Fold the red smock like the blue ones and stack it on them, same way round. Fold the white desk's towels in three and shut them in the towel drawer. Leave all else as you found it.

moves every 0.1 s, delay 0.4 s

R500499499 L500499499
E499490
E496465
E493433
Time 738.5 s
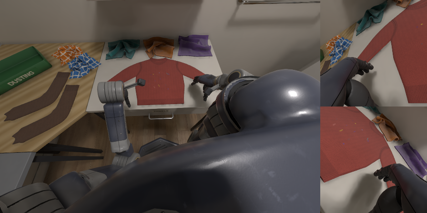C565 R555629329500600500458500591096t515488623i521606624m504606625r487607622l472604602e545633261 L454625318500600500542500409096t515512623i521394624m504394625r487393622l472396602e466628239 E475565

E490406
E489396
E490406
E494435
hold
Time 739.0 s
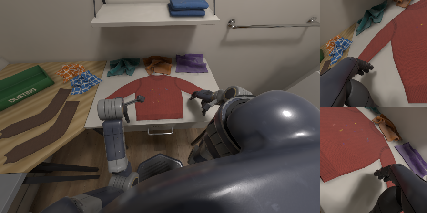C552 R552634328500600500455500589096t515488623i521606624m504606625r487607622l472604602e544638259 L452629314500600500545500410096t515512623i521394624m504394625r487393622l472396602e466633236 E473551

hold
hold
hold
hold
hold
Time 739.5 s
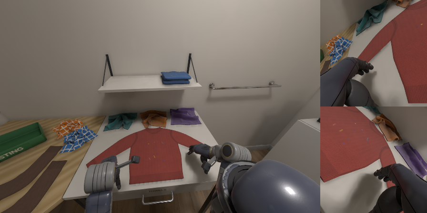C532 R549642328500600500452500588096t515488623i521606624m504606625r487607622l472604602e543646259 L449638311500600500548500412096t515512623i521394624m504394625r487393622l472396602e465641232 E472532

hold
R499498499 L499499499
R499495499e499495500 L499495499e500496499
R500491499e498490499 L500491499e500491499
R500487499e498486499 L500487499e499487499
R500483498e499484500 L500484498e499484499
R500479499e501481500 L500479498e500481500
R500476499e504479501 L500476499e501478502
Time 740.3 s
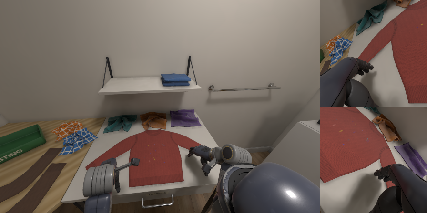C532 R549642328500600500452500588096t515488623i521606624m504606625r487607622l472604602e543646259 L449638310500600500548500412096t515512623i521394624m504394625r487393622l472396602e465641232 E471532

R500473499e507479503 L500473499e502477505
R499476499e504480502 L499476499e501479503
R499479499e500480500 L499480499e500480500
R500479499e501480500 L499479499e501479500
R500479499e499480499 L500479499e500480500
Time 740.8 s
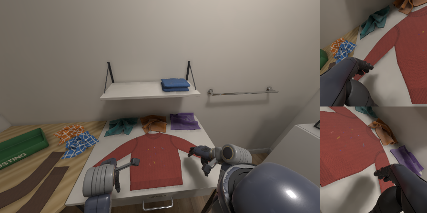C532 R549642328500600500452500588096t515488623i521606624m504606625r487607622l472604602e545645259 L449637310500600500548500412096t515512623i521394624m504394625r487393622l472396602e466639233 E471532

R500480498e499480499 L500480499e500480499
R500479498e501480500 L500479499e500480500
R500479499e500480500 L500479499e500480500
R500478499e500479500 L499479499e500479500
R499479499e499479499 L499480498e500479499
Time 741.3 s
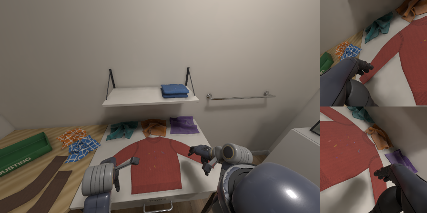C532 R549641328500600500452500588096t515488623i521606624m504606625r487607622l472604602e545645259 L449636310500600500548500412096t515512623i521394624m504394625r487393622l472396602e466639234 E471532

R499479499e500479500 L500479498e500479500
R500479499e499480500 L500479499e500480500
R500478499e501479500 L500478499e500479501
R499479498e499479499 L500479499e500479500
R500479498e499479500 L499479498e500479500
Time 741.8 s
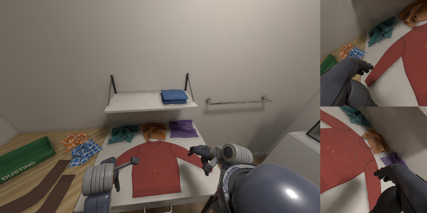C532 R549641328500600500452500588096t515488623i521606624m504606625r487607622l472604602e545646259 L449636310500600500548500412096t515512623i521394624m504394625r487393622l472396602e466640233 E471532

R500478499e501480501 L499478498e500479500
R499479499e500479500 L500479499e499480500
R500480499e499479499 L500480499e499480499
R500479499e499479499 L500480498e500480499
R499478498e500479500 L500478498e501479500
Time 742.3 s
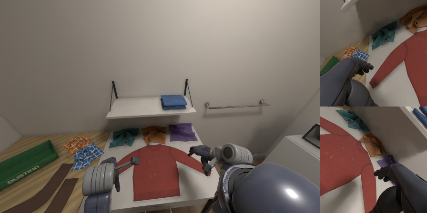C532 R549641328500600500452500588096t515488623i521606624m504606625r487607622l472604602e545645260 L449636310500600500548500412096t515512623i521394624m504394625r487393622l472396602e466639234 E471532

R499477498e501479501 L499478499e501479501
R500478499e501479501 L499478499e500479501
R500479499e499479500 L500480499e499480500
R500479498e500479499 L500479499e500480500
R500479498e500480499 L499479498e500480500
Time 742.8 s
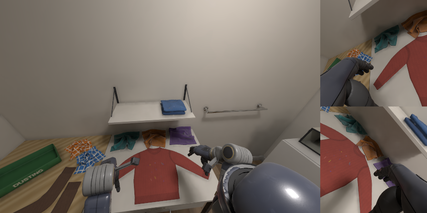C532 R549641328500600500452500588096t515488623i521606624m504606625r487607622l472604602e545646259 L449636310500600500548500412096t515512623i521394624m504394625r487393622l472396602e466640233 E471532

R500480499e498480499 L499480498e500480499
R499483499e494480498 L500483498e498481496
R499487498e492482497 L500487499e498484495
R499491498e495489498 L499492499e499490497
R500495499e500495500 L500496498e500496500
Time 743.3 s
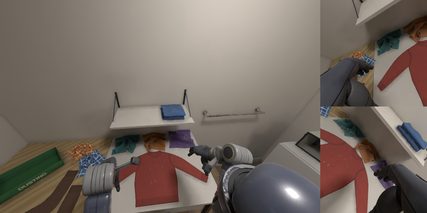C532 R549641328500600500452500588096t515488623i521606624m504606625r487607622l472604602e545645259 L449636310500600500548500412096t515512623i521394624m504394625r487393622l472396602e466639233 E471532

hold
L500498499
hold
hold
hold
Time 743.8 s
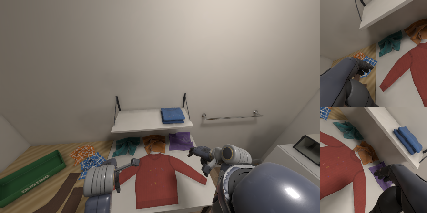C532 R549643328500600500452500588096t515488623i521606624m504606625r487607622l472604602e543646259 L449638310500600500548500412096t515512623i521394624m504394625r487393622l472396602e465641232 E471532

B500500495
B500500483
R500499498 B500500467
B500500452
B500500441
B500500434
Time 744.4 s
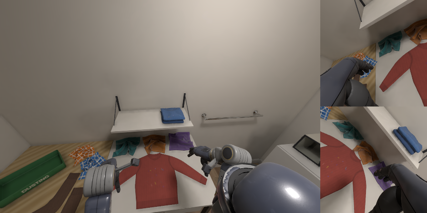C532 R549643328500600500452500588096t515488623i521606624m504606625r487607622l472604602e544646258 L449638310500600500548500412096t515512623i521394624m504394625r487393622l472396602e465641233 E471532

B500500432
B500500435
B500500442
B500500453
B500500468
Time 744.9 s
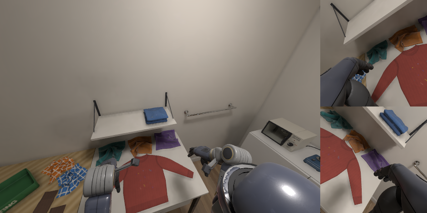C532 R549643327500600500452500588096t515488623i521606624m504606625r487607622l472604602e544646257 L449638310500600500548500412096t515512623i521394624m504394625r487393622l472396602e465641233 E471532

B500500484
hold
hold
hold
hold
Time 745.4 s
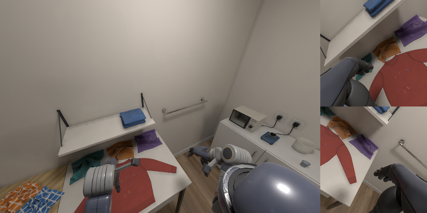C532 R549643328500600500452500588096t515488623i521606624m504606625r487607622l472604602e543646258 L449638310500600500548500412096t515512623i521394624m504394625r487393622l472396602e465641232 E471532

hold
E504502
E524514
E554533
E583550
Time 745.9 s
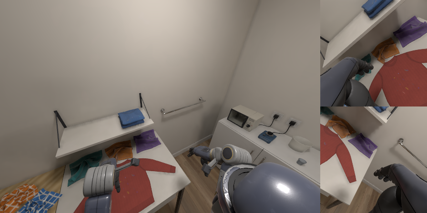C532 R549643328500600500452500588096t515488623i521606624m504606625r487607622l472604602e543646258 L449638310500600500548500412096t515512623i521394624m504394625r487393622l472396602e465641232 E471532

E596558
E587552
E558535
hold
hold
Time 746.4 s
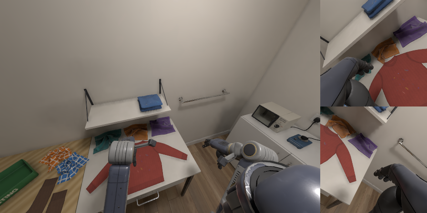C540 R572639313500600500474500597096t515488623i521606624m504606625r487607622l472604602e550643248 L471634321500600500525500403096t515512623i521394624m504394625r487393622l472396602e468637241 E485540

hold
hold
hold
hold
R481508506500498500500t500502501i500498501m500498500r500498500l500499501 L490511496500502500500t500498501i500502501m500502500r500502500l500501501
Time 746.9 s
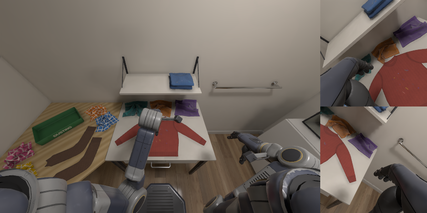C549 R592635293500600500500500600096t515488623i521606624m504606625r487607622l472604602e553639236 L496631326500600500500500400096t515512623i521394624m504394625r487393622l472396602e473634249 E500549

R463518513500496500500t500506502i500497501r500495500l500497502e453497500 L482522493500504500500t500494502i500503501r500505500l500503502
R456522515500495500500t500503501m500497500r500497500l500498501e447493494 L477527493500504500500t500497501m500503500r500503500l500502501
R457522513500495499500t500506501i500494501m500496500r500495500l500496502e451489488 L478528493500504499500t500493502i500505501m500504500r500505500l500504502
R461523513501496499500t500515503i500489502m500494500 L481528493500505499500t500485503i500509502m500507500
R464525513501496500500t500504500i500495500r500495500l500498501 L483528493501505500500t500496500i500505500m500505500r500505500l500502501
R467526512500495500500i500501500m500499500 L485529493501504500500m500504500
R468527511500495500500t500503500i499500500m500498500r500496500l500499501 L487530493500504500500t500505498i500500499m500504500r500505500l500501501
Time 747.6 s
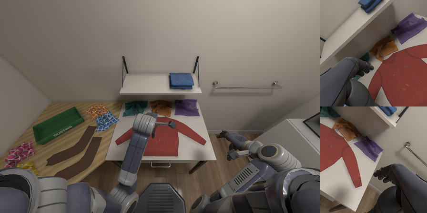C549 R579642298499600499495501600096t515492624i521603625m504604625r488603622l472602604e538637235 L490639324500600500495500400096t515508624i521397625m504396625r488397622l472398604e463637244 E500549

R469528510501496500500t500498499i500499499m500497500e478487487 L488531494500505500500t500500499i500502500
R471528510501496500500t500502499m500495500r500495500l500497501e482488489 L490532495500505500500t500494501i500504501r500505500l500503501
R473529509500496500500i501499499m500495500l500498501e489491491 L491532495500504500500t500498500i500502500m500503500l500501501
R475530507500495500500t500502500i500496500m500495500r500496500l500497501e493493492 L493532495500504500500t500497500m500502500r500504500l500503501
R478531507501495500500t500503500i500497500m500499500e495495493 L496533495500504500500t500488500i500505500m500504500
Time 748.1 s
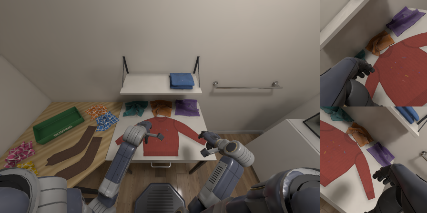C549 R558658306500600499486501599082t515500625i521596626m504599625r488596622l472596607e517629225 L481657321500600500486500401084t515503625i521404626m504404625r488404622l473404607e441639232 E500549

R479531506501496500500t500511501i500493501m500497500r500497500l500497501e497497495 L497533495500504500500t500498499i500503499m500505500r500503500l500503501
R480532506500497500500t500502500i500497500m500497500e500499497 L497534496501504500500t500498499i500503499
R481534506500497500500t500504500i500497500r500496500l500497501e502501499 L497535496501504500500t500501499i500503499m500504500r500503500l499500500
R482536505501497500500t500513499i500492500m500495500l500498501e504503500 L498536496500503500500t500493500i500503500m500502500l499499500
R483537504501496500500t500500499i500501500m500499500r500496500l500497501e506505501 L498536496500503500500t500487500i500507501m500504500r500503500l499500500
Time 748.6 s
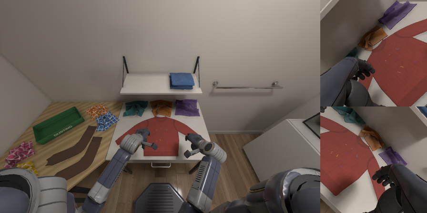C549 R546673311500600500478500598076t515501625i521592625m504592625r488591622l473592608e514626221 L477673319500600499478500402074t515496625i521407626m504407625r488409622l473410609e432636227 E500549

R485537504501496500500t500507500i500495500m500496500r500498500e509506503 L499537496500504500500t500497500i500503500m500501500
R486538504500497500500t500496500i500499500m500497500r500497500l500497500e512507504 L499538496500504500500t500495500i500506500m500503500r500504500l500502500
R488540502500497500500t500503500i500498500m500499500e515509506 L499538497501503500500t500504500i500501500r500503500l500500499
R490537501501497501500t500497500m500497500e515509506 L500536498501503500500m500502500
R495523500501498500500t500498500m500498500 L500522498l500501500
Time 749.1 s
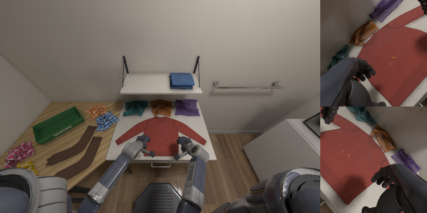C549 R535692314500600500472500596057t515514624i521584626m504588625r488587622l472589609e515626221 L476693317500600500472500404060t515488624i521414625m504413625r488413622l472412610e428635225 E500549

R498507500 Li500499500l500501500
Lt500501500
hold
hold
hold
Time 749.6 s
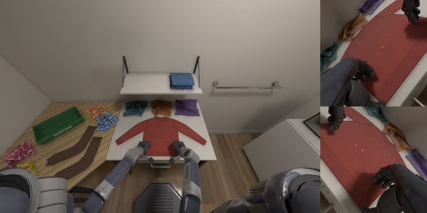C549 R529712316500600500466500594058t515511625i521584626m504584625r488584622l472586609e522631223 L475712316500600500466500406057t515489624i521417625m504416625r488416622l472413609e430636227 E500549

R501499499
L501499499
hold
hold
hold
R500508500 L502508500
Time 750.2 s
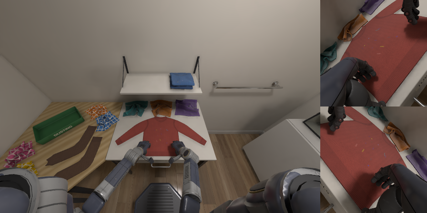C549 R529711316501600500466500594058t515510625i521584626m504584625r488584622l472586609e522631224 L475712316500600500466500406058t515489624i521417625m504416625r488416622l472414609e429636227 E500549

R501516501 L503516501
R501514501 L502513501
R500507500 L500507500
R500503499 L500503499
R500502498 L500502499
L500502499
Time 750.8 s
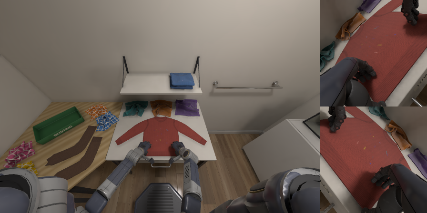C549 R529716316501600500466500594058t515510625i521584626m504584625r488584622l472586609e524632225 L476716316500600500466500406058t515489624i521417625m504416625r488416622l472414609e432636228 E500549

R500502499i500499500 L500502499
Ri500499499
hold
hold
Rt500504500i500498500m500499500r500494500l500494500 Lt500496500i500502500m500501500r500506500l500506500
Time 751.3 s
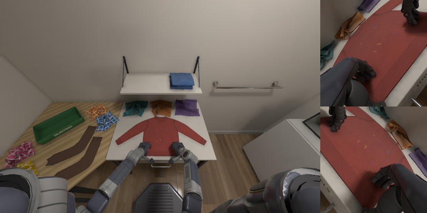C549 R529717317500600501466500594058t515510625i521584626m504584625r488584622l472586609e525632225 L476717317500600501466501406058t515489624i521417625m504417625r488416622l472414609e433637228 E500549

Rt501512499i500493500m500497500 Lt500489499i500505500m500502500
Rt501520498i500489500m500495500l500495500 Lt501483498i500509499m500504500
Rt501518497i500489499m500494499r500496500l500497500 Lt501485498i500509499m500505500r500503500l500503500
Rt500513497i500490499m500493499r500494500l500495500 Lt501487498i500510499m500507500r500505500l500504500
Rt500504499m500494500r500492500l500493500 Lt500495500i500506500m500506500r500506500l500506500
Rt500499501i500496500r500495500 Lt499500501m500505500r500506500l500506500
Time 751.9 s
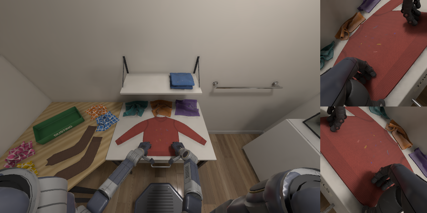C549 R529717317500600501466499594044t516521624i521579625m504581625r488579622l472580609e526633225 L476717317500600501466501406045t515480624i521421625m504419625r488422622l472420609e433637228 E500549

Rt499493502i500501501m500500501r499500500l500499500 Lt499503501m500503500r500506500l500506500
Rt499488502i500504501m500502501r500505500l500504500 Lt499503501i500502500m500503500r500505500l500505500
Rt499488502i500505501m500503501l500505500 Lt500503500
Ri500506501m500503501 L499502498499500500500t500503501r500502500
Rm500503501 Ll500501500
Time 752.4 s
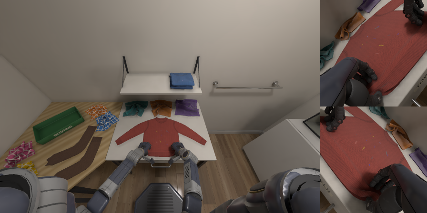C549 R529717317500600501466500594026t516531622i521571624m504573624r488571622l472573609e526633225 L476717317500600501466501406028t516471623i521428625m504426625r488428622l472427609e433637228 E500549

Ri500504501r500501500 Lt500502501i500500501m500500501
Rm499503501 Lr500501500l500501500
Rt500502500i500499500m500499500r500498500l500498500 Lt500502500
Rt500505500i500498500m500499500r500493500l500494500 Lt500503500i500499500m500499500r500497500l500497500
Rt501509498i500495499m500498499 Lt500504500i500497500m500498500r500493500l501494500
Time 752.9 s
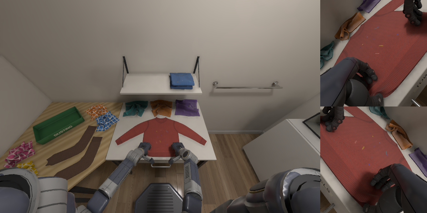C549 R529717317500600501466499594043t515518625i521576626m504576625r488577622l472578609e526633225 L476717317501600501466501406031t515475624i521429625m504428625r488433622l472431609e433637229 E500549

Rt501511498i500494499m500497500 Lt500504500r500493500l501493500
Rt501507499r500498500l500498500 L499502498t500504500i500497500
Rt500501500i500498500 Li500497500
Rt500504500i500496500m500498500r500498500l500497500 Lt500497500i500501500r500506500l500506500
Ri500496500m500498500r500498500 Lt500491499i500504500m500501500
Rt500502500r500497500 Lt501485497i500507499m500503499
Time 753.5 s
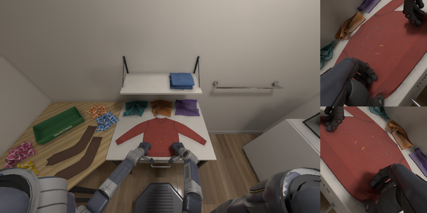C549 R529717317500600501466499594030t516528623i521572625m504573625r488570622l472572609e526633225 L476717317501600501466501406036t515479624i521428625m504427625r488427622l473425609e433637228 E500549

Rm500498500r500497500l501497500 Lt501483496i500509498m500504499
Rt499500500i500497500m500498500r500497500 Lt502482495i499511498m500506499r500502500l500502500
R501501498t499499500 Lt501489497
Rt500505499i499495499m500498500l500499500 Lt501488496i499509498m500506499r500503500l500503500
Rt501512496i499492498m500496499r500499500l500499500 Lt500494499r500504500l500504500
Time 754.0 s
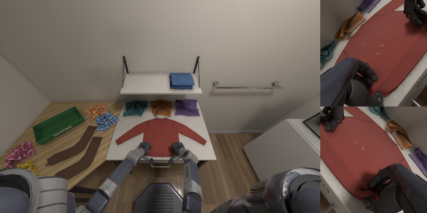C549 R529717317500600501466499594024t516531623i521569625m504570625r488566622l472569609e526633225 L476717317501600500466501406021t516467622i521433624m504430624r488432622l473431609e433637228 E500549

Rt502516495i499490498m500495499 Li500506499m500504500r500504500l500504500
Rt502520492i500487496m500493498r500498500l500498500 Lr500504500l500504500
Rt502516494i500489497m500494499l500498500 Lt500494498i500508498m500504500r500503500l500503500
Rt501514494i500489497m500494499r500497500l500497500 Li500509498r500503500l500503500
Rt501514494l500497500 Lt501490496i500510497m500504500
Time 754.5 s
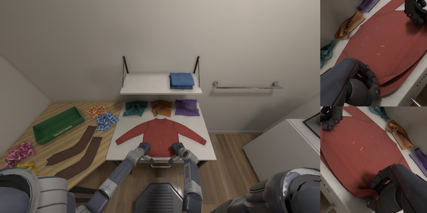C549 R529717316500600500466500594012t516538621i521564624m504566624r488564622l473566609e525632225 L476717317501600500466500406001t517454619i520440623m505436623r488436622l473434609e433637228 E500549

Rt501515493i499487496m500493498r500497500l500497500 Lt501486494i500513496m500504499r500502500l500502500
Rt502516492i499486495m500493498r500497500l500497500 Lt501484493i499514495m500505499r500503500l500502500
Rt502517492m500492498r500497500l500497500 Lt501483492i499515495l500502500
Ri499485495 Lt501483491i499516494m500504499r500503500l500503500
Rr500498500 Lt501482491i500517494m500504499
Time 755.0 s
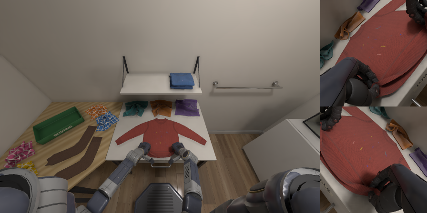C549 R529717316500600500466500594001t517546620i521560624m504562624r488561622l473563609e526633225 L476717317501600500466500406000t517454620i521440624m505441623r488441622l472439609e433637228 E500549

Rt502518491i499484494m500492497r500498500l500498500 Li499518494r500502500l500502500
Rt502519491 Lm500504499
Ri500484494 Lt501481490i499518493m500504498r500502500l500502500
Ri500483494m501492497r500499500 Lt502480490i500519493m500505498
Rt502519490l500499500
Rm501491497r500499500
Rt502520490r500499500 Lt500479489r500501500l500501500
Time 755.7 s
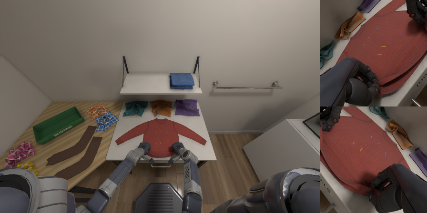C549 R529717316500600500466500594000t517546620i520560625m503560625r488556622l472558609e526633225 L476717317501600500466501406000t517454621i520440625m504445623r488445622l472443609e433637228 E500549

Li497519492
Ri499482493r500499500l500499500
Rt502521489m500491496r500499500
hold
Li500520492
R500500499 L499501499
R500492499 L499493499
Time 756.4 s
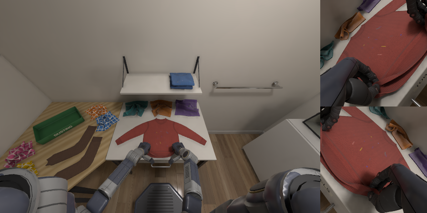C549 R529717317500600501466500594000t517545621i522560625m504560625r488555622l472556609e525633225 L476717317501600500466501406000t517454621i520440626m504447622r488447622l472446609e432637229 E500549

R500483500 L500483499
R500477500r500499500 L500477500
R501476499e489494498 L500476500
R500476499e489494499 L501476500
R501479500e492496499 L501478500
R501487500e496498500 L501487500
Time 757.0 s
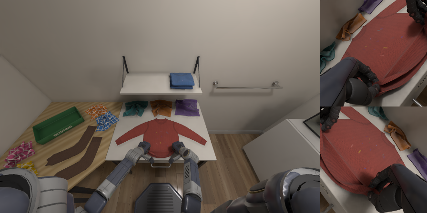C549 R529712316500600500466500594000t518545621i522560625m504559625r488555622l472556609e524632224 L476712316500600500466500406000t518453621i521440626m504447623r488447622l472446609e431636227 E500549

hold
hold
R500500499
hold
hold
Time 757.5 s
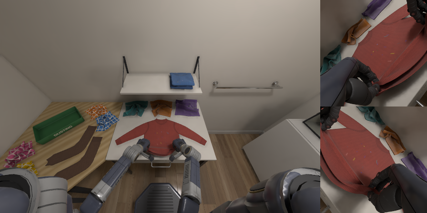C549 R529703317500600500466500594000t518545621i522560625m504559625r488554622l472556609e519629223 L476703317500600500466500406000t518453621i521440626m504447623r488447622l472446609e429635226 E500549

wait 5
R501488500 L499487500
R502476501 L497475500
R503471500 L497471500e493498499
R503471500 L497472500
R502471500e494497501 L498472500
R502471500e494497502 L498471500
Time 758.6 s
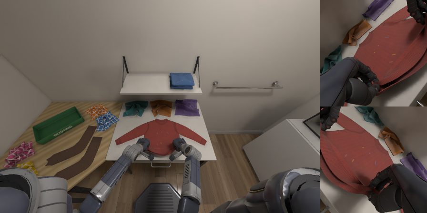C549 R529699317500600500466500594000t518545621i522560625m504559625r488554622l472556609e518629222 L475699317500600500466500406000t518453621i521440626m504447623r488447622l472446609e428635226 E500549

R502471500e497498501 L499471500
R501471499e498499501 L499471499
R501471498e498499502 L500471499
R501471498e498500503 L500471498
R501471497e499500503 L501470497
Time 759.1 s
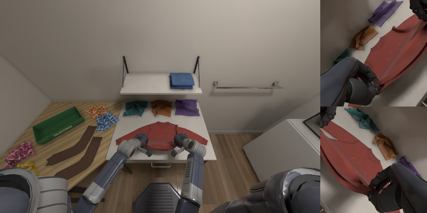C549 R530683318501600500466500594000t518545621i522560625m504559625r488554622l472556609e516627222 L474683318500600500466500406000t518453621i521440626m504447623r488447622l472446609e426634225 E500549

R501471496e500500503 L501470497
R501471496e500501504 L501470496
R500471495e501501505 L500471495
R500470494e502502505 L500471494
R500470494e502502507 L501470494
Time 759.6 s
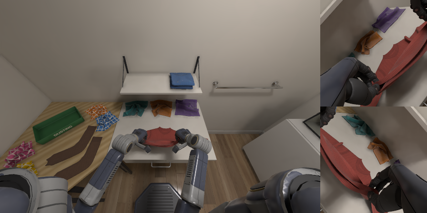C549 R531667317500600500466500594000t518545621i522560625m504559625r488554622l472556609e514626222 L474667317500600500466500406000t518453621i521440626m504447623r488447622l472446609e428635226 E500549

R501470494e502503509 L501470494
R501470493e503503511 L500470493
R501470492e502503511 L500470492
R500470490e501502513 L501470490
R500470488e499501514 L501470488
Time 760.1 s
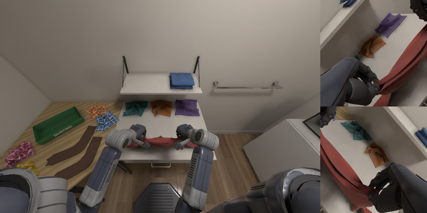C549 R530651314501600500466500594000t518545621i522560625m504559625r488554622l472556609e514627225 L474651315500600500466500406000t518453621i521440626m504447623r488447622l472446609e434637228 E500549

R501470486 L500469486
R501470485 L500469485
R500472485 L501472485
R500483490 L501483490
R500494496 L500494496
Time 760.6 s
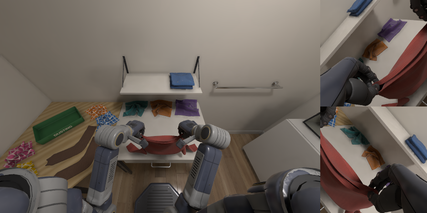C549 R530634310501600500466500594000t518545621i522560625m504559625r488554622l472556609e515628230 L474635310500600500466500406000t518453621i521440626m504447623r488447622l472446609e446639234 E500549

L500499499
hold
hold
hold
hold
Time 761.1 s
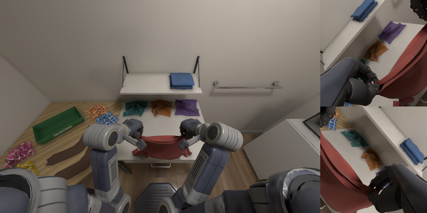C549 R530625305500600500466500594000t518545621i522560625m504559625r488554622l472556609e512627237 L473625305500600500466500406000t518453621i521440626m504447623r488447622l472446609e458638241 E500549

hold
hold
hold
hold
hold
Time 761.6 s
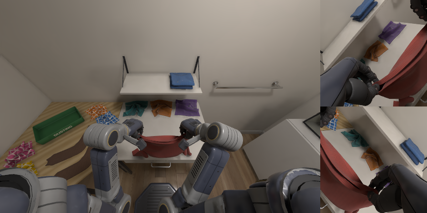C549 R530625305500600500466500594000t518545621i522560625m504559625r488554622l472556609e512627237 L474625305500600500466500406000t518453621i521440626m504447623r488447622l472446609e459638241 E500549

hold
hold
hold
hold
hold
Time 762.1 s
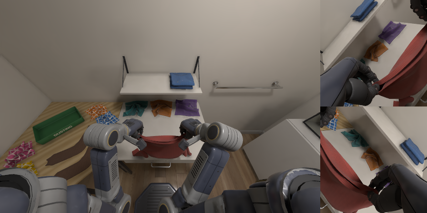C549 R530625305500600500466500594000t518545621i522560625m504559625r488554622l472556609e512627237 L474625305500600500466500406000t518453621i521440626m504447623r488447622l472446609e459638241 E500549

hold
hold
hold
hold
hold
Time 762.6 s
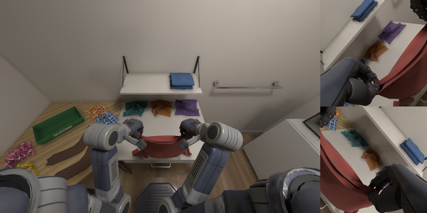C549 R530625305500600500466500594000t518545621i522560625m504559625r488554622l472556609e512627237 L474625305500600500466500406000t518453621i521440626m504447623r488447622l472446609e459638241 E500549

hold
hold
hold
hold
hold
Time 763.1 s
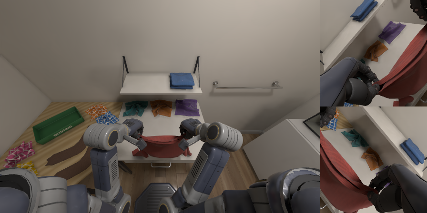C549 R530625305500600500466500594000t518545621i522560625m504559625r488554622l472556609e512627237 L474625305500600500466500406000t518453621i521440626m504447623r488447622l472446609e459638241 E500549

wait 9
Re508504502
Re521512503
Re530516504
Re531514504
R501499499500500501500e530512505
Re528510505
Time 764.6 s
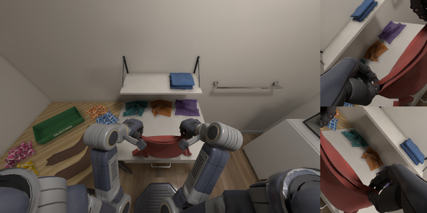C549 R530625305500600500466500594000t518545621i522560625m504559625r488554622l472556609e513628237 L474625305500600500466500406000t518453621i521440626m504447623r488447622l472446609e459638241 E500549

R500500499
hold
hold
hold
hold
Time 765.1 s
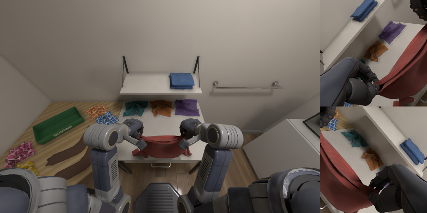C549 R531625305500600500466500594000t518545621i522560625m504559625r488554622l472556609e529635239 L474625305500600500466500406000t518453621i521440626m504447623r488447622l472446609e458638241 E500549

hold
hold
R500507503 L500507504
R500516508e512503489 L499516509
R501519511e509502487 L499519510
R501518511e507501489 L499518510
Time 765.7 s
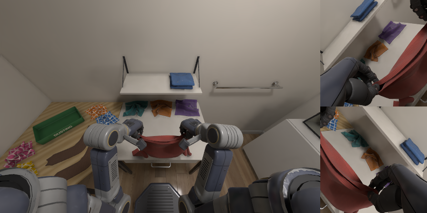C549 R530625305500600500466500594000t518545621i522560625m504559625r488554622l472556609e530636239 L474625305500600500466500406000t518453621i521440626m504447623r488447622l472446609e458638241 E500549

R501518510e511502490 L499518510
R501517509 L499517509
R501510505 L500510505
L500503501
R501500499
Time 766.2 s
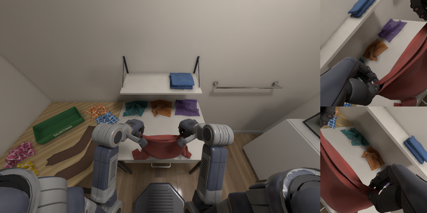C549 R531635311500600500466500594000t518545621i522560625m504559625r488554622l472556609e536637233 L473635311500600500466500406000t518453621i521440626m504447623r488447622l472446609e450639236 E500549

Lt501479489
hold
Lm500503499
Lr500501500
R500500498 Ll500501500
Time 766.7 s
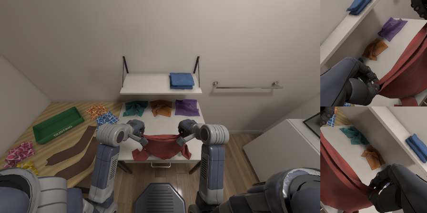C549 R531638313500600500466500594000t518545621i522560625m504559625r488554622l472556609e538637232 L473638313500600500466500406000t518453621i521440626m504447623r488447622l472446609e447639235 E500549

Lt501479489m501504499
hold
Li499521492
Lt501478489m500504498
hold
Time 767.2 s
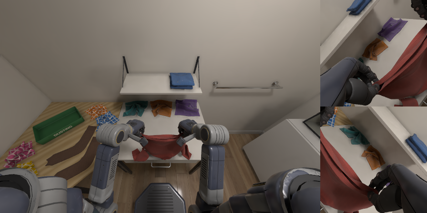C549 R531638312500600500466500594000t518545621i522560625m504559625r488554622l472556609e538637232 L473638313500600500466500406000t518453621i521440626m504447623r488448622l472446609e447639235 E500549

Lr500501500l501501500
Li495521492m500505498
hold
Lr500501500l500501500
Lt503478488i498522491
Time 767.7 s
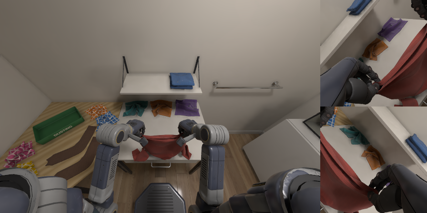C549 R531638312500600500466500594000t518545621i522560625m504559625r488554622l472556609e538637232 L473638313500600500466500406000t518452621i525441626m504447623r488448622l472447609e447639235 E500549

hold
hold
Lm501505498
hold
hold
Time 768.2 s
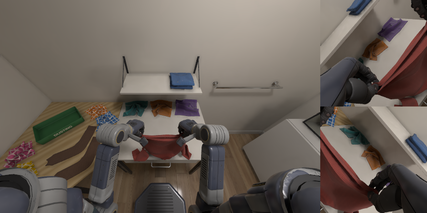C549 R531638312500600500466500594000t518545621i522560625m504559625r488554622l472556609e538637232 L473638313500600500466500406000t515452621i519440627m503448623r488450622l473448609e447639235 E500549

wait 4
Re515503501
Re531505503
Re536504505
Re529502504
hold
R499499498
Re504500501
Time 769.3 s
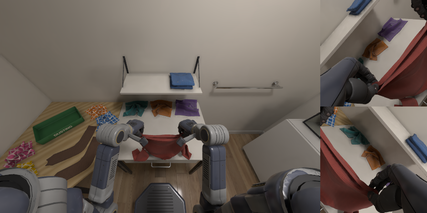C549 R531638312500600500466500594000t518545621i522560625m504559625r488554622l472556609e545638233 L473638313500600500466500406000t516452621i517440627m504448623r488450622l472448609e448639235 E500549

hold
R500504503 L500504503
R500513511 L501512512
R500520518e505500502 L501519518
R500521521e511500505 L501521521
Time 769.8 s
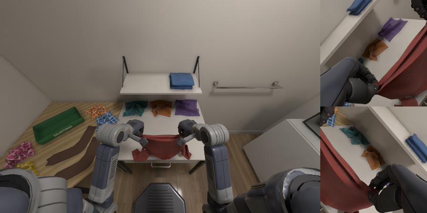C549 R531638312500600500466500594000t518545621i522560625m504559625r488554622l472556609e553639234 L473638313500600500466500406000t516452621i517440627m504448623r488450622l472448609e448639235 E500549

R499521521 L501521521
R499521520 L501521520
R500520520 L500521519
R500520520 L500521520
R499520521 L501520521
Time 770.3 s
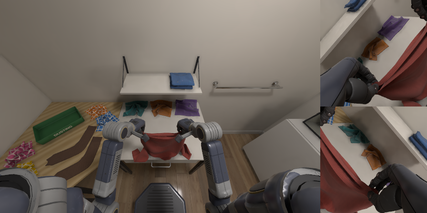C549 R531645319500600500466500594000t518545621i522560625m504559625r488554622l472556609e556639235 L473645320500600500466500406000t516452621i517440627m504448623r488450622l473448609e449639236 E500549

R499520521 L500520521
R500520521 L500520521
R500521521 L500521521
R500520521 L500520520e517497512
R499520520 L500520520
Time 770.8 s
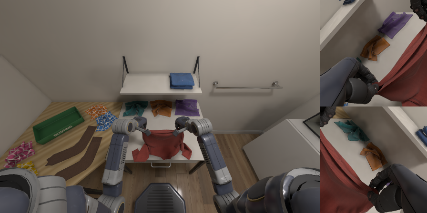C549 R530657331500600500466500594000t518545621i522560625m504559625r488554622l472556609e565638242 L474657332500600499466500406000t516452621i517440627m504448623r488450622l473448609e455639239 E500549

R499520521 L500520521
R500520521 L499520521
R500520521 L500520521
R499519521 L500520521
R499519521 L500519522
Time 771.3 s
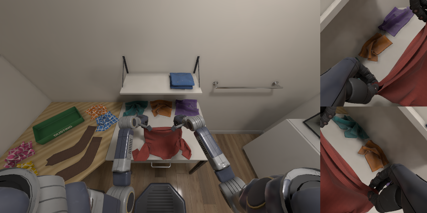C549 R530669343500600500466500594000t518545621i522560625m504559625r488554622l472556609e572635251 L474669344500600499466500406000t516452621i517440627m504448623r488450622l473448609e463637246 E500549

R499520521 L500519522
R500520522e502489525 L500519521
R500519522 L499519521
R500515517 L499515517
R499507508 L500507508
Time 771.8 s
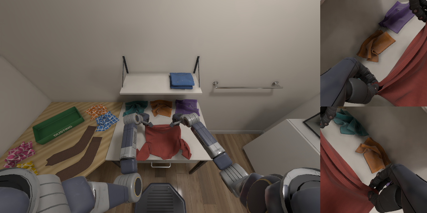C549 R530681357500600500466500594000t518545621i522560625m504559625r488554622l472556609e575630264 L474681357500600499466500406000t516452621i517440627m504448623r488450622l473448609e470633258 E500549

hold
hold
L499499498
hold
hold
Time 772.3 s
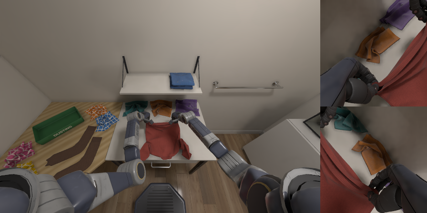C549 R530689365500600500466500594000t518545621i522560625m504559625r488554622l472556609e575627272 L474689366500600499466500406000t516452621i517440627m504448623r488450622l473448609e471630265 E500549

hold
hold
hold
R500499498
hold
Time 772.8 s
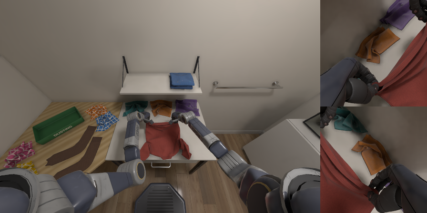C549 R530689366500600500466500594000t518545621i522560625m504559625r488554622l472556609e575627272 L474689366500600500466500406000t516452621i517440627m504448623r488450622l473448609e471630266 E500549

Re501502502 Le503501502
Re502505502 Le503504502
R500498499e502507502 L500498499e502507502
Re502509502 Le502509502
Re502511502 Le502511502
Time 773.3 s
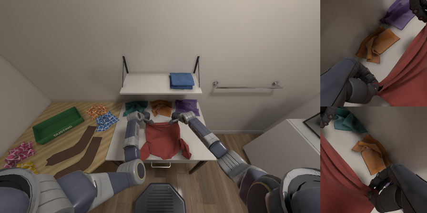C549 R530689365500600500466500594000t518545621i522560625m504559625r488554622l472556609e575627272 L474689366500600500466500406000t516452621i517440627m504448623r488450622l473448609e471630266 E500549

Re503512503 Le502513502
Re503514503 Le502515502
Re503515503 Le503516503
Re503516504 Le503517504
Re503516505 Le503517504
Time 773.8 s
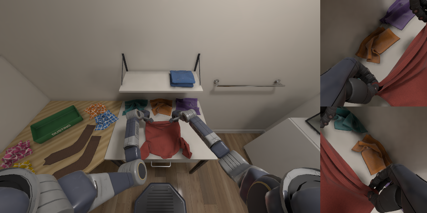C549 R530683365500600500466500594000t518545621i522560625m504559625r488554622l472556609e576626272 L474683366500600500466500406000t516452621i517440627m504448623r488450622l473448609e472629265 E500549

Re503516505 Le504517504
Re503516505 Le504517505
Re503516506 Le503517506
Re503515506 Le503516506
Re503514506 Le504515506
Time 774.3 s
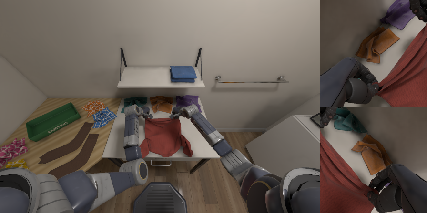C549 R530673365500600500466500594000t518545621i522560625m504559625r488554622l472556609e578624273 L474673366500600500466500406000t516452621i517440627m504448623r488450622l473448609e474628266 E500549

Re503514507 Le504515506
Re503514507 Le504515507
Re503514507 Le504515507
Re503514508 Le504515508
Re502513508 Le504514508
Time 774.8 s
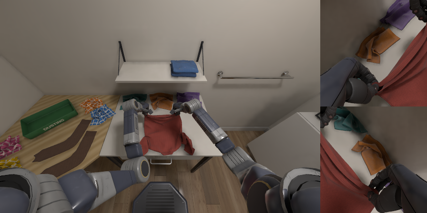C549 R530662365500600500466500594000t518545621i522560625m504559625r488554622l472556609e580622275 L474662366500600500466500406000t516452621i517440627m504448623r488450622l473448609e475626268 E500549

Re502511507 Le503511507
R499500499e501508505 Le502508506
Re501506504 L500500499e501506505
Le501505504
hold
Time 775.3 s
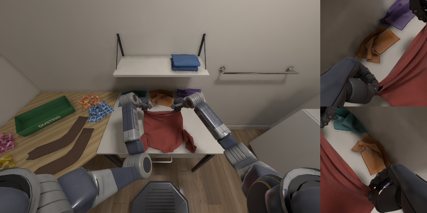C549 R530651365500600500466500594000t518545621i522560625m504559625r488554622l472556609e582620278 L474650366500600500466500406000t516452621i517440627m504448623r488450622l473448609e478624271 E500549

L499500499
hold
hold
hold
R500507508 L500507508
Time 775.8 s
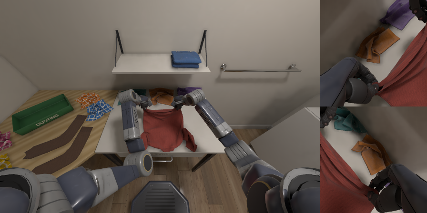C549 R530647366500600500466500594000t518545621i522560625m504559625r488554622l472556609e582619280 L474646366500600500466500406000t516452621i517440627m504448623r488450622l473448609e478623272 E500549

R500515517 L499515517
R500517521 L499518521
R500517520 L499517520
R501516519 L499516519
R501516517 L499515518
R500515517 L499515517
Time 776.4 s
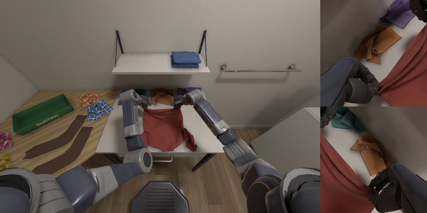C549 R530652372500600500466500594000t518545621i522560625m504559625r488554622l472556609e580617283 L474652372500600499466500406000t516452621i517440627m504448623r488450622l473448609e477621276 E500549

R500516517 L498516516
R500516517 L498516516
R500515516 L499516516
R501515515 L499515516
R501515514 L499515515
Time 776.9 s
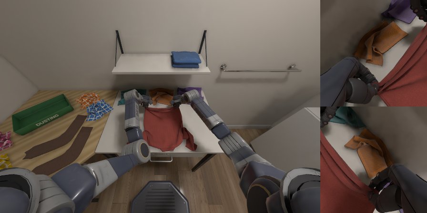C549 R530660381500600500466500594000t518545621i522560625m504559625r488554622l472556609e577615287 L474660382500600499466499406000t516452621i517440627m504448623r488450622l473448609e475618282 E500549

R500515514 L499515514
R500514513 L498514512
R500508507 L498508507
hold
hold
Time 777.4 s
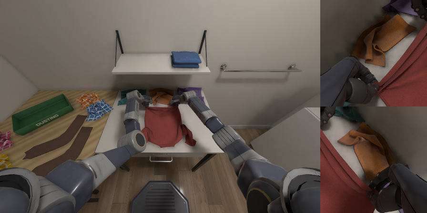C549 R531669390500600500466500594000t518545621i522560625m504559625r488554622l472556609e571611293 L473669391500600499466500406000t516452621i517440627m504448623r488450622l473448609e471613290 E500549

hold
hold
hold
hold
L499499498
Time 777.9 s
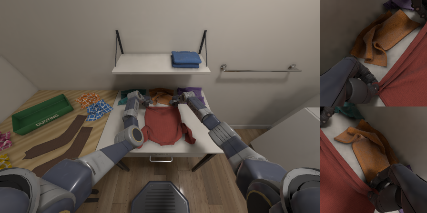C549 R531672393500600500466500594000t518545621i522560625m504559625r488554622l472556609e567609296 L473672394500600500466500406000t516452621i517440627m504448623r488450622l473448609e468611293 E500549

hold
hold
hold
hold
hold
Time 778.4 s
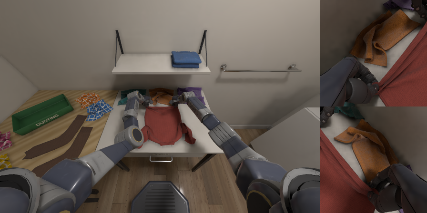C549 R531673393500600500466500594000t518545621i522560625m504559625r488554622l472556609e567609296 L473673394500600500466500406000t516452621i517440627m504448623r488450622l473448609e468611293 E500549

Rt500514494i498486495m500493498r500501500l500501500 Lt502486493i503519493m501502499r499498500l500498500
Rt498501500i499493498m500497499r500504500l500503500 Lt500501500i503509497m500497501r499494500l500494500
Rt498491503i499498500m500499500r500505500l500505500 Lt499512503i502502499m500494502r500493500l501494500
Rt498489503 Lt497514503i500502498m500493501r500493500l500494500
Rt498490503 Lt497513503m500494501l500495500
Lt498506501m500498500
Rt500499500 Lt499501500i500499500
Rt500498500i500504500m500504500r500504500l500504500 Lt500503499i500495500m500497500r500495500l500496500
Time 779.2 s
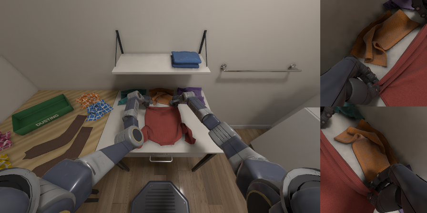C549 R531673393500600500466500594003t516541623i521559626m504559625r488558622l472560609e567609296 L473673394500600500466500406000t517458623i521442626m504444625r487444622l473443609e468611293 E500549

Rt500498499r500505500 Lt500503500l500496500
Rt500497500i500504500m500504500
Lr500499500
Rt500496500i500504500m500504500r500503500l500504500 Lt500504500i500496500m500496500r500496500l500496500
Rt500496500i500504500m500504500r500504500l500505500 Li500496500m500496500l500496500
Ri500504500 Lm500496500
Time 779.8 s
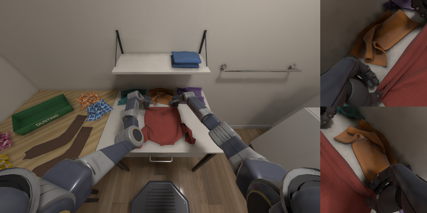C549 R531673393500600500466500594015t515532624i521561625m504562625r488562622l472564609e567609296 L473673394500600500466500406015t515468624i521438625m504438625r487437622l473436609e468611293 E500549

hold
Rt500497500i500503500m500503500r500503500l501503500 Lt500504500i500496500m500496500r500497500l500496500
Rt500495500i500504500m500505500r500504500l501504500 Lt500505500i500495500m500496500r500496500l500495500
Ri500504500
Rl500502500
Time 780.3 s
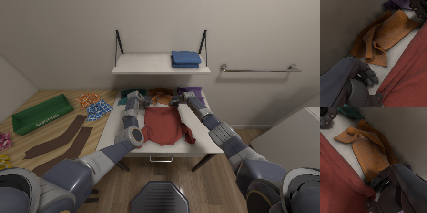C549 R531673393500600500466500594024t515527624i521566625m504566625r488567622l472569609e567609296 L473673394500600500466500406024t515472624i521434625m504433625r487433622l473431609e468611293 E500549

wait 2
Rt500496500i500504500m500503500r500504500l500504500 Lt500504500i500496500m500496500r500496500l500496500
Rm500504500r500505500 Lt500505500m500495500r500495500
Rl500504500 Lm500496500
hold
R500498499
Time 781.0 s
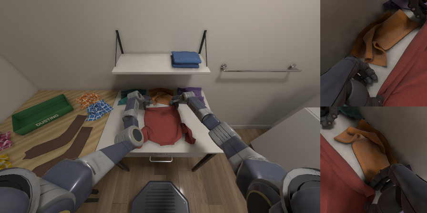C549 R531673393500600500466500594034t515523624i521571626m504571625r488571622l473573609e567609296 L473673394500600500466500406033t515477624i521429625m504429625r487429622l472426609e468611293 E500549

R501495499 L499495499
R501490500 L498490499
R502484500 L497483500
R503479500 L496479501
R505477500 L495477501
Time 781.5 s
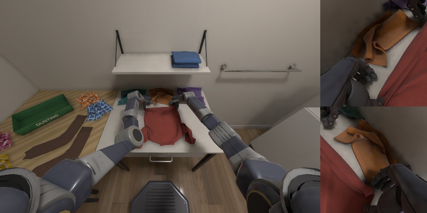C549 R531672393500600500466500594041t514519624i521575626m504575625r488576622l473578609e567609296 L473672393500600500466500406042t515482624i521425625m504425625r487424622l472423609e468611293 E500549

R507477499t501498500i500502500m500502500r500501499l500502500 L494477499t500502500i500498500m500498500r500499500l500498500
R510478496500498500500e513494501 L490478496500502500500e503496503
R515479492500497500500t500496500i500503500m500503500r500503500l500503500 L484479492500503500500t500503500i500497500m500497500r500497500l500497500
R522479487500497500500 L477479487500503500500
R528479482500497500500t500496500i500503500m500503500r500503500l500503500 L471479482500503500500t500503500i500497500m500497500r500496500l500497500
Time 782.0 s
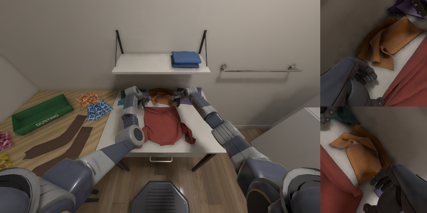C549 R533662394500600500466500594042t515519624i521575626m504576625r488576622l473578609e571607296 L471662394500600500466500406043t515482624i521424625m504424625r487424622l472422609e469610294 E500549

R533480478500497500500r500502500 L466480478500503500500
R534482475499497500500t500497500i500503500m500503500r500503500l500503500 L464483475499502500500t501503500i500497500m500497500r500497500l500497500
R533485474499497500500 L465485475499502500500
R532488475500497500500i500502500 L467488474500503500500l500498500
R530491474500497500500 L469491474500504500500t500501500e493504499
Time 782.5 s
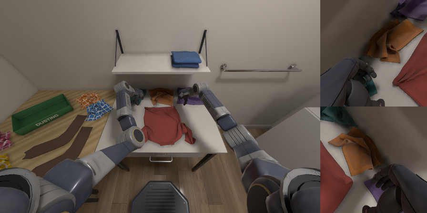C549 R545651388500600501462499592050t515514624i521579626m504579625r488580622l472582610e580608292 L459651388500600501461501408050t514485624i521421625m504421625r487420622l472418609e469611292 E500549

R528493473499497500500e517505479 L471494473499504500500
R526495471499496500500 L473495472499504500500
R526495469499496500500 L473496469499504500500
R525496467500496500500 L474497467500504500500
R524497468500497500500 L475498468500503500500
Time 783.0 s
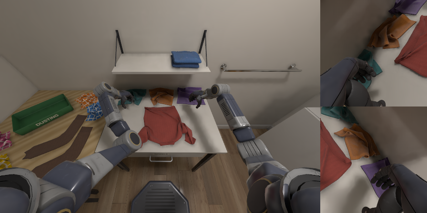C549 R564644373500600501456499590055t515512624i521582626m504582625r488582622l472584609e593613277 L440644373500600500455500411054t515488624i521419625m504418625r487418622l472415609e465616290 E500549

R514499480499498500500 L485498480
R504499493 L495499493
R500500500
hold
hold
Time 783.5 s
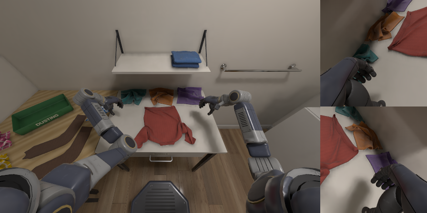C549 R576642358500600501451499587055t515512624i521582626m504582625r488582622l472584610e597618265 L428643359500600501450500413055t515488624i521419625m504418625r487418622l472415609e460620287 E500549

hold
hold
R499498499
L500499499
hold
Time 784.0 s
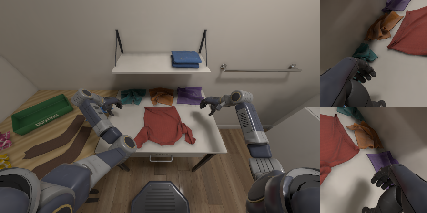C549 R576643358500600500450500587055t515512624i521582626m504582625r488582622l472584610e598618264 L427643358500600500450500413055t515488624i521419625m504418625r487418622l472415609e460620287 E500549

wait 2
L499499499
L497499499
L493498498500498501500
L488496497500497503500e493501499
L484495497500495504500e489503498
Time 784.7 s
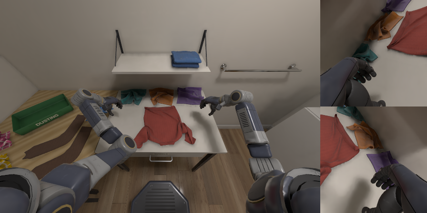C549 R576642358500600500450500587055t515512624i521582626m504582625r488582622l472584610e598618265 L427642358500600500450500413055t515488624i521419625m504418625r487418622l472415609e460620287 E500549

L481494496500494504500e487505497
L478493495500493505500e485506496
L476492494500492507500e483506494
L475492493500491507500e481507492
L475492491500491507500e480508491
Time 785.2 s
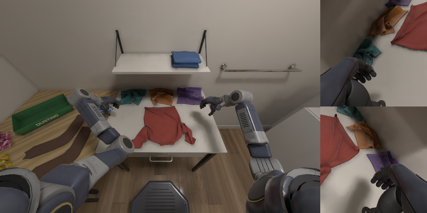C549 R576643358500600500450500587055t515512624i521582626m504582625r488582622l472584610e598618265 L421640357495600500456497410055t515488624i521419625m504418625r487418622l472415609e456621286 E500549

L476492490500490507500e479508489
L477492489500490508500e479508486
L480494488501490507500e479509484
L483496487501490507500e479509482
L487498486500491506500e480509481
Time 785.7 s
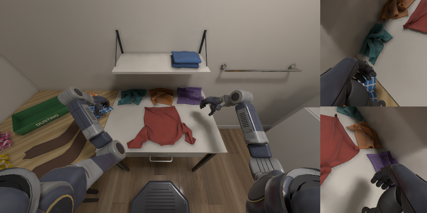C549 R576642358500600500450500587055t515512624i521582626m504582625r488582622l472584610e598618265 L407636354482598497473492404055t515488624i521419625m504418625r487418622l472415609e445625281 E500549

L491500485501492505500e482508479
L495503485501492504500e484508477
L499505485501492503500e485507477
L504508485501493502500e488506476
L509510486501494500500e490506476
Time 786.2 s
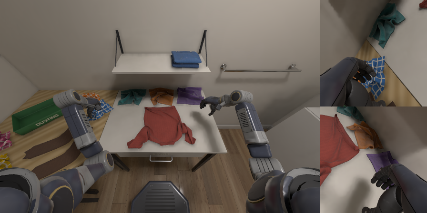C549 R576642358500600500450500587055t515512624i521582626m504582625r488582622l472584610e598618265 L398634347471596494490491401055t515488624i521419625m504418625r487418622l472415609e436629274 E500549

L513511486501495499500e493505476
L516511486502495497500e495505477
L520511487502496496500e498504478
L523512488502496495500e500504479
L525511489502497494500e501503481
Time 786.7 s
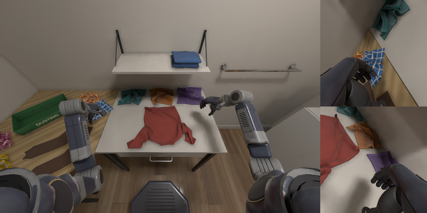C549 R576642358500600500450500587055t515512624i521582626m504582625r488582622l472584610e598618265 L400638340469595492504493400055t515488624i521419625m504418625r487418622l472415609e429633260 E500549

L526510489502497493500e502503483
L527508490502497493500e504502485
L526506491502498493500e504502487
L525504492502498492500e504501489
L524502494502498492500e504501490
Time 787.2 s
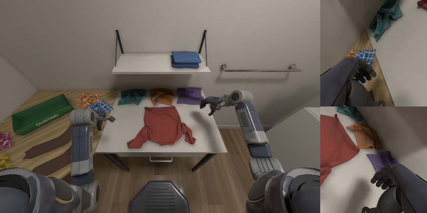C549 R576642358500600500450500587055t515512624i521582626m504582625r488582622l472584610e598618265 L412645334478597494511496401055t515488624i521419625m504418625r487418622l472415609e429636248 E500549

L522501495502498493500e505501492
L519500495502498494500e504502493
L516500496502499495500e503501495
L512499497502499496500e501501496
L509499497501499497500e501500498
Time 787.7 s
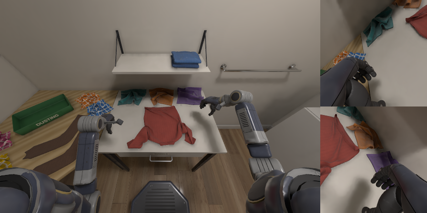C549 R576643358500600500450500587055t515512624i521582626m504582625r488582622l472584610e598618265 L427648330492600497515498401055t515488624i521419625m504418625r487418622l472415609e432637240 E500549

L505500498500500498500e500500499
L502500499e499500500
Le499500500
hold
hold
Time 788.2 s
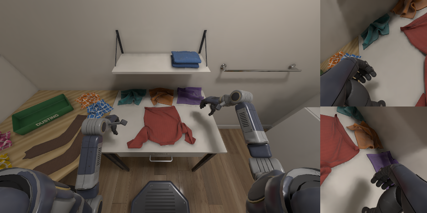C549 R576642358500600500450500587055t515512624i521582626m504582625r488582622l472584610e598618265 L435648329500600500517500401055t515488624i521419625m504418625r487418622l472415609e434638237 E500549

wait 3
L499500499
hold
hold
R493500489501506500500i500499500l500499500 L503500496501501500500m500501500l500501500
R487501478501512500500t500501500r500499500 L506501494502502500500t500499500i500501500r500501500
R485502475502515500500m500499500 L508501493502502500500
R485502476502515500500m501500500l500499500e484518477 L508501493501502500500r500502500l500501500
R485504478501514500500t500505500i500497500m500498500r500499500 L508502493501502500500t500494500i500503500m500501500
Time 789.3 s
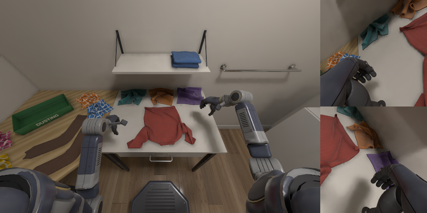C549 R576643358500600500451500587055t515512624i521582626m504582625r488582622l472584610e597619263 L435648329500600500517500401055t515488624i521419625m504418625r487418622l472415609e436638237 E500549

R486505479501514500500t500502500i500498500m500498500r500499500l500499500 L509503493502502500500t500499500i500500501m501500500l500502500
R486506479501515500500t500504500i500498500 L509503493502502500500t500495500i500503500m500502500e546495495
R487507479501515500500t500499500r500498500l500499500 L509504492501503500500t499500500i500501500m500501500r500501500e540493495
R487507480501514500500m500499500 L509504492501503501500m500502500e534491493
R487507480501514500500t500500499l500498500 L510505492501502501500t499500500m500501500r500502500l500501500e530490491
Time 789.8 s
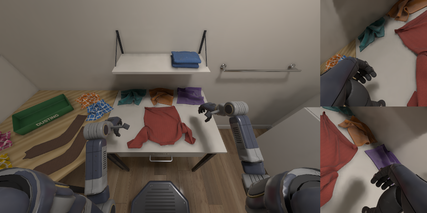C549 R569644347500600503474497597052t515513624i521580626m504581625r488581622l472583610e589628253 L439649326500600502513502401052t515486624i521420625m504419625r487419622l472417609e449639234 E500549

R487508481501515500500t500501500i500499500m500499500 L511506492501502500500t500501500m500501500
R487509482501515500500t500501500r500499500 L511506491501502500500t501500500l500501500
R487509483501514500500t500505500i500497500m500498500 L510506491502502500500i500501500m500501500
R488509484501514500500t500500501i500499500m501500500r500499500 L511507491502502500500r500501500l500501500
R488511484501513499500t500500501m500499500 L512509491501502500500t500495500i500503500m500501500
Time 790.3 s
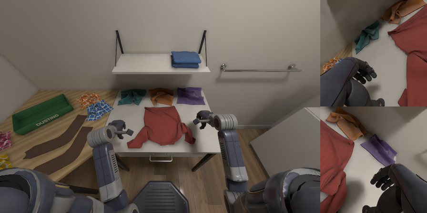C549 R562648336500600505502495600049t515515624i521579626m504579625r488579622l472581610e570637241 L444651323499600505509505400047t515484624i521422625m504421625r487421622l472419609e471635230 E500549

R489512485501511499500t500498500 L511509492501502500500t500499500i500501500m500501500
R494508490500506499500 L507506495501502500500e516490495
R498502496500502499500e488496496 L503502498e518490504
Rt500501500r500499500l500499500 Le517491508
R498505496501503500500 L504504497
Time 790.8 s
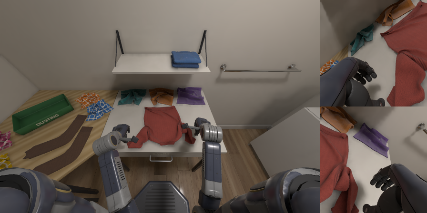C549 R554654327502600508531492595046t515517625i521577626m504578625r488578622l472580610e532635226 L452656318500600507504507400044t515482624i521424625m504422625r487422622l472420609e483627221 E500549

R494512491501508500500i500499500m500499500l500501500 L509512493501501500500m500501500r500501500l501501500e512488490
R499499498500500500500l500499500 L499499498500500500500
hold
hold
hold
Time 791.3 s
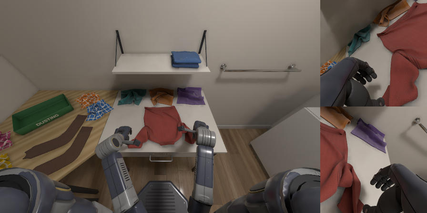C549 R553656325503600508536491593045t515517624i521577626m504577625r488577622l472580610e527633224 L453658317500600508503508400045t515483624i521423625m504423625r487422622l472420609e490623222 E500549

hold
hold
hold
L497497498501501502500
L492494497501502505500e492504495
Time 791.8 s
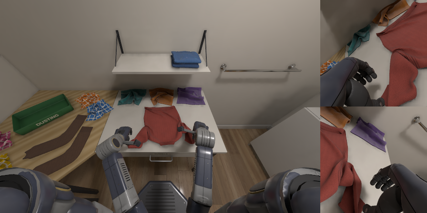C549 R553656325503600508536492593044t515517625i521576626m504576625r488577622l472579610e527633224 L453658317500600508503508400044t515483624i521423625m504424625r487423622l473421609e491623222 E500549

L486489495502503508500e487507492
R500499499 L482483493503505511500e485507491
L480478493504507513500e482508490
L481476494504507514500e479509490
L483474496505507514500e476509490
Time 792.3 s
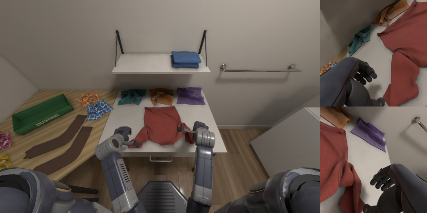C549 R553656325503600508536491593044t515517625i521576626m504576625r488577622l472579610e527633224 L452656316496600509501509400044t515483624i521423625m504424625r487423622l473421609e489624221 E500549

L486471498506508515500e474509490
L490469500507508515500e472509492
L493468501507508513500e471509495
L502481502505505506500e473506495
L515508503500501494500e478503492
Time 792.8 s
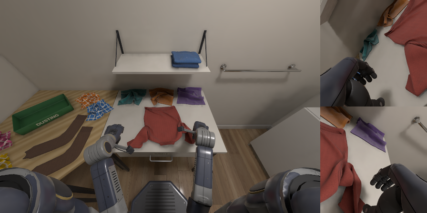C549 R553656325503600508536491593044t515517625i521576626m504576625r488577622l472579610e527633225 L441645314474595518487515402044t515483624i521423625m504424625r487423622l473421609e479628216 E500549

L523528502496497487500e480501490
L523532500495495485500e480500490
L522531498495495486500e481500491
L520529497495495487500e481500493
L517527496495495488500e481500495
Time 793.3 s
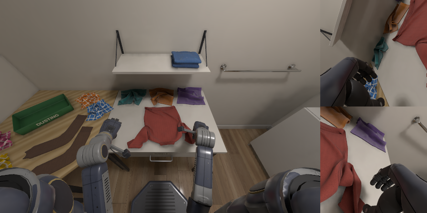C549 R553656325503600508536491593044t515517625i521576626m504576625r488577622l472579610e527633225 L441635316465589529474521406044t515483624i521423625m504424625r487423622l473421609e465632212 E500549

L515524497496495490500e482500497
L513521497496495492500e484500498
L510518497496495493500e487500499
L508515497497496494500e489500499
L507511497498497495500e491500499
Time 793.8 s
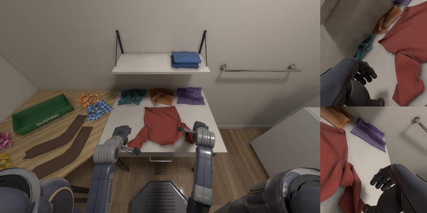C549 R553656325503600508536491593044t515517625i521576626m504576625r488577622l472579610e527633225 L453652315487598518488516402044t515483624i521423625m504424625r487423622l473421609e454632207 E500549

L505507498499497496500e493500500
L502504498e496500500
L501502499
hold
hold
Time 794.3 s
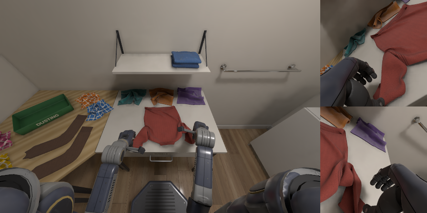C549 R553656325503600508536491593044t515517625i521576626m504576625r488577622l472579610e527633224 L459662313499599511499511401044t515483624i521423625m504424625r487423622l473421609e446632207 E500549

L500499499
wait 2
R500500498
R499502497e502500497
R498504495499500500500e505501495
R498505493498501500500e507501495
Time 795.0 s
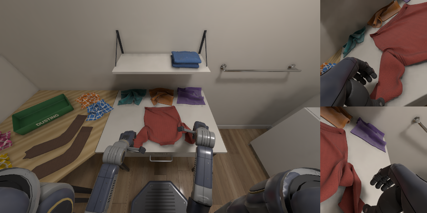C549 R553656325503600508536491593044t515517625i521576626m504576625r488577622l472579610e527633225 L459663313500599511500511401044t515483624i521423625m504424625r487423622l473421609e446632207 E500549

R498506492498501500500e508501494
R498507492498501500500e510501493
R498508491497501500500e513501492
R498508491497502500500e515502492
R499507491498502500500e516502493
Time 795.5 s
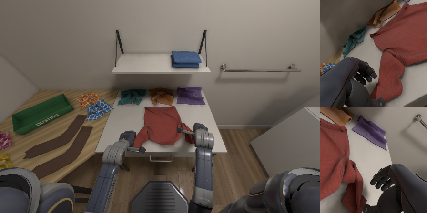C549 R552658322503600506537493593044t515517625i521576626m504576625r488577622l472579610e530633222 L459663313500599511500511401044t515483624i521423625m504424625r487423622l473421609e446632207 E500549

R500506492499502499500e517503493
R500505494499502499500e518503495
R500503495499503499500e519502497
R500502497500503499500e518502499
R500501499501503499500e517502500
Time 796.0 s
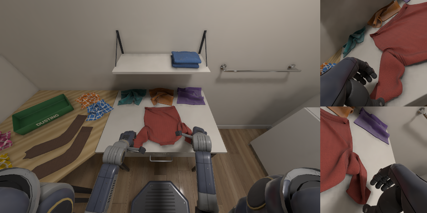C549 R552663318504600502540497592044t515517625i521576626m504576625r488577622l472579610e538634217 L459663313500599511500511401044t515483624i521423625m504424625r487423622l473421609e446632207 E500549

R500499501502503499500e517503502
R499498502502503500500e516502503
R498498502502502500500e514502504
R498496503503502500500e512502504
R497496503503502500500e510502504
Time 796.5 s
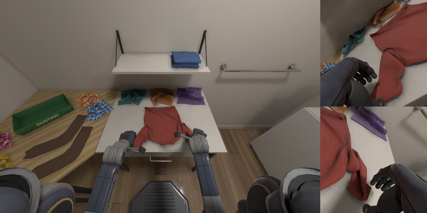C549 R552664317506600503545495589044t515517625i521576626m504576625r488577622l472579610e547636217 L459663313500599511500511401044t515483624i521423625m504424625r487423622l473421609e446632207 E500549

R497496503503502500500e508501504
R498497503502502500500e506501504
R498497502e504501504
R498498501501501501500e503500502
hold
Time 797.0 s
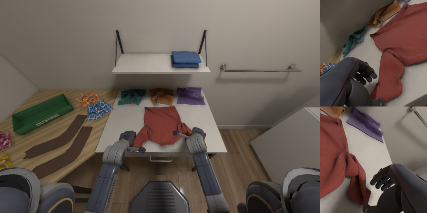C549 R550662319506600507548491587044t515517625i521576626m504576625r488577622l472579610e553636219 L459663313500599511500511401044t515483624i521423625m504424625r487423622l473421609e446632207 E500549

hold
R500499499
hold
hold
hold
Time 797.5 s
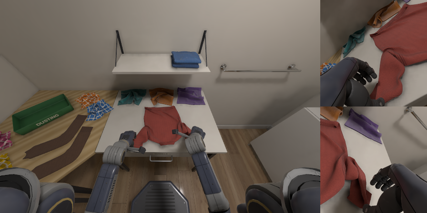C549 R550661320505600509550490586044t515517625i521576626m504576625r488577622l472579610e555637220 L459663313500599511500511401044t515483624i521423625m504424625r487423622l473421609e446632207 E500549

hold
R500500500
hold
R500500500
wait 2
R499514500 L500512499
R498527501 L500523499
R499527501 L500524499
R499519500 L500518499500500500500
R499513500 L500512499
R500508499 L500508499
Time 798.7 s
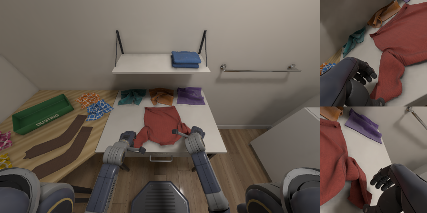C549 R549666321505600508550490586044t515517625i521576626m504576625r488577622l472579610e555636219 L459667313500599510500510401044t515483624i521423625m504424625r487423622l473421609e446631206 E500549

R500505499 L500505499
R500503499 L500503499
L500504499
hold
Rt500499500
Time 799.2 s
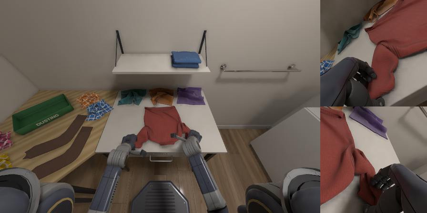C549 R549674321505600509550490586044t515517625i521576626m504576625r488577622l472579610e555636218 L459674313500599511500511401044t515483624i521423625m504424625r487423622l473421609e446631205 E500549

hold
Ri500499500r500496500l500497500 Lt500498500i500503500m500502500r500502500l500502500
Rt500505500i500497500m500499500r500493500l500494500 Lt500495500r500506500l500506500
Rt501512498i500493499m500497499 Lt501487498i500507499m500503499
Rt501518497i500490498m500495499 Lt501479496i500510498m500505499r500505500l500505500
Rt501516497i500491498m500495499r500498500l500497500 Lt501484497i500507499m500505499r500503500l500503500
Rt501515496i500490498m500494499r500497500l500496500 Lt501485496i500508498m500506499r500504500l500504500
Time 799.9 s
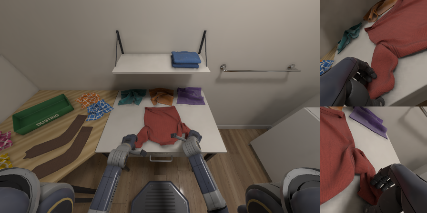C549 R549674322505600509550490586043t515518624i521576626m504576625r488575622l472577610e555636219 L459674314500599510500510401043t515482624i521425625m504425625r487424622l473422609e446631206 E500549

Rt500506499i500494500r500496500l500495500 Lt500495500i500504500m500505500r500505500l500505500
Rt500500501i500497500m500497500r500495500l500495500 Lt500501501i500502500r500505500l500505500
Rt499494503i500500501r500496500 Lt499506503i500499501r500504500l500504500
Rt499494502m500499501 Lt499506502r500502500l500502500
Rt499493502i500503501m500500501r500501500l500501500 Lt499508502i500497501m500499501r500498500l500498500
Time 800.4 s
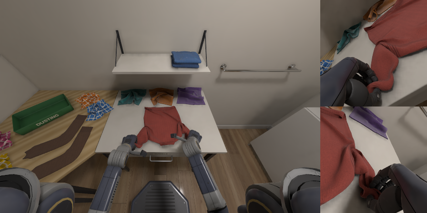C549 R549675321505599509550490586014t516538620i521564624m504569624r488569622l472570610e555636218 L459675313500599510500510401013t516461620i521436623m504431624r487432622l473430609e446631205 E500549

Rt500492502i500503501m500499501r500503500l501503500 Lt499509502i500497501m500500501r500497500l500497500
Ri500504501 Lt499510502i500498501m500500501
Rt500499501i500502501m500501501r500497500l500497500 Lt500502501m500499500r500503500l500503500
Rt500508499i500498500m500499500 Lt501492498i500504499m500502499
Rt501515496i500493499m500497499r500496500 Lt502483495i500509497m500504498
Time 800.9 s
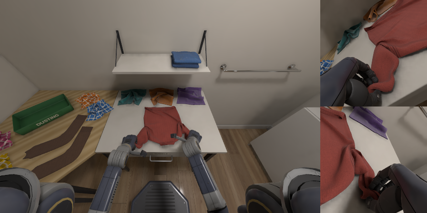C549 R549675321505599509550490586019t515532623i521564624m504567625r488565622l472567610e555636218 L459675313500599511500511401017t515466623i521435624m504433625r487435622l473433609e446631205 E500549

Rt501517495i500492498m500495499r500497500l500497500 Lt502482494i500510497m500505499
Rt502518493i499489497m500494498r500497500 Lt502480492i499511497m500506499r500501500l500501500
Rt501511496l500497500 Lt502485493i499509497m500505499r500502500l500502500
Rt502517492i499488496m500494498r500498500 Lt502485493i499511497m500505499
Rt503517492i500487496r500498500 Lt502485493i500513496m500505499r500503500l500503500
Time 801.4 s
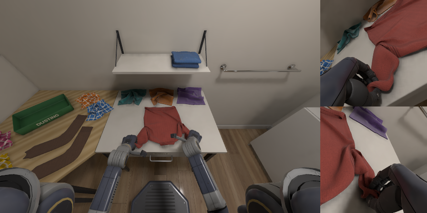C549 R549675321505599509550490586010t516539622i521562625m504565625r488563622l472565610e555636218 L459675313500599511500511401006t516458621i521439623m504436624r487437622l472435609e446631205 E500549

Rt503519491i500486495m500495499l501498500 Lt502484492
Ri500485495m501495499r500498500 Lt502483492i500514495m500505499r500503500l500503500
Rt503520490m501494498l500498500 Lm500505499
Ri499484495r500498500l500498500 Lt502483492i499515495r500502500l500502500
Rm500494498 Lt502483491m501506498
Rt502521489i498483494 Lt502482491i498516494r500501500l500501500
Rm500494498r500499500l500499500 Lr500501500l500501500
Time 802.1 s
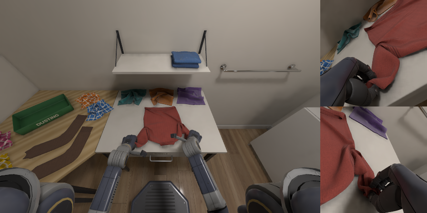C549 R549675321505599509550489586000t516545621i522561625m504560624r488558622l473560610e555636218 L459675313500599511500511401000t516453620i522439624m504441623r487441622l472439609e446631205 E500549

Ri499483494r500499500 Li498517494r500501500l500501500
Rt503522489m500494498 Li499517494m500506498r500501500l500501500
Rr500499500l500499500
Ri498482493m501493497 Lt503481490r500501500l500501500
Rt502523488r500498500l500499500 Li500517494m500506498
hold
Lr500501500
Lt502480490i498518494m501506498l500501500
R501496499 L499494500
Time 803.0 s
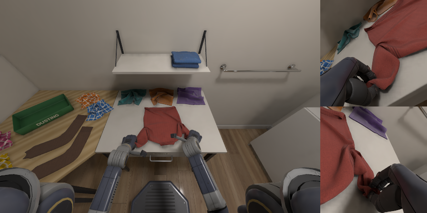C549 R549674322505599509550489586000t516545621i522560625m504558624r488555622l472557610e555636218 L459675314500599511500511401000t516453620i521439625m504442624r487444622l472442609e446631205 E500549

R502485500 L498483501i498518493m501506498r500501500
R503477501 L497476502t502478489m500507497l500501500
R504475501 L496475503i499519493r500501500
R504478502 L495479503
R504484502 L495484503t503478488i499519492r500501500l501501500
R505490502500497500500 L494490503500503500500i499520492m501508497
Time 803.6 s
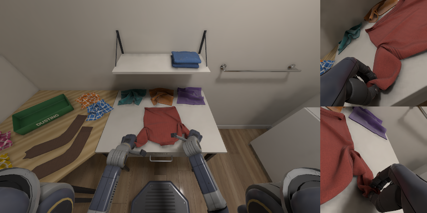C549 R549672321505599509550490586000t516545621i521561625m505558624r488554622l472557610e555636219 L459672314500599510500510401000t516453621i521440626m504443624r487446622l472444609e446631205 E500549

R507495502500490500500 L492495503499507500500r500501500
R508497502499486500500 L491497503499510500500
R510498503499486500500 L489498504499511500500t503477488l500501500
R511498504499486500500 L488498504499512501500
R512498503499485500500 L487499504499512501500
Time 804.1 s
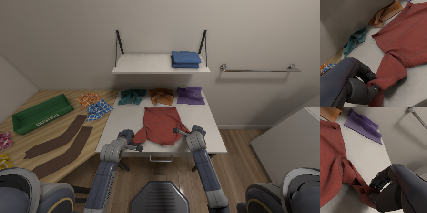C549 R552662323505600509547490588000t516545621i521561625m505558624r488554622l472557610e554637221 L456662316500599510497510401000t516453621i521440626m504443625r487447622l473445609e447633210 E500549

R512498504500485500500 L486499504499511500500
R513499504500485500500 L485499505499511500500r500501500
R513499504499485500500 L484499505499511500500
R514499504499485500500 L484499505499511500500
R513499504499485500500 L485498506500511501500
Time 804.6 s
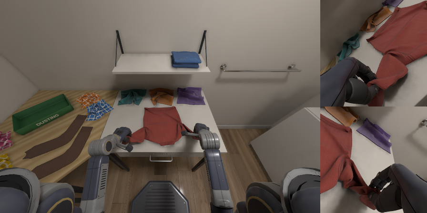C549 R557661325502600507523492597000t516545621i521561625m505558624r488554622l472557610e552637221 L450661318501600508477508403000t516453622i521440626m504443625r487447622l473446609e448635216 E500549

R513499505499486500500 L485499506499512501500
R513500505499485500500 L486499506499512500500
R512500505499485500500 L487499507499511500500
R511499506499486500500 L488500507499510501500
R510499506499486500500 L488500508499510501500
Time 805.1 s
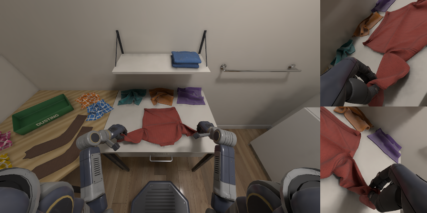C549 R565660328500600506493494600000t517546621i521561625m505558624r488554622l472557610e550638230 L441661321502600506455506411000t517453622i521439626m504444625r487448622l473446609e450639231 E500549

R509500507499486499500 L489500508499509501500
R509501508500486499500 L490501509499508501500
R509502508500486499500l500499500 L490502511499509501500
R509503508499486499500 L490503512500509501500
R509503509499486499500 L491503512500508501500
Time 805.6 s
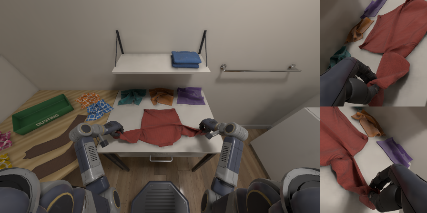C549 R570660331498600504469495595000t517546621i521561625m505558624r488554622l472557610e552639241 L435661325503600504439505421000t517453622i521439626m504444625r487448622l473446609e449639243 E500549

R508504510499486499500 L491503513499508501500
R508504511499486499500 L491504514499509501500
R508504511499486499500 L491505514500509501500
R508505511499486500500 L491505514500508501500
R508505511499486500500 L492505515499508501500
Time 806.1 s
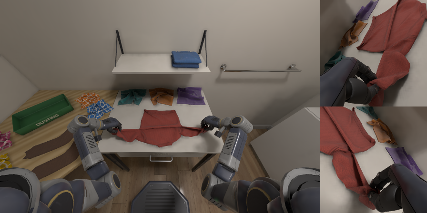C549 R575662336499600503444497583000t517546621i521561626m505558624r488554622l472556610e556637254 L429662331502600502427503432000t517453622i521439626m504444625r487448622l473446609e446637256 E500549

R506503509499489499500 L494503512499507501500
R503501504500495499500
hold
hold
hold
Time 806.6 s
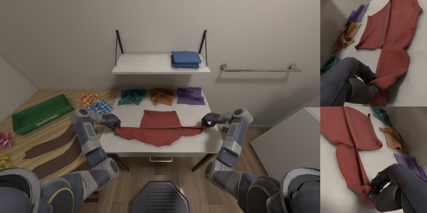C549 R580665342499600500424499565000t517546621i521561626m505558624r488554622l472556610e562633267 L425665340500600500417500445000t517453622i521439626m504444625r487448622l473446609e442633268 E500549

hold
hold
hold
hold
hold
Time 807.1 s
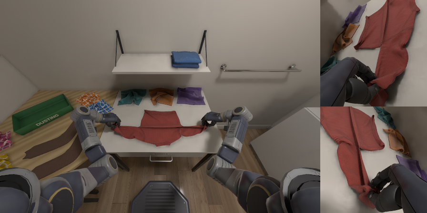C549 R580665343500600500421500562000t517546621i521561626m505558624r488554622l472556610e563632269 L424665341500600500415500447000t517453622i521439626m504444625r487448622l473446609e441632270 E500549

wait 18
R500503512500497500500 L500504513500502500500
R500507524500494500500 L500508527500504500500
R500508529500493500500 L501508532500505500500
R499508528500494500500 L502507530501504500500
R498506526500496500500 L503506528501502500500
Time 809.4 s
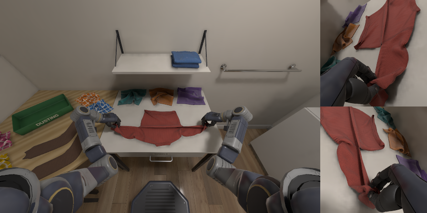C549 R580666344500600500421500561000t517546621i521561626m505558624r488554622l472556610e563632269 L424666342500600500415500447000t517453622i521439626m504444625r487448622l473446609e441632270 E500549

R496504524 L505505526
R492504523 L508503525
R490503522 L510503523
R494501513 L507501514
R498500504
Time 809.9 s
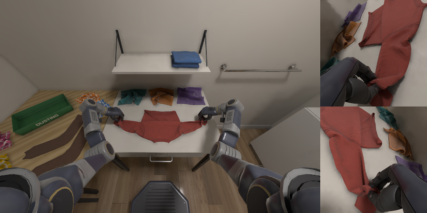C549 R580670359500600499415500553000t517546621i521561626m505557624r488554622l472556610e568624281 L425670358500600499412500453000t517453622i521439626m504444625r487448622l473446609e436624282 E500549

L500499498
R500498498
R500499498501500500500
hold
hold
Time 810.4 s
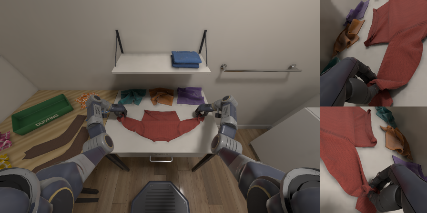C549 R577672367500600499415500553000t517546621i521561626m505557624r488554622l472556610e569618287 L428671366500600500412500453000t517453622i521439626m504444625r487448622l473446609e435618288 E500549

hold
hold
hold
hold
hold
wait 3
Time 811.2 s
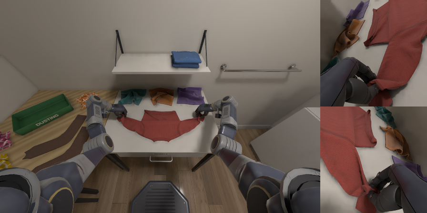C549 R577671367500600500415500553000t517546621i521561626m505557624r488554622l472556610e569618287 L428671366500600500412500453000t517453622i521439626m504444625r487448622l473446609e435618288 E500549

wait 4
L501497499
L504485499
L509472499
L513467499
L515469499
L516474499
L518478499
L520482499
L523485499
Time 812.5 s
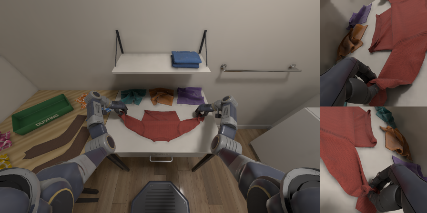C549 R577671367500600500415500553000t517546621i521561626m505557624r488554622l472556610e569618287 L432662366500600500412500453000t517453622i521439626m504444625r487448622l473446609e437619288 E500549

L527487499
L529488499
L531489499
L532491499e516500500
L532494499e516500500
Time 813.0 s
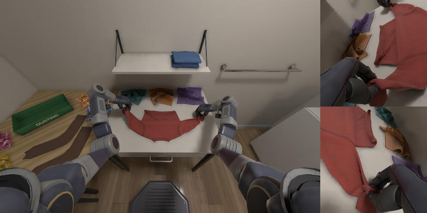C549 R577672367500600500415500553000t517546621i521561626m505557624r488554622l472556610e569618287 L444650366500600500412500453000t517453622i521439626m504444625r487448622l473446609e443620288 E500549

L531496499
L529499499
L529502499
L529505498
L529508498
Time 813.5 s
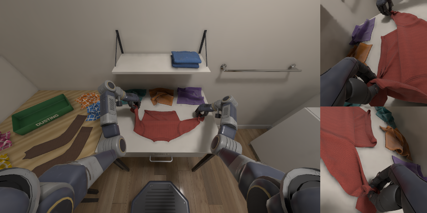C549 R577672367500600500415500553000t517546621i521561626m505557624r488554622l472556610e569618287 L461645366500600500412500453000t517453622i521439626m504444625r487448622l473446609e451621287 E500549

L529510498
L527511498
L524512498
L522513498
L519514498
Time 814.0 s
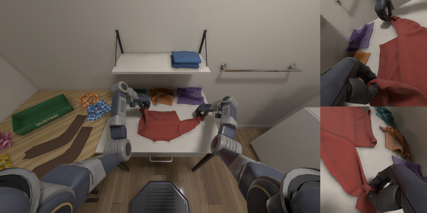C549 R577672367500600500415500553000t517546621i521561626m505557624r488554622l472556610e569618287 L476647366500600500412500453000t517453622i521439626m504444625r487448622l473446609e456622285 E500549

L517515498
L515516498
L514518498
L513519498
L512521497
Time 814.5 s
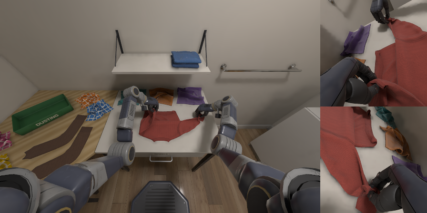C549 R577672367500600500415500553000t517546621i521561626m505557624r488554622l472556610e569618287 L489655366500600500412500453000t517453622i521439626m504444625r487448622l473446609e459623283 E500549

L509523497
L507522498
L504513498
hold
hold
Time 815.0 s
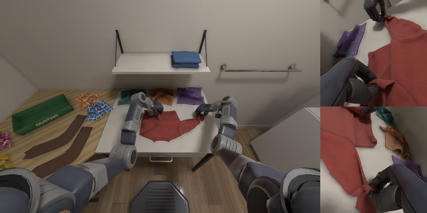C549 R577672367500600500415500553000t517546621i521561626m505557624r488554622l472556610e569618287 L497665365500600500412500453000t517453622i521439626m504444625r487448622l473446609e461624281 E500549

hold
hold
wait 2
Lt502480490i499519493r500499500
Lt500492497i500512496m500503499r500496500l500497500
Lt498507501i500505498m500499500r500493500l500494500
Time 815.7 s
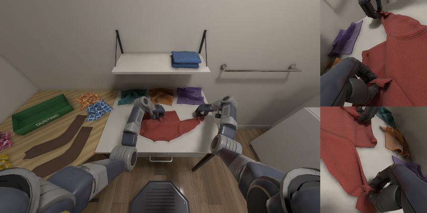C549 R577672367500600500415500553000t517546621i521561626m505557624r488554622l472556610e569618287 L499671365500600500412500453000t517453622i521439626m504444625r487448622l473446609e462625280 E500549

Lt498512502i500502499m500497500r500493500
Lt498513502l500495500
Lt499511502
Lt500508501i500495500m500495500r500495500l500494500
Lt500504500
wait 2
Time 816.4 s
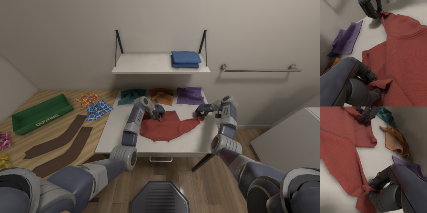C549 R577672367500600500415500553000t517546621i521561626m505557624r488554622l472556610e569618287 L499671365500600500412500453008t515464624i521442625m504441625r487441622l473440609e462625280 E500549

Lt500504500i500495500m500495500r500495500l500495500
hold
hold
hold
Lt500506500i500495500m500495500r500495500l500495500
hold
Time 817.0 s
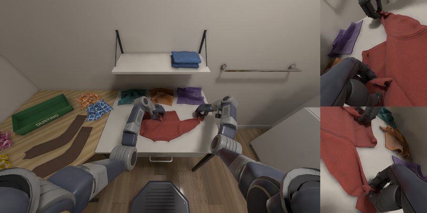C549 R577672367500600500415500553000t517546621i521561626m505557624r488554622l472556610e569618287 L499671365500600500412500453019t515470624i521436625m504436625r487435622l473433609e462625280 E500549

hold
hold
L499497499
L499491499
L498484499
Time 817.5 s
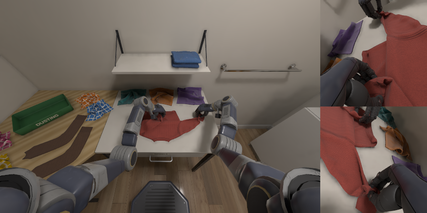C549 R577672367500600500415500553000t517546621i521561626m505557624r488554622l472556610e569618287 L499671365500600500412500453035t515478624i521428625m504428625r487427622l473426609e462625280 E500549

L497477499
L496475499
L495476499
L493479498500498500500t500497500i500501500r500505500l500505500
L490483497500494500500t501493499i500503500m500501500r500502500l500501500
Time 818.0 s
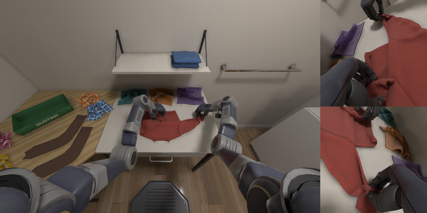C549 R577672367500600500415500553000t517546621i521561626m505557624r488554622l472556610e569618287 L499667365500600500412500453036t515479624i521428625m504428625r487427622l473425609e462625280 E500549

L487487494500491500500t500498500i500501500m500500501r500501500
L483488490500490500500t501495499i500503499m500502500
L478488488500490500500t500501500i500501500m500500501
L473489485499490500500t500502501i500500501m500501500e498508487
L470490482499490500500t500501501i500499501r500501500l500501500
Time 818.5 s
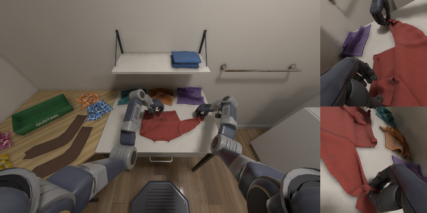C549 R577672367500600500415500553000t517546621i521561626m505557624r488554622l472556610e569618287 L495655364500600500415500448031t515475624i521429625m504428625r487430622l472428609e461625280 E500549

L467492480500490500500t500495499i500502499m500503499
L464493479500490500500t499500500i500501500m500502500l500502500
L461495477500490500500t500501500
L469497481500493501500
L486498490499497501500
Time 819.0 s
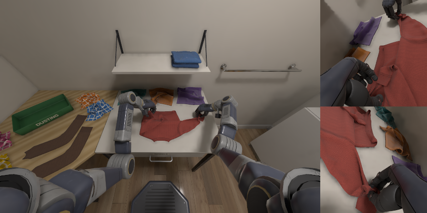C549 R577672367500600500415500553000t517546621i521561626m505557624r488554622l472556610e569618287 L479649355500600500428501431030t515474624i521430625m504429625r487429622l472427609e458631270 E500549

L497499498499499500500
hold
hold
hold
R495484499
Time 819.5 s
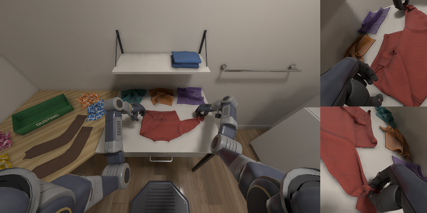C549 R577671367500600500415500553000t517546621i521561626m505557624r488554622l472556610e569618287 L468648348500600500436500423029t515475624i521431626m504431626r487430622l472428609e455634264 E500549

R490469499
R487466498
R485470498
R483474499
R482478499
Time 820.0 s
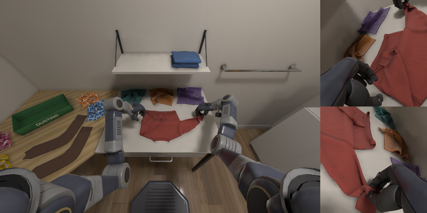C549 R575667367500600500415500553000t517546621i521561626m505557624r488554622l472556610e568619287 L467648349500600500436500423029t515475624i521431626m504431626r487430622l472428609e455634264 E500549

R479482498
R476484498
R472486499
R469488499
R467490498
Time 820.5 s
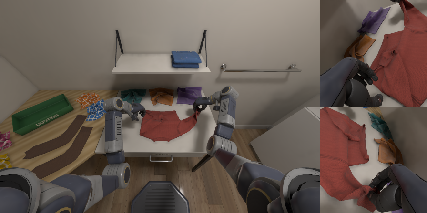C549 R565652367500600500415500553000t517546621i521561626m505557624r488554622l472556610e564620287 L467648349500600500436500423029t515475624i521431626m504431626r487430622l472428609e455634264 E500549

R467491498
R468493499
R468496499
R469499498
R470502498
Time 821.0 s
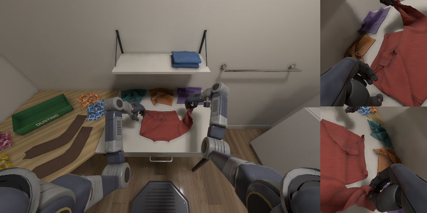C549 R551646366500600500415500553000t517546621i521561626m505557624r488554622l472556610e558621286 L468648349500600500436500423029t515475624i521431626m504431626r487430622l472428609e455634264 E500549

R471505499
R471508498
R472510498
R473512498e488502497
R476512498
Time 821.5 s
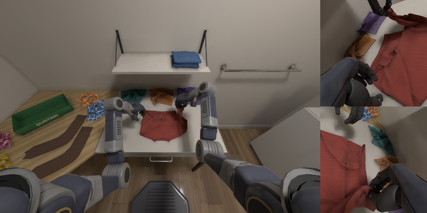C549 R534646366500600500415500553000t517546621i521561626m505557624r488554622l472556610e552623285 L468648349500600500436500423029t515475624i521431626m504431626r487430622l472428609e455634264 E500549

R478512498
R481513499
R484515498
R485516498
R486517498
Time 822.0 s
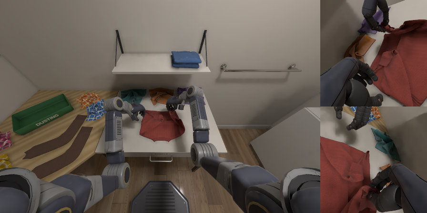C549 R519652366500600500415500553000t517546621i521561626m505557624r488554622l472556610e547624282 L468648349500600500436500423029t515475624i521431626m504431626r487430622l472428609e455634264 E500549

R487519498
R488521498
R490522497
R493521497
R496513498
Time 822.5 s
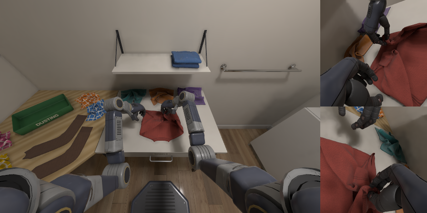C549 R510661366500600500415500553000t517546621i521561626m505557624r488554622l472556610e544626280 L468648349500600500436500423029t515475624i521431626m504431626r487430622l472428609e455634264 E500549

hold
hold
hold
hold
hold
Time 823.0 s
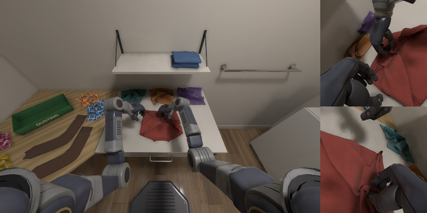C549 R506671365500600500415500553000t517546621i521561626m505557624r488554622l472556610e543627278 L468648349500600500436500423029t515475624i521431626m504431626r487430622l472428609e455634264 E500549

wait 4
Rt501518491i499483494m500495498r500501500l500501500
Rt499504498i499490497m500498499r500504500l500504500
Rt498488502i499500499m499505501r500508499l500508500
Rt498485503i499502500m500506501r500508500l500508500
Rt498484503i500504500m500507501r500507500l500507500
Rm500503501
Rt500497500i500501500
Ri500501500r500501500l500501500
Rt501497500i500504500m500504500r500504500l500504500
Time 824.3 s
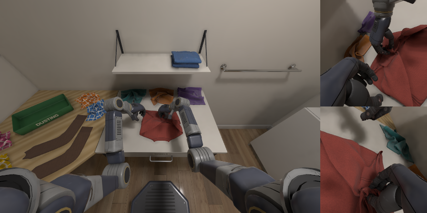C549 R506671365500600500415500553008t515537623i521561625m504561625r488560621l472562610e543627278 L468648349500600500436500423029t515475624i521431626m504431626r487430622l472428609e455634264 E500549

hold
Rt500497500
hold
Rt500495500i500505500m500504500r500505500l500505500
hold
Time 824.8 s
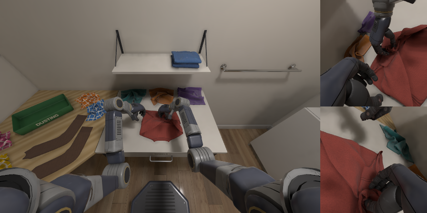C549 R506671365500600500415500553023t515528624i521566625m504566626r488566622l472568610e543627278 L468648349500600500436500423029t515475624i521431626m504431626r487430622l472428609e455634264 E500549

hold
hold
hold
hold
R500495499
R501490499
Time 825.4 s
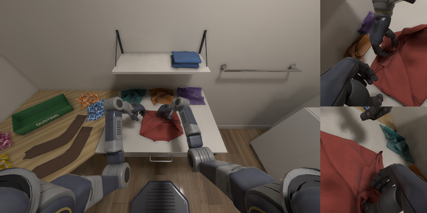C549 R506671365500600500415500553035t515522624i521572625m504572626r488573622l472575610e543627278 L468648349500600500436500423029t515475624i521431626m504431626r487430622l472428609e455634264 E500549

R502483499
R503477499
R504475499
R505478499t500501500i500498500m500499500r500499500l501499500
R506482497500502500500
R509486495500506500500t500502500m500497500r500498500
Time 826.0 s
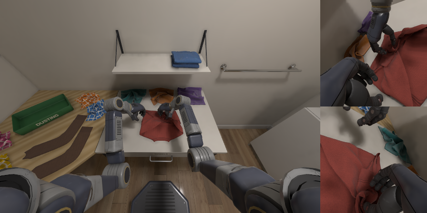C549 R507664365500600500415500553036t515522624i521572625m504572626r488573622l472575610e543626279 L468648349500600500436500423029t515475624i521431626m504431626r487430622l472428609e455634264 E500549

R514489491499508500500t500503500i500499500m500498500r500498500l500498500
R518490487500508500500t500501500i500499500r500499500l500500499
R523491483500508500500t500502500i500498500m500498500r500497500l500497500
R527492480500509500500t500509498i500495499m500496499r500496500l500496500
R530493477500509500500t500503500i500496500m500497500
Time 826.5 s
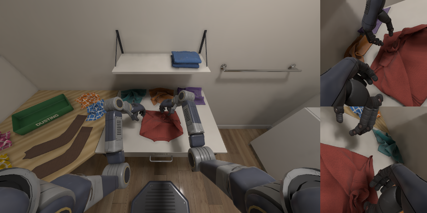C549 R512655363500600500419500559032t515523624i521570625m504569626r488571622l473573610e544627278 L468648349500600500436500423029t515475624i521431626m504431626r487430622l472428609e456634264 E500549

R533494474499508500500t500507498i500496499m500497499r500496500l500496500
R536495472499508500500t500497501i500501500m500499500r500499500l500499500
R538497470500508500500t500502500i500499500m500499500r500499500l500498500
R527499478500505499500t501510498i500494499m500497499
R511499490t500498501i500501501m500499500r500499500
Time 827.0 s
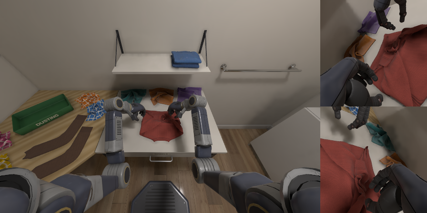C549 R525651353500600501429499570022t515529624i521566625m504566625r488567622l473569609e547632269 L468648349500600500436500423029t515475624i521431626m504431626r487430622l472428609e455634264 E500549

Rt500501500i499500500m500499500
Rt499494502i500502501m500501501
R499500500
hold
R497502497 L503502495i500502499r500502500l500501500
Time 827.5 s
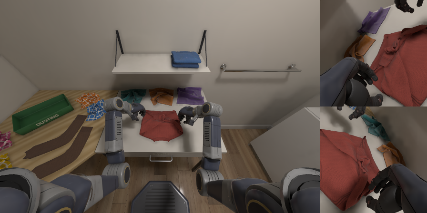C549 R538650343500600500436500577018t515531624i521565625m504564625r488565622l473567609e550636259 L468648349500600500436500423029t515475624i521431626m504431626r487430622l472428609e455634265 E500549

R489509492 L511511487500501500500t500496499i500504499m500502499
R481515487500499500500 L517518480t500501500i500501500m500501500r500503500l500502500
R479516486 L519520478501501500500t500494499i500503499m500502499
R481516487500499500500 L518520479t500499501i500501501m500503501r500502500l500503500
R482517488 L516520482500501500500t500495499i500503499m500502499l500502500
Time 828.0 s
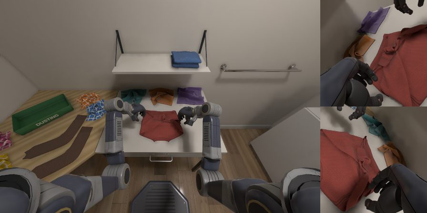C549 R537651343500600500436500577021t515529625i521564625m504564626r488565622l473567609e550636258 L469649348500600500436500423029t515475624i521432625m504431625r487431622l472429609e455634264 E500549

R485517490500499501500 L514519485500502500500t500502501i500499501m500500501r500501500l500501500
R487516491500498501500 L512518488t500497500i500502500m500501500r500502500l500502500
R489515492 L510517490t501490498i500506499m500504499
R491514493 L508516492t500499500i500501500m500501500l500501500
R493514494 L507515493m500501500
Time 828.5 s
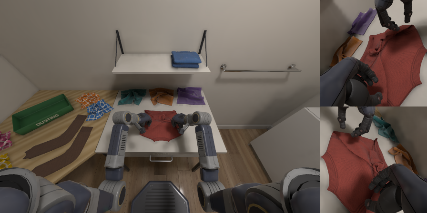C549 R526661336500600500434500575021t515529625i521564625m504564626r488565622l473567609e550638249 L478660337500600500434500425021t515471624i521435625m504434625r487434622l472432609e453638250 E500549

R494514495 L506514494
R495514495 L505514495
R497513496 L504513496
R498511497 L503510497
R499506498 L501505499
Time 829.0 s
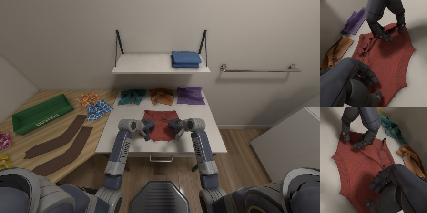C549 R521669333500600500433500574021t515529625i521564625m504564626r488565622l473567609e551639243 L483669333500600500433500425018t515469624i521436625m504435625r487435622l472433609e451639243 E500549

hold
R500501499t500501500
hold
R500500497 L500501498i501500500
R500500493t501501499 L500501493t500501500
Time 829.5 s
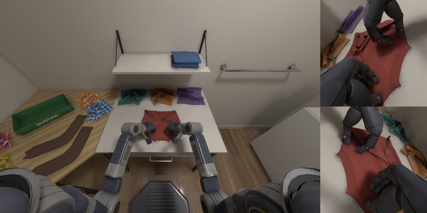C549 R520674332500600500433500574021t515529625i521564625m504564625r488565622l473567609e552639240 L485675332500600500433500426019t515470624i521436625m504436625r487435622l472433609e449639241 E500549

R499500489 L500500489t500501501
R500500487 L500500487
R500500487t500499500 L500501486t500501501
R500500488 L500501487i500499500
R500500488 L500501487
R500500488 L500501487t500502500
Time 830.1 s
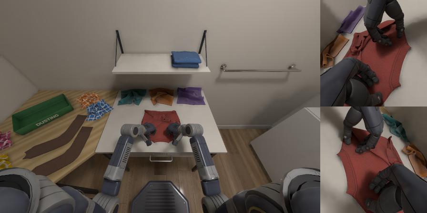C549 R520674329500600500433500574019t515530624i521564625m504564625r488565622l473567609e552639238 L485674329500600500433500425020t515471624i521436625m504436625r487435622l472433609e448639238 E500549

R500500488 L500501486
R500500488 L500501486
R500500488 L500501487
R500500488m500500499 L500501488i499500501
R500500489 L500500489
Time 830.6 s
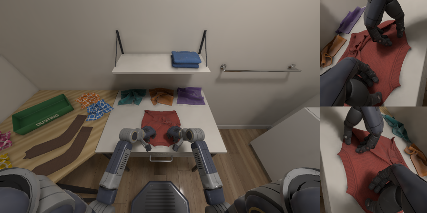C549 R520674323500600500433500574020t515530624i521564625m504564625r488565622l473567609e554639232 L484674323500600501433500425019t515470624i521435625m504436625r487435622l472433609e446639233 E500549

R500500493 L500500492t501502501
Lt501502500
Rm500500501 L500501499
Lt501501500
hold
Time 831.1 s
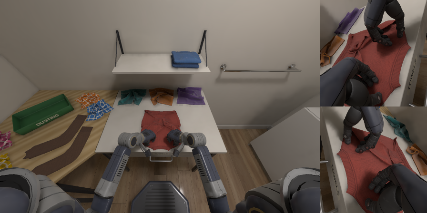C549 R520674317500600500433500575020t515530624i521564625m504564625r488565622l473567609e555638226 L484674317500600501433500425021t515471625i520436626m504436625r487435622l472433609e442638227 E500549

R500497499 L500498499t501500500i501500499
R501487500 L499488500
R503478501 L497478501t500499500
R505475502 L495475502
R507477503 L493477503t499499500
R510479505500502500500 L490478505500498500500
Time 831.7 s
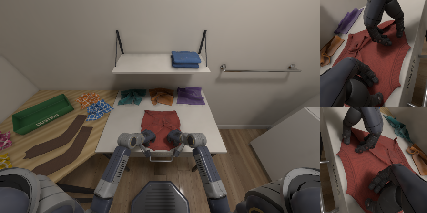C549 R520674316500600499433500574020t515529624i521564625m504564625r488565622l473567609e555638226 L484674317500600500433500426021t516472625i521436625m504436625r487435622l472433609e442638227 E500549

R514481509500504500500 L486480509500497500500
R519482513500504499500 L481482513500496500500
R524482518500504499500 L476483517499496500500
R529483522500504500500 L471484522500496500500
R534485525500504500500 L466485526500496500500
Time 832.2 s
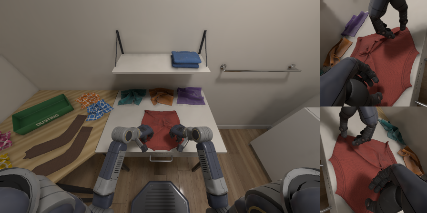C549 R524661319500600500435500576020t515529624i521564625m504564625r488565622l473567609e554638230 L480661319500600500435500424020t515471624i521436625m504436625r487435622l472433609e445638231 E500549

R538487528500504500500 L462486528500496500500
R535489526500503500500 L465489525500497500500
R520494514500502500500 L480494514
hold
hold
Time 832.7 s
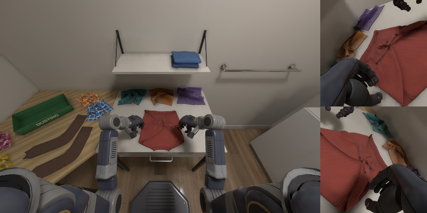C549 R539652331500600500441500581020t515529624i521564625m504564625r488565622l473567609e551639244 L465653331500600500440500420020t515471624i521436625m504436625r487435622l472433609e450639243 E500549

R499499498
hold
L500500500
L500500501
R499500500 L501500500
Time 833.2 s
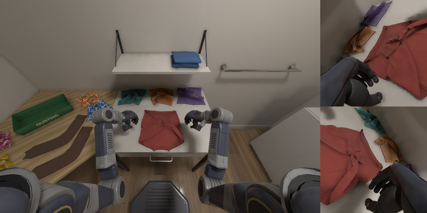C549 R547650336500600500443500582020t515529624i521564625m504564625r488565622l473567609e551638253 L458650336500600500442500418020t515471624i521436625m504436625r487435622l472433609e452638252 E500549

hold
R500500499
hold
R500500500 L500500500500499500500
R492501512501502500500 L508501512501498500500
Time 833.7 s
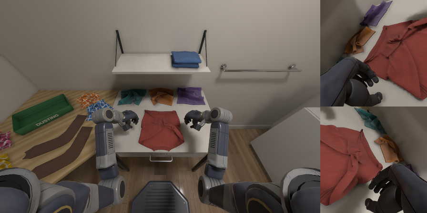C549 R546650336500600500443500582020t515529624i521564625m504564625r488565622l473567609e551638252 L458651336500600500442500418020t515471624i521436625m504436625r487435622l472433609e452638252 E500549

R481503528502504501500i500499500 L519503530502496499500t500499500l500501500
R476505537503505501500t500503500i500498500m500499500 L525506539503495499500t500496499m500501500
R475507537503506501500t500499501i500499500r500499500l500499500e491495518 L525507539503494499500t500499500i500499500r500501500e512494520
R477508534504506502500t500500501 L524507536503494498500t500497499i499500500
R478508531504506502500t499500500 L522507533504494498500t500501500i500499500
R481508527504506501500t500501500 L519509529504494499500t500498500i499500500
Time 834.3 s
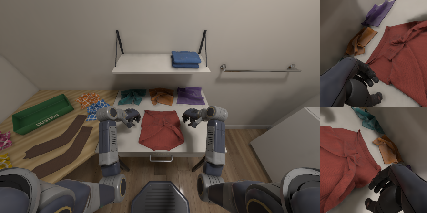C549 R543651343499600501445499584020t515529624i521564625m504564625r488565622l473567609e550637256 L462651343501600501445501417020t515471624i521436625m504436625r487435622l472433609e453637256 E500549

R483509525504506501500m500499500l500499500 L516510526503494499500t500502500i500499500l500501500
R486510522503506502500 L514510523503494498500t500499500i500501500
R489510519503506502500t500501500i500499500r500499500 L512510520504494498500t500501500i500499500r500501500
R492511515504506501500 L508511515504494499500t500499500
R495512511504505501500 L505512511504494499500t501494499i500502500m500502500
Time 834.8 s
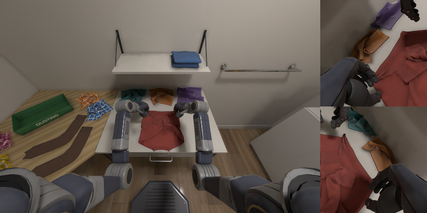C549 R530656361497600506455493589018t515530625i521563625m504563625r488564622l472566609e546634264 L474656363503600506454507411017t515469624i521435625m504437625r487436622l472434609e459633265 E500549

R497512507502504501500 L502512508503496499500t501488497i500506499m500503499
R499513505 L500513505t501485495i500508498m500504498
R500515504 L499515504t499505501i500501500m500499500
R501516503 L500516504500500500500i500498501m500498501
R500517502 L501517503
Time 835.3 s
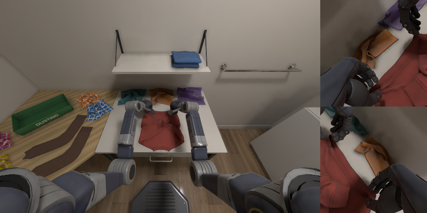C549 R525663372496599512465487593016t515531625i521562625m504562625r488563622l472565609e544633267 L480663374504599513465514407014t516466623i521436625m504438625r487437622l472435609e461632268 E500549

R500517502501500500500 L500517501
R500512500 L500512499
hold
R500502498 L500501499
hold
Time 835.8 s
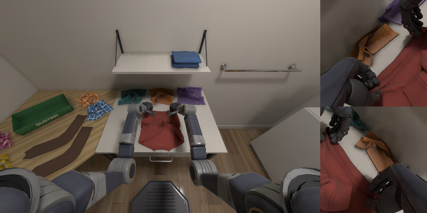C549 R525672374495599513466487593016t515531625i521562625m504562625r488563622l472565609e544633267 L480672376505599513466514407014t515467624i521438625m504438625r487437622l472435609e461631269 E500549

Rt500499500 Lt501502501
Rt500497500i500501500m500501500r500501500l500501500 Lt501504501i500498500m500498500r500498500l500498500
R500501500499500500500t500496500i500502500m500502500r500502500l500502500 Lt501505501
R499501501 L500501501499500500500t501505501i500498500m500498500r500498500
R499501501499500499500t500494500i500503500m500503500r500503500l500503500 L500501501498500500500t501507501i500497500m500497500r500497500l500498500
R499501501498500499500m500502500r500502500l500502500 L500502501498500501500m500498500r500498500
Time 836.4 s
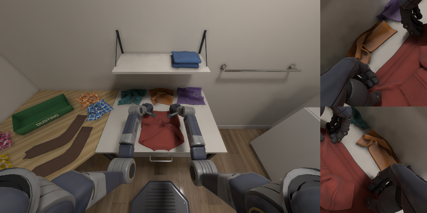C549 R525674375495599513466486593015t515532624i521562625m504562625r488563622l472565609e544633267 L480674377505599513466514407015t515468624i521438625m504438625r487437622l472435609e461631269 E500549

R499501502t500492500i500504500m500504500r500504500l500504500 L501502501t501509500i500496500m500496500r500496500l501496500
R499501502499500500500r500502500l500502500 L501502501498500500500i500498500m500499500r500499500l501498500
R499501501498500500500t501491501i500505500m500505500r500504500l500504500 L501502501498500500500t501510500i500496500m500496500r500496500l500496500
R500501501498500499500i500503500m500503500
R500501501t501490501i500504500m500504500r500504500l500504500 L500502500499500501500t500510500i500496500m500495500r500495500l500496500
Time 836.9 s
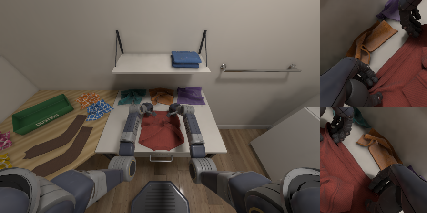C549 R524674376496599511466488593023t515528624i521565625m504565625r488566622l472568609e544632269 L480674378504599511466512407023t515472624i521434625m504434625r487433622l472432609e461630271 E500549

R499501500499500499500 L500502501498500501500i500497500l500497500
R499501500498500500500t500491500i500504500m500504500r500504500l500504500 L501502501t500509500i500496500m500496500r500496500l500496500
R499502501 L501501500499500500500t500508501i500496500m500497500r500497500l500496500
R499501501499500500500t500492500i500504500m500504500r500504500l500504500 L500501500499500500500t500508501i500496500m500497500r500497500l500496500
R499501500i500503500m500503500r500503500 L500501501i500496500m500497500r500497500l500496500
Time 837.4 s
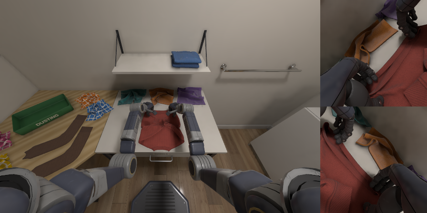C549 R524674377497600509466491594038t516519624i521571625m504571625r488572622l472574609e543630272 L481674379503600509466509407038t515482624i521429625m504428625r487427622l472426609e462629274 E500549

R499501501t500494500i500504500m500504500r500504500l500504500 L501502501499500501500t501505500i500497500m500497500r500496500l500497500
R500501501499500499500i500503500m500503500r500503500 Lt501505500i500497500m500496500r500496500l500497500
R500501501t500495500i500504500m500504500r500504500l500504500 L501502500499500500500i500497500m500496500r500496500l500497500
R499501501 L501502501i500496500m500496500r500497500l500497500
R499501501t500495500i500504500m500504500r500504500l500504500 L500502501499500500500t501504500m500497500r500497500l500497500
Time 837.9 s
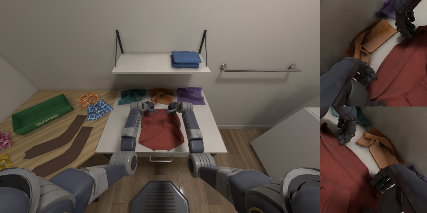C549 R523674378497600507466493594050t515512624i521577625m504576625r488577622l472579610e543629274 L481674380502600507466507406051t515489624i521423625m504423625r487423622l472420609e462627276 E500549

R499501501499500500500 L500502500i500496500m500497500r500497500l500496500
R500501501t500496500i500504500m500504500r500504500l500504500 L501502500t500503500m500497500r500497500
R500501501 L501502501499500500500t500503500i500497500m500497500r500497500l500497500
R499501501500499499500t500496500i500504500m500504500r500504500l501503500 L501502501t500503500i500497500m500497500r500497500l501498500
R499501501 Li500497500m500497500r500497500l500498500
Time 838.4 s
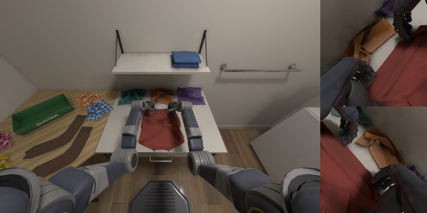C549 R523674379498600505466495594060t515507624i521582625m504582625r488582622l472585610e543628276 L482674381502600505466505406060t515493624i521418625m504418625r487418622l472415610e463626278 E500549

R500501501500500500500t500496500i500504500m500504500r500504500l501502499 L500501500500500500500t501502500i500496500m500496500r500496500l500498499
R500500501l500502499 L501501501l500498499
R499500501500500500500t500496500i500504500m500504500r500504500l500504499 L501501501t501503500i500496500m500496500r500496500l500497499
R499501502i500502500 L500501501499500500500i500498500m500498500
R499500502499500500500t500496500i500504500m500504500r500504500l499506498 L500501501t501503500i500496500m500496500r500496500l499494498
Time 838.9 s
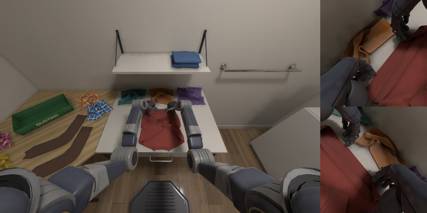C549 R522674380499600504466496594068t515503624i521586625m504586625r488587622l473589609e542627277 L482674382502600504466504406068t515497624i521414625m504414625r487413622l472411609e463625279 E500549

R500500501 L501501501t501502500i500498500m500498500r500498500
R500500501t500497500i500504500m500503500r500503500l499504498 L501500501t501503500i500496500m500496500r500497500l500496498
R499500501m500502500r500502500l500504499 Lt501501500i500498500m500498500l500498499
R499500501t499497500i500503500m500503500r500503500l500504498 L500500501500500500500t501502500i500497500m500497500r501497500l500497499
R499500501 L501501501
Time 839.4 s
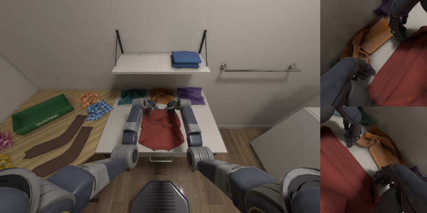C549 R522674382499600502466497594078t515498624i521591625m504591625r488592622l473592608e542626279 L483674383501600503465503406077t515501624i521409625m504409625r487408622l472407608e463624281 E500549

R500500501500500499500i500503500m500503500r500503500l500503499 L501501501t500503500i500497500m500497500r500497500l500495498
R500500501t500499500m500503500r500503500l500501500 L501500500t500501500i500499500m500498500l500498499
R499500501t500499500i500503500m500503500r500503500l500502499 L501500500t500502500i500497500m500497500r500496500l500497499
L501500501500500501500t500500501i500498500r500498500
R499500500t500499501i500502500m500503500r500503500l500503499 Lt501501501i500496500m500496500r500497500l500497498
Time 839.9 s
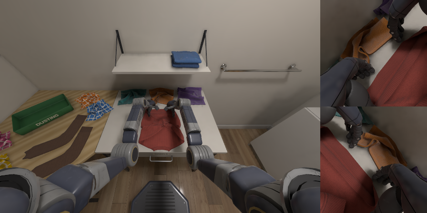C549 R522674383499600502466498594086t515495624i521596626m504595625r487596622l472596606e542625280 L483675384501600502465502406085t515505624i521405625m504405625r488405622l472405607e463623282 E500549

R500500501t500500501 L500500501t501500501
Rt501501501 Lt501499500
Rt500502500 Lt500499500
R500500499500500500500
hold
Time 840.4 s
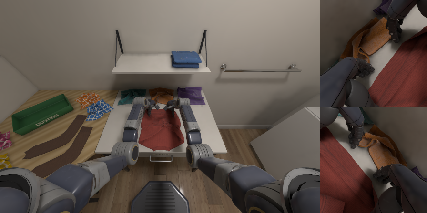C549 R521674384500600502466498594093t515492624i521600625m504600625r487600622l472599605e542624282 L483674385500600502465502406092t515507625i521400625m504400625r487400622l473403606e464622284 E500549

Rt500502500
Rt500501500i500499500m500498500r500499500l500501499 Lt499497501i500502500m500502500r500501500l499499500
R500496498t500501501m500499500r500494500l500496502 L500496498t499495501i500503501m500501500r500506500l499501501
R500491497t500509502i499495501m500497500l500495502 L500491497t499499500i500501500r500501500
R500488496t500504500i500496500m500495500r500497500l500501500 L500488496t500497500i500504500m500505500r500503500
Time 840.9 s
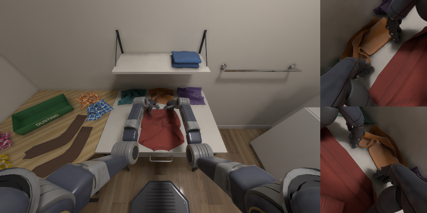C549 R521675384500600501466499594092t515493624i521600625m504600625r487601622l472600605e542624282 L483675385500600502465502406093t516507624i521399625m504399625r487400622l473403606e464622284 E500549

R500487496t500502499i500496500r500497500l500500501 L500487496t500498499r500503500l500501500
R500490496t500499499i500498499m500495500r500497500l500497502 L500489496t500497500i500504500m500505500l500501501
R500493496t500502499i500497499m500495500r500496500l500497501 L500493496t500497500i500505500m500505500r500504500l500502501
R500496496t500504500i500496500m500495500r500496500l500494502 L500496496500499500500t500496500m500505500r500504500l500502501
R500498496500501501500t500504500i500494500m500495500r500496500l500495502 L499498495i500504500m500505500r500504500l500503501
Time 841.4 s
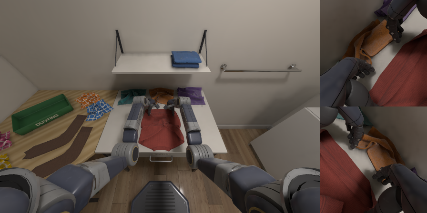C549 R522671382500600502466498594081t515500625i521595626m504596625r487596622l472598605e542625281 L483671384500600502465502406086t515504625i521404626m504403625r487403622l472405607e464622282 E500549

R500499496501502501500t500505500i500495500m500496500r500496500l500495502 L499499495501498499500t500497500i500505500m500505500r500504500l500504501
R501499495i500495500m500495500r500495500l500495501 L499499494t500496500m500505500r500504500l500504501
R502499495501502500500t500504500i500496500m500496500r500495500l500496501 L498499494501499500500i500505500m500505500r500504500l500503500
R502499495501502500500t500504500i500495500m500495500r500495500l500496500 L497500494501498500500t500495500i500505500m500505500r500504500l500504500
R502499495501501500500t500505500i500495500m500496500r500496500l500496500 L496499494i500505500m500504500r500504500l500504500
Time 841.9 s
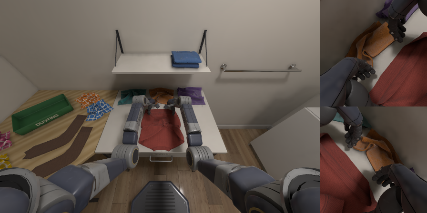C549 R522668381499600502467498594072t515502624i521589625m504589625r487590622l472591608e542626279 L483668382500600502467502406073t515498625i521410625m504410625r488410622l472410609e464624281 E500549

R503499495501501500500i500495500m500495500r500495500l500495500 L496499493501498500500t500495500i500505500m500505500r500505500l500504500
R503499495501502501500t500504500i500496500m500496500r500496500l500496500 L496499493502498499500t500499500i500501500m500501500r500506500l500504500
R503499495502502501500t500504500i500496500m500495500r500495500l500496500 L496499493t500491500i500505500m500503500r500507500l500505500
R503500495501502500500t500505500i500496500m500496500r500496500l500496500 L496499493501499500500t500497500i500505500m500505500r500504500
R503500496501502500500t500504500i500495500m500495500r500495500l500496500 L496499494501498500500t500499500i500501500m500501500r500504500l500504500
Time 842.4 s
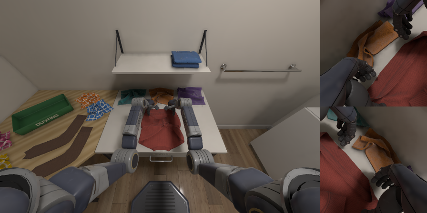C549 R523668379499600504470496595058t515509624i521582625m504582625r488583622l472584609e542628276 L482668380501600504470504405060t515493625i521418625m504418625r488416622l472416609e463626277 E500549

R504499496t500505500i500496500m500496500r500496500l500496500 L496500494501498500500t500491499i500506499m500504499r500504500l500503500
R504499495501501500500t500505500i500495500m500495500r500495500l500496500 L496500494501498500500t500495500i500505500m500505500r500505500l500504500
R504499496501502500500t500505500i500496500m500496500r500496500l500496500 L496500494t500490500m500505500r500505500l500504500
R503500496501502500500t500505500i500495500m500496500r500495500l500495500 L496499494501499499500t500496500i500504500m500504500r500505500l500505500
R502499496501502500500t500505500i500496500m500496500r500496500 L496499495501498499500t500495500i500505500m500505500r500504500l500504500
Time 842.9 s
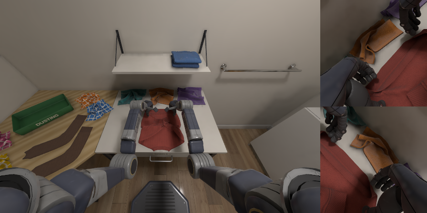C549 R524668377498600506473493596046t515515624i521575625m504575625r488576622l472578609e542630273 L480668377501600507473507404051t515488625i521422626m504422625r488423622l472422609e462629273 E500549

R502500496501502500500t500505500i500496500m500495500r500496500l500495500 L497500495501498500500t500496500i500505500r500505500l500505500
R502499497501502501500t500505500i500496500m500496500r500496500l501496500 L498499496501498500500t500496500i500505500m500504500r500504500l500504500
R502499498501501501500t500505500i500495500m500495500r500495500l501495500 L498499497501498500500t500495500i500505500m500505500r500505500l500505500
R501499498502501500500t500505500i500496500m500496500r500496500l500496500 L498500497501498500500t500495500i500505500m500505500r500504500l500504500
R501500498501502500500t500505500i500497500l500497500 L499500498501499500500t500495500m500505500
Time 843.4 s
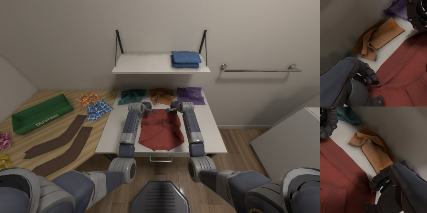C549 R526668375498600508476492597032t515522624i521568625m504569625r488569622l472571609e543631270 L477668374502600508476508403033t515478625i521431625m504430625r488431622l472429609e461631269 E500549

R500501498t500505499i500498500 L499500498501499500500t500494499i500503500m500501500
R500503499t501510498i500495499m500497499 L500502499t500488497i500506498m500503499
R500506499t500501500i500499500m500499500 L500506499t500499500i500501500m501500500e504499500
R500509499501500500500i500501500m500501500 L500509499i500498500m500501500
R500511499 L500511499
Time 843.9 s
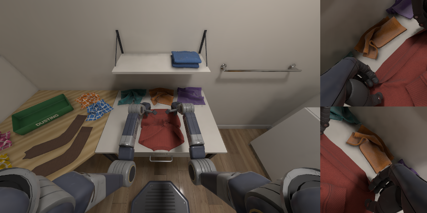C549 R527668375498599510480490597018t515530624i521562625m504563625r488563622l472565609e543632268 L477669373502599510479511403018t516470624i521438625m504437625r488437622l472435609e461632266 E500549

R500511499m500501500 L500512499
R500507499 L500508499
R500503499
hold
Lt500501500
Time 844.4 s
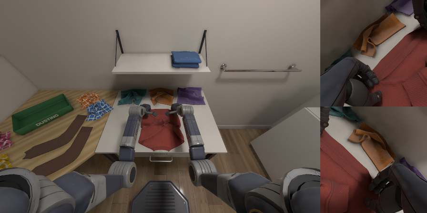C549 R527674375498599511480489597016t515531624i521562625m504563625r488563622l472565609e543633267 L477674373502599510479511403016t515468624i521438625m504437625r488437622l472435609e462632266 E500549

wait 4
R500502500499500500500t500498500i500502500m500502500r500501500l500502500 L500501500r500503500l500503500
R501501501t499495500i500504500m500503500r500503500l500504500 L500501501499500500500i500499500m500499500r500502500l500502500
R501501502499500499500m500503500 L499501502498500500500t500503500i500498500m500498500r500499500l500499500
R500501502498500499500t499493500i500504500m500504500r500504500l500504500 L499501502t500505500i500495500m500495500r500494500l500493500
R500501501t499494501 L500501501499500500500t500506500r500493500
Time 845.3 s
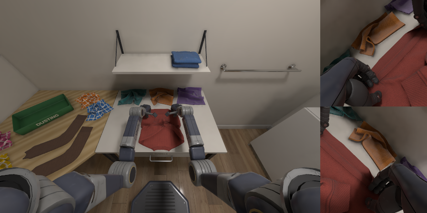C549 R527674375498599511480489597016t515531624i521562625m504563625r488563622l472565609e543632268 L477674374502599511479511403016t515468624i521437625m504438625r488437622l472435609e462632266 E500549

R501501501499500500500t500493501i500503500m500504500r500504500l500503500 L500501501499500501500t500506500i500496500m500496500r500494500l500494500
R501501501499500500500t500493501 L499501501498500501500t500507501i500497501m500497501r500496500
R501502501498500500500t500492500i500504500m500503500r500503500l500503500 L499501501t499509501i500496500m500496500r500496500l500496500
R501502501t499492500i500503500r500502500 L499501501499500500500t499509501i500496500
R501501501499500499500t499491500i500504500m500503500r500503500l500504500 L499501501499500500500t499509501i500495500m500496500r500497500l500496500
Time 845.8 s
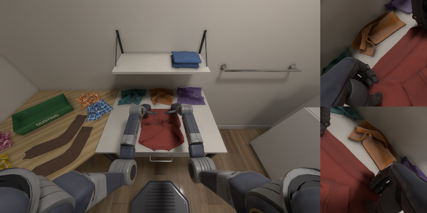C549 R527674376498600508479492598026t515526624i521567625m504568625r488568622l472570609e543631270 L477674375502600508480508402023t515472624i521433625m504433625r488433622l472431609e462631268 E500549

Lt500508500r500498500
R500501500499500500500t499493500i500503500m500504500r500504500l500504500 L499502500499500501500t500509500i500497500m500496500r500496500l500496500
R500501501 L499502501i500498500m500497500
R501501501t500494500i500504500m500504500r500504500l500503500 L499501501499500500500t500508500i500497500m500496500r500496500l501497500
R501501501i500503500 L499501500
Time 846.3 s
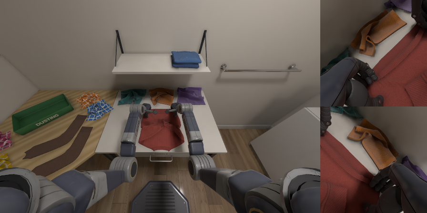C549 R527674377499600506479494598037t515520624i521571625m504571625r488572622l472574609e543630272 L476674376501600506480506402035t515478624i521428625m504429625r488428622l472426609e463630270 E500549

R501501501499500500500t499495500i500504500m500504500r500503500l500503500 L499501500t499507500i500497500m500496500r500497500l500497500
R501501501l500503500 L499501501499500500500
Rt499495500i500503500m500504500r500503500l500504500 L499501501t499506500i500496500m500496500r500497500l500496500
R501501501 L499501501
R501501501499500500500t498495500i500504500m500505500r500504500l500504500 L499501501t499505500i500496500m500496500r500496500l500496500
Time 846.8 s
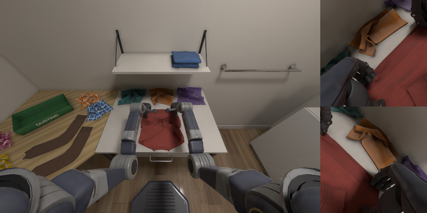C549 R527674378499600505479495598048t516513624i521577625m504576625r488577622l472579609e543629274 L476674377501600505480505402048t515487624i521424625m504424625r488423622l473421609e463629272 E500549

R501501501 L499501501
R501501501t498495500i500504500m500506500r500504500l500503500 L499501501t499504500i500496500m500496500r500496500l500497500
L499501500499501501500
R501500501t498495500i500504500m500504500r500504500l501501500 L499501500t498504500i500496500m500496500r500496500
R501501501500500499500m500501500l501501500 L499501501500500500500l500498500
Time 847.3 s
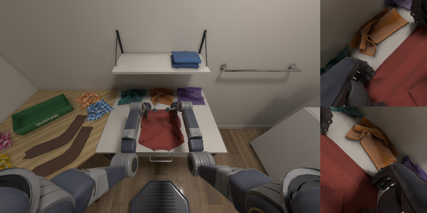C549 R528674379499600503480497598056t516510624i521580625m504580625r487581622l472583609e543629275 L476674378501600503480504402057t516492624i521419625m504419625r488420622l472416609e463628274 E500549

R500501501t498494500i500504500m500502500r500504500l501502500 Lt498505500i500496500m500495500r500496500l501498500
R500500501 L499501501
R500500501t497495500i500504500m500504500r500504500l500503500 L499501502500500500500t498505500i500496500m500496500r500496500l500496499
R501500502500500500500l500503499 L499501502
R501500503l500503499 L499501502t497502500
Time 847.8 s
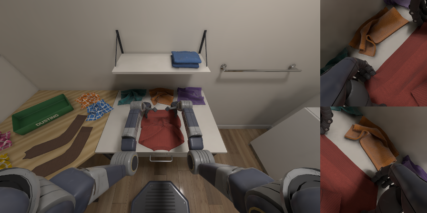C549 R528674380499600502480497598066t516505624i521586625m504586625r487586622l473587609e542628276 L476674379500600502479502402066t516495624i521414625m504415625r488414622l472413609e463628275 E500549

R500500503 L499500503t497500500
R500500504t498501500l499503499 L499500504
R500500507t499503500 L499500506t497497500
R500500508t499504500 L499500508
R500499509501499500500t499504500 L499500509t498496500
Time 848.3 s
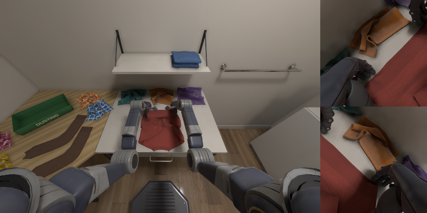C549 R528675382500600502480498598077t514499624i521590625m504590625r487591622l473590609e542627279 L476675380500600502479502402076t516501624i521410625m504410625r487410622l472408608e463626277 E500549

R500499509t499504500 L500500509t498496500
R500500505t499504500 L500500505502500500500t499496500
R500500501501500500500
Lt499497500
hold
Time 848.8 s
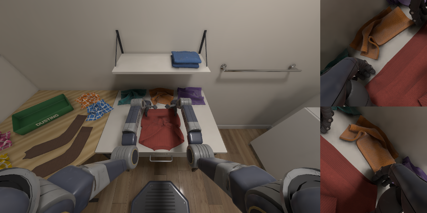C549 R528674386500600502480498598074t515501624i521590625m504590625r487591622l473591609e542624282 L476675384500600502479502402075t514499624i521410625m504410625r487409622l472408608e463624281 E500549

R500500499t499502500 Lt500497500
Lt500497501
R500498499 L500498499
R500488499 L500488499t501497501
R500477499 L500478499
R500473499t501499500 L500473499t501501500
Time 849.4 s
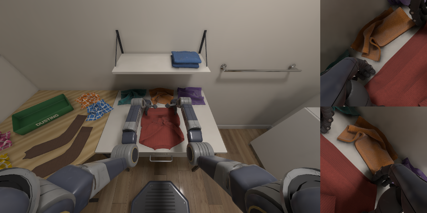C549 R528674387500600503479497598072t515504624i521590625m504590625r487591622l473591609e542623283 L476674386500600503480503402072t514497624i521410625m504410625r487409622l472408608e463624281 E500549

R500475498500499500500t501501500i500499500r500497500l500498500 L500474498500501500500t501500499i500503500m500503500r500502500l500502501
R503478496500494500500t501506500i500496500m500499500l500497501 L497477497499506500500t501497500m500502500l500504501
R508480494500489500500t501504500m500497500 L493480494499511500500t500500499i500503500m500503500l500503501
R515481489499488500500i500496500m500495500r500497500e505499502 L486482489499513500500t500496500i500503500r500504500l500502500
R521482483499487500500t500504500i500497500m500498500r500495500l500498499 L480483484499513500500t500488499i500507500m500504500r500506500l500504500
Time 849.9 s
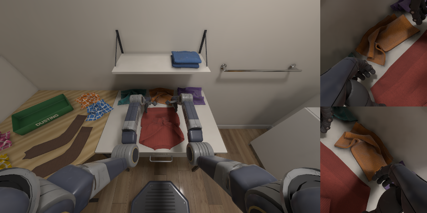C549 R528665387500600503479497598071t514505624i521590625m504590625r487591622l473591609e542623283 L476666385500600503479503402070t515494625i521410625m504410625r487409622l472408608e464623281 E500549

R527484477499487500500t501515499i500492500m500497500l500498499 L473484479499513500500t500496500i500505500m500505500r500504500
R533486473498487500500t500505500i500494500m500495500r500495500l500500499 L468485475499513501500t500496500i500505500m500505500r500505500l500504500
R538487470498487499500r500496500l499503498 L464488472498513501500i500503500m500505500r500504500l500503500
R538490470499488499500m500495500l499504498 L464490473498512500500t500497500i500502500m501500500
R524494480499492500500t500502500i500498500m500501500l499500498 L477494482499508500500t500489499i500505500m500501500
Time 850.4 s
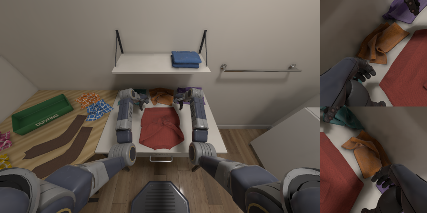C549 R536655381499600502459498591060t515511624i521585625m504587625r487585622l473585610e545624283 L468655380500600502459502409056t515487624i521417625m504414625r488415622l473414609e461624282 E500549

Rt500508499i500496500m500501500 L491498493t500498500i500502500m500501500
Rt500499500i500500501m500498500l499498499 Lt500503500i500499500m500503500
R500500500i500501500l499500499 Li500498500
hold
Lt500501500
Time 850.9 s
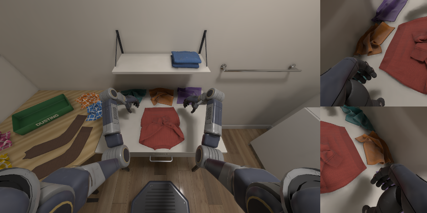C549 R552650368500600500442500582048t515518624i521578625m504582625r487580622l473581610e552627280 L453650369499600500442500418044t515480624i521423625m504419625r488420622l472418609e453626280 E500549

R501499498l500501500 L500499498
R501499498 L500499498
hold
L500499499
hold
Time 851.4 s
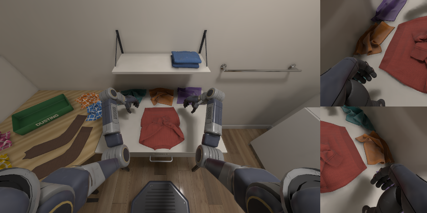C549 R552650368500600500443500582050t515514624i521579625m504579625r487580622l472581609e552627280 L453650369499600500442500418050t515486624i521421625m504421625r488420622l472418609e453626280 E500549

hold
R500498499
Re499503503 L500498499e503502504
Re499506504 Le503505505
Re500509505 Le501508506
Re501511506 Le500510507
Re501513507 Le500512508
Re500513508 Le500513509
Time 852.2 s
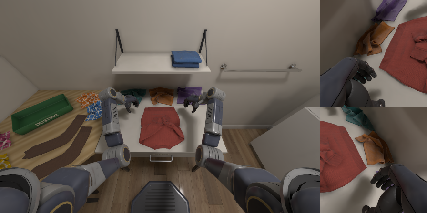C549 R552649368500600500443500582050t515514624i521579625m504579625r487580622l472582609e552626280 L453649369499600500442500418050t515486624i521421625m504421625r488420622l472418609e454625280 E500549

Re500513509 Le500512509
Re500512508 L500499499e500511508
Re501510507 Le500510507
Re501508506 Le500508506
R500500499 L500500499
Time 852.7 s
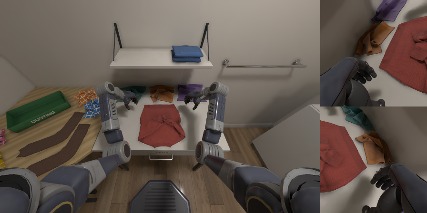C549 R552640368500600500443500582050t515514624i521579625m504579625r487580622l472582609e552623283 L453640368499600500443500418050t515486624i521421625m504421625r488420622l472418609e454623283 E500549

Re500503502 Le500502503
hold
hold
hold
hold
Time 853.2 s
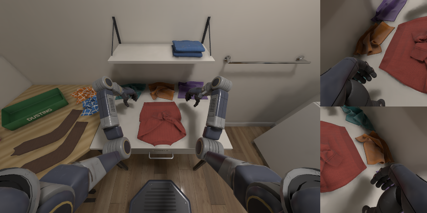C549 R552633368500600500443500582050t515514624i521579625m504579625r487580622l472582609e552622286 L453633368499600500442500418050t515486624i521421625m504421625r488420622l472418609e454621286 E500549

R484500486500496500500t500501500r500498500l500498500 L501500503500502499500t500499500r500502500l500501500
R469500474500492499500t500506500i500497500m500499500r500497500l500497500 L503501507500505499500t500494500i500503500m500501500r500503500l500502500
R463499470499490499500t500502500i500498500m500498500 L503502508501506500500t500498500i500502500m500502500
R464499471499490499500t500506500i500497500r500497500l500498500 L504502507501506500500t500494500i500504500r500503500l500503500
R464500473499490499500t500501500m500497500 L505502507501505499500t500499500i500502500m500503500
R464500474498490500500t500504500i500498500m500499500r500498500l500498500 L505502508501505499500t500495500i500503500m500501500r500502499l500503500
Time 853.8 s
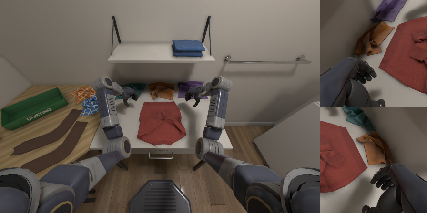C549 R549633366500600500441500581050t515514624i521579625m504579625r487580622l472582609e551623285 L453633369500600500441500419050t515486624i521421625m504421625r488420622l472418609e454621287 E500549

R464499476499491500500t501511498i500494499m500497499 L504503507501506500500t500501500m500503500
R464500479499491499500t500501500i500499500m500500501r500498500l500498500 L504503506501506500500t500496500i500503500m500501500r500502500l500502500
R464500481499491499500t500504499i500497500m500498500 L505503505500505500500t500501500i500501500m500502500
R464500482499491499500t499495501i500500501m500498501r500498500l500498500 L505503505500505500500t500496500i500502500m499500500r500502500l500501500
R463501482499492499500t500501500i500499500m500499500 L505502505501504499500t500501500i500501500m500502500l500501500
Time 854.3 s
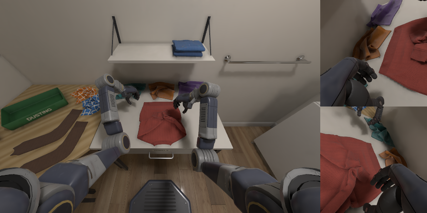C549 R527633350502600498426503567041t515520624i521575625m504576625r488576622l472578609e546629276 L456634375501600501432501426040t515479624i521425625m504424625r488425622l472423609e453617291 E500549

R463502483499492499500t500505500i500497500m500499500r500498500l500498500 L505502505501504499500t500499500m500503500l500502500
R463503485499492500500t500499501i500499500m500498500 L505503504501505500500t500497499i500502499m500501500r500501500
R463504486499492500500i500499500m500497500l500498500 L505503504500505500500t500499500i500501500m500502500r500502500
R463505486500492499500 L506504504500504499500t500497500i500502500m500501500
R464506487500491499500t499500500m500499500r500499500 L507504504501504499500t500500501m500502500l500501500
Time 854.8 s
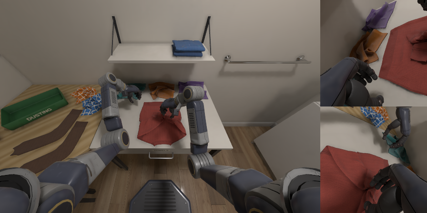C549 R509633341505600498417505555035t515523624i521572625m504574625r488574622l472576609e542629273 L458636378501600501426502433036t515478624i521428625m504426625r488427621l472424609e453615293 E500549

R465507489499492499500m500499500 L507505505501505500500t500497500m500501500
R466508489499492499500t500502499r500498500l500499500 L508506505500505500500t500501500m500502500r500501500l500502500
R467512490500493499500t500501500i500499500m500499500 L509510505500505500500
R468517491500494499500i500501500l501498500 L510514506501505500500t499500500m500499500r500501500
R469524492499494498500t501505500i500498500m500499500 L512518507501505500500t499500500m500501500
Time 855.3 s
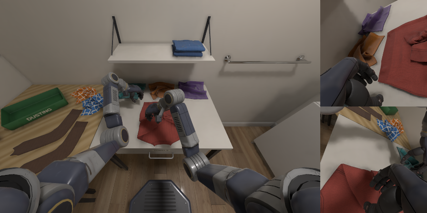C549 R489636333507600497409508541033t515523625i521571625m504571625r488572622l472574609e538629273 L461639381503600502421503439032t515476624i521430625m504429625r488429621l472426609e452612296 E500549

R472527493499495498500t501500500i500499500m500499500e489498497 L513520507500505500500t500499500
R484517496500497499500t500499500 L508513504
R495505498 L503503500501501500500
R500499499501500501500 L501499498
L501499498500500500500
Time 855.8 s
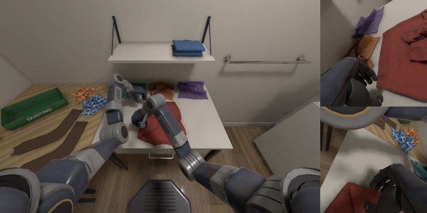C549 R471644329511599496405512528031t515525625i521571625m504570625r488570622l473572609e532627273 L466646385503600502415503447031t515476624i521430625m504429625r488430621l472428609e452609298 E500549

hold
hold
hold
hold
R501503498 L500503498
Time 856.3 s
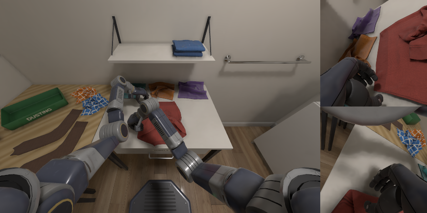C549 R466649328512599497404512526030t515524625i521570625m504570625r488570622l473572609e530627272 L468649386503600502413503450030t515475624i521430625m504431625r488430621l472428609e452608299 E500549

R501507498 L501507498
R501509498 L501509498
R501509499 L500509498
R501509498 L500509498
R501509498 L501509498
R501509498 L501509498
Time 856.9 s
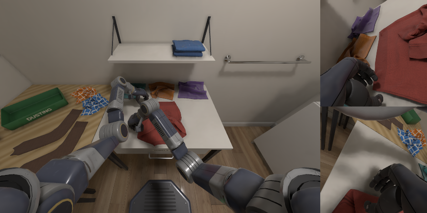C549 R467651328512599497404512526030t515524625i521570625m504570625r488570622l473572609e531628272 L468651386503600502414503450030t515475624i521430625m504431625r488430621l472428609e452608299 E500549

R501508498 L500508498
L500504498
R500501499
Lt500501500
Li500501500
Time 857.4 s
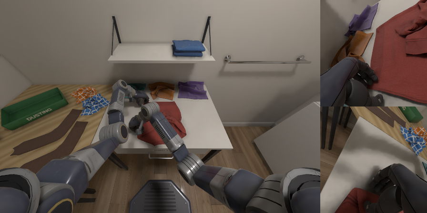C549 R467656327512599497404512526030t515524625i521570625m504570625r488570622l473572609e532629270 L468656385503600502413503450030t515475624i521430625m504431625r488430621l472428609e452609298 E500549

Rt500501500r500497500l500498500 Lt500499500i500502500m500501500r500502500l500502500
R502501499t500505499i500499500m500499500r500494500l500495500 L502502499t500496499r500506500l500506500
R503501499t501511497i500496499m500497499 L503502500t501489498i500505499m500502500
R504501499t502518495i500492498m500495498 L504501500t502479495i500509498m500504499
R504500499t502524492i500487497m500493498l500498500 L504501500t502479494i500510498m500505499r500502500
R504499499t502523491i499488497m500493498r500499500 L503501500t502478491i499513496m500507498r500502500l500502500
R503499498i499490497m500494499r500498500l500497500 L503500500t502483492i499512496m500507498r500504500l500504500
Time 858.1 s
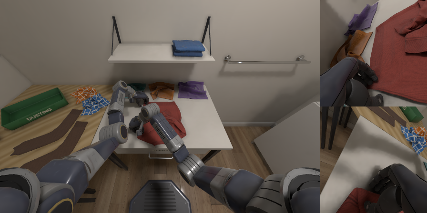C549 R467657327511599497404512526029t515525624i521569625m504569625r488567622l473570609e533629270 L468657385503600502414503450029t515475624i521432625m504432625r488432621l472430609e452609299 E500549

R502500498i499490497m500495499r500496500l500496500 Lt501488495
R502500499t502512495m500495499 L502500500t502488495m500505499r500503500l500503500
R502499499i500489497r500496500l500497500 L502500500t502487494i500512496m500505499r500503500l500503500
R502499499t502511496l500497500 L502500499
Rt501508497i500490497r500497500l500497500 L502500499t501489496i500511497r500502500l501503500
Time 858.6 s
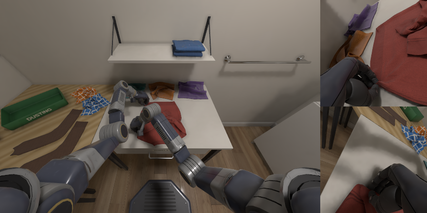C549 R468657327512599497404512526000t516546619i520560623m504561623r488563622l473565609e533630269 L470657386503600502414503450000t516454619i520440623m504439623r488438621l472436609e452608299 E500549

Rt500505499i500492498m500498500 Lt501491497i500510497m501504499r500502500
R501500499t500502500i500493499r500498500 Lt500493498i500509498
Ri500493498l500499500 Li499510497r500502500l500502500
Rt500503499m500498500r500498500l500498500 Lm500505499
R501500499t500506498i499492497m501497500 Lt500489495i499512496m500506498r500502500
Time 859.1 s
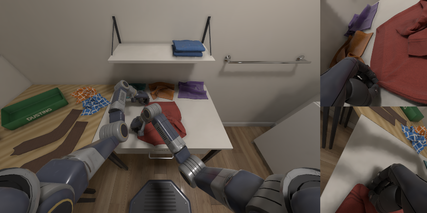C549 R469657327512599497404512526000t517547619i521560624m504559623r488558622l472560609e534630268 L470657387503600502414503450000t517454619i521440624m504440624r488442621l472440609e452608299 E500549

Rt501509496i499490497m501496499 L501501499t501484493i499514495m500507498
R501499499t501513494i499488496m500495498 Lt502482491i500515494m500507497l500501500
Rt502518492i499485495m500494498r500499500 Lt502481491i500516494m500507497
Rl500499500 L501501498t502481490i500517494m500508497r500501500l500501500
Rt502519491i500484494r500498500
Rt503521489i500482493m501493497l500498500 Lt501480490i498518493r500501500l500501500
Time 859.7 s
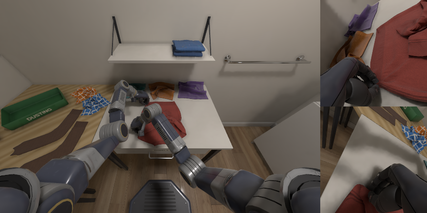C549 R469657327512599497404512526000t516545621i521559625m504557624r488556622l472557609e534630268 L471657387503600502414504450000t517454620i520440625m504442624r488445621l473443609e452608300 E500549

Rr500498499l500498500 Lm501509497r500501500l500502500
Rt503521489 Lt501479489i498518493m501509496r500501500
Lr500501500
Rr500499500 Li498519493r500501500
Ri498482493m500492497 Lt502478489
R501498499 L501501499
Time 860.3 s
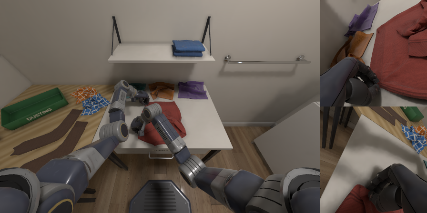C549 R469657327512599497404512526000t516547621i522559625m505556624r488553621l472555609e534630268 L471657387503600502414504450000t517454621i522441626m504443625r488447621l472446609e452608300 E500549

R503491499t503521489l500499500 L502496499i500519492r500501500l500501500
R505483499r500499500 L503491500m500509496
R508480498t503521489i497483493m500492496 L505487500i501520492
R510481497 L507487500i500520492
R513484497 L509489499
R517487498t504522489m501491496l500499500 L510490499t501477488r500501500
R521490498r500499500 L513492500
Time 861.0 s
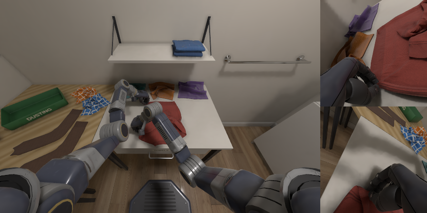C549 R470653326512599497404512526000t515547621i523557625m504556625r488552621l472554609e534630269 L471655387503600502413503450000t516454621i520440626m504443625r488448621l472446609e453607299 E500549

R522492497 L514493500m501509496
R514495498i498482492 L509496499
Ll500501500
R500500499
Li498521492
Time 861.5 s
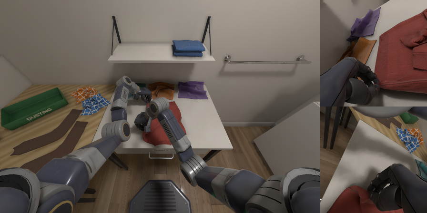C549 R478645325512599497404512526000t515548621i522557626m504556625r488551622l472553609e536630269 L476650387503600502413503450000t517454621i521440626m504443625r488449621l472447609e455606300 E500549

hold
hold
Li501521491m500509496
hold
R505500499 L503499499
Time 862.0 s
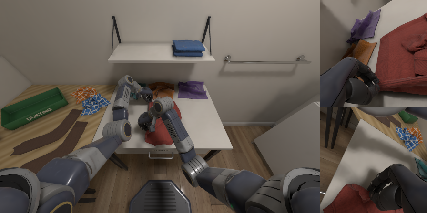C549 R482644325512599497404512526000t515548621i521558626m504556625r488551622l472553609e537631269 L478649387503600502413503450000t517454622i521440626m504444625r488449621l472448609e456606300 E500549

R514502498 L509500499r500501500
R519504498 L512500499t501477488i495519492m501509496
R518505498 L512501499
R515506498 L510503499
R513507498 L508504499l500501500
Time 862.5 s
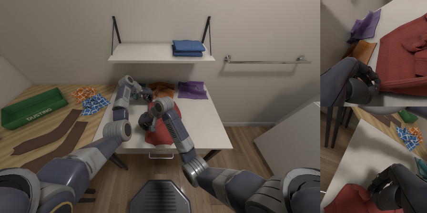C549 R483645325512599497404512526000t515548621i521558626m504556625r488551622l472553609e537631268 L479649387503600502414503450000t518453622i525442626m504445625r488449621l472448609e456606300 E500549

R511508498 L507504499
R510509498 L506505499
R509510498 L505507499
R507512498 L504508498
R504509499 L503506499
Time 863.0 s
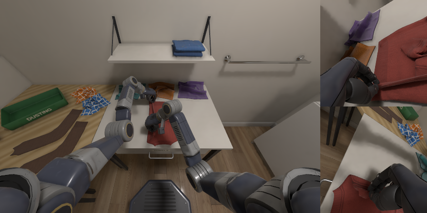C549 R492648324512599497404512526000t515548621i521558626m504556625r488551622l472553609e541633265 L485651387503600502413503450000t515453621i521442626m504446625r488450621l472448609e458606300 E500549

R502504499
hold
hold
R502500499 L501500498
R505501499 L502501498
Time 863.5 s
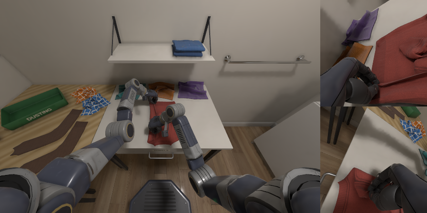C549 R495654324512599497404512526000t515548621i521558626m504556625r488551622l472553609e543635261 L487655387503600502413503450000t515453621i521442626m504446625r488450621l472449609e459606300 E500549

R506500498t503514493i499486494m500493497r500501500l500501500 L502501499t503485493i500516494m500506497r500498500l500498500
R505500498t501498500i500495498m500499499r500506500l500506500 L503500500t501501500i500506497m500500499r500493500l500495500
R504500499t501488503i500501500m500503500r500507500l501506500 L503499500t500512503i500500499m500495500r500492500l500490500
R503499499t501486503i500502500r500508500l500508500 L503499500t499513503i499499499r500492500l500492500
R502499498t501483503i499506500m500506500r500507500l500507500 L503499500t500517503i499495500m500493501r500493500l500494500
R502500498t500492501i500504500m500503500 L503499500t500509501i500496500m500496500l500496500
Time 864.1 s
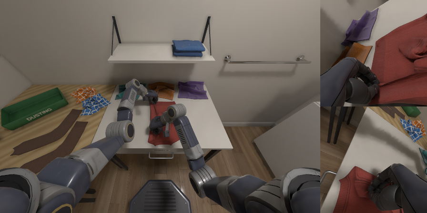C549 R497654324512599497404512526000t515548621i521558626m504557625r488551622l472553609e544635260 L488656387503600502413503450000t515453621i521442626m504446625r488450621l472448609e459606300 E500549

R503500498t500494500i500505500m500505500r500505500l500506500 L502499501t500506500i500495500m500495500r500494500l500494500
R503499498r500504500 L502499501r500496500
R503499498t500496500i500505500m500505500r500505500l500506500 L502499500t500504500i500495500m500495500r500495500l500494500
R503499498 L502498500t500503500
R503494498 L503494500
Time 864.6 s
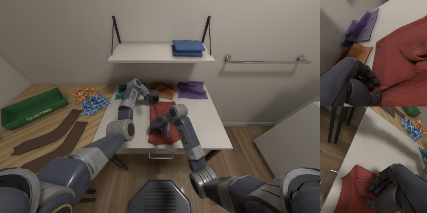C549 R498654324512599497404512526016t515531625i521561625m504561625r488562622l472563609e544635260 L489656388503600502414503450016t515469625i521439625m504438625r488439621l472438609e460605300 E500549

R503487499 L502488500
R502479499 L502481500
R502475498 L502476500
R503475498 L502476500
R505477499 L500478499
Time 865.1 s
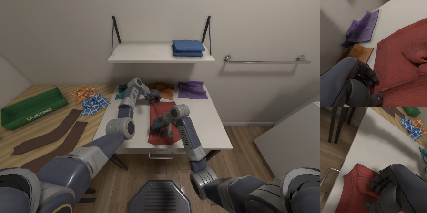C549 R500652323512599497404512526025t515527624i521567625m504567625r487567622l472570609e545635260 L491654389503600502413503450025t515473624i521433625m504433625r488433621l472431609e460603301 E500549

R511481502500502502500 L496481495500499500500
R518486506501505503500 L492483489500498501500
R527488513501506503500 L485486481499497501500
R535489518501505504500 L479487476499497501500
R541491522502506504500 L475488471499497501500
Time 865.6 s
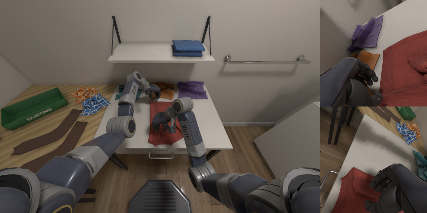C549 R502641323512599497404512526026t515527624i521567625m504567625r487568622l472570609e543633265 L491644390503600502413503450026t515473624i521433625m504433625r488433621l472430609e461601302 E500549

R543492524502506503500 L474489468499497501500
R542494525501505503500 L474491468499497501500e497518485
R541496526501506503500t500499500i500501500m500501500r500501500 L476492470499498501500t500501500i500499500m500499500r500499500l500499500
R538498526501507502500 L480494471
R534499526501507501500t500498500i500501500m500502500r500502500l500501500e506490517 L482494472r500498500
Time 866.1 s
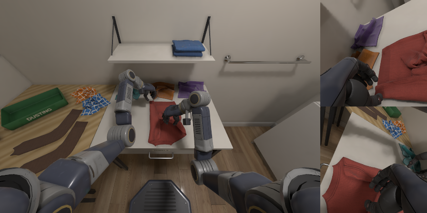C549 R518634331504600498407505536026t515527624i521567625m504567625r487568622l472570609e546632269 L482636380501600502416502446026t515473624i521433625m504433625r488433621l472430609e460611296 E500549

R532499527501507500500t500499500m500501500r500501500 L483495473499500500500t500501500i500499500m500499500l500499500
R531499529500508499500t500499500i500501500m500501500r500501500l500502500 L484496473t500502500i500499500m500499500l500498500
R531499531500508499500t500499500 L485497473
R529499529501507500500 L487497475t500501500
R518499517501505500500 L492498484
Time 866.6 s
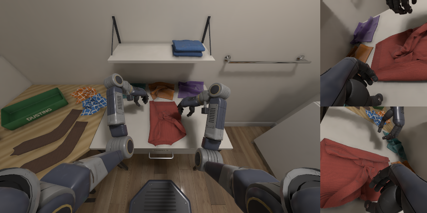C549 R541633347499600500412499548028t515525624i521568625m504568625r487569622l472571609e552626280 L469631362500600501418501443027t515474624i521432625m504432625r488431621l472430609e457621286 E500549

R506499505
hold
hold
hold
hold
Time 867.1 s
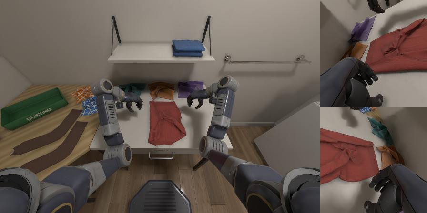C549 R554633360499600499418500558030t515524624i521569625m504569625r487569622l472572609e556621287 L463630351500600501418500443030t515476624i521431625m504431625r488430621l472428609e455625281 E500549

R499500499
hold
hold
R499499499
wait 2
R497500505500499500500 L516500493499502501500
R493501512 L532500488499504501500
R492502515501499500500 L538500487499504501500
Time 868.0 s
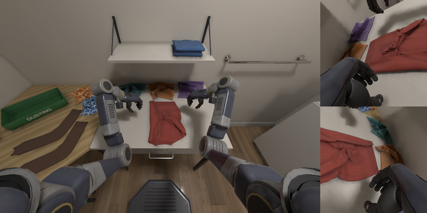C549 R554633361500600500418500558030t515524624i521569625m504569625r487570622l472572609e556621287 L463630351500600500418500443030t515476624i521431625m504431625r488430621l472428609e455625281 E500549

R492502514501499501500 L537501487499504501500
R492502513 L537501487499505502500
R491502513501499500500 L537501488500505502500
R490502512501498500500 L537501489500505501500e513500495
R490502511 L536502489499504501500e514499496
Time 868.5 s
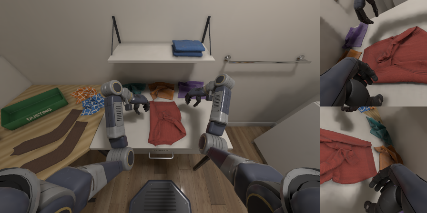C549 R550634367499600500417499556030t515524624i521569625m504569625r487570622l472572609e556618290 L478630346498600499415497448030t515476624i521431625m504431625r488430621l472428609e459627278 E500549

R490503511 L537502489499504501500
R490503510501499501500 L538502489499505501500
R489503509 L538503490499505502500
R488504509501499500500 L538504490499505502500
R488505508500499500500 L538505490500505502500
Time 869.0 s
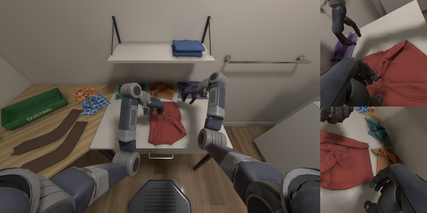C549 R546635373499600500416499555030t515524624i521569625m504569625r487570622l472572609e555615293 L496631341494600498411494455030t515476624i521431625m504431625r488430621l472428609e465627275 E500549

R488505508500499501500 L537506490500506502500
R488506508501499501500 L535506492499505501500
R488507508 L533508493499505501500
R488510508501499500500 L531512493500504502500
R488514508501498500500 L529516493500504502500
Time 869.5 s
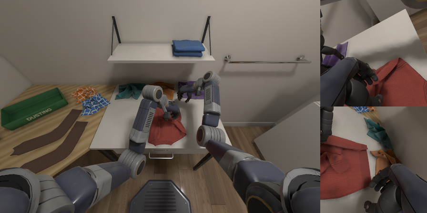C549 R540638379498600501415498553030t515524624i521569625m504569625r487570622l472572609e553612296 L517634335490599497407490464030t515476624i521431625m504431625r488430621l472428609e471625274 E500549

R488518508 L527521494499504502500
R488519507500499500500 L524523495500503501500
R492512504 L514515497
R497504500 L503505498500500500500
L499499499
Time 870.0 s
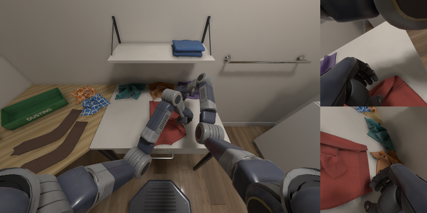C549 R534644384497600502414496551030t515524624i521569625m504569625r487570622l472572609e551609298 L535641332486599496405485473030t515476624i521431625m504431625r488430621l472428609e477623275 E500549

hold
hold
hold
hold
L498499500
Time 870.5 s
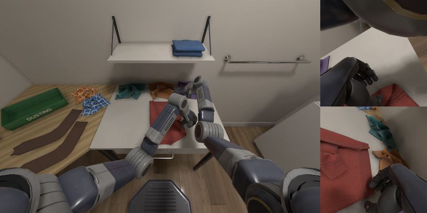C549 R531649386497600502414497550030t515524624i521569625m504569625r487570622l472572609e551608299 L540646331484599496405484474030t515476624i521431625m504431625r488430621l472428609e478622274 E500549

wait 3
R499503499 L499505499
R499507499 L499510498
R499509499 L498512498
R499509499 L498511498
R499509499 L498511498
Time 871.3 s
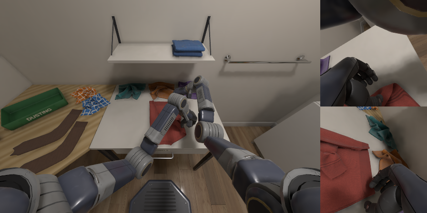C549 R531649386497600502414496550030t515524624i521569625m504569625r487570622l472572609e551608299 L539646331485599496405484474030t515476624i521431625m504431625r488430621l472428609e478622274 E500549

R500508499 L498511498
R499509498 L499511499
R499508498 L499511499
R499505499 L499507499
hold
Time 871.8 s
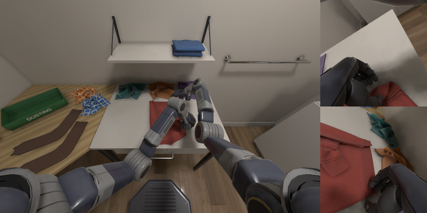C549 R531654386497600501414497550030t515524624i521569625m504569625r487570622l472572609e551608299 L539653331484599496405484474030t515476624i521431625m504431625r488430621l472428609e477624273 E500549

Li500499501
Rm500501500
Rt500501500i500499500m501500500r500497500l500496500 L498501499t500499500i500498501r500502500l501503500
R498501499t500505499i500497499m500499500r500494500l500493500 L497502498t501495499i500501500m500501500r500506500l501506500
R497501500t501511498i500494499m500497500 L496502498t501490498i500503499m500503499l500506500
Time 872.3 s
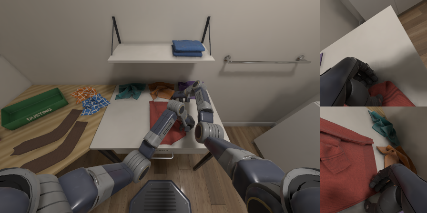C549 R531657386497600502414496550030t515524624i521569625m504569625r487570622l472572609e551608299 L539657331485599496405484474029t515476624i521432625m504431625r488430621l472428609e476625272 E500549

R496501500t501519495i499491498m500495499 L496502498t501484496i500508498m500505499
R496501500t501518495i499491498m500495499r500498500 L496501498t501484496i500508498m500505499r500502500l500502500
R497500500t502522491i499487496m500493498r500497500l500498500 L496500498t502478492i499512497m500507498l500502500
R498500500t502517492i500489496m500494498r500497500l500497500 L497499499t502480492i499511497m501507498r500503500l500503500
R498499500t501511495i500491497m500495499r500496500l500496500 L498499499t502486494r500503500l500503500
R498499500t501505499i500493498 L498499499i500510497m500504499r500504500l500504500
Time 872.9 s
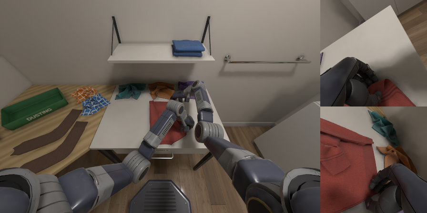C549 R530657387497600502414496550016t516534622i521564624m504566624r487564622l472565609e551608299 L538657331485599496405485474017t516467623i521435624m504434624r488436621l472434609e475625271 E500549

R497499500t499485507i500504503m500503503r500501500l501500500 L498499499t501489495m500504500r500504500
Rt499490505i500503501m500503502r500498500l501498500 L498500499t501491496i500510497m500503500l500503500
Rt500501501i500498500m500500501r500497500l500497500 Lt500493498i500508498r500502500
Rt499493502i501503501m500501501r500501500l500501500 L499499499t500496499i500507498r500502500l500502500
Rt500494503i501501502m500499502r500501500l500501500 Lm500502500
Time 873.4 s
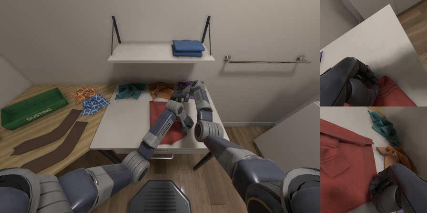C549 R529658387497600502414496550000t516548618i521557623m504557622r487559622l472561609e550607300 L537657331485599496405484474000t516455620i520440624m504441623r488440621l472438609e475626271 E500549

R499500499t500499501i500501501m500500501r500498500l500498500 L499500499l500502500
Rt501510497i499496499m500498499 Lr500501500
Rt501513496i499494498m500497499r500495500l500495500 L499500499t500496499i500506499
Rt501507498i500497499m500498499 Lt500497499
Lt500494498i499507498m500502499
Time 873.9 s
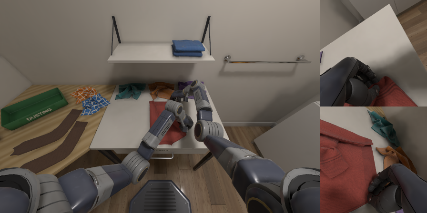C549 R529657388497600502414496550005t515539623i521558625m504558625r487559622l473561609e550607300 L537657330485599496405484474000t517456621i521440624m504442624r488444621l472441609e474626271 E500549

Rt501504499i500496499m500499500 Lt501489496i499510497m500504499r500501500l500501500
Rt501507497i500495498 Lt501486494i499511496m500505498
Rt502517492i499490496m500496499r500499500 L499500499t502481492i499514495m500506498
Rt503522488i499486494m500494497l500499500 Lt502480490i499516494m500507497r500501500l501501500
R499500499 Lt502478489
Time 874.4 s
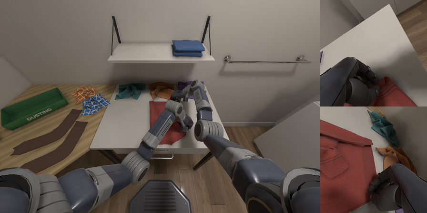C549 R529657388497600502414496550000t515546622i521556625m504556624r487554622l472556609e550607300 L537657330485599496405484474000t516456621i521441625m504443624r488445621l472443609e474626271 E500549

Li500518493m501507497r500502500l500501500
Lt503478489l500501500
Lt503477488m501508497l500501500
Rr500499500 Lr500501500l500501500
Rt501494505i501498501m500499502r500495500l500495500
R499499499 L499499499l500501500
R498495499i500497501m500498502r500495500l500495500 L497491498r500501500
R496490499t500501501i500494500m500495501 L495481498
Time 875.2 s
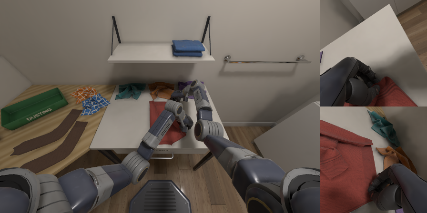C549 R528657388497600502414496550000t514550620i520556624m504554623r487553622l472555609e550606300 L536657330485599496405484474000t517455622i522441625m505444625r488447621l472445609e474626271 E500549

R495487499i500493499m500495500 L494478498e504497502
R494486500i500492498m500494499 L491480497
R492488500t502515495i499491497m501496498 L488483497
R492491500t503528489i498485494m501493496 L487488499
R495495499t500499499i499498499m501501499r500504500l501504500
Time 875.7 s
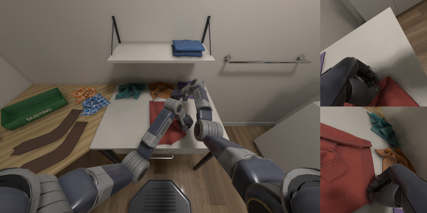C549 R527654388497600501414497550000t515544625i522554627m503551626r487547622l472549609e550606300 L535651330485599496405484474000t518455622i522441626m505444625r488448622l472446609e475626271 E500549

Rm500501499
hold
Rt502511495i498492497m500497498l500501500
Rt502515494i499490496m500496498
Rt502509497i499493498m500498499
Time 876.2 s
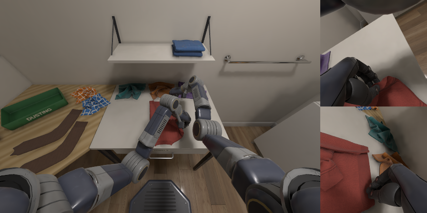C549 R525650388497600502414497550000t514545625i522553626m504550626r487549622l473551609e549605301 L531646329485599496405484474000t518455622i522441626m505444625r488448622l472446609e474626271 E500549

Rt501502499i500496499m500499500
Rt501501499i500497499m501500500
Rt501501499i500498499
L499499499
Rt501503499
Rt501504499
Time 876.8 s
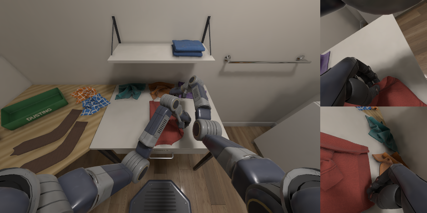C549 R525651388497600502414497550000t514544624i521552626m503550625r487551622l473553609e549606301 L531646329485599496405484474000t518455622i522441626m505444625r488448622l472446609e474626271 E500549

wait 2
Rt501504499
Rt501503499
Ri501501500
Rt500503499
R501499498t500502499i501505501l500501500
R503499497t500499499i501508502m500503500r500503500l500503500
R505499496t500494500i501509501m500507501r500507500l500505500
R506499496t500490500i500512500m500507500r500507499l500507500
R506499496500500499500t500493500i500510500m500507500r500506500l500506500
R505499496t501492500i499512500m500509500r500508500l500509500
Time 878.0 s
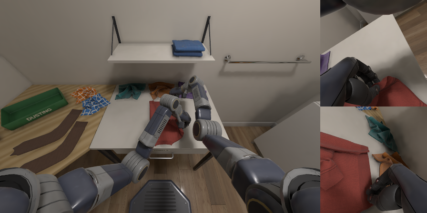C549 R525650388497600502414497550000t514541624i522550625m504550625r487551622l473553609e549606300 L531646329485599496405484474000t518455622i522441626m505444625r488448622l472446609e474626271 E500549

R504499496t501496500i500505499m500506500r500506500l500506500
R504499497t501493500i499506499m500508500r500508500l500508500
R504500497i500504499m500506500r500506500l500506500
R504500497t500493500i500506500m500507500r500507500l500507500
R503499497i500505500m500506500r500506500l500506500
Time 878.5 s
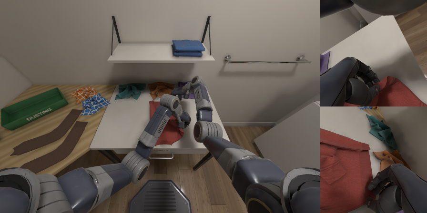C549 R528650386498600502414497550017t514531624i522564627m504561625r487561622l473563609e550607299 L531646329485599496405484474000t518455622i522441626m505444625r488448622l472446609e474626271 E500549

R502499498t500494501i499505500m500506500r500506500l500506500
R501499498500500499500t500494501i499506500m500506500r500506500l500506500
Rt501494500i500506500m500505500r500506500l500506500
R500500498i500504500r500504500
R500502499
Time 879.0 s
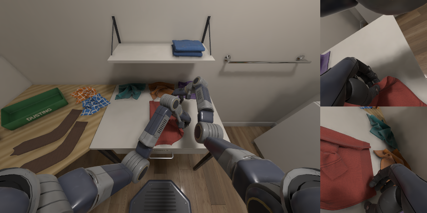C549 R531651385498600502414497550035t514522624i521572625m504572625r487572621l473574609e551609299 L531646329485599496405484474000t518455622i522441626m505444625r488448622l472446609e474626271 E500549

R500503499
R499505499
R499507499
R499508499
R500509499
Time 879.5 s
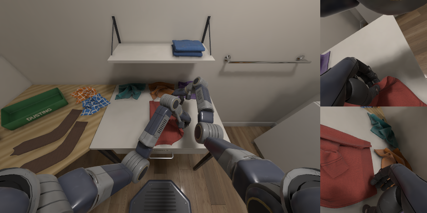C549 R531651385498600501414498550046t515516624i521577626m504577625r487578621l473580609e551609299 L531646329485599496405484474000t518455622i522441626m505444625r488448622l472446609e474626271 E500549

R500509498
R499507498
R499504499
hold
hold
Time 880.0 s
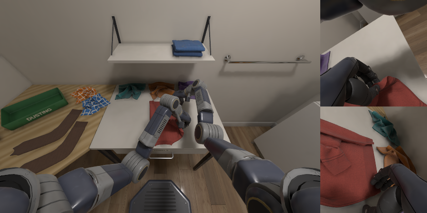C549 R531656385498600501414498550046t515516624i521577626m504577625r487578621l473580609e551609298 L531646329485599496405484474000t518455622i522441626m505444625r488448622l472446609e474626271 E500549

Rm500501501
Rt499501501
hold
hold
R498502499t499503500i500499500m500499500r500494500l500494500
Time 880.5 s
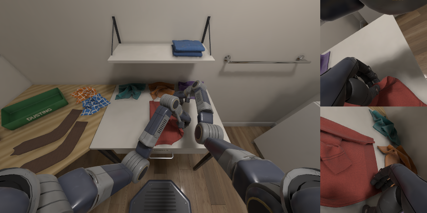C549 R531657386498600502414498550046t516516624i521577625m504577625r487578621l473580609e551609298 L531646330485599496405484474000t518455622i522441626m505444625r488448622l472446609e474626272 E500549

R497502500t500508498i500496499m500497499r500493500l500493500
R496502500t501517497i500491499m500495499
R496502500t501520496i500490499m500495499r500497500l500497500
R497501500t502524493i500486497m500493498r500497500l500497500
R497501499t502524491i500485496m500491498r500495500l500495500
R497501499t501515495i500489497m500492499r500494500l500494500
R497500500t500504499i500495499r500494500l500494500
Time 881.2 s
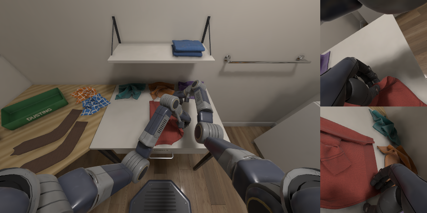C549 R530657386498600502414498550036t515523624i521573625m504574625r487572621l472574609e551609299 L531646330485599496405484474000t518455622i522441626m505444625r488448622l472446609e474626272 E500549

R497499500t499498502i500497500m500497501r500495500l500495500
R497499500t499496503i500498501r500495500l500496500
Rt499495503l500496500
R498500499t500497502i500499501m500499501r500497500l500496500
R497500499r500497500
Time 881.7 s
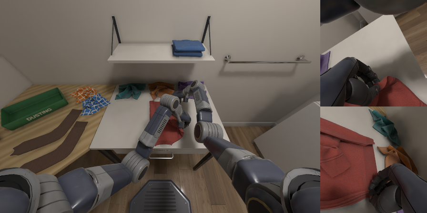C549 R529658387498600501414498550000t517548617i521559622m504563623r487565621l472567609e550608299 L531646329485599496405484474000t518455622i522441626m505444625r488448622l472446609e474626272 E500549

Rt500498501i500501501l500498500
R498500499t500496502r500498500l500498500
R499500499t500497502r500498500
R499500499t500502500i500499500m500499501
R499500499t500506498i500497499m500498500l500499500
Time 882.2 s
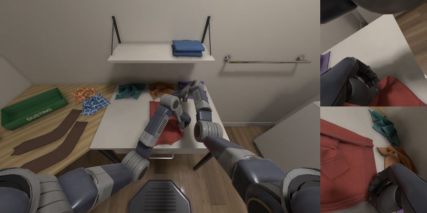C549 R528658387498600502414498550000t516543620i521556623m504559623r487559622l472561609e550607300 L531646330485599496405484474000t518455622i522441626m505444625r488448622l472446609e474626272 E500549

Rt501513495i500494498m500496499r500499500
R499500499m500496499r500498500l500498500
R499500499t502512495i499493498m500496499
R499500499t503515493i499490497m500496499
Rr500499500l501498500
Rt503517491i499487495m500496499r500498500
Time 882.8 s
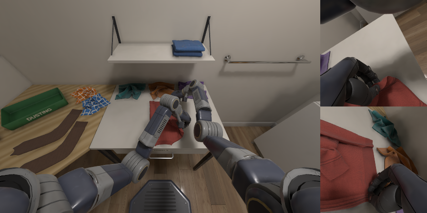C549 R528657387498600501414498550000t516545621i521555623m505557623r487556622l472558609e550607300 L531646330485599496405484474000t518455622i522441626m505444625r488448622l472446609e474626272 E500549

Rt503518491m500495499l500498500
Ri499486495r500498500
Ri499486494m500495498l500498500
Rt504519491i499485494r500498500
Rt504519490m500495498
Rl500499500
Rt505519490m501495498r500499500
Ri500484494l500499500
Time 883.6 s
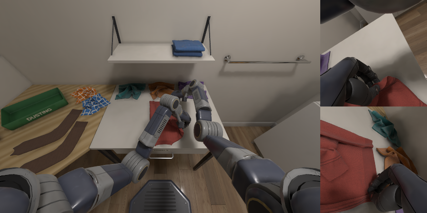C549 R527657388498600502414498550000t514548620i520555624m504552623r487552622l472554610e550607300 L531646330485599496405484474000t518455622i522441626m505444625r488448622l472446609e474626272 E500549

R499498499i500484493r500499500 L499499499
R497494500t505520490m500495498 L497498499
R496490500i501483493l500499500 L495497499
R495488500500500500500m500494497r500499500 L494497499
R494490500t504520489 L494497498
R493491500i496485493m501494497r500499500l500499500 L493497498
R492492500 L492498499
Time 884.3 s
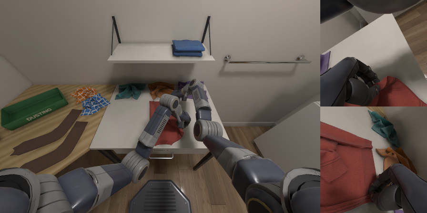C549 R527656388498600501414498550000t514549620i519555625m504552624r487550622l472552609e549606300 L530645329485599496405484474000t518455622i522441626m505444625r488448622l472446609e474626271 E500549

R490493500 L492498499
R491496500r500502500l500502500 L493498499
R495498499
Rt503510495i497491496m500495498
Rt501502499i498496499m500497500
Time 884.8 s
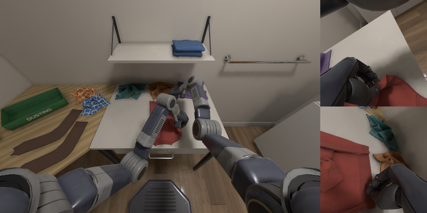C549 R523651388498600501414498550000t515553619i523550624m504552624r487549622l472551610e548605301 L526644329485599496405484474000t518455622i522441626m505444625r488448622l472446609e473626271 E500549

Rt500493502i499500501m500500501
Rt500490502i500501501m500501501
R500499498
R503499497t499491502i501502501m500503501r500502500l500502500
R507499495500499500500t499487503i501505501m500506501r500506500l500505500
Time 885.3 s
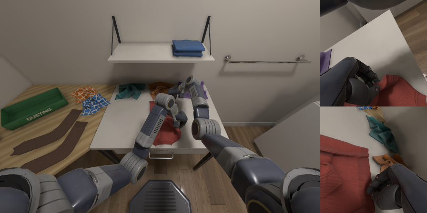C549 R522651389498600501414498550000t514552620i523552625m504552625r487551622l472553610e547605301 L525644329485599496405484474000t518455622i522441626m505444625r488448622l472446609e472627271 E500549

R508498495500499501500t499487503i501508502m500507501r500508500l500508500
R507498495501499501500i499507500m500506500r500508500
R507499495t501494501i499507500m500506500r500506500l500506500
R507499495500499501500t501496501i498503499r500504500l500505500
R506499495500499501500t501496500i499504499m500504500r500504500l500506500
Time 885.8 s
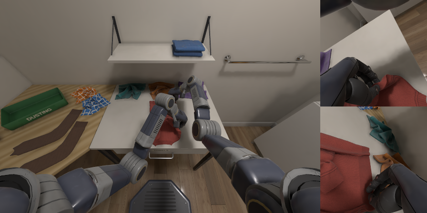C549 R524651387498600501413497549005t513537622i524557627m504556626r487556622l472557609e548606300 L525644329485599496405484474000t518455622i522441626m505444625r488448622l472446609e472627271 E500549

R506499496t501496500i499503499m500504500r500504500
R505499496500499500500t501496500i500504499m500504500r500505500l500505500
R505499496501499501500t501496501i499503500m500504500r500504500
R504499496501499501500t501496501i499504500m500504500r500504500l500504500
R504499496t500496501i499504500m500504500r500504500l500505500
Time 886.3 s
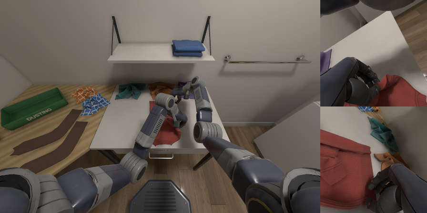C549 R527650386496600502412496548018t514530624i522564626m504563625r487563622l472565610e549608299 L525644329485599496405484474000t518455622i522441626m505444625r488448622l472446609e472627271 E500549

R504499497500499500500t500496500i500504500m500504500r500504500
R503499497500499501500r500503500
R502499497t500496500i500504500m500504500r500504500l501504500
R502499497501499501500
R501499498t500495500i500505500m500505500r500505500l500505500
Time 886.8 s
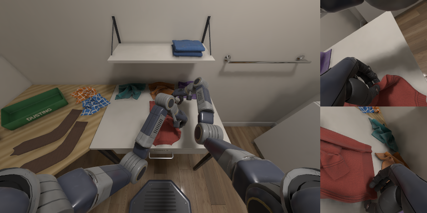C549 R530650384495600503412495547030t515524625i521570626m504569625r487570622l472572610e551609298 L525644329485599496405484474000t518455622i522441626m505444625r488448622l472446609e472627271 E500549

Ri500503500
R500501499500499500500
R500502499
R499504499
R499506499
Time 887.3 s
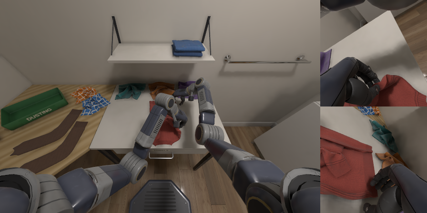C549 R531650383494600503411493545041t515519624i521575626m504575626r487575622l472578610e551610298 L525644329485599496405484474000t518455622i523441626m505444625r488448622l472446609e472627271 E500549

R499508498
R499509498
R499510499
R500509499
R500505499
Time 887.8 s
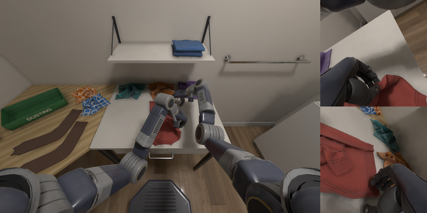C549 R531653384494600503411493544044t515517624i521576626m504577626r487577622l472579610e552610298 L525644329485599496405484474000t518455622i522441626m505444625r488448622l472446609e472627271 E500549

hold
hold
hold
hold
Rt500504500i500498500m500499500r500493500l500494500
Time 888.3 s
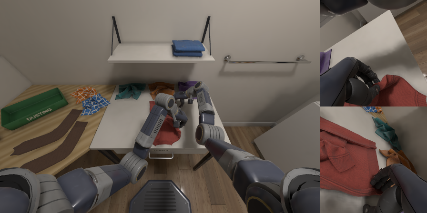C549 R532657384494600504411493545044t515517624i521576626m504577626r487577622l472579610e552610298 L525644329485599496405484474000t518455622i523441626m505444625r488448622l472446609e472627271 E500549

R499502498500500501500t500508499i500496499m500497499
R498502499t501514498i500493499m501496499
Ri500494499m501496499l500497500
R498501499501500501500t501513497i500493499m500496499r500498500
Rt500506499m500496500r500497500l500496500
R498500499501500501500t500507499i500495499m500496500r500496500
Rt500506499i500495499m500496500l501496500
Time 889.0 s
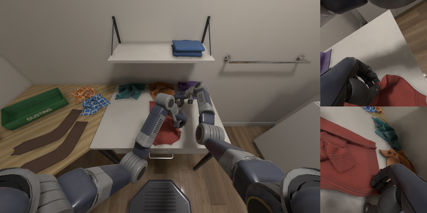C549 R531657384493600503411492545035t515523624i521572625m504574625r487571622l472573610e552610298 L525644329485599496405484474000t518455622i522441626m505444625r488448622l472446609e472627271 E500549

R499499499500500501500t500507499i500495500m500496500r500497500l501496500
R499499499i500496500m500496500r500497500
R499499499501500501500i500497500m500496500r500496500l500497500
Rt500502500i500497500m500496500r500496500l500496500
R499499499501500501500t500500501r500496500
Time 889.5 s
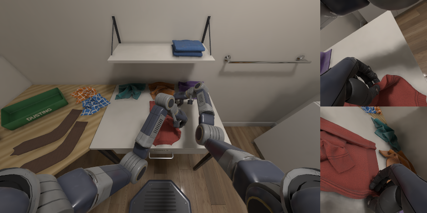C549 R531658384492600504411491545013t516538621i521563623m504568624r487566622l472568610e552610297 L525644329485599496405484474000t518455622i523441626m505444625r488448622l472446609e472627271 E500549

Rt500501500i500498500m500498500l500497500
R499499499501500502500t500501500i500498500m500498500r500497500l500497500
Rt500502500i500498500m500497500
R499499499501500502500t500502500i500498500r500498500
Rt500505499i500496499m500497499r500498500l500498500
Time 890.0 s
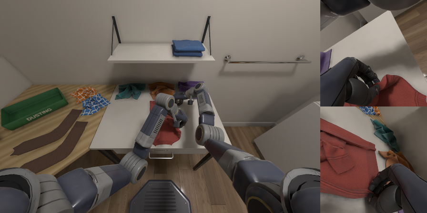C549 R530657384490599505411488544005t516541621i521559624m504563624r487561622l473563610e552611297 L525644329485599496405484474000t518455622i523441626m505444625r488448622l472446609e472627271 E500549

R499500499501500502500t500506498i500495499m500497499r500498500l500498500
R499500499501500503500t500506498r500498500l500498500
R499499499502500503500t500507497i500494498m500498499r500498500l500498500
R499499499502500503500t501508497m500498500
R499500499502500503500i499494498
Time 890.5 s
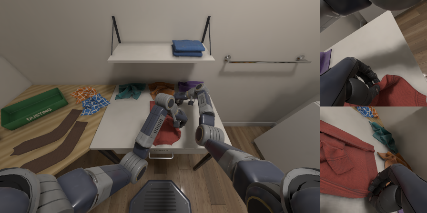C549 R530657384486599507412485544001t516543621i521557624m504559624r487557622l473559610e552611296 L525644329485599496405484474000t518455622i522441626m505444625r488448622l472446609e472627271 E500549

R500500499501501503500
R500499499501500502500t501508497i499493498m500498500r500499500l500499500
R499499499501500501500
R499499499i500492498r500499500
Rt501509497r500499500l500499500
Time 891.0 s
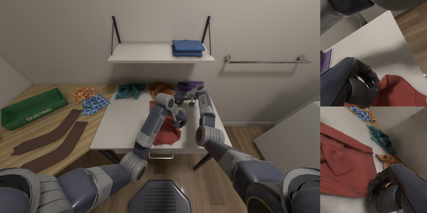C549 R530657385481598510413479544000t516543621i521557624m504557624r487555622l472557610e552612296 L525644329485599496405484474000t518455622i523441626m505444625r488448622l472446609e472627271 E500549

Rm500498499r500499500
Ri499492497r500499500l500499500
Rt501510497i499491497r500499500l500499500
Rr500499500
Rl500499500
Rt501510496m500498500r500499500l500499500
Ri500489496r500499500
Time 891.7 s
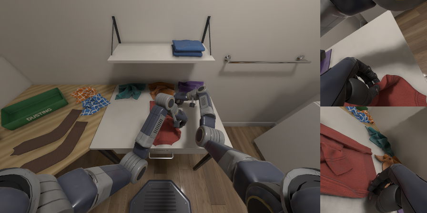C549 R530657385479597511413476544000t515544622i521557625m504554623r487553622l472555610e552613295 L525644329485599496405484474000t518455622i522441626m505444625r488448622l472446609e472627271 E500549

Rl500499500
Rr500499500
R499499499
R497497500
R494494501
R492492502
R492492502
R493493502
R494493502
R496495501
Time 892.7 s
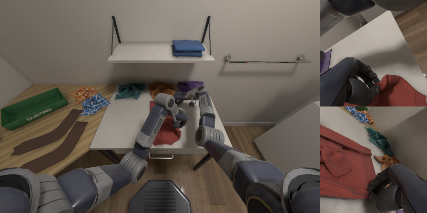C549 R528656385479597511413476544000t515545622i522557626m504553624r487551622l472553610e551612296 L525644329485599496405484474000t518455622i523441626m505444625r488448622l472446609e472627271 E500549

hold
hold
hold
hold
hold
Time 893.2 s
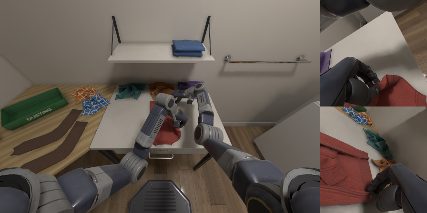C549 R525653387479597511413476544000t515545622i522557626m504553624r487551622l472553610e551610297 L525644329485599496405484474000t518455622i522441626m505444625r488448622l472446609e472627271 E500549

hold
R495495498 L497499499
R492491498 L495500499
R490492498 L493500499
R490494499500500499500 L492500498
R488497499498501496500 L491502498
R488498500496501492500 L489503499
R488500500495501490500 L489504499
R488501499495502491500 L489505499
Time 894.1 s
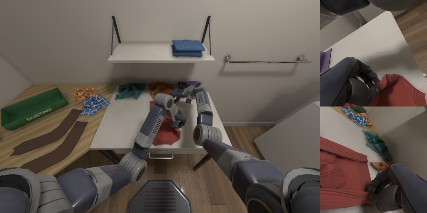C549 R523651387479597511413476544000t515545622i522557626m504553624r487551622l472553610e549611297 L524644329485599496405484474000t518455622i523441626m505444625r488448622l472446609e472627271 E500549

R490502499 L490506499
R492503498499500498500 L492507499
R493504499 L494508499
R494505499 L494509499
R495506499 L494509499
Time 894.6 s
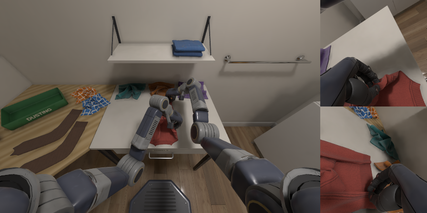C549 R517651387492600504412491547000t515545622i522557626m504553624r487551622l472553610e546608299 L518646329485599496405484474000t518455622i523441626m505444625r488448622l472446609e469629269 E500549

R496506499 L495509499
R498503499 L497506499
hold
hold
hold
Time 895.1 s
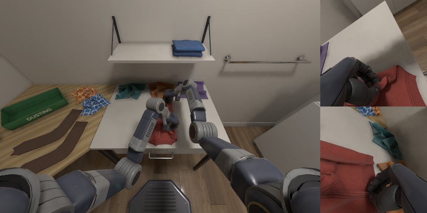C549 R514654387494600503412493547000t515545622i522557626m504553624r487551622l472553610e545607299 L515651329485599496405484474000t518455622i523441626m505444625r488448622l472446609e466631267 E500549

hold
R496500498 L497499499
R493500499 L494500499
R492499499 L493500499
R493499499m500499500 L494500499
R495499499t502505498i499492497m501500500r500501500l500501500 L495500499t500484493i498515495m500506498r500499500l500499500
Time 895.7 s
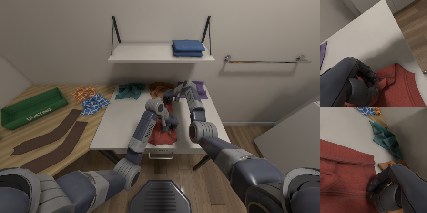C549 R513655387494600503412493547000t515545622i522557626m504553624r487551622l472553610e544607299 L514653329485599496405484474000t518455622i523441626m505444625r488448622l472446609e466631266 E500549

R496499499t501496501i499498499m500504501r500506500l500505500 L496500498t498499499i498506498m499500499r500494500l500494500
R497500499t501490503i499502500m500506502r500508500l500509500 L497500498t498509502i499500499m499497500r500492500l501494500
R497500500t501488502i499504500m499507501r500508500l499508500 L497500499t498512502i499498499m499495500r500492500l500492500
R497499500t500489502i500506501m500506501r500507500l500506500 L497500499t498514503i500495500m500493501r500494500l500494500
R497499500t500494500m500503500r500504500 L497500498r500495500l500494500
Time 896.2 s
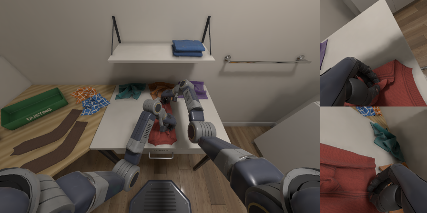C549 R510655387494600503412493547000t514545622i522557625m504553624r487552622l472554610e543607299 L511653329485599496405484474000t517456622i522441626m505444625r488448622l472446609e465632265 E500549

R498500501t500495500i500505500m500505500r500505500l501505500 L497499498t500505500i500496500m500496500r500495500l500495500
R498499501t500497500i500503500m500503500 L497499498i500497500m500497500r500496500l500496500
R497499500t500495500i500505500m500505500r500505500l500506500 L497500498t500503500i500496501m500496500r500496500l500496500
R497498500 L497499498i500497500r500497500
R497494501 L496493498t500502500i500498500
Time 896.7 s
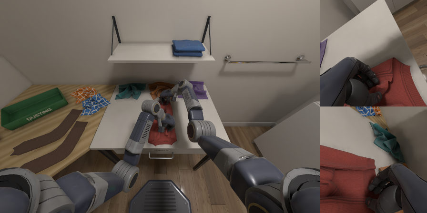C549 R508656388494600503412493547016t515531624i521562626m504562625r487563622l472564610e542605300 L509653328485599496405484474019t515471625i521437625m504436625r488436621l473434609e464632265 E500549

R496488501 L496486498
R495481500 L496479498
R496476500 L496474498
R497476500 L496475498
R499479499 L495478498
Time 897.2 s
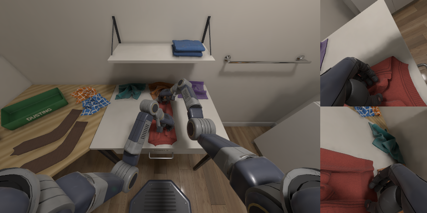C549 R507654389494600503412493547025t515527624i521567626m504567625r487567622l472570610e542604301 L508651328485599496405484474026t515474625i521433625m504432625r488432621l473431609e463633264 E500549

R503483496500501500500 L491485497500497498500
R508486493500503499500 L488490498501494497500
R515488486499504498500 L485492498502493497500
R521488480499503498500 L482493498502493496500
R527490476499503498500 L479494498501494496500
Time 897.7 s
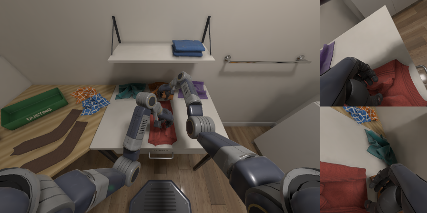C549 R506642389494600503412493547026t515527624i521567626m504567625r487568622l472570610e541602302 L505638327486599496405486473026t515474624i521433625m504432626r488432621l473431609e465630269 E500549

R530491473498503499500 L477495498501494496500
R532492470498503499500 L476496498502493496500
R532493468498503498500 L474497498502493497500
R531495467499503498500 L474497497501494497500
R529497467499504499500t500497500i500502500m500503500r500503500l500502500 L473498497501493497500t500502500i500497500m500498500r500498500l500497500
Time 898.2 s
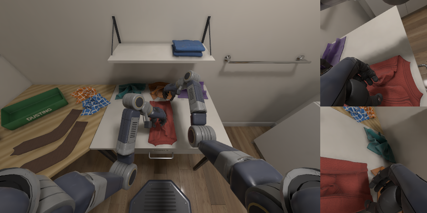C549 R518636378497600502415497553026t515527624i521567626m504567625r487568622l472570610e545613295 L495635327494600498408493460026t515474624i521433625m504432626r488432621l473431609e461633265 E500549

R526499467498506499500 L473499497501490498500
R524499467499508499500t500496500i500503500m500504500r500504500l500503500 L473500496500488499500t500504500i500496500m500496500r500496500l500496500
R523500464499509500500t500497500i500503500m500503500l501503500 L471500496500487500500i500497500l500497500
R523500461499510500500t500497500i500504500m500503500r500503500l501504500 L470499495500486500500t500504500i500497500m500496500r500496500l500496500
R522500460500510500500t500496501i500504500m500503500r500503500l500504500 L469500495500486500500t500504500i500497500m500497500r500497500
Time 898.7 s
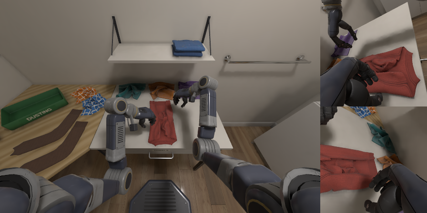C549 R533634363500600501419499559028t515525624i521568626m504568625r487569622l472571610e549622286 L482634326500600500414500449028t515474624i521432625m504432626r488431621l473429609e458635261 E500549

R521500461500509500500 L470500495500487501500
R513500475499505500500t500498500 L481500496500492501500l500499500
Lr500499500
hold
hold
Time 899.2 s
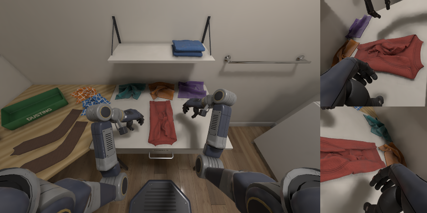C549 R545634343500600501431499572038t515520625i521573626m504573625r487574622l473576610e551631271 L466634324500600500430500429038t515480624i521427625m504426626r488426621l473424609e454637256 E500549

R500499499500500500500 L500499499
hold
R494500492501501500500t500501500 L505500496501499499500r500501500
R483501481502503501500 L515502490502497498500
R476503474503504502500i500499500m500499500r500499500l500499500 L521503486502496498500t500499500i500501500m500501500l500501500
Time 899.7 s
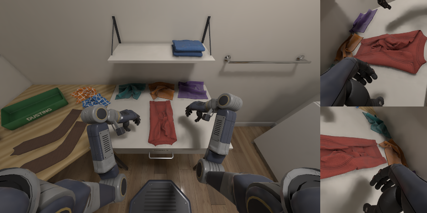C549 R548634339500600500433500574040t515519624i521574626m504574625r487574622l472577610e552633267 L463634324500600500433500426040t515481624i521426625m504426626r488425622l473424609e453637254 E500549

R475505473503505502500 L522504485503496498500
R476507476502505502500t500501500 L522506487503495498500t501497500r500501500
R478509479502504503500 L521509489503495498500t501493499i500503499m500502499
R480510481503504503500t500501500i500499500m500499500r500499500l500499500 L519510491503496497500t500498500i500501500m500501500r500501500l500501500
R481510483503505502500 L518511492503496497500t500501500
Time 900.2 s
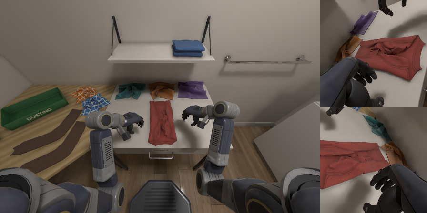C549 R540635331498600503437496577039t515520624i521574626m504574625r487574622l472576610e550636259 L469635320502600503436503423039t515480624i521426625m504426626r488426622l473424609e452638248 E500549

R482512485503505502500 L517512493503495498500
R484514487503504502500 L515514494503495498500
R486517489502504501500 L514516495502496498500
R487519491502504501500 L514519497502496499500
R490516494502503501500 L511516498502497499500
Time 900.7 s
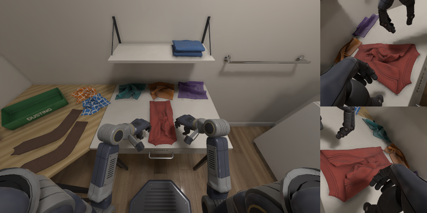C549 R528640321495599508444490582037t515521624i521572626m504572625r487573622l472575610e552639238 L480641315506599508444510418035t515477624i521428625m504428625r488427621l472425609e446639233 E500549

R495507497
hold
L499500499
R500500499
hold
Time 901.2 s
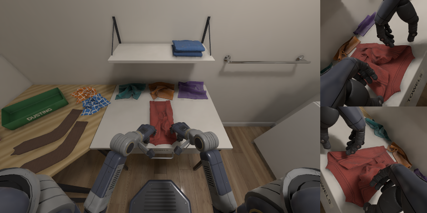C549 R522649317493599513450486586036t515521624i521572626m504572625r487573622l472575610e557637223 L487649314507599512450514415036t515479624i521428625m504428625r488427621l472425609e439637224 E500549

R500502499 L500501499
R500505499 L500505499
R500508499i500501500m500501500r500501500 L500508499t500501500i500499500m500499500l500499500
R500508498 L500509498e494499498
R500508498500501500500t500499500l500501500 L500509498500499500500r500499500e494499498
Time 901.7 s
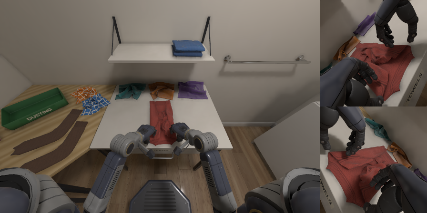C549 R522649317493599513450485586036t515521624i521572626m504572625r487573622l472575610e557637222 L487649314508599512450514415036t515479624i521428625m504428625r488427621l472425609e439637223 E500549

R500509498 L500508498e496498498
R500509499m500501500r500501500 L500508499500500500500t500501500i500499500m500499500l500499500
R500508499 L500509499
R500506499 L500507499
R500503499499500500500
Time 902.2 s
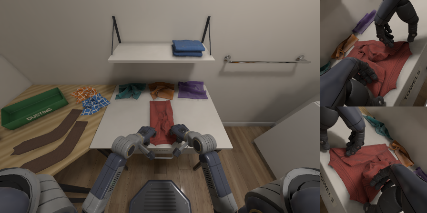C549 R522653316493599512451486586038t515521624i521573626m504573625r487574622l472575610e557636220 L487654313507599512450514414037t515479624i521427625m504427626r488427621l472424609e437636222 E500549

hold
Lt501501501
hold
Rt501500501i500499500m500499500r500499500l501499500 Lt501498501i500501500m500501500r500506500l500506500
R500502499501500500500 Lt501494499i500504499m500503499
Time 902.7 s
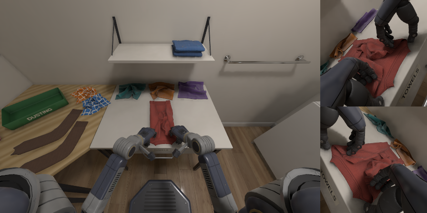C549 R522656317493599512451486586038t515521624i521573626m504574625r487574622l472576610e558636219 L487656314507599512450514414038t514479624i521426625m504426626r488426621l472424610e436636221 E500549

Rt501502500i500497500r500493500l500493500 L500503499501500500500t501488498i499507499m500505499
R500502499501500501500t501508499i500494499m500497500r500492500 Lt502483496i499509498m500506498r500503500l500503500
Rt501513497i500492498m500496499l500494499 L500502500501500499500t501488497i500506499m500504499
R500502500501500501500t501516497i500491498m500495499 Lt501494499i500504500m500503500r500503500l500503500
R500501500502500501500t501512497m500495499r500498500l500497500 L499500499502500499500m500503500r500503500l500504500
R501500499502500501500i500495499m500496499r500497500l500497500 Lt500501501r500503500
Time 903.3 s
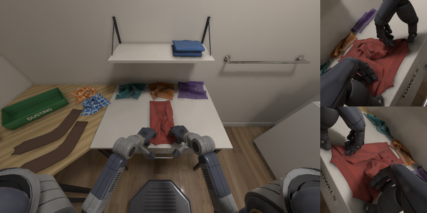C549 R522656316493599513451486586036t515521625i521571626m504573625r487571622l472572610e558636219 L487657313507599512450514415027t515472623i521431624m504429625r488432621l472429610e436636221 E500549

R501499498502500501500t500504499i500496499m500496499r500496500l500496500 Lt500498500i500503500m500503500r500503500l500504500
Rt500500501i500498500m500497500 L500499499501500499500t500500501i500502500r500503500
R500500499501500501500r500498500l500498500 L500499499502500499500t500498500i500503500m500503500
R500500499502500501500r500498500l500498500 L500500499502500499500t499500500r500503500l500502500
Rt500501500i500498500m500498500r500497500l500497500 L500500499502500499500t500499500i500502500m500502500l500502500
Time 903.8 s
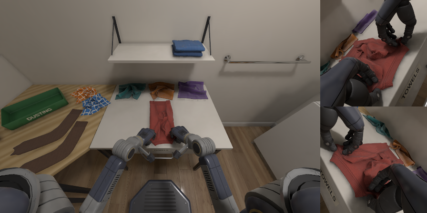C549 R522657316492599515451483586011t516538621i521562624m504567624r487565622l472567609e558635217 L487657313509599515450517415013t516463622i521436624m504434624r488435622l472434610e435635219 E500549

R500499499502500501500t499500500e505498497 L500500499t499500500r500502500l500502500
R500499499502500501500t500504499i500497500m500497500 L500500499501500499500t500496499i500503499m500503500r500502500
R500500499502500501500t500503499r500498500l500499500 L500500499502500499500l501502500
Rt501507498i499495499m500497499l500498500 L499500499502500499500t501491497i500505498m500504499
R500500499501500501500m500497499r500498500 L500500499502500499500i500505499r500501500
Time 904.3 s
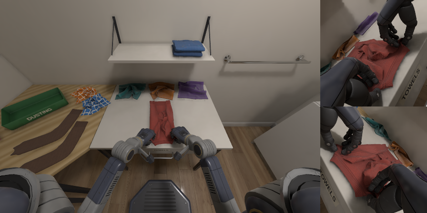C549 R522657316490598517451480585008t516538622i521559624m504564624r487560622l472562609e560634214 L487657313510598518451520415009t516462622i521439624m504437624r488440622l472438610e433634217 E500549

R500500499502500501500t500503499i500497499 L500500499i500504499r500501500l500501500
Rt500501500i500498500m500499500r500498500l500499500 Lt500497500i500503500
Rt500499501i500499500m500500501l500499500 Lt500499500r500502500l500501500
Rt499498501 Lt499500501i500502500m500502500l500502500
Rt500501500i500498500m500499500r500499500l500498500 Lt500499500i500503499r500502500
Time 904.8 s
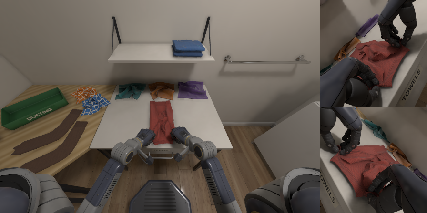C549 R522657316488597520452477584002t516541621i521557624m504560624r487558622l472559609e560634213 L487657313512597520451524416002t516458621i521442624m504440624r488442622l473440610e432633215 E500549

R500500499t500501500
Rt500505498i500497499m500498499 Lt500494498i500505499m501503500r500502500l500501500
Rt500507498i500496499m500497500r500499500
Rt501513495i500493497m500496499 L500501499t501489496i499507498m500505499l500501500
Rt501514495i500492497m500496499 Lt501488495i499508497m500505498r500501500l500502500
Rt501514495i499491497m500496499r500499500l500499500 Lt501487495i499509497m500505498r500501500
Lm501505498
Rt501514494i499490496m500495498r500498500l500498500 Lr500501500
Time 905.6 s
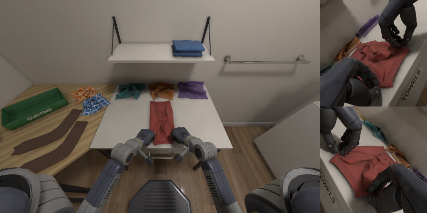C549 R522657316488597521452476584002t516541622i521556624m504559625r487555622l472557609e561633212 L487657313512597521451524416000t516458622i521443625m504442625r488445622l472443610e432633215 E500549

Rt501515494i500489496 Lt501487494i500510496m500506498r500501500l500501500
Rm501495498l501498500
Lr500501500
Rr500499500
R500501499
Rm500494498
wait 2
Ri498488496 Lt501487495
hold
Rl500499500
R500497501499500499500t501516493r500499500 L500498501t501486494i499511496r500501500l500501500
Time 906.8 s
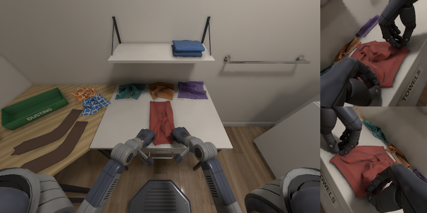C549 R522657316488597521452475584000t516542623i521556625m504557625r487552622l473554609e561633212 L487657313512597521451524416000t517457622i521443625m504444625r488447622l472445610e432633215 E500549

R499487504497500499500 L501487505498500501500
R497478508497500498500 L502478509497500502500
R497475510497500498500 L502475511496500502500m501504498
R498475510496500498500t502517493 L501475511496500502500
R499477510496500498500 L501477511497500502500
R499479510497500498500 L501479511497500502500
R499480511498500498500 L500480512497500502500
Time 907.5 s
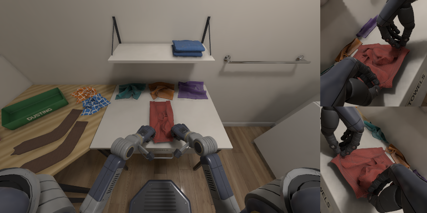C549 R521651318490598518451479585000t516541623i520555625m504556625r487551622l473553609e559636218 L487651316510598518451520415000t517456622i521443625m504445624r488448622l472446610e436636220 E500549

R499481512498500499500 L500481513498500502500
R499482513498500499500m500494498 L500483514498500501500
R499483513497500499500 L499484514498500501500
R499484514497500498500 L499484515498500502500
R499487513i500488496l500499500 L499487513498500502500
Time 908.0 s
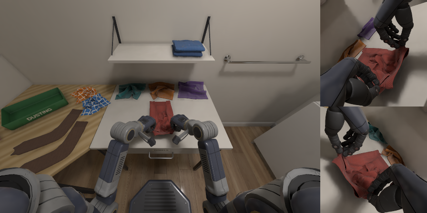C549 R520638325494599512451487586000t516542623i520555625m504556625r487551622l473553609e552639239 L488638323507599511450513414000t517456622i521443625m505445624r488448622l472446610e449639240 E500549

R500493507r500499500 L500493507
R500498501500500500500
Ri499488495 L500499498
Rt501518492
hold
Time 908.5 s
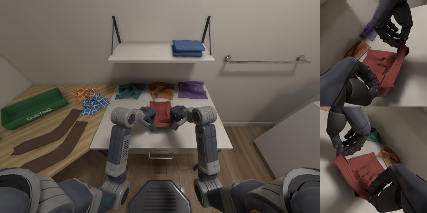C549 R520631331496600508451491586000t516541623i520555625m504556625r487551622l473552609e548637253 L487632330504600508450509414000t517456622i521443625m505445624r488448622l472446610e456637252 E500549

hold
hold
R501500499 L501501499
hold
R500500500
hold
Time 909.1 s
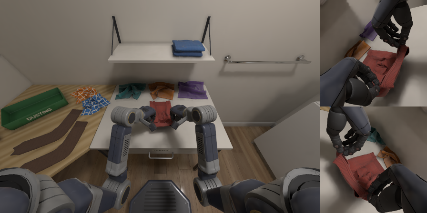C549 R520631332496600508451491586000t516541623i520555625m504556625r487550622l473552609e547637254 L487631330504600508450509414000t517456622i521443625m505445624r488448622l472446610e457637253 E500549

hold
hold
hold
hold
hold
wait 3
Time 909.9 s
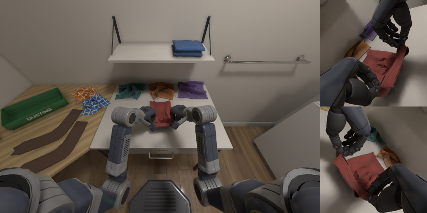C549 R520632332496600508451491586000t516541623i520555625m504556625r487550622l473552609e547637254 L488632330504600508450509414000t517456622i521443625m505445624r488448622l472446610e457637252 E500549

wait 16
R500494509499499499500 L499494510499500500500
R499489519498498499500 L499488521498501501500
R499488524497498499500 L499488525497502502500
R499490524497499498500 L499490525497502502500
R499491523498499498500 L499491524498502501500
R499493523499498499500 L499493523498502501500
R499496523498498499500 L498496524498501502500
R499498524498498498500 L499498525498501502500
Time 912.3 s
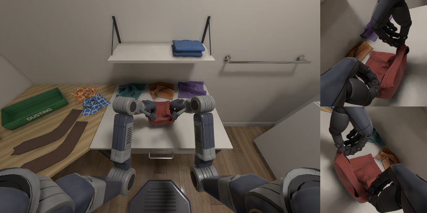C549 R520627341498600503448496586000t516541623i520555625m504556625r487550622l473552609e544633267 L487627340502600503448504415000t517456622i521443625m505445624r488448622l472446610e462633265 E500549

R499500525498499498500 L499500525499501501500
R499501525499499499500 L499502526499501501500
R498504525499499499500 L499504526499501501500
R498507526499499499500 L499506526499501501500
R498508526499499499500 L499508526499501501500
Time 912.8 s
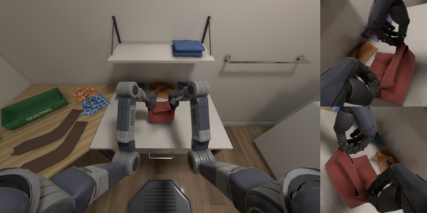C549 R520626353500600500445501584000t516541623i520555625m504556625r487550622l473552609e543627277 L486626352500600499445499416000t517456622i521443625m505445624r488448622l472446610e464627276 E500549

R499509525499499499500 L499509526499501501500
R499510524499499499500 L499510524499501501500
R499511522499499499500 L499511523499501501500
R499512520499499498500 L499513521499501502500
R499514519499499498500 L499514519498501502500
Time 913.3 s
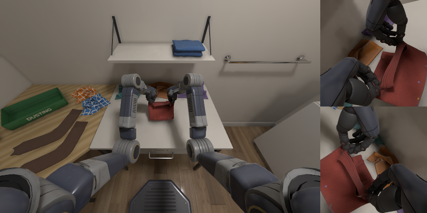C549 R519629368503600496444505583000t516541623i520555625m504556625r487550622l473552609e542621286 L486629367498600496444495417000t517456622i521443625m505445624r488448622l472446610e465620285 E500549

R498516519499499499500 L499516518
R498517518499500499500 L499517518499501501500
R499517515499500499500 L499517515499501501500
R500516511499499499500 L499516512499501501500
R500514508 L500514508
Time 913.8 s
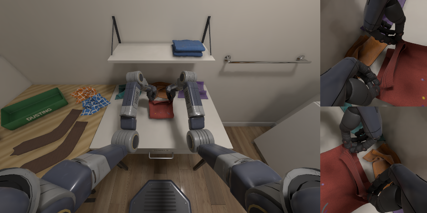C549 R518637380506600493442509581000t516541623i520555625m504556625r487550622l473552609e542614293 L485637379495600492442490419000t517456622i521443625m505445624r488448622l472446610e464613292 E500549

R500512506 L500512506
R500512505 L500512504
R499511504 L499511503
R499510502 L499510503
R500508501 L499508502
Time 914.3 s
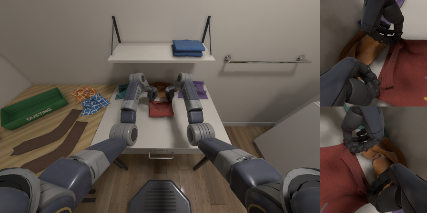C549 R518646387507599490442512580000t516541623i520555625m504556625r487550622l473552609e542608298 L485647387493599490441488420000t517456622i521443625m505445624r488448622l472446610e463607298 E500549

R500505500 L500504500
hold
L500500498
hold
hold
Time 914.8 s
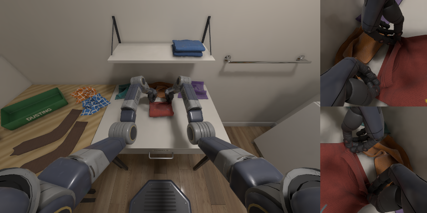C549 R518652389507599491442512580000t516541623i520555625m504556625r487550622l473552609e542607299 L485652389493599490441488420000t517456622i521443625m505445624r488448622l472446610e462607298 E500549

hold
R500499498 L500498498
hold
R500498498
hold
hold
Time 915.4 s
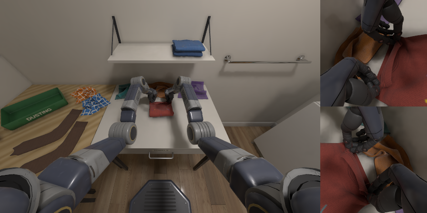C549 R518652389507599491442512580000t516541623i520555625m504556625r487550622l473552609e542607299 L485652389493599490441488420000t517456622i521443625m505445624r488448622l472446610e462607298 E500549

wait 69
R500501500 L500501500
R500502500t502518493 L500502500
R501502501t501513495i501491496m500496498r500502500l500502500 L499501501501499500500t500491496i499509497m500502499r500499500l500499500
R500501501502501501500t500502499i501499499m500501499r500507500l499506500 L499500501502499499500t499501500i500503499m500498500r500495500l500495500
R500499501503501502500t499494501i501503500m500503500l501506500 L500500500503500498500t499508502i500499500m499496501r500492500l499492500
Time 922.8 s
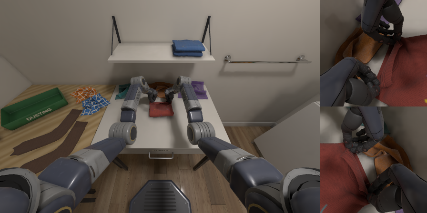C549 R518652389507599491442512580000t516541623i520555625m504556625r487550622l473552609e542607299 L485652389493599490441488420000t517456622i521443625m505445624r488448622l472446610e462607298 E500549

R499499500503500502500t499492501i500504500m500504500r500508500l500508500 L501500500503500498500t499511502i500495500m499493501r500492500l501494500
R499500500503500502500t499489501i500507500m500505500r500507500l500507500 L501500500503500498500t499512502i500494501r500494500l500494500
R499500500503501502500t500493501i500505500m500504500l499506500 L501500500503499498500t499511501m500496500r500495500l501495500
R499499500503501502500t500495500i500505500m500505500r500505500l500506500 L501499501502499498500t499509501i500497500m500497500r500496500l500495500
R499499501502500502500t500497500i500504500m500504500r500505500l500505500 L501499501502500498500t499508500i500497500m500496500r500495500l500495500
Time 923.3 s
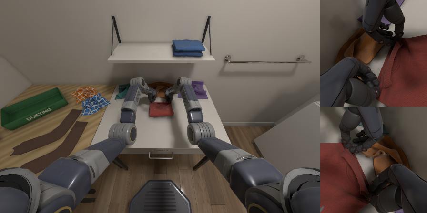C549 R518652391505600494442508581005t515537624i521557625m504558625r487557622l473558609e542608298 L485653390495600494442492419006t516462623i521442625m504441625r488441622l472440610e462608297 E500549

R499500501502500502500t500496500i500504500m500504500r500505500l500505500 L500499501503500498500t499507500i500496500m500496500r500496500l500496500
R500499502503501502500 L500500502503499498500t500505500
R500499503504501502500 L500499503503499498500
R500499504504501502500 L499499504504499498500t500501500
R501499506504501502500 L499499505504498498500t500499500
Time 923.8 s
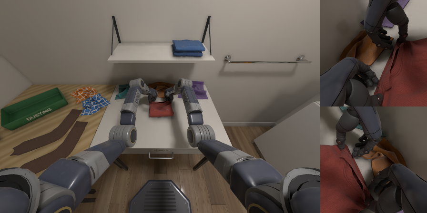C549 R517653392501600498442502582020t515530624i521565625m504564625r487565622l472567609e543610297 L486653391499600498442498419024t515475624i521436625m504435625r488435622l472433610e462609296 E500549

R501499506504502503500 L499500506504498497500t500498500
R500499505504502503500 L500500505504499497500t500497500
R500498503503501502500 L499498503504499498500t500496500
R501489500502501501500 L498488501e504498500
R503479499 L498479499i500501500r500503500l500502500
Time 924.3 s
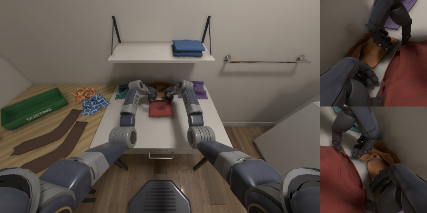C549 R517652395497600506445493583024t515527624i521567625m504566625r487567622l472569609e543611296 L486653395504600505445506417028t515477624i521434625m504434625r488433622l473431610e461611295 E500549

R504472498 L497471498t500499500i500501500r499500500l500500499
R506470498t500497500i500502500m500503500r500503500l500503500 L494470498500500500500t500502500i500497500m500497500r500497500l500497500
R507476496 L492476497i500497500l500496500
R509484493501500501500t500496500i500504500m500504500r500504500l500504500 L491484493500500499500t500504500i500496500m500496500r500495500l500495500
R511489488t500497500i500504500m500503500r500503500l500503500 L490489487501500499500i500497500m500497500l500496500
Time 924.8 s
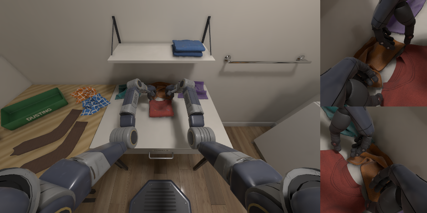C549 R518647396495599509446490584024t515527624i521567625m504566625r487567622l472569609e543612295 L485647396505599509445510417024t515473624i521434625m504434625r488434622l473432610e463611295 E500549

R513490482t500496500i500504500m500504500r500504500l500504500 L489490482t500504500i500496500m500497500r500496500
R515490477t500496500i500504500m500504500r500504500l500504500 L488491477t500504500i500496500m500496500r500496500l500496500
R516492472501500501500t500496500i500503500m500504500 L486492473500500499500
R518494468t500495500i500504500m500504500r500504500l500504500 L484493469501500499500t500505500i500496500m500496500r500496500l500495500
R520495464i500503500m500504500e503518480 L482494465l500497500
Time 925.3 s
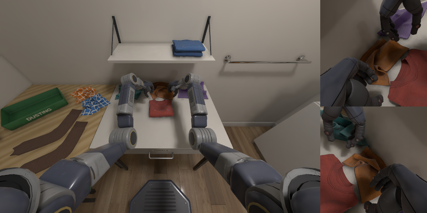C549 R523637393494599510446488584033t515523624i521571625m504571625r487571622l472573609e545613294 L480637392506599510446512417032t515477624i521430625m504429625r487429622l473426609e462612294 E500549

R521495461500499500500t500495500i500505500m500504500r500505500l500505500 L481496461t500505500i500495500m500495500r500495500l500495500
R520497461 L481498462500500499500l500497500
R513499475500500500500 L488499476
hold
R501501500 L500500500
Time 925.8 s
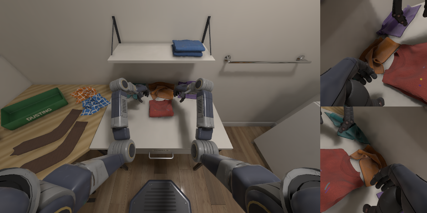C549 R532633376493599512447486583045t515517624i521576625m504577625r487577622l472579609e547622285 L472633376507599512446514417044t515483624i521424625m504424625r487423622l472421609e460622285 E500549

hold
hold
hold
hold
L500499499
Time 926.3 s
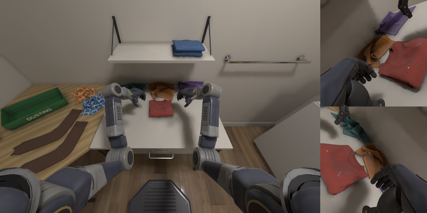C549 R537633368493599512446486583050t515514624i521579625m504579625r487580622l472582609e549627278 L468633368508599512446514417049t515485624i521421625m504420625r487420622l472418609e458627278 E500549

L500499499
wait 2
R491503490505502503500t500498500i500502500m500503500r500502500l501502500 L511504488505498498500t500503500i500497500m500498500r500498500l500497500
R482508481510504506500t500496500i500503500m500504500r500503500l501503500 L521508478510496495500t500504500i500496500m500497500r500497500l500496500
R480509478512505507500t500496500i500504500m501505500r500504500 L523510474512495493500t500505500i500495500m500496500r500496500l500496500
R481509481513506507500l500503500 L520510477512494493500i500497500
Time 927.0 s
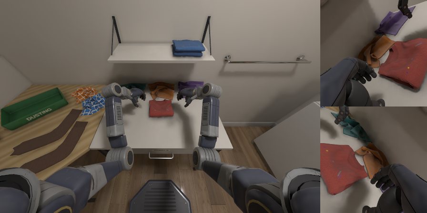C549 R537633368493599512446486583050t515514624i521579625m504579625r487580622l472582609e549627278 L468633368508599512446514417049t515485624i521421625m504420625r487420622l472418609e458627278 E500549

R483511486512506507500t500496500i500504500m500504500r500504500l500502501 L518511482512494493500t501504500i500496500m500496500r500496500l501499500
R485512489511505506500l500504500 L515512488512495493500m500496500r500496500l500497500
R488512492510504505500t501497500i500503500r500503500 L513512492510496494500t500503500
R489513495508503504500t501498500i500502500m500502500r500502500l500502499 L512512494508497496500t500502500i500498500r500498500l500497500
R490513496507503503500 L511513496507497497500
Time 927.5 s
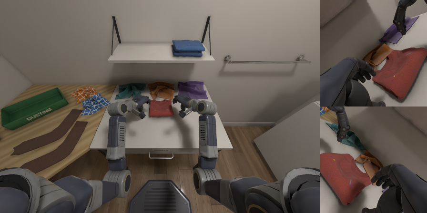C549 R528637361484594531456465583058t514510624i521583625m504584625r487584622l473586609e548636260 L478637359516594531456535417059t514490624i521416625m504416625r487416622l472414609e457636259 E500549

R491514497507503503500t500498500i500502500m500502500r501502500 L509514497507497497500t500502500i500498500m501499500r500499500
R492514498507503503500 L507514497507497497500
R493513498507503503500r500501500 L505513497507497497500t500501500m500499500
R497508498 L503508498
hold
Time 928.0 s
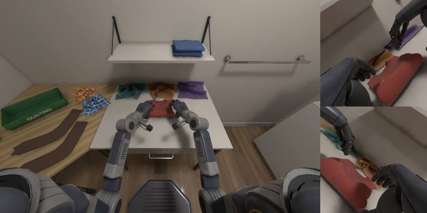C549 R521644358480586547465448578066t515507624i521587625m504587625r487588622l473587610e550639243 L485644356521586547465552422066t515493624i521413626m504413625r487412622l473411609e451639241 E500549

R500499499501500500500
L500500500
hold
R500500500
R499504501 L500503500
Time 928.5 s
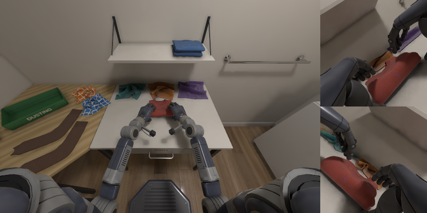C549 R519648358479581554470442575068t515506624i521588625m504588625r487589622l473587610e552639237 L487648356522581554470559425068t515495624i521412626m504412625r487412622l473412609e447639236 E500549

R499508502 L501508502
R498507502 L502508503
R498505503t500502500i500499500r500499500l499503499 L502505503r500501500l500499500
R498503503t500501500m500499500 L502503503t500495500i500502500m500501500
R498502503t500501500m500500501r500498500l499502499 L502503503t500491500i500505500m500503500r500502500l499500500
R499502503t500505500i499497500m500498500 L502502503t501485499i500508500m500505500l500501500
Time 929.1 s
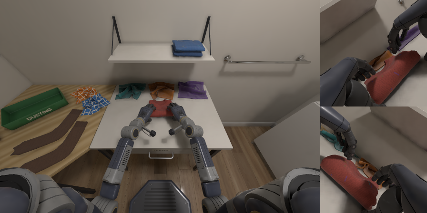C549 R519650359479581555470441575068t515506624i521588625m504588625r487589622l473587610e552639237 L487650357522581554469559425068t515495624i521412626m504412625r487412622l473412609e448639236 E500549

R499502503t500510500i499495500m500497500r500497500l500501499 L501501503i500508500m500506500r500506500l500503500
R499501503t501515499i499492500m500495499r500494500l499498499 L501500503t500505500i500499500m500501500r500502500l500500499
R498500502t500511499i500493500m500495500r500493500l499496499 L501500502t499509500i500498500m501500500r500502500l500501500
R498499501t500494500i501500500m500498500r500499500l499501499 L501499501m500499500
R499499501t499492501i501501500m500498501r500499500l500501499 L501500501t500501500i500502500m500502500r500502500l500503500
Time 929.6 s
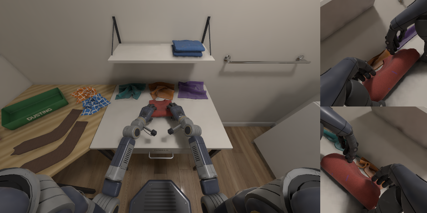C549 R518652361479581555470441575062t515510624i521586625m504587625r487587622l473585610e552639239 L488652359522581554469558425051t516483624i521418626m504416625r487414622l473412609e449639238 E500549

R499500501m500499500r500501500 L501501501i500502500
R500501501t500499500i500498500m500497500r500498500l500498500 L501501501t500498500i500503500m500504500r500504500l500503500
R500501501t500505500i500497500m500499500r500495500l500495500 L501501501t500492500i500504500m500502500r500506500l500506500
R500502501t501512499i499494500m500498500r500494500 L501502501t501484498i500508499m500504499
Rt501520497i499490499m500496499l500496500 Lt502475495i499513498m500506499r500504500l500505500
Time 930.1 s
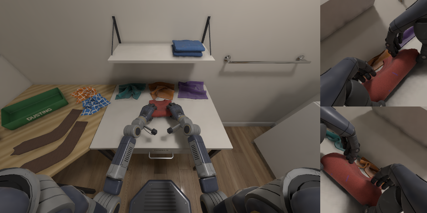C549 R517652362479581555470441575054t515513624i521582625m504582625r487582622l472584609e551639240 L489652360522581554469559425055t515488624i521418626m504417625r487417622l473415609e450639240 E500549

R499501500t502524495i499487498m500492499r500496500l500496500 L500500500t502477495i499513498m500508499r500504500l500504500
Ri500489498m500492499r500495500l500495500 L500500500t501487497m500507500r500506500l500506500
R499500499t500507498m500494499r500493500l500493500 L500501499t499498501m500506500r500508500l500507500
R500500499t499499501i500496500m500496500r500493500l500493500 L500501499t499504502i500502500r500507500l500507500
R500501499t499496501i500498500r500495500 L500501499t499504502r500505500
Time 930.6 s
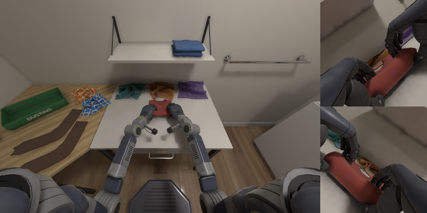C549 R517653363479581555470441575039t516524624i521576625m504579625r487577622l472579609e551639241 L489653361522581554469558425033t516473623i521426625m504422624r487423622l473422609e450639240 E500549

R500501499t500495502i500499501r500498500l500498500 Lt499505501i501500500r500501500l500501500
R500501499t499489503i500502501m500499501r500502500l500502500 L500501499t499507502i501499501m500500501r500499500l500499500
R500501499t499489503 Lt499508502i500498501r500498500l500497500
R500501499t499494502i500500501m500498501r500499500l501500500 L499501499t500505502i500501501m500502501r501500500l500499500
R500501499t500504500i500498500m501500500r500495500l500495500 L499501499t500496500i500501500m500501500r500504500l500504500
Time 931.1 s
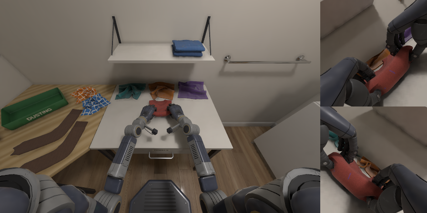C549 R517654363479581555470441575020t516534622i521567624m504570624r487568622l472569609e551639241 L489654361522581554469559425020t516466622i520433624m504431624r487433622l472431609e450639240 E500549

R500502499t501511498i500494499m500498500r500494500 L500501499t501488497i500505499m500503499
Rt502517495i500490497m500496498r500495500l500495500 L500502499t501482495i500508498m500505498r500505500l500505500
R500501499t502518494i500490497m500495498 L500501499t501483495i500509498
R501501498t501516494i500490497m500495498l500498500 L499501498t502484494i499510497m500505498
R501501498t501515494i500490497 Lt502485494i499511497m500505499r500502499l500501500
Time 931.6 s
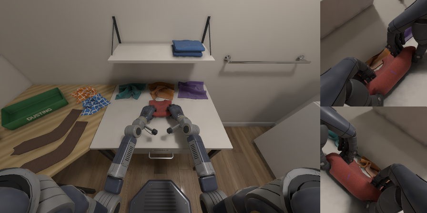C549 R517654363479581555470441575028t515526625i521569626m504569625r487568622l473570609e551639241 L489654361522581554469559425026t515472625i521432625m504431625r488432622l472430609e450639240 E500549

R501501498t502516494i499488497m500496499r500499500 L499501498t502484494i499512497m500506499l500502500
L499501498
Rt502516494m500496499r500498500l500499500 Lm500506498r500503500
R500500499i499486496m500495499l500498500 Ll500502500
Li500513496m500507498r500503500
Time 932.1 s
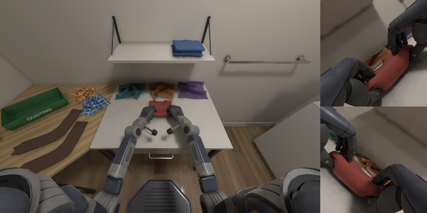C549 R517655363479581555470441575012t516538622i521565625m504566624r487563622l472564609e551639240 L489655361522581554469559425011t516461622i521435625m504434624r487436622l472435609e449639239 E500549

Rt502516494m500494499r500498499 L500501499t502483493i500514496
Rt502517493
R501501499i500485496l500499500 Lm501507498r500502500
Rt502518493m500494498r500498500 Li499514496
Lt502482493r500503499l500501500
R500500499i499484495l500499500 Lt502482492
Rt502519492r500498500
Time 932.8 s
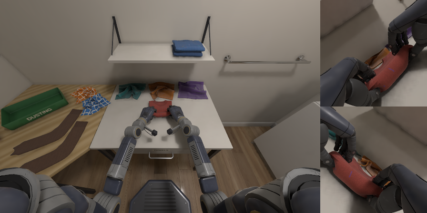C549 R517655362478581555470441575010t516539622i520565625m504564625r487561621l472562609e551639240 L489656360522581554469559425010t516460622i521435625m504436625r487438622l472438609e449639239 E500549

Rm501493498l500499500 Lt502481492m500507497
hold
Li499515495
Ri500483495
Rr501498499
Rl501499500
hold
Rr500498500
hold
R500497499500500501500 L499497499501500500500
R500491499502500501500 L499491499503500499500
R500486499504500501500t502520491 L499486500504500498500
R500484499505500502500m500493497 L500484500504500498500
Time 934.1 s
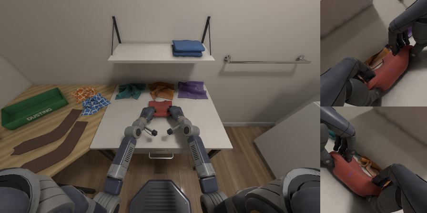C549 R517655362478581555470441575010t516539623i522564626m505564625r487559622l473559609e551639240 L489656360522581554469559425010t516460623i521435625m504436625r487439622l472439609e449639239 E500549

R500483499505500502500 L500483500505500498500
R501482500504500502500 L500482500505500498500
R501482500504500502500 L500482501504500498500
R500481500505500502500 L500481501504500498500
R500481499505500502500 L500481501505500498500
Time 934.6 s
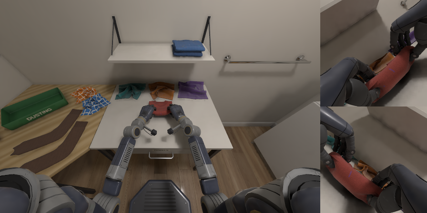C549 R517650362476577559471436571009t516539623i522564626m504563625r487558622l473559609e552639239 L489650361524577559471564429009t516460622i521435625m504436625r487439622l472439609e449639238 E500549

R500481500504500501500 L500481501505500498500
R500480500504500501500 L500480502504499498500
R500479500505500502500 L499479502504499499500
R501479500505500502500 L499479501505500499500
R500479500504500502500 L500479500505500498500
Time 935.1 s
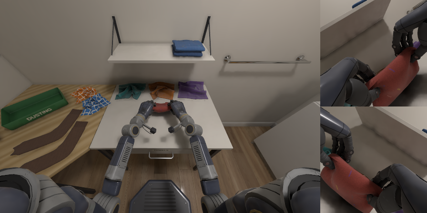C549 R517640363474571565474430566009t516540623i522564626m504563625r487558622l473559609e552639238 L489640362527571565473570434009t516460622i521435625m504436625r487440622l472439609e449639238 E500549

R500478499504500502500 L500479499504500498500
R500479498504500501500 L500478498504500498500
R500479496503500501500 L499479497503500499500
R500479495503500501500 L500479496503500499500
R500478495503500501500 L500479495503500499500
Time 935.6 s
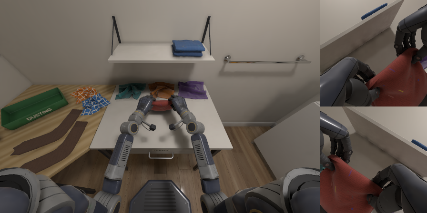C549 R517629363472565571476424560009t516540622i522564626m504563625r487558622l473559609e551639239 L489629363529565570476576440009t516460622i521435625m504436625r487440622l472439609e450639240 E500549

R500478494503500502500i498483494 L500478494503500499500
R500479492503500501500 L500478493503500499500
R500479492503500501500 L500478492503500498500
R500482494 L500483494
R500491496t502519492 L500492497
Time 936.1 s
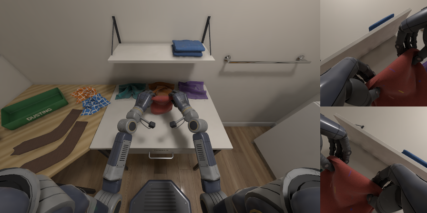C549 R517617362471560574477420556009t516540622i522564626m504563625r487558622l473559609e551639240 L489617362530560574477580444009t516460622i521435625m504436625r487440622l472439609e450639241 E500549

hold
hold
hold
hold
hold
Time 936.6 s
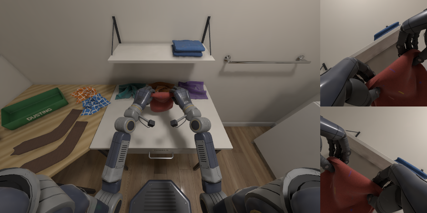C549 R517609359470558576479418554009t516540622i521565626m504563625r487558622l473559609e551639241 L489609359531558576478582447009t516459622i521435625m504436625r487440622l472439609e451639242 E500549

hold
hold
hold
hold
hold
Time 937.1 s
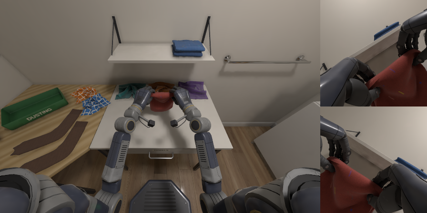C549 R517609359470558576479418554009t516540622i521564626m504563625r487558622l473559609e551639241 L489609359531558576478582447009t516459622i521435625m504436625r487440622l472439609e451639242 E500549

hold
hold
hold
hold
hold
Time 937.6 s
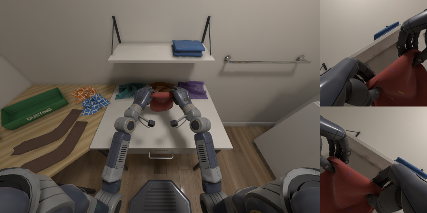C549 R517609359470558576479418554009t516540622i521564626m504563625r487558622l473559609e551639241 L489609359531558576478582447009t516459622i521435625m504436625r487440622l472439609e450639242 E500549

hold
hold
hold
hold
hold
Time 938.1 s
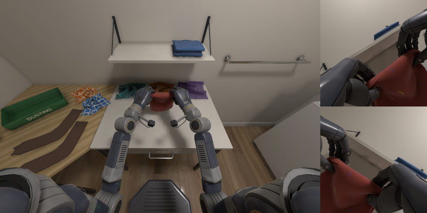C549 R517609359470558576479418554009t516540622i521564626m504563625r487558622l473559609e551639241 L489609359531558576478582447009t516459622i521435625m504436625r487440622l472439609e450639242 E500549

hold
hold
hold
hold
hold
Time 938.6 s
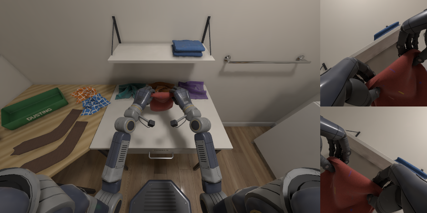C549 R517609359470558576479418554009t516540622i521564626m504563625r487558622l473559609e551639241 L489609359531558576478582447009t516459622i521435625m504436625r487440622l472439609e451639242 E500549

hold
hold
R500497499 L499498499
R500494499e499494500 L499494499e502494499
R500489499e499489499 L500489499e502489499
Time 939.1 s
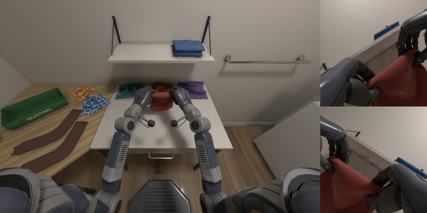C549 R517609359470558576479418554009t516540622i521564626m504563625r487558622l473559609e551639241 L489609359531558576478582447009t516459622i521435625m504436625r487440622l472439609e451639242 E500549

R500485499e500485499 L501485498e500485499
R501482499e500482500 L500482499e499482500
R500478499e500479500 L499478499e500479500
R500475499e500478502 L499475499e501478501
R500473499e499479503 L500473499e502479502
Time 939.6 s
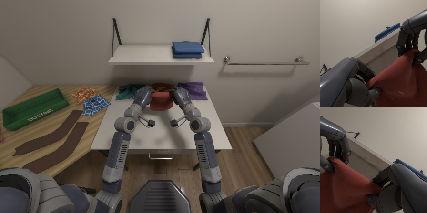C549 R517609359470558576479418554009t516540622i521564626m504563625r487558622l473559609e551640241 L489609359531558576478582447009t516459622i521435625m504436625r487440622l472439609e451640241 E500549

R500474498e499479502 L500475499e502479502
R500477498e500479501 L500478499e500479500
R500479499e500479500 L500479498e499479500
R500479499e500479500 L499479498e500479500
R500478499e500479501 L499478499e501479500
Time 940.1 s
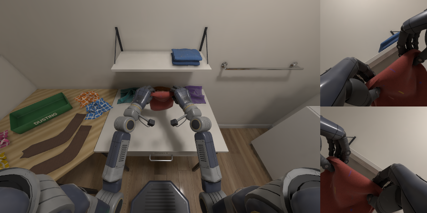C549 R517608359470558576479418554009t516540622i521565626m504563625r487558622l473559609e551640241 L489608360531558576478582447009t516459622i521435625m504436625r487440622l472439609e451640242 E500549

R500478499e500479500 L500479499e500479500
R500478499e500479500 L500479499e500479500
R500478498e500479500 L500478499e500479501
R500479498e500479500 L500478499e500479501
R500478499e499479500 L500478498e500479500
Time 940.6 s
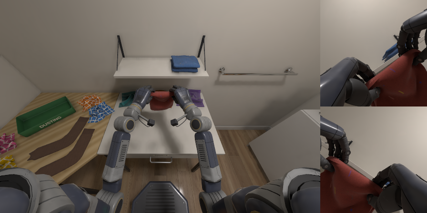C549 R517608359470558576479418554009t516540622i521565626m504563625r487558622l473559609e551640242 L489608359531558576478582447009t516459622i521435625m504436625r487440622l472439609e452640242 E500549

R500479499e500479500 L500479498e500479499
R500478499e500479500 L500478499e500479500
R500478499e500479500 L500478499e500479501
R500478498e500479500 L499478499e500479501
R501478498e500479500 L499479499e500479500
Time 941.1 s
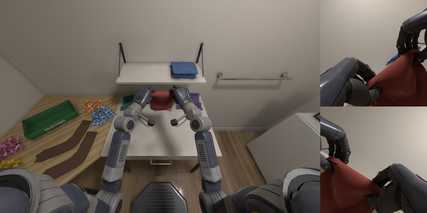C549 R517607359470558576479418554009t516540622i521564626m504563625r487558622l473559609e550640242 L489608359531558576478582447009t516459622i521435625m504436625r487440622l472439609e451640242 E500549

R500479499e500479500 L500479498e500479500
R500478499e500479501 L500478498e501479500
R500478499e500479501 L500478499e501479501
R500478498e500479500 L500478499e500479501
R500479498e500479500 L500479499e500479500
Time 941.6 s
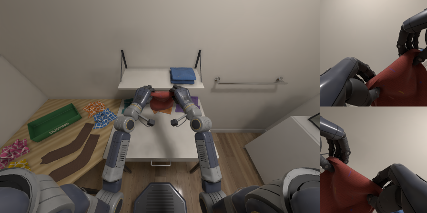C549 R517608359470558576479418554009t516540622i521565626m504563625r487558622l473559609e551640241 L489608359531558576478582447009t516459622i521435625m504436625r487440622l472439609e451640242 E500549

R500478498e500479500 L500478498e500479500
R500479499e500479500 L500479498e500479500
R500482499e500479499 L499482499e499479498
R500487499e501481497 L499487499e498481497
R500491498e501488498 L500491498e499488498
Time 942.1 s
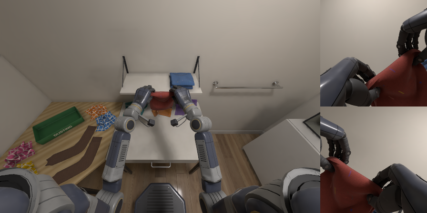C549 R517608359470558576479418554009t516540622i521564626m504563625r487558622l473559609e551639241 L489608359531558576478582447009t516459622i521435625m504436625r487440622l472439609e451639242 E500549

R500495498 L500495498
L500497499
R500498499
hold
hold
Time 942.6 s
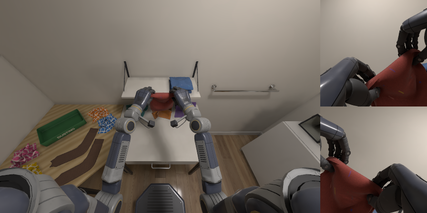C549 R517610359470558576479418554009t516540622i521564626m504563625r487558622l473559609e551639240 L489610359531558575478582446009t516459622i521435625m504436625r487440622l472439609e451639241 E500549

hold
hold
hold
hold
hold
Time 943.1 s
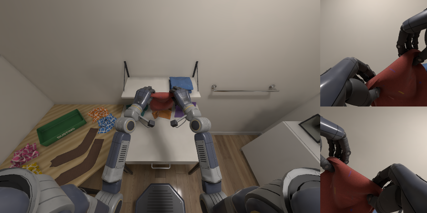C549 R517609359470558576479418554009t516540622i521564626m504563625r487558622l473559609e551639240 L489609359531558576478582447009t516459622i521435625m504436625r487440622l472439609e451639241 E500549

hold
hold
hold
hold
R505490499 L504490499
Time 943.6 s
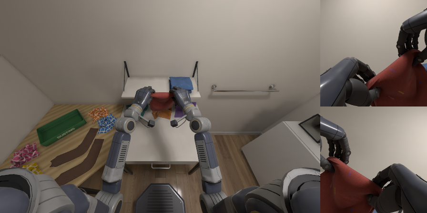C549 R517609359470558576479418554009t516540622i521564626m504563625r487558622l473559609e551639240 L489609359531558576478582447009t516459622i521435625m504436625r487440622l472439609e451639241 E500549

R510481499 L509481499
R512478499 L512478498
R512478499 L512478498
R512478498 L511478499501500500500
R511478498501500500500 L511478499
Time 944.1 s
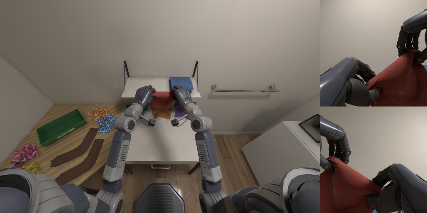C549 R519607359470558576479418553009t516540622i521565626m504563625r487558622l473559609e551639241 L490607360531557576478582447009t516459622i521435625m504436625r487440622l472439609e452639242 E500549

R511478499 L511478498
R511478499 L511478498
R511478499 L511478499
R511478499 L511478499
R511478498 L511478498
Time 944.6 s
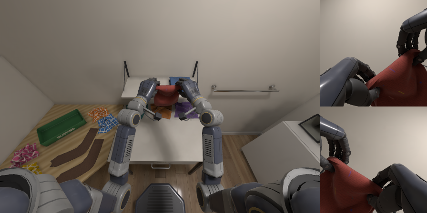C549 R525595359470557576478418553009t516540622i521564626m504563625r487558622l473559609e549638248 L496595359531557576478582447009t516459622i521435625m504436625r487440622l472439609e457638249 E500549

R510480498 L510479498
R506487498 L506487498
hold
hold
hold
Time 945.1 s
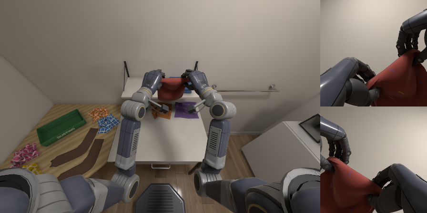C549 R531583359470557576478418553009t516540622i521564626m504563625r487558622l473559609e548636258 L503584359531557576478582447009t516459622i521435625m504436625r487440622l472439609e465634257 E500549

hold
L499499499
L499499499
R499499499
R499499499
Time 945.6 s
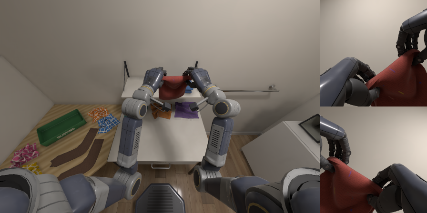C549 R532581359470557576478418553009t516540622i521564626m504563625r487558622l473559609e548635261 L504582359531557576478582447009t516459622i521435625m504436625r487440622l472439609e467633259 E500549

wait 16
B501499500
B505492500
B512479500
R503501501500500501500 B520467500
R509502503 L509501503500499501500 B525459500
B526457500
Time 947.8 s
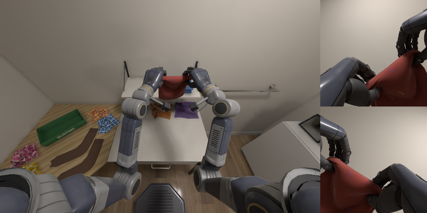C549 R532581360470557576478418553009t516540622i521564626m504563625r487558622l473559609e548635262 L504581359531557576478582447009t516459622i521435625m504436625r487440622l472439609e467633260 E500549

B523462500
B517473500
B508488500
hold
hold
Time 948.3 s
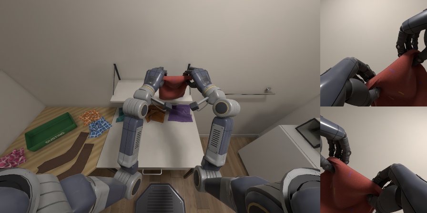C549 R532582360469557576479418553009t516540622i521564626m504563625r487558622l473559609e544635259 L504582360530558576478582447009t516459622i521435625m504436625r487440622l472439609e464633257 E500549

L495499497
hold
hold
hold
hold
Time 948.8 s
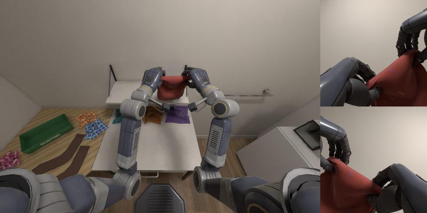C549 R532581359470557576478418553009t516540622i521564626m504563625r487558622l473559609e550635262 L503581359531557576479582447009t516459622i521435625m504436625r487440622l472439609e469634260 E500549

hold
hold
hold
hold
hold
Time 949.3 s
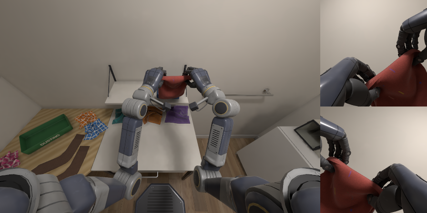C549 R532582359469557576479418553009t516540622i521564626m504563625r487558622l473559609e547635261 L503582359530557576478582447009t516459622i521435625m504436625r487440622l472439609e466633259 E500549

hold
L500499499
hold
hold
hold
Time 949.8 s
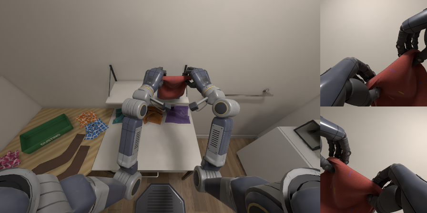C549 R532582359469557576479418553009t516540622i521564626m504563625r487558622l473559609e548635261 L503582359530557576478582447009t516459622i521435625m504436625r487440622l472439609e467633259 E500549

hold
hold
hold
hold
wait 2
R499500509 L499500509
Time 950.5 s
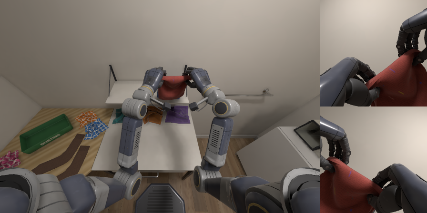C549 R532582359469557576479418553009t516540622i521564626m504563625r487558622l473559609e548635261 L503582360530557576478582447009t516459622i521435625m504436625r487440622l472439609e467633259 E500549

R499500521 L499500520
R499500526 L498501526
R499501525 L498502526
R499501524 L498501524
R499500522 L499500522
R499500521 L499500521
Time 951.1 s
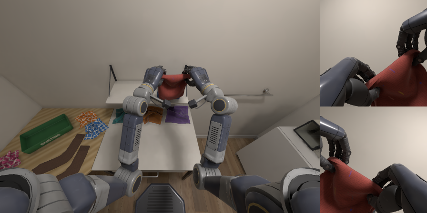C549 R532582364469557576479418553009t516540622i521564626m504563625r487558622l473559609e547634265 L503582364530557576478582447009t516459622i521435625m504436625r487440622l472439609e468632263 E500549

R499500522 L499501522
R499501523 L498501523
R499502524 L498501524
R499502523 L499501523500500499500
R499501522 L499501522
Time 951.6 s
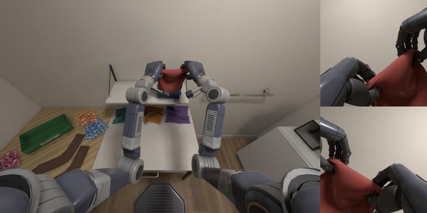C549 R531583378469557576479418553009t516540622i521564626m504563625r487558622l473559609e547630273 L503583378530557576478582447009t516459622i521435625m504436625r487440622l472439609e469628270 E500549

R500500522 L499501522
R500501523 L499501523501500500500
R500501524 L499501523
R499501524 L499501524
R499501524500500499500 L499501524
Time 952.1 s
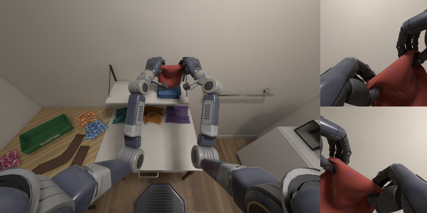C549 R531584391469557576479418553009t516540622i521564626m504563625r487558622l473559609e547626280 L503584391531558576479582446009t516459622i521435625m504436625r487440622l472439609e469623278 E500549

R500501523 L500502523
R500501522 L500502522
R500502520 L499502521e497484516
R500502518 L499502519
R499503517 L499502517
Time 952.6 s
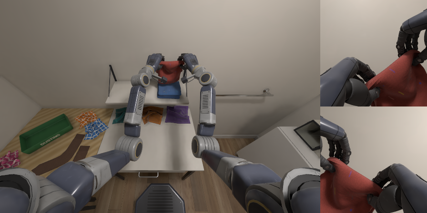C549 R531585406469558576478418553009t516540622i521564626m504563625r487558622l473559609e548619289 L503585406531557576479582447009t516459622i521435625m504436625r487440622l472439609e468617287 E500549

R499504515 L499504514
R499506513 L499506512
R500507511 L500507511
R500508508 L500508509
R500504504 L499505503
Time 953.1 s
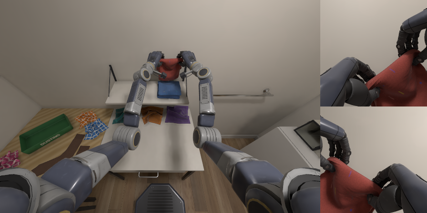C549 R531587418470558576478418553009t516540622i521564626m504563625r487558622l473559609e549612296 L503587418531557576479582447009t516459622i521435625m504436625r487440622l472439609e465609295 E500549

hold
hold
hold
hold
hold
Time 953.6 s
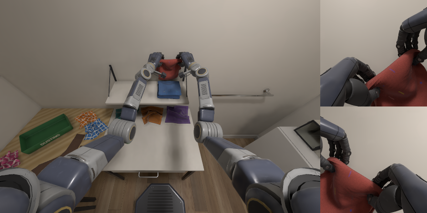C549 R531592424470558576478418554009t516540622i521564626m504563625r487558622l473559609e550608298 L503592424531557576479582447009t516459622i521435625m504436625r487440622l472439609e461605299 E500549

L501498497
R500498497 L501497496
L501497496
R500498497
hold
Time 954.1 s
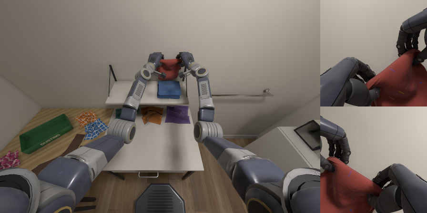C549 R531591424470558576478418553009t516540622i521564626m504563625r487558622l473559609e550608299 L503592424531557576479582447009t516459622i521435625m504436625r487440622l472439609e461605299 E500549

hold
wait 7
R500503496 L500503495
R500508493 L500508493
R500511492 L500510491
R500511491 L500510490
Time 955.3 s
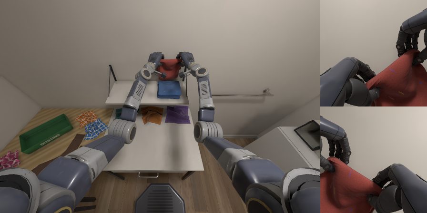C549 R531591424470558576478418553009t516540622i521564626m504563625r487558622l473559609e550608299 L503591424531557576479582447009t516459622i521435625m504436625r487440622l472439609e461605299 E500549

R500511490 L501511489
R500511489 L500511488
R500512488 L500511488
R499512488 L500511487
R499512487 L500512486
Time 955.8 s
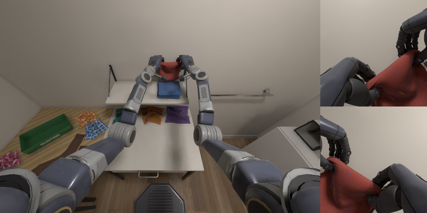C549 R532596422470558576478418553009t516540622i521564626m504563625r487558622l473559609e550611296 L503596422531557576479582447009t516459622i521435625m504436625r487440622l472439609e461609297 E500549

R500512486 L499512486
R500512486 L500512485
R500512486 L500511485500500500500
R500512486 L500511485499500500500
R499512486499500500500 L500512485
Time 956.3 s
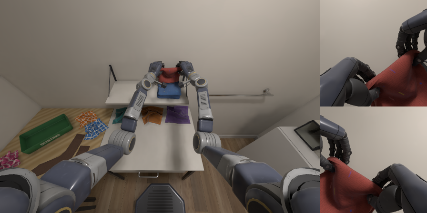C549 R532603416470558576478418553009t516540622i521564626m504563625r487558622l473559609e549617290 L503603416531557576479582447009t516459622i521435625m504436625r487440622l472439609e460615291 E500549

R499512485 L500512485
R499511485 L500511486499500500500
R500506490 L500506490
R500501496 L500501495
hold
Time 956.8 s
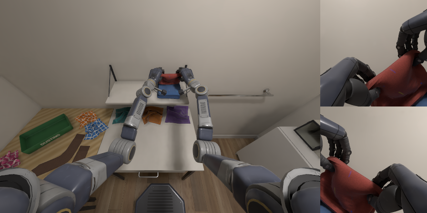C549 R532611409470558575478419554009t516540622i521564626m504563625r487558622l473559609e549625282 L503611408531558575479582446009t516459622i521435625m504436625r487440622l472439609e460623283 E500549

hold
hold
hold
hold
L499499499
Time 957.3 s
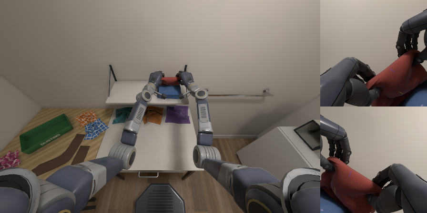C549 R532614406470558575478419554009t516540622i521564626m504563625r487558622l473559609e549626280 L503614406531559575478581445009t516459622i521435625m504436625r487440622l472439609e460624281 E500549

L499499499
hold
hold
hold
R500504492499500499500 L501503492499500501500
R500508487497500499500 L500508487498500501500
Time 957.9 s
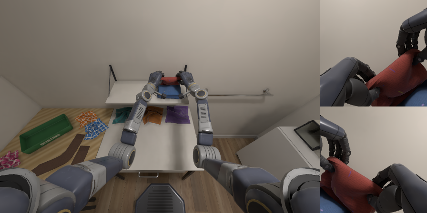C549 R532614406470559575478419554009t516540622i521564626m504563625r487558622l473559609e549626280 L503614406531559575478581445009t516459622i521435625m504436625r487440622l472439609e460624281 E500549

R500509485497500499500 L500510485498500501500
R499509486498500499500 L500509485498500501500
R499508487498500499500 L500509487497500501500
R500507488497500499500 L501507489497500501500
R500506490497500499500 L500506489497500501500
R500506490496500499500 L500505490497500501500
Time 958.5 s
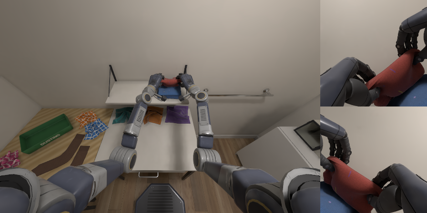C549 R532618401471562573477421557009t516540622i521564626m504563625r487558622l473559609e549629275 L503618401530561573477579443009t516459622i521435625m504436625r487440622l472439609e462627276 E500549

R500505490496500498500 L500505490497500502500
R499504491497500498500 L499504491496500502500
R499503491497500499500 L499503491496500501500
R500502492497500499500 L500502492497500501500
R500501495498500499500 L500501495498500501500
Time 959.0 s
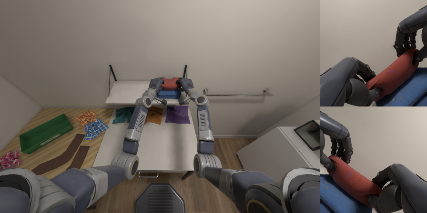C549 R532622396472566570475425561009t516540622i521564626m504563625r487558622l473559609e549631272 L504622396529566570476575439009t516460622i521435625m504436625r487440622l472439609e464629272 E500549

hold
hold
hold
hold
hold
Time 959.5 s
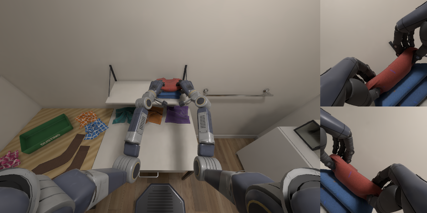C549 R532624393474570566474429565009t516540623i521564626m504563625r487558622l473559609e549632270 L504624393527570566473571435009t516460622i521435625m504436625r487440622l472439609e466629270 E500549

L499500499
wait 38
R499500499 L499500498
R499501499 L499501498t502485494i500513497m500507498
Rt501513495i500487496m500495498r500500499l500501500 L500501499t501489495i500511497m500505498
R499501498t500501499i500494498m500498499r500503500l500504500 L500501499t501491497i500509498m500505499
Rt499492501i500499499m499500500r500505500l500506500 Lt500495498i500507498m500504499r501501500l500499500
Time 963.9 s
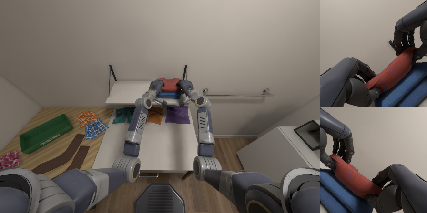C549 R532624393474571566474429566009t516540623i521564626m504563625r487558622l473559609e549632270 L503624393527571565473571435009t516460622i521435625m504436625r487440622l472439609e465629270 E500549

R499499499t499491501m500500501r500505500 Lt500502500i500504499m500502499r501498500l500497500
Rt499493501 Lt499507501i500501500m501500500r500496500l500495500
Rt499493501i500501500m500502500r500503500l500503500 Lt499509501i500498500m500498500r500494500l500494500
R500499499 L499499499t499508501
R500498499t500493501i500503500m500504500r500504500l500504500 L500498500t499509501i500497500m500496500r500496500l500496500
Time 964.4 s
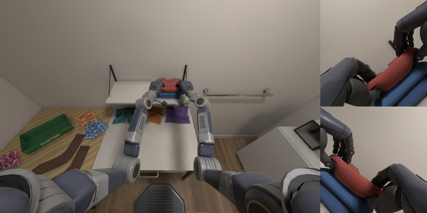C549 R532625393474571566474429565015t515534623i521564625m504563625r487562622l473564609e549632270 L503625393527571566473571435011t516462623i521436625m504437625r487440622l472439609e465629270 E500549

Rt500494501m500503500 L500498500t499508501i499497500m500496500
R499498500t500492501i500504500m500504500r500504500l500504500 Lt499509501i499496500m500496500r500497500l501496500
Rt500493500 L500499499t500509500i500498500m500498500r500497500
R499499499t500493500i500503500m500503500r500503500l500504500 L499498499t500510500i500497500m500498500r500496500l500496500
R500499498t500494500i500502500m500503500r500503500 L499498498t500509500m500498500
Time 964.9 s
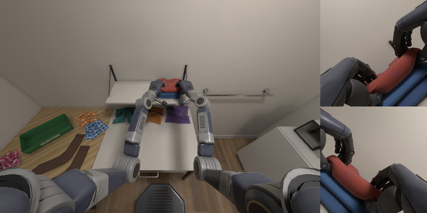C549 R532624393474571566474429565024t515527624i521566625m504566625r487566622l473568609e549632270 L503624393527571566473571435022t515471624i521434626m504434625r488434622l472432609e465629271 E500549

R500498498t500492500i500503500m500504500r500504500l500504500 Lt500510500i500496500m500496500r500496500l500496500
R500498497 L500499497m500497500
R500498497t500492500i500504500m500504500r500504500l500504500 L499499497t500510500i500496500m500496500r500496500l500496500
R500498497 L499499497
R500498498t500493500i500504500m500504500r500504500l500504500 L499499497t500510500i500497500m500496500r500496500l500496500
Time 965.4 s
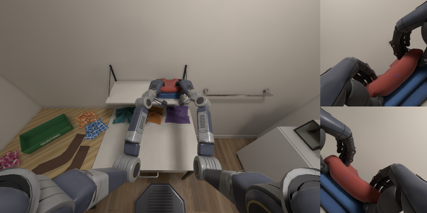C549 R532624393474571566474429566035t515521625i521571625m504571625r487571622l473573609e549632270 L503624393527571566474571435035t515479624i521429626m504429625r487429622l472427609e466629271 E500549

R500498498 L499499497i500498500
R500498497t500492499i500504500m500504500r500504500l500504500 L499499497t500510500i500496500m500496500r500496500l500496500
R500498497 L499499497
R500498497t500493500i500504500m500503500r500504500l500504500 L499499497t499510501i500496500m500496500r500496500l500496500
R501498497m500502500 L499499496
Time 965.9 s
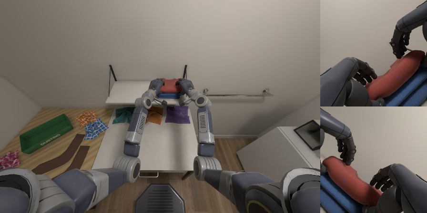C549 R532623392474571566474429566046t515515624i521576625m504576625r487577622l473579609e549632270 L503623392527571566473571435046t515485624i521424626m504424625r487423622l472421609e466629270 E500549

R501499496t500494500i500504500m500504500r500504500l500504500 L499500496t499510500i500496500m500496500r500496500l500496500
R501499496 L499500495
R500498496i500503500m500503500r500503500l500503500 L499499496i500497500m500497500r500497500l500497500
R501496496t500502501 L499497496t500497500e504500498
R501497494i500503500m500503500r500502500l500502500 L498497494i500497500m500498500r500497500l500498500
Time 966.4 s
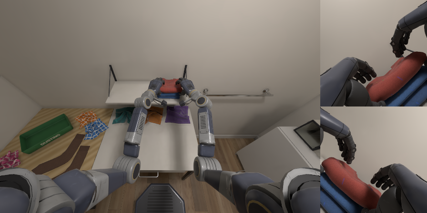C549 R532622391474571566474429566057t515509624i521581625m504580626r487581622l472584609e549632270 L503622392527570566474571435055t515490625i521419626m504419625r487419622l472416609e466630270 E500549

R502497493 L498497492t501495501r500498500
R502497492t500499500i500503500m500503500r500503500l500502500 L497497492t501499500i500497500m500497500r500497500l500498500
R503497491t500499500 L496497491
R503497490t500500499i499500500m501500500r500501500 L496496490t500499500i500500499m500499500r500499500l501500500
R504496488499500499500t500501500 L495496488499500500500t500499500r500501500
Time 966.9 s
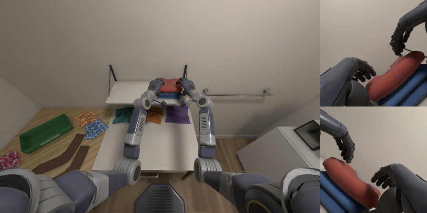C549 R533621389474571566474429566063t515507625i521585626m504585625r487585622l472588609e549633268 L502621389527571565473571435065t515495624i521415626m504415625r487414622l472412609e466631267 E500549

R506495486498500499500r500499500l500500499 L494495486498500501500i500499500l500501500
R508493483497500499500i500499500m500499500 L493493483497500501500t500499500i500500501m500501500
R510491481497500499500i501500500r500498500l500499500 L492491480497500501500i500502501m501500500r500502500l500501500
R512490478497499499500t500505500i500498500 L490490478498500501500t500495500i500505500m500501500
R513489475497499499500t500502500i500498500m500498500 L489489476498500501500t500498500i500501500m500502500
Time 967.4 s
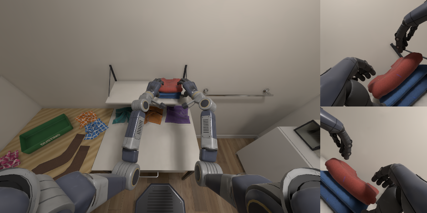C549 R535620384474572565473430566065t515507624i521587626m504587625r487588622l472588609e550634264 L500620384527571565473570434065t515493624i521414625m504413625r487413622l473411609e465632264 E500549

R514487474498500499500t500505500i500497500 L488488474497500501500t500496500
R513488474498500499500t500499500i500499500 L488488474497500501500t500501500i500499500l499497499
R508492483498500499500 L492492483
R502497494
R500500500
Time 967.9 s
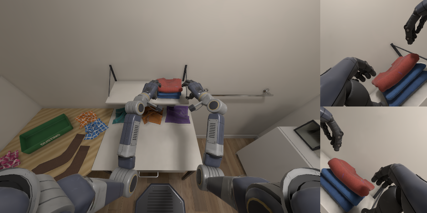C549 R541615374475575561472434569060t515510624i521585626m504586626r487586622l473583611e551635261 L495616374525574562472567431060t515490624i521416626m504414625r487415622l474416611e463634259 E500549

hold
hold
hold
R511501488497502499500t500502500i500499500m500499500r500497500l499501498 L504502488497500502500t500498500m500501500r500502500l499498498
R522505479493505498500t500508500i500496500m500498500r500495500l499499498 L508505479493500503500t500492500i500503500m500502500r500504500l499500498
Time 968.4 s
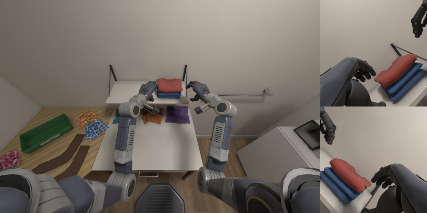C549 R545612368476577560471436571060t515509624i521584626m504584626r487586622l473583611e552636260 L492613368525576560471565429060t515491624i521415626m504415625r487415622l473417611e462635257 E500549

R527506477491506498500t500502500i500499500m500499500l499499499 L509506476491500503500t500498500i500500499m500501500r500504500l499500499
R526506477491505498500t500509499i500495499m500496499r500496500l500498499 L509506477491500503500t500491499i500505499m500503499r500505500l500503499
R526507478491505497500t500501500i500497500m500496500 L509507478492500504500t500499500i500503500m500504500r500503500
R526507478491505497500t500504500m500498500r500496500l500496500 L509507478492500504500t500496500m500502500r500504500l500504500
R525507478491505497500t501511499i500494500m500496500e500499502 L509507478491500503500t500489499i500507500m500504500
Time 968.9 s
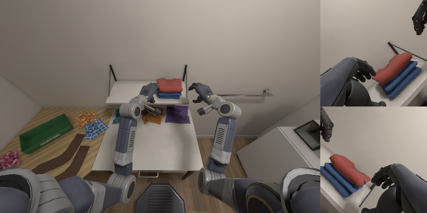C549 R551614362480581555473441577054t515513625i521582626m504583626r487582622l473582609e552636258 L494614362522581554470559425055t515487624i521417626m504416626r487417622l473417609e462636255 E500549

R526507477491506497500t500503500i500496500m500495500r500496500l500496500 L509507478491500503500t500497500i500505500m500505500r500504500l500503500
R525506477491506498500 L509506477491500504500i500505500l500503500
R524506479492505498500t500501500i500498500m500499500 L509506478492500504500t500502500i500500501m500500501
R515503487495503498500t500498500i500499500m500499500 L505503487495500502500t500496500i500502500m500500499
R505501495498501499500 Lt500501500i500501500m500502500
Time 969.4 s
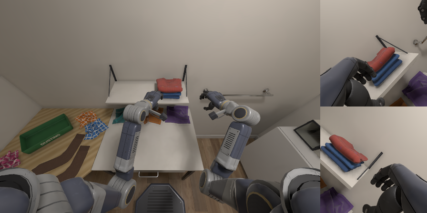C549 R566619350490590542479456588041t516522624i521576625m504579625r487577622l472579609e553637257 L499619350517590540467544417041t515478624i521423625m504421625r487423622l472421609e462636253 E500549

Ri500501500
L498500499
hold
hold
hold
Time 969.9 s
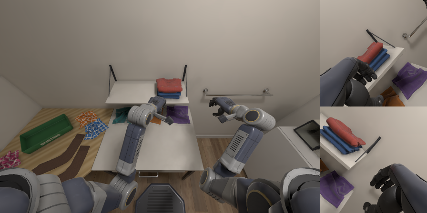C549 R575621343494594534484466592039t515520624i521574625m504575625r487575622l473577609e554636258 L502621343513594532465534413037t515477624i521426625m504424625r487425622l472423609e463636253 E500549

R498499499
hold
hold
hold
R500500499 L499500499
R500503499e500504502 L499503499e503504499
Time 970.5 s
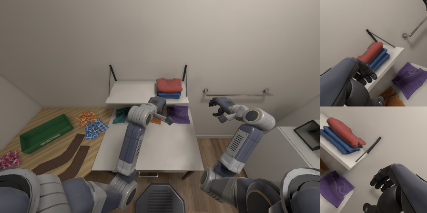C549 R575621343494594534484466592040t515519624i521575625m504575625r487575622l473577609e554636258 L502621343513594532465534413039t515480624i521426625m504426625r487425622l472423609e463636253 E500549

R499508499e500509502 L499508499e503509499
R499512499e500513502 L500512499e501513500
R499515499e500516502 L500516499e500517501
R499519499e500520501 L499520499e500520500
R499523498e500521499 L499523499e499522498
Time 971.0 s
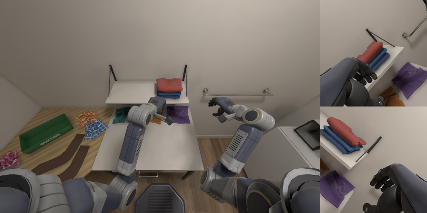C549 R575621343494594534484466592040t515519624i521575625m504575625r487575622l473577609e554636258 L502621343513594532465534413039t515480624i521426625m504426625r487425622l472423609e464636253 E500549

R499525498e500522497 L499524498e497522497
R499524499e500521498 L499523498e498522498
R500520499e500520501 L499520499e500521500
R500519499e500520502 L500519499e501520501
R499520499e501520501 L500520499e500520500
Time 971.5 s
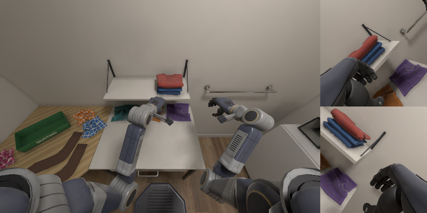C549 R575622343494594534484466592040t515519624i521575625m504575625r487575622l473577609e554635257 L502622343513594532465534413039t515480624i521426625m504426625r487425622l472423609e463635252 E500549

R499520499e500520500 L499521499e500520500
R499519498e500520501 L499519499e500520500
R499518498e501520502 L499518499e501520501
R499519499e501520502 L499519499e501520501
R500519499e501520502 L499519499e501520500
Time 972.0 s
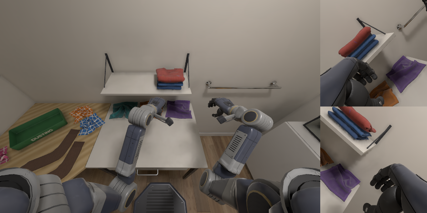C549 R575623343494594534484466592040t515519624i521575625m504575625r487575622l473577609e554637256 L502623343513594532465534413039t515480624i521426625m504426625r487425622l472423609e463636252 E500549

R499520499e500520501 L499520499e500520500
R499519499e500520501 L500520499e500520500
R499518499e501520502 L499519498e500520501
R500519499e501520502 L499519498e500520500
R499521499e500520500 L499520499e500520500
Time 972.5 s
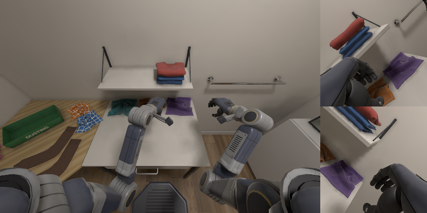C549 R575623343494594534484466592040t515519624i521575625m504575625r487575622l473577609e554636257 L502623343513594532465534413039t515480624i521426625m504426625r487425622l472423609e463635252 E500549

R499520499e500520501 L500519499e501520501
R499519499e500520502 L500519499e501520501
R499520499e500520501 L499521499e500521500
R499520499e501521501 L499521499e500521500
R500520498e501521501 L499520499e501521501
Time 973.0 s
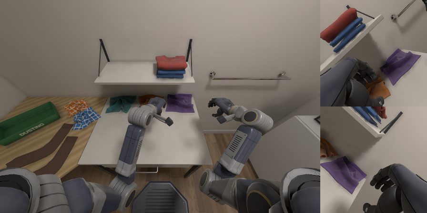C549 R575623343494594534484466592040t515519624i521575625m504575625r487575622l473577609e554636257 L502623343513594532465534413039t515480624i521426625m504426625r487425622l472423609e463635252 E500549

R500520499e500521501 L499520499e500521501
R499520499e500520501 L500520499e500521500
R499519499e500520501 L500519499e501520500
R499518499e501520502 L499518499e501520501
R500516499e501520504 L499516499e502520502
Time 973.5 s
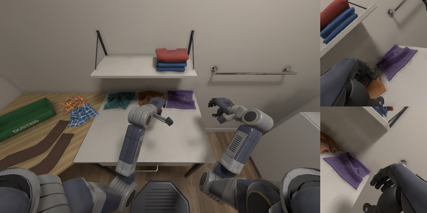C549 R575623343494594534484466592040t515519624i521575625m504575625r487575622l473577609e554636257 L502623343513594532465534413039t515480624i521426625m504426625r487425622l472423609e463635252 E500549

R500512499e501517506 L499513499e503517503
R499508499e501511504 L500508499e502511502
Re500505501 L499504499e500505501
L499501499
hold
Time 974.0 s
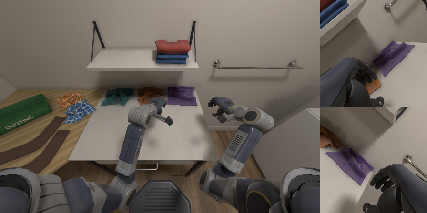C549 R575622343494594534484466592040t515519624i521575625m504575625r487575622l473577609e554635257 L502622343513594532465534413039t515480624i521426625m504426625r487425622l472423609e463635252 E500549

hold
R497505514498500500500i500499500 L507505515499500500500
R494510528497500499500i501500500r500499500 L514509532498499501500t500499500i500501500r500501500
R493513534497500499500t500505500i500498500m500499500 L516511538497498501500t500500501
R493512532497500500500t499500500i501500500m499500500l500499500 L514512536497498501500t500500501l500501500
R494511529498500500500t500504500i500498500m500499500 L513511532498499501500m500501500
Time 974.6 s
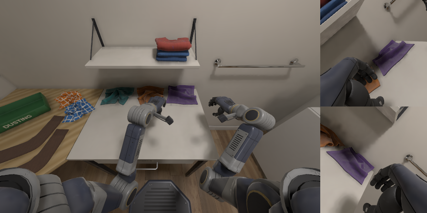C549 R575621343494594534484466592040t515519624i521575625m504575625r487575622l473577609e554636258 L502621343513594532465534413039t515480624i521426625m504426625r487425622l472423609e464636253 E500549

R494511527498500499500t500499500i500499500r500499500 L512511531498499501500t500499500r500501500
R494512527498500499500m500499500 L511512530498498501500
R496513526497500499500t500499500l500499500 L510513528498498501500m500501500l500501500
R496514525497500499500m500499500 L508514527498498501500
R496514523498500499500m499500500r500499500 L507514525498499500500
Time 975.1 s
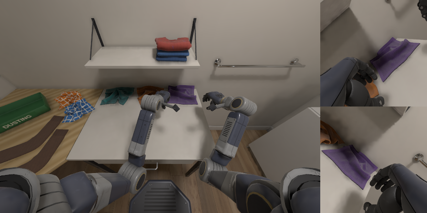C549 R572627359494596528483471594038t515521624i521573625m504574625r487574622l473576609e554633267 L510627361510596527466529410039t515480625i521427625m504426625r487426622l472424609e472630264 E500549

R497514521498500499500m500499500 L506514523498499500500
R498514520498501499500 L504514521498498501500
R499514520497500499500 L503514520497499501500
R499515519497500499500 L502515519497499501500
R499515517497500499500 L502516518497499501500
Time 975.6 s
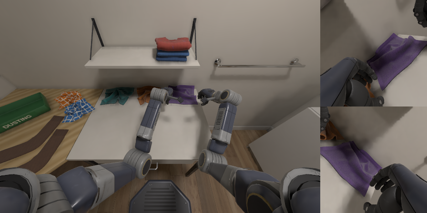C549 R569635374496597522483477596037t515521624i521573625m504573625r487573622l473575609e555629275 L515635377508597522468523408037t515479625i521427625m504427625r487427622l472425609e477622275 E500549

R499516515496500500500 L501517516496499501500
R500517514496500499500 L501517514496500501500
R499516512497500499500 L500516512497500501500
R499509507 L500509507
R499502502500500500500 L499502501
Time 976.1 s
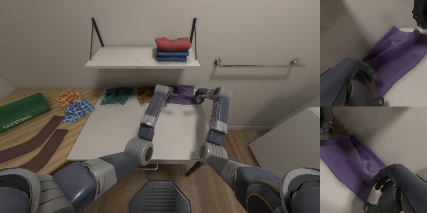C549 R569645386497599515482484597036t515521624i521572625m504572625r487573622l473575609e556623284 L518645389505599515470516406037t515479625i521427625m504427625r487427622l472425609e479612286 E500549

hold
hold
R499503499 L499502499
R500506499 L499506500
R500507500 L499507500
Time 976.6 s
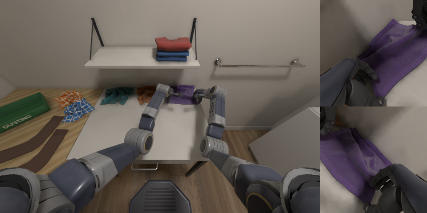C549 R569651390498599511482489598036t515521624i521572625m504572625r487573622l473575609e557621287 L518650393504599511470512405037t515479625i521427625m504427625r487427622l472425609e479608290 E500549

R499506500 L499507499
R499506499 L499507499
R499506499 L499507499
R499506500 L499507499
R499506500 L499506499
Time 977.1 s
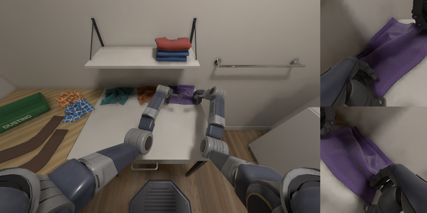C549 R569653390498599511482489598036t515521624i521572625m504572625r487573622l473575609e557621287 L518653394504599511470512405037t515479625i521427625m504427625r487427622l472425609e479608290 E500549

R500504499 L499504499
hold
Lt500499500
hold
Rr500498500l500498500 Lt500498500r500502500l500501500
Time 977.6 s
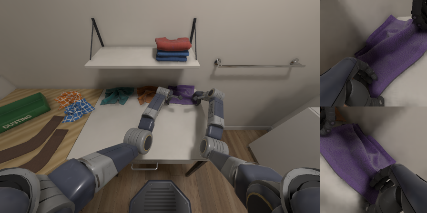C549 R569656391498599512482488598036t515521624i521572625m504572625r487573622l473575609e557621287 L518656394504599512470512405038t515480625i521427625m504427625r487427622l472425609e478608291 E500549

Rt500504500i500498500m500499500r500495500l500494500 Lt500494499i500503500m500502500
Rt500509498i500495499m500498499 Lt500489498i500505499m500503499r500503500l500503500
R499502499501500500500t501515497i500492499m500496499r500496500 L499504498501500500500t501483496i500508498m500504499l500502500
R499502499t501514497i500493499m500496499l500498500 Li500507499m500504499r500505500l500506500
R499501498501500500500t501513497i499493498m500495499r500498500l500498500 L499501498t501487496i500507498m500505499r500505500
R499499498501500500500t500510497i499493498m500495499r500497500l500497500 L499499498502500499500t501491498i500506499m500505499r500505500l500506500
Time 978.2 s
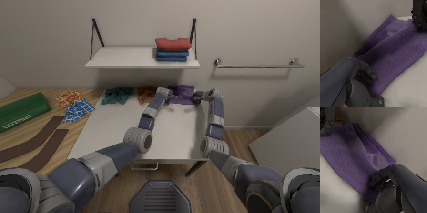C549 R570656391498599511482488598035t515522624i521572625m504572625r487571622l473573609e557621287 L518656395504599511470512405037t515479625i521428625m504428625r487428622l472425609e478607292 E500549

R499499498502500500500t500506499i500495499m500495500r500496500l500496500 Lt500495499r500504500
R499499498t500502500r500496500l500496500 L499499498m500503500r500504500l500504500
R500499498501500500500i500498500r500497500l500497500 L498499498501500500500t500500501i500502500
R500499498501500500500t500500501m500497500r500497500l500497500 L498500498502500500500t500501501r500503500l500503500
R500500498502500500500t499499501i500498500m500498500r500497500 L499500498
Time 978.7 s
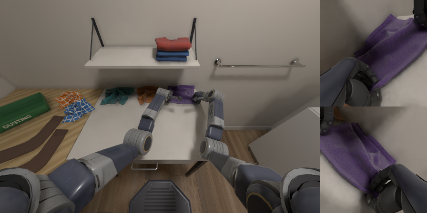C549 R569657390498599513482487598009t517540620i520562623m504566624r487566622l472568609e556622285 L518657394504599513470513406008t516459620i521438623m504434624r487434622l472432609e478609290 E500549

Rm500498500l500498500 L499499498501500499500i500502500m500502500r500502500l500502500
R499500499501500500500i500498500m500498500r500498500l500498500 L499499498502500499500
R499500498502500501500t500501500i500497500r500498500l500498500 L499500498502500499500t500497500i500503500m500502500r500501500l500502500
R499500498502500501500t500502500m500498500l500498500 L499500498502500499500t500494498i500504499m500503500r500502500
R500500498502500500500t500504499i500496499m500497499 L499499498502500499500t500492498i500505499
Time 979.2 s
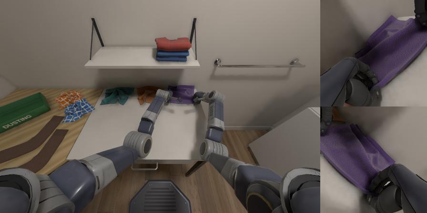C549 R569657390497599516482484597005t516541621i521560624m504562624r487560622l472562609e556623284 L518657394504599515470516406006t517459621i521440624m504437624r487439622l472437609e478611289 E500549

R499500498502500500500t500506498i500494499m500496499r500499500l500498500 L499500498502500500500t500492497i500506498m500504499r500502500l501502500
R499500498502500500500t500508497i500493498m500496499r500498500 L499500499502500500500t500492497i500507498r500502500
R499500499502500500500t501510497i500493498m500496499 L499500499502500499500t500491497i499508498m500503499l500502500
R500501499i499493498m500496499l500499500
R499501498501500500500t501511496i499492498r500499500l500499500 L499500498501500500500m500503499r500501500l500501500
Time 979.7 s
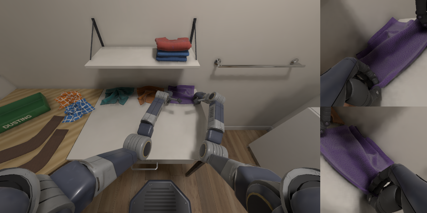C549 R569657390497598519482481597004t516541622i521559624m504561625r487558622l472560609e556624283 L518657393506598519470520407003t517458621i521440624m504439624r487441622l472439609e477613287 E500549

R499501498501500500500m500495499r500498500l500498500 L499500498501500500500t500490496i500509497r500502500l500501500
R499501499501500500500t501511496i500491497 L499500499501500500500i500510497m500503499
R500502499501500500500 L499500499501500499500l500501500
Rt501511496i500490497m501496498r500498500l500498500
Rt501510496i499491497 Lt501489496m500503500l500501500
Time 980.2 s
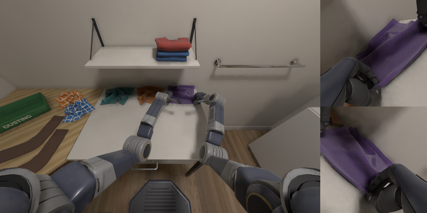C549 R569657390496597522483478596001t516542622i521558625m504559625r487556622l472558609e556625281 L518657393507597522471523407001t516457622i520440625m504441624r488443622l472441609e477615285 E500549

Rt500509497
Rt501511495i499490496m500495498 Lm500504499r500501500l500501500
Rt501512495 Lt500488495i499511496l500501500
hold
Lr500501500
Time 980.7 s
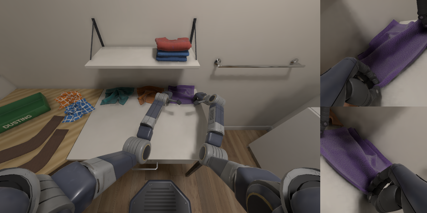C549 R569657390496597524483476596000t516543622i521558625m504557625r487553622l472555609e556626281 L518657393508597523471524407000t517457622i521440625m504443624r488446622l472444609e477616285 E500549

Lt501488495
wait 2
R499494498501499500500 L499493496502499500500e504502495
R499487497503499501500 L498486492503498500500
R499481496503499501500 L498480490503498499500
R498479494503499501500 L498478490503498499500
R498477493504498500500 L498477489503498499500
R499477493504498500500 L498477489503499499500
R499475492505499501500 L499476488505499499500
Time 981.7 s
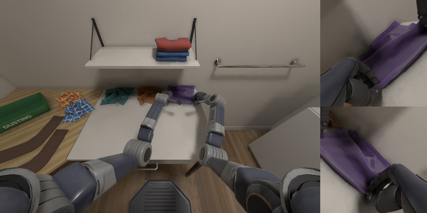C549 R569655389495597525482474595000t516543622i521558625m504556624r487553622l472555609e556626280 L517655391507597525472526408000t516457622i520440625m504443624r488447622l472444609e477617281 E500549

R499475490506500502500 L499475487507500498500
R500473487507500502500 L499473485508500498500
R500472485508500502500 L499472485508500498500
R500470484508500502500 L499471484508500498500
R499469483508500501500 L499470483507500498500
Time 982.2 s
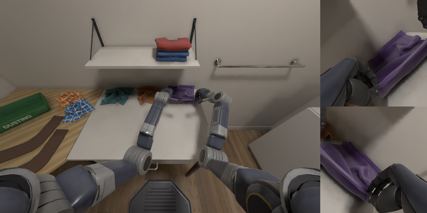C549 R569643386493594532480467592000t516543622i521558625m504556624r487553622l472555609e555628277 L517642386508594532475533409000t516457622i520440625m504443624r488447622l472444609e477622276 E500549

R499467481508500501500 L499468483507500498500
R499469481507500502500 L499468483507500498500
R500481488504500501500 L499480489505500499500
R499493495
R499499499
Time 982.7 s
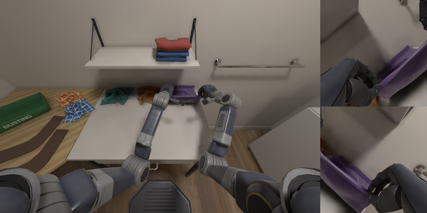C549 R569627379491588546481453586000t516543622i521558625m504556624r487553622l472555609e555631272 L517627379512588545477547415000t516456622i520440625m504443624r488447622l472444609e475627268 E500549

L499500500
hold
hold
hold
hold
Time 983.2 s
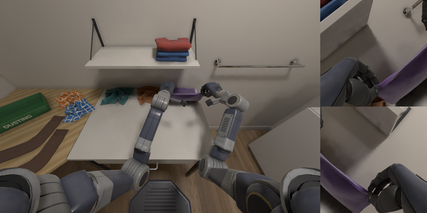C549 R569618374489585551482448583000t516543622i521558625m504556624r487553622l472555609e555632270 L517618375513585552478553418000t516456622i520440625m504443624r488447622l472444609e475628266 E500549

hold
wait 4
R499484491504500501500 L499484491503500499500
R499468483507500502500 L499469483506500498500
R500462480507500501500 L499463479507500498500
R500463481507500501500e498499504 L499463481507500498500i500512496
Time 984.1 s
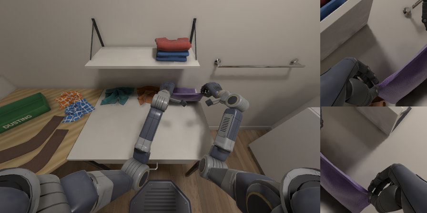C549 R569618374489585551482448583000t516543622i521558625m504556624r487553622l472555609e555632270 L517618375513585552478553418000t516456622i520440625m504443624r488447622l472444609e475628266 E500549

R500463484507500502500 L499463484507500498500
R499463486507500502500i499489496 L499463486507500498500l500501500
R499463487508500501500 L499463487507500498500m501504499e508496501
R499463488508500501500 L499463488507500498500e509495502
R499462489506500502500 L499463489507500498500e510493506
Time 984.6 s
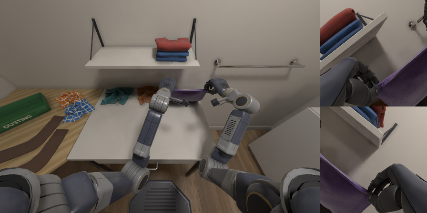C549 R569603367488579560484439577000t516543622i521558625m504556624r487553622l472555609e555632270 L517603368516579559479562424000t516456622i520440625m504443624r488447622l472444609e475629264 E500549

R499463491505500502500 L499462491506500498500e511491509
R500463492505500501500 L499462492505500499500m500504498e512489511
R500462493506500501500 L499462493505500499500e512487511
R499462493506500501500 L499462493505500499500
R498464494505499501500 L499465494505500498500
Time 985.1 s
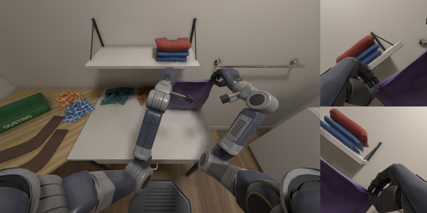C549 R569583361485570570486429568000t516543622i521558625m504556624r487553622l472555609e556629275 L517583362519570569482572433000t516456622i521440626m504443625r488447622l472445609e479627265 E500549

R499477496 L498479496
R499492499501500500500 L498492498
L499499499501500500500
hold
L499500499
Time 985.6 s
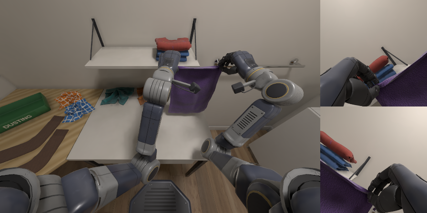C549 R569563358484562576487422561000t516544622i521558625m504556625r487553622l472555609e559622286 L517563358520562576484578440000t516456622i521440626m504443625r488447622l472445609e486620271 E500549

R499499498
hold
hold
hold
hold
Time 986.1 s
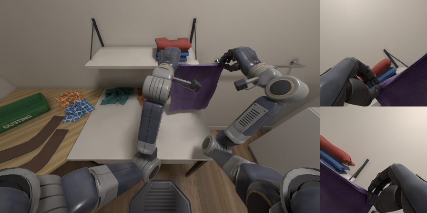C549 R569561358483562577487421560000t516544622i521558625m504556625r487553622l472555609e559620287 L517561358520561576484579441000t516456622i521440626m504443625r488447622l472445609e486619272 E500549

hold
hold
hold
hold
hold
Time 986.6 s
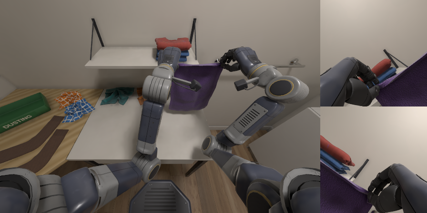C549 R569561358484562577487421560000t516544622i521558625m504556625r487553622l472555609e559621287 L517561358520561576484579441000t516456622i521440626m504443625r488447622l472445609e486619272 E500549

hold
hold
hold
hold
hold
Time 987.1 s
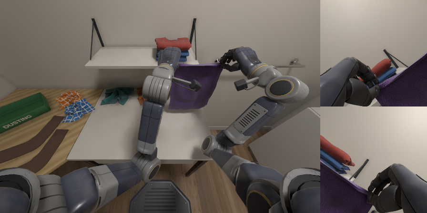C549 R569561358484562577487421560000t516544622i521558625m504556625r487553622l472555609e559621287 L517561358520561576484579441000t516456622i521440626m504443625r488447622l472445609e486619272 E500549

hold
hold
hold
hold
hold
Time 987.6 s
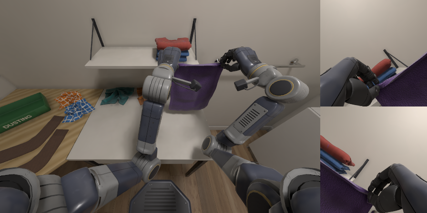C549 R569561358484562577487421560000t516544622i521558625m504556625r487553622l472555609e559621287 L517561358520561576484579441000t516456622i521440626m504443625r488447622l472445609e486619272 E500549

hold
hold
hold
hold
hold
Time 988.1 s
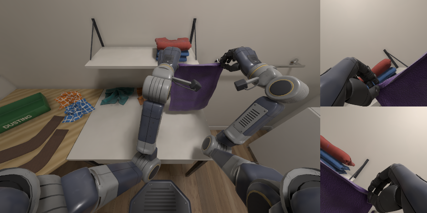C549 R569561358484562577487421560000t516544622i521558625m504556625r487553622l472555609e559621287 L517561358520561576484579441000t516456622i521440626m504443625r488447622l472445609e486619272 E500549

hold
hold
hold
hold
hold
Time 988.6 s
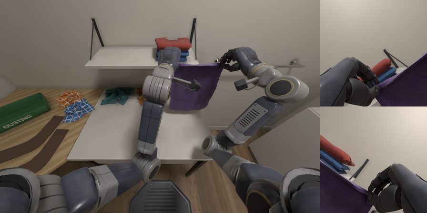C549 R569561358484562577487421560000t516544622i521558625m504556625r487553622l472555609e559621287 L517561358520561576484579441000t516456622i521440626m504443625r488447622l472445609e486619272 E500549

hold
hold
hold
hold
hold
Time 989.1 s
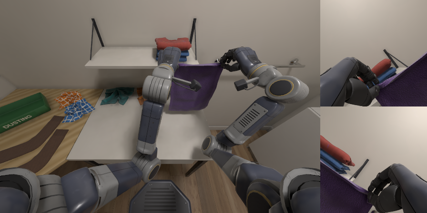C549 R569561358484562577487421560000t516544622i521558625m504556625r487553622l472555609e559621287 L517561358520561576484579441000t516456622i521440626m504443625r488447622l472445609e486619272 E500549

hold
hold
hold
hold
hold
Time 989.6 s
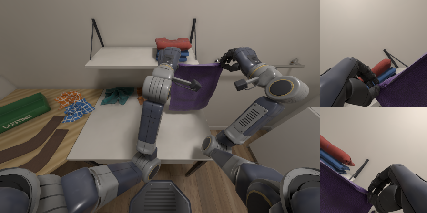C549 R569561358484562577487421560000t516544622i521558625m504556625r487553622l472555609e559621287 L517561358520561576484579441000t516456622i521440626m504443625r488447622l472445609e486619272 E500549

hold
hold
hold
hold
hold
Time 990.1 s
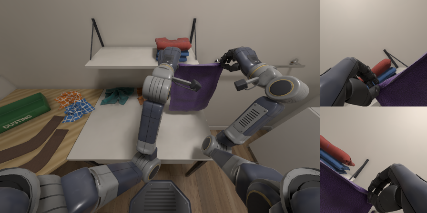C549 R569561358484562577487421560000t516544622i521558625m504556625r487553622l472555609e559621287 L517561358520561576484579441000t516456622i521440626m504443625r488447622l472445609e486619272 E500549

hold
hold
hold
hold
hold
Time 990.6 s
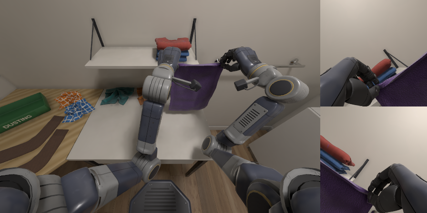C549 R569561358484562577487421560000t516544622i521558625m504556625r487553622l472555609e559621287 L517561358520561576484579441000t516456622i521440626m504443625r488447622l472445609e486619272 E500549

hold
hold
hold
hold
hold
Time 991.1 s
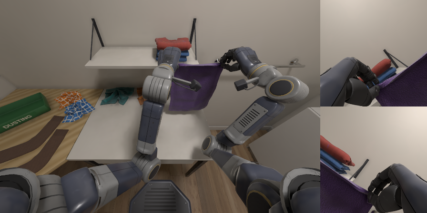C549 R569561358484562577487421560000t516544622i521558625m504556625r487553622l472555609e559621287 L517561358520561576484579441000t516456622i521440626m504443625r488447622l472445609e486619272 E500549

R499500500 L499500500
R499506508 L499505507
R499512515 L499512515
R498514517 L498515517
R498514514 L498515514
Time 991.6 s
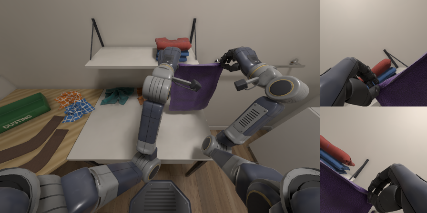C549 R569561358484562577487421560000t516544622i521558625m504556625r487553622l472555609e559621287 L517561359520561576484579441000t516456622i521440626m504443625r488447622l472445609e486619272 E500549

R499514509 L499514509
R499514504 L499514505
R499514500 L499514501499500500500
R499514498498500499500 L499514498498500500500
R499514497 L499514496498500501500
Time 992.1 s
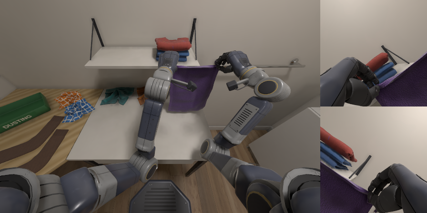C549 R569568366483562577487421561000t516544622i521558625m504556625r487553622l472555609e558623284 L517568366520561576484579441000t516456622i521440626m504443625r488447622l472445609e483621272 E500549

R499515495498500499500 L498516495498500501500
R499517491497500500500 L499518491497500501500
R499519487496500499500 L499519487496500501500
R499521482495500499500 L499520482496500501500
R499522479495500499500 L499522480495500501500
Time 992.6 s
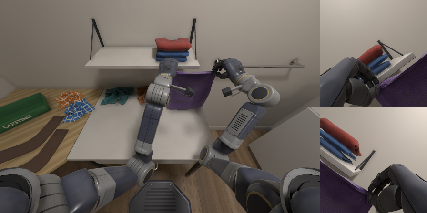C549 R569576366484564576486423562000t516544622i521558625m504556625r487553622l472555609e556627279 L517576366520564575483577439000t516456622i521440626m504443625r488447622l472445609e480624269 E500549

R499522479494500499500 L500522479494500501500
R499522479493500498500 L500522478493500502500
R499521478492500498500 L499522477493500502500
R499521477492500498500t501512495 L499521477493500502500
R499521476493500498500 L500521477492500502500
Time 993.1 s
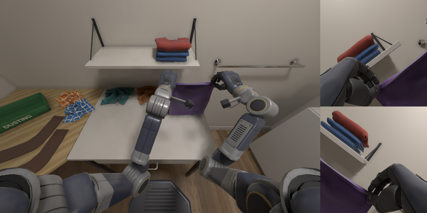C549 R569588358485570570485429568000t516543622i521558625m504556624r487553622l472555609e555632270 L517588358518570569482572433000t516456622i521440626m504443625r488447622l472445609e476629262 E500549

R499521477493500499500 L499521477492500502500
R499520478492500499500 L499520478492500502500
R499519479492500498500 L499519479492500502500
R499518480492500498500 L500518480492500502500
R499517481492500498500 L500518481492500502500
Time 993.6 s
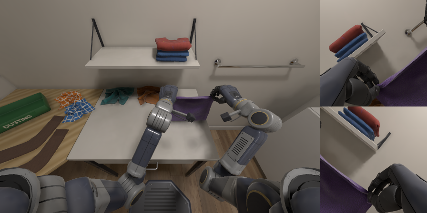C549 R569601345488579560483439578000t516543622i521558625m504556624r487553622l472555609e554636259 L517601346516579559480561423000t516456622i521440625m504443625r488447622l472445609e471633255 E500549

R499517481492500498500 L500518480492500502500
R499517481492500498500 L499517480492500502500
R499517481492500499500 L499517481492501502500
R499517481492499499500 L500517481492501502500
R499517481492499498500l501499500 L500517481493500502500
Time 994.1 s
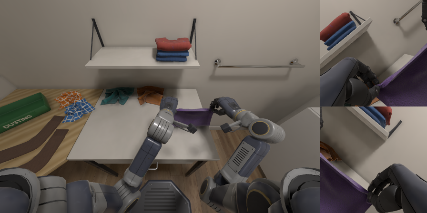C549 R569612334490588547482452586000t516543622i521558625m504556624r487553622l472555609e553638250 L517612335513588547478548415000t516457622i521440625m504443625r488447622l472445609e467636250 E500549

R499517481492500498500r500499500 L500516481493500502500
R499516481492500498500 L499516482492500502500
R499515481492500498500 L499516482492500502500
R499516482493500498500 L500516481493500502500
R499515483493500499500 L500514483493500502500t501487495
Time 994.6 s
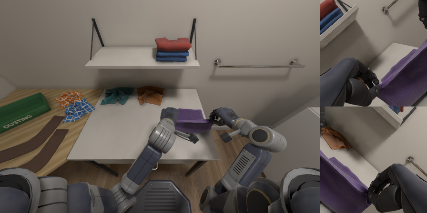C549 R569622324493594534480466592000t516546621i520554624m504556624r487553622l472554609e551639242 L517622324509594534475535410000t516457622i521441625m504443625r488447622l472445609e463637246 E500549

R499508489 L499508489r500501500
hold
L500500499i500512496
hold
hold
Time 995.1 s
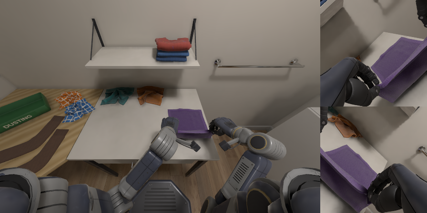C549 R569631314495598520480479596000t516546621i521555624m504556624r487552622l473554609e549639234 L517630315506598521475522406000t516457622i521441625m504443624r488447622l472445609e460638244 E500549

Lm500504498l500501500
R500500499
hold
hold
hold
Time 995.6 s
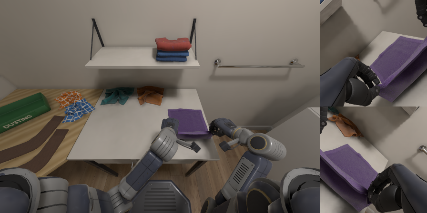C549 R569631314495598520480479596000t516546621i521555624m504556624r487552622l473554609e549639233 L517631314506598520474521406000t517457622i522441626m504443624r488448622l472445609e460638244 E500549

hold
hold
R503501505498500499500 L503501504498500501500
R506502510496500499500 L506503510496500501500e517497505
R506504513495500499500 L506504513495500501500
R504505513496500499500 L505505513496500501500
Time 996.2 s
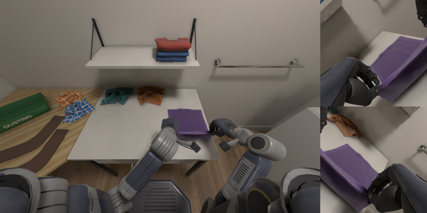C549 R569631314495598520480479596000t516546621i521555624m504556624r487552622l473554609e549639233 L517630314506598520475521406000t517457622i522441626m504443624r488448622l472446609e460638244 E500549

R501505514496500499500 L501505515496500501500
R499506515496500498500 L499506516496500501500
R499508517496500498500 L499508517496500501500
R500509518496500499500 L500509518496500501500
R499509518496500499500 L499510518496500501500
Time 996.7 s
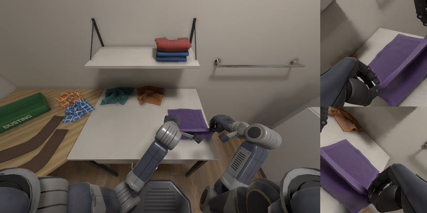C549 R571633321497599512479487597000t516546621i521555624m504556624r487552622l473554609e551639244 L520633321504599512474513404000t517457622i522441626m504444624r488448622l472446609e467636248 E500549

R499510517496500499500 L499511516496500501500
R499511515496500499500 L499511515496500501500
R499512514497500499500 L499512514497500501500
R499514513497500499500 L499514513497500501500
R499514512496500499500 L499515512497500501500
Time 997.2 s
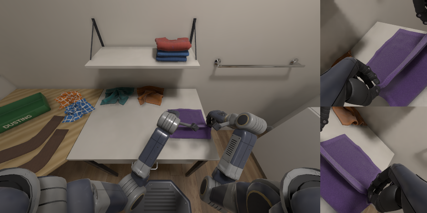C549 R571638329499600505479495598000t516546621i521555624m504556624r487552622l473554609e553638251 L519638330501600505474505404000t517457622i522441625m504444624r488448622l472446609e472634252 E500549

R499514511496500499500 L500514511497500501500
R499513510497500499500 L499513509497500501500
R500512507 L499512507497500500500
R499511505499500499500 L499511506
R499510504 L499510505499500500500
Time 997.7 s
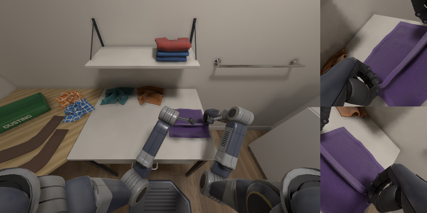C549 R571647338501600496479504598000t516546621i521555624m504556624r487552622l473554609e554637257 L520646338499600497474497404000t517457622i522441625m504444624r488448622l472446609e475631257 E500549

R499509505499500500500 L499509504
R499509504498500500500 L500509503499500500500
R499507502 L500508502
R500504500 L499504501499500500500
R499501499
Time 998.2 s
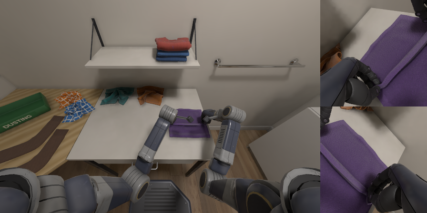C549 R572653341502600493479507597000t516546621i521555624m504556624r487552622l473554609e554637258 L519652341498600493474493404000t517457623i522441625m504444624r488448622l472446609e475631259 E500549

L499500499
hold
hold
hold
L499500499
hold
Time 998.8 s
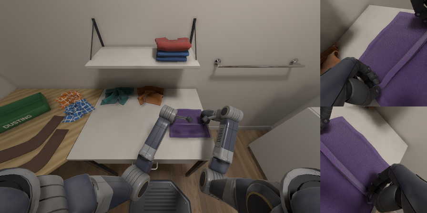C549 R571655342501600492479508597000t516546621i520554624m504556624r487552622l473554609e554636258 L520655342498600492474492404000t517457623i522441625m504444624r488448622l472446609e475630259 E500549

hold
R500501497 L499501497
R500502495i500493498 L499502495m500504499
R500502496501501500500t500505498i500495498m500497499r500502500l500502500 L499501496502500500500t500491496i499509497m500503499r500499500l500499500
R500501498503501500500t499494502i500501500m500502500r500506500l499506500 L499500498503500500500t499502500i499503499m500499500r500494500l500494500
R500501499504500500500t499487504i500505501m500505501r500507499l500506500 L499500500504500499500t498509502i499499500m500496501r500492500l499492500
R500501500504500501500t499485504i500507501m500507501r500508500l500507500 L499500501504500499500t498511502i499497500m500495501r500492500l499492500
R500500501504500501500t499483503i500509501m500507501r500508500l500508500 L500500501504500499500t498513502i500494500m500494501r500493500l500493500
R500501501504500501500t499485502i500505500m500504500r500505500l500506500 L500500502504500499500t499511501i500496500m500496500r500496500l501496500
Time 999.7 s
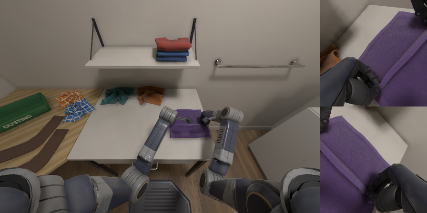C549 R572656341501600492479508598000t516547621i521555624m504555624r487552622l473554609e553637257 L520656341498600493474493404000t517457623i522441625m504444625r488447622l472446609e474631258 E500549

R500502502504500501500t498483501i500505500m500505500r500506500l500507500 L499500503504500499500t499512501i500495500m500495500r500495500l501494500
R501502502503500501500t498485501l500504500 L499500503504500499500t499510500l501496500
R501502503502500500500t498487501i500502500 L499500504503500499500t499508500
R501502504502500500500t498490501 L499500505502500499500
R500502505502500500500 L499500506t499503500
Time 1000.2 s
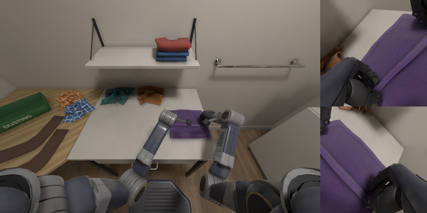C549 R571655342500600500479500598016t516533624i521564625m504563625r487563622l472565609e553637254 L520656342500600500474500403018t515469624i521437625m504437626r488437622l472435609e472633256 E500549

R501502506502500500500t497495501 L499500507502500500500t498500500
R501502507502500500500t496499500 L499500507502500500500t498498500
R501501506t496502500 L499499506t498499500i500501500m500501500r500502500l500502500
R500496505501500500500t495505500 L499493505501500500500t499491499i500505499m500503499r500506500l500507500
R500489504t496507500 L499486504t500485497i500508498m500505498r500506500
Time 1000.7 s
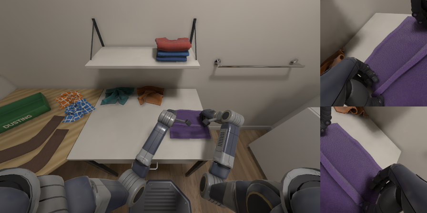C549 R571655345499600504479496598031t517520624i521566625m504566625r487567622l472569609e553637254 L520656345502600505474505404030t516479624i521434625m504434626r488434622l473431609e472633256 E500549

R500479503t497507500 L500477503t501484496i500508498m500505498r500505500l500505500
R500472502t500506499 L500472502t500502501i500496501m500497501r500495500l500494500
R499480500t502504499 L500481500l500493500
hold
Rt502500500 L499499499
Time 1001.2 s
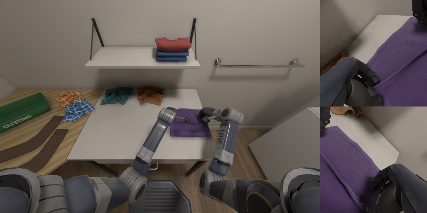C549 R572653348499600506479494598030t513521625i521566625m504566625r487567622l472569609e553637257 L519653349501600507474507404019t515471624i521438624m504436625r487438622l472437609e473632258 E500549

Li500499500
R500500502t501498500i500501500m500501500r500501500l500501500 L500499501t500502500i500498500m500499500r500499500l500499500
R500501510499500500500 L500501510498500500500
R499503520497500499500t500498500i500502500m500502500r500502500l500503500 L499504520496500500500t500502500i500497500m500498500r500498500l500498500e512488516
R499505525495500499500l500502500e499490526 L499506526496500501500i500498500r500498500
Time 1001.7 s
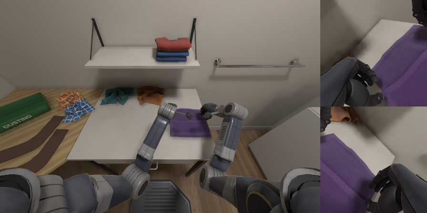C549 R572645349499600506479494598024t514528624i521566625m504566625r487567622l472569609e554636261 L519645349502600507474507404023t515472624i521434625m504434626r487433622l472431609e475630260 E500549

R499505525495500499500t500498500i500503500m500503500r500503500l500503500 L500505526496500501500t500502500i500498500m500497500r500497500l500497500
R499504524496500499500i500502500r500502500 L498504525496500501500t500502500
R500504523497500499500t500497500i500503500m500503500r500503500l500502500 L499504524496500501500t500503500i500498500m500497500r500497500l500497500
R500504523496500499500 L499504524496500501500
R499503522496500499500i500501500r500501500l500501500 L499504523497500501500
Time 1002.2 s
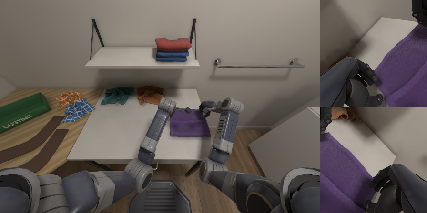C549 R572647356500600502479498598028t515525624i521568625m504568625r487569622l472571609e554633268 L520647357501600502474502404028t515474624i521431625m504432626r487431622l472429609e479626266 E500549

R499502514 L499502514
L499500503500500500500
hold
hold
hold
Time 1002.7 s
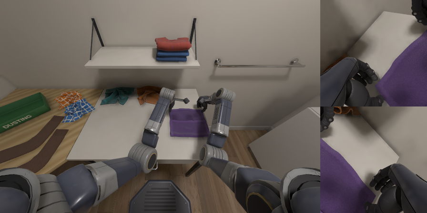C549 R572650370501600493479507597034t515522624i521571625m504572625r487572622l472573609e556625282 L519650371498600493474493404034t515477624i521429625m504428626r487428622l472426609e483615280 E500549

hold
hold
R499499500
L499499499
hold
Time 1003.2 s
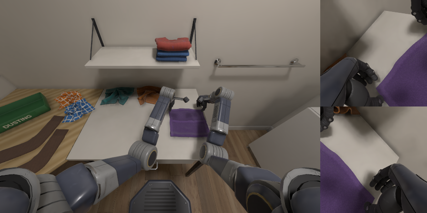C549 R572650370501600493479507598034t515522624i521571625m504572625r487572622l472574609e556625282 L519650371498600494474494404034t515478624i521429625m504428626r487428622l472426609e483616280 E500549

hold
R499499481500501500500 L504499481500499500500
R499499464 L509499464500498500500
R499500461501501500500 L510500459501498500500
R499500466501502500500 L508500465501497500500
R499501475 L506501475
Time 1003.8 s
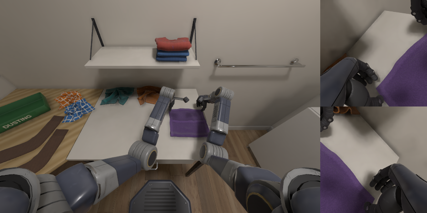C549 R572650367501600493480507598034t515522624i521571625m504572625r487572622l472574609e556627279 L520650368499600493474493404034t515478624i521429625m504428626r487428622l472426609e483617277 E500549

R499501485500501500500 L504502485500498500500
R499504493 L501504493
R499507497 L500507496
R499509499 L499509498
R499510499 L499510499
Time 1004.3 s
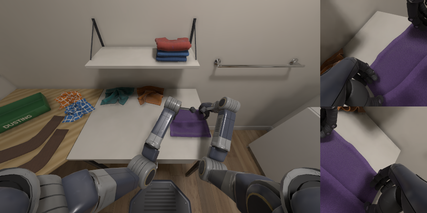C549 R572651353501600495482506598034t515522624i521571625m504572625r487572622l472574609e554633267 L525650353499600495479495402034t515478624i521429625m504428626r487428622l472426609e482625267 E500549

R499509499 L499509500
R499507500t500499500i500501500m500501500r500501500l500502500 L499507500t500502500i500498500m500499500r500499500l500499500
R499503499 L499504499
Rt500497500i500504500m500503500r500503500l500503500 Lt500503500i500497500m500497500r500498500l500497500
R500502498r500502500 L499501498t500503500i500497500
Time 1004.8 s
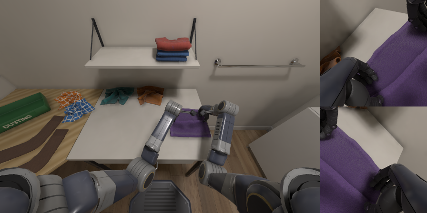C549 R572655352501600494482506598034t515522624i521571625m504572625r487572622l472574609e554634265 L525655352499600495479495402034t515478624i521429625m504428626r487428622l472426609e481626265 E500549

R500502497t501495500i500505500m501505500r500503500l500503500 L498501497t500505500i500495500m501495500r500497500l500497500
R500501497t501495501i500505501 L498501496t500505500i500495500m501495500
R500501496t501493501i500507501m500506501r500503500l500503500 L499501496t501507500i500494500m501494500r500497500l500497500
R500501496500500500500t500494501m500505501 L499501497i500495500m500495500
R500502496t500493500i500507500m500506501r500503500l500502500 L499501497501500500500t501507500i500494500m500494500r500497500l500497500
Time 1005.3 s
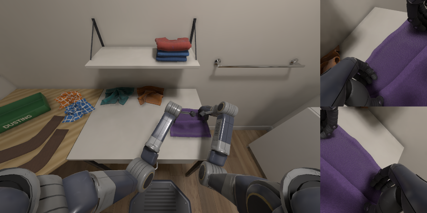C549 R572656352501600495482505598037t515521624i521573625m504573625r487575622l472577609e554634264 L525656352499600495479495402037t515479624i521427625m504427625r487426622l472423609e480626265 E500549

R500502497 L499501497
R500502497500500500500t500493500i500506500m500506501r500503500l500503500 L499501497t500507500i500495500m499494500r500497500l500497500
Li500496500
R500501498r500501500 L499500498
R500496498t499497500 L499495498500500499500m500498501
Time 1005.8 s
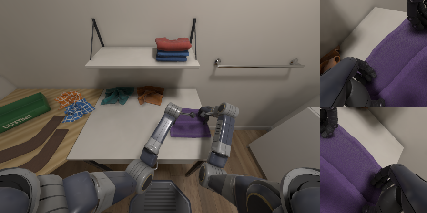C549 R572656351501600495482505598049t515515625i521579625m504579625r487578622l472580609e554635263 L524656351499600496479496402050t516485624i521421625m505421625r487422622l472419609e479627264 E500549

R500490499t500503500i500499500m499500500r500495500l500495500 L499490499t500496500i500501500m500500501r500503500l500504500
R500486499t500510499i500495500m500496499 L499486499500500500500t500488500i500506500m500503500
R499486499t501517498i500490499m500493499 L499485499t500484499i500508500m500505499
R499491501t501521497i500489499m500493499r500498500l500498500 L499490501500501500500t499499500i500503500m500503500r500499500l500499500
R499496504t499500500i500499500m500499500 L499497504t500499500i500502500m500502500r500504500l500503500e505495503
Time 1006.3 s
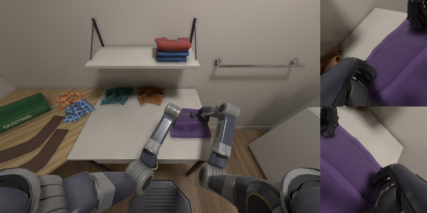C549 R572654350501600495482505598058t515511625i521583626m504583626r487580622l472582609e554635263 L524654350500600496479496402059t515490624i521416625m504416625r487420622l472418609e479627263 E500549

R500499508499499500500t499491501m500500501r500501500l501501500 L499500509499501500500t500505501m500503501r500501500l501500500
R500499512t499490502i500502501m500499501r501500500l501500500 L499500512t500500501i500503500m500504500r500502500l501502500
R500500516500499499500m500498500 L497499517500501500500t500498500i500501500m500501500
R500499520500499499500t500501500i500497500m500496499r500498500l500498500 L496499520500502500500t500490499i500504500m500501500r500502500l500503500
R500499523t500506499i500497499m500498499 L496499523t500498499i500501500
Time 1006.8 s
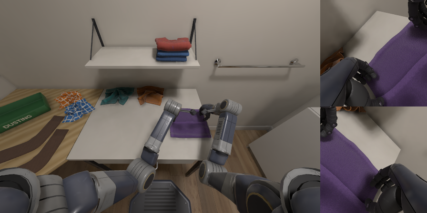C549 R572651351501600495482505598034t516526623i521574625m504576625r487575622l472577609e554634265 L524651352499600496478495403045t515481624i521423625m504421625r487423622l472422609e481626265 E500549

R500499525500499500500t500503500i500497500m500497500r499497500l500497500 L496500526499501500500t500494499i500504500m500503500r500504500l500503500
R500500528499499500500t500505499i500497499m500499500 L496500530499501500500t500502500m500503500l500502500
R500500528t501511498i500493499m500497500r500498500l500498500 L496500529500502500500t500498500i500501500m500501500
R499499518t500502500i500499500m500499500 L497500518t501491498i500505499m500503499
Rt500505500i500497500m500498500 Lt500500501i500501500m500501500
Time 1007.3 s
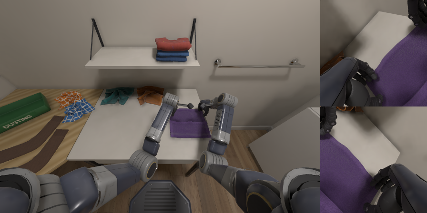C549 R573651362501600494480506598036t515522624i521573625m504573625r487574622l473576609e555630274 L523651362499600494476494403037t515477624i521426625m504423625r487426622l473424609e483621272 E500549

Rt499493502i500503501m500500501 Lt500495500i500504500m500503500
Lt499507502i500498501
Rm500501500
hold
R499502500i500501500 L499501500t500502500
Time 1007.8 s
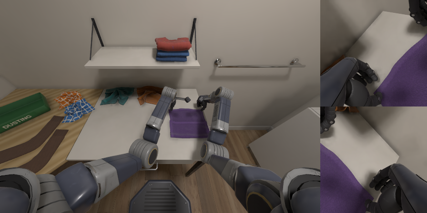C549 R573651371501600493480508598026t515528624i521568625m504571625r487572622l473574609e557624282 L522651372498600493474493404029t516472624i521430625m504427625r487428622l473426609e484614281 E500549

R499504500 L499503500
R499506500 L499506500
R499506501 L499507500
R500506501 L499507501
R500506501 L499506501
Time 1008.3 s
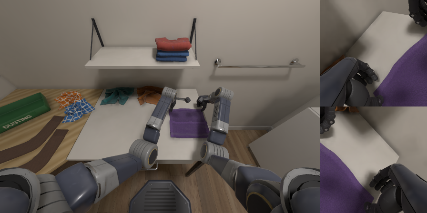C549 R573652372501600493480507598034t514523625i521571626m504572625r487572622l473574609e557625282 L522652372498600494474493404034t515478625i521429626m504429625r487428622l473426609e484614281 E500549

R499507500 L499506500
R499507501 L499506500
R499504501 L499505500
R499503499t501500499
hold
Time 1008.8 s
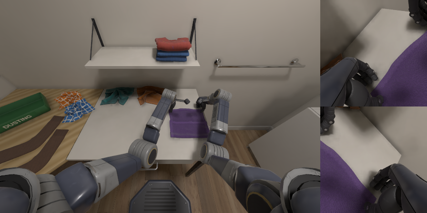C549 R573657373501600493480507598034t514522625i521571626m504572625r487572622l473574609e557625281 L522656373498600494474493404034t515477625i521429626m504429625r487428622l473426609e483614281 E500549

Li500499500
Ri500502500
Rt500503500i501500500r500494500l500494500 Lt501498499i500499500m500501500r500501500l500502500
Rt501507499i500497500m500498500
Rt501512498i500495499m500497499 Lt500496499i500501500r500506500l500506500
Rt501518496i499491498m500495499l500498500 L499502499499500501500t500492499i500503500m500501500
R500502498498499499500t501512497r500498500l500498500 L499502498t501487498i500506499m500502499
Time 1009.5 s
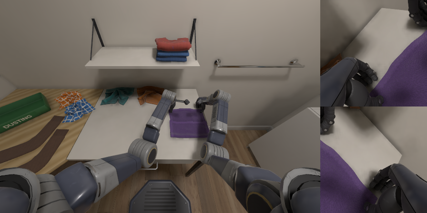C549 R573657374501600494480507598034t515522624i521570625m504571625r487572622l473574609e557625282 L522657374499600494474494404034t515478625i521430625m504429625r487428622l473426609e483614282 E500549

Rt501511497i500493499m500496500r500497500l500497500 Lt502482496i500509498m500504499
Ri500495500m500496500r500496500l500496500 L499502498499500500500t501484496i500509498m500505499r500502500l500502500
R499501498499500500500t500503500i500497500 L499501498498500500500i500507499m500505500r500503500l500503500
Rm500498500r500497500l500497500 Lm500504499r500504500l500504500
Rt499499501i500499500r500497500l500497500 Lt500499500m500503500r500504500l500504500
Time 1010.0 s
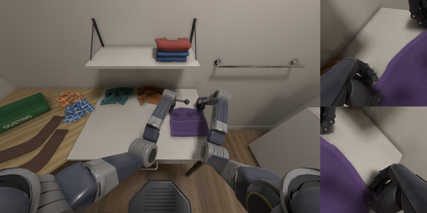C549 R573657374502600493479508598012t516538621i520562623m504567624r487566622l472568609e557625282 L522657374498600494474493404024t515470623i521432625m504430625r487434622l473432609e483614282 E500549

R499501498499500500500t499498501 Lr500503500l500504500
Rt499496502i500500501m500500501r500498500l500498500 L499501498499500500500t500502501i500502500r500502500
R499501498498500499500t500499501i500499501m500499501 Lt500501501r500502500l500502500
Ri500499500r500499500l500499500 L499501498499500501500t500502501
Rt500504499i500497499m500497500r500498500l500498500 L499501499498500501500t500497499i500503499m500502500l500501500
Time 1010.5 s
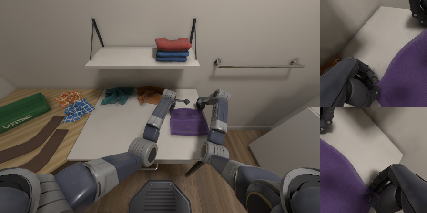C549 R573657373502600492479508597006t516541621i520559624m504563624r487560622l472562609e557624282 L522657374498600492474492404004t516458621i521440624m504437624r487439622l472436609e483613282 E500549

R500502498498500500500t500503499r500498500l500498500 L499501499r500501500l500501500
Rt500505498i500496499m500497499 L499501498499500500500t501492497i499506498m500503499
R499501499498500499500t500504499r500499500l500499500 L499501498499500500500t501492497
R499501498498500499500t501509497i500494498m500497499 L499501499498500501500t501491497m500502500r500501500
R499501498498500500500t501511496i500493498r500499500 L499501499498500501500i500507498m500502500l500501500
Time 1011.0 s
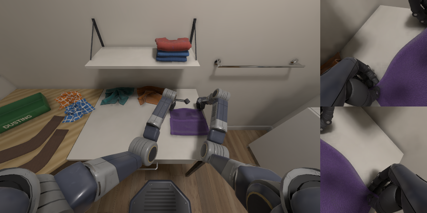C549 R573657373502599490479510597005t516539622i520558624m504561624r487558622l472560609e557624283 L522657374497599490474490404004t516459621i521441624m504438624r487441622l472439609e483612283 E500549

R500501498498500500500t501511496m500497499l500499500 L499501499498500501500t501491497
R500501499497500499500t501511496i500492498m500497499r500499500 L499501499498500500500r500501500
L499501498497500500500t501490496i499508498m500502499l500501500
R499502498498500499500t501512495m500496499r500499500l500499500 Lr500501500
R499502498498500499500i499492497r500499500 L499502499498500501500
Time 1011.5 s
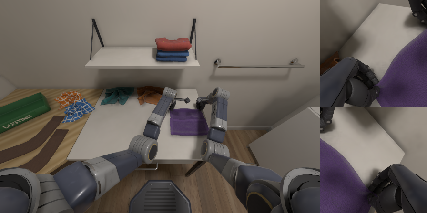C549 R573657373502599487479513597002t516541622i521557624m504559624r487556622l472558609e557623284 L522657373497599488474487404002t516457621i521441624m504441624r487442622l472440609e484611284 E500549

Rl500499500 Lm500502500r500501500l500501500
Rt501513495r500499500 Lt501489496i500509498
hold
R500502498499500500500l501499500 Lm500502499r500501500l500501500
Ri500491497m500496499 L499502498t501488495i500509497m500503499r500502500l500502500
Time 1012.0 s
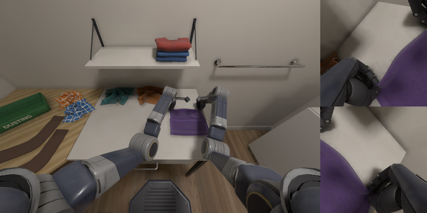C549 R573657373504599484480517597002t516541622i521557624m504558624r487555622l472557609e558622286 L522657373496599484474484405001t516457622i520441624m504442623r487443622l472441609e484609286 E500549

Lt501487495
hold
Rr500499500 Li499510497
hold
Rt501514495
Lm501503499r500501500
Rl500499500
Rm501496498 Ll501501500
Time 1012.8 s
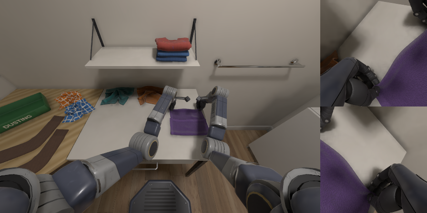C549 R573657373504599483480517596001t516541622i521557625m504558625r487553622l473556609e558622286 L522657374496599484475483405000t516458622i521442625m504444624r487446622l472444609e484609286 E500549

R499500498500500500500i499490497m501495498 L499500497500500500500m500503499
R499495497501500500500 L499495496502500500500
R499489495503500500500r500499500 L499490496503500499500t501486494
R500485495503500501500t501515494 L499485495503500499500i500511496
R500483494503500501500l500499500 L499483493503500499500
R500482493503500500500 L499483492503501499500
R499481491503500500500i500489496 L499481491503501499500t501486495
R498479487503500501500 L499478487503500499500
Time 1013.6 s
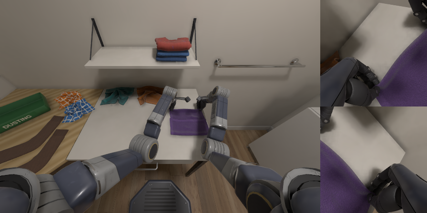C549 R573655372503599485480515597001t516541623i521557625m504557625r487553622l473555609e557623284 L522655372496599486475485404000t516458622i521442625m504444624r487447622l473445609e484611284 E500549

R499478482503500501500 L499478481503500499500
R500478477503500501500m500495498 L499478477503500500500m500504499r500501500l500501500
R500480474503500501500 L499481475503500500500e503510484
R499484473503500501500 L499485473503500499500t501486494
R499488471503500500500 L499488471503500499500i498512496
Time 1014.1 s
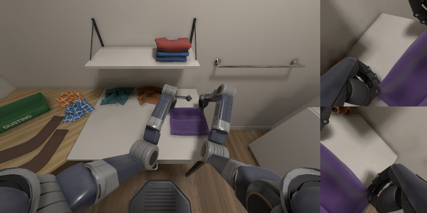C549 R573644367502600492480508598001t516541623i522557625m504557625r487552622l473554609e557625281 L522644367499600493474492404000t516457622i522442625m504444624r487447622l473445609e484616278 E500549

R499491470503500500500 L499491470503500499500
R500497469503500501500 L499497470503500499500
R500503469504499501500 L499503469503500499500m500504498r500501500
R500508470504499501500 L499508469504500499500
R499512471504500501500 L499512471504500499500
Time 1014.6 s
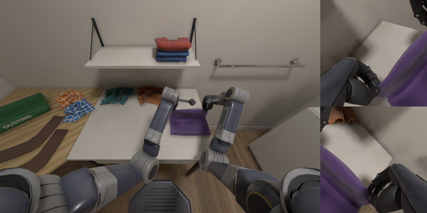C549 R573636355501600498480502598001t516541623i522557625m504557625r487552622l473554609e556629275 L522636355500600498474498404000t516457623i522442626m504444625r487448622l473446609e484622270 E500549

R499515474504500501500 L499515474504500499500
R499517477504500501500 L499517477504500499500
R499517481504500501500 L499518481504500499500
R500517484504500501500 L499518485504500499500
R500516488504500501500 L499516488504500499500
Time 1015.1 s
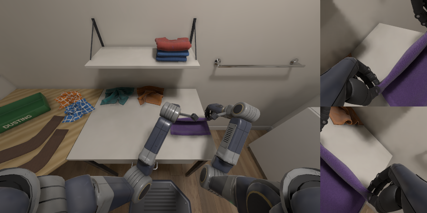C549 R573638339499600505479495598001t516541623i522557625m504557625r487552622l473554609e554636259 L522638339502600506474506404000t515457623i521442626m504444625r487449622l473446609e476631257 E500549

R499514492503500501500 L499513491
R499511494502500500500 L499511494501500499500
R500510495r500499500 L499510495502500499500
R500508496502500500500 L499508496
R499506496 L500506497501500500500
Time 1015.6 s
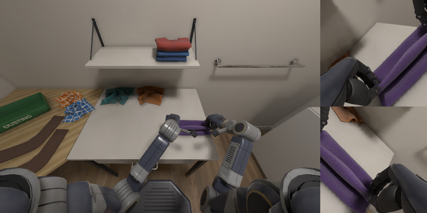C549 R573648330497599513479487597001t516541623i522557625m504557625r487552622l473554609e551639241 L522648330503599514474514404000t515457623i521442626m504444625r487449622l473446609e465636247 E500549

R499503497 L500504498501500500500
R499501499501500500500 L499502498
hold
hold
hold
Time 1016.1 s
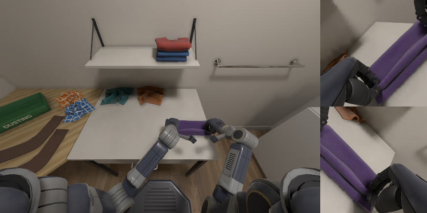C549 R573653328497599516479483596001t516541623i522557625m504557625r487551622l473554609e550639234 L522653328504599516474517405000t515457622i521442626m504444625r487449622l473446609e460638245 E500549

R500499499498500500500t500511496i499491497m500496498 L499500500498500500500t502487495i500511496r500499500
R500499499496500499500t500509497i499492497m500496499 L500499500497500501500t501496499i500506498m500501500r500496500l499497500
R499499500496500499500t500505498i499494498m500497499r500502500l500502500 L500499499496500501500t500505501i500501499m500498500r500493500l500494500
R499499499495500499500t499497500i499500499m500501500r500507500l500507500 L500499499496500501500t500510502i499498500m500496501r500493499l501494500
R499499498495500499500t499492502i500504500m500504500r500507499l499509500 L499499498496500501500t500512501i499496499m500494500r500493500l500494500
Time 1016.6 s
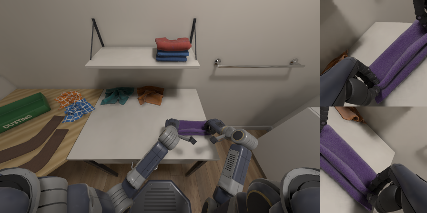C549 R573653328497599516479484597001t516541623i522557625m504557625r487551622l473554609e550639234 L522653328504599516474516405000t515457623i521442626m504444625r487449622l473446609e460638245 E500549

R499499498496500499500t499491502r500508500l500507500 L499499498495500501500t500510501i500496500m500496500l500495500
R499499498496500499500t499489501i500507500m500506500r500508500l500507500 L500499498495500501500i500496500m500496500r500495500l499494500
R499499498496500499500t500494500i500504500m500503500 L500499497496500501500t500504500i500496500m500496500r500495500l500494500
R499499497495500499500t500495500i500505500m500505500r500506500l500506500 L499499497496500501500t500503500i500496500m500496500r500495500l500495500
R499499496496500499500t500498500 L499499497496500501500
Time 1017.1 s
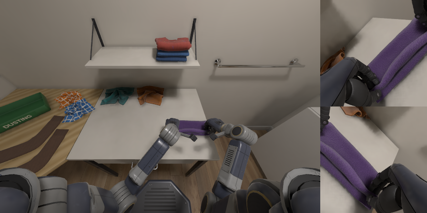C549 R573653327498600508479492597008t515536624i521559625m504560625r487557621l472561609e550639238 L522653327502600508474509404012t515467624i521440625m504439625r487440621l473439609e463637246 E500549

R499499495498500499500 L500499495
R499499493499500500500 L499499493
R499499490 L499499490500500500500
R500499488 L499500488
R500499489 L500500489
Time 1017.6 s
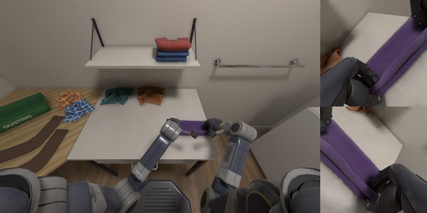C549 R573653326500600500479500598024t515528624i521566625m504566625r487566621l472569609e551639241 L522653326500600500474500403023t515472624i521434625m504434625r487433622l473432609e466636248 E500549

R499498491 L500498490
R499491493 L499491492
R500484494 L499483494
R500478495 L500478496
R499477497t500499500r500501500 L499478497t500501500i500499500m500499500r500499500l500499500
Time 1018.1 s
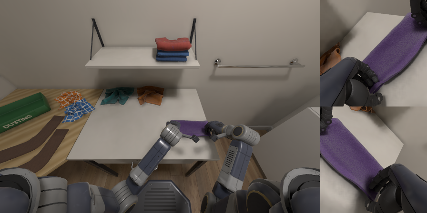C549 R573653321500600500479500598024t515528624i521566625m504567625r487567621l472569609e550639237 L522653321500600500474500403024t515473624i521434625m504434625r487433622l473431609e464637247 E500549

R498481499501500500500 L498482499501500500500
R496486500i500501500m500501500r500501500l500501500 L496487500501501500500r500499500l500498500
R493489501502500500500t500499500 L493490501502502499500t500501500i500499500m500499500l500499500
R490489503t500498500i500502500m500502500r500501500l500502500 L489491503t500501500i500499500m500499500r500499500l500499500
R487489504502500501500m500501500 L486492504502501499500i500499500
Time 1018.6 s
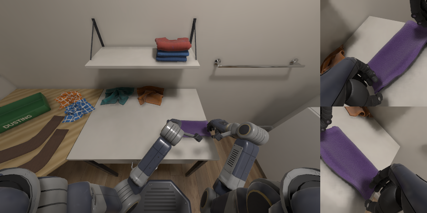C549 R573643319500600501479499598025t515527624i521566625m504567625r487567621l472569609e551639242 L522643318500600501474501403025t515473624i521433625m504433625r487433622l472431609e467636248 E500549

R485490506502500501500m500501500r500502500 L483492506502501499500t500502500i500499500m500498500r500498500l500499500
R481491508502500500500i500501500r500501500l500501500 L480493507502501500500i500499500r500499500e497501497
R478491509503500500500t500499500i500501500m500501500r500501500l500501500 L477494509502501500500t500502500i500498500r500499500l500498500
R476492510 L474494510502502499500i500499500r500499500
R474493511502500501500t500498500i500501500m500502500r500501500l500502500 L471494512502501499500t500501500i500499500m500499500l500498500
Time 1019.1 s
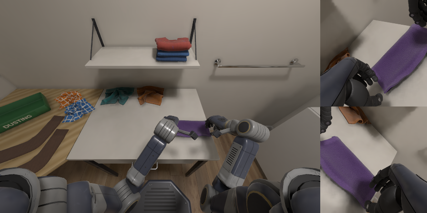C549 R569638320499600503480496598028t515525624i521568625m504568625r487569622l472571609e551639244 L517638320502600504471504404027t515474624i521432625m504432625r487432622l472430609e466636248 E500549

R471493513502500501500 L469494513502501500500i500499500r500499500
R468494514502500501500i500502500r500502500 L466495514502501500500t500502500m500499500r500499500l500499500
R466494516502499500500 L463496516502501499500i500499500r500499500
R464495517503499500500t500499500m500501500l500501500 L461497517502501499500i500499500m500499500r500498500l500499500
R462496519503500501500 L459497519502501499500i500499500r500499500
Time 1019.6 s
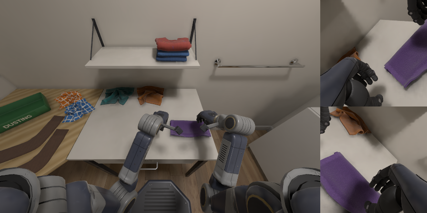C549 R556634327498600507480492598031t515524624i521570625m504570625r487570622l472572609e551639246 L503635327503600507469508405031t515476624i521430625m504430625r487430622l472427609e463637248 E500549

R460497521t500498500i500501500m500502500r500501500l500502500 L457497521502501499500t500501500i500498500m500498500r500499500l500498500
R458498522502500500500 L455498522502501500500i500499500r500499500
R459498521502500500500e488495517 L456499521502501500500
R474498513502500501500e491497510 L472499513502501500500
hold
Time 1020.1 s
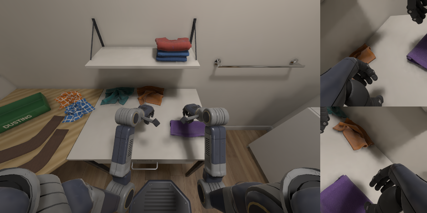C549 R537631337498599511479489597034t514523624i521571625m504571625r487572622l472574609e550638251 L482633337505599511467512406034t515478624i521429625m504429625r487428622l472426609e461637250 E500549

hold
hold
hold
hold
L500500500
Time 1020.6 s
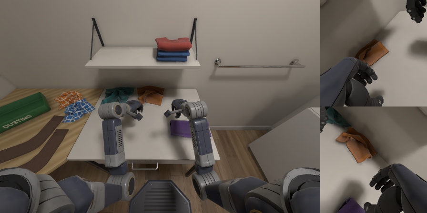C549 R523631344497599513479486597036t514521624i521572625m504573625r487573622l472575609e547636258 L468633344505599513466514407036t514478624i521428625m504427625r487427622l472425609e462636256 E500549

R501500499 L501500500
hold
hold
hold
R491501514500497500500 L496500514500499500500t501499500r500501500l500501500
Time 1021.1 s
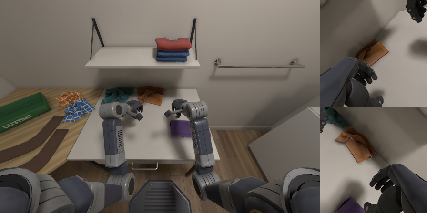C549 R523631344497599513479486597036t514521624i521572625m504573625r487573622l472575609e547636258 L468633344505599513466514407036t514478624i521428625m504427625r487427622l472425609e462636256 E500549

R482504529501493500500 L492501529501498500500
R479506534501491500500 L491503534501497499500i500501500m500501500e511490523
R480506532501492500500m500499500l500499500 L491505532501497499500i500501500m501500500r500501500l500501500
R482506529502492501500 L493505529501497500500t500496500i500502500m500501500
R483507527502492501500 L494505527502497500500t500499500m500502500r500501500l500501500
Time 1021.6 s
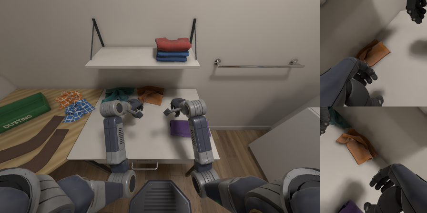C549 R521631349496599513476486596036t514521624i521572625m504573625r487573622l472575609e546636260 L467633349505599514467514407035t515478624i521428625m504427625r487427622l472425609e462635259 E500549

R484508526502492500500 L495506526502497500500t500497500i500502500m500501500
R485509525502491500500 L496507524501497500500t500501500i500501500m500502500r500501500l500501500
R486510524501492501500 L498508523501497500500
R488510522501493501500 L499508521502497500500
R488511520501494500500 L500509519501498500500
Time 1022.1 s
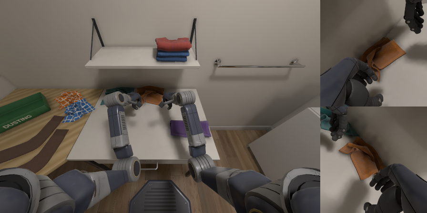C549 R510636367494599514460485590036t514521624i521572625m504572625r487573622l472574609e543630273 L463637367505599515473516405031t515475624i521430625m504429625r487429622l472427609e466629271 E500549

R489512518499495499500 L500511518499498500500
R489513516498496499500 L501513517499498501500
R490515516499496499500 L502515516499498501500
R491516514499496499500 L503516514499498500500
R493515512498497499500 L503516511499498500500
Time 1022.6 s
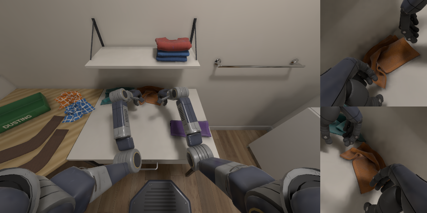C549 R503642378492599514449484585036t514521624i521572625m504572625r487573622l472574609e542625280 L462642378505599516477517404031t515476624i521431625m504430625r487430622l472427609e466626276 E500549

R496509506 L502510506
hold
R500499499501500500500
hold
hold
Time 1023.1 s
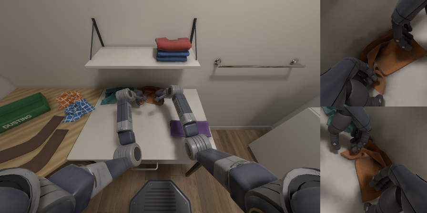C549 R498651386494599509443489582036t514521624i521572625m504572625r487573622l472574609e540618288 L463651386503599513480514403031t515476624i521431625m504430625r487430622l472427609e467623281 E500549

hold
R500503499 L500503500i500499500
R500506499m500501500l500501500 L500506501m500499500
R500507500 L500507501
R501507500 L500506501
R501507500 L500507501500499500500
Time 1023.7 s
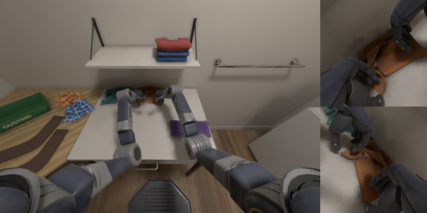C549 R498651386494599509443489582036t514521624i521572625m504572625r487573622l472574609e540618288 L463651386503599514480514403031t515476624i521431625m504430625r487430622l472427609e466623281 E500549

R501507500i500501500r500501500 L500507501t500501500r500499500l500499500
R500507500 L500507500
R500506500 L500507500
R500503499
Rt501500500
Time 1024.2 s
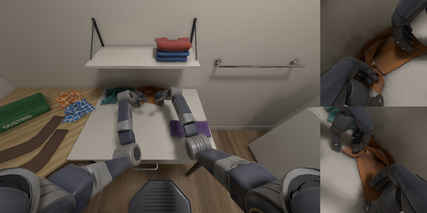C549 R498655387493599509443489582036t514521624i521572625m504573625r487573622l472575609e540618288 L463655387503599513480514403032t515476624i521430625m504430625r487430622l472427609e466623281 E500549

hold
Rt501499501
Rt501500500i500499500r500497500l500497500 Lt500501500r500502500l500502500
Rt501504500i500497500m500498500r500494500l500494500 Lt500495500i500503500m500501500r500506500l500506500
Rt501509498i499495499m500497499r500494500 Lt501490498i500506499m500503499
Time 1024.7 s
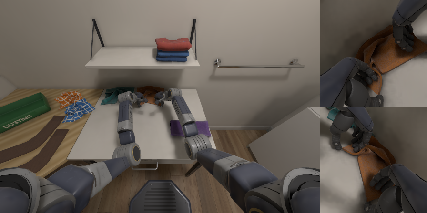C549 R498657388493599510443488582036t514521624i521573625m504573625r487574622l472575609e540618289 L463656389503599514481514403032t515477624i521430625m504429625r487429622l472426609e466623282 E500549

Rt501515497i499492499m500495499 L501504499501500500500t501483496i500509498m500505499
R500503499501500501500t502519495i499490497m500494498r500497500l501498500 Lt501482495i500509497m500506498r500503500l501503500
Ri500492498r500497500l501497500 L500501499501500500500i500507498m500505499
Rt501508498i500494499m500496499r500496500l500496500 L500500498502500500500t500494499r500503500l500503500
R500499498501500501500t500501500i500498500m500497500 Lt500499500i500502500m500502500r500503500l500503500
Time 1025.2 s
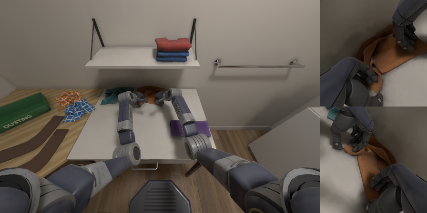C549 R498657388494599509443489582029t515526623i521569625m504571625r487568622l472570609e540618289 L463657388503599514481514403024t516472623i521434625m504431625r487434622l472432609e466623282 E500549

Rt499498502r500497500l500497500 L500499498501500500500t500501501m500502500r500503500l500503500
R500500498501500501500t499497502i500500501m500499501r500497500l500497500 L500500499501500500500t500502502i500501501m500502501r500503500l500503500
R500500499502500501500m500499501 L500500499502500500500t500503502
Rr500498500l500498500 Lt500502501r500502500l500502500
R501500499501500500500i500499500m500498500r500498500l500498500 L500500499501500499500m500502500r500503500l500503500
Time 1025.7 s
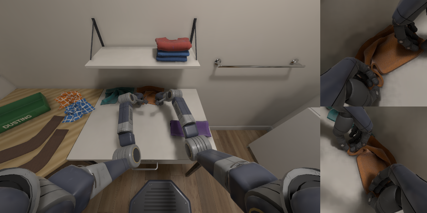C549 R498657387492599511444486581006t517541620i520560623m504564623r487563622l472565609e540619288 L463657388503599516481516403003t516457620i521441623m504437623r487438622l472436609e466624280 E500549

R501500498501500501500t500499501r500498500l500498500 L500500499502500499500t499502501
R501500498502500501500t500501500r500498500l500498500 L500500499502500500500
R501500499502500501500t500504499i500497499m500498500 L500500498502500500500t500499500i500501500l500501500
R500500499502500501500t500506498i500496499m500497500r500498500l500499500 L500501498502500499500t500496499i500503500m500502500r500501500
Rt500508497i500494498m500497499l500499500 L500501499502500499500t500493498i500504499m500503499l500501500
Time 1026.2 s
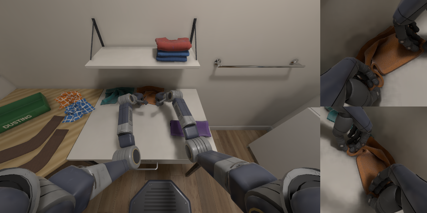C549 R498657387491599513444484581007t516539622i520560624m504562624r487560622l472562609e540620287 L463657388504598519481519404005t516460621i521442624m504439624r487442622l472440609e465625279 E500549

R500500499502500501500t501508497m501497499 L500500499502500500500t501492497i500505498r500501500
R500500499502500502500t501509497i500494498m501497499l500499500 L500500499502500500500t501492497i499506498m500504499r500502500l500502500
L501500499t501492497
Rm500497500r500499500l500499500 Lt501492497i499507498
R500500498501500501500t500509497i500493499l500499500 Lt501491497m501503500
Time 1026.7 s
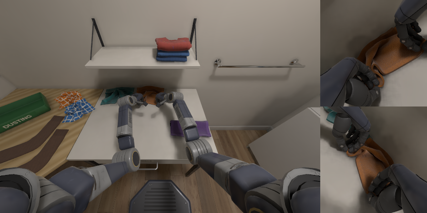C549 R498658387489598517444480580001t516542621i521558623m504559624r487557622l472560609e541622284 L463657388505597523481523405000t516457621i521443624m504441624r487444622l472442609e465626276 E500549

Ri500493498l500498500 Lt501490497i500508498r500501500l500501500
R500500499501500501500t500510496i500492498m500496499r500498500 Lt501490496
Rm500495499r500498500l500498500 L500501499i500509497m500503499r500502500l500502500
Rr500498500 Lt501491496i500509497m500503499r500502500l500502500
Rt500511496i499491498
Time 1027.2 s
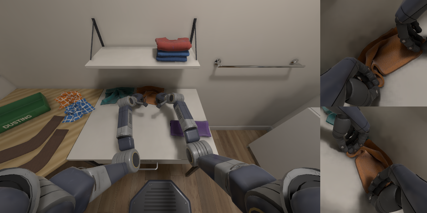C549 R498657387487597519445477580000t517543621i521557624m504558624r487556622l472558609e541623283 L463657388505597524481524405000t516456621i520443624m504444624r487445622l472443609e465627276 E500549

Ri499491497r500499500l501499500 Li499508497
Rt501512495m500496498r500499500 Lt502494498r500501500
Rt501513495i499491496m500495498r500498500l500498500
Lm500502499l501501500
Rl500499500 Lm500503499
Ri500490497 Li499509497
Lt503494498
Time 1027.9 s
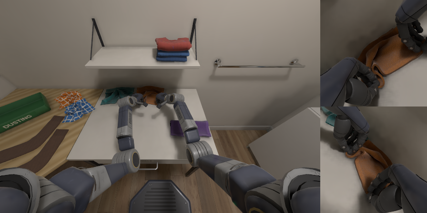C549 R498657387486597520445476580000t516543622i521557625m504557625r487553622l473555609e541623283 L464657388505597524481525405000t514451620i521445624m504446624r487448622l472446609e465627276 E500549

R501499499 L499500499500501500500
R501494496501500500500 L496494496501504500500t503493497r500501500l500501500
R501487494502500501500i499490496m501495498l500499500 L493487493502508499500i500510496e497501501
R501480493503500502500 L491481491503510499500
R502478492503500502500 L491477490503510499500m500503499
R502478491503500502500 L492477490503510499500
R503477492503500502500 L492477491503510499500t502493497
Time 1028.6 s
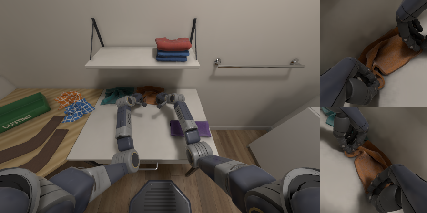C549 R499656386486597520445475580000t517543622i521557625m504556625r487552622l472554609e541624282 L463656387506597525477525406000t514451620i520445625m504447624r487449622l473447609e464627275 E500549

R504476491504499503500 L493476491504509498500t500508505i500502501m500500502r500504500l500503500
R504475490505500504500t501513495 L492475490505507497500t500507505i500504501m500502502
R505473489505500504500 L492474489506506496500t501505504m500502501r500499500l500499500
R507472489505500504500 L492472489506507496500t501498500i499506498m500502499
R508471490505500504500i500489496r500499500 L493471489506507496500t501492497i499507497m500503498
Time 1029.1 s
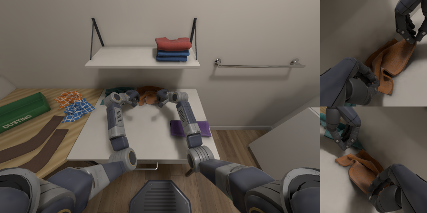C549 R500642382481594527446467577000t516543622i520557625m504556625r487552622l472553609e543627278 L458642382514595529459533415000t514452621i521445625m504447624r487450622l473448609e461627277 E500549

R505482493503500502500 L496481493t501497499i499503499m500502500
Lt501496499i499504499m500502500
Lt501497499
R500499499t500513494 L500499499500500500500t501498499i500504498m500501499
Li500503499
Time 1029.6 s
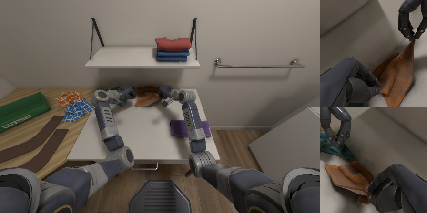C549 R503629378476590535448457574000t517543622i521557625m504556625r487552622l472553609e544629275 L454629378523590537453543423000t514456624i521448626m504449625r487449622l473447609e458627278 E500549

hold
hold
Rm500495498
Lt501496499
hold
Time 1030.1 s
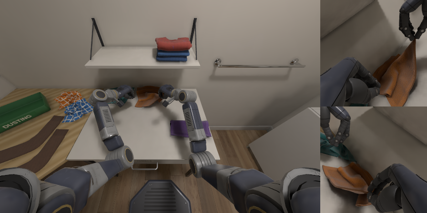C549 R503629377476590535448457574000t517543622i521557625m504556625r487551622l472553609e545629274 L454629377523590537453543423000t514459624i521450626m504450625r487449622l473447609e458627278 E500549

hold
hold
Lt501497499
Li500501500
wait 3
Lt501497499i500502499
hold
hold
R506509496498503499500 L496504497496497502500t501496499
R511519493496507498500 L491509495492494504500t501499499i500501499m500500499r500499500l500499500
R512522492495508497500 L489510494491493505500t500506500i500494500m500493500r500493500l499493500
R510521493495507497500 L490509494491492505500i500496500m500495500r500495500l500495500
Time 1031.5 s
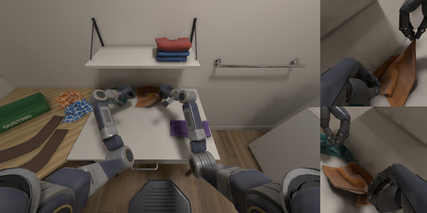C549 R503629377476590535448457574000t517543622i521557625m504556625r487551622l472553609e545629274 L454629377523590537453543423000t514458624i522448626m504450625r487449622l473447609e458627278 E500549

R509519495495507497500 L493507495491492505500t500513500i501488500m500488500r500487500l499489500
R508517496496508497500 L497506495491493505500t500505500i500495500m500496500r500496500l500496500
R507516496497506498500 L499504495494496504500t500509501i500491500m500491501r500492500l500491500
R506514496498503499500 L500503494498498502500t501503501i499497500m500496501r500497500l501495500
R506513496499502499500 L500503494499498500500t501506500i499495499m500493500r500494500l501493500
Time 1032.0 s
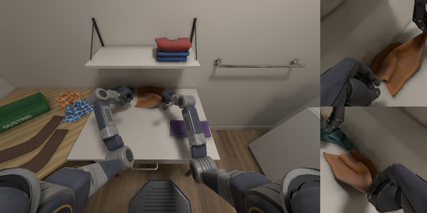C549 R508639374483594530456466583000t517543622i521557625m504556625r487551622l472553609e545632270 L449634375513596525460528413003t514462624i522444626m504444625r487444622l472442609e458627278 E500549

R505513496499502500500 L500503494499498500500t501502500i499498500m500497500r500497500l500497500
R505512497499502500500 L500502494t500504500i500496500m500496500r500495500l500496500
R504511497499502499500 L501501495500498501500t500503500i500496500m500497500l500497500
R504510497499503499500 L501501495499498500500t500504500i500496500m500496500r500496500l500496500
R503509498499503500500 L500501495499498500500
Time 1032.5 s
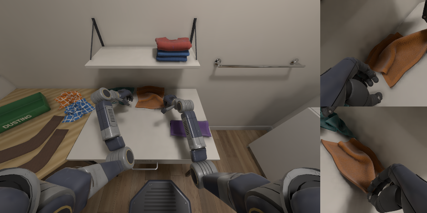C549 R512648372489596527462471588000t517543622i521557625m504556625r487551622l472553609e545633266 L448636372507598518465519408023t515472624i521435625m504434625r487434622l473431610e458627277 E500549

R502508499499502500500 L500501495499498500500t500503500i500497500m500497500r500497500l500497500
R501506499499502499500 L500500495
R501503499 L500499497500499501500t500502500
hold
L501499499500500500500
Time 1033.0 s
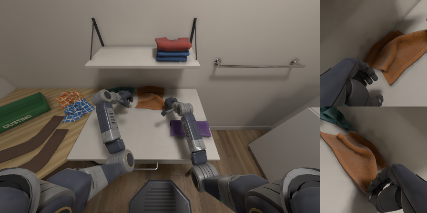C549 R514654372490596525466473590000t517543622i521557625m504556625r487551622l472553609e546634264 L448637370506598517469518407032t515476624i521429625m504429626r487429622l472427610e459629275 E500549

hold
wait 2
R500499498
R499499498 L499499498
hold
R500499499 L500499499
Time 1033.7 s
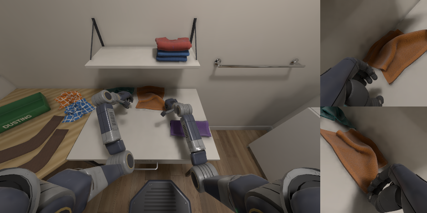C549 R514655372491597525467474591000t517543622i521557625m504556625r487551622l472553609e546634263 L448637369505598517469517406036t515479624i521428625m504428626r487427622l472425610e459629274 E500549

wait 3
Rt500512496i499491497r500501500
Rt499505498i499495498m500498499r500503500l500503500
Rt499494501i500502500m500504500r500508500l500506500
Rt498490502i500503500m500505500r500508500l501506500
Rt499489502i500503500r500507500l500507500
Rt499493501
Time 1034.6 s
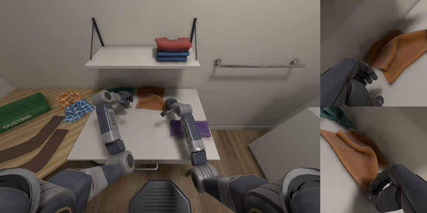C549 R514655371491597525467474591000t517543622i521556625m504555625r487551622l472553609e546634263 L448637369505598517469517406036t515479624i521428625m504428626r487427622l472425610e459629274 E500549

Rt500495500i500504500m500504500r500504500l500506500
Rl500504500
hold
Rr500501500
Rt500497500i500503500m500503500r500504500l500503500
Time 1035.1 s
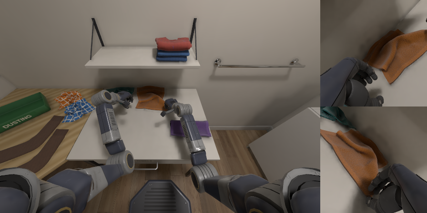C549 R514655371491597525467474591013t515532624i521560625m504560625r487561622l473562609e546634263 L448637369505598517469517406036t515479624i521428625m504428626r487427622l472425610e459629274 E500549

Ri500503500
hold
hold
Rt500497500i500503500m500503500r500503500l500504500
Ri500503500
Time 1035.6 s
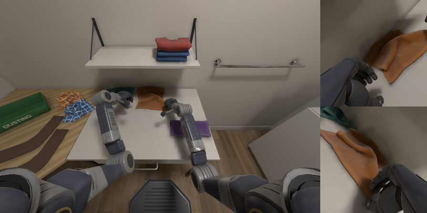C549 R514655371491597525467474591021t515529624i521564625m504565625r487565622l473567609e546634263 L448637369505598517469517406036t515479624i521428625m504428626r487427622l472425610e459629274 E500549

Rl500503500
hold
R500497499499501500500t500498500i500502500m500501500r500501500l500501500
R500493498497503500500
R499488497497504499500t500498500i500502500m500502500r500502500l500502500
R499482496497504499500
R499477494496505499500t500498500i500502500m500502500r500502500l500502500
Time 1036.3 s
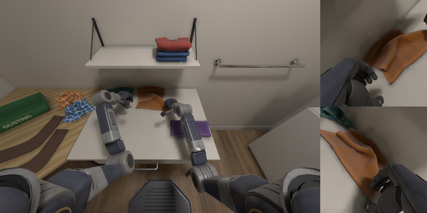C549 R514655371491597525467474591029t515525624i521569625m504569625r487570622l473572609e546634263 L448637369505598517469517406036t515479624i521428625m504428626r487427622l472425610e459629274 E500549

R499474494496505499500
R499479495497503499500
hold
R500498498
hold
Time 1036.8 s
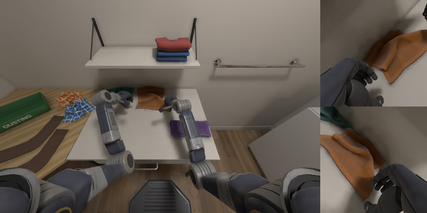C549 R513646369495598519475480595034t514522624i521572625m504571625r487572622l472574609e543632268 L448637369505598517469517406036t515479624i521428625m504428626r487427622l472425610e459629274 E500549

hold
R497505504499502500500 L511509508499500500500
R494511508498503499500 L521519517498499501500
R494512510498503499500 L524522520497499501500
R495512509498502500500 L521520518498500501500
R496511506498502500500 L515517513498500501500
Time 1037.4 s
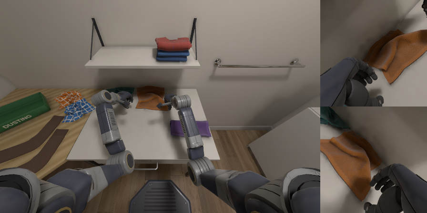C549 R513642368495598517476483596036t514522624i521572625m504572625r487573622l472575609e542632269 L448637369505598517469517406036t515479624i521428625m504428626r487427622l472425610e459629274 E500549

R497509503498503499500 L510514508498499501500
R498508501 L505512503
R500508500 L502510501
R501508500 L500509500
R501508500 L500509499
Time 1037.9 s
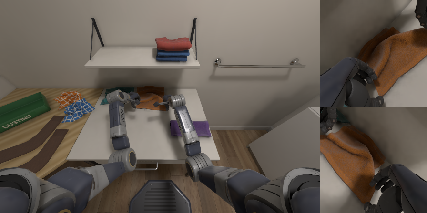C549 R510649373497599513481487597036t514522624i521572625m504572625r487573622l472575609e540630272 L458648378504599512470512405036t515479624i521428625m504428626r487427622l472425610e461627277 E500549

R500507500 L500508499
R500506499 L500506500
R500505499 L500504500
R500505499 L500502499
hold
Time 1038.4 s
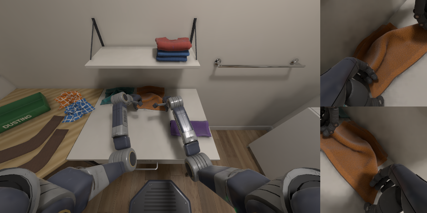C549 R510654374498599512482488598036t514522624i521572625m504572625r487573622l472575609e540630272 L460654379503599511471511405036t515479624i521428625m504428626r487427622l472425610e461627277 E500549

L500502499
Rt501499501
hold
Rt501500500r500497500l500497500 Lt500499500m500501500r500503500l500503500
R500502499t501505499i500497499m500499500r500494500l500494500 Lt500495500i500502500m500502500r500506500l500506500
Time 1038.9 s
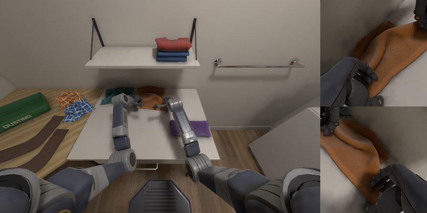C549 R510656374498599512482488598036t514522624i521572625m504572625r487573622l472575609e540630272 L460656380503599511471511405036t515478624i521428625m504428626r487427622l472425610e461627277 E500549

Rt501510498i500495499m500498500 L500502499501500500500t501490498i500505499m500503499
R500501499501500500500t502515497i499492499m500496499l500497500 Lt501484497i500508499m500504499
R500501499t501513497l500499500 L500501499501501499500t501488497m500504499r500503500l500502500
R500500499501500501500t501512497i500493499m500495499r500498500l500498500 Lt501490498i500506499m500504499l500502500
R500499498501500501500t500509498i500494499m500495500r500497500l500497500 L500499498501500500500i500504499m500504499r500503500l500504500
R501498498501500500500t500505499r500497500l500497500 L500499497502500500500t500497500r500503500
R501499498502500500500t500502500i500497500m500497500r500496500l500496500 Lt499500500i500501500m500503500r500503500l500503500
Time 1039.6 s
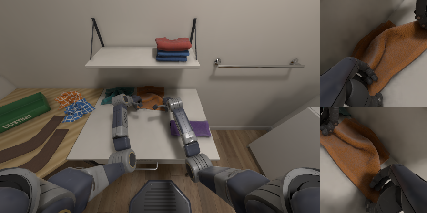C549 R510657374498599512482488598024t516530623i521568624m504570625r487567622l472569609e541630271 L460657380503599511471512405024t516470623i521432625m504430625r487433622l472431610e461628276 E500549

Rt500499501m500498500r500496500l500496500 L500500499501500500500t499501501r500503500l500502500
R500500499501500500500t499497501i500499500l500496500 L500499499501500500500i500502500l500502500
R500499499501500500500t499496502r500497500 L500499499502500499500m500502500r500502500l500502500
R500499498502500500500l500498500 L500499499t500497499i500503500l500502500
R500499498502500501500t500499501m500499500 L500500498502500499500t500496499i500503500m500503500r500502500l500502500
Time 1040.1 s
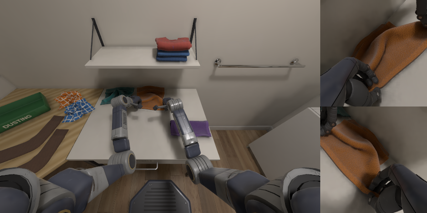C549 R510657374497599514482486597006t516542620i521560624m504564624r487563622l472565609e541631270 L460657379504599513470514406009t516461621i521438624m504436624r487437622l472435610e461628275 E500549

R500499498502500501500t500503499i500499500m500498500r500499500 Lt501494498i500504499
R501500499502500500500t501506498i500497500m500497500l500499500 L500500498502500500500t501494498i500504499m500503500r500502500l500502500
R501500499502500500500t501508497i500496499r500499500 L500499498502500500500t501493498i500504499m500503499
R500499498502500501500t501510497i500494499m500497499r500499500 L500499499502500499500i500503499r500502500
R500499498502500501500i500494498m500497499l500499500 L500499499502500499500t500494498i499504499m501503499l500501500
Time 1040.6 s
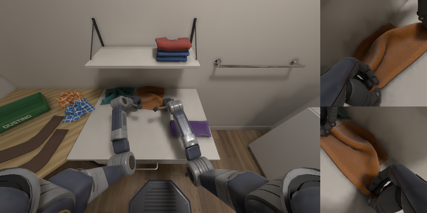C549 R510657373497599517482483597009t516538622i521560624m504563624r487559622l472561609e541632268 L460657379505599516470517406006t516460622i521440624m504438624r487440622l472438610e460629273 E500549

R500500499502500500500t501510497i500493498m500497499r500499500 L500500498502500500500t500494498i499505499m501503500r500502500l500502500
R501500499502500500500t501511496m500496499r500498500l500498500
Ri499492498 L500500499501500499500t500495498i500504499m500503499
R501500499501500500500r500498500l501498500 L500500499501500499500t500494498i500505499m500504499r500502500l501502500
R500500499501500500500i499491497m500497499 L499500498501499500500t500493498i500506498
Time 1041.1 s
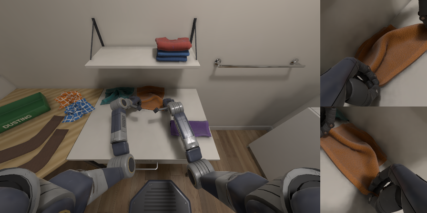C549 R510657373496598521483479596003t516542622i521559624m504559624r487558622l472560609e542633266 L459657379506598520470521407000t517454620i521444623m504441624r487443622l472440610e460630271 E500549

R500500498501500500500t501512495i500491497m500496499r500498500l500498500 L500500498501500500500m500504499
L500500499501500500500i500506498m500505499r500502500l500502500
hold
Ri499490497 Lt500495498i500506498
Lr500501499l500501500
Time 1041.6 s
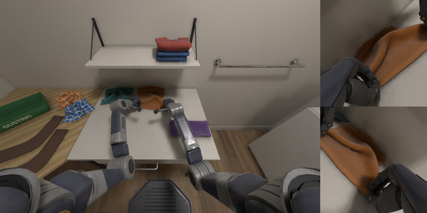C549 R510657373496597523483477596002t516542622i521558625m504558624r487556622l473557609e543633265 L459657378507597522471523407000t517453620i521445624m504442625r487445622l473443610e460631270 E500549

Rt501513495 Lt500494498i499506498
Rm501496499r500499500 Lt501492497i499507498r500501500
Rl500499500 Lt501491497m500505498
Lt501490496i499508497l500501500
Rt501514495 Li499509497m500506498r500501500
Ri500489496
hold
Rm500495498r500499500l501499500 Lt501490496r500501500l500501500
Lm501506497
Rt500514494
L500499499t501495498i500507498m501504498r500499500l500499500
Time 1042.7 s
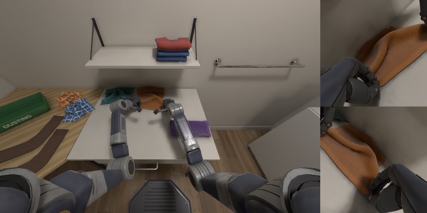C549 R510657373496597523482476596001t517542623i521558625m505557625r487553622l472555609e543633265 L459657379507597523471524407000t516453621i520445625m503444625r487449622l472446610e460631270 E500549

Lt500505501i500501499m500500499r500494500l500495500
L500498500t499512503i500497500m500497500r500493500l500491500
L500497500t499513503i500495500m500496500r500492500l500493500
L500496499t499514502i500493500m500493500r500493500l500494500
L501495499t500507501m500496500l500496500
L501496499t500505500i500495500m500495500r500495500l500494500
L501496500t500503500i500496501m500496501r500495500l500495500
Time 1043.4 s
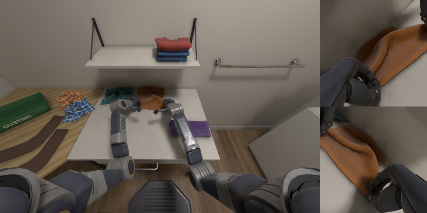C549 R510657373496597523482476596001t517542623i522558625m504557625r487552622l473554609e543633265 L459656379507597523471524407002t516460623i521443625m504443625r487444622l472441610e460631270 E500549

L500495500498500501500t500504500i500496501m500496500r500495500l500495500
L500495500495500501500i500497500m500497500r500496500l500496500
L501495500494500501500t500504500i500497500m500497500r500496500l500496500
L501495500494500502500i500497500m500497500e506492513
L501495500494500502500t500504500i500496500m500496500r500496500l500496500
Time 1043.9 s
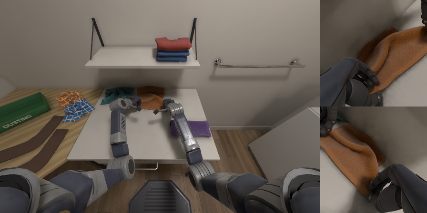C549 R510657373496597523483476596001t517542623i522558625m504557625r487552622l473554609e543633265 L459654379507597522471523407021t515471624i521435625m504435625r487435622l472433610e460631270 E500549

L501494500494500502500t500503500
L500494500494500502500t500504500i500496500m500496500r500496500l500496500
L500494500495499502500
hold
L501498499499500500500
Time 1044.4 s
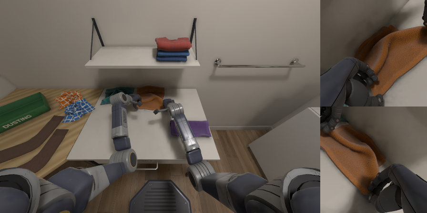C549 R510657373496597523482476596001t517542623i522558625m504557625r487552622l473554609e543633265 L460652379503599510470510405032t515476624i521430625m504430625r487429622l472427610e462627277 E500549

Lt500501500
hold
hold
L500503499
L500506499
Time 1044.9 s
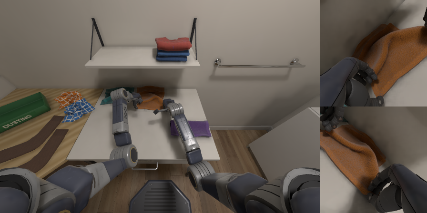C549 R510657373496597523482476596001t517542623i522558625m504557625r487552622l473554609e543633265 L460650379502600505471505404037t515479624i521427625m504427625r487426622l472424610e462625280 E500549

L500507499
L500507499
L500507499
L500507499
L500507499
L500506499
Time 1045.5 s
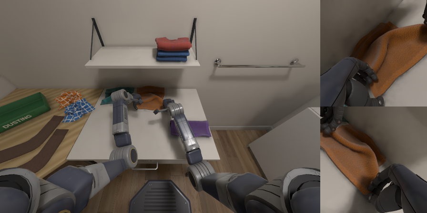C549 R510657373496597523482476596001t517542623i522558625m504557625r487552622l473554609e543633265 L460653379502600505471505404038t515479624i521427625m504427625r487426622l472424610e462625279 E500549

L500503499500500501500
hold
L501501499
hold
Lt500499500i500501500r500503500l500503500
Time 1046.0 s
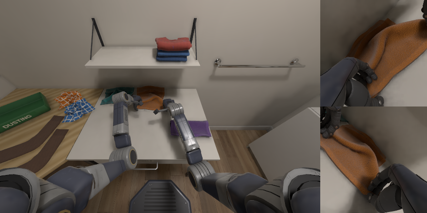C549 R510657373496597523482476596001t517542623i522558625m504557625r487552622l473554609e543633265 L460656379502600505471505404037t515480624i521427625m504427625r487426622l472424610e462626278 E500549

Lt501494500i500503500m500501500r500506500l500506500
L500501498t501490498i500505499m500502499
Lt501484496i500508498m500504499r500504500l500504500
Lt501487497i500508498m500505499r500503500l500503500
L500500499500500499500t501489497i500508498m500505499
Lt501492498i500506499m500505500r500503500l501503500
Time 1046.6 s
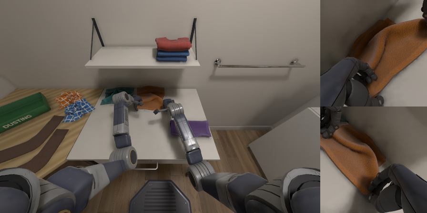C549 R510657373496597523483476596001t517542623i522558625m504557625r487552622l473554609e543633265 L460656379501600505471505404034t515477624i521428625m504427625r487430622l472428610e462626278 E500549

L500500499501500500500i500505500r500503500
L500500498t500497500m500503500r500503500l500503500
Lt499500501r500503500l500503500
Lm500502500r500503500l500503500
Lt499502501r500503500l500503500
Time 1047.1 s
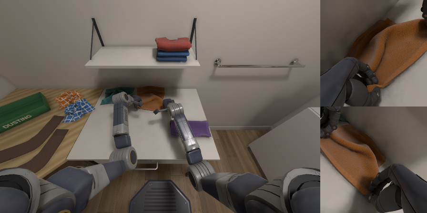C549 R510657373496597523482476596001t517542623i522558625m504557625r487552622l473554609e543633265 L460657378502600505471506404008t517460620i521438623m504434624r487435622l472433610e462626278 E500549

L500500499501500500500m500502501r500503500
Lm500502500l500502500
L499500498501500499500t500498500i500503500m500502500
Lt500494498i500504499m500503499r500501500
L499500499501500500500t500492498i500506499m500504499l500501500
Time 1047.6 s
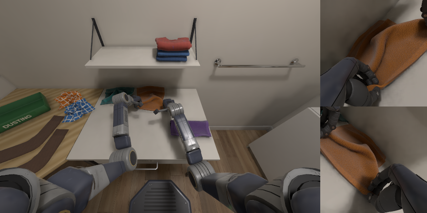C549 R510657373496597523482476596001t517542623i522558625m504557625r487552622l473554609e543633265 L460657378502600506471506405007t516460621i521440624m504436624r487439622l472437610e462627277 E500549

L500500499t500491497i500506498m500504499r500502500l500502500
L500500499501500500500i500506498
L500500499501500499500t501491497i500507498m500503500r500502500l500502500
L500500498501500499500
L500500498502500500500i499508498m500503500r500501500
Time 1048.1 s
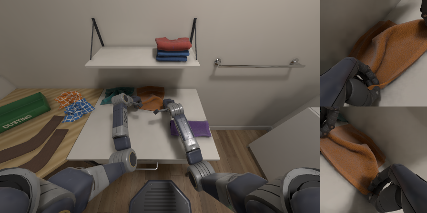C549 R510657373496597523482476596001t517542623i522558625m504557625r487552622l473554609e543633265 L459657378502600508471509405002t516458621i521441624m504439624r487441622l472439610e461627276 E500549

L500500498502500500500t500490496i499509497m501504499r500502500l500502500
hold
L500500499501500499500i500510497
Lm500503499r500501500
L500500499501500500500
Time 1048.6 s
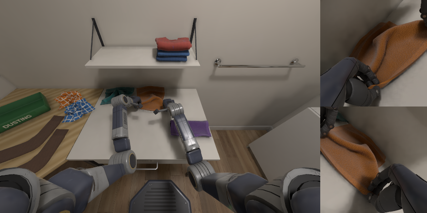C549 R510657373496597523482476596001t517542623i522558625m504557625r487552622l473554609e543633265 L459657378503599511471512405000t517457621i521441625m504442624r487444622l472442610e461628275 E500549

Lt500489496m500504499r500501500l500501500
hold
Li499510497
Lt500488495r500501500l500501500
hold
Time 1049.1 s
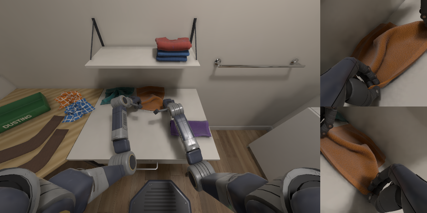C549 R510657373496597523482476596001t517542623i522558625m504557625r487552622l473554609e543633265 L459657378504599513471513405000t517457622i522442625m504443625r487446622l472444610e461629274 E500549

Li499511496m500504498
Lr500501500
hold
R500496500501500500500 L500497498501500500500
R500489500502500501500 L499490495505500499500
R499482500503500501500 L499483492507500498500
R499479499504500501500 L500479491508500497500
R499478499504499500500 L499478492508500497500
R499478499503499500500 L498478492508500498500
R498476499504499501500 L498477492507500498500
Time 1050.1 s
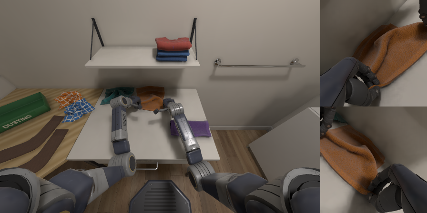C549 R510654373495597525483475595001t517542623i522558625m504557625r487552622l473554609e543633265 L459654376505598517471518406000t516457622i521442625m504444624r487448622l472445610e461631270 E500549

R498474497506499502500 L499475493507500498500
R498473494507499502500 L498473493508500497500
R498471493508499501500 L497471492508500497500
R497470492508499501500 L495470492507499498500
R497469491508499502500 L495469492507499498500
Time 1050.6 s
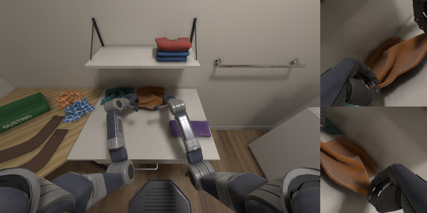C549 R509643373494595531482468593001t517542623i522559625m504557625r487552622l473554609e542633265 L458643373509595530472531409000t516457622i521442625m504444624r487448622l472445610e460633266 E500549

R497469491508499502500 L496468493508499498500
R497469491508499502500 L496469493508499498500e503499501
R497470491507499502500 L496470492507500498500
R498470491506499501500 L497470492506500498500
R498470492506499501500 L496470492506499498500
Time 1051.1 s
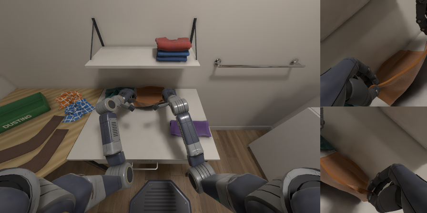C549 R508627370490589544481455587000t517542622i522559625m504557625r487552622l473554609e543634263 L457627370513589543475545414000t516457622i521442625m504444624r487448622l472445610e459634263 E500549

R498471492506499502500 L497471491506500498500
R498472491506500502500 L497471491506500498500
R498471491506500501500 L497471492506499498500
R498470492506499501500 L497471492506500499500
R498471492506499501500 L498471492506500499500
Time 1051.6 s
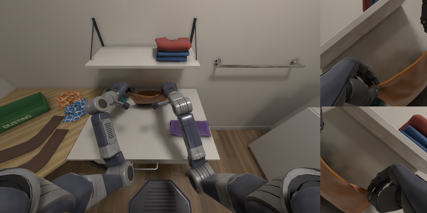C549 R506610367487582555481443580000t517542622i522559626m504557625r487552622l473554609e542634264 L455610367515582555478557421000t516457622i521442625m504444624r487448622l472445610e459633265 E500549

R499471493506500502500 L499471494505500498500
R499470495506500502500 L499470495505499498500
R500469497506499501500 L499469497506499499500e506491516
R500469498505499501500 L500469498506500499500
R501469499505500502500 L501469498505501498500
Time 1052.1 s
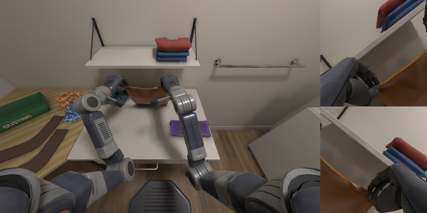C549 R505594363484575564482434573000t517543622i522559626m504557625r487552622l473554609e541633266 L453594363517575564480566428000t516456622i521442625m504444624r487448622l472445610e460632268 E500549

R501469498506500502500 L500468498505500498500
R500468498506500501500 L500467498505500499500
R500467498505500501500 L500467498506500499500
R501474498504500501500e491489512 L500475499505500499500
R501487499 L500488499
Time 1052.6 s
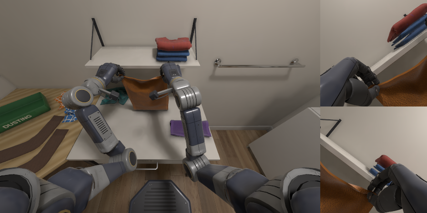C549 R504576362482567572484426565000t517543622i522559626m504557625r487552622l473554609e537628275 L453576362520567571483574435000t516456622i521442626m504444624r487448622l472445610e462625280 E500549

R500497499
hold
hold
hold
hold
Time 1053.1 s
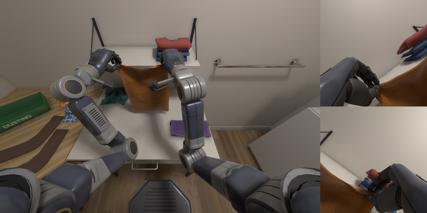C549 R504564362481562576485421560000t517543622i522559626m504557625r487552622l473554609e534624280 L453564362521562576484579441000t517456621i521442626m504444624r487448622l472445610e462621286 E500549

hold
hold
hold
hold
hold
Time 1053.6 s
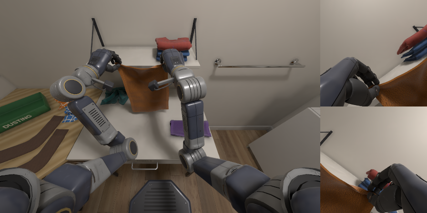C549 R504564362481562576485421560000t517543622i522559626m504557625r487552622l473554609e534624280 L453564362521561576484579441000t517456621i521442626m504444624r487448622l472445610e462621285 E500549

hold
hold
hold
hold
hold
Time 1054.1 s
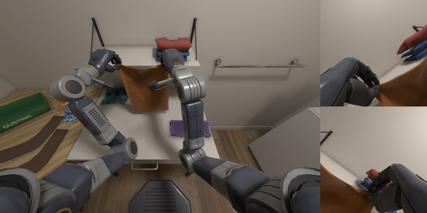C549 R504564362481562576485421560000t517543622i522559626m504557625r487552622l473554609e534624280 L453564362521562576484579441000t517456621i521442626m504444624r487448622l472445610e462621285 E500549

hold
hold
hold
hold
hold
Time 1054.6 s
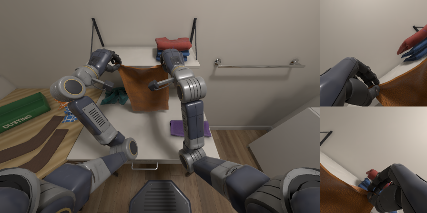C549 R504564362481562576485421560000t517543622i522559626m504557625r487552622l473554609e534624280 L453564362521562576484579441000t517456621i521442626m504444624r487448622l472445610e462621285 E500549

hold
R496503504 L496502504
R491507509500501500500 L491505509
R490510509 L490508509
R490510507 L491509507
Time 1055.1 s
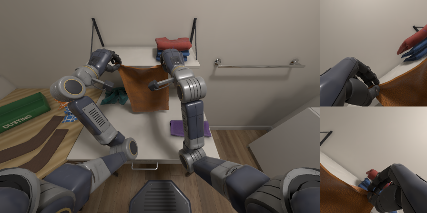C549 R504564362481562576485421560000t517543622i522559626m504557625r487552622l473554609e534624280 L453564362521562576484579441000t517456621i521442626m504444624r487448622l472445610e462621285 E500549

R493511504501501500500 L493510504
R495512501 L495511502
R497513499499501500500 L496512500499500500500
R497513498498500500500 L497513498498500500500
R498515497498500500500 L498514496498500501500
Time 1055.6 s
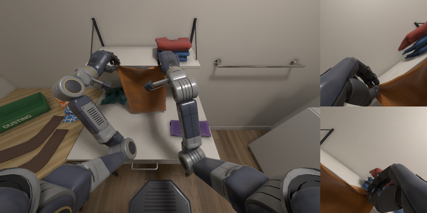C549 R500569366482562577486421560000t517543622i522559626m504557625r487552622l473554609e534625277 L448568366521562576484579441000t517456621i521442626m504444624r487448622l472445610e460622284 E500549

R499516495498500499500 L499516494498500501500e502507490
R500518491497500499500 L501518491497500501500
R502519487496500499500 L503519487496500501500
R503521483495500499500 L503520483495500501500
R503522480495500499500 L503522480495500502500
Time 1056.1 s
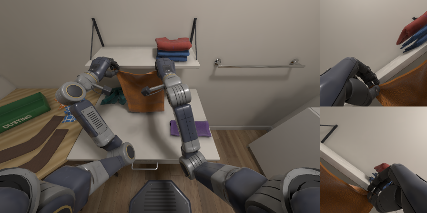C549 R498577366483564575486423562000t517543622i522559626m504557625r487552622l473554609e535628272 L446576366520564574483577439000t517456621i521442626m504444624r487448622l472445610e460626280 E500549

R503521479494500499500 L503522479494500502500
R503521479493500498500 L504521479493500502500
R503521478493500498500 L504521478493500502500
R503522477493500498500 L503521477493500502500
R503522476492500498500 L503521477492500502500l500501500
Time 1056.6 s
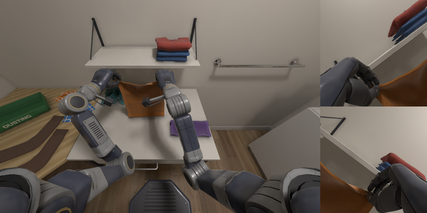C549 R499588358484570570484428568000t517543622i522559626m504557625r487552622l473554609e539633264 L447587358518570569482571432000t517456622i521442626m504444624r487448622l472445610e458632269 E500549

R503522476492500498500 L503522476492500502500
R502522476491500498500 L504523475491500502500
R502523475490500498500 L503524474490500502500
R502524473490500498500 L503524474490500503500
R502526473489500498500 L503525474490500503500
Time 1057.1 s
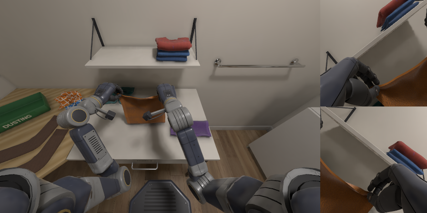C549 R500600347486578560482438576000t517542622i522559625m504557625r487552622l473554609e542636256 L448598347516579560480562424000t516456622i521442625m504444624r487448622l472445610e456636259 E500549

R502524474489500497500 L503524474489501503500
R502522476490500497500 L502522475489501503500
R501521478491500498500 L502521477491500502500
R501520479491500498500 L502519479492500502500
R501517480492500498500 L501517480492500502500
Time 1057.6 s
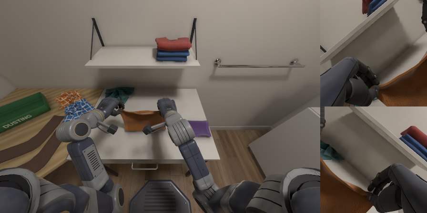C549 R502615331490590543480456587000t517542622i522559625m504557625r487552622l473554609e548638246 L450614331511590543477544413000t516457622i521442625m504444624r487448622l472446610e451639241 E500549

R501516481493500498500 L501516481493500502500
R500515482493500498500 L502516483493500502500
R500513484493500499500 L502513485493500502500
R501507491495500499500 L501507490
R501502497
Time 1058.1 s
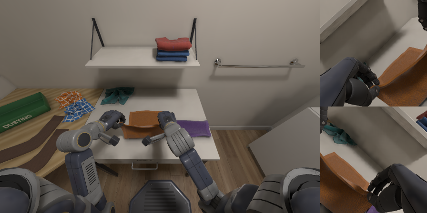C549 R502625320493595529479470593000t517542623i522558625m504556625r487552622l473554609e551639242 L450624320508595529475530408000t516457622i521442625m504444624r487448622l472446610e448638231 E500549

hold
hold
hold
hold
L500500499
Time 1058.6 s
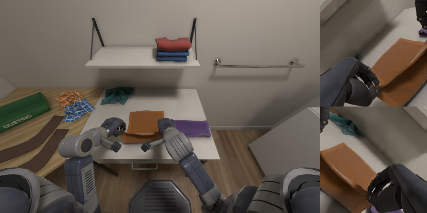C549 R502631314496598520478479595000t517542623i522558625m504556625r487552622l473554609e553639240 L451630314506598520475521406000t516457622i521442625m504445624r487448622l472446610e445637224 E500549

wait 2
R501501501498500500500 L501501502498500501500
R501502503496500500500 L501504505496500501500
R501503506496500499500 L501505507495500501500
R501504507496499499500 L501506508495500501500
R501506509496500499500 L501506509496500501500
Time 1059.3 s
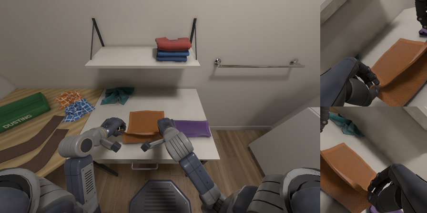C549 R502631314496598519478481596000t517542623i522558625m504556625r487552622l473554609e552639241 L451630315505598519475520405000t516457622i521442625m504445624r487448622l472446610e445638226 E500549

R501507511496500499500 L501507511496500501500
R500508513496500499500 L501508514496500502500
R500509515496500499500 L501509515496500502500
R500510516496500499500 L501510515496500501500
R500511515496500499500 L500510514496500501500
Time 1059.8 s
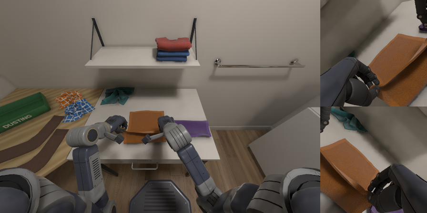C549 R503634318497599512478488597000t517542623i522558625m504556625r487552622l473554609e549639244 L451633319504599511475512404000t516457622i521442625m504445624r487448622l472446610e448639233 E500549

R500512513496500499500 L500511513496500501500
R501512512496500499500 L500512512497500501500
R501513511496500499500 L500513512497500501500
R500513511497500499500 L501513511497500501500t501487495
R500513509497500500500 L501513510497500501500
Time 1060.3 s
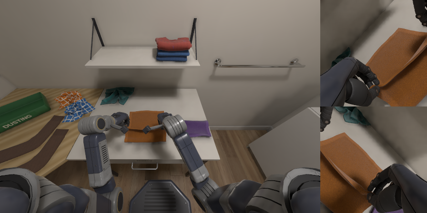C549 R503639326499600503478497597000t517542623i522558625m504556625r487552622l473554609e546638250 L451639327501600503474503403000t516457622i521442625m504445624r487448622l472446610e452639243 E500549

R500513508497500500500 L501513508497500501500
R500512506498500499500 L500511506497500501500m500503499
R500510505498500499500 L500510505498500501500
R501510504 L500510504
R501510503499500500500 L500510503499500501500r500501500
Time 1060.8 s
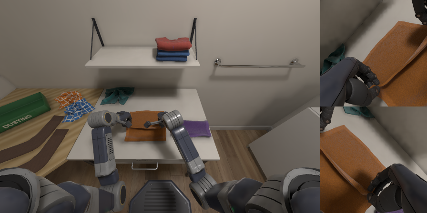C549 R503648332501600495478505597000t517542623i522558625m504556625r487552622l473554609e544637254 L451647333499600495474495403000t516457622i521442625m504445624r487448622l472446610e454638249 E500549

R500510502 L501509502
R500507502499500500500 L501508502499500500500
R501505500 L500505500
Li499512496
hold
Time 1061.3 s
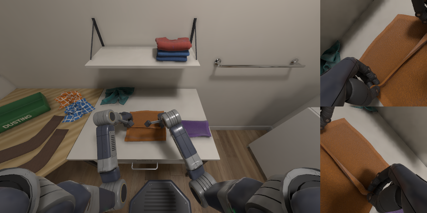C549 R503653335502600493478507597000t517542623i522558625m504556625r487552622l473554609e544637254 L451653336498600492474492404000t516457622i521442625m504445624r487448622l472446610e454638250 E500549

R500499499
Rt500513495i499490497
R500499499501500500500t500509497i499492498m500497499 L500499499501500500500t500491497i500509497m500502500r500499500l500499500
Rt500508497i499493498m500498499 L500499499502500500500t499501500i500503499m500498501r500494500l500495500
R500499499502500501500t499505498i499495498m500499499r500501500l499502500 L500499499502500500500t499508502i500499500m500496501r500492500
R501499500503500501500t499497500i500500499m500503500r500506500l499506500 L501499500502500499500t499510502i500497500m500494501r500492500l500495499
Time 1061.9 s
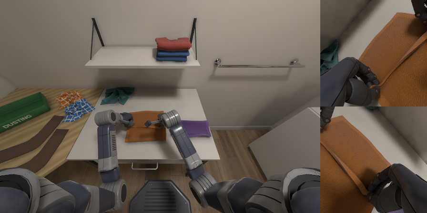C549 R503655335502600492478508597001t517541623i522558625m504556625r487552622l473554609e544637254 L451654336498600492474491404000t516457622i521442626m504445624r487449622l472446610e454638250 E500549

R501499501t499492501i500504500m500505500r500507500l500506500 L501499500502500499500t499511502i500495500m500494501r500494500l500494500
R500499501502500500500t499491501r500508500l501507500 L500499501502500499500t499506501i500496500l500494500
R500499501503500501500t499490501i500506500m500506500r500508500l500508500 L500499501503500500500t500504500i500496500m500496500r500496500l501494500
R500500501503500501500i500504500 L500499501503500500500t500502500
R501500501502500500500t500495500i500505500m500505500r500506500l500506500 L501499501502500499500t500504500i500496500m500496500r500495500l500496500
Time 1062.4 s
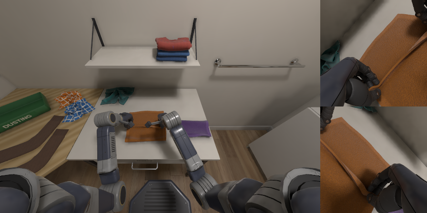C549 R503654336501600495478505597003t516539623i521558625m504558625r487555622l472558609e544637253 L451654336499600495474495404009t515465624i521441626m504441625r487440622l472441609e454638248 E500549

R501499501502500500500 L500499502502500499500t500503500r500497500
R501499503 L500500503
R500499504 L500500504l500499500
R500499506 L500499506
R501500507 L500499507e506498508
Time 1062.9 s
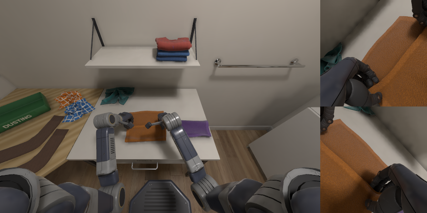C549 R503654337500600499478501597023t515528624i521566625m504566625r487566622l473568609e545637252 L451654338500600499474500403023t515472625i521434625m504434626r487434622l472432609e453638247 E500549

R501500507 L501499506e506498508
R500498506 L501498506
R500490504 L500490504
R500481502 L500481503
R500477502 L500478502
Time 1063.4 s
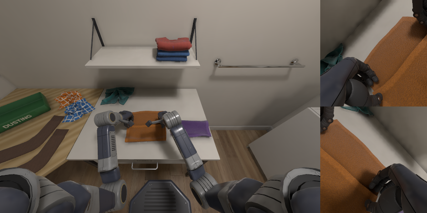C549 R503655340500600500478500597024t515527624i521566625m504567625r487567622l473569609e544637254 L451654341500600500474500403024t515472625i521434625m504434626r487433622l472431609e455638250 E500549

R500479503t500499500i500501500m500501500r500501500l500502500 L501479503t500501500i500499500m500499500r500498500l500499500
R500487507 L501487506499500500500
R500495512498500500500t500498500i500502500m500502500r500502500l500502500 L500495510498499501500t500503500i500498500m500498500r500498500l500498500
R499500518 L499499516498499501500l500498500
R499500524498499499500t500497500i500502500m500503500r500502500l500502500 L499500521498499500500t500503500i500497500m500497500r500498500l500497500
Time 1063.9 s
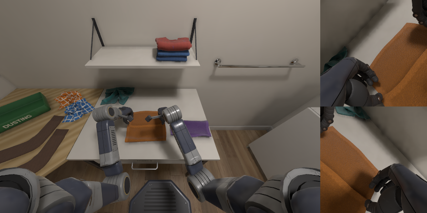C549 R503647343500600500478500597024t515527624i521567625m504567625r487567622l473569609e542636258 L451647343500600500474500403024t515472625i521434625m504434626r487433622l472431609e457637255 E500549

R499500530498499499500i500502500 L499501525498499500500i500498500
R499500535498499500500t500497500i500503500m500502500r500503500l500503500 L498501529498499501500t500502500i500497500m500497500r500497500l500497500
R499501540498499500500r500502500 L498501533498499501500
R499500540 L499501533499499501500i500499500
R499499525500500500500 L499500521
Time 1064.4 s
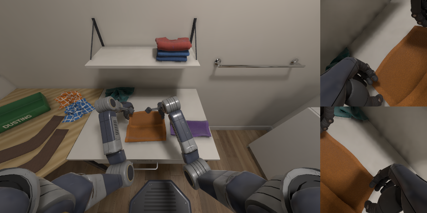C549 R502645354501600496477504597031t515524624i521569625m504570625r487570622l473572609e538630270 L451645353500600495476496403031t515476625i521430626m504430626r487430622l472428609e460632268 E500549

R500499507
hold
hold
hold
hold
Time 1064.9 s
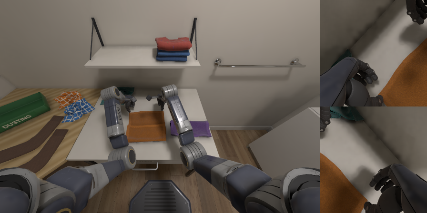C549 R502646369502600493476507597034t515522624i521572625m504571625r487572622l473574609e535623281 L450646366499600493477493403034t514477625i521429626m504428626r487428622l472426609e461626278 E500549

R500501500 L500500500
L500500500
hold
hold
L501499499
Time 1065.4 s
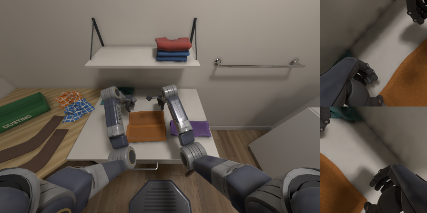C549 R502646369502600494476507597034t515522624i521572625m504571625r487572622l473574609e535623281 L450646366499600493477493403034t514477625i521429626m504428626r487428622l472426609e461626278 E500549

hold
R500504499 L501504499
R500512499 L501512499
R500517499 L501517499
R501517499 L501517499
R501515499 L501514499500499500500e503501496
R501512499 L501512499
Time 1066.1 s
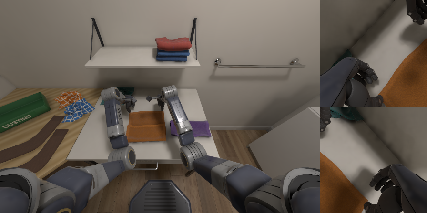C549 R502648370502600494476507597034t515522624i521572625m504571625r487572622l473574609e535624280 L450648366499600494477493403034t514477625i521429626m504428626r487428622l472426609e460627277 E500549

R500509499 L501510499500500500500
R500506499 L501506499
R500503499t501502500i500499500r500499500l500499500 L500503499t501499500i500501500m500502500r500501500l500501500
Rt501507499i500497499m500499500r500495500l500495500 Li500501500
R501501499499500500500t501512498i500494499m500498500 L500501498499500500500t501496500i500502500r500507500l500507500
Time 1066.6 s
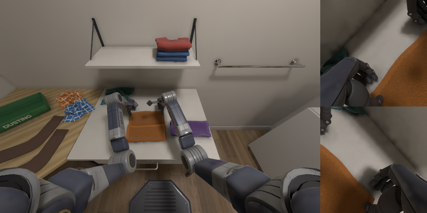C549 R502656370502600493476507597034t515522624i521572625m504571625r487572622l473574609e536625279 L450656366499600493478493403034t514477625i521429626m504428626r487428622l472426609e461628275 E500549

Rt501517496i499491498m500496499r500496500l500496500 Lt501492498i500504499m500502499
Rt501512497i499494499m500496499r500497500l500497500 Lt501487497i500507499m500503499
Rt501508498i500495499m500496499r500497500l500497500 Lt501486497i500508499m500504499r500503500l500503500
R500499498499500499500t501506499i500496500m500496500r500497500l500497500 L500501498499500501500t501484495i499509498m500505499
Rt500504500r500497500l500497500 Lt501489497m500504499r500502500l500502500
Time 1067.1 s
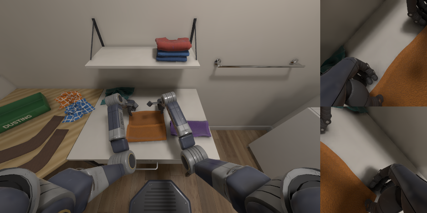C549 R502657370501600493476507597020t516533622i521566624m504569624r487567622l473569609e536625279 L450657366499600493478493403029t515474624i521430625m504430625r487433622l472431609e461628275 E500549

Rt500504499i500497500m500497500r500497500l500497500 L501500499499500500500i500505499m500504499r500503500l501503500
R500500499499500500500t499500500m500497500r500496500l500496500 L501499499499500500500t500501501i500501500m500502500
Rt499499501 L500499499r500503500l500503500
Rt499496502i500499501r500497500l500497500 L500499499499500500500t499504502i500500501
R501499499499500500500t500498501i500499500 Lr500502500l500502500
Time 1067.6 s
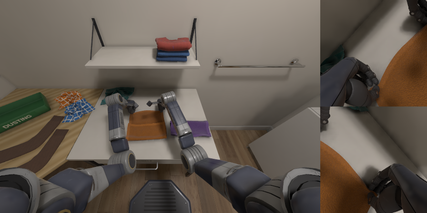C549 R502657369502600492476508597005t517542620i521560624m504563624r487563622l472565609e536625279 L450657366498600492478491403002t517456619i520441623m504437624r487437622l472435609e461628275 E500549

Ri500499500r500498500l500498500
R501500499499500500500t500501500i500498500m500499501 L500500499499500501500t500498499i500502499m500502500r500502500l500502500
R500500499499500500500 Lt500498499
Rt500506499i500496499m500497500r500499500l500499500 L500500499499500500500t500493498i500504499m500503500
R501500499499500499500t501508498i500495499m500496499r500498500l500498500 L501499499499500500500t500493498i500504499m500503500
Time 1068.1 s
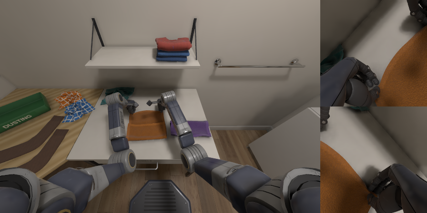C549 R502657369502599490476510597005t516540622i521559624m504561624r487559622l472561609e536624279 L450657366498600490478490403005t516459621i521441624m504438624r487440622l472438609e461628276 E500549

R501500499498500499500t501508497i500494498 L501499499498500500500t501492498i500504499
Rt500506498r500498500l500498500 Lt501494498i500505499m500503499r500502500l500502500
R500500499498500500500t500508497i499493498m500497499r500498500 L500499500498500501500t501494498
R500500499498500500500 L500499500498500501500i499506498m500502499r500503500l500502500
R501500499498500499500t501511496i499492497m500497499l500499500 L500500499498500501500t501494498i499507498m500502500l500502500
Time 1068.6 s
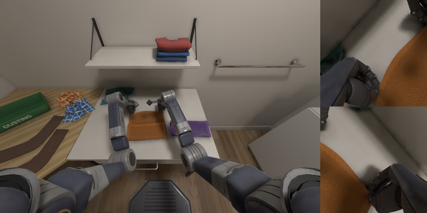C549 R502657369503599488476512596001t516542622i521558625m504558624r487557622l472559609e535624280 L450657366498599488478488403000t516454620i521444623m504441624r487442622l472440609e461627276 E500549

R501500499498500499500i500491497m500497499 L500500499498500500500t501493498
Rt501512495r500499500 L500500499498500500500
R501501499499500500500m500497499l500499500 L500500499m500502500r500501500l501502500
Rt501511496 Lt501496498r500502500
R500501499t501510496i499492497 Lt501498499i500505498m500501500
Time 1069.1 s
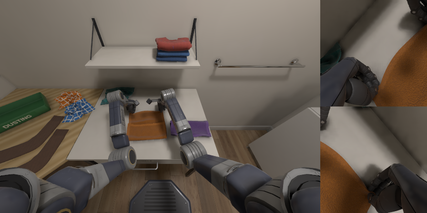C549 R502657369504599484476516596000t516542622i520558625m504557624r487555622l472557609e535622282 L450657366496599484478484404000t515452620i521444624m504444623r487445622l472443609e461626278 E500549

Rt501512495i499491497m500497499 Lt501497499i500506498l500501500
hold
Lt502493498i500507498m500501500
Rr500499500 Lt502491496i499508497m500502499
Rt501513495i500490497m501497499l501499500 Lr500501500
Lt502491496i499509497l500501500
hold
Rm500496499l500499500 Lm501502500
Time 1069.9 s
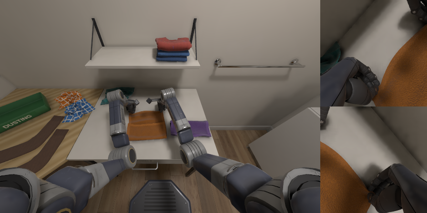C549 R502657369504599483476517596000t516543622i521557625m504556624r487553622l472556609e534622283 L450657366497598483478482404000t515452621i521445624m504446624r487447622l473445609e461626279 E500549

Rr500499500
Rt501514494 L500500499
Ri499490496m500496498 L500496500t502496499i500506498m500501500r500499500l500499500
L500491501t501505502i500501500m500498501r500495500l500495500
L500489502t500512503i500497500m500496501r500493500
L501491501t500513503i500495500m500494501r500493500l499492500
L501494499502500500500t500511502m500495500r500494500l500494500
L501496498503500500500t500507501i500496500m500496500l500495500
L500498496504500499500t500505500i500496500m500496500r500496500l501496500
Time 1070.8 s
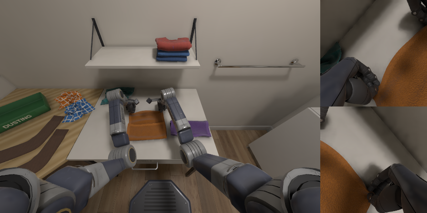C549 R502657369504599483476517596000t516542622i521557625m504555624r487552622l473554609e534622283 L450655366497598483478482404000t515453621i521444625m504446624r487447622l472445609e461625280 E500549

L500498496504500499500t500504500i500496500m500496500r500497500l500496500
L500498495503500499500t500505500i500495500m500495500r500495500l500495500
L501498495503500499500
L501499495504500499500t500505500i500495500m500495500r500495500l500495500
L501499495504500499500t500504500r500496500
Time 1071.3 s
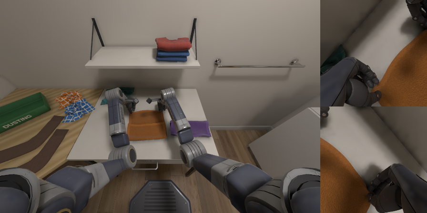C549 R502657369504599483476517596000t516542622i521557625m504555624r487552622l473554609e534622283 L450653366497599487478486403014t515468624i521439625m504439625r487438622l472436609e461626279 E500549

L500499496503500499500t501505500i500495500m500495500r500495500l500495500
L500499498503500499500
L500502498
L500505499t500501500
L500508500
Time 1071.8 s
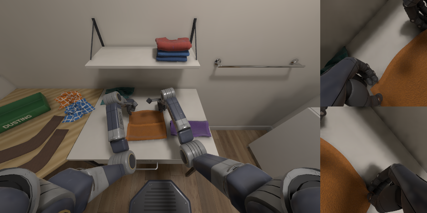C549 R502657369504599483476517596000t516542622i521557625m504555624r487552622l473554609e534622283 L450652364499600493478493403027t514474624i521432625m504432625r487431622l472429609e461629274 E500549

L500510499
L500510499
L501507499t500499500i500501500m500501500r500501500l500501500
Lt500495499r500505500l500505500
Lt501489498i500503500m500502500
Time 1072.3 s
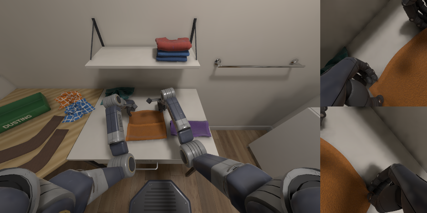C549 R502657369504599483476517596000t516542622i521557625m504555624r487552622l473554609e534622283 L450654364500600496478496403034t515477624i521429625m504428625r487428622l472426609e460630272 E500549

L500503499t501483496i500507499m500504499
Lt501483495i500509498m500505499r500502500l500502500
Lt501487496i500508498m500505499r500503500l500503500
L500502499499500501500i500505499r500503500l500503500
Lt500498500m500502500r500504500l500503500
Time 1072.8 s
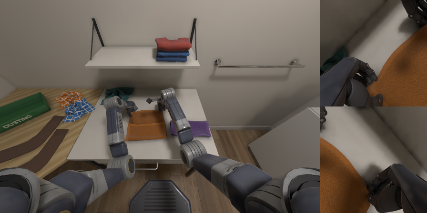C549 R502657369504599483476517596000t516542622i521557625m504555624r487552622l473554609e534622283 L450657364500600497478497403029t515473624i521430625m504430625r487432622l472430609e460631271 E500549

Lt500500501l500503500
L500501499499500500500m500501500r500503500
Lm500501501l501502500
Li500502501m500501501
L500501499499500500500t500498499i500503500m500502500r500501500l500502500
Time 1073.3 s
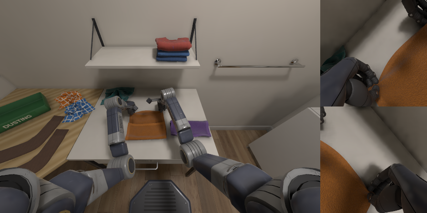C549 R502657369504599483476517596000t516542622i521557625m504555624r487552622l473554609e534622283 L450657364499600496478496403004t517457619i521439623m504436623r487436622l472434609e460631271 E500549

Lt500496499i500504500m500502500r500502500
Lt500495499i500504499m500503500l500502500
L500502498498500501500
Lt500494498i499505499m500502500r500502500l500502500
L500502499t500494498m500502500l500502500
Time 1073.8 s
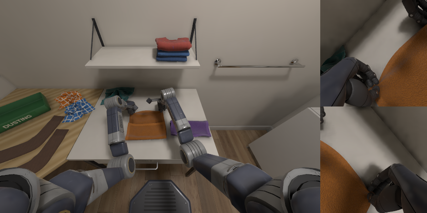C549 R502657369504599483476517596000t516542622i521557625m504555624r487552622l473554609e534622283 L450657364499600496478496403003t517457620i521441624m504438624r487439622l473437609e460630272 E500549

Lt500493498i499506499r500502500
L500502499498500500500t500492497i500506498m500502499l500502500
Lt501491497i500507498m500503499r500502500
L500502499498500501500
L500502499l500501500
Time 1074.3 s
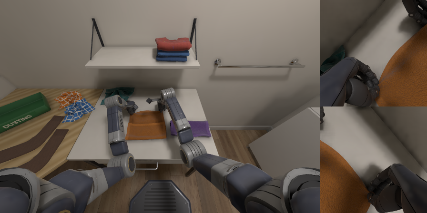C549 R502657369504599483476517596000t516542622i521557625m504555624r487552622l473554609e534622283 L451657364499600494478494403000t517456621i521441624m504441624r487442622l472440609e460630272 E500549

Lt500490496i500508498m500502500r500501500
L500503499498500500500l500501500
Lm500502500r500501500
Lt500489496i499508497m500502499r500501500l500501500
Ll500501500
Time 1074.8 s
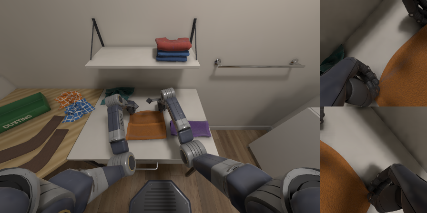C549 R502657369504599483476517596000t516542622i521557625m504555624r487552622l473554609e534622283 L451657365498600492478492403000t517456621i521442624m504443623r487444622l472442609e460629274 E500549

Lm500502499r500501500
Li500509497l500501500
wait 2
R501496498501500500500 L500498498m500503499r500501500
R501490497502500500500 L501493497
R500486497503500501500 L501488497t501489495
R501484496504500501500 L501485497l500501500
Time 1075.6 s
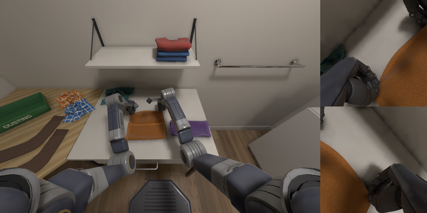C549 R502657370504599483476517596000t516542622i521557625m504555624r487552622l473554609e534622283 L451657365499600491478491403000t517456622i521442625m504444624r487446622l472444609e460629274 E500549

R501483495503500501500 L500484496499500501500t501488495
R501483494503500501500 L500484495
R501482490503500501500 L500484492501500500500
R502480485503500500500e498505492 L501482488503501499500i499510497
R502479481503500500500 L501482483503501499500
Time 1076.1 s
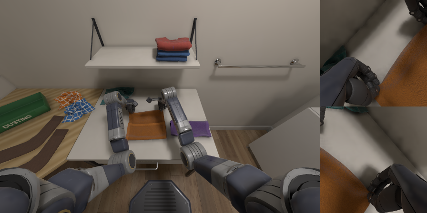C549 R502651368503599488476512596000t516542622i521557625m504555624r487552622l473554609e535623281 L451652363498600490478490403000t517456622i521442625m504445624r487447622l472445609e461628275 E500549

R501481478503500501500 L500484480503500499500
R502485476503500501500 L500487479503500499500m500503499r500501500
R502489475503500501500 L500490478503500499500
R502492473503500501500 L500492476503500499500
R502494473503500501500 L501494477503500499500t501488495l501501500
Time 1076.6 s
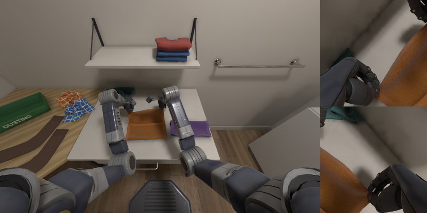C549 R503641361502600494476506597000t516543622i521557625m504555624r487552622l473554609e535626277 L451642358499600494477494403000t516455622i521442625m504445624r487447622l472445609e461629274 E500549

R502496483 L501497485
R501499494
hold
Li499511496
hold
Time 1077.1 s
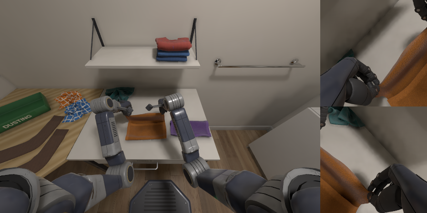C549 R504636348500600500476500597000t516543622i521557625m504555624r487552622l473554609e538632268 L451638346501600500477500403000t516454622i521442625m504445624r487448622l473446609e459634264 E500549

hold
hold
hold
hold
R501503487502500500500 L499502488502500500500
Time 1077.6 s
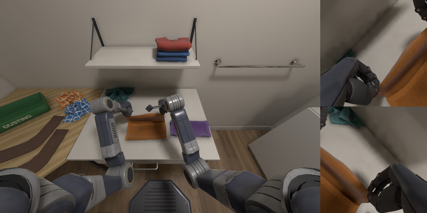C549 R504636348500600500476500597000t516543622i521557625m504555624r487552622l473554609e538632267 L451638346501600500477500403000t516454622i521442625m504445624r487448622l473446609e459634264 E500549

R502507475504500501500 L498505477504500500500
R503509472505500501500 L499507474505500499500
R503510475505500501500 L499509476505500499500
R502513478504500501500 L499512480504500499500
R502516480504500501500 L500514482504500499500
R503517483504500501500 L500515484505500499500m500504499
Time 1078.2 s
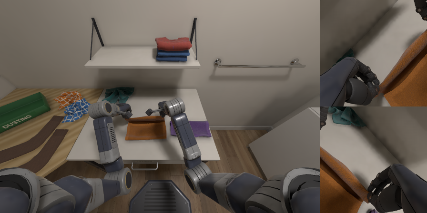C549 R504637342499600502476497597000t516543622i521557625m504555624r487552622l473554609e540634261 L451639341501600502477502403000t516454622i521442625m504445624r487448622l473446609e457636257 E500549

R502516485504500501500 L500514485504500499500
R502514488504500501500 L500512489503499499500
R502512492 L500511493502500499500r500501500
R501510495501500500500 L500509495502500499500
R501509496501500500500 L499508495
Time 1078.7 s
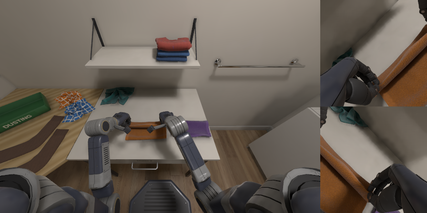C549 R505645332497599511476489596000t517543622i521558625m504555624r487552622l473554609e549639245 L451646331503599511477512403000t516454622i521442626m504445624r487448622l473446609e449639236 E500549

R501508497502500500500 L500507496501500500500
R501506497 L500505497502500500500
L500503498
hold
R501500500
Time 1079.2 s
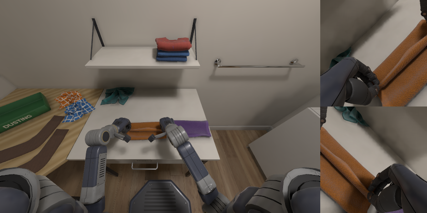C549 R505651328496599515476484596000t517543622i521558625m504555624r487552622l473554609e554639237 L451651328504599515478516404000t516454622i521442626m504445624r487448622l473446609e444638225 E500549

hold
hold
R501499500499500500500t500511496i499490497 L500499500498500501500
R501499500498500499500t500509497i499491497m500497499 L500499500497500501500t500494498i499508497m501501499r500498500l499498500
R501500499497500499500t500505498i499494498m500499499r500502500l500502500 L500500499497500501500t499504501i500503499m501498500r500494500l499495500
R501500498496500499500t499496501i500499499m500503500r500507500l500506500 L500500499496500501500t499512503i500498500m500494501r500493500l500495500
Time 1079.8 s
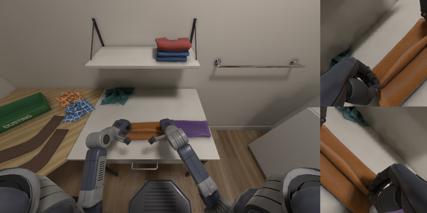C549 R505653327496599516476483596000t517543622i521558625m504555625r487552622l473554609e555639235 L451653327505598517478518404000t516454622i521442626m504445624r487449622l473446609e443637223 E500549

R501499498496500499500t499490502i500503500m500506501r500510500l500507500 L500499498496500501500t499514502i500496500m500493501r500492500l500494500
R500499498497500499500t499489502i500503500l500507500 L501499498497500501500t499513502l500494500
R500499498497500499500t499488501i500506500m500506500r500507500l500507500 L501499498497500501500i500495500m500495500r500494500l500493500
R499499497496500499500t499494500i500504500r500503500 L501499497496500501500r500495500l500494500
R499499497496500500500t500495500i500505500m500505500r500505500l500506500 L500499497496500500500t500503500i500495500m500496500r500495500l500495500
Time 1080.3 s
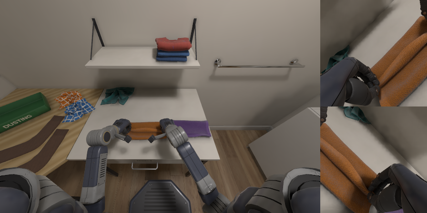C549 R505653327497599511476488596001t516541623i521558625m504557625r487556622l473557609e553639238 L451653327503599511478511403003t516461623i521442625m504442625r487443622l472441609e445638227 E500549

R500500497497500500500 L501500496497500500500i500497500m500497500
R501500494498500499500 L501500494t500502500
R500499491 L501499491
R500499488 L500499488
R501500487 L500499487
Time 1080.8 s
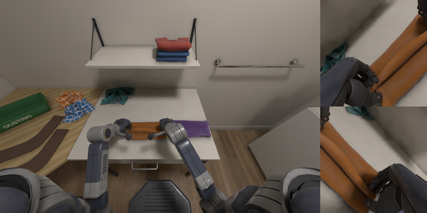C549 R505653326498600505476495597020t515529624i521564625m504564625r487564622l473566609e552639241 L451653326502600505478505403020t515471625i521436625m504436625r487435622l472433609e446638230 E500549

R500500487 L500500487
R500498489 L501499489
R500493492 L500494492
R500487494 L500487494
R500479496 L500478496
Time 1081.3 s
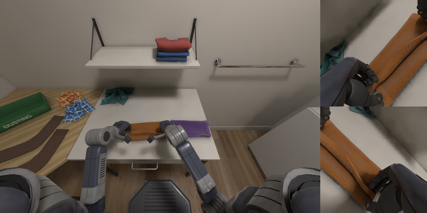C549 R505653321499600503476497597024t515527624i521566625m504566625r487567622l472569609e553639238 L451653321501600504478504403024t515472624i521434625m504434625r487434622l472432609e444638226 E500549

R500474497 L500474497
R500482498 L500483498
L500494499
hold
hold
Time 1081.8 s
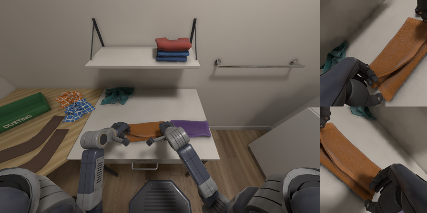C549 R505646317499600504476496597024t515527624i521566625m504566625r487567622l472569609e552639240 L451646317501600504478504403024t515472624i521434625m504434625r487433622l472432609e445638227 E500549

hold
B500501500
B500507500
B500519500
B500532500
B500544500
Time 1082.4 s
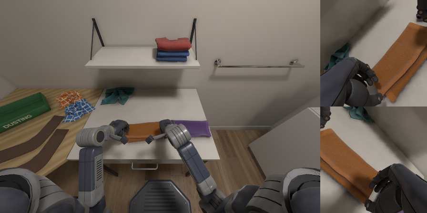C549 R505643317499600503476497597024t515527624i521566625m504566625r487567622l472569609e551639241 L451643317501600504478504403024t515472624i521434625m504434625r487433622l472432609e446638228 E500549

B500553500
B500558500
B500560500
B500559500
B500555499
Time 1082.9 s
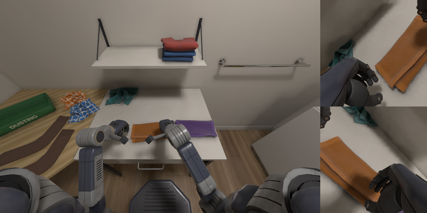C549 R504643317499600503476497597024t515527624i521566625m504566625r487567622l472569609e550639241 L450643317501600504478504403024t515472624i521434625m504434625r487433622l472432609e444638228 E500549

B500548499
B500538500
B500526501
B500513500
L504498499500500501500
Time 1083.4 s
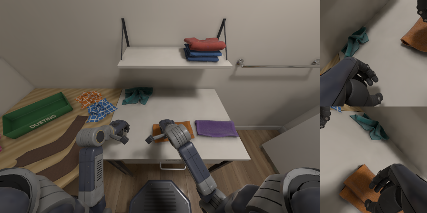C549 R505643317499600503476497597024t515527624i521566625m504566625r487567622l472569609e552639241 L451643317502600504478504403024t515472624i521434625m504434625r487433622l472432609e446638228 E500549

hold
hold
hold
hold
hold
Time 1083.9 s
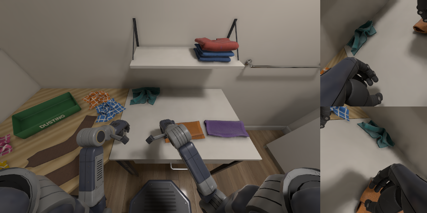C549 R506643317499600503476497597024t515527624i521566625m504566625r487567622l472569609e553639241 L452643317501600504478504403024t515472624i521434625m504434625r487433622l472432609e447638229 E500549

hold
L501500499
hold
Ri500501500l500501500 Lt500501500i500499500r500499500l500499500
R495500513500499500500 L498499513500501500500m500499500
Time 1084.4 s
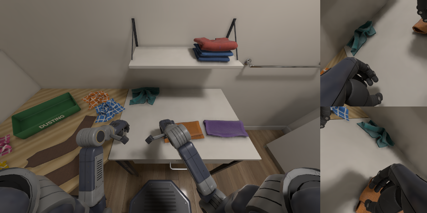C549 R505643317499600503476497597024t515527624i521566625m504566625r487567622l472569609e552639241 L451643317501600504478504403024t515472624i521434625m504434625r487433622l472432609e446638229 E500549

R487500535499498500500t500499500r500501500 L494499533499503501500
R483500549498497499500i500501500m500501500l500501500 L492500546498504501500t500501500i500499500r500499500l500499500
R482500550498496499500 L492500549498504501500
R483499546498496500500t500499500i500501500m500502500r500501500l500501500 L492500545498504501500t500501500i500499500m500499500r500499500l500498500
R484499542499496500500 L493499540498505501500
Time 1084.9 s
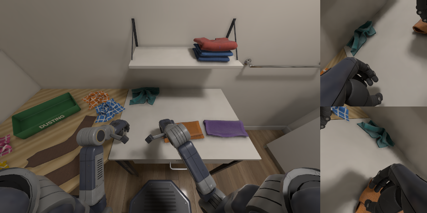C549 R503643322499600503475497597025t515527624i521567625m504566625r487567622l472569609e547638248 L450643322501600504477504403025t515473624i521433625m504433625r487433622l472431609e450639238 E500549

R485499540499496499500t500498500i500501500r500501500l500501500 L494499538499504501500t500502500i500499500m500499500r500499500
R486500539499496499500t500499500 L494499538499504501500t500501500
R487500538499497500500t500498500i500501500m501501500r500501500l500502500 L494500536499504501500t500502500i500499500m500499500r500499500l500499500
R489501535499497500500t500499500l500501500 L495500534499504501500t500501500
R491500532499496500500i500501500m500502500r500502500l500502500 L497500531499504501500t500502500i500499500m500498500r500498500l500499500
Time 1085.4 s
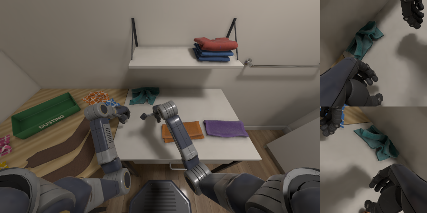C549 R495643345501600499469501595027t515526624i521568625m503568625r487568622l472570609e538633265 L446643343500600499469499405027t515474624i521432625m504432625r487432622l472429609e457635261 E500549

R492500530499496500500t500499500i500501500m500501500l500501500 L497500529499504501500t500501500m500499500r500499500
R493501528499496500500i500502500m500501500l500501500 L497501527499504501500t500501500i500498500m500498500r500498500l501499500
R494501526499496500500i500501500 L498501525499505501500i500499500m500499500r500499500
R496501524499497499500t500498500i500501500m500501500r500501500l500501500 L499501522499505501500t500501500i500499500m500499500l500498500
R498501521499497499500 L500501521499504501500i500499500
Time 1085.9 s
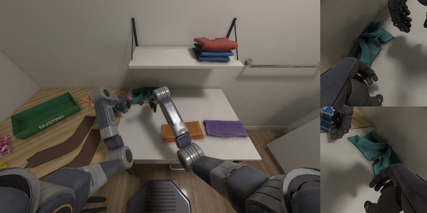C549 R488644365502600495462505592030t515524624i521569625m504569625r487570622l472572609e532622281 L443644363498600495462495408030t515476624i521431625m504431625r487430622l472428609e457626279 E500549

R499504518499497500500 L500504519499503501500
R501508516 L500507516
R501512514 L501512514
R501515512 L501516512
R500512507 L501512507
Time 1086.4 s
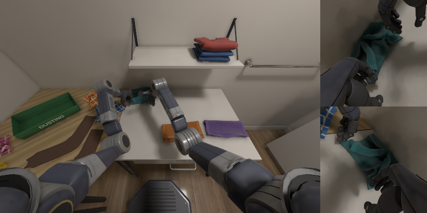C549 R485645380504600492455509589033t515522624i521571625m504571625r487572622l472573609e529608294 L442645378496600492453491412033t514477624i521429625m504429625r487429622l472426609e453615293 E500549

R501505502 L501505502
R501500499
hold
hold
hold
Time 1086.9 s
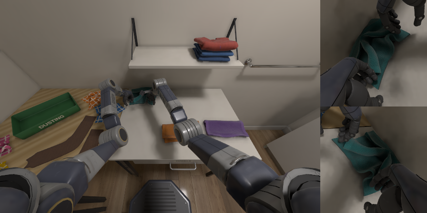C549 R485652387504600491455510589034t514522624i521571625m504571625r487572622l472573609e528602298 L442652384495600491453490412033t514477624i521429625m504429625r487429622l472426609e451613295 E500549

hold
R501498498 L501498498
hold
hold
hold
R501503499 L500503499
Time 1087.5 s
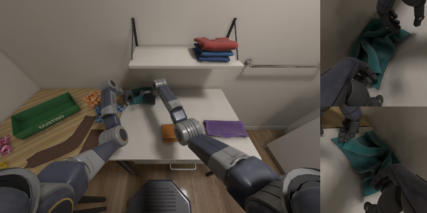C549 R485652387504600492455509589034t514522624i521571625m504571625r487572622l472573609e528602298 L442652385495600492453491412033t514477624i521429625m504429625r487429622l472426609e451613295 E500549

R501507499 L500507499
R501508498 L501508499
R501507498 L501507499
R501505498 L501505499
R501503499 L500503499
R502501498500502500500 L500501498500499500500
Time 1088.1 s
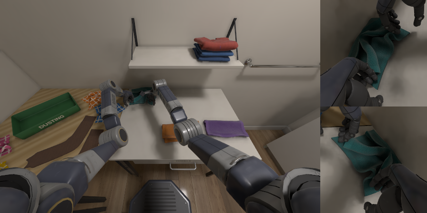C549 R485653387504600492455509589034t514522624i521571625m504571625r487572622l472573609e528603298 L442653384495600492453491412033t514477624i521429625m504429625r487429622l472426609e451613295 E500549

R504500496500503500500 L501500496500498500500
R505500494500503500500i500501500 L502500494
R507500492500503500500m500501500 L502500493500499500500e506503497
R510500489500503500500 L502500492500498500500
R512500488500503500500 L503500490
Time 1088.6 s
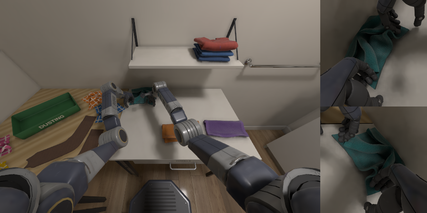C549 R486656387504600492456509589034t514522624i521571625m504571625r487572622l472573609e528603297 L442656385496600492453491412033t514477624i521429625m504429625r487429622l472426609e451614294 E500549

R512500488500503500500 L504500489499498500500
R512500488500503499500 L503500489m500499501
R512500487499503500500 L502500489500498500500
R512500487499503500500 L503500489
R512500488500503500500m500499500 L503500489500498500500
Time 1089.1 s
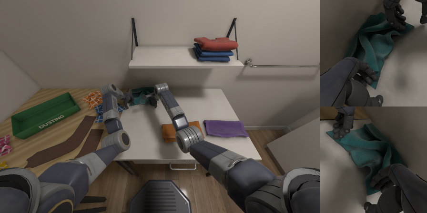C549 R490656383503600492461509592035t514522624i521572625m504572625r487572622l472573609e531611293 L443656381496600492456491411033t514477624i521429625m504429625r487429622l472426609e454617291 E500549

R511500489500503500500 L503500490i500501500
R509500490500503500500 L502500491499499500500
R508500491500503500500 L502500492499498500500
R506500494499503500500i500499500 L502500494
R504499496499503500500m499499500 L501500496500499500500
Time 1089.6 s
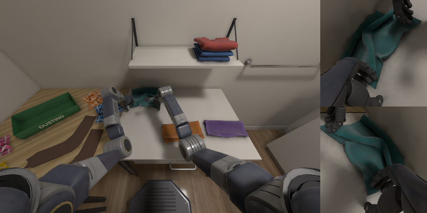C549 R496656377503600492466509594035t514522624i521572625m504572625r487572622l472573609e534618287 L444656376496600492459491409034t514477624i521428625m504428626r487429622l472426609e456621287 E500549

R502496499500502499500 L500497499500499500500m500500499
R500493501 L500493501
R500488502500500500500i500501500 L501488503i500499500
R500486503m501501500 L500486504
R501490502 L500490502
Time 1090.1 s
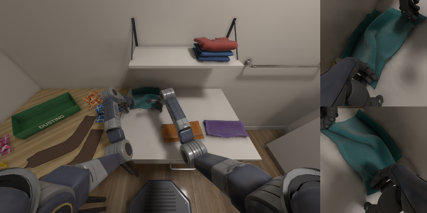C549 R500656373502600491472509596034t514522624i521571625m504571625r487572622l472573609e535622283 L445656372497600491462491408033t514477624i521429625m504428626r487429622l472426609e457623284 E500549

hold
R500499499
hold
hold
hold
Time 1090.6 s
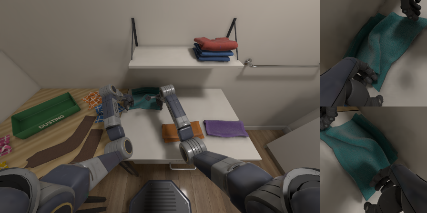C549 R500651374503600491472509596034t514522624i521571625m504571625r487572622l472573609e535620285 L445651374497600491462491408034t514477624i521428625m504428625r487429622l472426609e456621286 E500549

R499500500503503501500 L502498506506499498500t501497500i500501500l500501500
R497500501505506501500 L503497512511497496500t501493499i500503500m500501500r500502500l500502500
R496501500506507501500 L504497513513497495500t501498500i500501500m500500501
R497500500506507501500 L504498511514497495500t501494499i500504500m500502500l500502500
R498501500506507501500 L503500507514497496500t500501500i500501500m500499500
R499502500506506501500 L502500504512497496500t500495499i500503499m500501499
R500504499504503501500 L500501501507498497500t499503501i500499500m500502500
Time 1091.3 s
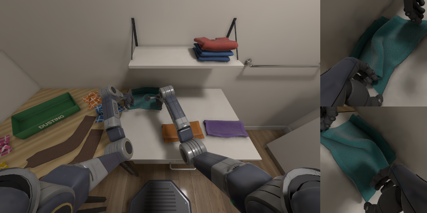C549 R499651375502600494477506597034t514522624i521571625m504572625r487572622l472573609e534621284 L445651377500600499464499407031t515475624i521429625m504428625r487429622l472427609e457622285 E500549

R500506499 L500504499i500499500
R500508499 L501508499501500500500i500499501
R501509499 L501510499t500502500
R501508499 L501508499
R501505499r500499500l500499500 L501505499t500504500i500497500m500497500r500498500l500497500
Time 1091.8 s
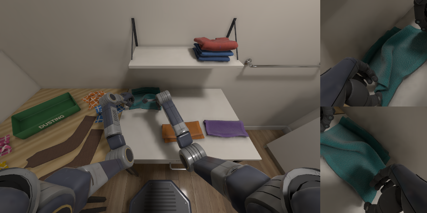C549 R497652376499600505487495599034t514522624i521571625m504572625r487572622l472573609e535624280 L446650382507598521470522407024t515470624i521433625m504430625r487431622l472429609e458627278 E500549

Rt501504500i500498500m500499500r500495500l500495500 L501502500498500501500
Rt501502500m500498500r500498500l500498500 L501500501497500501500t500504500i500496500m500497500r500497500
Rt501505500i500498500r500496500l500496500 L501500503497500501500t500506500i500496500m500496500r500496500l500496500
Rt500501500i500497500m500497500r501500500l501500500 L501500504497500501500t501506500
Rt500505499m500499500r500496500l500497500 L502500504496500501500t500509500i500495500m500495500r500495500l501495500
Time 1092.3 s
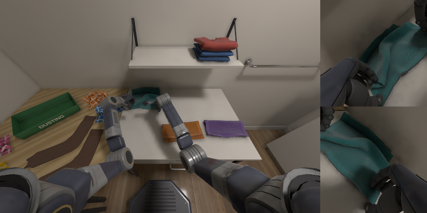C549 R497657376499600505487495599034t514522624i521571625m504571625r487571622l472573609e535625279 L447655382507597521470522407030t515475624i521430626m504430625r487430622l472427609e458627277 E500549

R500500498501501500500t500501500m500497500r500499500l501500500 L502500503496500501500i500497500m500497500
Rt500504500m500499500r500496500l500497500 L502500503497500501500t500510500i500494500m500495500r500494500l500495500
Rt501510498i500495499m500497499l500497500 L501499503498500501500i500496500r500496500
Rt501518495i500490498m500495499r500497500 L501500503t501511499i500494500m500494500r500494500l500495500
R501500499t501517494i500490497m500494498r500498500l500497500 L502500503499500501500m500496500
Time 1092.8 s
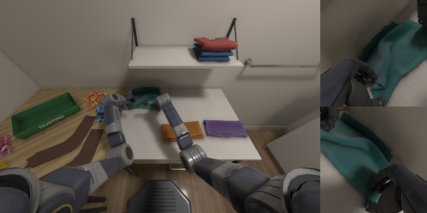C549 R497657376499600505487495599027t515527624i521568625m504569625r488568622l473569609e535625279 L447655384505599515469516406041t515482624i521425626m504425625r487425622l472422609e457625281 E500549

R501500499501499500500i499492498r500498500l500497500 L502500502498500501500t500509499i500494500m500494500r501494500l500494500
Rt500505499m500497500r500497500l500497500 L502500502t500508500i500494500m500494500r501494500l500494499
R500499498 L502499503499500500500t500507500i500494500m500494500r500494500l501497500
Rt501505499i500495499m500498500l500498500 L502499503499500500500t500507500i500494500m500494500r500494500l500496499
R500500499501501501500t501506498i500494498m500497499r500498500l500498500 L501500503499500501500t500506500i500495500m500495500r500495500l500495498
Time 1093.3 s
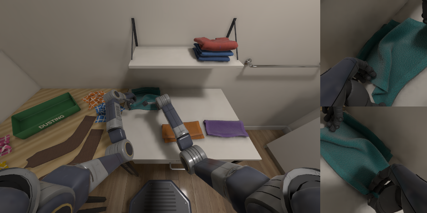C549 R497657376500600506488494599003t516543620i521560623m504563624r487563622l472565609e535625278 L448655386503599510469511406062t515495623i521417626m504417625r487417622l472415609e457622285 E500549

R501500499i500493498m500497499r500498500l500498500 L501500503499500501500t500506500i500494500m500494500r500495500l499493497
R501500498501500500500r500498500l500498500 L501499503r500496500
Rt501506498m500497500 L501499502499500500500t500502500
R500500499501500500500t501507497i500493498r500499500 Lt500499500
R500500499502500500500i500492498m500497499r500499500l500499500 Lt500498500
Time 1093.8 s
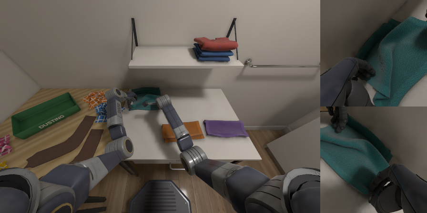C549 R497657375499600507488493599002t516544620i521560624m504561624r487560622l472562609e535626277 L448656388503600508469508405080t515504624i521409626m504409625r488408622l473409609e457621287 E500549

R501500498t501508497m500497499r500498500 Lt500497500
R501500498501500500500l500499500 Lt499497501
R501500499501500500500i500492497m500497499 Lt499496501
R500500499502500500500t501509497l500499500 L501499499
Ri499491497m500496499 L501497498t500497500
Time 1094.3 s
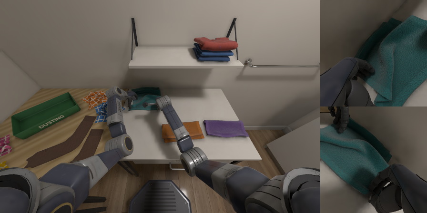C549 R497657375499600510488490599001t516544621i521560624m504560624r487558622l472560609e536627276 L449655389502600506469506405087t516507624i521405626m504405625r488405622l473407608e457619288 E500549

L501493498t500497500
Rr500499500l500499500 L501489497t500499500
Rt501510496 L500487497
Ri500490497 L500492497
Rr500499500
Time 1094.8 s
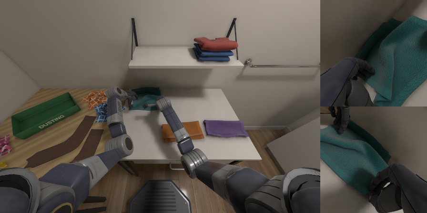C549 R497657375499599512488488599000t516544621i521559624m504559624r487556622l472558609e536627275 L449655389502600506469507405082t515502624i521405626m504405625r488405622l473407608e457619288 E500549

Rm500496498l500499500
hold
L500499498t500496500i500503500m500504500r500503500l499500500
L499499494500499500500i500501500m500501500l499500500
L498499488500497500500t500491501i500503500m500503500r500505500l500501501
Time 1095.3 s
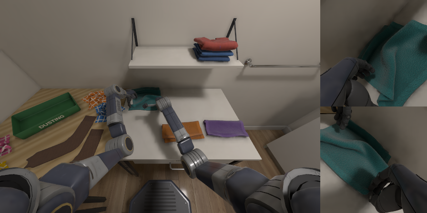C549 R497657375499599512488488599000t516544621i521559625m504558624r487555622l472557609e536627275 L449651388502600506469507405081t515501624i521405626m504405625r488405622l473407608e457619288 E500549

L497499485500496500500t500496500i500504500m500505500r500504500l500501501
L497499486500496500500t500496500i500508500r500504500l500505501e505506491
L497500487500496500500i500503499m500505500r500504500l500505501
R501501499 L498500488499497500500t500494500i500506500m500505500r500508500l500503500
L498500489499497500500t500497500i500504500m500505500r500504500l500499499
L498500490500496500500t500493500i500509500m500508500r500507500l499501498
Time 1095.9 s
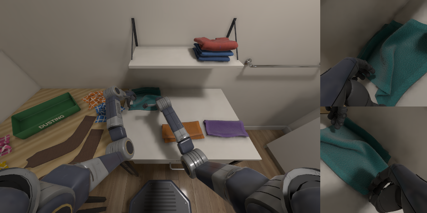C549 R497657375499599512488488599000t516544621i521559625m504558624r487555622l472556609e536627275 L447651383502600506473507404069t515494625i521409626m504410625r488410622l472409609e459623284 E500549

L499501491500496501500t500497500i500505500m500505500r500505500l499504498
L499500492500497501500t500493500i500508500m500508500r500509500
L499500493500497500500t500491500m500505500r500505500
L499500494499496500500t500489500i500508500m500508500r500505500l500505500
L500501496499496500500t500491500m500505500r500506500l500506500
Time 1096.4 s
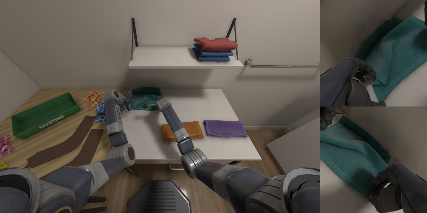C549 R497657375499599512488488599000t516544621i521559625m504558624r487555622l472556609e536627275 L446651378502600506479506402057t515489625i521418625m504417625r488417622l473417611e460626280 E500549

L500501497500497500500t500496500i500505500m500505500
L500502498500498500500t500499499i500501500m500501500r500505500l500504500
L500503499t500493498i500504499m500502499
L501505499t500499500i500502500m500503500
L500506499t500496500i500503500m500501500
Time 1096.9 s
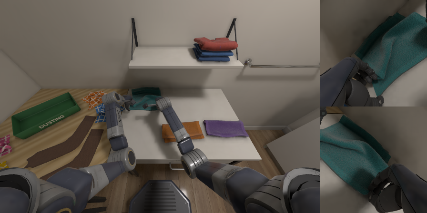C549 R497657375499599512488488599000t516544621i521559625m504558624r487555622l472556609e536627275 L446652375501600505486505401034t515477625i521428625m504428625r488426622l472425609e460627277 E500549

L500507499t501491498i500505499m500502500
L500507500t500501500i500499500m500501500
L501505500i500498500
L501503499t499505502i500497501m500499501r500502500l500502500
Lt500502501i500500501m500501501r500501500l500501500
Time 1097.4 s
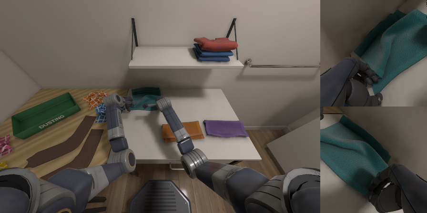C549 R497657375499599512488488599000t516544621i521559625m504558624r487555622l472556609e536627275 L445654374501600505488505401026t515473624i521432625m504431625r488431622l472429609e460628276 E500549

Li500501500m500502500r500502500l500502500
L500501499
L500501499501500500500t500499500i500501500r500503500l500504500
L500501498t500494499i500503500m500501500r500506500l500506500
Lt501490497i500505499m500502499
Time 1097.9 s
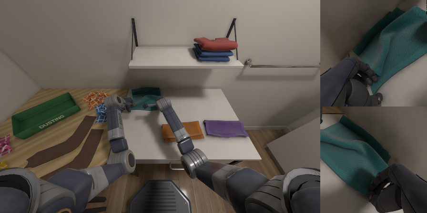C549 R497657375499599512488488599000t516544621i521559625m504558624r487555622l472556609e536627275 L445657374501600505488506401025t515472625i521433626m504432626r488432622l472430609e460629275 E500549

Lt501485496i500507498m500504499
Lt501492498i500504499m500503499l500502500
Lt501491498i500505499m500503500
L500500498501500500500t500492497i500506499m500504499r500501500
Lr500502500l500502500
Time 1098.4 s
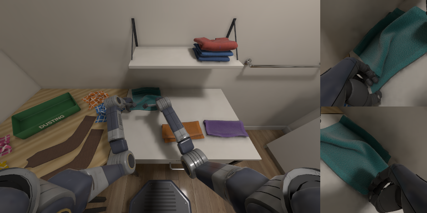C549 R497657375499599512488488599000t516544621i521559625m504558624r487555622l472556609e536627275 L445657374501600507488507401015t516466623i521437625m504435625r488439622l472436609e460629274 E500549

Lt500496499r500503500
Lt500499500l500502500
L501500498501500500500m500501500
Lt500499500m500502500r500502500l500502500
hold
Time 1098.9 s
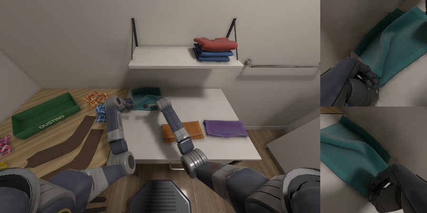C549 R497657375499599512488488599000t516544621i521559625m504558624r487555622l472556609e536627275 L445657374501600507488507401000t516455620i521442624m504439624r488440622l472439609e460629274 E500549

Lt500497499i500504499
L500500499501500500500t501495498i500505499m500502500
Lt501493498
L500500499501500500500i499506498m500502500r500501500l501501500
L500500499501500500500t501493498i499506498m500502500
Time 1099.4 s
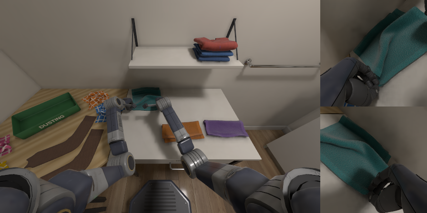C549 R497657375499599512488488599000t516544621i521559625m504558624r487555622l472556609e536627275 L445657374501600508488508401000t516455620i521443624m504441624r488444622l472441609e460630273 E500549

L500500498501500500500i499507498m500503500r500502500l500502500
L500500498501500500500l500502500
L500500499501500500500r500502500l500502500
L500500499501500500500t501497499i500506498l500502500
Lt501499500i500505499r500502500
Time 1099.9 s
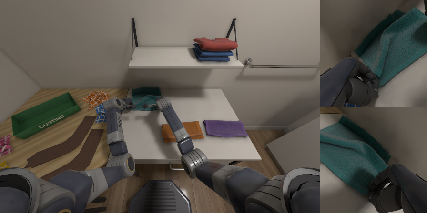C549 R497657375499599512488488599000t516544621i521559625m504558624r487555622l472556609e536627275 L445657374501599510488510401000t516452620i521444624m504443624r488444622l473442609e460630272 E500549

Lt501500501i500504499m500501500
Lt501499500i500505498
Lt501497499i499505498m500501500l500501500
Lt501495498i499507498m500502499
Lt502491496i499509497m500503499
Lt502491496
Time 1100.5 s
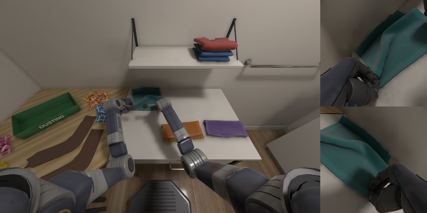C549 R497657375499599512488488599000t516544621i521559625m504558624r487555622l472556609e536627275 L445657373501599512488512401000t515453621i521445625m504445624r488448622l472446609e460631271 E500549

Lt502491496r500501500
hold
Lm500503499
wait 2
L501495500t502496499i500506498m501501500r500499500l500499500
L501490500t502506502i500500499m500497500r500494500l500495500
L500489500t501514504i500496500m500494501r500493499l500494500
L500491501t501514504i500495501m500494501r500492500l500493500
L501493502500501500500t500513502i500493501m500494501r500493500l500493500
L501495502499502500500t500507501
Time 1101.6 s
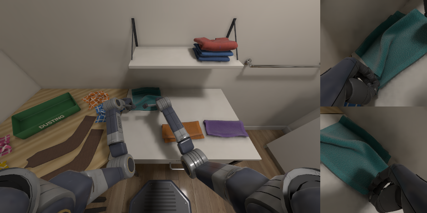C549 R497657375499599512488488599000t516544621i521559625m504558624r487555622l472556609e536627275 L445655374501599512488512401000t514452621i521445625m504446624r488447622l472445609e460630272 E500549

L501497503498502500500t500507500i500494500m500494500r500494500l500494500
L501498504t500503500i500497500m500497500r500497500l500497500
L501498504499501500500t500506500i500494500m500494500r500494500l500494500
L501498505499502500500t500503500i500497500m500497500r500497500l500497500
L501498505499502501500t500507500i500494500m500493500r500493500l500493500
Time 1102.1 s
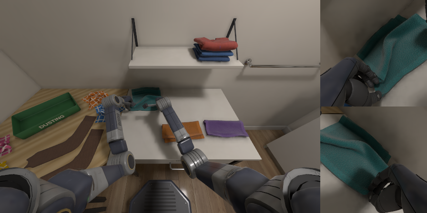C549 R497657375499599512488488599000t516544621i521559625m504558624r487555622l472556609e536627275 L446652375501599510486510402017t515469624i521437626m504438625r488437622l472435609e460629275 E500549

L502498506498501501500t500503500i500498500m500497500r500497500l500497500
L502498506498501500500t500507500i500493500m500493500r500493500l500493500
L502497507499502500500t500503500i500497500m500497500r500498500l500497500
L502498506t500507500i500493500m500493500r500493500l500493500
L502499506499502500500t500503500i500498500m500498500r500498500l501498500
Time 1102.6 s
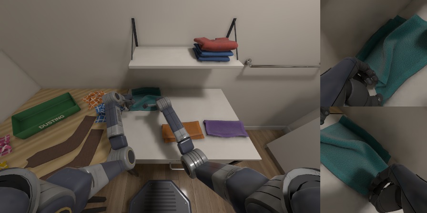C549 R497657375499599512488488599000t516544621i521559625m504558624r487555622l472556609e536627275 L446651377501600508483508402030t515475624i521431626m504430625r488430622l472428609e460627278 E500549

L502499506498502500500t500508500i500493500m500493500r500493500l501494500
L502498506t500503500i500497500m500498500r500498500l500498500
L501498505499501501500t500508500i500492500m500493500r500493500l500493500
L501499504499502501500t501503500i500497500m500498500r500497500l500497500
L502499503499502500500t501508500i500493500m500492500r500492500l501495500
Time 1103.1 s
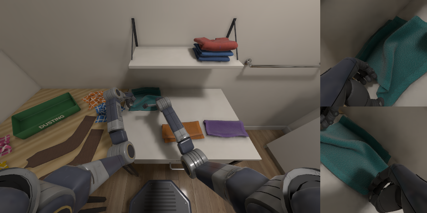C549 R497657375499599512488488599000t516544621i521559625m504558624r487555622l472556609e536627275 L447651381501600505480505402043t515482624i521424626m504424625r488423622l472421609e459624283 E500549

L502499502499501500500t500503500i500498500m500497500r500497500l500497500
L501499502499501500500t500507500i500493500m500492500r500493500l500493499
L501499501498502500500t500505500r500495500
L501501500
L500503500
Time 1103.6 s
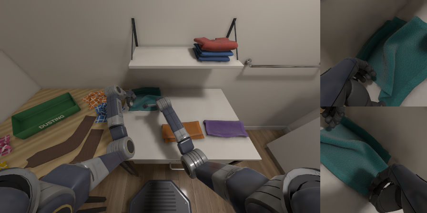C549 R497657375499599512488488599000t516544621i521559625m504558624r487555622l472556609e536627275 L447650384501600502477502403062t515492624i521415626m504415625r488414622l473413609e459620287 E500549

L500506499
L500508499
L500509499
L500508499
L501506499
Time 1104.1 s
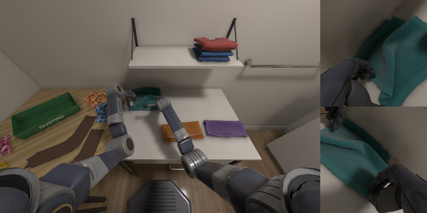C549 R497657375499599512488488599000t516544621i521559625m504558624r487555622l472556609e536627275 L447651385501600500476500403071t515496624i521410626m504410625r488409622l472408608e458619288 E500549

L501504499t500502500i500498500m500498500r500498500l500498499
L501502500
Lt500504500i500496500m500497500r500497500l500497499
L501500501m500497500
L501500501500500501500t500505500i500495500m500495500r500497500l499495498
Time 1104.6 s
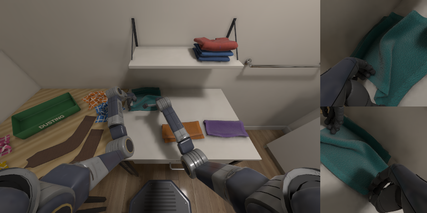C549 R497657375499599512488488599000t516544621i521559625m504558624r487555622l472556609e536627275 L448656385501600500476500403072t515497624i521410626m504409625r488409622l473408608e458620287 E500549

L501500501i499496499
L501500502t500505500i499495499m501494500r500496500l500497499
L501500502
L501500501t500504500i500497500m501495500r500496500l500497498
L501500501i501499501m500496500
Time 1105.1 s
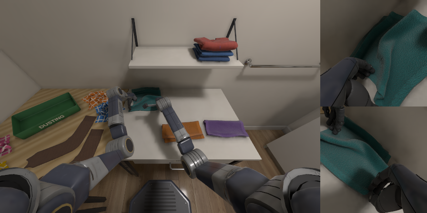C549 R497657375499599512488488599000t516544621i521559625m504558624r487555622l472556609e536627275 L448656385500600500476500403082t515502624i521405626m504405625r487405622l472405607e458620287 E500549

L501500501t500504499i501499500m500495499r500497500l500497499
L501500501499500500500i500499500m500497500
L501500501t500504499i500497500m499496500r500497500l500497499
L501500501i500497500
L501500502t500501500i500496499m499497500r500497500l500498499
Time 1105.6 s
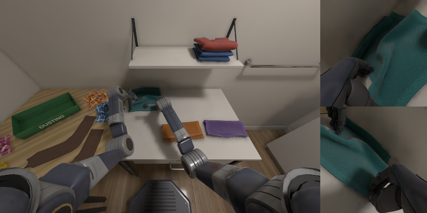C549 R497657375499599512488488599000t516544621i521559625m504558624r487555622l472556609e536627275 L448656387500600500476500403094t515508624i521400626m505398625r487400622l472401605e458619288 E500549

Lm500498500
L501500501t500501500i500497499m500497500r500497500l500498499
L501500501i500496498
hold
L500497500i500498499
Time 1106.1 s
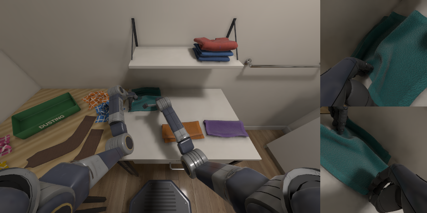C549 R497657375499599512488488599000t516544621i521559625m504558624r487555622l472556609e536627275 L448656388500600500476500403096t515511623i521397625m504394625r487397622l472398603e458618290 E500549

L500494499t500499500i500498499m500501500
L500490497i500498499
L501487496m500502500
L501491497
hold
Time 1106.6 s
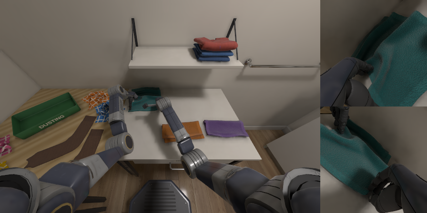C549 R497657375499599512488488599000t516544621i521559625m504558624r487555622l472556609e536627275 L448656388500600499476499403096t515513623i521397625m504391625r487394622l472396603e458618290 E500549

Lm500501500
hold
L500499498t500497501i500499499m500504500r500503500l500502501
L500498494500499500500e504501498
L500499490t500495501i500500499m500505500l500502501
L499500488501499500500t500495501i500497499m500501500r500503500l500502501
L499500488t500490503i500499500m500502501r500505500l500504502
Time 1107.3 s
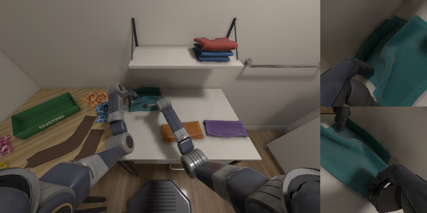C549 R497657375499599512488488599000t516544621i521559625m504558624r487555622l472556609e536627275 L448652387500600499476499403096t515512623i521399626m504394625r487394622l472396603e458618290 E500549

L500499489500499500500t500497501i501498499m500505501r500504500l500500501
L500499489500498500500t500499500i501503499r500504500l500502501
L499500489i500505499m500504500r500504500l500502501
L499499490500499500500t500497499i500505499m500504500l500505502
L499499491500499500500t500494499i500500499m500504500r500504500l500505502
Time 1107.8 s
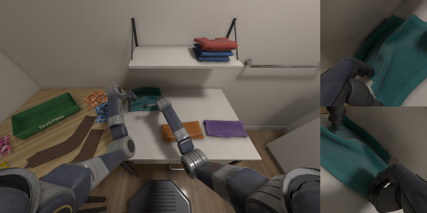C549 R497657375499599512488488599000t516544621i521559625m504558624r487555622l472556609e536627275 L448652383500600500477500403089t515505625i520402627m504398625r487399622l472400604e459621286 E500549

L500500492501499500500i500502499m500504499r500504500l500505502
L500500492501499500500i500503500m500504500r500504500l500503501
L500499492t500497500i500504500m500505500r500507500l500504500
L500499493500499500500t500496500i500505500m500505500r500504500l500503500
L500500494500498500500t500492500i500508500m500508500r500507500l499501499
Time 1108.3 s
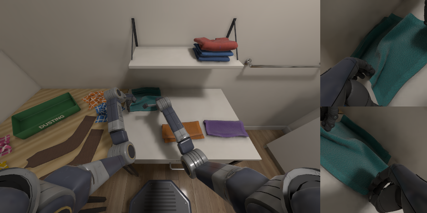C549 R497657375499599512488488599000t516544621i521559625m504558624r487555622l472556609e536627275 L447652378500600501480500402078t515500625i521408626m504406626r487405622l473408608e460624282 E500549

L500500494t500496500i500504500m500505500l499498499
L500499495501499500500t500493500i500505500m500505500r500504500l499502498
L500499496501499499500t500496500i500505500m500505500r500505500l499503498
L500499497t500493500m500505500r500505500l499493498
L500499497500498500500t500497500i500505500m500505500r500505500
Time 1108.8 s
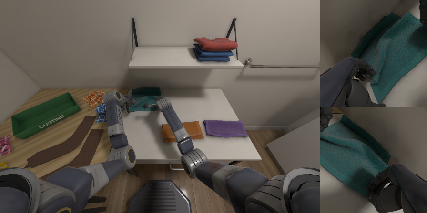C549 R497657375499599512488488599000t516544621i521559625m504558624r487555622l472556609e536627275 L447652374500600501482501402064t515493625i521414625m504413625r488413622l474417611e460626278 E500549

Lt500496500i500505500m500505500r500505500
L500501499t500496500i500505500m500505500r500505500
L500503499501500500500t500499500i500501500m500501500r500506500l500501500
L500505499t500492499i500504499m500502499r500506500
L501506499t500498500i500502500m500501500r500503500l500508500
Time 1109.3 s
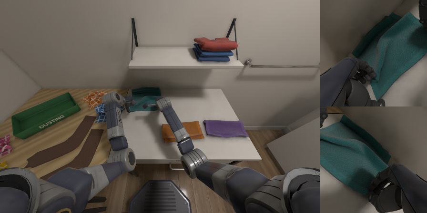C549 R497657375499599512488488599000t516544621i521559625m504558624r487555622l472556609e536627275 L447652372501600502484502401049t515485625i521421626m504421625r488421622l472411609e460628276 E500549

L501508499t500493499i500505500m500503500r500504500l500515500
L500507499t500502500i500499500m500500501r500496500l500510500
L500505499i500498500
L500504499t500502500i500499500m500501500r500497500l500501500
hold
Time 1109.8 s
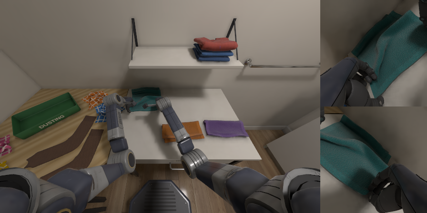C549 R497657375499599512488488599000t516544621i521559625m504558624r487555622l472556609e536627275 L447654372501600503485503401037t515479624i521427625m504426625r488429622l472413609e460628275 E500549

L500503499t500498500i500501500m500502499r500503500l500503500
Lt500496500i500501500r500506500l500507500
L500503498t500498500i500502500m500503500r500503500l500503500
Lt500497500i500501500m500501500r500504500l501504500
Lt500492499i500505500m500502500r500503500l501502500
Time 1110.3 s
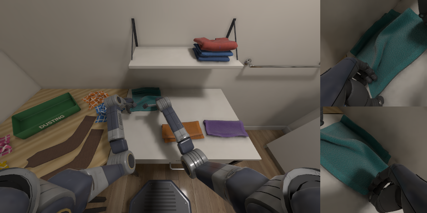C549 R497657375499599512488488599000t516544621i521559625m504558624r487555622l472556609e536627275 L447656373501600504485504401037t515479624i521428625m504427625r488426622l472424609e460629275 E500549

Lt500501500i500499500m500499500r500502500
Lt500496499i500503500m500502500r500502500l500502500
L500503497500500500500t501490498i500507499m500504500r500502500l500502500
Lt502482495i500511498m500506499
Lt501484496m500505499l500502500
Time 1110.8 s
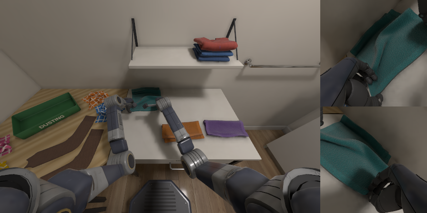C549 R497657375499599512488488599000t516544621i521559625m504558624r487555622l472556609e536627275 L447656373501600504485504401028t515473624i521430625m504429625r488433622l473430609e460629274 E500549

Lt501489497i500508498m500505499r500503500l500503500
L499501498m500504499r500503500l500504500
L500500498500500500500t500496499i500504499m500504499r500504500l500504500
L500500498m500504500l500503500
L500500498501500500500t500496499i500505500r500503500l500502500
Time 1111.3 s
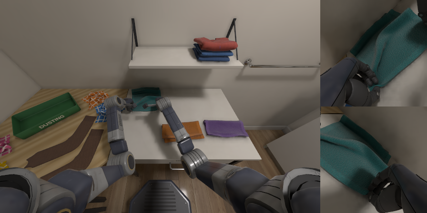C549 R497657375499599512488488599000t516544621i521559625m504558624r487555622l472556609e536627275 L447657372501600505485505401004t517457620i521440623m504435624r488435622l473433609e460629273 E500549

Lt500495498i500505499m500503500l500502500
Li500506499m500503500r500502500l500502500
Lt500494498i499506498m500503499r500502500l500502500
L500500499501500500500l500502500
Lt500493498i499507499m500503500r500502500l500502500
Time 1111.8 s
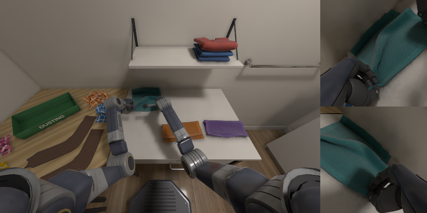C549 R497657375499599512488488599000t516544621i521559625m504558624r487555622l472556609e536627275 L447657372501600506485506401001t517456620i521441624m504439624r488440622l472438609e460630273 E500549

L500500498501500500500i500507498m500502500
L500500498501500500500m500502500r500502500l500501500
L500501499501500500500t501491497i500508497m500503499r500502500l500502500
hold
L500500499
Li500509497r500501499l500501500
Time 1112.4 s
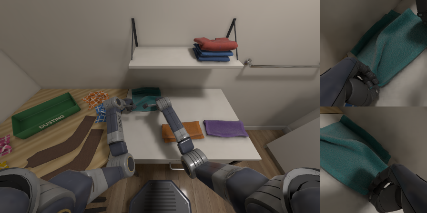C549 R497657375499599512488488599000t516544621i521559625m504558624r487555622l472556609e536627275 L447657372501600507485507401000t516456621i520441625m504442624r488443622l472441609e460630272 E500549

hold
Lr500501500
Lt500491496i499510497
Lm500503499
hold
Ll500501500
Lr500501500
Lt500490496i500510497
R501499499 L500499499501500500500
R501493496503499501500 L500493497505500499500
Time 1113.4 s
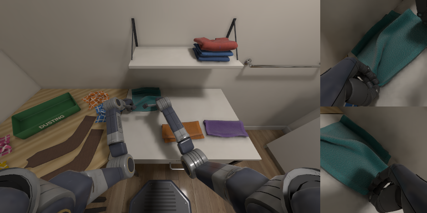C549 R497657375499599512488488599000t516544621i521559625m504558624r487555622l472556609e536627275 L447657371501600508485508401000t517455621i521441625m504444624r488446622l472444609e459631271 E500549

R500486493507497501500 L500486495508500499500m500503500
R500480492509497501500r500499500 L500480494510500499500r500501500l500501500
R500478492509497502500m500498500 L500478494511500498500i499511496
R500478493509497502500l500499500 L500478494510501498500t500489496m500503499
R500478494508497501500t500491504i500501501m500501502r500496500l500497500 L500478495510501498500
R500476494508497501500t500493504i500499501m500499502r500497500 L500476496509500499500
R500474494508497502500i500498501m500498502 L499475496508500499500i499512496r500501500l500501500
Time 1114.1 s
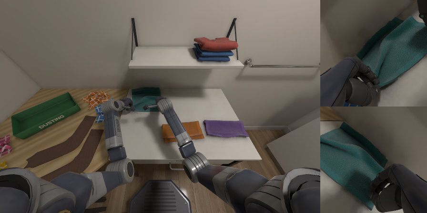C549 R497650373497598522485478596000t515548620i521556624m504555623r487554622l472556609e539631270 L446650370503598520485520403000t517455621i521441625m504445624r488447622l472445609e458633265 E500549

R500473494508497502500t500500502i500496501m500496501 L499472496508500499500
R500472494508497502500t500502501i500495500m500496500 L499471496508500498500t500489495e503500500
R500478495506498502500t500503499i500497499m500498499 L500478497506500499500m501504499
R500489498t501512496i499492497m500495498 L500489498
Rt502517493i499491496m501495497 L500497499501500500500
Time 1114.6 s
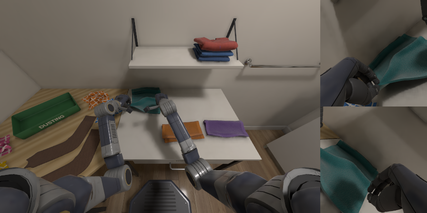C549 R497637370492593536480463591000t515541624i521555625m504554626r487551622l472553609e541633266 L446637369506593537485537408000t517454622i521441626m504445624r488448622l472446609e457635261 E500549

Rt501507498i499496498m500498499 Li499513496
Rt501503499i500497499m500499500 Lr500501500
L500500499t501488495l501501500
Rt501503499 L501499499m500504498
Lt501487495
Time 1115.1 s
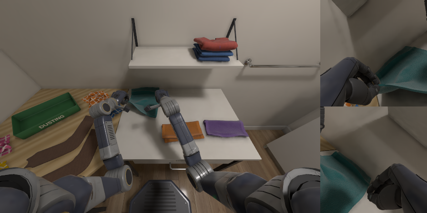C549 R497630370489590542479456587000t515544624i521552625m504550625r487551622l472553609e541633265 L446630368507590543486544411000t517454622i521441626m504446625r488448622l472446609e458635261 E500549

Rt500503499 Ll500501500
Ri500497499 L500499499i500513495r500501500
R497500496t500502499i500498499m501500499 Lt501487494
R489503488501500500500t500499500i500500499m500502500r500503500l500502500
R482505481502500500500t500494500i500504500m500506500r500506500l500505500
R480506479502501500500t500491500i500508500m500510501r500507499l501507500
R480507481502501501500t500493500i499505500m500507500r500507500l500507500
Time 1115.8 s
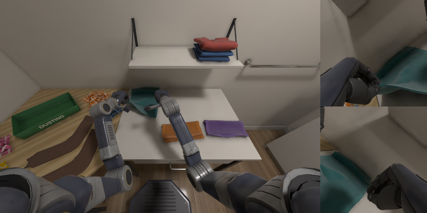C549 R496630369489590542479456587000t515543624i522553626m504550625r487551622l472553609e541633265 L446630368507590543486544411000t517455622i522442626m504446625r488450622l473448609e458635261 E500549

R482508483502500501500t500492500i499507500m500508500r500508500l500507500
R484509485502500500500t500494500m500505500r500507500l500506500
R485509487502500500500t501493500i500507500m500507500r500507500l500507500
R486509490502500500500t500494500i500505500m500505500r500505500l500506500
R487509493t500494500i500506500m500506500r500505500l500506500
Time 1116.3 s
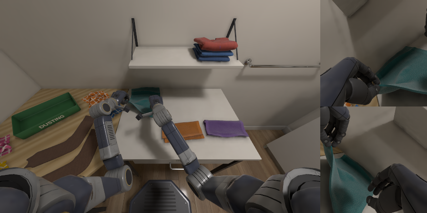C549 R487633361489588545480453586009t515535624i521559625m504559625r487559621l472561609e541635260 L446630368507590543486544411000t517455622i522442626m504447625r488450622l473448609e458635261 E500549

R489510496501501501500t500494500i500505500m500505500r500505500l500505500
R490511498i500504500m500504500r500504500l500504500
R491512499t500495500i500505500m500504500r500505500l500505500
R491513500m500503500
R492514501t500496500i500504500m500504500r500504500l500504500
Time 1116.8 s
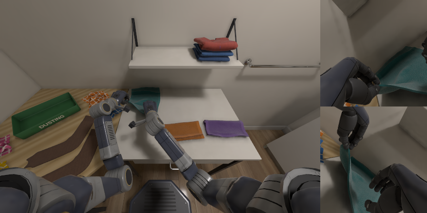C549 R479639355489587548480451585027t515526624i521568625m504568625r487568621l472570609e541636256 L446630368507590543486544411000t517455622i522442626m504447625r488450622l473448609e458635261 E500549

R493514502m500503500
R494513502t500496500i500504500m500504500r500504500l500504500
R496511501
R498509502i500502500
R499508503
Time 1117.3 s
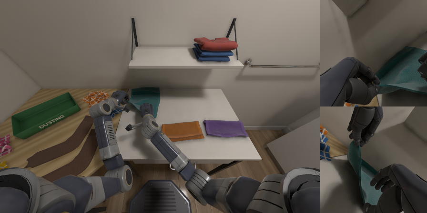C549 R474646356489587548481450585040t515520624i521574625m504574625r487575621l472577609e540636256 L446630368507590543486544411000t517455622i522442626m504447625r488450622l473448609e458635261 E500549

R501506504
R501505505
R501503507
R501501509
R501499511
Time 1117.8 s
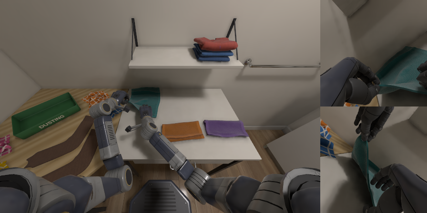C549 R472652358489587548481450585046t514516624i521577625m504577625r487578621l472580609e539635257 L446630368507590543486544411000t517455622i522442626m504447625r488450622l473448609e458635261 E500549

R502499512
R503500512
R504499510
R505499506
R508499502
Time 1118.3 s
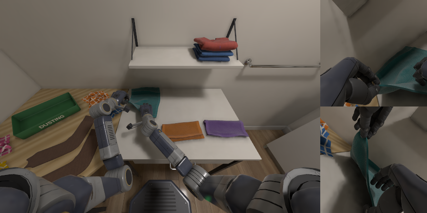C549 R472653363489587548481450585046t514516624i521577625m504577625r487578621l472580609e538634260 L446630368507590543486544411000t517455622i522442626m504447625r488450622l473448609e458635261 E500549

R512499499
R514499497
R514500497
R513499498
R512499499
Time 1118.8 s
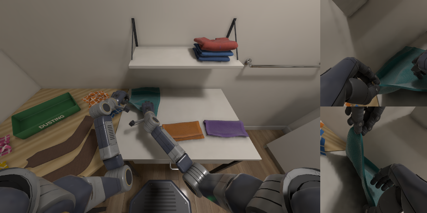C549 R475653367489587549481450585046t515516624i521577625m504577625r487578621l472580609e538634262 L446630368507590543486544411000t517455622i522442626m504447625r488450622l473448609e458635261 E500549

R510499499
R510499498
R509499498
R507499499
R504500499
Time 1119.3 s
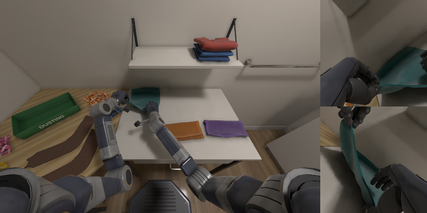C549 R482653366489587549481450585046t515516624i521577625m504577625r487578621l472580609e541635259 L446630368507590543486544411000t517455622i522442626m504447625r488450622l473448609e458635261 E500549

hold
hold
hold
hold
R503499498t500502500i500498500m500499500r500498500l500498500
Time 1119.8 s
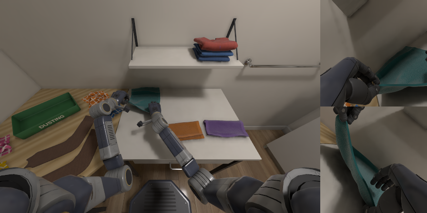C549 R485653366489587549481450585046t515516624i521577625m504577625r487578621l472580609e543636257 L446630368507590543486544411000t517455622i522442626m504447625r488450622l473448609e458635261 E500549

R506500496t501504500r500494500l500494500
R508500496t500503500i500497500m500497500r500497500l500497500
R507500497t501505500m500498500r500495500l500495500
R505500497t500502500i500497500m500497500r500499500l500499500
R503500496t500503500m500499500r500496500l500496500
R502500497t500509498i500494499m500497499r500496500l500496500
R502500497t500503500i500495500m500495500r500497500
Rt500502501l501499500
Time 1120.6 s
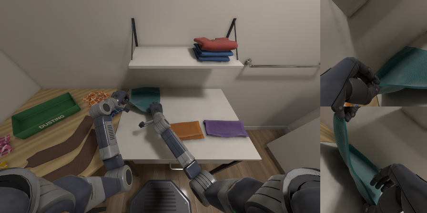C549 R488653365489587549481450585040t515520624i521575625m504575625r487574621l472576609e544637255 L446630368507590543486544411000t517455622i522442626m504447625r488450622l473448609e458635261 E500549

R501500498t500500502i500497501m500496501r500498500l501498500
R501500497t500499500i500499500m500499500r500495500l500496500
Rt500506498i500496499m500498499r500494500l500494500
R501500498t500503500i500497500m500496500r500498500l500498500
R501500497t500505500i500497500m500498500r500497500l500497500
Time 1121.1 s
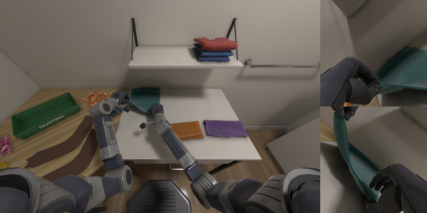C549 R489654364489587549481450585029t515526624i521568625m504570625r487569621l472571609e545637254 L446630368507590543486544411000t517455622i522442626m504447625r488450622l473448609e458635261 E500549

Rt500499501m500498500r500499500l500499500
R500500497t500501500r500496500l500495500
Rt500507498i500496499m500497499r500496500
R501500497t500504500i500496500m500496500r500497500l500497500
Rr500499500
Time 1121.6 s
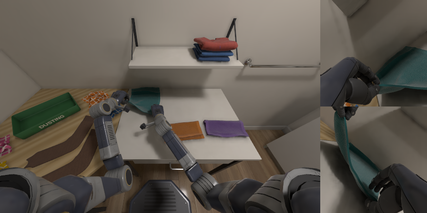C549 R489654363489587548481450585021t515529624i521564625m504566625r487564621l472566609e546637253 L446630368507590543486544411000t517455622i522442626m504447625r488450622l473448609e458635261 E500549

R501500498t500501501i500498501m500496501
Rt500502500i500499500m500499500r500497500l500497500
Rt501509497i500495498m500498499r500496500l500496500
Rt500501500i500498500m500499500
Rt500506498i500496499m500497499r500497500l500497500
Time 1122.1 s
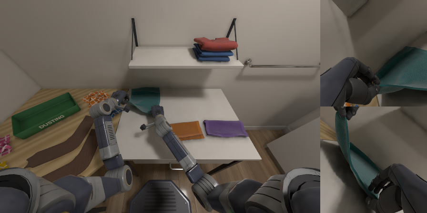C549 R490654362489587548481450585013t515533624i521560625m504562625r487559622l472561609e546637252 L446630368507590543486544411000t517455622i522442626m504447625r488450622l473448609e458635261 E500549

Rt501511496i500494498m500496499
Rt502516494i500491497m500495498r500498500
R500499498
Rl500499500
Rt501513495i499491497m500497499r500499500
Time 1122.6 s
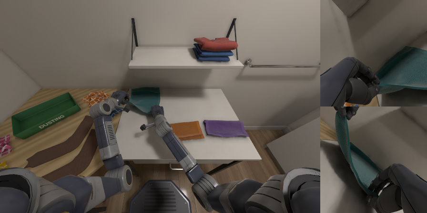C549 R490655362489587548481450585003t516539623i521556625m504558624r487555622l472557609e546637252 L446630368507590543486544411000t517455622i522442626m504447625r488450622l473448609e458635261 E500549

Rr500499500l500498500
hold
Rm501497499r500499500
Rt501514494i499490496r500499500
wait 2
R503492502500499500500 L500499499501500500500
R505483504
R505479505501499500500 L500499498501500500500
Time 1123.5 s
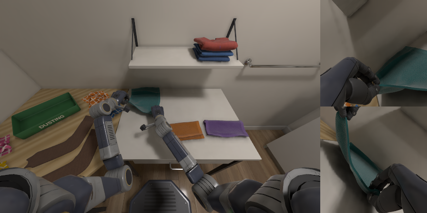C549 R490654361489587548481450585000t516542622i521556625m504555624r487552622l472554609e546638252 L446630368507590543486544411000t517455622i522442626m504447625r488450622l473448609e458635261 E500549

R504479505
R504477504500499500500 L501498498501500500500
R504476503 L501498498502500499500
R504475503500498500500 L500498498
R503475502 L500496498501500500500
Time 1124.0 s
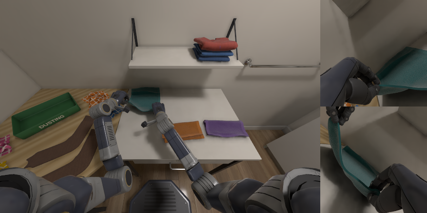C549 R491647364488586549480450584000t516542622i521556625m504555624r487552622l472554609e546637254 L446630368507589544486545412000t517455622i522442626m504447625r488450622l473448609e458635260 E500549

R503472502501499500500 L500492498503500500500
R503471501502499500500 L500487498504500500500
R503468501503498501500 L499481497505500499500
R502468500503498501500 L499475497505500499500
R502468500503499501500 L499472497504500499500
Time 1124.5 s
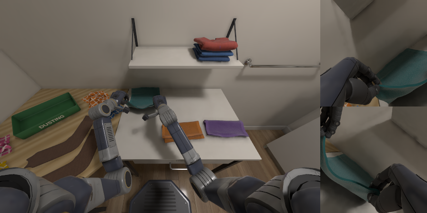C549 R493633366487586549478450583000t516542622i521556625m504555624r487552622l472554609e544636259 L446628367508588547486548413000t517455622i522442626m504447625r488450622l473448609e458636259 E500549

R502469499504499501500 L500472497504500499500
R501470498504499501500 L500474496505500500500
R500472497504499502500t501514495 L500474495505500500500
R500472495505499502500 L500474494505500499500
R501473494505499501500 L500474493505500499500
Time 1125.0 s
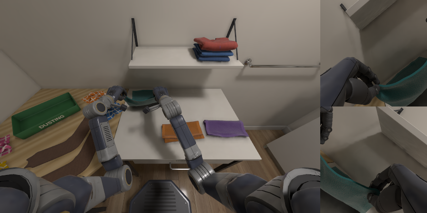C549 R494618366484584553476445580000t516542622i521556625m504555624r487552622l472554609e543634264 L445616367509584554487555417000t517455622i522442626m504447625r488450622l473448609e458635261 E500549

R501474493505499501500r500499500l501499500 L500473493505500499500
R501474493505499502500t501514494 L500473494505501499500
R500475493505499502500 L500473494505501499500
R500475494505499502500 L500473494505500499500
R500475495505499502500 L500474495505500499500e505494512
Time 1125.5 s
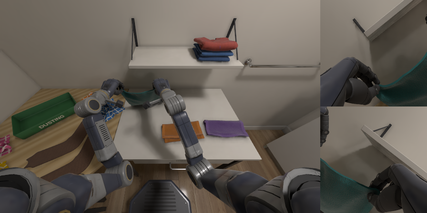C549 R494601365481578560476437574000t516543623i521556625m504556624r487552622l472554609e542632268 L445601364510578562488563423000t517455622i522442626m504447625r488450622l473448609e459633266 E500549

R501475496505499501500 L500474496505500500500e506493513
R501476497504499501500 L500475498505500500500
R501475498504500502500 L500475499504500499500
R501475499504500502500i499489496 L500475499504500499500
R500475499504500501500 L500475498504500500500
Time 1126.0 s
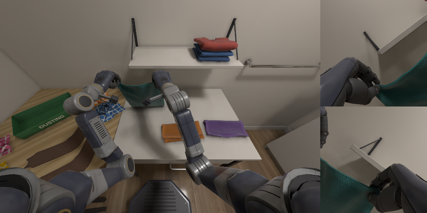C549 R494587362478571567477430567000t516543623i521556625m504556624r487551622l473553609e541630271 L445586362511571569489570430000t517454622i522442626m504447625r488450622l473448609e460630272 E500549

R501476498504500501500 L500476498504500499500
R500477498504500501500m500496498 L500476498505500499500
R501477498504500501500 L500476498505500500500
R500478498504500501500 L500478499504500500500
R501486499 L500486499
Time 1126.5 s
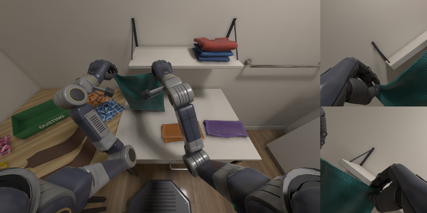C549 R494575362476566571479425563000t516543622i521556625m504556624r487551622l473553609e539627276 L444574362512566574489575435000t517454622i522442626m504447625r488450622l473448609e461626279 E500549

R500495499501500501500
hold
hold
hold
hold
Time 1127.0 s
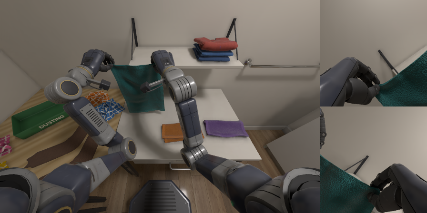C549 R494565362475562575480421558000t516543622i521556625m504556624r487551622l473553609e536623281 L444564362512562578490579439000t517454622i522442626m504447625r488450622l473448609e461621286 E500549

hold
hold
hold
hold
hold
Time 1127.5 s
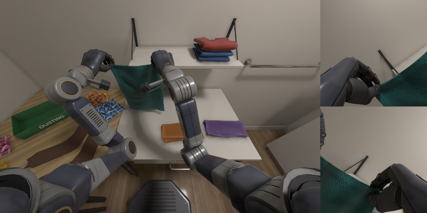C549 R494565362474561575480421558000t516543622i521556625m504556624r487551622l473553609e536623281 L444564362512562578490579439000t517454622i522442626m504447625r488450622l473448609e461621286 E500549

hold
hold
hold
hold
hold
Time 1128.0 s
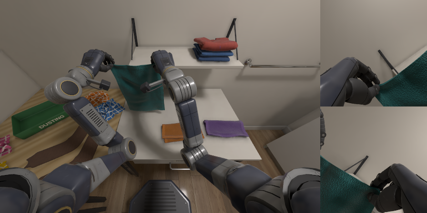C549 R494565362474561575480421558000t516543622i521556625m504556624r487551622l473553609e536623281 L444564362512562578490579439000t517454622i522442626m504447625r488450622l473448609e461621286 E500549

hold
hold
hold
hold
hold
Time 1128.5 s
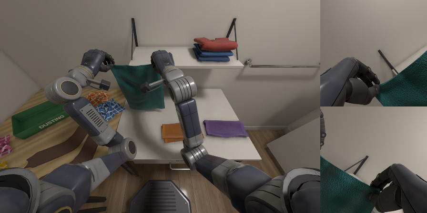C549 R494565362474561575480421558000t516543622i521556625m504556624r487551622l473553609e536623281 L444564362512562578490579439000t517454622i522442626m504447625r488450622l473448609e461621286 E500549

hold
hold
hold
hold
hold
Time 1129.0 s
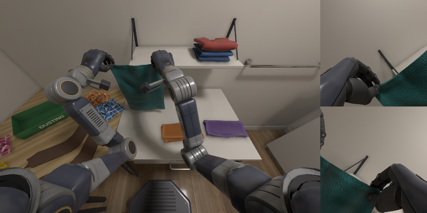C549 R494565362474561575480421558000t516543622i521556625m504556624r487551622l473553609e536623281 L444564362512562578490579439000t517454622i522442626m504447625r488450622l473448609e461621286 E500549

hold
R496503504 L496502501
R492507509500499500500 L491505503500501500500
R490510510 L489508503500502499500
R492511509 L490509502
R493511505500499500500 L493510501500501500500
R495511502 L494510500
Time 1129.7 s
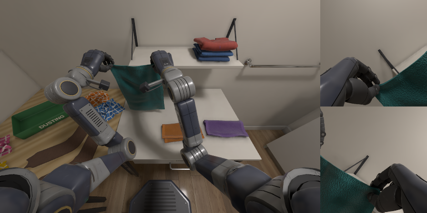C549 R492567364474561574480421558000t516543622i521556625m504556624r487551622l473553609e536623281 L442565363513562578489579439000t517454622i522442626m504447625r488450622l473448609e460621286 E500549

R496512500 L495511499500501500500
R497514499499500499500 L497513498499501501500
R498514498498500499500 L498515497498500501500e502505493
R499516497497500499500 L499516496497500500500e502506491
R500518493497500499500 L501518492497500501500e500508487
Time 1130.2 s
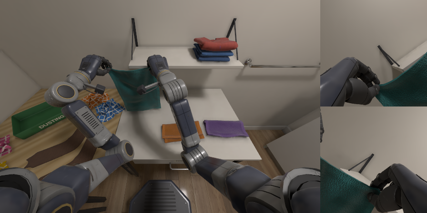C549 R488573367473562574479421558000t516543622i521556625m504556624r487551622l473553609e537625279 L438571364515562577489579439000t517454622i522442626m504447625r488450622l473448609e458623283 E500549

R502519488496500499500 L502519488496500501500
R503521482496500499500 L503521484495500501500
R504522479495500498500 L504521482495500501500
R504522478494500498500 L505522481494500501500
R504522478493500498500 L505522480493500501500
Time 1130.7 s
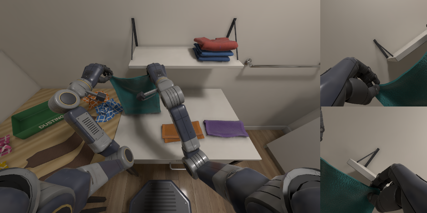C549 R487582365474566571478425562000t516543622i521556625m504556624r487551622l473553609e538628275 L438580362514566574487575436000t517454622i522442626m504447625r488450622l473448609e458627278 E500549

R504522477493500497500m500496499 L504522479493500502500
R504521476493500497500 L504521479493501502500
R503521476493500497500 L504521479492501501500
R503521477493500497500 L504520479492500501500
R503520478492500497500 L503520480492500502500
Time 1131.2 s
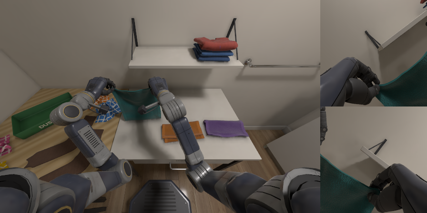C549 R489595354477574563475433569000t516543623i521556625m504556624r487551622l473553609e541633265 L439593352513574566486568428000t517454622i522442626m504447625r488450622l473448609e457633266 E500549

R502518478492500498500m501496498 L503519480492500502500
R502518479492500498500 L503518481492500501500
R502518479492500497500 L503518481492500501500
R502518480493500497500 L503518481492500502500
R501517480493500497500 L502517482492500502500
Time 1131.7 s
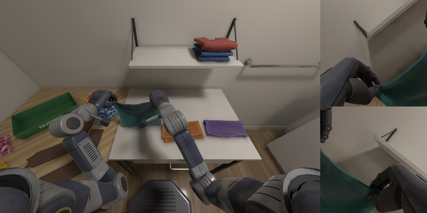C549 R491608340481584551472445579000t516543623i521556625m504555624r487551622l473553609e545637255 L441606339511584554484555418000t517455622i522442626m504447625r488450622l473448609e454638251 E500549

R501517480492500497500 L502517482492500502500
R501517480492500497500 L502517481492500501500
R501517481493500497500 L502517481492500501500
R501517481493500497500 L502517481492501502500
R501516481492500498500 L502516482492501502500
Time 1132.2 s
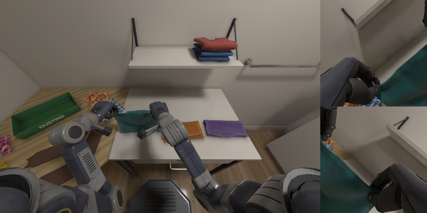C549 R492618329486591539469459586000t516542623i521556625m504555624r487551622l473553609e548638250 L442616329508591541483541411000t517455622i522442626m504447625r488450622l473448609e451639241 E500549

R501516481492500498500 L501516482493500501500
R501516482493500497500 L501516482493500501500
R501515483493500497500 L501514482493500502500
R500508489 L501508489
L501503496
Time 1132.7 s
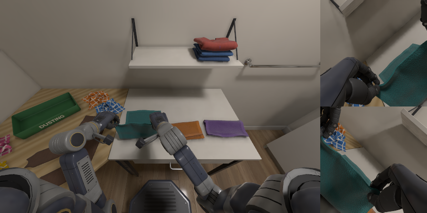C549 R492627320490596527468471590000t516542623i521556625m504555624r487551622l473553609e550639246 L443625320506596528481529406000t517455622i522442626m504447624r488450622l473448609e449639233 E500549

R500500499
hold
hold
hold
hold
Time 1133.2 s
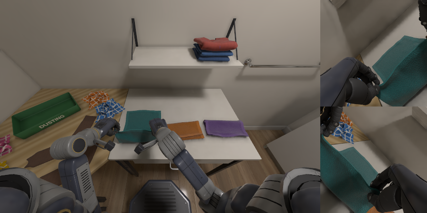C549 R492632314493598520467479592000t516542623i521556625m504555624r487551622l473553609e551639244 L443630314504598521481521404000t517455622i522442626m504447624r488450622l473448609e447638225 E500549

hold
R501501502498500499500 L501501502498500500500
R501504504496501499500 L501503505496500501500
R501505506496501499500 L502505507495500501500
R502505507496501498500 L502506508495500501500
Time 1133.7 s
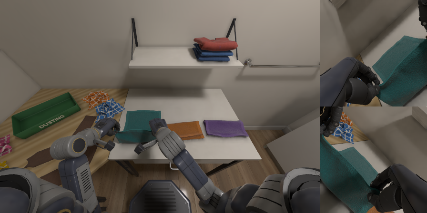C549 R492632314493598520467479592000t516542623i521556625m504555624r487551622l473553609e551639243 L443630314504598521481521404000t517455622i522442626m504447624r488450622l473448609e447638225 E500549

R502506508496501498500 L502507509496500501500
R502507510496500499500 L502507511496500501500
R501508512496500499500 L502508513496500501500
R501508514496500499500m500496499 L502509515496500501500
R502509514496500498500 L501510516496500501500
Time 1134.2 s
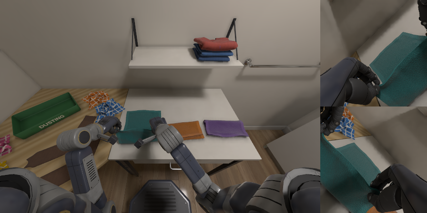C549 R493635317496599513468486594000t516542623i521556625m504555624r487551622l473553609e549638247 L443633318503599513481514403000t517455622i522442626m504447624r488450622l473448609e449639232 E500549

R501509513496500498500 L501510515496500501500
R501510511496500499500 L501511513496500501500
R501511510496500499500i500489496l500499500 L501512511496500501500
R501512510497500499500 L501512511496500501500
R501512510497500499500 L501513510497500501500
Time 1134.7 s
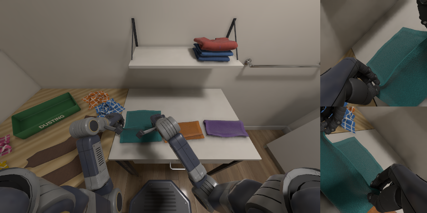C549 R494640324499600505468495594000t516542623i521556625m504555624r487551622l473553609e546638252 L444638325501600505480505402000t517455622i522442626m504447624r488450622l473448609e451639242 E500549

R501512508497500499500r500499500 L501513509497500501500
R501512506497500499500i498489496 L501513508497500501500
R501511505498500499500 L501512506498500500500
R501509504498500500500t501515494 L501511504499500500500
R501508502t501515494 L500510503499499500500
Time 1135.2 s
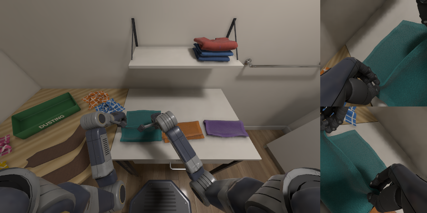C549 R494647330501600497468503595000t517542623i522556625m504554625r487551622l473552609e544637256 L444645332499600497480497402000t517455622i522442626m504447624r488450622l473448609e453638248 E500549

R501508502499500499500 L501509503498500500500
R501508501499500499500i499488496 L501508503499500501500
R500506501499500500500 L501508501499500501500
R500504500 L501505499
Rt501516493m500496498l500499500 L500501499
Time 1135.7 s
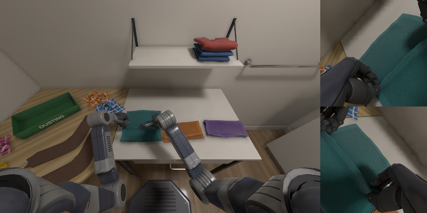C549 R494652332502600493467507594000t516542623i521556625m504554625r487550622l473552609e544636257 L445652335499600493481493402000t517455622i522442626m504447624r488450622l473448609e454638249 E500549

Rr500499500
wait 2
R501499499501500500500t501511496i500491497m501498499r500502500l500502500 L500499499501500500500t500492497i499510497m500502499r500498500l500499500
Rt500501499i501499499m500502500r500507500l499507500 L500499500502500500500t499502500i499503498m500497500r500493500l500494500
R500499499502500501500t499494501i501503500m500505501l499509500 L501499500502500499500t498510502i499499500m500494501r500490500l500491500
R500499500503500501500t499492502i500504500m500505501r500508500l500507500 L501499500502500499500t498511502i499498499m500493501r500492500l500494500
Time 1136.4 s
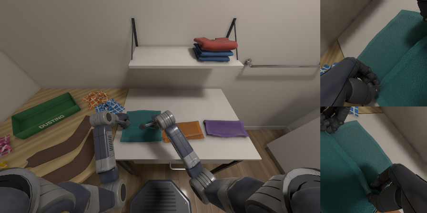C549 R494655333503600492468508594000t516542623i520555626m504554624r487549622l473551609e544636257 L445655336498600492481492402000t517455622i522442626m504447624r488450622l473448609e454638249 E500549

R501499500t499489502i500506500m500507501r500508500l500507500 L500499500502500500500t498513502i499495500m500492501r500493500l500493500
R501499500502500500500t500494501i500504500m500504500r500506500 L500499500503500500500t499507501i500496500m500496500
R501499501503500501500t500495500i500505500m500505500r500506500l500506500 L500499501t500505500i500495500m500496500r500495500l500494500
R500500501t500498500i500502500m500502500r500503500l500503500 L500499501502500499500t501503500i500496500m500497500l500495500
R501500501502500501500t500496500i500504500m500504500r500505500l500505500 L500499501503500499500t501504500i500496500m500496500r500496500l500495500
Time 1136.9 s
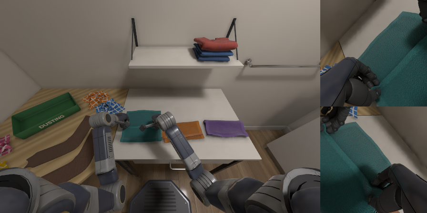C549 R494654333502600495468505594008t515536624i521558626m504559625r487557621l472560609e545637256 L445654336499600495481495402008t515464624i521442625m504441625r488441622l472440609e453638248 E500549

R500499502502500501500r500503500 L500499501
R500499503 L501499502501500500500
R501499505501500500500 L501499503
R501499508 L500499504
R500499509 L500499505
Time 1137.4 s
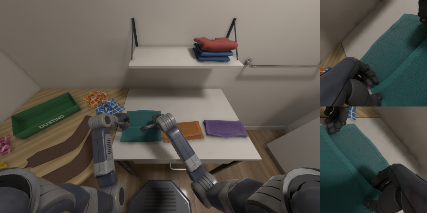C549 R494654334500600499467501595021t515529625i521565626m504565625r487565621l472567609e546637254 L445654337500600499480499402022t515472624i521435625m504435625r488434622l472432609e453638246 E500549

R500500509 L500500504
R501498507 L501498504
R501490505 L501490503e507498510
R500482503 L501482502
R500478502 L501478502
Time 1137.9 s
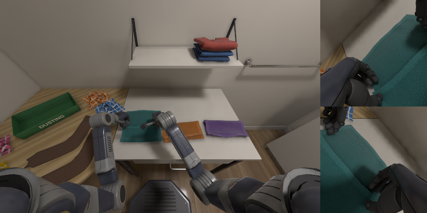C549 R494654338500600500467500594024t515527625i521566626m504566625r487567621l472569609e545636256 L445654340500600500480500402024t515473624i521434625m504434625r488433622l472431609e453638248 E500549

R500479503t500498500i500502500m500502500r500502500l500502500 L500479504t500501500i500498500m500498500r500498500l500498500
R500487507499501500500 L500487507500499500500
R501495512499502500500t500497500i500503500m500503500r500503500l500502500 L500495511499499500500t500503500i500497500m500497500r500497500l500497500
R502500519499502500500l500502500 L501499518499499500500
R502501525499502500500t500497500i500503500m500503500r500503500l501503500 L500501523499499501500t500504500i500497500m500497500r500497500l500497500
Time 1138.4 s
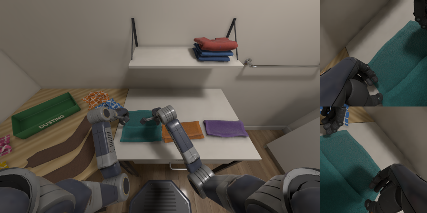C549 R494647341500600500467500595024t515527625i521566626m504566625r487567621l472569609e543635261 L445647342500600500480500402024t515473624i521434625m504434625r488433622l472431609e456637254 E500549

R502502532 L500502529499499501500
R502502537499501499500t500497500i500502500m500502500r500502500l500503500 L501503534499499500500t500503500i500497500m500497500r500497500l500497500
R503504542499502499500t500497500i500502500m500502500r500502500 L501504538499498500500
R503504541m500502500r500502500l500502500 L500504538i500498500
R502502526 L500502524t500501500
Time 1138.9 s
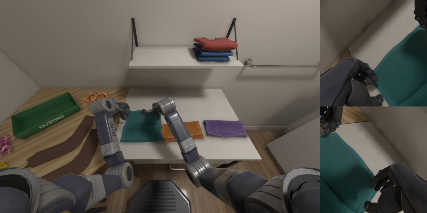C549 R495645351500600498470502595031t515524625i521570626m504570625r487571621l472572609e540631269 L445645351500600498482498402032t515476624i521430625m504430625r488429622l472427609e458634264 E500549

R501500508
hold
hold
hold
hold
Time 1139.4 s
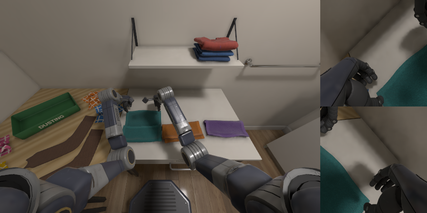C549 R496647369501600496472504596037t514521625i521572626m504573625r487573622l473575609e537623281 L445647368500600496484496401037t515479624i521427625m504427625r488427622l472425609e460627277 E500549

R500501500 L500500500
L500500500
hold
hold
hold
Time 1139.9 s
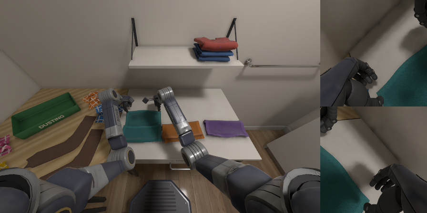C549 R496647369501600497472503596037t514521625i521572626m504573625r487573621l473575609e537623281 L445647368500600497484497401037t515479624i521427625m504427625r488427622l472425609e460627277 E500549

R500507499 L501507499
R500514499 L501514499
R501516499 L501516499
R501514500 L501513500
R501512500 L501512499
R500509499 L500510499
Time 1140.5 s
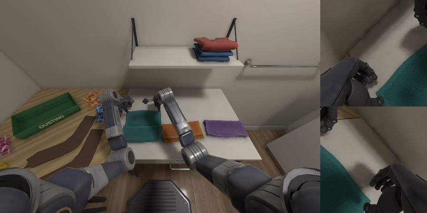C549 R496650369501600497472504596037t514521625i521572626m504573625r487573621l473575609e537623281 L445650368500600496484496401037t515479624i521427625m504427625r488427622l472425609e459627277 E500549

R500507499 L500506499
R500504499t501501500i500499500m500499500r500499500l500499500 L501503499t500499500r500502500l500502500
Rt501502500 L501502499t500495499i500502500m500501500r500505500l500505500
R501503499499501500500r500496500l500497500 Lt501490498i500504499m500502499r500505500l500505500
Rt501507499i500497500m500499500r500493500l500494500 L500502500499500500500t502484497i500507499m500504499
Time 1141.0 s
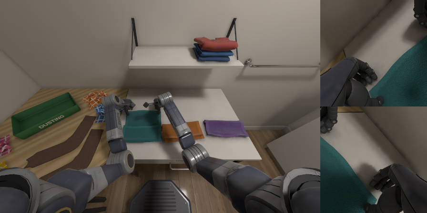C549 R496657370501600497472503596037t514520625i521572626m504573625r487573621l473575609e538625279 L445657368500600497484497401037t515479624i521427625m504427625r488427622l472425609e459629274 E500549

Rt501511498i500495499m500497499l500494500 Li500507499r500502500l500502500
Rt502517496i499492498m500496499 Lt501486496i500508498m500505499r500502500l500502500
Ri499493498m500496499r500498500l500497500 Lt501489497i500508498m500505499r500503500l500503500
Rt502515496i500492498m500495499r500498500 Lt500493498i500506499r500503500l500503500
R500501498499500500500i500494499r500498500l500498500 Lt500497500m500503500r500503500l500503500
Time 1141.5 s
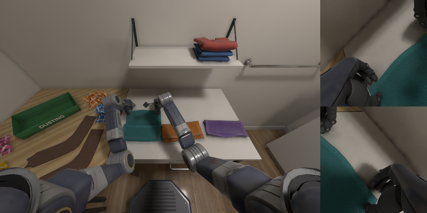C549 R496657370501600496473504596033t515523624i521571626m504572625r487568622l473571609e537625280 L445657369500600496484496401023t516468622i521431624m504430624r488432622l472430609e459629275 E500549

Rt500508498i500495499m500496499r500498500l500498500 L500500499499500501500t499499500r500503500l500503500
Rt500505499i500496500m500497500r500497500l500497500 Lt499500500i500502500m500502500r500503500l500503500
Rt500503500m500497500r500497500l500496500 L500500499t499500500
Rr500497500 Lt500498500m500502500r500502500l500502500
R501501499499500499500i500496499m500498500r500497500l500497500 L500500499499500500500t500496499i500503499
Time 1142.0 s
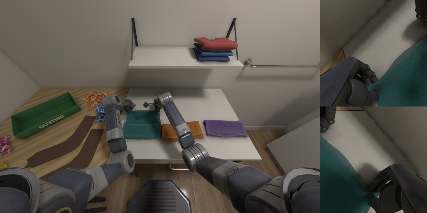C549 R496657370501600495473505596006t517542620i521561623m504565624r487564621l472566609e537625280 L445657368499600495484495401006t517458620i521439623m504436624r488437622l472434609e459629275 E500549

Rt500501500m500498500r500497500l500498500 Lt500494498i500505499m500503500
Rl500498500 Lt500493498i500506499r500502500l501502500
R500501499499499500500t500503499m500498500 L500500499499500500500t500493498m501503500
Rt500506498i500494499m500498500r500499500l500499500 Lt500492497i499506498
R501501499499500500500t500507497m500497499l500499500 Lt500491496i499507498m500503499r500502500l500502500
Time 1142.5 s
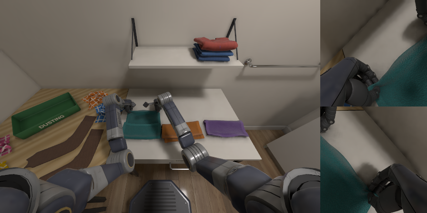C549 R496657370502600495473506596004t517542621i521560624m504562624r487560622l472562609e537624280 L445657368499600494484494401005t517459621i521439623m504438624r488439622l472437609e459628275 E500549

Rt500509497i499493498r500499500 L500501499499500500500m500503499
R500501499498500499500i499492497m500497499r500499500l500498500
Rt500509497r500499500 L500501500499500501500t500491497
Rr500499500 L500501500498500501500i500507498
R501501499498500500500t501509497r500499500 Lt500490496i500507498m500503499r500501500l500501500
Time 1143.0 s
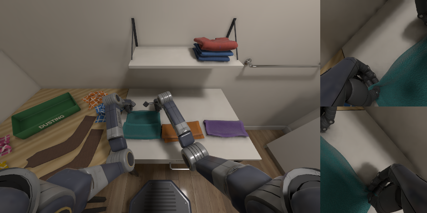C549 R496657370502600494473507596002t517543621i521559624m504560624r487558621l472560609e537624281 L445657368499600493484493402003t517458621i520440624m504440624r488442622l473440609e459628276 E500549

Ri500491497m501497499r500499500 L500501499499500500500
R501502499499500499500t501509496
Rr500499500l500499500
R500502499t501510496 Li500508498
hold
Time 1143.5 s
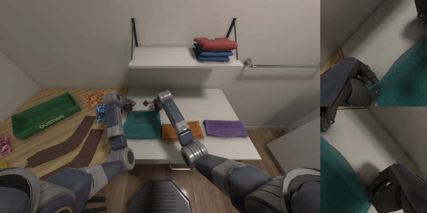C549 R496657370502600491473509596000t516544621i521559624m504559624r487556621l472558609e536623282 L445657368499600491484491402002t517458621i521441624m504441624r488443622l472441609e459627277 E500549

Lm500503500
Lt500489496r500501500
Ri499491497 Ll500501500
Li499508498m500503499
Lt500488496r500501500
Rm500497499 Li500509497l500501500
Li500509497m500504499r500501500l500501500
Lt501487495i500510497r500501500
R501501499r500499500 L501501499l500501500
R501497498 L501497498r500501500l500501500
R500492498i500490497 L501492498m501504498
R500486497l500499500 L500487498t500486494r500501500l500501500
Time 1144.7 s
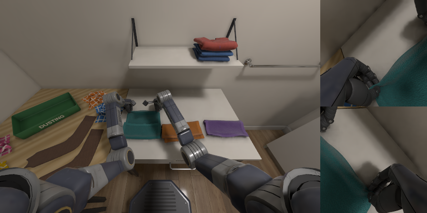C549 R496657370503600491473510596000t516544621i521559625m505558624r487555621l472557609e536623283 L445657369499600491484491402001t517458622i521441625m504442625r488445622l472443609e459627278 E500549

R500483496 L500484497
R500483495 L500483495499500500500e504495506
R500483494t501511496 L501483494
R501480490501500501500 L501481491501500500500
R501478485502500501500m500497500 L500479486503500500500
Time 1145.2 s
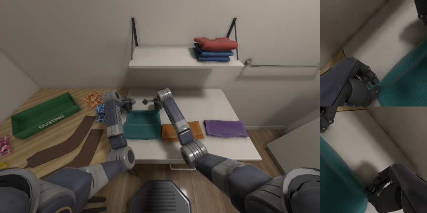C549 R496653369503599490473510596000t517543621i521558625m505558624r487554621l472557609e536622282 L445653367499600490484490402001t517458623i521441625m505443624r488446622l472444609e459627278 E500549

R501479480503500501500m500496499r500499500 L500479481504500500500
R501480476503500501500t501511495i499490497l500499500 L501481477503500500500
R502483473503500500500t501512495i499489496 L501485475503500499500i499511496
R502487472503500500500i499492497r500499500 L500488474503500499500
R501491471503500501500 L500491473503500499500
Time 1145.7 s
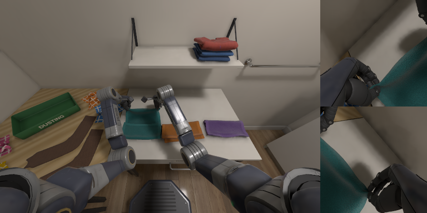C549 R496642363502600494473507596000t516544622i522558625m505557624r487554621l472556609e536624280 L445642362499600494484494401001t517458622i521441625m505443624r488447622l472445609e460627277 E500549

R501494470503500501500i499492497 L500494472503500499500
R501500470503500501500m500497499 L500500473503500500500
R501505471504500501500 L500505473504500500500
R501510473504500501500l501499500 L500509475504500499500
R501512474504500501500 L500511476504500499500
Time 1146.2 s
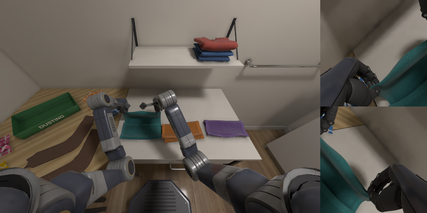C549 R496635349500600499473501596000t516548620i521555624m504556624r487553621l472555609e538629273 L445636349500600499484499401001t517458622i521441625m505443624r488447622l472445609e460631269 E500549

R501515476504500501500 L500514478505500499500
R501517479504500501500 L500516480505500499500
R501517482504500501500 L500516483504500499500
R501517486504500501500 L500515486504500499500
R501515490503500501500 L500513489503500500500
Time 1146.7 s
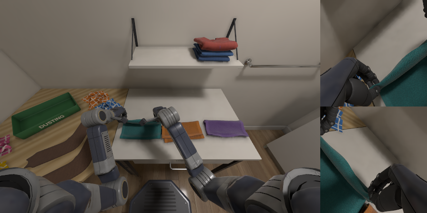C549 R496641334498600508473492596000t516548620i521556624m504555624r487553621l473554609e545637255 L445641335501600508484508402001t517458622i521441625m505443624r488447622l472445609e454638246 E500549

R501512492502500501500 L500511492502500500500
R501509494502500501500 L500509494502500500500
R500508495 L500508495502500500500
R500506496501500500500 L500506496
R501505497501500500500 L500505497501500499500
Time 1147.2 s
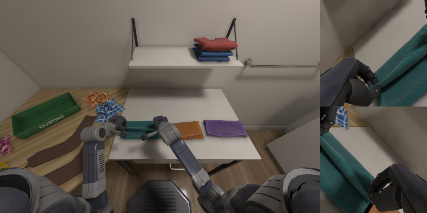C549 R496649328496599514473486595000t516548620i521556624m504556624r487553621l473554609e551639245 L445649329502599514485514402001t517458622i521441625m505443624r488447622l472445609e447639231 E500549

R501503498r500499500
L500501499501500500500
hold
hold
hold
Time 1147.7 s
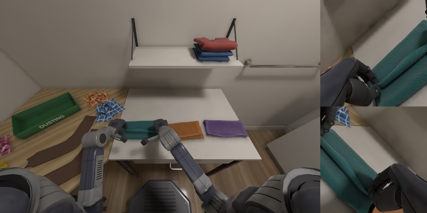C549 R496652326496599516473483595000t516548620i521556624m504556624r487553621l473554609e553639240 L445652327503599517485517403001t517458622i521441625m505443624r488447622l472445609e444637224 E500549

hold
L500498499
R501499499
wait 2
R501499496 L500499498
R501499492 L500499497
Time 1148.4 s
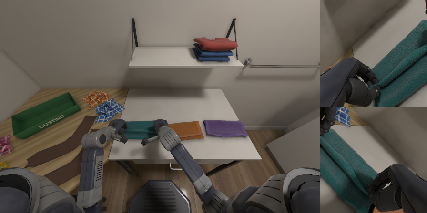C549 R496652326495599516473483595000t516548620i521556624m504556624r487552621l473554609e553639239 L445652327503598517485518403001t517458622i521441625m505443625r488447622l472445609e444637223 E500549

R500499491 L501499496
R500499493t501506498m500498499 L501498496t500488495i500510496
R500499495499500500500t500502499i500494498 L500498497499500500500t500490496i500509497m500504499
R501499496498500499500t500501500i500495499m500499500 L500499498497500501500t500491497
R500498498497500499500t501498501i500497499m500501501r500502500l499502500 L500499498497500501500t499494498i499507498m500502499r500499500l500499500
R500498499497500500500t500491503i500502500m500505501r500507500l499506500 L501499498497500500500t498503501i499501500m500498500r500494500l500494500
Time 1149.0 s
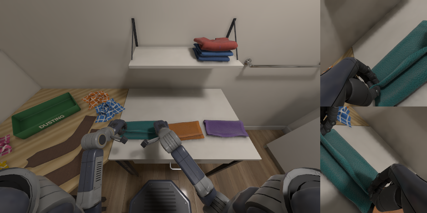C549 R496652324495599516473483595000t516548620i521556624m504555624r487552621l473554609e554639238 L445652327503598517485518403001t517458622i521441625m505443625r488447622l472445609e443637222 E500549

R500499498497500499500t500486503i500506500m500506501r500508500l499508500 L501499498497500500500t498509501i500498500m500496500r500492500l501494500
R500499498497500499500i500505501r500508500 L500499498497500501500t498510501i500497500m499496500r500492500l500493500
R500499498497500499500t500490502i500507501m500506501r500507500l500507500 L500498498497500501500t499511501i500494500m499495500r500494500l500493500
R501499499497500499500t500495500i500504500m500504500l501505500 L501498498496500500500t500506500i500496500r500496500
R500499498497500499500t500494500i500505500m500505500r500505500l501506500 L501499498497500500500t500505500i500495500m500495500r500495500l500495500
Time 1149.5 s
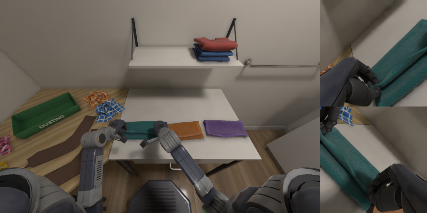C549 R496652322496599512473487595000t515545622i521556625m504556624r487554621l472556609e554639239 L445652325502599513484513402002t517459623i521441625m504442625r488445622l472443609e444637224 E500549

R500499497497500499500t500496500 L500499497497500501500t500502500l500497500
R500499495 L500499495i500498500r500498500
R500499493 L501499493
R500499490 L501499490
R500499489 L501499489
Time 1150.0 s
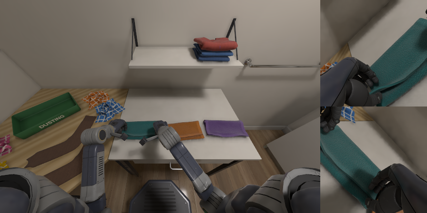C549 R497652321499600506473493596019t515530624i521564625m504564625r487564621l473566609e552639242 L445651325501600507484507401021t515471624i521436625m504436625r488435622l472433609e446638228 E500549

R501500489 L500499490
R501499491 L500499491
R500493493 L500493492
R500486494 L501486494
R500477496 L501477496
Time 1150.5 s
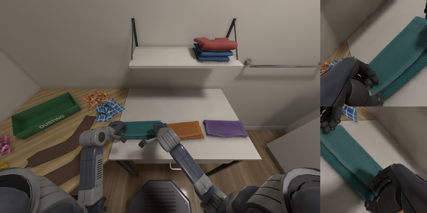C549 R496651317499600505473495596024t515527625i521566625m504566625r487567621l473569609e553639241 L445651321501600505484506401024t515473624i521434625m504433625r488433622l472432609e445638225 E500549

R500472497 L500473497
R501481498 L500482498
L500493498
hold
hold
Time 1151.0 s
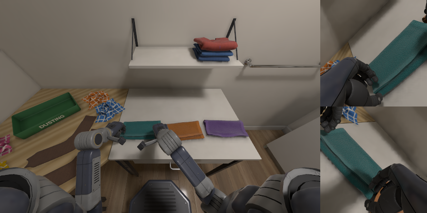C549 R496644314499600505473495596024t515527625i521566625m504566625r487567621l473569609e551639244 L445644317501600506484506401024t515473624i521434625m504433625r488433622l472432609e446638228 E500549

E498500
E486500
R500499499 E462501
E432502
E401503
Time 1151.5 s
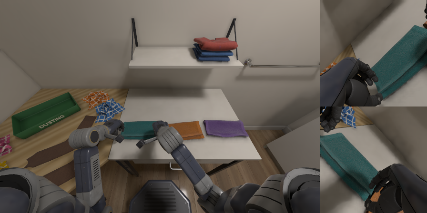C549 R497641314499600505473495596024t515527625i521566625m504566625r487567621l473569609e551639245 L445641317501600505484505401024t515473624i521434625m504433625r488433622l472432609e447638229 E500549

E375504
E356505
E345506
E342506
E349505
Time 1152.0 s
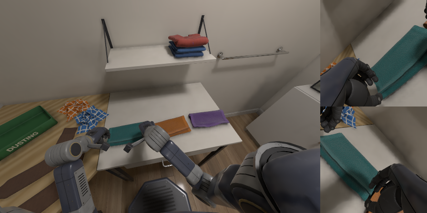C549 R476641310498600505450495586024t515527625i521566625m504566625r487567621l473569609e545639257 L425640301499600505509505401024t515473624i521434625m504433625r488433622l472432609e448638216 E486549

E365504
E389504
R501500500 E420503
E453502
hold
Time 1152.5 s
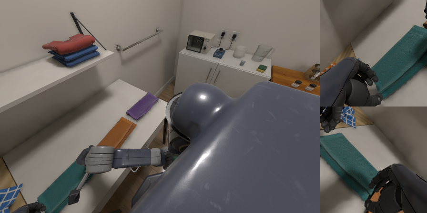C551 R423640266495600502403495523024t515527625i521566625m504566625r487567621l473569609e509638280 L395640223496600503579505438024t515473624i521434625m504433625r488433622l472432609e472638182 E439551

hold
hold
hold
hold
hold
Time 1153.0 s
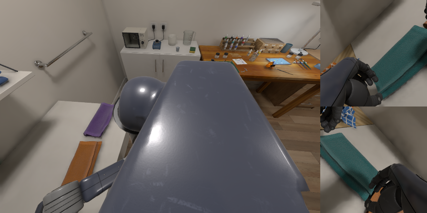C552 R413640231495600499402495480024t515527625i521566625m504566625r487567621l473569609e486638279 L406640180495600501597505476024t515473624i521434625m504433625r488433622l472432609e493637175 E415552

E501500
E514499
E538498
E568497
E599497
E625496
E644495
E655495
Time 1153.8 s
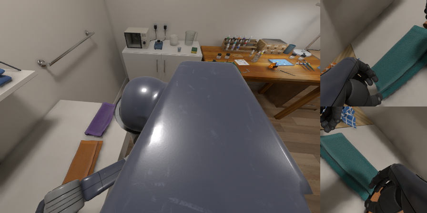C552 R414640235495600500401495485024t515527625i521566625m504566625r487567621l473569609e489638280 L404640184495600501596505472024t515473624i521434625m504433625r488433622l472432609e491637175 E417551

E658495
E651495
E635495
E611496
E581497
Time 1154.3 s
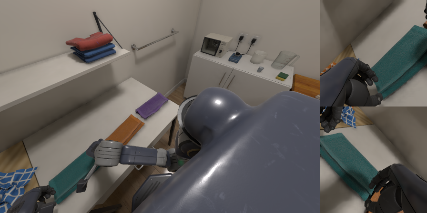C550 R442640292496600503418495557024t515527625i521566625m504566625r487567621l473569609e528638273 L400640261497600505551505414024t515473624i521434625m504433625r488433622l472432609e457638195 E460550

E547499
hold
hold
hold
hold
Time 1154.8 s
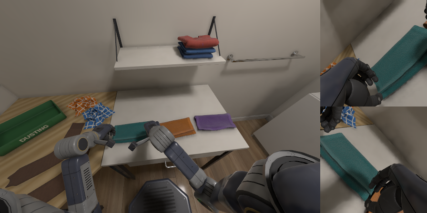C549 R490641313499600505465495594024t515527625i521566625m504566625r487567621l473569609e549639249 L438641312500600505492505400024t515473624i521434625m504433625r488433622l472432609e447638225 E496549

hold
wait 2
B494500500
B483499500
B471498500
B461497500
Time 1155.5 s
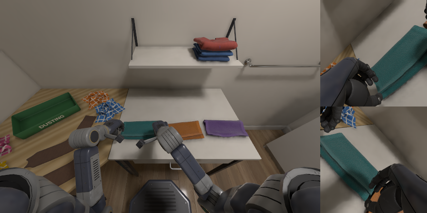C549 R496641314499600505472495596024t515527625i521566625m504566625r487567621l473569609e550639245 L445641317501600505484505401024t515473624i521434625m504433625r488433622l472432609e447638229 E500549

B452497501
B444496501
B439496500
B437496500
B436496501
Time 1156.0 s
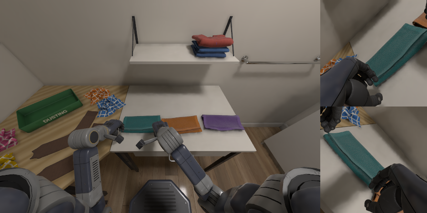C549 R496641313499600505472495596024t515527625i521566625m504566625r487567621l473569609e551639244 L445640316501600505484505401024t515473624i521434625m504433625r488433622l472432609e446638228 E500549

B437495501
B441496500
B447497500
B455497500
B464497500
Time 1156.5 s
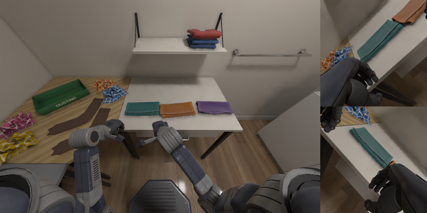C549 R496641314499600505472495596024t515527625i521566625m504566625r487567621l473569609e551639245 L445641317501600505484505401024t515473624i521434625m504433625r488433622l472432609e447638229 E500549

B475498500
B486499500
hold
hold
L500501502
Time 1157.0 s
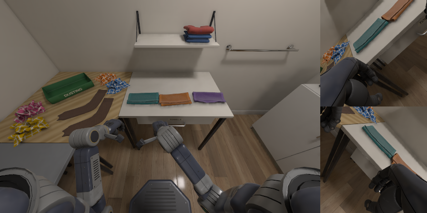C549 R496641314499600505472495596024t515527625i521566625m504566625r487567621l473569609e550639246 L445640317501600506484506401024t515473624i521434625m504433625r488433622l472432609e447638231 E500549

hold
hold
hold
hold
hold
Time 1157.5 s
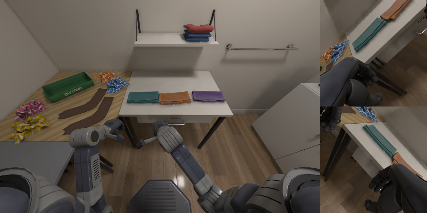C549 R496641313499600505472495596024t515527625i521566625m504566625r487567621l473569609e551639244 L445641317501600505484505401024t515473624i521434625m504433625r488433622l472432609e447638229 E500549

R513508506506502502500
R525516511513503503500i500501500m500501500r500501500
R529519513516503503500
R528518514516503504500l500501500
R527519515515504504500
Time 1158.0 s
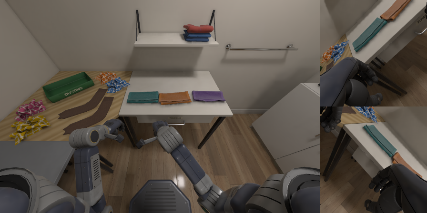C549 R497641314498600506473494596024t515527625i521566625m504566625r487567621l473569609e551639245 L445641317501600505484505401024t515473624i521434625m504433625r488433622l472432609e447638229 E500549

R525520515516504504500t500499500
R523520516516504503500
R522519516515503503500
R521519517514502503500
R519519517512502502500
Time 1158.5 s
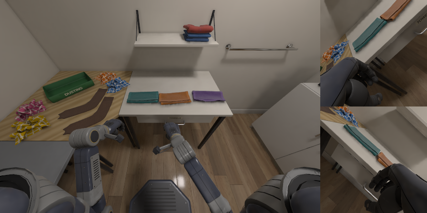C549 R512652323494594534481466592025t515527625i521567626m504567625r487567621l473569609e561636222 L445641317501600505484505401024t515473624i521434625m504433625r488433622l472432609e447638229 E500549

R516517516510502501500
R513513514508502501500
R511512512507502501500
R509511508505501501500
R506507506504500501500
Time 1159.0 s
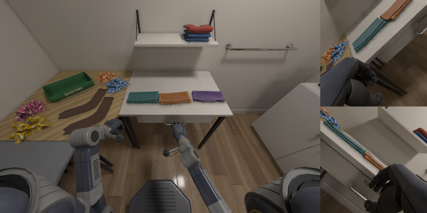C549 R523662334492582556487443581026t515526625i521567626m504567625r487568621l473570609e561633211 L445641317501600505484505401024t515473624i521434625m504433625r488433622l472432609e447638229 E500549

R505505505e467498503
R506505506503501500500e470498506
R506506506503501500500e478498508
R506505506504501501500e485499508
R507508509505502501500e486501512
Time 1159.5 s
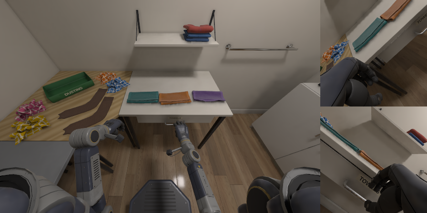C549 R527668339491576564489435575026t515526625i521567626m504567625r487568621l473570609e546633211 L445641317501600505484505401024t515473624i521434625m504433625r488433622l472432609e447638229 E500549

R510514515508502501500e485503522
R512514516508502501500e490504523
R508507508e496503513
hold
hold
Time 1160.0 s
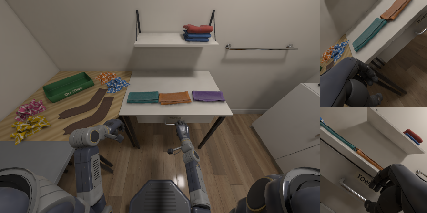C549 R530672345492571570492429570026t515526625i521567626m504567625r487568621l473570609e534633216 L445641317501600505484505401024t515473624i521434625m504433625r488433622l472432609e447638229 E500549

hold
R500506506
R499512513
R499513515
R499511513
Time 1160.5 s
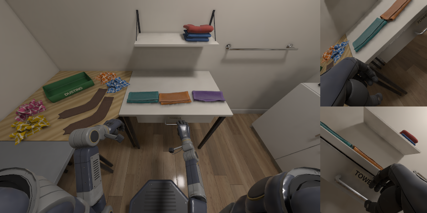C549 R533675348492567574493426567026t515526625i521567626m504567625r487568621l473570609e531634222 L445641317501600505484505401024t515473624i521434625m504433625r488433622l472432609e447638229 E500549

R499510511
R499508508
R500506505
R500503503
R500501501
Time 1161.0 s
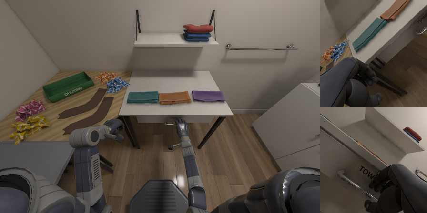C549 R532681355492567574493426567026t515526625i521567626m504567625r487568621l473570609e535636230 L445641317501600505484505401024t515473624i521434625m504433625r488433622l472432609e447638229 E500549

hold
hold
Rt500503500i500497500m500497500r500497500l500497500
Rt500506499m500499500
Rt500503500m500498500
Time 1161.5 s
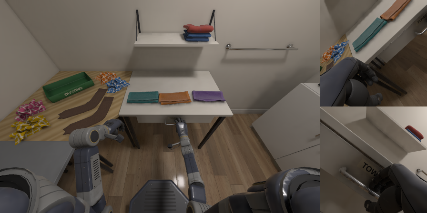C549 R532683357493567574493426567025t515527625i521567626m504567625r487567621l473569609e536637233 L445641317501600505484505401024t515473624i521434625m504433625r488433622l472432609e447638229 E500549

Rt500506499i500497499m500499500
Rt500502500i500497500m500496500r500497500l500497500
Rt500505498i500496499m500498499
Rt500500501i500499500m500497500
Rt500505499i499498499
Rt501511497i499495498m500497499
Rt500498500i500501500m500499500
Rt500496501i500500501m500497500r500497500l500497500
Rt500498501i500503502m500500501r500495500l500495500
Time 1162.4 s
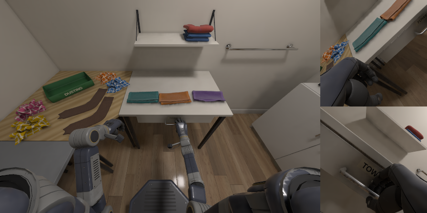C549 R532683357493567574493426567013t515534624i521561625m504562625r487562621l473564609e536637233 L445641317501600505484505401024t515473624i521434625m504433625r488433622l472432609e447638229 E500549

Rt501510497i500497499m500498499r500497500l500497500
Rt502522492i500490496m500495498
Rt500499500i500499500m500499500r500498500l500499500
Rt500504499i500498500m500499500r500497500l500497500
Rt501509496i500496499m500499499
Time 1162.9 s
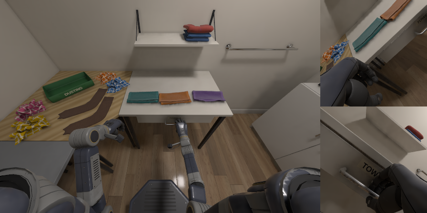C549 R532683357493567574493426567010t515534624i521560625m504559625r487559621l472561609e536637233 L445641317501600505484505401024t515473624i521434625m504433625r488433622l472432609e447638229 E500549

Rt501511496i500495498m500498499r500498500
Ri500497499r500498500l500498500
Rt502517493i499493498m500497499
Rt503522489i499491496m500496498
Rt503523489i499490496m500496499
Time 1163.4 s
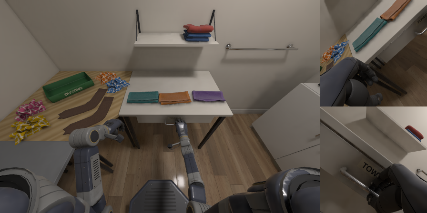C549 R532683357493567574493426567001t516540623i521555624m504557624r487556621l472558609e536637233 L445641317501600505484505401024t515473624i521434625m504433625r488433622l472432609e447638229 E500549

Rt503523489i500489495m500496499r500499500l500499500
Rl501498499
Rt503523489i500489495r500499500
Rt502524488i499488495m500498499r500499500l501498499
R500497499r500499500l500499500
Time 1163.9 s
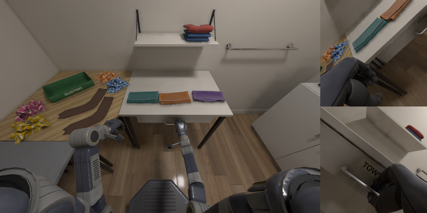C549 R532684357493567574493426567000t516543622i520553623m504552622r487554621l472556609e536637232 L445641317501600505484505401024t515473624i521434625m504433625r488433622l472432609e447638229 E500549

hold
Rr500499500e507501499
Rm500498499l500498499e513502498
Re516503498
Re516502499
Rl501499500e515502499
Re514502500
Re512502500
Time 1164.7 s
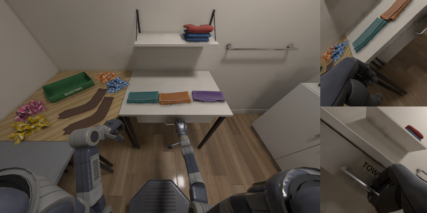C549 R532684357493567574493426567000t516542622i521552623m504550622r487552621l472555609e539637232 L445641317501600505484505401024t515473624i521434625m504433625r488433622l472432609e447638229 E500549

Re511501500
hold
Re508500501
hold
hold
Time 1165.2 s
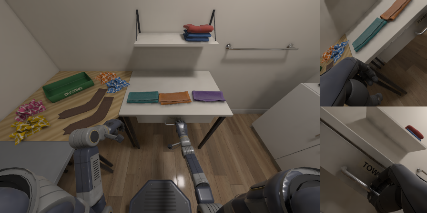C549 R532684357492567574493426567000t516542622i521552623m504550622r487551621l472556609e548638232 L445641317501600505484505401024t515473624i521434625m504433625r488433622l472432609e446638229 E500549

R500497497e500500498
R500497496
R500497494t503524489i499487494m501497499l500498499
R500496491
R499496489i498486494r500499500
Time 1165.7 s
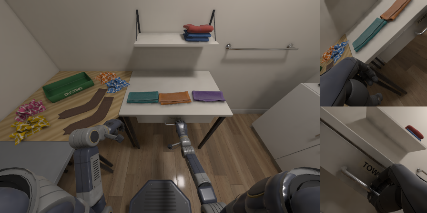C549 R532684357492567574493426567000t516543622i521552623m504550622r487551621l472556609e550639232 L445641317501600505484505401024t515473624i521434625m504433625r488433622l472432609e446638229 E500549

R499497488t502524488m500496498r501496498
R499497486t502525488i498485493m500495498r501495498
R500497484
R500497482
R500497480
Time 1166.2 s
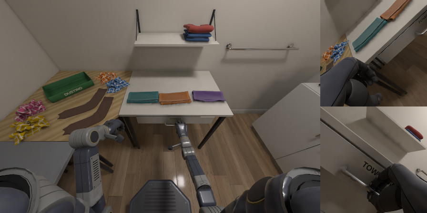C549 R532684354493567574493426567000t516543622i521553624m505551623r487552622l472556609e547638229 L445641316501600505484505401024t515473624i521434625m504433625r488433622l472432609e446638228 E500549

R500497479i503484493l502498500
R500497477
R500497475
R500497473
R500497472
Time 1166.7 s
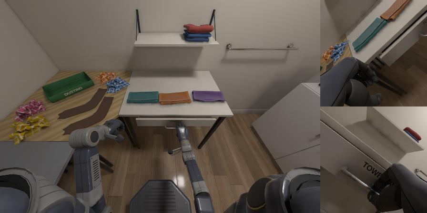C549 R532684346492567574493426567000t516543623i517553624m504550623r488551622l472556609e541636221 L445641316501600505484505401024t515473624i521434625m504433625r488433622l472432609e447638228 E500549

R500497470i503483493m500495497r500497499l500498499
R500497469
R500497472
R501497483
R501497492
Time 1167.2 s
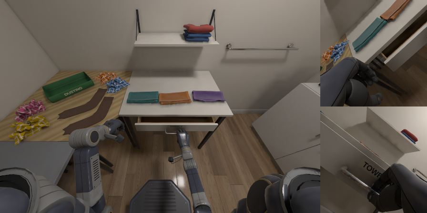C549 R532684336492567574493426567000t516543623i517553624m504550623r488551622l472556610e537633214 L445641316501600505484505401024t515473624i521434625m504433625r488433622l472432609e447638228 E500549

Rt502526487i503483492
hold
R500497493
R500498486i500484492l499499500e501495490
R499498479e504493485
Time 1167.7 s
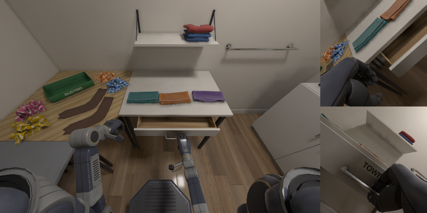C549 R532684327492567574493426567000t515543623i517553624m504550623r487550622l472556609e535630207 L445641317501600505484505401024t515473624i521434625m504433625r488433622l472432609e447638229 E500549

R499498476e503492483
R499498477t501526487i499485493l500498500
R499498477
R499498477
R499498477t500526487i494487494l501497499
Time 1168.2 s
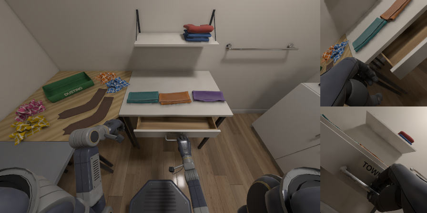C549 R532684324493567574493426567000t516543623i521553625m504550623r487550622l471556609e536629204 L445641316501600505484505401024t515473624i521434625m504433625r488433622l472432609e447638228 E500549

R499498476
R499498476e501490485
R500498477t502525487i498484492l503496499e502490486
R500498477
R500498479
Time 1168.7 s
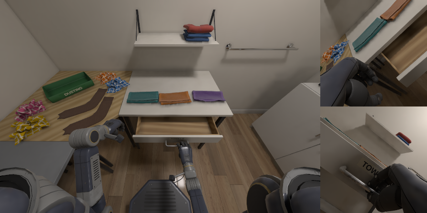C549 R532684314493567574493426567000t516543623i525553625m504549623r487550621l471555610e535624198 L445641317501600505484505401024t515473624i521434625m504433625r488433622l472432609e447638229 E500549

R500498486i503483492
hold
hold
R500498489
R500498484
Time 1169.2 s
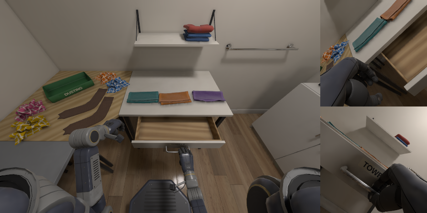C549 R532684305493567574492426566000t515543623i517553624m504550623r487550622l471555610e535620192 L445641317501600505484505401024t515473624i521434625m504433625r488433622l472432609e447638229 E500549

R500498481i503482491m501495497
R500498481
R500498481e502491490
R500498482i501484492
R500498487
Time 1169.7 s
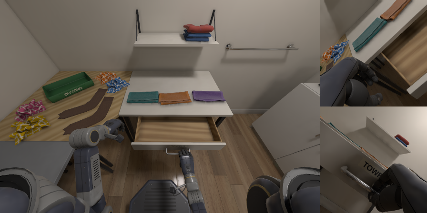C549 R532684301492567574492426566000t515543623i517553624m504549623r487550622l471555610e535618190 L445641317501600505484505401024t515473624i521434625m504433625r488433622l472432609e447638229 E500549

hold
Ri503482491r500499500
R500498495
R500498494
R500498490t501525487i501484492l501497499
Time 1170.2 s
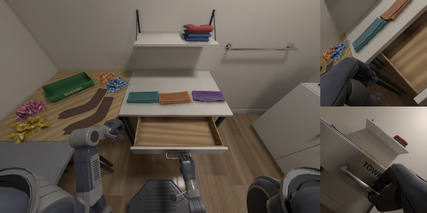C549 R532684296493567574492426566000t515543623i517552624m505549623r487550622l472555610e536616187 L445641317501600505484505401024t515473624i521434625m504433625r488433622l472432609e447638229 E500549

R499498485
R499498483
R500498483i502482491
R500498483
R500498484
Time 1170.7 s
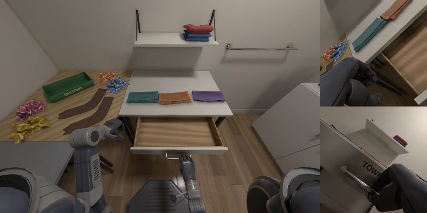C549 R532684295493567574493426566000t515543623i519552624m505549623r487550622l472555610e536616187 L445641317501600505484505401024t515473624i521434625m504433625r488433622l472432609e447638229 E500549

R499498487i500485493
hold
Ri497487494
Ri494492497m500497499r501497498
hold
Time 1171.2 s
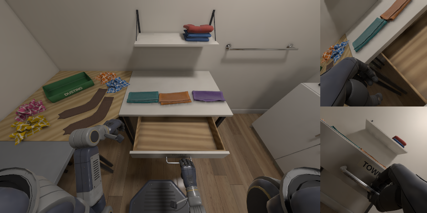C549 R532684289493567574493426566000t516543623i521552624m505549623r487550622l472555610e535613184 L445641317501600505484505401024t515473624i521434625m504433625r488433622l472432609e447638229 E500549

R500498492i498486494
R500497488i498485493
R499498485t502526487i498484492l502497499
R499498484
R499498484i498485493
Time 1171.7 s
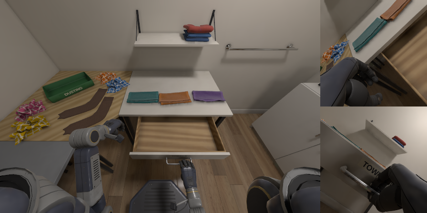C549 R532684288493567574493426566000t515543623i522553625m505549623r487549621l471555610e535612184 L445641317501600505484505401024t515473624i521434625m504433625r488433622l472432609e447638229 E500549

R499498485
R499498489
Ri502482491r500498499
hold
hold
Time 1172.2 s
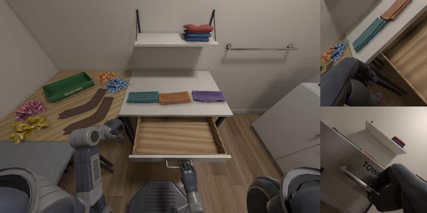C549 R532684283493567574493426566000t515543623i521552624m505549623r488549621l472555610e535610182 L445641317501600505484505401024t515473624i521434625m504433625r488433622l472432609e447638229 E500549

R499498491i500484492
R499498488
R499498487i499485493r501499500
R498498488i496488495
R498498490i495490495
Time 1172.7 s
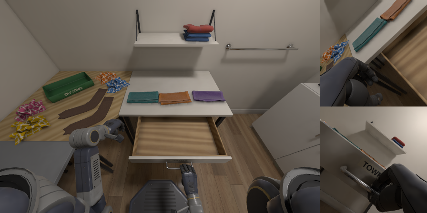C549 R532684282493567574493425566000t515543623i520552624m505549623r487549621l472555610e535610182 L445641317501600505484505401024t515473624i521434625m504433625r488433622l472432609e447638229 E500549

hold
Rt502526487i497485493r500498499
Ri498484492
Ri498483492
R499497491m500496498
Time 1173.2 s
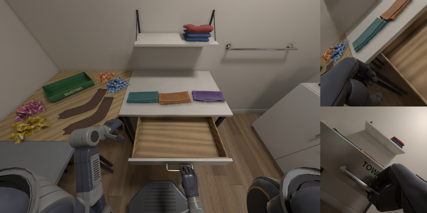C549 R532684279493567574493426566000t516543623i523553625m505549623r488549622l472555610e535608181 L445641317501600505484505401024t515473624i521434625m504433625r488433622l472432609e446638229 E500549

R499497488l502497499
R498498484t503527486i494486494r501496498l500497499
R497498482
R498498482
Ri499483492
hold
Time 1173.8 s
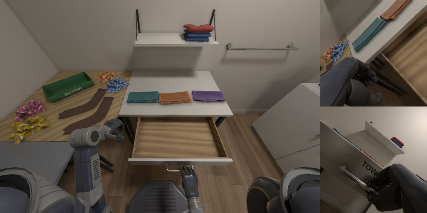C549 R532684279493566574493425566000t517543623i527553625m505549623r487549622l473555610e535608180 L445641317501600505484505401024t515473624i521434625m504433625r488433622l472432609e446638228 E500549

hold
R499498490
R499498495
R499498498
R499498500t502520491i502486495m500496498r501496498l501497499
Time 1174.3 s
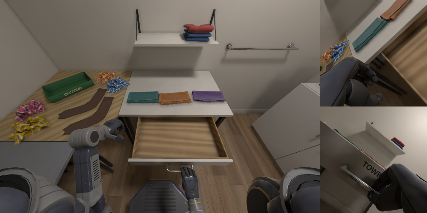C549 R532684277492566574492425566000t516544623i518555625m504551624r487552623l471557610e536608179 L445641316501600505484505401024t515473624i521434625m504433625r488433622l472432609e446638228 E500549

Rt501507498i501496499m500499500r500499500l500499500
Rt500499500i499502501m500502501r500502501l500502500
Rt500499500i498503500m500503501r500503500l500503500
Rt500500499i499503500m500503500r500503500
R500500499l500502500
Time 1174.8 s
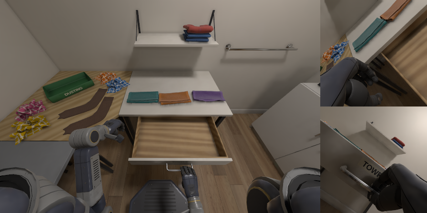C549 R532684280493567574492426566000t516543623i520553625m504549624r488550622l472556610e536609181 L445641317501600505484505401024t515473624i521434625m504433625r488433622l472432609e446638229 E500549

Ri499500500
Ri500499500
Rt500500499i500502500m500503500r500503500l500503500
Ri500502500
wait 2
Rt500496500i500503500m500505500r500505500l500505500
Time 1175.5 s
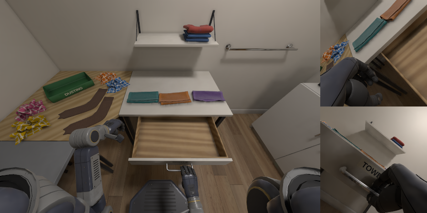C549 R532684280492567574493426567000t516540623i518556625m504553624r488554622l472560610e536608181 L445641317501600505484505401024t515473624i521434625m504433625r488433622l472432609e447638230 E500549

Rt500494501i501503500m500506501r500507499
Rt500493501i502503500l500503499
Ri503502500m500503501l500500499
Rt499495501i502504500m500504500r500503500l500501500
Ri501503500l500502500
hold
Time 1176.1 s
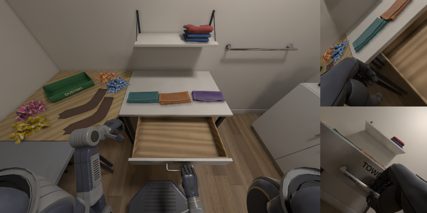C549 R532684280492567574493426567010t516535623i518561625m504560625r488561622l472566610e535608181 L445641317501600505484505401024t515473624i521434625m504433625r488433622l472432609e447638230 E500549

Rr500501500
Rt500497500i500503500m500503500r500503500l500503500
hold
Rl500502500
hold
R500499499
R501496495
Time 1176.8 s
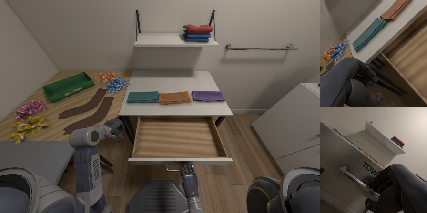C549 R532684280492567574493426567023t515528624i521566625m504566625r488566622l472569609e536608181 L445641317501600505484505401024t515473624i521434625m504433625r488433622l472432609e447638230 E500549

R502492490
R502487487
R501482487
R500478490497499499500e498476486
R499476495494498499500e500474486
R499480498495498499500e503480489
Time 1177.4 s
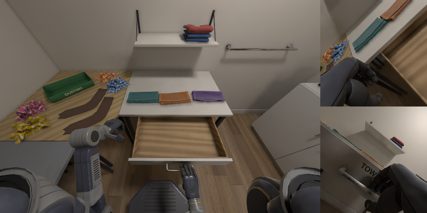C549 R532682277493567574493426567026t515527624i521567625m504567625r488568622l472570609e536606179 L445641317501600505484505401024t515473624i521434625m504433625r488433622l472432609e447638230 E500549

R500487499e503487493
R500490499498499500500e502491496
R499491499498499500500
R500491500499499500500
R502487502501500499500e529495493
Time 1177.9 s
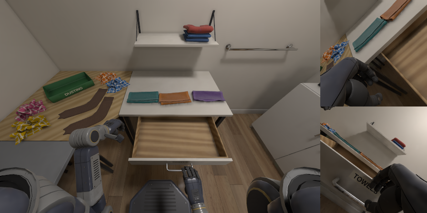C549 R532671273492572569490430571026t515527624i521567625m504567625r488568622l472570609e536593172 L445641317501600505484505401024t515473624i521434625m504433625r488433622l472432609e447638230 E500549

R502486502e564497492
R498491498497499500500e582499499
R497490497495498500500e582499509
R497485498495498500500e578500520
R497483500494499499500e570500526
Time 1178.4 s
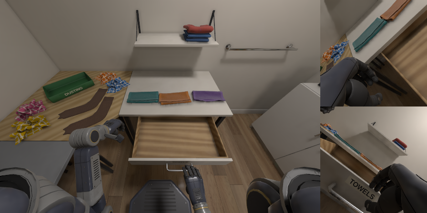C549 R533665273492573568489432572026t515527624i521567625m504567625r488568622l472570609e542590170 L445641317501600505484505401024t515473624i521434625m504433625r488433622l472432609e447638230 E500549

R497482503493499498500e554500527
R496480507493498498500e536500522
R494480513493498498500e511500507
R493481518493498498500e484500490
R493484519494498499500e469502483
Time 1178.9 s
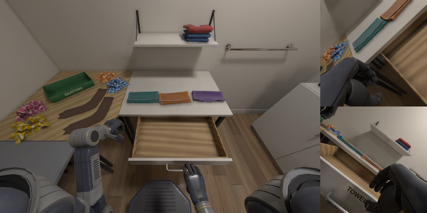C549 R530657273489579560486439578026t515527624i521567625m504567625r488568622l472570609e589589179 L445641317501600505484505401024t515473624i521434625m504433625r488433622l472432609e446638230 E500549

R494489516495499499500e465504483
R496492515497499499500e464507487
R497493515497499499500e468511492
R497491518e491521506
R495491522497499499500e518536526
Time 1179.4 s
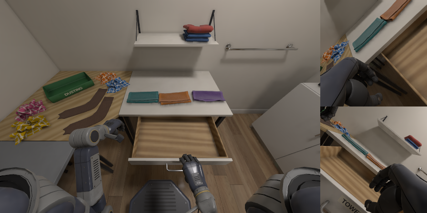C549 R527648280489586550482449584026t515527624i521567625m504567625r488568622l472570609e586590177 L445641317501600505484505401024t515473624i521434625m504433625r488433622l472432609e446638230 E500549

R494494522496498499500
R493495519495498499500
R495497510
hold
R499500499500500500500
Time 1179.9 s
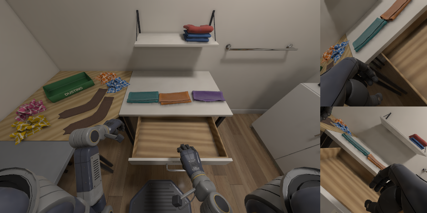C549 R526644289490589545480454586026t515527624i521567625m504567625r488568622l472570609e578600179 L445641317501600506484506401024t515473624i521434625m504433625r488433622l472432609e447638230 E500549

R500499499
hold
hold
R499499501501500501500
R497495505504500502500
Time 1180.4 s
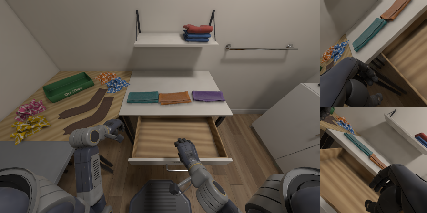C549 R523643294490591541478458588026t515527624i521567625m504567625r488568622l472570609e584610189 L445641317501600505484505401024t515473624i521434625m504433625r488433622l472432609e447638230 E500549

R495489511507500503500
R492483516510500505500e495510506
R488478519513499507500e494512508
R485473521515498508500e491514509
R482468522517496508500e488516511
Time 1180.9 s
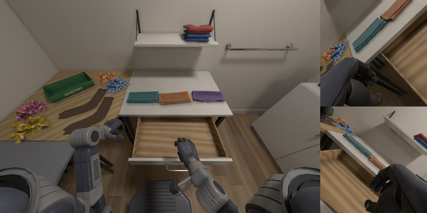C549 R523642296489589543479455587026t515527624i521567625m504567625r488568622l472570609e583611189 L445641317501600505484505401024t515473624i521434625m504433625r488433622l472432609e446638230 E500549

R478465521519494509500e487517513
R474463519520491509500e485518516
R471464515519488508500e483520518
R468467511517485507500e482520521
R466471508515483504500e482520524
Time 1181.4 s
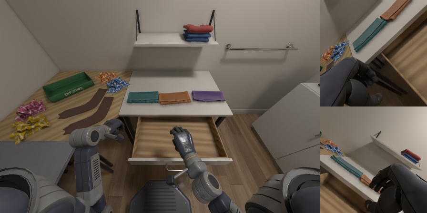C549 R514626308475571566484430569026t515527624i521567625m504567625r488568622l472570609e577620196 L445641317501600505484505401024t515473624i521434625m504433625r488433622l472432609e447638230 E500549

R465479505511482500500e481519527
R466488505508482497500e481518529
R469499506503482494500e481516531
R474507509499484490500e481514533
R482516514494488487500e482512534
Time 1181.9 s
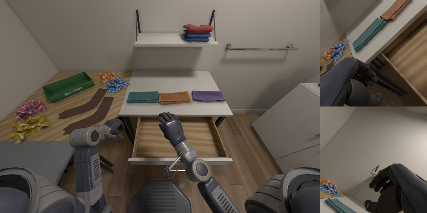C549 R498609315451546574480411541026t515527624i521567625m504567625r488568622l472570609e570628205 L445641317501600505484505401024t515473624i521434625m504433625r488433622l472432609e447638230 E500549

R490523519490493485500
R500526523486498484500
R510526527484503484500
R519525531483509485500
R525522532483513486500
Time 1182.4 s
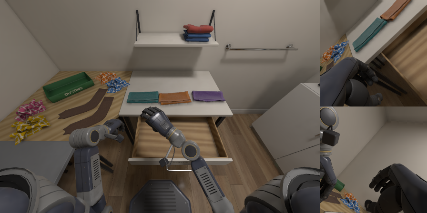C549 R482610320438552558457415530026t515527624i521567625m504567625r488568622l472570609e560637222 L445641317501600505484505401024t515473624i521434625m504433625r488433622l472432609e447638229 E500549

R530517531484516488500
R534512528485519490500
R535508525486520492500
R534504522489520494500
R532502518491518496500
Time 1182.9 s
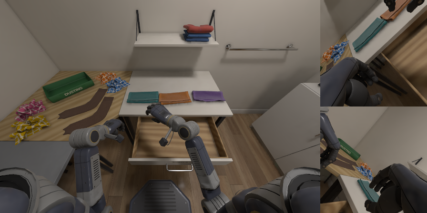C549 R491626337464584541441446560026t515527624i521567625m504567625r488568622l472570609e551639244 L445641317501600505484505401024t515473624i521434625m504433625r488433622l472432609e447638229 E500549

R528500513493516497500
R522498509495514497500
R515498506496510498500
R509498503498506499500
R504499501
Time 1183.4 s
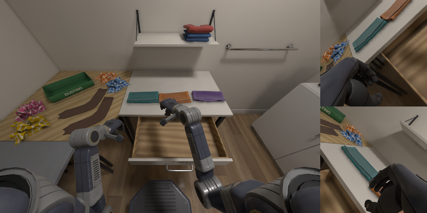C549 R508630348486595529460468586026t515527624i521567625m504567625r488568622l472570609e548637254 L445641317501600505484505401024t515473624i521434625m504433625r488433622l472432609e447638229 E500549

hold
hold
hold
hold
R501503499e503504502 L500503499e500504501
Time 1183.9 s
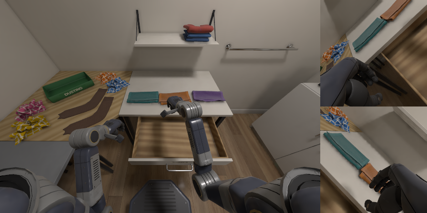C549 R516630352493597525474474593026t515527624i521567625m504567625r488568622l472570609e547636258 L445641317501600505484505401024t515473624i521434625m504433625r488433622l472432609e447638229 E500549

R501511499e503511502 L500511499e500512501
R500519499e501518501 L500519499e500518500
R500523499e501521499 L500523499e499520498
R500524499e501521498 L501524499e499520496
R500522499e500521499 L501522499e499520498
R500516499e499520503 L500516499e502521504
R500507499e498513505 L500508499e503516507
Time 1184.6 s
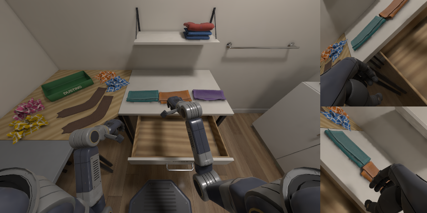C549 R516631351493597525474474593026t515527624i521567625m504567625r488568622l472570609e548638258 L445641317501600505484505401024t515473624i521434625m504433625r488433622l472432609e446639228 E500549

hold
hold
hold
hold
R495500505499500500500t500498500i500501500m500501500r500501500l500501500 L501495515501500500500t500501500i500499500m500499500r500499500l500498500
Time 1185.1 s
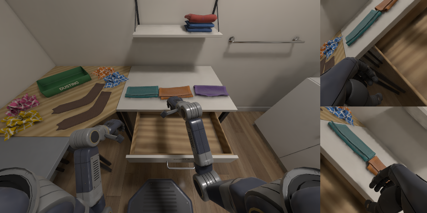C549 R516630351493597525474474593026t515527624i521567625m504567625r488568622l472570609e548636258 L445641317501600505485505401024t515473624i521434625m504433625r488433622l472432609e447638229 E500549

R490500511t500497500i500502500m500502500r500502500l500502500 L501490531502499500500t500503500i500497500m500498500r500497500l500497500
R489500514499500500500 L502489537502499499500
R489500514499499500500t500497500i500503500m500503500r500503500l500503500 L502490535502500500500t500503500i500497500m500497500r500497500l500497500
R488499513i500502500l500502500 L502489534503500500500
R488498513499500499500t500498500i500502500m500503500r500503500l500502500 L501490533503499500500t500503500i500498500m500497500r500498500l500497500
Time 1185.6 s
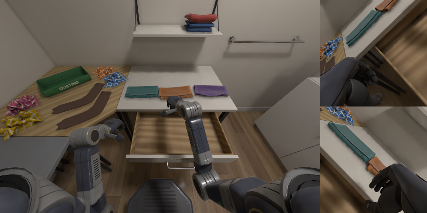C549 R515630353493597525474475593026t515527624i521568625m504567625r488568622l472570609e547636260 L445640320501600506484506401025t515473624i521434625m504433625r488433622l472431609e448639233 E500549

R489499514499500499500 L501491532503499500500r500498500
R489499515t501498500i500502500m500502500r500502500l500502500 L501493532503499500500t500503500i500497500m500498500r500497500l500497500
R489499515499499500500 L502494532503499499500i500498500
R489499515t500497500i500503500m500502500r500502500l500503500 L502495531t500503500i500497500m500498500r500497500l500498500
R489499516t500498500i500502500 L502496530503499500500
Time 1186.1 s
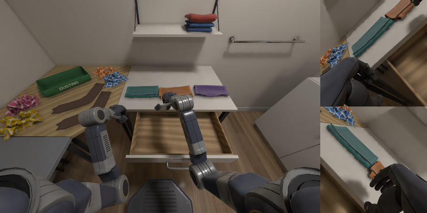C549 R508630361494597522473477594034t514523624i521571625m504572625r488572622l473574609e543632269 L445634341501599510486510402033t515477624i521429625m504429625r488429622l472426609e457636258 E500549

R490499516499500500500t500497500i500502500m500502500r500502500l500503500 L501497530503499500500i500498500m500497500r500498500l500498500
R490499516 L502498529
R490500516t500497500i500502500m500502500r500502500l500502500 L502499529502499500500t501502500i500498500m500498500r500498500l500498500
R490501517500499500500r500502500 L501500528
R490501517499499500500t500498500i500503500m500503500r500503500l500502500 L501499527501499500500t500503500i500498500m500498500r500498500l500498500
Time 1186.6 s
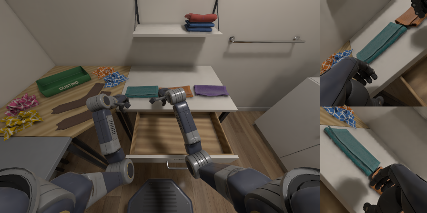C549 R502630370494598520472479594040t515520624i521574625m504574625r487575622l473577609e540627277 L446632359502599514488514402040t514481624i521426625m504426625r488425622l472424609e460631270 E500549

R490501518i500502500m500502500 L502499527501499500500t500502500e505487518
R490502518500500500500t500498500i500502500m500503500r500502500l500502500 L502500527t500502500i500498500m500498500r500498500l500498500
R490502518t500498500 L502500526501499500500
R490502519500499500500t500497500i500502500m500502500r500502500l500502500 L501500525t500502500i500498500m500498500r500498500l500498500
R490502519499499500500i500502500r500502500l500502500 L502501524502499500500
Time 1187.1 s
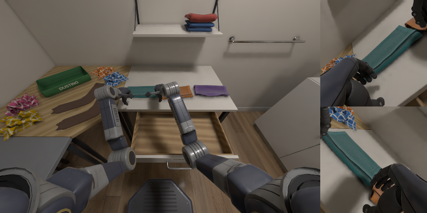C549 R497630379494598518471481594045t515517624i521577625m504577625r487577622l473579609e537622283 L447631373502599516489516402044t515483624i521424625m504424625r488423622l472421609e461626278 E500549

R491503518 L502502522
R495501510 L501501513
R499499502
hold
hold
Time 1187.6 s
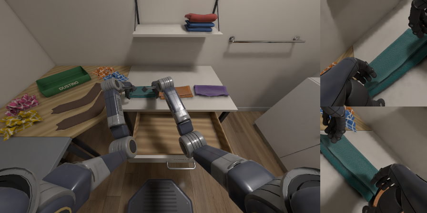C549 R491632389494599516470483594051t515514624i521579625m504580625r487580622l473582609e534614291 L448632388502598517490517402049t515485624i521421625m504421625r488420622l472419609e461619287 E500549

R501500499
hold
hold
R500500499
hold
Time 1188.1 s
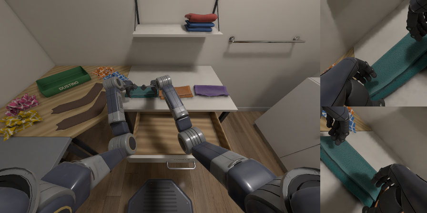C549 R490633392494598516470483594052t515513624i521580625m504580625r487581622l473583609e533612293 L448633392502598518491518402050t515485624i521421625m504420625r488420622l472419609e461618289 E500549

hold
R501499499
hold
R501503500 L500502500
R500508502 L500508501
R500512503 L500513502
R500512504 L500513502
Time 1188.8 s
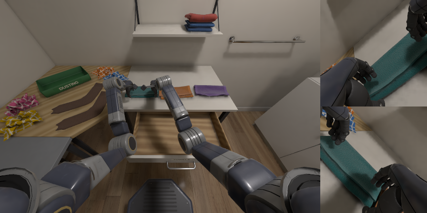C549 R490633392494598516470483594052t515513624i521580625m504580625r487581622l473583609e533612293 L448633392502598518491518402050t515485624i521421625m504420625r488420622l472419609e461618289 E500549

R501511503 L500511502
R501508502 L501509502
R500506502 L501506501
R500504502 L500504501
R500502502t500504500i500498500m500499500r500494500l500494500 L500502502t500497500i500501500r500506500l501506500
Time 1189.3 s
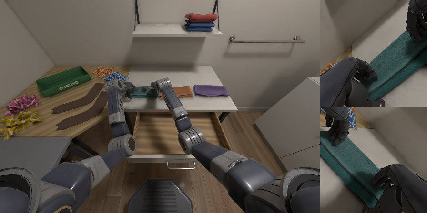C549 R490638394494599516470483594052t515513624i521580625m504580625r487581622l473583609e533612293 L448638393502598518491518402050t515485624i521421625m504420625r488420622l472419609e461618288 E500549

R500502502501500500500t501509500i500496500m500498500 L500502502501500500500t500492500i500504500m500502500
Rt501514499i500494500m500497500 Lt501487499i500506500m501503500
R500502501502500500500t501519497i500490499m500495499r500497500l500497500 L500502501502500500500t501481497i500510499m501505499r500502500l500502500
Rt501513498i500492499m500495500r500496500l500496500 L501501501m500505499r500503500l500503500
R500500500502500501500t500501500i500496500r500495500l500495500 L501499500502500500500t500496499i500505499m500504500r500505500l500504500
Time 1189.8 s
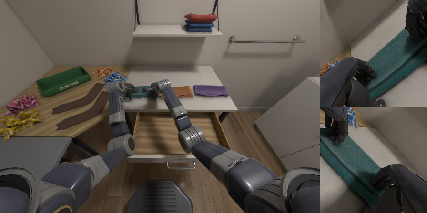C549 R489641396494598517470482594050t515514624i521579625m504579625r487578622l473580609e533611294 L448641395502598518491518402049t515485624i521421625m504421625r488423622l472421609e460619289 E500549

R500500500502500501500i500498500m500497500r500494500l500494500 L501499500502500500500t500502501i500503500m500504501r500506500l500505500
R500500500502500501500r500495500l500495500 L500500500502500500500t499505502i500501500l500504500
R500500500502500501500t500497501m500498500r500497500l500497500 L500500501502500500500r500503500l500503500
R500500500502500501500t500497501i500501500r500501500l500501500 L501500501503500500500i500501500m500502500r500503500l500503500
R500501501502500500500m500501501r500499500l499500500 Lt500499500i500501500l500503500
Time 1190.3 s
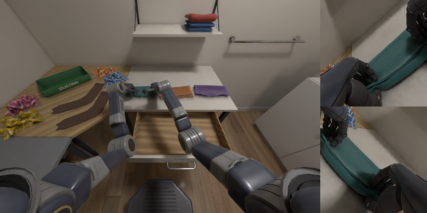C549 R489641397493598520470479593028t516529623i521571625m504573625r487570622l473572609e533612293 L448641396502598522491522403024t516468622i521430625m504427625r488430622l473428609e460619288 E500549

R500501501502500500500t500503500i500498500m500500501 L501500500502500499500t500500501r500502500
R499502501503500501500t500510498i500495499m500498500 L501501501503500499500t500496499i500503500m500502500
R500502501503500501500t501517495i500491498m500496498r500499500l500499500 L500501501504500500500t501493498i500504499m500503499r500502500l500501500
R500501501504500501500t501517495i500490498m500495498r500498500l501498500 L500501501504500500500t501488497i499507499m500504499l500502500
R500500500504500501500m500496499r500498500l500497500 L501500501504500500500r500502500
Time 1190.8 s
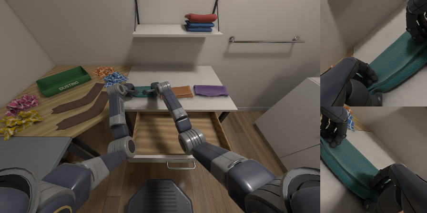C549 R489641398492597524470475592031t516525624i521570625m504572625r487568622l472570609e533613292 L448641397502597525491526404025t515471624i521432625m504430625r488434622l473433609e460620287 E500549

R500500500504500501500m500497500r500498500l500497500 L501500501504500500500t501490497i499507499m500504500
R500500500504500501500t500506498i500494499m500497500r500498500 L500499500504500500500t501491497i500507498m500504499r500502500l500502500
R500500500504500502500t500507498i500493499m500497500r500497500l500498500 L500500500504500499500t501491497i500507498m500504499r500502500l500502500
R500500501505500502500m500497500l500498500 L501500501506500499500t501491497i500507498m500504499r500502500l500503500
R500500501507500502500t501508497i499493498m500497499r500498500l500498500 L501500501507500499500i500507498
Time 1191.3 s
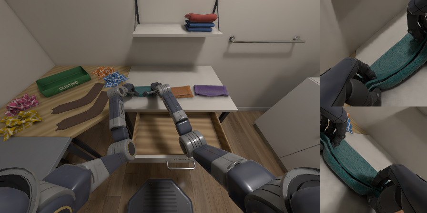C549 R489641399490595531471468590010t516541621i521563624m504567624r487565622l472567609e534615290 L448641398503594533491533406011t516461622i520437624m504435624r488437622l473435609e460622284 E500549

R500501500508500502500t501509497i499492498m500496499r500498500l500498500 L501500501507500500500t501490496i500508498r500501500
R500501500507500503500r500498500l500498500 L500500500507500500500m500504499r500501500l500501500
R500500500507500503500 L500500500507500499500
R500500500505500502500t501509497i500491497m500496499r500498500l500498500 L500501499506500499500r500501500l500501500
R500500499 Lt500490497i499509498r500501500
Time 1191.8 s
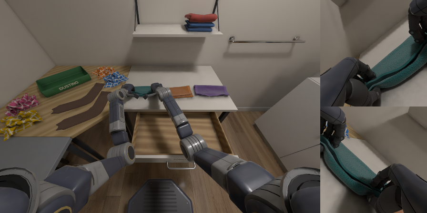C549 R488641400488591540472459587008t516541621i521562625m504565624r487562622l472564609e535618288 L448641399504591542492542410008t516460622i521438624m504437624r488440622l472438609e460624281 E500549

R501500499501500500500
Rt501509497 Lt500489496m500504499r500501500l500501500
Rm500496499 Lt501488496i500510497m500505499r500502500l500502500
hold
Rt500510496i499490497r500498500
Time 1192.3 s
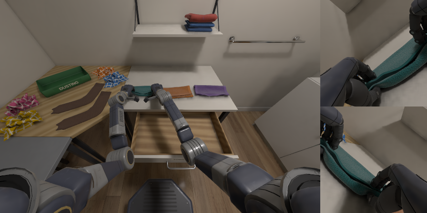C549 R488641401484587547474450583007t516541621i521562625m504564625r487560622l472562609e536621285 L448641399505586550492550414007t516460622i521439625m504437624r488441622l472439609e459627278 E500549

Rl500499500 Lm500505498r500502500l500501500
Lt501488495i500511496
hold
Rm500496498
hold
Lm501505498
R500497500 L501497501
R500492501 L501491503
R500487502 L500487503
R501484502 L500484503
R501483501 L500482502
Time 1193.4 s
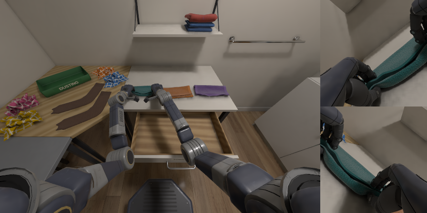C549 R488641401485587548473450582006t516542621i520562625m504564625r487559622l473560609e536621285 L448641399505587550492550414006t517460622i522439625m504438625r488443622l472442609e459627278 E500549

R500482500 L500482501
R500481499 L501480500501500500500
R501479498502500501500 L501478498502500500500e505496505
R501476498503500501500 L501476497503500500500
R502475497503500501500 L502475497503500500500
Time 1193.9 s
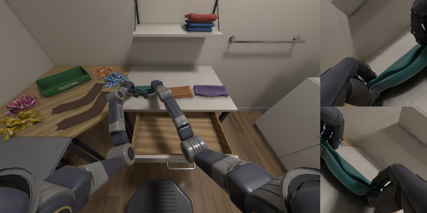C549 R488634402485587547473450583006t516542621i520562625m504564625r487559622l473560609e536619286 L448634401505587550492550414006t517459622i522439625m504438625r488444622l472442609e459625281 E500549

R502475496503500501500 L502476496503500500500
R502480495503500501500 L502480496503500500500
R503485493503500501500 L503485493503500500500
R505491490 L505490489
R508493484501500500500 L507493484501500500500
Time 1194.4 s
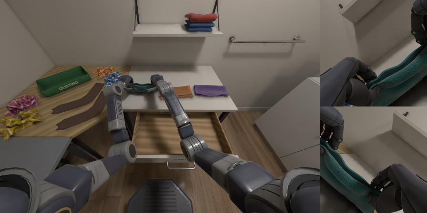C549 R488622401483585551474447581006t516542621i520562625m504564625r487559622l473560609e536618287 L449622400505584553492554416006t517459622i522439625m504438625r488444622l472442609e461623283 E500549

R510494478501500500500 L510494479502500499500
R513495474502500501500 L513495474
R515496471 L514496471501500500500
R515497470501500500500 L515497470501500500500
R514498470501500500500 L515498470501500500500
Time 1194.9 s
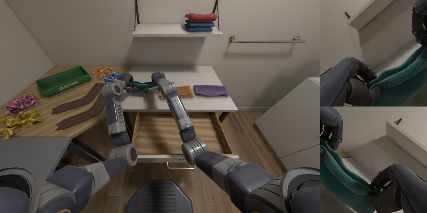C549 R491616396483583554475444579006t516542621i520562625m504564625r487559622l473560609e537621285 L451615395505582557492557418006t517459622i522439625m504438625r488444622l472442609e462625280 E500549

R515500472 L515499472
R515501473 L515501473
R515502474 L515503474
R515505474 L516505474
R516507474 L516507474
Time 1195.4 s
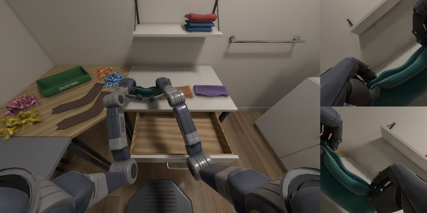C549 R500614379482581556475441577006t516542621i520562625m504564625r487559622l473560609e543631271 L460614378505581559493559419006t517459622i522439625m504438625r488444622l472442609e463633265 E500549

R517509474 L517508473
R518511474 L517510473
R518512473 L518512473
R518514473 L518514473
R518516472 L519515473
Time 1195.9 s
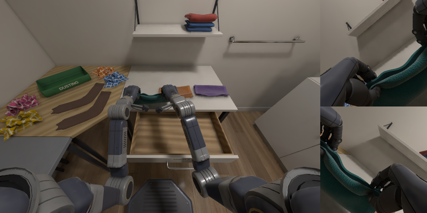C549 R507617366482581556475441577006t516542621i520562625m504564625r487559622l473560609e547635260 L467617366505581558493559419006t517459622i522439625m504438625r488444622l472442609e460636254 E500549

R514512478 L515512479
R507505490 L507506489
hold
hold
hold
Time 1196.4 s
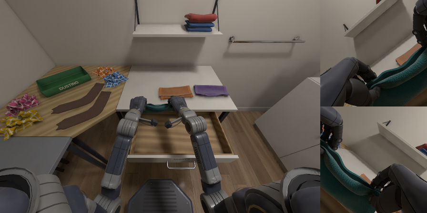C549 R517625352482581556475441577006t516542621i520562625m504564625r487559622l473560609e552639242 L477624351505581558493559419006t517459622i522439625m504438625r488444622l472442609e450639239 E500549

hold
R500499498
R499499498
hold
hold
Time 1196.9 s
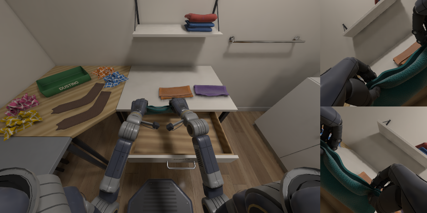C549 R518626351482581556475442577006t516542621i520562625m504564625r487559622l473560609e553639238 L478625350505581558493558419006t517459622i522439625m504438625r488444622l472442609e448639237 E500549

R500499499
hold
hold
hold
hold
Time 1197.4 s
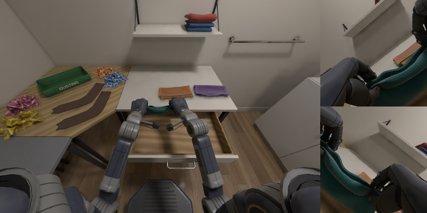C549 R518625351482581556475442577006t516542621i520562625m504564625r487559622l473560609e553639238 L478625350505581558493558419006t517459622i522439625m504438625r488444622l472442609e448639237 E500549

hold
hold
hold
hold
hold
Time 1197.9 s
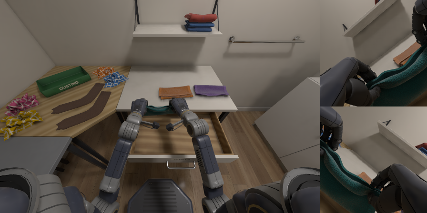C549 R518625351482581556475442577006t516542621i520562625m504564625r487559622l473560609e553639238 L478625350505581558493558419006t517459622i522439625m504438625r488444622l472442609e448639237 E500549

hold
hold
hold
hold
hold
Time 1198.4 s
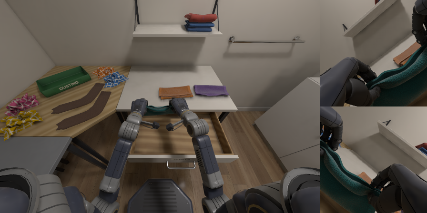C549 R518625351482581556475442577006t516542621i520562625m504564625r487559622l473560609e553639238 L478625350505581558493558419006t517459622i522439625m504438625r488444622l472442609e448639237 E500549

hold
R501510497501501500500 L501510500501500500500
R501521495 L502521500502500500500
R501524495502501501500 L502525500502500500500
R501522497502502501500 L502523500502500500500
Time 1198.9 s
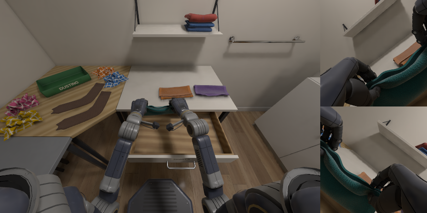C549 R518625351482581556475442577006t516542621i520562625m504564625r487559622l473560609e553639238 L478625350505581558493558419006t517459622i522439625m504438625r488444622l472442609e448639237 E500549

R501521498502502500500 L502521501
R500520498502501500500 L501520502502500500500
R500518499 L500518503
R500516500502500501500 L500516503502500499500
R500515501 L500515504
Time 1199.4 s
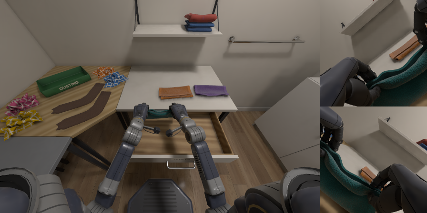C549 R518637349483579558478439576006t516542621i520562625m504564625r487559622l473560609e555638230 L479637351505580560493561421006t517459622i522439625m504438625r488444622l472442609e443639232 E500549

R500515502 L500514505501500500500
R501514502502500500500 L500513505502500500500
R501514501 L500514502
R500515498499501500500 L499515498499500500500
R500515497497501499500 L499516496497500500500
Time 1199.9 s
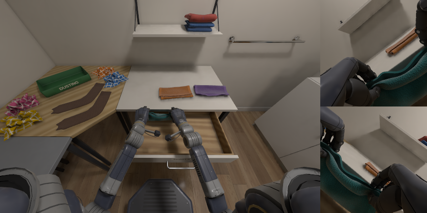C549 R518646350482578560479437575006t516542621i520562625m504564625r487559622l473560609e555638227 L479646353506578562493563422005t517459622i522439625m504438625r488444622l472442609e442638231 E500549

R500515495496500499500 L500516493496500501500
R499516492495499499500 L500516491496500501500
R499516490495500499500 L500515488495500500500
R500516488495500498500 L500515486494500500500
R500514487495500498500 L500514485494500501500
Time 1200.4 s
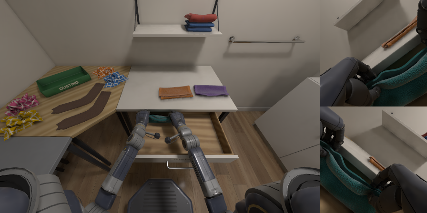C549 R519654350484579559479439576006t516542621i520562625m504564625r487559622l473560609e555638226 L479654353506579561493561421006t517459622i522439625m504438625r488444622l472442609e442638231 E500549

R500512488495500499500m501496499 L500513485495500501500
R500511489495500499500 L501512486495500500500i499510497e490498496
R499509490496500499500i500490497 L500510487496500500500
R500506492497500499500t501511496m500496499 L500507489497500501500
R500505494497500499500r500499499l500499500 L500506492497500501500t500487495
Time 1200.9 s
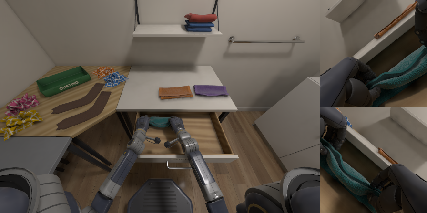C549 R518663344485585551477447581006t516542621i520562625m504563624r487559622l473560609e556637223 L479663346505585553492553416006t517459622i522439625m504438625r488444622l472442609e439638228 E500549

R500504498m500496499 L500504496497500500500
R500502501499500500500 L500502500i499510497
R500501504499500500500i500490497r500499500 L500502503m500505499
R500501507 L500502505
R500501510499500499500 L500501508499500500500i499510497l500501500
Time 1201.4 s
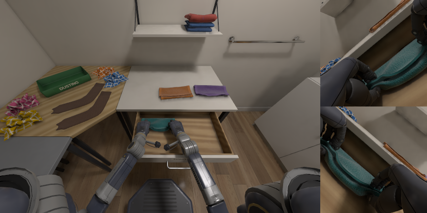C549 R518668340487588545476453585006t516541622i521561625m504563625r487559622l473560609e556637221 L479668341504588547492547412006t517460622i521439625m504439625r488444622l472442609e435637226 E500549

R500501513m500496499 L500501511m500505498r500501500
R500501516r500499500 L499502515i500511496
R500501517 L499502516
R500501511499500500500t501512495i499490497m500496498 L500501511t501485494
hold
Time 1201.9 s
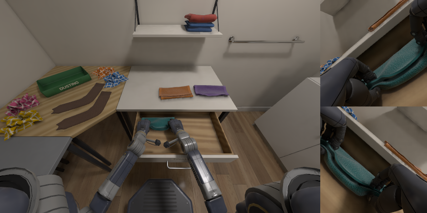C549 R518668344488589544476454586006t516541622i521561625m504563625r487558622l473560609e555637224 L479668344504589546492546412006t516460623i521440625m504439625r488444622l472442609e437637228 E500549

hold
hold
R501500498499500500500 L499500498498500500500t500487495i499509497
R502499496498500499500 L499499497497500501500t500488496m500504499
R502498496497500499500t500507497i500493497m500497499r500501500l500501500 L500499496496500501500t500492497i499506498m500503499r500498500l500498500
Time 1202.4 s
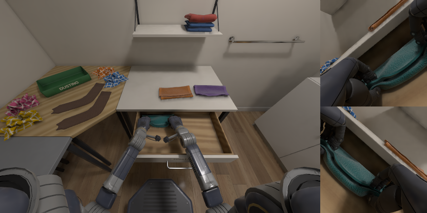C549 R518668349488589543476455586006t516541622i521560625m504562625r487558622l473560609e554638231 L479668349504589546492546412005t517460623i522440625m504440625r488445622l472443609e442638231 E500549

R501498495496500499500t499496501i500500499m500501500r500505500l500505500 L500499495496500500500t499502500i499500499m500499500r500493500l500494500
R501499496496500499500t499488502i500505500m500504500r500508500l500508500 L500498496497500500500t498511501i500495500m500495500r500489500l499490500
R500498497497500499500t499487502l500507500 L499498497497500500500i500497500m500497500r500492500l500493500
R500498497497500499500t499486502i500507501m500505501r500507500l500507500 L499499497496500500500t499513501i500493500m500493500r500492500l501492500
R500499497496500499500t500493501i500506501m500504501 L500499498496500501500t500506501r500496500l501496500
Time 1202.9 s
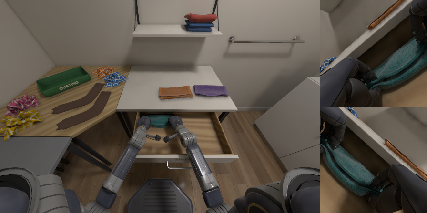C549 R519668348488591540475458587006t516540622i521561625m504562625r487559622l473560609e554638230 L479668348504591542492542409007t517461623i521439625m504439625r488444622l472442609e442638231 E500549

R501499498496500499500t500496500i500507500m500504500r500504500l500504500 L500499498496500501500t500505500i500492500m501493500r500495500l500495500
R501500498496500499500t500498500i500506500r500503500l500503500 L500499498496500500500t500503500m501494500r500496500l500496500
R500499498496500499500t500497500m500503500r500503500l500504500 L500499498496500500500t500504500i500497500m501494500r500496500l500496500
R500499498496500499500t500495500m500504500r500504500l500504500 L500499498496500500500t500504500i500498500m500494500r500496500l500495500
R500499499497500499500m500504500 L500499498496500500500m500497500
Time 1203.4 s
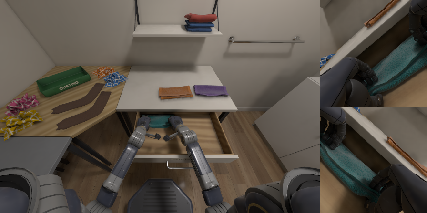C549 R519667346490594534474465590029t515525625i521569626m504569626r487569622l473570609e554639232 L479667346503594535491535407028t515475624i521432625m504431625r488432622l473430609e443638232 E500549

R501499498497500499500t500496500i500501500m500504500r500504500l500504500 L500499498497500501500t500504500i500497500r500496500l500496500
R501499498497500499500i500501500 L500499498497500501500
R501500498498500499500t500497500i500503500m500503500r500504500l500504500 L500499498497500500500t500504500i500497500m499499500r500496500l500497500
R500500498498500499500 L500499498498500500500r500498500
R500498497498500499500m500501500 L500498497498500500500
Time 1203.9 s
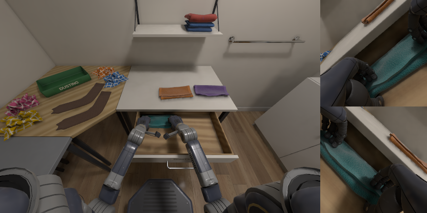C549 R519667345492596527474472592039t515520624i521574626m504574625r487574622l473575609e554639234 L479667345503596528491528404039t515479624i521426625m505424625r488426622l472424609e445639234 E500549

R500491496498500500500 L500492496
R500483496 L500483495
R500475495 L500475495
R500470494 L500470495
R501470494 L500470495500501500500
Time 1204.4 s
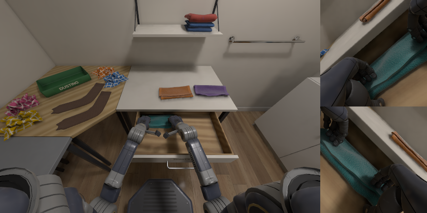C549 R520667344494597523473477594045t515517624i521577626m504578625r487578622l473580609e554639235 L479667344502597523491524403046t514484624i521423625m504422625r488423622l472421609e446639235 E500549

R502472495500501500500 L501472495500502500500
R504473495 L501474495
R506473494501501500500 L501474495500501500500
R509474494 L501473495500502500500
R510474494500501500500 L501473495500502500500
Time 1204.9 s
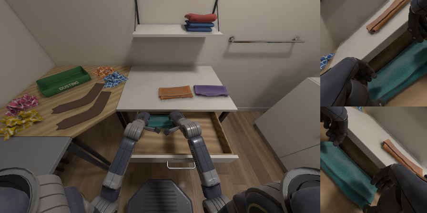C549 R520651341493597522474477594046t515517624i521577626m504577625r487578622l473580609e553639238 L479651341503597524490524403046t514484624i521423625m504422625r488423622l472421609e448639237 E500549

R511473494500502500500 L501473495500502500500
R512474495 L501475495
R508484497 L501484496
hold
hold
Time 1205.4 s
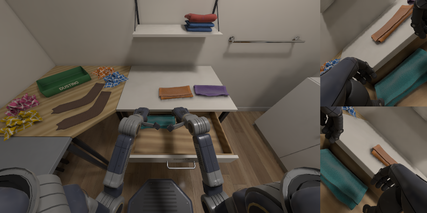C549 R524638339494597523476476594046t515517624i521577626m504577625r487578622l473580609e553639241 L479638339503597524487524404046t514484624i521423625m504422625r488423622l472421609e452639241 E500549

hold
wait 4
B500497500
B500488500
B500474500
B500461501
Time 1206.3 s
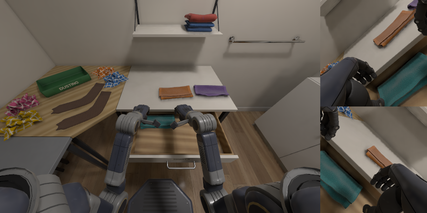C549 R527633338494597523477476594046t515517624i521577626m504577625r487578622l473580609e552639244 L480633338504597523487524404046t514484624i521423625m504422625r488423622l472421609e455638244 E500549

L505499500501501501500 B500451501
B500444500
B500439500
L499499499 B500438501
B500441501
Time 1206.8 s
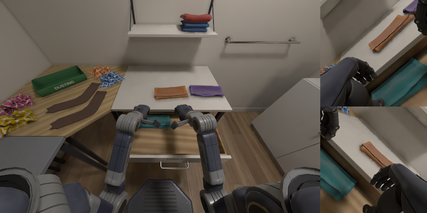C549 R528633338494597523477476594046t515517624i521577626m504577625r487578622l473580609e551639244 L481633338504597524486524404046t514484624i521423625m504422625r488423622l472421609e454638244 E500549

B500446500
B500453500
B500463501
B500476501
B500489500
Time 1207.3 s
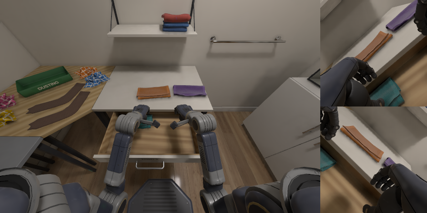C549 R527633338494597523477476594046t515517624i521577626m504577625r487578622l473580609e551639244 L479633338503597524486524404046t514484624i521423625m504422625r488423622l472421609e454638243 E500549

hold
hold
hold
hold
hold
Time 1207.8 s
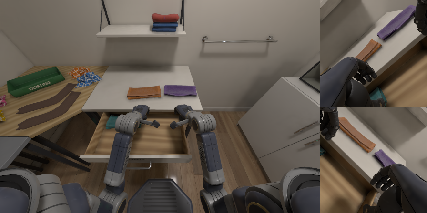C549 R526633338494597523477476594046t515517624i521577626m504577625r487578622l473580609e551639244 L479633338503597524486524404046t514484624i521423625m504422625r488423622l472421609e454638243 E500549

hold
hold
hold
R508498514500501500500 L510498514500501500500
R517496530499502500500 L521497529499502500500
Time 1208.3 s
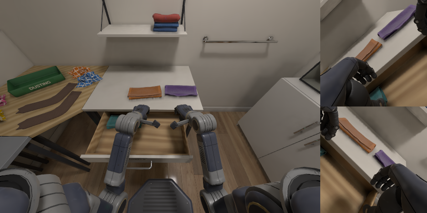C549 R527633338494597523477476594046t515517624i521577626m504577625r487578622l473580609e552639244 L480633338504597524486524404046t514484624i521423625m504422625r488423622l472421609e455638243 E500549

R520496536499503500500 L525496536499503500500
R519497535499503500500 L524496535499503500500
R517496532500503500500 L522496532500503500500
R517496531500503499500 L521497531500502500500
R517497531500503499500 L521498531500502500500
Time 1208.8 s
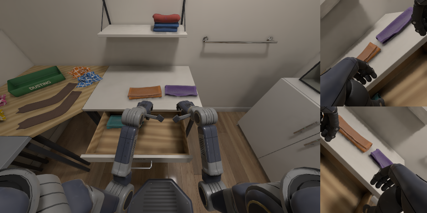C549 R533632348495597522479477595046t515517624i521577626m504577625r487578622l473580609e551637254 L487632348504597523483523404046t514484624i521423625m504422625r488422622l472421609e463636253 E500549

R517498531500503500500 L520498531500503500500
R515498529500503500500 L519498530500503500500
R514498528500503500500t500499500 L518499529500503500500t501501500i500499500m500499500r500499500l500499500
R514499528499503499500 L517499528500502500500
R514499527499503499500t500498500i500501500m500501500r500501500l500501500 L516499527499502500500i500498500r500498500l500498500
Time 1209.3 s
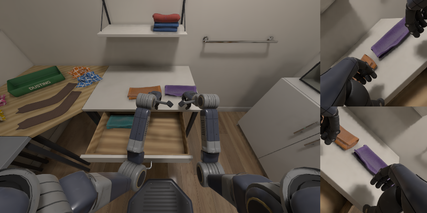C549 R541631364496598521484479596046t515517624i521577626m504577625r487578622l473580609e552634266 L498631364505598521479522405046t514484624i521423625m504422625r488422622l472421609e472630265 E500549

R514499526 L516500527499502500500t500501500
R513500526500502500500 L515500527500502500500t500502500m500499500r500498500l500498500
R512501525500503500500m500501500 L515500526500502500500i500499500r500499500
R512501524500503500500i500501500m500501500r500501500l500501500 L514501525500502500500t500502500i500499500m500498500r500499500
R511501523500502500500 L513502524499502500500r500499500
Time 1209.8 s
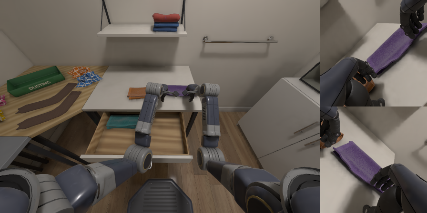C549 R550631380498598519489481597047t515516624i521578626m504578625r487578622l473580609e553627279 L508631381505598518474519405048t515484624i521422625m504422625r488421622l472419610e478620278 E500549

R510501521500502500500 L511501522499502500500i500499500
R506500512 L507500513
R501499503
hold
hold
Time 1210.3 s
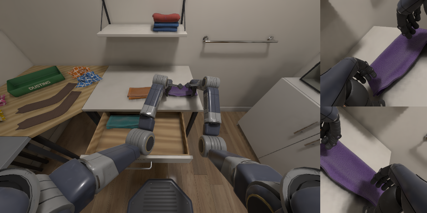C549 R557632394498598518493482598049t515515624i521579626m504579625r487579622l473581609e555620288 L516632395505599516470517406051t515487624i521420625m504420625r488420622l472418610e480607290 E500549

hold
hold
L498500499
L498500498
hold
hold
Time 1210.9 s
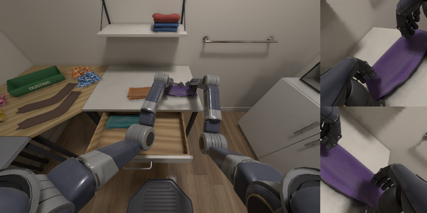C549 R558632396498598518494482598049t515515624i521579626m504579625r487580622l473581609e556618291 L517632397505598516469517406052t515487624i521420625m504420625r488419622l472418610e481604293 E500549

R500499499
hold
R500501500t500497500i500502500m500502500r501502500l499502500 L499501500t500502500i500498500m500499500r500498500l500498500
R499505503499500499500 L500504502
R499507504t500496500i500504500m500503500r500504500l500503500 L500507504499499500500t500503500i500497500m500497500r500497500l500497500
R499508503499500500500 L500508504
R499508502i500502500m500502500 L500507502
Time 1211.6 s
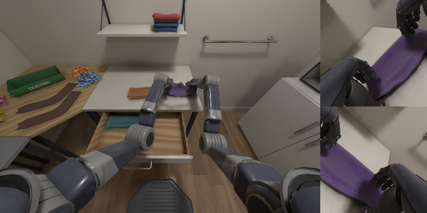C549 R558632396498598518494482598050t515515624i521579626m504579625r487580622l473582609e556618291 L517632397505599516469517406052t515487624i521420625m504419625r488419622l472417610e480604293 E500549

R500508501 L499508500
R499508500 L499508500500499500500
R499508499 L499509500
R499507499 L499507500
R500505500 L499505499
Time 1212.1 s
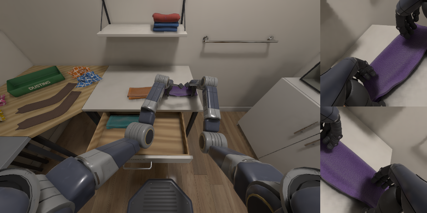C549 R558636398499599516494483598057t514511624i521583626m504582625r487584622l473585609e556617291 L517636399505599515470516406058t515490624i521417625m503417625r487416622l472414610e480602294 E500549

R500503500t501503500i500499500m500499500r500494500l500495500 L499502499t500496500i500502500m501500500r500506500l501506500
R499501500t501508500i500496500m500498500 L500501499501500500500t500492500i500504500m500502500
R499501501501500500500t501514499i500494500m500497500 L500501500502500500500t501486499i500507500m500503500
R499501502502500500500t501520497i499490499m500495499r500497500l499498500 L500501501t501481497i500510499m500506499r500503500l500502500
R499500501502500500500i499491499m500494500r500496500l499496500 L500501501501500499500t501485498i500509500m500506500r500504500l500503500
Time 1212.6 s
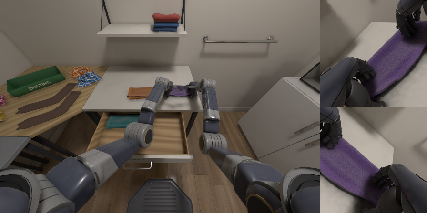C549 R558640399499599517494483598057t515511624i521583626m504583625r487583622l473584609e556617291 L517640400505599515471516406058t515489624i521417625m504417625r487417622l472416610e479602295 E500549

R499499501502500500500t499493501i500499500m500497501r500500499l499500500 L500499501502500499500t499507501i500500501m500503500r500500499l500499500
R500499501502500500500t499493502i501500500m500501501r500497500l500496500 L500499501502500499500t499508502i500499501m500499501r500502500l500502500
R500499500502500500500t500498501i500498500m501500500r500495500l500495500 L500500501502500499500t500502501i500502500m500501500r500505500l500505500
R499500501502500500500t501508499i500495499m500499499 L499500501502500499500t501491499i500506499m500502500
R499500501502500500500t501510498i500495499m500498499 L499501500502500499500t501488498i500507499m500503500
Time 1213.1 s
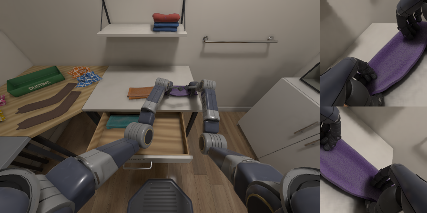C549 R558641400499598519494481598031t516529622i521573625m504576625r487576622l472578609e556618290 L518641401506598518471519406032t516472623i521426625m504423625r488424621l473422610e479603294 E500549

R499500501503500500500t501513497i500493499m500497499 L500500501503500499500t501485496i499508498m500504499r500502500l500502500
R499499501503500500500t500511497i500493499m500497500r500499500l500499500 Lt500491498m500504500r500503500l500503500
R499499500503500500500t500511497i500492499m500496500r500498500l500498500 L500500500503500500500t500492498i500507499m500504500r500503500
R499500500503500500500m500496500r500497500l500497500 L499500500503500499500t500497500i500504500r500503500l500503500
R500500501503500500500t501506499i500494499m500496500r500497500l500496500 L499500500504500499500t500494499i500506500m500503500r500503500l500503500
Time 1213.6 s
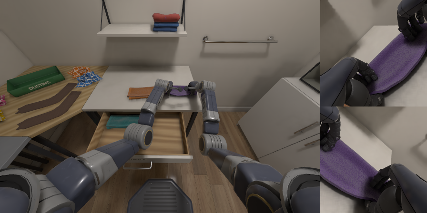C549 R558641401499597523494477597027t516531623i521571624m504575624r487571622l472573609e556618290 L518641402507597522471523407027t516469623i521430625m504425625r488429621l473427610e479604294 E500549

R500499501504500500500t500504499m500497500r500497500l500496500 L500500500504500499500t500496499i500505499m500503499r500503500l500504500
R500500501504500500500t500506499i499494499m500497500r500497500 L500500500504500499500t500494498i500506498m500504499r500503500
R499500501504500501500i499494499m500497500r500497500l500497500 L499500501504500498500t500496499i500505499m500503500r500503500l500503500
R499500501505500501500t500507498i499493499m500497500 L499500501504500498500t500493498i500506499m500503500
R499500501507500500500t500507497i500492498m500497499r500497500l500497500 L499500501506500498500t500493498
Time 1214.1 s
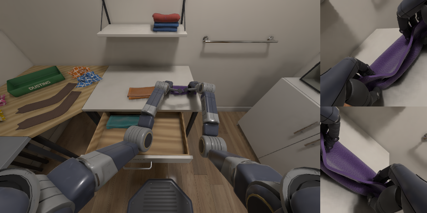C549 R558641402498596529494471596010t517541620i521564624m504570624r487567622l472569609e555620288 L518641403508596528472529409011t516460621i521436625m504431624r488433621l473431610e479606292 E500549

R499500500508500500500t500508497m500497499 L500500501508500498500t500491497i500507498m500503499r500502500l500502500e501507493
R499501500508500501500m500497499r500498500l500498500 L500500501508500498500i499508498m500503499r500502500
R500500501508500500500i500492498 L500500500507500497500r500502500l500502500
R500500500508500500500r500499500 L500500500508500497500m500503500
R499500499506500500500i500491498l500499500 L499501499506500498500t500491497r500501500l500501500
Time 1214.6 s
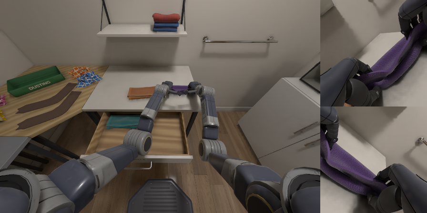C549 R557641403498592538494462592007t517543621i521563625m504566624r487563622l472565609e555622285 L519641404511592537473538412007t517458621i521437625m504434624r488436621l473434610e478609290 E500549

Rt500508497m500498500r500499500 Li500509498r500501500
L499499499i500509497m500503499r500502500l500501500
Rt500509497i499491497m500497500r500499500l500499500 Lt500490497i500510497l500502500
Ri499490497r500499500 Li500510497m500504499r500502500
Rm500497499l500499500
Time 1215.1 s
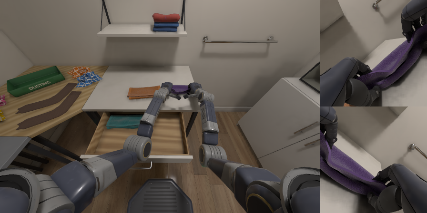C549 R557641404497587550494450586005t517543621i521562625m504564624r487561622l472563609e555626281 L519641405515587548474550417006t517457621i521438625m504436625r488439622l472437610e477614286 E500549

Rt500510497r500498500l500499500 Lt500490496i500511497r500502500l500501500
Rl500499500 Lt500489496m500504499r500502500
Rt500510496i500489497m500497499l500499500 Ll500501500
Rm500496499r500499500l500499500 Li499512496r500502500
Ri500488496l500499500 Lt500488495m501505498l500501500
Rt500510496r500499500l500499500 Lr500502499
hold
R500498500 L499498500
R500494502 L499494501
R499490502 L499490502
R499487502 L499488501
R499486501 L499487500
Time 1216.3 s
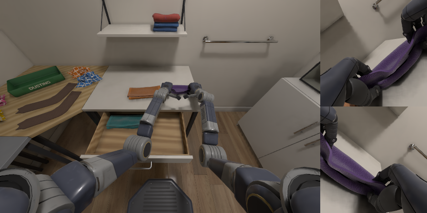C549 R557641404497587550494450587004t517544622i521562625m504563625r487558622l473560609e555626281 L519641405515587547474550417004t517457622i521438626m504437625r487442622l472440610e477614286 E500549

R499487500 L500486500
R499487499501500500500 L500486499501500500500
R499485498502500500500 L500486498502500500500
R499485497502500500500 L499486496502500499500
R499485496502500500500 L499484496503500499500
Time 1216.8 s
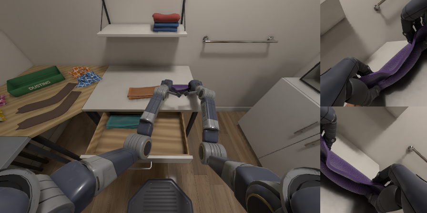C549 R557636405497587550494450587004t517544622i521562625m504563625r487558622l473560609e555624283 L519636406515587547474550417004t517457622i521438626m504437625r487442622l472440610e478613287 E500549

R499488496502500500500 L499488497
R500493498 L499494498
R500498499
hold
hold
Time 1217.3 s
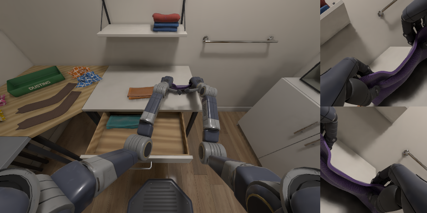C549 R557628405497585552494448585004t517544622i521562625m504563625r487558622l473560609e555624283 L519628405516585551475553419004t517457622i521438626m504437625r487442621l472440610e478613286 E500549

hold
hold
R498498498
hold
R499499499
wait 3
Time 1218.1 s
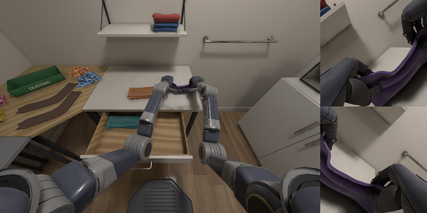C549 R557628404497585553494447585004t517544622i521562625m504563625r487558622l473560609e555624283 L519628405516585550475553419004t517457622i521438626m504437625r487442621l472440610e478613286 E500549

R499488497502500500500 L498488496501500499500
R498479494 L498479494502500499500
R497478491502500500500 L498478491503500499500
R497482490503500500500 L497482489
R495487487 L495487487502500500500
R493491483501500501500 L492491484
R490493479501500500500 L489494479501500500500
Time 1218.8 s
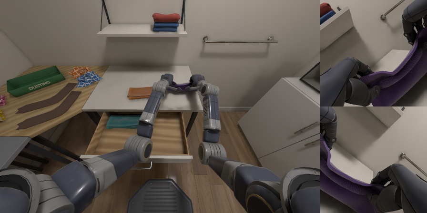C549 R557622403497584554495446584004t517544622i521562626m504563625r487558622l473560609e555624283 L518622404516584552475555420004t517456622i521438626m504437625r487442621l472440610e478614285 E500549

R487494475501500500500 L487494475501500499500
R484494472 L485495472
R483496471501500500500 L483495471501500500500
R483497472502500500500 L483497472501500500500
R483498472 L483498473501501499500
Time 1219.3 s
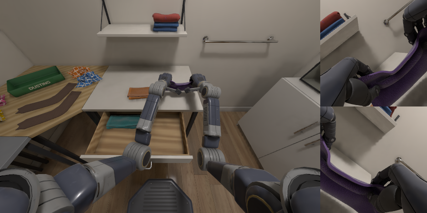C549 R553617394497582557495443582004t517544621i521562626m504563625r487558622l473560609e553628278 L515617395517582555476557422004t517456622i521438626m504437625r487442621l472440610e477619280 E500549

R483499474 L483499474
R483501475 L483501475500500500500
R483502476 L483502476
R483503476 L483503476
R482504476 L482504476
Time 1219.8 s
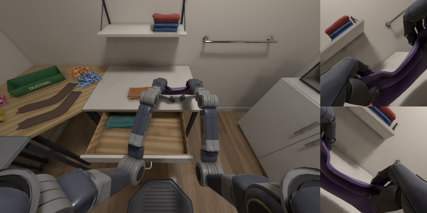C549 R544615380496581559495441581004t517544621i521562626m504563625r487558622l473560609e551634266 L506615380518581556476559423004t517456622i521438626m504437625r487442621l472440610e470628269 E500549

R481506476 L482506475
R481507476 L481507476
R481507476 L481508476
R481509476 L480510476
R480511476 L480511476
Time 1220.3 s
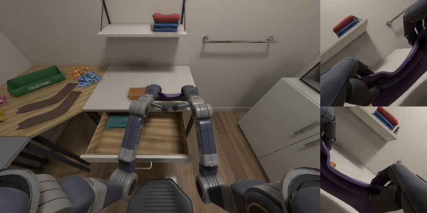C549 R535617367496581559495441581004t517544621i521562626m504563625r487558622l473560609e550637255 L497617367518581556476559423004t517456622i521438626m504437625r487442621l472440610e463635259 E500549

R479512476 L480511476
R481511478 L481511478
R488507486 L488507487
R496502495 L496502495
hold
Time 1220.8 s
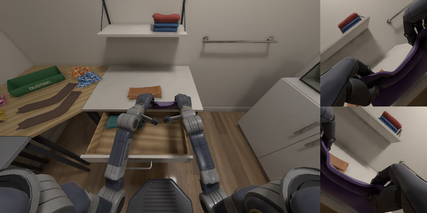C549 R523623353496581559495441581004t517544621i521562626m504563625r487558622l473560609e552639240 L485623353518581556476559423004t517456622i521438626m504437625r487442621l472440610e451639242 E500549

L501500500
hold
hold
hold
R501500499 L501500499
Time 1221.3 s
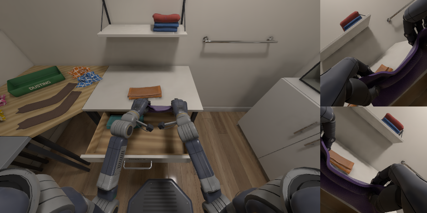C549 R520625349496581558495441581004t517544621i521562626m504563625r487558622l473560609e553639237 L482625350518581556476559423004t517456622i521438626m504437625r487442621l472440610e448639237 E500549

hold
hold
hold
hold
hold
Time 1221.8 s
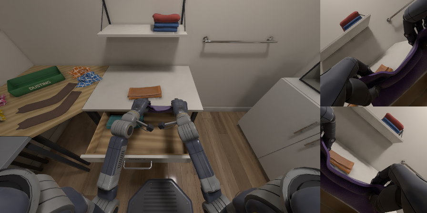C549 R520625349496581558495441581004t517544621i521562626m504563625r487558622l473560609e553639237 L482625350518581556476559423004t517456622i521438626m504437625r487442621l472440610e448639237 E500549

R499511500501500500500 L499511499501500500500
R498522500502500500500 L498522499502500500500
R497526500 L497526499
R497525500502499500500 L497525499502500499500
R498524501 L498523500
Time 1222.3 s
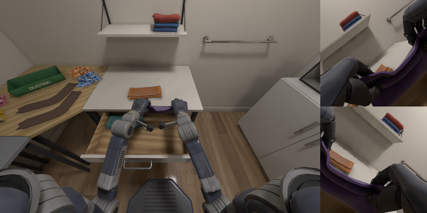C549 R520625349496581559495441581004t517544621i521562626m504563625r487558622l473560609e553639237 L482626350518581556476559423004t517456622i521438626m504437625r487442621l472440610e448639237 E500549

R500522502502500500500 L499522500502500500500
R500520503 L500520501502500500500
R500519503502500500500 L500520501
R500518504r500499500 L500518503501500499500
R500518505501500500500 L500517504502500499500
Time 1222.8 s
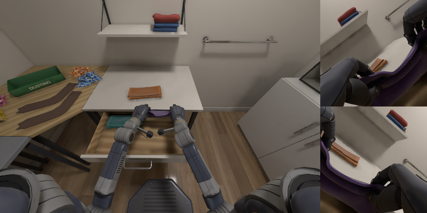C549 R519639350496579561495439579004t517544621i521562626m504563625r487558622l473560609e556639231 L481639350518579558476561425004t517456622i521438626m504437625r487442621l472440610e444638230 E500549

R500516505502500501500 L500516503
R500515503 L500516502501500500500
R501514499499500500500 L500515499500500500500
R501513496497500499500 L500513496497500501500
R500513493496500499500 L500512494496500502500
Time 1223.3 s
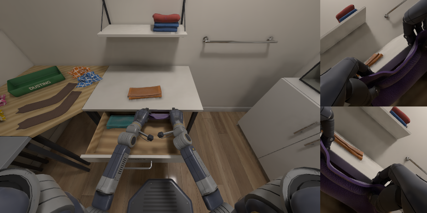C549 R519651353496577563495436577004t517544621i521562626m504563625r487558622l473560609e556638230 L481651352519577561477564426004t517456622i521438626m504437625r487442621l472440610e443638229 E500549

R500512491495500500500 L500512492496500502500
R500512489495500500500 L500513490495500501500
R500512488495500500500 L501512489495500501500
R500511487494500499500l500499500 L501511488495500502500
R500510487494500499500t500511496m500496499 L500510488494500502500
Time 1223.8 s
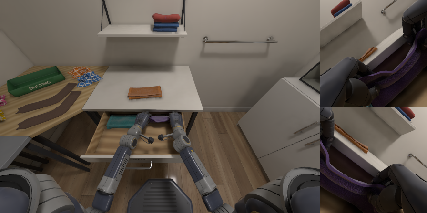C549 R519658352496580560495440580004t517544621i521562626m504563625r487557622l473560609e556638229 L481658351518580558476560424004t517456622i521438626m504437625r487442621l472440610e442638228 E500549

R500509488496500500500i499488496 L500509489495500501500
R500508489496500500500 L501507490496500501500
R500506491496500500500 L500505492497500501500
R499504494497500500500m500496498 L500504494497500501500
L500503497498500501500
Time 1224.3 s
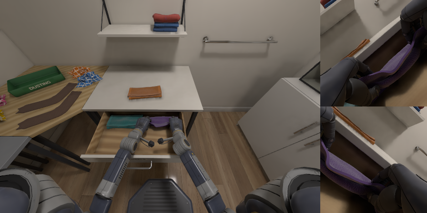C549 R519665344497586551494449586004t517544622i521562625m504563625r487557622l473559609e558638226 L481665344515586548474551418004t517457622i521438626m504437624r487442621l472440610e441637225 E500549

R500501501499500500500 L500501501
R500501504 L500501504
R500500507 L501501506499500500500
R500500509 L501500509
R501500511499500500500 L500499512
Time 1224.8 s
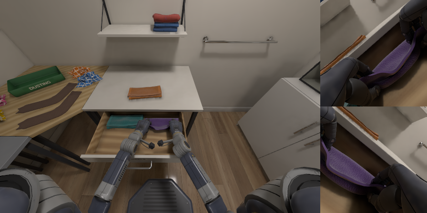C549 R519667342497588547494453588004t517544622i521562626m504563625r487557622l473559609e558637225 L481668342514588545474547416004t517457622i521438626m504437624r487442621l472440610e440637224 E500549

R501500515 L500500515
R500500516 L500499516
R500499510 L500500510
hold
L500499499
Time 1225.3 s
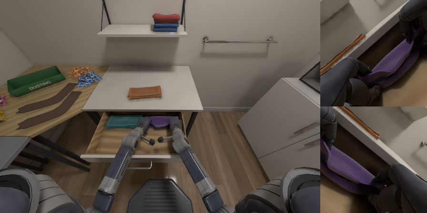C549 R519668348497589545494454589004t517544622i521562625m504563625r487557622l473559609e556638230 L481668348514589544473546415004t517457622i521438626m504437624r487442621l472440610e444638230 E500549

hold
hold
hold
R500499498498500499500t500510496 L499499498497500501500t500489496
R500499497496500499500t500509497i500489497m500497499 L499498496495500502500t500491496i500511497m500503499
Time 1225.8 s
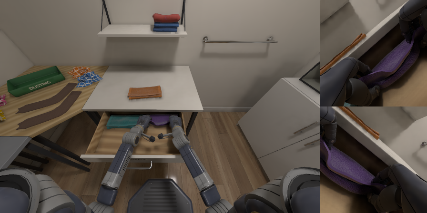C549 R519668351497589545494455589004t517544622i521562625m504563625r487557622l473559609e555639233 L481668351514589544473546415004t517457622i521438626m504437624r487442621l472440610e445639232 E500549

R500498496495500500500t500503499i500492498m500498500r500501500l500501500 L499497496495500502500t500496498i500508498m500502500r500499500l500499500
R500498496495500500500t499493501i500498499m501500500r500505500l500505500 L499498496496500502500t499506501i500502499m499500500r500495500l500495500
R500498497495500500500t498483502i500505500m500505501r500511500l499511500 L499498497496500501500t498516502i500494500m500494501r500491500l501493500
R500499497495500499500t498487502i500502500m500501501r500506500l500506500 L499499497495500501500t498512502i500497500m500498501r500494500l500494500
R501499497495500499500t499483501i500510500m500508500r500509500l500509500 L499499497495500502500t499517501i500490500m500493500r500491500l501492500
R500499496495500500500t500495500i500503500m500502500r500502500l500502500 L500499497496500502500t500506500i500497500m500498500r500497500l500496500
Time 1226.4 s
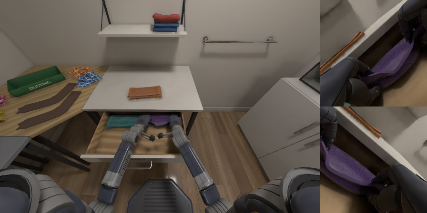C549 R519668350497591541494459591004t517543622i521562626m504563625r487558622l473559609e555639233 L481668350512591539473541413005t517458622i521438626m504438625r487442621l472440610e446639233 E500549

R500499497496500500500t500492500i500508500m500507500r500507500l500508500 L500499497496500501500t500508500i500493500m500493500r500492500l500492500
R500499497496500500500t500499500i500502500m500502500r500503500l500503500 L500499497496500501500t500502500i500498500m500497500r500497500l500496500
R500499497496500500500t500494500i500506500m500507500r500507500l500507500 L499499498496500501500t500506500i500494500m500493500r500493500l500492499
R501499498496500500500t500498500i500502500m500503500r500503500l500502500 L499499497496500501500t500503500i500497500m500497500r500497500l500497499
R501499498496500499500t500494500i500506500m500507500r500506500l500506500 L499499497496500501500t500506500i500494500m500494500r500494500l500494500
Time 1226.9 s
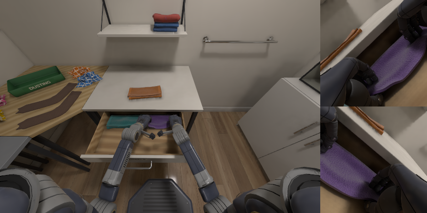C549 R519667347498595531494469595030t515524624i521569626m504569625r487569622l472571609e554639236 L480667348509595530472532410030t515476624i521431625m504431625r487431621l473430610e447639235 E500549

R500499497497500499500t500497500i500502500m500502500r500502500l500502500 L500499497497500501500t500503500i500497500m500497500r500497500l500497500
R500499497497500500500t500494500i500506500m500506500r500506500l500506500 L499499497498500501500t500506500i500494500m500494500r500494500l500495500
R500499497497500500500t500497500i500502500m500502500r500503500l500502500 L499499497498500501500t500503500i500497500m500497500r500497500
R500499497498500500500t500494500i500506500m500506500r500506500l500505500 L499499497498500501500t500506500i500494500m500495500r500495500l500494500
R500498496498500500500l500504500 L500498497498500501500l500497500
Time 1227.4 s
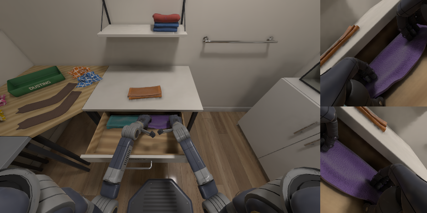C549 R520667346499597524494475597041t515519624i521575626m504575626r487575622l473577610e553639238 L479667346508597523471525407042t515482624i521425626m504425625r487424622l473422609e448639237 E500549

R500492495 L501492496i500497500l500497500
R500484495 L501483495
R500475495 L500475495
R500469495 L499470495
R499468495500498500500 L498468495500499500500
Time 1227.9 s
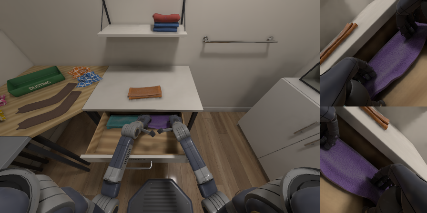C549 R520667345499598520494480598055t515512625i521582626m504582626r487583622l472585610e553639239 L479667345506598519471520406056t515489624i521417626m504418625r487417622l472415609e448639237 E500549

R498469495500496500500 L497469495500498500500
R496468495501496500500 L494468495500498500500
R495466496501496500500 L492466495500498500500
R493465496500495500500 L490465496500498500500e512499514
R493466496500495500500 L489467496501498500500
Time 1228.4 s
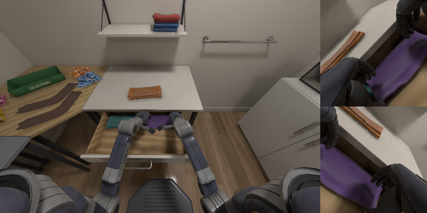C549 R519652342498598520492480598057t515511624i521583626m504583626r487583622l473586610e552639242 L478652342506598519472520406058t515490624i521417626m504417625r487417622l472414609e450639240 E500549

R496479497 L494479497
R499493498 L497492499500499500500
R500499499
hold
hold
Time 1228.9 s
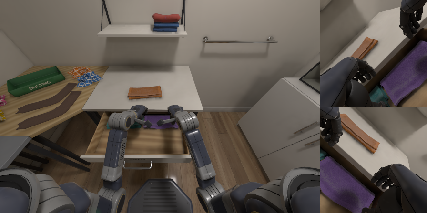C549 R517636340497598520484479597058t515511624i521583626m504583626r487583622l473586610e549638249 L474636340505598520475521406058t515490624i521417626m504417625r487417622l472414609e454638245 E500549

hold
hold
R500500500
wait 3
R492497516500499500500 L491496515500498500500
R485494533500497500500 L481493530500497500500
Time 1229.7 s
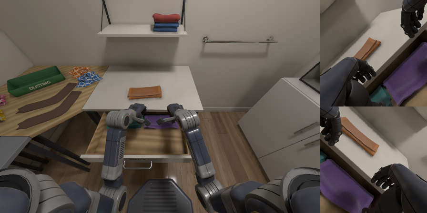C549 R516634340497598520484480597058t515511624i521583626m504583626r487583622l473586610e549638250 L474634340505598520476521405058t515490624i521417626m504417625r487417622l472414609e454638247 E500549

R482493539500497500500 L478494536499496500500
R483494538500497500500 L480495535499496500500
R484494534500497500500 L482494532500496500500
R486495532500497500500 L483494530500496500500
R487496531500497500500 L484496529500496501500
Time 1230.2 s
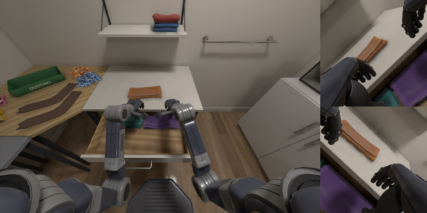C549 R512633350496598520481480596058t515511624i521583626m504583626r487583622l473586610e547636258 L468632349505598520479520404058t515490624i521417626m504417625r487417622l472414609e457637253 E500549

R488497531500498500500e489485523 L486498528500496501500
R489499529500498500500 L487499526500496500500
R489500527 L488499524500497500500
R490500525500499500500 L489500523500498500500
R490500524m500499500l500499500 L490500523500498500500
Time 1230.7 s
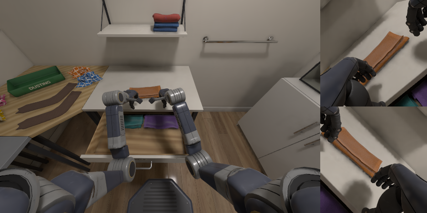C549 R504630369496598518476481595058t515511624i521583626m504583626r487583622l473586610e541629275 L459630367503598518486519403058t515490624i521417626m504417625r487417622l472414609e461631269 E500549

R491501523500499500500 L491501521499497500500
R492502522499499500500t500501500i500499500r500499500 L492502520
R494503521499499500500 L493503519500498501500
R495503519500499500500 L494503517500497501500
R497502510 L497502509
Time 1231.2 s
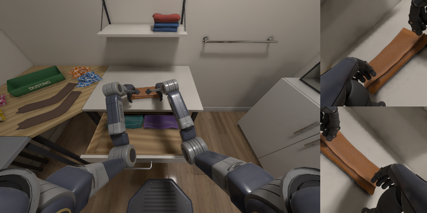C549 R498631383496598517474483595058t515511624i521583626m504583626r487583622l473585610e537620285 L452631380502599517491517402058t515490624i521417626m504417625r487417622l472414609e461625280 E500549

hold
hold
hold
hold
hold
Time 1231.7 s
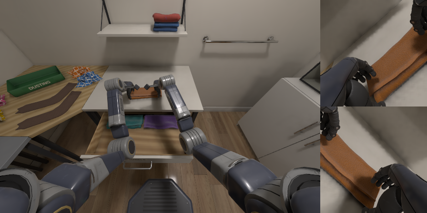C549 R495633392496599515472484595056t515511624i521582626m504583626r487583622l473585610e534613292 L449633388501599516494516401058t515490624i521417626m504417625r487417622l472414609e460620286 E500549

R500505501 L501505500t500499500l500501500
R500511502t500501500m500499500 L501511501i500501500
R501513501 L501513502
R501512501l500499500 L501512501t500499500i500500499r500501500l500501500
R501510501 L501510501i500501500m500501500
R500508501r500499500 L501508501t500499500
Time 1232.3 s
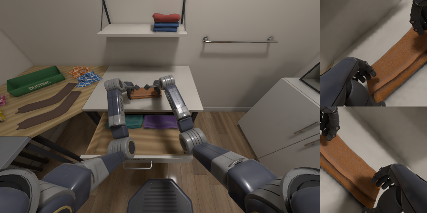C549 R495634393496599516472484595056t515511624i521582626m504582626r487583622l473585610e534613292 L450634389501599516494516402058t515490624i521417626m504417625r487417622l472414609e460621286 E500549

R500505501i500499500 L501505501
R500503501501500500500t500502500i500497500m500498500r500498500l500498500 L501503501501500500500r500503500l500503500
Rt500505500r500494500l500494500 Lt500495500i500503500m500501500r500506500l500506500
R500501501501500501500t501511499i499495499m500497499 L500502500501500500500t501489499i500505499m500503499
R500501502502500501500t501517498i499492499m500495499r500495500l500495500 L500502501502500500500t501483498i500508499m500505499
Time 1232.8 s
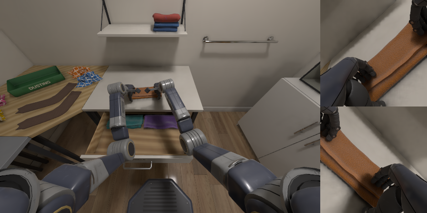C549 R495640394496599516472484595055t515512624i521582626m504582626r487582622l473584610e535613292 L450640390501599516494516401056t515488624i521418625m504418625r487417622l472416609e459622285 E500549

Rt501515498i499492499m500494499r500496499l500496500 L500501501t501484498i500508499m500506499r500503500l500503500
R500500500502500500500t500509499i500494500m500495500r500495500l500495500 L501500501502500500500t501486497i500509499m500507499r500505500l500504500
Rt500503500i500495500m500495500r500494500l500494500 L501499500502500500500t501491498i500508499m500506500r500506500l500506500
R500499500502500501500t500499500m500496500r500494500l500495500 L500500499502500500500t500497500i500506500m500505500r500506500l500506500
R500499501502500501500t500498501i500498500m500497500r500495500l500496500 L500500500502500500500t499502501i500503500r500505500l500505500
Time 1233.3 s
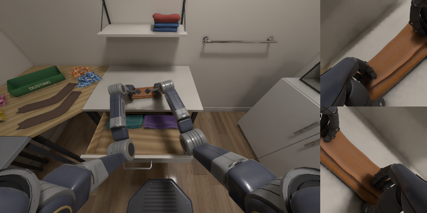C549 R495641395495598518472482594041t516522624i521577625m504578625r487576622l473578610e535614292 L450641391501598518494518402043t515479624i521423625m504421625r487423622l472421609e459622285 E500549

R500500501502500501500t500496501r500498500l500499500 L500500501502500500500t499504502m500502501r500504500l500504500
R500500501503500501500t499495501i500501500m500501500r500501500l500501500 L500500500502500500500i500501500r500504500l500504500
Rt499495501i500501501m500500501r500503500l500503500 L500500500503500500500t500503502i500500501m500501501
R501500500502500500500t499498501i500499501m500499501r500501500l499501500 L501500501503500499500t500501500i500501500m500502500r500503500l500503500e503501499
R500501500503500501500t500504500i500499500m500499500r500497500l499497500 L501500501503500499500t500499500m500502500
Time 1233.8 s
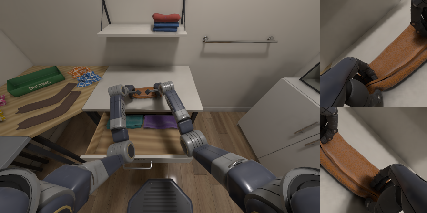C549 R495641396494598521472478594026t516529623i521570625m504571625r487569622l473570610e535615291 L450641392501598522494522403022t516467622i521432624m504429624r487431622l472429609e459623283 E500549

R500501501504500501500t501512497i500494498m500497499r500495500l500495500 L500500501503500500500t500497500i500503500m500502500r500503500l500502500
R500502501504500501500t501519495i500491498m500495499r500495500l500495500 L500500500504500500500t500493499i500504500m500503500
R500501501504500501500t501516495 L500501500504500500500t501490497i500506499m500504499
R500499500504500501500t501511497i500493499m500496500 L500500500504500500500t501488496i500507498m500505499r500502500l500502500
R500500500504500501500t501508497i500493498m500496499r500498500l500498500 L500500500504500500500t501490497i500507498m500505499r500502500l500503500
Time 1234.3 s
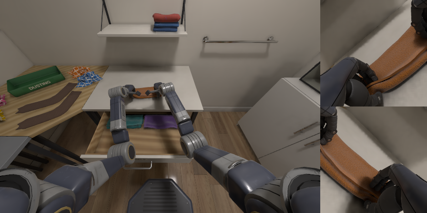C549 R494640397492596526473473592029t515526624i521569626m504570625r487569622l472571610e536616290 L450641393502596527495527404023t516470623i521433624m504432625r487435622l472434609e460624282 E500549

R500500500505500502500t501508498i500493498m500496499r500497500l500497500 L501500500505500500500t500491497i500507498r500502500
R500500500506500502500t501509497i500493498m500496499 L501500500507500499500m500504499r500502500
R501500500507500502500i500493498r500498500 L501500501508500499500t500491497i499507498l500501500
R500500501508500502500i500492498m500496499r500498500l500498500 L500501501508500500500m500504499l500501500
R500501500508500502500t500509497 L500500500508500500500i499508498r500501500
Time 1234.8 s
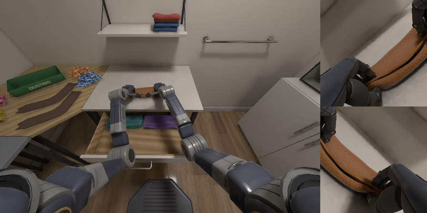C549 R494641398490594533473465590009t516541621i521563624m504565625r487564622l472565610e537619287 L450641393502594535494535406008t517460621i521438624m504436624r487439622l472437609e459626279 E500549

R500500499507500502500m500496499 L500500499507500499500t501491497m500504499r500502500l500502500
R501500499504500502500i499491498m500496499 L501500499505500499500
Rm500495499r500499500 L500500499502500500500i500509498m500504499
Rt501510496r500498500l500499500 Lm500505499
R500500499i500490497m501495498 Lt501490496r500501500l501501500
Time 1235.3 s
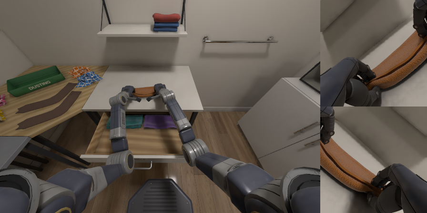C549 R494641399487589545475454585007t516541621i521563625m504564625r487561622l472562610e538622283 L450641394502589546495546412006t516459621i521438624m504438624r487440622l472438609e458629274 E500549

Rt501511496m501495498l500498500 Lt501489496i500510497r500502500
Lm501505498l500502500
Rr500499499 Lr500502500
Rm500495498r500498499 Lt501488496
hold
Li499510497m500506498r500502499
hold
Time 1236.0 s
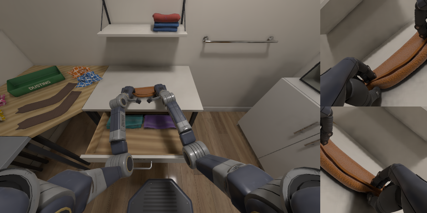C549 R494641399486587548475450583006t517542622i521563625m504563625r487559622l473560610e538623282 L450641395503586550495550414005t517459622i521440625m504439625r487443622l472442609e458630273 E500549

Ll500501500
R500498500 L501499500i499511496
R500495501 L500495501t501487495
R500490502i499490497 L500491502
R501487502 L499487503
R501485501 L500485502m500506498
R500484500 L500483501r500501500
R500482500m500495498 L500482500
R500480499502500500500 L500480499501500500500
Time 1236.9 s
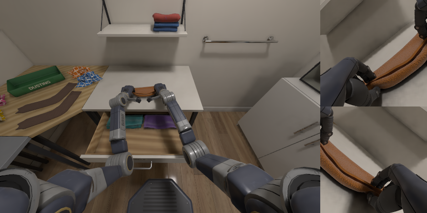C549 R494639400486587548475450583006t516542622i521563625m504563625r487558621l473560610e538622283 L450639395503587550495550414005t516459622i520440625m504439625r487444621l472443609e458629274 E500549

R501477498503500501500 L500477498503501500500
R501474496503500501500 L501474497503501500500
R502473496503500501500 L501474497503501500500
R502478495503500501500t501511496 L502478497503501500500
R502483493503500501500 L501483496503501500500
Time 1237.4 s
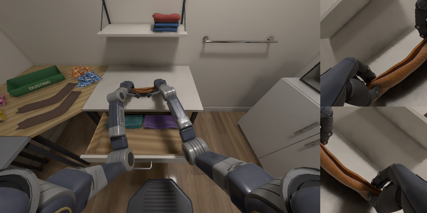C549 R494629400486586549475449582006t516542622i521563625m504563625r487558621l473560610e537621285 L450629396503586551495551414004t516459622i520440625m504440625r487445622l472443609e459627277 E500549

R502489488 L502488491503501499500
R502493483502500500500 L503493485502502499500
R504496474502501500500 L504496477501502500500
R505497467 L505497470501502500500
R506497462501500501500 L506497464501502500500
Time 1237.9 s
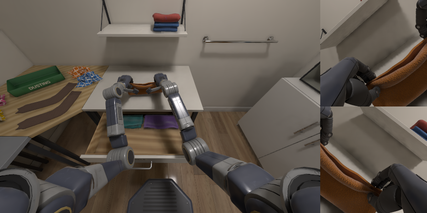C549 R494618398484583553476445580006t516542622i521563625m504563625r487558621l473560610e538621284 L450618395504583555493555417004t516459622i520440625m504440626r487445622l472443609e459626278 E500549

R505498459501500501500 L506497462501503500500
R505499459501501500500 L505499462501503500500
R505499462501501500500 L504500464501502500500
R504501465 L504501467
R503502467499500500500 L504502469500501500500
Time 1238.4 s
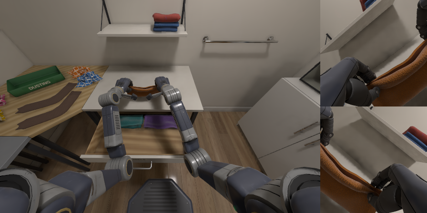C549 R497616382484581556477442578006t516542622i521563625m504563625r487558621l473560610e541631271 L453616380507582557490558419004t516459622i520439625m504440626r487445622l472443609e457633265 E500549

R504504468 L504504470499502500500
R503507468 L504506470
R503510469499500499500 L504509470
R503511469 L503511470499501500500
R503512469499501500500 L503513471
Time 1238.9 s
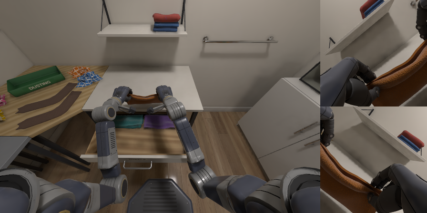C549 R499616364484581556478441578006t516542622i521563625m504563625r487558621l473560610e544636259 L455616363508581558488559420004t516459622i520439625m504440626r487445622l472443609e454637252 E500549

R503514469 L503514471
R503516469 L503516470499501500500
R502518469499500499500 L503518470e481490459
R502519470 L503519471499501500500e479486458
R502519473 L502518473
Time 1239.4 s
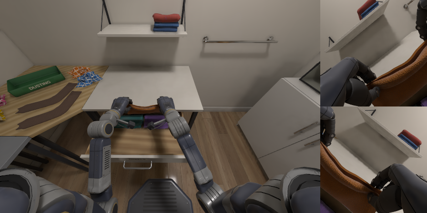C549 R500622347485582555479443579006t516542622i521563625m504563625r487558621l473560610e550639244 L457622347509582557487558419004t516459622i520439625m504440626r487445622l472443609e448639234 E500549

R501512483 L501511483
R501504494 L500504494
hold
hold
hold
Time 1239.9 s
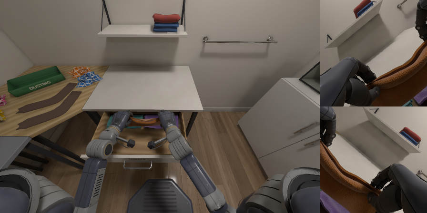C549 R502633330486583554478444580006t516542622i521563625m504563625r487558621l473560610e561637226 L458633331510583555486556419004t517459622i520439625m504440626r487445622l472443609e437632209 E500549

hold
L501499499
hold
R500499499
hold
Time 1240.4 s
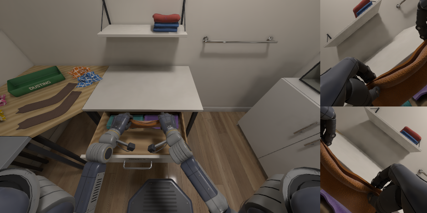C549 R502633330486583554479444580006t516542622i521563625m504563625r487558621l473560610e561637226 L458633330510583555486556419004t517459622i520439625m504440626r487445622l472443609e437632209 E500549

hold
R500501499 L500501499
R501511499499501500500 L500511501499500501500
R501522499 L500522502
R500526499499500500500 L500526502499500500500
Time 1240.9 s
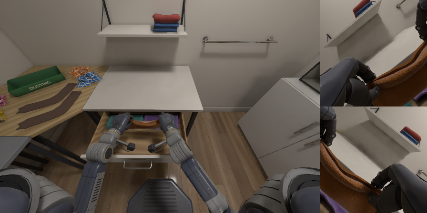C549 R502633330486583554479444580006t516542622i521563625m504563625r487558621l473560610e561637226 L458633330510583555486556419004t517459622i520439625m504440626r487445622l472443609e437632209 E500549

R500525498499500500500 L500525501499500500500
R500522498498500500500 L501522501499500500500r500501500
R500521497 L501520500498500500500
R500520496498500499500m500494498 L500519497498500501500
R500518495497500499500i500489496 L500518494497500501500l500501500
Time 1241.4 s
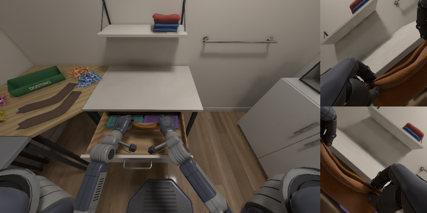C549 R502642330486584553479445581006t516542622i521563625m504563625r487558621l473560610e562636223 L458642331510584554485555417004t517459622i520439625m504440626r487445622l472443609e436631208 E500549

R500516493497500499500 L500516492497500501500i500512496
R500515491497500499500l500499500 L500515490497500501500
R500515489495500499500t501512496 L500515488495500501500
R500515487494500499500 L500515486494500501500
R500514486494500498500t501512495 L500514484493500501500
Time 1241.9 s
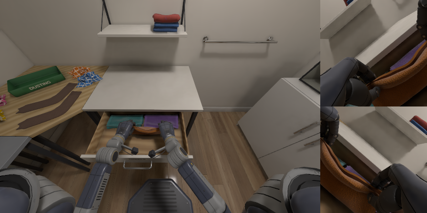C549 R502653328487586550478449583006t516542622i521563625m504562625r487558621l473560610e563636221 L458653331509586550485551416004t517459622i520440625m504440625r487446622l472443609e436631207 E500549

R500512486493500498500r500499500 L501512484493500501500m501506498
R500511486494500499500t501513495 L501510484494500501500
R500509487495500499500 L500509485495500501500t500486495
R500507489496500499500t501513495 L500507488496500501500
R500505492496499499500 L500505491496500501500
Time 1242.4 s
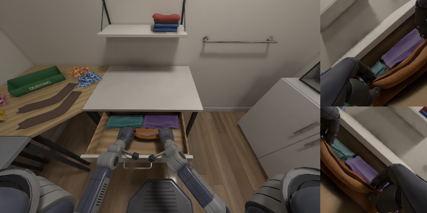C549 R502661322490590541477457588006t516541622i521562625m504562625r487558621l473559610e565635219 L458661324507591542484542411004t517459622i521440625m504440625r487446622l472444609e435628203 E500549

R500504496497500499500 L500504495496500500500r500501500
R500502500498500499500 L500503499m500506497l501501500
R500501501 L500502501499500500500i500512496
R500500502499500500500
L501500501
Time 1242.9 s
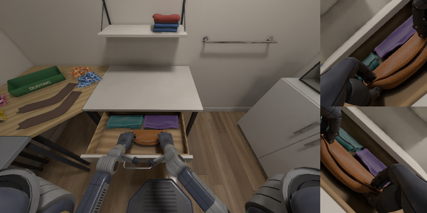C549 R502666316491594532476467591006t516541622i521562625m504562625r487557622l473559610e566635218 L458666317506594533483534407004t517460623i521440625m504441626r487446622l472444609e435626199 E500549

R501500500 Lt500485494
hold
hold
L500499499499500501500m500506498
R500500499499500500500 L499499498t499491496i499508497m500504498r500498500l499498500
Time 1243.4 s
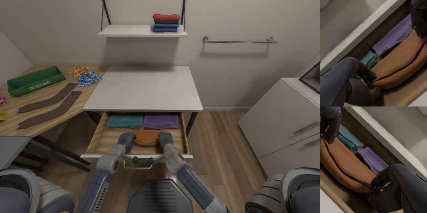C549 R502667316492595530476469592006t516541622i521562625m504562625r487557622l473559610e565635219 L458667317506595531483531407004t517460623i521441625m504441625r487446622l473445609e436627200 E500549

R501500498498500499500t500507497i500492498m501496499r500501500l500501500 L500500498498500500500t499501500i500502499m500500499r500494500l499493500
Rt499496501i500499500m501500500r500505500l500506500 L500500498t498508501i500497500m500497500r501492500l500494500
R501500498499500500500t499487502i500504500m500504500r500509500l500509500 L500499499499500500500t498513501i500493500m500492500r500489500l500490500
R501500498498500500500i500503500m500503500r500507500l500507500 L500500498498500501500t498510501i500495500m500495500r500495500l500494500
R501500498498500499500t499486501i500507500m500507500r500507500l500507500 L500499498498500501500t499510501i500493500m500494500r500493500l500491500
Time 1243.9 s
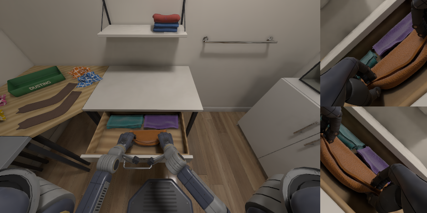C549 R502667316492595529476470592006t516541622i521562625m504562625r487557622l473559610e565635219 L458667316505595530483530406005t517460623i521440625m504441625r487445622l472444609e436627200 E500549

R500499499498500499500t499494500i500503500m500503500r500503500l500503500 L500499499498500500500t500504500i500497500r500496500l500495500
R500499499497500499500t500495500i500505500m500505500r500505500l500505500 L499499499497500500500t500504500i500496500m500495500r500494500l500494500
R500499499497500500500t500498500 L499499499497501501500m500497500
R501499498497500500500t500497500i500504500m500504500r500505500l500505500 L500500499497500501500t500503500i500496500m500496500r500496500l500496500
R501499498497500499500t500497500i500504500m500504500 L501500498497500500500t500503500i500496500m500497500r500497500l500496500
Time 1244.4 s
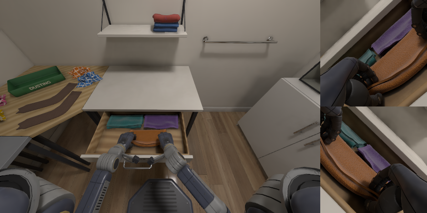C549 R502667315494596526476474593026t515526625i521567625m504567625r487567622l473569610e565635219 L458667315504596526483527405026t515474625i521433625m504433625r487434622l472432609e436627201 E500549

R501500498498500499500t500496500i500504500m500504500r500504500l500504500 L500499497498500500500t500504500i500496500m500496500r500496500l500496500
R501500498498500499500t500496500i500503500m500503500l500503500 L499499498498500501500t500504500i500497500m500497500l500497500
R501500497t500496500i500503500m500503500r500503500l500504500 L500500497t500504500i500497500m500497500r500496500l500497500
R501499498498500500500t500496500i500503500m500503500r500503500l500504500 L500500498499500500500t500504500i500497500m500497500r500497500l500497500
Ri500504500m500503500r500504500 L500499498498500500500t500504500i500496500m500496500r500496500l501496500
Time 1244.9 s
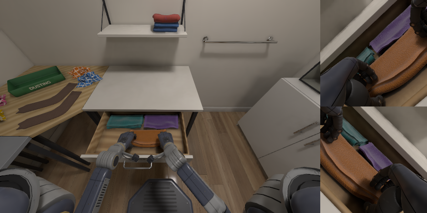C549 R503667314495598520475479595036t515522624i521572625m504573625r487573622l473575610e564636221 L457667315504598521482521404036t515478624i521428625m504428625r487427622l472425609e437629203 E500549

R500499499499500500500t500498500 Lr500498500
R500496499 L500496499
R500491499m500501500 L500491500
R500485500 L500485501
R500481501 L500481501
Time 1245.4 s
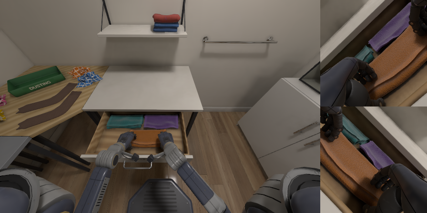C549 R503667313496598517475483595047t515516624i521578625m504578625r487578622l473580610e563636222 L457667314503598517482518403048t514484624i521422625m504422625r487421622l473419609e437629204 E500549

R500479501 L500479500
R501479500 L500479500
R504479500501501500500 L498479500
R507479499502502500500 L496479499501501500500
R513479499502502500500 L493479498502502500500
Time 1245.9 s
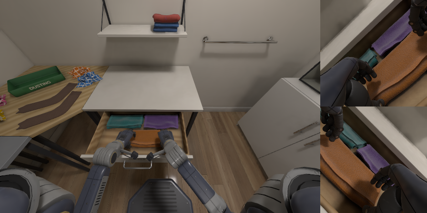C549 R503659313496598517475483595048t515516624i521579625m504578625r487579622l473580610e562637224 L457659314503598517482518403049t514485624i521422625m504421625r487421622l473419609e438630205 E500549

R518479498502501500500 L489479498503501500500
R523479498502501501500 L485478498503501499500
R527478498502502501500 L483478498502501499500
R531477498503502500500 L481477498502501500500
R531478497503502500500 L481478497502501500500
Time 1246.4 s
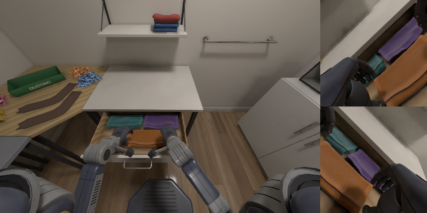C549 R507649314496598519477480595048t515516624i521579625m504578625r487579622l473580610e561637225 L455649314503598519481520404049t514485624i521422625m504421625r487421622l473419609e439631207 E500549

R520486498 L488486498502501500500
L496495499
hold
hold
hold
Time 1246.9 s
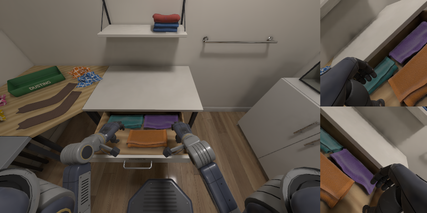C549 R522637313495597524481475595048t515516624i521579625m504578625r487579622l473580610e562635218 L445637313505597524479524405049t514485624i521422625m504421625r487421622l473419609e443633211 E500549

B499500500
B491500500
B476500500
B461500500
B452500500
B451500500
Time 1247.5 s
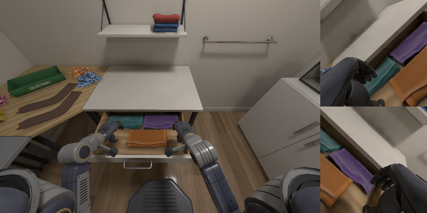C549 R523637313495597524481476595048t515516624i521579625m504578625r487579622l473580610e562635218 L445637313505597524479524405049t514485624i521422625m504421625r487421622l473419609e443634212 E500549

B458500500
B471500500
hold
hold
hold
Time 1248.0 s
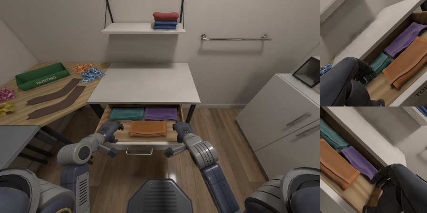C549 R522636313495597524480475595048t515516624i521579625m504578625r487579622l473580610e562635219 L445636313505597524479525405049t514485624i521422625m504421625r487421622l473419609e443634212 E500549

hold
hold
hold
hold
hold
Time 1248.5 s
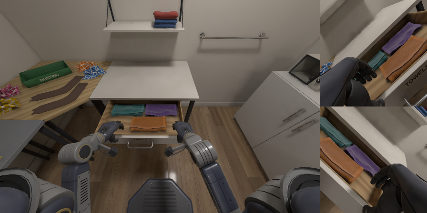C549 R523637313495597524481476595048t515516624i521579625m504578625r487579622l473580610e562635217 L445637313505597524479524405049t514485624i521422625m504421625r487421622l473419609e443634211 E500549

hold
hold
L505502489503499500500t501499500r500502500l500502500
L511504479506499499500t501494500i500503500m500501500r500504500l500504500
L514504475508499498500t500496500m500503500l500503500
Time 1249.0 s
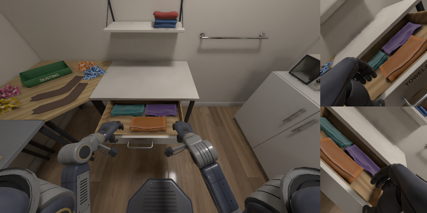C549 R522637313495597524481476595048t515516624i521579625m504578625r487579622l473580610e562635218 L445637313505597524479524405049t514485624i521422625m504421625r487421622l473419609e443634212 E500549

L514505478508499498500t500496500i500502500m500501500r500504500l500504500
L513508483507498498500t500491498i500505499m500504499
L513509488508498498500t500497500i500505500m500505500r500503500l500504500
L513510491510498498500
L513512493512498498500t500501501i500503501m500504501r500502500l500502500
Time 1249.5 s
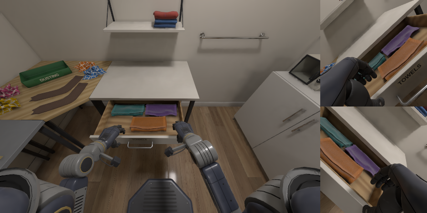C549 R522637313495597524481476595048t515516624i521579625m504578625r487579622l473580610e562635218 L449638307506595531481532407043t515481624i521424625m504422625r487425622l473422609e440624194 E500549

L513514495513498498500t500497500i500501500m500501500
L512516496513498498500t501490498i500504499m500502499r500502500l500502500
L512517496513498498500t500499500i500502500m500501500
L512519496513498498500t500496499i500505499m500503499r500502500l500502500
L512521497513498499500t500503501i500499500m500499500
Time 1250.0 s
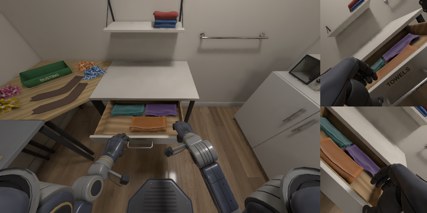C549 R522637313495597524481476595048t515516624i521579625m504578625r487579622l473580610e562635219 L457644301508587549486550414033t515477624i521429626m504429625r487429622l473427609e439604177 E500549

L513522498513498498500t500495500i500502500m500501500r500502500l500502500
L513524498513497498500t500501501i500500501m500502501
L511523498512498499500t500497499i500502500m500501500
L507514499508499499500t501490497i500506498m500504499
Lt500502500i500499500m500501500
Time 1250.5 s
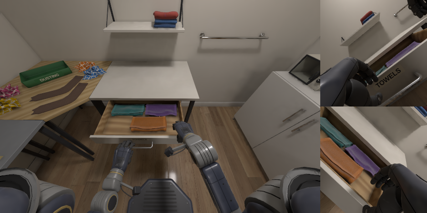C549 R522637313495597524481476595048t515516624i521579625m504578625r487579622l473580610e562635219 L463654299508572569491569428026t515473624i521433625m504430625r487431622l473429609e434606179 E500549

hold
Li500497501m500500501
hold
hold
L499500500
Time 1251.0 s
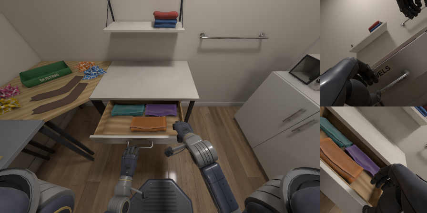C549 R522637313495597524481476595048t515516624i521579625m504578625r487579622l473580610e562635218 L467662299508561579494579439016t516466622i521437624m504433625r487432622l473430609e434612183 E500549

hold
hold
L500500500
hold
hold
L501505506
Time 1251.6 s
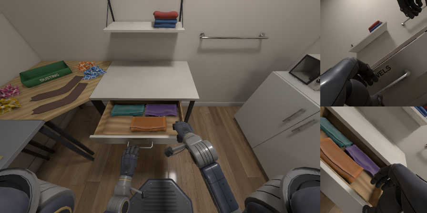C549 R522637313495597524481476595048t515516624i521579625m504578625r487579622l473580610e562635218 L467662299508561579494579439025t515473624i521433625m504433625r487432622l473430609e434611183 E500549

L501509512
L501510513
L501509512
L501508510
L501506508
L501505505
L501503503
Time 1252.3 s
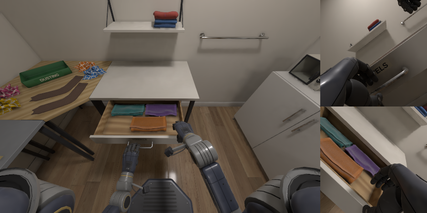C549 R522637313495597524481476595048t515516624i521579625m504578625r487579622l473580610e562635218 L467665304508561579494579439025t515473624i521433625m504433625r487432622l473430609e435615186 E500549

L500501501
hold
Lt500497500i500503500m500503500r500503500l500503500
Lt500495499m500502499
Lt500498500i500502500m500502500
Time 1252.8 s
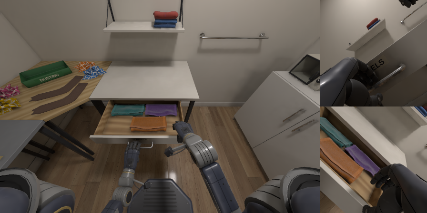C549 R522637313495597524481476595048t515516624i521579625m504578625r487579622l473580610e562635218 L468668307508561579494579439025t515473624i521433625m504433625r487432622l473430609e436619190 E500549

Lt500494499i500503499m500502499
Lt500500501i500503500m500503500r500503500l500503500
Lt500499500i500502500m500501500
Lt501489496i499506498m500503499l500503500
Lt500498500i500501500m500501500
Lt501490497i500505498m500503499
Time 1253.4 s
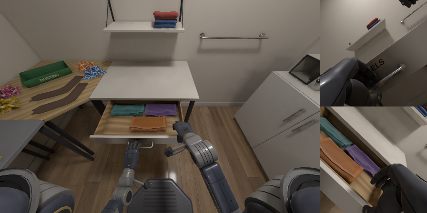C549 R522637313495597524481476595048t515516624i521579625m504578625r487579622l473580610e562635218 L468668307508561579494579439016t515468623i521437625m504436625r487435622l473433609e436619190 E500549

Lt501485495i500507498m500504499r500505500l500504500
Lt501486495l500505500
Lt502481492i499508497m500504498l500504500
Lt502480491i499509496m500504498
Lt503478490i499511496m500504499r500502500l500502500
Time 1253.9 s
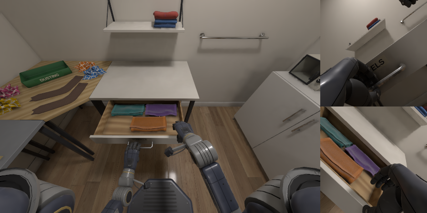C549 R522637313495597524481476595048t515516624i521579625m504578625r487579622l473580610e562635218 L468668307508561579494579439006t516462622i521442624m504440624r487438622l472437609e436619190 E500549

Lm500503499
Lt503479490i500512496m500503500r500502500l500502500
Lt503477489i500512495m500503499r500502500l500502500
Li500512495r500502500l500502500
Lt503476488i500512495m501503499r500502500l500502500
Lr500502500
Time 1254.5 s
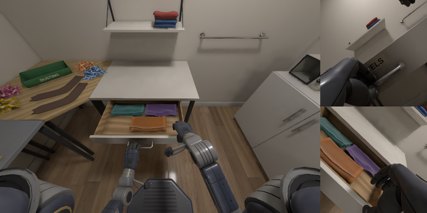C549 R523637313495597524481476595048t515516624i521579625m504578625r487579622l473580610e562635218 L468669307508562578494579439000t516458622i520446623m504447622r487445622l472443609e436619190 E500549

Lt503475488i500512495l501502499
Ll501502499
L501497500
L501497502l500501500
L500497504
L500497506
L500496508t503474488i500510496m500502500r500501500l501501500
L500496511
L500496515i500510496l500501500
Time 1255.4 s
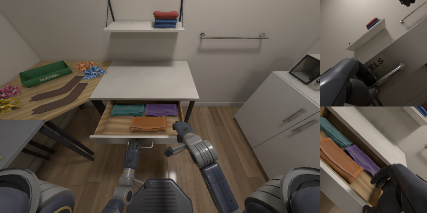C549 R523637313495597524481476595048t515516624i521579625m504578625r487579622l473580610e562635218 L468669308508561579494579439000t516458622i520449623m505449622r487448622l472445609e436620190 E500549

L500495519t504473487i499510495m500502499r500501500
L499495522i499510495
L499495525l500501500
L500495527
L500495529
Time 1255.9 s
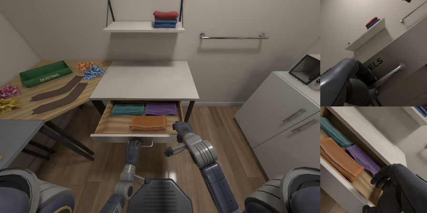C549 R523637313495597524481476595048t515516624i521579625m504578625r487579622l473580610e562635219 L468669313508561579494579439000t515459623i521450623m505450622r487448622l473446609e437622193 E500549

L500495531t504474487l500501500
L499495532i500509496
L499495533t504475487
L500495534
L500495535i500508496
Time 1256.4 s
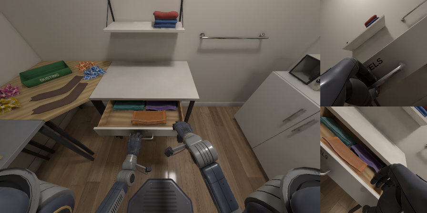C549 R523637313495597524481476595048t515516624i521579625m504578625r487579622l473580610e562635218 L468669326508561579494579439000t515459623i520450623m505451622r487449622l473447609e439628201 E500549

L499495535t503476487
L499495535
L500495534t503477487i499507496
L500495534i499507496
L499495533t503478488
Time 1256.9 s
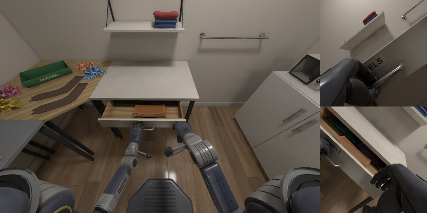C549 R523637313495597524481476595048t515516624i521579625m504578625r487579622l473580610e562635218 L468669343508561579494579439000t515458622i521450623m505451622r487449622l473448609e442634214 E500549

L499495531i500506497
L499495529
L499495527
L499495526t502479489
L499494523i498505498
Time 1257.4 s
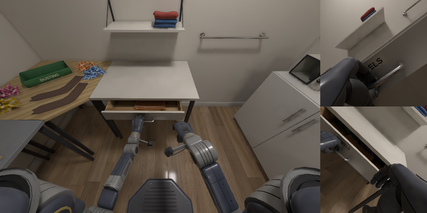C549 R522637313495597524481476595048t515516624i521579625m504578625r487579622l473580610e562635218 L469669361508561579494579439000t515458621i522450622m505451622r487449622l473448609e446639232 E500549

L499494520
L499495517
L499494515t502480489i499505497
L499494514
L499495513
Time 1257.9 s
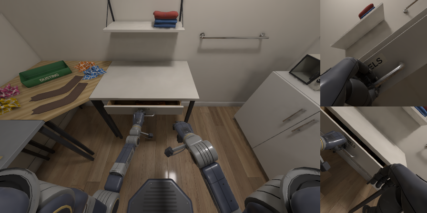C549 R522637313495597524481476595048t515516624i521579625m504578625r487579622l473580610e562635218 L469669372508561579494579439000t515458620i522450623m505451622r487449622l473448609e449639243 E500549

L499495512i500504498
L499494511
L499494510t501481489
L499494509
L499494507
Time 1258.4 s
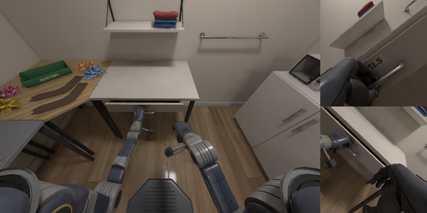C549 R522637313495597524481476595048t515516624i521579625m504578625r487579622l473580610e562635218 L469669378508561579494579439000t515458620i522450622m505451622r487449622l473448609e449638248 E500549

Lt502480490i498505498
Lt502479491
Lt502478491i498506498
Li498507497
Lt503477490i498508497
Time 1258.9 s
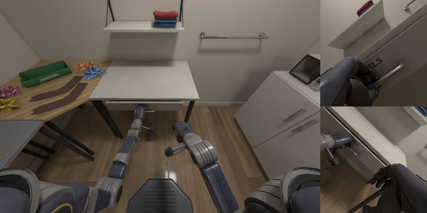C549 R522637313495597524481476595048t515516624i521579625m504578625r487579622l473580610e562635218 L469669381507561579494579439000t515458619i523450622m505451621r487449622l473448609e450638252 E500549

Lt503477490
Lt503476490
Li498509496
hold
Lt503476488
L499494504t502483492i500506497m500500501
L499495506t501491497i500501500m499498502
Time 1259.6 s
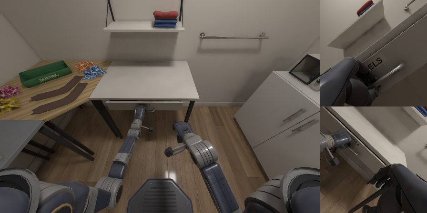C549 R522637313495597524481476595048t515516624i521579625m504578625r487579622l473580610e562635218 L469669381507561579494579439000t515457621i522450623m505451622r487449622l473448609e450638252 E500549

L499495506t501498499i500498501m499496502
L499495504t502486494i500503499m500500499
Lt503474487i499510495m500504498
Lt503473487
L500498499500500500500
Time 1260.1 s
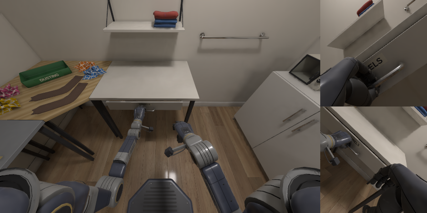C549 R522637313495597524481476595048t515516624i521579625m504578625r487579622l473580610e562635218 L469669383508561579494579439000t515460622i521449624m504449624r487449622l473448609e450638253 E500549

hold
Li499510496
Lt504476489
hold
L500496502i498510495
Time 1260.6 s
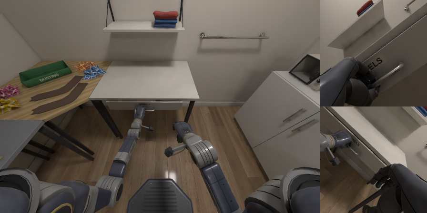C549 R522637313495597524481476595048t515516624i521579625m504578625r487579622l473580610e562635218 L469669382507561579494579439000t515457621i521450623m504451622r487449622l473448609e450638253 E500549

L500496504t503480491i498508496m501501499r500501500l500501500
L500495507t502488495i499503498m500499500
L499495509t501497499i500499501m500497502
L499495509t500503501i500496502m500496502l500499500
L499496509t500500501i500497501l500499500
L500498508t501485495i499504498m500500499
L500498508t503471487i499512494m500501499l500501500
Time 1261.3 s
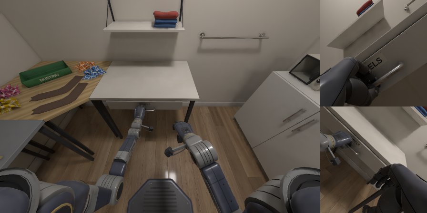C549 R522637313495597524481476595048t515516624i521579625m504578625r487579622l473580610e562635218 L469669384508561579494579439000t515458622i522449624m504450623r487450622l473449609e450637254 E500549

L500498508499500500500t504468485i499513494m500502499
hold
hold
Li497509496
hold
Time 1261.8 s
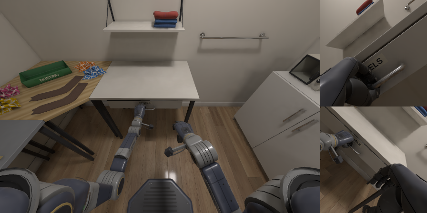C549 R522637313495597524481476595048t515516624i521579625m504578625r487579622l473580610e562635218 L469669387508561579494579439000t515459622i522451623m504451622r487450622l473449609e450636258 E500549

L500494503
L499494504i498510495
L499494506
L500494507
L500494506
hold
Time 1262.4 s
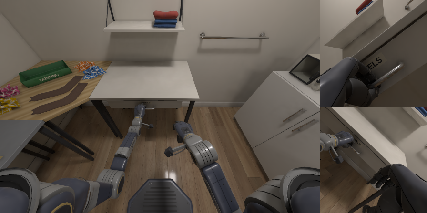C549 R522637313495597524481476595048t515516624i521579625m504578625r487579622l473580610e562635218 L469670387508561579494579439000t514458622i522451623m504451622r487450622l473449609e450636259 E500549

L499494505
hold
L499494505499499499500
hold
hold
L499494506
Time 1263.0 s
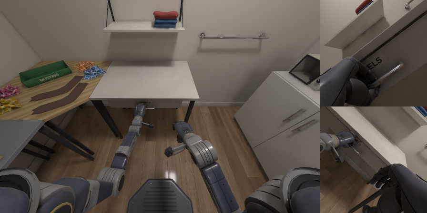C549 R522637313495597524481476595048t515516624i521579625m504578625r487579622l473580610e562635218 L469670389507561579494579439000t514458622i521451623m504452622r487450622l473449609e450636261 E500549

L499494507
L500494508
hold
L499494508
hold
hold
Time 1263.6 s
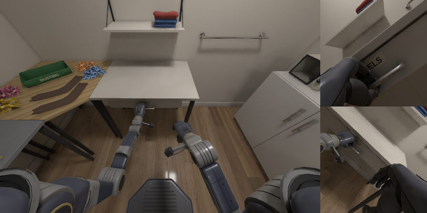C549 R522637313495597524481476595048t515516624i521579625m504578625r487579622l473580610e562635218 L469670389507561579494579439000t514458622i521451623m504453621r487450622l473449609e451636261 E500549

L499494506t504475489i499509496m500498501r500499500l500499500
L499494504t502486496i499502499m500494503r500496500l500496500
L500494502t501500501i500495502m500491504r500494500l500494500
L500495501t500505502i500491502m499490504r500495500l501494500
L500495499t500505501m499488504r500495500l500494500
L500497498t500505500i500493501m499486504r500490501l500494500
L500499498i500493501m499483505l499496500
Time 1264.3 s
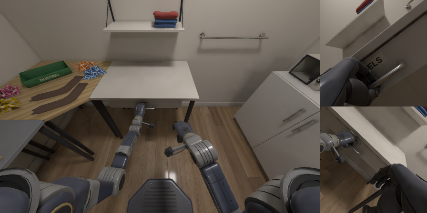C549 R522637313495597524481476595048t515516624i521579625m504578625r487579622l473580610e562635218 L469670389507561579495579439000t515459623i521450623m505453621r487449621l473447609e451636261 E500549

L500500498t501503500i500492501m499482505r500490501l500496500
L500501498t500501500m500482505r500492501
L500501499t500502500i500494500m500481504r500492500l500497500
L500500500t500501500i500495500m500482503
L501499500t500503500i500498500m500481503r500495500l500497500
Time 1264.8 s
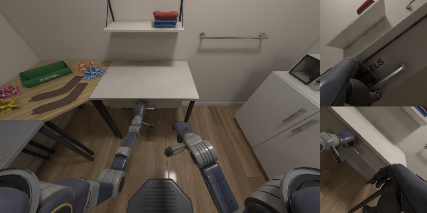C549 R522637313495597524481476595048t515516624i521579625m504578625r487579622l473580610e562635218 L469668388507561579495579439007t515467624i521442625m504447622r488441621l473439609e451636259 E500549

L501499500t500502500
L501500500t500503500i500499500m500481503r500496501l500496500
L500501499i500499500r500501500
L500500499t500503500m499482502l500497500
L500499499i500499500
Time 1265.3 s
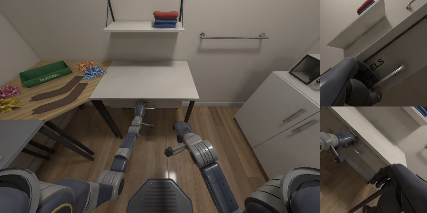C549 R522637313495597524481476595048t515516624i521579625m504578625r487579622l473580610e562635218 L469668387507561579495579439019t515469624i521434625m504437624r488432621l473435609e451637258 E500549

L500498498t500503500i500498500m499485502l500498500
L499497496m500488502
L499497495t500502500i500498500r500499500l500498500
L499497493m500493501
L499496490t500502500i500498500r500498500l500498500
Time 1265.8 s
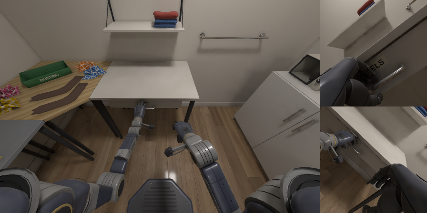C549 R522637313495597524481476595048t515516624i521579625m504578625r487579622l473580610e562635218 L469668386507561579495579440027t515473624i521433625m504429625r488431621l473431609e451637256 E500549

L499495487i500499500m500502500
L499493485t500502500i500498500m500509499r500498500l500498500
L499490485m500510498
L498490485
L499493490m500503499
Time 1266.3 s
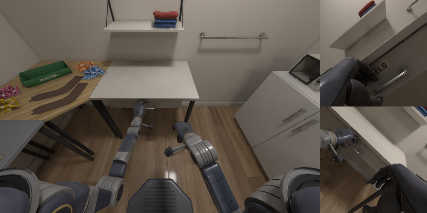C549 R522637313495597524481476595048t515516624i521579625m504578625r487579622l473580610e562635218 L468664382507561579495579439037t515476624i521430625m504418627r488430621l473428609e450638250 E500549

hold
Lm500501500
hold
Rt500497500i500502500m500502500r501502500l500503499 L499499498t500503500i500497500m500498500r500497500l500497500
L498499493
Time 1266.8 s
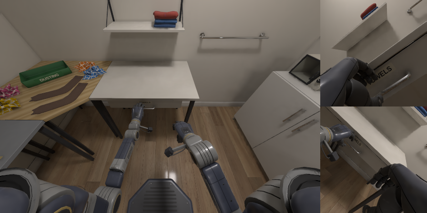C549 R522637313495597524481476595048t515516624i521579625m504578625r487579622l473580610e562635218 L468660376507562578495579439034t515477624i521429625m504428625r488429621l473426609e449639244 E500549

Rt500496500i500504500m500504500r500504500l500504500 L496498488t500504500i500496500m500496500r500496500l500496500
Rt500497500 L496498486500501500500t500504500i500496500m500496500r500496500l500496500
Rt500496500i500503500m500504500r500504500l500503500 L496497486t501504500m500496500r500496500
Rt500496500i500503500m500503500r500503500l500502500 L495498486t501505500i500496500m500495500r500495500l500495500
Ri500503500m500503500r500503500l500503500 L496498485m500497500l500497500
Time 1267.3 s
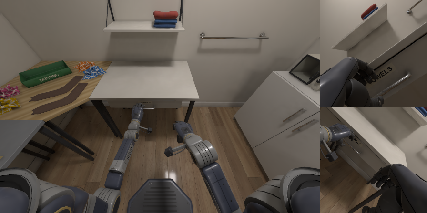C549 R522637313495597524481476595052t515513624i521580625m504580625r488581622l473583609e562635218 L467660374507562578495579439038t514480624i521426625m504426625r488426621l473424609e449639243 E500549

Rt501496500i500504500m500504500r500504500l500504500 L496498485t500506500i500495500m500495500r500495500l500496500
L495498486t500504500i500497500m500497500r500497500l500497500
Rt500496500i500504500m500504500r500504500l500503499 L495498486t500506500i500494500m500494500r500494500l500495500
Rt500496500i500503500m500503500r500503500 L495497486t500503500i500497500m500497500r500497500
Rt500495500i500505500m500504500r500504500l499505498 L496497486t500506500i500494500m500494500r500494500l500495500
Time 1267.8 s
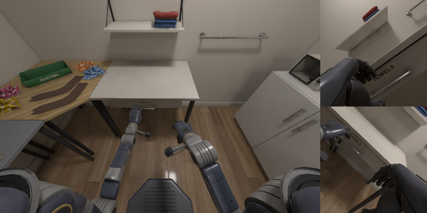C549 R522637313495597524481476595062t514509624i521585625m504585625r487586622l473588609e562635218 L465659366508562578494579439050t515486624i521421625m504420625r488420621l473418609e447639235 E500549

Rm500503500r500503500 L496498486t500503500i500497500m500497500r500497500
Rt500496500i500505500m500505500r500505500l499505498 L495498486t500506500i500494500m500494500r500494500l500497499
Rt500496500l499505498 L495498486t500503500i500497500m500497500r500497500l500497499
Rt500495500i500504500m500505500r500505500l499506497 L496498486500501500500t500507500i500493500m500494500r500494500l500494498
Ri500503500 L496498486t500504500i500497500m500497500r500497500l500496499
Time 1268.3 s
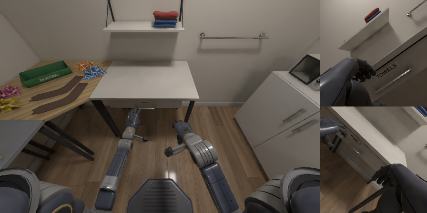C549 R522637313495597524481476595073t515503624i521591625m504591625r487591622l473591609e562635218 L462658359508562578494579439064t515493624i521414626m504413625r488413621l473411609e446638228 E500549

Rt500496500i500504500m500504500r500504500l500506497 L496497485t500507500i500494500m500493500r500493500l500495498
Rt500496500i499504500m500504500r500504500 L495498485t500504500m500496500r500496500
Rt500496500i499504500m500504500r500504500l499506497 L496498486t500506500i500494500m500493500r500494500l500495498
Rt500497500i500503500m500504500r500504500l499506497 L496498486m500496500
Rt500497499i500503500m500504500r500504500l499506497 L496497486t500505499i500496500m500494500r500494500l500496498
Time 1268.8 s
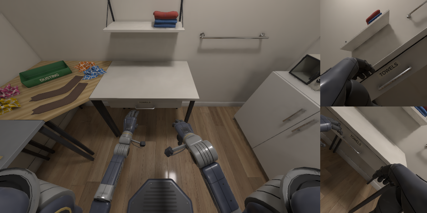C549 R522637313495597524481476595086t515496624i522597625m504597625r487598622l473595607e562635218 L460657352509562578494579439078t515500624i521407626m504407625r488406622l473405607e444637221 E500549

Rt500497499i500503499m500504500r500504500l499506497 L496497486t500504499i500496499l499496498
Rt500497499i500503499m500504500r500504500l499505497 L496498486t500505499i500495499m500494500r500494500l499495497
L496498486
L497499491
Rl500502499
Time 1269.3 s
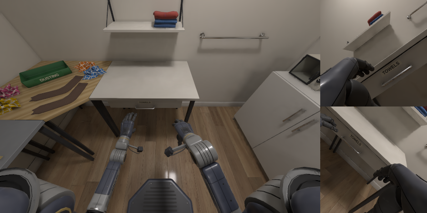C549 R522637313495597524481476595096t515490624i521603625m504604625r487605622l472602604e562635218 L457656343509562578494579439096t515508624i522397625m504397625r488397622l472399604e442634212 E500549

L500499500
hold
hold
hold
hold
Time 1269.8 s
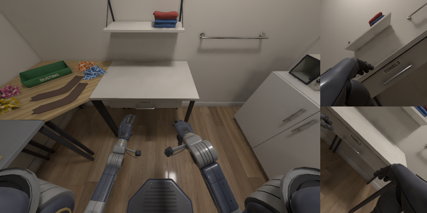C549 R522637313495597524481476595096t515488623i521604625m504606625r487607622l472603603e562635218 L456656340509562578494579439096t515512623i521396625m503393625r487393622l472398604e441632208 E500549

hold
hold
hold
hold
hold
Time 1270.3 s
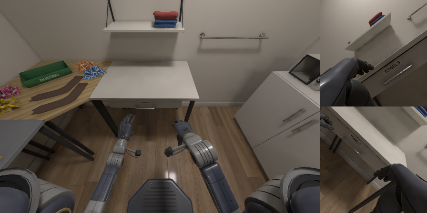C549 R522637313495597524481476595096t515488623i521604625m504606625r487607622l472604602e562635218 L456656340509562578494579439096t515512623i521396625m503393625r487393622l472398604e441632209 E500549

hold
hold
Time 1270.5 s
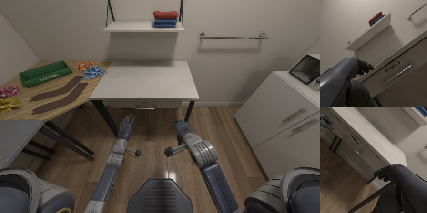C549 R522637313495597524481476595096t515488623i521604625m504606625r487607622l472604602e562635218 L456656340509562578494579439096t515512623i521396625m503393625r487393622l472398604e441632209 E500549

hold
hold
hold
hold
hold
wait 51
done
